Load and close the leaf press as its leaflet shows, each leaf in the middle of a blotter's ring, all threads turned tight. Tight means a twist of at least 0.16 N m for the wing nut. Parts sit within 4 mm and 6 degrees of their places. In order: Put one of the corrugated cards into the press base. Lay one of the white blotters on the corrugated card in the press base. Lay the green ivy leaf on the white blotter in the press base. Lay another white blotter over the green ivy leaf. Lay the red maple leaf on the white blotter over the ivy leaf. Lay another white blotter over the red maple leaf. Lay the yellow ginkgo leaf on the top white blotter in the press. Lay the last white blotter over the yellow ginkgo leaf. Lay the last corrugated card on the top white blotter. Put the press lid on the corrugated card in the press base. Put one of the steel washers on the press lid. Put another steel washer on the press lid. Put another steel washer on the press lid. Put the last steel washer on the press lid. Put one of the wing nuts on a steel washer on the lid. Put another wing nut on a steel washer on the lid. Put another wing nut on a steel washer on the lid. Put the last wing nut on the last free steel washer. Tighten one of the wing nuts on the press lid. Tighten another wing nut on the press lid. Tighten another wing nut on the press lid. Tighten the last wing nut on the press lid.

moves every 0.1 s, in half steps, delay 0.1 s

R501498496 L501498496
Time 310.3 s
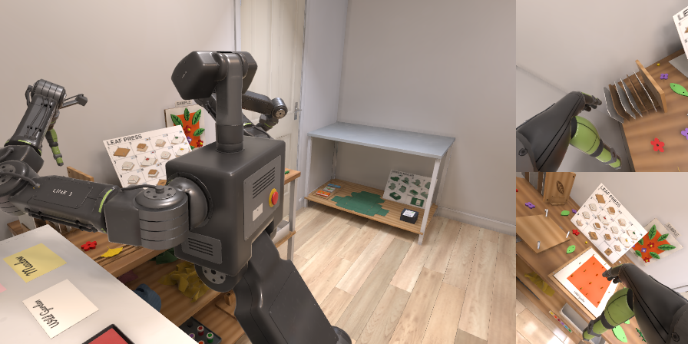C521 R494596567499600500411499545096t515488623i521606624m504606625r487607622l472604602e456529526 L341573469500600499590499456096t515512623i521394624m504394625r487393622l472396602e376561393

Lm500502500
Li498500500m500519499r500511501l500502501
Li496500500m500544485r500542494l502524507
R502496498 Li495500500m501555462r502563467l506554496
Lm502541456r503551448l507561468
Li498500500m502517469r502523457l505539455
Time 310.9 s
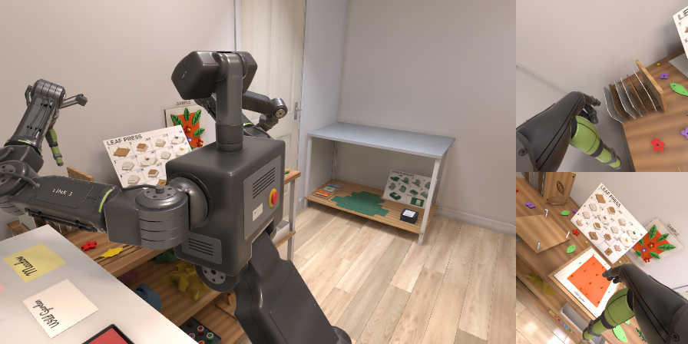C521 R494596567499600500411500545096t515488623i521606624m504606625r487607622l472604602e456529526 L341573469501600499590499456076t515512623i517395624m505448599r488450602l476438606e376561393

Ll501510465
Lm500501494l500499484
Lm500500496r500500498
Rm500498500 Lm500500497r500499496l501500497
Ri498500500m500481499r500489501l500498501 Lr500500498
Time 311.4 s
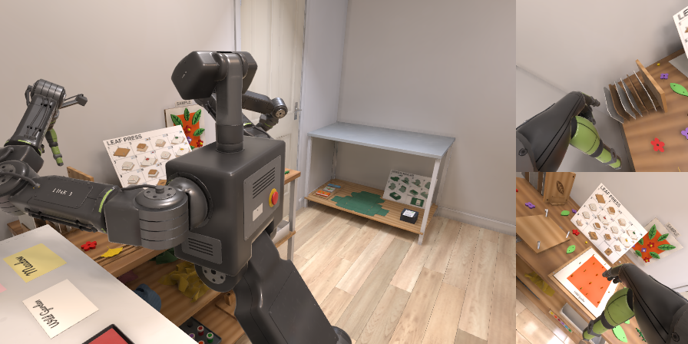C521 R494596567499600500411500545096t515488623i521606624m504606625r487607622l472604602e456529526 L341573469501600499590499456072t515512623i515395624m506456575r490460570l478461561e376561393

Ri496500500m500456485r500458494l502476507 Lr500500498
Ri495500500m502445462r502437467l506446496 Lr500500498
Rm502459456r503449447l507439468
Ri498500500m502482469r502477457l505461455
Rl501489465
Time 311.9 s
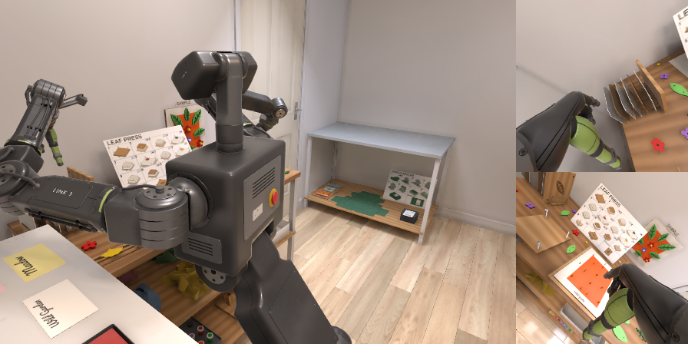C521 R494596567499600500411499545071t515488623i516604624m506544581r490539574l479538577e456529526 L341573469501600499590499456072t515512623i515394624m506456575r490460566l479461560e376561393

Rm500499494r500500496l500500486
Rm500500496r500500498l501500496
Rr500500498l501500498
Rr500500498l501500498
R505496495498502498500m500500499r500500498
R509494495497506495500r500500498l500500499
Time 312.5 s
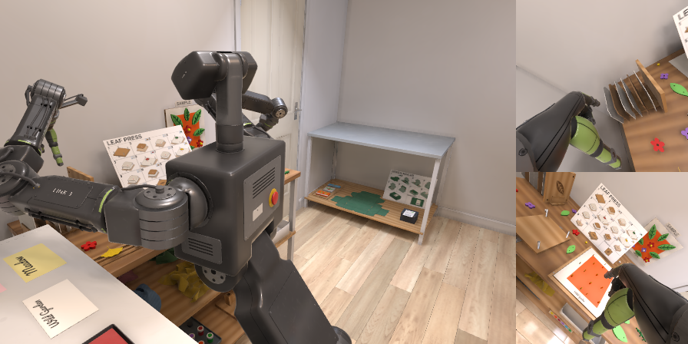C521 R494596567499600500411500545072t515488623i515605624m506543575r490539569l479538562e456529526 L341573469501600499590499456072t515512623i515394624m506456575r490460566l479461560e376561393

R513494494495508493500
R515492494493508493500r500501499l500501499e492514503
R517490494493510493500r500501499e489518505
R521488493491512491500e491518505
R523486491490514486500e488520502
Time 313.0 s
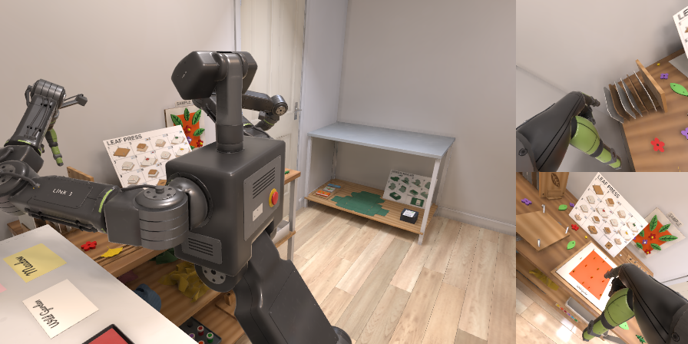C521 R497595566505600494414507551072t515488623i515605624m506543574r490540567l479539560e455531526 L341573469501600499590499456072t515512623i515394624m506456575r490460566l479461560e376561393

R524484489490518484500e486522500
R524482489490520484500e486524502
R524478487488522484500e485528504
R526476487488524482500e486526502
R526472485489528478500e486532502
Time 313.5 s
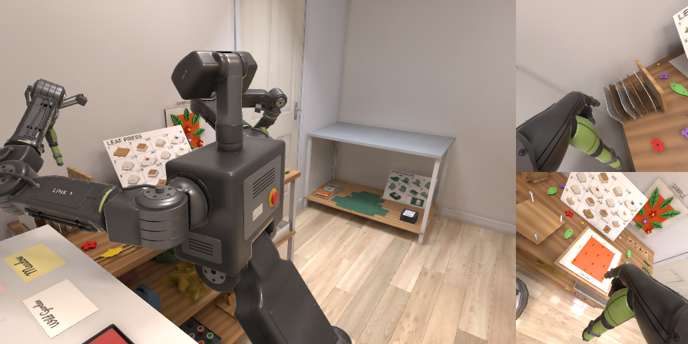C521 R504590564516597482427524564072t515488623i515605624m506543574r490540566l479539560e451537527 L341573469500600499590499456072t515512623i515394624m506456575r490460566l479461560e376561393

R524468485489530476500e482536501
R522464485489532474500e484538502
R521460483492536473500e484542502
R517458482494540471500e486544502
R511454481496542469500e484546500
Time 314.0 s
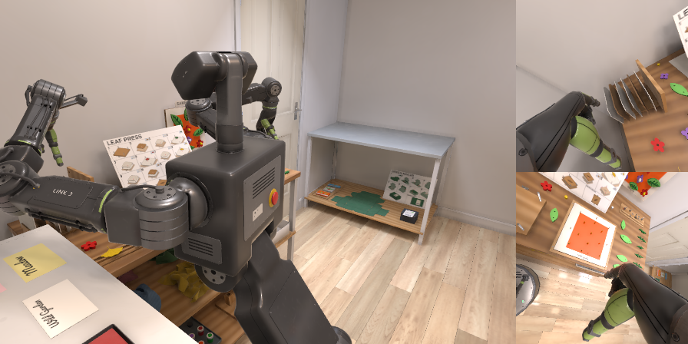C521 R511582560530589465457545578072t515488623i515606624m506543574r490540566l479539560e447547528 L341573469501600499590499456072t515512623i515394624m506456575r490460566l479461560e376561393

R505452480498544467500e484546498
R499448480503546466500e488552500
R493446479507546463500
R487446478509548461500
R477446479516550460500
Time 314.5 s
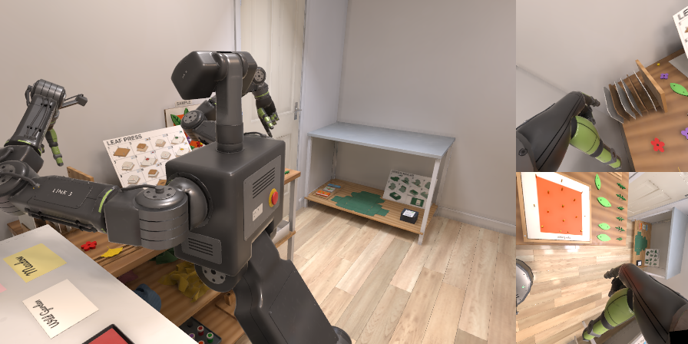C521 R512568555538579451508550586072t515488623i515606624m506543574r490540566l479539560e443560527 L341573469501600499590499456072t515512623i515394624m506456575r490460566l479461560e376561393

R467448477522550457500
R459450474529550453500
R449452473535548452500
R441456474541544449500
R433460473548538448500
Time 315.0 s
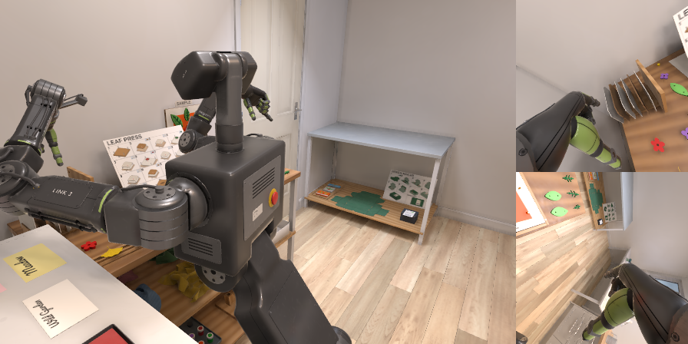C521 R502554549546573450563513577072t515488623i515606624m506543574r490540566l479539560e441577525 L341573469501600499590499456072t515512623i515394624m506456575r490460566l479461560e376561393

R427464472550530448500
R423468471550520448500e519564497
R423470473545510450500e524558501
R425474475537500451500e524548503
R424474477529494450500e527540508
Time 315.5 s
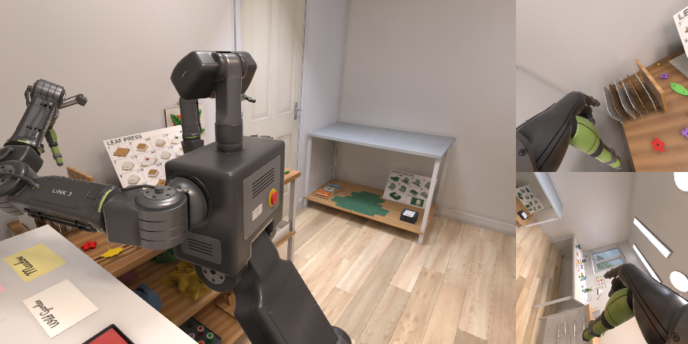C521 R482545542571563469569448551072t515488623i515606624m506543574r490540566l479539560e445595523 L341573469501600499590499456072t515512623i515394624m506456575r490460566l479461560e376561393

R426478478519490448500e534534517
R434484479505494446500e547530529
R446494480496506441500e565528541
R468508483492522442500e586524552
R492518487491536450500e599516558
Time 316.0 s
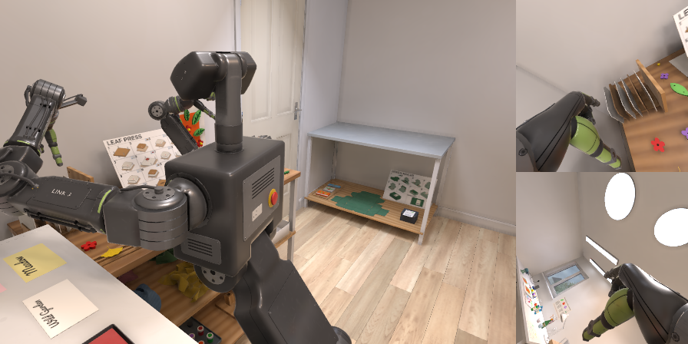C521 R463539537595522480529415543072t515488623i515606624m506543574r490540566l479539560e456605529 L341573469501600499590499456072t515512623i515394624m506456575r490460566l479461560e376561393

R510524487494544459500e605506557
R520524485498546467500e606498549
R525524481504548470500e609488543
R523524481506550473500e608478537
R519524480508550473500e607468531
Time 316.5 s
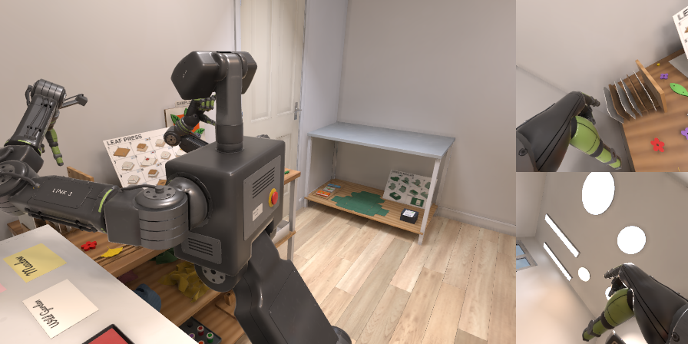C521 R464544532581485444511409539072t515488623i515606624m506543574r490540566l479539560e486606543 L341573469501600499590499456072t515512623i515394624m506456575r490460566l479461560e376561393

R511518477510552469500e606460523
R494506471513560461500e607452517
R464490469516568454500e596450509
R437482473517570450500e577460501
R421480485515566454500e553470497
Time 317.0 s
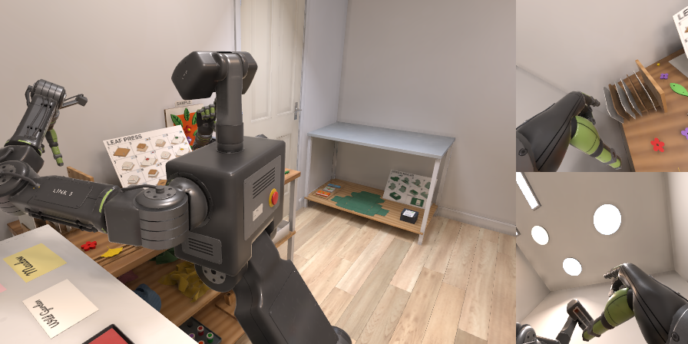C521 R461547525531473409496404527072t515488623i515606624m506543574r490540566l479539560e516595549 L341573469501600499590499456072t515512623i515394624m506456575r490460566l479461560e376561393

R413482498512560457500e537478497
R414486510509558461500e531482496
R418490521509558463500e527482496 L502498498
R421494531509560465500e527482496
R426498540508560469500e521484497
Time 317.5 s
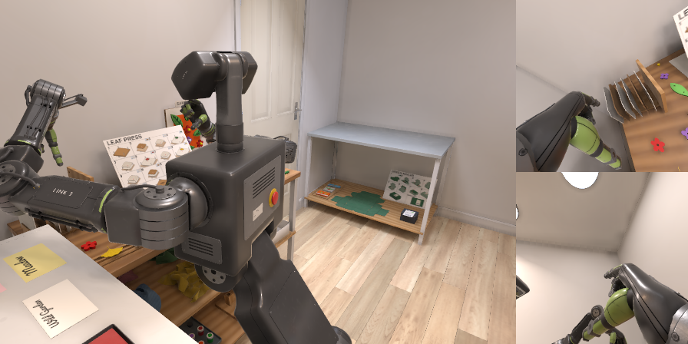C521 R436544526467485407472408525072t515488623i515606624m506543574r490540566l479539560e527588548 L341573469501600499590499456072t515512623i515394624m506456575r490460566l479461560e376561393

R433500547510560471500e514484498
R438502552511560475500e514484498
R444506553515562478500e508486499
R450510552519562480500e508490499
R457516547525558483500
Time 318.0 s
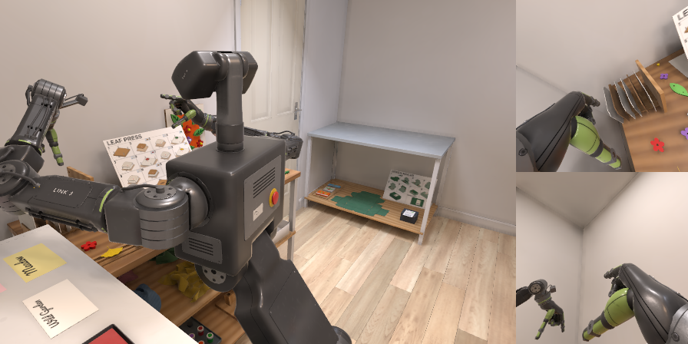C521 R415547540421509439465413533072t515488623i515606624m506543574r490540566l479539560e532583548 L342573469500600499590499456072t515512623i515394624m506456575r490460566l479461560e376561393

R463522537531556482500
R468530526539552479500
R474536513544542476500e487502504
R478538501544534474500e481504505
R481542491546526472500e481508505
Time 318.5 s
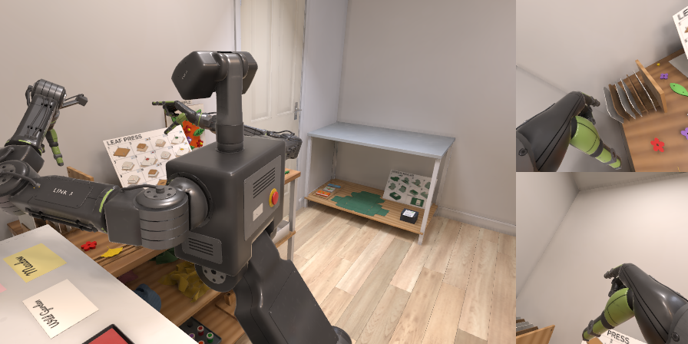C521 R405556552407537491462410522072t515488623i515606624m506543574r490540566l479539560e530583548 L341573469500600499590499456072t515512623i515394624m506456575r490460566l479461560e376561393

R486542484549520470500e479506505
R491544481547514466500e481506505
R497542479547510464500e477498507
R501542478548506462500e479498507
R507540479546502460500e481492507
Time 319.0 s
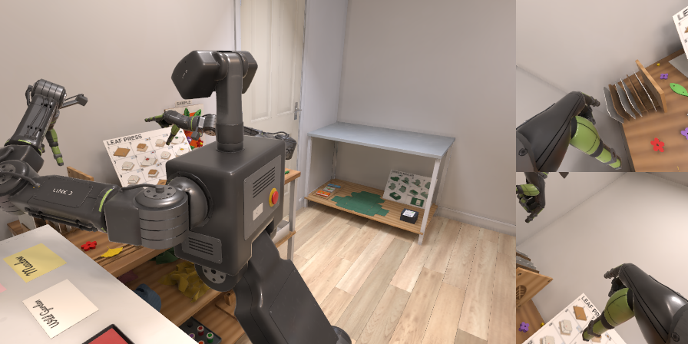C521 R401570550424558528438422492072t515488623i515606624m506543574r490540566l479539560e525584550 L341573469500600499590499456072t515512623i515394624m506456575r490460566l479461560e376561393

R513536482540500459500
R520532489530500462500
R525526497519500464500e491478505
R527518506509502467500e497472506
R533510513500506470500e499472504
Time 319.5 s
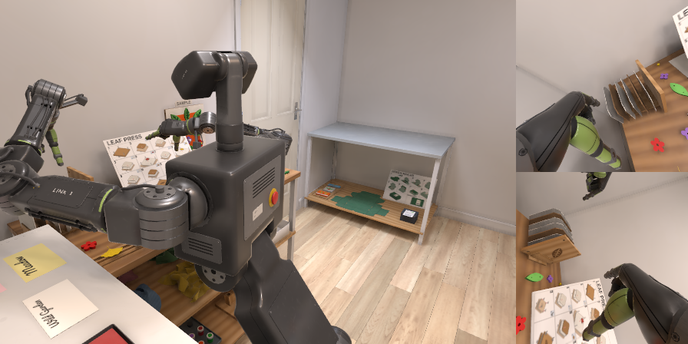C521 R406581548448570549415456472072t515488623i515606624m506543574r490540566l479539560e521580551 L341573469501600499590499456072t515512623i515394624m506456575r490460566l479461560e376561393

R536506515493510475500e504474501
R538504517487512480500e510474499
R538502517482514481500e512476500
R540496516482516483500e512482500
R541492514482516485500e514482498
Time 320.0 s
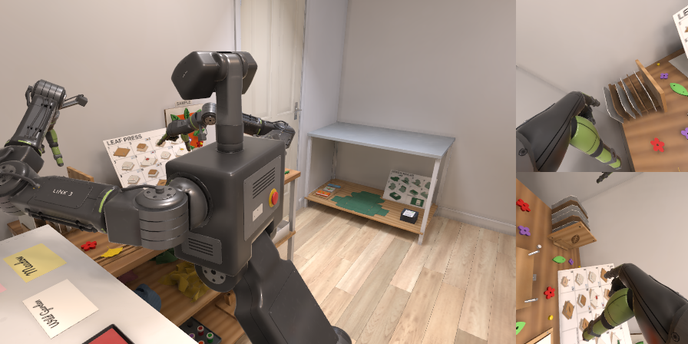C521 R416584553470583547405475483072t515488623i515606624m506543574r490540566l479539560e524573552 L341573469501600499590499456072t515512623i515394624m506456575r490460566l479461560e376562393

R541496512480514487500e516486498
R539496509479514489500e517486496
R539494507481514489500e517488494
R538494505483512492500
R536494503483512492500
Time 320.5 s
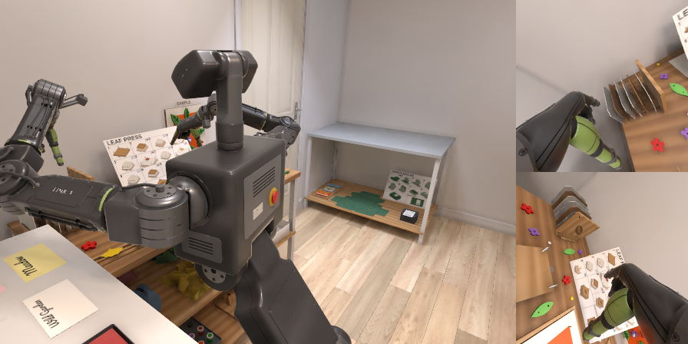C521 R428584556486593533401485501072t515488623i515606624m506543574r490540566l479539560e529568550 L342573469501600499590499456072t515512623i515394624m506456575r490460566l479461560e376561393

R535492499483510492500
R533492498483510494500
R531494498483508494500
R529494496485508494500
R525494495486506496500e508504497
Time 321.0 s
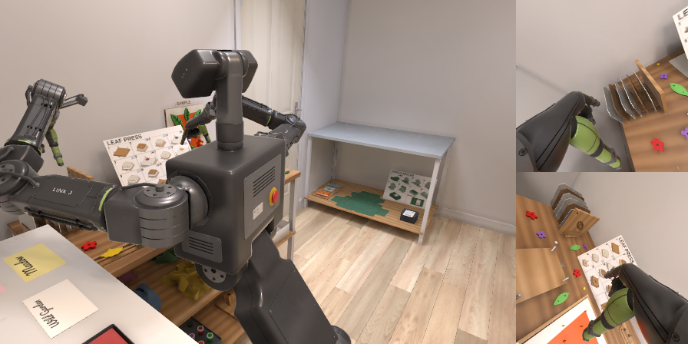C521 R438583556495598518401493512072t515488623i515606624m506543574r490540566l479539560e533566548 L342573469501600499590499456072t515512623i515394624m506456575r490460566l479461560e376561393

R523494495488506496500e506504497
R521494495488504496500e506502497
R519492495490504497500e508500497
R517494494490504499500e506498499
R513494494492502499500e506500499
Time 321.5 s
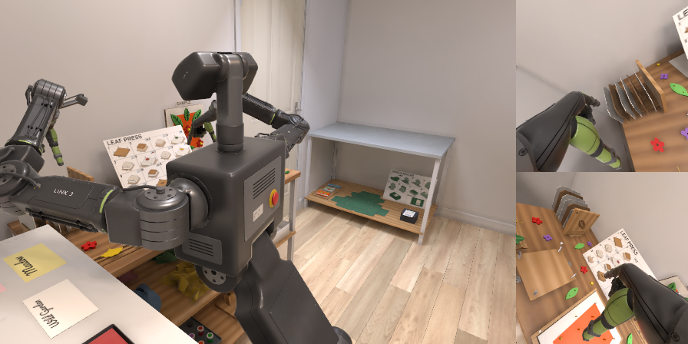C521 R444582555499600506402498517072t515488623i515606624m506543574r490540566l479539560e536566547 L342573469501600499590499456072t515512623i515394624m506456575r490460566l479461560e376562393

R511496493494502497500e504500501
R509496495496502497500e502500500
R506496497496502499500e502502500
R505498497e502502500
Re500502502
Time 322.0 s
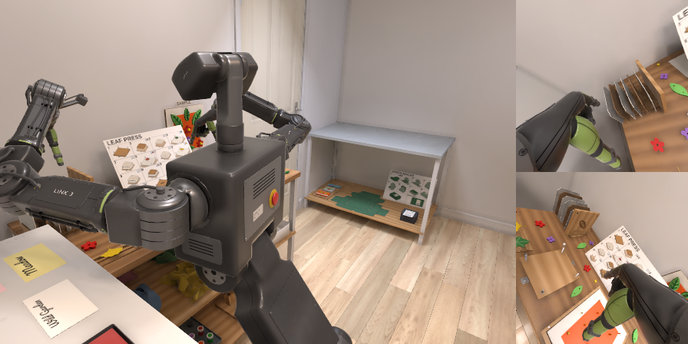C521 R446581554500600500402500520072t515488623i515606624m506543574r490540566l479539560e538566546 L341573469501600499590499456072t515512623i515394624m506456575r490460566l479461560e376562393

hold
hold
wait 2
R501496496
R503496494
R503496494
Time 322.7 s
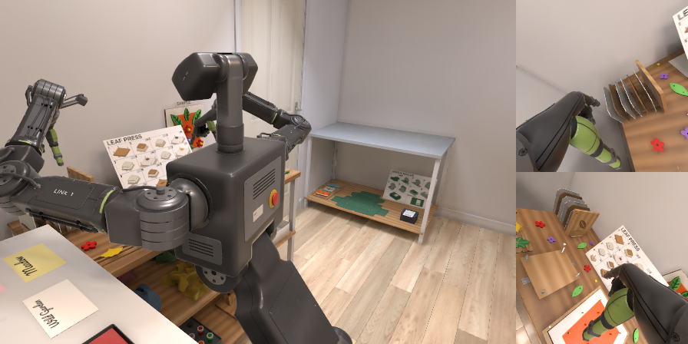C521 R446581554500600500402500520072t515488623i515606624m506543574r490540566l479539560e537566546 L342573469501600499590499456072t515512623i515394624m506456575r490460566l479461560e376562393

hold
hold
hold
B500494498
B501483494
B501470489
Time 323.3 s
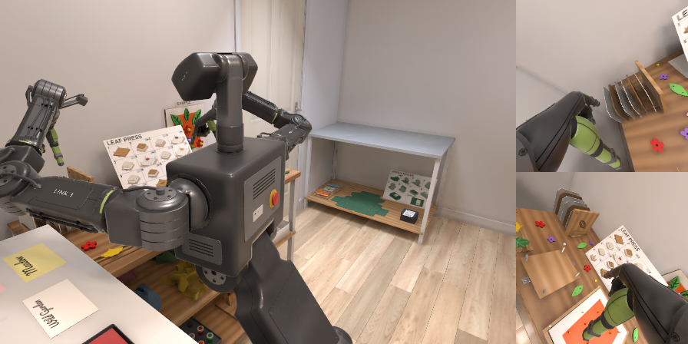C521 R447581555500600501402500520072t515488623i515606624m506543574r490540566l479539560e538566547 L342573470501600500590499456072t515512623i515394624m506456575r490460566l479461560e377562394

B502461486
B502456484
B502458485
B501463487
B501474491
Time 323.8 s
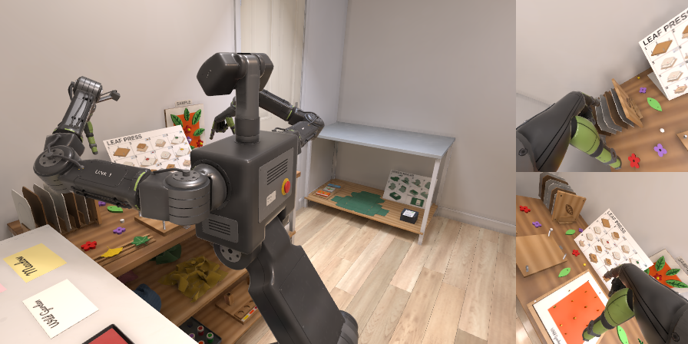C521 R465582579500600500403500525072t515488623i515606624m506543574r490540566l479539560e553566562 L355573500500600499587499451072t515512623i515394624m506456575r490460566l479461560e384562419

B500488496
B500492497
B502485494
B504472489
B505461485
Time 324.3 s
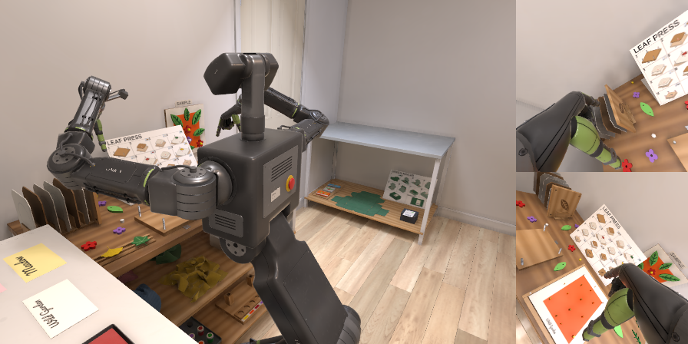C521 R470580584500600501404500527072t515488623i515606624m506543574r490540566l479539560e560566570 L358573508501600500586499449072t515512623i515394624m506456575r490460566l479461560e388562429

B505456483
B504458484
B503465486
B503477491
B502489496
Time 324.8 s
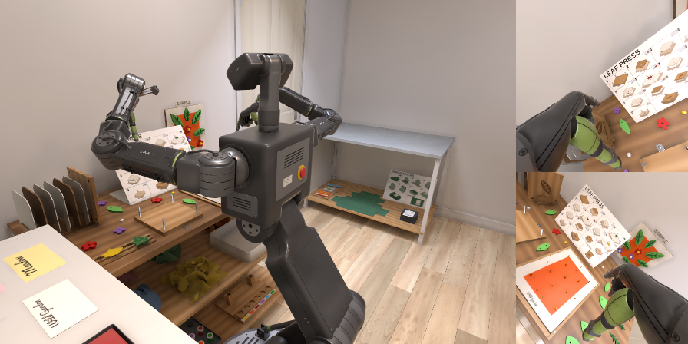C521 R490582609500600499406500533072t515488623i515606624m506543574r490540566l479539560e577566586 L374572540500600498583499444072t515512623i515394624m506456575r490460566l479461560e396562456

B501492497
B503484494
B505471490
B507460486
B508456484
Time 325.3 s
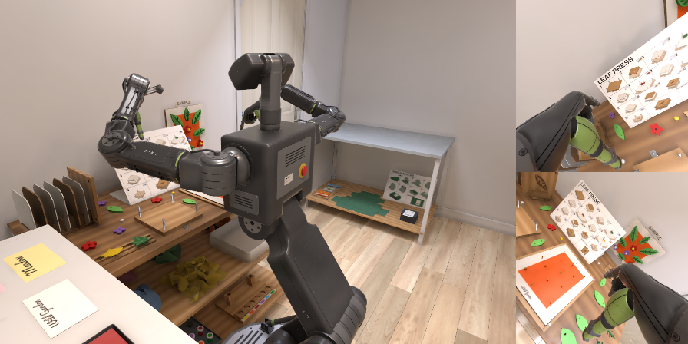C521 R495580615501600501407500536072t515488623i515606624m506543574r490540566l479539560e584566593 L378573549501600500582499442072t515512623i515394624m506456575r490460566l479461560e400562468

B508458485
B506464488
B504475492
B502489496
hold
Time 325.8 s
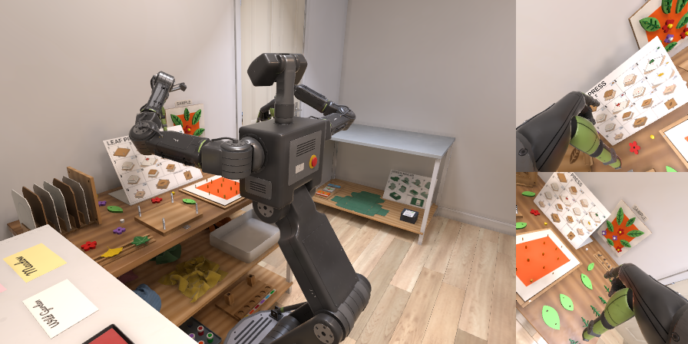C521 R512581636500600500408500540072t515488623i515606624m506543574r490540566l479539560e598566608 L392573575500600499579499438072t515512623i515394624m506456575r490460566l479461560e409562492

hold
hold
hold
hold
hold
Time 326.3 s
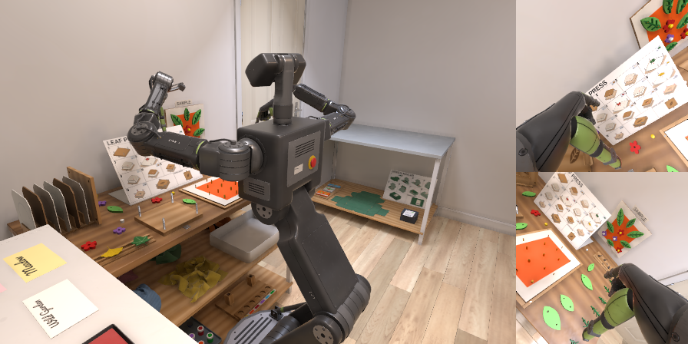C521 R511581635500600500408500540072t515488623i515606624m506543574r490540566l479539560e599566608 L391573574500600499579499438072t515512623i515394624m506456575r490460566l479461560e409562493

hold
hold
hold
L486502482504490501500t500497501i500503501
L472506466506480501500t500488501i500511501
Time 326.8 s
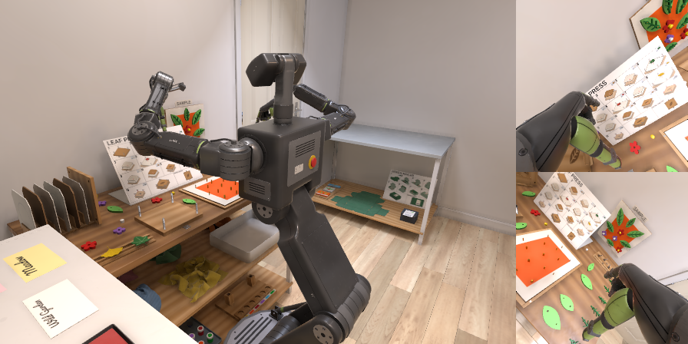C521 R511581635500600500408500540072t515488623i515606624m506543574r490540566l479539560e599566608 L391573574500600500579499439072t515512623i515395624m506456575r490460566l479461560e409562493

L458508452508472501500i500511501
L449508443510466501500t500487500i500513500
L448510440512464502500t500489500i500513500
L448512440512464502500t500487500i500513500
L448512440510464501500t500486500i500513500
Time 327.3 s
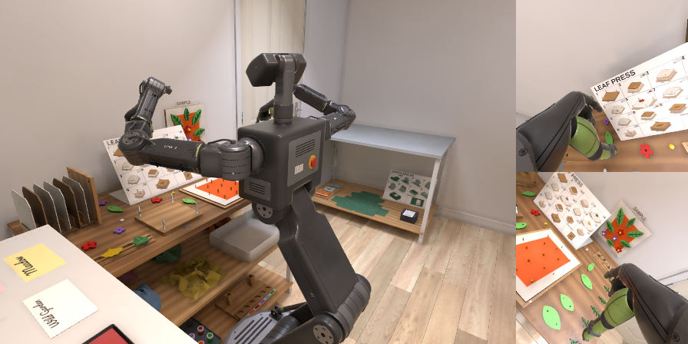C521 R511581635500600500408500540072t515488623i515606624m506543574r490540566l479539560e599566608 L378576561498600509594505465044t515494624i515415625m506456575r490460566l479461560e405566482

L448510440510464501500t500488500i500512500e491512460
L448512440512464502500t500490500i500512500e490508458
L448512440512464502500t500491500i500511500
L446512440510464501500t500491500i500511500
L446514440510464501500t500490500i500504500
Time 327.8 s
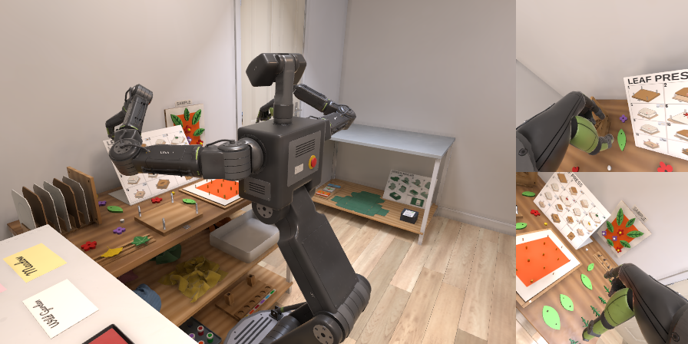C521 R512581635500600500408500540072t515488623i515606624m506543574r490540566l479539560e599566608 L363579545492598517600509500017t515477624i516433625m506456575r490460566l479461560e403570471

L447512442512464502500t500496500i500504500
L449512443512464502500t500496500
L449514443510464501500t500498499i500503499m500500499
L447512442510464501500t500492498i501508498m500500498r500500498l500500498
L447512442510464501500t500498500i500502500m500501500r500499500l500500499e500504484
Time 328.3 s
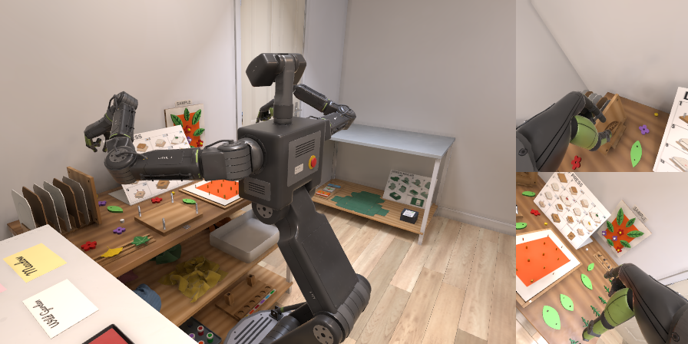C521 R512581635500600500408500540072t515488623i515606624m506543574r490540566l479539560e599566608 L348583530483596523593508535006t515469624i516439625m506456574r490460566l479461560e402574463

L447514442510462501500t500495499i500505499m500500499r500500499l500500499e500500486
L445514444512462502500t500503501i499496501m500500501r500500501l500500501
L447514446512464502500t500502501
L447512444510464501500
L449516446510466501500
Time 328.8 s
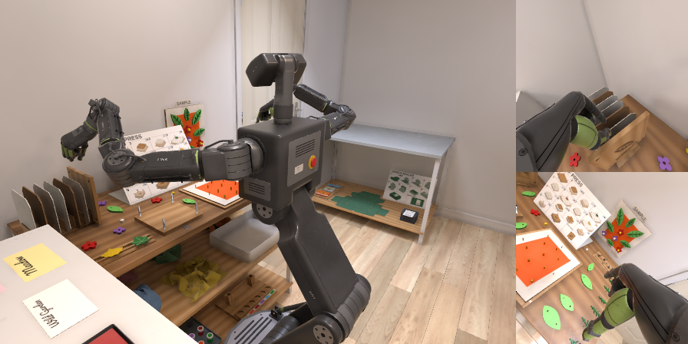C521 R511581635500600500408500540072t515488623i515606624m506543574r490540566l479539560e599566608 L333587515474593525576504565004t515467624i516440625m506456574r490460566l478461559e402575460

L451534463510472501500
L454552482506480503500
L468552498502488502500
L483538506
L493520505
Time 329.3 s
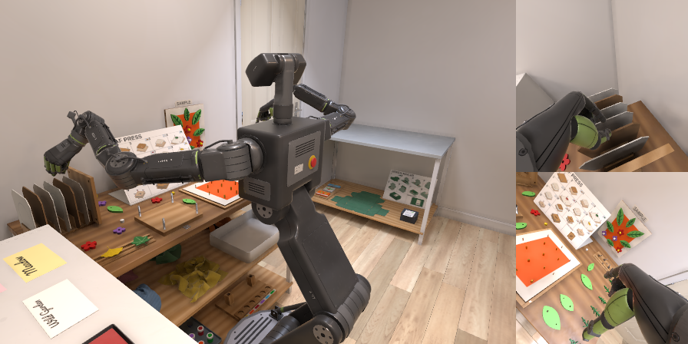C521 R511581635500600500408500540072t515488623i515606624m506543574r490540566l479539560e599566608 L321598509468591525561500579005t515468625i515439625m506456574r490460566l478461559e402578463

hold
hold
hold
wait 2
L502496498
hold
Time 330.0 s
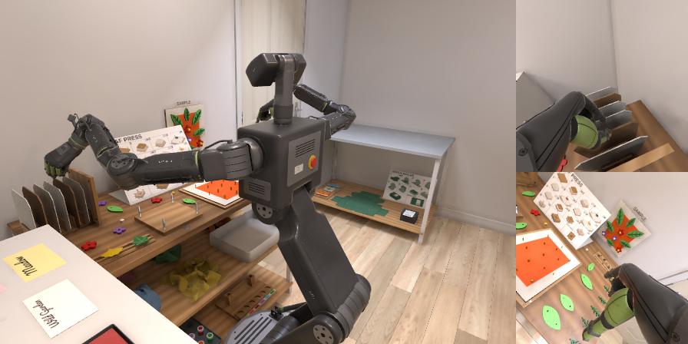C521 R511581635500600500408500540072t515488623i515606624m506543574r490540566l479539560e599566608 L320600509467591524561501579005t515468625i515439625m506456574r490460566l478461559e403579465

hold
hold
L504510499
L506524499
L504530499e501510492
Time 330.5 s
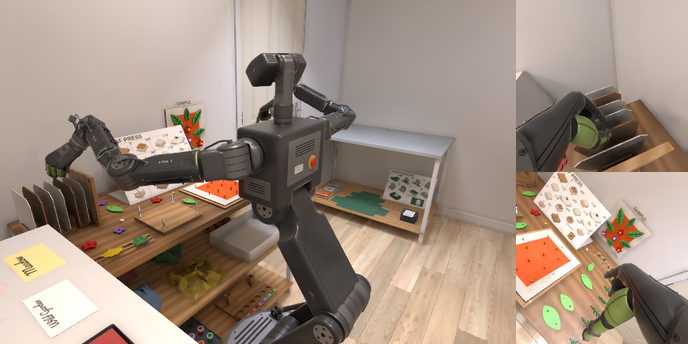C521 R511581635500600500408500540072t515488623i515606624m506543574r490540566l479539560e599566608 L321602510467591525561501579005t515468625i515439625m506456574r490460566l478461559e403579464

L505528497502500498500
L503524496
L502520498
L502512498
hold
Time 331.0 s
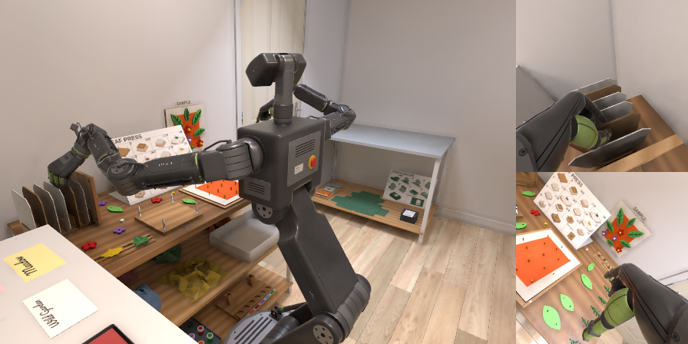C521 R511581635500600500408500540072t515488623i515606624m506543574r490540566l479539560e599566608 L321609509468591525561500579005t515468625i515439625m506456574r490460566l478461559e403583462

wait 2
Lt500494500i501504501
hold
Lt500494500i501506500
Lt500494500i501508499
Lt500495499
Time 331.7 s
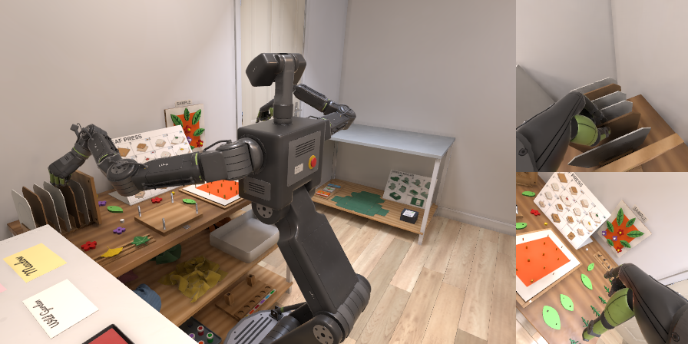C521 R511581635500600500408500540072t515488623i515606624m506543574r490540566l479539560e599566608 L321609509468591525561499579000t515462625i516443626m506456574r490460566l478461559e403583462

Lt500492497i501509497m500500499r500500499l501500499
L505484495t502483493i503517493m500500497r500500497l501500497
L514460488t503477489i504522488
L521434481i503522489m500500497r500500497l501500497
L525414479t501477490i502523489m500500497r500500497l501500498
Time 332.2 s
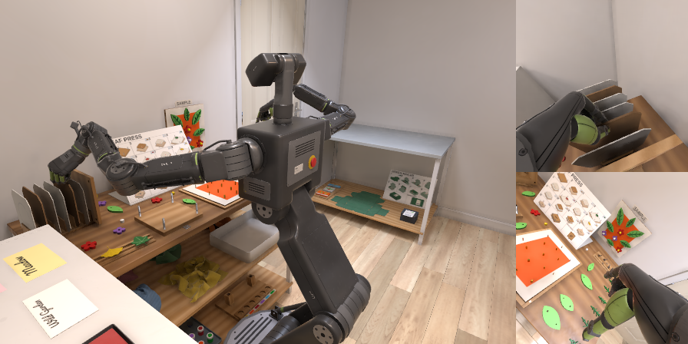C521 R511581635500600500408500540072t515488623i515606624m506543574r490540566l479539560e599566608 L322605509468591525561499579000t516460624i518447626m506456572r490460564l479461557e403582461

L521402483t502477491m500500497l501500498
L514398490m500500497r500500497l500500498
Re496500501 L507396495e497440520
L505394497t505479491m500500497r500499497l500500498e501434522
L513398492503500496500
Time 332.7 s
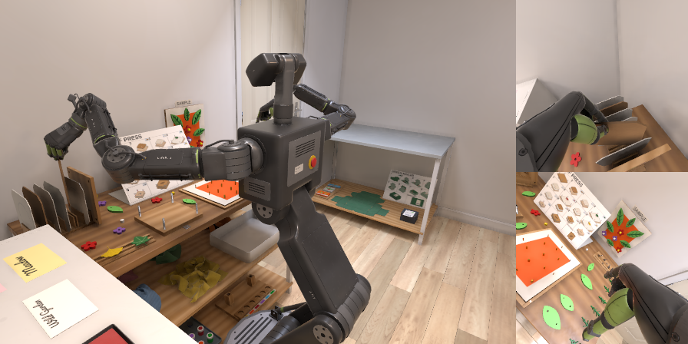C521 R511581635500600500408500540072t515488623i515606624m506543574r490540566l479539560e599566608 L327580505468591525561499579000t513458624i517446626m506456568r490460560l479461554e402570461

L530406488511500491500t506479491m500500497r500499498l500499498
L544430486518500486500
L553464481525500481500e502484474
L557490480527502480500m500499498r500499499l500499499e502486444
L559500480527502478500e506480428
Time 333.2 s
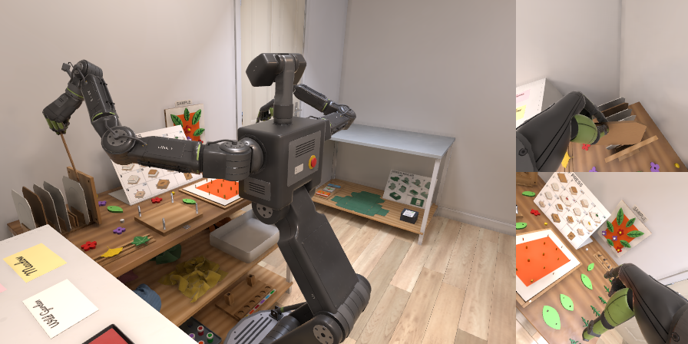C521 R512581635500600500408500540072t515488623i515606624m506543574r490540566l479539560e599566608 L336559504477590537560483578000t514459624i518446626m506456564r490459557l478460552e403559461

L559510480528500476500e510490425
L561520482530500476500r499499499l500499500e510506429
L559530484530502476500e512522431
L557540486530502476500e516526428
L558552486530502476500t507478491r500499500e523526418
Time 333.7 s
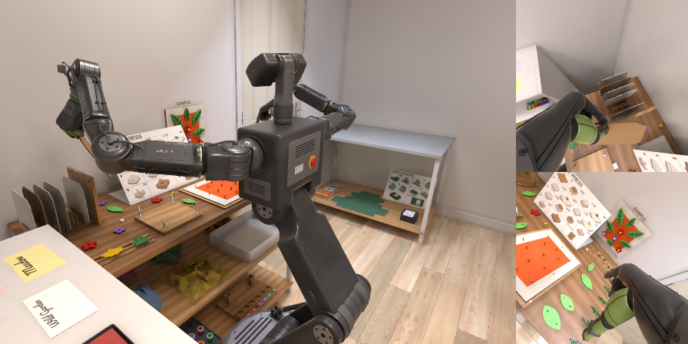C521 R512581635500600500408500540072t515488623i515606624m506543574r490540566l479539560e599566608 L353562500495580560554452569000t514459624i518446626m506455562r490458556l478458551e405559441

L559562484528502476500e530532415
L559572484528502476500
L558584488530502476500
L554590489528500476500
L552594489527500478500
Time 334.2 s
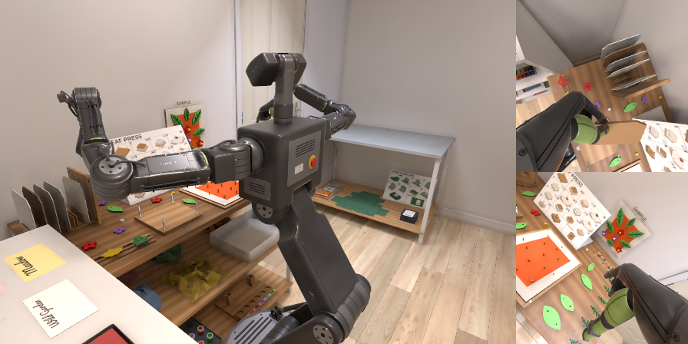C521 R511581635500600500408500540072t515488623i515606624m506543574r490540566l479539560e599566608 L369580498511560579541425552000t514459624i518446626m506455562r490457556l478458551e414568419

L552596491527502480500
L552596491525502479500
L551596493523502479500
L549596499521500481500
L544594506518500486500
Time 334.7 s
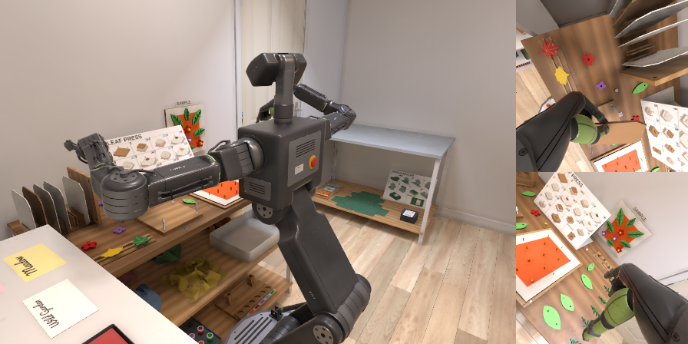C521 R512581635500600500408500540072t515488623i515606624m506543574r490540566l479539560e599566608 L383604496521537591525408531000t514459624i518446626m506455562r490457556l478458551e428569402

L538584515511500491500t508478490
L530568520
L520548519
L512528514
L505510505500500500500
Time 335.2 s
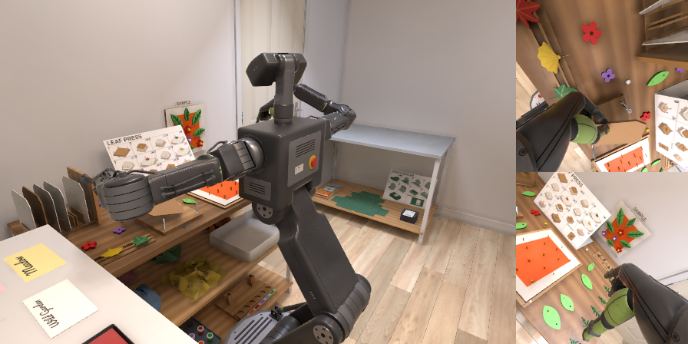C521 R511581635500600500408500540072t515488623i515606624m506543574r490540566l479539560e599566608 L392624500523527594519404523000t515459624i518446626m506455562r490457556l478458551e429570401

hold
hold
hold
L502500502503498494500
L505504505506496487500
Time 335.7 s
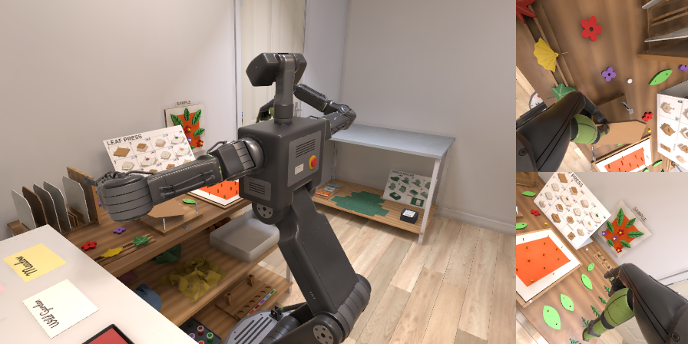C521 R512581635500600500408500540072t515488623i515606624m506543574r490540566l479539560e599566608 L393626501523526594518404523000t515459624i518446626m506455562r490457556l478458551e429570401

L505506505506496485500
L505506505504496486500
L508506503504496486500
L508504503506496487500
L505504505506496487500
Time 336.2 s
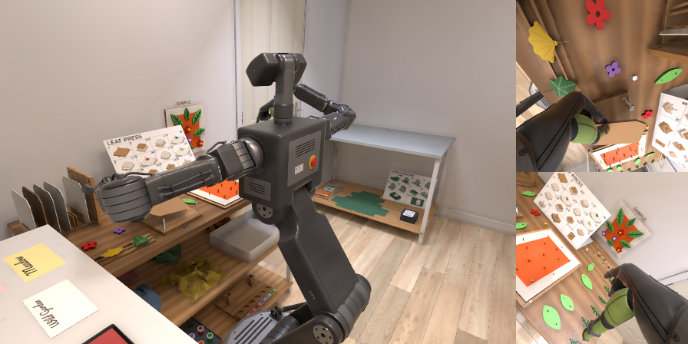C521 R511581635500600500408500540072t515488623i515606624m506543574r490540566l479539560e599566608 L395628503522519596504402518000t515459624i518446626m506455562r490457556l478458551e428571402

L505504505506498487500t509479491
L505504505506498485500
L505504505506496485500
L507506505504496486500
L507506505504496486500
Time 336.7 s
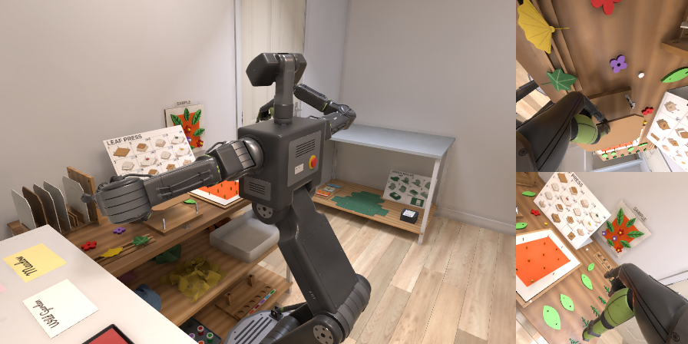C521 R511581635500600500408500540072t515488623i515606624m506543574r490540566l479539560e599566608 L396629504521511597490401513000t517459624i518446626m506455562r490457556l478458551e427573403

L507504505506496487500
L505504505506496487500
L506504503506496487500
L507506505506498487500
L509510507506498487500
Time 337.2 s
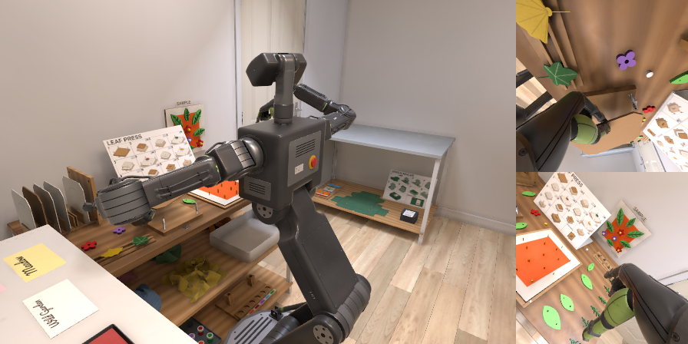C521 R511581635500600500408500540072t515488623i515606624m506543574r490540566l479539560e599566608 L397630506518503598477403507000t517459624i518446626m506455562r490457556l478458551e426574404

L511514510506498489500
L511518512505498493500
L511520512505500495500
L507518507507500495500
L504514503507500495500
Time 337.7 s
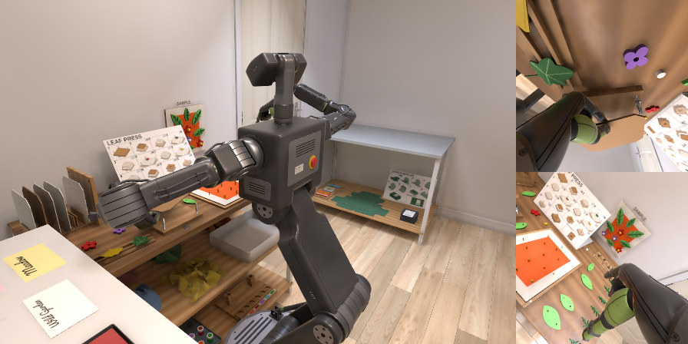C521 R512581635500600500408500540072t515488623i515606624m506543574r490540566l479539560e599566608 L400635509517497598469405502000t517459624i518446626m506455562r490457556l478458551e424577406

L502512500507500495500t505478491
L500512500507500495500
L500506500
hold
hold
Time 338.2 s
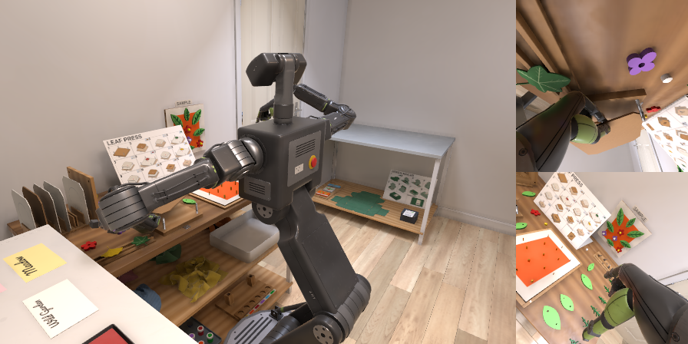C521 R511581635500600500408500540072t515488623i515606624m506543574r490540566l479539560e599566608 L400638509517491598465406497000t517459625i518446626m506455562r490457556l478458551e423580408

L500480498497502504500
L499462496495502509500
L497468494487504518500
L497480494485506524500
L495486493484508526500
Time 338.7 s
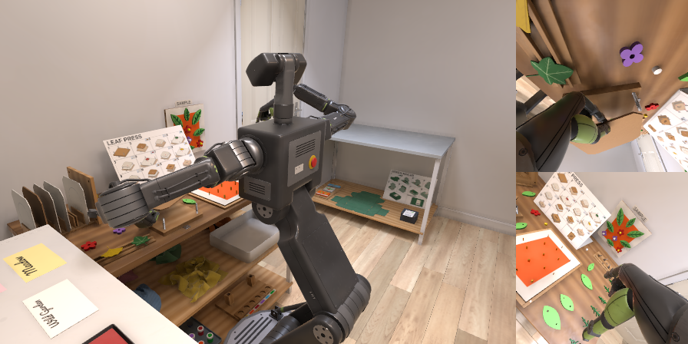C521 R512581635500600500408500540072t515488623i515606624m506543574r490540566l479539560e599566608 L400632508520499598475403504000t517459625i518446626m506455562r490457556l478458551e424577406

L495490493484508526500
L495496495485506520500
L497498495490504515500
L498500498492502513500
L498500498492502513500
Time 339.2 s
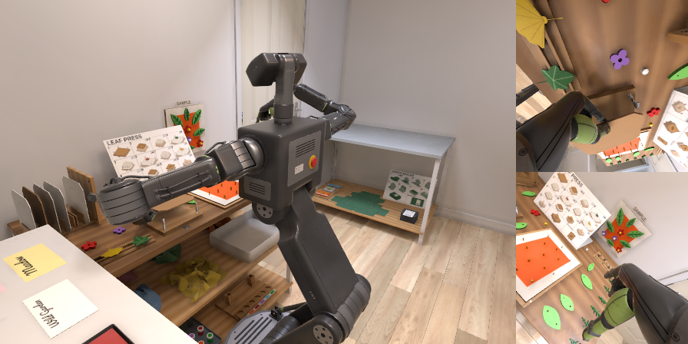C521 R511581635500600500408500540072t515488623i515606624m506543574r490540566l479539560e599566608 L399632507524516596495402518000t517459625i518446626m506455562r490457556l478458551e425574405

L498498498492502513500
L499498496492504513500
L499500496492504511500
L499502496492502511500
L498502498492502513500
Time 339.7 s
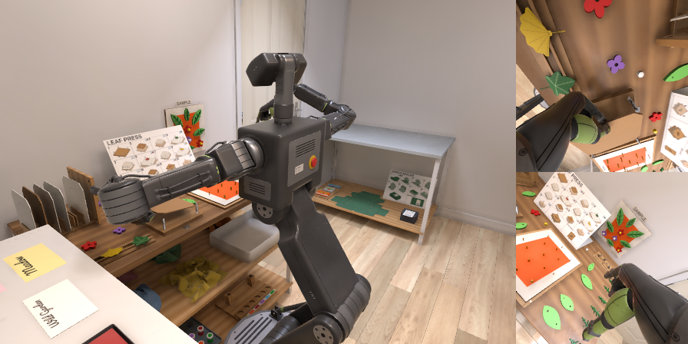C521 R512581635500600500408500540072t515488623i515606624m506543574r490540566l479539560e599566608 L398632506524526594507403525000t517459625i518446626m506455562r490457556l478458551e425574404

L498502498492504513500
L504506503495504507500
L507512507499502504500
L509518509502500500500
L509518509504500499500
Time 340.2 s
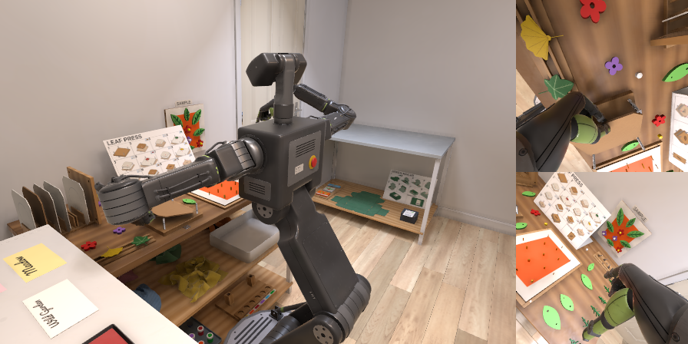C521 R512581635500600500408500540072t515488623i515606624m506543574r490540566l479539560e599566608 L399635507524532592515405529000t517459625i518446626m506455562r490457556l478458551e425574405

L505518505505500497500
L502514502507500495500
L500512500507500493500
L500512498507500495500
hold
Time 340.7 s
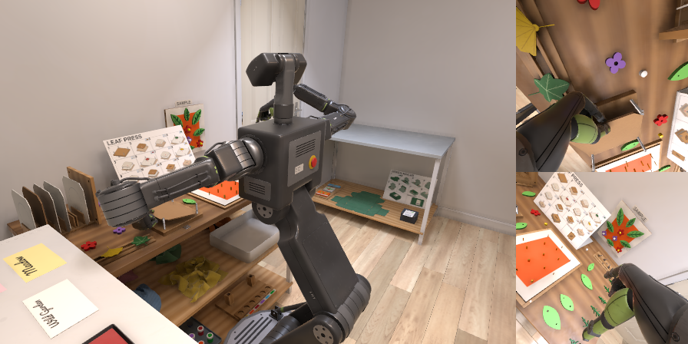C521 R512581635500600500408500540072t515488623i515606624m506543574r490540566l479539560e599566608 L399639508526526593511403524000t517459625i518446626m506455562r490457556l478458551e424576406

hold
L500498500
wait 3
Lt502489496i501513495
Lt501500500i500501500
Lt500502500i500498500
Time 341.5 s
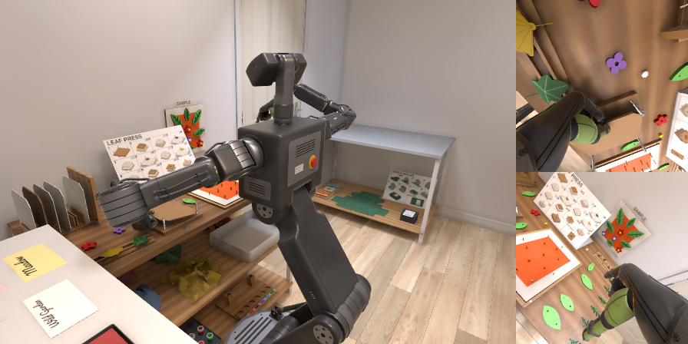C521 R512581635500600500408500540072t515488623i515606624m506543574r490540566l479539560e599566608 L399640508526525593510403523000t516460625i517446626m506455562r490457556l478458551e424577406

Lt501504500i501496500
Lt500507499i499492499m500501503r500501502l500501501
Lt499507500m500500504r500500504l500500503
Lt499504500i499496500m500501508r500501503l500501503
Li499500500r500502506l501502506
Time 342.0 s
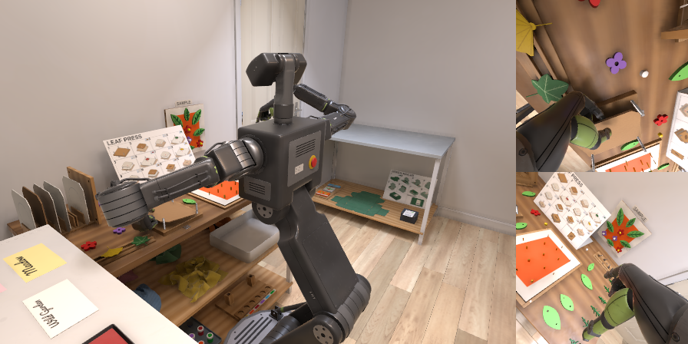C521 R512581635500600500408500540072t515488623i515606624m506543574r490540566l479539560e599566608 L399640508526525593510403523006t516467624i516438625m506456566r490458559l478459553e424577406

L495498491t499500500m500499504r500502505
L485498478m500500502r500501505l500500503
L474490466m500500502r500500502l500500502
L473478462500500498500m500500502r500500502
L471456464500500500500m500500502
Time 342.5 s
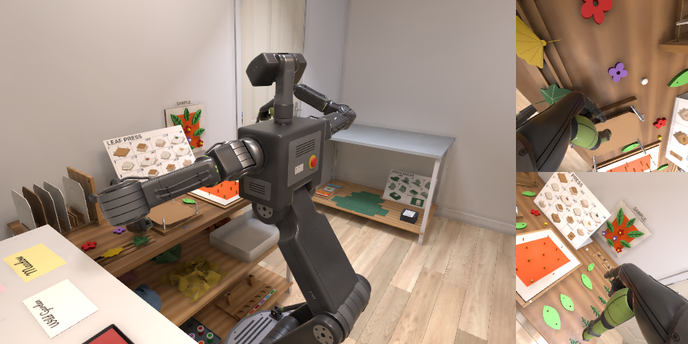C521 R511581635500600500408500540072t515488623i515606624m506543574r490540566l479539560e599566608 L395639503526525594510403523006t515468625i516438626m506456572r490460565l478460559e425575405

L468428467498500502500
L459412472491500507500
L446412478484500514500m500500501
L434416483479500519500
L425418488477502521500
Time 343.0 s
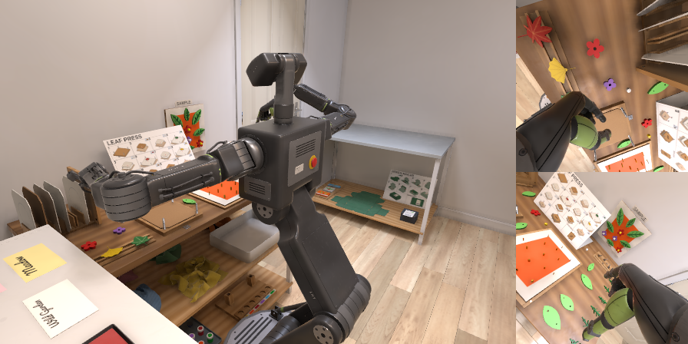C521 R512581635500600500408500540072t515488623i515606624m506543574r490540566l479539560e599566608 L383619495523534591517406531006t515468625i516438626m507456574r490460566l478461559e428570402

L423420489475500523500
Re500502500 L421422489472500524500e457502549
L421426489472500524500
L421430489472500526500
L420442491470500526500
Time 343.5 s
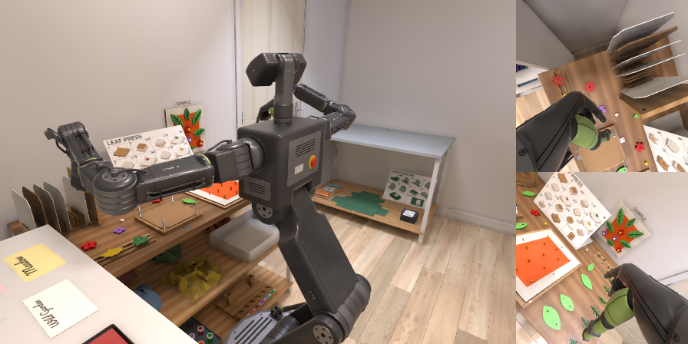C521 R511581635500600500408500540072t515488623i515606624m506543574r490540566l479539560e599566608 L361599490514560579536423552006t515468625i516438626m507456574r490460566l478461559e418572413

L420450491470500526500
L420460491472500526500
L420470491472500526500
L421480489470500526500
L421492489470500526500
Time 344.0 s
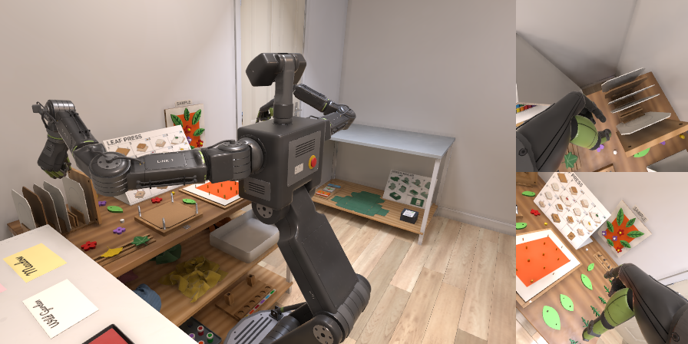C521 R511581635500600500408500540072t515488623i515606624m506543574r490540566l479539560e599566608 L338588487498580560552450569006t515468625i516438626m507456574r490460566l478461559e408568430

L419500491472500526500
L419506491472500528500e485486548
L420510491470500528500
L421512489470500528500
L424526496474500525500
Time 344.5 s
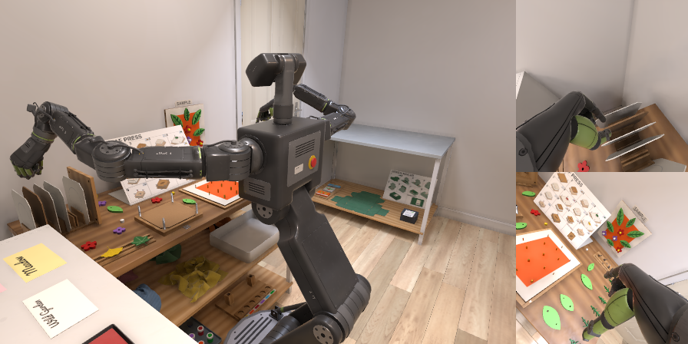C521 R511581635500600500408500540072t515488623i515606624m506543574r490540566l479539560e599566608 L315590482478591536560483578006t515468625i516438626m507456574r490460566l478461559e404564444

L435546505481500520500
L452554512488500512500
L470548512
L487532508
hold
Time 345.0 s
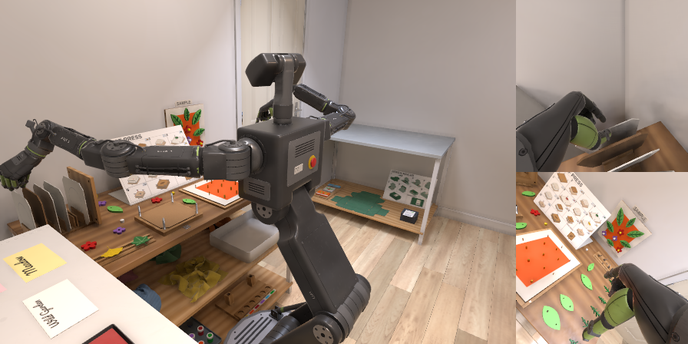C521 R511581635500600500408500540072t515488623i515606624m506543574r490540566l479539560e599566608 L301601483468592525561499579006t515468625i516438626m507456574r490460566l478461559e402567459

L500502500498500502500
hold
L502498500
L502506500
L503520496
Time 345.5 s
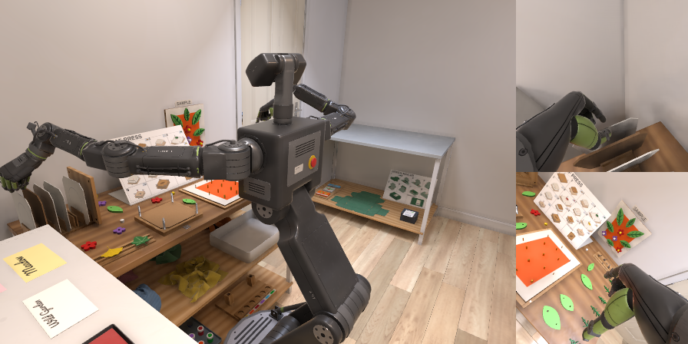C521 R511581635500600500408500540072t515488623i515606624m506543574r490540566l479539560e599566608 L301602484468591524561500579006t515468625i516438626m507456574r490460566l478461559e402568460

L501530496
L501528496
L502520498
hold
L502500498
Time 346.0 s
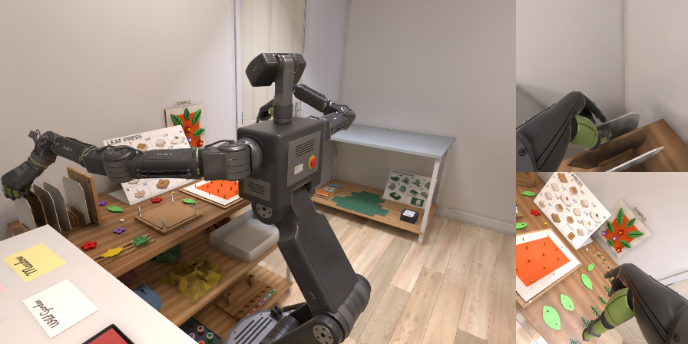C521 R511581635500600500408500540072t515488623i515606624m506543574r490540566l479539560e599566608 L301609483468592524561501579006t515468625i516438626m507456574r490460566l478461559e402571459

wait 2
Lt500495500i500505500
hold
Lt500495500i501506500
Lt500495500i501506500
Lt500495500i501506500
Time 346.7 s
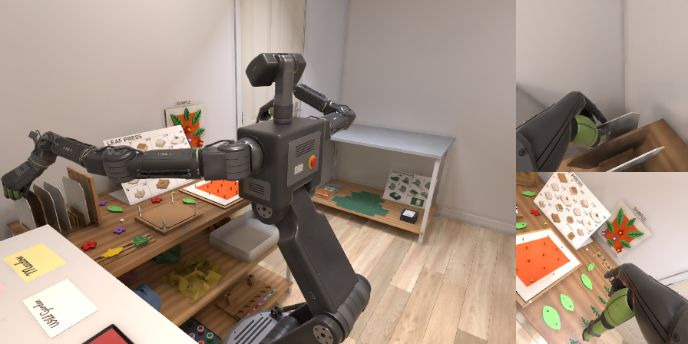C521 R511581635500600500408500540072t515488623i515606624m506543574r490540566l479539560e599566608 L301609483468592524561501579000t515463625i516443626m507456574r490460566l478461559e402571459

Lt500495500
Lt500495498i501506498l501500500
Lt501487494i502514494m500500497r500500497l501500498
L507484495t502479490i504522489
L518456486t502478490i504522489m500500497r500500497l501500497
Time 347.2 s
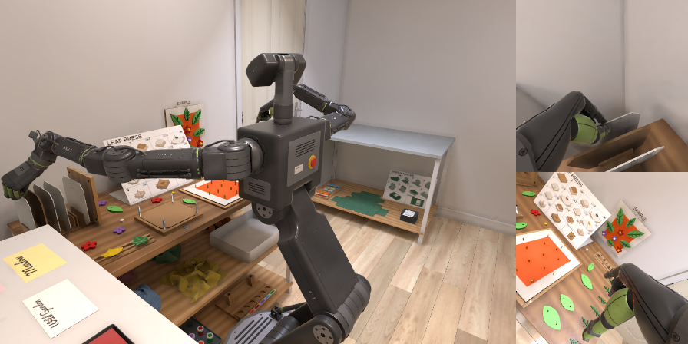C521 R511581635500600500408500540072t515488623i515606624m506543574r490540566l479539560e599566608 L301609483468592524561501579000t515460624i516448626m507456574r490460566l479461559e402571459

Re496500501 L532434474i504521490m500500497r500500497e505476436
L550426460m500500497r500500497l501500498
L568438447500502500500m500500497r500500497l500500498
L579456436t503478491m500500497r500500497l500500498
L584470431
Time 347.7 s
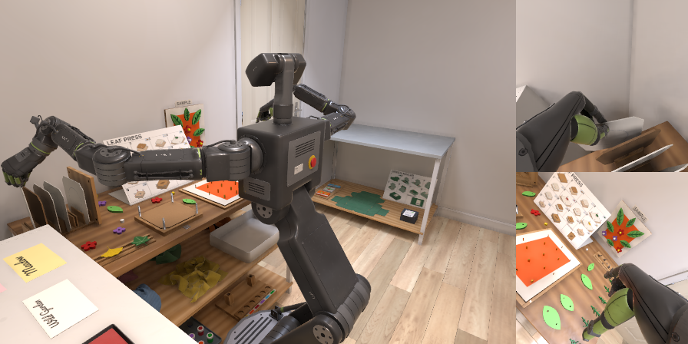C521 R511581635500600500408500540072t515488623i515606624m506543574r490540566l479539560e599566608 L311595476467591524561501579000t514459624i517448625m507456569r490460561l479460555e404567441

L586476431t504479491m500500497r500499497l500499498
L591478438505500497500
L598478451511500491500m500500497l500499498
L590480474518500484500
L576486503525502477500m500499498r499499499l500499499
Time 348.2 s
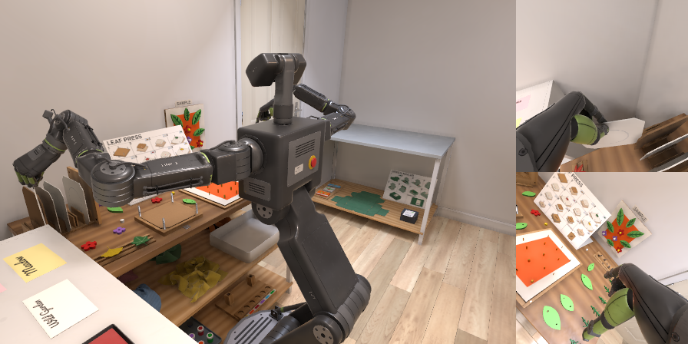C521 R511581635500600500408500540072t515488623i515606624m506543574r490540566l479539560e599566608 L336588459469591528561497579000t514459624i517448625m507456565r490459557l479459552e417568414

L563492525528502474500
L554496536530500474500
L549500539532502474500t505479491r500498499
L549506537532502474500
L551514537532502474500
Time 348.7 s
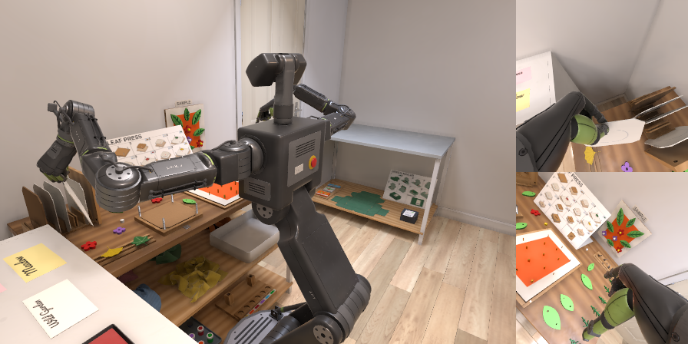C521 R511581635500600500408500540072t515488623i515606624m506543574r490540566l479539560e599566608 L353586466488585551557464574000t514459624i517448625m507455563r490458556l478458551e421567409

L549520537530502476500
L549530537530500476500
L549536537530500476500
L551546537532502474500
L551554537532502474500
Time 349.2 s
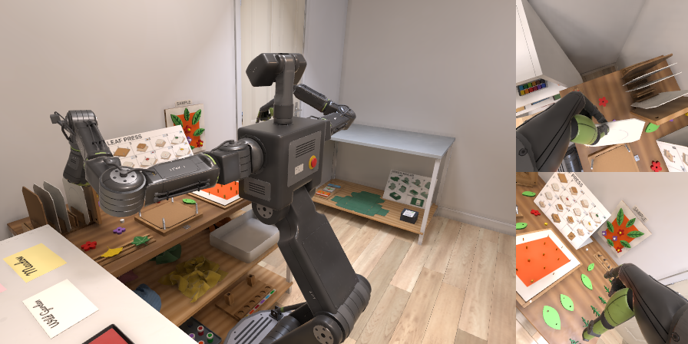C521 R511581635500600500408500540072t515488623i515606624m506543574r490540566l479539560e599566608 L368593478505568573546433559000t515459624i517448625m507455563r490457556l478458551e425568404

L549560537532502476500
L549564537530502476500
L551570539530500476500
L551574541529500478500
L547576541525500481500
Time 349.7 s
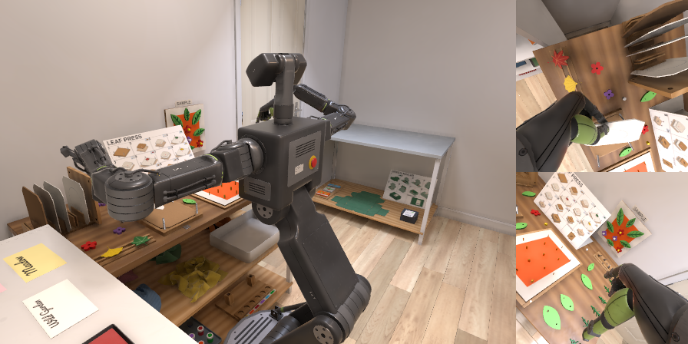C521 R512581635500600500408500540072t515488623i515606624m506543574r490540566l479539560e599566608 L382609489519541589528411535000t515459624i517448625m507455563r490457556l478458551e431568399

L541578540516502488500
L532570535507502495500
L521550525502500498500
L514530514
L507512505
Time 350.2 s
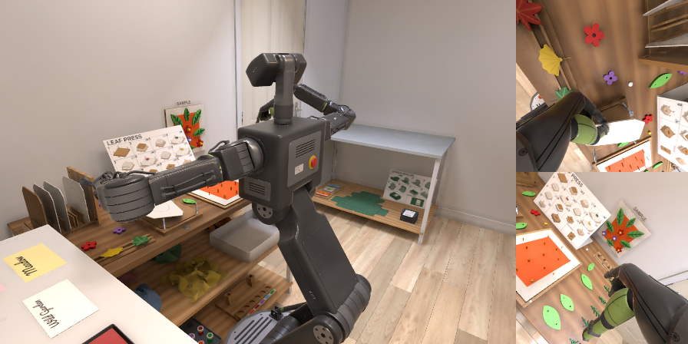C521 R511581635500600500408500540072t515488623i515606624m506543574r490540566l479539560e599566608 L392627499522527594519405523000t515459624i517448625m507455563r490457556l478458551e429570400

hold
hold
L503502505497498495500
L507506509493496491500
L508506513493494489500
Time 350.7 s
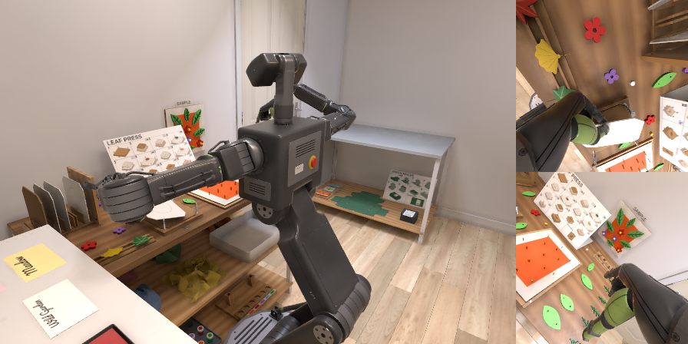C521 R512581635500600500408500540072t515488623i515606624m506543574r490540566l479539560e599566608 L393629500522528593517405524000t515459624i517448625m507455563r490457556l478458551e429571401

L510506514493494489500
L510506514491496491500t506479491
L511506512491496491500
L511506512493494489500
L511510512493494489500
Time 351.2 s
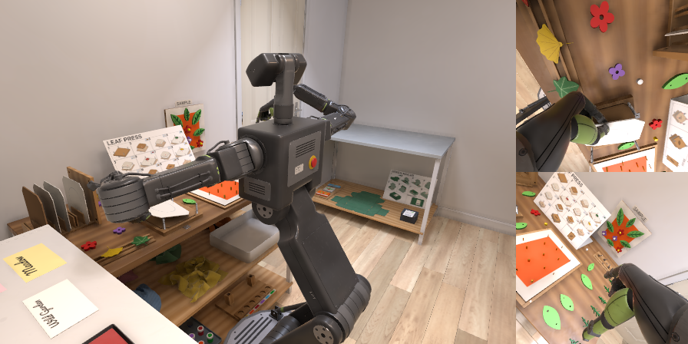C521 R512581635500600500408500540072t515488623i515606624m506543574r490540566l479539560e599566608 L396631504520533592505406533000t515459624i517448625m507455563r490457556l478458551e425573405

L510514514497498492500
L510518514501500492500
L510518514503500494500
L509516509505498497500
L505514505507500495500
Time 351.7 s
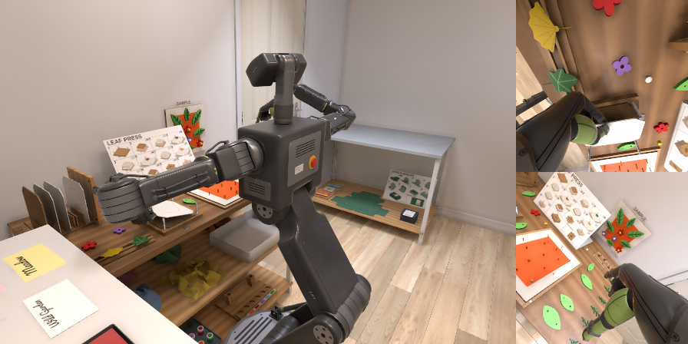C521 R511581635500600500408500540072t515488623i515606624m506543574r490540566l479539560e599566608 L398636508521533592498406534000t515459624i517448625m507455563r490457556l478458551e422575408

L502512500507500495500
L502512498507500495500
L502512500507500495500
hold
hold
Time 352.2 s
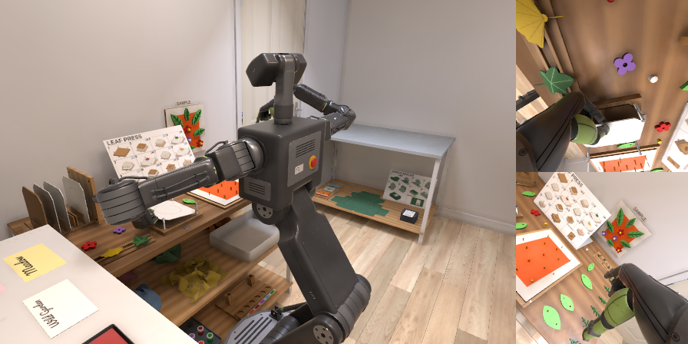C521 R511581635500600500408500540072t515488623i515606624m506543574r490540566l479539560e599566608 L399639508522526594493404528000t515459624i517448625m507455563r490457556l478458551e422576408

L500498498
hold
Lt505484494i503516493
Lt502494498i501506498
Lt500501500i500499500
Lt500503500i500497500
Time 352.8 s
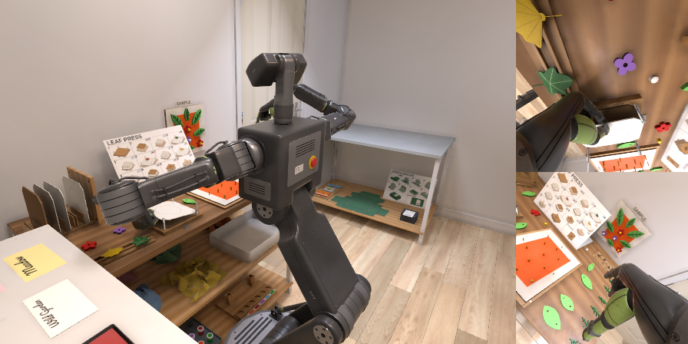C521 R511581635500600500408500540072t515488623i515606624m506543574r490540566l479539560e599566608 L399640508522526594493404528000t515460624i517447626m507455563r490457556l478458551e422577408

Lt500505500i500495500
Lt500508500i499492500m500501505r500502504l500501504
Lt500506500i499493500m500501504l500501503
Lt500503500i499496500m500501507r500502507l501502506
L499498496m500500504r500500504l500500503
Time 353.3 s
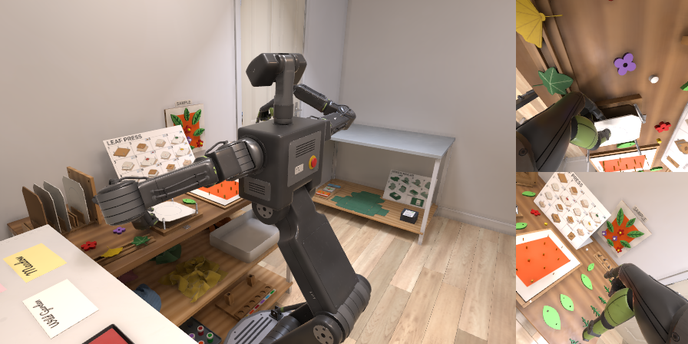C521 R511581635500600500408500540072t515488623i515606624m506543574r490540566l479539560e599566608 L399640508522526594493404528005t515468624i516439625m507456567r490459559l478459554e422577408

L490498484m500499504r500500504l500500503
L480494473m500500502l500500502
L475486464m499500502r500500502
L473476464m499500502
L476454468m500500502r500501501l501500501
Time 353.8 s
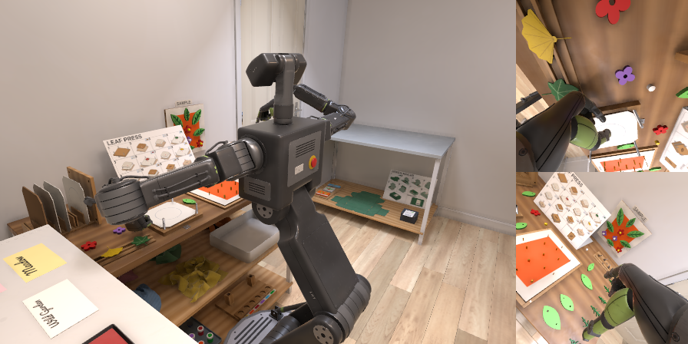C521 R511581635500600500408500540072t515488623i515606624m506543574r490540566l479539560e599566608 L394638502522526594493404528006t515468624i516438626m506456572r490459565l478460558e424575406

L482438473r500501501
L487442480m500500501l501501501
L492458487m500500501
L495478493
L498492498
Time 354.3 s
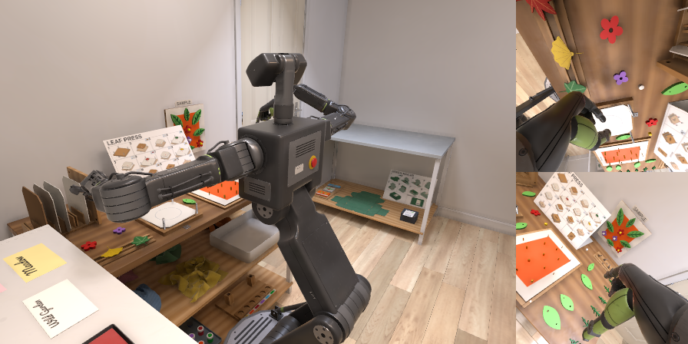C521 R512581635500600500408500540072t515488623i515606624m506543574r490540566l479539560e599566608 L390625497522526594493404528006t515468624i516438626m506456574r490460566l479461560e427571403

hold
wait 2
Lt500505501i499494501
Lt500518503i499480503
Lt501531502i499466500
Lt501535499i500465497
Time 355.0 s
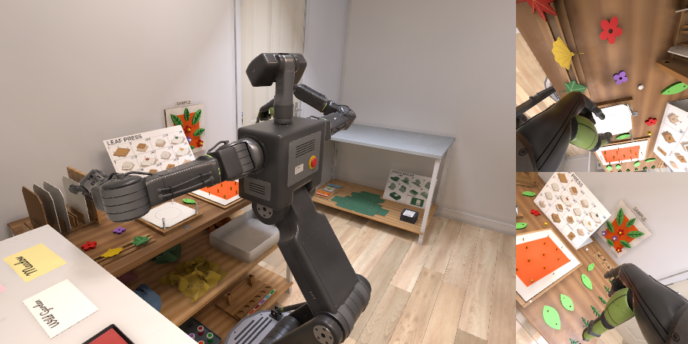C521 R512581635500600500408500540072t515488623i515606624m506543574r490540566l479539560e599566608 L390624497522526594493404528023t515479626i514424628m506456574r490460566l479461560e427571402

Lt501528496i501476495
Lt500516496
hold
Li500499500
hold
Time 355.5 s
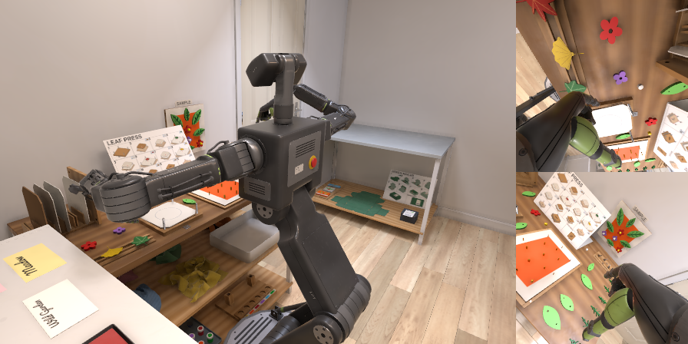C521 R511581635500600500408500540072t515488623i515606624m506543574r490540566l479539560e599566608 L390624497522526594493404528072t515512623i515394623m506456574r490460566l479461560e427571402

hold
hold
hold
L500498498503508506500t500484502i500511502
L501498496507516511500t500482499
L501498494510524516500t500484496i500513500
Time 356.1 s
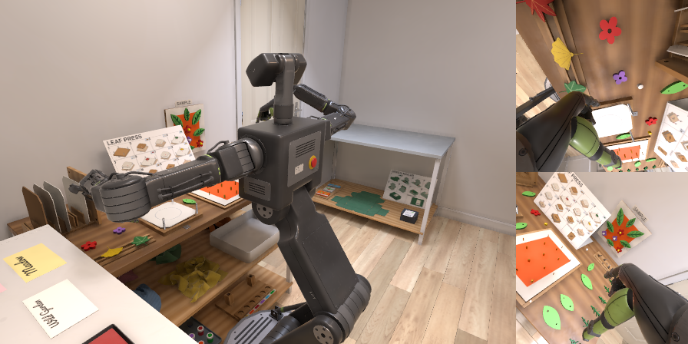C521 R512581635500600500408500540072t515488623i515606624m506543574r490540566l479539560e599566608 L390624497524525594496404527067t515509623i515397625m506456574r490460566l479461560e427571402

L501496494511528520500t500489489i500511492
L501496494511530520500t500497494i500511488
L499496494511530520500t500497493i500504492
L499496494511528520500t500498498i500500501
L501496494511528520500t500499498i500500498
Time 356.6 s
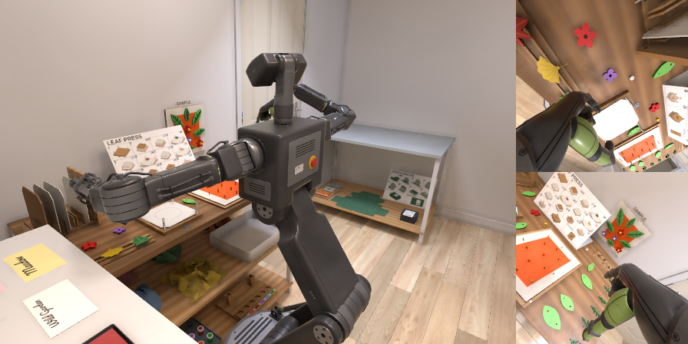C521 R511581635500600500408500540072t515488623i515606624m506543574r490540566l479539560e599566608 L391624495543522587518403515039t516490615i515417615m506456574r490460566l479461560e427572403

L503494494513530520500t498500499i500502497
L501494494513530520500t500500499
L501496496511530520500
L501496496511530522500
L501494494511530522500
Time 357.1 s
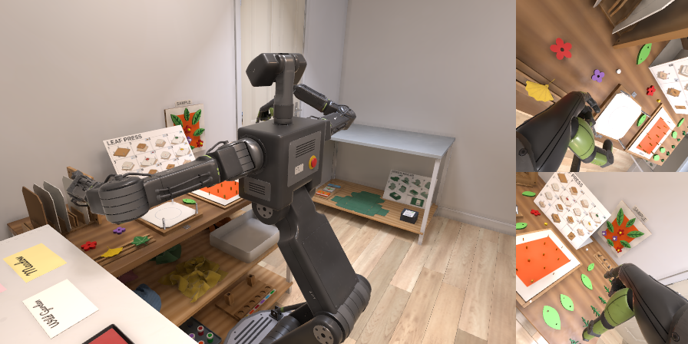C521 R511581635500600500408500540072t515488623i515606624m506543574r490540566l479539560e599566608 L391623493563522575538407496037t515489613i515418614m506456574r490460566l479461560e425573404

L503494494511530520500
L503494496511530520500
L503494496511528520500
L501494496513528520500
L503494496513530520500
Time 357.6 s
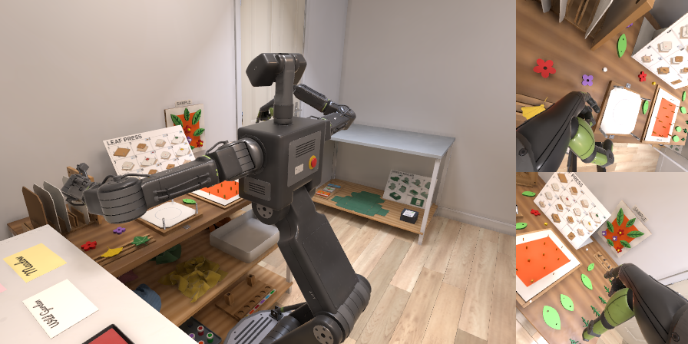C521 R511581635500600500408500540072t515488623i515606624m506543574r490540566l479539560e599566608 L392622491576529558551418474037t516489613i515418614m506456574r490460566l479461560e424574406

L503494494511530520500
L503494494511530520500
L503494496511530520500
L505496497511530520500
L505496497513530520500
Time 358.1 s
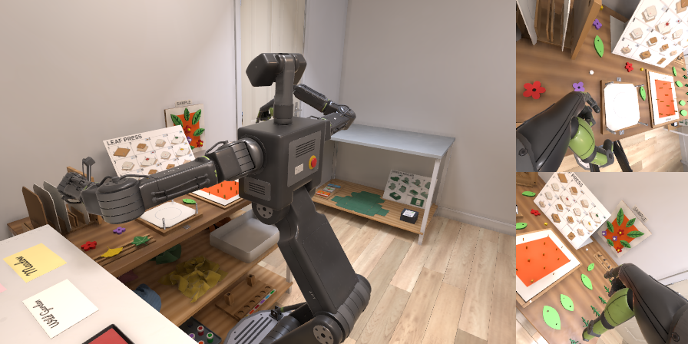C521 R511581635500600500408500540072t515488623i515606624m506543574r490540566l479539560e599566608 L393621489584539538554432450037t516489613i515418614m506456574r490460566l479461560e422575408

L505496495513528520500
L505496495511528520500e495494503
L505496495511530520500
L505496497511530520500
L507498495511530520500
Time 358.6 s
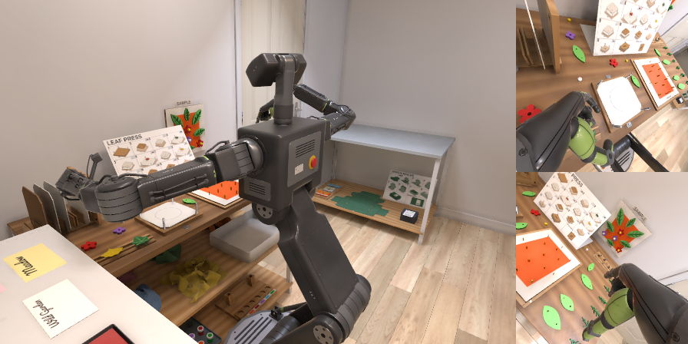C521 R511581635500600500408500540072t515488623i515606624m506543574r490540566l479539560e599567608 L394621487583552519548450428037t516489613i515418614m506456574r490460566l479461560e420575410

L505498495511528520500
L505498495511528520500
L507498495513530520500
L507498495513530520500
L507500495511530520500
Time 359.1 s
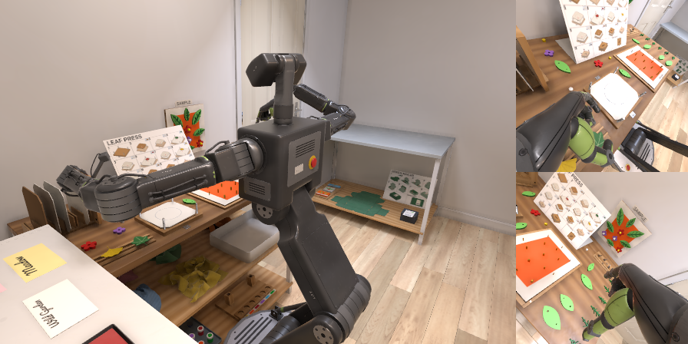C521 R511581635500600500408500540072t515488623i515606624m506543574r490540566l479539560e599567608 L395622485575566503533467411037t516489613i515418614m506456574r490460566l479461560e419576411

L507500495511530520500
L507500493511530520500
L507500493511528522500
L507502493511528520500
L507502493511530520500
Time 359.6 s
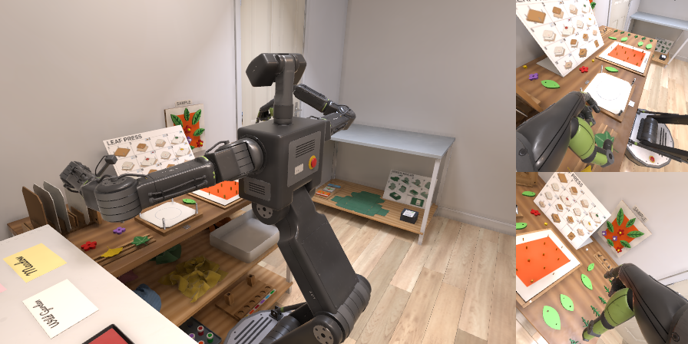C521 R511581635500600500408500540072t515488623i515606624m506543574r490540566l479539560e599567608 L396623484560579492511482402037t516489613i515418614m506456574r490460566l479461560e419576411

L509502493511530520500
L509500493513530520500
L507500493513530520500
L507500491511528520500
L507502491511528520500
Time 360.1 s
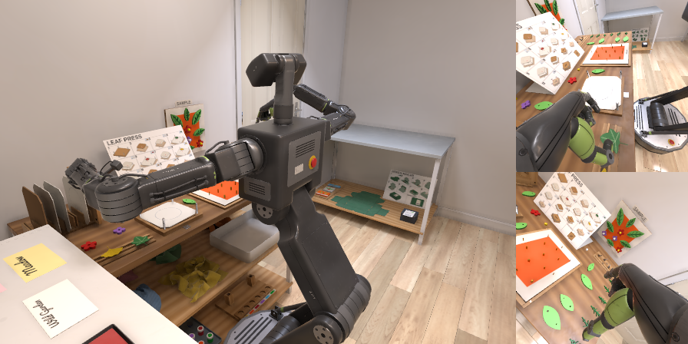C521 R511581635500600500408500540072t515488623i515606624m506543574r490540566l479539560e599567608 L397624482540591487484493401037t516489613i515418614m506456574r490460566l479461560e420575410

L507502493511530520500
L507502491511530520500
L509502491511530520500
L509502491511530520500
L507504491513530520500
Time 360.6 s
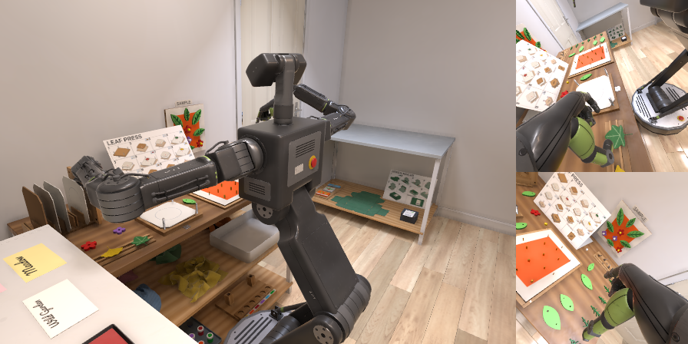C521 R511581635500600500408500540072t515488623i515606624m506543574r490540566l479539560e599567608 L398625480519598489458498409037t516489613i515418614m506456574r490460566l479461560e422574407

L507510491513530520500
L507522491511528520500
L505550493508520513500
L503572496505510507500
L500568498502504502500
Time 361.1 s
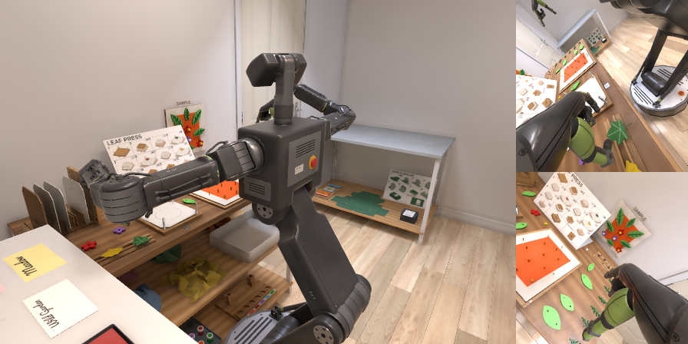C521 R512581635500600500408500540072t515488623i515606624m506543574r490540566l479539560e599566608 L399631478500600497437498423037t516489613i515418614m506456574r490460566l479461560e425573405

L500548500
L500524500
hold
hold
hold
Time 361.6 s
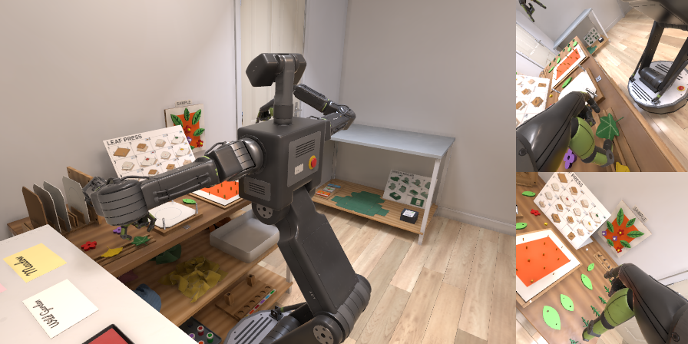C521 R511581635500600500408500540072t515488623i515606624m506543574r490540566l479539560e599567608 L399643478499600498435497424037t516489613i515418614m506456574r490460566l479461560e424575406

L502516502
L502532502500502500500
L502536502
L500528500
L500516500
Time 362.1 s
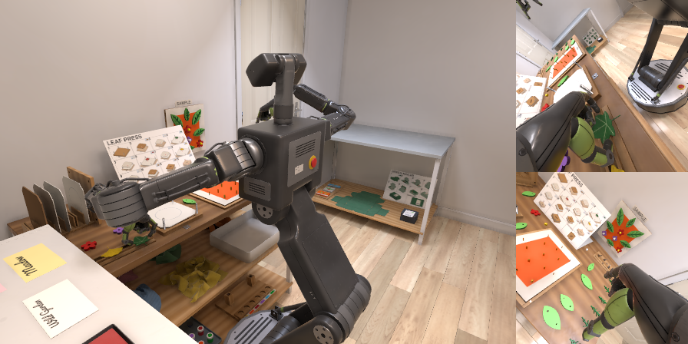C521 R512581635500600500408500540072t515488623i515606624m506543574r490540566l479539560e599566608 L399649478499600498434498425036t516489612i516419612m506456574r490460566l479461560e423577407

L501514496500500502500t499500501i499499502
hold
Li499498503
L498514498t501495495i501504496
Lt501494494
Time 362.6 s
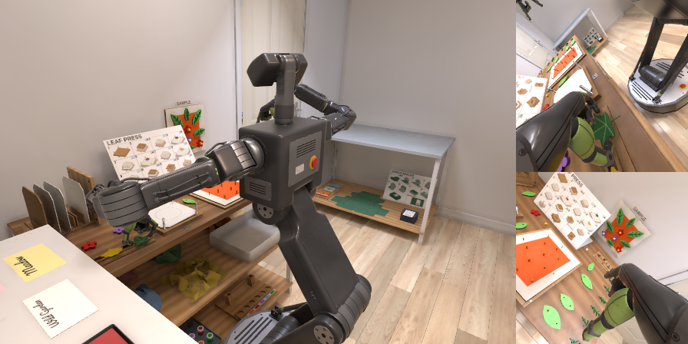C521 R512581635500600500408500540072t515488623i515606624m506543574r490540566l479539560e599566608 L399649478498600499435498424036t515489613i515419612m506456574r490460566l479461560e423577407

Li501504496
Lt501496498i501504499
Lt500499500i500502500
Lt499498500i500503500m500500497r500499498l500500498
Lr500500497l500500497
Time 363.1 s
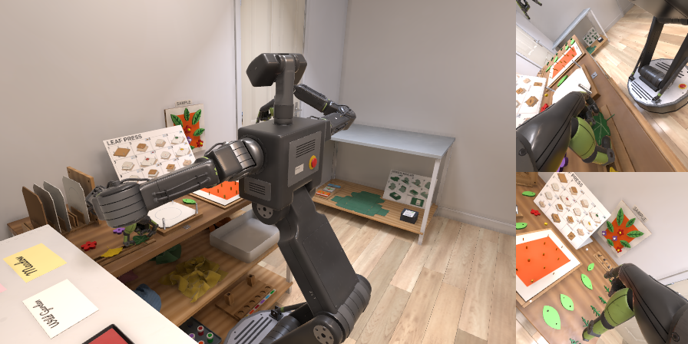C521 R512581635500600500408500540072t515488623i515606624m506543574r490540566l479539560e599567608 L399650478498600499434498425031t516484608i516421607m506456574r490460566l479461560e423578407

Lm500500497
Lm500500497r500500497l500499498
hold
hold
L497504495498500500500
L495502495496500499500
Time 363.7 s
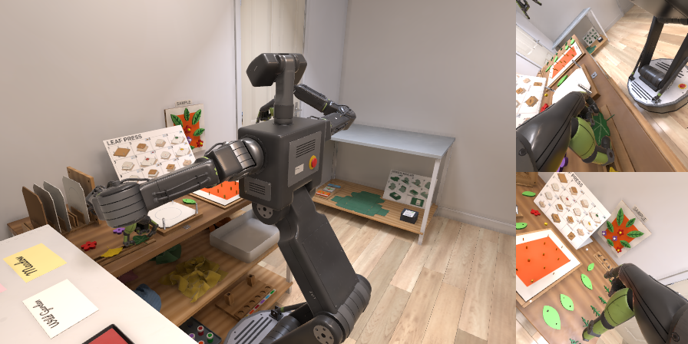C521 R512581635500600500408500540072t515488623i515606624m506543574r490540566l479539560e599567608 L399650478498600499434498424031t516484608i516421607m506456569r490460561l479460556e423578407

L495488495
L497466495
L500434500
L505416507
L512416530
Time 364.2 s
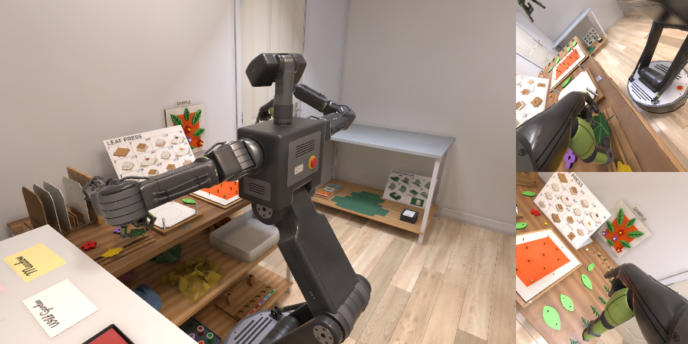C521 R511581635500600500408500540072t515488623i515606624m506543574r490540566l479539560e599567609 L398640478498600497435497424031t515484608i516421608m506456569r490460561l479460556e423576406

L520428559500498500500e479498521
L527458584
L531486597500496500500
L534498602
L532500601500496500500
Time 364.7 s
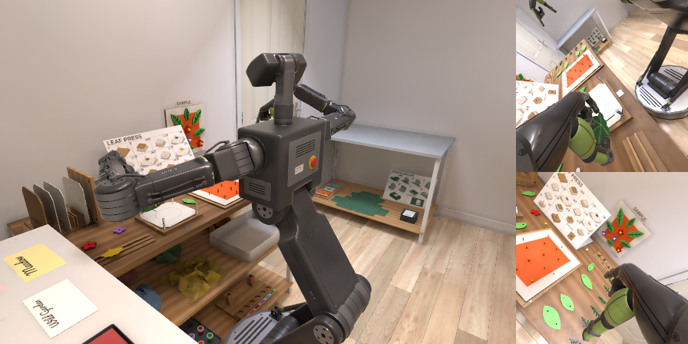C521 R511581635500600500408500540072t515488623i515606624m506543574r490540566l479539560e599567608 L405628498498600497436496423031t515484608i516421608m506456569r490460561l479460556e417577414

L532510601502494500500
L530524591
L522550560502498500500e483522550
L512570530
L503564508
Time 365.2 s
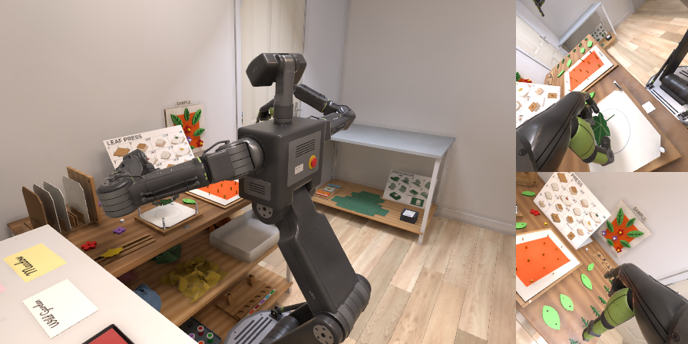C521 R511581635500600500408500540072t515488623i515606624m506543574r490540566l479539560e599566608 L412637521499600496439496421031t515484608i516421608m506456569r490460561l479460556e409585432

L500546498
L501524496
hold
hold
hold
L505502495500504500500
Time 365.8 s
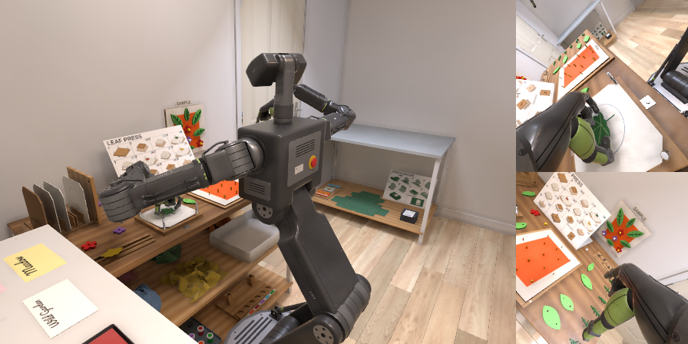C521 R511581635500600500408500540072t515488623i515606624m506543574r490540566l479539560e599566608 L412646522498600497439497421031t515484608i516421608m506456569r490460561l479460556e409589434

L509506493500506500500
L511508491502508500500
L511506493502508500500
L507502495
L503500496500502500500
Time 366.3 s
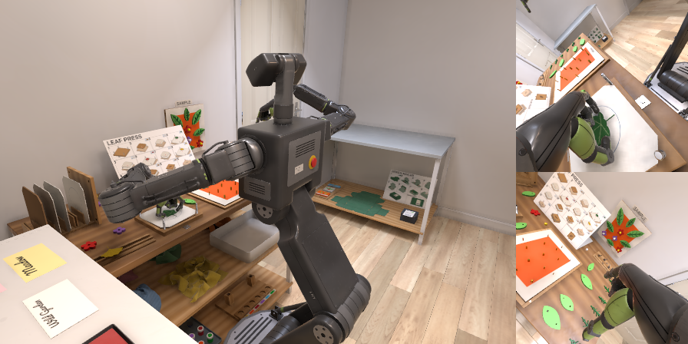C521 R511581635500600500408500540072t515488623i515606624m506543574r490540566l479539560e599566608 L414647521498600498434497425031t515484608i516421608m506456569r490460561l479460556e409589433

hold
hold
L500494498t500499500i500502500m500500499r500499499l500500499
L500490498i500501500m500500499r500500499
L500486498t500501501i500499501m500500501r500501500l500500501
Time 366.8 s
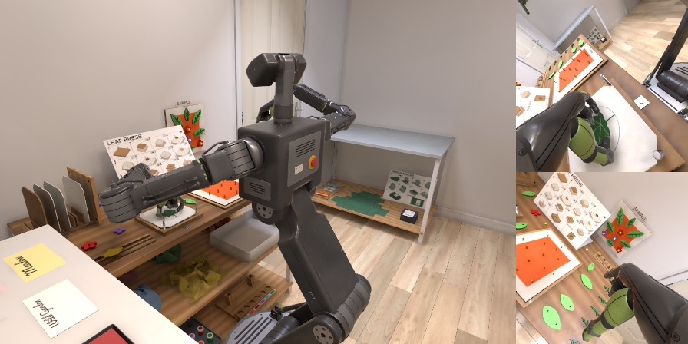C521 R511581635500600500408500540072t515488623i515606624m506543574r490540566l479539560e599566608 L414647521498600498434497425031t515484608i516421608m506456569r490459561l478460555e409589433

L500480498500502500500t499503505i499497505m500500501r500500501l500500501
L500466498t499503504i499496505r500500501
L500452498t500503503m500500502r500500502l500500501
L500436498m500500504r500500502l500500502
L503430496i500500501r500500502
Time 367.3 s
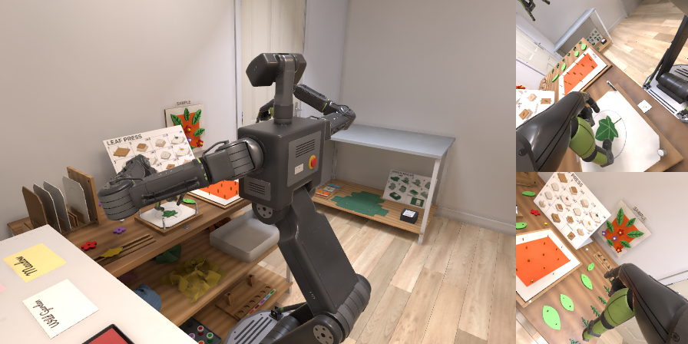C521 R511581635500600500408500540072t515488623i515606624m506543574r490540566l479539560e599566608 L414638521498600498433497426036t515488612i515417613m506456570r490460563l478460557e409587433

L503440496m500500503r500500502
L500456498r500500502l501500501
L500476498r500500502
hold
Ll500501501
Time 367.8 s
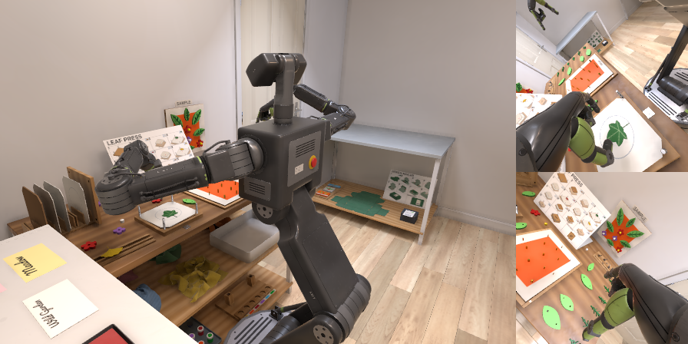C521 R511581635500600500408500540072t515488623i515606624m506543574r490540566l479539560e599566608 L414626521498600498433497426037t515488612i515417614m506456574r490460566l479460559e408583433

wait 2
Lt500502503i500497503
Lt501509509i500490509
Lt501516511i500482510
Lt501518507i501483506
Lt499514502i501492502
Lt501507500i501497499
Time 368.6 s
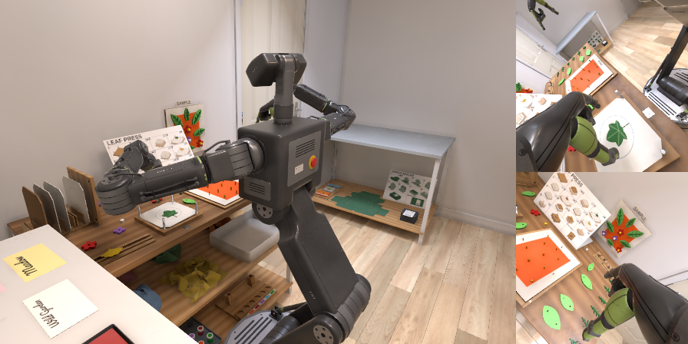C521 R511581635500600500408500540072t515488623i515606624m506543574r490540566l479539560e599566608 L414626521498600498433497426062t516504624i514398624m506456574r490460566l479461560e408583433

Lt499504499
hold
Li500499500
hold
hold
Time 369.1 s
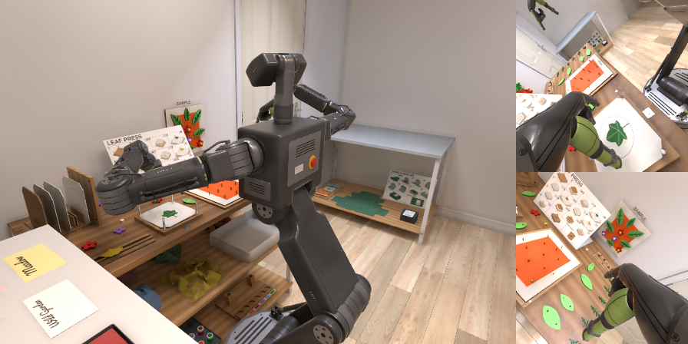C521 R511581635500600500408500540072t515488623i515606624m506543574r490540566l479539560e599566608 L414626521498600498433497426072t515512623i515395624m506456574r490460566l479461560e408583433

L493494493502490498500t500491502i500508502
L484490486505478497500t500483502i500511502
L479486479505470497500t500484501i500515501
L475484476506466497500t500489500i500512500
L471484476507464495500t500490500i500510500
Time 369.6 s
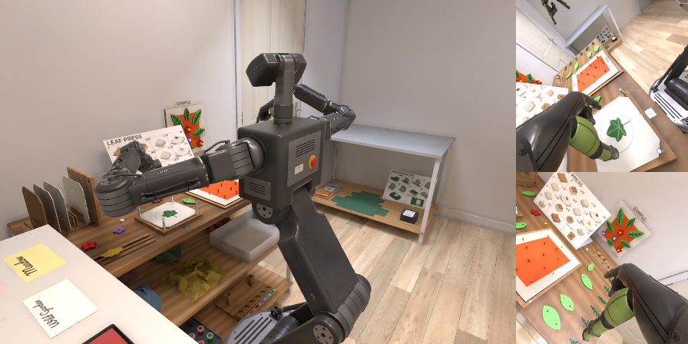C521 R511581635500600500408500540072t515488623i515606624m506543574r490540566l479539560e599566608 L411625519500600500444500417052t515498625i515406626m506456574r490460566l479461560e410582428

L471486478507464495500t500487500i500511500
L473486478507464495500t500488500i500511500
L473484478507464495500t500490500i500511500
L471484476507462495500t500491500i500512500
L471484476506462497500t500492500i500513500
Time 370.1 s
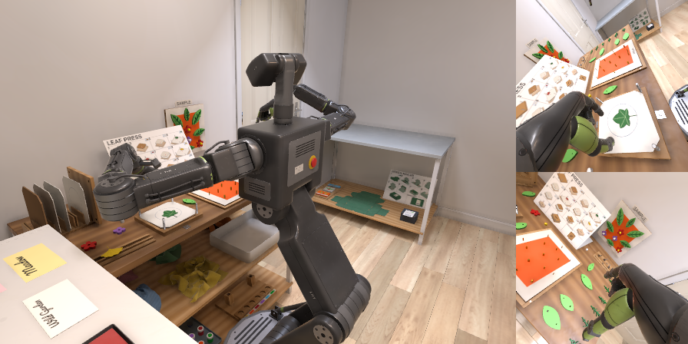C521 R511581635500600500408500540072t515488623i515606624m506543574r490540566l479539560e599566608 L403621513504600507476508403027t515482625i515424626m506456574r490460566l479461560e416578416

L473484476506464497500t500490500i500511500
L473484476507464495500t500494500
L473486478507464495500t500495500
L473486478507464495500t500498499i500503499
L473484478507464495500t500497500i500501500
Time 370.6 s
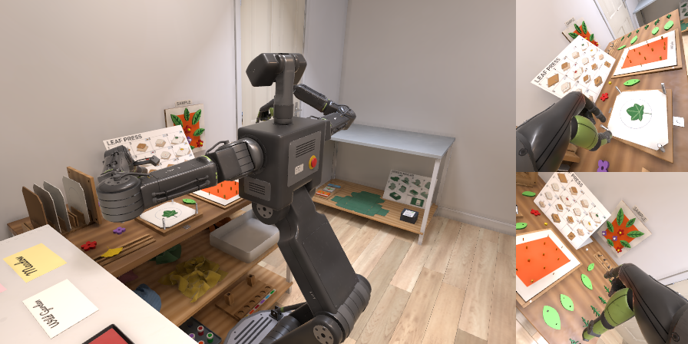C521 R512581635500600500408500540072t515488623i515606624m506543574r490540566l479539560e599566608 L395617507504599514512514402008t515471625i515438626m506456574r490460566l479461560e423573407

L473484478506462497500
L470484480506462497500i500499500
L470484480507464495500
L468486481507464495500
L466486483507464495500
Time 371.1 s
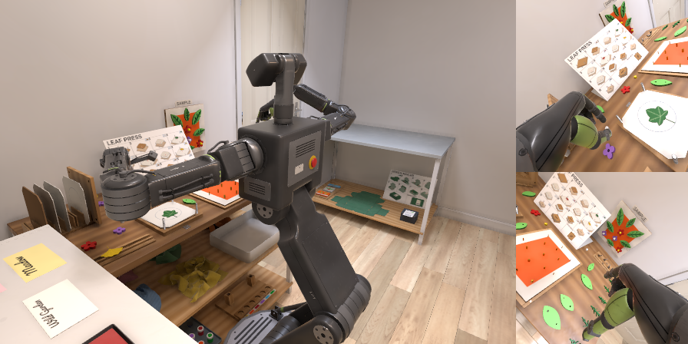C521 R512581635500600500408500540072t515488623i515606624m506543574r490540566l479539560e599566608 L387613501502598522546518413005t515468625i516439625m506456574r490460566l479461560e428569401

L464486483505462495500
L464484485505462497500
L463484487506464497500
L461484487507462495500
L459484488507462495500
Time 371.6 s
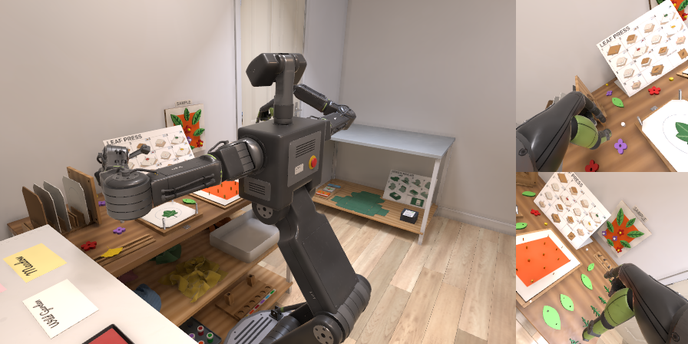C521 R512581635500600500408500540072t515488623i515606624m506543574r490540566l479539560e599566608 L377609497498596527574520436005t515468625i516439625m506456574r490460566l479461560e430568400

L459484490506464497500
L457486492506464497500
L456486494507462495500
L454484494507462495500
L452484495505464495500
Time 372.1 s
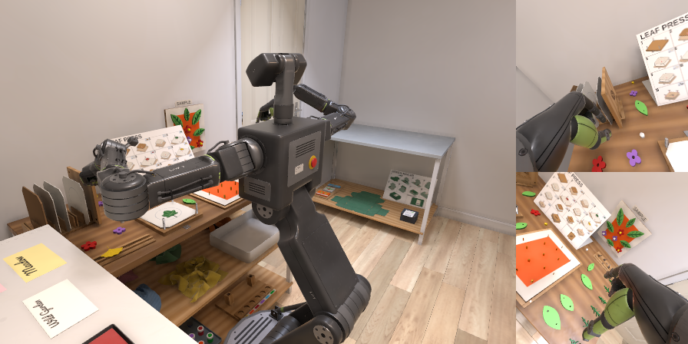C521 R512581635500600500408500540072t515488623i515606624m506543574r490540566l479539560e599566608 L365605495492594532592519467005t515468625i516439625m506456574r490460566l479461560e426570403

L452484495505464495500e470508528
L452484497506462497500
L450484497506462497500
L450486497507464495500
L450484499507464495500
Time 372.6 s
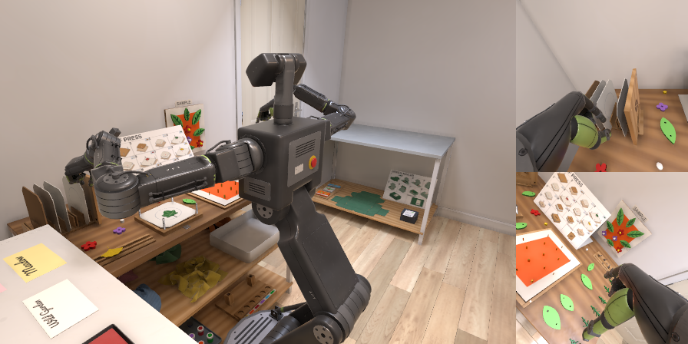C521 R511581635500600500408500540072t515488623i515606624m506543574r490540566l479539560e599566608 L351602494484593533599516502005t515468625i516439625m506456574r490460566l479461560e419573412

L450484499505462497500
L452484499505462497500
L452484497506464497500
L450486497507464495500
L450484497507462495500
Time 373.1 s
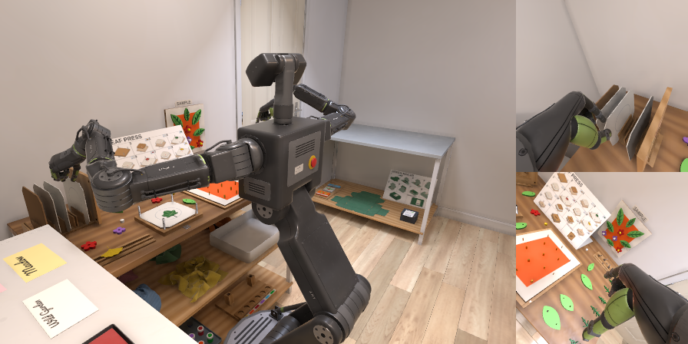C521 R511581635500600500408500540072t515488623i515606624m506543574r490540566l479539560e599566608 L336598494477592531592510537005t515468625i516439625m506456574r490460566l479461560e410576425

L450484499506462497500
L452484499505464497500e479486562
L452484497505462497500
L452488499506464497500
L451512505505470497500
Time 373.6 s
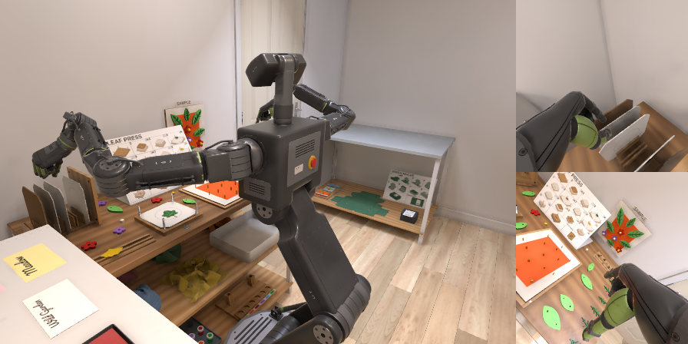C521 R511581635500600500408500540072t515488623i515606624m506543574r490540566l479539560e599567608 L322594493471592527574503568005t515468625i516439625m506456574r490460566l479461560e404573443

L454534512502478498500
L466544513502488500500
L481538509
L494522503
hold
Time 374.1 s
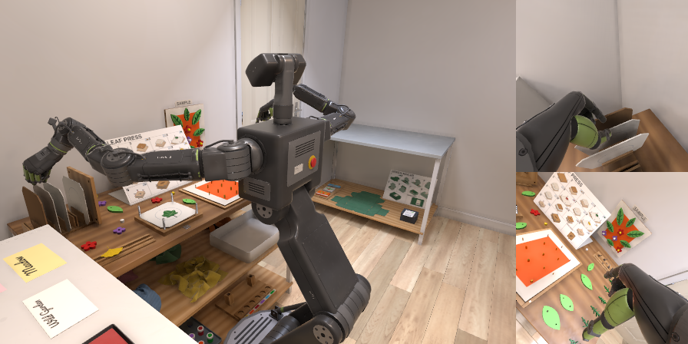C521 R511581635500600500408500540072t515488623i515606624m506543574r490540566l479539560e599567608 L311602496468592525561500579005t515468625i516439625m506456574r490460566l479461560e402574458

L502498498500500500500
hold
hold
L502512500
L504526501
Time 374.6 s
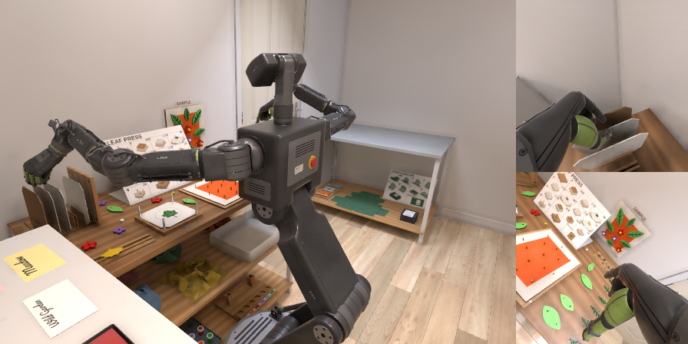C521 R511581635500600500408500540072t515488623i515606624m506543574r490540566l479539560e599567608 L311603496468591525561500579005t515468625i516439625m506456574r490460566l479461560e402574459

L504530499
L502524498500500502500
L500512498
hold
hold
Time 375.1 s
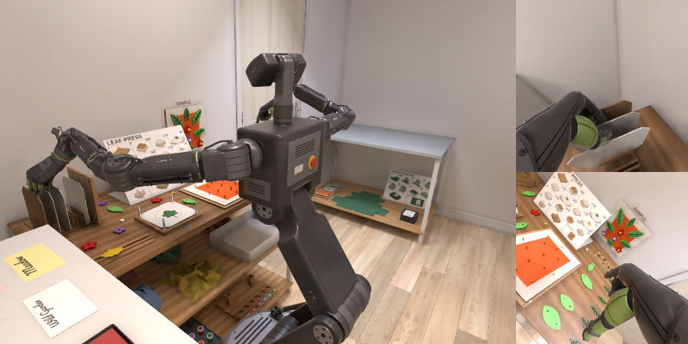C521 R511581635500600500408500540072t515488623i515606624m506543574r490540566l479539560e599567608 L311609497467591524561501579005t515468625i516439625m506456574r490460566l479461560e402577458

hold
Lt499494499i500504500
L502498498
Lt500494500i501505500
Lt500496500i500505500
Lt500496500i500505500
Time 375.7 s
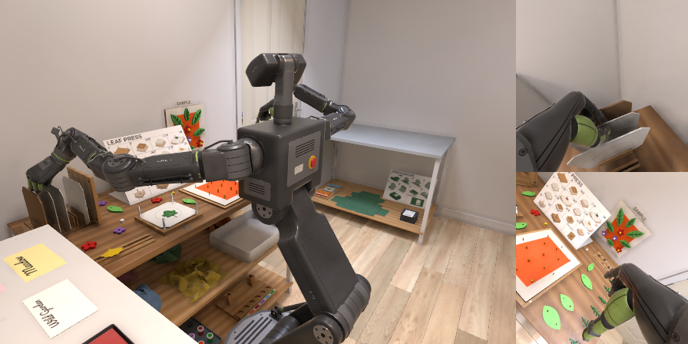C521 R511581635500600500408500540072t515488623i515606624m506543574r490540566l479539560e599567608 L311609497467591524561501579000t515462624i516443625m506456574r490460566l479461560e402577458

Lt500496500i500505500
Lt501496498i501505498
Lt501488495i502513494m500500497r500500498l500499498
Lt503480491i504520490r500500497l501500497
Lt503478490i504520490m500500497l501499497
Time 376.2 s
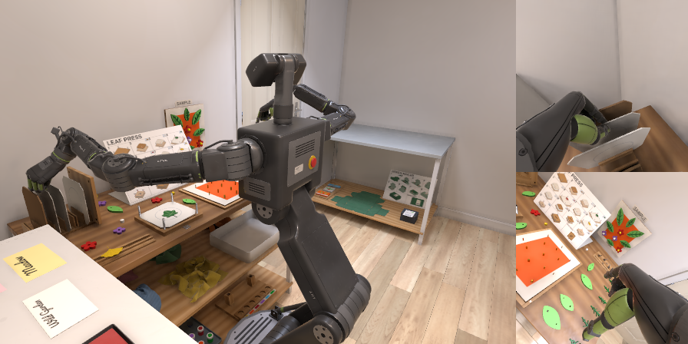C521 R511581635500600500408500540072t515488623i515606624m506543574r490540566l479539560e599567608 L311609497467591524561501579000t515460624i516447625m506456574r490460566l478461559e402577458

Lm500500497r500500497l501499497
Lt502479491m500500497r500500497
L504494499m500500497r500500497l500500498
L511470491m500500497r500500497l500500498
L523444481
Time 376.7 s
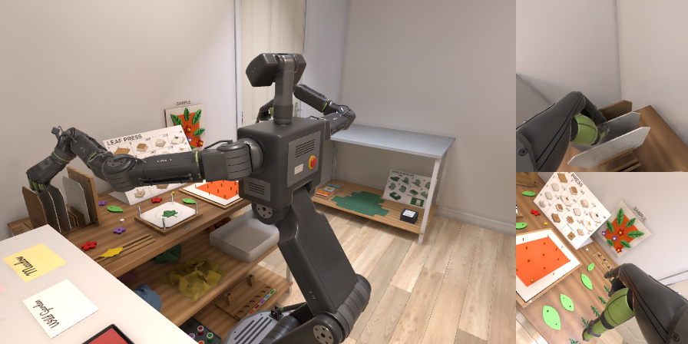C521 R511581635500600500408500540072t515488623i515606624m506543574r490540566l479539560e599567608 L312608497467591524561501579000t515459624i517447625m507456568r490460560l479460555e402577458

L541430465m500500497r500499497l500499498e501474448
L557432453
L573446441m500500497l500499498
L582466435m500499498r499499499
L584476433
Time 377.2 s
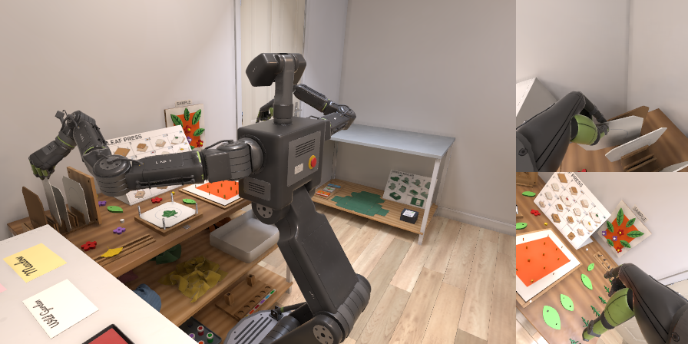C521 R512581635500600500408500540072t515488623i515606624m506543574r490540566l479539560e599566608 L326593485467591525561501579000t514458623i517448625m507456564r491459557l479459552e404573441

L586478433
L591484438505500495500t504480491m500500499r500499499
L595492444512500489500
L592506462519500482500
L588520478525502477500
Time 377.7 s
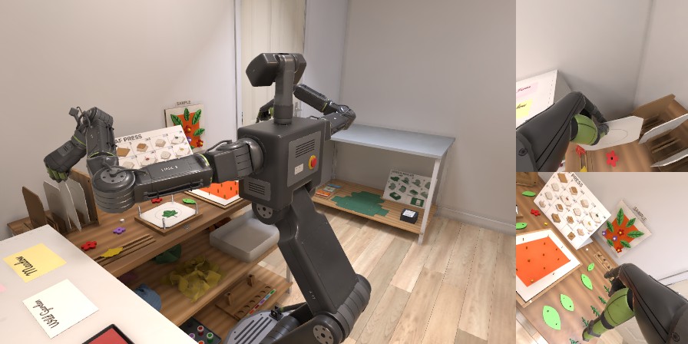C521 R511581635500600500408500540072t515488623i515606624m506543574r490540566l479539560e599566608 L350589470471591530561493579000t515458623i517448625m507455563r490458556l478459551e415572417

L578528491530502476500
L569530497530500474500
L562530505530502474500
L559530508532502474500
L553532513532502474500
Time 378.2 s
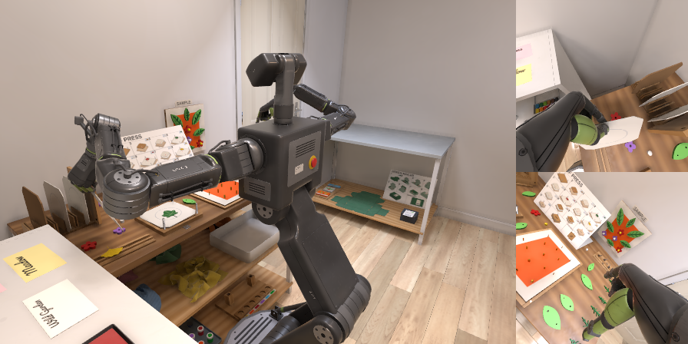C521 R511581635500600500408500540072t515488623i515606624m506543574r490540566l479539560e599566608 L371597470490583554556460572000t515458623i517447625m507455563r490458556l478459551e428568401

L546532516530500474500
L539534522530500474500e525496479
L532532529532502476500
L526530534531502478500
L521534537530500476500
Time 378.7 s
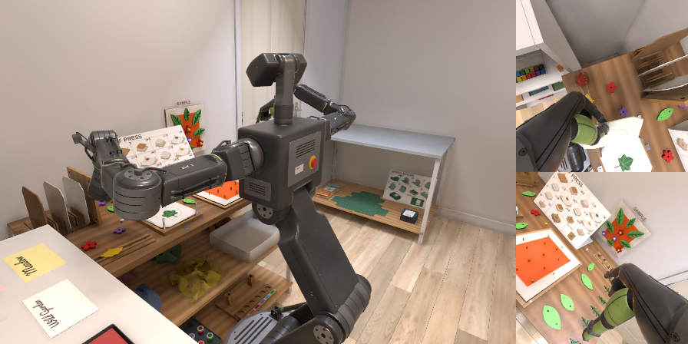C521 R512581635500600500408500540072t515488623i515606624m506543574r490540566l479539560e599566608 L383605477508564576544429556000t515458623i517447625m507455563r490458556l478459551e437565395

L516534543530500476500
L514534546530502476500
L512536548530502476500
L515542551529500478500
L521554551523500483500
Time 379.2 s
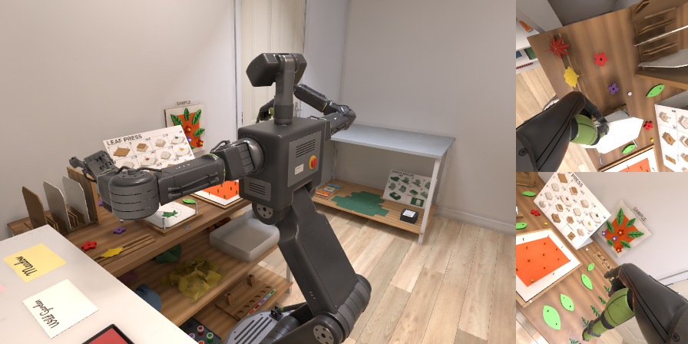C521 R512581635500600500408500540072t515488623i515606624m506543574r490540566l479539560e599566608 L387614490520537591525409532000t515458623i517447625m507455563r490458556l478459551e434566396

L526560548514500490500
L523552536507500495500
L517538521
L509520509
hold
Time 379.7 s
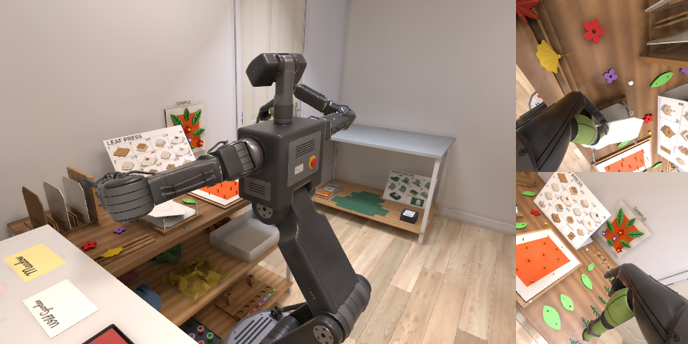C521 R511581635500600500408500540072t515488623i515606624m506543574r490540566l479539560e599566608 L393627500522527594518405523000t515458623i517448625m507455563r490458556l478459551e429570401

hold
hold
L505502505497498495500
L511506512495496491500
L512508516493494489500
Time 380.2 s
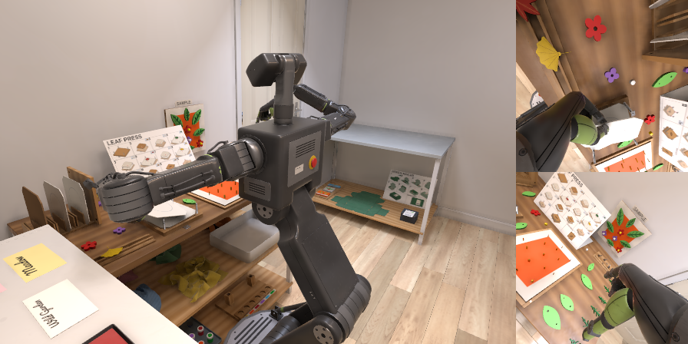C521 R512581635500600500408500540072t515488623i515606624m506543574r490540566l479539560e599566608 L394628501521528594516405525000t515458623i517448625m507455563r490458556l478459551e429570401

L512510516492494487500
L512508516494496487500
L512510516493496489500
L512514516497496492500
L514518516501498492500
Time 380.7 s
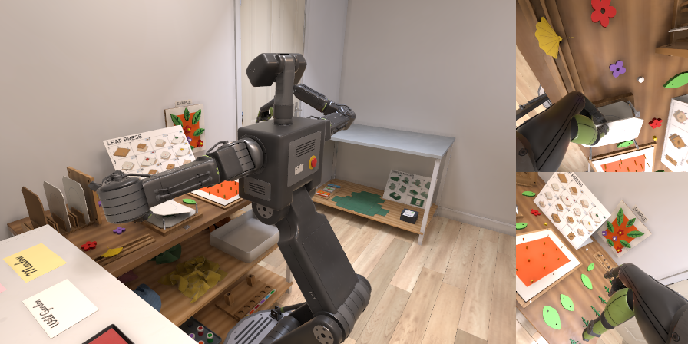C521 R511581635500600500408500540072t515488623i515606624m506543574r490540566l479539560e599566608 L397631505520532593504405532000t515458623i517448625m507455563r490458556l478459551e425573405

L512518512503498492500
L509518509505500495500
L505516505505500495500t505480491r500499500
L502514502507500495500
L500512500507500495500
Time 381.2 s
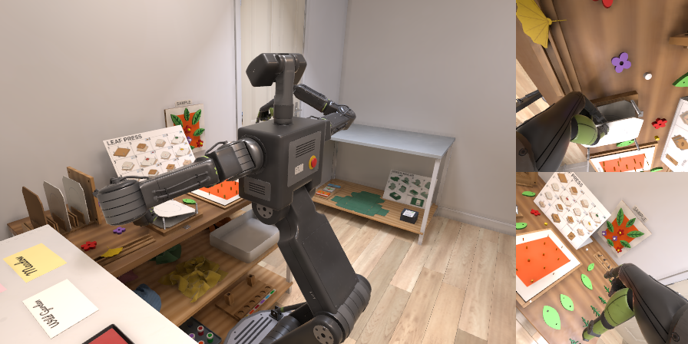C521 R511581635500600500408500540072t515488623i515606624m506543574r490540566l479539560e599566608 L399636508521527594498404528000t515458623i517448625m507455562r490457556l478459551e423576407

L500510498506500497500
L500506498504500499500
hold
L502498500
hold
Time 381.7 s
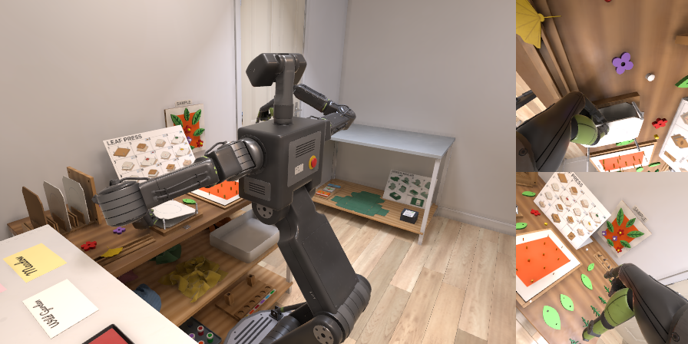C521 R511581635500600500408500540072t515488623i515606624m506543574r490540566l479539560e599566608 L399638508522523595496403525000t515458623i517448625m507455563r490457556l478459551e423576407

Lt504484494i503515494
Lt501495498i501505498
Lt500501500i499499500
Lt499503500i498497500
Lt500505500i499496500
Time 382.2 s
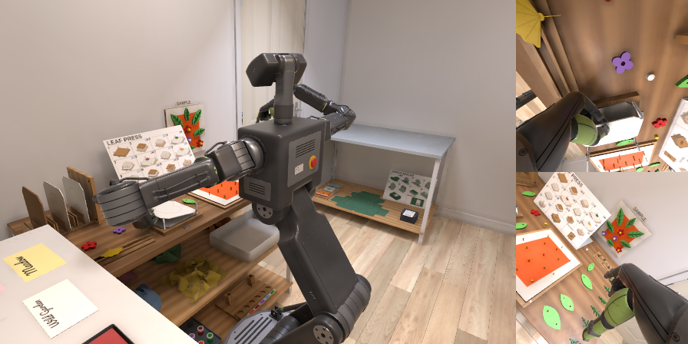C521 R511581635500600500408500540072t515488623i515606624m506543574r490540566l479539560e599566608 L399638508522523595496403525000t515460624i517446625m507455562r490457556l478459551e423576407

Lt500507500i499494499m500501505r500502503l500500503
Li499494500m500501504r500503504l500501503
Li499496500m500501508r500501505l501502506
L499498496t500502501m500500505r500501503
L490498484l500500503
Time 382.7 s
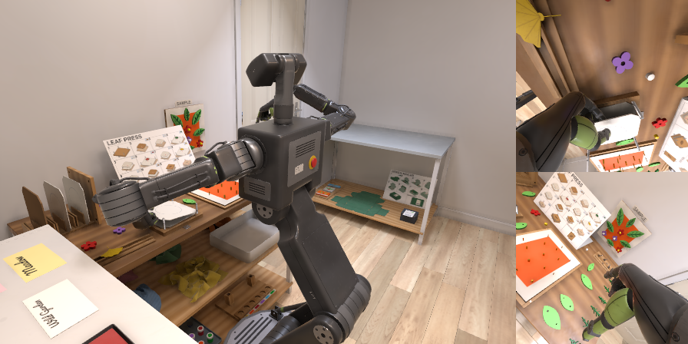C521 R512581635500600500408500540072t515488623i515606624m506543574r490540566l479539560e599566608 L399638508522523595496403525005t515467624i515438625m507456569r490459561l479460556e423576407

L480496473m500500502r500500502l500500502
L475486464m499500502r500500502l500500502
L473474464m499500502r500500502
L476454466m500500502r500500502
L482438473m500500502r500500502
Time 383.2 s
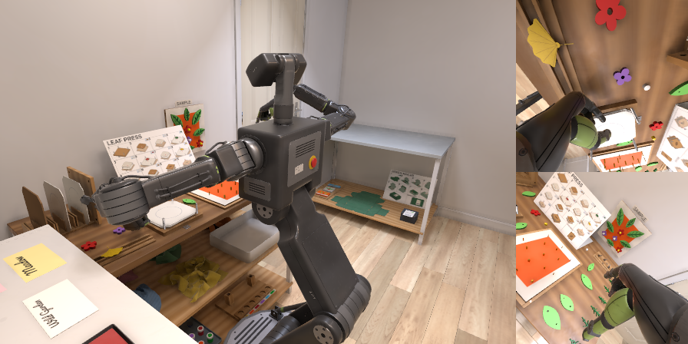C521 R511581635500600500408500540072t515488623i515606624m506543574r490540566l479539560e599566608 L393634501522523595496403525006t515468625i515438625m506456573r490460564l479460559e425574404

L487442480
L490458486
L493476493
L498492498
hold
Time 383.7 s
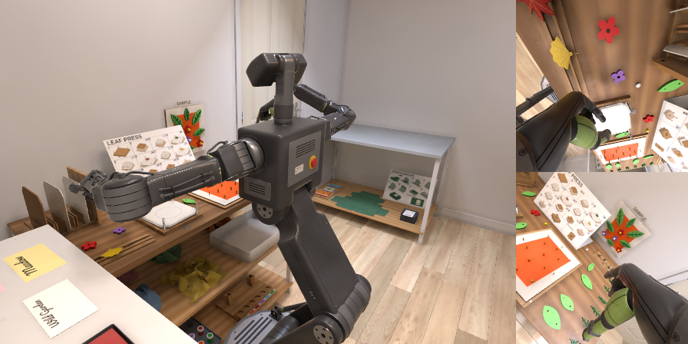C521 R512581635500600500408500540072t515488623i515606624m506543574r490540566l479539560e599566608 L390623497522523595496403525006t515468625i515438625m506456574r490460566l479460559e428571401

hold
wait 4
L495498491497508506500t500506499i499494500
L490498483494514513500t500518499i499482500
L487498476491520519500t500523500i499478500
L486498472489524523500i500483500
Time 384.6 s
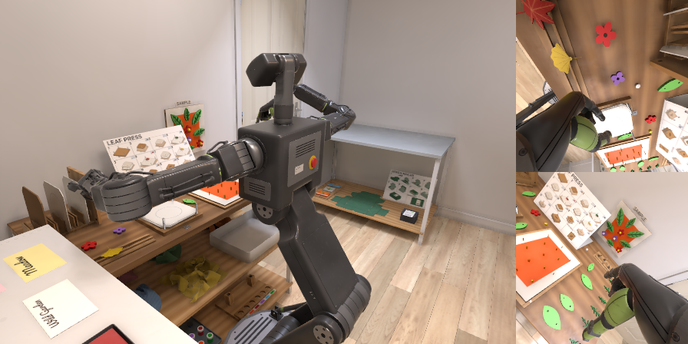C521 R511581635500600500408500540072t515488623i515606624m506543574r490540566l479539560e599566608 L389623495526526593502404527015t515474624i515432625m506456574r490460566l479460559e428571402

L484498470489526525500
L484498470489526525500
L484498470489526525500
L484498470489526525500
L484496472489524525500
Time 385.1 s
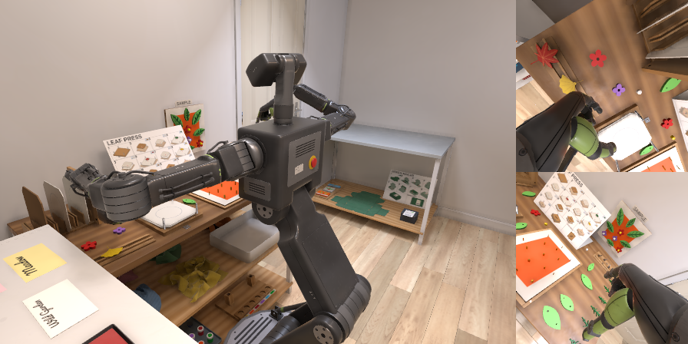C521 R511581635500600500408500540072t515488623i515606624m506543574r490540566l479539560e599566608 L385624486539543581530410533041t515492624i515415625m506456574r490460566l479460559e428570401

L486496472489524525500
L486498470489526525500
L486498470489526525500
L486498470489526523500
L488498470489526523500
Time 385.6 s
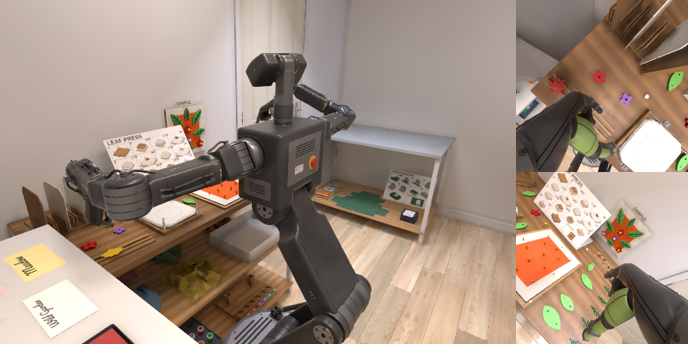C521 R511581635500600500408500540072t515488623i515606624m506543574r490540566l479539560e599566608 L381624477546561565558424531041t515492625i515415625m506456574r490460566l479460559e429569401

L488498472490526525500
L488496472490526525500
L488496472489524525500
L488498470489524525500
L488500470489526525500
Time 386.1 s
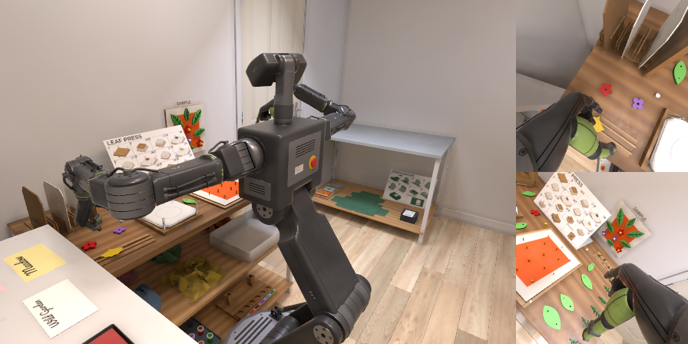C521 R511581635500600500408500540072t515488623i515606624m506543574r490540566l479539560e599566608 L377624468544577546579443520041t515492625i515415625m506456574r490460566l479460559e432567398

L488498470489526525500e514498486
L488498472489526525500
L488498472489524525500
L490500470489526525500
L490498470491526523500
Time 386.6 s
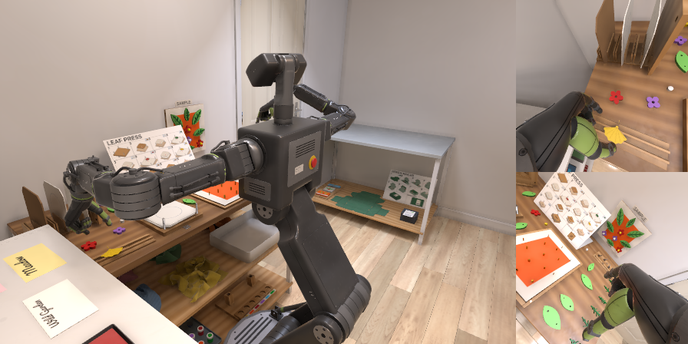C521 R511581635500600500408500540072t515488623i515606624m506543574r490540566l479539560e599567608 L373625459533590527593464504041t515492625i515415625m506456574r490460566l479460559e436566395

L490500470489526523500
L490500470489526525500
L490500472489524525500
L490500470489524525500
L490504470490526525500
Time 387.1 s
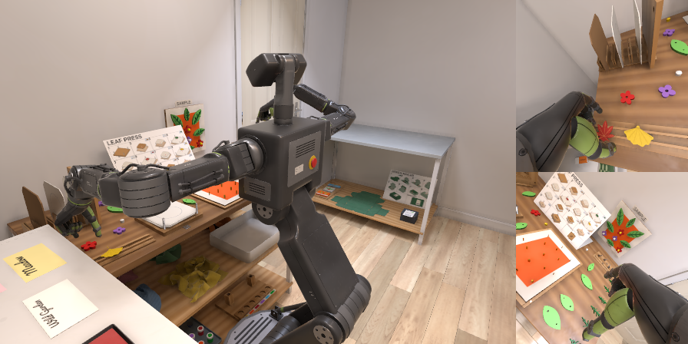C521 R512581635500600500408500540072t515488623i515606624m506543574r490540566l479539560e599567609 L370625451517598511597486482041t515492625i515415625m506456574r490460566l479460559e442562392

L490512470490526525500
L493538477491520519500
L496562487494512511500
L497562494
L498546498
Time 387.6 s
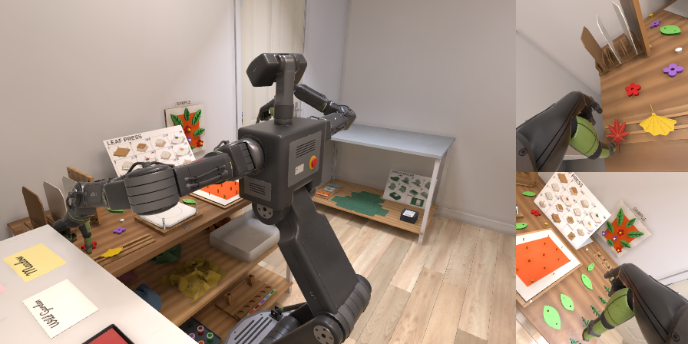C521 R512581635500600500408500540072t515488623i515606624m506543574r490540566l479539560e599567608 L367634444499600501593501463041t515492625i515415625m506456574r490460566l479460559e446560390

L500524500
hold
hold
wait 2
L498498502
hold
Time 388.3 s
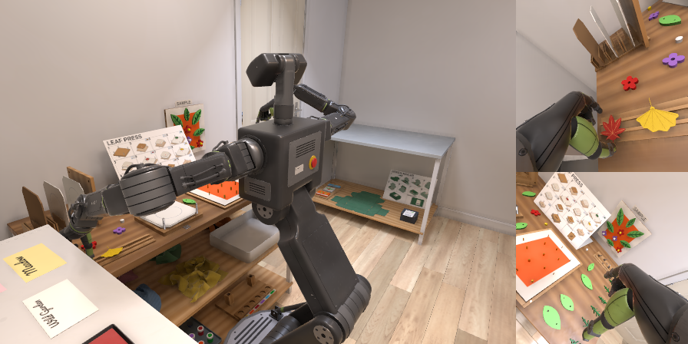C521 R512581635500600500408500540072t515488623i515606624m506543574r490540566l479539560e599567608 L367640443499600500593501463041t515492625i515415625m506456574r490460566l479460559e444561391

hold
hold
L499516504500502502500
L497532504500504502500
L497536504
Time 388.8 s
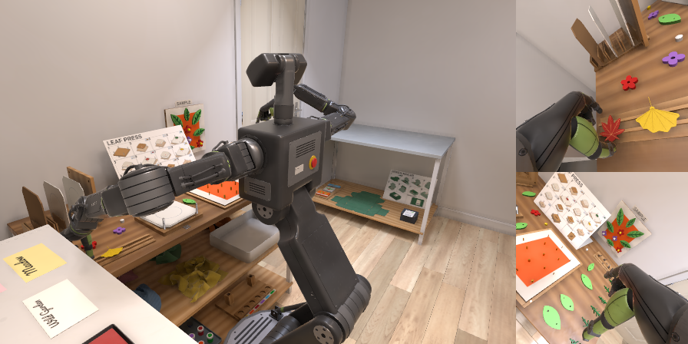C521 R512581635500600500408500540072t515488623i515606624m506543574r490540566l479539560e599567608 L366643444498600500593502462041t515492625i515415625m506456574r490460566l479460559e443562391

L500530502
L500516500
hold
hold
Lt500495500i500505500
hold
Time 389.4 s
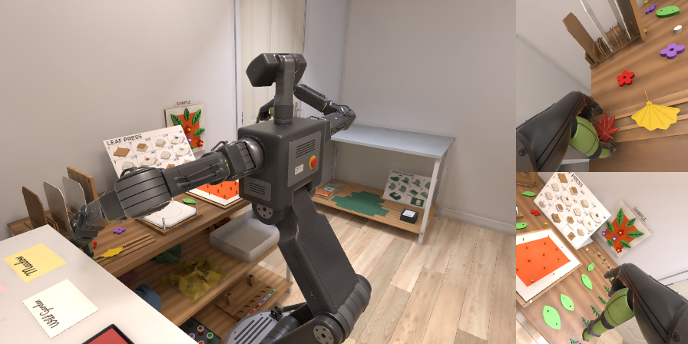C521 R512581635500600500408500540072t515488623i515606624m506543574r490540566l479539560e599567608 L366648444498600500592502461041t515492625i515415625m506456574r490460566l479460559e441563392

Li500505500
Lt500497500i500505500
Lt500497500i500505500
Lt500497500i500505500
Lt501499500i501502500
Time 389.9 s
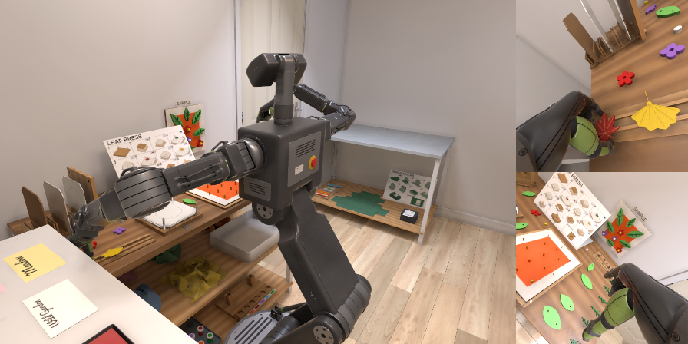C521 R512581635500600500408500540072t515488623i515606624m506543574r490540566l479539560e599567608 L366648444498600500592502461033t514487625i515422625m506456574r490460566l479460559e441563392

Lm500500498r500500499l500500499
Li500501500
Lt500497500i500502500m500500498r500500498
Ll501500499
Lm500500499
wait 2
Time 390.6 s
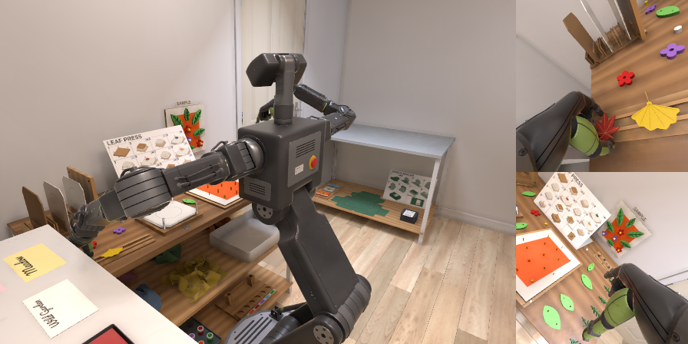C521 R512581635500600500408500540072t515488623i515606624m506543574r490540566l479539560e599567608 L366648444498600500592502461033t515487625i515423626m506456572r490460564l479460558e441563392

L502482500
L502462500
L500444500e520496489
L502434502
L512426518
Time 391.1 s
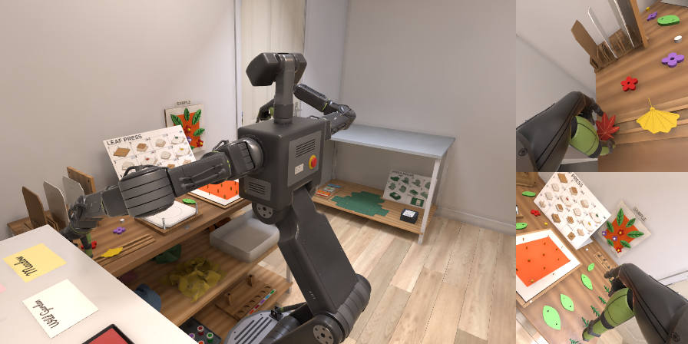C521 R512581635500600500408500540072t515488623i515606624m506543574r490540566l479539560e599566608 L366639444498600501592502462033t515487625i515423626m506456572r490460564l479460558e443562391

L523428536
L536448562
L545478581500498500500
L550492590
L550498592500498500500
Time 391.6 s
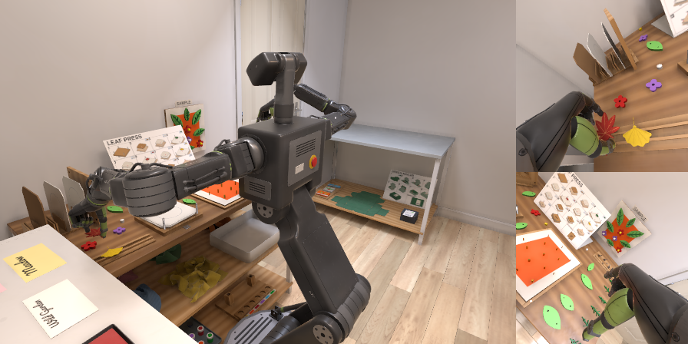C521 R512581635500600500408500540072t515488623i515606624m506543574r490540566l479539560e599566608 L375626459497600500593503462033t515487625i515423626m506456572r490460564l479460558e445561390

L550500590
L552500590500498498500
L552500592
L552500590500498500500
L552500590500498500500
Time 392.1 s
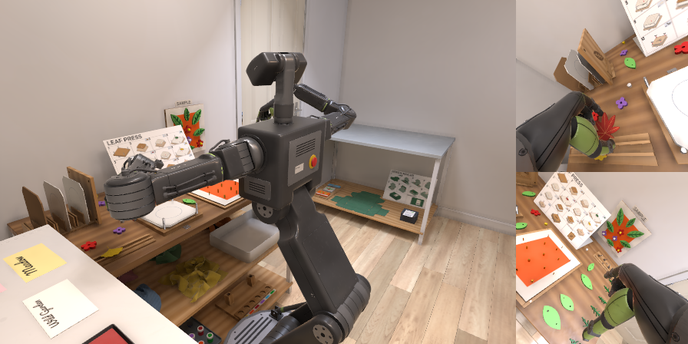C521 R512581635500600500408500540072t515488623i515606624m506543574r490540566l479539560e599566608 L389626484498600500593502464033t515487625i515423626m506456572r490460564l479460558e431568399

L550498590502498500500
L550498588
L552500590500498498500
L552502590e443536619
L551508586500498500500e454530617
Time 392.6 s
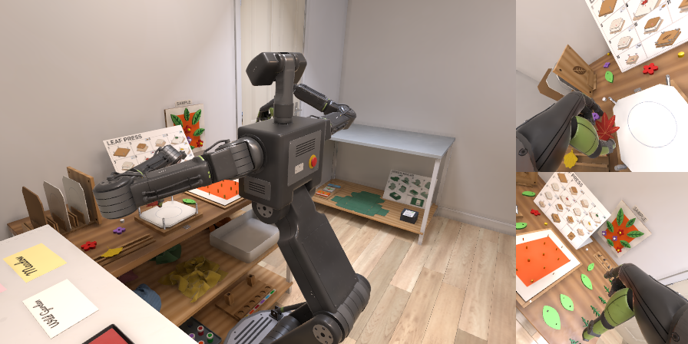C521 R512581635500600500408500540072t515488623i515606624m506543574r490540566l479539560e599566608 L403626510498600501594502466033t515487625i515423626m506456572r490460564l479460558e413580422

L539528566
L528546546
L515550522
L505540505
L501520496
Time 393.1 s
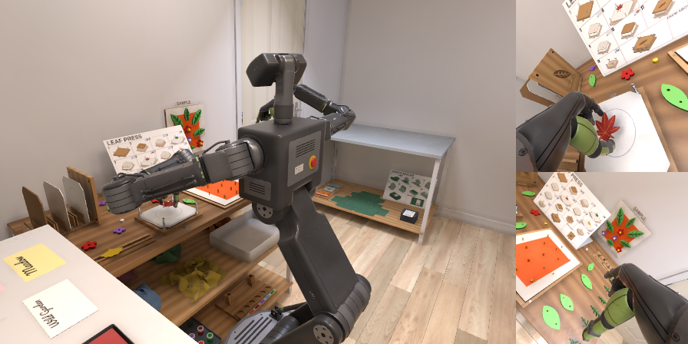C521 R512581635500600500408500540072t515488623i515606624m506543574r490540566l479539560e599567609 L411636524498600500594502467033t515487625i515423626m506456572r490460564l479460558e406589444

L501506496
hold
hold
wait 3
L501498496
hold
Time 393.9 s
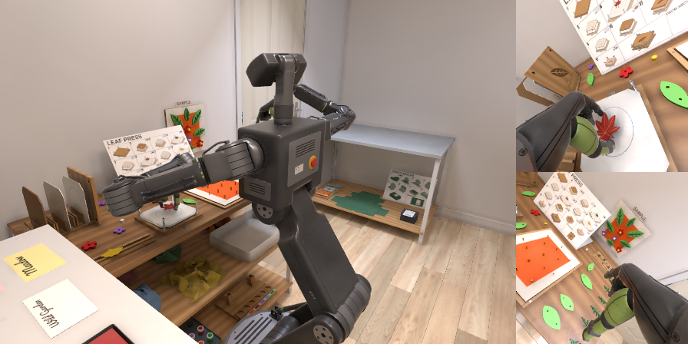C521 R512581635500600500408500540072t515488623i515606624m506543574r490540566l479539560e599567608 L411638524498600501594502466033t515487625i515423626m506456572r490460564l479460558e406590444

L501498496
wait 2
L498508498
L499516496
L501520496
L501516496
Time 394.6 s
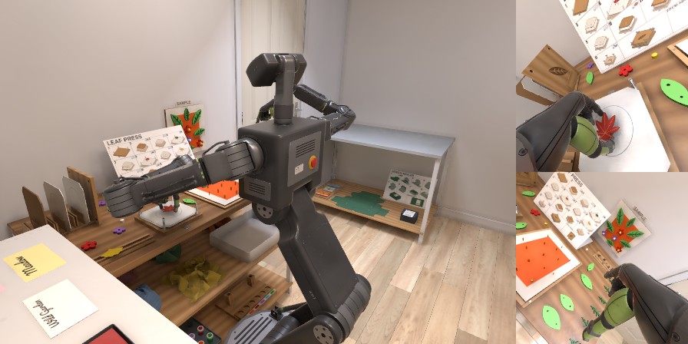C521 R512581635500600500408500540072t515488623i515606624m506543574r490540566l479539560e599567609 L411641523498600500594502466033t515487625i515423626m506456572r490460564l479460558e407591443

L498508498500502500500
L500502498
hold
hold
hold
hold
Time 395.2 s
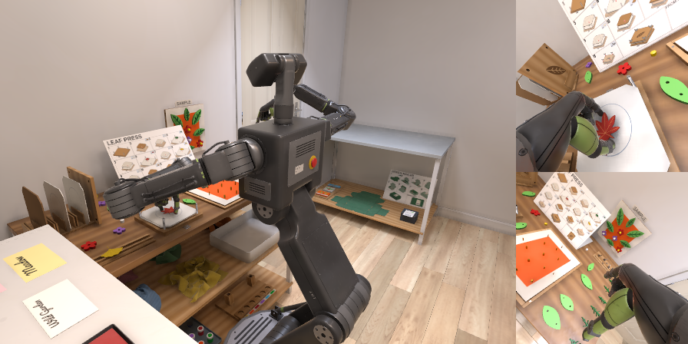C521 R512581635500600500408500540072t515488623i515606624m506543574r490540566l479539560e599567608 L411642523498600500594502466033t515487625i515423626m506456572r490460564l479460558e407592443

Lt500498500
Lt500499500i500501500
Lt500501500i500499500
Lt500504500i500496500
Lt500506500i500494500
Lt500507500i500492500m500500501r500500501l500500501
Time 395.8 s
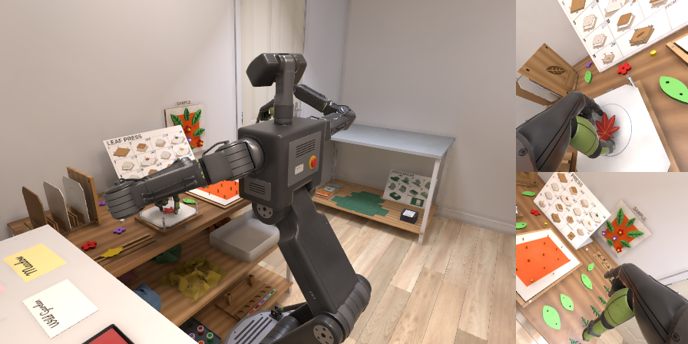C521 R512581635500600500408500540072t515488623i515606624m506543574r490540566l479539560e599567608 L411642523498600500594502466034t515488625i515421626m506456572r490460564l479460558e407592443

Lt500506500i500493500m500500502r500500502
Lt500504500
L500498498t500501500m500500502l500500501
L501482496t500497500i500502500m500501500
L500460498i500503500m500500499r500500499l500500499
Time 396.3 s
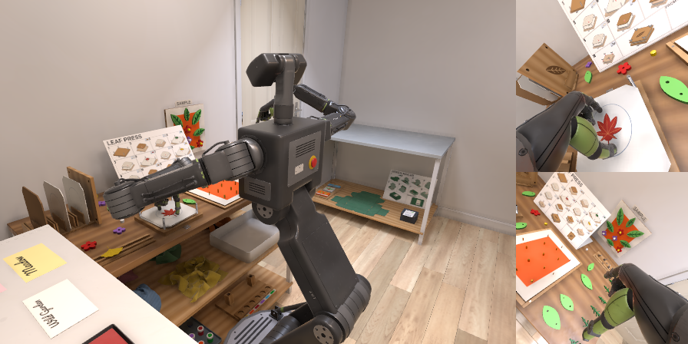C521 R512581635500600500408500540072t515488623i515606624m506543574r490540566l479539560e599567608 L411642523498600500594502466045t515494625i515413626m506456574r490460565l479460559e407592443

L500444498m500500498r500500498e491472505
L500438498t500499500i500501500m500500501r500500501l500500501
L499444496i500502500m500500501r500500501l500500501
L501460496i500499500m500500502r500500502
L500478498i500499500
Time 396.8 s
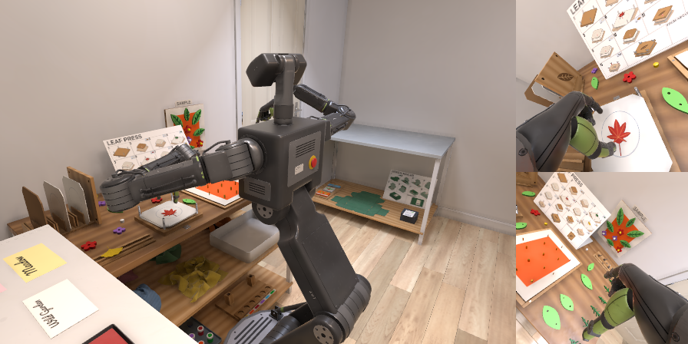C521 R512581635500600500408500540072t515488623i515606624m506543574r490540566l479539560e599567609 L411629523498600501594502466040t515491625i515416626m506457574r490460566l479461559e405586443

hold
hold
hold
L481480491504492501500t500490500i500511500
L460460484506484501500
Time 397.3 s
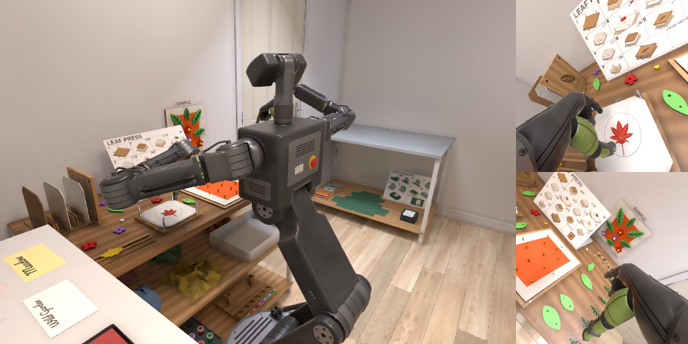C521 R512581635500600500408500540072t515488623i515606624m506543574r490540566l479539560e599567609 L410626523498600501594502466040t515491625i515415626m506457575r490460566l479460559e405585444

L442446480508476501500t500490500i500511500
L432438479510472503500t500491500i500513500
L426434478510470503500t500490500i500513500
L425434475512470504500t501490500i500507500e502470482
L423436475512470504500t500498499i500504499
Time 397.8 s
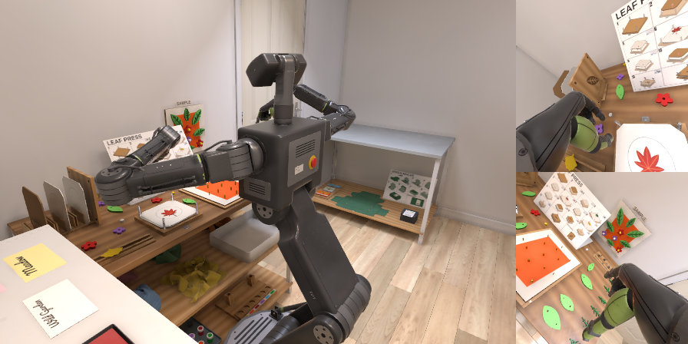C521 R511581635500600500408500540072t515488623i515606624m506543574r490540566l479539560e599567609 L392610518495600508599506491013t515475625i515436626m506457575r490460566l479460559e406579439

L421438475512468504500t500493498i501509498m500500498r500500499l500500499
L419442475512466502500t500499499i500503499m500500499l500501500
L419446475512466504500t501492498i501507498m500500499l500500499
L419452475512466504500t501488497i502510496m500500497r500500497l500500497
L417460474512466504500t501486496i502513495l501499497
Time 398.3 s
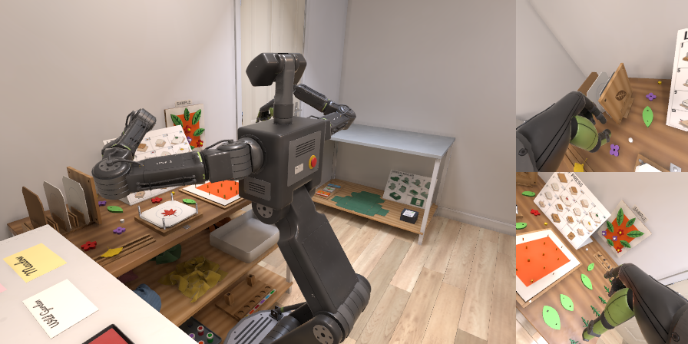C521 R511581635500600500408500540072t515488623i515606624m506543574r490540566l479539560e599566608 L370595512488598516597508523001t516467623i516444624m506457573r490460565l478461559e406573437

L418468477512468504500m500500497r500500497
L418474477511466506500t499507502i498491503m500500503r500500503l500500503e494486515
L419486475511466506500t499507503i498489504m500500502r500500502l500501503
L419494475514466504500m500500502
L420502477514468504500m500500502r499500501l500500501
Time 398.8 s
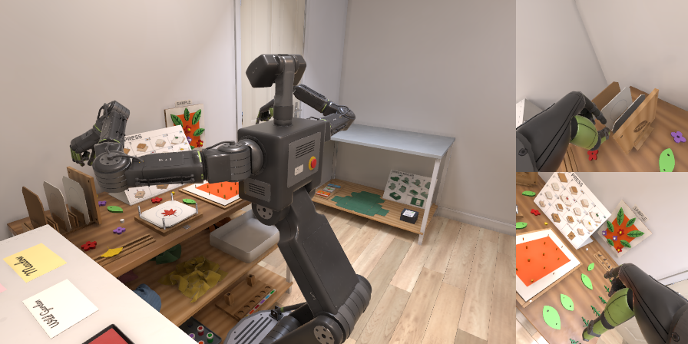C521 R512581635500600500408500540072t515488623i515606624m506543574r490540566l479539560e598567609 L346588506480595522585506553002t515466624i516441625m506457573r491460565l479461559e404571441

L418510477512466504500
L416514478511466506500m500500501r500500501
L420518481511468506500
L433536491508476503500
L449550503506484503500
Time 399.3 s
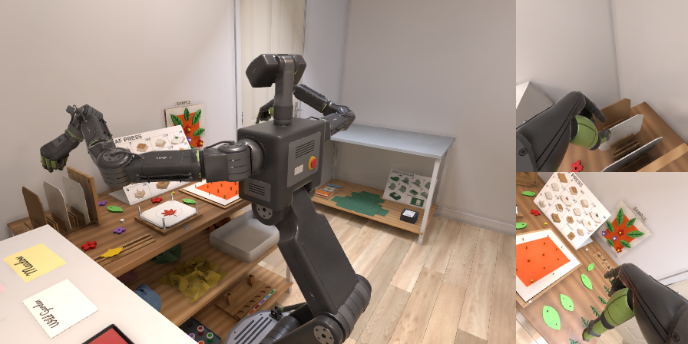C521 R511581635500600500408500540072t515488623i515606624m506543574r490540566l479539560e599567609 L323592500470592525564501577005t515468624i515439626m506457574r490460566l479461560e402571451

L466550509
L483538510
L495520505
hold
L502498498
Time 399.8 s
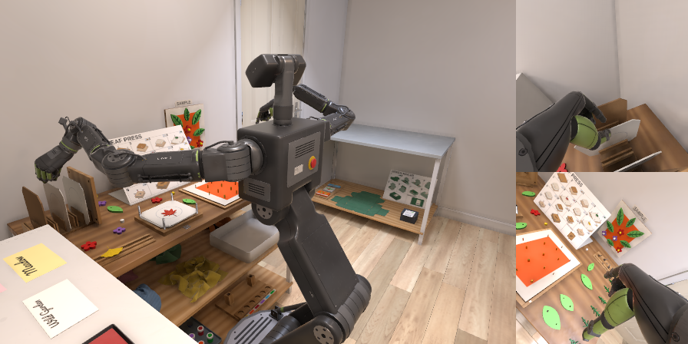C521 R511581635500600500408500540072t515488623i515606624m506543574r490540566l479539560e599567609 L316602502467591525560500580005t515468624i515439626m506457574r490460566l479461560e402575459

hold
L500502498
L500514502
L499526504e499502504
L502528502e500504500
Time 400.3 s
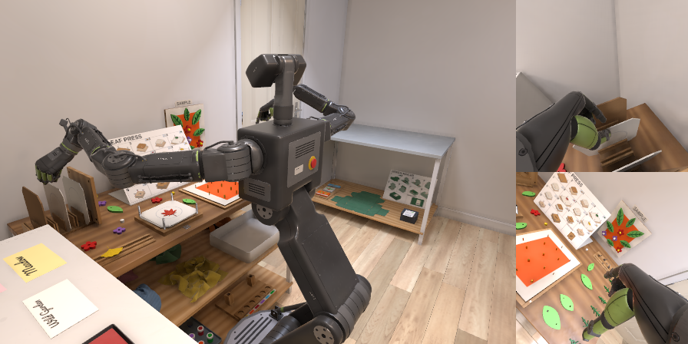C521 R511581635500600500408500540072t515488623i515606624m506543574r490540566l479539560e599567609 L316604503467591525561500579005t515468624i515439626m506457574r490460566l479461560e402575459

L503524496e500512498
L503514496500502500500
L500502498
hold
hold
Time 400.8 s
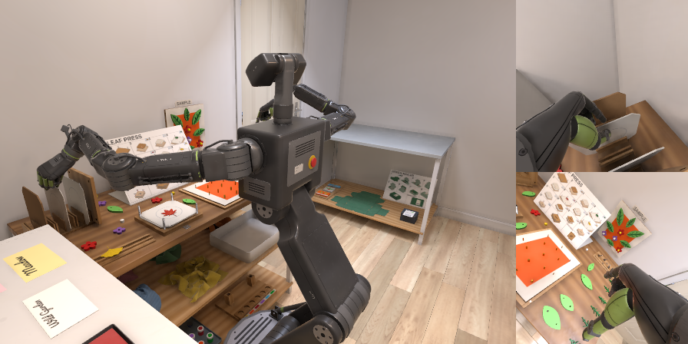C521 R511581635500600500408500540072t515488623i515606624m506543574r490540566l479539560e599566608 L316609503467591525561501579005t515468624i515439626m506457574r490460566l479461560e402577458

hold
hold
L502496498
hold
L502498498
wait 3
Lt500495500i500505500
hold
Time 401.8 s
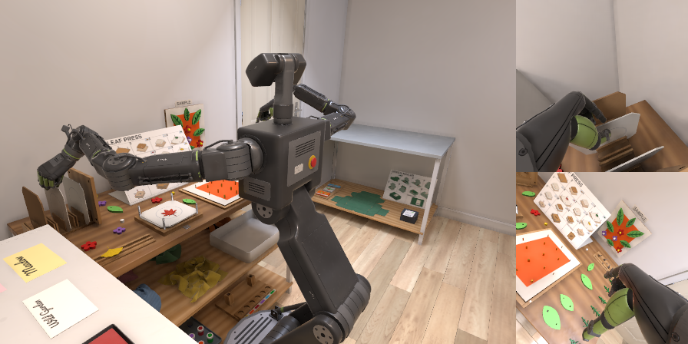C521 R511581635500600500408500540072t515488623i515606624m506543574r490540566l479539560e599566608 L316609503467591525561501579005t515467624i515439626m506457574r490460566l479461560e402577458

Lt500495500i501506500
Lt500495500i501506500
Lt500495500i501506500
Lt500495500
Lt501495498i501507498
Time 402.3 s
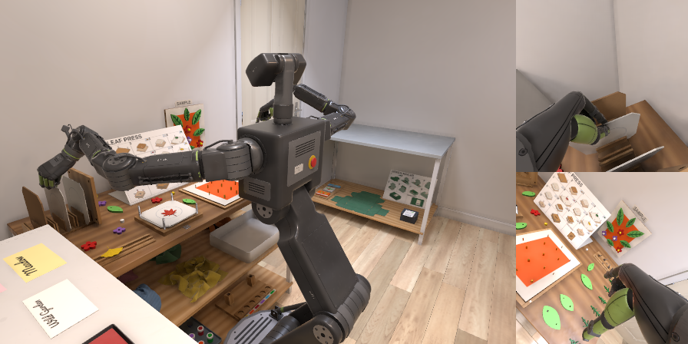C521 R511581635500600500408500540072t515488623i515606624m506543574r490540566l479539560e599566608 L316609503467591525561501579000t515461625i516446626m506457574r490460566l479461560e402577458

Lt501487494i502515494m500500497r500499498l500500498
L507484495t502479490i504523489r500500497l501500497
L516458488t503478490i505523489m500500497
L532436474t503477490m500500497r500500497l501499497
L548428460m500500497r500500497
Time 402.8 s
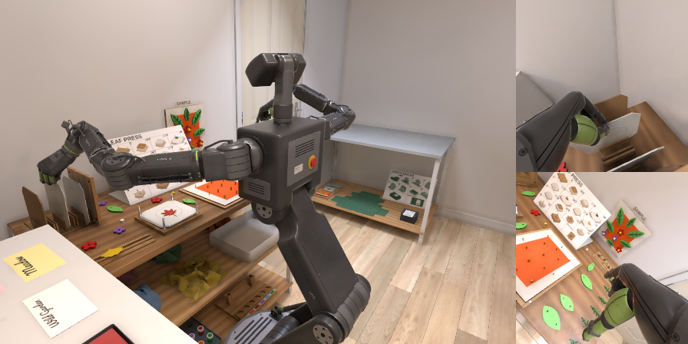C521 R511581635500600500408500540072t515488623i515606624m506543574r490540566l479539560e599566608 L318603502467591524561501579000t515460624i517449625m506456571r490460563l479461557e402576456

L564436448i504521490m500500497l500500498
L575458440m500500497r500500497l500500498e515490417
L582474433e523492410
L586476431m500500497r500499497l500499498e528494413
L588478435503500494500e534496418
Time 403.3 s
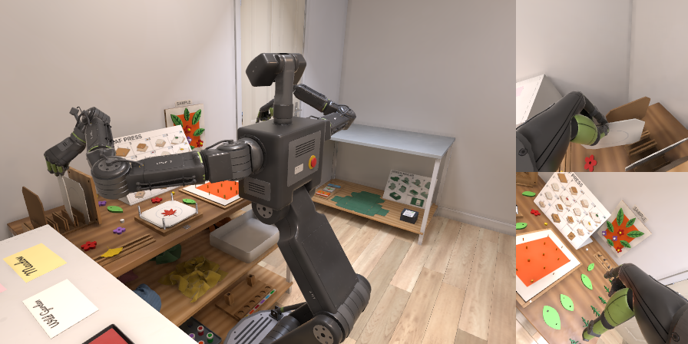C521 R511581635500600500408500540072t515488623i515606624m506543574r490540566l479539560e599566608 L338590486467591525561501579000t514459624i517449625m506456567r491460559l479460553e406573436

L591478442509500491500m500500497l500499498e537488420
L582482459516500486500m500499498r499499499
L565490485523500479500
L548494503528502476500
L537498513530502474500r500499499
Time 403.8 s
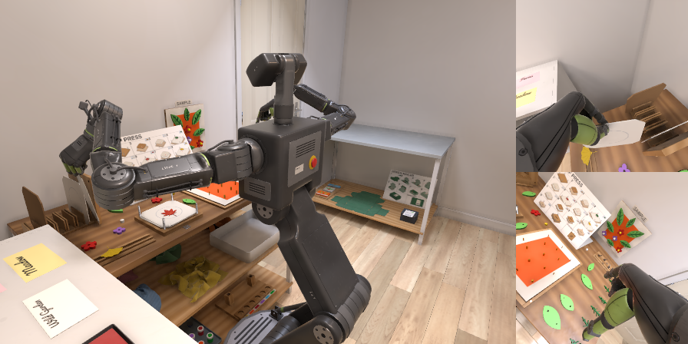C521 R512581635500600500408500540072t515488623i515606624m506543574r490540566l479539560e599566608 L359586477477590538560483578000t514459624i517449625m506455563r490458557l478459551e414570417

L534502517530500474500
L532508517530500476500
L532514515530500476500
L534520515530502476500
L534526515532502476500
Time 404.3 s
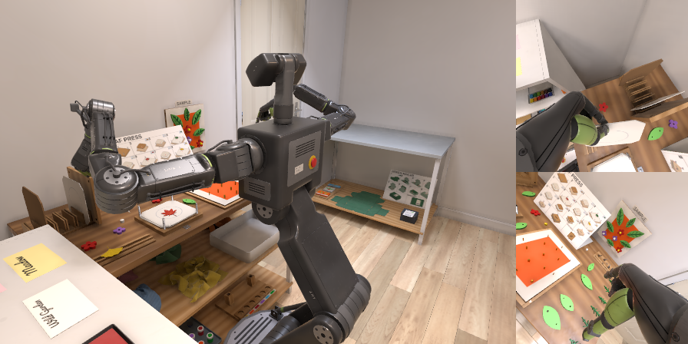C521 R511581635500600500408500540072t515488623i515606624m506543574r490540566l479539560e599566608 L369588483497578562552448568000t514459624i517449625m506455563r490458556l478459551e418570412

L534534517532500476500
L534542517529500478500t505478491r500499499l500499500
L534552517529502478500
L534558517530502476500
L534562517530502476500
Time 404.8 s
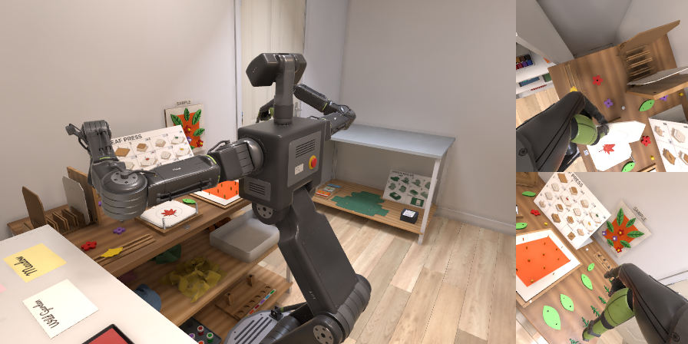C521 R511581635500600500408500540072t515488623i515606624m506543574r490540566l479539560e599566608 L378599489512556582538421549000t514459624i517449625m506455563r490457556l478458551e426569403

L534568519529502478500
L535572521529500478500
L537574523525500479500
L536574529518500486500
L532564531509500493500
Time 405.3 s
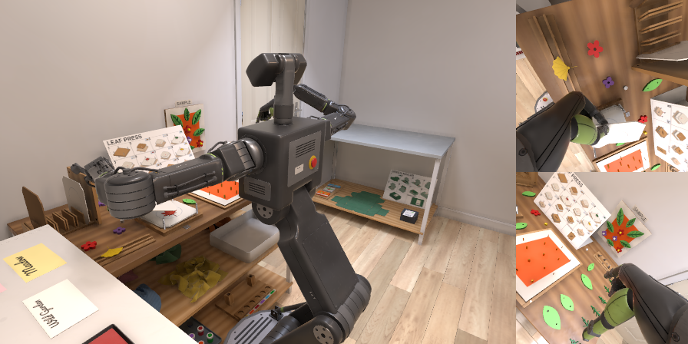C521 R512581635500600500408500540072t515488623i515606624m506543574r490540566l479539560e599566608 L388618495521530593520406526000t514459624i517449625m506455563r490457556l478458551e431567399

L525548526505500497500t506478490
L514528516
L507512505
hold
L500498498
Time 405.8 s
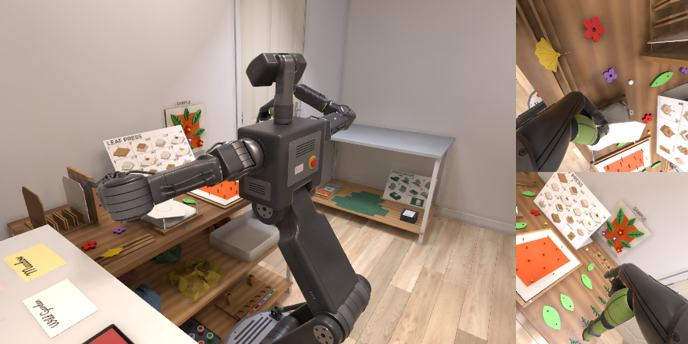C521 R511581635500600500408500540072t515488623i515606624m506543574r490540566l479539560e599566608 L393627500521527594518404523000t514459624i517449625m506455563r490457556l478458551e429570400

hold
hold
hold
L500498502
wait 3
L502502502497500495500
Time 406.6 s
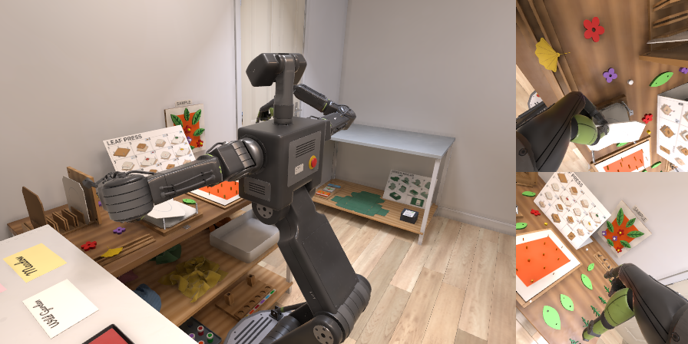C521 R512581635500600500408500540072t515488623i515606624m506543574r490540566l479539560e599566608 L393627500521527594518404523000t514459624i517449625m506455563r490457556l478458551e429570401

L505504505493498491500
L507506509493496489500
L509506509493494489500
L507506507492494487500
L507504507493496489500t507478490
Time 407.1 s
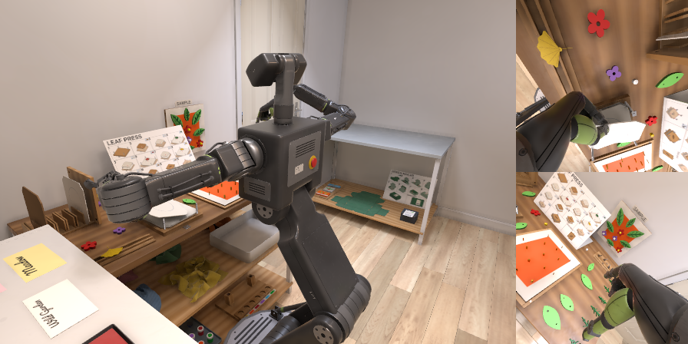C521 R511581635500600500408500540072t515488623i515606624m506543574r490540566l479539560e599566608 L394628502521530593510405528000t514459624i517449625m506455563r490457556l478458551e427572402

L507504509493498489500
L509504509493496489500
L509506509493496489500
L509506509493496489500
L509512511497498490500
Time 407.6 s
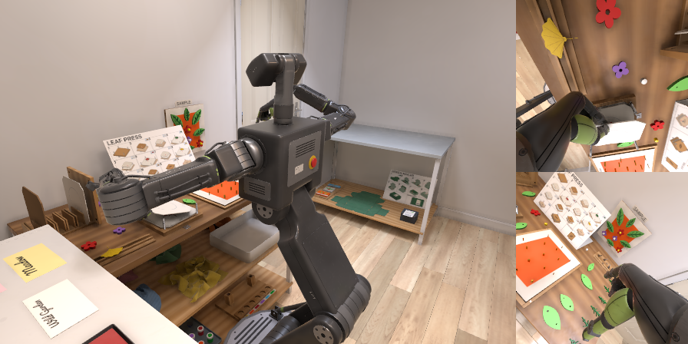C521 R511581635500600500408500540072t515488623i515606624m506543574r490540566l479539560e599566608 L396630504521534592498406535000t515459624i517449625m506455563r490457556l478458551e424575406

L511516512501498492500
L511518510503498494500
L509518509505500495500
L505516505507500495500
L502514500507500495500
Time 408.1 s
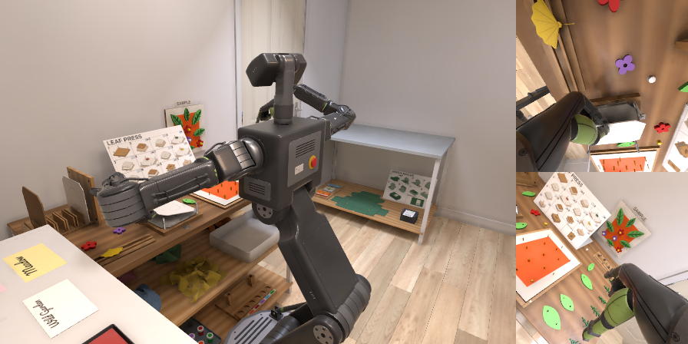C521 R512581635500600500408500540072t515488623i515606624m506543574r490540566l479539560e599566608 L398635508522532592491407534000t515459624i517449625m506455563r490457556l478458551e422578408

L502512498507500495500
L502510500506500497500
L500506500504500499500
hold
hold
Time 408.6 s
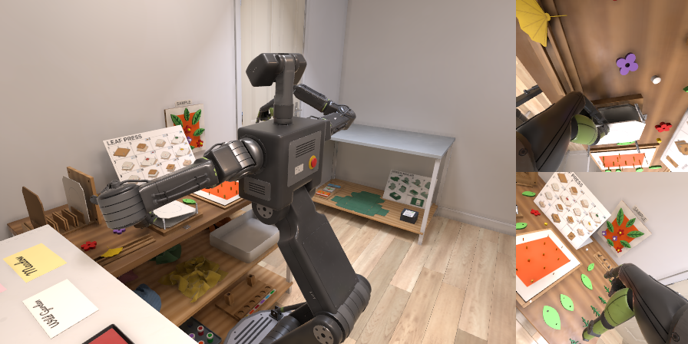C521 R511581635500600500408500540072t515488623i515606624m506543574r490540566l479539560e599566608 L399638508523526594487405529000t515459624i517449625m506455563r490457556l478458551e422579408

hold
Lt504489496i502511496
Lt500499500i500501500
Lt500502500i500498500
Lt500504500i499496500
Lt500508500i498489500m500501503r500501502l500501501
Lt501508500i498485500m500500506r500504503l501502505
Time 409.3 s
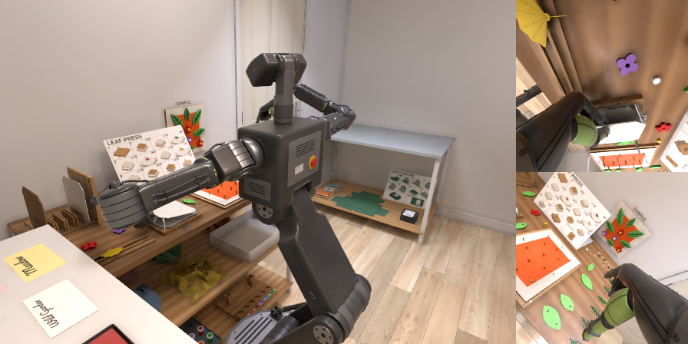C521 R511581635500600500408500540072t515488623i515606624m506543574r490540566l479539560e599566608 L399638508523526594487405529000t514463624i517447626m506455563r490457556l478458551e422579408

Lt500505500i498489499m500501507r500501505l500501503
Lt500501500i499499499m500500507r500501504l501502505
Lt500499500r500499505l500501504
Li500504500
L495498491m500500502r500500503l500500502
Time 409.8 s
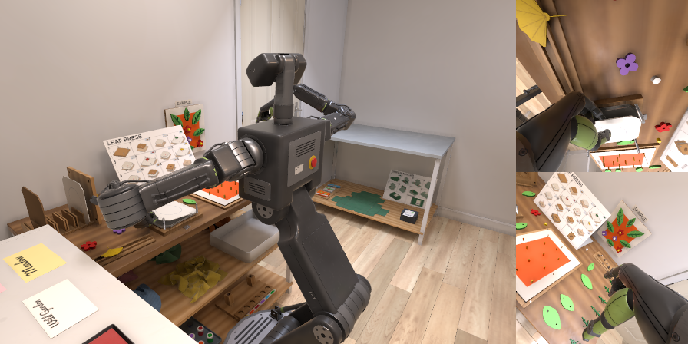C521 R511581635500600500408500540072t515488623i515606624m506543574r490540566l479539560e599566608 L399638508523526594487405529007t515468624i515437626m507456573r490459563l478461558e422579408

L485496478i500501500r500500502
L476490466l501500501
L473482464r500501501
L474464466r500501501
L478442471
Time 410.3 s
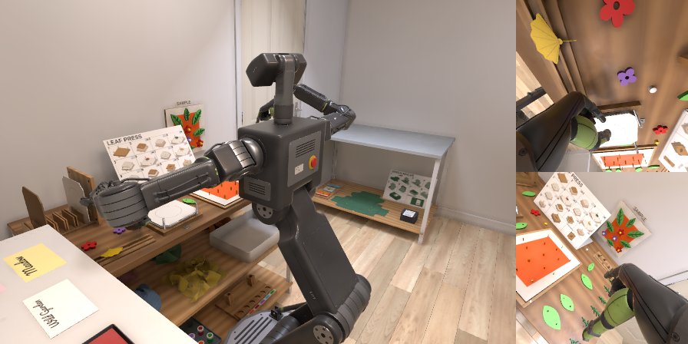C521 R511581635500600500408500540072t515488623i515606624m506543574r490540566l479539560e599566608 L393635501523526594487405529006t515468624i515438626m507456574r490460565l479461559e424577406

L485438478
L488448482
L493468489
hold
hold
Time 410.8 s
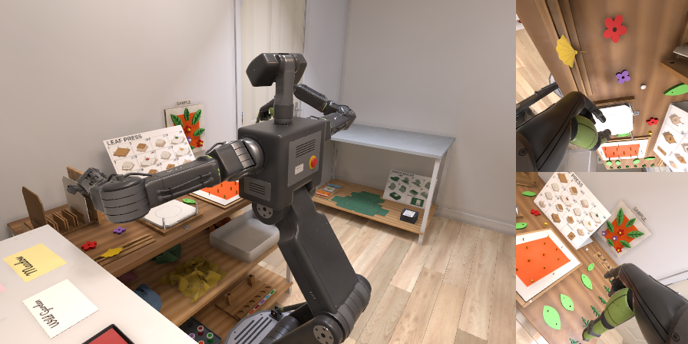C521 R512581635500600500408500540072t515488623i515606624m506543574r490540566l479539560e599566608 L390623496523526594487405529006t515468624i515438626m507456574r490460566l479461559e426572403

hold
hold
L499498496495508505500t500506500i500494500
L495498489490516511500t500517500i500482500
L494498485488522514500t500518500i500482500
L494498483486526516500
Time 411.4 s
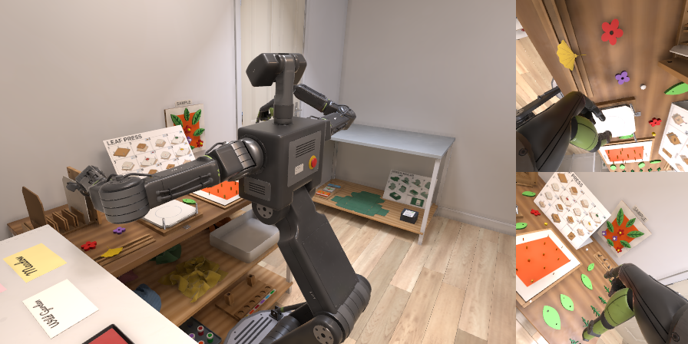C521 R512581635500600500408500540072t515488623i515606624m506543574r490540566l479539560e599566608 L389623495527530592493406533015t515474624i515432626m507456574r490460566l479461559e426573404

L492498483485528518500
L492498483485526520500
L494498483485528520500
L496496485485528520500
L494496483485526520500e491498509
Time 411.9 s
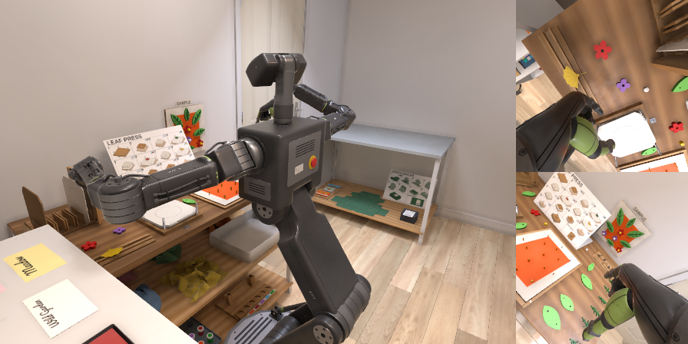C521 R511581635500600500408500540072t515488623i515606624m506543574r490540566l479539560e599566608 L388623490543548577519412544034t515487624i515419626m507456574r490460566l479461559e423574407

L494498483485528520500e493496507
L496498483485528518500e493498507
L496498483483526518500
L496498483483528520500
L496498485485528520500
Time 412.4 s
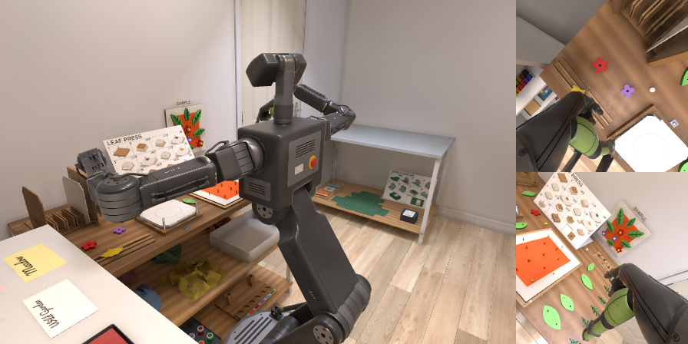C521 R511581635500600500408500540072t515488623i515606624m506543574r490540566l479539560e599566608 L387624484550566556546425548034t515487624i515419626m507456574r490460566l479461559e421574409

L496498483485526518500
L498498484485528518500
L498498484485528520500
L498498486485528520500
L498498484485526520500
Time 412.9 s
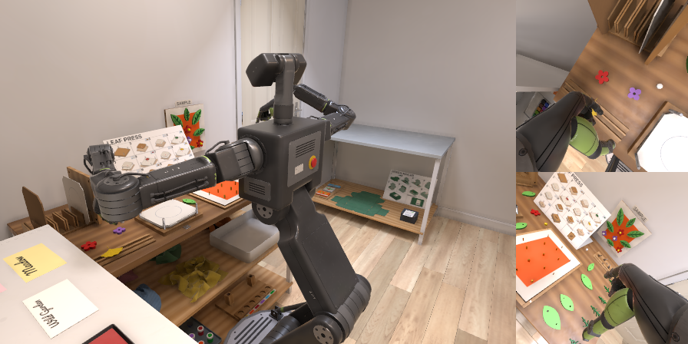C521 R511581635500600500408500540072t515488623i515606624m506543574r490540566l479539560e599566608 L385624479548581532570442541034t515487624i515419626m507456574r490460566l479461559e421574409

L498498484485526520500
L498498484485528518500
L498500484483528518500
L498500484485526518500
L498500484485528520500
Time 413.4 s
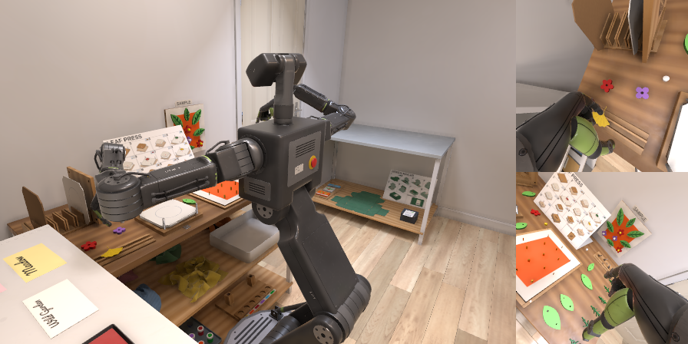C521 R511581635500600500408500540072t515488623i515606624m506543574r490540566l479539560e599566608 L384625474538592507588462527034t515487624i515419626m507456574r490460566l479461559e422573408

L500500482485528520500
L500500482485528518500
L500500482485528518500
L500500484485526520500
L500502484485526520500
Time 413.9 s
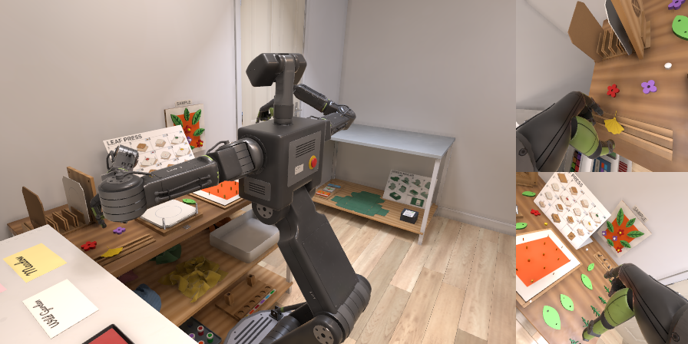C521 R512581635500600500408500540072t515488623i515606624m506543574r490540566l479539560e599566608 L383625468520597486598481506034t515487624i515419626m507456574r490460566l479461559e425572405

L499502482485528518500
L499504482485528518500
L500514482485526518500
L502540486488520514500
L501562490492514511500
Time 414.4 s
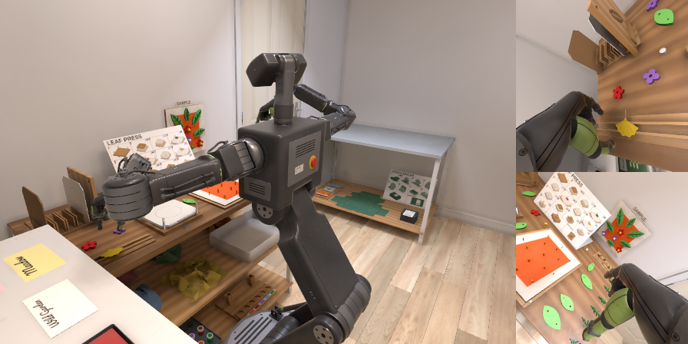C521 R512581635500600500408500540072t515488623i515606624m506543574r490540566l479539560e599566608 L382627463496595470598498481034t515487624i515419626m507456574r490460566l479461559e430569400

L499562496
L498546500
L500522500
hold
L502498498500500500500
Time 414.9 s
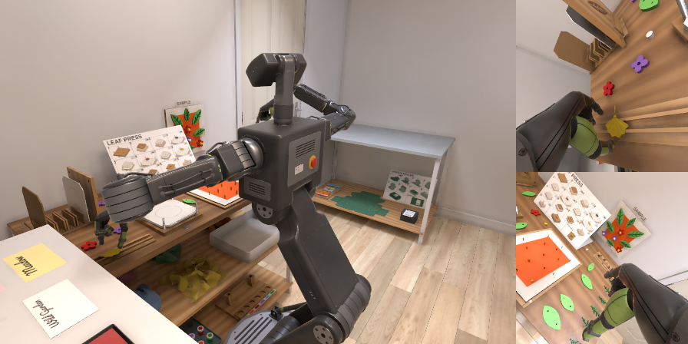C521 R511581635500600500408500540072t515488623i515606624m506543574r490540566l479539560e599566608 L382640462490594467597502475034t515487624i515419626m507456574r490460566l479461559e429571401

hold
L500502500
L500516500
L502530502500502500500
L500532502
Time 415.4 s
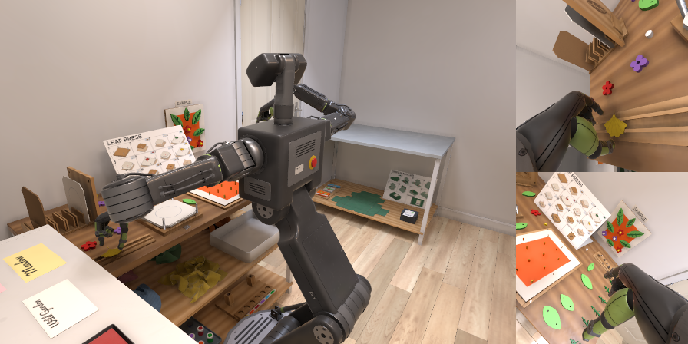C521 R512581635500600500408500540072t515488623i515606624m506543574r490540566l479539560e599566608 L382642462490594467597502475034t515487624i515419626m507456574r490460566l479461559e428571401

L500528500
L502516500
hold
hold
hold
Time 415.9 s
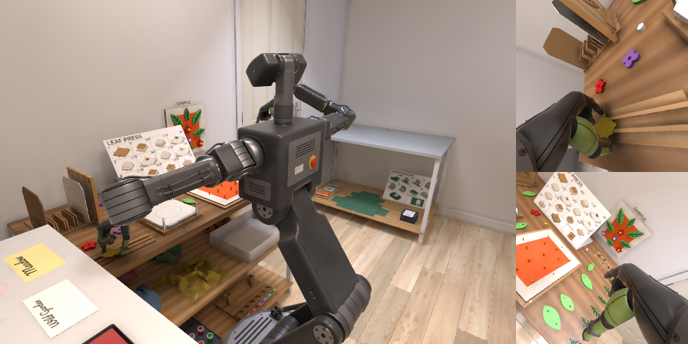C521 R512581635500600500408500540072t515488623i515606624m506543574r490540566l479539560e599566608 L382648462489594467597502474034t515487624i515419626m507456574r490460566l479461559e427573402

Lt501493500i500505500
hold
Lt500494500i500505500
Lt499500500i500506500
Lt500501500i500501500
Lt500498500i500502500m500500499r500500499l500500499
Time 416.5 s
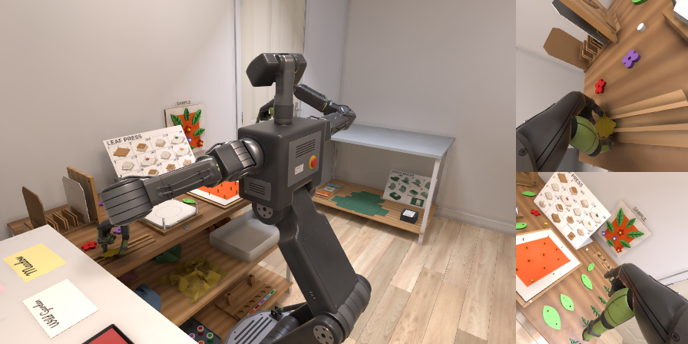C521 R512581635500600500408500540072t515488623i515606624m506543574r490540566l479539560e599566608 L382648462489594467597502474027t515483624i515425626m507456574r490460566l479461559e427573402

Lt501496499i500502499m500500498
Lr500499498
Lt500497500m500500498l500500499
Li500503500
hold
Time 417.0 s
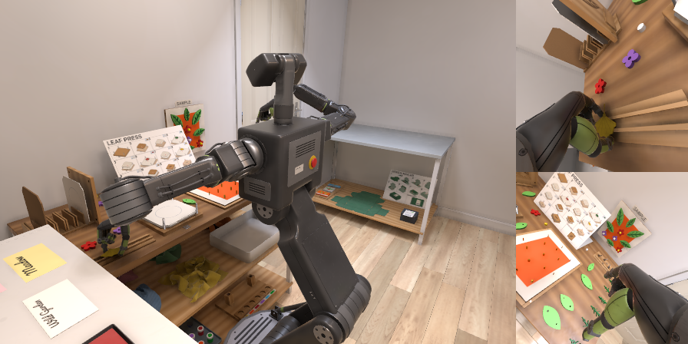C521 R512581635500600500408500540072t515488623i515606624m506543574r490540566l479539560e599566608 L382648462489594467597502474026t515482624i515425625m507456572r490459564l479461558e427573402

hold
hold
L500480498
L500458498
L500440498
L502430500500502500500
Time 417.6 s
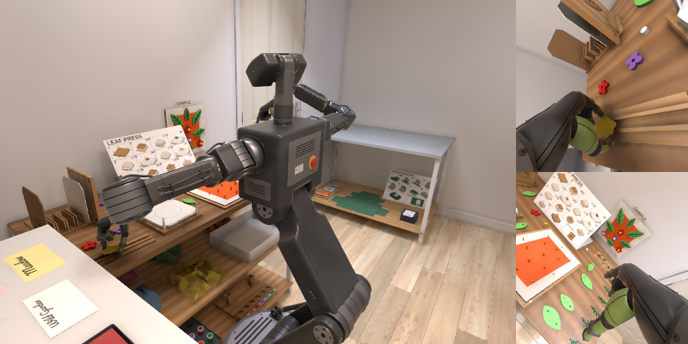C521 R511581635500600500408500540072t515488623i515606624m506543574r490540566l479539560e599566608 L382643462489594467597502474026t515482625i515425626m507456571r490459564l479461558e428572401

L505426507500512500500
L510430516500524500500
L513456522500532500500
L515484524500536500500
L515498524500538500500
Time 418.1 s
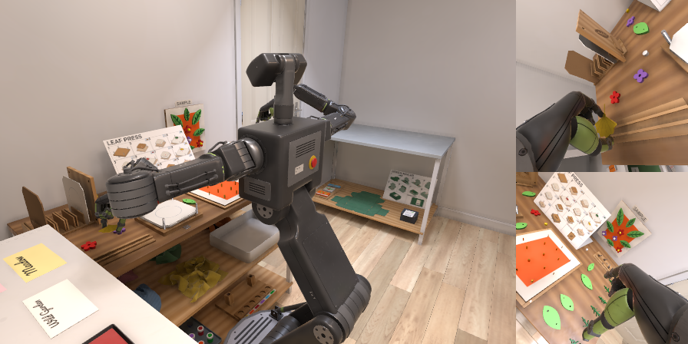C521 R512581635500600500408500540072t515488623i515606624m506543574r490540566l479539560e599566608 L384626466483594470590502456026t515482625i515425626m507456571r490459564l479461558e434565397

L513500524500538500500e514498490
L515500526500538500500e514498490
L515498526500538500500
L515500522500538500500
L513500524500538500500
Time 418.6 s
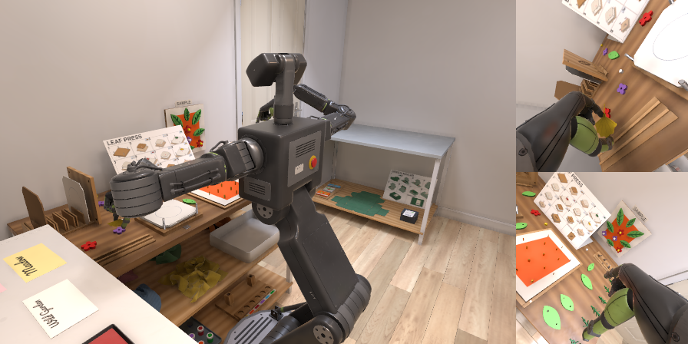C521 R512581635500600500408500540072t515488623i515606624m506543574r490540566l479539560e599566608 L387626473474594476571501429026t515482625i515425626m507456571r490459564l479461558e437564395

L513500524500538500500
L513498524500538500500
L513498524502538500500
L513500524500538498500
L513500524500538498500
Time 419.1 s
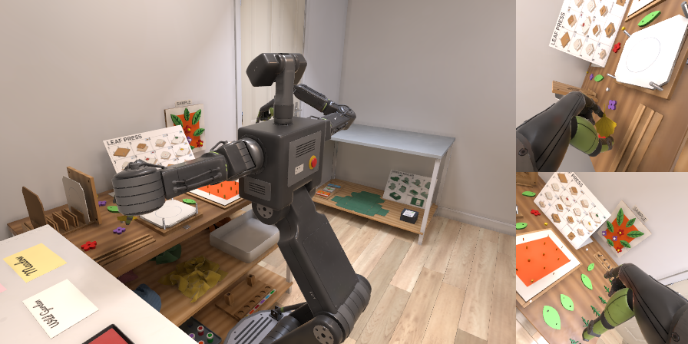C521 R512581635500600500408500540072t515488623i515606624m506543574r490540566l479539560e599566608 L390626480467594487541502409026t515482625i515425626m507456571r490459564l479461558e438563394

L513498526500538500500
L513498524500538500500
L513500524500538500500
L513500524500538500500
L513500524500538500500
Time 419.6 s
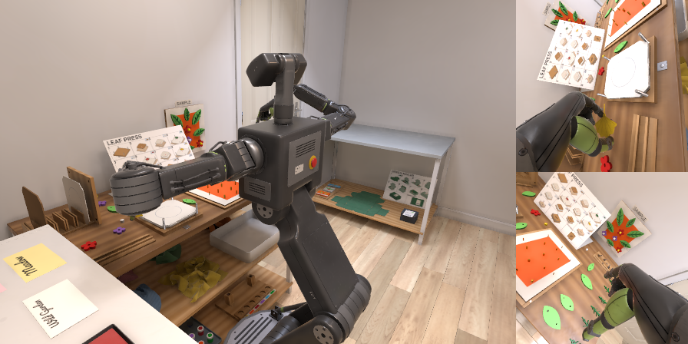C521 R512581635500600500408500540072t515488623i515606624m506543574r490540566l479539560e599566608 L394626487466594499505501400026t515482625i515425626m507456571r490459564l479461558e436564396

L513498524500540500500
L513498524500540500500
L511498524500538500500
L513500524500538500500
L513500524500538500500
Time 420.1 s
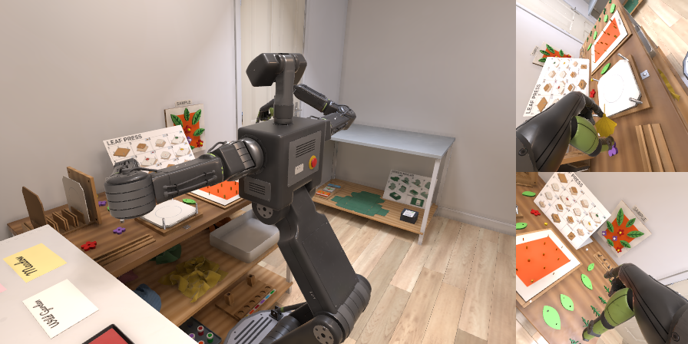C521 R512581635500600500408500540072t515488623i515606624m506543574r490540566l479539560e599566608 L397626495468594512469501405026t515482625i515425626m507456571r490459564l479461558e431568399

L511498524500538500500
L511498526500538500500
L511500526500538500500
L511500524500538500500
L511498524500538500500
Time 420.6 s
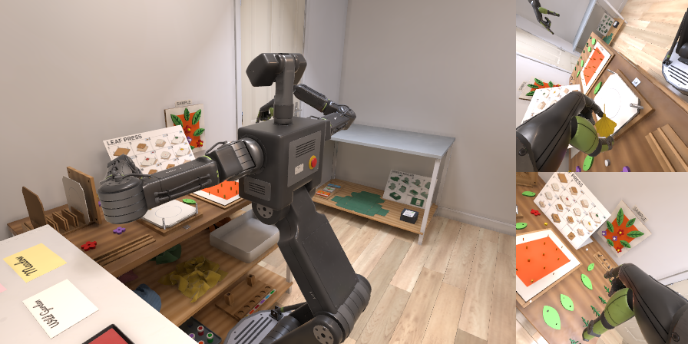C521 R512581635500600500408500540072t515488623i515606624m506543574r490540566l479539560e599566608 L401626502474594523437502422026t515482625i515425626m507456571r490459564l479461558e423574406

L513498524500538500500e470516538
L513498524500538500500e470516544
L511498524500536502500
L511500524498538502500
L511498526498538500500
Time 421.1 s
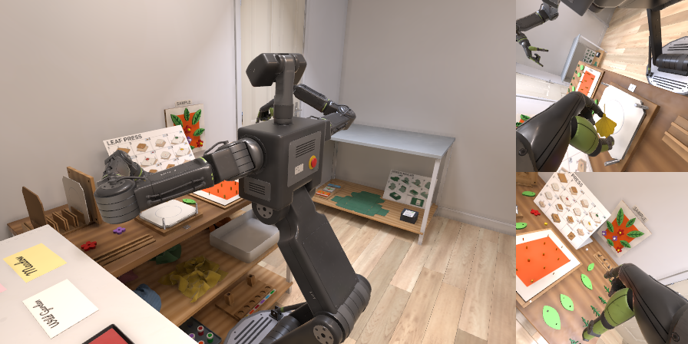C521 R511581635500600500408500540072t515488623i515606624m506543574r490540566l479539560e599566608 L404626510484594531413502450026t515482625i515425626m507456571r490459564l479461558e416580417

L511498526500538500500
L511500524500536500500
L511498524500536500500
L513498526500538500500
L511502526500536500500
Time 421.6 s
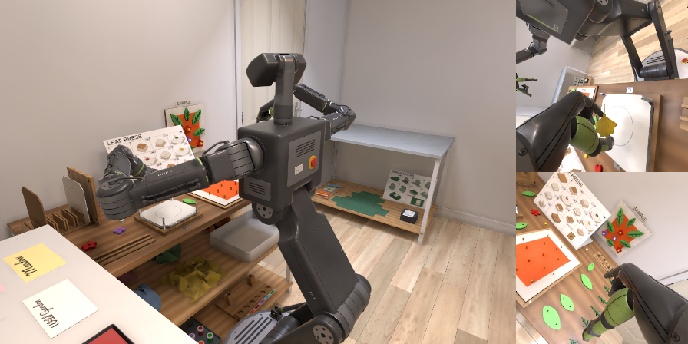C521 R511581635500600500408500540072t515488623i515606624m506543574r490540566l479539560e599566608 L408626517496594534401502484026t515482625i515425626m507456571r490459564l479461558e409585432

L509522521500532500500
L508540517500528502500
L507546509500516502500e496512528
L504540503500506500500
L500522498
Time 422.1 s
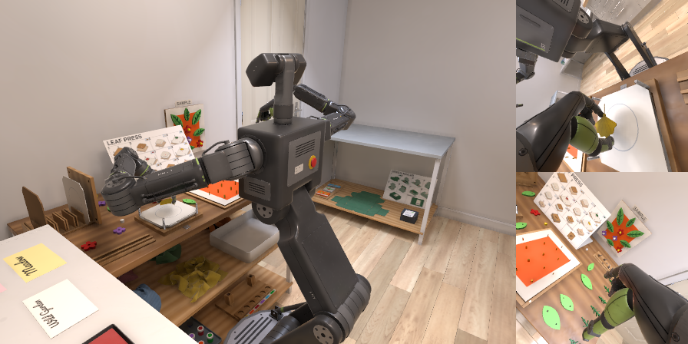C521 R511581635500600500408500540072t515488623i515606624m506543574r490540566l479539560e599566608 L410634523505594533401501512026t515482625i515425626m507456571r490459564l479461558e406589444

hold
hold
L500498498
L500500498
L500508498
L501514496
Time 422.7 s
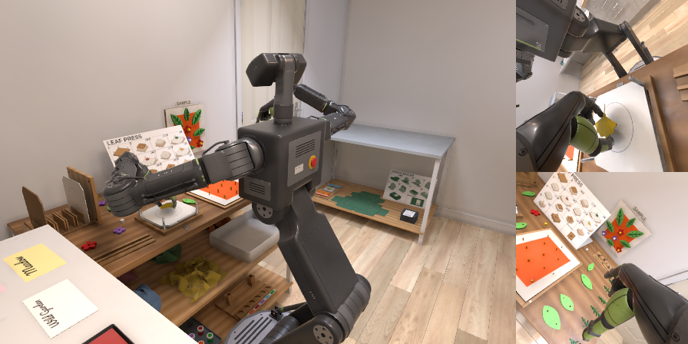C521 R512581635500600500408500540072t515488623i515606624m506543574r490540566l479539560e599566608 L410637523506594534401502512026t515482625i515425626m507456571r490459564l479461558e406591444

L501518496
L501516496
L500508498500502500500
hold
hold
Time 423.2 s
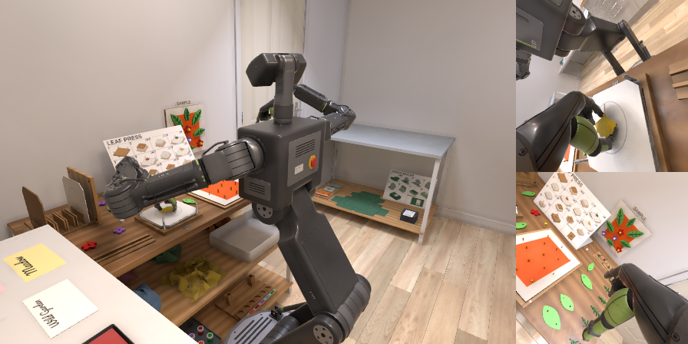C521 R511581635500600500408500540072t515488623i515606624m506543574r490540566l479539560e599566608 L410641523506594533401502513026t515482625i515425626m507456571r490459564l479461558e407592444

hold
hold
hold
L503500496
hold
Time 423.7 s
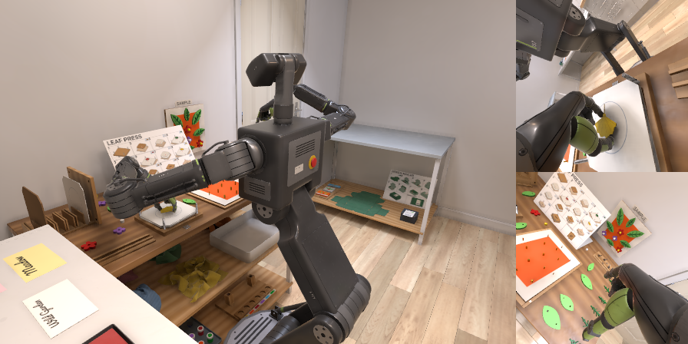C521 R512581635500600500408500540072t515488623i515606624m506543574r490540566l479539560e599566608 L410641523506594533401502513026t515482625i515425626m507456571r490459564l479461558e407592445

hold
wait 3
Lt500498500i501502500
Lt500499500i500501500
Lt500501500i500499500
Lt500503500i500497500
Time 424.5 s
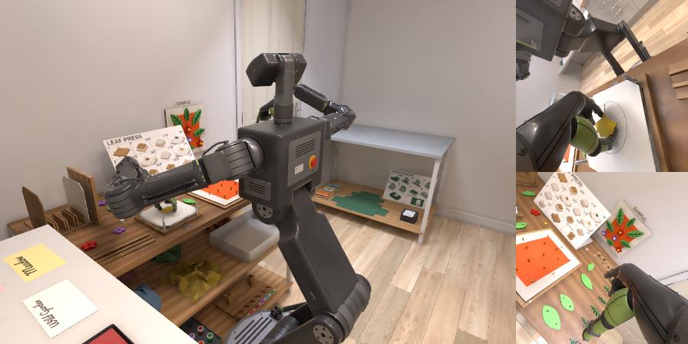C521 R511581635500600500408500540072t515488623i515606624m506543574r490540566l479539560e599566608 L410641523506594533401502513026t515482625i515425626m507456571r490459564l479461558e407592444

Lt500505500i500495500
Lt500506500i500493500m500500501r500500501l500500501
L500498498m500500502
Lr500500502
L500496498t501500500i501498500m500500502l500500501
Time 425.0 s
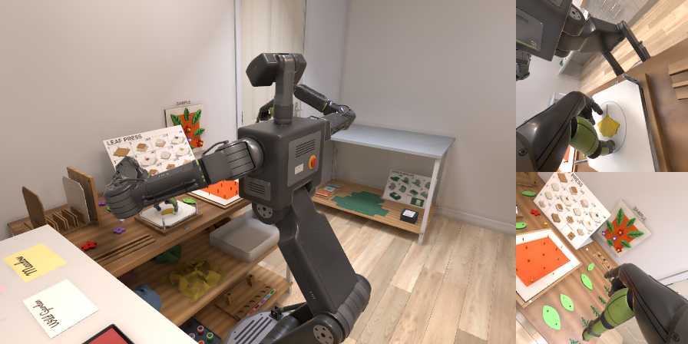C521 R511581635500600500408500540072t515488623i515606624m506543574r490540566l479539560e599566608 L410641523506594533401502513036t515488625i515418626m507456573r490459565l478461559e407592444

L500482498i501500500
L500464498t500499500i500501500
L501448496i500502500r500501500
L503442496
L502448498
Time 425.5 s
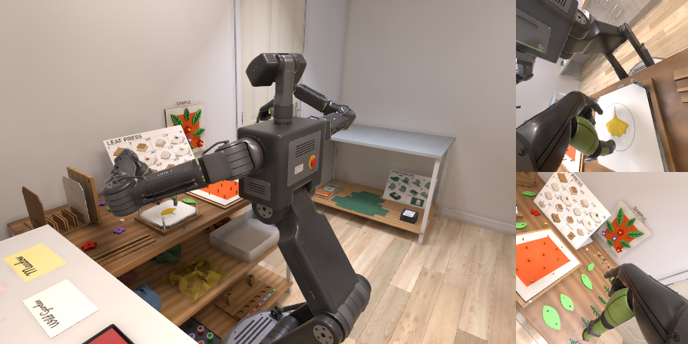C521 R511581635500600500408500540072t515488623i515606624m506543574r490540566l479539560e599566608 L410633522506594533401501513035t515488625i515419626m507456574r490460566l478461559e406590444

L500462498
L500478498
hold
hold
hold
L499492490500490498500
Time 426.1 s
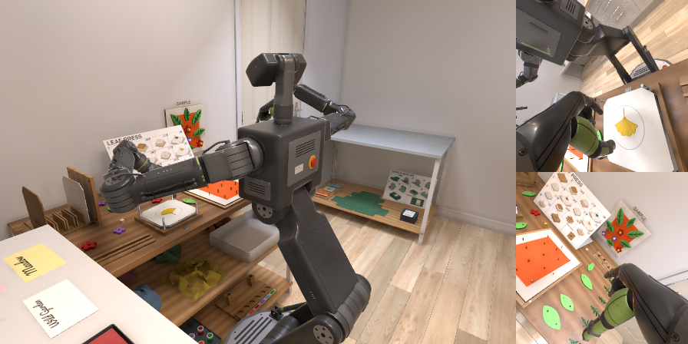C521 R511581635500600500408500540072t515488623i515606624m506543574r490540566l479539560e599566608 L410626522506594533401502513035t515488625i515419626m507456574r490460566l478461559e406587444

L499484482498480498500
L500478474499472496500
L500476470499468494500e511478447
L498474467499464494500e516478442
L498474469499464494500e517482448
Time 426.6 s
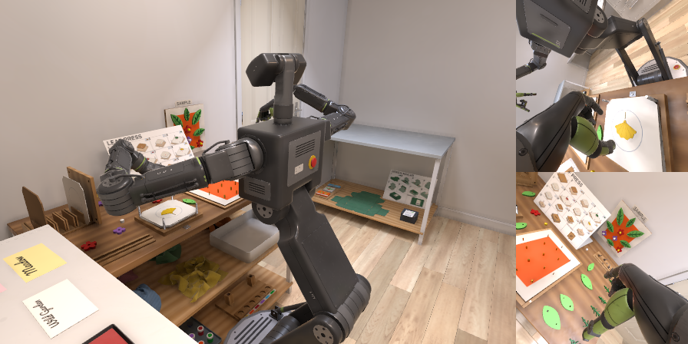C521 R512581635500600500408500540072t515488623i515606624m506543574r490540566l479539560e599566608 L410622518502594533400505493035t515488625i515419626m507456574r490460566l478461559e407584435

L498474469499464494500
L498474467499464494500
L498474467499466494500
L500474470497466494500
L500474470497464494500
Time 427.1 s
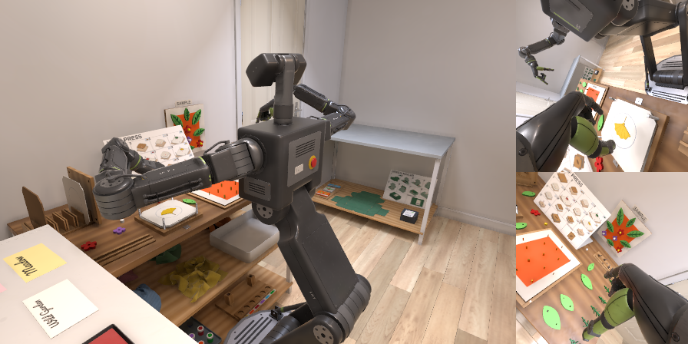C521 R511581635500600500408500540072t515488623i515606624m506543574r490540566l479539560e599567608 L409615509496595531409510460035t515488625i515419626m507456574r490460566l478461559e414579420

L498474469499464494500
L498474469499464494500
L498472469499464494500
L498474469499466494500
L498474469499466494500
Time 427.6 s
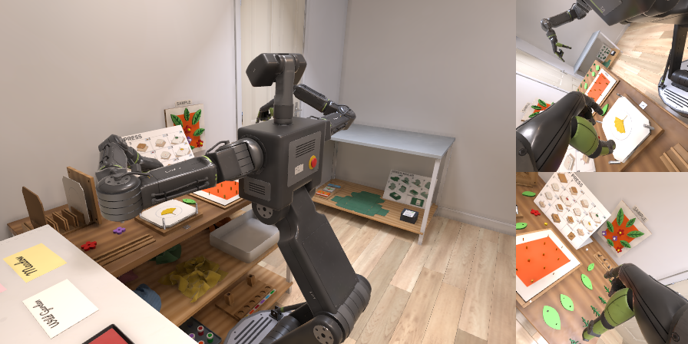C521 R511581635500600500408500540072t515488623i515606624m506543574r490540566l479539560e599567608 L408608501492596527429513431035t515488625i515419626m507456574r490460566l478461559e422573407

L498474469497464494500
L498474471497464494500
L498474471499464494500
L498474471499464494500
L498474469499464494500
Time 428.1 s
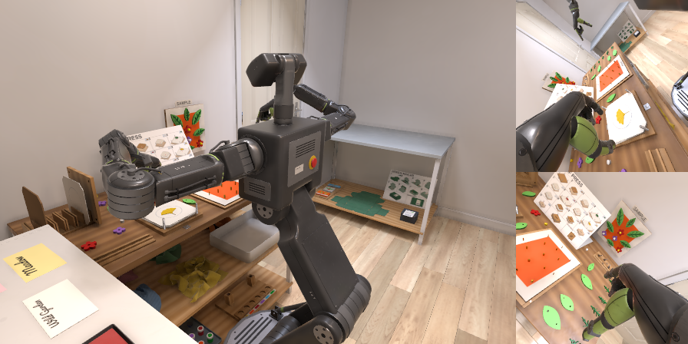C521 R512581635500600500408500540072t515488623i515606624m506543574r490540566l479539560e599567608 L407601493489597522457515411035t515488625i515419626m507456574r490460566l478461559e433566397

L498474469499464496500
L498474471497466495500
L498474471497466494500
L496474471497464494500e534488485
L496476471499464494500
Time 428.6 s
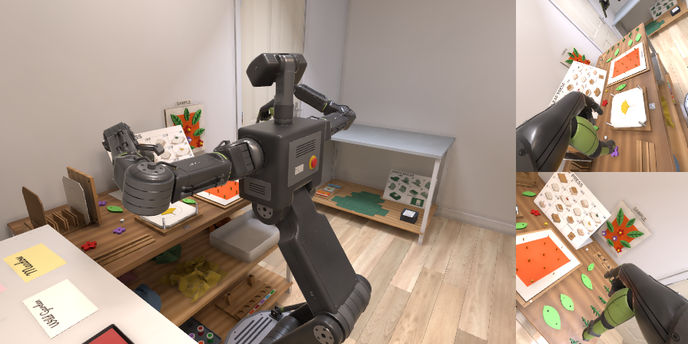C521 R512581635500600500408500540072t515488623i515606624m506543574r490540566l479539560e599567608 L407594485488598516491514401035t515488625i515419626m507456574r490460566l478461559e445560390

L496476471499464494500
L496474471497464494500
L496474471497466494500
L496474471499464494500
L496474473499464494500
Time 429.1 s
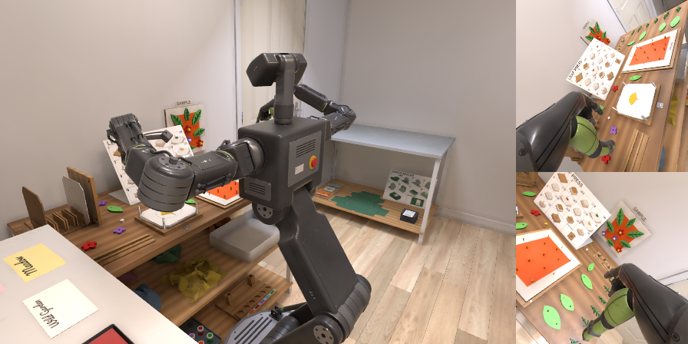C521 R512581635500600500408500540072t515488623i515606624m506543574r490540566l479539560e599566608 L406588476490599510526512404035t515488625i515419626m507456574r490460566l478461559e455555387

L496474473497466494500
L496476471497466494500
L496476471497464494500
L496474471497464494500
L496474471497464495500
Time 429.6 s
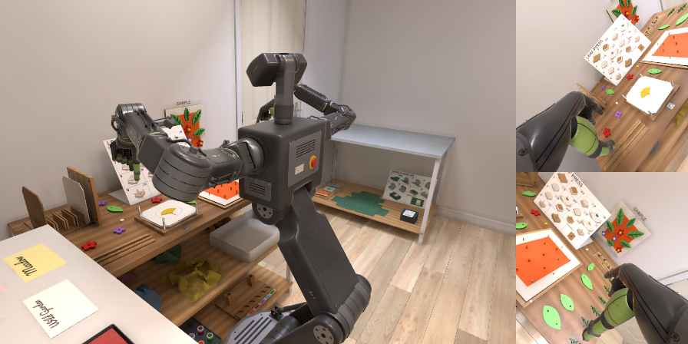C521 R512581635500600500408500540072t515488623i515606624m506543574r490540566l479539560e599566608 L405581468493600505557508418035t515488625i515419626m507456574r490460566l478461559e463549386

L494474471499464496500
L496476471499464494500
L496476473497466494500
L495480477497472494500
L496484483499478496500
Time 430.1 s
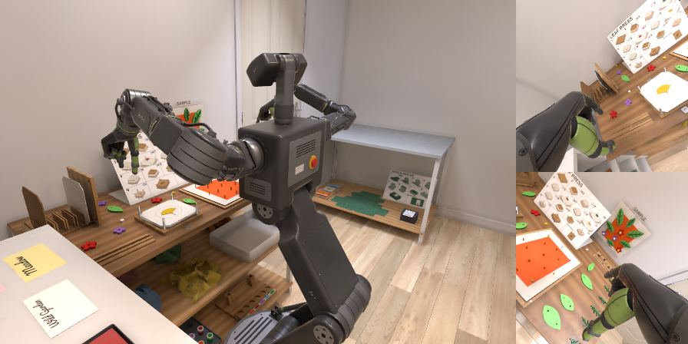C521 R512581635500600500408500540072t515488623i515606624m506543574r490540566l479539560e599566608 L404574460498600501581502442035t515488625i515419626m507456574r490460566l478461559e470541387

L496488487498484498500
L497494494
L498498498500498500500
hold
hold
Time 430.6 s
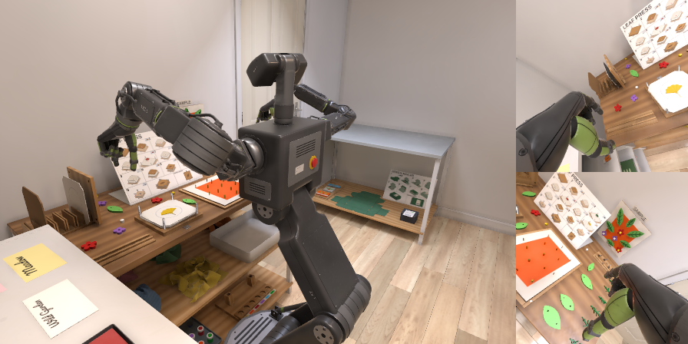C521 R512581635500600500408500540072t515488623i515606624m506543574r490540566l479539560e599566608 L404571457500600500588500452035t515488625i515419626m507456574r490460566l478461559e473538388

hold
hold
L498500502
hold
L498500502
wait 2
B500499499
B501493489
B503483473
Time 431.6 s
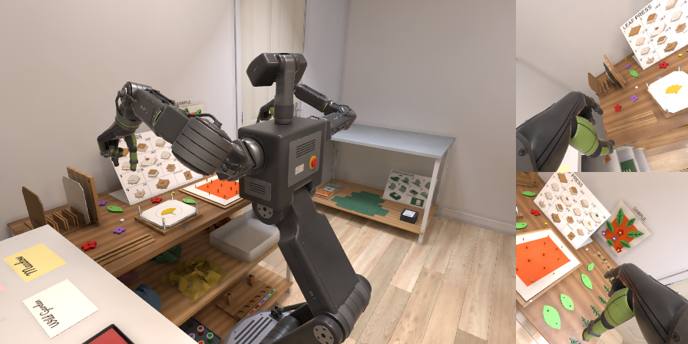C521 R512581635500600500408500540072t515488623i515606624m506543574r490540566l479539560e599566608 L404572458500600500588500452035t515488625i515419626m507456574r490460566l478461559e472538388

B504473456
B504466446
B504463442
B504467447
B504475459
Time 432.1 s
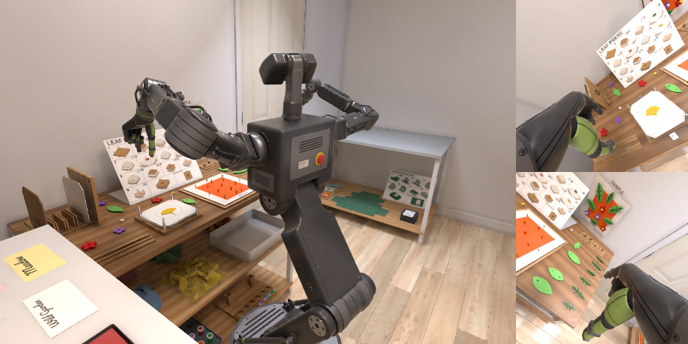C521 R547581649500600500417500556072t515488623i515606624m506543574r490540566l479539560e624566607 L408571495499600499578500437035t515488625i515419626m507456574r490460566l478461559e463537411

B502487478
hold
hold
hold
hold
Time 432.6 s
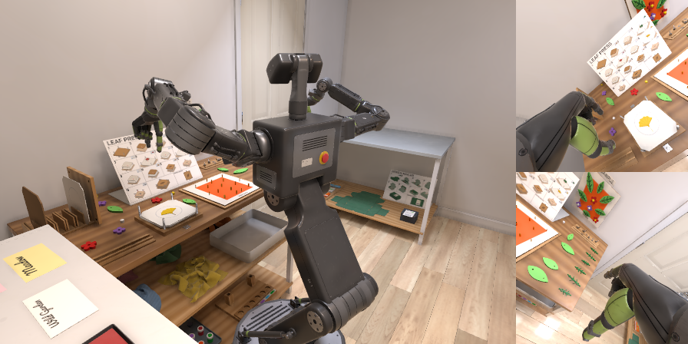C521 R557580650500600501421500561072t515488623i515606624m506543574r490540566l479539560e636566605 L409572504500600500574500433035t515488625i515419626m507456574r490460566l478461559e460538421

hold
hold
L500500502
hold
hold
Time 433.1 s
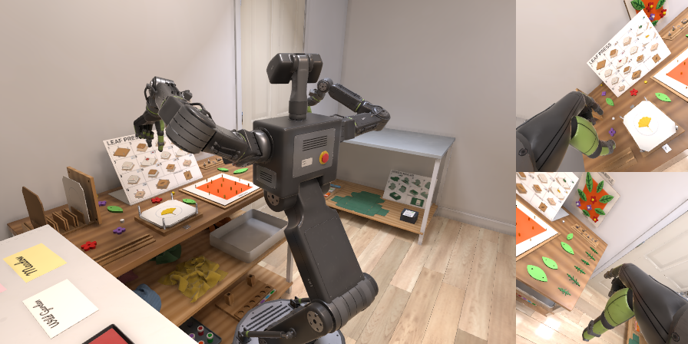C521 R558581651500600500421500561072t515488623i515606624m506543574r490540566l479539560e636566605 L411571506499600500574500433035t515488625i515419626m507456574r490460566l478461559e460538421

hold
L482496501502490498500t500489500i500512500
L465490505506480499500
L451488507508472497500t500489500i500513500
L441486506510468497500t500489500i500513500
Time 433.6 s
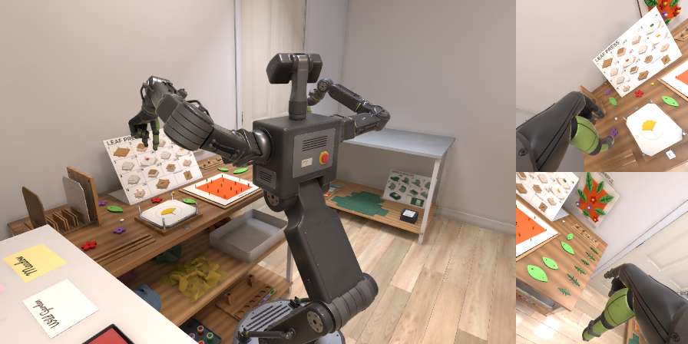C521 R558581651500600500421500561072t515488623i515606624m506543574r490540566l479539560e636566605 L405570506500600503580502440021t515479625i515430626m507456574r490460566l478461559e459536423

L439488506510466497500t500489500i500506500
L437488505510464497500t500493500i500506500
L437488505510464497500t500496498i501507498m500500499
L439492504510464497500t500497500i500503500m499500500
L439494504512464498500t501494499i501505499m500500499
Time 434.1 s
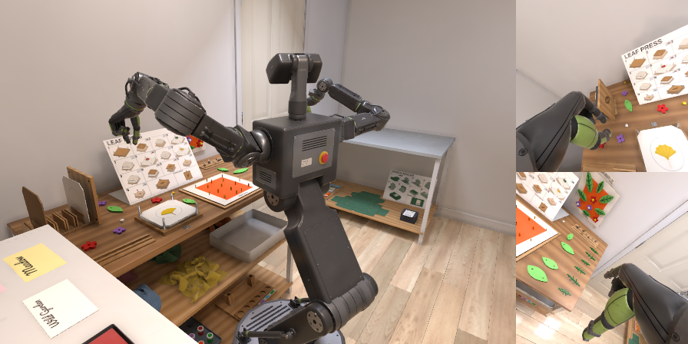C521 R558581651500600500421500561072t515488623i515606624m506543574r490540566l479539560e636566605 L388567508501599513595503470003t515467624i516442625m507456574r490460566l478461559e453529429

L441498506512464498500t501490498i501508498m500500497r500500497l501500498
L439502506510464497500t500501500i500498500m500500501r499500500l501500500
L439504504510464497500t499504501r500500501e474476539
L439508504510464497500m500500502
L441512504510464497500
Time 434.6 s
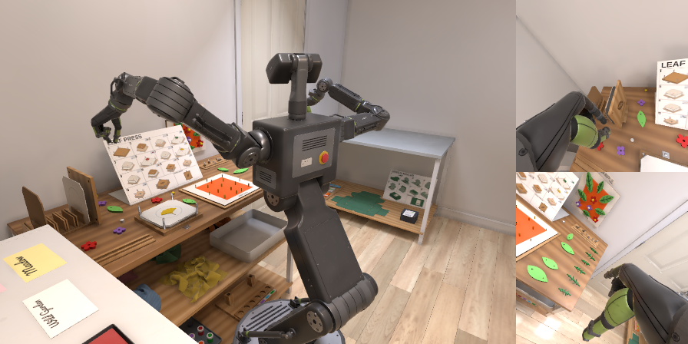C521 R558581651500600500421500561072t515488623i515606624m506543574r490540566l479539560e636566605 L371568509498597523600501505001t515465624i516442625m506456574r490460566l479461559e446524438

L441516504510464497500
L441520504510464497500
L441526502510464497500
L441530502512464498500
L443536502512464498500
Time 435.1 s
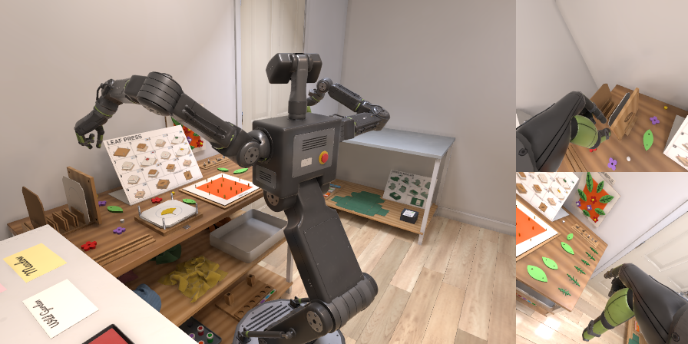C521 R558581651500600500421500561072t515488623i515606624m506543574r490540566l479539560e636566605 L355573510491595531592496538002t515466625i516441625m506456574r490460566l479461559e437522449

L443540502510464497500
L443540502510464497500e462508555
L443542502510464497500e464510558
L443542502510464497500
L443544502510466497500
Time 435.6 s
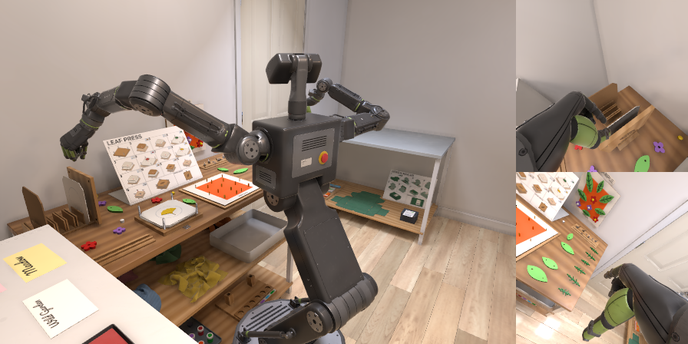C521 R558581651500600500421500561072t515488623i515606624m506543574r490540566l479539560e636566605 L338585512483592536574488566002t515466625i516441625m506456574r490460566l479461559e427524463

L447556507508472497500
L456562512506482499500
L470554512
L483540510
L495518503500498500500
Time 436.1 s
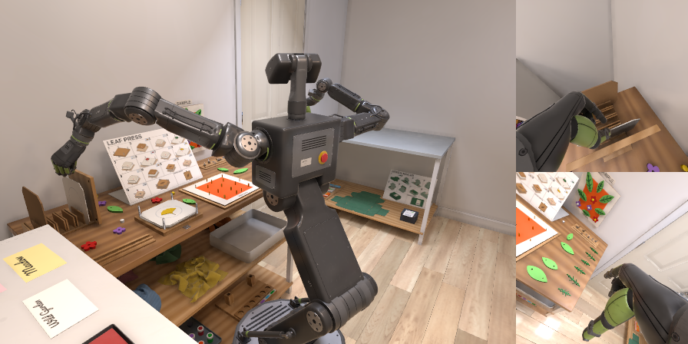C521 R557581651500600500421500561072t515488623i515606624m506543574r490540566l479539560e636566605 L326600515478590537561483578002t515466625i516441625m506456574r490460566l479461559e417533477

L502502500
L502496500
hold
L502500500
L504512503500502502500
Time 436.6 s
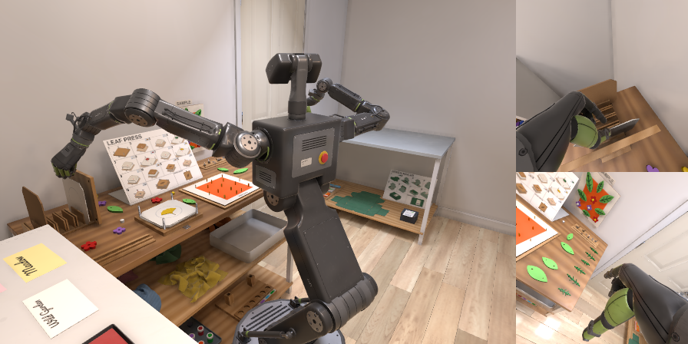C521 R558581651500600500421500561072t515488623i515606624m506543574r490540566l479539560e636566605 L325602515478590537560483578002t515466625i516441625m506456574r490460566l479461559e416535479

L505524505
L506528503
L504524501
hold
hold
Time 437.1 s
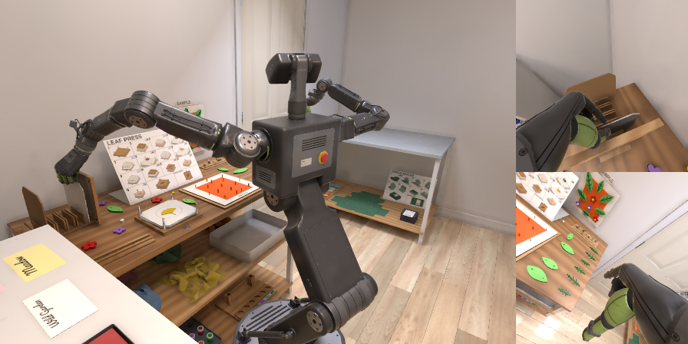C521 R558581651500600500421500561072t515488623i515606624m506543574r490540566l479539560e636566605 L326608516477590537561483578002t515466625i516441625m506456574r490460566l479461559e415536480

L502496498
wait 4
L502496498
hold
L503496496
hold
hold
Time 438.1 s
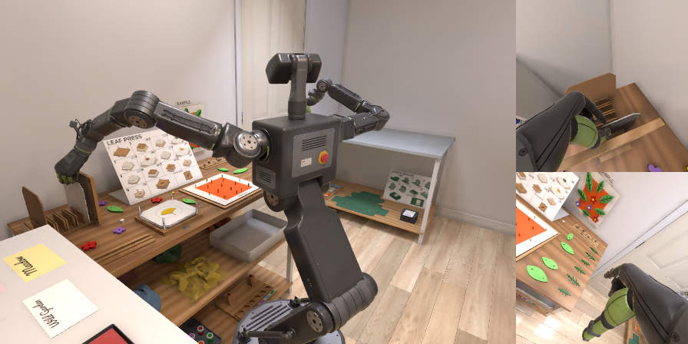C521 R558581651500600500421500561072t515488623i515606624m506543574r490540566l479539560e636566605 L326608516477590537561483578002t515466625i516441625m506456574r490460566l479461559e415536479

Lt500494500i500504500
hold
Lt500494500i500505500
Lt500495500i500505500
Li500505500
Lt501494498i501505498
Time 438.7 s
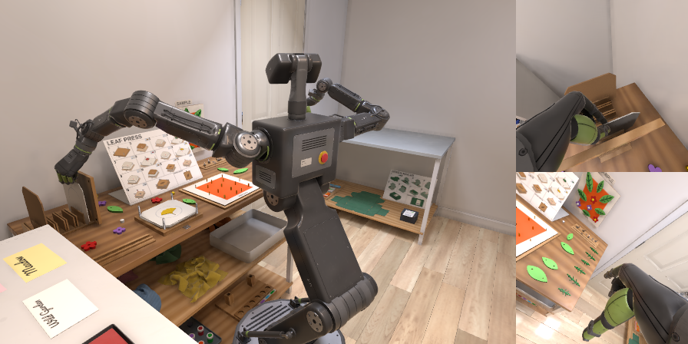C521 R558581651500600500421500561072t515488623i515606624m506543574r490540566l479539560e636566605 L326608516477590537561483578000t515460625i516445626m506456574r490460566l479461559e415536479

L507484495t502485494i503513494m500500497r500500498l500500498
L516458488t503477490i504520490r500500497
L532438476t503477490i504521490m500500497l500500497e528460461
L550428462t502478490i503522490m500500497r500500497e540454443
L565434451m500500497r500500497l501500498e551456426
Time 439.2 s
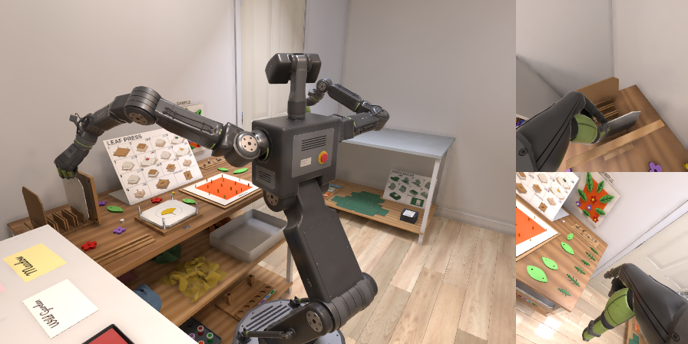C521 R557581651500600500421500561072t515488623i515606624m506543574r490540566l479539560e636566605 L329600513477590537561483578000t515458624i516447625m506456571r491460563l479461557e418532474

L577458442500502500500m500500497l501499498e556464419
L583472437m500500497r500500497l501499498e564468418
L586476435e571470423
L588478435503500496500i503522489m500500497r499500497l500500498e577474428
L590480436507500493500e583480429
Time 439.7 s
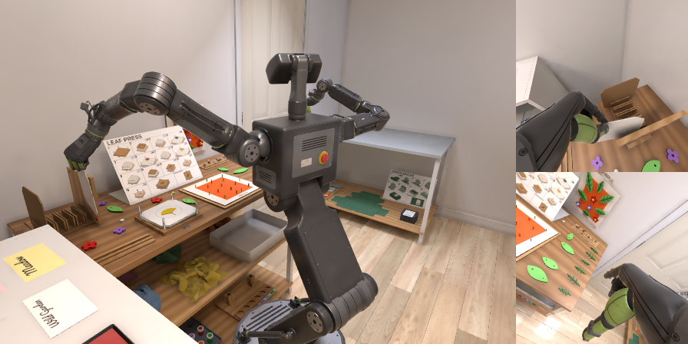C521 R558581651500600500421500561072t515488623i515606624m506543574r490540566l479539560e636566605 L350589498477590538561483577000t515457624i517447626m506456567r491460560l479460554e435521453

L587482443512500488500t504479491m500500497r500499498l500500498
L579484454521500481500
L567490467528500476500
L556494475528502474500i503521490m500499499r499499499l500499499
L549498483530502474500
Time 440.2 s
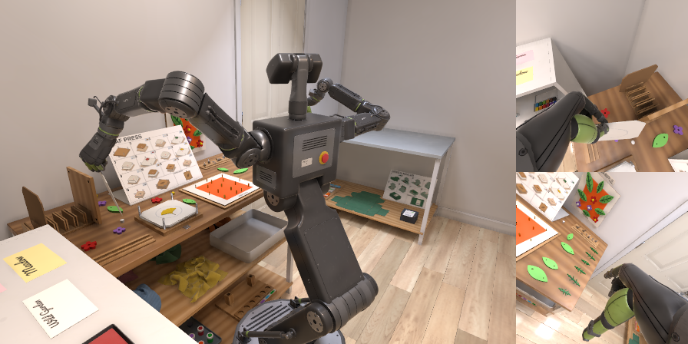C521 R558581651500600500421500561072t515488623i515606624m506543574r490540566l479539560e636566605 L372584484487584552557464573000t514458624i517447625m506456563r491459557l479460552e455521435

L544502486530500476500
L540510491530500476500r500498499
L533518494530502476500
L526526502530502476500
L521534507528500476500
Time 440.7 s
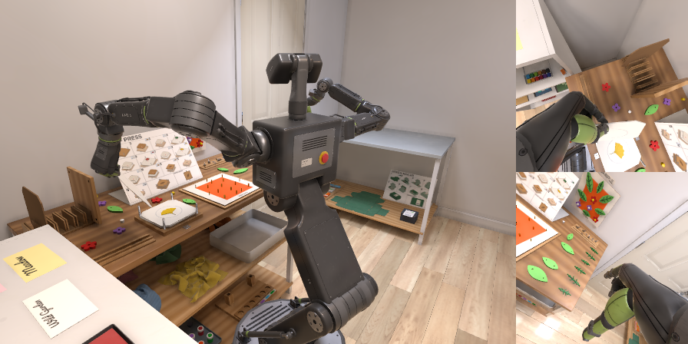C521 R558581651500600500421500561072t515488623i515606624m506543574r490540566l479539560e636566605 L385586482505567574546433558000t514458624i517447625m506455563r490458556l478459551e462532424

L514546512528500476500t505478491
L508554517530502476500
L501562520530502476500
L497568524528500476500
L496572530527500478500
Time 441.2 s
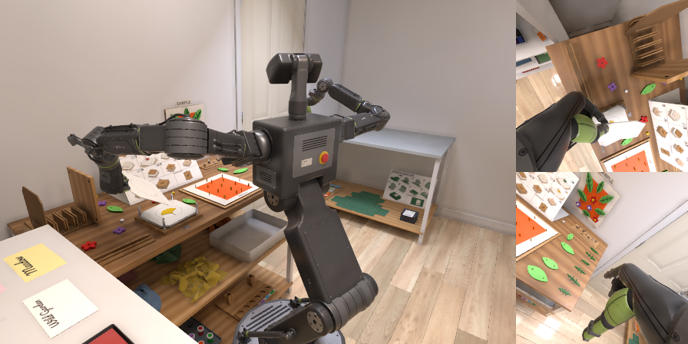C521 R558581651500600500421500561072t515488623i515606624m506543574r490540566l479539560e636566605 L389599486518541590528411535000t514457624i517447625m506455563r490457556l478459551e457544420

L498574532529500478500
L503574535525500479500t506479490
L513576538518500484500
L519566537511500491500
L520546529
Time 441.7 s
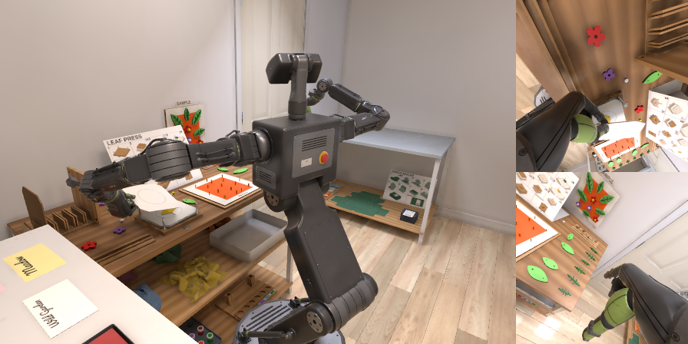C521 R558581651500600500421500561072t515488623i515606624m506543574r490540566l479539560e636566605 L390619495524514596509401512000t515457624i517447625m506455563r490457556l478459551e446557422

L514526518
L507510509
hold
hold
hold
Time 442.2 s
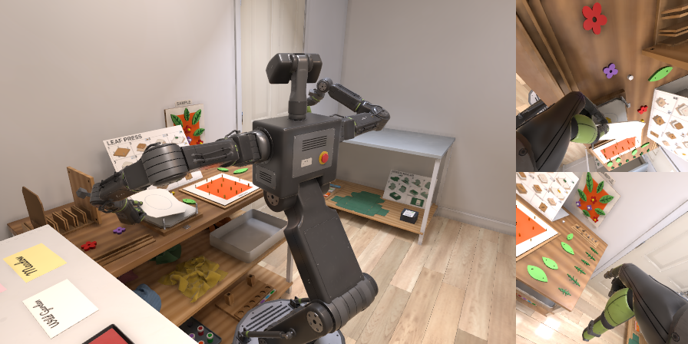C521 R558581651500600500421500561072t515488623i515606624m506543574r490540566l479539560e636566605 L393626499524511597508401510000t515457624i517447625m506455563r490457556l478459551e443559423

L500498500
hold
L498500502
hold
Lt507478491
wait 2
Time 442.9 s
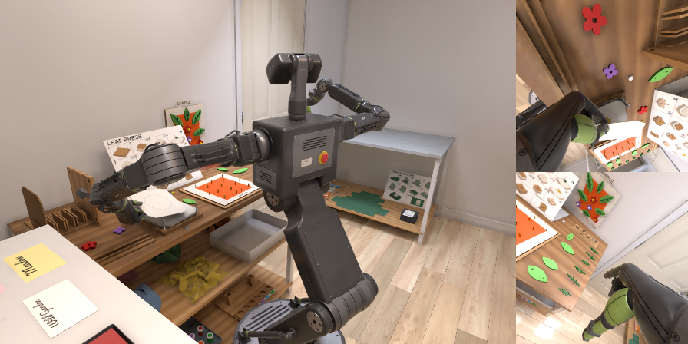C521 R558581651500600500421500561072t515488623i515606624m506543574r490540566l479539560e636566605 L393626499524512596508401510000t515458624i517447625m506455563r490457556l478459551e443559423

L505500505497498495500
L509502509491496493500
L508504513489496492500
L506504513489498492500
L506504513489498490500
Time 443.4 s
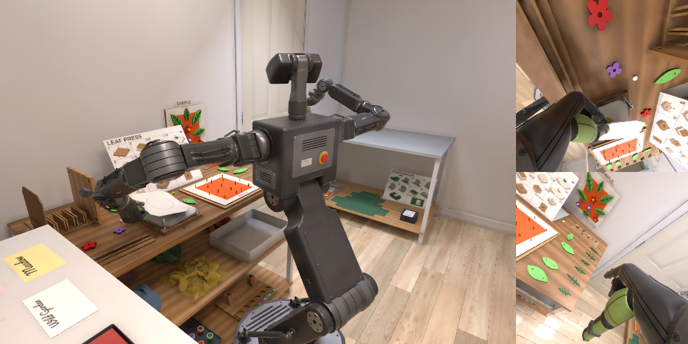C521 R558581651500600500421500561072t515488623i515606624m506543574r490540566l479539560e636566605 L394627501522516596503401516000t515457624i517447625m506455563r490457556l478459551e443558424

L509504511489496490500
L509504511489496492500
L509504511489498492500
L509504511489498490500
L509506511489498490500
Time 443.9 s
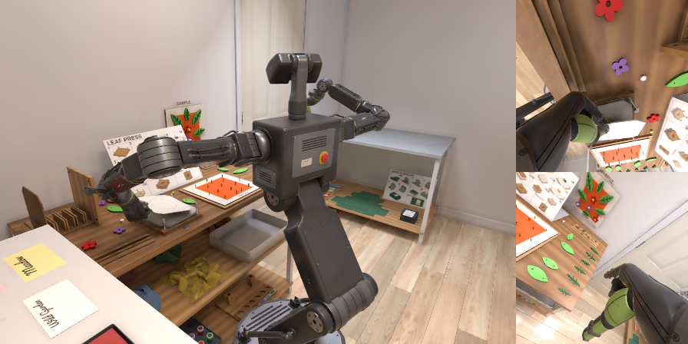C521 R558581651500600500421500561072t515488623i515606624m506543574r490540566l479539560e636566605 L396629504521525595494404526000t515458624i517447625m506455563r490457556l478459551e440556426

L510510516493498493500
L512516516499498494500
L510518514503500494500
L507518509505500497500
L503516506507500495500
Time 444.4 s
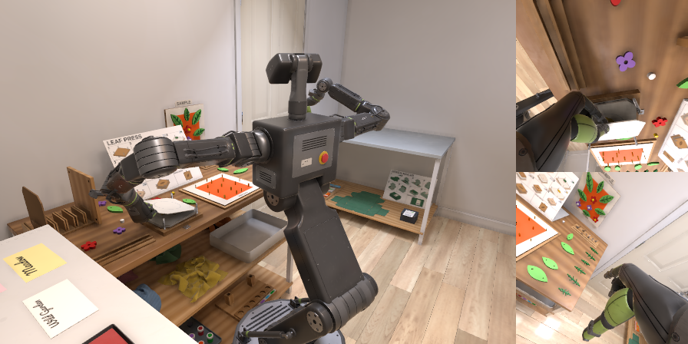C521 R558581651500600500421500561072t515488623i515606624m506543574r490540566l479539560e636566605 L399633507522526594488405529000t515458624i517447625m506455563r490457556l478459551e437557428

L501512504507500495500
L502512500507500495500
L502510502506500497500t508478490
L500506502504500499500
hold
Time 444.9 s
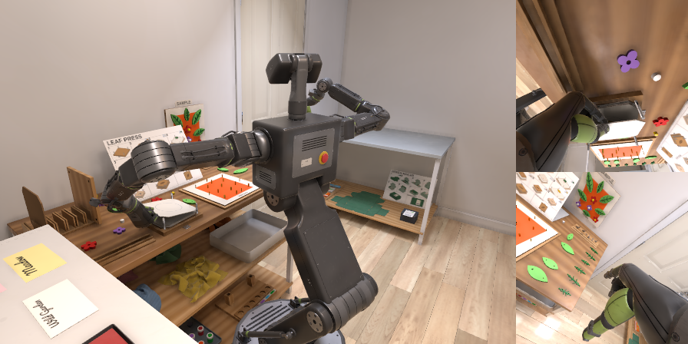C521 R558581651500600500421500561072t515488623i515606624m506543574r490540566l479539560e636566605 L399636508522519596484404523000t515458624i517447625m506455563r490457556l478459551e435559429

hold
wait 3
Lt504489496i501511496
Lt500499500i500501500
Lt500502500i500498500
Lt500504500i500496500
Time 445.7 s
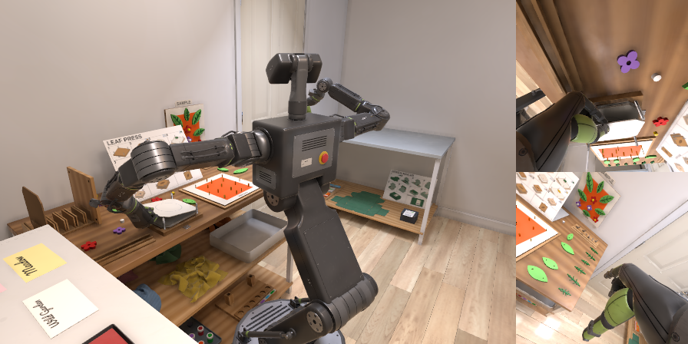C521 R558581651500600500421500561072t515488623i515606624m506543574r490540566l479539560e636566605 L399636508522519596484404523000t515459625i517445626m506455563r490457556l478459551e435560430

Lt501509499i499493499m500500502r500501502l500501501
Lt501509499i499492499m500503504r500502506l501503503
Lt500506500i499495500m500501507r500502506l500502505
Lm500500504r500503504
L500498500498500500500m500500503r500500504l500500502
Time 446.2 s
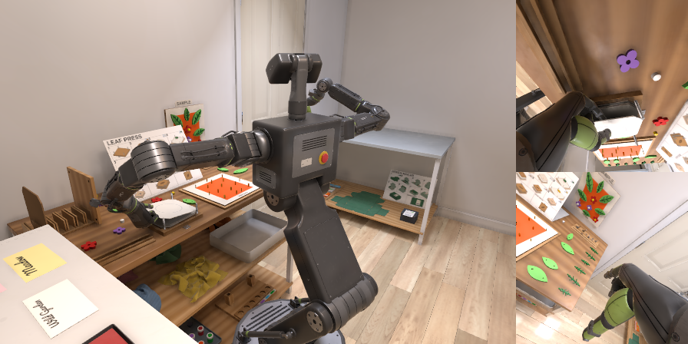C521 R558581651500600500421500561072t515488623i515606624m506543574r490540566l479539560e636566605 L399636508522519596484404523006t515468624i516437625m507457568r490460561l478461555e435560430

L502498500495500503500m500500502l501500502
L502498502493500505500i499501500m500500502r500499503
L500500502493500505500m500500502r500500502l500500502
L500500500493500505500m500500502l500500502
L500498500493500505500m500500502
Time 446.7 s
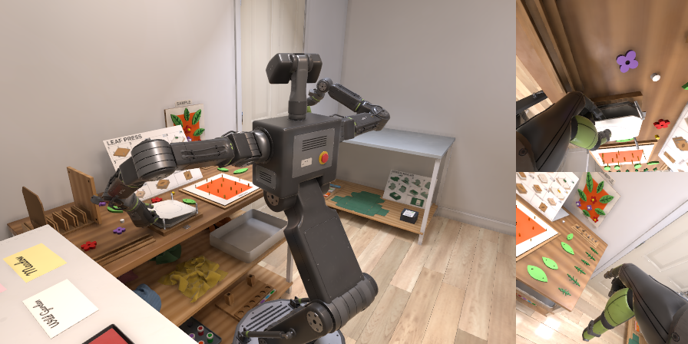C521 R558581651500600500421500561072t515488623i515606624m506543574r490540566l479539560e636566605 L399637508522524594487405528006t515468624i515437626m507457571r490460565l479461558e435559430

L502498500493500505500m500500502
L502498502493500505500m500500502
L500500502493500507500
L500500500493500507500
L500498500491500505500
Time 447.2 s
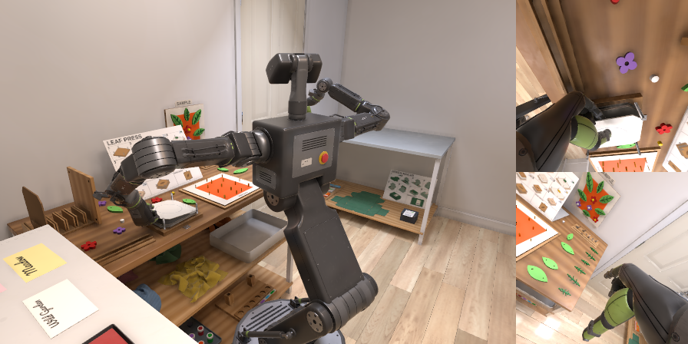C521 R558581651500600500421500561072t515488623i515606624m506543574r490540566l479539560e636566605 L399637508520532593493406534006t515468624i515437626m507457574r490460566l479461559e436557429

L500498500491500505500
L502500502493500505500
L502500502493500505500
L496498497493500505500
L493498491495500505500
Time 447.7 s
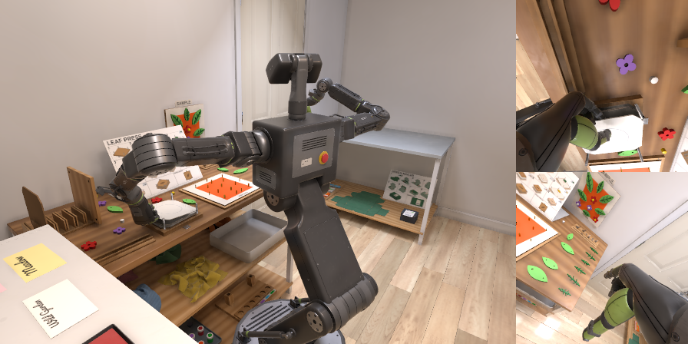C521 R558581651500600500421500561072t515488623i515606624m506543574r490540566l479539560e636566605 L399637508519539590497409541006t515468624i515437626m507457574r490460566l479461559e436555430

L486500482
L478500473498500500500
L474484466
L474460466i500501500
L468436469497500504500
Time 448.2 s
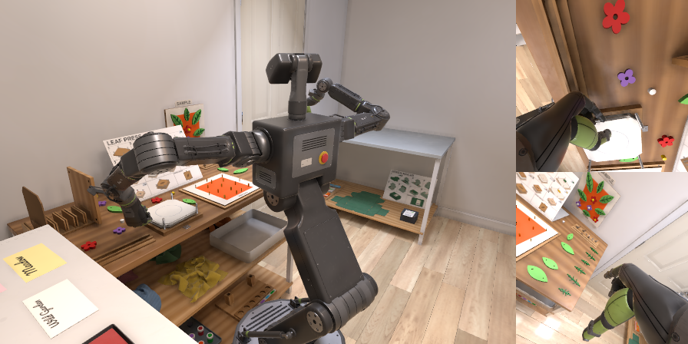C521 R558581651500600500421500561072t515488623i515606624m506543574r490540566l479539560e636566605 L394635501518542589498410543006t515468624i515437626m507457574r490460566l479461559e437554429

L457420472493502509500i500501500
L444426478486504514500
L429444486481506520500
L420456493477506523500e471516518
L416462496474506525500
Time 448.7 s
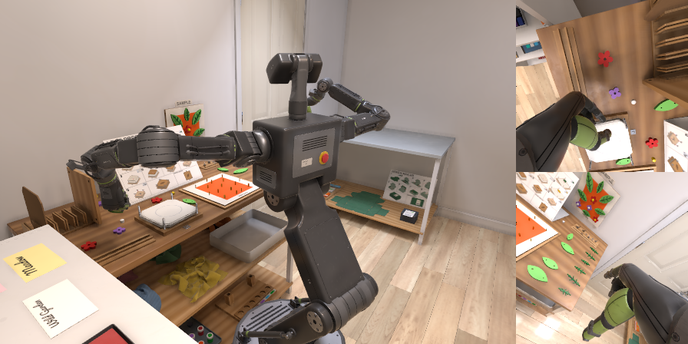C521 R558581651500600500421500561072t515488623i515606624m506543574r490540566l479539560e636566605 L379618495515554583511416553005t515468624i515438626m507457574r490460566l479461559e438551429

L418464497474506527500
L422466495476506527500
L422464495476506527500
L420464495474506527500
L420466495474506527500
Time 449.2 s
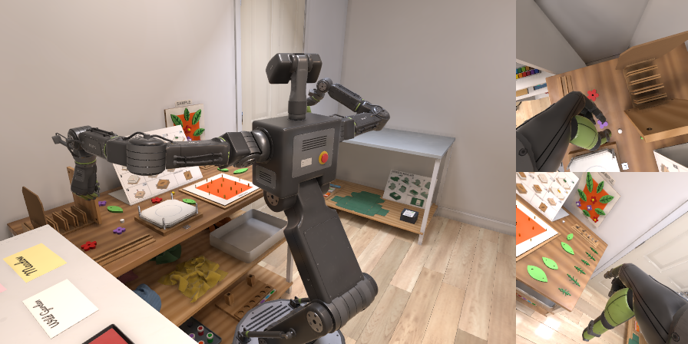C521 R558581651500600500421500561072t515488623i515606624m506543574r490540566l479539560e636566605 L356609492504575566533436570005t515468624i515438626m507457574r490460566l479461559e429558436

L420466495474508527500
L420464497474508527500
L422466497474506527500
L422466497474506527500
L422464497474506529500
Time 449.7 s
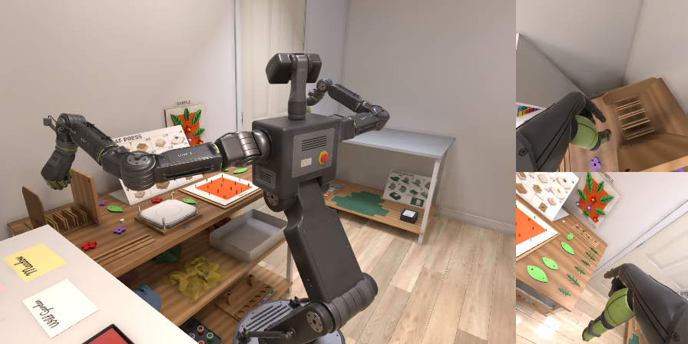C521 R558581651500600500421500561072t515488623i515606624m506543574r490540566l479539560e636566605 L334600490490588547550464579005t515468624i515438626m507457574r490460566l479461559e417573451

L422464497474508529500
L422464497474508529500
L425482502476506525500
L432512509481504522500
L449532515488504514500
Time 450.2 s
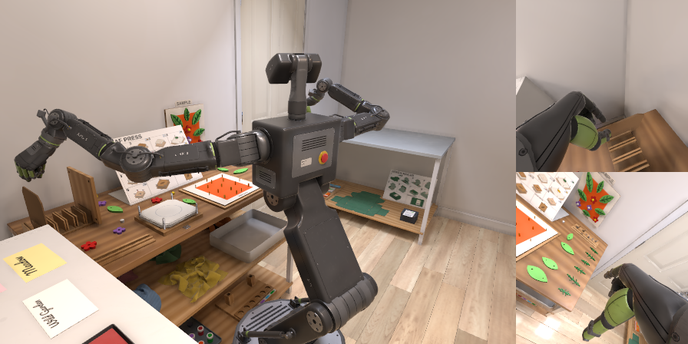C521 R558581651500600500421500561072t515488623i515606624m506543574r490540566l479539560e636566605 L312594488472592528560494580005t515468624i515438626m507457574r490460566l479461559e410575470

L470536514
L486524510
L495508503
hold
hold
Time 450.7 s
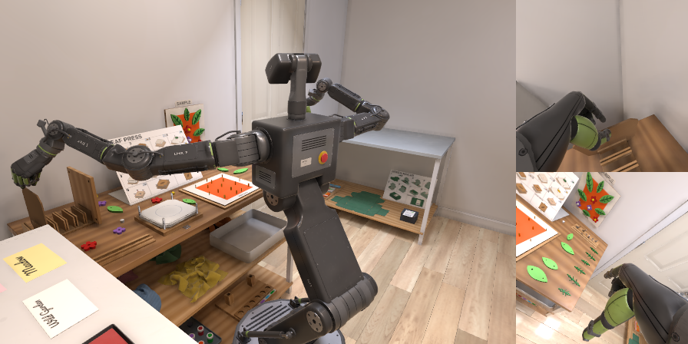C521 R557581651500600500421500561072t515488623i515606624m506543574r490540566l479539560e636566605 L306601490469592525561500579005t515468624i515438626m507457574r490460566l479461559e408577477

hold
hold
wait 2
L504496499
hold
hold
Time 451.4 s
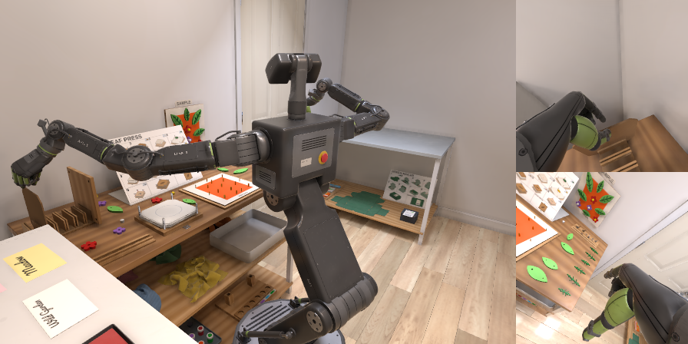C521 R558581651500600500421500561072t515488623i515606624m506543574r490540566l479539560e636566605 L306601491468592525561500579005t515468624i515438626m507457574r490460566l479461559e408577477

hold
L503514496
L503532494500498502500
L503536496
L503528496
L502514498
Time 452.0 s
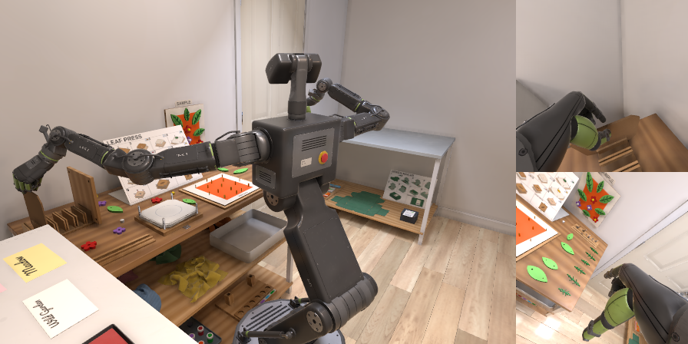C521 R558581651500600500421500561072t515488623i515606624m506543574r490540566l479539560e636566605 L306607490467591524561501579005t515468624i515438626m507457574r490460566l479461559e409580475

hold
hold
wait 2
Lt500496500i501506500
hold
Lt500496500i501506500
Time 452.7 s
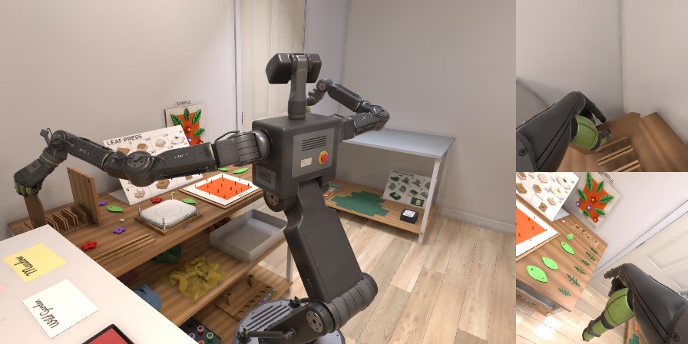C521 R558581651500600500421500561072t515488623i515606624m506543574r490540566l479539560e636566605 L306609490467591524561501579004t515467624i515439626m507457574r490460566l479461559e409581475

Lt500496500i501506500
Lt500496500i501506499
Lt500496500
Lt500496499i501506498
L502498498t501485495i501511496m500499498r500500498l500499499
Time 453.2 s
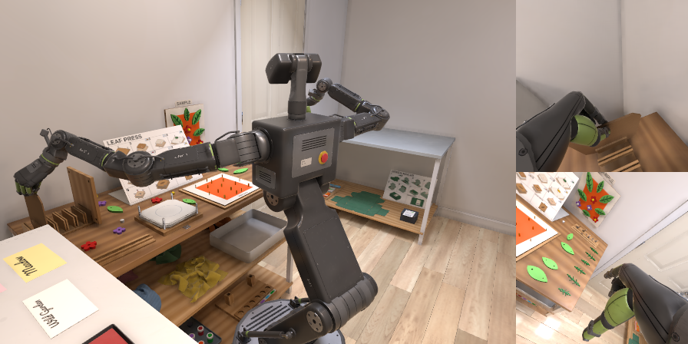C521 R558581651500600500421500561072t515488623i515606624m506543574r490540566l479539560e636566605 L306609490467591524561501579000t515464625i517449626m507457574r490460566l479461559e409581475

Lt502477490i503518492m500500497r500500497l501500497
Lt503475489i504520490m500500497l501499497
Lm500500497r500500497
Lt503478491i504522490m500500497r500500497l500500498
L504492499m500500497l500500498
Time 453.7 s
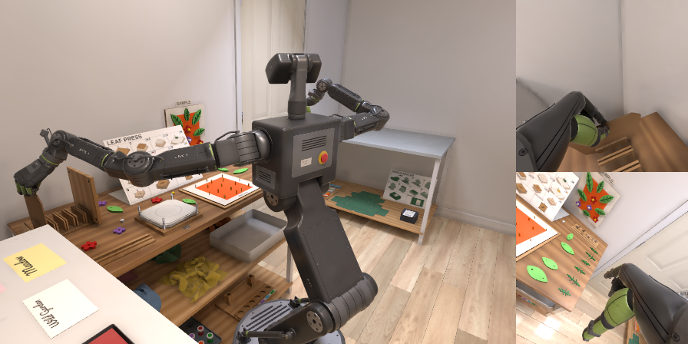C521 R557581651500600500421500561072t515488623i515606624m506543574r490540566l479539560e636566605 L306609490467591524561501580000t515461624i517448625m507457570r490460562l479460556e409581475

L513470492m500500497r500500497l500500498
L523446483e505482466
L534426474m500500497r500499497l500499498e508476455
L545416468e513476447
L554416459
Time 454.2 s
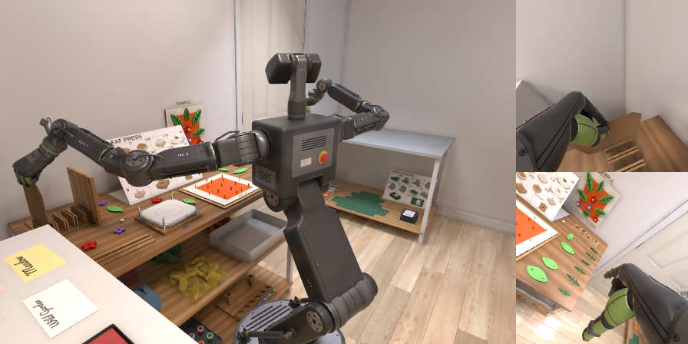C521 R557581651500600500421500561072t515488623i515606624m506543574r490540566l479539560e636566605 L311597486467591524560501580000t515461624i517449626m507456565r490459558l479460553e410578468

L561422454m500499498r499499499l500499499
L565428452
L571432453505502497500
L580446459511502491500m500499499r500499499l500500499
L590462466516500486500
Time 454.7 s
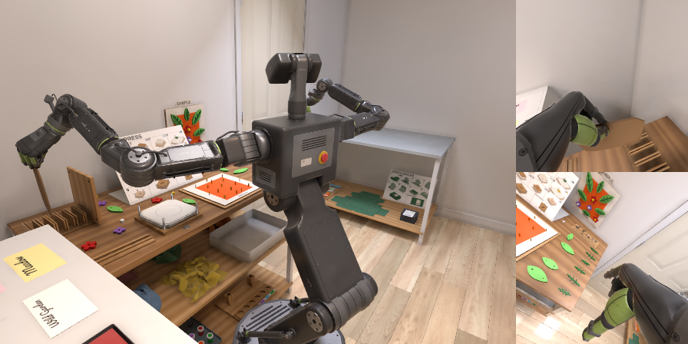C521 R558581651500600500421500561072t515488623i515606624m506543574r490540566l479539560e636566605 L329578474468591526561498579000t515461624i517449626m507455563r490458557l478458552e418570449

L594484479523500481500e558456429
L590506490527502478500e559470438
L585518498530502476500e558480445
L581522501530502476500e555484453
L576526504530502474500
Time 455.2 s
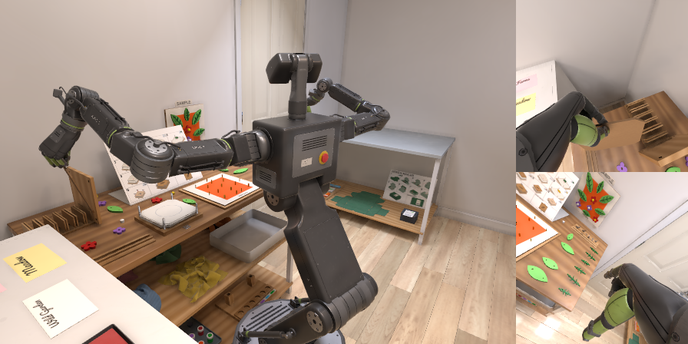C521 R558581651500600500421500561072t515488623i515606624m506543574r490540566l479539560e636566605 L353577471484587547558470576000t514461624i517449626m507455563r490458556l478458551e433559431

L572530508532500474500
L565536513532500476500
L558542518530502476500t505478491r500499500
L551548523530502476500
L545550528530502476500
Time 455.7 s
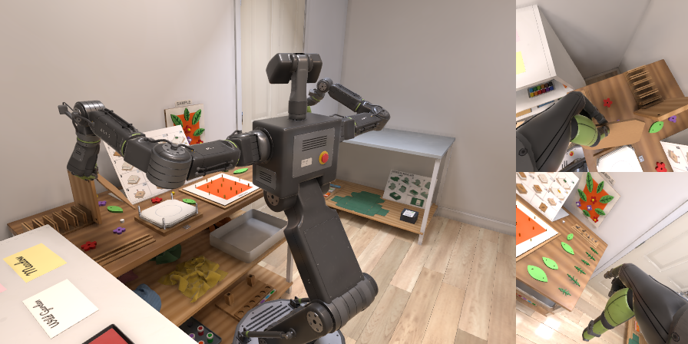C521 R558581651500600500421500561072t515488623i515606624m506543574r490540566l479539560e636566605 L372587475502572570548438562000t515461624i517449626m507455563r490457556l478458551e446559421

L540556534529500478500
L535562537529500478500
L531566541530502476500
L526568542530502476500
L526570546527500478500e494526501
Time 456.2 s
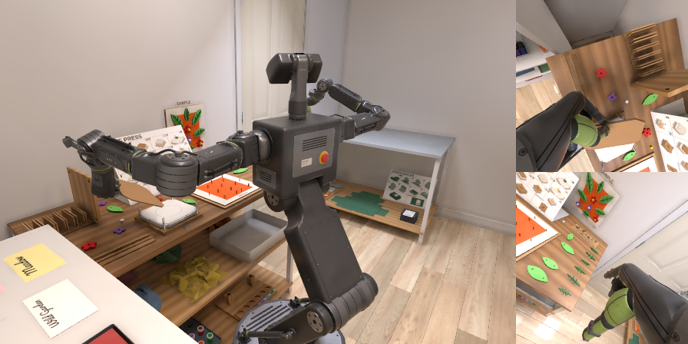C521 R558581651500600500421500561072t515488623i515606624m506543574r490540566l479539560e636566605 L383603485516547587532414541000t515461624i517449626m507455563r490457556l478458551e451563418

L530572549525500479500e494530501
L532570547520500485500
L530564543514500490500
L525550536
L517534525500500498500
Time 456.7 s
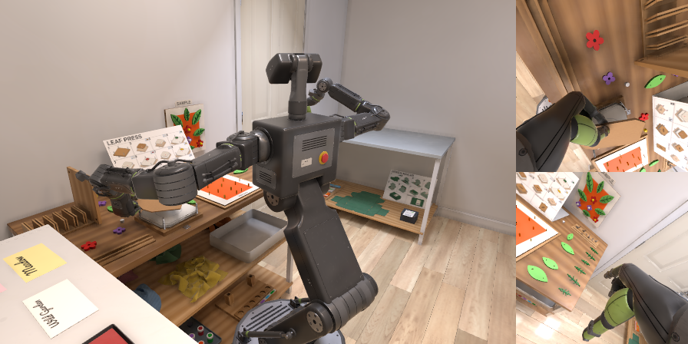C521 R558581651500600500421500561072t515488623i515606624m506543574r490540566l479539560e636566605 L391621498521527594519405523000t515461624i517449626m507455563r490457556l478458551e450569419

L511516512t506478491i504521490
L504504503500500500500
hold
hold
hold
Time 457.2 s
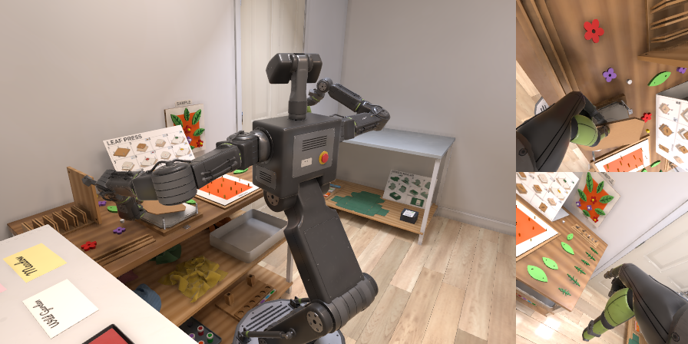C521 R558581651500600500421500561072t515488623i515606624m506543574r490540566l479539560e636566605 L393625500521527594518404523000t515461624i517449626m507455563r490457556l478458551e449569419

hold
L498500502
hold
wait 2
L505502507495498495500
L510508514491496493500
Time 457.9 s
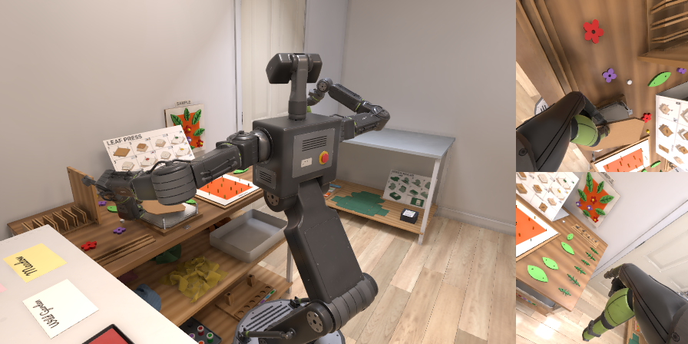C521 R558581651500600500421500561072t515488623i515606624m506543574r490540566l479539560e636566605 L393625500521527594518404524000t515461624i517449626m507455563r490457556l478458551e449569419

L512510516491494491500
L512508516489494490500
L512508516489496490500
L512510516491496491500
L512514516495496491500
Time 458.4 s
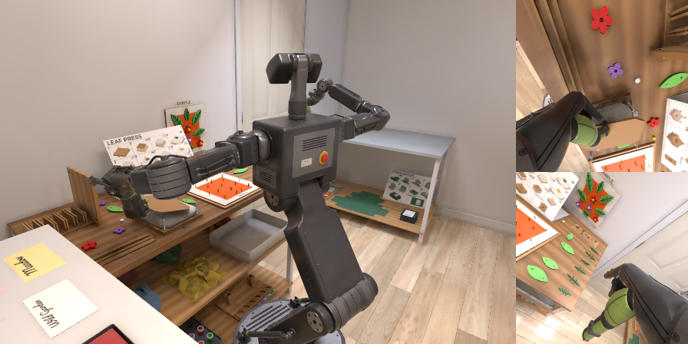C521 R558581651500600500421500561072t515488623i515606624m506543574r490540566l479539560e636566605 L396628504519534592508406533000t515461624i517449626m507455563r490457556l478458551e446567421

L512518516497498492500
L512518516501500492500
L508518513505500495500
L505516507506500497500
L502514502507500495500
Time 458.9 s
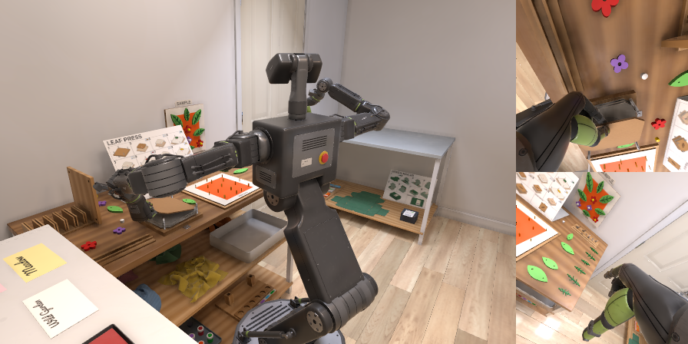C521 R558581651500600500421500561072t515488623i515606624m506543574r490540566l479539560e636566605 L399633508520533592501406533000t515461624i517449626m507455563r490457556l478458551e442567423

L500512500507500495500
L500512502507500495500
hold
hold
hold
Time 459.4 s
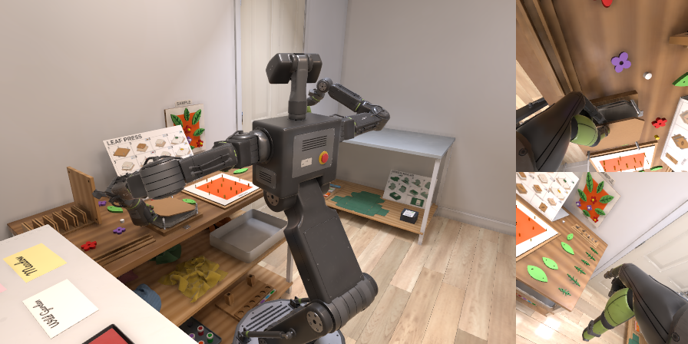C521 R558581651500600500421500561072t515488623i515606624m506543574r490540566l479539560e636566605 L399636508521527594498404528000t515461624i517449626m507455563r490457556l478458551e441568424

R478506485500492500500 Lt505483493i503516493
R454514469500484500500 Lt502494498i501505498
R433518456500478500500 L500500500495500503500t500501500i500499500
R422520449500474500500 L500500500493500505500t500504500i499497500
R417524444500472500500 L500500502493500505500t500505500i499496500
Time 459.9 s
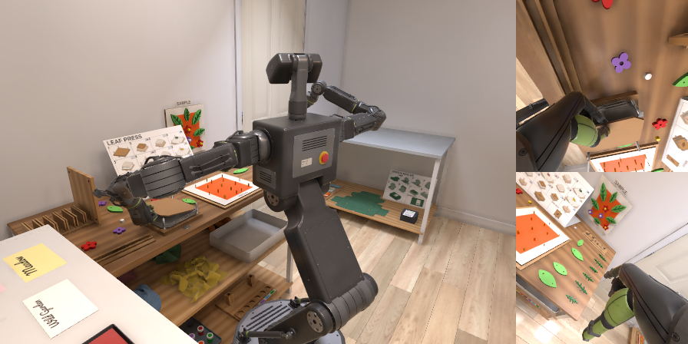C521 R547584644500600500413500550072t515488623i515606624m506543574r490540566l479539560e633567608 L399636508521529593499405530000t515463624i517446626m507455563r490457556l478458551e441568424

R415524444500472502500 L500498502493500505500t501507500i499491499m500501505r500502503l500501504
R417524444498472502500 L500498502493500505500t500504500i499493499m500501504r500501503l500501503
R417524444498470500500 L502498500493500505500t500501500i499496500m500501507r500502507l501502506
R417524444500472500500e429514549 L502498502493500507500m499499504r500500504l501500503
R417524444500472502500e423514544 L502500502491500507500m499499504r500500504l500500503
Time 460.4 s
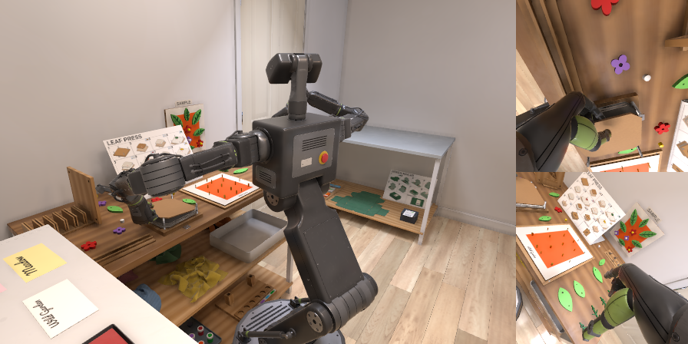C521 R523591628501600500403501525072t515488623i515606624m506543574r490540566l479539560e618571621 L399636508519536591504407536006t515468624i515438625m507456569r490459561l478460556e441566424

R417522444500470502500e416516541 L502498500491500505500m500500502r500500502l500500502
R417522444500472502500e412516536 L502498500493500505500m500500502r500500502
R417522444500472502500e411514530 L500498500493500505500m500500502
R419524442500472500500 L502498502493500505500m500500502r500501501l501500501e498502502
R419524442500472502500 L502498502493500507500r500501501
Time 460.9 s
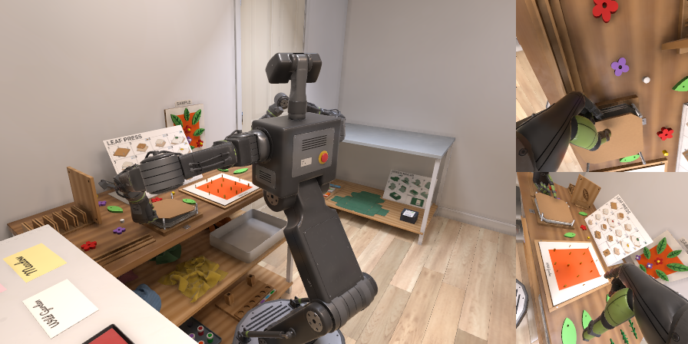C521 R499598612500600500400500497072t515488623i515606624m506543574r490540566l479539560e595575632 L399636508517544588509410543006t515468624i515439626m506455572r490459565l478460558e441565424

R419522444500472502500 L502498500493500507500m500501501r500501501
R419522444500472502500 L504498501493500505500m500501501l500501501
R421522445500472502500 L504498501493500505500
R421522445500472502500 L504498501493500507500
R419522442500472502500 L504498501491498507500
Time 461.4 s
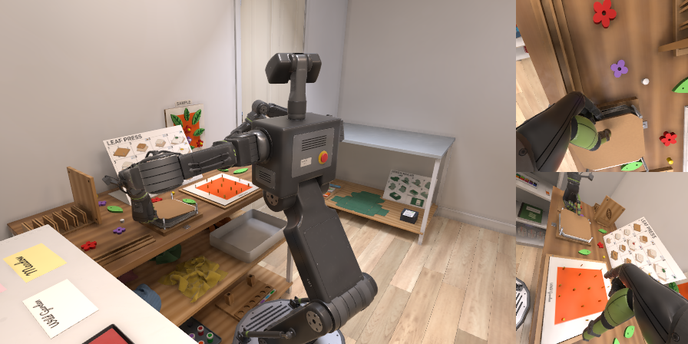C521 R476605597500600500405500470072t515488623i515606624m506543574r490540566l479539560e567580634 L399637508515551585514414549005t515468624i515439626m506456574r490460566l479461560e441565424

R419522442500472502500 L504498501491498505500
R421522445500472502500 L502498500493500505500
R426520449500474502500e418502468 L493498489
R436518453500476502500 L483496473498500502500
R452512465500482502500 L477488464
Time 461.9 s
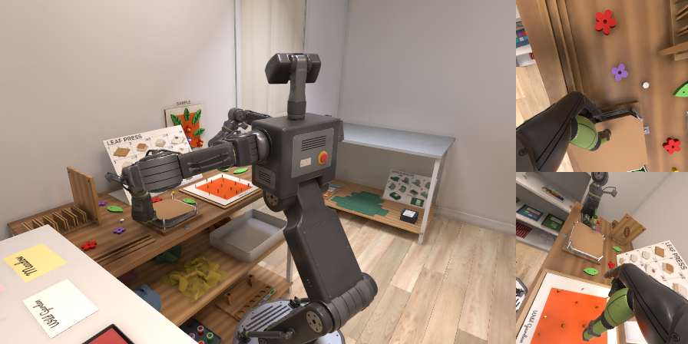C521 R454611582501600500416500446072t515488623i515606624m506543574r490540566l479539560e541583627 L397638507512556582517418554005t515468624i515439626m506456574r490460566l479461560e441564425

R469506476500488502500 L477478464
R486502488 L478452469
L483432473
L489436480
L492454485
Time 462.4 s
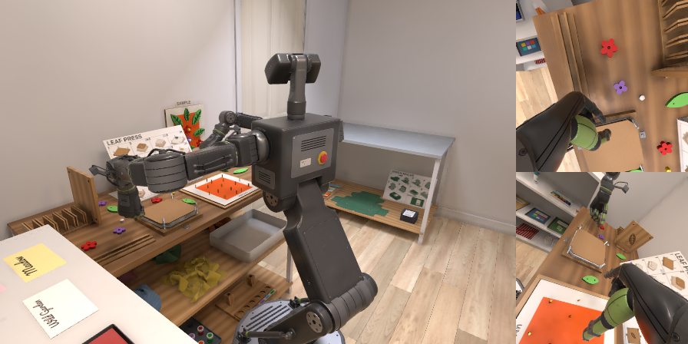C521 R447613577500600500420500440072t515488623i515606624m506543574r490540566l479539560e532584622 L391627498512557582517418554005t515468624i515439626m506456574r490460566l479461560e445563422

R502498500 L495474493
hold
hold
hold
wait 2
R504498501 L504498499
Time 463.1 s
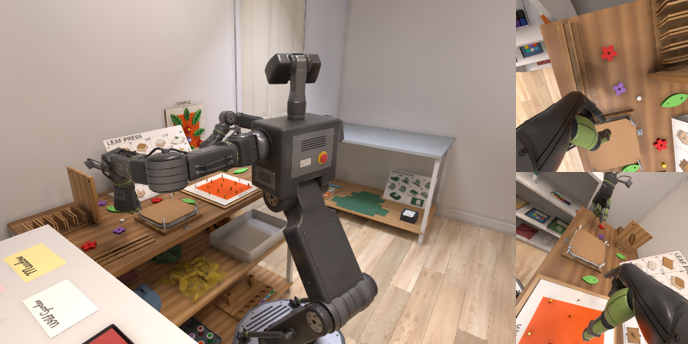C521 R447613577500600500420500440072t515488623i515606624m506543574r490540566l479539560e532584622 L390622497512556582517418554005t515468624i515439626m506456574r490460566l479461560e446563421

R506498503 L506496499
R506498503 L506496499
hold
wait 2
Lt500502501i500497501m500500501
Lt500512502i499485502m499499512
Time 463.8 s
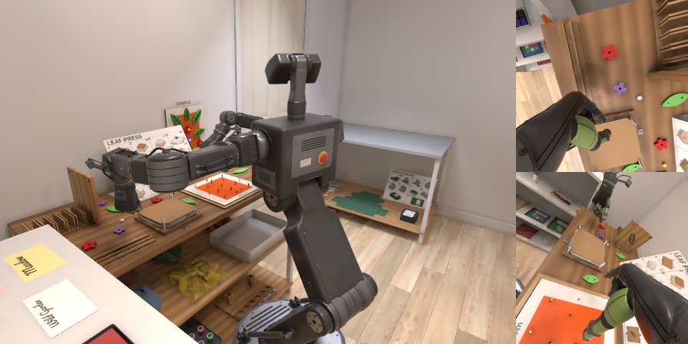C521 R448613578500600500420500440072t515488623i515606624m506543574r490540566l479539560e533584623 L390622496512556582517418554005t515468624i515439626m506456574r490460566l479461560e446563421

Lt500527502i501474502m498488534
Lt500534500i507469500m498459547
Lt500532497i507472497m500440536
Lt500520496i506481496m502458516
Li503490497m502476501
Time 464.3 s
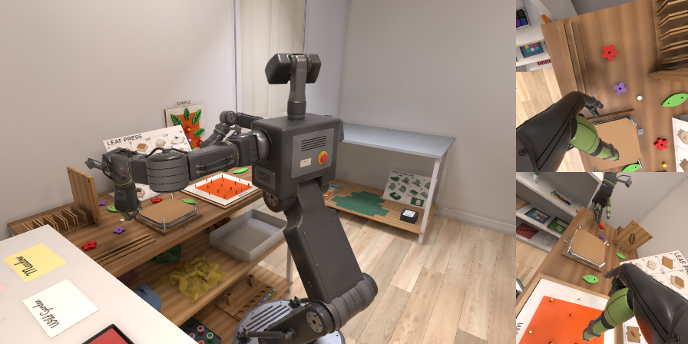C521 R448613578500600500420500440072t515488623i515606624m506543574r490540566l479539560e533584623 L390622496512556582517418554086t515506625i521401626m505409626r490460566l479461560e446563421

Li502496499m501490499
hold
hold
hold
L496486499493502507500t500494502i500503501m500504500
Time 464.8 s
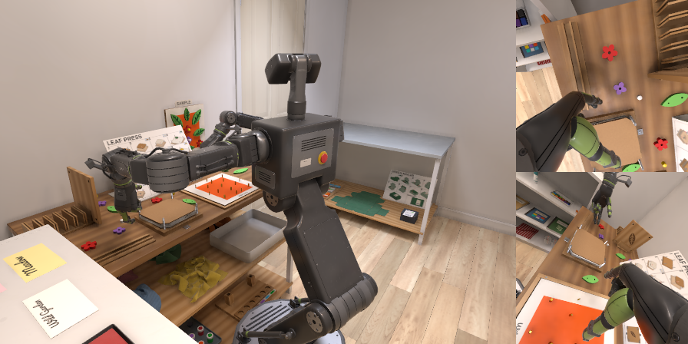C521 R448613578500600500420500440072t515488623i515606624m506543574r490540566l479539560e533584623 L390622496512556582517418554096t515512623i524394624m506394625r490460566l479461560e446563421

L490472501484504514500t500482502i500512501m500512500
L483464504479506519500m500513500e482502512
L477458507477506521500i500511500m500512500
L470456510475506523500t500491499i500511499m500512500
L468456512475506523500t500489500i500512500m500512500
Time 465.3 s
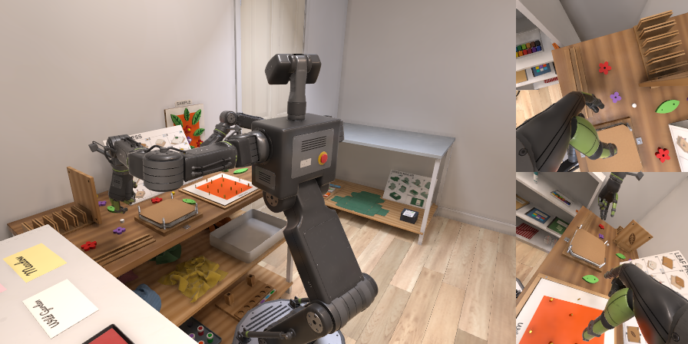C521 R448613578500600500420500440072t515488623i515606624m506543574r490540566l479539560e533584623 L385614497506571570532432566070t515494625i524408625m506409625r490460566l479461560e443562423

L462456515475506523500t500494500i500512500m500512500
L455454520475506523500t500496500i500506500m500505500
L448456527475506523500t500501500i500501500m501500500
L441458534475506523500t500495500i500501500m500501500l500499499
L432458541475506523500t500498500i500502500m500502500l500499500
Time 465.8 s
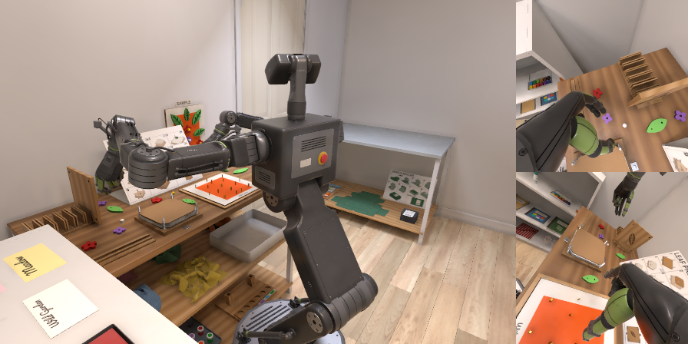C521 R448613578500600500420500440072t515488623i515606624m506543574r490540566l479539560e533584623 L371604502493586550548459577051t515486625i524421625m507420625r490460566l479461560e431564433

L427460546477506523500t500495500i500504500m500504500l500500499
L422462550477506521500t500500499i500501500m500501500l501500500
L420464552479506521500t500501500e447516592
L420466554479506521500e457506595
L422472550481504520500
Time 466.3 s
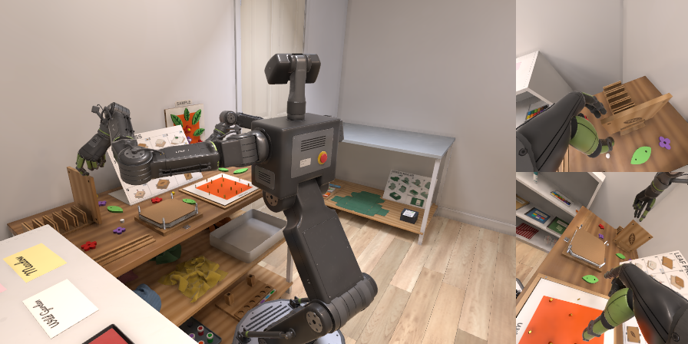C521 R447613578500600500420500440072t515488623i515606624m506543574r490540566l479539560e533584623 L349594514479592532558486580045t515483624i524423625m506422625r490460566l479461559e414571456

L433500545486504516500
L448528537490502511500
R504496499 L466538524495502507500
L482532512
L495518503500500502500
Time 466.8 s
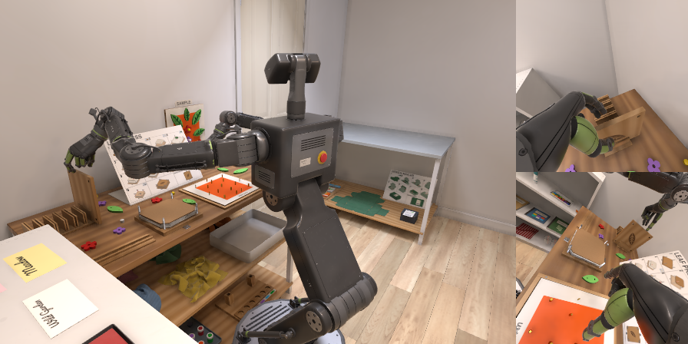C521 R448613578500600500420500440072t515488623i515606624m506543574r490540566l479539560e533584623 L333598524471593522561500579046t515484624i524423625m506422625r490460566l479461559e409573474

hold
L504498501
hold
L502500500
L502512500
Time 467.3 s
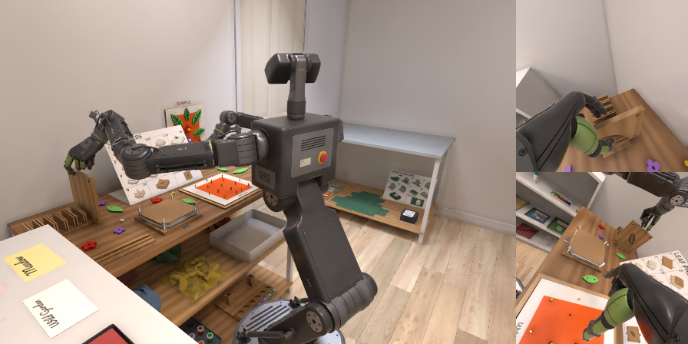C521 R448613578500600500420500440072t515488623i515606624m506543574r490540566l479539560e533584623 L333600524470593522561501579046t515484624i524423625m506422625r490460566l479461559e409574474

L502524500
L502528498
L502524498
L504512499
hold
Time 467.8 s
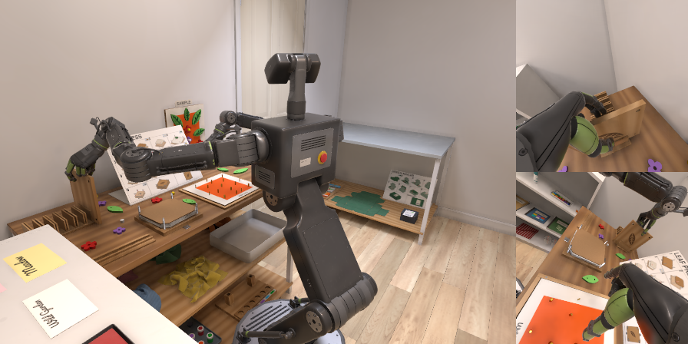C521 R448613578500600500420500440072t515488623i515606624m506543574r490540566l479539560e533584623 L332606524470593522561501579046t515484624i524423625m506422625r490460565l479461559e409576474

Lr500500501
L502502500
Lt500495500i500505500m500505500
hold
Lt500495500i500505500m500505500
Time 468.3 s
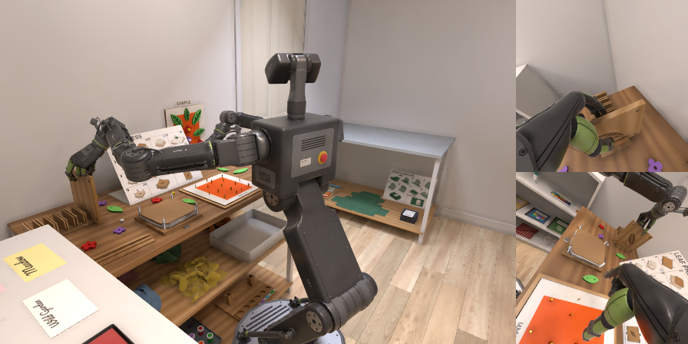C521 R448613578500600500420500440072t515488623i515606624m506543574r490540566l479539560e533584623 L333606524470593522561501579042t515482625i524425625m506425625r490460565l479461559e409576474

Lt500496500i500505500m500505500
Lt500496500i500505500m500505500
Lt500496500i500505500m500505500
Lt500495500i500505500m500505500
Lt500495500i500505500m500505500
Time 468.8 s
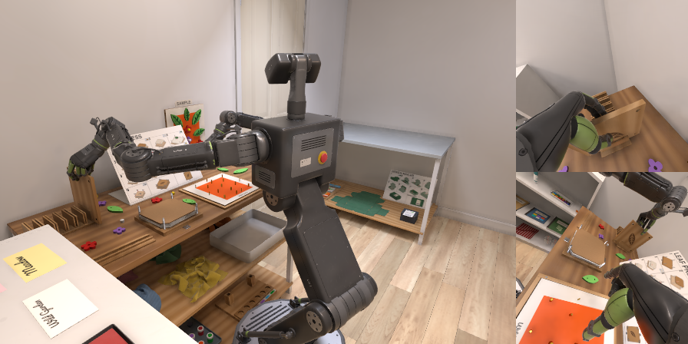C521 R448613578500600500420500440072t515488623i515606624m506543574r490540566l479539560e533584623 L333606524470593522561501579028t515475625i524433625m506433625r490460565l479461559e409576474

Lt500495500i500505500m500505500
Lt500495500i500499500m500500499
Lt500495500i500499500m500499500
L504500501502500500500t500495500
Lt500495500
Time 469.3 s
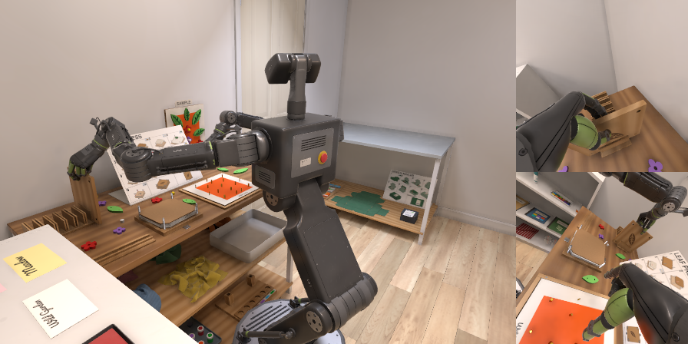C521 R448613578500600500420500440072t515488623i515606624m506543574r490540566l479539560e533584623 L333606524470593522561501579018t515468625i524435626m506435625r490460565l479461559e409576474

Lt500495500
Lt500495500
Lt500495500
Lt500495500
Lt500497499i500502500m500502500
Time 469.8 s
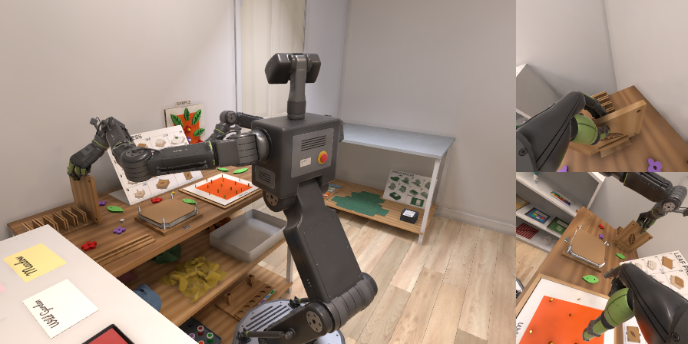C521 R448613578500600500420500440072t515488623i515606624m506543574r490540566l479539560e533584623 L333606524470593522561500579011t515461625i524435626m506435625r490460566l479461559e409576474

Lt501488495i499507498m500507498r500500499l500500499
Lt502477489i498513496m499512495r500500497l500500497
Lt504471485i498515495m499514494
Lr500500497
L506496499i498514495r500500497l501500498
L513474494l501499498
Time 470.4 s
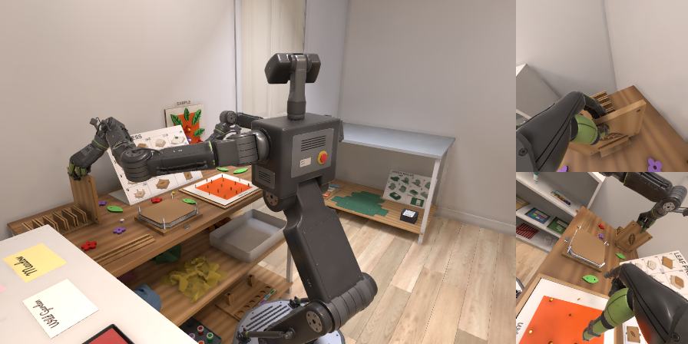C521 R448613578500600500420500440072t515488623i515606624m506543574r490540566l479539560e533584623 L333607524471593523561500579006t515458624i524437625m506437625r490460562l479461556e409576473

L523448483t503472486r500500497l500499498
L540426471t503475488i498513496m500512495r500500497l500500498
L558422458t504472486i498514495m499513494l500500498
L572440445r500499497l500499498
L579462438l500499498
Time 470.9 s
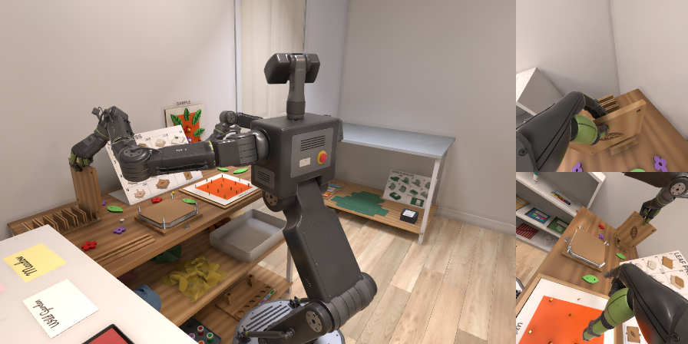C521 R448613578500600500420500440072t515488623i515606624m506543574r490540566l479539560e533584623 L340594518470593523561500579006t515458624i523437625m506437625r490460559l479460553e410573466

L584472435500500500500i498515495
L586474435r499499499l500499499
L587474437505500495500
L585476443510500489500
L568482461518500484500t504473486r500498499e542488445
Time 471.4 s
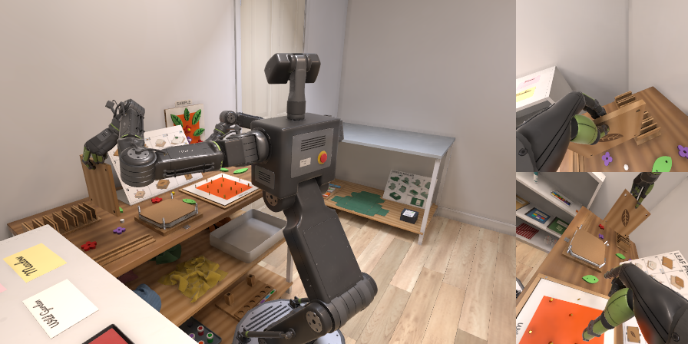C521 R448613578500600500420500440072t515488623i515606624m506543574r490540566l479539560e533584623 L363587501471592524561498579006t515458624i523437625m505437625r490458556l478458551e421567444

L549488481527500480500e532496462
L531494494529502478500e524500475
L522496501530502476500
L520498503530500476500
L520498501529500478500
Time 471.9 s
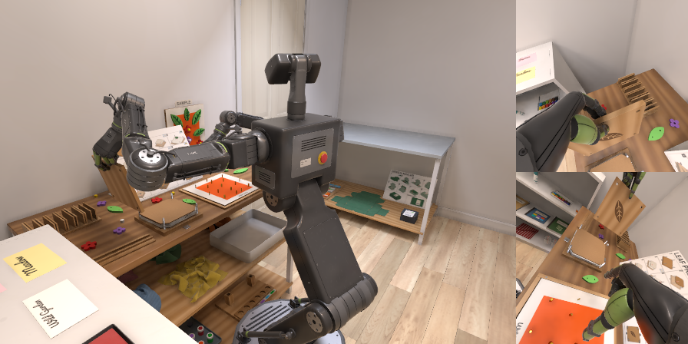C521 R448613578500600500420500440072t515488623i515606624m506543574r490540566l479539560e533584623 L375585497488588546558469575006t515458624i523437625m505437625r490457555l478458551e430566434

L522500501527500478500
L522504503529500478500
L520510505529502478500
L520514503529502478500
L522518503529500478500
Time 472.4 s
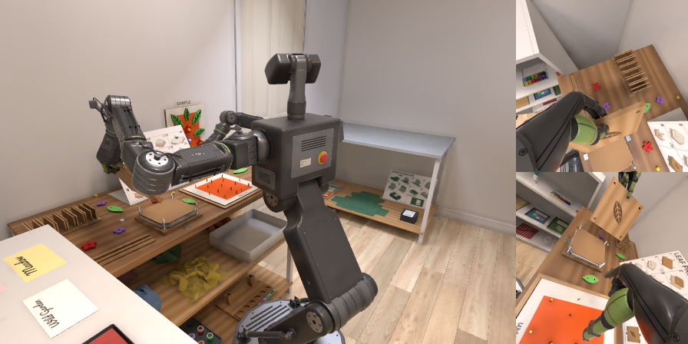C521 R448613578500600500420500440072t515488623i515606624m506543574r490540566l479539560e533584623 L381586499505573568548439563006t514458624i523438625m505437625r490457555l478458551e436566428

L522522503529500478500e523514481
L522526503529500478500e525514481
L522532503530500476500
L522538503530500476500
L520540505529500478500
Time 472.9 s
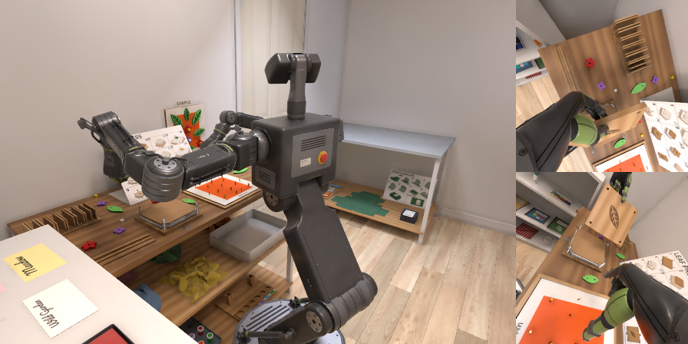C521 R448613578500600500420500440072t515488623i515606624m506543574r490540566l479539560e533584623 L386593501518549585532415542006t514459624i523438625m505437625r490457555l478458551e443568423

L522544505529500478500
L522548505529502478500
L522550505529502478500
L522550505529500478500e511528495
L523552505529500478500
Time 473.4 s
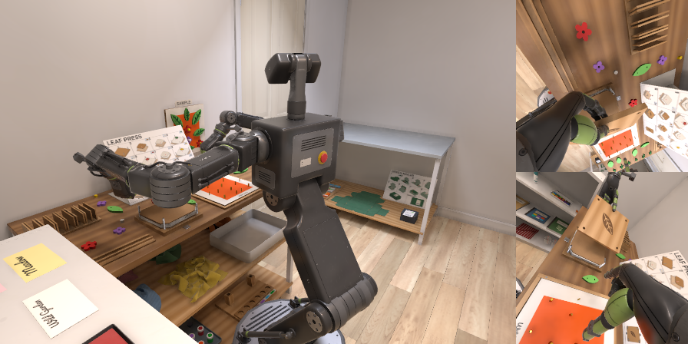C521 R448613578500600500420500440072t515488623i515606624m506543574r490540566l479539560e533584623 L392606503525519595513402516006t514459624i523439625m505437624r490457555l478458551e448571420

L523552507529500478500
L525558510525500479500
L524558513521500483500
L518550513514500488500
L514538512509500493500
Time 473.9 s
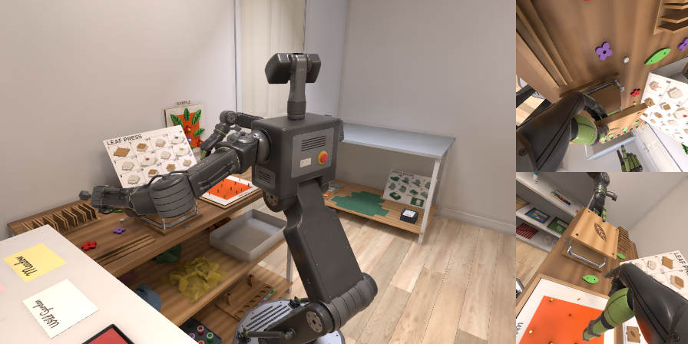C521 R448613578500600500420500440072t515488623i515606624m506543574r490540566l479539560e533584623 L397621506526490596494401491007t513460624i523439625m505437624r490457555l478458551e448578420

L509518507
L506502501
hold
hold
hold
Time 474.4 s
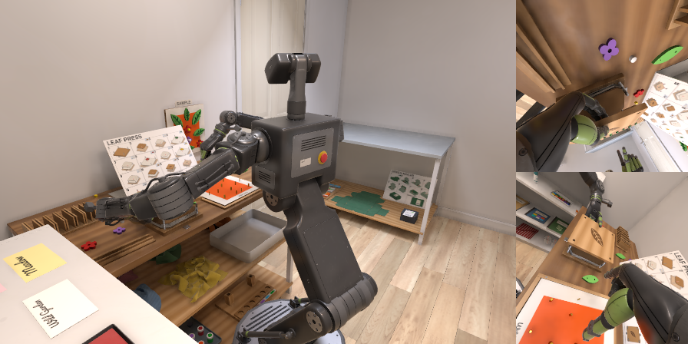C521 R448613578500600500420500440072t515488623i515606624m506543574r490540566l479539560e533584623 L399627507525486596491401488007t513460624i523439625m505437624r490457555l478458551e446579421

hold
L502508502501500496500
L502518502501500494500
L500520502503502492500e486512510
L500518502
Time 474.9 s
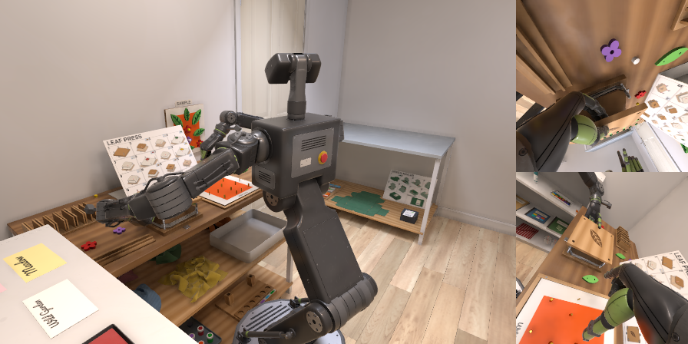C521 R448613578500600500420500440072t515488623i515606624m506543574r490540566l479539560e533584623 L399629507525486596489401488007t513460624i523439625m505437624r490457555l478458551e445580422

L500510500501500496500
hold
Lt507471486
hold
hold
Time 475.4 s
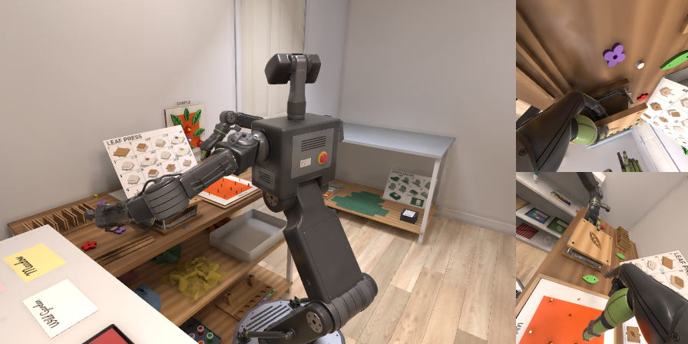C521 R448613578500600500420500440072t515488623i515606624m506543574r490540566l479539560e533584623 L398632507525485596486402488007t514460624i523439625m505437624r490457555l478458551e443581424

L504504501
L506510501
hold
L504500501502500498500
L504500501
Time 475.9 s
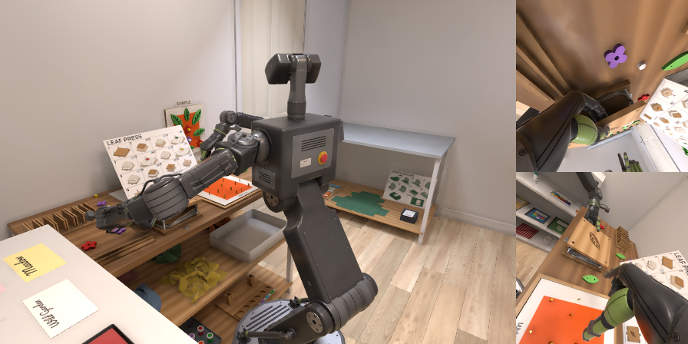C521 R448613578500600500420500440072t515488623i515606624m506543574r490540566l479539560e533584623 L398634507525485596486402488007t515461624i523439625m505439624r490457555l478458551e443581424

hold
hold
Lt505469485m500510496
hold
hold
hold
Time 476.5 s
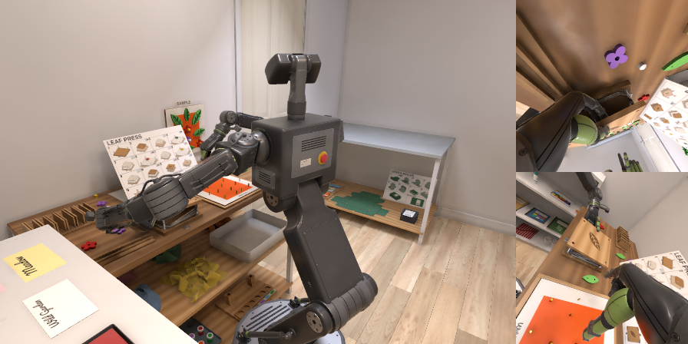C521 R448613578500600500420500440072t515488623i515606624m506543574r490540566l479539560e533584623 L398634507525484595486402488007t515461624i523439625m506439624r490457555l478458551e442581424

hold
hold
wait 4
L504496501495500505500t504476489i499509497m500508497
L504496501488500511500t503480492i499507498m500506498
L504498501486500510500t503483493i499506498m500505498
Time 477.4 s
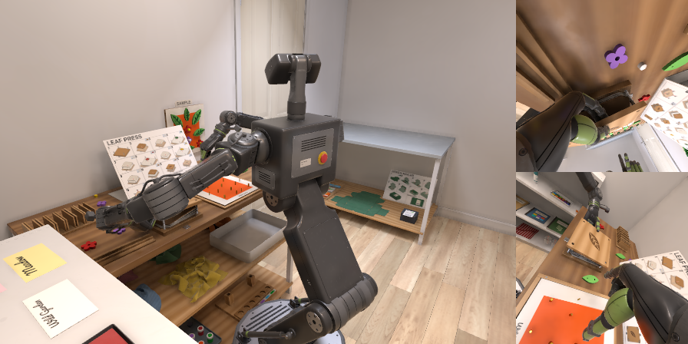C521 R448613578500600500420500440072t515488623i515606624m506543574r490540566l479539560e533584623 L398634508526487596487401490007t515461624i523439625m506438624r490457555l478458551e443581424

L504498503486500512500t504485494i499505498m500504498
L504498503484500512500t503486495i500504499m500504499
L504498501484500512500t503488496m500503499
L504498501484500512500t502489496
L504498503484500512500t502490497
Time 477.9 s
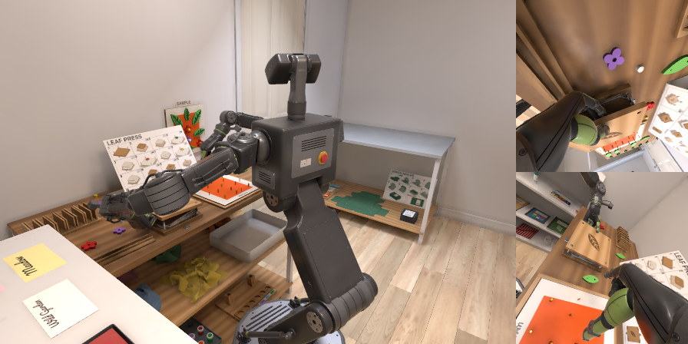C521 R448613578500600500420500440072t515488623i515606624m506543574r490540566l479539560e533584623 L399635508527504596499400505007t515460624i524438625m506437625r490457555l478458551e444577422

L504500503484498512500m500503499
L504500503484498514500t502491497i499505498
L504498503484500514500m500502499
L504498503484500512500m500501499
L504500503484500512500
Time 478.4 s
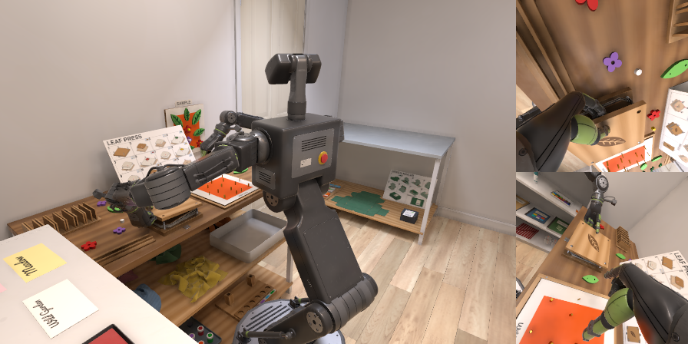C521 R448613577500600500420500440072t515488623i515606624m506543574r490540566l479539560e533584623 L399635508525522594511403520008t516460624i524437625m506438625r490457556l478458551e445573422

L504500503484500512500
L503500505486500510500
L503500505489498509500t500492497
hold
hold
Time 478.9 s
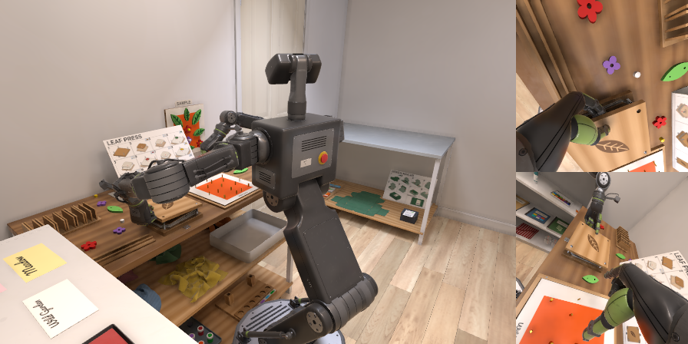C521 R448613577500600500420500440072t515488623i515606624m506543574r490540566l479539560e533584623 L399636508522537590520408532008t516460624i524436625m506437625r490457556l478458551e445569422

hold
L502496500
hold
hold
hold
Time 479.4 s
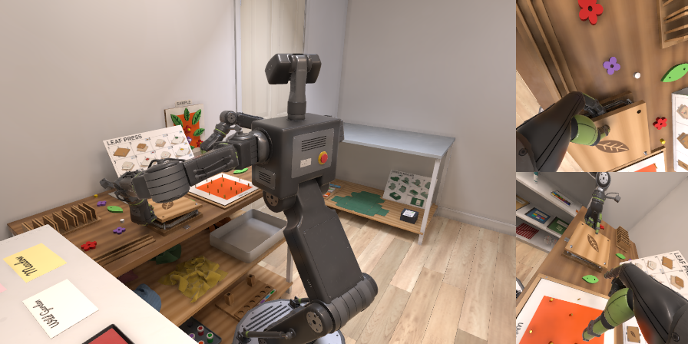C521 R448613578500600500420500440072t515488623i515606624m506543574r490540566l479539560e533584623 L399636508521537590521408533008t516460624i524436625m506437625r490457556l478458551e445569422

L502500502t499493498
Lt500497499i500503499m500501499
Lt500501500i500499500m500499500
Lt500503500i500497500m500497500
Lt500504500i500495500m500495500
Lt500518500i500487500m500486500r500501502l500501501
Lt500521500i500487500m500481500r500502506l501502505
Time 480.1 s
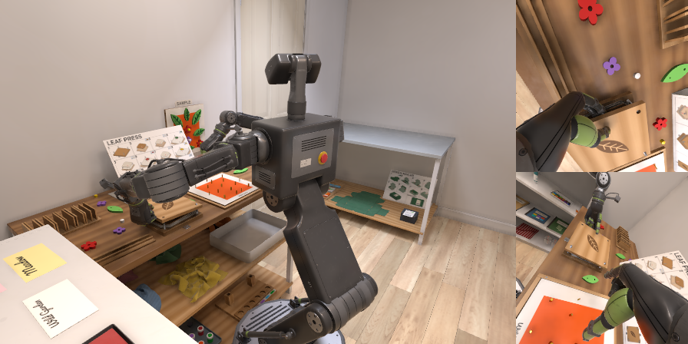C521 R448613578500600500420500440072t515488623i515606624m506543574r490540566l479539560e533584623 L399636508521537590521408533015t516464624i524432625m506435624r490457556l478458551e445569422

L504498501i500493500m500479500l500501504
Li500499500m499481500r500503505l501502504
Lt499503500m499483501r500502505l501502503
Li500501500m499483502r500502505l501501503
L501506494r500500504
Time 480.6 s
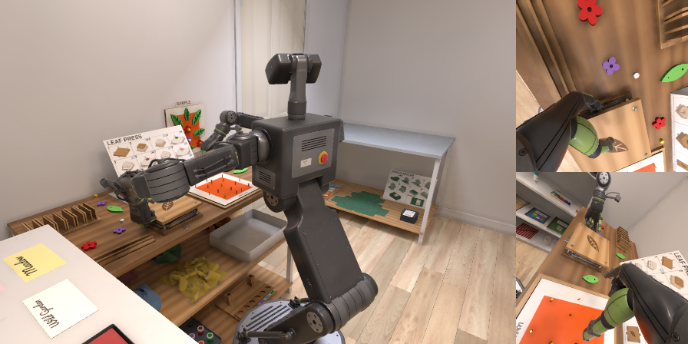C521 R448613578500600500420500440072t515488623i515606624m506543574r490540566l479539560e533584623 L399635508521537590521408533047t515484624i524421626m506423622r490461564l479461557e445569422

L496508487498500500500i500502500m499483503r500499501l500500501
L492510483m500482503l500500501
L490514483m500480503l500500501
L490512484m500485502
L492508485m501499501
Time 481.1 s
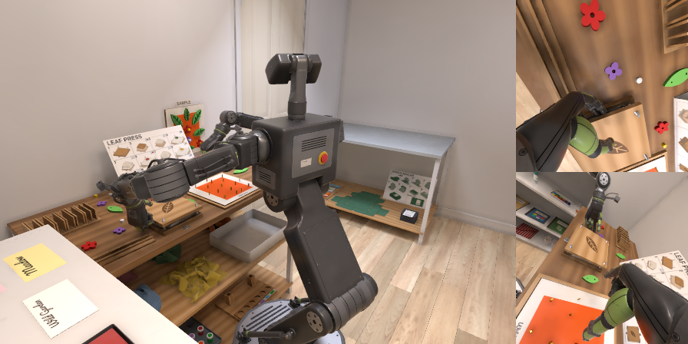C521 R448613577500600500420500440072t515488623i515606624m506543574r490540566l479539560e532584623 L396637505521538590521408534051t515484624i524423626m506413625r490460566l479461559e445569422

L493494481m501501501
L489472476m501510500
L496450473m500510499
L504432474m500508499
L509432481
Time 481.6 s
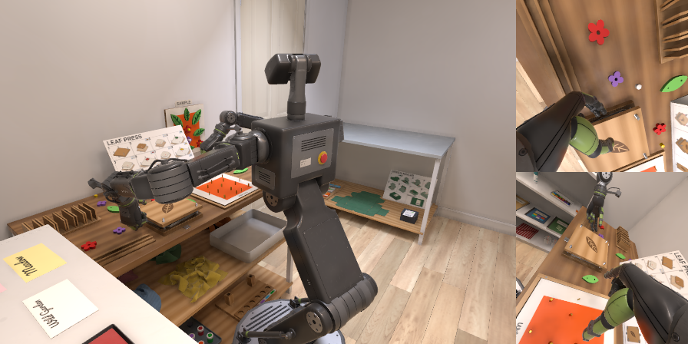C521 R448613578500600500420500440072t515488623i515606624m506543574r490540566l479539560e533584623 L394631499521538590521408534047t515484624i524423626m506420626r490460566l479461559e448569420

L508446487e517504490
L505470493e511506495
hold
hold
L502496500
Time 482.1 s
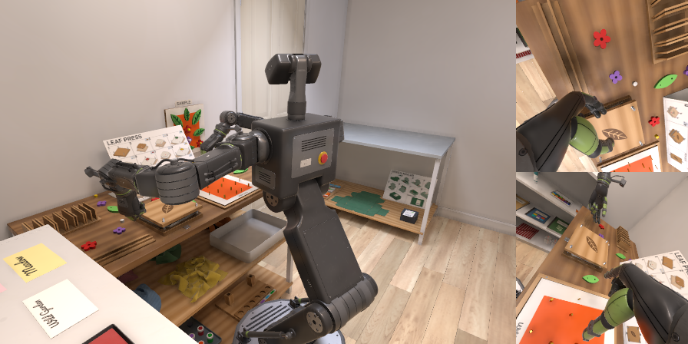C521 R448613578500600500420500440072t515488623i515606624m506543574r490540566l479539560e533584623 L395622497521538590521408534046t515484624i524423626m506422625r490460566l479461559e452568418

hold
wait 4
B500500501
B500498509
B500494523
B500490539
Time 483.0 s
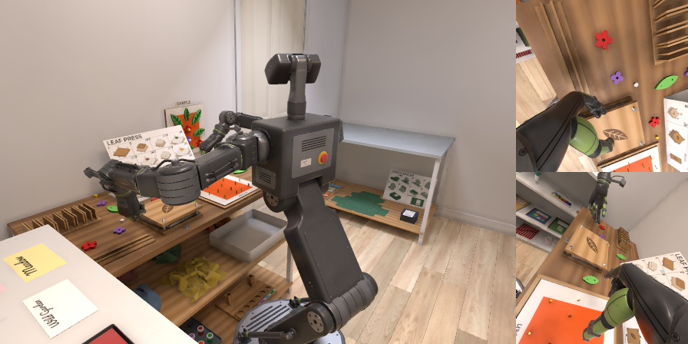C521 R447613576500600500421500439072t515488623i515606624m506543574r490540566l479539560e532584623 L395622494519538591520408534046t515484624i524423626m506422625r490460566l479461559e453568417

B500486551
B500484561
R504498501 B500483567
B501482570
B501482569
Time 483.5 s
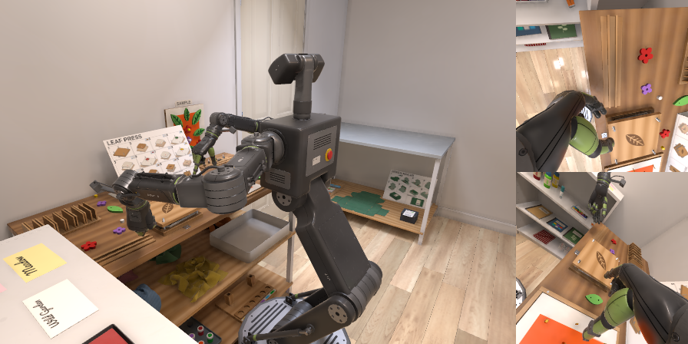C521 R442613561500600500436500423072t515488623i515606624m506543574r490540566l479539560e516584625 L410621470499538593512408538046t515484624i524423626m506422625r490460566l479461559e480568407

B501483564
B500485556
B500488545
B500492531
B500496516
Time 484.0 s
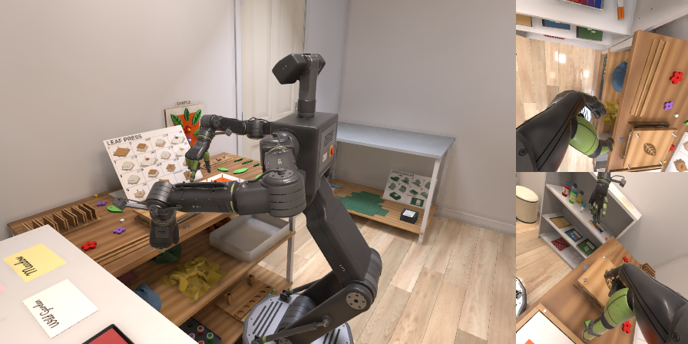C521 R440613545500600500454500411072t515488623i515606624m506543574r490540566l479539560e498584623 L429621449479538590504408539046t515484624i524423626m506422625r490460566l479461559e513568403

B499498508
B498497515
B497494530
B495490545
B494487556
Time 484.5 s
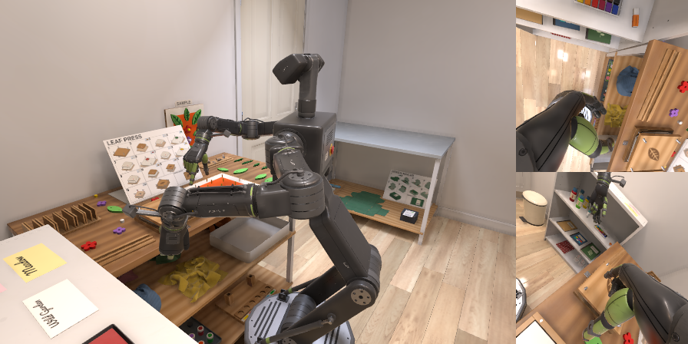C521 R441613538500600500461500408072t515488623i515606624m506543574r490540566l479539560e492584621 L436622442472538588500408539046t515484624i524423626m506422625r490460566l479461559e524568403

B493485565
B492484569
B492484570
B493485567
B494486562
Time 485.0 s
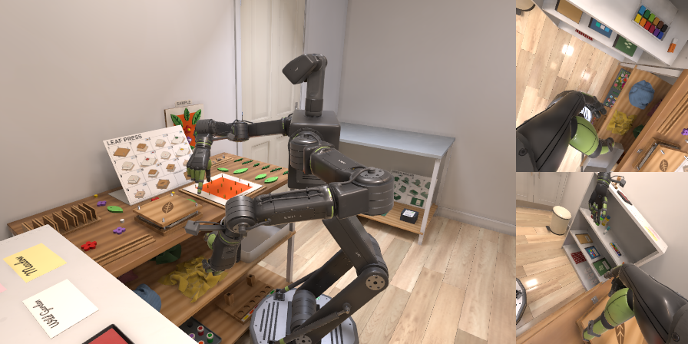C521 R449613518500600500486500401072t515488623i515606624m506543574r490540566l479539560e478584611 L469621423451538578491408539046t515484624i524423626m506422625r490460566l479461559e562568407

B495488552
B496491539
B497495525
B498498512
B498498509
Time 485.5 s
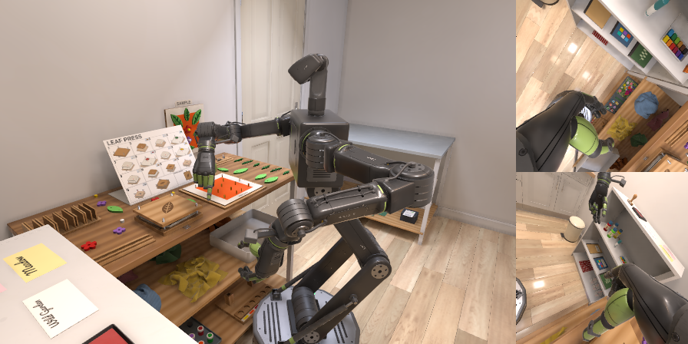C521 R456613506500600500502500400072t515488623i515606624m506543574r490540566l479539560e469584601 L491621416439538570485408537046t515484624i524423626m506422625r490460566l479461559e587568416

B496497520
B493495536
B490493549
B488491559
B487489566
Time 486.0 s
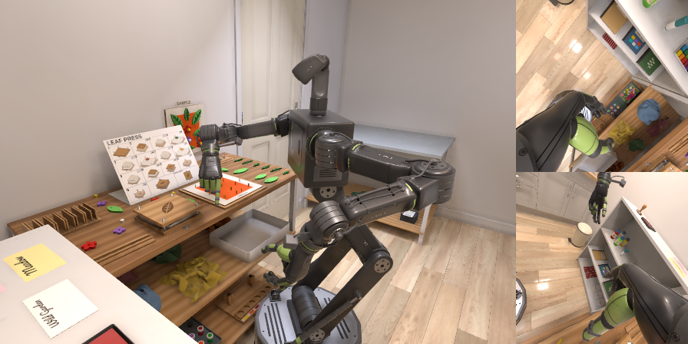C521 R464613496500600500514500401072t515488623i515606624m506543574r490540566l479539560e466584594 L510621411431538562480408534046t515484624i524423626m506422625r490460566l479461559e603568422

B487489571
B487489570
B488490566
B489491559
B491492549
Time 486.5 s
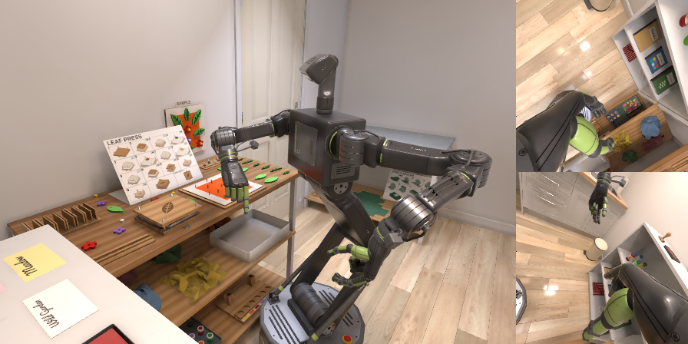C521 R485613480500600500539500408072t515488623i515606624m506543574r490540566l479539560e462584575 L551621410417538542472408528046t515484624i524423626m506422625r490460566l479461559e639568444

B493494536
B496497522
hold
hold
hold
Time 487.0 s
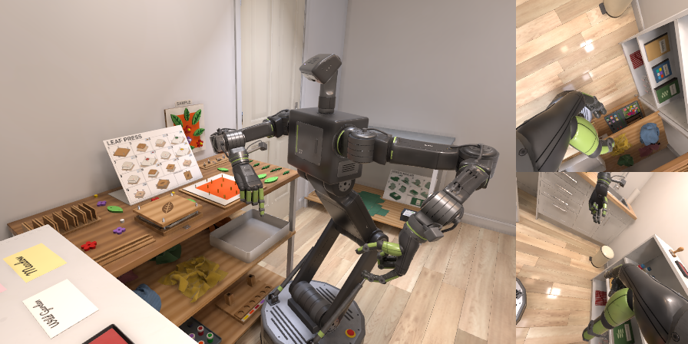C521 R494613476500600500547500412072t515488623i515606624m506543574r490540566l479539560e461584566 L567621412414538534470408526046t515484624i524423626m506422625r490460566l479461559e653568457

hold
hold
hold
hold
hold
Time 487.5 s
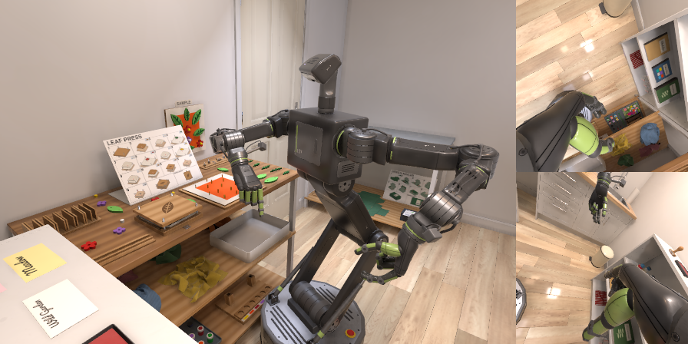C521 R494613476500600500547500412072t515488623i515606624m506543574r490540566l479539560e461584566 L566621412414538534470408526046t515484624i524423626m506422625r490460566l479461559e653568456

R492490529500504500500t500502501i500498501
R486482561500510500500t500512501i500489501
R478476584500514500500i500488501
R474474597500514500500t500513501i500488499
R474472603500514500500i500488489
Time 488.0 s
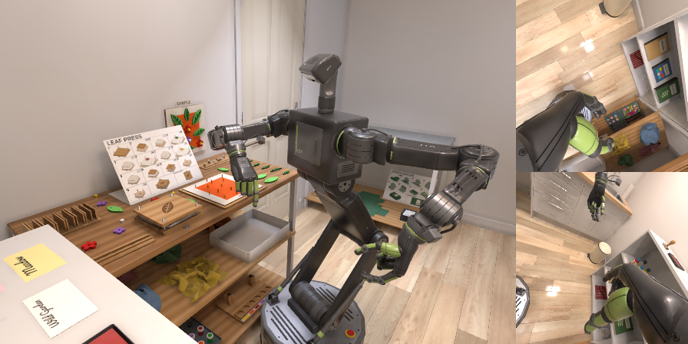C521 R490609489500600500540500408055t515499626i515594625m506543574r490540566l479539560e458584577 L566621411414538534470408525046t515484624i524423626m506422625r490460566l479461559e653568456

R473470605500516500500t500503498i500486483
R474470603500516498500t500506493i501489485
R474472603502516498500t500510485i501490492e502480603
R472472603502516498500t500510483i501490498
R472470603502516500500t501510488i501495500
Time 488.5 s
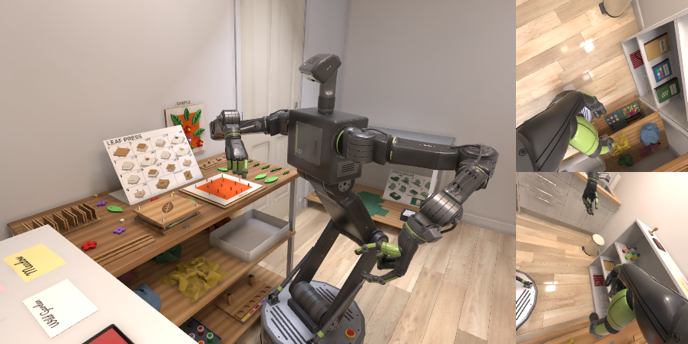C521 R482602517500600499526499403032t516512615i516574608m506543574r490540566l479539560e455581606 L566621411414538534470408525046t515484624i524423626m506422625r490460566l479461559e653568456

R474472603502516500500t501510495i500496500
R474472603502516498500t501508499i500499500
R472474603502516498500t500500499i501496499m500500499r500500499l500500499
R471478605500516500500t500499500i500499500m500501500l500500499
R471482607500516500500t500501500l501500500
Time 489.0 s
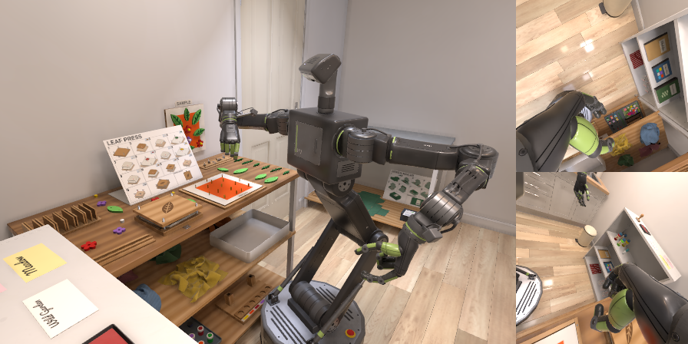C521 R475594545500600499510499401019t517522606i517567607m506543574r490540566l479539559e464576635 L566621411414538534470408525046t515484624i524423626m506422625r490460566l479461559e652568456

R471486607502516498500m500500501l500500501
R471490607502516498500t500504500
R469494605500516498500t500503499i500496499m500500499l500500499
R469500605500516498500t501503500i500499500m501500500l501500500
R471506605502516500500t500502499i500497499m500500499l500500499e609462556
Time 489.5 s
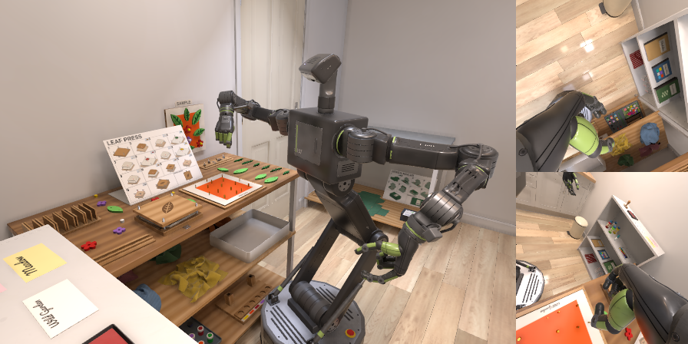C521 R467592575500600499494499400015t517525606i517566607m506544574r490540566l479539559e490568663 L566621412414538534470408526046t515484624i524423626m506422625r490460566l479461559e652568456

R472512603502516500500t501501500i500502500m500500501r500500501l500500501e603472543
R470514603500518500500e593478529
R470520603500518498500t500499501e584482522
R472524603502516498500e569486514
R472530599502516500500e555492508
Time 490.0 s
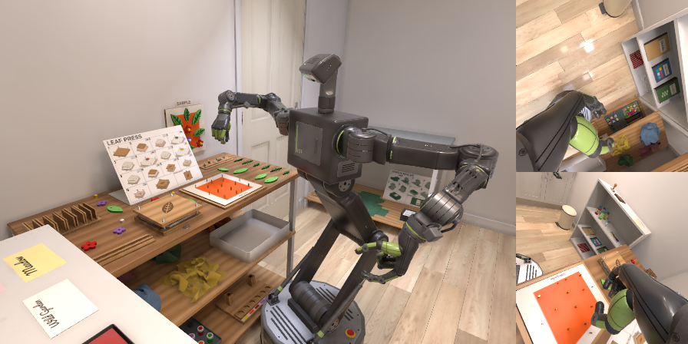C521 R460596604500600499478499402014t517526606i517568607m506544574r490540566l479539560e517560674 L566621412414538534470408526046t515484624i524423626m506422625r490460566l479461559e652568456

R470534597502516500500
R470538597502516500500
R472540597502516500500
R473542595500514500500
R473542593500514500500
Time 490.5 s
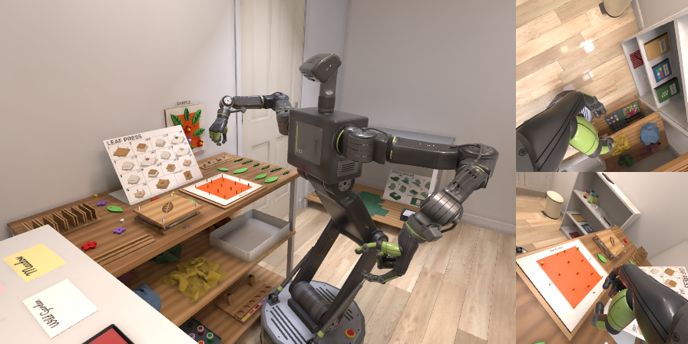C521 R453606631500600499464499407015t517526607i517568607m506544574r490540566l479539560e529559675 L566621412414538534470408526046t515484624i524423626m506422625r490460566l479461559e652568456

R473544595502516500500
R475544593502516500500
R475544595502516500500
R473544593502516498500
R473544593502514498500
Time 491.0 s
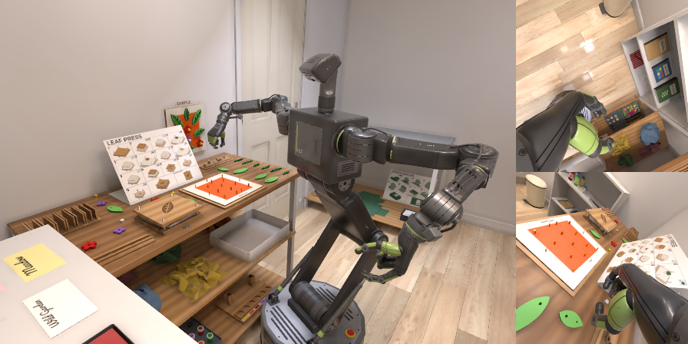C521 R446620661500600499449499414015t517526607i517568607m506544574r490540566l479539560e527562675 L566621412414538534470408526046t515484624i524423626m506422625r490460566l479461559e652568456

R473544595502514500500
R473544593502516502500
R475548589502516500500
R480558570502512500500
R485566546502508500500
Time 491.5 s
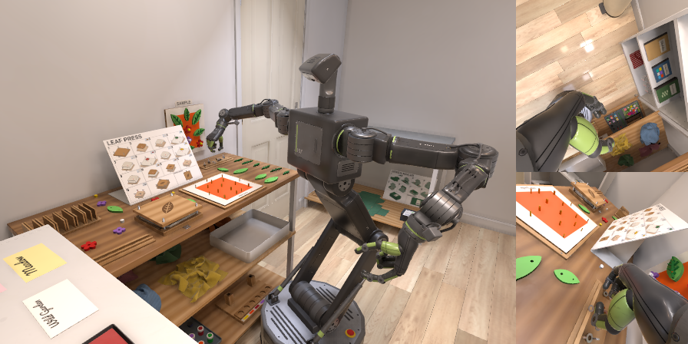C521 R440632684500600499438499421015t517526607i517568607m506544574r490540566l479539560e518567674 L566621412414538534470408526046t515484624i524423626m506422625r490460566l479461559e652568456

R490558525
R495542509502502500500
R498522500
hold
hold
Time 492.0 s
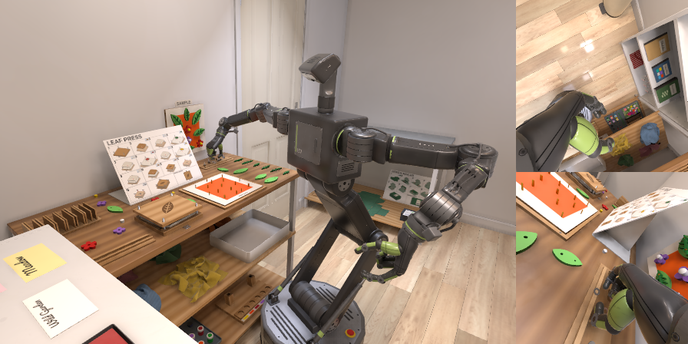C521 R438644689500600500436500423015t517526607i517568607m506544574r490540566l479539560e509572672 L566621412414538534470408526046t515484624i524423626m506422625r490460566l479461559e652568456

hold
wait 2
R499500496
R497500492
hold
hold
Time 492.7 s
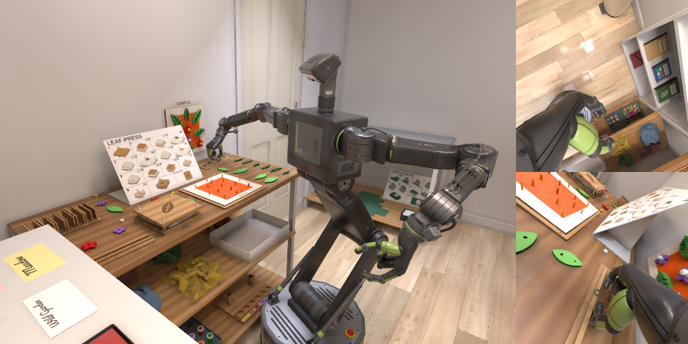C521 R438644688500600500436500423015t517526607i517568607m506544574r490540566l479539560e510571672 L566621412414538534470408526046t515484624i524423626m506422625r490460566l479461559e652568456

hold
R495510489
R492522483
R492524487
R495520493
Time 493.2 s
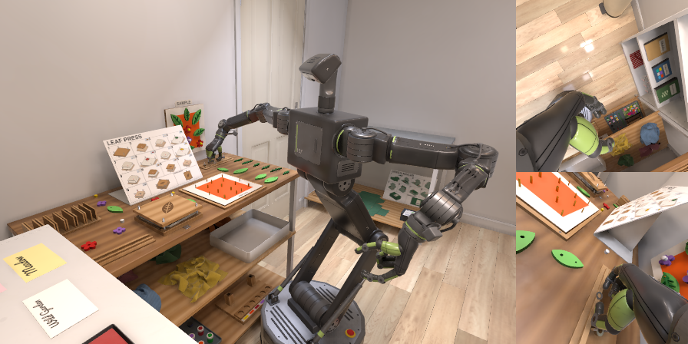C521 R437648686500600500436500423015t517526607i517568607m506544574r490540566l479539560e509572672 L566621412414538534470408526046t515484624i524423626m506422625r490460566l479461559e652568456

R498510498
hold
Ri500500501
hold
Rt500505500i500496501
Ri500495501
R500502500500500500500i500495500
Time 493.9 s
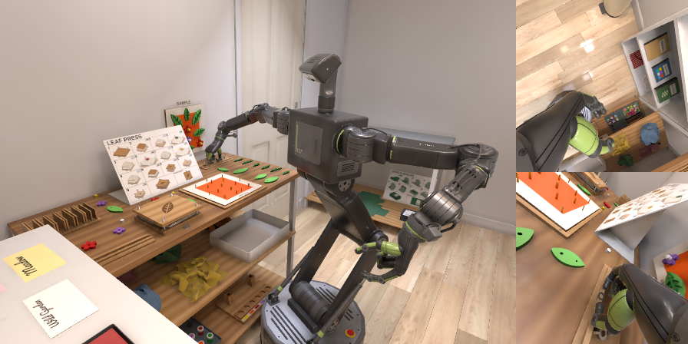C521 R437649686500600500436500423014t517527607i517567608m506544574r490540566l479539560e507572672 L566621412414538534470408526046t515484624i524423626m506422625r490460566l479461559e652568456

R500502500i501495500
Rt500501500i500495500
Rt500502500
Rt500503500i500495501
Rt500504500
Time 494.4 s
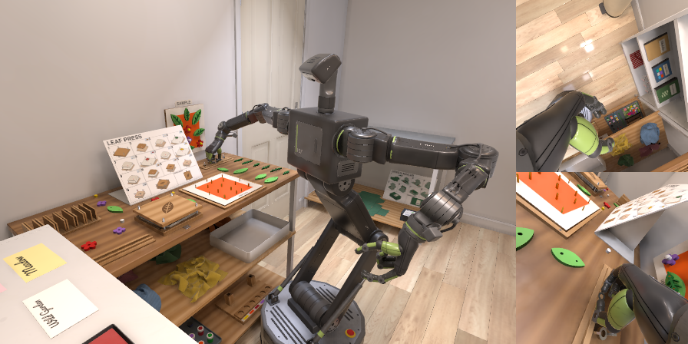C521 R437649686500600499436499423005t517532607i518560608m506544574r490540566l479539560e507573672 L566621412414538534470408526046t515484624i524423626m506422625r490460566l479461559e652568456

Rt500501500i500499500
R500502500t500500499m500500499r500500499l500500499
Rt501500498m500500498r500500498l500500498
R500500500t501501499i501498499
Rm500500498r500501498l501500498
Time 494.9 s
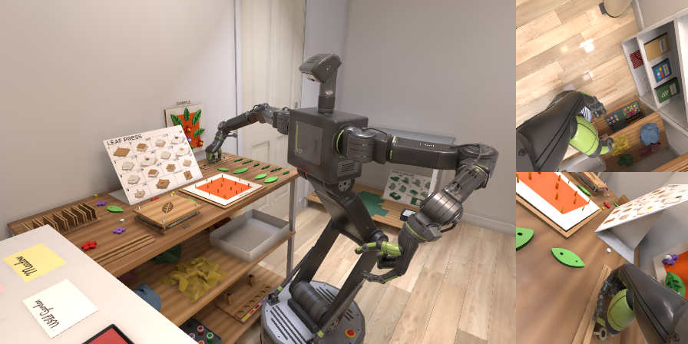C521 R437649685500600499436499423004t517532607i518559608m506544574r490540565l478539559e508572672 L566621412414538534470408526046t515484624i524423626m506422625r490460566l479461559e652568456

Ri500498500
hold
R498498498
R498488498i500498499
R496478497
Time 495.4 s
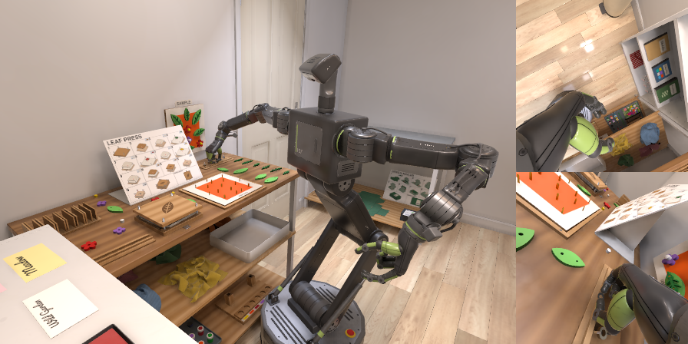C521 R437649686500600500436500423004t518533607i518559608m506544572r490541564l479539557e508572672 L566621412414538534470408526046t515484624i524423626m506422625r490460566l479461559e652568456

R496466499
R498458498
R499440492
R496424483
R493430451
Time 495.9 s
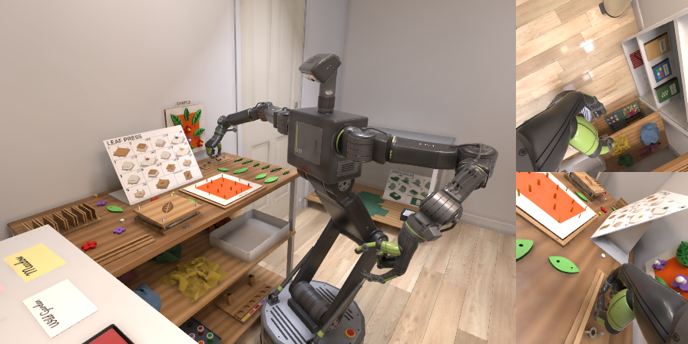C521 R437639685500600500436500423004t518533607i518558608m506544572r490541564l479539557e512570673 L566621412414538534470408526046t515484624i524423626m506422625r490460566l479461559e652568456

R489446420
R485460401
R484470395500500500500
R483474391
R485476393
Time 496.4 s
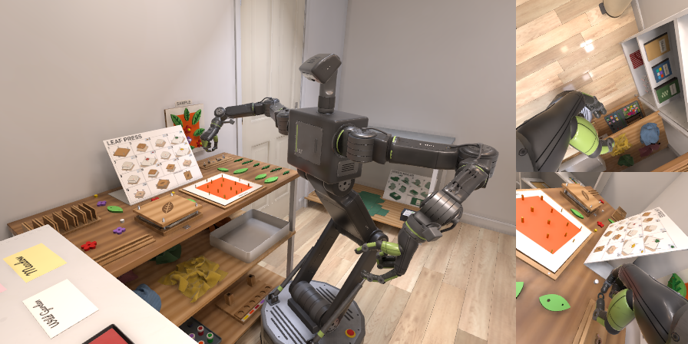C521 R434625664500600500436500423004t518533607i518558608m506544572r490541564l479539557e519565675 L566621412414538534470408526046t515484624i524423626m506422625r490460566l479461559e652568456

R486476395
R484476395
R485478393
R485478393
R485480393
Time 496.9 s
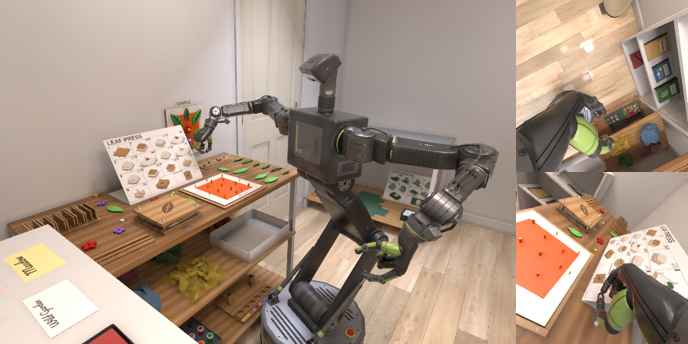C521 R430619635500600500436500423004t518533607i518558608m506544572r490541564l479539557e514563673 L566621412414538534470408526046t515484624i524423626m506422625r490460566l479461559e652568456

R483482393
R485486393
R485490393
R485492393
R485494393
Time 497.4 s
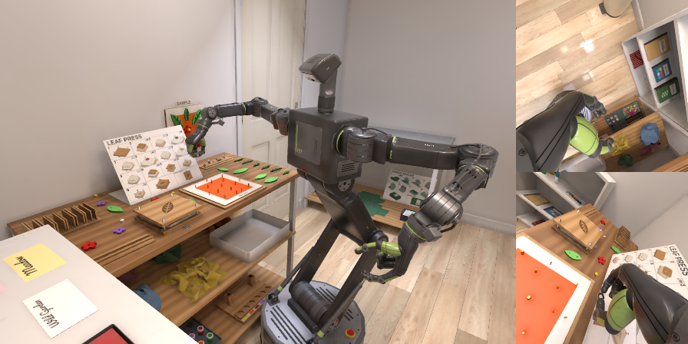C521 R426614606500600500436500423004t518533607i518558608m506544572r490541564l479539557e500566669 L566621412414538534470408526046t515484624i524423626m506422625r490460566l479461559e652568456

R485496393
R485498393
R485502393
R485504393
R485508393e433520428
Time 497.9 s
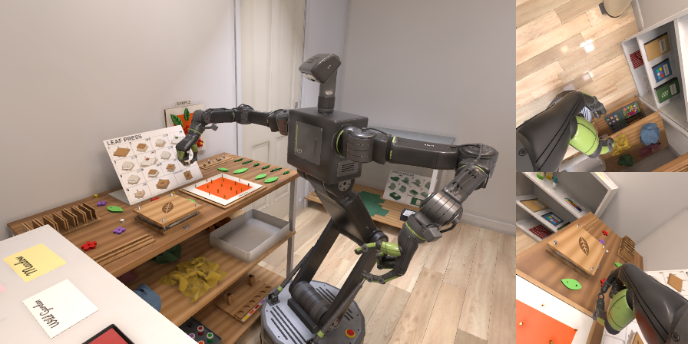C521 R421614576500600500436500423004t518533607i518558608m506544572r490541564l479539557e480574655 L566621412414538534470408526046t515484624i524423626m506422625r490460566l479461559e652568456

R484510395
R485512393500500502500
R486516395
R486516397
R486518395
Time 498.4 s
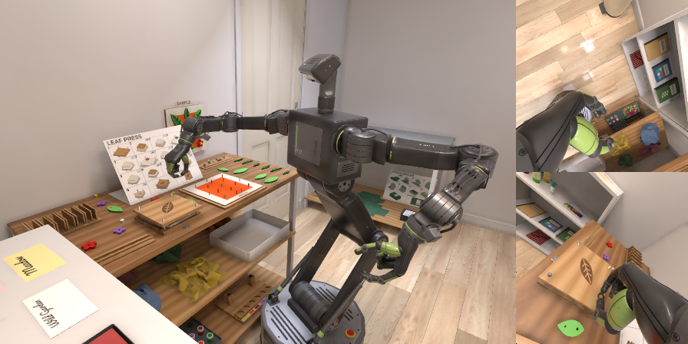C521 R417617546500600500436500423004t518533607i518558608m506544572r490541564l479539557e464579633 L566621412414538534470408526046t515484624i524423626m506422625r490460566l479461559e652568456

R486518397
R486518397
R486518397e482506399
R488518399e489502402
R487520407e497506405
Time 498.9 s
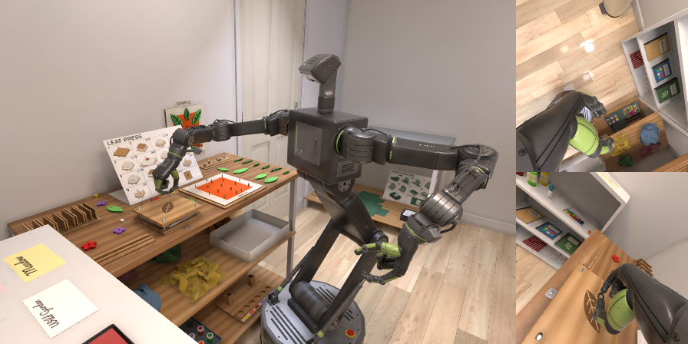C521 R413623517501600500436501423004t518533607i518558608m506544572r490541564l479539557e456583606 L566621411414538534470408525046t515484624i524423626m506422625r490460566l479461559e652568456

R489526420e504508416
R493532451
R497532479
R498520498
R500504502
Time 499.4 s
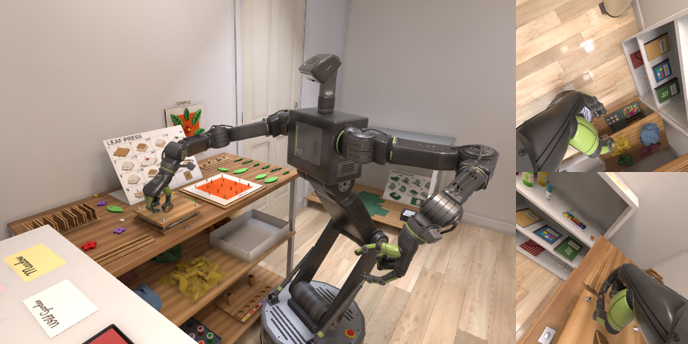C521 R411630498500600501436501423004t518533607i518558608m506544572r490541564l479539557e456585587 L566622411414538534470408525046t515484624i524423626m506422625r490460566l479461559e653568456

hold
hold
hold
hold
R501498506
R503496508
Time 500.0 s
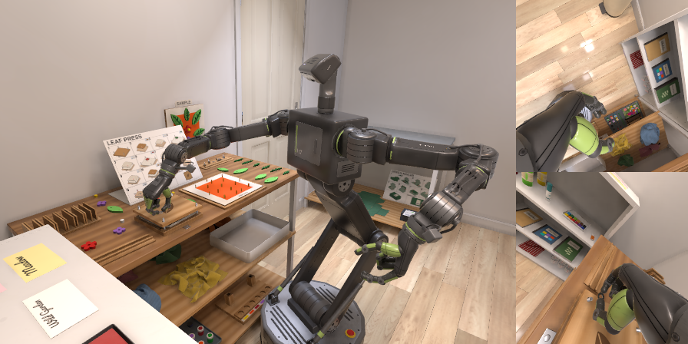C521 R411631498500600500436500423004t518533607i518558608m506544572r490541564l479539557e456586587 L566621411414538534470408525046t515484624i524423626m506422625r490460566l479461559e653568456

hold
hold
R500500502
R506508501
R510518497
R510520497
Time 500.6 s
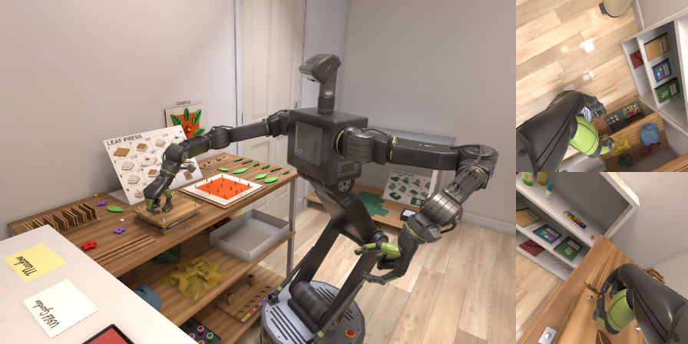C521 R411632498500600500436500423004t518533607i518558608m506544572r490541564l479539557e456586588 L566621411414538534470408525046t515484624i524423626m506422625r490460566l479461559e653568456

R510516497
R508508499
hold
hold
hold
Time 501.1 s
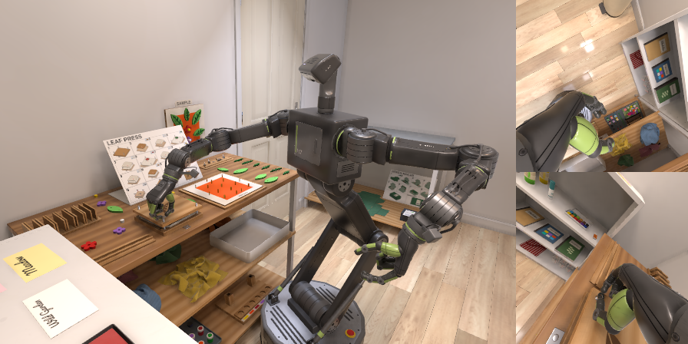C521 R413636497500600500436500423004t518533607i518558608m506544572r490541564l479539557e457588587 L566621411414538534470408525046t515484624i524423626m506422625r490460566l479461559e653568456

R497500504500498500500
R497502504
R498502502
R498502502
R500504502
R500506502
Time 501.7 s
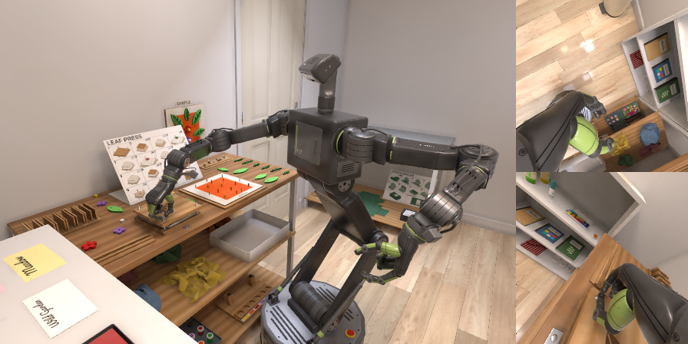C521 R412637497500600500437500422004t518533607i518558608m506544572r490541564l479539557e457589587 L566621411414538534470408525046t515484624i524423626m506422625r490460566l479461559e653568456

R500508502
R500508502
hold
R499500504
hold
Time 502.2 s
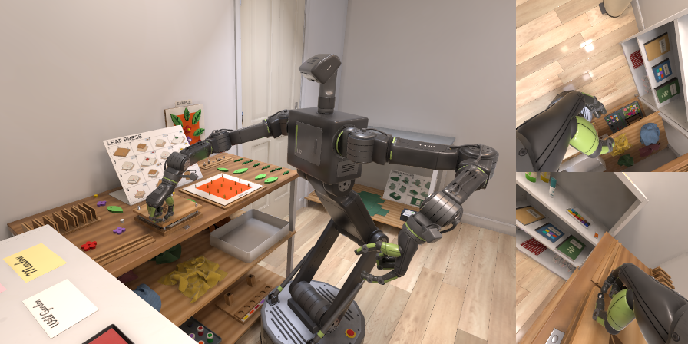C521 R412639497500600500437500422004t518532607i518558608m506544572r490541564l479539557e457590587 L566621411414538534470408525046t515484624i524423626m506422625r490460566l479461559e653568456

hold
Rt499501499i500499499
Rt499500500i500499500
Rt500499500i500501500
Rt501496500i500503500
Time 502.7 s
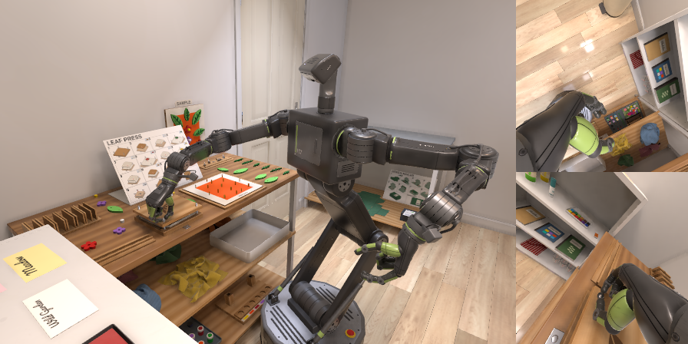C521 R412639497500600500437500422004t518533607i518558608m506544572r490541564l479539557e457590587 L566621411414538534470408525046t515484624i524423626m506422625r490460566l479461559e652568456

Rt500494500i499507500
Ri499507500m500500501r500500501l500500501
Rt499498500m500500502r500500502l500500502
hold
R502494502
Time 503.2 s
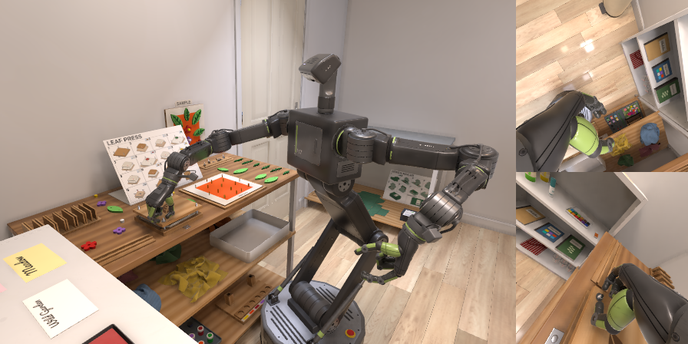C521 R412639497500600500437500422013t518527607i517566608m506544573r490541565l479539558e457590587 L566621411414538534470408525046t515484624i524423626m506422625r490460566l479461559e653568456

R502478502m500500501
R501458506
R503444523498506500500
R506440545498512500500
R508454576500520500500e492476570
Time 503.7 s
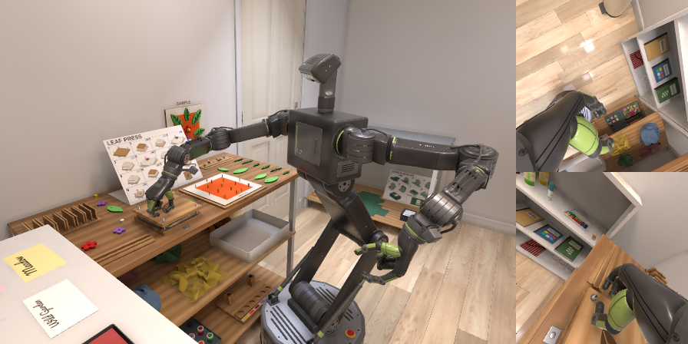C521 R413631499500600500436500423013t517527607i517566608m506543574r490541566l479539559e456587589 L566621411414538534470408525046t515484624i524423626m506422625r490460566l479461559e653568456

R510470600500526500500
R511478609500528500500
R511478611500530498500
R513478609500530498500
R513480609502530498500
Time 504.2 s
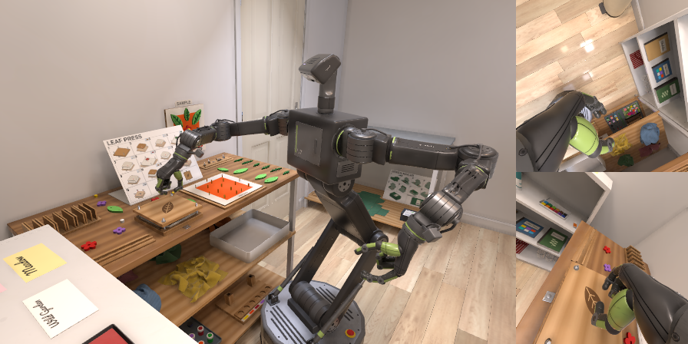C521 R415622524499600499419499441013t517527607i517566608m506543574r490541566l479539559e457583613 L566621412414538534470408526046t515484624i524423626m506422625r490460566l479461559e653568456

R511480611502530498500
R511480611500530498500e531480579
R511482609500530498500e536476578
R511484609500530498500
R511486609500530498500
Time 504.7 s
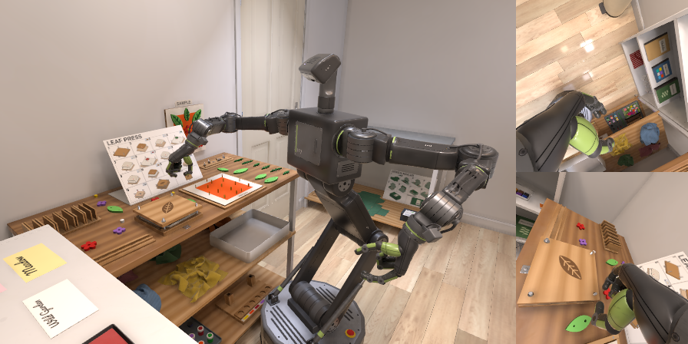C521 R419617554499600499406499466013t517527607i517566608m506543574r490541566l479539559e465578636 L566621411414538534470408526046t515484624i524423626m506422625r490460566l479461559e652568456

R511486609502530498500
R511492609502530498500
R511494609500530500500
R511496611500530500500
R511500609500530498500
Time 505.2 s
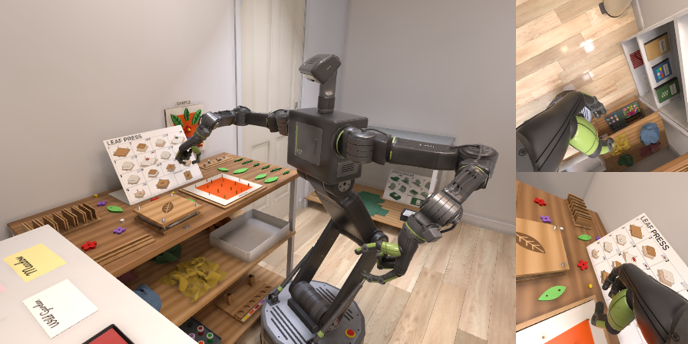C521 R422614584499600499400499495013t517527607i517566608m506543574r490541566l479539559e480573655 L566621412414538534470408526046t515484624i524423626m506422625r490460566l479461559e652568456

R511502607500530498500
R511504609502530498500
R511508609502530500500
R510512606500528500500
R510514606500530500500e561480525
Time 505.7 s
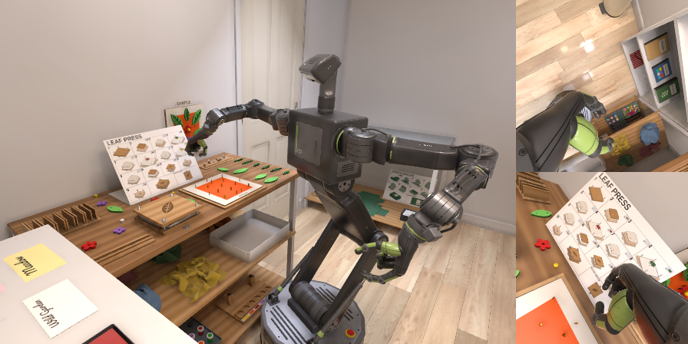C521 R425615614499600499403500523013t517527607i517566608m506543574r490541566l479539559e499566668 L566621412414538534470408526046t515484624i524423626m506422625r490460566l479461559e652568456

R509516608500530500500e558488520
R510518606500530498500e550488515
R510520604502530498500
R510524604502528500500
R510524604500528500500
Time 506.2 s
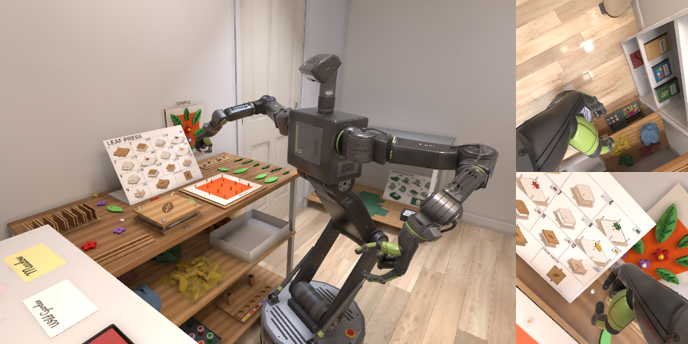C521 R429620644500600499413500550013t517527607i517566608m506543574r490541566l479539559e514562673 L566621412414538534470408526046t515484624i524423626m506422625r490460566l479461559e652568456

R510524604500530500500
R510524604502530500500
R510526602502530500500
R510526602500530500500
R508528602500528500500e502504500
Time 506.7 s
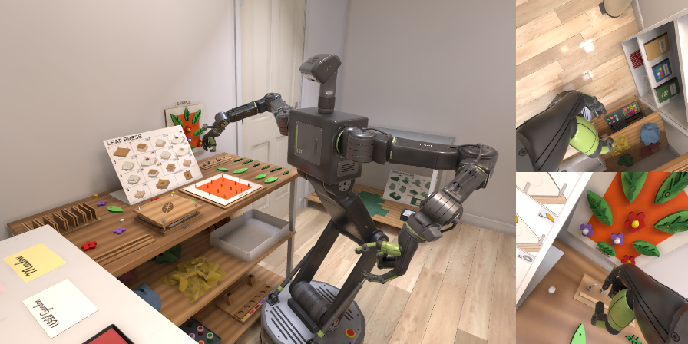C521 R432627673500600499431500572013t517527607i517566608m506543574r490541566l479539559e521559674 L566621412414538534470408526046t515484624i524423626m506422625r490460566l479461559e652568456

R507534596502526500500e492514501
R506552574502522500500
R502564545500514500500
R501560520
R499544504502502500500
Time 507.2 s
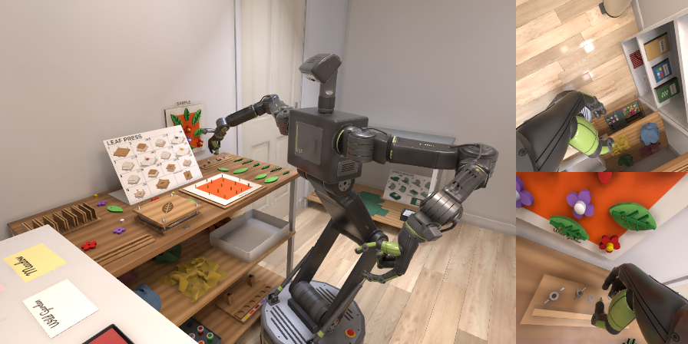C521 R434640696500600499448501585013t517527607i517566608m506543574r490541566l479539559e518561674 L566621412414538534470408526046t515484624i524423626m506422625r490460566l479461559e652568456

R500522498
hold
hold
R498498498
hold
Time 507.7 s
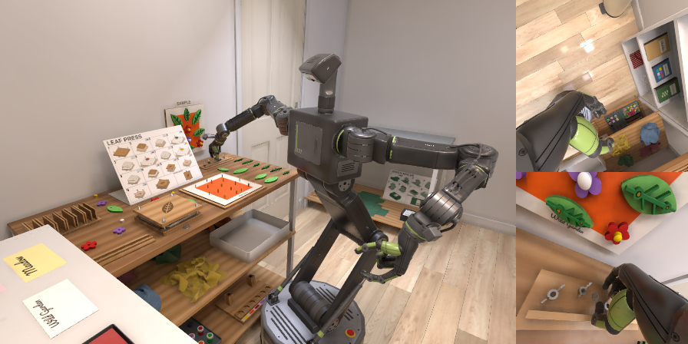C521 R434646697499600499448500586013t517527607i517566608m506543574r490541566l479539559e515562674 L566621412414538534470408526046t515484624i524423626m506422625r490460566l479461559e652568456

hold
R497498495
R497500494
R497500495
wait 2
R498500498
R496512499
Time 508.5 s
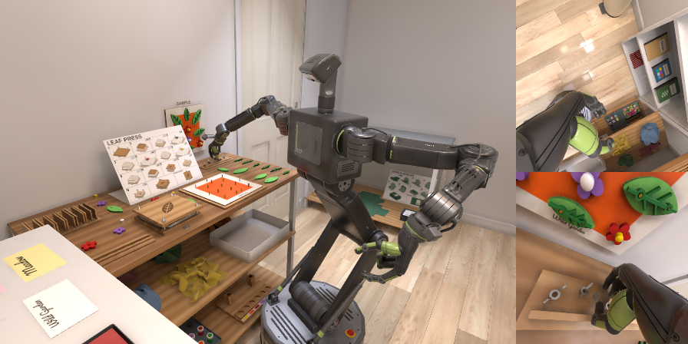C521 R434646696500600499448500586013t517527607i517566608m506543574r490541566l479539559e515562674 L566621412414538534470408526046t515484624i524423626m506422625r490460566l479461559e652568456

R496522501
R496524501500502498500
R498520502
hold
hold
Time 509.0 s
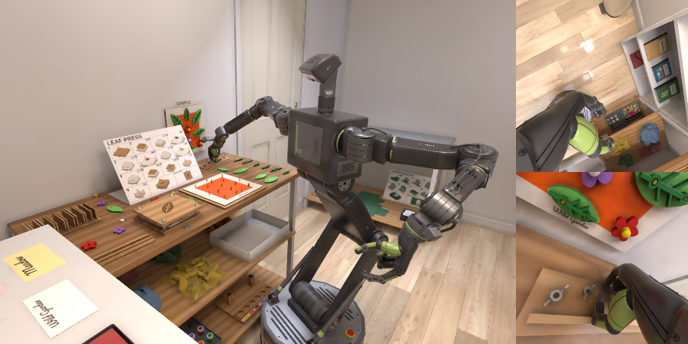C521 R433650696500600499449501586013t517528606i517566608m506543574r490541566l479539559e512563673 L566621412414538534470408526046t515484624i524423626m506422625r490460566l479461559e652568456

R500510500
hold
hold
R500514498504498501500
R501516496
hold
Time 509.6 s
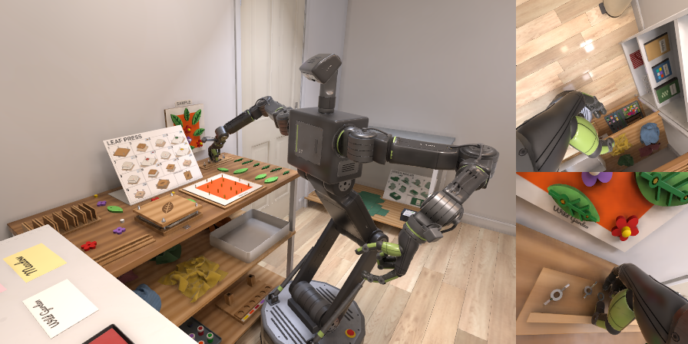C521 R433650696500600499449501586012t517528606i517566608m506543574r490541566l479539559e512563673 L566621412414538534470408526046t515484624i524423626m506422625r490460566l479461559e652568456

Rt501498502
R500516500504500501500t501497503
hold
Rt501496503
R500514498
R500498498
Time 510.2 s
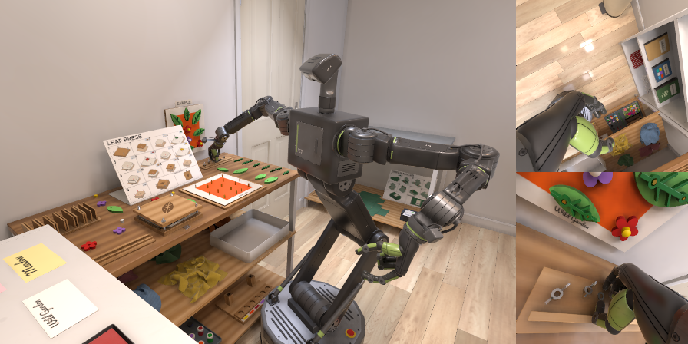C521 R434650696500600500449500586011t517529606i517566608m506543574r490541566l479539559e512563673 L566621411414538534470408525046t515484624i524423626m506422625r490460566l479461559e652568456

R502480500
R512464512508502503500t501497501
R529458522511506506500t500501499
R542462530513508508500
R544472532513508508500e548488507
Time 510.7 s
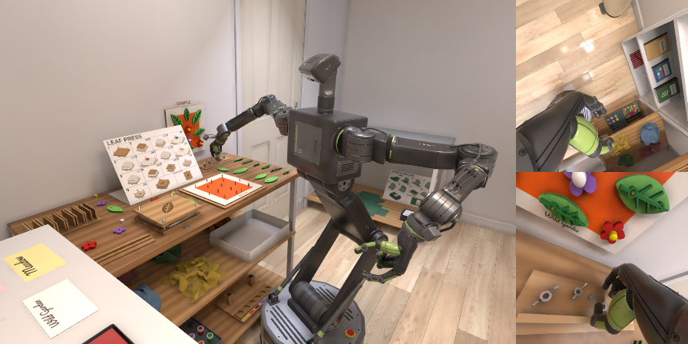C521 R437645699498600504451495587015t518525608i517566608m506543574r490541566l479539559e517561674 L566621412414538534470408526046t515484624i524423626m506422625r490460566l479461559e652568456

R537482527511508506500t499501499
R526488520509506505500
R513494510
hold
hold
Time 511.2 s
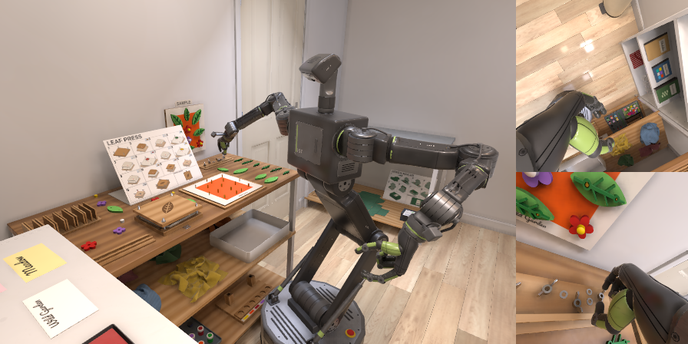C521 R446640706493599514456485589013t517527606i517566608m506543574r490541566l479539559e526558675 L566621412414538534470408526046t515484624i524423626m506422625r490460566l479461559e652568456

Ri500501500
Rt513507503i500505503m500499504r500499501
Rt535523500i500536509m498509530r500497515l501498505
Rt546541489i502561500m497551551r496523547l497507529
Rt535554475i506563486m498596532r492575548l488541544
Rt508555467i508537484m500594500r492604512l478576524
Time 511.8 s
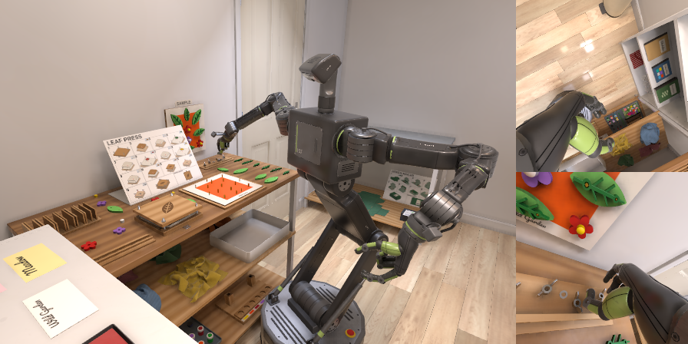C521 R446640706493599514456485589016t551547608i517602618m504554608r490539586l481538569e526558675 L566621412414538534470408526046t515484624i524423626m506422625r490460566l479461559e652568456

Rt490540474i507514490l484575496
Rt489520485i504506495r501528487l493538487
Rt494503499i499493507m500500499r501503498l499512491
Rt498485511i492464524m499457518r501478514l500495503
Rt490470515i490430528m500412502r504428510l506464514
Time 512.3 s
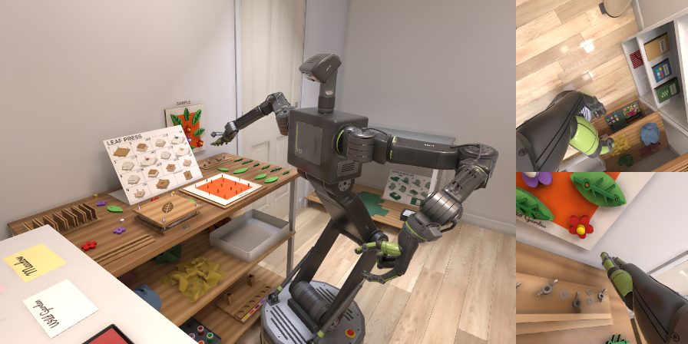C521 R446640706493599514456485589025t558603573i525640601m504647609r483638604l459617591e526558675 L566621412414538534470408526046t515484624i524423626m506422625r490460566l479461559e652568456

Rt478458509i495425516m502407465r507407475l515428497
Rt469457497i500444501m503443453r506430449l517432468
Rt476469494m502483469l506460460
Rt486485496i500495499m501497491l505490475
Rt492494497i499500500m500499494r500500495l503499493
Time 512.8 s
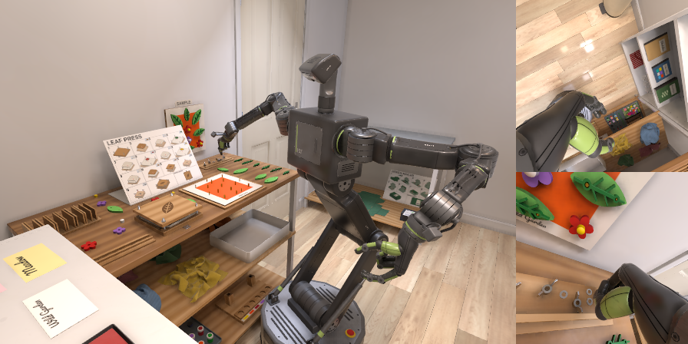C521 R446640706493599514456485589000t530551584i517549625m506544581r490540571l475539570e526558675 L566621412414538534470408526046t515484624i524423626m506422625r490460566l479461559e652568456

R498500500t496499497i500499500m500500495l501500495
R498514500498502500500i500497499l501501496
R498526498t499499499
R498526498
R498518500
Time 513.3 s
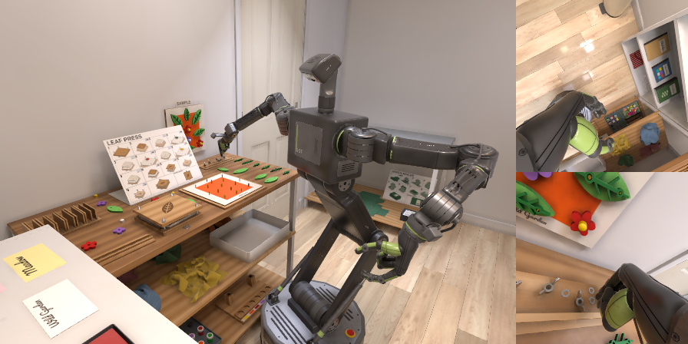C521 R446643706494599513457486589000t521544581i517548625m506543575r490540566l478539560e525559675 L566621412414538534470408526046t515484624i524423626m506422625r490460566l479461559e652568456

R498514498
R498510498
R500506500
R500502500500500498500
hold
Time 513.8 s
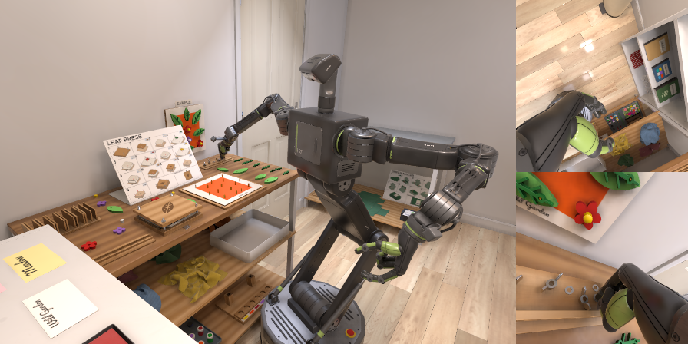C521 R445647706493599513457486589000t521544581i517548624m506543575r490540566l478539560e523560675 L566621412414538534470408526046t515484624i524423626m506422625r490460566l479461559e652568456

hold
R491500495
R483500490
R479500489
R479500491
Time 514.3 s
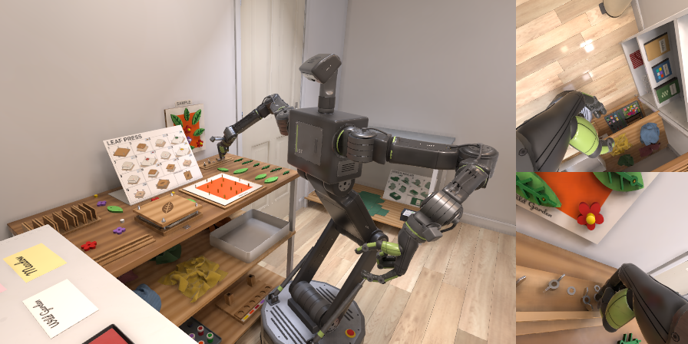C521 R444647705494599513457486589000t521544581i517547624m506543575r490540566l478539560e521561675 L566621412414538534470408526046t515484624i524423626m506422625r490460566l479461559e652568456

R479500493
R479498493
R484494496
R490488499
R496474499
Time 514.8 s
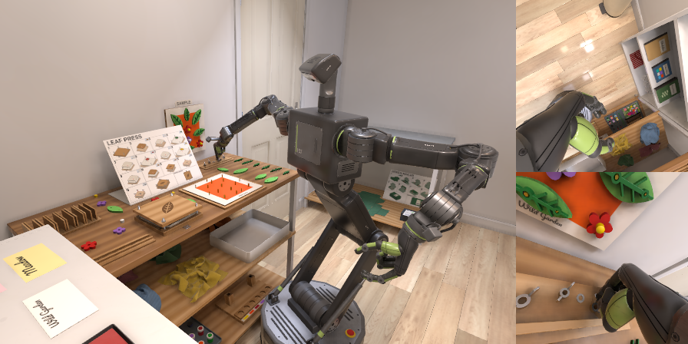C521 R439646703494599513457486589000t521544581i517548624m506543575r490540566l478539560e518562674 L566621412414538534470408526046t515484624i524423626m506422625r490460566l479461559e652568456

R499462496
R492462485
R483470473
R477490464
R477512462
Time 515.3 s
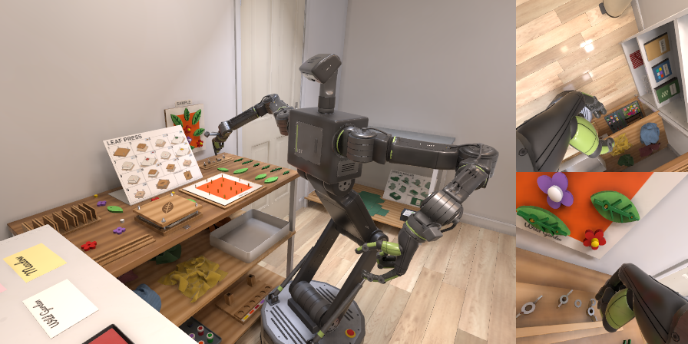C521 R437638701494599513457486589000t521544581i517548624m506543575r490540566l478539560e519560674 L566621412414538534470408526046t515484624i524423626m506422625r490460566l479461559e652568456

R485530476
R495538491
R500530500
R500520500
R498510498
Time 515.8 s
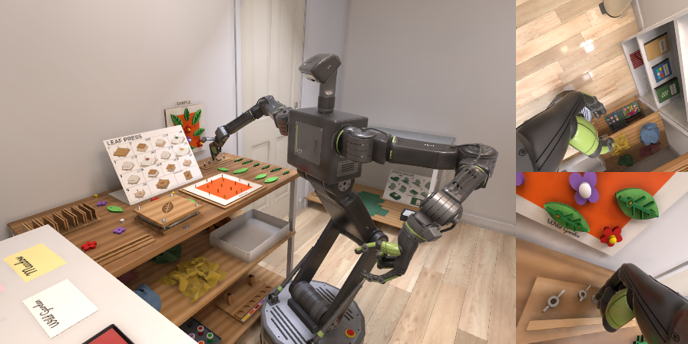C521 R434645696494599513457486589000t521544581i517548624m506543575r490540566l478539560e513563673 L566621412414538534470408526046t515484624i524423626m506422625r490460566l479461559e652568456

hold
hold
hold
R492500501
R488500502
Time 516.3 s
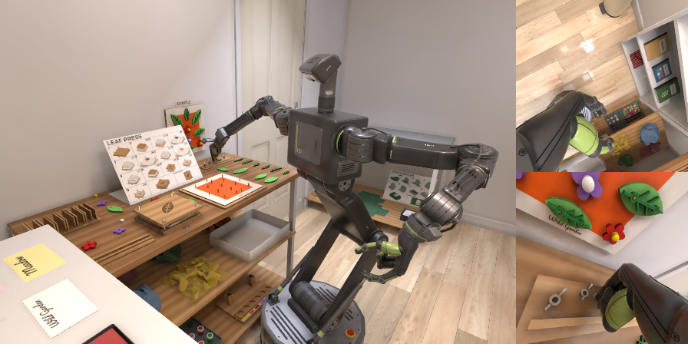C521 R434647696494599513457486589000t521544581i517547624m506543575r490540566l478539560e513563673 L566621412414538534470408526046t515484624i524423626m506422625r490460566l479461559e652568456

R485500504
R488498502
R492492501
R496484501i500501500
R500470500498502500500
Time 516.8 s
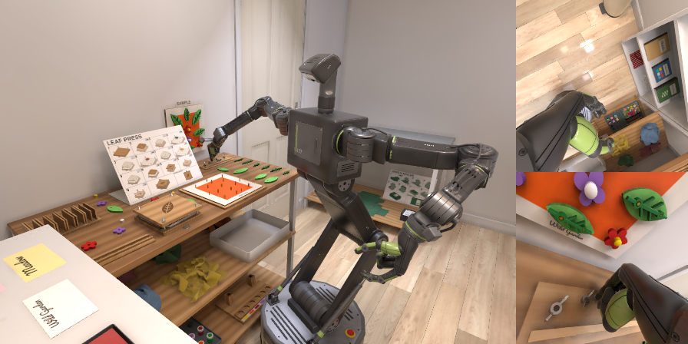C521 R431646697494599513457486589000t521544581i517548624m506543575r490540566l478539560e511564673 L566621412414538534470408526046t515484624i524423626m506422625r490460566l479461559e652568456

R503460496496504499500e520498505
R509468493494510497500i500499500e516502504
R513482492491514495500i500498499
R511488491488516496500i500499500
R511490491488516496500i500501500
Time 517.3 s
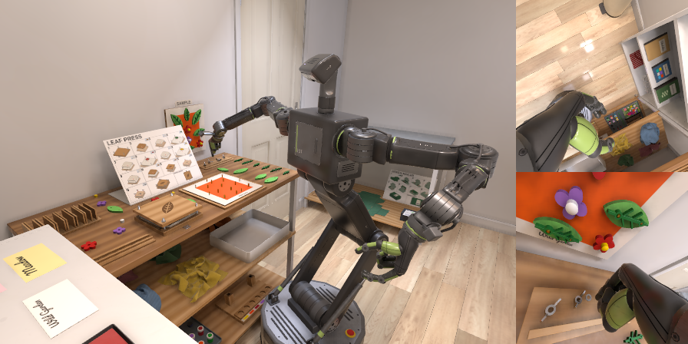C521 R434639695497600507464493593000t521544581i517546624m506543575r490540566l478539560e514563673 L566621412414538534470408526046t515484624i524423626m506422625r490460566l479461559e652568456

R511490493491512495500
R509492495493510495500
R505496495
Ri500502501
R498498498500500500500
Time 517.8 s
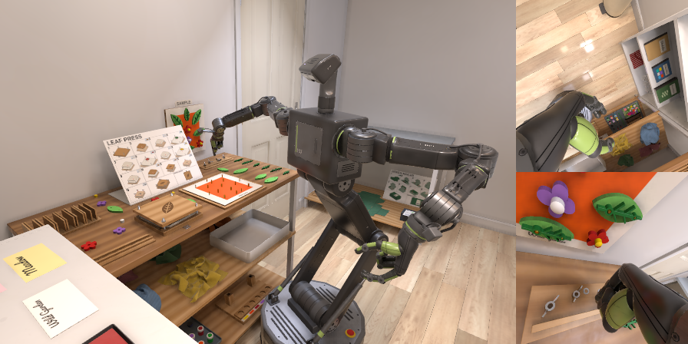C521 R436637694500600500473500596000t521543581i518545624m506543575r490540566l478539560e515563674 L566621412414538534470408526046t515484624i524423626m506422625r490460566l479461559e652568456

hold
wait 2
Rt500501502i499503501
Rt499499517i498518504
Rt497481538i497538504
Rt495458540i498548499
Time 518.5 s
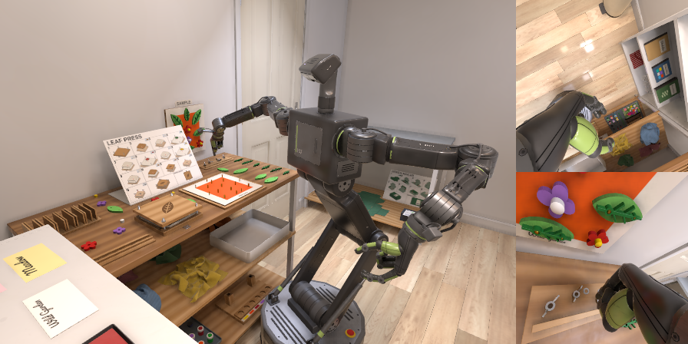C521 R436637694500600500473500596000t521544585i517553626m506543575r490540566l478539560e515563674 L566621412414538534470408526046t515484624i524423626m506422625r490460566l479461559e652568456

Rt495448524i500535497l501500500
Rt497464507i500524495
Rt499482498
Rt500493498
hold
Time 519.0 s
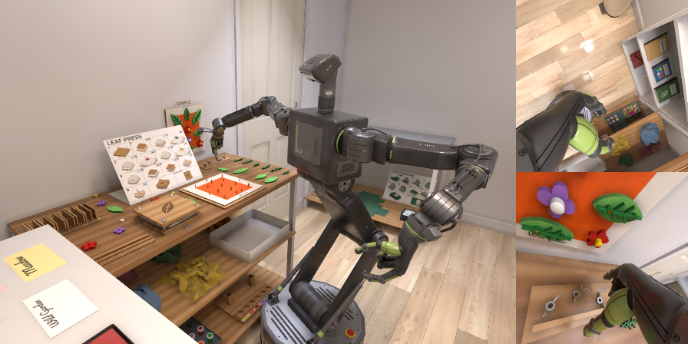C521 R436637694500600500473500596067t515491624i515604624m506543575r490540566l479539560e515563674 L566621412414538534470408526046t515484624i524423626m506422625r490460566l479461559e652568456

hold
Rt500514501i500489502
Rt500517499
Rt500515496i500487500
Rt500510491i500489493
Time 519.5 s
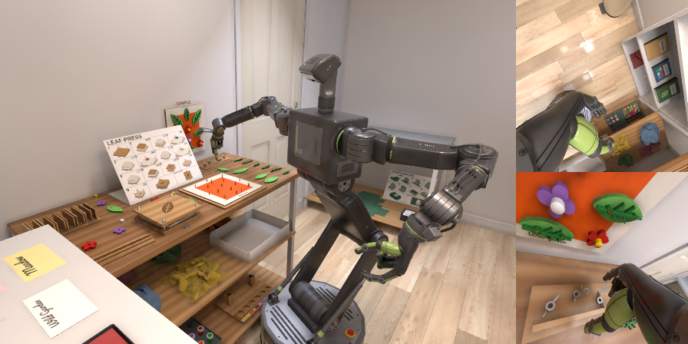C521 R436637694500600500473500596055t515500624i515596626m506543575r490540566l479539560e515563674 L566621412414538534470408526046t515484624i524423626m506422625r490460566l479461559e652568456

Rt501511484i500489488
Rt501511487i501489484
Rt500511491i501490488
Rt500510497i501490494
Rt500505499i501491498
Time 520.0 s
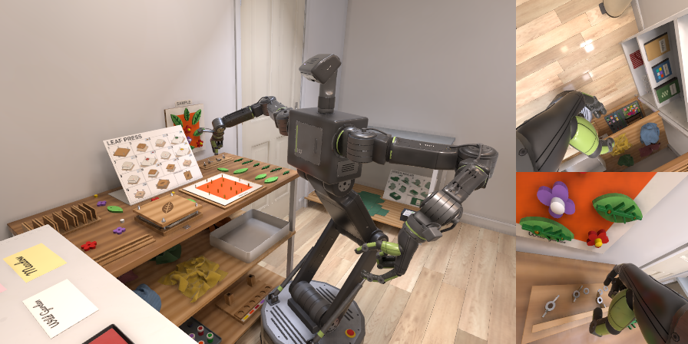C521 R436637694500600500473500596027t516518607i516577609m506543575r490540566l479539560e515563674 L566621412414538534470408526046t515484624i524423626m506422625r490460566l479461559e652568456

Ri501495500
Rt501503500i501495500
Rt501500500
Rt501502500
Rt500503500
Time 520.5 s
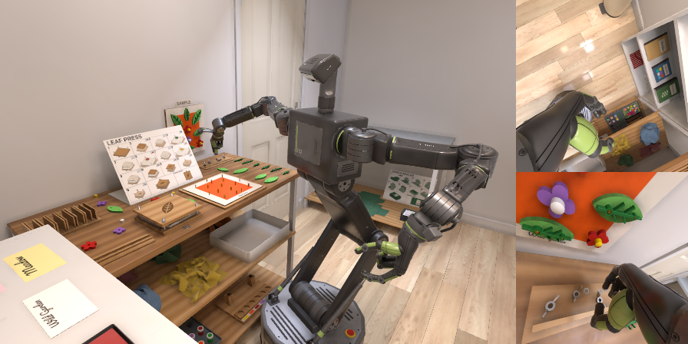C521 R436637694500600500473500596015t517525606i518567608m506543575r490540566l479539560e515563674 L566621412414538534470408526046t515484624i524423626m506422625r490460566l479461559e652568456

Rt500501499i500498499m500500499r500500499l500500499
Rt500502500i499500500m500501500
Rt500501499i500497499m500500499
Rt500500501i500500501m500500501
R494510503t500500501i500501500r500500501l501500500
R484528510t500500501
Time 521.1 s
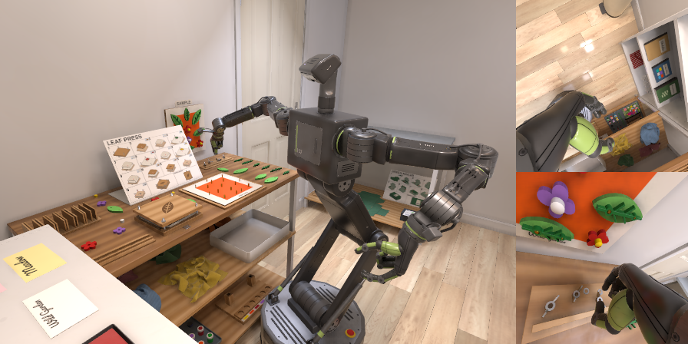C521 R436637694500600500473500596012t517527606i518565608m506543574r490540565l478539559e515563674 L566621412414538534470408526046t515484624i524423626m506422625r490460566l479461559e652568456

R480536513
R482534514
R489522509
R496508501
hold
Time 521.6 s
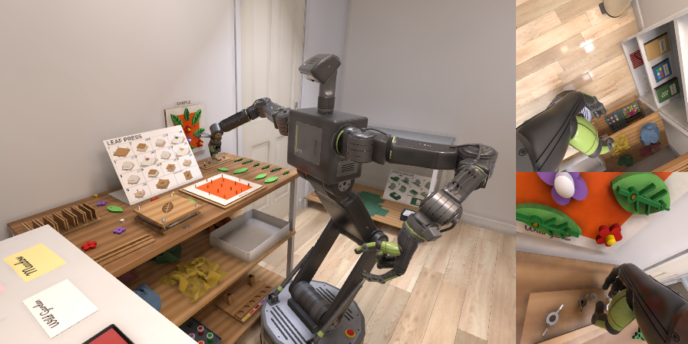C521 R432646697500600500473500596012t517528607i517566607m506543575r490540566l479539559e509565672 L566621412414538534470408526046t515484624i524423626m506422625r490460566l479461559e652568456

hold
hold
hold
R494514499
R490528499
R492530499
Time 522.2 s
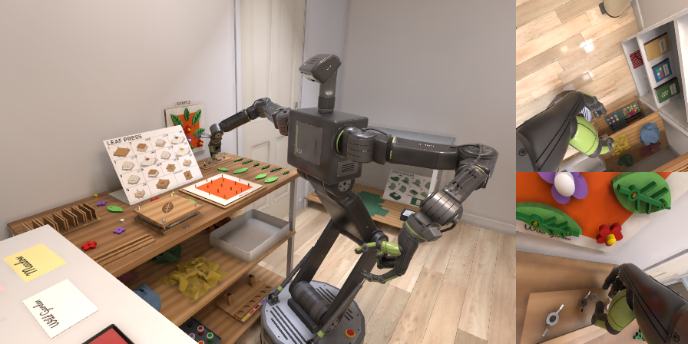C521 R432647697500600500473500596012t517528607i517566607m506543575r490540566l479539559e508565672 L566621412414538534470408526046t515484624i524423626m506422625r490460566l479461559e652568456

R496524497
R498512498
hold
R500502498500500500500i500500501
hold
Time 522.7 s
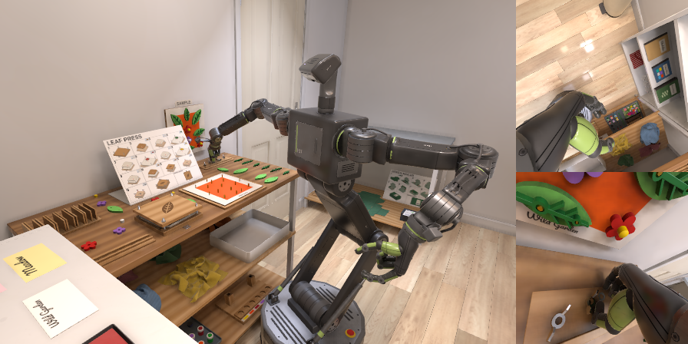C521 R431651697500600500473500596012t517528606i518566607m506543575r490540566l479539559e505566671 L566621412414538534470408526046t515484624i524423626m506422625r490460566l479461559e652568456

Rt500505500i500496501
hold
Ri500496501
Ri500495500
hold
R498500498t500501500i500495500
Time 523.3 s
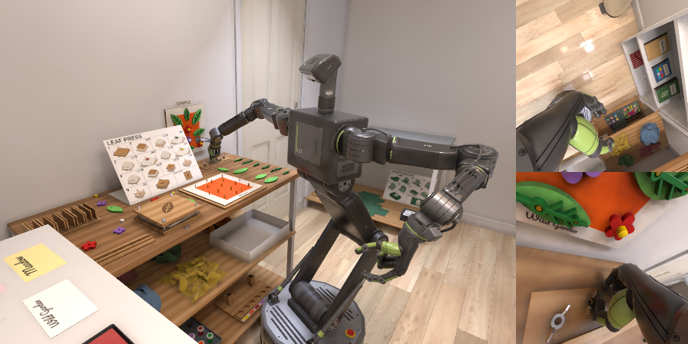C521 R431651697500600500473500596005t517533606i518562607m506543575r490540566l479539559e505566671 L566621412414538534470408526046t515484624i524423626m506422625r490460566l479461559e652568456

Rt500502500i500496501
R498502498t500503500i500496501
R500502498t500499499i500500499m500500499r500500499
Ri500500499m500500498r500500498l500501499
R498502498m500500497
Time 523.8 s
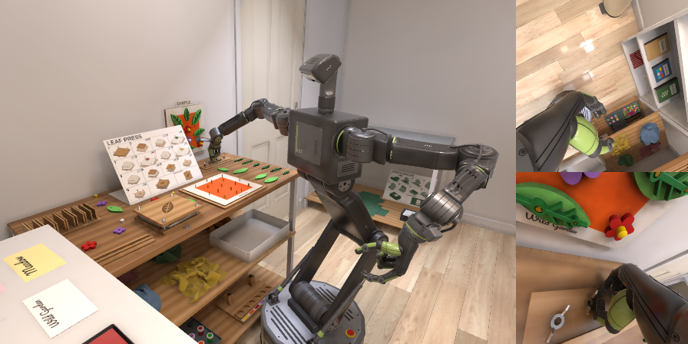C521 R431651697500600500473500596003t517533606i518558608m506543574r490540566l479539559e505566671 L566621412414538534470408526046t515484624i524423626m506422625r490460566l479461559e652568456

R498500498t500501500i500499500r500500498l500501498
Rl500500499
hold
hold
R498488498
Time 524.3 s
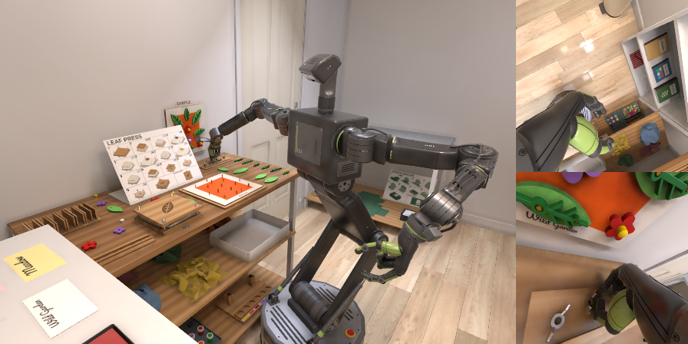C521 R431651697500600500473500596003t517533606i518559607m506543572r490540564l478540557e505566671 L566621412414538534470408526046t515484624i524423626m506422625r490460566l479461559e652568456

R500476498
R500466498
R498458498
R499440496500498500500
R500426488500496500500
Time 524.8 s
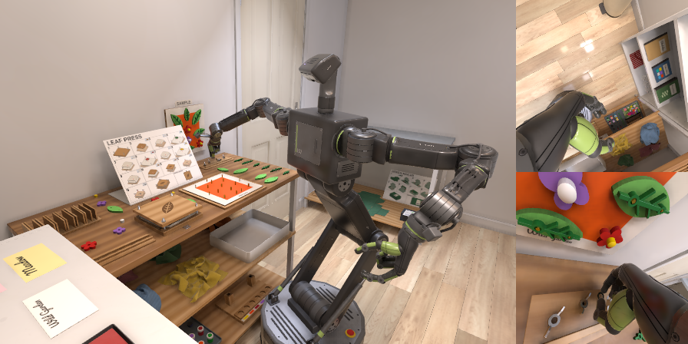C521 R431643697500600500473500596003t517533606i518558608m506543572r490540564l478540557e508565672 L566621412414538534470408526046t515484624i524423626m506422625r490460566l479461559e652568456

R504430460500490500500
R508444428500484500500
R509464406500480498500i500498500
R511482394500476498500
R511490392500476500500e510502503
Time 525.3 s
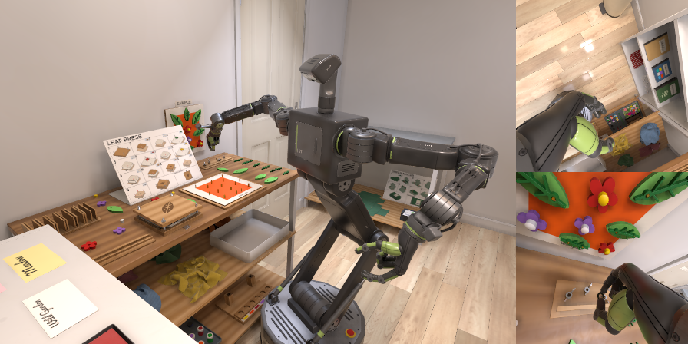C521 R433628680500600500460500592003t517533607i518558608m506543572r490540564l478540557e516562674 L566621412414538534470408526046t515484624i524423626m506422625r490460566l479461559e652568456

R511490394498476500500e498508500
R511490392498474500500
R511492392500474498500
R511490394500476498500
R511490392498476498500
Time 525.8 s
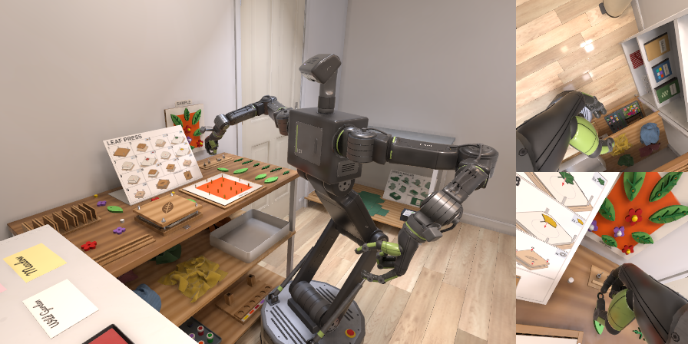C521 R437626651500600501439499580003t517533607i518558608m506543572r490540564l478540557e515562673 L566621412414538534470408526046t515484624i524423626m506422625r490460566l479461559e652568456

R511490394498476500500
R511490394498474500500
R509490394498474500500
R506492396500476498500
R501492393500474498500
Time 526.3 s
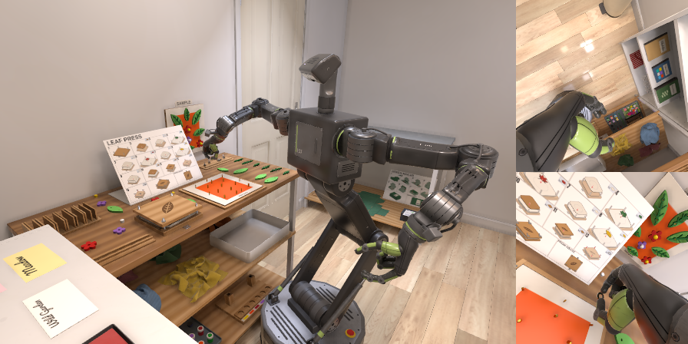C521 R440623622500600500422500563003t517533607i518558608m506543572r490540564l478540557e503565670 L566621412414538534470408526046t515484624i524423626m506422625r490460566l479461559e652568456

R496494395498472500500
R490494396498472500500
R485494393500470500500
R478496396500468500500e429522442
R474496399498468500500e438514439
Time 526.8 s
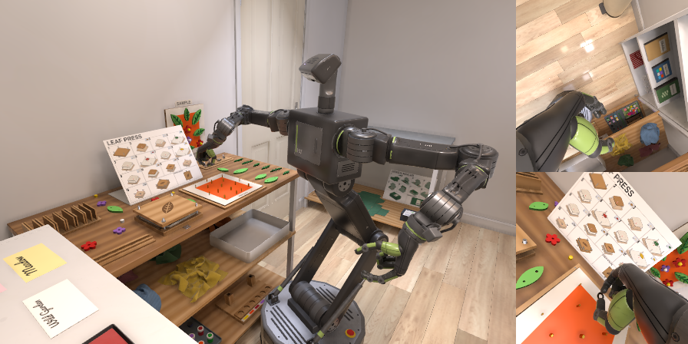C521 R438621592500600500408500539003t517533607i518558608m506543572r490540564l478540557e483573658 L566621412414538534470408526046t515484624i524423626m506422625r490460566l479461559e652568456

R465498402498468500500e444512440
R459500405500466500500
R450502408500466500500
R444502411498466500500
R437504417498464502500
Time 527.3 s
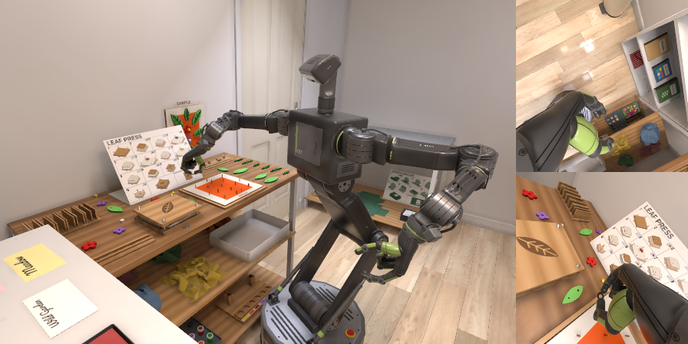C521 R427621565501600501400501509003t517533607i518558608m506543572r490540564l478540557e467577640 L566621412414538534470408526046t515484624i524423626m506422625r490460566l479461559e652568456

R430506422498464502500
R425508427498466502500e474502442
R423508431498466502500
R419508432498466502500
R418508434498466502500
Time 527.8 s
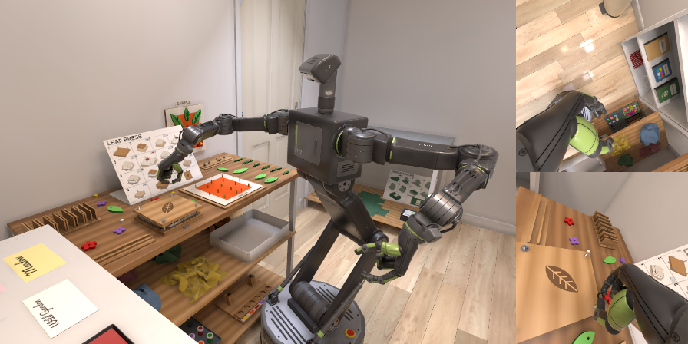C521 R407623543501600500403501475003t517533607i518558608m506543572r490540564l478540557e459579623 L566621411414538534470408526046t515484624i524423626m506422625r490460566l479461559e652568456

R420508434498466502500
R422508435500466502500
R428512439500468502500
R436518449498474502500
R458526470498484502500
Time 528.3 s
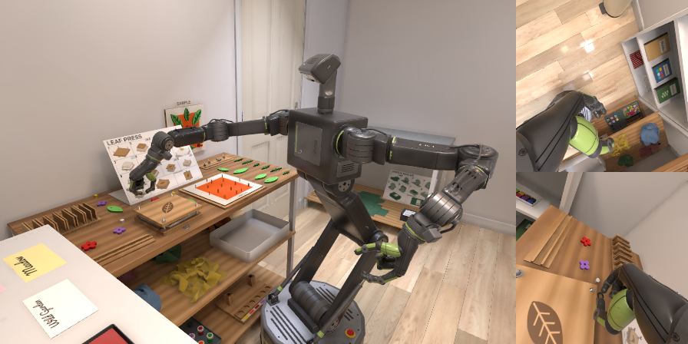C521 R386627525501600501416502446003t517533607i518558608m506543572r490540564l478540557e455580599 L566621411414538534470408525046t515484624i524423626m506422625r490460566l479461559e652568456

R479528489497492504500
R492520503
hold
hold
hold
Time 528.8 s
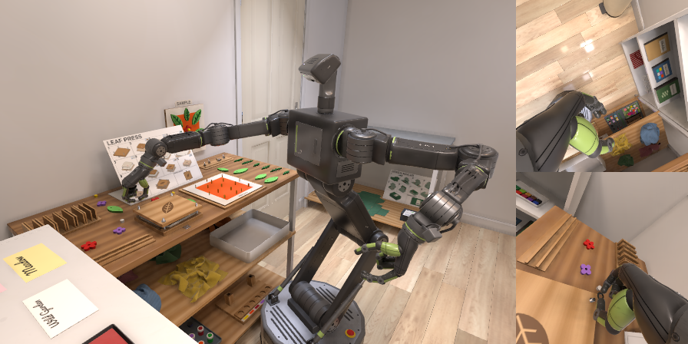C521 R381631522500600500419500441003t517533607i518558608m506543572r490540564l478540557e455583589 L566621412414538534470408526046t515484624i524423626m506422625r490460566l479461559e653568457

hold
hold
R501498504
R503496506
R503496506
hold
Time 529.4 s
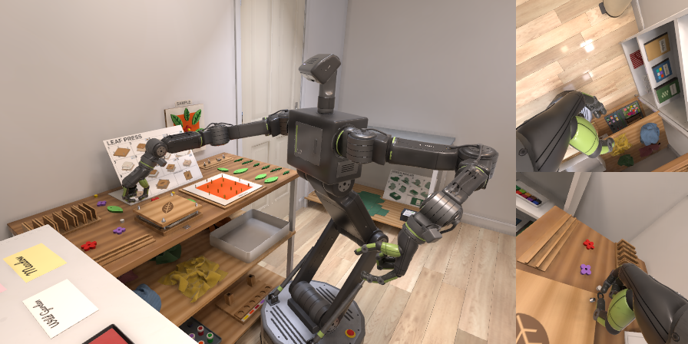C521 R382631522500600500419500441003t517533607i518558608m506543572r490540564l478540557e455583590 L566621411414538534470408525046t515484624i524423626m506422625r490460566l479461559e653568456

hold
R504508503
R506516501
R506518501
R504514501500498500500
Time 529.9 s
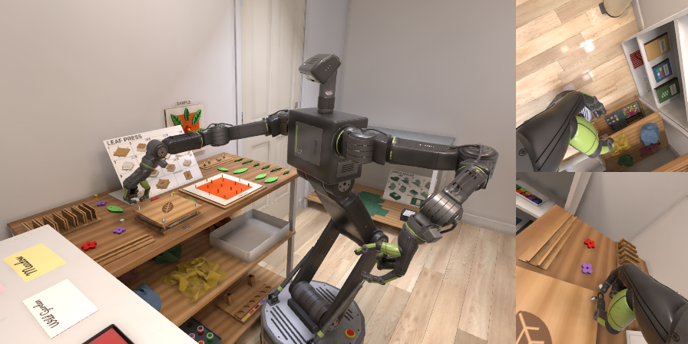C521 R382633522500600500419500442003t517533607i518558608m506543572r490540564l478540557e455584591 L566621411414538534470408525046t515484624i524423626m506422625r490460566l479461559e653568456

R504508503
hold
hold
R499500504
R497502504
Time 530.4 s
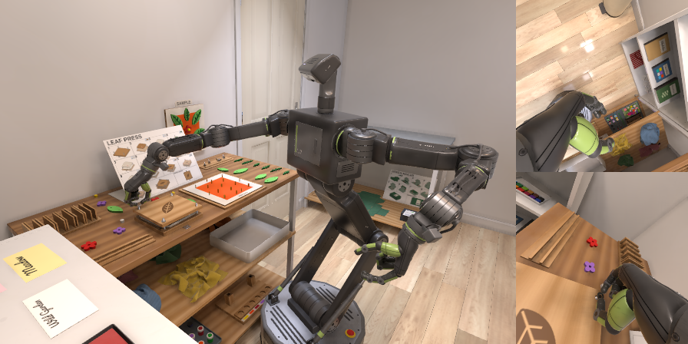C521 R383635522500600500419500441003t517533607i518558608m506543572r490540564l478540557e456585591 L566621411414538534470408525046t515484624i524423626m506422625r490460566l479461559e653568456

R498502502
R498502502498502500500
R498504502
R497506504
R500508502
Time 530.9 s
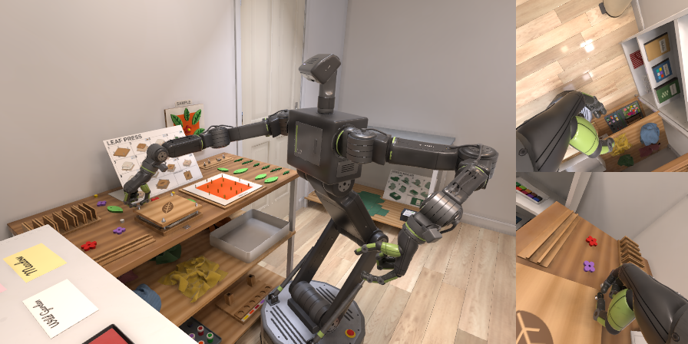C521 R382637522500600499419500442003t517533607i518558608m506543572r490540564l478540557e456585590 L566621411414538534470408525046t515484624i524423626m506422625r490460566l479461559e653568456

R502508502
R502504502
hold
hold
Ri500499500
Ri500499500
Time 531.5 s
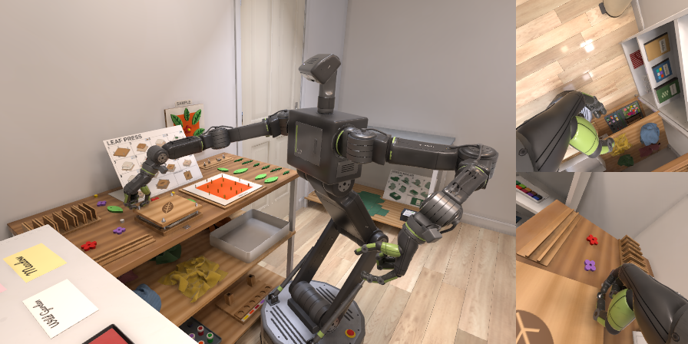C521 R382639522500600499419500442003t517533607i518558608m506543572r490540564l478540557e456586590 L566621411414538534470408525046t515484624i524423626m506422625r490460566l479461559e653568456

Rt500497501i500502500
Rt500495501i500505500
Rt500493501i499509500m500500501r500500501
Rt500496500m500500502l500500501
Rt500499499i499504499r500500502
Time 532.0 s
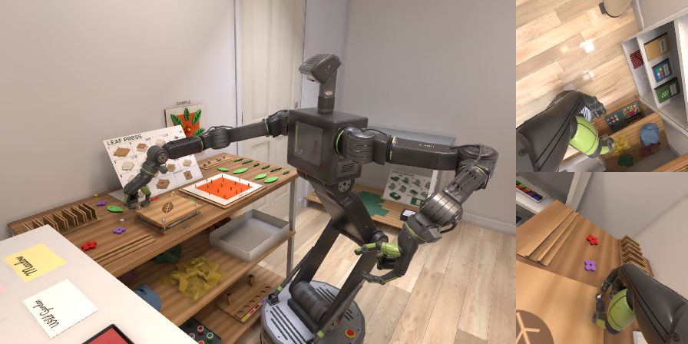C521 R382639522500600499419500442010t517528607i518563608m506543572r490540564l478540557e456586590 L566621411414538534470408525046t515484624i524423626m506422625r490460566l479461559e653568456

Rl500500501
R502488502m500500501l501500501e496490499
R502468502e495478505
R507448509
R517436521500502500500
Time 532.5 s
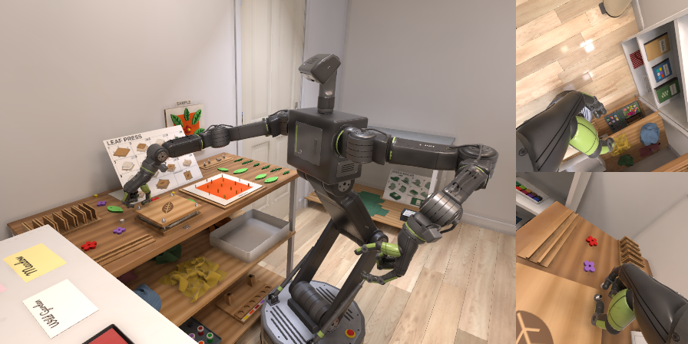C521 R382636522500600499419500442013t517527606i517567608m506543574r490540566l479539559e455584590 L566621411414538534470408525046t515484624i524423626m506422625r490460566l479461559e653568456

R533434537500504500500
R555440554500506500500
R568448566500508498500
R571450568500508498500
R572452566500506498500e520478588
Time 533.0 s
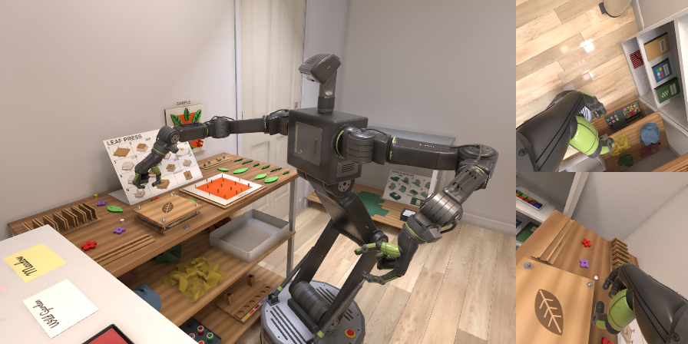C521 R393620533499600499416499445013t517527606i517567608m506543574r490540566l479539559e456578610 L566621412414538534470408525046t515484624i524423626m506422625r490460566l479461559e653568457

R572452566500506498500e523474580
R571452568500508498500
R571452568500508498500
R571452570500508498500
R569454572500508498500
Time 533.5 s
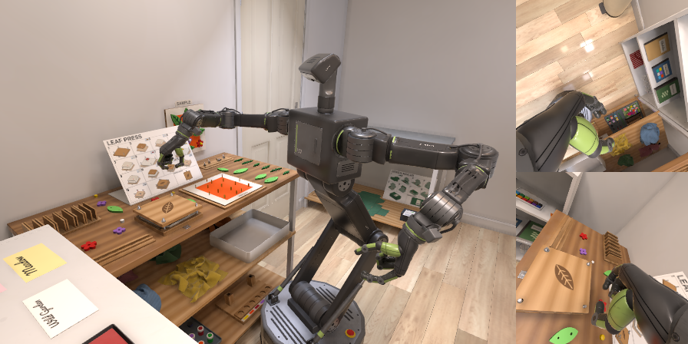C521 R413607551499600499413499452013t517527606i517567608m506543574r490540566l479539559e463573633 L566621411414538534470408525046t515484624i524423626m506422625r490460566l479461559e652568456

R567458574500506498500
R564462578500506498500
R559468585503508496500
R554474590502508498500
R548480593500508498500
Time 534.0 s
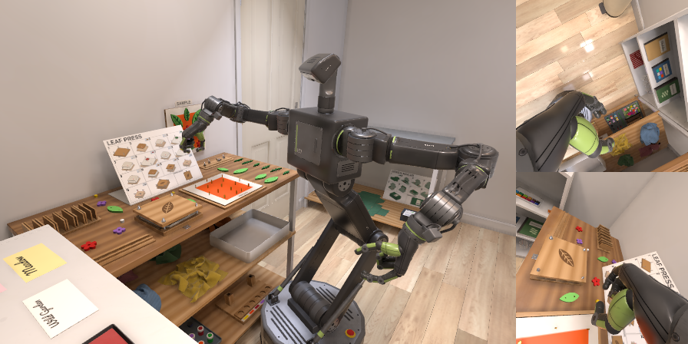C521 R431596572499600500409499458013t517527606i517567608m506543574r490540566l479539559e477569652 L566621412414538534470408526046t515484624i524423626m506422625r490460566l479461559e652568456

R543488597500508498500
R536496602500508498500e602496565
R528504603500506498500e606502553
R522510604500506498500e607506543
R514516603500508498500
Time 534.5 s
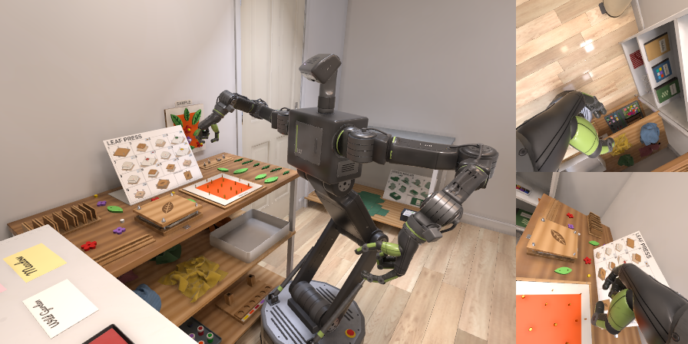C521 R443594599499600499406499465013t517527606i517567608m506543574r490540566l479539559e503568670 L566621412414538534470408526046t515484624i524423626m506422625r490460566l479461559e652568456

R506524602500508498500
R502530603500506500500
R496532600500506500500
R492536600502506500500e560508504
R491538598502506500500e546512502
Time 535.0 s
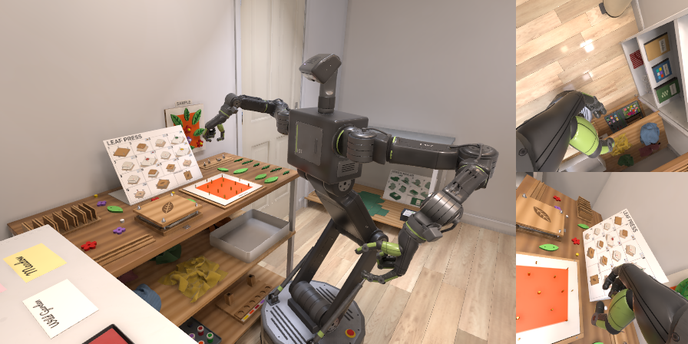C521 R445601627500600499404500471013t517527606i517567608m506543574r490540566l479539559e530568676 L566621412414538534470408526046t515484624i524423626m506422625r490460566l479461559e652568456

R489538597500506500500e537510497
R488538599500506500500e527512498
R491538598500506500500e518510499
R491540598500506500500e514512498
R491538598502506500500e506512499 Le500498502
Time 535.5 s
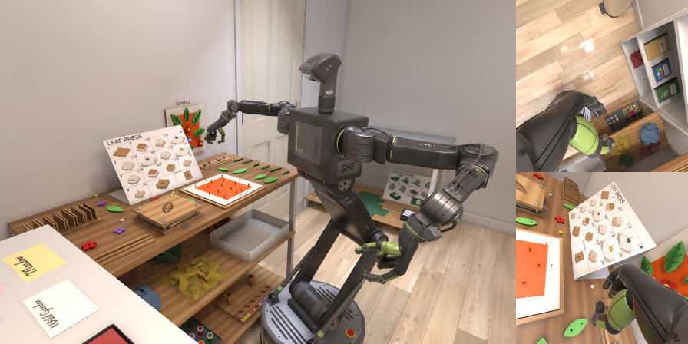C521 R443612655500600499403500476013t517527606i517567608m506543574r490540566l479539559e539571676 L566621412414538534470408526046t515484624i524423626m506422625r490460566l479461559e652568456

R489538597502506500500e498512500
R491540596502506500500e488520500
R491536598500506500500
R491538598500506500500
R489540595502506500500
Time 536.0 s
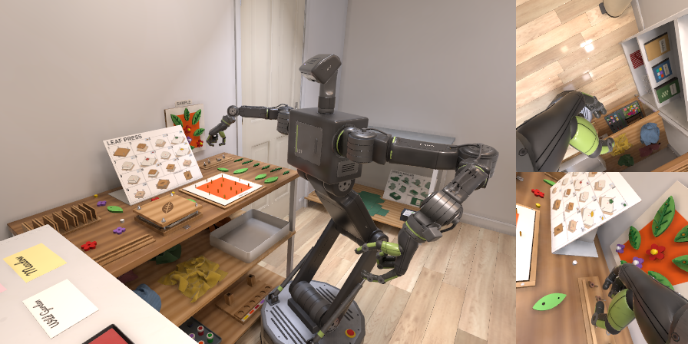C521 R441623682500600499402500482013t517527606i517567608m506543574r490540566l479539559e537576676 L566621412414538534470408526046t515484624i524423626m506422625r490460566l479461559e652568456

R489544591502506500500
R491554578
R495566552502502500500
R496566530502502500500
R499552510
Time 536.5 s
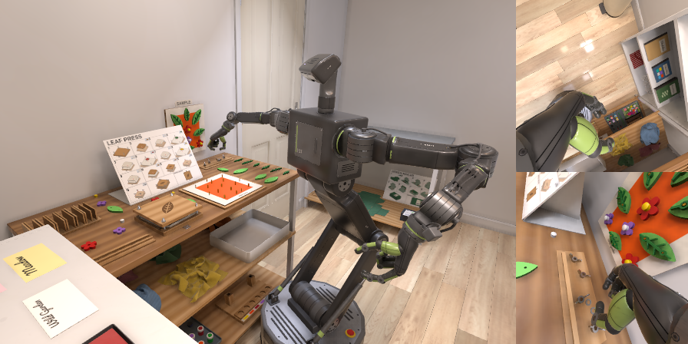C521 R439638704500600499401500486013t517527606i517567608m506543574r490540566l479539559e527581675 L566621412414538534470408526046t515484624i524423626m506422625r490460566l479461559e652568456

R500532500
hold
hold
R498498498
hold
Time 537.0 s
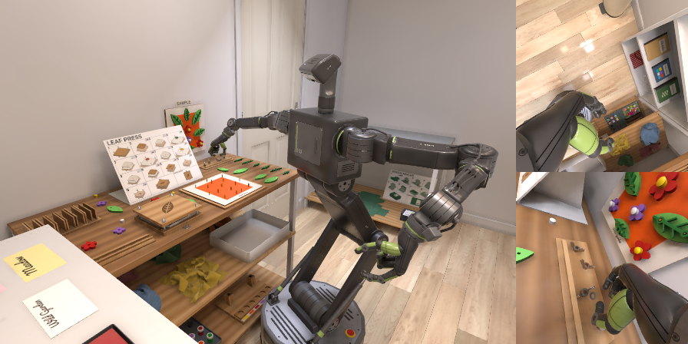C521 R439646706500600499401500486013t517527606i517567608m506543574r490540566l479539559e525584674 L566621412414538534470408526046t515484624i524423626m506422625r490460566l479461559e652568456

R497506494
R498518488
R498526488
R499526492
R499518496502500500500
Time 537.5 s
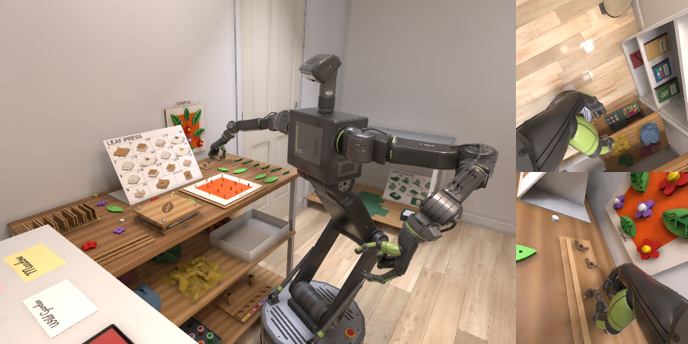C521 R439650704500600499401500486013t517527606i517567608m506543574r490540566l479539559e525586674 L566621412414538534470408526046t515484624i524423626m506422625r490460566l479461559e652568456

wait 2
R500500500i500500501
hold
Rt500505500i500496501
hold
Ri500495500
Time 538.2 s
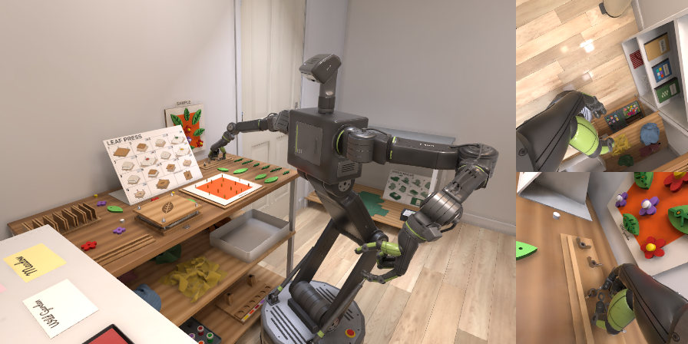C521 R438652704500600500401500486012t517528606i517566607m506543574r490540566l479539559e525587674 L566621412414538534470408526046t515484624i524423626m506422625r490460566l479461559e652568456

Ri500495500
Rt500501500i500495500
Rt500498500i500496500
Rt500496500i500496501
Ri500496501
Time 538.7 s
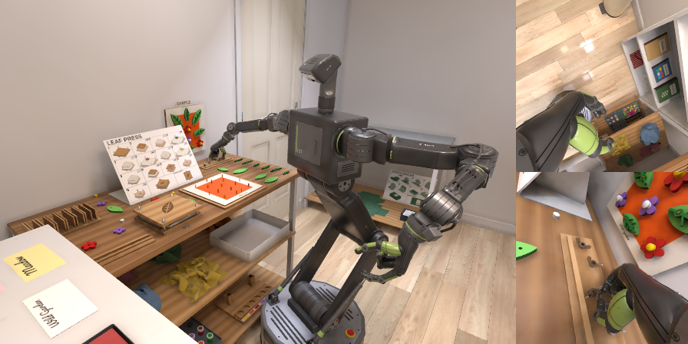C521 R439652704500600500401500486004t517532606i518558607m506543574r490540566l479539559e525587674 L566621412414538534470408526046t515484624i524423626m506422625r490460566l479461559e652568456

Ri500496500
Ri500495500
Ri500499500
Rt500502500m500500499r500500499
Ri500500499m500500498l500500499
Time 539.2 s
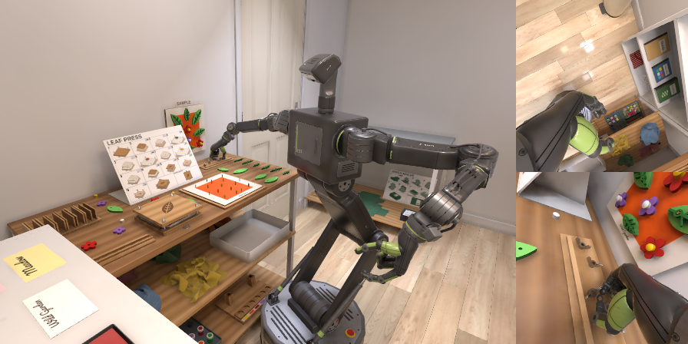C521 R438652704500600500401500486006t517528607i519554608m506543574r490540566l479539559e525587674 L566621412414538534470408526046t515484624i524423626m506422625r490460566l479461559e652568456

Rr500500498
Rm500500498
Rl500500499
hold
R498494498
R498484498
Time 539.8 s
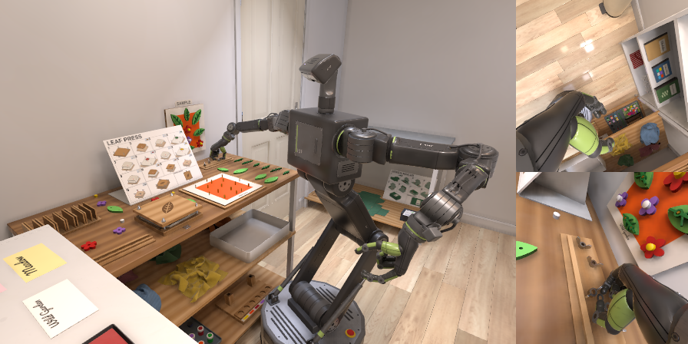C521 R439652704500600500401500486005t517530607i519556608m507543571r490540564l479540558e525587674 L566621412414538534470408526046t515484624i524423626m506422625r490460566l479461559e652568456

R498472498
R498464498
R499450496
R499432496
R499428476498496498500
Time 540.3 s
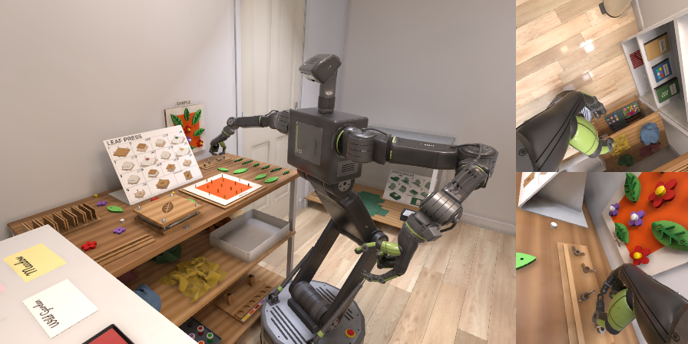C521 R439642704500600500401500486005t517530607i519556608m507543571r490540564l479539557e527583675 L566621412414538534470408526046t515484624i524423626m506422625r490460566l479461559e652568456

R498436441498490498500
R498454413500484500500
R496478398500480500500
R497492391500478500500
R497496389498478500500
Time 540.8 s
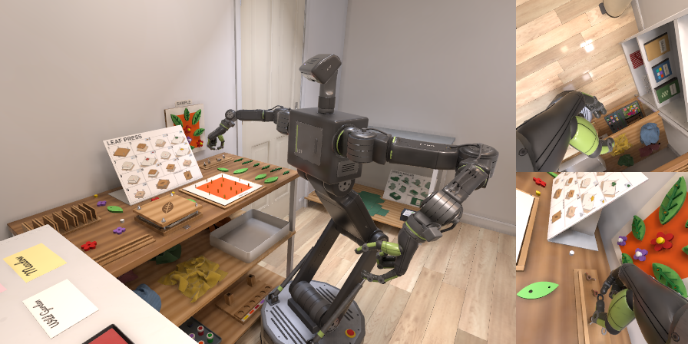C521 R438629684500600500404500473005t517530607i519556608m507543571r490540564l479539557e532577676 L566621412414538534470408526046t515484624i524423626m506422625r490460566l479461559e652568456

R497498389498478500500
R497498393498478500500
R497498391500478498500e486496500
R497496389500478500500e482498500
R497496391498478500500e474500498
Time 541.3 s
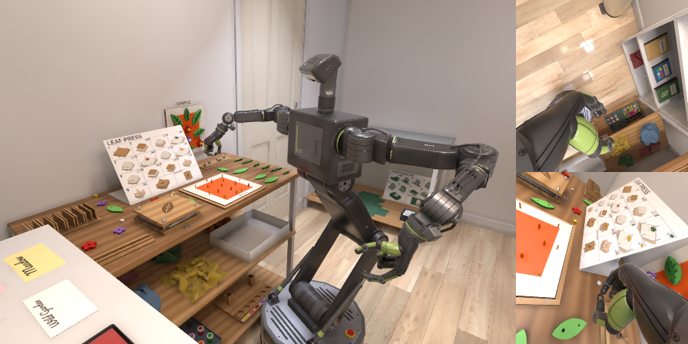C521 R438629654500600501411501454005t517530607i519556608m507543571r490540564l479539557e532575676 L566621412414538534470408526046t515484624i524423626m506422625r490460566l479461559e652568456

R497496391498478500500
R497496391498478500500
R499498393500480500500
R497498393500480500500
R497496391498478500500e437498487
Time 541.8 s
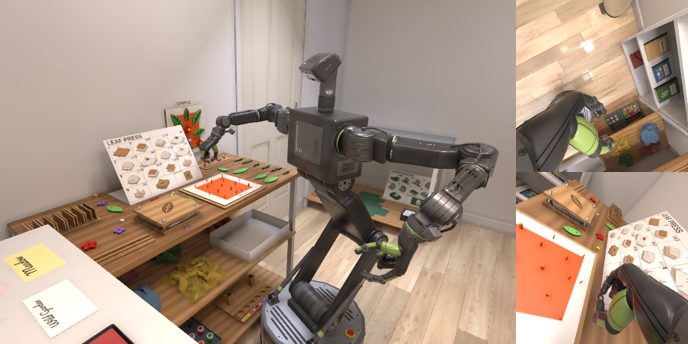C521 R437628624500600500422500437005t517530607i519556608m507543571r490540564l479539557e522573675 L566621412414538534470408526046t515484624i524423626m506422625r490460566l479461559e652567456

R497496391498478500500e435500485
R497496393500478500500
R497496391500478500500
R497498391500480500500
R497498391498480500500
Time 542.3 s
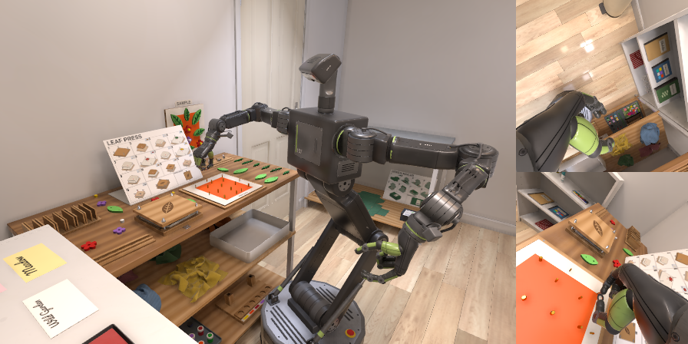C521 R437627594500600500437501422005t517530607i519556608m507543571r490540564l479539557e502571670 L566621412414538534470408526046t515484624i524423626m506422625r490460566l479461559e652568456

R497496393498478500500
R497496393500478500500
R499498393500478500500
R499498393498478500500
R497496391498480502500e430490422
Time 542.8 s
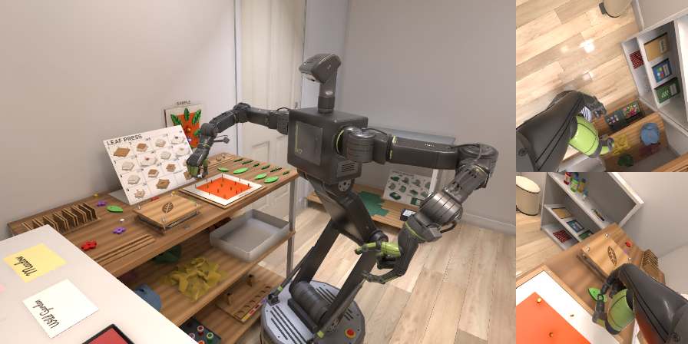C521 R436627564501600500455501411005t517530607i519556608m507543571r490540564l479539557e480569655 L566621412414538534470408526046t515484624i524423626m506422625r490460566l479461559e652568456

R497496393500480502500e435484416
R498496395500478500500
R500498399498480500500
R499502407498482502500
R500512429498486502500
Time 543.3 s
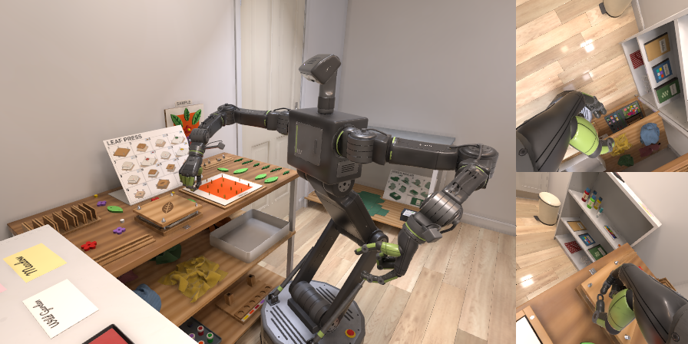C521 R436626534501600500473500404005t517530607i519556608m507543571r490540564l479539557e462567632 L566621411414538534470408525046t515484624i524423626m506422625r490460566l479461559e652568456

R499526462498492500500
R500524486
R500512500
hold
hold
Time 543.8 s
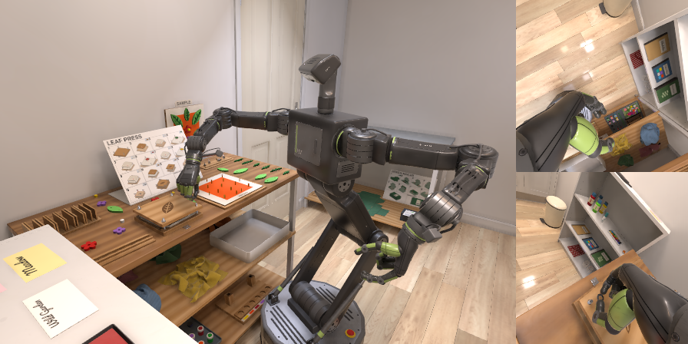C521 R435631526501600500478500402005t517530607i519556608m507543571r490540564l479539557e458570622 L566621412414538534470408526046t515484624i524423626m506422625r490460566l479461559e652568456

hold
R505508505
R511516508500498502500
R511518510
R509514507
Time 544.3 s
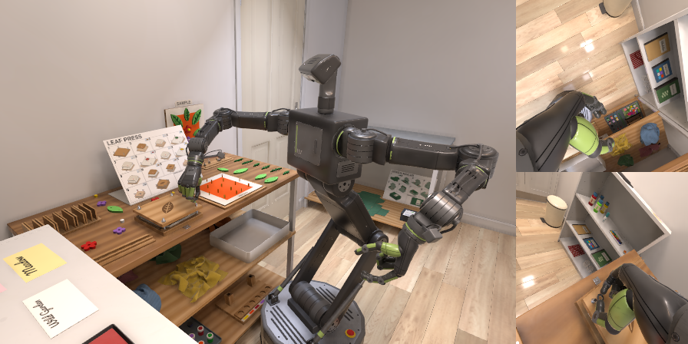C521 R437633527500600500479500402005t517530607i519556608m507543571r490540564l479539557e458571622 L566621411414538534470408525046t515484624i524423626m506422625r490460566l479461559e652568456

R505508505
hold
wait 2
R498500502
R496502499
R498504500
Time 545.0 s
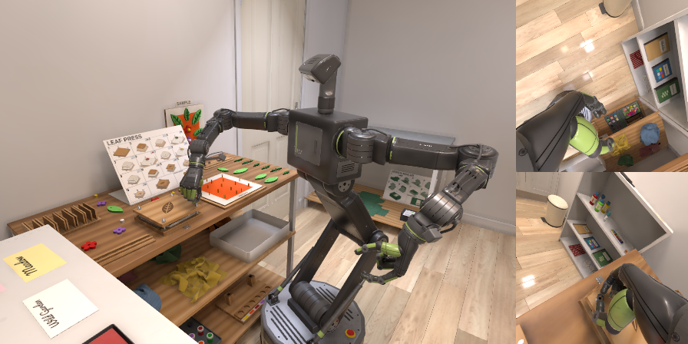C521 R437635527499600500479500402005t517530607i519556608m507543571r490540564l479539557e458572623 L566621411414538534470408525046t515484624i524423626m506422625r490460566l479461559e652568456

R498504502
R498506502
R500506502
R500508502
R500510502
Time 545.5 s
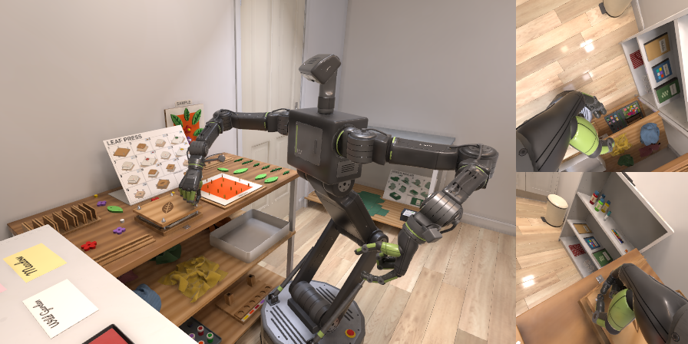C521 R437637527500600500479500402005t517530607i519556608m507543571r490540564l479539557e458572622 L566621411414538534470408525046t515484624i524423626m506422625r490460566l479461559e652568456

hold
hold
R500498502500502500500
hold
R500498502500500500500
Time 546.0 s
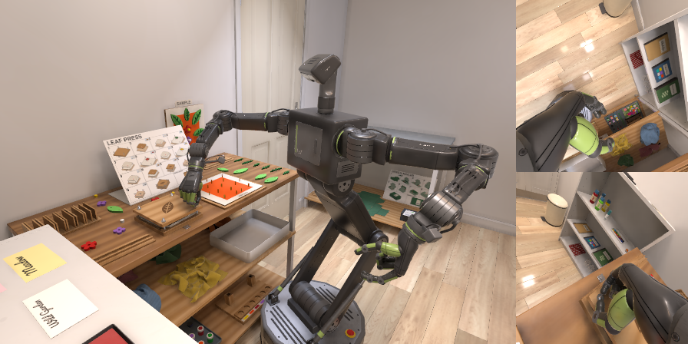C521 R437638527500600500479500402005t517530607i519556608m507543571r490540564l479539557e458573622 L566621411414538534470408525046t515484624i524423626m506422625r490460566l479461559e652568456

hold
hold
Ri500499500
hold
Rt500499500i500501500
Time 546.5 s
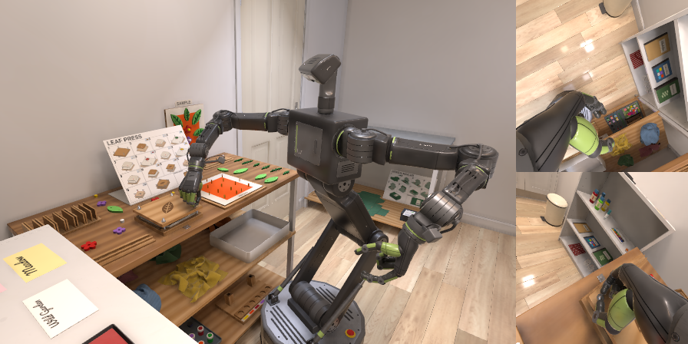C521 R437638527500600500479500402005t517530607i519556608m507543571r490540564l479539557e458573622 L566621411414538534470408525046t515484624i524423626m506422625r490460566l479461559e652568456

Rt500496501i500503499
Rt499494501i499506499
Rt500498500i499509500m500500501r500500501l500500501
Rt500502499m500500502r500500502
hold
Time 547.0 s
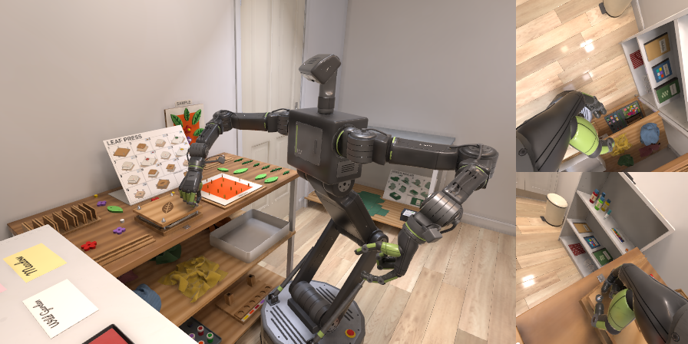C521 R437638527500600500479500402012t517525608i518562607m507543571r490540564l479539558e458573622 L566621411414538534470408525046t515484624i524423626m506422625r490460566l479461559e652568456

R500496502m500500502l500500501e499490496
R500478502 Le500502500
R499458504
R501446518500506500500
R501432535500512500500
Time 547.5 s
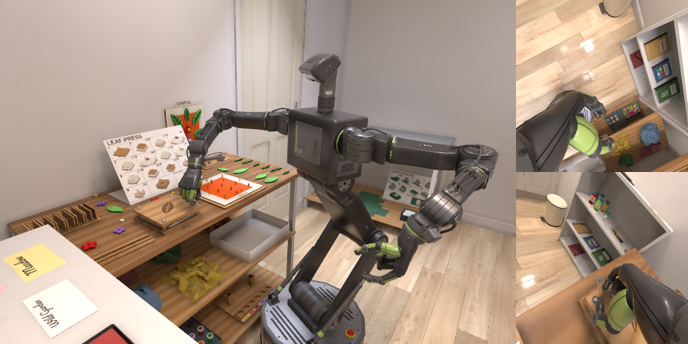C521 R437634527500600500478500402011t517528607i518566608m507543574r490540566l478539559e458571623 L566622411414538534470408525046t515484624i524423626m506422625r490460566l479461559e652568456

R503438563500522498500
R504448585500532498500
R503452597500536500500
R503452597502536500500
R503454597502536500500
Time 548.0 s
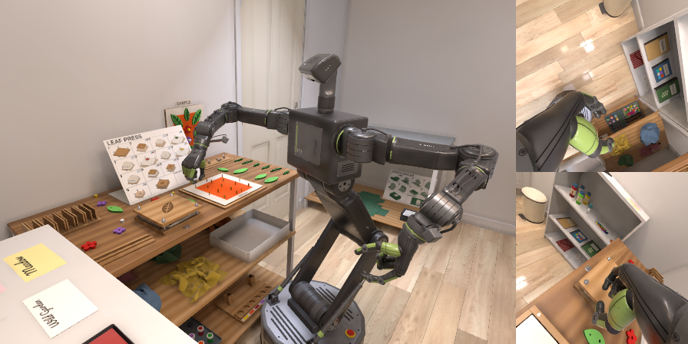C521 R437618544500600499457499410011t517528607i518566608m507543574r490540566l478539559e467566640 L566621412414538534470408526046t515484624i524423626m506422625r490460566l479461559e652568456

R501454593500536500500
R501454595500538498500
R503454595502538498500
R503456595502536500500
R501458593502536500500
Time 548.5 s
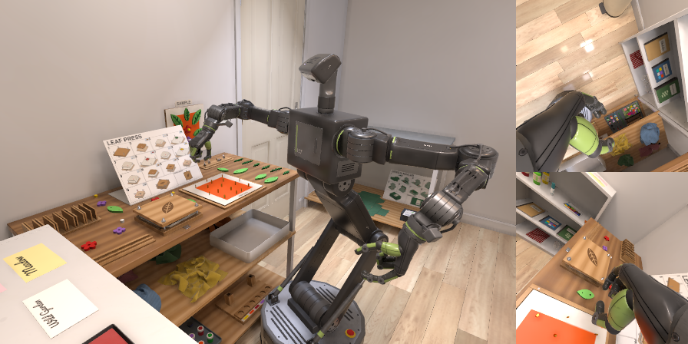C521 R438606571500600499428499431011t517528607i518566608m507543574r490540566l478539559e484567659 L566621412414538534470408526046t515484624i524423626m506422625r490460566l479461559e652568456

R501464593502536498500
R499468595500536498500
R501474595500536498500e555526526
R501478593502536498500e548530521
R501484593502536500500
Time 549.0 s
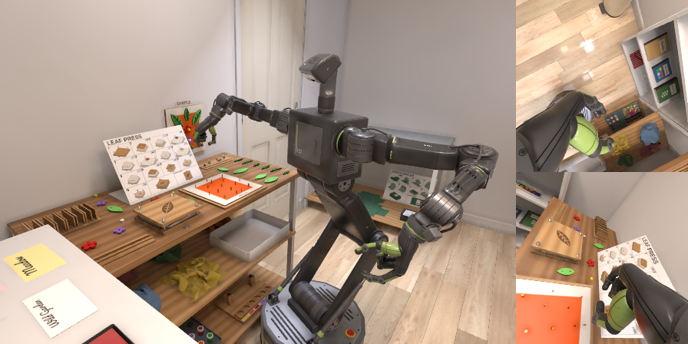C521 R439596597500600499408499460011t517528607i518566608m507543574r490540566l478539559e500572669 L566621412414538534470408526046t515484624i524423626m506422625r490460566l479461559e652569456

R499490595502536500500
R499498595502536498500
R499500593502536498500
R501506593502538500500e543522508
R501514593500536500500
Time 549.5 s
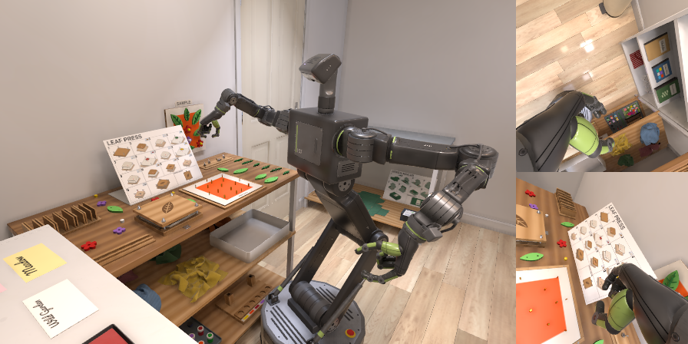C521 R440594626500600500400500497011t517528607i518566608m507543574r490540566l478539559e516580674 L566621412414538534470408526046t515484624i524423626m506422625r490460566l479461559e652568456

R501520593500536500500
R501524593502536500500
R500528591502536500500e536516501
R500534591500536500500
R500540591500536500500
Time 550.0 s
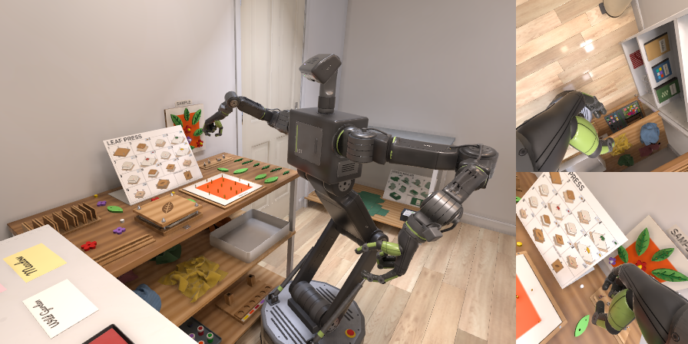C521 R441600649500600500404500528011t517528607i518566608m507543574r490540566l478539559e526583675 L566621412414538534470408526046t515484624i524423626m506422625r490460566l479461559e652568456

R501546593502536498500
R502546591502536500500e526508500
R501548593502536500500e518510499
R500548591502536500500e510512497
R500548591502536500500
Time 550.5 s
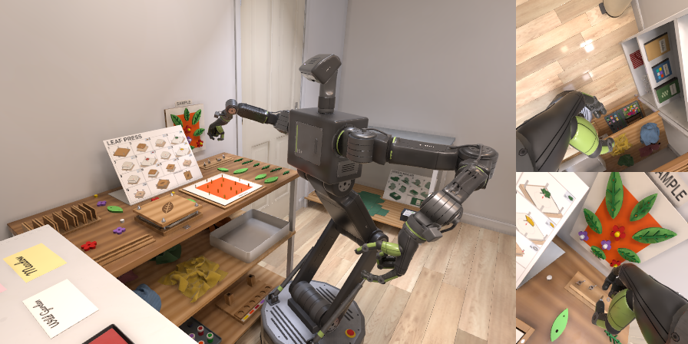C521 R442613675500600500419501559011t517528607i518566608m507543574r490540566l478539559e534586674 L566621412414538534470408526046t515484624i524423626m506422625r490460566l479461559e652569456

R502548591500536500500
R502548591500536500500
R500552589502536502500
R499558583502532502500e482510498
R498566558502522500500e484516496
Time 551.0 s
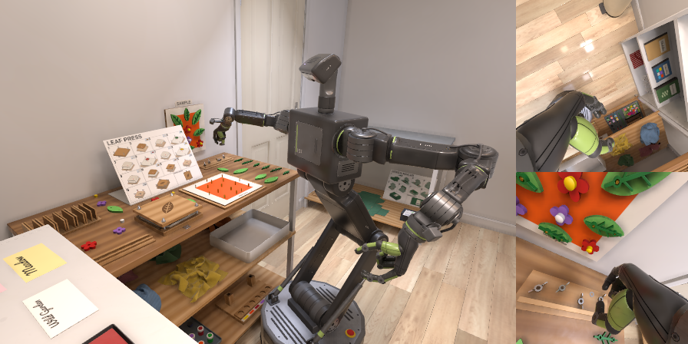C521 R443627701500600499444501583011t517528607i518566608m507543574r490540566l478539559e533586674 L566621412414538534470408526046t515484624i524423626m506422625r490460566l479461559e652568456

R497570534502514500500
R498558514502508500500
R498542502
R499520496
R498504498
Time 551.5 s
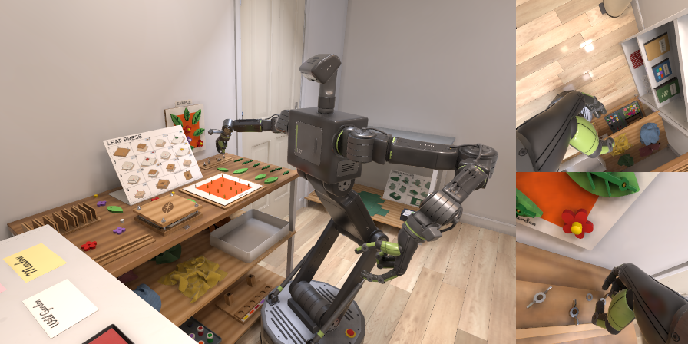C521 R443644710500600500455500589011t517528607i518566608m507543574r490540566l478539559e529589674 L566621412414538534470408526046t515484624i524423626m506422625r490460566l479461559e652568456

hold
R498498498
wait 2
R499498496
R497500495
hold
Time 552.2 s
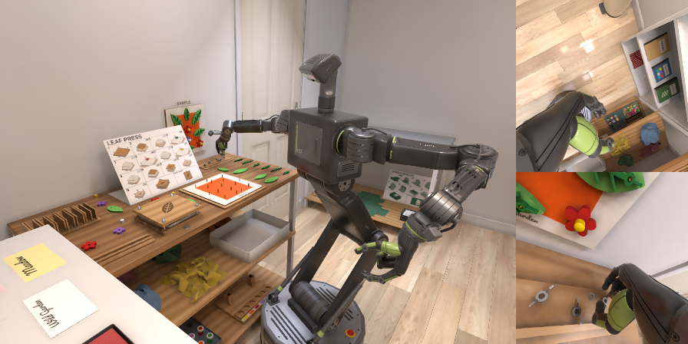C521 R443645710500600500455500589011t517528607i518566608m507543574r490540566l478539559e529589674 L566621412414538534470408526046t515484624i524423626m506422625r490460566l479461559e652568456

R498498498
hold
hold
R492516497
R488532496
R488534496
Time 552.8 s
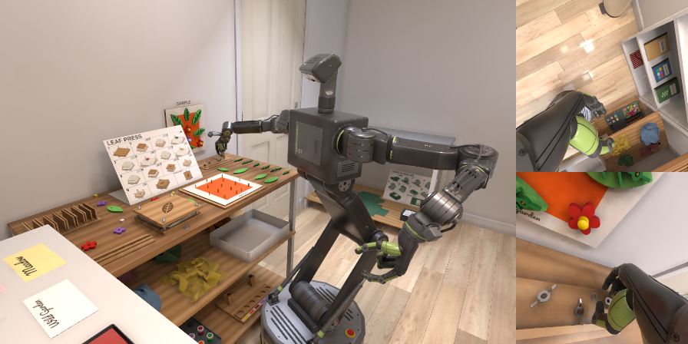C521 R442647710500600500455500589011t517528607i518566608m507543574r490540566l478539559e528589673 L566621412414538534470408526046t515484624i524423626m506422625r490460566l479461559e652568456

R494528497500498502500
R498514498
R500502498500500500500
hold
Rt501499500
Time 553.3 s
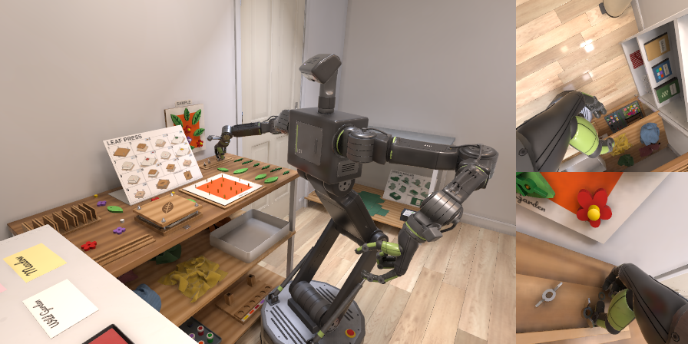C521 R441652709500600500455500589011t517529606i518565607m507543574r490540566l478539559e527590673 L566621412414538534470408526046t515484624i524423626m506422625r490460566l479461559e652568456

Rt501504500i500496501
hold
Rt500504500i500496500
Rt500503500i501495500
hold
R500500500t500502500i501496501
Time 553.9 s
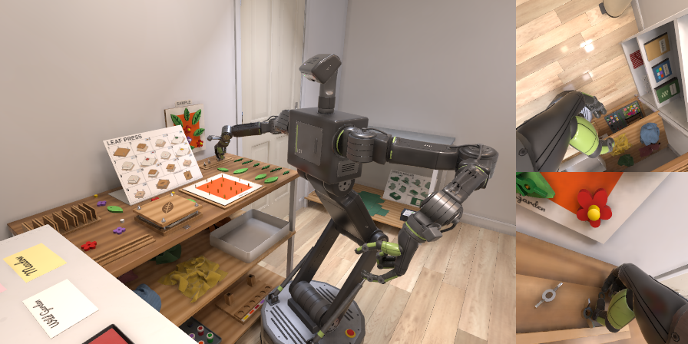C521 R441652709499600500455500589003t518533606i518560607m507543574r490540566l478539559e527590673 L566621412414538534470408526046t515484624i524423626m506422625r490460566l479461559e652568456

Rt500498500i499500500
Ri500500499m500500499r500500499l501500499
Rt500501499i500499499m500500498
Rr500501498
Rt500501500m500500498l500500499
hold
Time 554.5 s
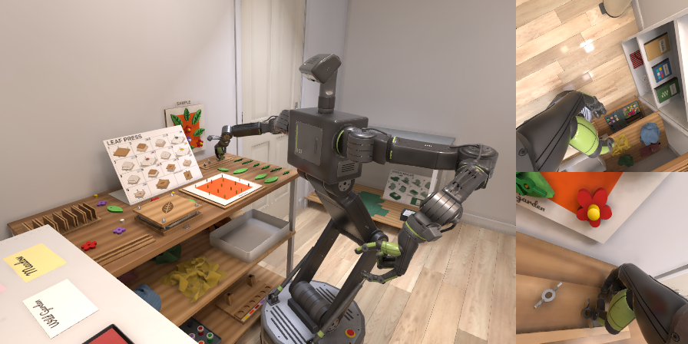C521 R441652709500600500455500589003t518533606i518559607m507543572r490540564l479540558e527590673 L566621412414538534470408526046t515484624i524423626m506422625r490460566l479461559e652568456

hold
R500488498
R500476498500502500500
R498466498i500498500
R498458498
R498442498500500498500
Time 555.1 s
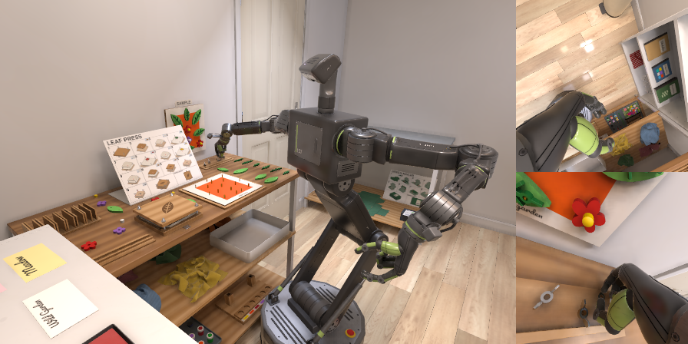C521 R441648709499600500455500589003t518533606i518559608m507543571r490541564l479540558e527589673 L566621412414538534470408526046t515484624i524423626m506422625r490460566l479461559e652568456

R495424491500498498500
R491420464500488500500e506490503
R484428437500478500500e508496501
R479444416500470498500e504498501
R477462402500466498500
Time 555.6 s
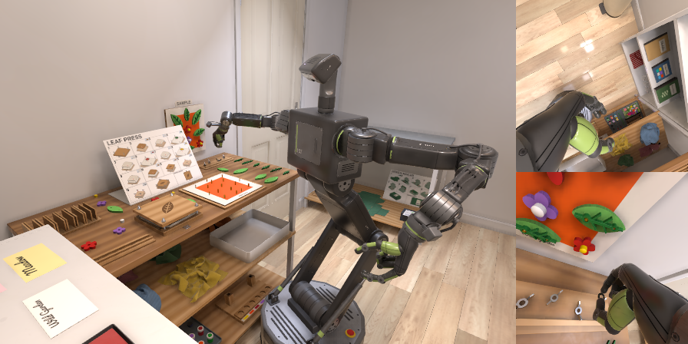C521 R440629702500600500448500585003t518533607i518559608m507543571r490541564l479540558e529586674 L566621412414538534470408526046t515484624i524423626m506422625r490460566l479461559e652568456

R476472396500464500500
R474474395500464500500
R474474397498464500500
R474472397498464500500e476496499
R476474396498464500500e472494498
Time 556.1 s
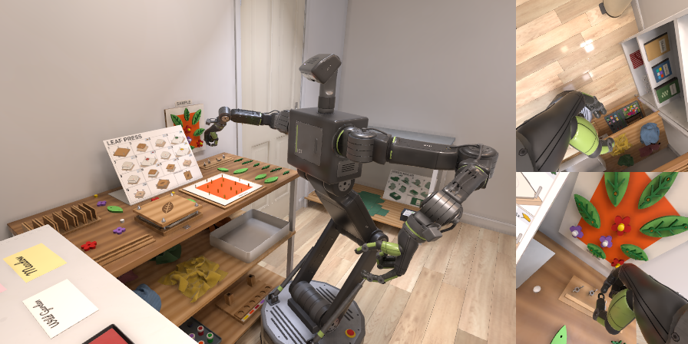C521 R433620675500600500422500563003t518533607i518558608m507543571r490541564l479540558e526584674 L566621412414538534470408526046t515484624i524423626m506422625r490460566l479461559e652568456

R476476396500464498500e464490497
R476480396500464498500e462488497
R474484395498464500500e456484494
R474490393498462500500e453482491
R474494393498462500500e449478489
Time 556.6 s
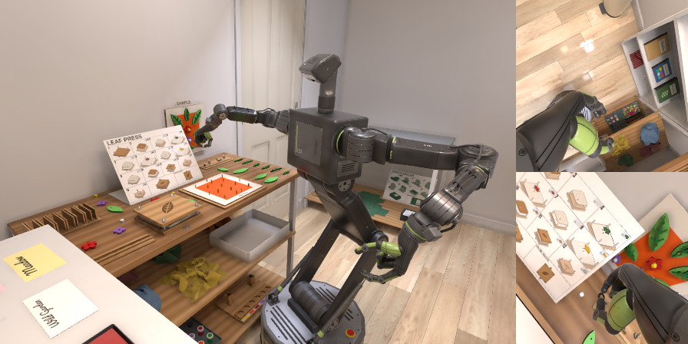C521 R427614646500600500406500533003t518533607i518558608m507543571r490541564l479540558e516581673 L566621412414538534470408526046t515484624i524423626m506422625r490460566l479461559e652568456

R474496395500462500500e447476487
R474498395500464500500e442474482
R474502393498464500500e441474478
R476508394498462500500
R476510396498462500500
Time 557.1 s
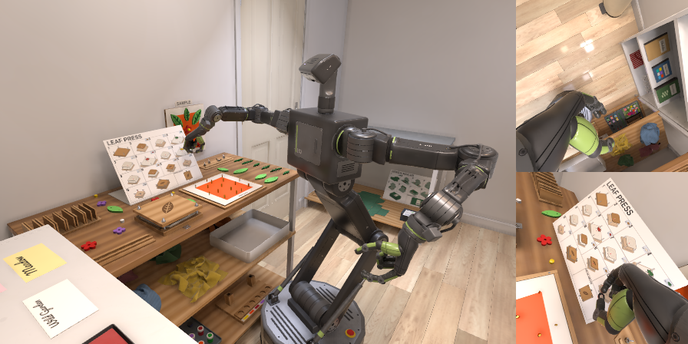C521 R420614617500600501400500498003t518533607i518558608m507543571r490541564l479540558e500574669 L566621412414538534470408526046t515484624i524423626m506422625r490460566l479461559e652568456

R476514398500464500500
R476518396500464500500
R476520398498464500500
R476522396498464500500e437476445
R476522398498464500500e438474437
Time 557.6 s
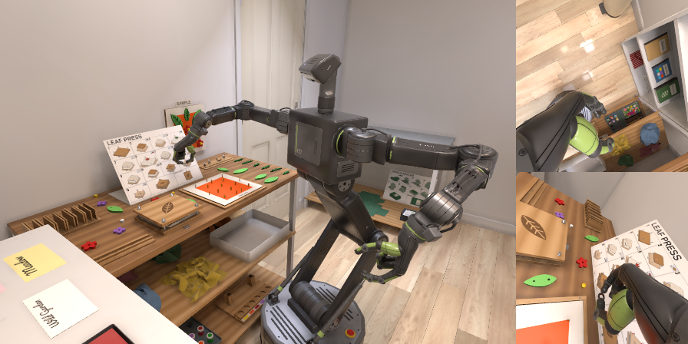C521 R413618588501600501407501463003t518533607i518558608m507543571r490541564l479540558e482567657 L566621412414538534470408526046t515484624i524423626m506422625r490460566l479461559e652568456

R476522398498464502500
R476522400498464502500
R478524408500468500500
R482528423500472502500
R489532450498482502500
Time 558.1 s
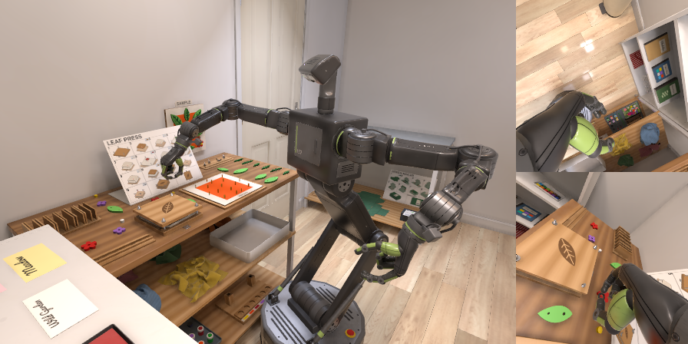C521 R407625560501600501425501434003t518533607i518558608m507543571r490541564l479540558e466563638 L566621412414538534470408526046t515484624i524423626m506422625r490460566l479461559e653569456

R495532479498492500500
R499518496
R500504502
R499500504500500502500
hold
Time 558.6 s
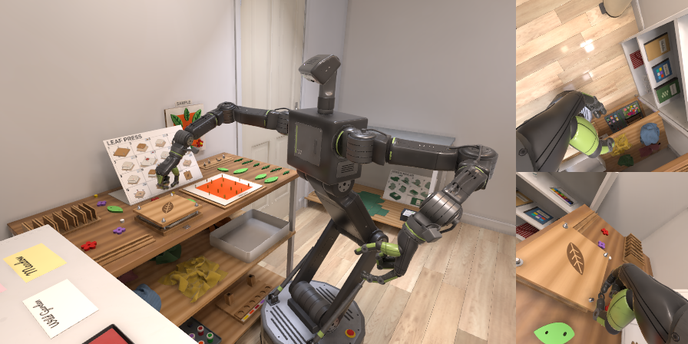C521 R405631552501600500431501428003t518533607i518558608m507543571r490541564l479540558e462565631 L566621412414538534470408526046t515484624i524423626m506422625r490460566l479461559e653569456

hold
hold
hold
R501498504
hold
hold
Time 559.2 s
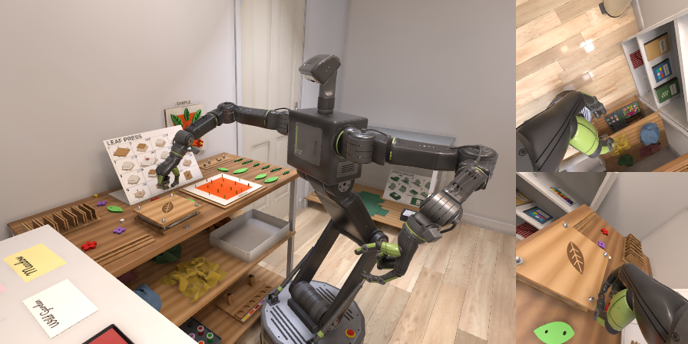C521 R405631553500600500431500428003t518533607i518558608m507543571r490541564l479540558e462565632 L566621412414538534470408526046t515484624i524423626m506422625r490460566l479461559e653569456

hold
R506508501
R510516499498498500500
R510518499
R508514497
R506510499
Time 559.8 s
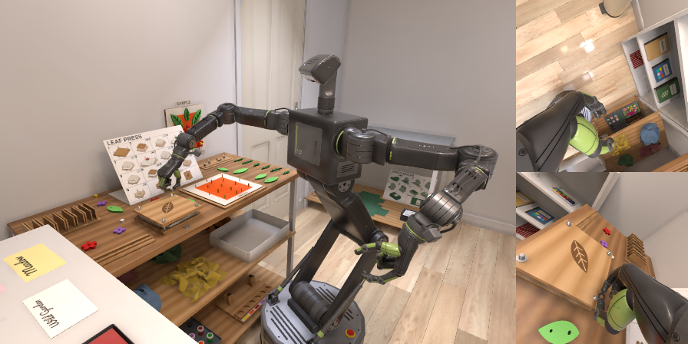C521 R407634552500600500432500427003t518533607i518558608m507543571r490541564l479540558e462566632 L566621412414538534470408526046t515484624i524423626m506422625r490460566l479461559e653569456

hold
hold
hold
R498500502
R496502501
R498502500
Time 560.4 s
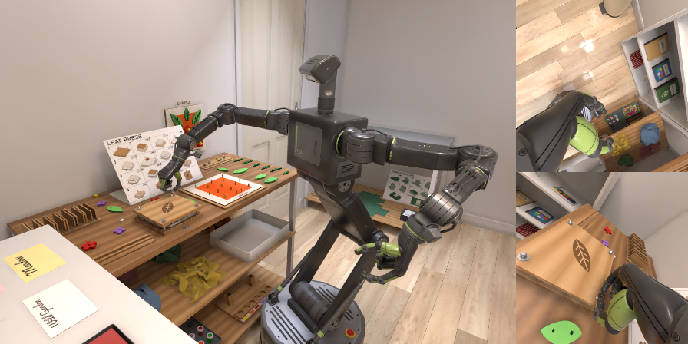C521 R407636552500600500432500427003t518533607i518558608m507543571r490541564l479540558e462567632 L566621412414538534470408526046t515484624i524423626m506422625r490460566l479461559e653569456

R498504500
R498506502
R498506502
R500508502
R500508500
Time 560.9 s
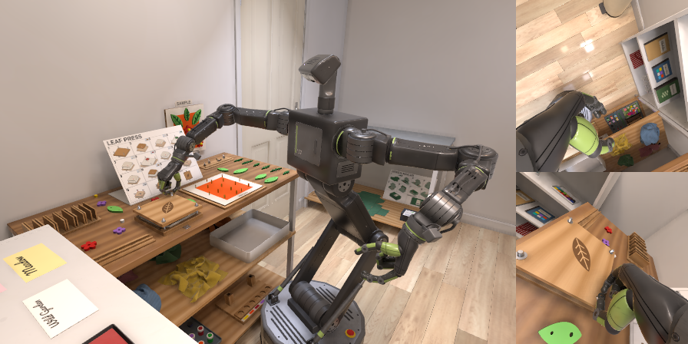C521 R406637552500600500432500427003t518533607i518558608m507543571r490541564l479540558e462567631 L566621412414538534470408526046t515484624i524423626m506422625r490460566l479461559e653569456

R500506500
hold
hold
hold
Ri500499500
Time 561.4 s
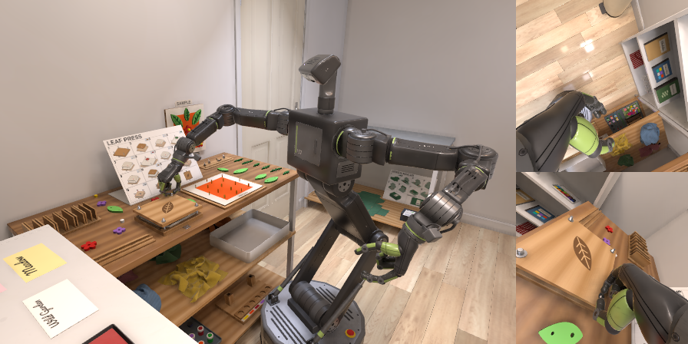C521 R406639552500600500432500427003t518533607i518558608m507543571r490541564l479540558e462568631 L566621412414538534470408526046t515484624i524423626m506422625r490460566l479461559e653569456

R500498502i500499500
Rt500497501i500502500
Rt500495501i500505500
Rt500494500i499508500m500500501r500500501l500500501
Rt500498499m500500502
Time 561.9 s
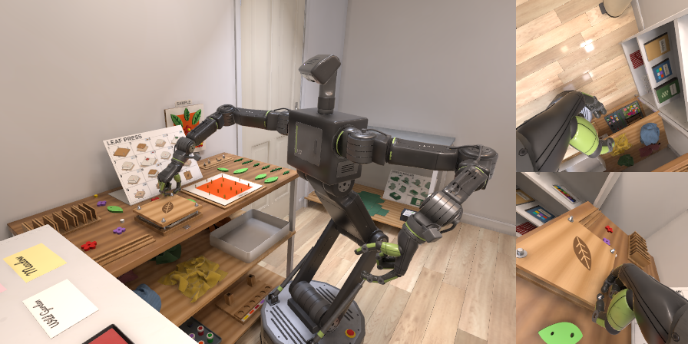C521 R406638552500600500432500427008t518529607i518562608m507543571r490541564l479540558e462568631 L566621412414538534470408526046t515484624i524423626m506422625r490460566l479461559e653569456

Ri499503499r500500502
Rm500500502l500500501
R502492502
R502478502
R500466502e502482502
R500460502
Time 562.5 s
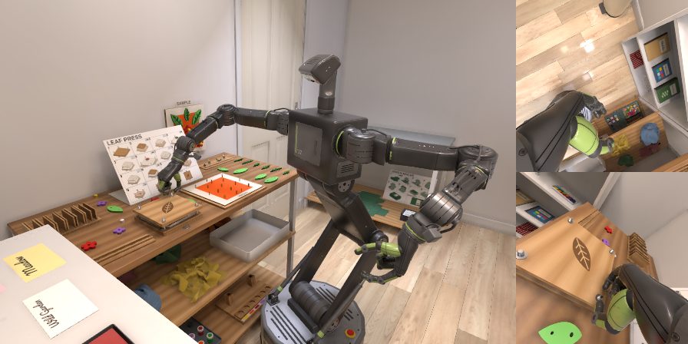C521 R406636552500600500432500427012t518528606i517566607m507543574r490541566l478539559e462567631 L566621412414538534470408525046t515484624i524423626m506422625r490460566l479461559e653569456

R500460500
R502466502
R502476502
hold
hold
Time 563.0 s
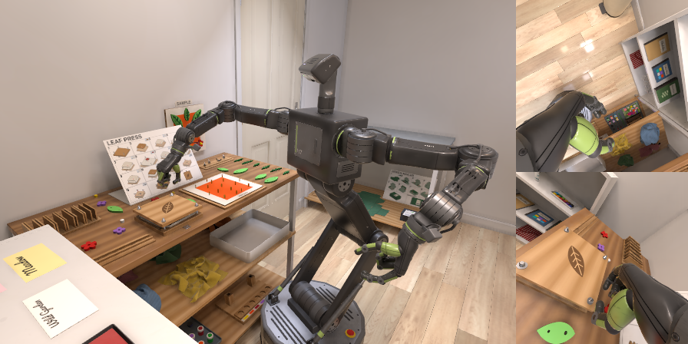C521 R407627552500600500432500427012t518528606i517566607m507543574r490541566l478539559e463564633 L566621412414538534470408526046t515484624i524423626m506422625r490460566l479461559e652568456

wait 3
Ri500500501
Rt500497504i499504506
Rt500487514i497516515
Rt500475518i498530516
Rt499467512i499533508
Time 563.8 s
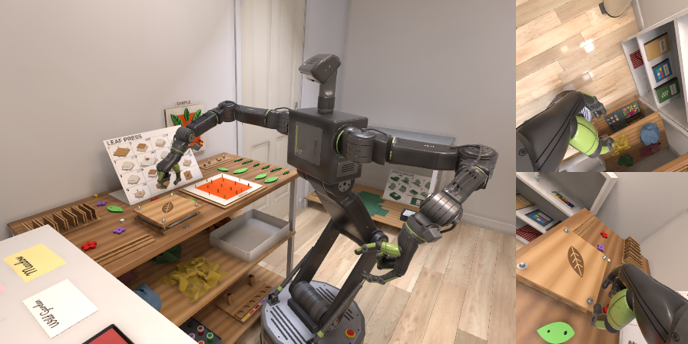C521 R406627552500600500432500427025t518520616i515577620m507543574r490541566l478539559e463564633 L566621412414538534470408526046t515484624i524423626m506422625r490460566l479461559e652568456

Rt500474503i501521501
Rt498486499i501509499
Rt498493498
Rt498497499
hold
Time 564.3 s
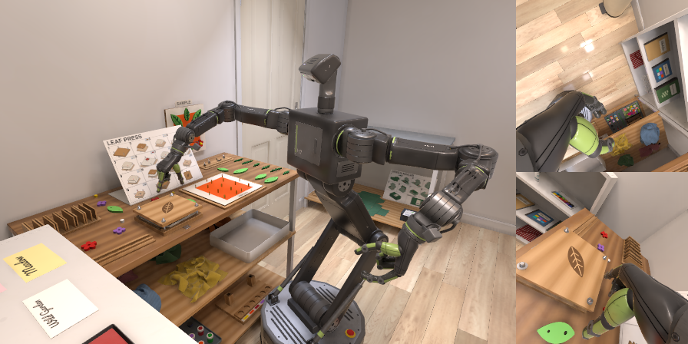C521 R406627552500600500432500427070t516489623i515604624m507543574r490541566l478540559e463564632 L566621412414538534470408526046t515484624i524423626m506422625r490460566l479461559e652568456

hold
hold
R506492529500502502500t500510502i500495501
R514484560500504502500t500517502i500488501
R520480586500506500500t499516501i499488500
R523476598500508498500t499511500
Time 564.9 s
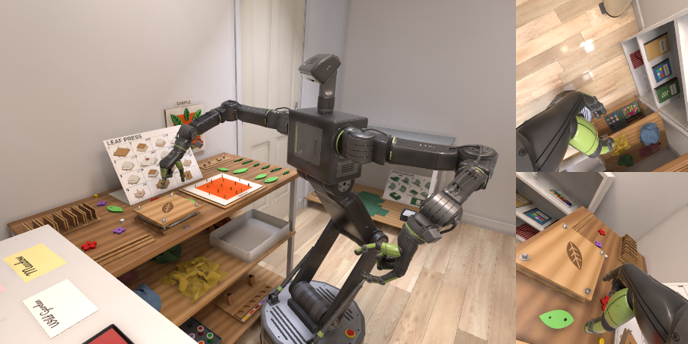C521 R408625560499600500430499428054t516500625i515594627m507543574r490541566l478540559e466564638 L566621411414538534470408525046t515484624i524423626m506422625r490460566l479461559e652568456

R524474602500508500500t500510499i500492499
R524476604500508500500t500513500i500488500
R524476604500508498500t500512500i500487500
R524476602500508498500t500511500i500488500
R524478604500508500500t500509500i500488500
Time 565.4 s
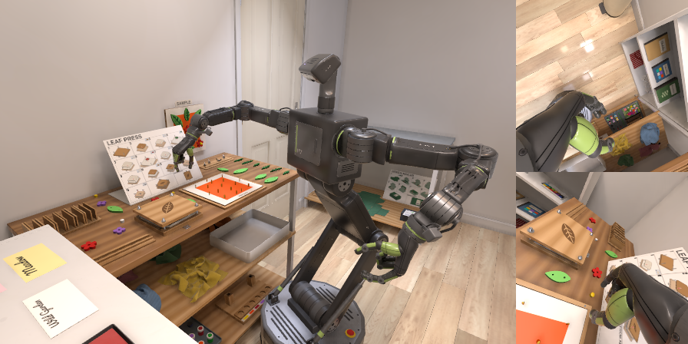C521 R415619589499600499425499434028t515518624i515577625m507543574r490541566l478540559e483568658 L566621412414538534470408526046t515484624i524423626m506422625r490460566l479461559e652568456

R524482606500508500500t500508500i500488500
R524484606500508498500t500509500i500489500
R524486604502508498500t500503500i500495500e565532527
R524490604502508498500t500504500i500496500
R522494602500508498500t500501500
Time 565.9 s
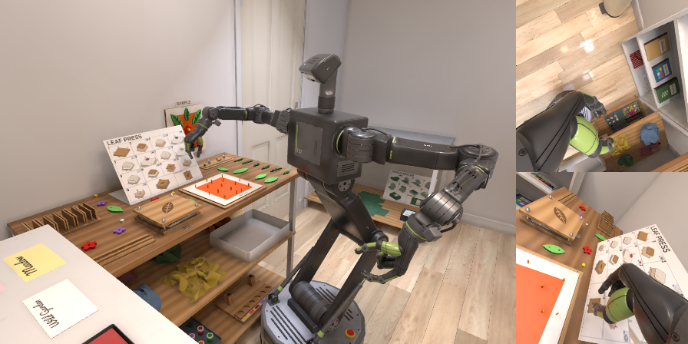C521 R422615618499600499420499440010t515529625i515563625m507543574r490541566l478540559e504575670 L566621412414538534470408526046t515484624i524423626m506422625r490460566l479461559e652568456

R522496606500508498500t501507498i501493498m500500499r500500499l501500499
R524498604500508500500t500502499i500497499m499500500r500499500l501500500
R524504606502510500500t500507498i501494498m500500499r500500499l500500499e550526507
R522506604502508498500t500499501i500502501m500500501r500500501l500500501
R522510604500508498500t500503499i500498499m500500499r500500499l500500499
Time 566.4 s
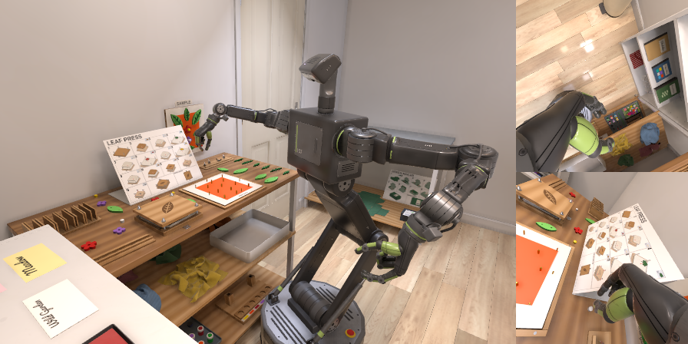C521 R430615648499600499415499447000t515535623i516556624m506543573r490540565l479539559e519582674 L566621412414538534470408526046t515484624i524423626m506422625r490460566l479461559e652568456

R522514602500508500500t501507498i501494498m500500497r500500497l500500497
R522518602502508500500t500498501i499504501m500500501r500500501l500500501
R522520602502508498500l500500502e516514498
R522522600500508498500m500500502r500500502l500500502e506510499
R521524600500508500500e504506499
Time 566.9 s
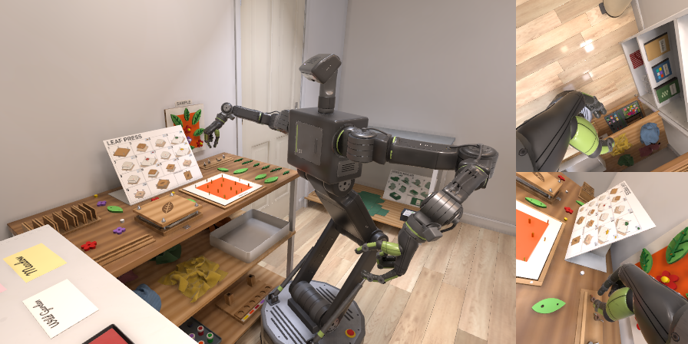C521 R437620677500600499411499454003t515533624i516560625m507543574r490540566l478539559e527585674 L566621412414538534470408526046t515484624i524423626m506422625r490460566l479461559e652568456

R521526600502508500500
R522526600502508500500
R522524600502508500500
R521526600502510498500
R516536585502508498500
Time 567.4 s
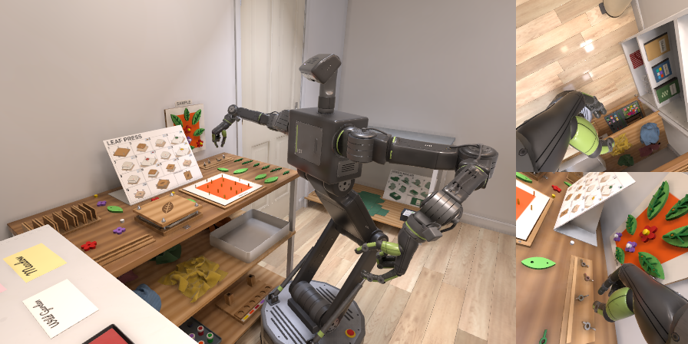C521 R443627705499600499408499461005t515532625i515561625m507543574r490540566l478539559e524586674 L566621412414538534470408526046t515484624i524423626m506422625r490460566l479461559e652568456

R515546569502506500500
R507546539
R502538516
R500520502
hold
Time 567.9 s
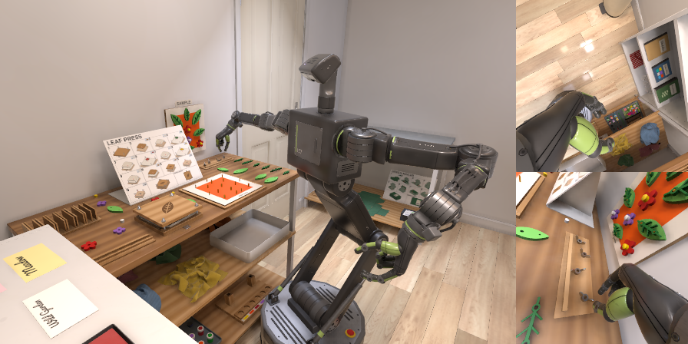C521 R446639718499600499407499464005t515532625i515561625m507543574r490540566l478539559e513585672 L566621412414538534470408526046t515484624i524423626m506422625r490460566l479461559e652568456

R500498498
hold
R498500498
R499514496500500498500
R499526494
R499528496
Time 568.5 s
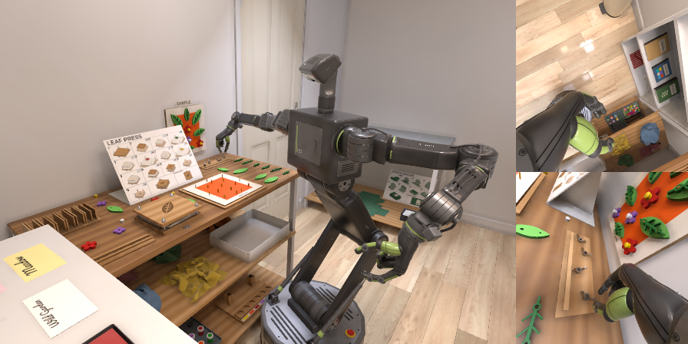C521 R446640717500600500407500464005t515532625i515561625m507543574r490540566l478539559e513586672 L566621412414538534470408526046t515484624i524423626m506422625r490460566l479461559e652568456

R500524498
R500514498
hold
hold
hold
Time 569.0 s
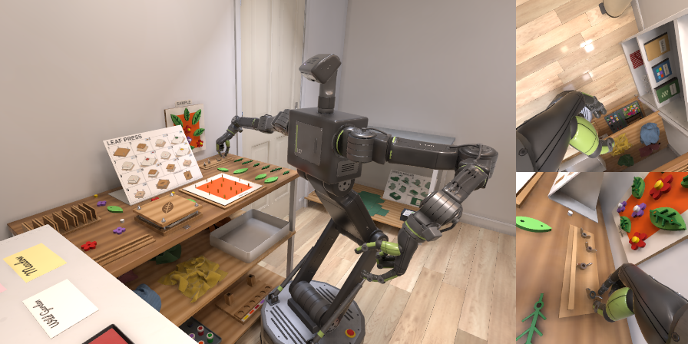C521 R446646717500600499407500464005t515532625i515561625m507543574r490540566l478539559e512588671 L566621412414538534470408526046t515484624i524423626m506422625r490460566l479461559e652568456

hold
R498498498
R499498496
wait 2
R498498498
hold
Rt500506500i501496500
hold
Rt500506500i501495500
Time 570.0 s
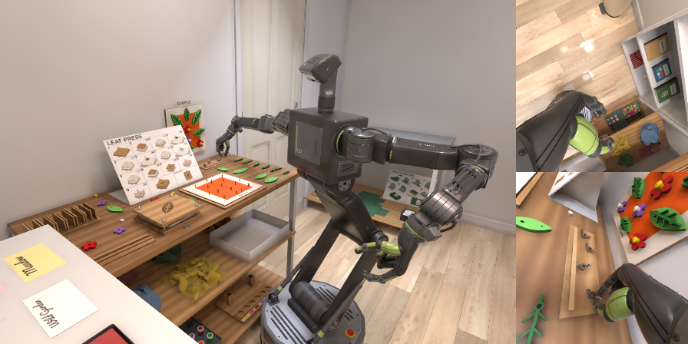C521 R446646717500600499407500464004t515533625i516560625m507543574r490540566l478539559e512588671 L566621412414538534470408526046t515484624i524423626m506422625r490460566l479461559e652568456

Rt500505500i500495500
Rt500505500i500495500
Ri500495500
Rt500505498i501496498
Rt501510496i502491496m500500498r500500498l501500498
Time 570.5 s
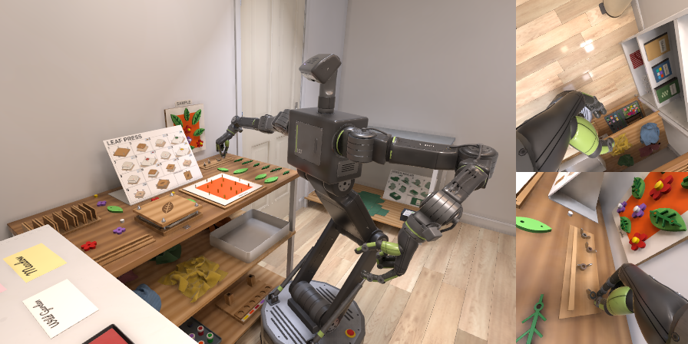C521 R446646717500600499407500464000t515540625i516555626m507543574r490540566l478539559e512588671 L566621412414538534470408526046t515484624i524423626m506422625r490460566l479461559e652568456

Rt502515494i503486494m500500497r500500497
Rm500500497l501500497
Ri502486494m500500497r500500497
Rm500500497r500500497l500500498
R498494498m500500497l500500498
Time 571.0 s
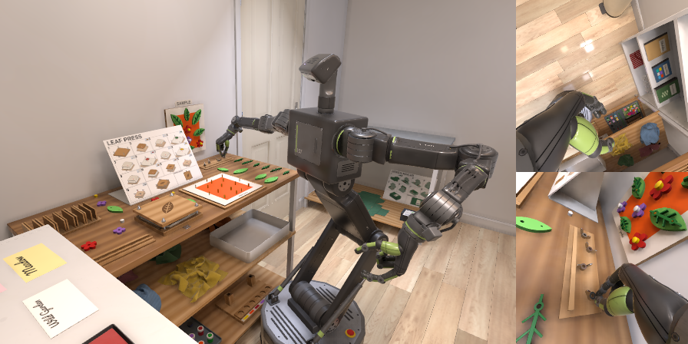C521 R446646717500600500407500464000t515542624i518554626m507543571r490540563l479539556e512588671 L566621412414538534470408526046t515484624i524423626m506422625r490460566l479461559e652568456

R498476498m500500497r500500497l500500498
R498452498
R501432496m500500497r500501497l500501498
R499422492
R494420469
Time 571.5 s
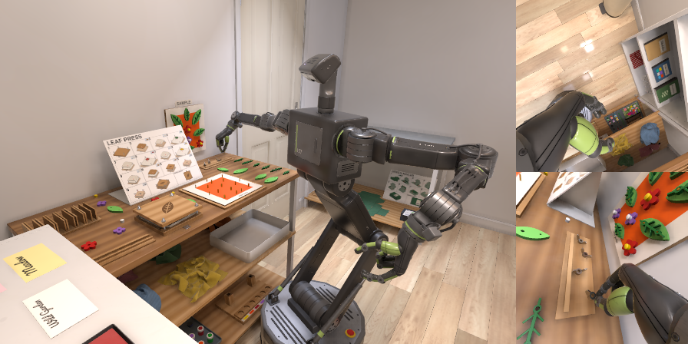C521 R446637717500600499407500464000t515541624i517554625m507543566r491540559l479540553e515585672 L566621412414538534470408526046t515484624i524423626m506422625r490460566l479461559e652568456

R488426440500496500500m500501498r499501499l500501498
R485448415500492500500
R482472399498492500500
R481484392498492500500m500501499r500501499
R481486390498490500500
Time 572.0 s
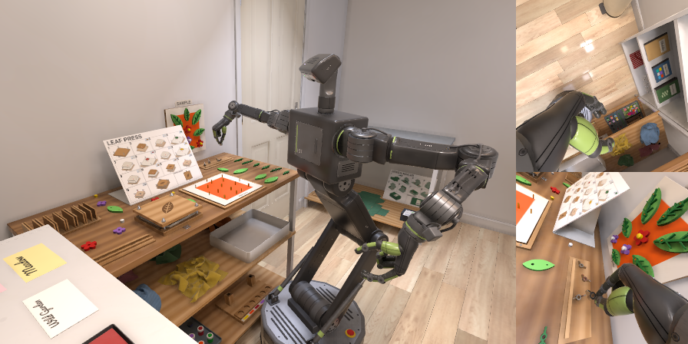C521 R443621700500600500408500461000t515541624i517554625m507544563r490542557l478541551e526584674 L566621412414538534470408526046t515484624i524423626m506422625r490460566l479461559e652568456

R481486392498490500500
R479484392498492502500
R481484390496492501500
R481486392496492501500e490504499
R481486392498492500500
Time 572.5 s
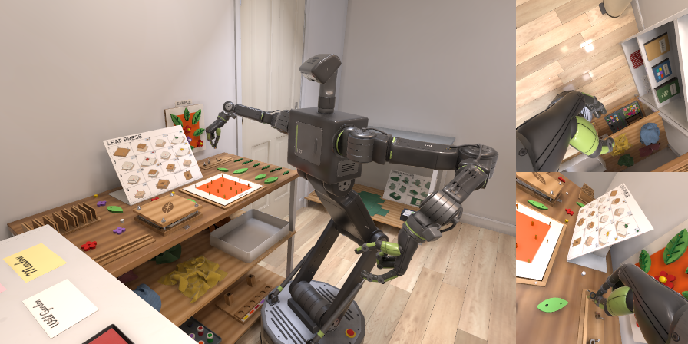C521 R438617670499600499412499453000t515541624i517554625m507545563r490542556l478541551e530584675 L566621412414538534470408526046t515484624i524423626m506422625r490460566l479461559e652568456

R479484392498490500500
R480486394498490500500
R480488394498492502500
R481490392498492502500t503514495e462488497
R481490392498492500500e450488493
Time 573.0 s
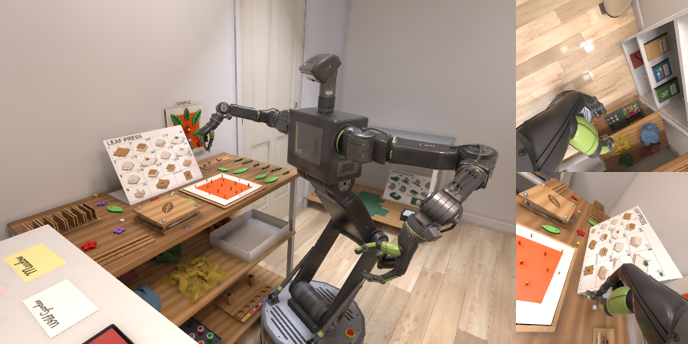C521 R433613641499600497416498446000t515541624i517554625m507545563r490542556l478541551e522581674 L566621412414538534470408526046t515484624i524423626m506422625r490460566l479461559e652568456

R480492394498492500500
R481494392498490502500
R481496392498490502500
R481496392498492502500
R480498394500492500500
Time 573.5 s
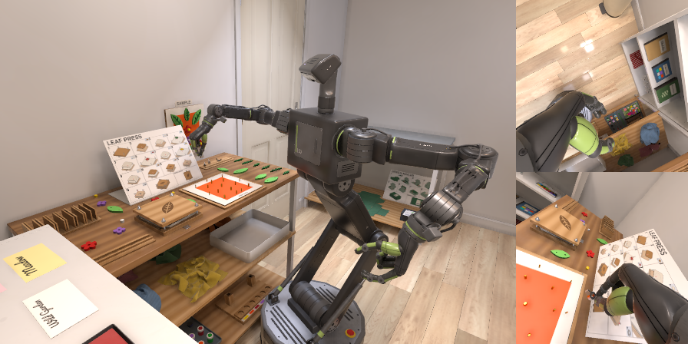C521 R428611611499600496421497439000t516542624i517554625m507545563r490542556l478541551e507575671 L566621412414538534470408526046t515484624i524423626m506422625r490460566l479461559e653568456

R480500394500492500500
R481502392498492502500
R480502394498492502500
R480504394498490502500
R480506394498490502500e430468436
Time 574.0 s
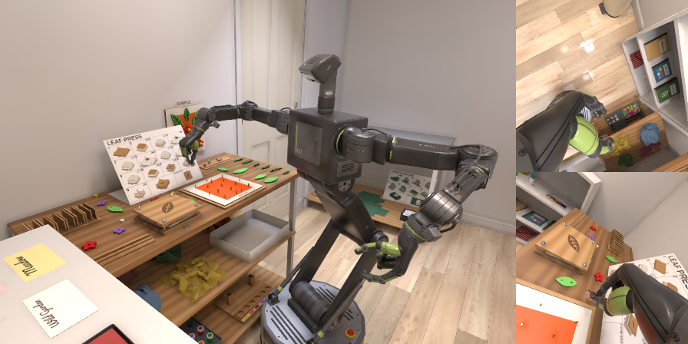C521 R422611582499600496426496433000t516542624i517554625m507545563r490542556l478541551e486568660 L566621412414538534470408526046t515484624i524423626m506422625r490460566l479461559e652568456

R480506396498492502500e433470430
R480504394498492502500
R484510395498492500500
R482510395498492502500
R482510397498492502500
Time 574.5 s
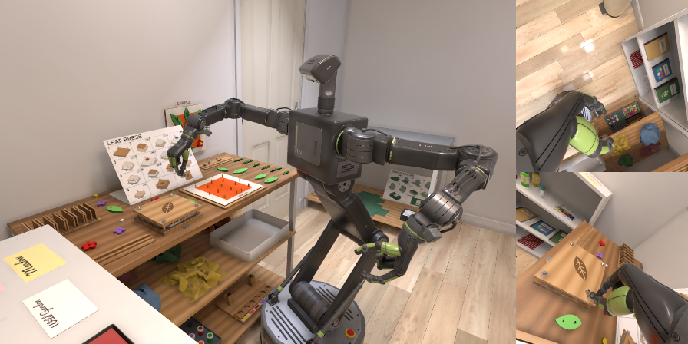C521 R417613552499600494432495427000t516542624i517554625m507545563r490542556l478541551e468562640 L566621412414538534470408526046t515484624i524423626m506422625r490460566l479461559e653569456

R482510397498492502500
R482508397498492502500e465496406
R482508397498492502500e471496403
R482510397498492502500
R480510398498492502500
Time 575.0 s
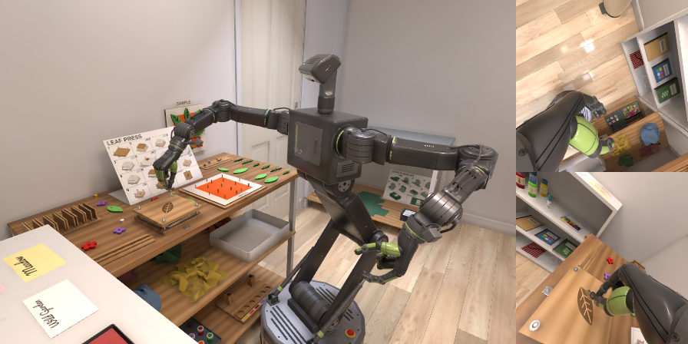C521 R412616522499600493438494422000t516542624i517554625m507545563r490542556l478541551e457560614 L566621411414538534470408525046t515484624i524423626m506422625r490460566l479461559e653568456

R483512407498492502500t504514495
R485518421498494502500
R491526450498496502500
R495528479
R496516497
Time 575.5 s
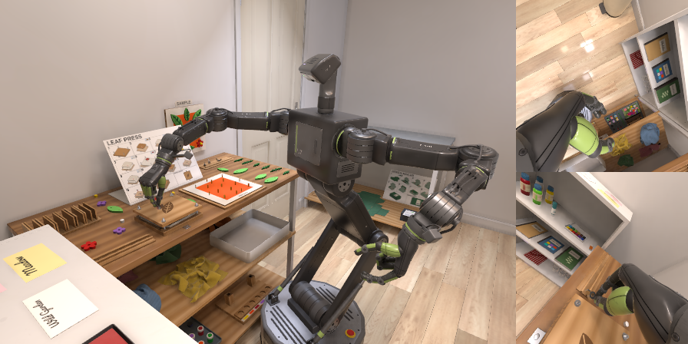C521 R408622498499600492443493418000t516541624i517554625m507545563r490542556l478541551e454566590 L566622411414538534470408525046t515484624i524423626m506422625r490460566l479461559e653568456

R497504504
hold
hold
hold
hold
R501498506
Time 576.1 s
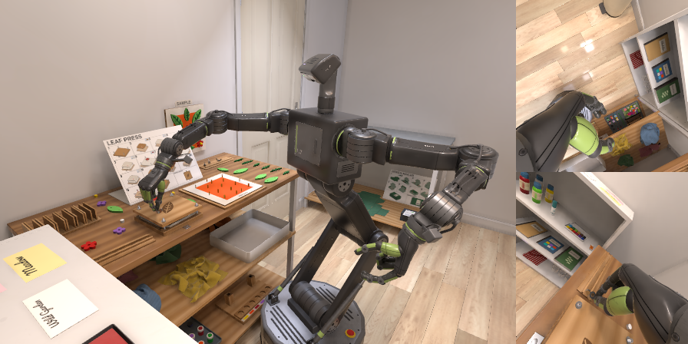C521 R407624497499600492443492418000t516541624i517554625m507545563r490542556l478541551e454568589 L566621411414538534470408525046t515484624i524423626m506422625r490460566l479461559e653568457

R503498508
hold
hold
hold
R508508503504498503500
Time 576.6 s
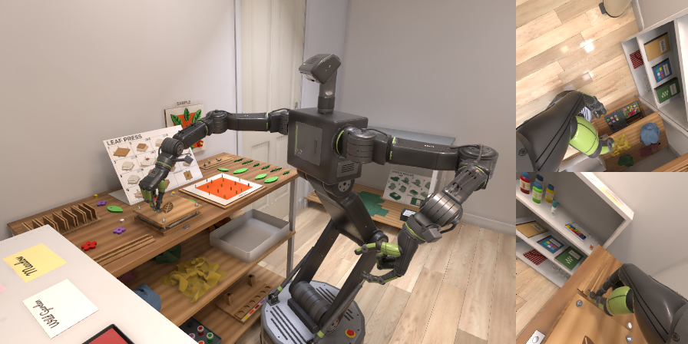C521 R408624498499600492443492418000t516541624i517554625m507545563r490542556l478541551e454568590 L566621411414538534470408525046t515484624i524423626m506422625r490460566l479461559e653568457

R514518504508498503500e501490492
R515520506508500503500e501490494
R513514506506500503500
R509508505
R504500503
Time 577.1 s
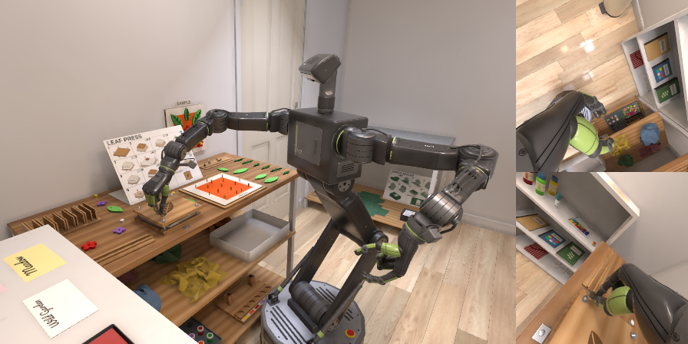C521 R410629499497600497444496417000t516541624i517554625m507545563r490542556l478541551e454567590 L566622411414538534470408525046t515484624i524423626m506422625r490460566l479461559e653568456

hold
hold
R500500502
R500504500
R500506500
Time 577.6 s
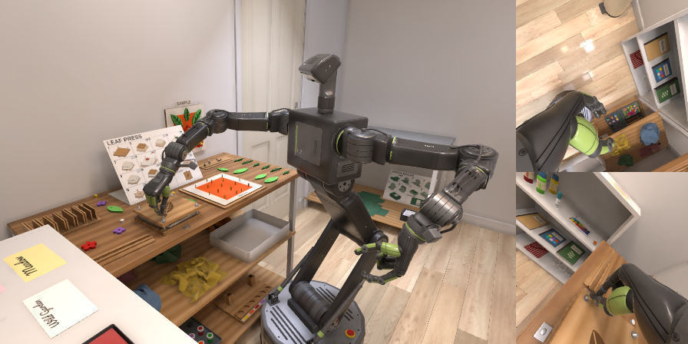C521 R410629499496600497444496417000t516541624i517554625m507545563r490542556l478541551e454567589 L566621411414538534470408525046t515484624i524423626m506422625r490460566l479461559e653568456

R502506502502500500500
R502508502
R500510502
hold
R502502502
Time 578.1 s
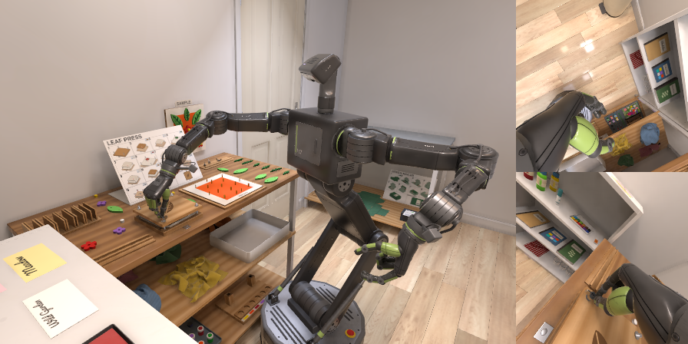C521 R410632499496600498444496417000t516541624i517554625m507545563r490542556l478541551e454568588 L566621411414538534470408525046t515484624i524423626m506422625r490460566l479461559e653568456

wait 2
Rt502507498i501493498
Rt501500500i500499500
Rt500498500i500502500
Rt500496500i499504500
Rt500492500i499507500m500500502r500499502l500499501
Rt500492500i499507500m500501504r500497503l500498505
Ri499503500m500499504r500499506
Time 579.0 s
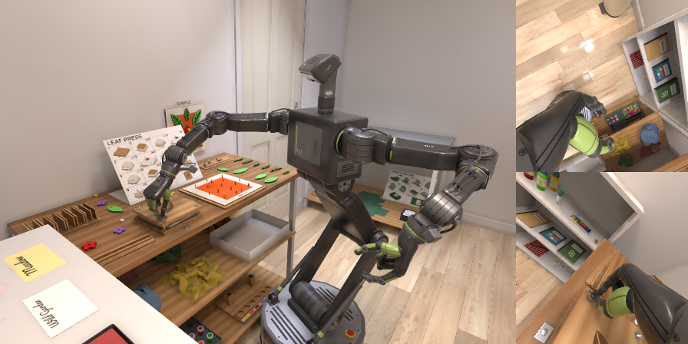C521 R410632499497600498444497417000t516536625i517558625m507545563r490542557l478541551e454568588 L566621411414538534470408525046t515484624i524423626m506422625r490460566l479461559e653568456

Rt499499500m500498507r500499504
Rr500500503l501500502
Rm500501504r500500502l501500502
R500486502m500500502r500500502
R500468502m500500502r500500502l500500502
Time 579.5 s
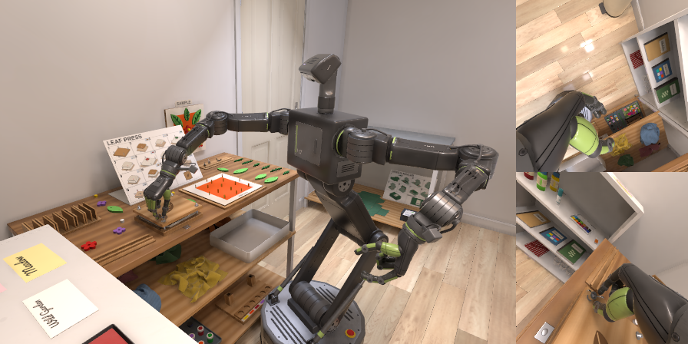C521 R411632499496600498444497417006t515532625i516561625m507544571r490540563l479539557e454568588 L566621411414538534470408525046t515484624i524423626m506422625r490460566l479461559e653568457

R505448511500502500500r500500502l500500502
R509434523500504500500m499500502r500500502
R518434545500506502500
R528444573504510503500e506452574
R534450590506512501500e511454582
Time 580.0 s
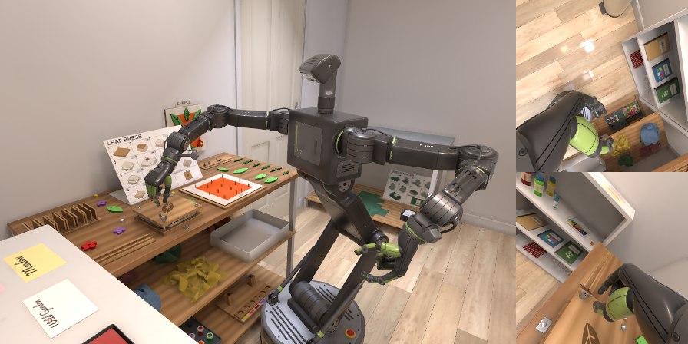C521 R412619503496600498442496419005t515532625i516561625m506544574r490540566l479539559e454561595 L566621411414538534470408525046t515484624i524423626m506422625r490460566l479461559e653568457

R536450592504514501500e516462585
R536452592504514501500
R536454592506512501500
R536454590506512501500
R534456591506514501500
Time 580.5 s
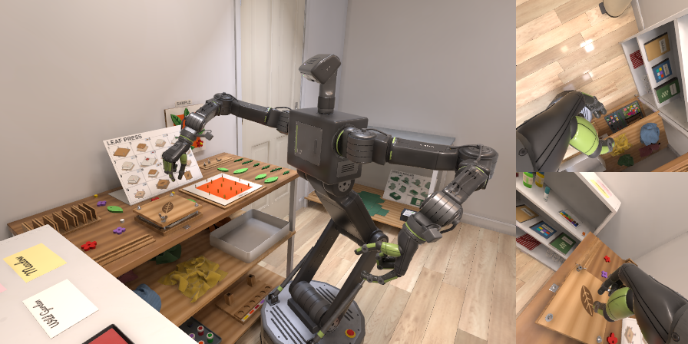C521 R422606528494600503432498426005t515532625i516561625m506544574r490540566l479539559e459552619 L566621411414538534470408525046t515484624i524423626m506422625r490460566l479461559e653568456

R532460593506514501500
R531462597506514501500e542496578
R526468601506514501500e546504579
R522476604506512501500e548518575
R518484605506512501500
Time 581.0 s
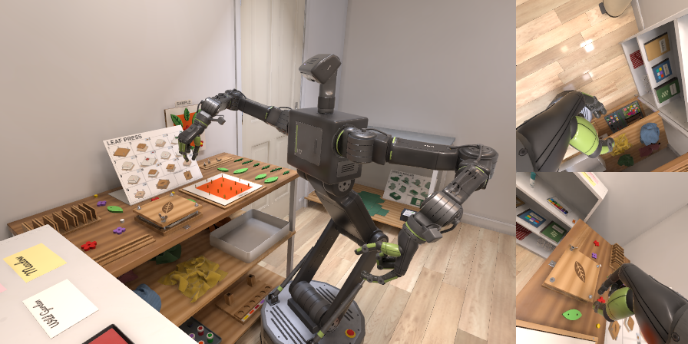C521 R431596554492599508423499436005t515532625i516561625m506544574r490540566l479539559e470551641 L566621412414538534470408525046t515484624i524423626m506422625r490460566l479461559e652568456

R516492605506514501500
R511496607506514501500
R505504608506512501500
R502512605504512501500
R498518605504512501500
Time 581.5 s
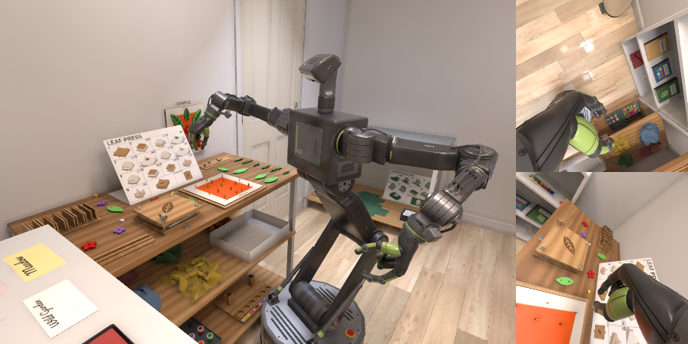C521 R435594582491599513416500446005t515532625i516561625m506544574r490540566l479539559e485563659 L566621412414538534470408526046t515484624i524423626m506422625r490460566l479461559e652569456

R496524604506512501500
R492528602506510501500
R489530597504510501500e559552522
R487536597504510501500e560552518
R485538595504510503500e559544514
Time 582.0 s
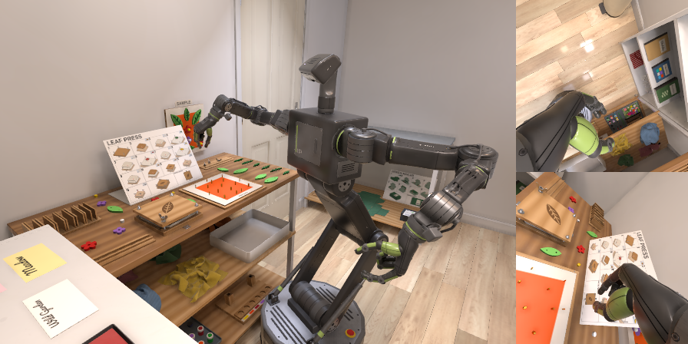C521 R434601611492598517411500455005t515532625i516561625m506544574r490540566l479539559e503579670 L566621412414538534470408526046t515484624i524423626m506422625r490460566l479461559e652568456

R483540597504510501500e551536509
R483540595504510501500
R483540595504510503500
R483540595504510503500
R485540595504510503500e532520500
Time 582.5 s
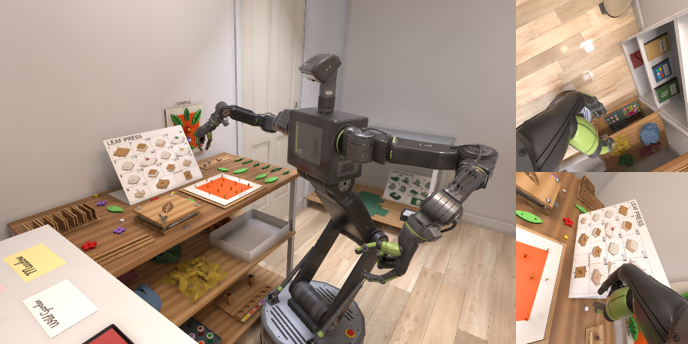C521 R430612638493598520407500464005t515532625i516561625m506544574r490540566l479539559e517588672 L566621412414538534470408526046t515484624i524423626m506422625r490460566l479461559e652568456

R485540595504510503500e526518500
R483540595504510503500e518514499
R483542595504510501500e510508499
R483542595504510501500e506508499
R485546583504508503500e502508498
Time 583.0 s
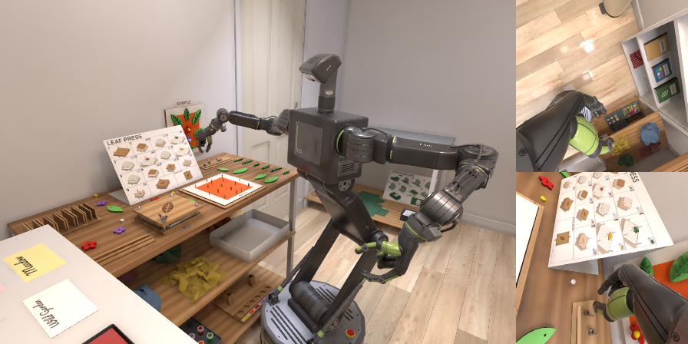C521 R426624665493597523404500473005t515532625i516561625m506544574r490540566l479539559e524592672 L566621412414538534470408526046t515484624i524423626m506422625r490460566l479461559e652568456

R487552567504506503500e500506498
R492552543504504501500e498508498
R493546519e501510496
R497530506
R498512500
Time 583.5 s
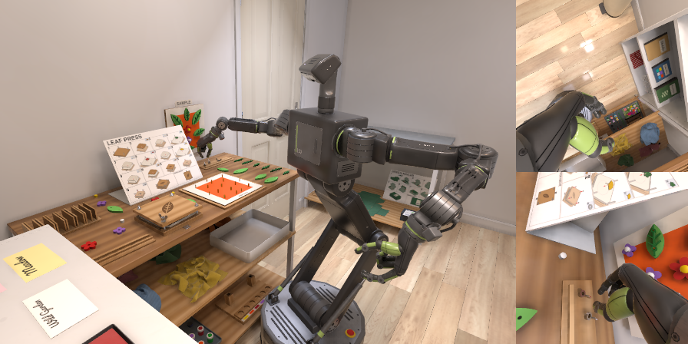C521 R423638681494596526403500477005t515532625i516561625m506544574r490540566l479539559e523594672 L566621412414538534470408526046t515484624i524423626m506422625r490460566l479461559e652568456

hold
hold
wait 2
R497500495
R497500494
hold
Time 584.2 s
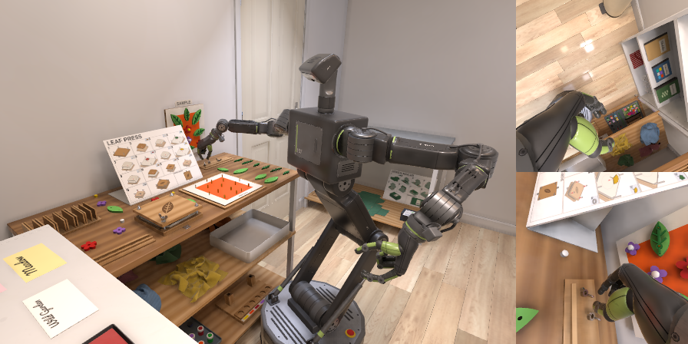C521 R423639681494596526403500478005t515532625i516561625m506544574r490540566l479539559e524594672 L566621412414538534470408526046t515484624i524423626m506422625r490460566l479461559e652568456

hold
R498500498
R496512497
R494524497500498502500
R496528497
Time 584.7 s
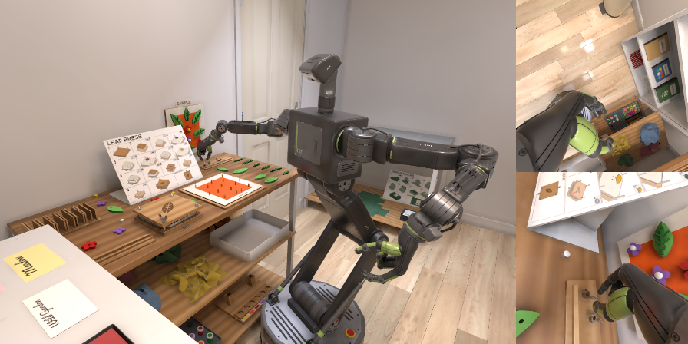C521 R423641680494596526403500477005t515532625i516561625m506544574r490540566l479539559e523594671 L566621412414538534470408526046t515484624i524423626m506422625r490460566l479461559e652568456

R498524498
R498514500
hold
R498498498
hold
Rt500506500i500495500
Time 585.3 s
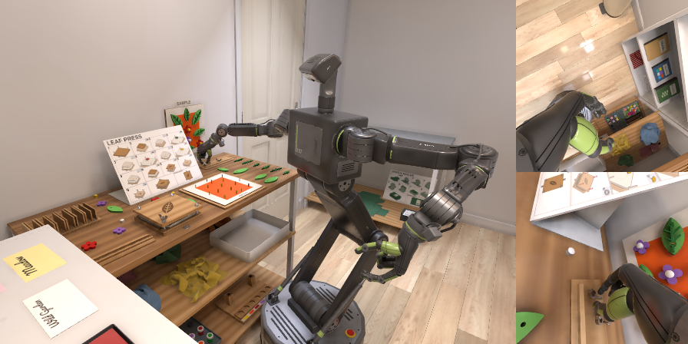C521 R422645680493596526403499477005t515532625i516561625m506544574r490540566l479539559e523595671 L566621412414538534470408526046t515484624i524423626m506422625r490460566l479461559e652568456

hold
Rt500506500i500495500
Rt500506500i501495500
Rt500506500i501495500
Rt500503499i500497499
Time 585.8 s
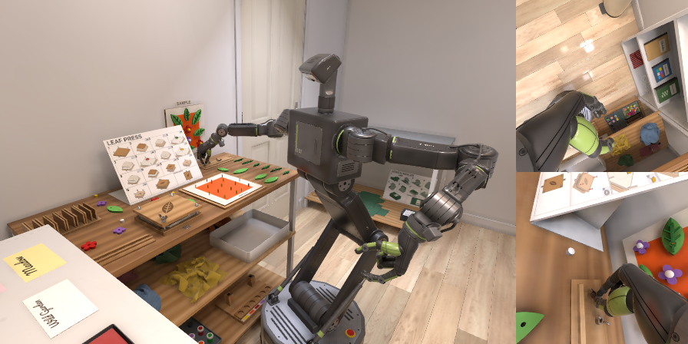C521 R422645680493596526403499477000t515539625i516555626m506544574r490540566l479539559e523595671 L566621412414538534470408526046t515484624i524423626m506422625r490460566l479461559e652568456

R498496498t501508497i501492497m500500498r500500499l500500499
R498478500t502513494i502487494m501500497r500500497l501500497
R498454500t502515494i503486494e500494502
R498434498t502515494m500500497r500500497e495490503
R499420494m500500497r500500497l501500498e495488503
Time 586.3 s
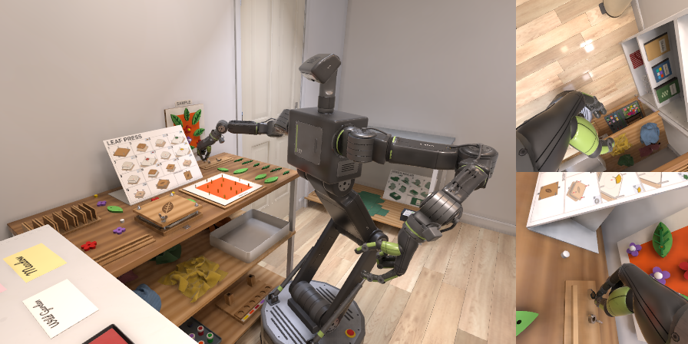C521 R422636680493596526403499477000t515541624i518554625m507544571r490540563l479539556e523593672 L566621412414538534470408526046t515484624i524423626m506422625r490460566l479461559e652568456

R499410476500498500500t502514495m500500497l500500498e494486503
R500408456500496500500i501486494m500500497r500500497l500500498e487480504
R501420434500494498500m500500497r500500497l500500498e486484502
R501434417500494500500
R500440409500492500500t503514495m500500497r500501498l500501498
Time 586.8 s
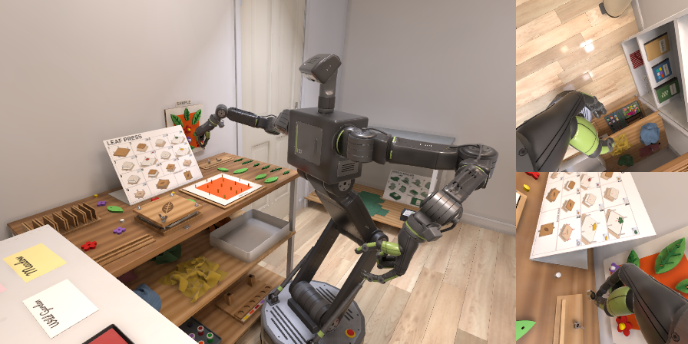C521 R423616669491596526404499473000t515541624i517554625m506544567r491540559l479539553e521590672 L566621412414538534470408526046t515484624i524423626m506422625r490460566l479461559e652568456

R501442407498492500500
R501442407498492500500e466482497
R503442407498492500500m500501498r499501499l500501499e458480494
R500442409498492500500e456474494
R501442407498492500500e453468491
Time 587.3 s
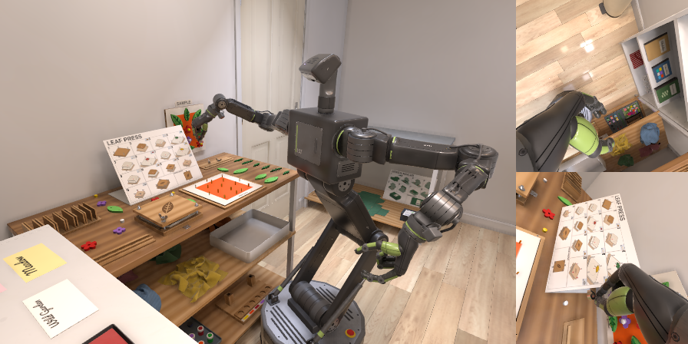C521 R424599644489596524406497466000t515541624i517554625m506545564r490541557l478541552e513585672 L566621412414538534470408526046t515484624i524423626m506422625r490460566l479461559e652568456

R501442407498492502500r500501499l500501499e447464487
R500442409498492502500
R501444407500490500500
R499446405500490500500
R495454404498490500500
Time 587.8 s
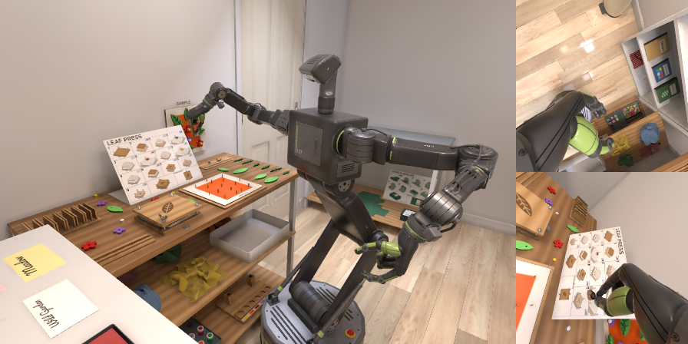C521 R424584618486596522409496458000t515541624i517554625m506545563r490542556l478542551e499574668 L566621412414538534470408526046t515484624i524423626m506422625r490460566l479461559e653569456

R489458402498490502500
R486468399498490502500
R482478399498490502500e450442455
R474488397498490502500e449450448
R470496397498488502500e449456443
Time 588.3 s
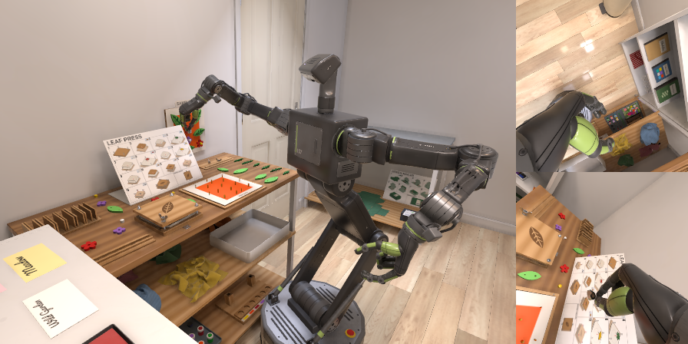C521 R420574590482596520414494450000t515541624i517554625m506545563r490542556l478542551e483559657 L566621412414538534470408526046t515484624i524423626m506422625r490460566l479461559e653568456

R465516400498486502500
R458524407495488503500
R454536413496488501500
R453546419498488502500
R450554424497488504500t504515495i502487495r500501500
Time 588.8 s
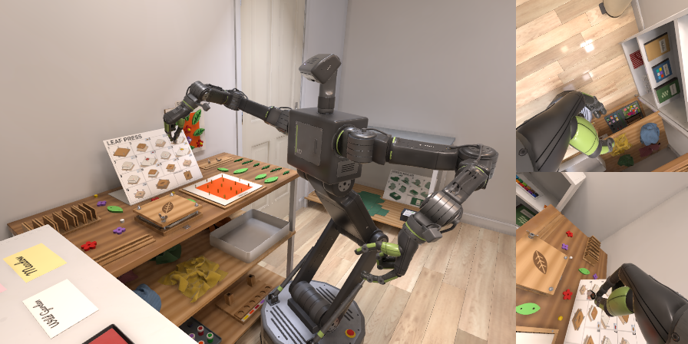C521 R409581564480597516420493441000t515541624i517554625m506545563r490542556l478542551e470551641 L566621412414538534470408526046t515484624i524423626m506422625r490460566l479461559e652568456

R447560428497490504500e468504443
R447564432498490502500
R446564436495490503500
R446568438495490503500
R446566440497490504500
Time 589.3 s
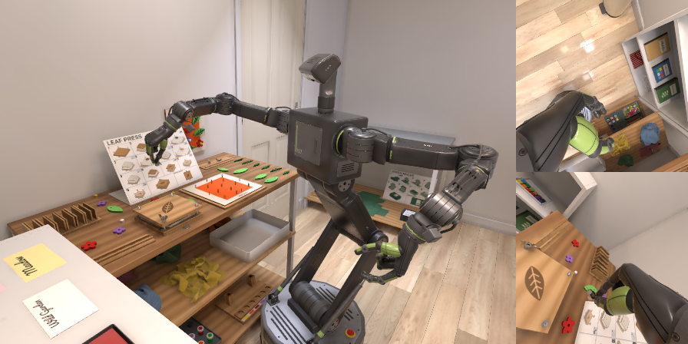C521 R395598543477597512426491433000t515542624i517554626m506545563r490543556l478542550e460554623 L566621411414538534470408525046t515484624i524423626m506422625r490460566l479461559e652568456

R446566438497490504500
R448564440497490504500e482534425
R451562447497490504500e488536428
R460560456498492502500e491540432
R475550474e496534455
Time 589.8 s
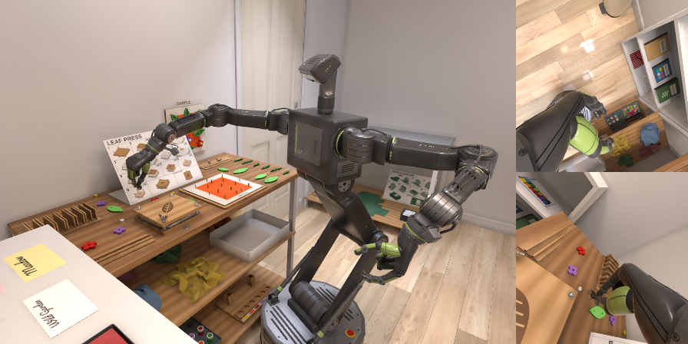C521 R381616526475597508433489427000t515542624i517554626m506545563r490543556l478542550e454563602 L566622411414538534470408525046t515484624i524423626m506422625r490460566l479461559e652568456

R487540492499498504500e499520478
R494522503
hold
hold
hold
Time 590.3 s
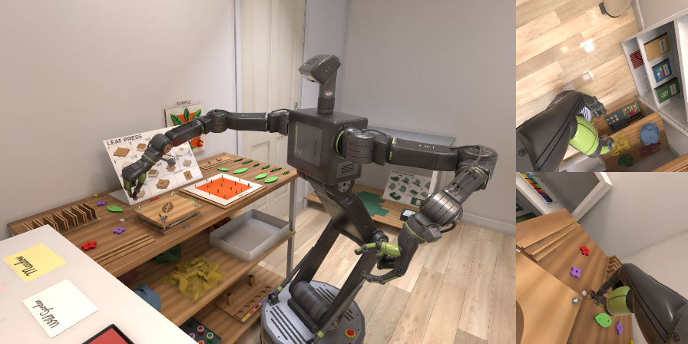C521 R379623523474596508434488426000t515542624i517554626m506545563r490543556l478542550e454568596 L566621412414538534470408525046t515484624i524423626m506422625r490460566l479461559e653569457

hold
hold
R501498506
R503498508
hold
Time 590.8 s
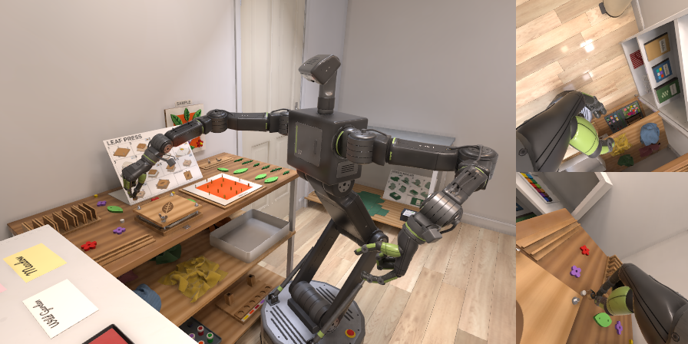C521 R378623523474596508434488426000t515542624i517554626m506545563r490543556l478542550e454568596 L566621411414538534470408525046t515484624i524423626m506422625r490460566l479461559e653569457

hold
R502498502
hold
R504500503
R508512503
R512522502500498500500
R512522502
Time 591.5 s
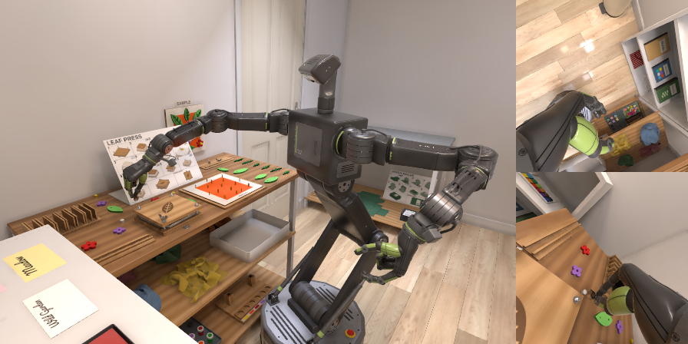C521 R379625524474596508434488426000t515542624i517554626m506545563r490543556l478542550e454568597 L566621411414538534470408525046t515484624i524423626m506422625r490460566l479461559e653569457

R510516501
R508508501t504513495i502485494
hold
hold
R499498504
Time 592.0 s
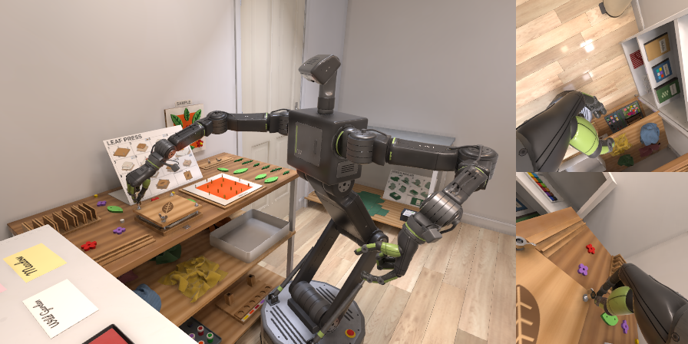C521 R382629523474596508435488425000t516541624i516554625m506545563r490543556l478542550e454570598 L566621411414538534470408525046t515484624i524423626m506422625r490460566l479461559e653569457

hold
hold
R500498502502500500500
hold
R500498502502500500500
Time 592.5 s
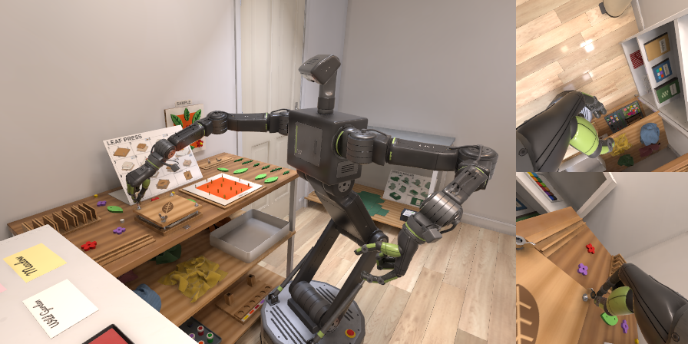C521 R381629523474596508434489425000t516541624i516554625m506545563r490543556l478542550e454570597 L566621411414538534470408525046t515484624i524423626m506422625r490460566l479461559e653569456

R500498502502500500500
R500498502502500500500
R502500502502500500500
R502500502
R500500502502500498500
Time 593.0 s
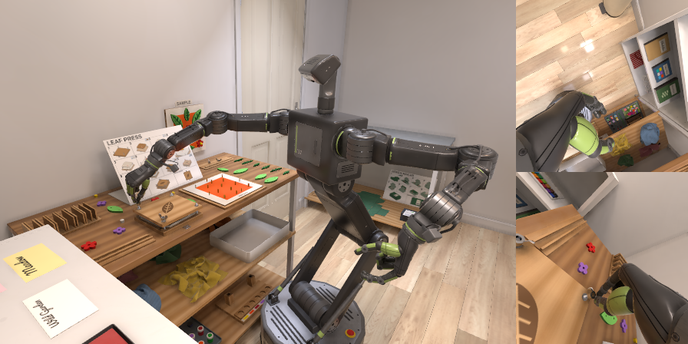C521 R381629523474596510434490425000t516541624i516554625m506545563r490543556l478542550e454570596 L566621411414538534470408525046t515484624i524423626m506422625r490460566l479461559e653569457

hold
R500498502502500500500
R499498504502500500500
R500498502502500500500
R500498502502500500500
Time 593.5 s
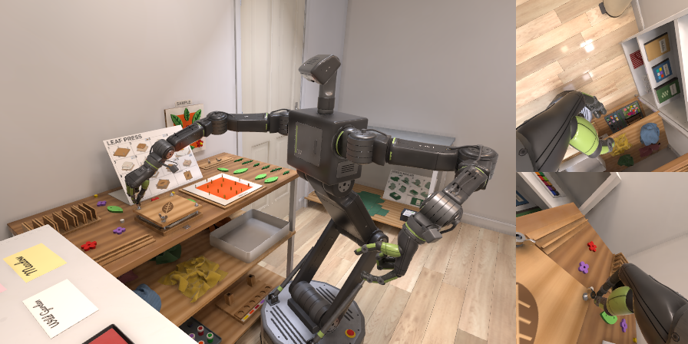C521 R381629523474596512434492425000t516541624i516554625m506545563r490543556l478542550e454570595 L566621411414538534470408525046t515484624i524423626m506422625r490460566l479461559e653569457

R500500502
R500502502
R502506502502500500500
R502508502
R500508502
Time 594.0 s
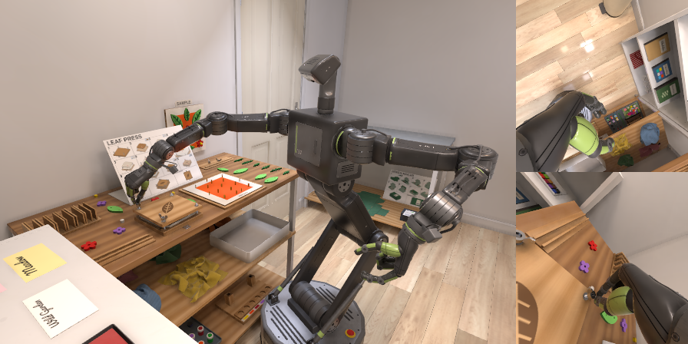C521 R381630523474596514434493425000t516541624i516554625m506545563r490543556l478542550e454570594 L566621411414538534470408525046t515484624i524423626m506422625r490460566l479461559e653569457

R499504504
hold
hold
R500504502
R500506502
hold
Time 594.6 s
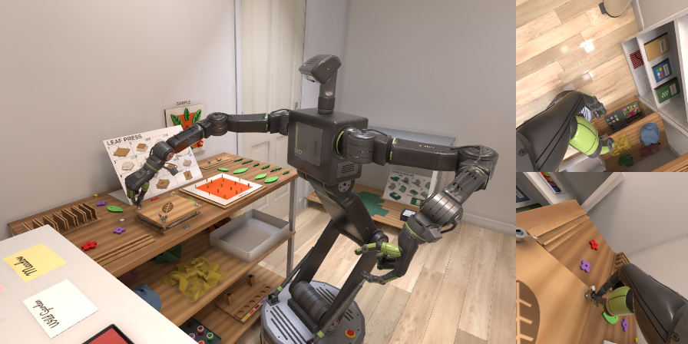C521 R381632523474595514434493425000t516540625i516553625m506545563r490543556l478542550e454571594 L566621411414538534470408525046t515484624i524423626m506422625r490460566l479461559e653569456

Rt502515495i502487495
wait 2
R500500502
hold
R498500502
hold
Rt502509497i502492497
Rt500502500i500499500
Rt500498500i500502500
Rt500497500i499504500
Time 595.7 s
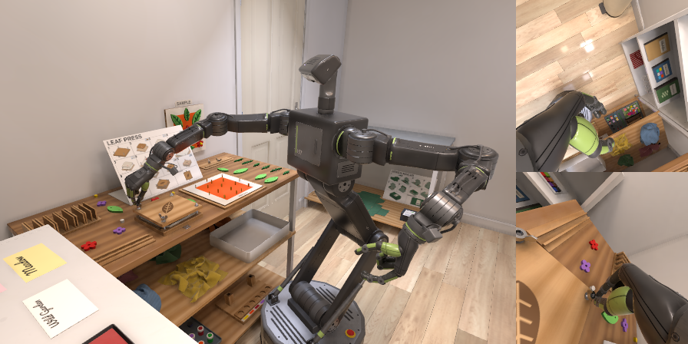C521 R381631523474596514434494425000t515540625i517553625m506545563r490543556l478542550e454571593 L566621411414538534470408525046t515484624i524423626m506422625r490460566l479461559e653569456

Rt500492499i499508499m500500502r500499501l500499501
Rt500492499i499508500m500500504r500499502l501497503
Rt499495499i499504500m500499504r500498506l500499504
Rt500499500m500499507r500499504l501498504
Rr500497504l501499505
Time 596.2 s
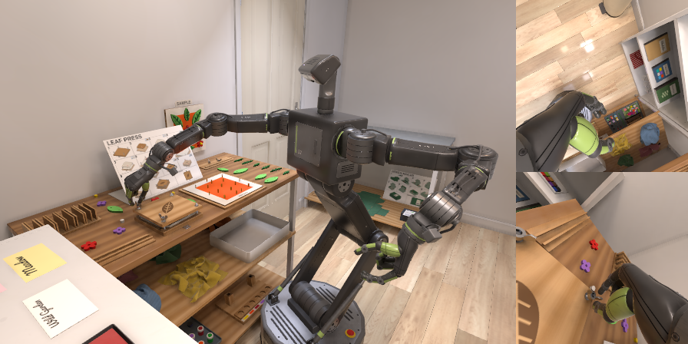C521 R380632523474596515434494425007t515531624i516562625m506545566r490541559l478540553e454571593 L566621411414538534470408525046t515484624i524423626m506422625r490460566l479461559e653569457

Rm500501504r500498503
R501492504m500500502r500499503
R501476504m500500502l500500502
R503458506
R512438516500502500500m500500502r500501501
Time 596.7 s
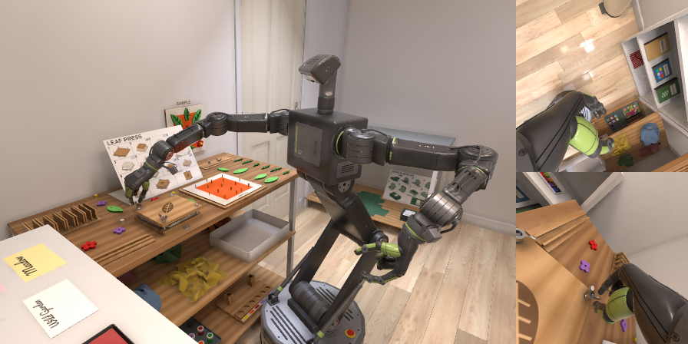C521 R380630523474596514434494425006t515532624i515561625m507544573r490539564l479539558e454570594 L566621411414538534470408525046t515484624i524423626m506422625r490460566l479461559e653569457

R522428531500504498500r500501501
R535428551500506498500r500501501
R548430565500508500500e513454581
R553432572502510500500r500500501e519456581
R553436572502510498500e522466576
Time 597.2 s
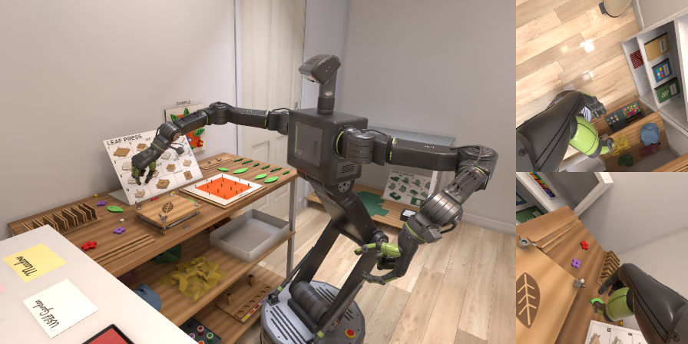C521 R388612533475595515431493428006t515532624i515561625m507544574r490540565l479539559e456560609 L566621411414538534470408525046t515484624i524423626m506422625r490460566l479461559e653569457

R551436570502508498500e526474574
R553434570502508498500e529476569
R553436570503508496500e531480565
R551436572503510496500e534484563
R550438574502510498500e534490559
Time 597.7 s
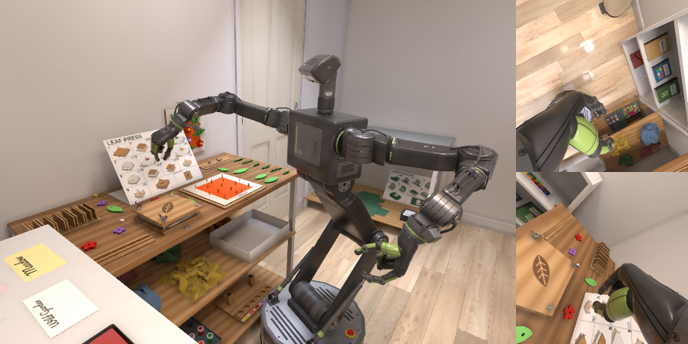C521 R403594552476595519425495434006t515532624i515561625m507544574r490540566l479539559e463553629 L566621411414538534470408525046t515484624i524423626m506422625r490460566l479461559e653569456

R550442576502510498500e536496560
R549448582502510498500e540502560
R546454587502510498500
R544464591503510496500
R539472594503510496500
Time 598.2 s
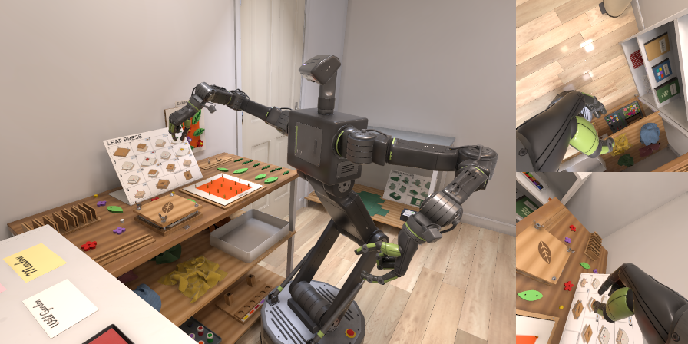C521 R416580573478595522420495441006t515532624i515561625m507544574r490540566l479539559e474553646 L566621412414538534470408525046t515484624i524423626m506422625r490460566l479461559e653569456

R535484600502510498500
R530496603502510498500
R526508605502510498500
R520518602502508498500
R513528599502508498500
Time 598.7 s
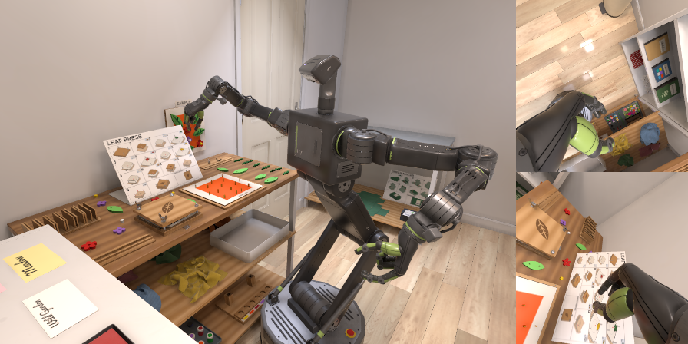C521 R426577601481595524414497448006t515532624i515561625m507544574r490540566l479539559e488565661 L566621412414538534470408526046t515484624i524423626m506422625r490460566l479461559e653569456

R509538598504510499500
R505544596502508498500
R502550591502508498500e558556520
R500554589502508498500e555554514
R498556589502506500500e557552510
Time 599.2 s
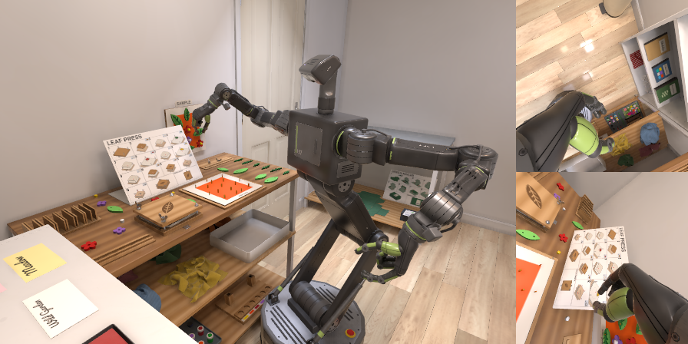C521 R429588628484595527411498455006t515532624i515561625m507544574r490540566l479539559e504580670 L566621412414538534470408526046t515484624i524423626m506422625r490460566l479461559e653569456

R496558588502506500500
R496558586502508500500
R496558586502508498500
R496556586502506498500e538528499
R496558588502506500500e535530497
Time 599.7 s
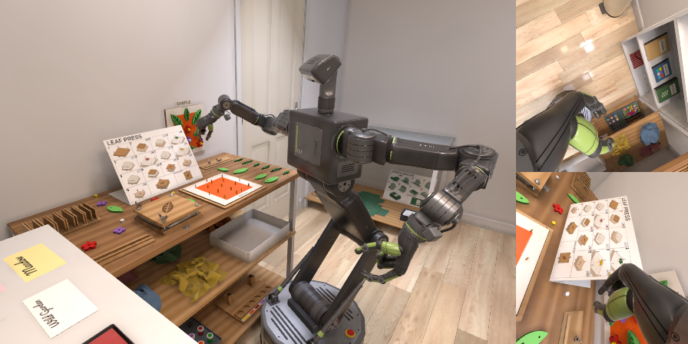C521 R429604652487595530408499461006t515532624i515561625m507544574r490540566l479539559e519590672 L566621412414538534470408526046t515484624i524423626m506422625r490460566l479461559e653569456

R496558588500508500500e531522498
R498556587500508500500e525516497
R498556589502506500500e519516497
R496558586502506500500e510512497
R495562580502506500500e506512497
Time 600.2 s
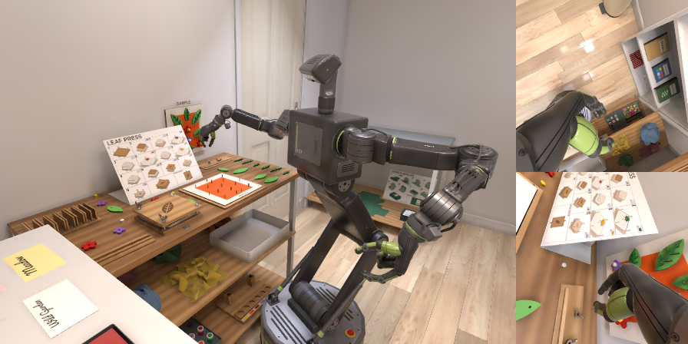C521 R429620677489595531406500467006t515532624i515561625m507544574r490540566l479539559e526596671 L566621412414538534470408526046t515484624i524423626m506422625r490460566l479461559e653569456

R495562562502506500500e503514494
R498560544
R499550522
R499536506
R498516498
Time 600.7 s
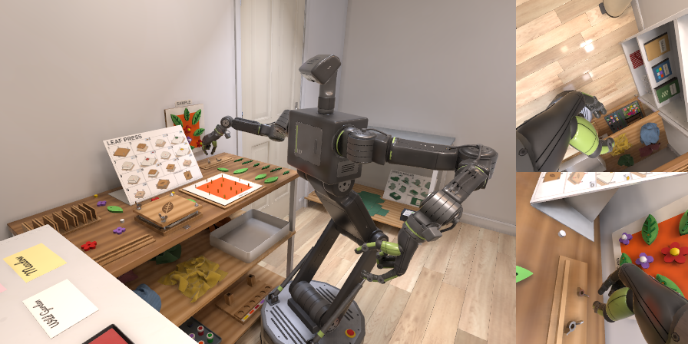C521 R428637693491594532404501471006t515532624i515561625m507544574r490540566l479539559e527599670 L566621412414538534470408526046t515484624i524423626m506422625r490460566l479461559e652569456

hold
hold
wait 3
R499498496
hold
hold
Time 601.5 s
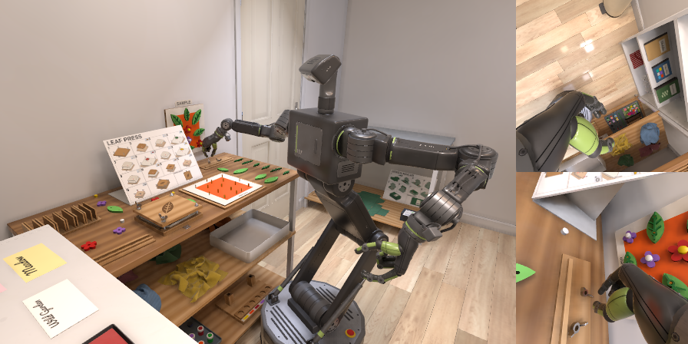C521 R428639692490594532404500471006t515532624i515561625m507544574r490540566l479539559e527600670 L566621412414538534470408526046t515484624i524423626m506422625r490460566l479461559e652569456

R495514495502502500500
R493528495502502502500
R494528497
R498524500e501514494
hold
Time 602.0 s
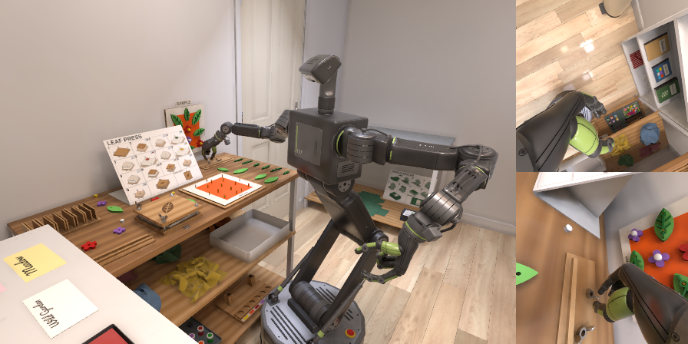C521 R427644692490594533404500472006t515532624i515561625m507544574r490540566l479539559e527601670 L566621412414538534470408526046t515484624i524423626m506422625r490460566l479461559e652569456

R498504498500502500500
R498500498
hold
Rt500505500i501496500
hold
Rt500505500i501496500
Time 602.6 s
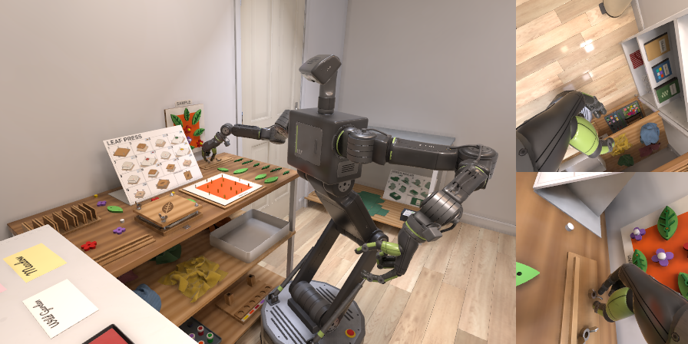C521 R427646692490594533404499472004t515533625i516560625m507544574r490540566l479539559e527602669 L566621412414538534470408526046t515484624i524423626m506422625r490460566l479461559e652569456

Rt500505500i500496500
Rt500505500i500496500
Rt500505500i500496500
Rt500502499i500498500
Rt500507498i501494498m500500499r500500499
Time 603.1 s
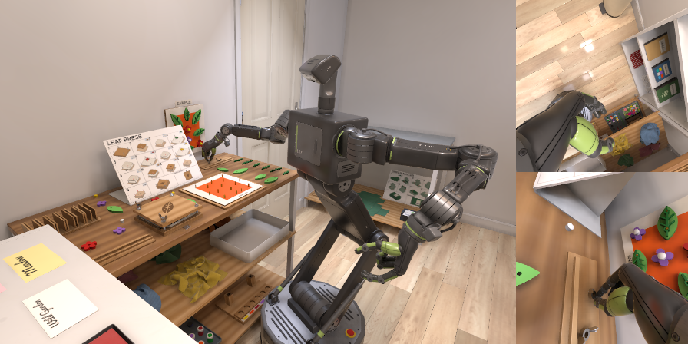C521 R427646692490594533404499472000t515539625i516555626m507544574r490540566l479539559e527602669 L566621412414538534470408526046t515484624i524423626m506422625r490460566l479461559e652569456

R498496500t501512495i502489495m500500497r500500497l500500498
R498476500t502515494i503486494l501500497
R498454498m500500497r500500497
R498436498m500500497r500500497l501501497
R499424494t501513495i501486494m500500497r500500497e495480507
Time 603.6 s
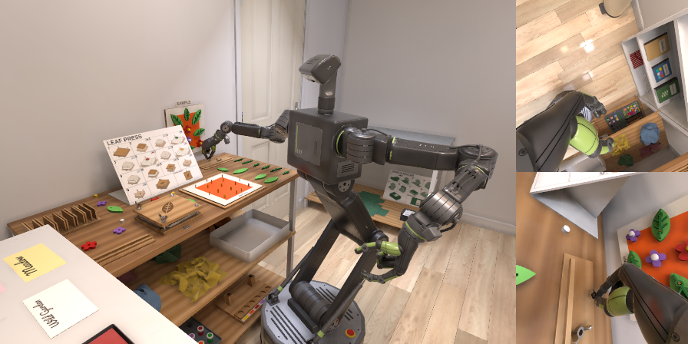C521 R427641692490594533404499472000t515542624i518554625m507544571r490540563l479539557e527601670 L566621412414538534470408526046t515484624i524423626m506422625r490460566l479461559e652569456

R502418474500494500500m500500497r500500497l500500498e495484505
R501422452500490500500m500500497r500500497l500500498e495486505
R502442426498484500500e497492504
R503466406498480500500t503513496m500500497r499501498l500501498e502500500
R504478398498480500500e502498500
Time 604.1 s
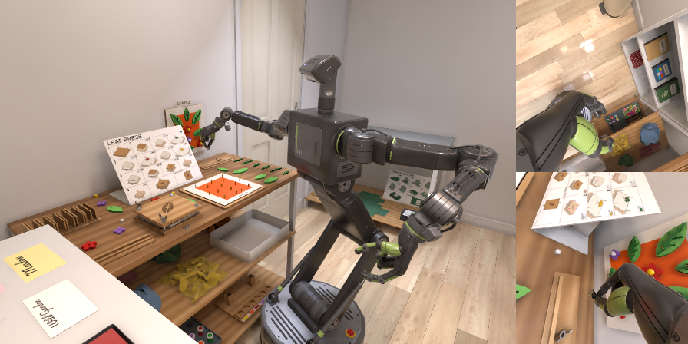C521 R428621682487594531406499465000t515542624i516554625m507544567r491540559l479539553e526597671 L566621412414538534470408526046t515484624i524423626m506422625r490460566l479461559e652569456

R504482396498478500500t503514495m500500497r500501498e496498499
R504482396496478499500e490500499
R502482397496478499500m500501498r500501499l500501499e486496500
R502484397498478500500e482492501
R504484396496478501500e478488501
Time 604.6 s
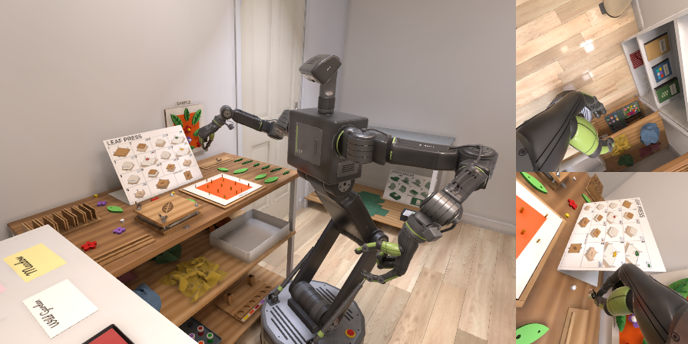C521 R429616654481594527415498447000t515541624i516554625m507544563r490541557l479541552e525596671 L566621412414538534470408526046t515484624i524423626m506422625r490460566l479461559e652569456

R504484396496478501500i502487495r500502499e474486500
R504486398498478500500e468482500
R502490397496478499500e462478499
R502492397496478499500e460478498
R502494397498478502500
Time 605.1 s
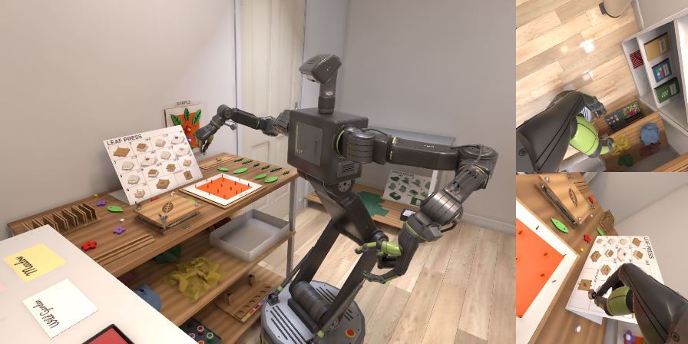C521 R430612624475595520428496430000t515542624i516554625m507545563r490543556l478541551e517591671 L566621412414538534470408526046t515484624i524423626m506422625r490460566l479461559e653569456

R502494397496478501500
R504500396496476499500
R504502396496478499500
R502502395496478501500
R502504397498478502500
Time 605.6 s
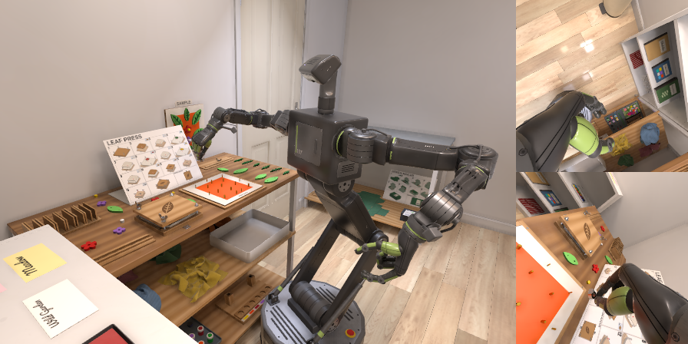C521 R431611596471595512445494417000t515542624i516554625m507545563r490543556l478541551e502580669 L566621412414538534470408526046t515484624i524423626m506422625r490460566l479461559e653569456

R504508398498478502500
R504510398496476501500
R502512397496476499500
R502512399496478499500
R502512397496478501500
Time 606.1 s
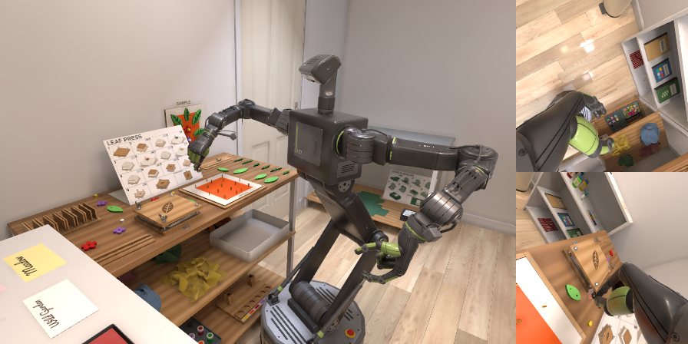C521 R432613567469595504464492407000t515542624i516554625m507545563r490543556l478541551e483564657 L566621412414538534470408526046t515484624i524423626m506422625r490460566l479461559e653569456

R502512397496478501500
R502512397496478501500
R502512399496478501500t503513495i503485494l500501500
R502516409496480501500
R500520425496484501500
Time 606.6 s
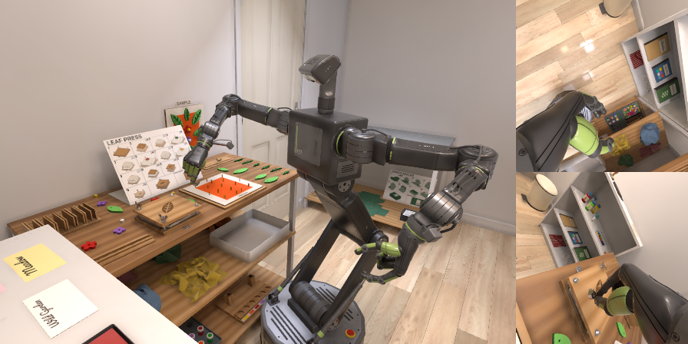C521 R433617538469595495484489402000t515542624i516554625m507545563r490543556l478542551e466556636 L566621412414538534470408526046t515484624i524423626m506422625r490460566l479461559e653569456

R498526453498490502500
R499528480498494502500
R499518496498498502500
hold
R500498502
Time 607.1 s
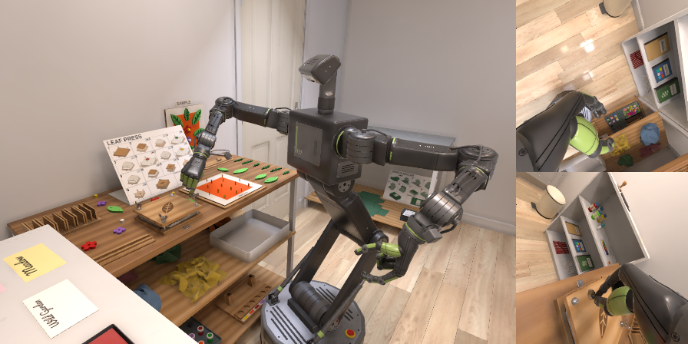C521 R433624525468594491493488401000t516542624i518554625m507545563r490543556l478542551e460558625 L566621411414538534470408525046t515484624i524423626m506422625r490460566l479461559e653569456

hold
hold
hold
R499498504
R501498506
hold
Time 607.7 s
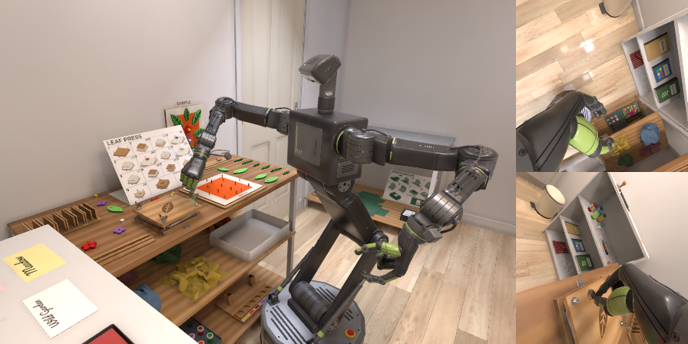C521 R433624526468594491493488401000t516542624i518554625m507545563r490543556l478542551e460558625 L566621411414538534470408525046t515484624i524423626m506422625r490460566l479461559e653569456

R499498504
hold
hold
R503510506500500502500
R509522511499500504500
R511522512499500506500
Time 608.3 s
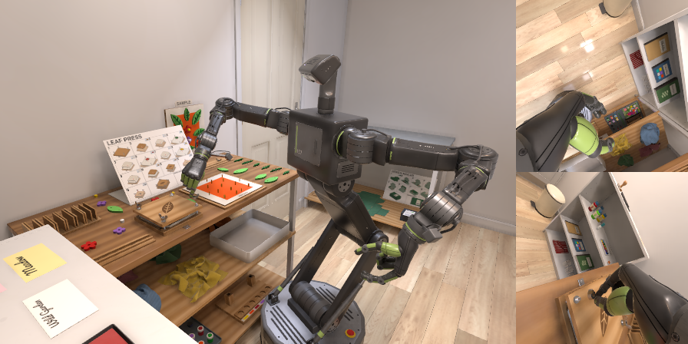C521 R434626527467594491493488401000t516542624i518554625m507545563r490543556l478542551e460559626 L566621411414538534470408525046t515484624i524423626m506422625r490460566l479461559e653569456

R509518511
R505510507500500502500
hold
Rt504513495
hold
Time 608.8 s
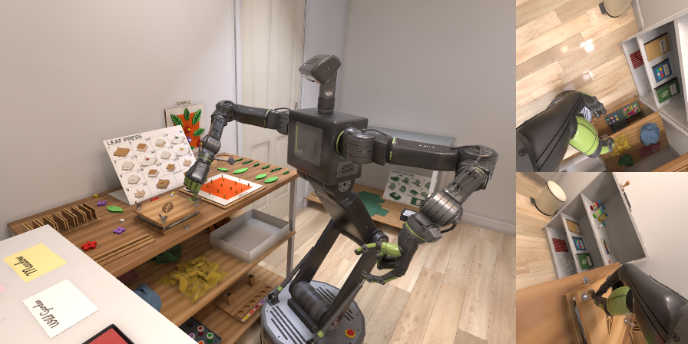C521 R435629528465593490494487401000t516542624i518554625m507545563r490543556l478542551e461563628 L566621411414538534470408525046t515484624i524423626m506422625r490460566l479461559e653569456

hold
R498502502
R498504502
R498506502
R500508502
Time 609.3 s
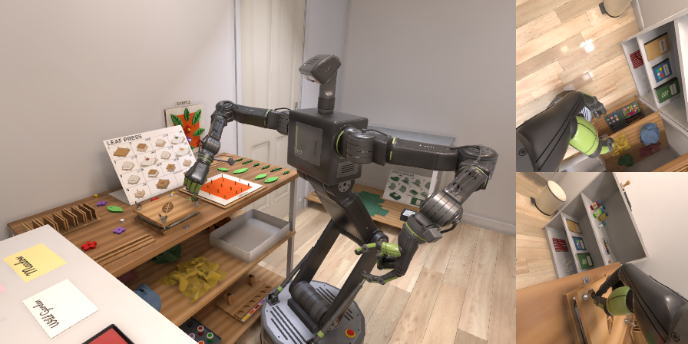C521 R435630528465593491494488401000t517541624i518554625m507545563r490543556l478542551e461563628 L566621411414538534470408525046t515484624i524423626m506422625r490460566l479461559e653569456

R500510502
R500510502
R500506502
hold
hold
Rt502507498i500493498
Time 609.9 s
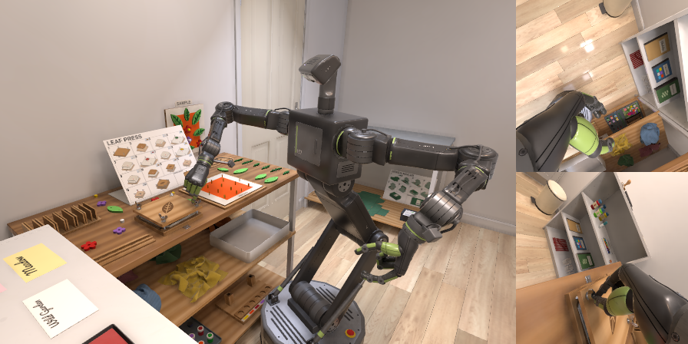C521 R435632528464593490494487401000t516540624i517554626m507545563r490543556l478542551e460564627 L566621412414538534470408526046t515484624i524423626m506422625r490460566l479461559e653569456

Rt501500500i500499500
Rt500498500i500502500
Rt500496500i500504500
Rt500493500i499507500m500499503r500499502l500499501
Rt500492500i499507500m500499507r500496504l501498505
Ri499503500m500500506r500499505l500499503
Rt500498500m500500504r500499503l501498505
Rt499500500i499499500m499500502r499501504l500499504
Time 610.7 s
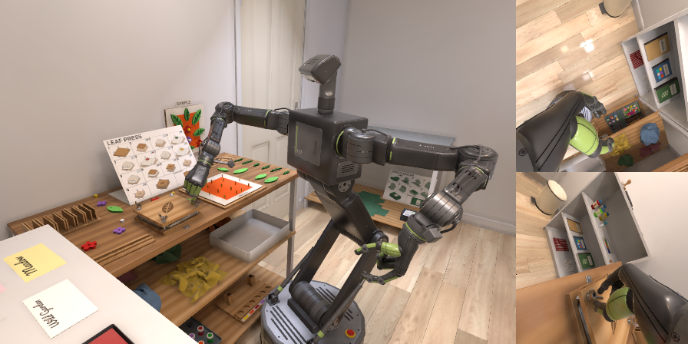C521 R435632528465593491494488401006t516532624i517562626m507544568r490540560l478540555e460564627 L566621411414538534470408525046t515484624i524423626m506422625r490460566l479461559e653569456

Rm499500502
R500488502m500500502r500501503l500500502
R500468502m500500502r500500502e504472503
R500454514m500500502l501500501e510464514
R501448535502502500500m500500502r500499501e519472535
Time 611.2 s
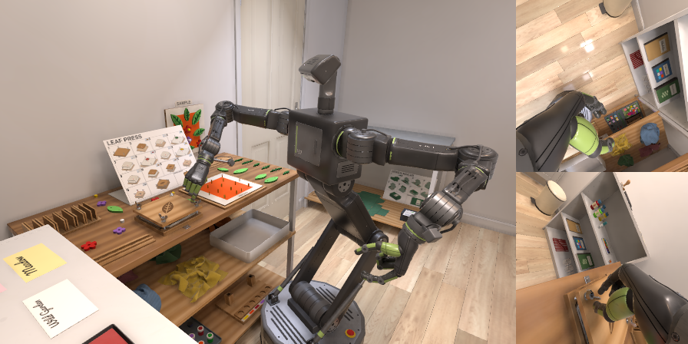C521 R435628528465593490494487401006t515532624i516561626m506544572r490541564l478539559e461560629 L566621411414538534470408525046t515484624i524423626m506422625r490460566l479461559e653569456

R501460565502504498500m500500502r500499501e532488559
R502484591502506498500e546504579
R499500607502508498500e558518591
R501504609503508496500e566534590
R501506609503508496500e575544587
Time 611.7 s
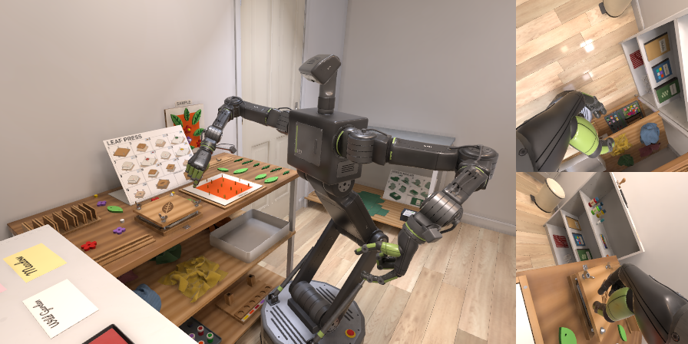C521 R435622547465593493489489401006t515532624i516561626m506544574r490540566l479539559e471560645 L566621412414538534470408526046t515484624i524423626m506422625r490460566l479461559e653569456

R501506609502508498500
R501504607502508498500
R499504609503508496500
R499504609503508496500
R499504607504508499500e586542538
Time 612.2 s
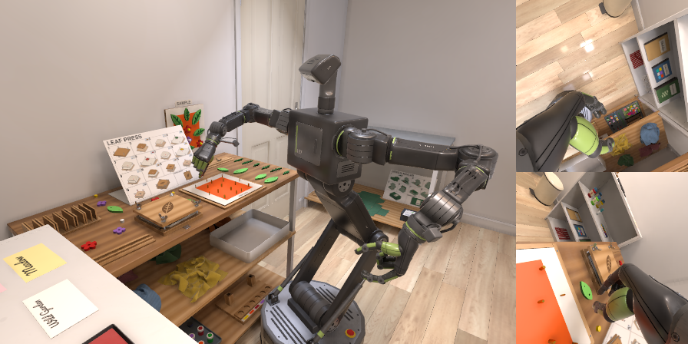C521 R436623577467594497481490402006t515532624i516561626m506544574r490540566l479539559e494572666 L566621412414538534470408526046t515484624i524423626m506422625r490460566l479461559e653569456

R499504607504508499500e583542530
R499506607503508496500e576538521
R499506609503508496500
R497504607502508498500
R499506607505508497500
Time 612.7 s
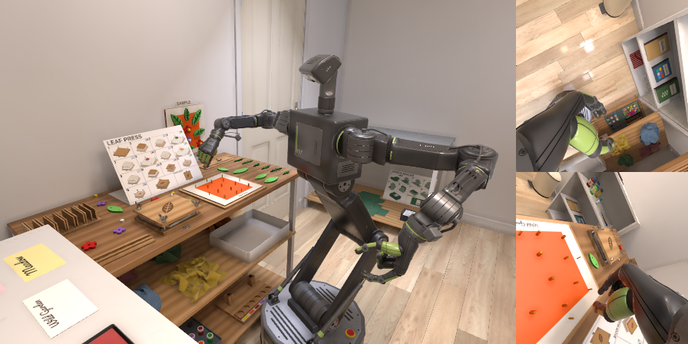C521 R437625607468595501474492404006t515532624i516561626m506544574r490540566l479539559e517583673 L566621412414538534470408526046t515484624i524423626m506422625r490460566l479461559e653569456

R499504607505508497500e544520502
R499504607502508498500e538522499
R497504607502508498500e528514500
R497506607505508497500e520506501
R499506607505510497500e512504500
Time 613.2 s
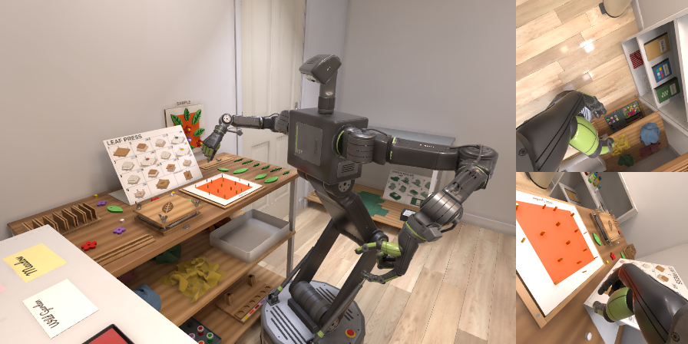C521 R437626641470595505466495406006t515532624i516561626m506544574r490540566l479539559e530589674 L566621412414538534470408526046t515484624i524423626m506422625r490460566l479461559e653569456

R499504607503510496500e506502499
R499504607502508498500e498500500
R497504607504508499500e492496501
R498504605505508497500e482492501
R499504607503508496500
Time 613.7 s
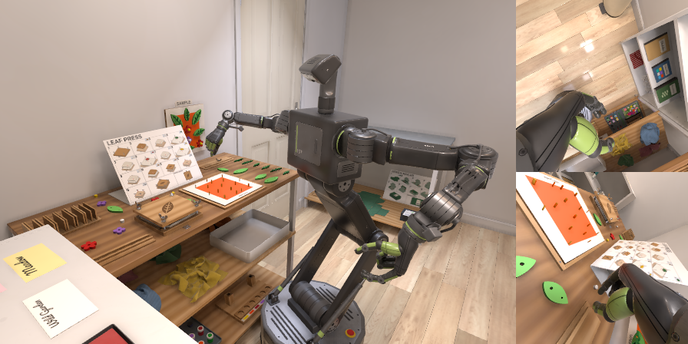C521 R438628668473596509459497409006t515532624i516561626m506544574r490540566l479539559e530589674 L566621412414538534470408526046t515484624i524423626m506422625r490460566l479461559e652569456

R500504605502508498500
R498512599504508499500
R498526585504508499500
R498536560
R498538528502502498500
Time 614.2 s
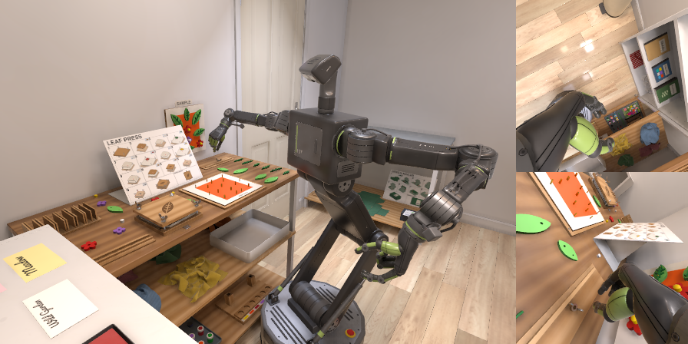C521 R439632696475596512452499412006t515532624i516561626m506544574r490540566l479539559e520586673 L566621412414538534470408526046t515484624i524423626m506422625r490460566l479461559e652569456

R497530510
hold
R498500498
hold
hold
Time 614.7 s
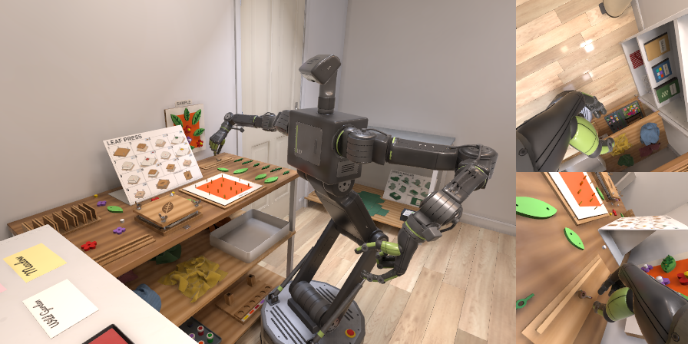C521 R438638700476596513452500412006t515532624i516561626m506544574r490540566l479539559e517586673 L566621412414538534470408526046t515484624i524423626m506422625r490460566l479461559e652569456

hold
hold
R499498494
hold
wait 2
R500518498
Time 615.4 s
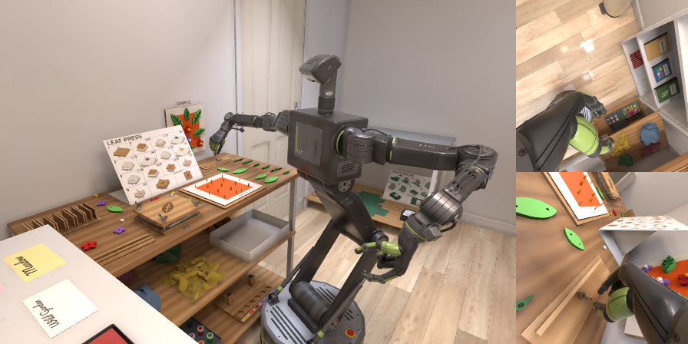C521 R438638699476596513452500412006t515532624i516561626m506544574r490540566l479539559e517586673 L566621412414538534470408526046t515484624i524423626m506422625r490460566l479461559e652569456

R500534498
R500536498
R498528500
R500516500
hold
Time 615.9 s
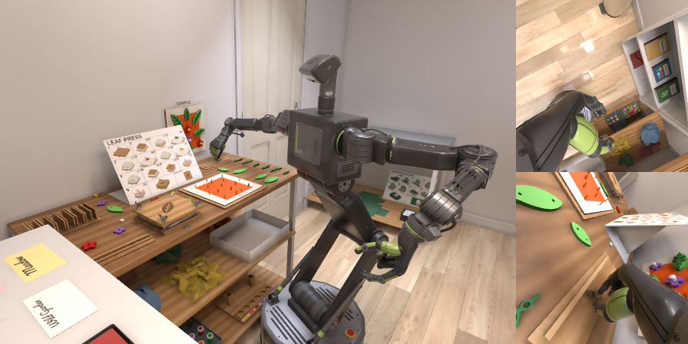C521 R439646700476596513452500412006t515532624i516561626m506544574r490540566l479539559e516589672 L566621412414538534470408526046t515484624i524423626m506422625r490460566l479461559e652569456

hold
hold
R498498498t500505500i500495500
hold
Rt500505500i501494500
Rt500505500i501494500
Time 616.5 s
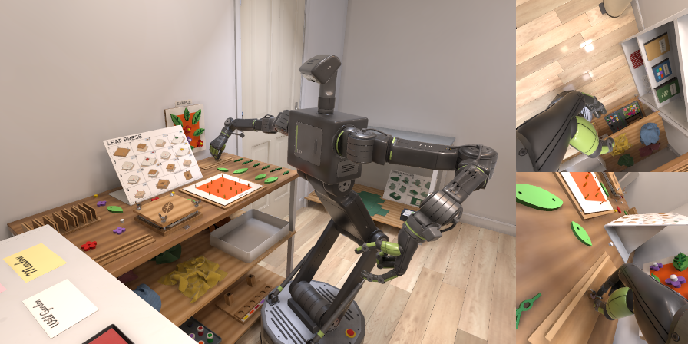C521 R439646699476596513452500412000t515536625i516557626m506544574r490540566l479539559e516589672 L566621412414538534470408526046t515484624i524423626m506422625r490460566l479461559e652569456

Rt500505500i501494500
Rt500505500
Rt501504498i501495498
Rt501509496i501490496m500500498r500500498l500500498
R498486498t502514494i503484494m500500497r500500497
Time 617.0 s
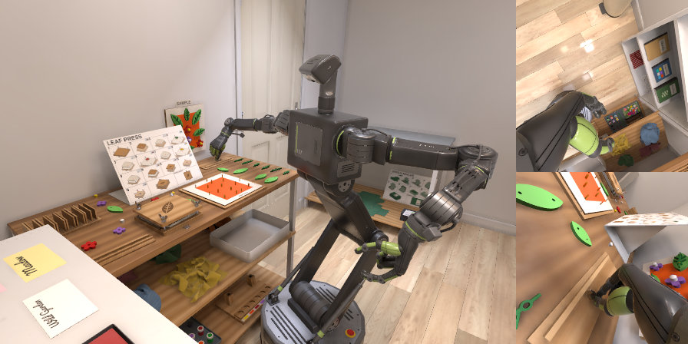C521 R439646699476596513452500412000t515539625i517553626m506544574r490540566l479539559e516589672 L566621412414538534470408526046t515484624i524423626m506422625r490460566l479461559e652569456

R498464498m500500497l501500497
R500444498i502485494m500500497r500500497
R500428498m500500497r500500497l501501498
R495420481m500500497l500500498
R488422456m500500497r500500497l500500498
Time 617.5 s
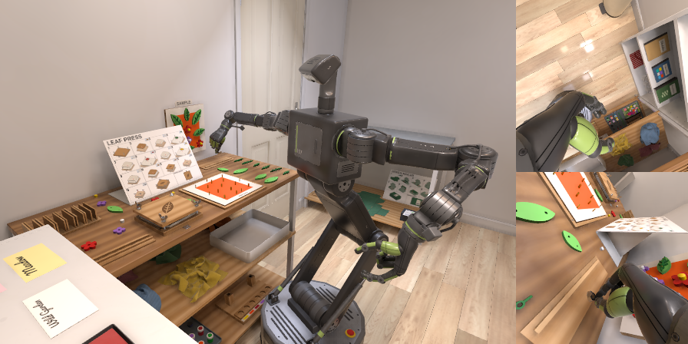C521 R439632699476596513452500413000t514540624i516552626m506544569r490540561l479540556e518585673 L566621412414538534470408526046t515484624i524423626m506422625r490460566l479461559e652569456

R482442429498500500500
R478472408t504514495m500500497r500501497l500501498
R474488395498500502500
R474496393496500501500m500500497l500501498
R475498391
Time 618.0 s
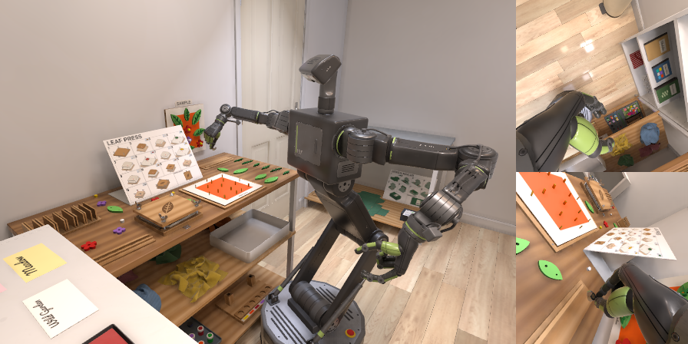C521 R433622677475596512452499412000t514540624i517552626m506544565r490541557l478541553e523584674 L566621412414538534470408526046t515484624i524423626m506422625r490460566l479461559e652569456

R474496393496500501500m500501498r500501499e492504499
R474496393e484502498
R472496393496500501500e478496497
R474496393r499501499l500501499
R474496395496498499500
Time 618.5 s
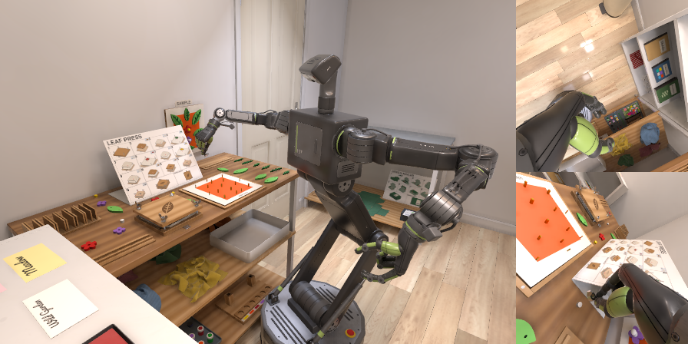C521 R426621648475596509451496413000t514540624i517552626m506545563r490542557l478541552e521584674 L566621412414538534470408526046t515484624i524423626m506422625r490460566l479461559e652569456

R474496393
R474498393498500502500
R474496393
R474496395496500501500
R474496395
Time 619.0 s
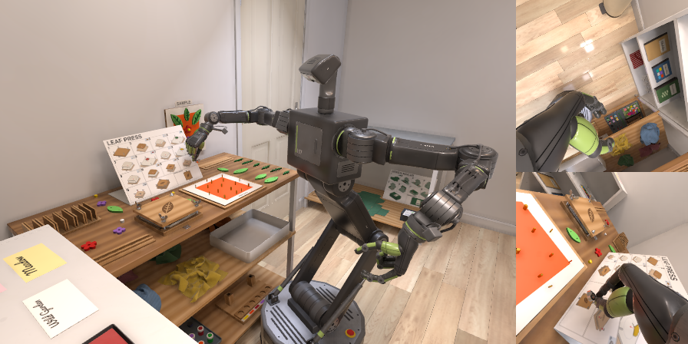C521 R419620618475596507452494413000t514540624i517552626m506545563r490542556l478542551e508577672 L566621412414538534470408526046t515484624i524423626m506422625r490460566l479461559e653569456

R474496397496500501500
R474496393
R476496396
R474496395498500502500
R474496395496500501500
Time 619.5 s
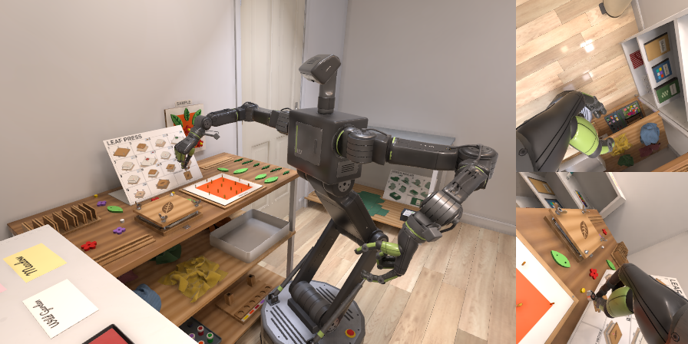C521 R412619589474596505452492413000t514540624i517552626m506545563r490542556l478542551e489570663 L566621412414538534470408526046t515484624i524423626m506422625r490460566l479461559e653569456

R474496395e432472438
R476496396496500501500e435466430
R476496400e441474429
R478502412
R485512431498500500500
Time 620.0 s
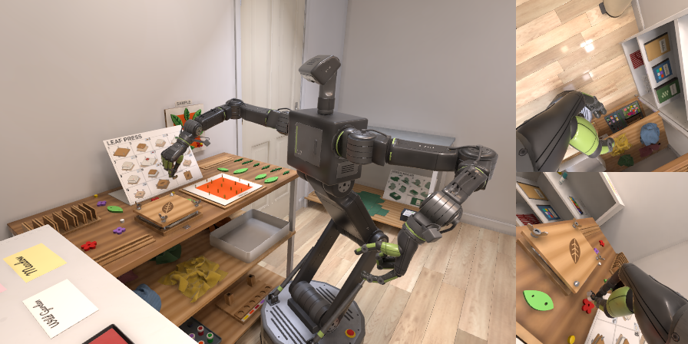C521 R405619561474596503452489413000t514540624i517552626m506545563r490542556l478542551e471563645 L566621412414538534470408526046t515484624i524423626m506422625r490460566l479461559e653569456

R491526462
R496524485498500502500
hold
hold
hold
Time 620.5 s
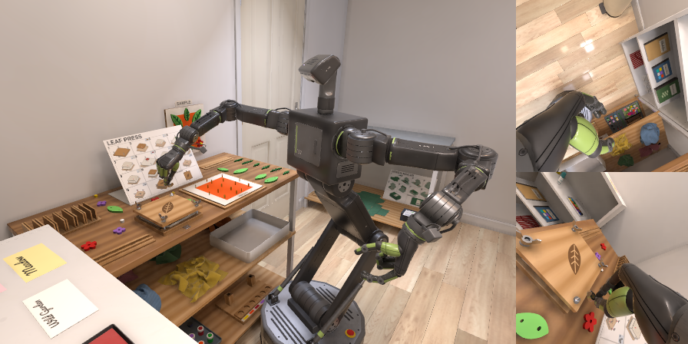C521 R403623553474596502452488413000t514540624i517552626m506545563r490542556l478542551e465563636 L566621412414538534470408526046t515484624i524423626m506422625r490460566l479461559e653569456

hold
R500500502
hold
R501500504
R501500506
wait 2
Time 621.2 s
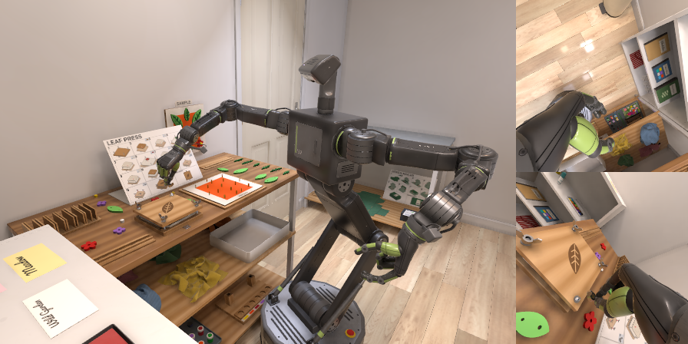C521 R403624553473596502452488413000t514540624i517552626m506545563r490542556l478542551e465563637 L566621412414538534470408526046t515484624i524423626m506422625r490460566l479461559e653569456

Rt505514495i503486495r500501500
R500500500
R504510499498500502500
R508522499495500503500
R508526501494500503500i499485494
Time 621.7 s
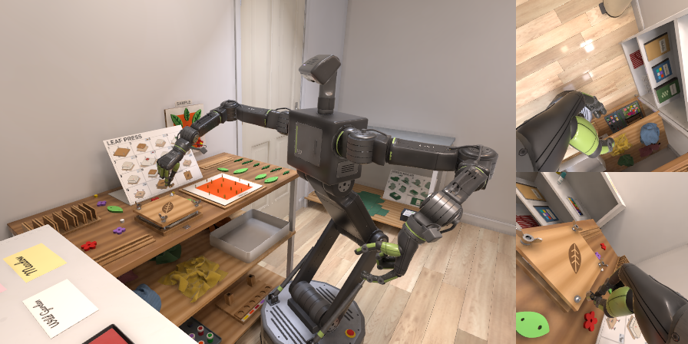C521 R403625553473596501452487413000t516540624i520552626m506545563r490543556l478542551e465564637 L566621412414538534470408526046t515484624i524423626m506422625r490460566l479461559e653569456

R506522501494500501500
R504512499
R502502500i503486495
hold
hold
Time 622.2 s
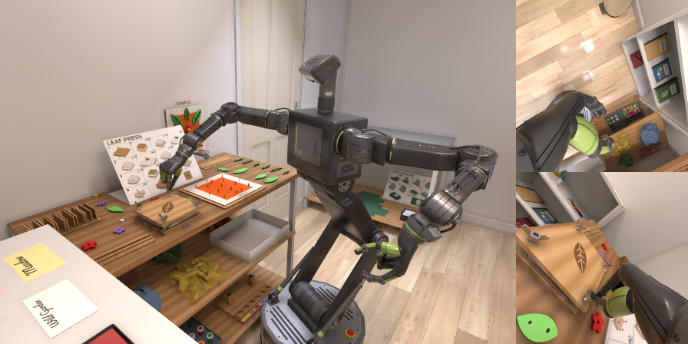C521 R405629553472596498452484414000t516540624i517552626m506545563r490543556l478542551e466566638 L566621412414538534470408526046t515484624i524423626m506422625r490460566l479461559e653569456

hold
hold
hold
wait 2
R500496502500500502500
R498496502
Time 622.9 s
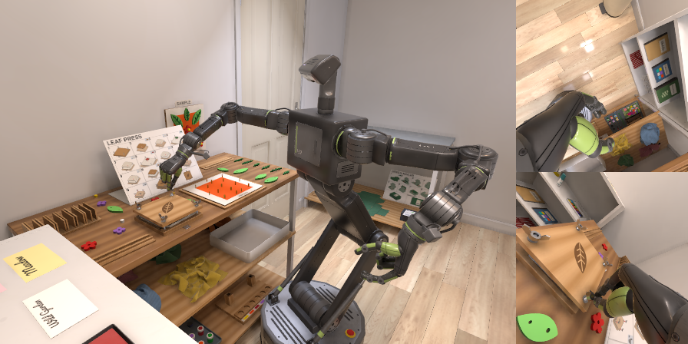C521 R405629553472596498452484414000t516539624i519552626m506545563r490543556l478542551e466566638 L566621412414538534470408526046t515484624i524423626m506422625r490460566l479461559e653569456

R498498502500498502500
hold
hold
hold
R500500502500502500500
R500502502t505514495i500486494
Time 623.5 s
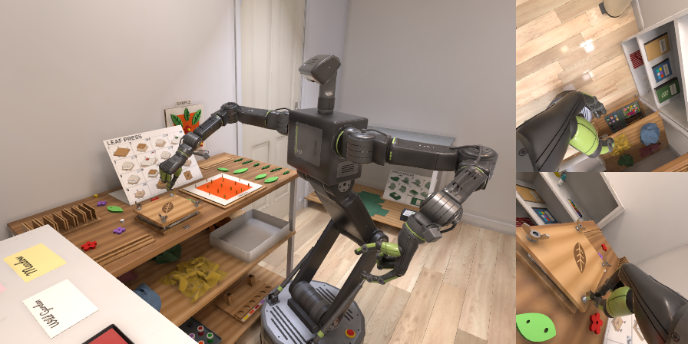C521 R404629553470595497453483413000t516539624i519552626m506545563r490543556l478542551e466566638 L566621412414538534470408526046t515484624i524423626m506422625r490460566l479461559e653569456

R500504500
R498504500
R498506502
R500508502
R500508502
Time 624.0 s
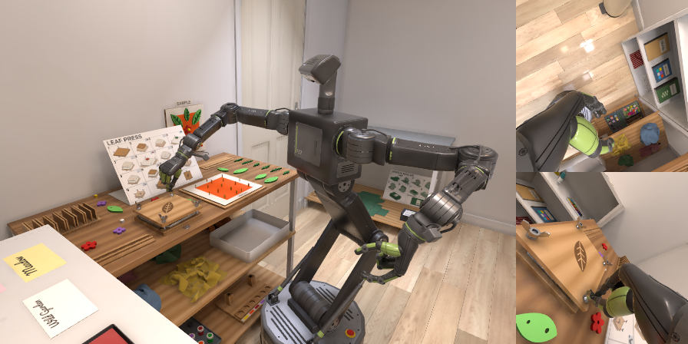C521 R404631553470595498452483414000t517540624i519552626m506545563r490543556l478542551e465567638 L566621412414538534470408526046t515484624i524423626m506422625r490460566l479461559e653569456

R502510502
R502510500
hold
R502508500502500498500
hold
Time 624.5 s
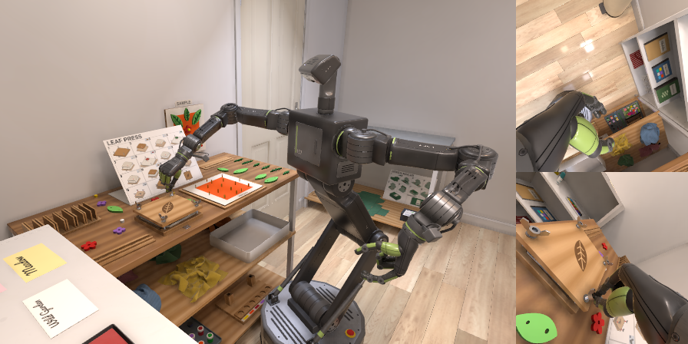C521 R404631553470595498452483414000t516540624i519552626m506545563r490543556l478542551e465567637 L566621412414538534470408526046t515484624i524423626m506422625r490460566l479461559e653569456

R504506503
R504504503
R502496502
R502488502500500500500
R502486502501500504500
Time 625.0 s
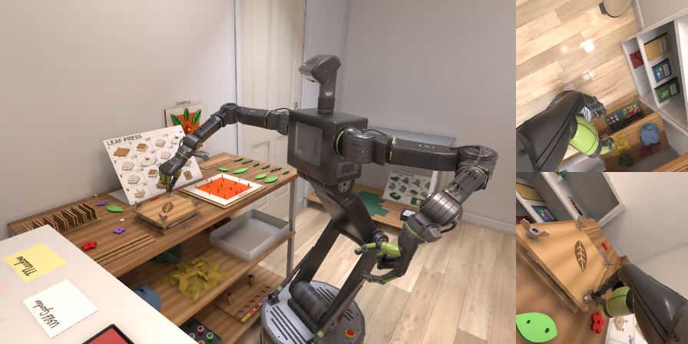C521 R404631553471596498452484414000t517540624i519552626m506545563r490543556l478542551e465567637 L566621412414538534470408526046t515484624i524423626m506422625r490460566l479461559e653569456

R502486500501502510500e502494502
R502490500500502512500
R502492502500500512500
R502492502501500510500
R500492502500500512500
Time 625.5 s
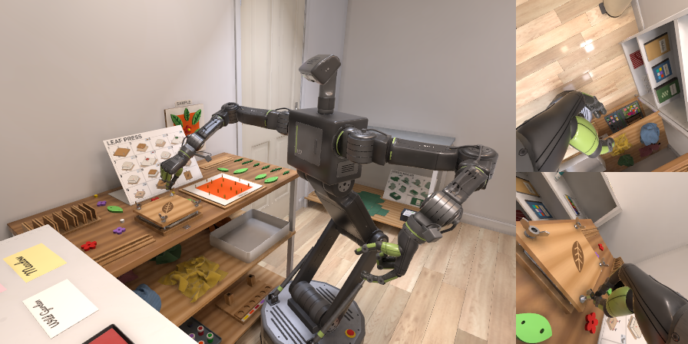C521 R404628553462592499453480414000t517540624i519552626m506545563r490543556l478542551e466567639 L566621412414538534470408526046t515484624i524423626m506422625r490460566l479461559e653569456

R500492500500500512500
R502494500500502512500
R502492500502502512500
R502492502503500510500
R502494502501500510500
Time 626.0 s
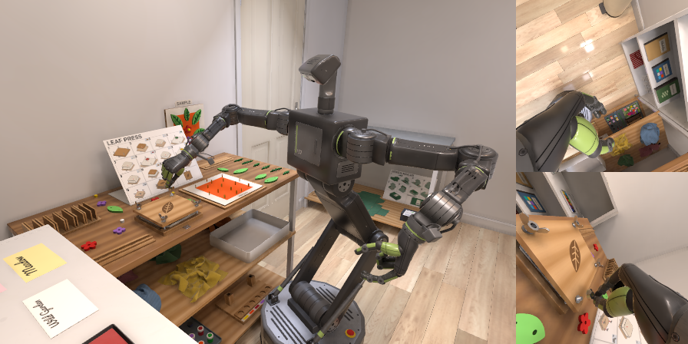C521 R404626553452588501455476414000t517540624i519552626m506545563r490543556l478542551e467569640 L566621412414538534470408526046t515484624i524423626m506422625r490460566l479461559e653569456

R500494502501502510500
R500496500499500506500
hold
hold
R500504502501500494500
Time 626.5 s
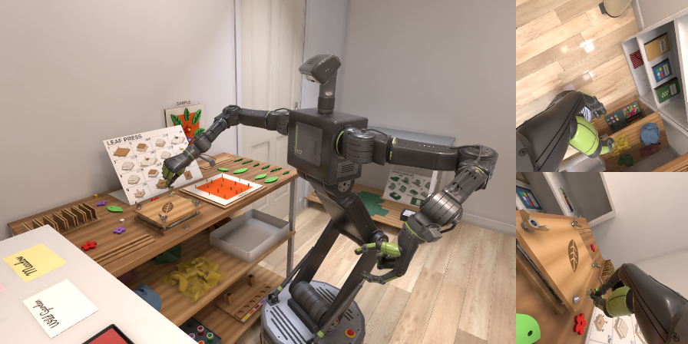C521 R404625553447585501456474414000t517540624i519552626m506545563r490543556l478542551e468570641 L566621412414538534470408526046t515484624i524423626m506422625r490460566l479461559e653569456

R499508504499500490500
R500508502498500488500
R500510502498498486500
R498510502498498486500
R497508504498500488500
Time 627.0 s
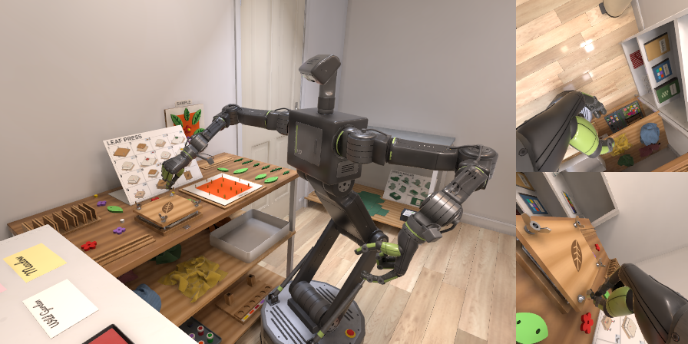C521 R404628553456590500454478414000t517540624i519552626m506545563r490543556l478542551e467569640 L566621412414538534470408526046t515484624i524423626m506422625r490460566l479461559e653569456

R497508504498500488500
R500508502497498490500
R500502502499498494500
hold
hold
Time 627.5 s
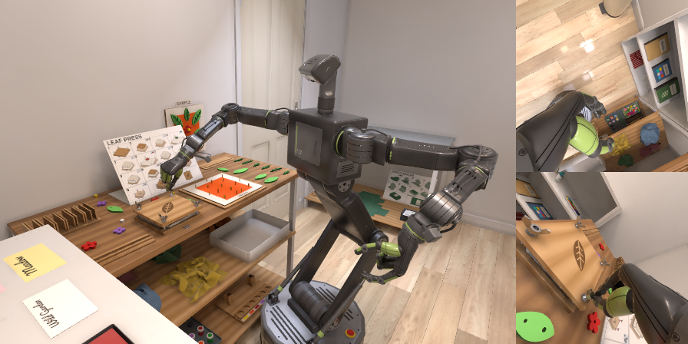C521 R404630554464593498453480414000t517540624i519552626m506545563r490543556l478542551e466567639 L566621412414538534470408526046t515484624i524423626m506422625r490460566l479461559e653569456

hold
R500502500
R498504500
R498504500
R498504500
R498506500
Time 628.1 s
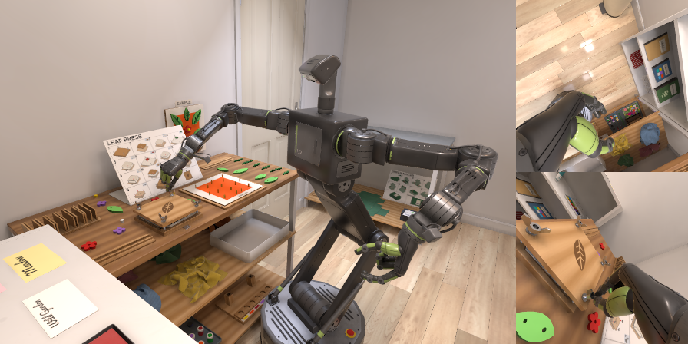C521 R403631553464593498453480414000t517540624i519552626m506545563r490543556l478542551e466568639 L566621412414538534470408526046t515484624i524423626m506422625r490460566l479461559e653569456

R500508500498500500500
R500510502
R500510502
R498510502
hold
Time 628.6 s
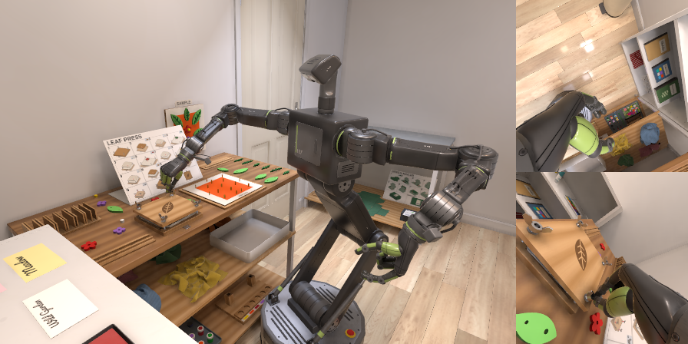C521 R404632553464593497453479414000t517540624i519552626m506545563r490543556l478542551e466568638 L566621412414538534470408526046t515484624i524423626m506422625r490460566l479461559e653569456

hold
R498500502500500500500
hold
hold
R498502500
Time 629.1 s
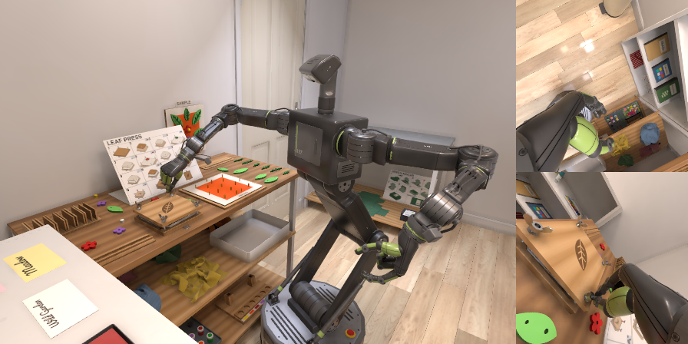C521 R404632553464593497454479414000t517540624i519552626m506545563r490543556l478542551e466568639 L566621412414538534470408526046t515484624i524423626m506422625r490460566l479461559e653569456

R500500500
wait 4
Rt503507498i500492497
Rt499500500i500499500
Rt500498500i500502500
R498500502t500496500i500504500
R498500502t500493500i499512501m500499503r500499502l500499501
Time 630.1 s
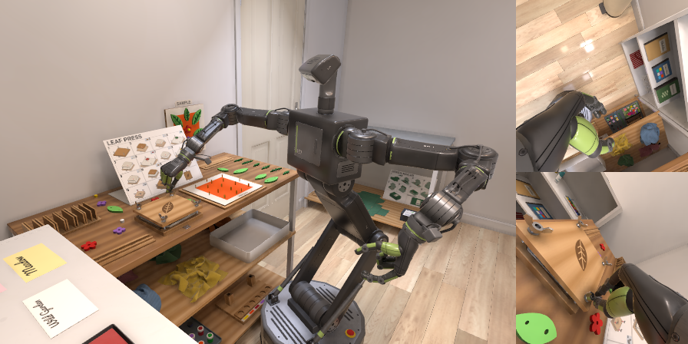C521 R404632553464593497454479414000t516537625i519553626m506545563r490543556l478542551e466568639 L566621412414538534470408526046t515484624i524423626m506422625r490460566l479461559e653569456

Rt500492500i498516500m500499506r500500504l501497503
Rt499496500i496515500r500499504l500499504
Rt499500500i497504498m500500506r500498506l501499503
Ri498497499m500500506r500498505l500501504
Rm500500502r500500503l501499504
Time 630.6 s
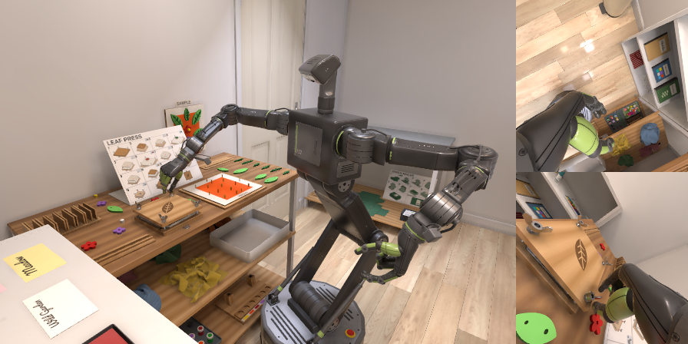C521 R403632553464593497454479414009t515531625i516566626m506544570r490541562l478540555e466569639 L566621412414538534470408526046t515484624i524423626m506422625r490460566l479461559e653569456

Ri500496499m500500502r500500502l501499504
Rm500500502r500500502
R500494502m500500502
R498486502500502498500
R498474502
R500462502
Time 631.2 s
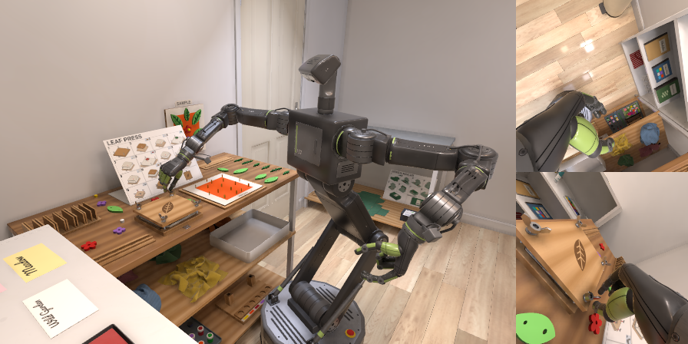C521 R403631553465593497453480414006t515532625i516561625m506544574r490541566l479539559e466568639 L566621412414538534470408526046t515484624i524423626m506422625r490460566l479461559e653569456

R500460502
R500466500
R500478502
R500490502
hold
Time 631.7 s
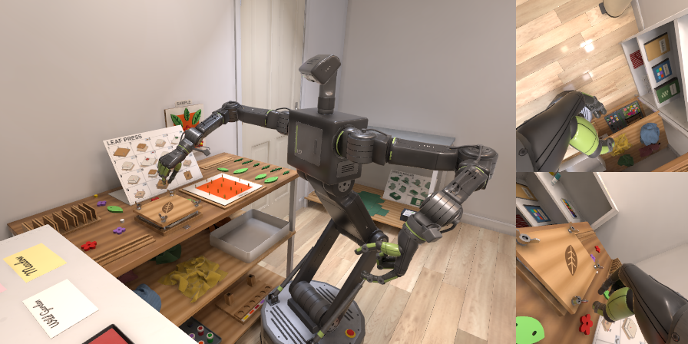C521 R403622553465594497453480414006t515532625i516561625m506544574r490541566l479539559e467565640 L566621412414538534470408526046t515484624i524423626m506422625r490460566l479461559e653569456

hold
Rt504502500i500504501m500500501
Rt527514496i499524502m499502517r500499507l500500501
Rt545531484i503556492m497527545r499507532l500500514
Rt544547469i508569477m495578544r494547553l492521540
Rt520553458i507553473m499605508r493592533l483563537
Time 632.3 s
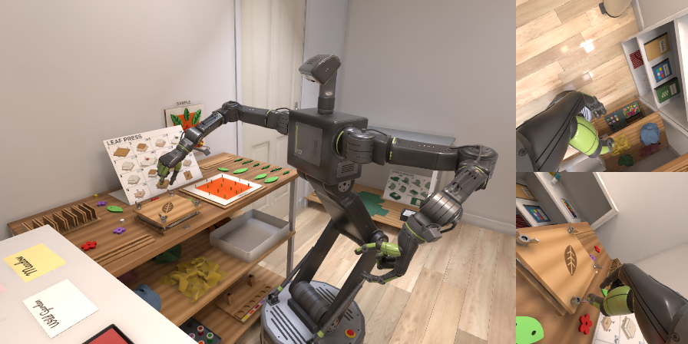C521 R403622553465594497453480414008t542544621i515587627m505547596r489539577l479538563e467565640 L566621412414538534470408526046t515484624i524423626m506422625r490460566l479461559e653569456

Rt497544463i508528479r494591501l481578512
Rt491525478i505510490l487561486
Rt494508494i502500501m501506494r500517488l496526484
Rt498493507i495477519m500478515r501494504l499506495
Rt493478513i491445529m499431519r502451517l503480513
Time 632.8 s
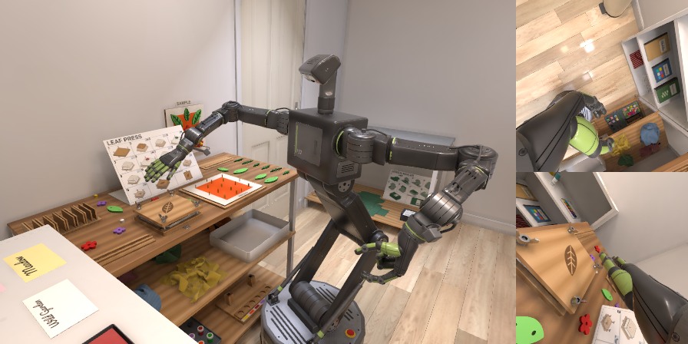C521 R403622553465594497453480414029t560602575i526642599m504651604r483639603l459619588e467565640 L566621412414538534470408526046t515484624i524423626m506422625r490460566l479461559e653569456

Rt482465512i492420521m501402487r506411495l511439511
Rt470456501i497436508m502421458r506418461l517423481
Rt472464494i500462498m503463456r503454447l513445459
Rt481476495i501487498m501492479l509480463
Rt492491497i500497499m500498493r501498488l503498484
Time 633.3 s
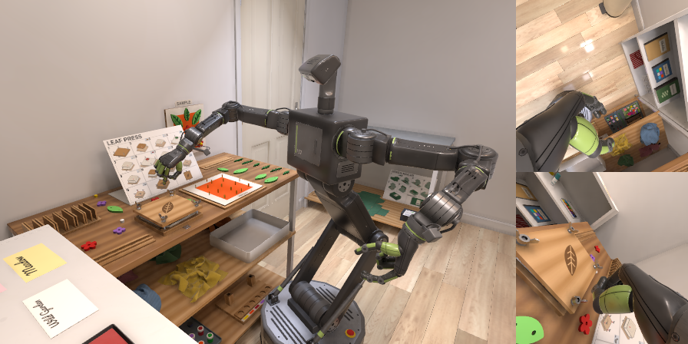C521 R403622553465594497453480414000t532556585i516556627m506545584r489542578l475541577e467565640 L566621412414538534470408526046t515484624i524423626m506422625r490460566l479461559e653569456

Rt496497497i501497499m500500495l501500495
R500498500499498496500t498498498i501496499
R498496498493498489500i500498499
R497496495488498482500t499499499i500499500
R497496494485496478500t499500499
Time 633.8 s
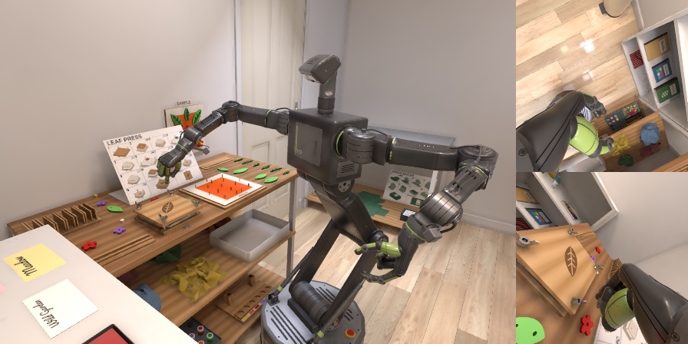C521 R403622553468595495453480414000t522544581i517548625m506544574r490540566l477539560e467565640 L566621412414538534470408526046t515484624i524423626m506422625r490460566l479461559e653569456

R497498494485496476500
R497510494485498478500
R497522495488498482500
R498530500493498491500
R500524502
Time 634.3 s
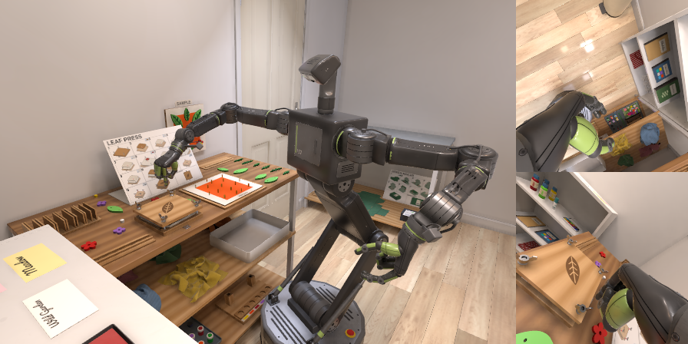C521 R403624550488598482451479416000t521544580i517548625m506544574r490540566l478539560e465567637 L566621412414538534470408526046t515484624i524423626m506422625r490460566l479461559e653569456

R502512502
R502500500
hold
hold
R513498496e502492502
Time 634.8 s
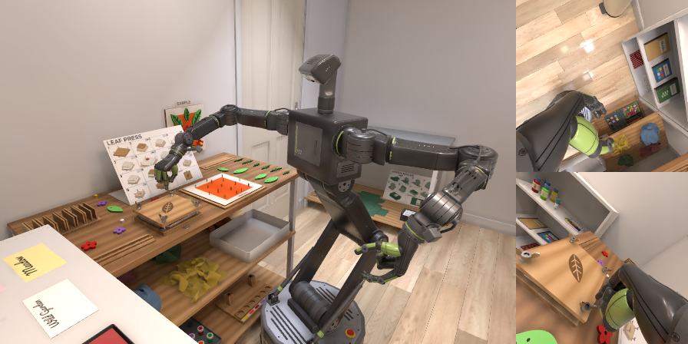C521 R403628550489598481451478416000t521544580i517548625m506544574r490540566l478539560e465569637 L566621412414538534470408526046t515484624i524423626m506422625r490460566l479461559e653569456

R523500491498500500500e503490505
R517510494e502496502
R506522499
R500522500
R498520502
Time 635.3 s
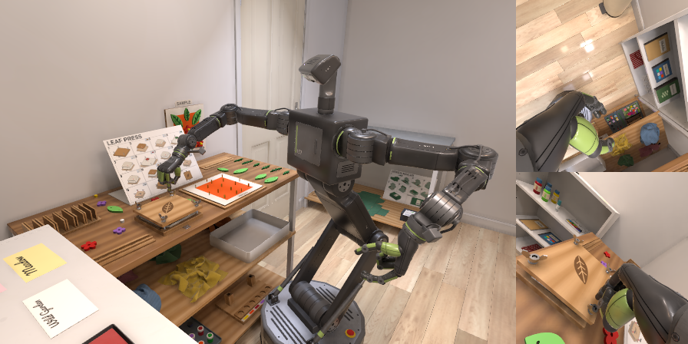C521 R406630549489597480451477416000t521544580i517548625m506544574r490540566l478539560e465568637 L566621412414538534470408526046t515484624i524423626m506422625r490460566l479461559e653569456

R493510505
R486502510
R483498518
R485498524
R494500531
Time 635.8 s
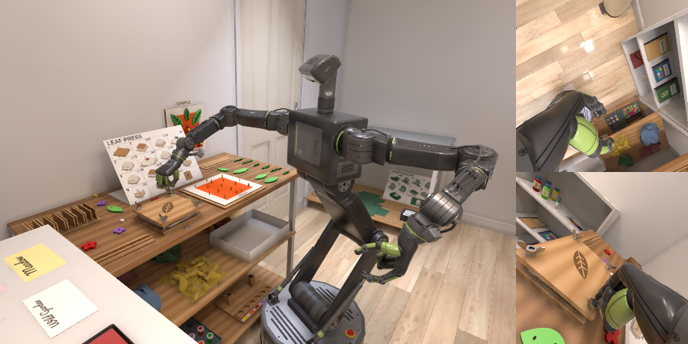C521 R404633551489597480451478416000t521544580i517548625m506544574r490540566l478539560e465570637 L566621412414538534470408526046t515484624i524423626m506422625r490460566l479461559e653569456

R505500535
R518500531
R530500520
R535500507i500496499
R535498493
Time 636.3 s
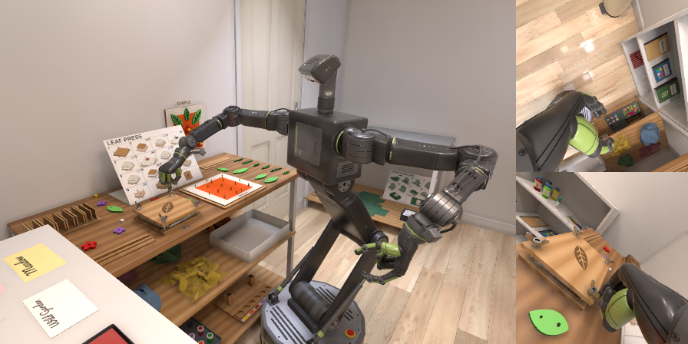C521 R406633557489597480451477416000t521544580i517553626m506544574r490540566l478539560e469571643 L566621411414538534470408525046t515484624i524423626m506422625r490460566l479461559e653569456

R529498480i501495498e498488498
R520498470i501495498e492488487
R507498465i500497499e485494478
R493500465i500499500e482496471
R477498475i499502501
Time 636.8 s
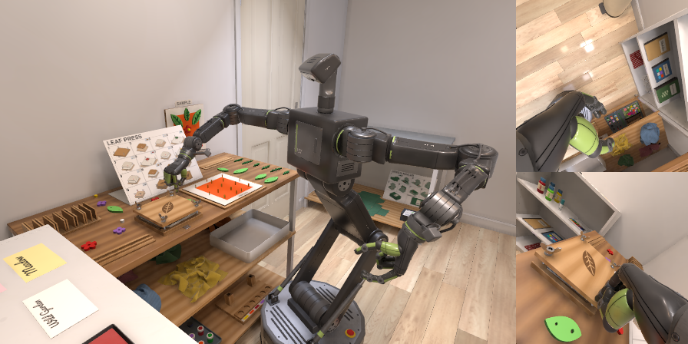C521 R411633552489597480451478416000t521544580i518544623m506544574r490540566l478539560e468569642 L566621412414538534470408526046t515484624i524423626m506422625r490460566l479461559e652568456

R469498488i500501500
R465500503i499503501
R468500516
R474500529
R485500538i499503501
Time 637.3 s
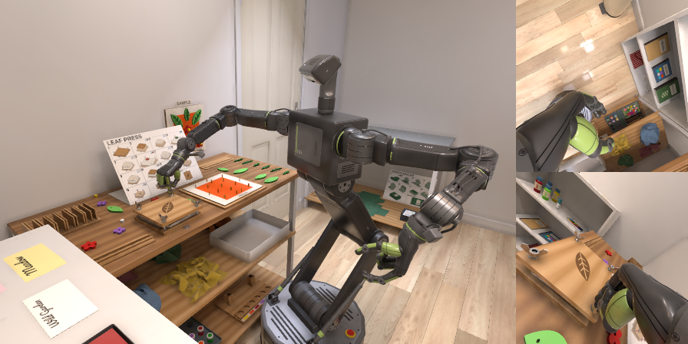C521 R405633549489597480451477416000t521543580i518544623m506544574r490540566l478539560e465570636 L566621411414538534470408525046t515484624i524423626m506422625r490460566l479461559e653569457

R500502542i499503501
R515502538i499503501
R529500524
R535500509
R535500495
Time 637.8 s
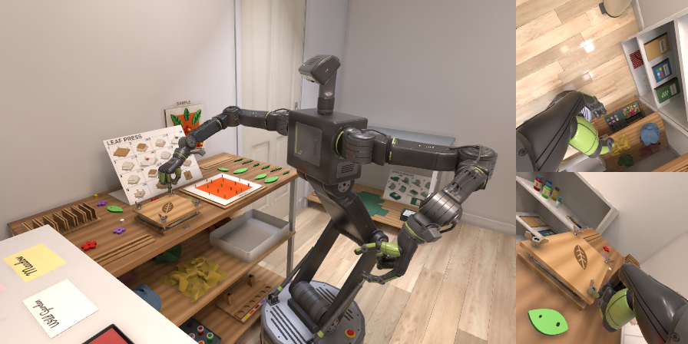C521 R406633557489597480451477416000t521544580i516552626m506544574r490540566l478539560e469571643 L566621412414538534470408526046t515484624i524423626m506422625r490460566l479461559e653569456

R531500482
R522498471i501496499
R509498465i500497499e485490478
R493500465e480488469
R478500473e482500473
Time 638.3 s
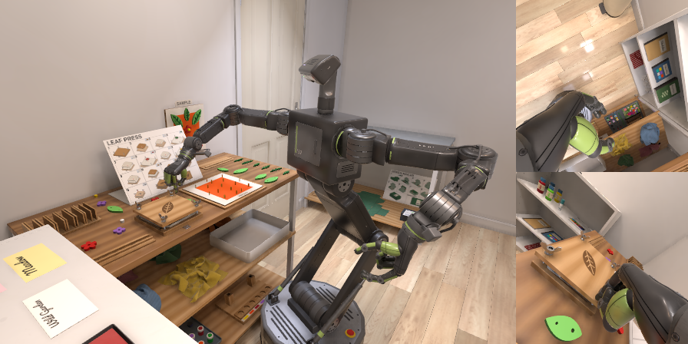C521 R412633553489597480451477416000t521544580i517546624m506544574r490540566l478539560e468569642 L566621412414538534470408526046t515484624i524423626m506422625r490460566l479461559e652569456

R471500488e487510480
R467498502e492506487
R468500514i499504501
R472500526i499505502
R483500534
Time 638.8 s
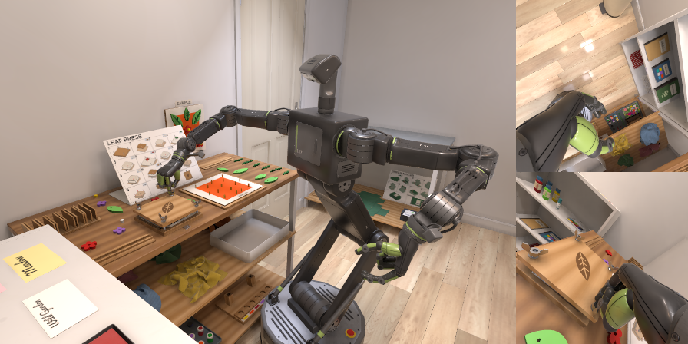C521 R405633549489597480451477416000t521544580i518545624m506544574r490540566l478539560e465570636 L566621411414538534470408525046t515484624i524423626m506422625r490460566l479461559e653569456

R495500536i500501500
R506502531i500501500
R511500522i500497499
R508500513
R503500506
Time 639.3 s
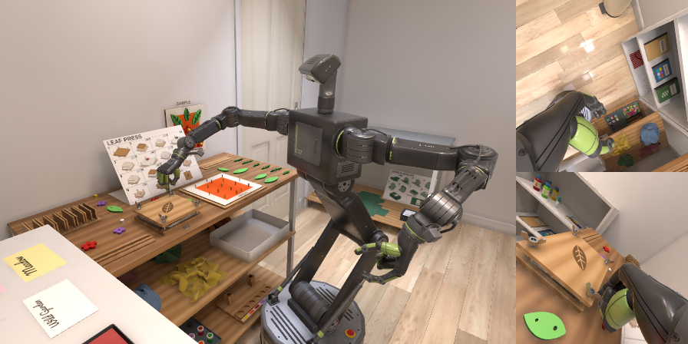C521 R404633556489597480451477416000t521544580i516554626m506544574r490540566l478539560e467572641 L566621412414538534470408526046t515484624i524423626m506422625r490460566l479461559e652569456

Ri501492498
hold
Ri501494498
hold
hold
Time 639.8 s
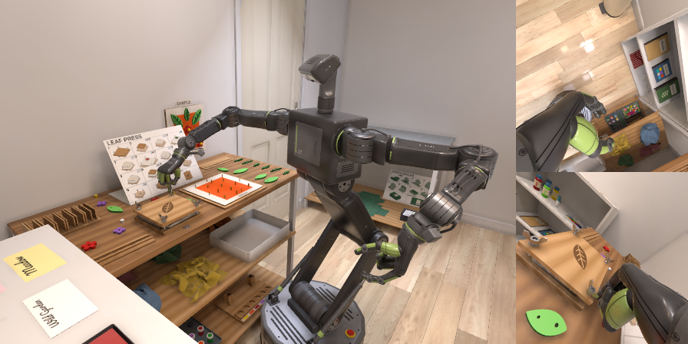C521 R404634557489597480451477416000t521544580i517548624m506544574r490540566l478539560e468572641 L566621411414538534470408525046t515484624i524423626m506422625r490460566l479461559e652569456

R509498505
R519498507
R526498504
R529498498i500501500
R528498488i500501500
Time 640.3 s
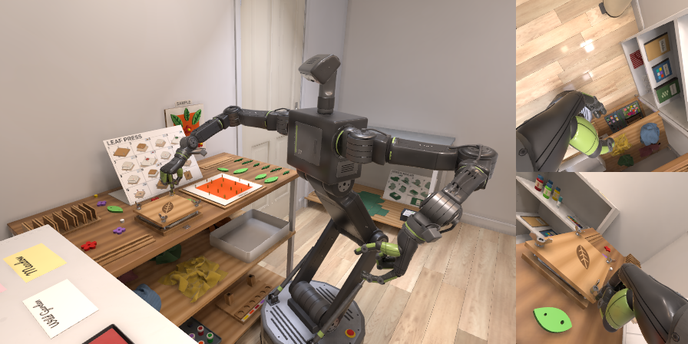C521 R407634558489597480451478416000t521544580i517546624m506544574r490540566l478539560e469571643 L566621412414538534470408526046t515484624i524423626m506422625r490460566l479461559e652569456

R523498477
R512498469i500501501
R499498465e483490475 Le500500502
R482498471i499502501
R470498480i499506502
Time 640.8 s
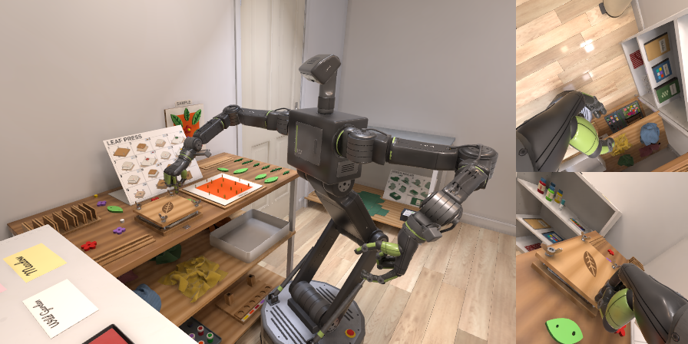C521 R411634552489597480451477416000t521544580i518543623m506544574r490540566l478539560e467570641 L566621412414538534470408526046t515484624i524423626m506422625r490460566l479461559e652569456

R466498495i498506502
R464498509i499505502
R471500522
R479500531i499505502
R493500537
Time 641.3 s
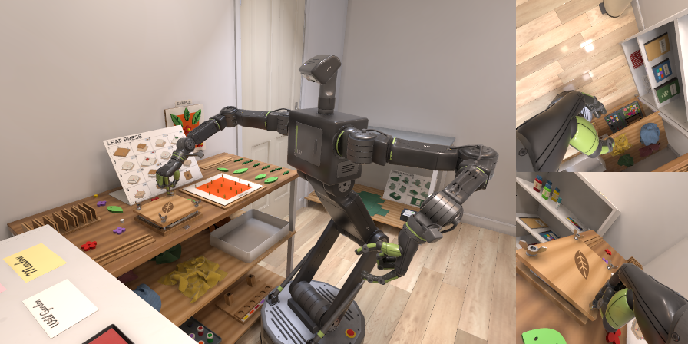C521 R404634550489597480451477416000t521544580i517548625m506544574r490540566l478539560e465571637 L566621411414538534470408525046t515484624i524423626m506422625r490460566l479461559e653569456

R507500537
R522500531i500499500
R532500519i500498499
R536500503i500497499
R536502491i500497499
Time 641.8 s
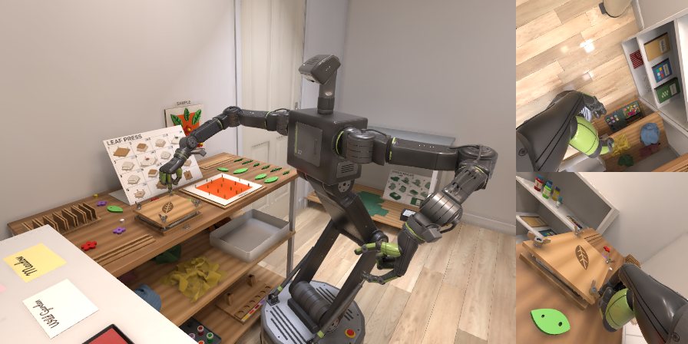C521 R406634557489597480451477416000t521544580i516554626m506544574r490540566l478539560e469572643 L566621412414538534470408526046t515484624i524423626m506422625r490460566l479461559e652569456

R532502474i500496499
R519500466i501495499e488492486
R503498462i500496499e483492473
R486498468e482496471
R474500482e483502477
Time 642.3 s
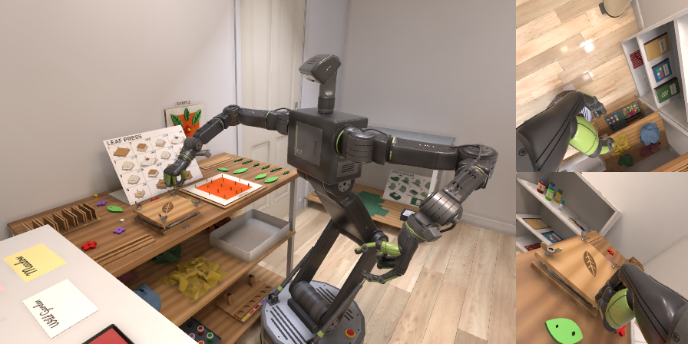C521 R411634551489597480451477416000t521544580i518546624m506544574r490540566l478539560e467570641 L566621412414538534470408526046t515484624i524423626m506422625r490460566l479461559e652568456

R468500496e488504482
R471500506i499504501
R476500513
R483500518i499504502
R489500521i499502501
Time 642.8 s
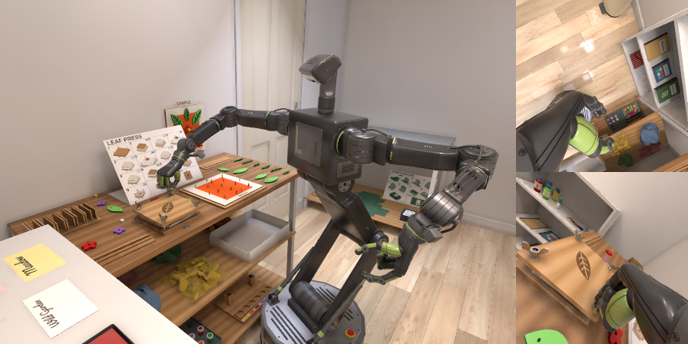C521 R405634549489597480451477416000t521544580i518545623m506544574r490540566l478539560e465571637 L566621411414538534470408525046t515484624i524423626m506422625r490460566l479461559e653569456

R495500523i500501500
R498500526i500501500
R500502530
R499502534i499499500
R500502532
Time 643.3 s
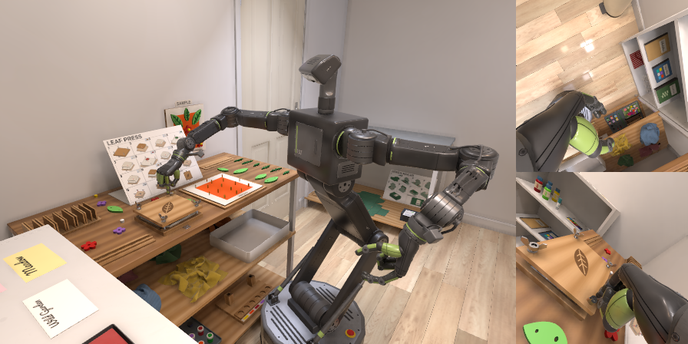C521 R404634552489597480452477416000t521544580i517553626m506544574r490540566l478539560e466572639 L566622411414538534470408525046t515484624i524423626m506422625r490460566l479461559e653569457

R498502530i500495499
Ri501488497
R495502523i502484496
R495502523i502482495
Ri502480494
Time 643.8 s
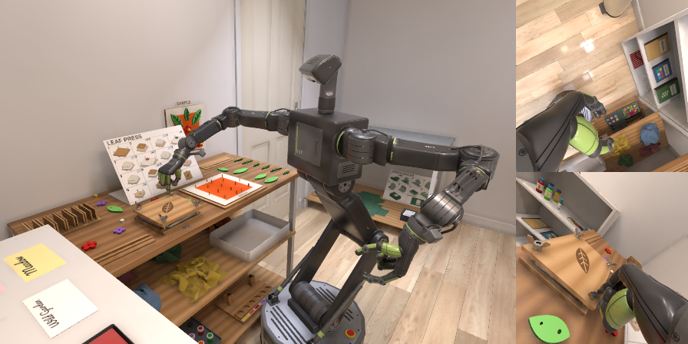C521 R405634554489597480452477415000t521544580i516561628m506544574r490540566l478539560e467572641 L566622411414538534470408525046t515484624i524423626m506422625r490460566l479461559e653568457

Ri502480494
Ri503479494
Ri503479494
Ri504478493
R496504530i504476492
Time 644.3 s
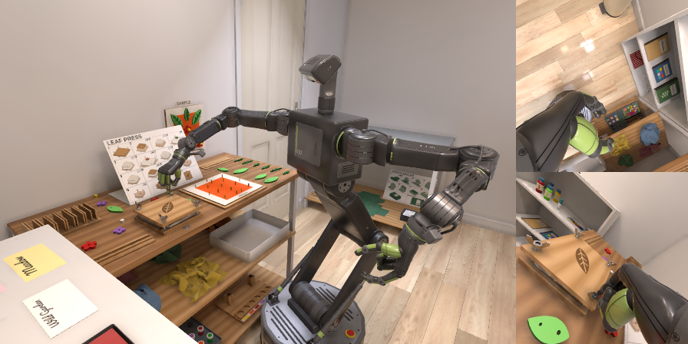C521 R405634554489597479452477415000t521544580i515558627m506544574r490540566l478539560e467572641 L566622411414538534470408525046t515484624i524423626m506422625r490460566l479461559e653568457

R495506540502504500500i504475491
R497510548504504501500i500476491
R495508548i501473490
Ri501470489
Ri500465487
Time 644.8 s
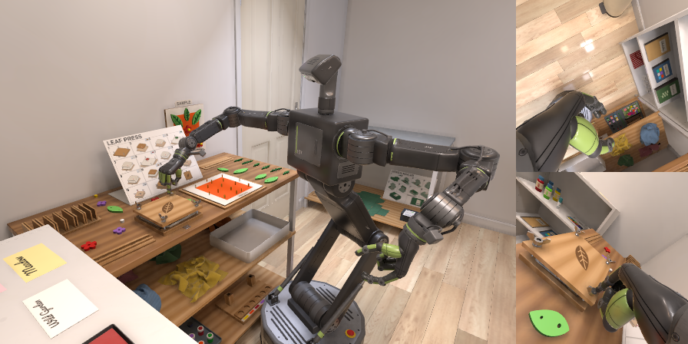C521 R405634556489597480452477415000t521544580i519565629m506544574r490540566l478539560e469572642 L566622411414538534470408525046t515484624i524423626m506422625r490460566l479461559e653568457

Ri504466488
R491508539502506500500i506465487
R489506537
R482508530
R475508519504508501500
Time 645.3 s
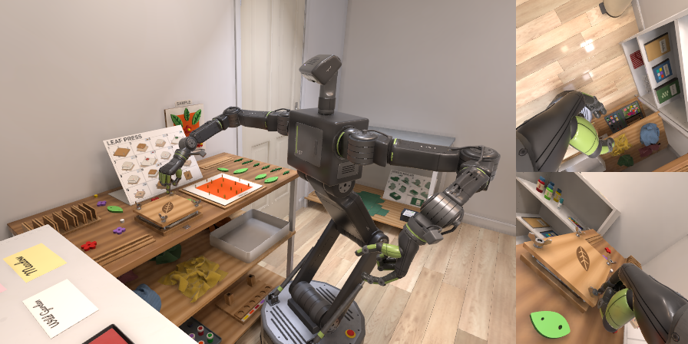C521 R405634555489597480452477415000t521544580i515563628m506544574r490540566l478539560e468573642 L566622411414538534470408525046t515484624i524423626m506422625r490460566l479461559e653568457

R474502515i507468488
R476492513
R482466516i507473488
R492440517i508473487e505470507 Le496500497
R532442486500494498500i505482490
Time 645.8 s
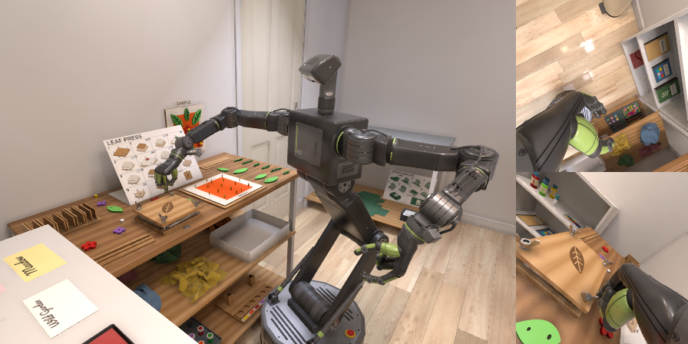C521 R400631554488598482450478416000t521544580i518542623m506544574r490540566l478539560e466572639 L565622411414538534470408525046t515484624i524423626m506422625r490460566l479461559e652568457

R563458452500486500500i499503502
R576478436502482500500i498509504
R578490434500480500500i498509504
R576494436500480498500i499506503e489490480
R575496440500480498500i499504501e485486474
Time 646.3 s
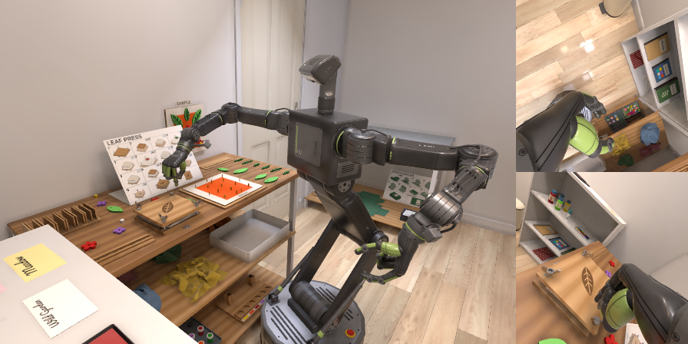C521 R416622543490598481460478411000t521544580i518544623m506544574r490540566l478539560e466567638 L566621411414538534470408525046t515484624i524423626m506422625r490460566l479461559e652568456

R570504445500482500500
R559516454498486500500
R538526473498490498500i500502501
R516530490
R504520499
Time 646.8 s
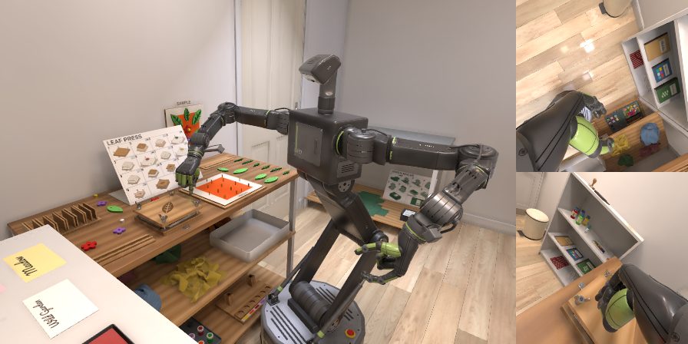C521 R433625529494598480474479406000t521544580i518546624m506544574r490540566l478539560e462566632 L566621411414538534470408525046t515484624i524423626m506422625r490460566l479461559e652568456

hold
hold
hold
R516498486498496502500
R530500474498494502500
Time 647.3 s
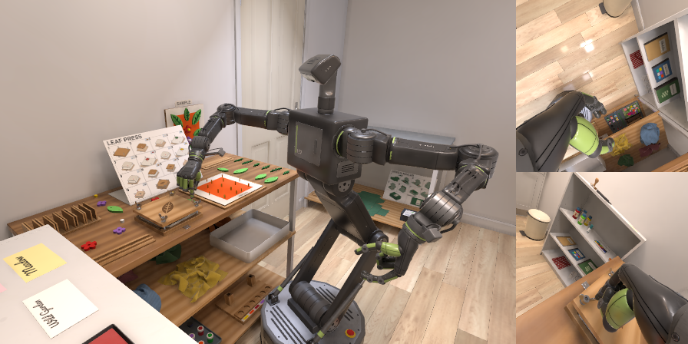C521 R433628528494598479474478406000t521544580i518547624m506544574r490540566l478539560e462567631 L566621412414538534470408526046t515484624i524423626m506422625r490460566l479461559e652568456

R523512481498496502500
R507522493
R500522502
R497516504e499500496
R491510505
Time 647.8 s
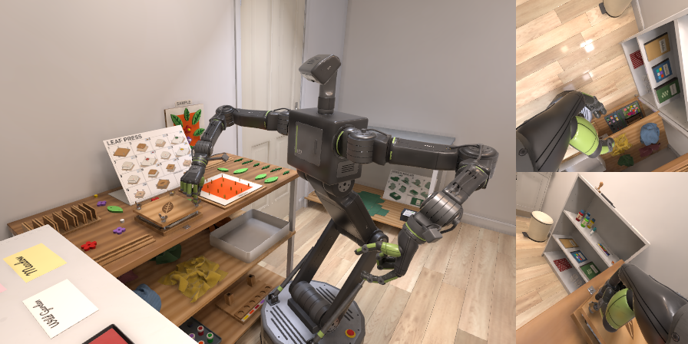C521 R437632524494597478477477405000t521544580i518547624m506544574r490540566l478539560e461569629 L566621411414538534470408525046t515484624i524423626m506422625r490460566l479461559e652568456

R485502506
R480498513
R479498521
R486500528
R495500536
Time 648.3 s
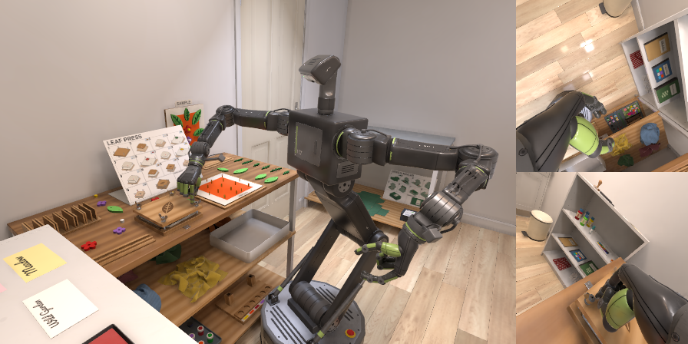C521 R433633527494597478477477405000t521544580i517549625m506544574r490540566l478539560e461569629 L566621411414538534470408525046t515484624i524423626m506422625r490460566l479461559e652568456

R511500534i500498499
R524500528i500497499
R532500515i500496499
R534500503
R532498488
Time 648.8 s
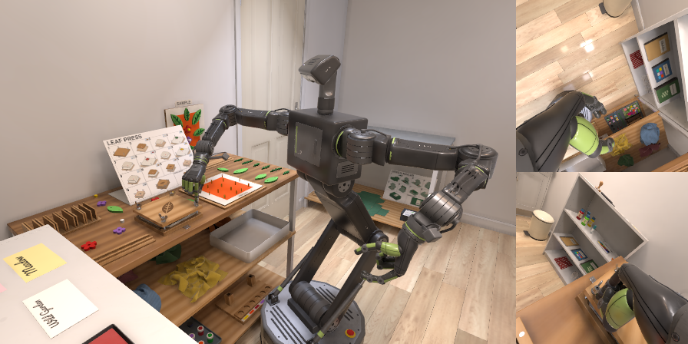C521 R438633533494597478477477405000t521544580i517548625m506544574r490540566l478539560e464569636 L566621412414538534470408526046t515484624i524423626m506422625r490460566l479461559e652568456

R525498477e490492483
R513498467e484494470
R499498465
R483500473
R470500482i499503501
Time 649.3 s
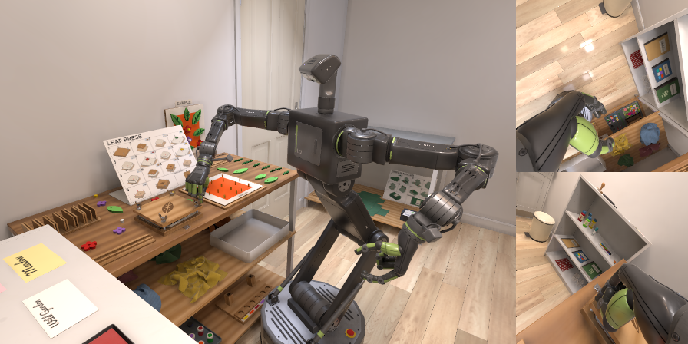C521 R441633526494597478477477405000t521544580i518544623m506544574r490540566l478539560e462568631 L566621412414538534470408526046t515484624i524423626m506422625r490460566l479461559e652568456

R464498495
R462498509i499505502
R467500522
R473502533i499503501
R489502539i499501500
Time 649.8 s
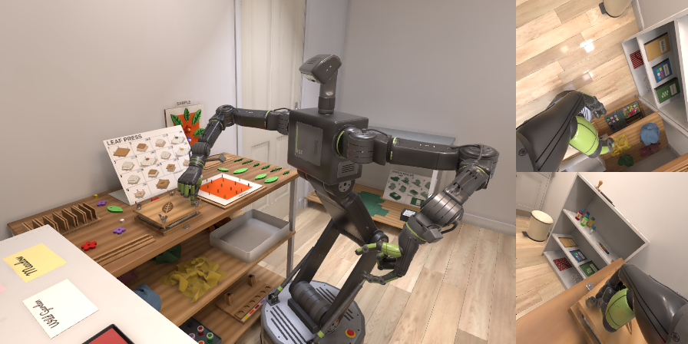C521 R434633527494597478477477405000t521544580i517550625m506544574r490540566l478539560e461568629 L566621411414538534470408525046t515484624i524423626m506422625r490460566l479461559e653568456

R505500539
R522500529i500498499
R532500519
R534500505
R533498493
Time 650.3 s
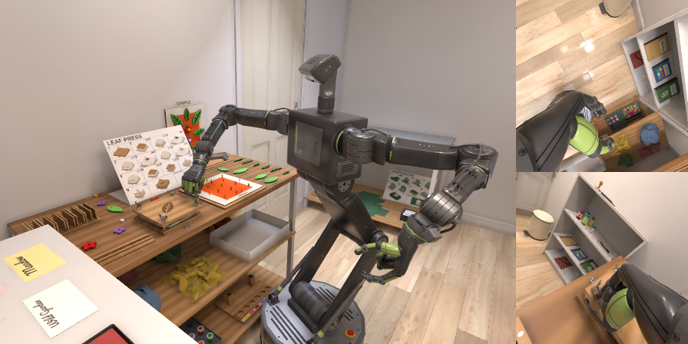C521 R437633533494597478477477405000t521544580i517547624m506544574r490540566l478539560e464569636 L566621411414538534470408526046t515484624i524423626m506422625r490460566l479461559e652568456

R525498479e492494485
R514498470i499503501
R501498466
R486500470i499503501
R472498480i499504501
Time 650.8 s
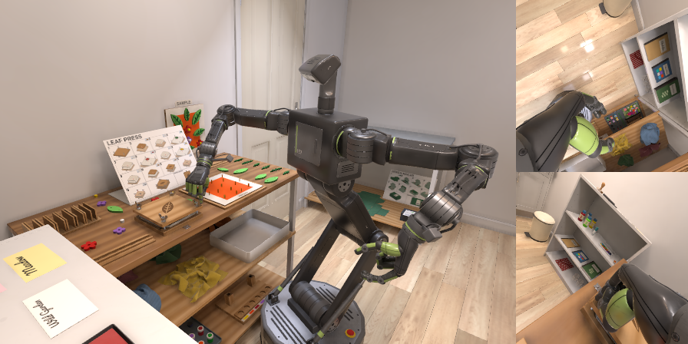C521 R441633526494597478477477405000t521544580i518545623m506544574r490540566l478539560e461568630 L566621412414538534470408526046t515484624i524423626m506422625r490460566l479461559e652568456

R465498491
R463498505
R465500519i499505502
R474500529i499505502
R483500534i499505502
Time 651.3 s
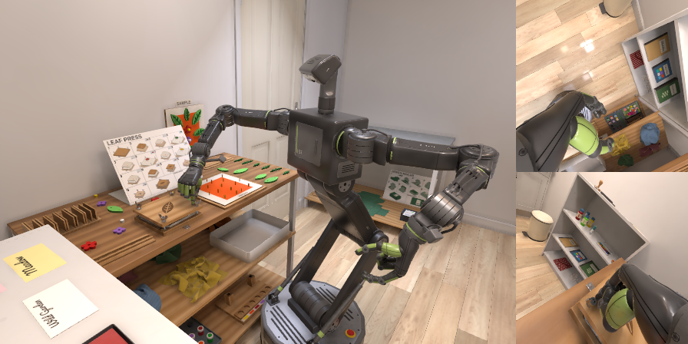C521 R434633526494597478477477405000t521544580i517549625m506544574r490540566l478539560e461568628 L566621411414538534470408525046t515484624i524423626m506422625r490460566l479461559e653568456

R496500532i499501500
R505500523i500499500
R504500515i500498499
Ri500497499
Ri501495498
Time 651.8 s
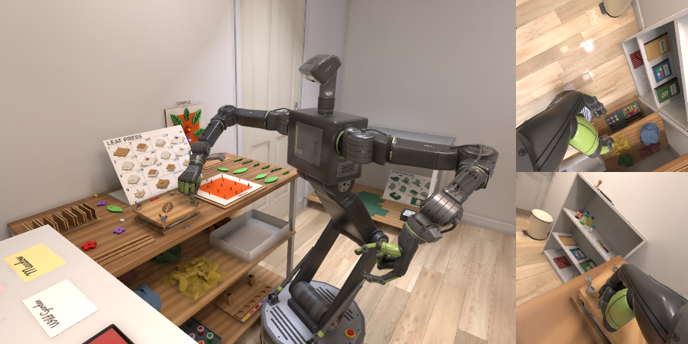C521 R433634532494597478477477405000t521544580i516554626m506544574r490540566l478539560e463569633 L566621411414538534470408525046t515484624i524423626m506422625r490460566l479461559e652568456

Ri501494498
Ri501494498
Ri501495499
Ri501494499
R503498505
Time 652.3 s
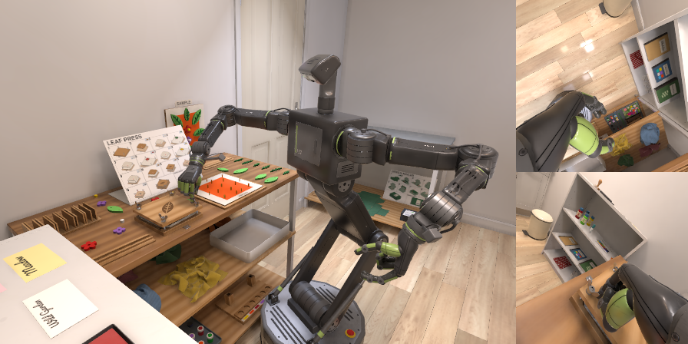C521 R433634532494597478477477405000t521544580i517551625m506544574r490540566l478539560e463569633 L566621411414538534470408525046t515484624i524423626m506422625r490460566l479461559e652568456

R509498509
R516498512i500495498
R525498511
R532498504i501495498e503490505
R531498492
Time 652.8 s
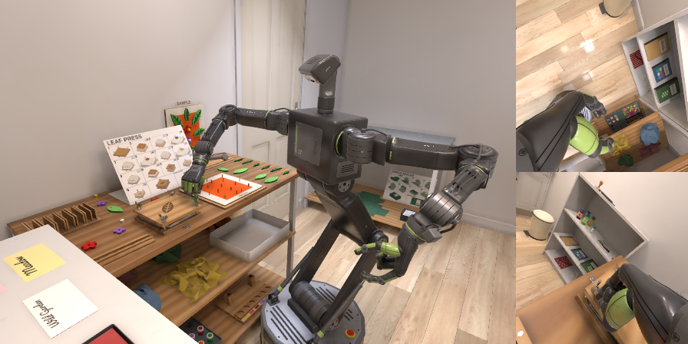C521 R437634533494597478477477405000t521544580i517547624m506544574r490540566l478539560e464569635 L566621412414538534470408526046t515484624i524423626m506422625r490460566l479461559e652568456

R527498482i500496499
R518500472
R505498466
R486498470i499502501
R473498478i499503501
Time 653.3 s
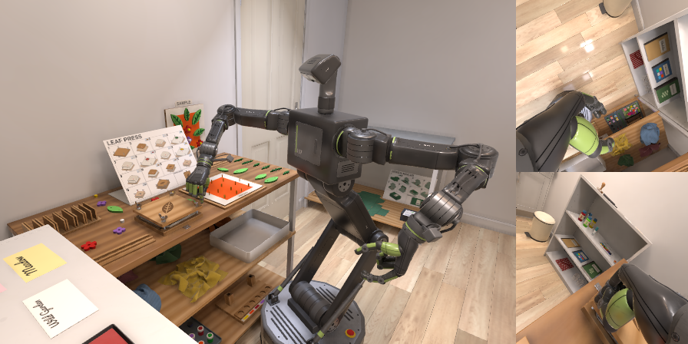C521 R441634527494597478477477405000t521544580i518542622m506544574r490540566l478539560e462568632 L566621412414538534470408526046t515484624i524423626m506422625r490460566l479461559e652568456

R467498491i499504501
R463498503
R463500517i499503501
R470502530i499504501
R482502540i499504501
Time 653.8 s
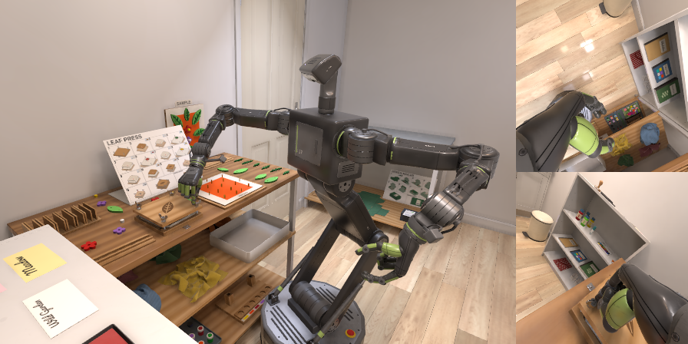C521 R434633526494597478477477405000t521544580i517546624m506544574r490540566l478539560e460568628 L566621411414538534470408525046t515484624i524423626m506422625r490460566l479461559e653568456

R498500540i499504501
R518500533i499505501
R531500522e511492520
R535500509
R533500493
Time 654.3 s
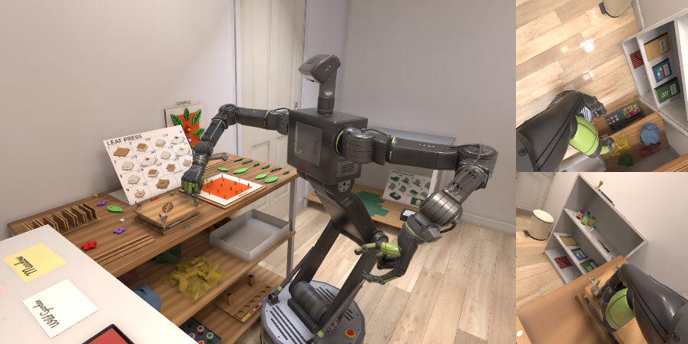C521 R437634533494597478477477405000t521544580i517550625m506544574r490540566l478539560e464568635 L566621412414538534470408526046t515484624i524423626m506422625r490460566l479461559e652568456

R529500480i499502500
R518498472
R503498466i499504501
R488498468
R477498477i499505501
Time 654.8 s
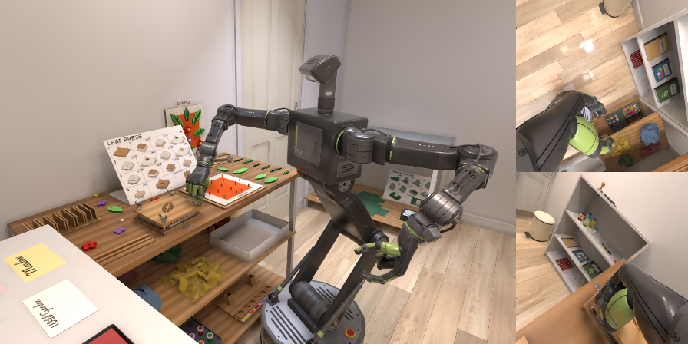C521 R441634527494597478477477405000t521544580i518545624m506544574r490540566l478539560e462568632 L566621412414538534470408526046t515484624i524423626m506422625r490460566l479461559e652568456

R471498488i499505502
R470498500
R473498508i499506502e500492500
R480498513 Le500506500
R485498518i499503501
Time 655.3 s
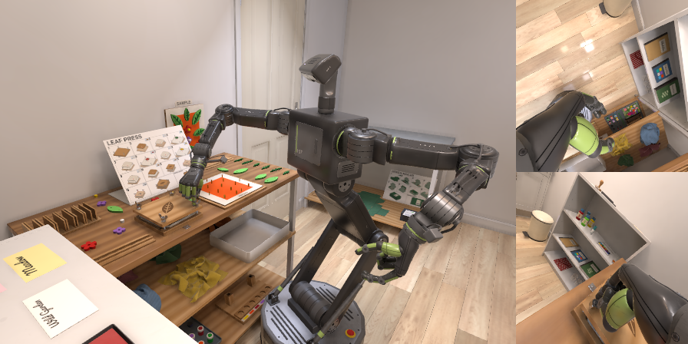C521 R435634525494597478477477405000t521544580i517550625m506544574r490540566l478539560e460567627 L566621411414538534470408525046t515484624i524423626m506422625r490460566l479461559e653568456

R491500523
R492498525
R492500527i500495499
R490500527i501492498
R490500525i502488497
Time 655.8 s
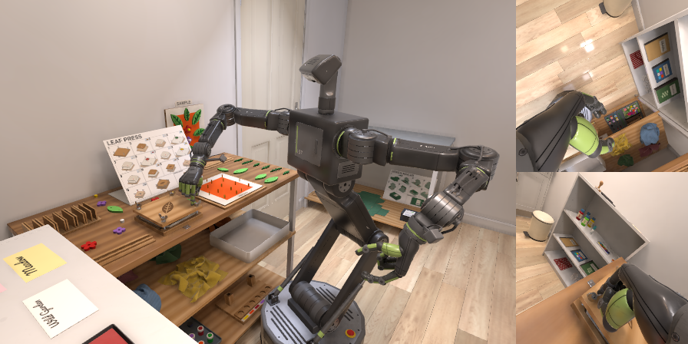C521 R435634529494597477478477405000t521544580i515560628m506544574r490540566l478539560e462568631 L566622411414538534470408525046t515484624i524423626m506422625r490460566l479461559e653569457

R491500523i502485496
R491500521i502483495
Ri502480495
R491500519i502478494
Ri503476493
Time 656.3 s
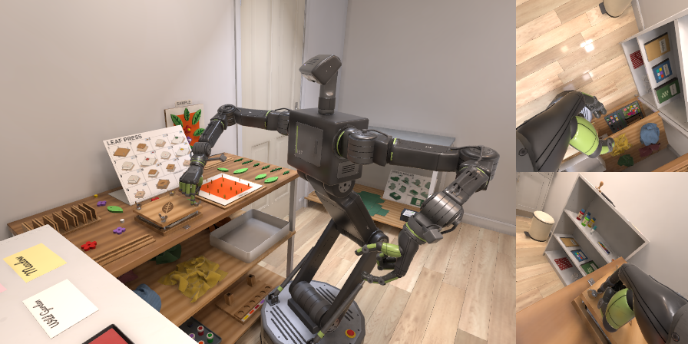C521 R435634530494597477478477405000t521544580i516563628m506544574r490540566l478539560e463568633 L566622411414538534470408525046t515484624i524423626m506422625r490460566l479461559e653569457

Ri504474492
Ri504473492
R493500521i503472491
hold
Ri505473491
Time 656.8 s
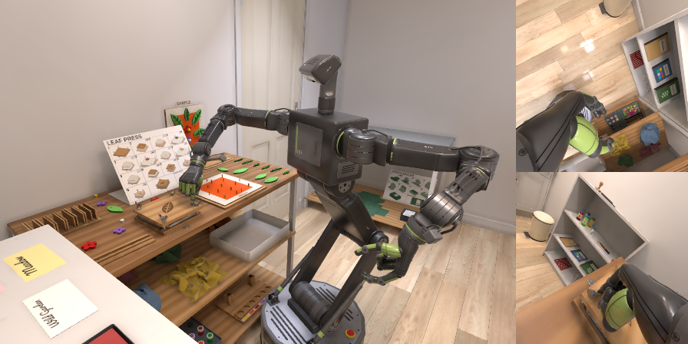C521 R434634530494597477478476405000t521544580i515560628m506544574r490540566l478539560e463568633 L566622411414538534470408525046t515484624i524423626m506422625r490460566l479461559e653569457

Ri506471489
R492502517i506470489
R487504504502502498500i506468488
R486498496i507469487
R488482498504504499500i506473488e494480485
R486458500502504500500i506476488
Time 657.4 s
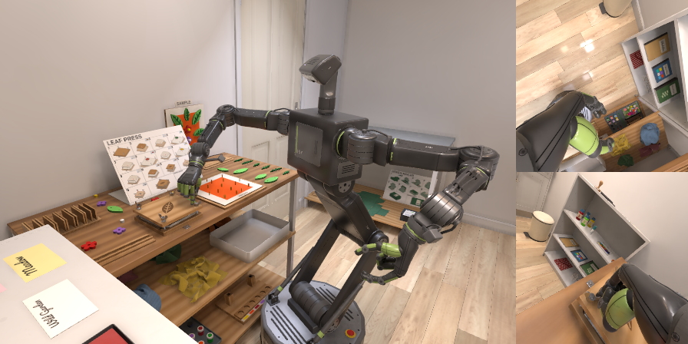C521 R434634527495597478478477405000t521544580i517549625m506544574r490540566l478539560e461568630 L566622411414538534470408525046t515484624i524423626m506422625r490460566l479461559e653569457

R479436491500506502500i506477488
R469438474500510500500i503486492
R452462441500514500500i499502501
R436482421502518500500i499507504e474484414
R433494418502520500500i499507504e477486404
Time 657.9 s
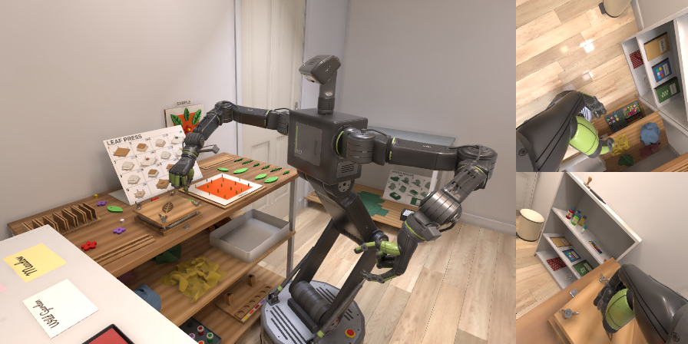C521 R426622520493597479470478407000t521543581i520535619m506544574r490540566l478539560e459562622 L566621412414538534470408526046t515484624i524423626m506422625r490460566l479461559e652569456

R434498422500520502500i499506503e483496405
R441506433500518502500i499503501e490508414
R455516449498514502500i499502501e494516428
R474528472498508502500i499503501e498514455
R489530492e499512478
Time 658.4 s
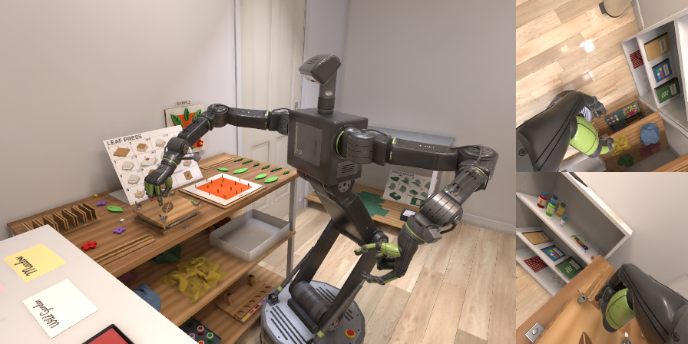C521 R410622500490598481455479413000t521544580i518545624m506544574r490540566l478539560e454563598 L566621411414538534470408525046t515484624i524423626m506422625r490460566l479461559e653569456

R496516501e499508492
Re500504500
hold
hold
R514502486
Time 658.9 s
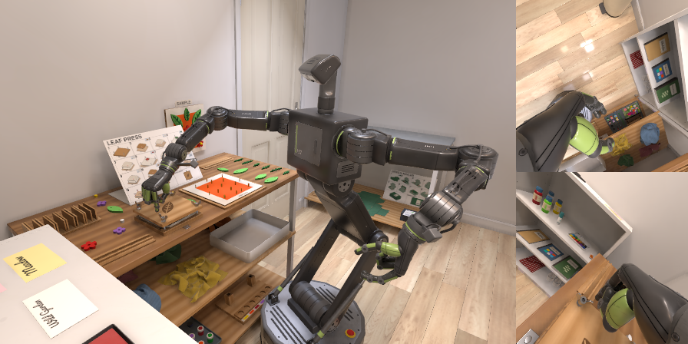C521 R408626499490598481455478414000t521544580i517546624m506544574r490540566l478539560e454565595 L566621411414538534470408525046t515484624i524423626m506422625r490460566l479461559e653569457

R526508473
R521516479
R507522495
R500522502498500500500
R499518504
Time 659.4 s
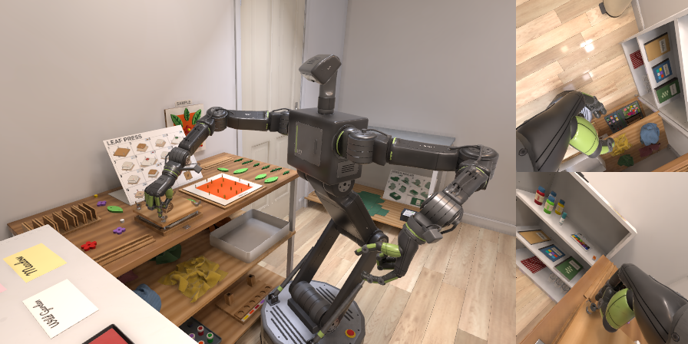C521 R411630494489598481455478414000t521544580i517546624m506544574r490540566l478539560e454565591 L566622411414538534470408525046t515484624i524423626m506422625r490460566l479461559e653569456

R493508509
R488500514
R487498522i500501501
R490498529
R502498533
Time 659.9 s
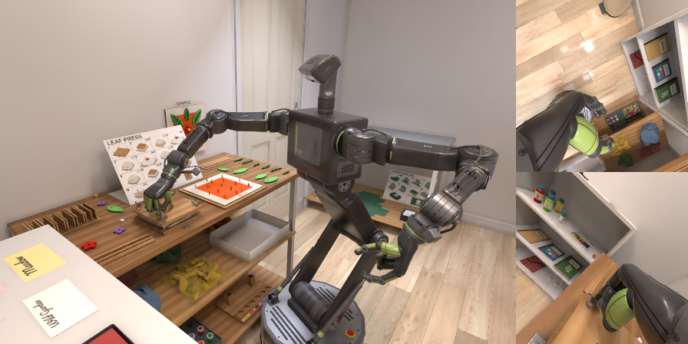C521 R409633497490597480455477414000t521544580i517547624m506544574r490540566l478539560e454568593 L566621411414538534470408525046t515484624i524423626m506422625r490460566l479461559e653569457

R514498532i500498500
R523500525i501494498e501482522
R530500514i501494498e502480514
R534498501e501486504
R534498489
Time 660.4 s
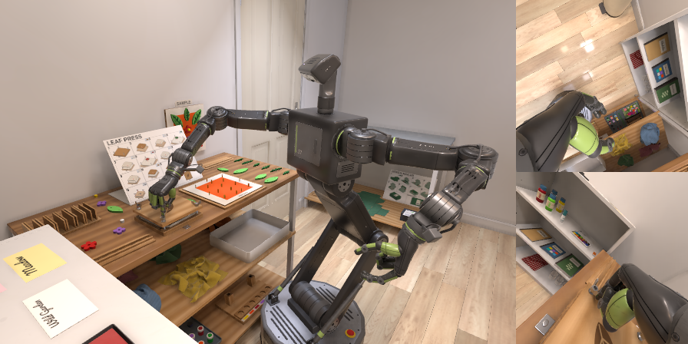C521 R413633503489597480455477414000t521544580i518546624m506544574r490540566l478539560e454565600 L566621411414538534470408525046t515484624i524423626m506422625r490460566l479461559e653569457

R526496475
R515498468i500501500
R498498467
R483498473i499502501
R472498484
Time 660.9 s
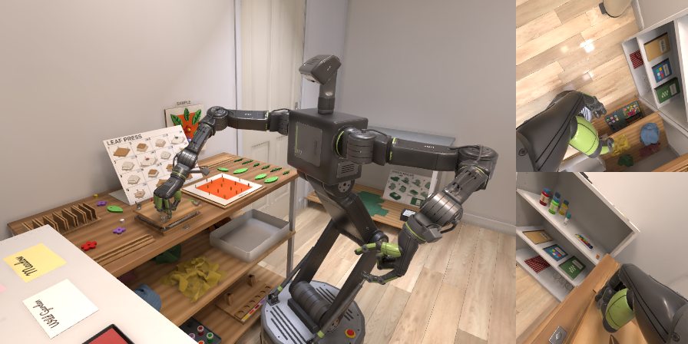C521 R418633496490597480455478414000t521543580i518543623m506544574r490540566l478539560e454565595 L566621411414538534470408525046t515484624i524423626m506422625r490460566l479461559e653569456

R466498497
R466500509i499504501
R469500520i499505502
R475500533
R486500541i499505502e499492524
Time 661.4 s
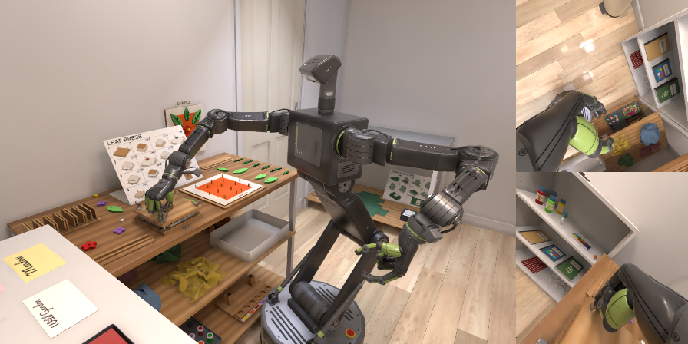C521 R411633495490597480455477414000t521544580i518546624m506544574r490540566l478539560e454568592 L566621411414538534470408525046t515484624i524423626m506422625r490460566l479461559e653569457

R504500541i499503501e500484530
R520498533
R530498520i500497499
R533498507i500495499
R533498493i501494498
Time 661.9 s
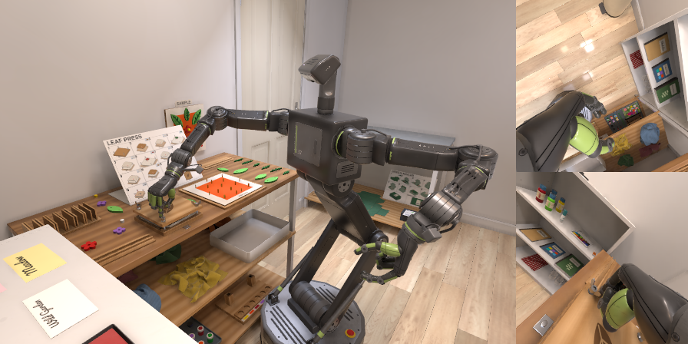C521 R412633503489597480455477414000t521544580i516555626m506544574r490540566l478539560e454565599 L566621411414538534470408526046t515484624i524423626m506422625r490460566l479461559e653569457

R531498480i501493498
R522498471
R509498467
R492498469
R479498475e501500464
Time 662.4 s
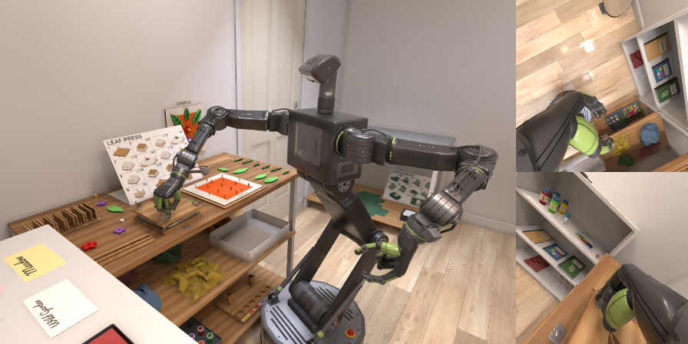C521 R417633498489597480454477414000t521544580i518546624m506544574r490540566l478539560e454565596 L566621411414538534470408525046t515484624i524423626m506422625r490460566l479461559e652569456

R471498490i499503501e501500476
R467498504e500506488
R468498516i499505502
R472498526i499505502
R481500536
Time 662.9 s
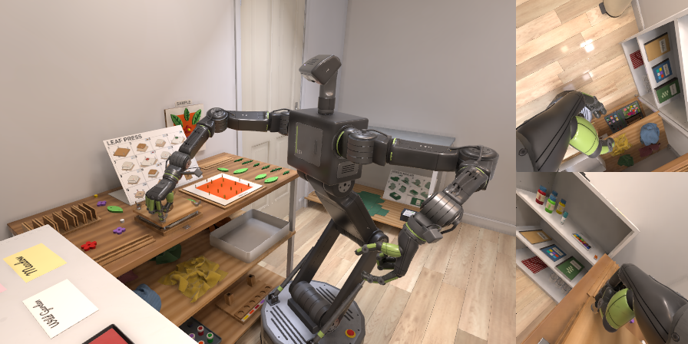C521 R411633494490597480455477414000t521544580i517546624m506544574r490540566l478539560e454566591 L566622411414538534470408525046t515484624i524423626m506422625r490460566l479461559e653569457

R493500537
R504500531i499500500
R511498522i500497499
hold
Ri501494498
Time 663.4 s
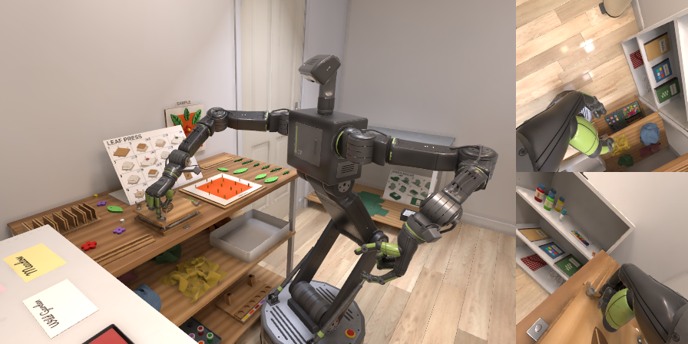C521 R410634501489597480455477414000t521544580i516554626m506544574r490540566l478539560e454566597 L566621411414538534470408525046t515484624i524423626m506422625r490460566l479461559e653569457

Ri501494498
hold
Ri500495499
hold
R503498505i500497499
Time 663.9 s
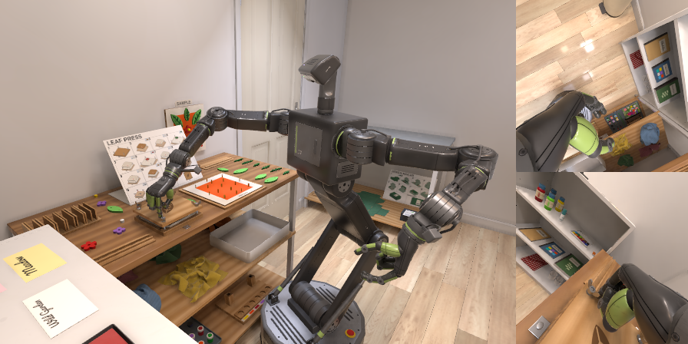C521 R410634502490597480455477414000t521544580i517550625m506544574r490540566l478539560e454566597 L566621411414538534470408525046t515484624i524423626m506422625r490460566l479461559e653569457

R509498507i500496499
R517498510i500497499
R523498507e501482504
R528496500
R530496490
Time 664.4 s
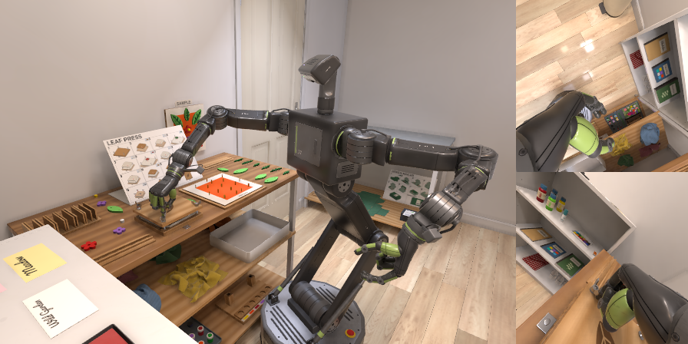C521 R413634503490597480454477414000t521544580i517548625m506544574r490540566l478539560e454564599 L566621411414538534470408525046t515484624i524423626m506422625r490460566l479461559e653569457

R525498481
R516498472
R504498468
R490498472
R479498479
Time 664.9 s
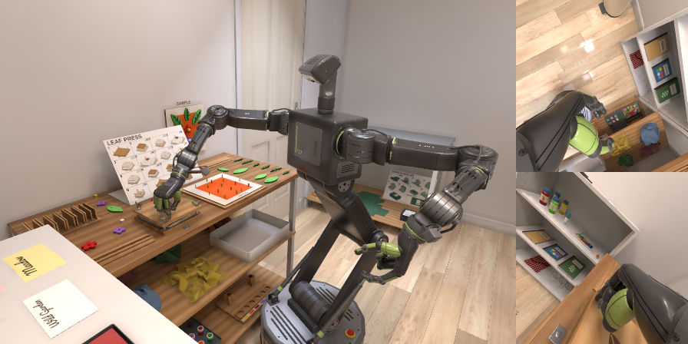C521 R418634497490597480455477414000t521544580i518544623m506544574r490540566l478539560e454564595 L566621411414538534470408525046t515484624i524423626m506422625r490460566l479461559e652569456

R471498492i499502501
R467500504
R468500516i499504501
R470500528i499503501e498506512
R479500537i499503501
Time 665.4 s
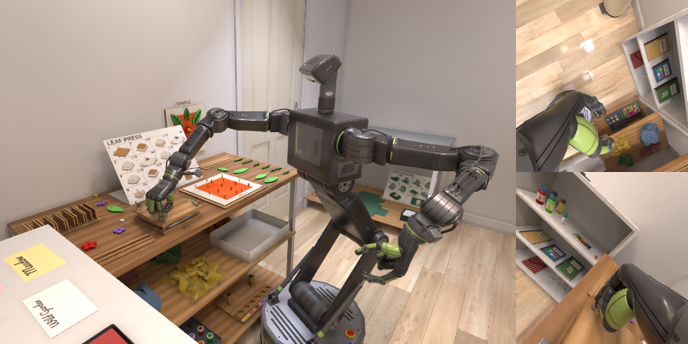C521 R411634494490597480455477414000t521544580i518545624m506544574r490540566l478539560e454567591 L566621411414538534470408525046t515484624i524423626m506422625r490460566l479461559e653569457

R494498542i499503501
R511498538
R524498528
R532500515
R534498501e500502512
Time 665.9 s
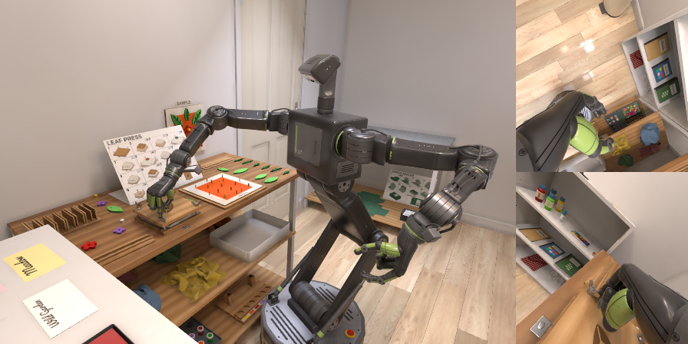C521 R411634502489597480455477414000t521544580i516553626m506544574r490540566l478539560e454564598 L566621412414538534470408526046t515484624i524423626m506422625r490460566l479461559e653569457

R532498490i500496499e499514506
R527500480i501495499e499510490
R516498470i501496499
R505498466i500498499
R488496470
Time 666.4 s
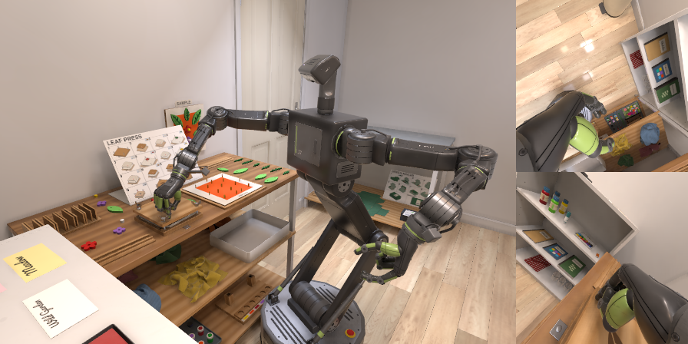C521 R417634498490597480454477414000t521544580i518545624m506544574r490540566l478539560e454565595 L566621412414538534470408526046t515484624i524423626m506422625r490460566l479461559e652569456

R476498481
R471500494i499502501
R469500506i499504502
R472500514
R475500521i499506502
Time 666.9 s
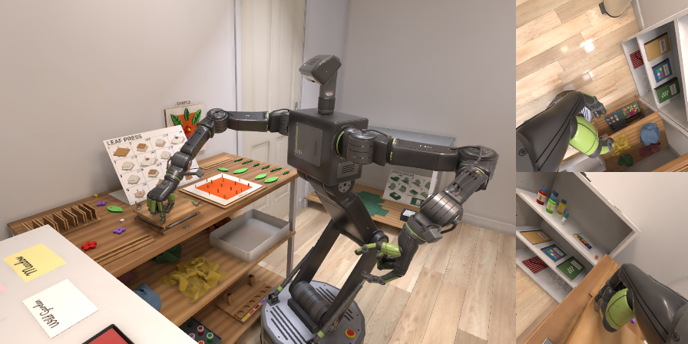C521 R413634494490597480455477414000t521544580i518543623m506544574r490540566l478539560e454567591 L566621411414538534470408525046t515484624i524423626m506422625r490460566l479461559e653569457

R485500524i499505502
R493498523i499504501
R499498524
R502498527i499501500
R504498529i500499500e501482520
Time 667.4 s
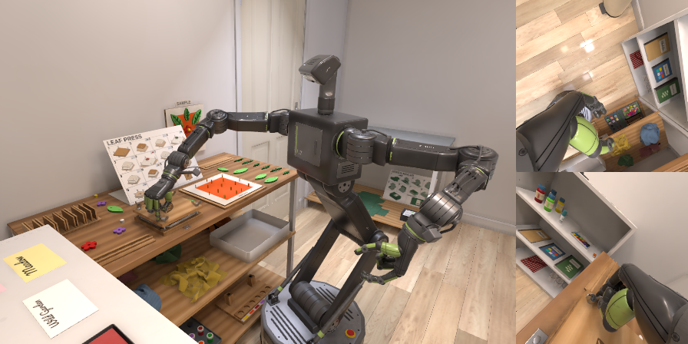C521 R410634498490597480455477414000t521544580i516554626m506544574r490540566l478539560e454568594 L566621411414538534470408525046t515484624i524423626m506422625r490460566l479461559e653569457

R504498531i500495499e501484520
R502498529i501491498
R501500524i502487497
R501500522i502484496
R499500522i502481496
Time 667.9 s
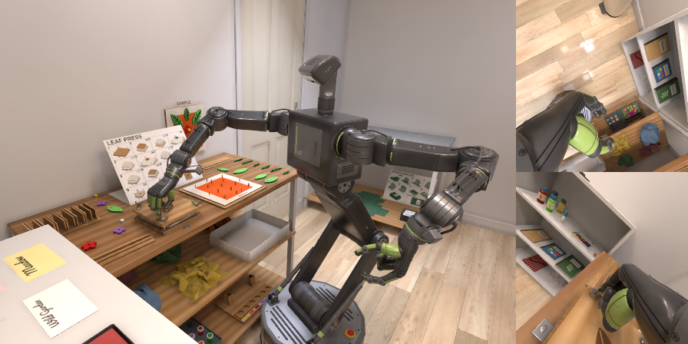C521 R411634501490597479455477414000t521544580i515565628m506544574r490540566l478539560e454566598 L566622411414538534470408525046t515484624i524423626m506422625r490460566l479461559e653569457

Ri503478495
R499500520i503476494
Ri504474493
R499500520i504472492
Ri505470491
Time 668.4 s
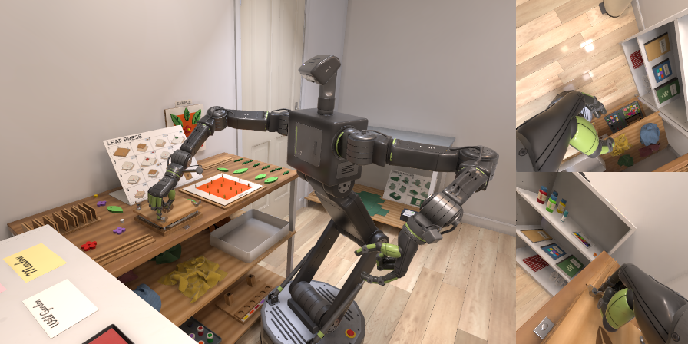C521 R412634501490597479455477414000t521544580i515565628m506544574r490540566l478539560e454565599 L566622411414538534470408525046t515484624i524423626m506422625r490460566l479461559e653569457

Ri504469490
Ri505467489
R501500522i505466488
R504502529502502500500
R503504539
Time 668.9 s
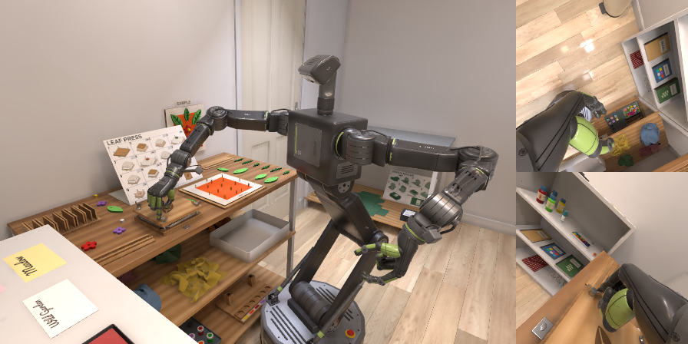C521 R411634501490597479455477414000t521544580i516563628m506544574r490540566l478539560e454565599 L566622411414538534470408525046t515484624i524423626m506422625r490460566l479461559e653569457

R501504538
hold
hold
R491506521504504499500
R483506510
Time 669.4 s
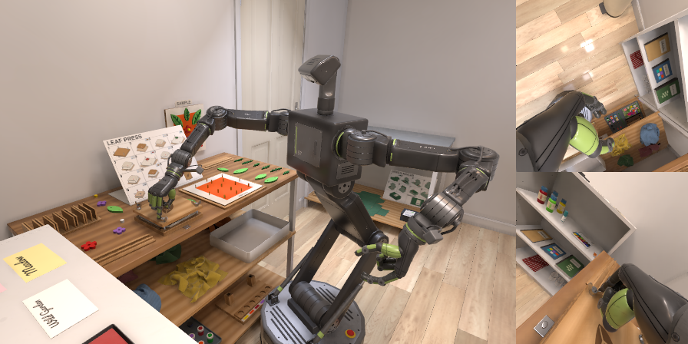C521 R412634502489597479456476414000t521544580i514565628m506544574r490540566l478539560e454565600 L566622411414538534470408525046t515484624i524423626m506422625r490460566l479461559e653569458

R479494505504504501500
R479478509504504501500i506471489
R477450519502504500500i505473489
R474432529500506500500i506473488
R456444540500508500500i501496498e502482516
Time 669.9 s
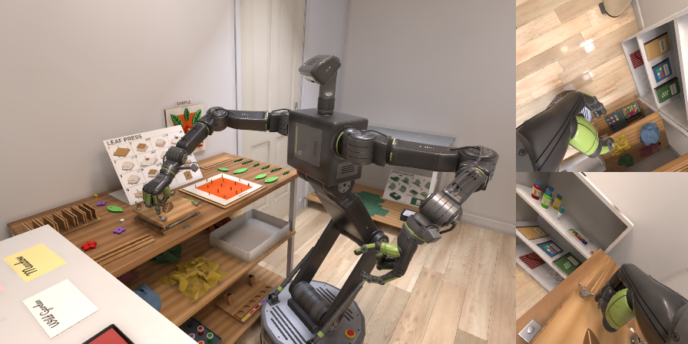C521 R406627503490598482452479415000t521543581i519539621m506544574r490540566l478539560e454564599 L565621412414538534470408526046t515484624i524423626m506422625r490460566l479461559e652569457

R432472557502514500500i499504502
R418488567500516500500i499506502
R417496571500516500500i499504502
R424500570500514500500i499506502
R435508560500512502500i499504502
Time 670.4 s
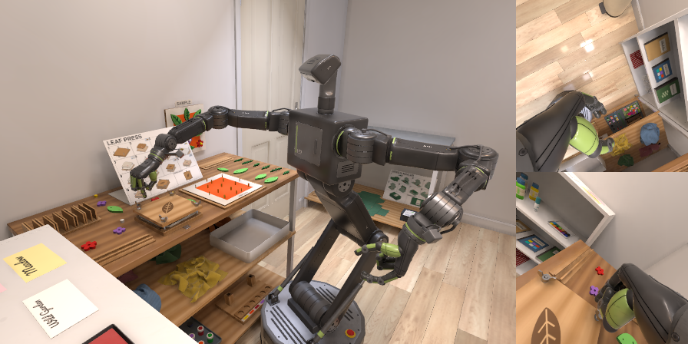C521 R389621517488598483443479420000t521544580i518543623m506544574r490540566l478539560e454566603 L566622411414538534470408525046t515484624i524423626m506422625r490460566l479461559e652569456

R460522539500508502500i499503501
R484530516500504500500e501514494
R495520505
hold
hold
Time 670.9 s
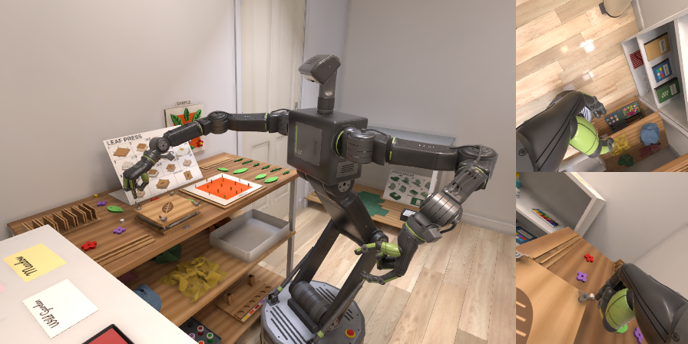C521 R379626526487598484438479424000t521544580i517547624m506544574r490540566l478539560e454571602 L566621411414538534470408525046t515484624i524423626m506422625r490460566l479461559e653569456

hold
hold
hold
hold
hold
R507502479498498502500
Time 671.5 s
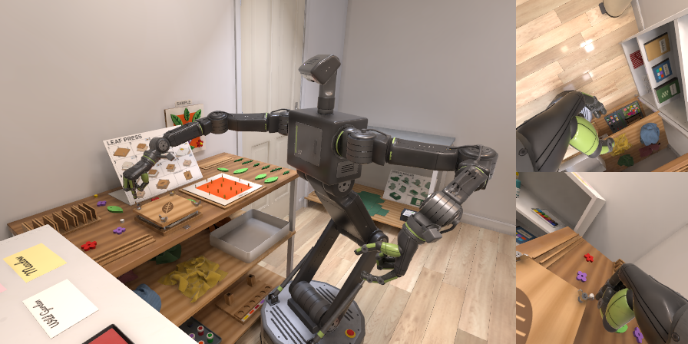C521 R379626526486598484438479424000t521544580i517547624m506544574r490540566l478539560e454571602 L566621411414538534470408525046t515484624i524423626m506422625r490460566l479461559e653569456

R512506457495498503500
R509516467
R503522490
R502520502
R499516506
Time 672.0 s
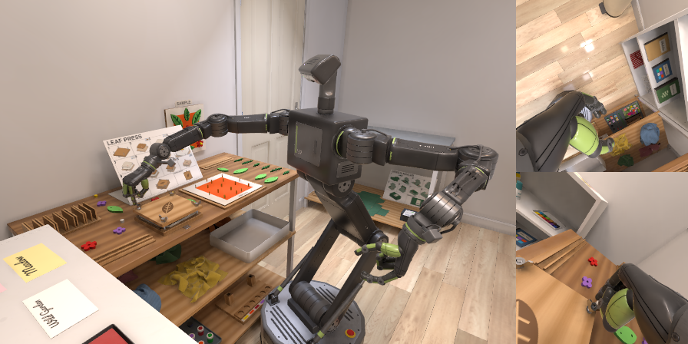C521 R381631519485597483439477424000t521544580i517547624m506544574r490540566l478539560e454573598 L566622411414538534470408525046t515484624i524423626m506422625r490460566l479461559e653569456

R494508511
R492502515i500498500
R491498523
R496498530i500501500
R508498531i500501500
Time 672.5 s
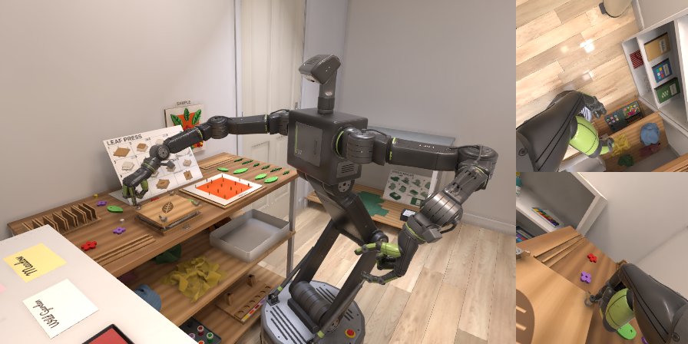C521 R379632523485597482439477424000t521544580i517546624m506544574r490540566l478539560e454576599 L566621411414538534470408525046t515484624i524423626m506422625r490460566l479461559e653569457

R518500531i500502501
R527498522i500501500e503478535
R535498509e501474524
R535498493e500478512
R531500482i500501500e500484498
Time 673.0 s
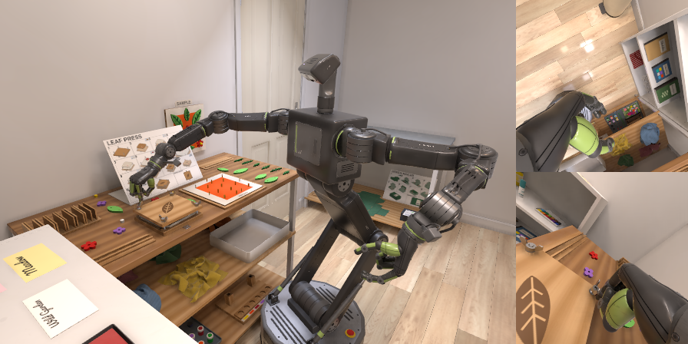C521 R384633527485597482439477424000t521544580i517547624m506544574r490540566l478539560e455572608 L566621412414538534470408526046t515484624i524423626m506422625r490460566l479461559e653568457

R518496472e498488484
R507498467i499503501e496500473
R492498469e496510467
R479498475e497518463
R469498488e498524467
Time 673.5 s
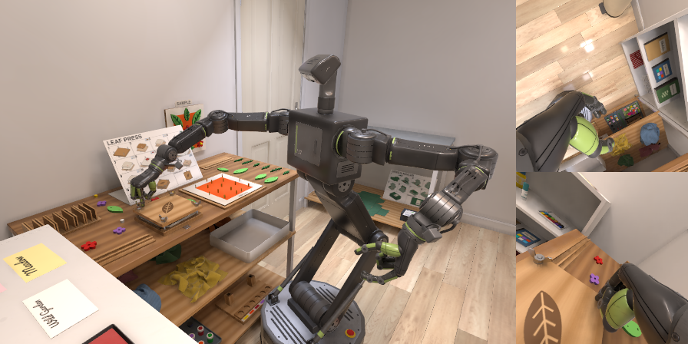C521 R386633520485597482439477424000t521544580i518545624m506544574r490540566l478539560e454570603 L566621411414538534470408525046t515484624i524423626m506422625r490460566l479461559e652569456

R467498502e499522476
R470498516i499505502e500518488
R474498527e500514500
R483500536500500500500i499506502e504506517
R494500542
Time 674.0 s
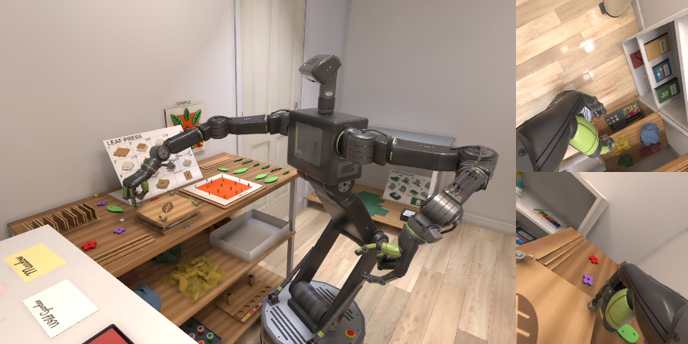C521 R379633521486597482439477424000t521544580i517549625m506544574r490540566l478539560e454576598 L566622411414538534470408525046t515484624i524423626m506422625r490460566l479461559e653569457

R511500538i499502500
R524498532
R532500517i500498499
R536500501i500497499
R532500488i500497499
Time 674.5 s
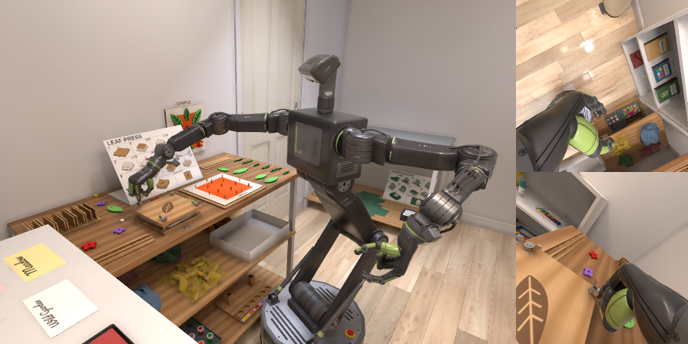C521 R383633527485597482439477424000t521544580i517552626m506544574r490540566l478539560e455573607 L566621412414538534470408526046t515484624i524423626m506422625r490460566l479461559e653569457

R525500477
R514500470i499500500
R500498468i500502500
R488498472i500502500
R476498481
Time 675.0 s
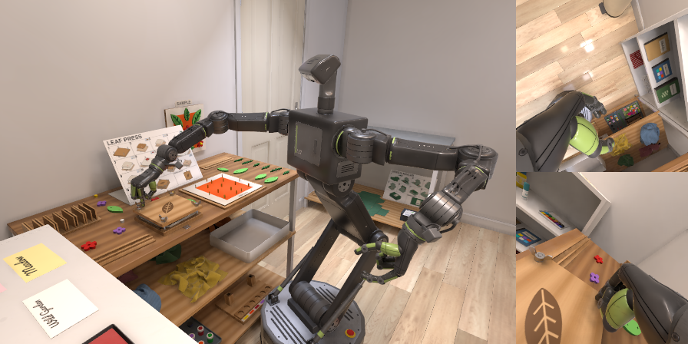C521 R387633520486597482439477424000t521544580i518545624m506544574r490540566l478539560e454571604 L566621411414538534470408526046t515484624i524423626m506422625r490460566l479461559e652569456

R468498496i499503501
R467498507i499503501
R471498522i499504501
R477500533i499504501
R488500541i499505501
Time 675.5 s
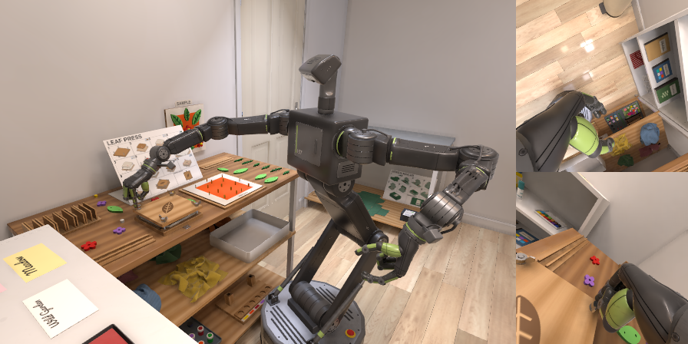C521 R380633520486597482440477424000t521544580i518545624m506544574r490540566l478539560e454576598 L566622411414538534470408525046t515484624i524423626m506422625r490460566l479461559e653569457

R498500542i499505501
R507500533e502486531
R513500522i499503500
R511498512
hold
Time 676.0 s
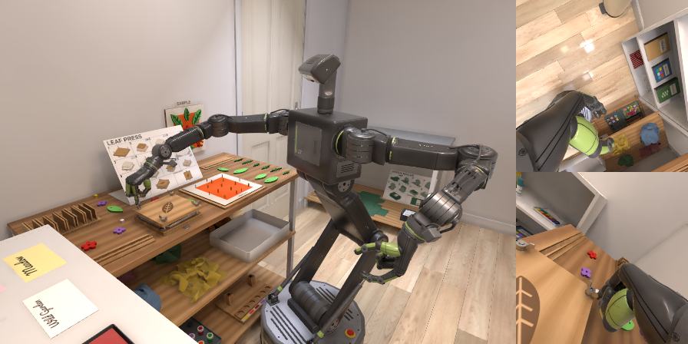C521 R380633527485597482439477424000t521544580i517549625m506544574r490540566l478539560e454575604 L566621412414538534470408526046t515484624i524423626m506422625r490460566l479461559e653569457

hold
hold
R509498505
R519498507
R526498504i499503500
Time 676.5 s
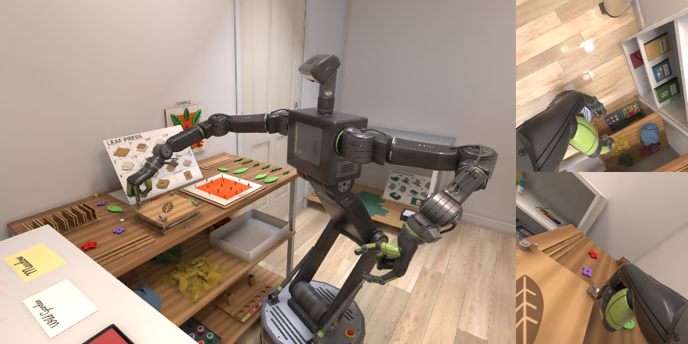C521 R382633527486597482439477424000t521544580i517549625m506544574r490540566l478539560e455574605 L566621411414538534470408525046t515484624i524423626m506422625r490460566l479461559e653569456

R527498496
R526498485
R521498477
R512498469i499504500
R500496468
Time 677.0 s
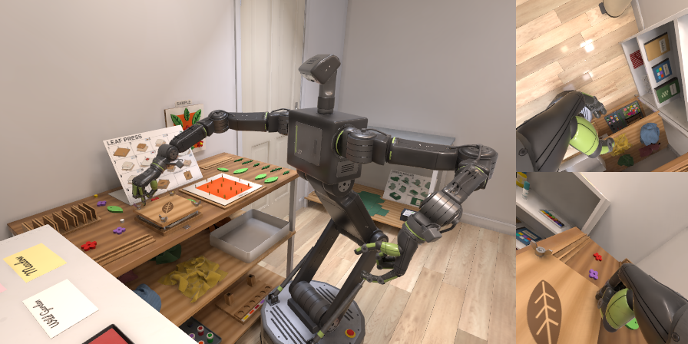C521 R387634523486597483439477424000t521544580i517547624m506544574r490540566l478539560e454571606 L566621412414538534470408526046t515484624i524423626m506422625r490460566l479461559e652569456

R486496472i499507502
R472496480i498508502
R468498496
R469498508
R473500520i499508502
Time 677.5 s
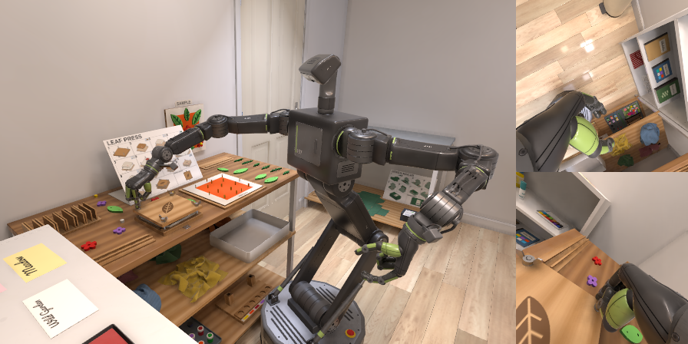C521 R382633519486597482439478424000t521544580i517548625m506544574r490540566l478539560e454575599 L566621411414538534470408525046t515484624i524423626m506422625r490460566l479461559e653569456

R478500529
R489498539i499508501
R502498541
R516498532e503480539
R527500524i499502500
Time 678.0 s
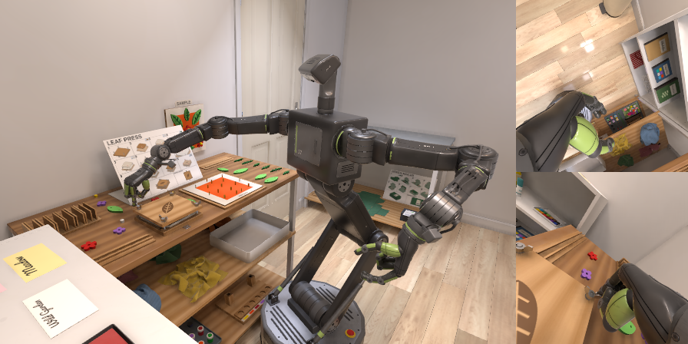C521 R380633525486597482439477424000t521544580i516555626m506544574r490540566l478539560e454577602 L566621411414538534470408525046t515484624i524423626m506422625r490460566l479461559e653569457

R533500511
R535500497
R530500484i500500499
R526500471i500499499
R513500467i500498499
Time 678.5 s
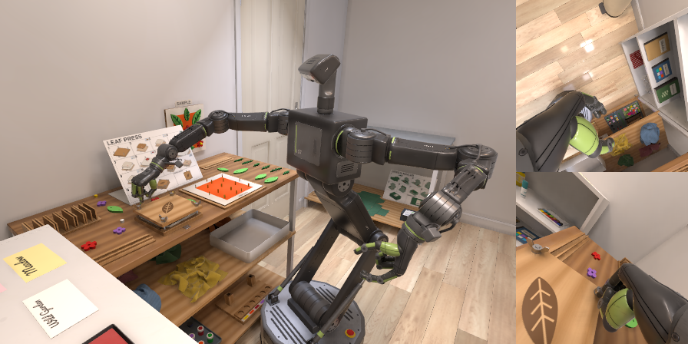C521 R386633526485597482439477424000t521544580i516553626m506544574r490540566l478539560e455571608 L566621412414538534470408526046t515484624i524423626m506422625r490460566l479461559e652569456

R503498464
R486498472i499504501
R474498482
R470500498
R470500510
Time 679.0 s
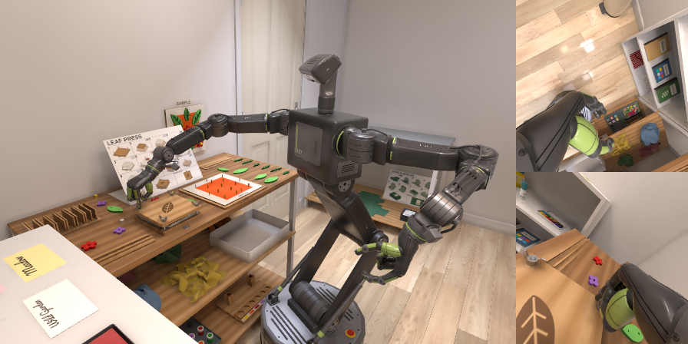C521 R384634518486597482439477424000t521544580i518546624m506544574r490540566l478539560e454574600 L566621411414538534470408525046t515484624i524423626m506422625r490460566l479461559e653569456

R475500519i498507502
R483498524i498508502
R490498525i498508502
R499498524
R505498523
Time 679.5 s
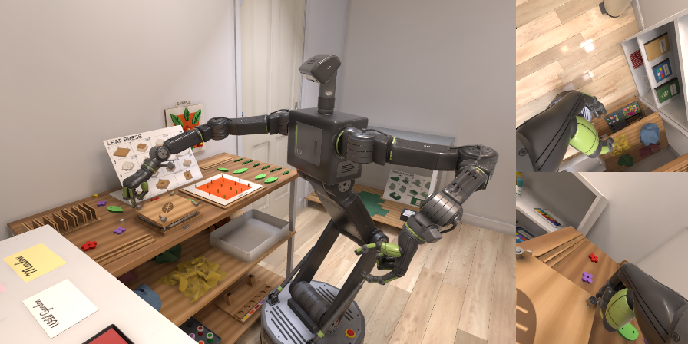C521 R379634522486597482439477424000t521544580i517552626m506544574r490540566l478539560e454577599 L566621411414538534470408525046t515484624i524423626m506422625r490460566l479461559e653569457

R509498525
R510498530i499502500
R510500532i500497499
R508500529i501493498
R507500525i501489497e502490516
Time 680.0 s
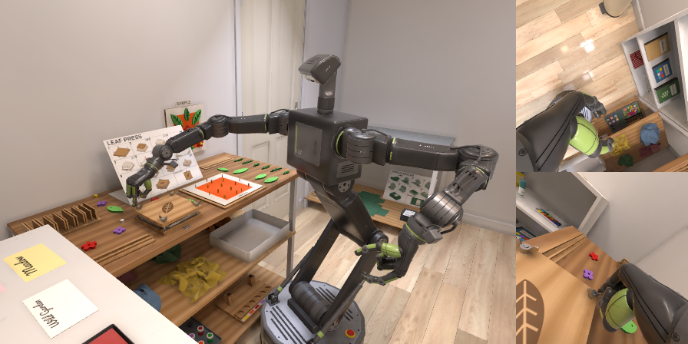C521 R381633525486597482440477424000t521544580i515563628m506544574r490540566l478539560e454576605 L566622411414538534470408525046t515484624i524423626m506422625r490460566l479461559e653569457

R505500523i502487497e501490510
Ri502483496
R505500523
R505502523i503479494
Ri503479495
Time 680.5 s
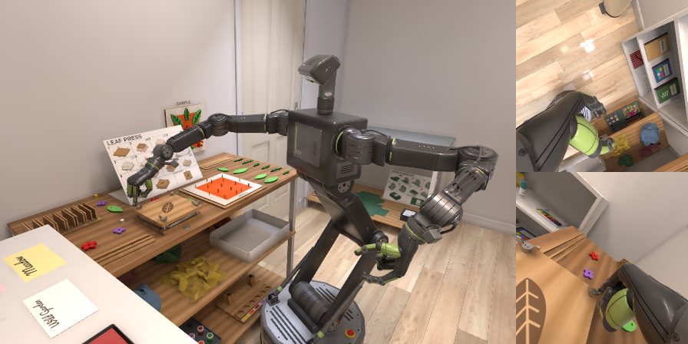C521 R382633526486597481440476424000t521544580i515565628m506544574r490540566l478539560e455574606 L566622411414538534470408525046t515484624i524423626m506422625r490460566l479461559e653569457

Ri504476493
hold
Ri504473492
R505500521i504471491
R506502529i503468490
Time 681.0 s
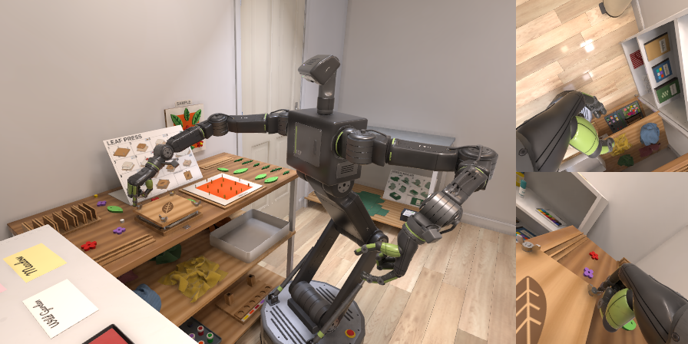C521 R382633526485597482440477424000t521544580i517566629m506544574r490540566l478539560e455574607 L566622411414538534470408525046t515484624i524423626m506422625r490460566l479461559e653569457

R511506534i499470490
Ri494467488
Ri498470488
R499510524504502499500
Ri504483492
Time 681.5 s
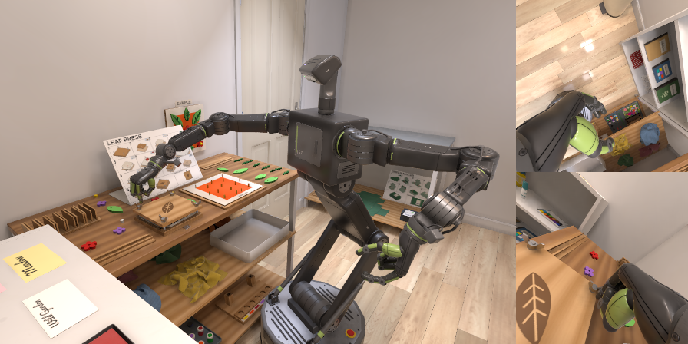C521 R383634530485597482439477424000t521544580i519539621m506544574r490540566l478539560e455574609 L566622411414538534470408525046t515484624i524423626m506422625r490460566l479461559e653569457

R500500502500500498500i499506503
Ri498510505
Ri498510505
R502496500i499507503
hold
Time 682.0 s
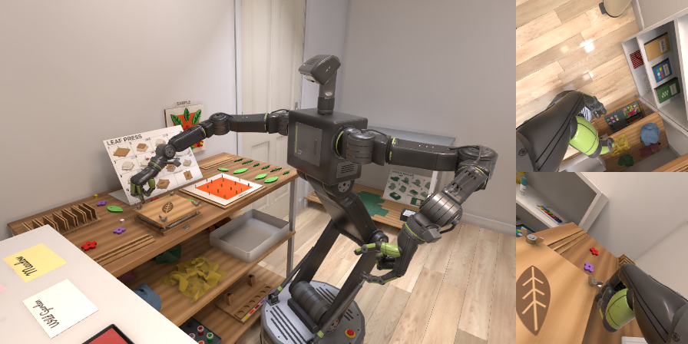C521 R383634531486598483439478424000t521544580i518545624m506544574r490540566l478539560e455574610 L566622411414538534470408525046t515484624i524423626m506422625r490460566l479461559e652569456

R502496502
hold
hold
hold
R493498491
R487498480
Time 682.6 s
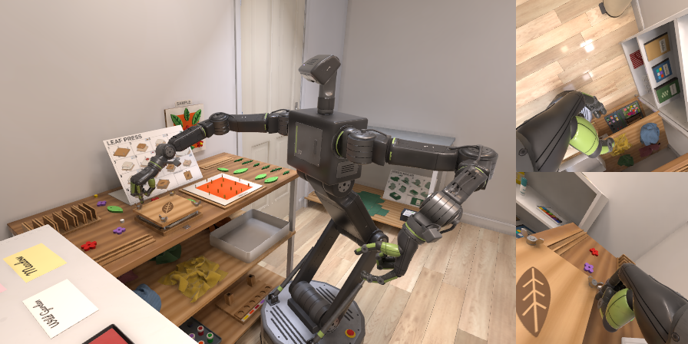C521 R383634531486598483439478424000t521544580i518547624m506544574r490540566l478539560e455574610 L566621411414538534470408525046t515484624i524423626m506422625r490460566l479461559e653569456

R485498476
R485498478
R485498478
R487494476i499501501
R491476481i499507503
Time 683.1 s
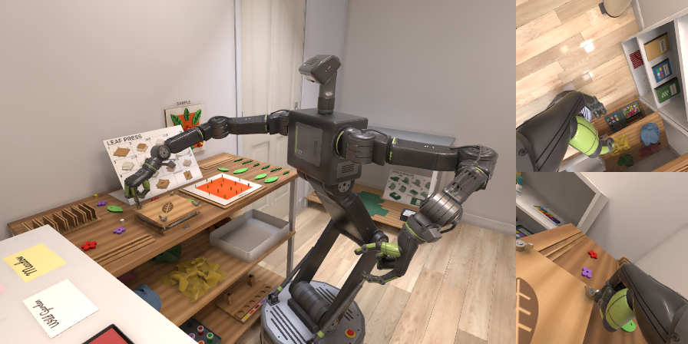C521 R379634525486598483439478424000t521544580i519540621m506544574r490540566l478539560e454577601 L566621412414538534470408526046t515484624i524423626m506422625r490460566l479461559e652569456

R494456483498498502500i498510504
R501452480i498513505
R507462479i497514505
R507484493i499503501
hold
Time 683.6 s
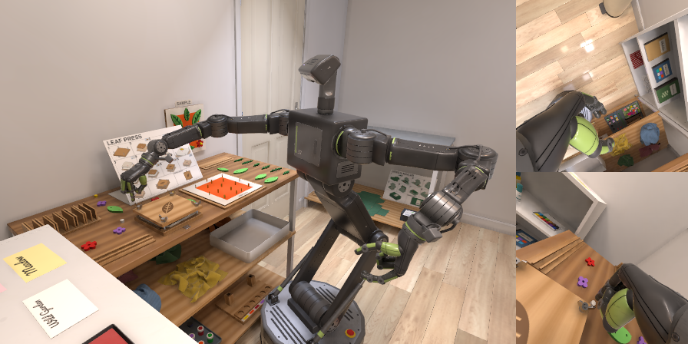C521 R379627520486597482440478423000t521544580i517548625m506544574r490540566l478539560e454574598 L566621411414538534470408525046t515484624i524423626m506422625r490460566l479461559e653569457

hold
hold
hold
hold
hold
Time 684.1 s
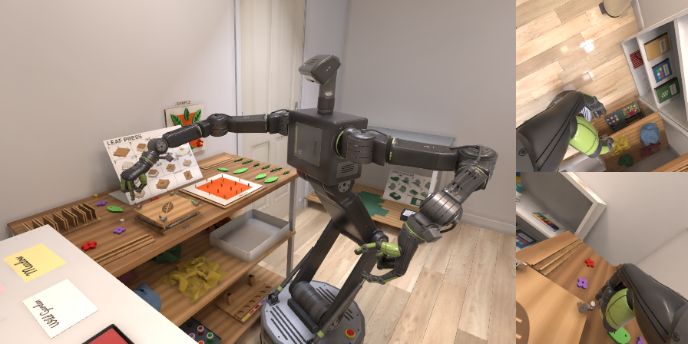C521 R379626521486597482440477423000t521544580i517547624m506544574r490540566l478539560e454573599 L566621411414538534470408526046t515484624i524423626m506422625r490460566l479461559e653569457

R502500502
hold
hold
hold
R525506526500502500500e500478540
R546516547
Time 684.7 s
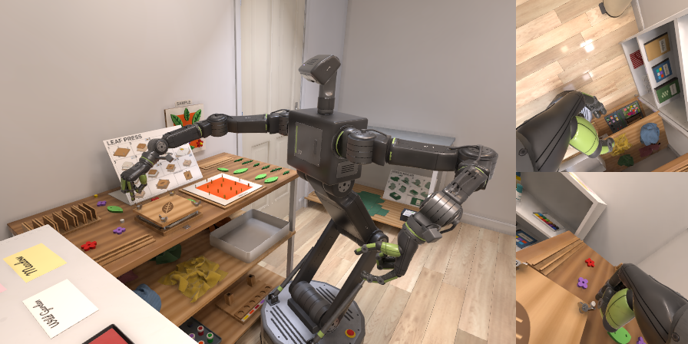C521 R379626521486597482440477423000t521544580i517547624m506544574r490540566l478539560e454573599 L566621411414538534470408525046t515484624i524423626m506422625r490460566l479461559e653569457

R535524539
R514526514
R504524501
R500518498
R498508500
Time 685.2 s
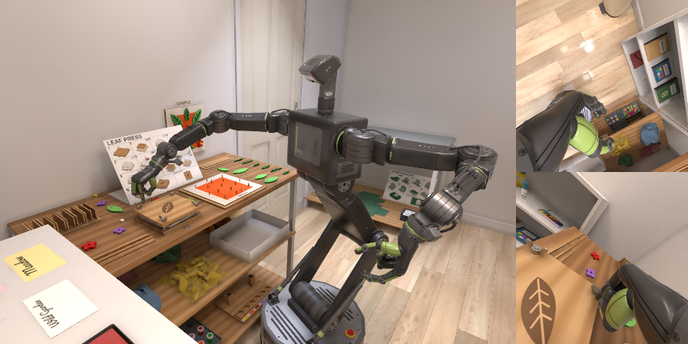C521 R386632527486597483439478424000t521544580i517547624m506544574r490540566l478539560e455571608 L566621412414538534470408526046t515484624i524423626m506422625r490460566l479461559e653569457

R496502499
R475496490
R458496482
R475498490
R497500508i499503501
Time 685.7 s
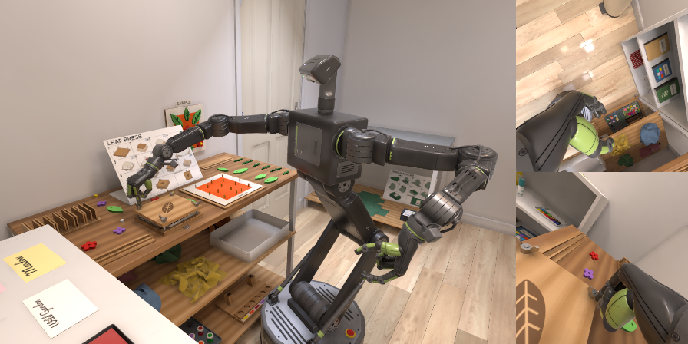C521 R381633525486598483439478424000t521544580i518543623m506544574r490540566l478539560e454576602 L566621412414538534470408526046t515484624i524423626m506422625r490460566l479461559e652569456

R505500519i499509503
R507500523
R507498519i500503501
R509498511
R507498507
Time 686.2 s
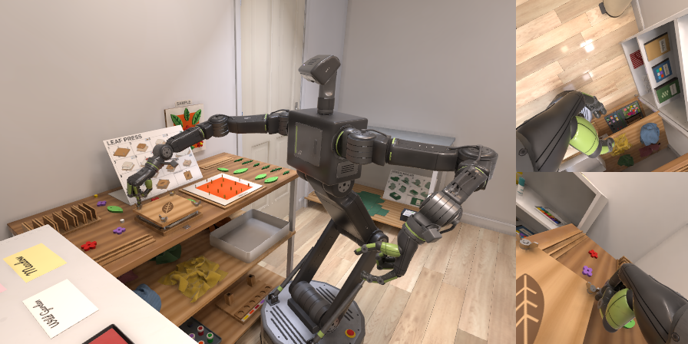C521 R381634528486597483439478424000t521544580i518546624m506544574r490540566l478539560e455575606 L566621411414538534470408525046t515484624i524423626m506422625r490460566l479461559e653569456

hold
R501496504
hold
hold
hold
R493498493
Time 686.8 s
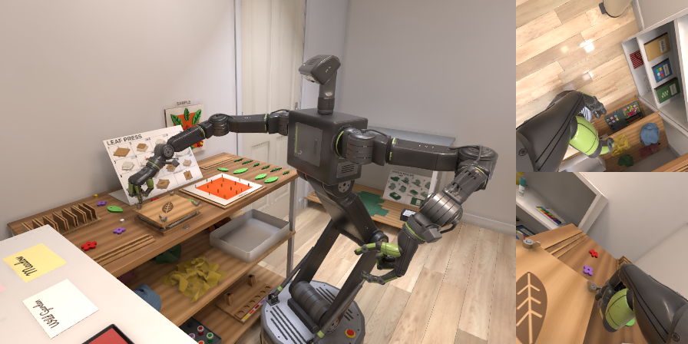C521 R382634528486597483439478424000t521544580i518546624m506544574r490540566l478539560e455575607 L566621411414538534470408525046t515484624i524423626m506422625r490460566l479461559e653569456

R484498482
R483500475
R483496477
R488478482i499502501e500488474
R490458484i499506502
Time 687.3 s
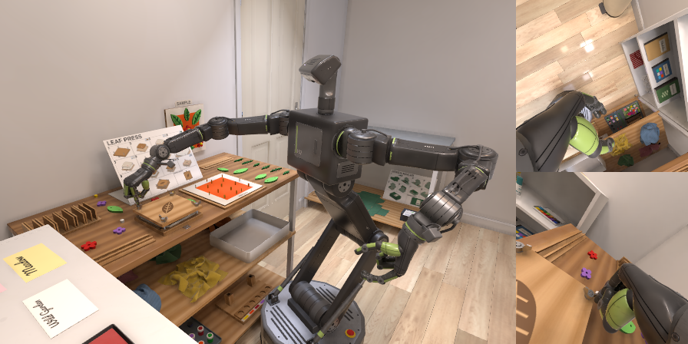C521 R379634525487598483439479424000t521543581i519540621m506544574r490540566l478539560e454577600 L566621412414538534470408526046t515484624i524423626m506422625r490460566l479461559e652569456

R497450481i498508503
R506466483
R507482493i499503501
hold
R501496506
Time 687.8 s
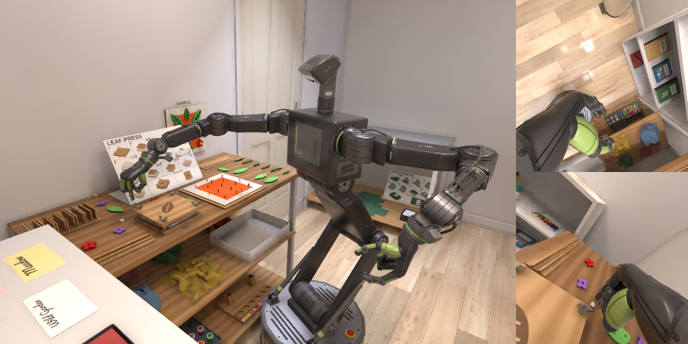C521 R379625520486598483439478424000t521544580i517547624m506544574r490540566l478539560e454572598 L566622411414538534470408525046t515484624i524423626m506422625r490460566l479461559e653569456

hold
hold
hold
R511510493
R518522488498498502500
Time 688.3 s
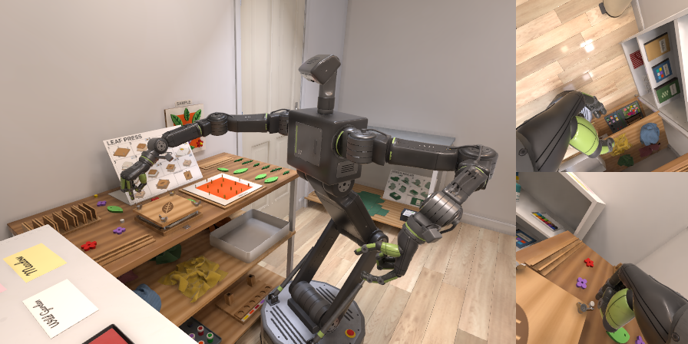C521 R379625521486597483439478424000t521544580i517548624m506544574r490540566l478539560e454572598 L566621411414538534470408525046t515484624i524423626m506422625r490460566l479461559e653569456

R513528492
R504526501
R502524502
R499516504
R495508507
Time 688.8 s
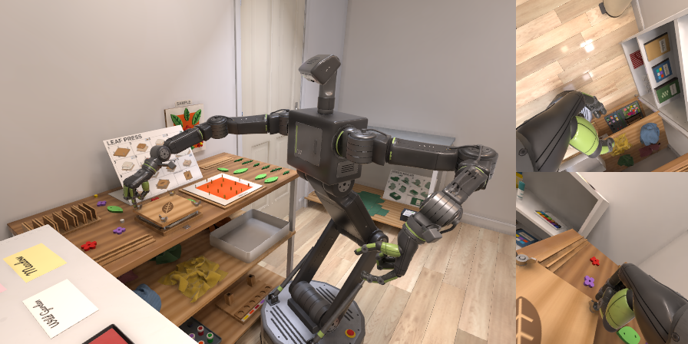C521 R381633519485597482440477424000t521544580i517548624m506544574r490540566l478539560e454575598 L566621411414538534470408525046t515484624i524423626m506422625r490460566l479461559e653569456

R492502513
R492498515
R492498515
R496498516
R502498516
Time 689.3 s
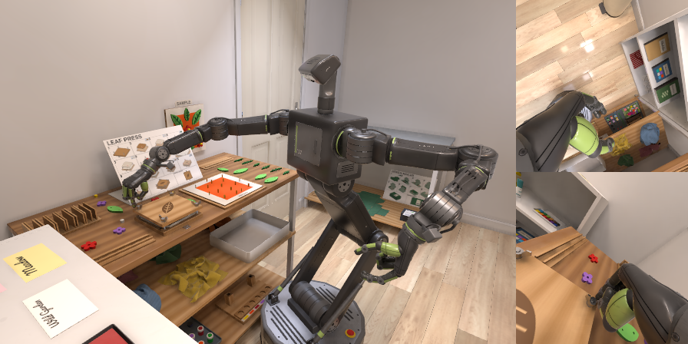C521 R379634522485597482440477424000t521544580i517548624m506544574r490540566l478539560e454577598 L566621411414538534470408525046t515484624i524423626m506422625r490460566l479461559e653569457

R507496519
R509498521i500498500
R511498526i501494498
R512498528i501493498
R510500528e499488520
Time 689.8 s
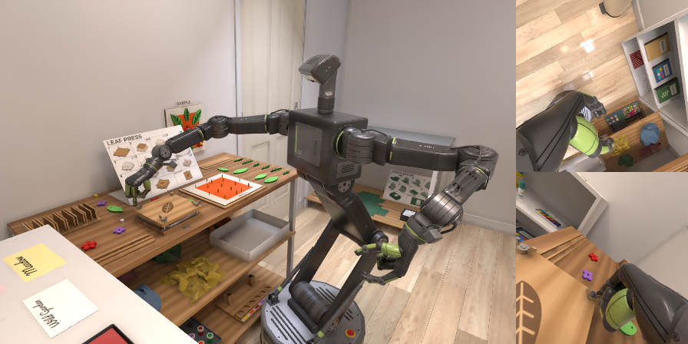C521 R381633524485597481440476424000t521544580i516558627m506544574r490540566l478539560e454576604 L566622411414538534470408525046t515484624i524423626m506422625r490460566l479461559e653569457

R509502525i502487497
R507500523i503482495
Ri503478494
R503502519i503475493
Ri504473492
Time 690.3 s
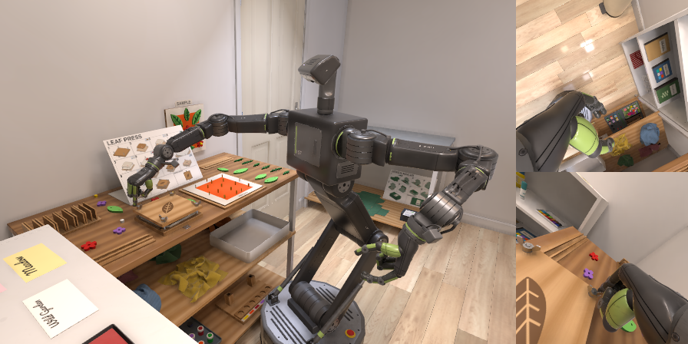C521 R382633526485597481440476423000t521544580i515565628m506544574r490540566l478539560e455574607 L566622411414538534470408525046t515484624i524423626m506422625r490460566l479461559e653569457

Ri505471491
Ri504469490
R505502521
Ri505468489
R505502523502502498500i504467488
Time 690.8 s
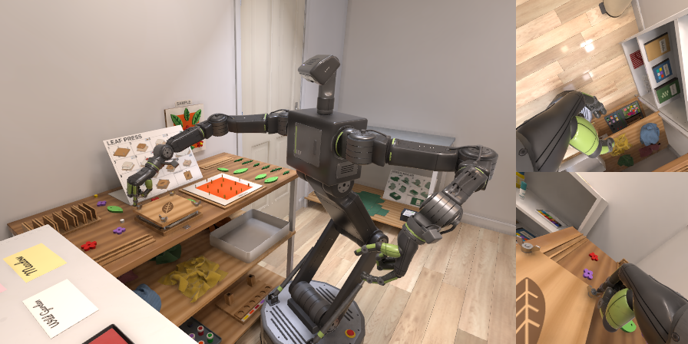C521 R382633526485597481440476424000t521544580i517563628m506544574r490540566l478539560e455574607 L566622411414538534470408525046t515484624i524423626m506422625r490460566l479461559e653569457

Ri505466487
R505502525i507464486
R505502525
R504502527
hold
hold
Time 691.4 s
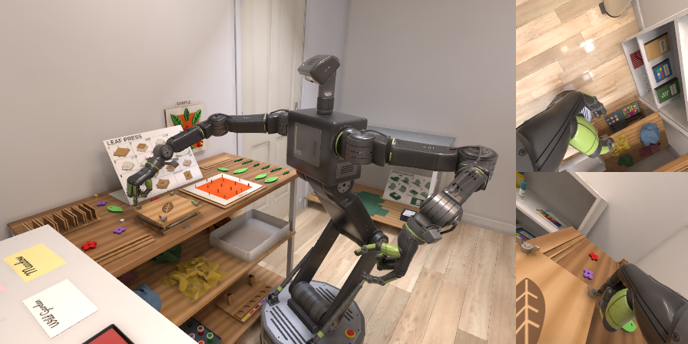C521 R382633526485597481440476424000t521544580i515561628m506544574r490540566l478539560e455574607 L566622411414538534470408525046t515484624i524423626m506422625r490460566l479461559e653569457

R494506515504502499500i507464486
R483504506
R483490506504502499500
R488472511i506472486
R500440518i506474487
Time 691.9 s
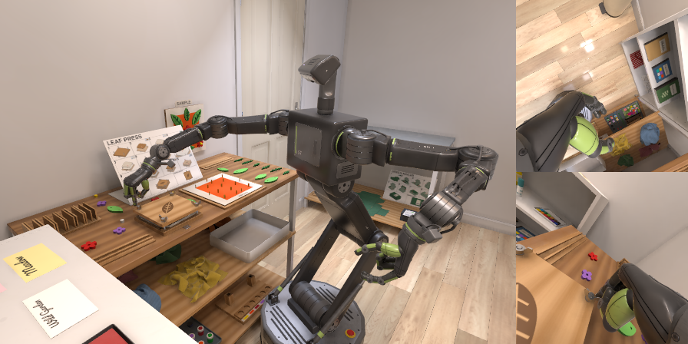C521 R379632524486598483439478423000t521544580i517549625m506544574r490540566l478539560e454576602 L566622411414538534470408525046t515484624i524423626m506422625r490460566l479461559e653569457

R518416527500502500500i506475487
R545416537i501495497e508436562
R567434544i499505502e519438581
R574442551i499507504e528446589
R575442553i499507504
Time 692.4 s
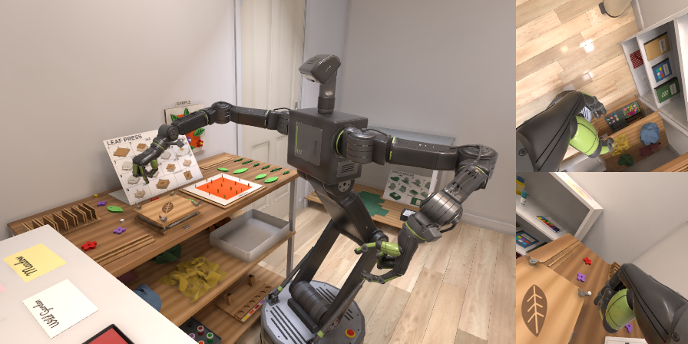C521 R389613533486598483439478424000t521543581i519538620m506544574r490540566l478539560e457562616 L566621412414538534470408526046t515484624i524423626m506422625r490460566l479461559e653569457

R577440555500500498500i499506503
R579440557i499504502
R577440557
R575440557i499502501
R577440557e549502567
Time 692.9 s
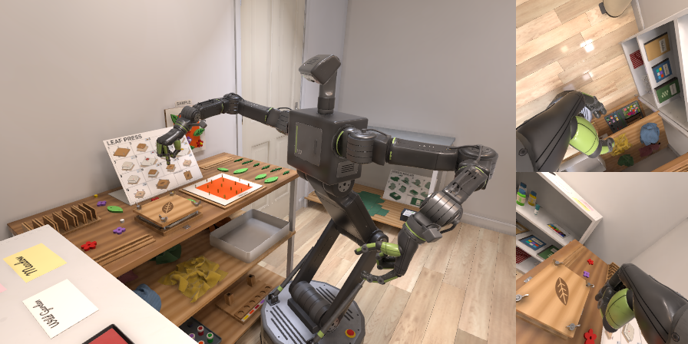C521 R410597548486598483438478424000t521544580i518545624m506544574r490540566l478539560e468555639 L566621412414538534470408526046t515484624i524423626m506422625r490460566l479461559e652569456

R575440555i500502501e548504559
R575440555
R575440555
R575440555
R573440555
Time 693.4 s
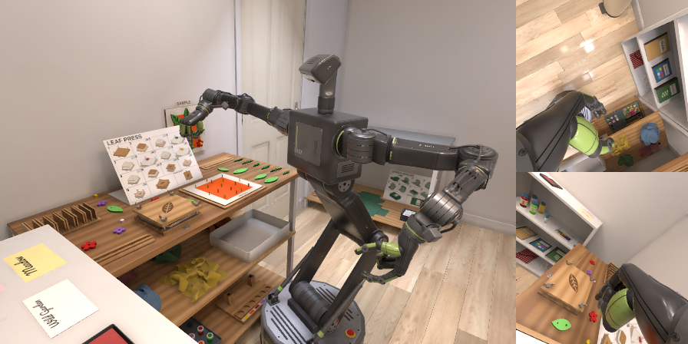C521 R432582563486597483438478424000t521544580i518547624m506544574r490540566l478539560e481559655 L566621412414538534470408526046t515484624i524423626m506422625r490460566l479461559e653569456

R570444550502500498500
R562450545
R548462535
R531474524
R514484512
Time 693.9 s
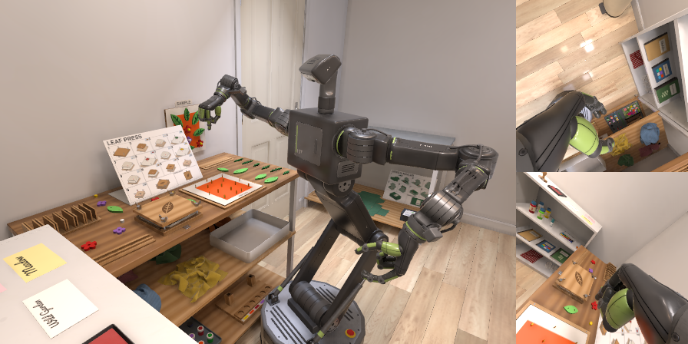C521 R449569575486598483438478425000t521544580i518547624m506544574r490540566l478539560e490565663 L566621412414538534470408526046t515484624i524423626m506422625r490460566l479461559e653569456

hold
hold
R498500500
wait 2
R498500500
R496500499
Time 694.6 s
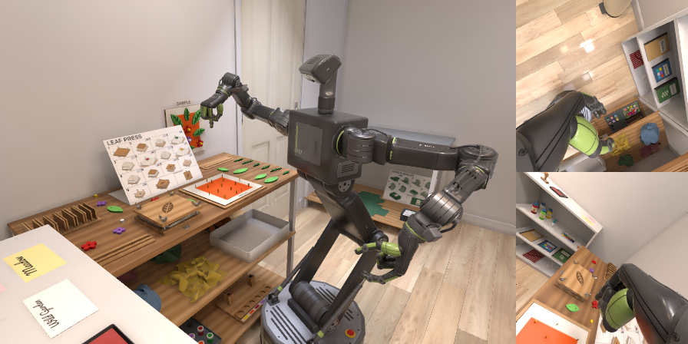C521 R450568576486598483438479424000t521544580i518547624m506544574r490540566l478539560e491566663 L566621412414538534470408526046t515484624i524423626m506422625r490460566l479461559e653569456

hold
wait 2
Rt500500502i499504501m500500501
Rt499499516i498518504m500500511r500499504l500499501
Rt497482537i498533504m499511532r499500523l501497514
Rt495454541i501548501m498541547r498525549l499510538
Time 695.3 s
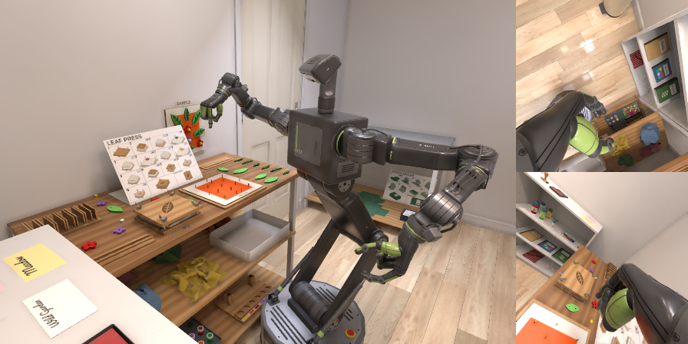C521 R449568575487598483438479424000t520544590i516556627m506543582r490539569l478538561e490565663 L566621412414538534470408526046t515484624i524423626m506422625r490460566l479461559e653569456

Rt496449526i504543496m498554538r497561549l495543546
Rt497462506i504527496m499544517r499560529l494565527
Rt499483497i503514496m500523501l496550506
Rt499493498i502507498m500513499r500517498l499526493
Rl500509495
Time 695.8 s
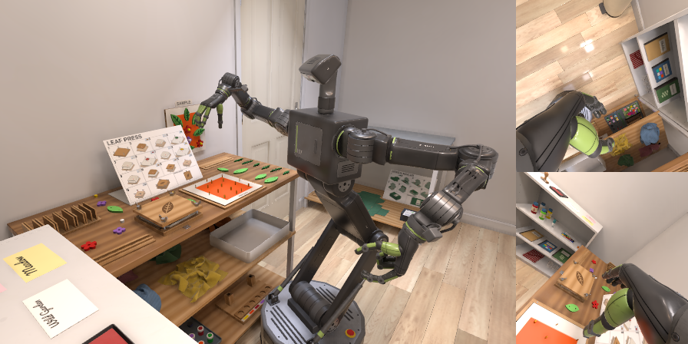C521 R449568575487598483438479424096t515490623i520602625m504600625r488600623l472598606e490565663 L566621412414538534470408526046t515484624i524423626m506422625r490460566l479461559e653569456

hold
hold
Rl499504498
hold
hold
hold
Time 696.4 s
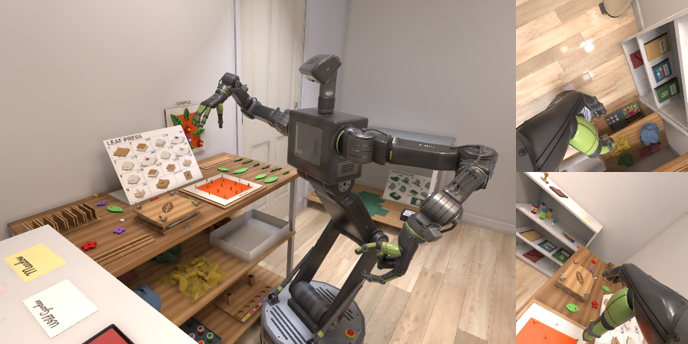C521 R449568575486598483438479424096t515488623i521606624m504606625r488606622l472603603e490565663 L566621412414538534470408526046t515484624i524423626m506422625r490460566l479461559e653569456

hold
hold
hold
hold
hold
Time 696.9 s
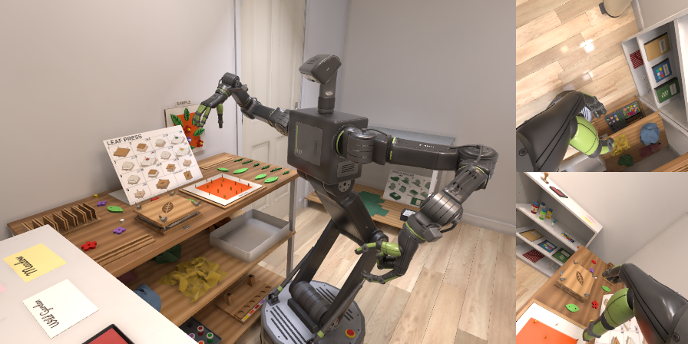C521 R449568575486598483438479424096t515488623i521606624m504606625r488606622l472604602e490565663 L566621412414538534470408526046t515484624i524423626m506422625r490460566l479461559e653569456

hold
hold
hold
hold
hold
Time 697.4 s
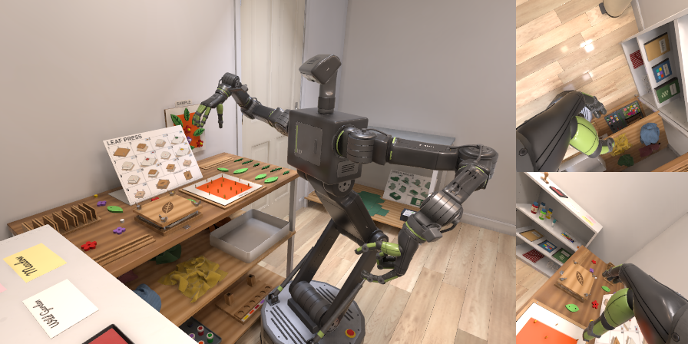C521 R449568575486598483438479424096t515488623i521606624m504606625r488606622l472604602e490565663 L566621412414538534470408526046t515484624i524423626m506422625r490460566l479461559e653569456

done
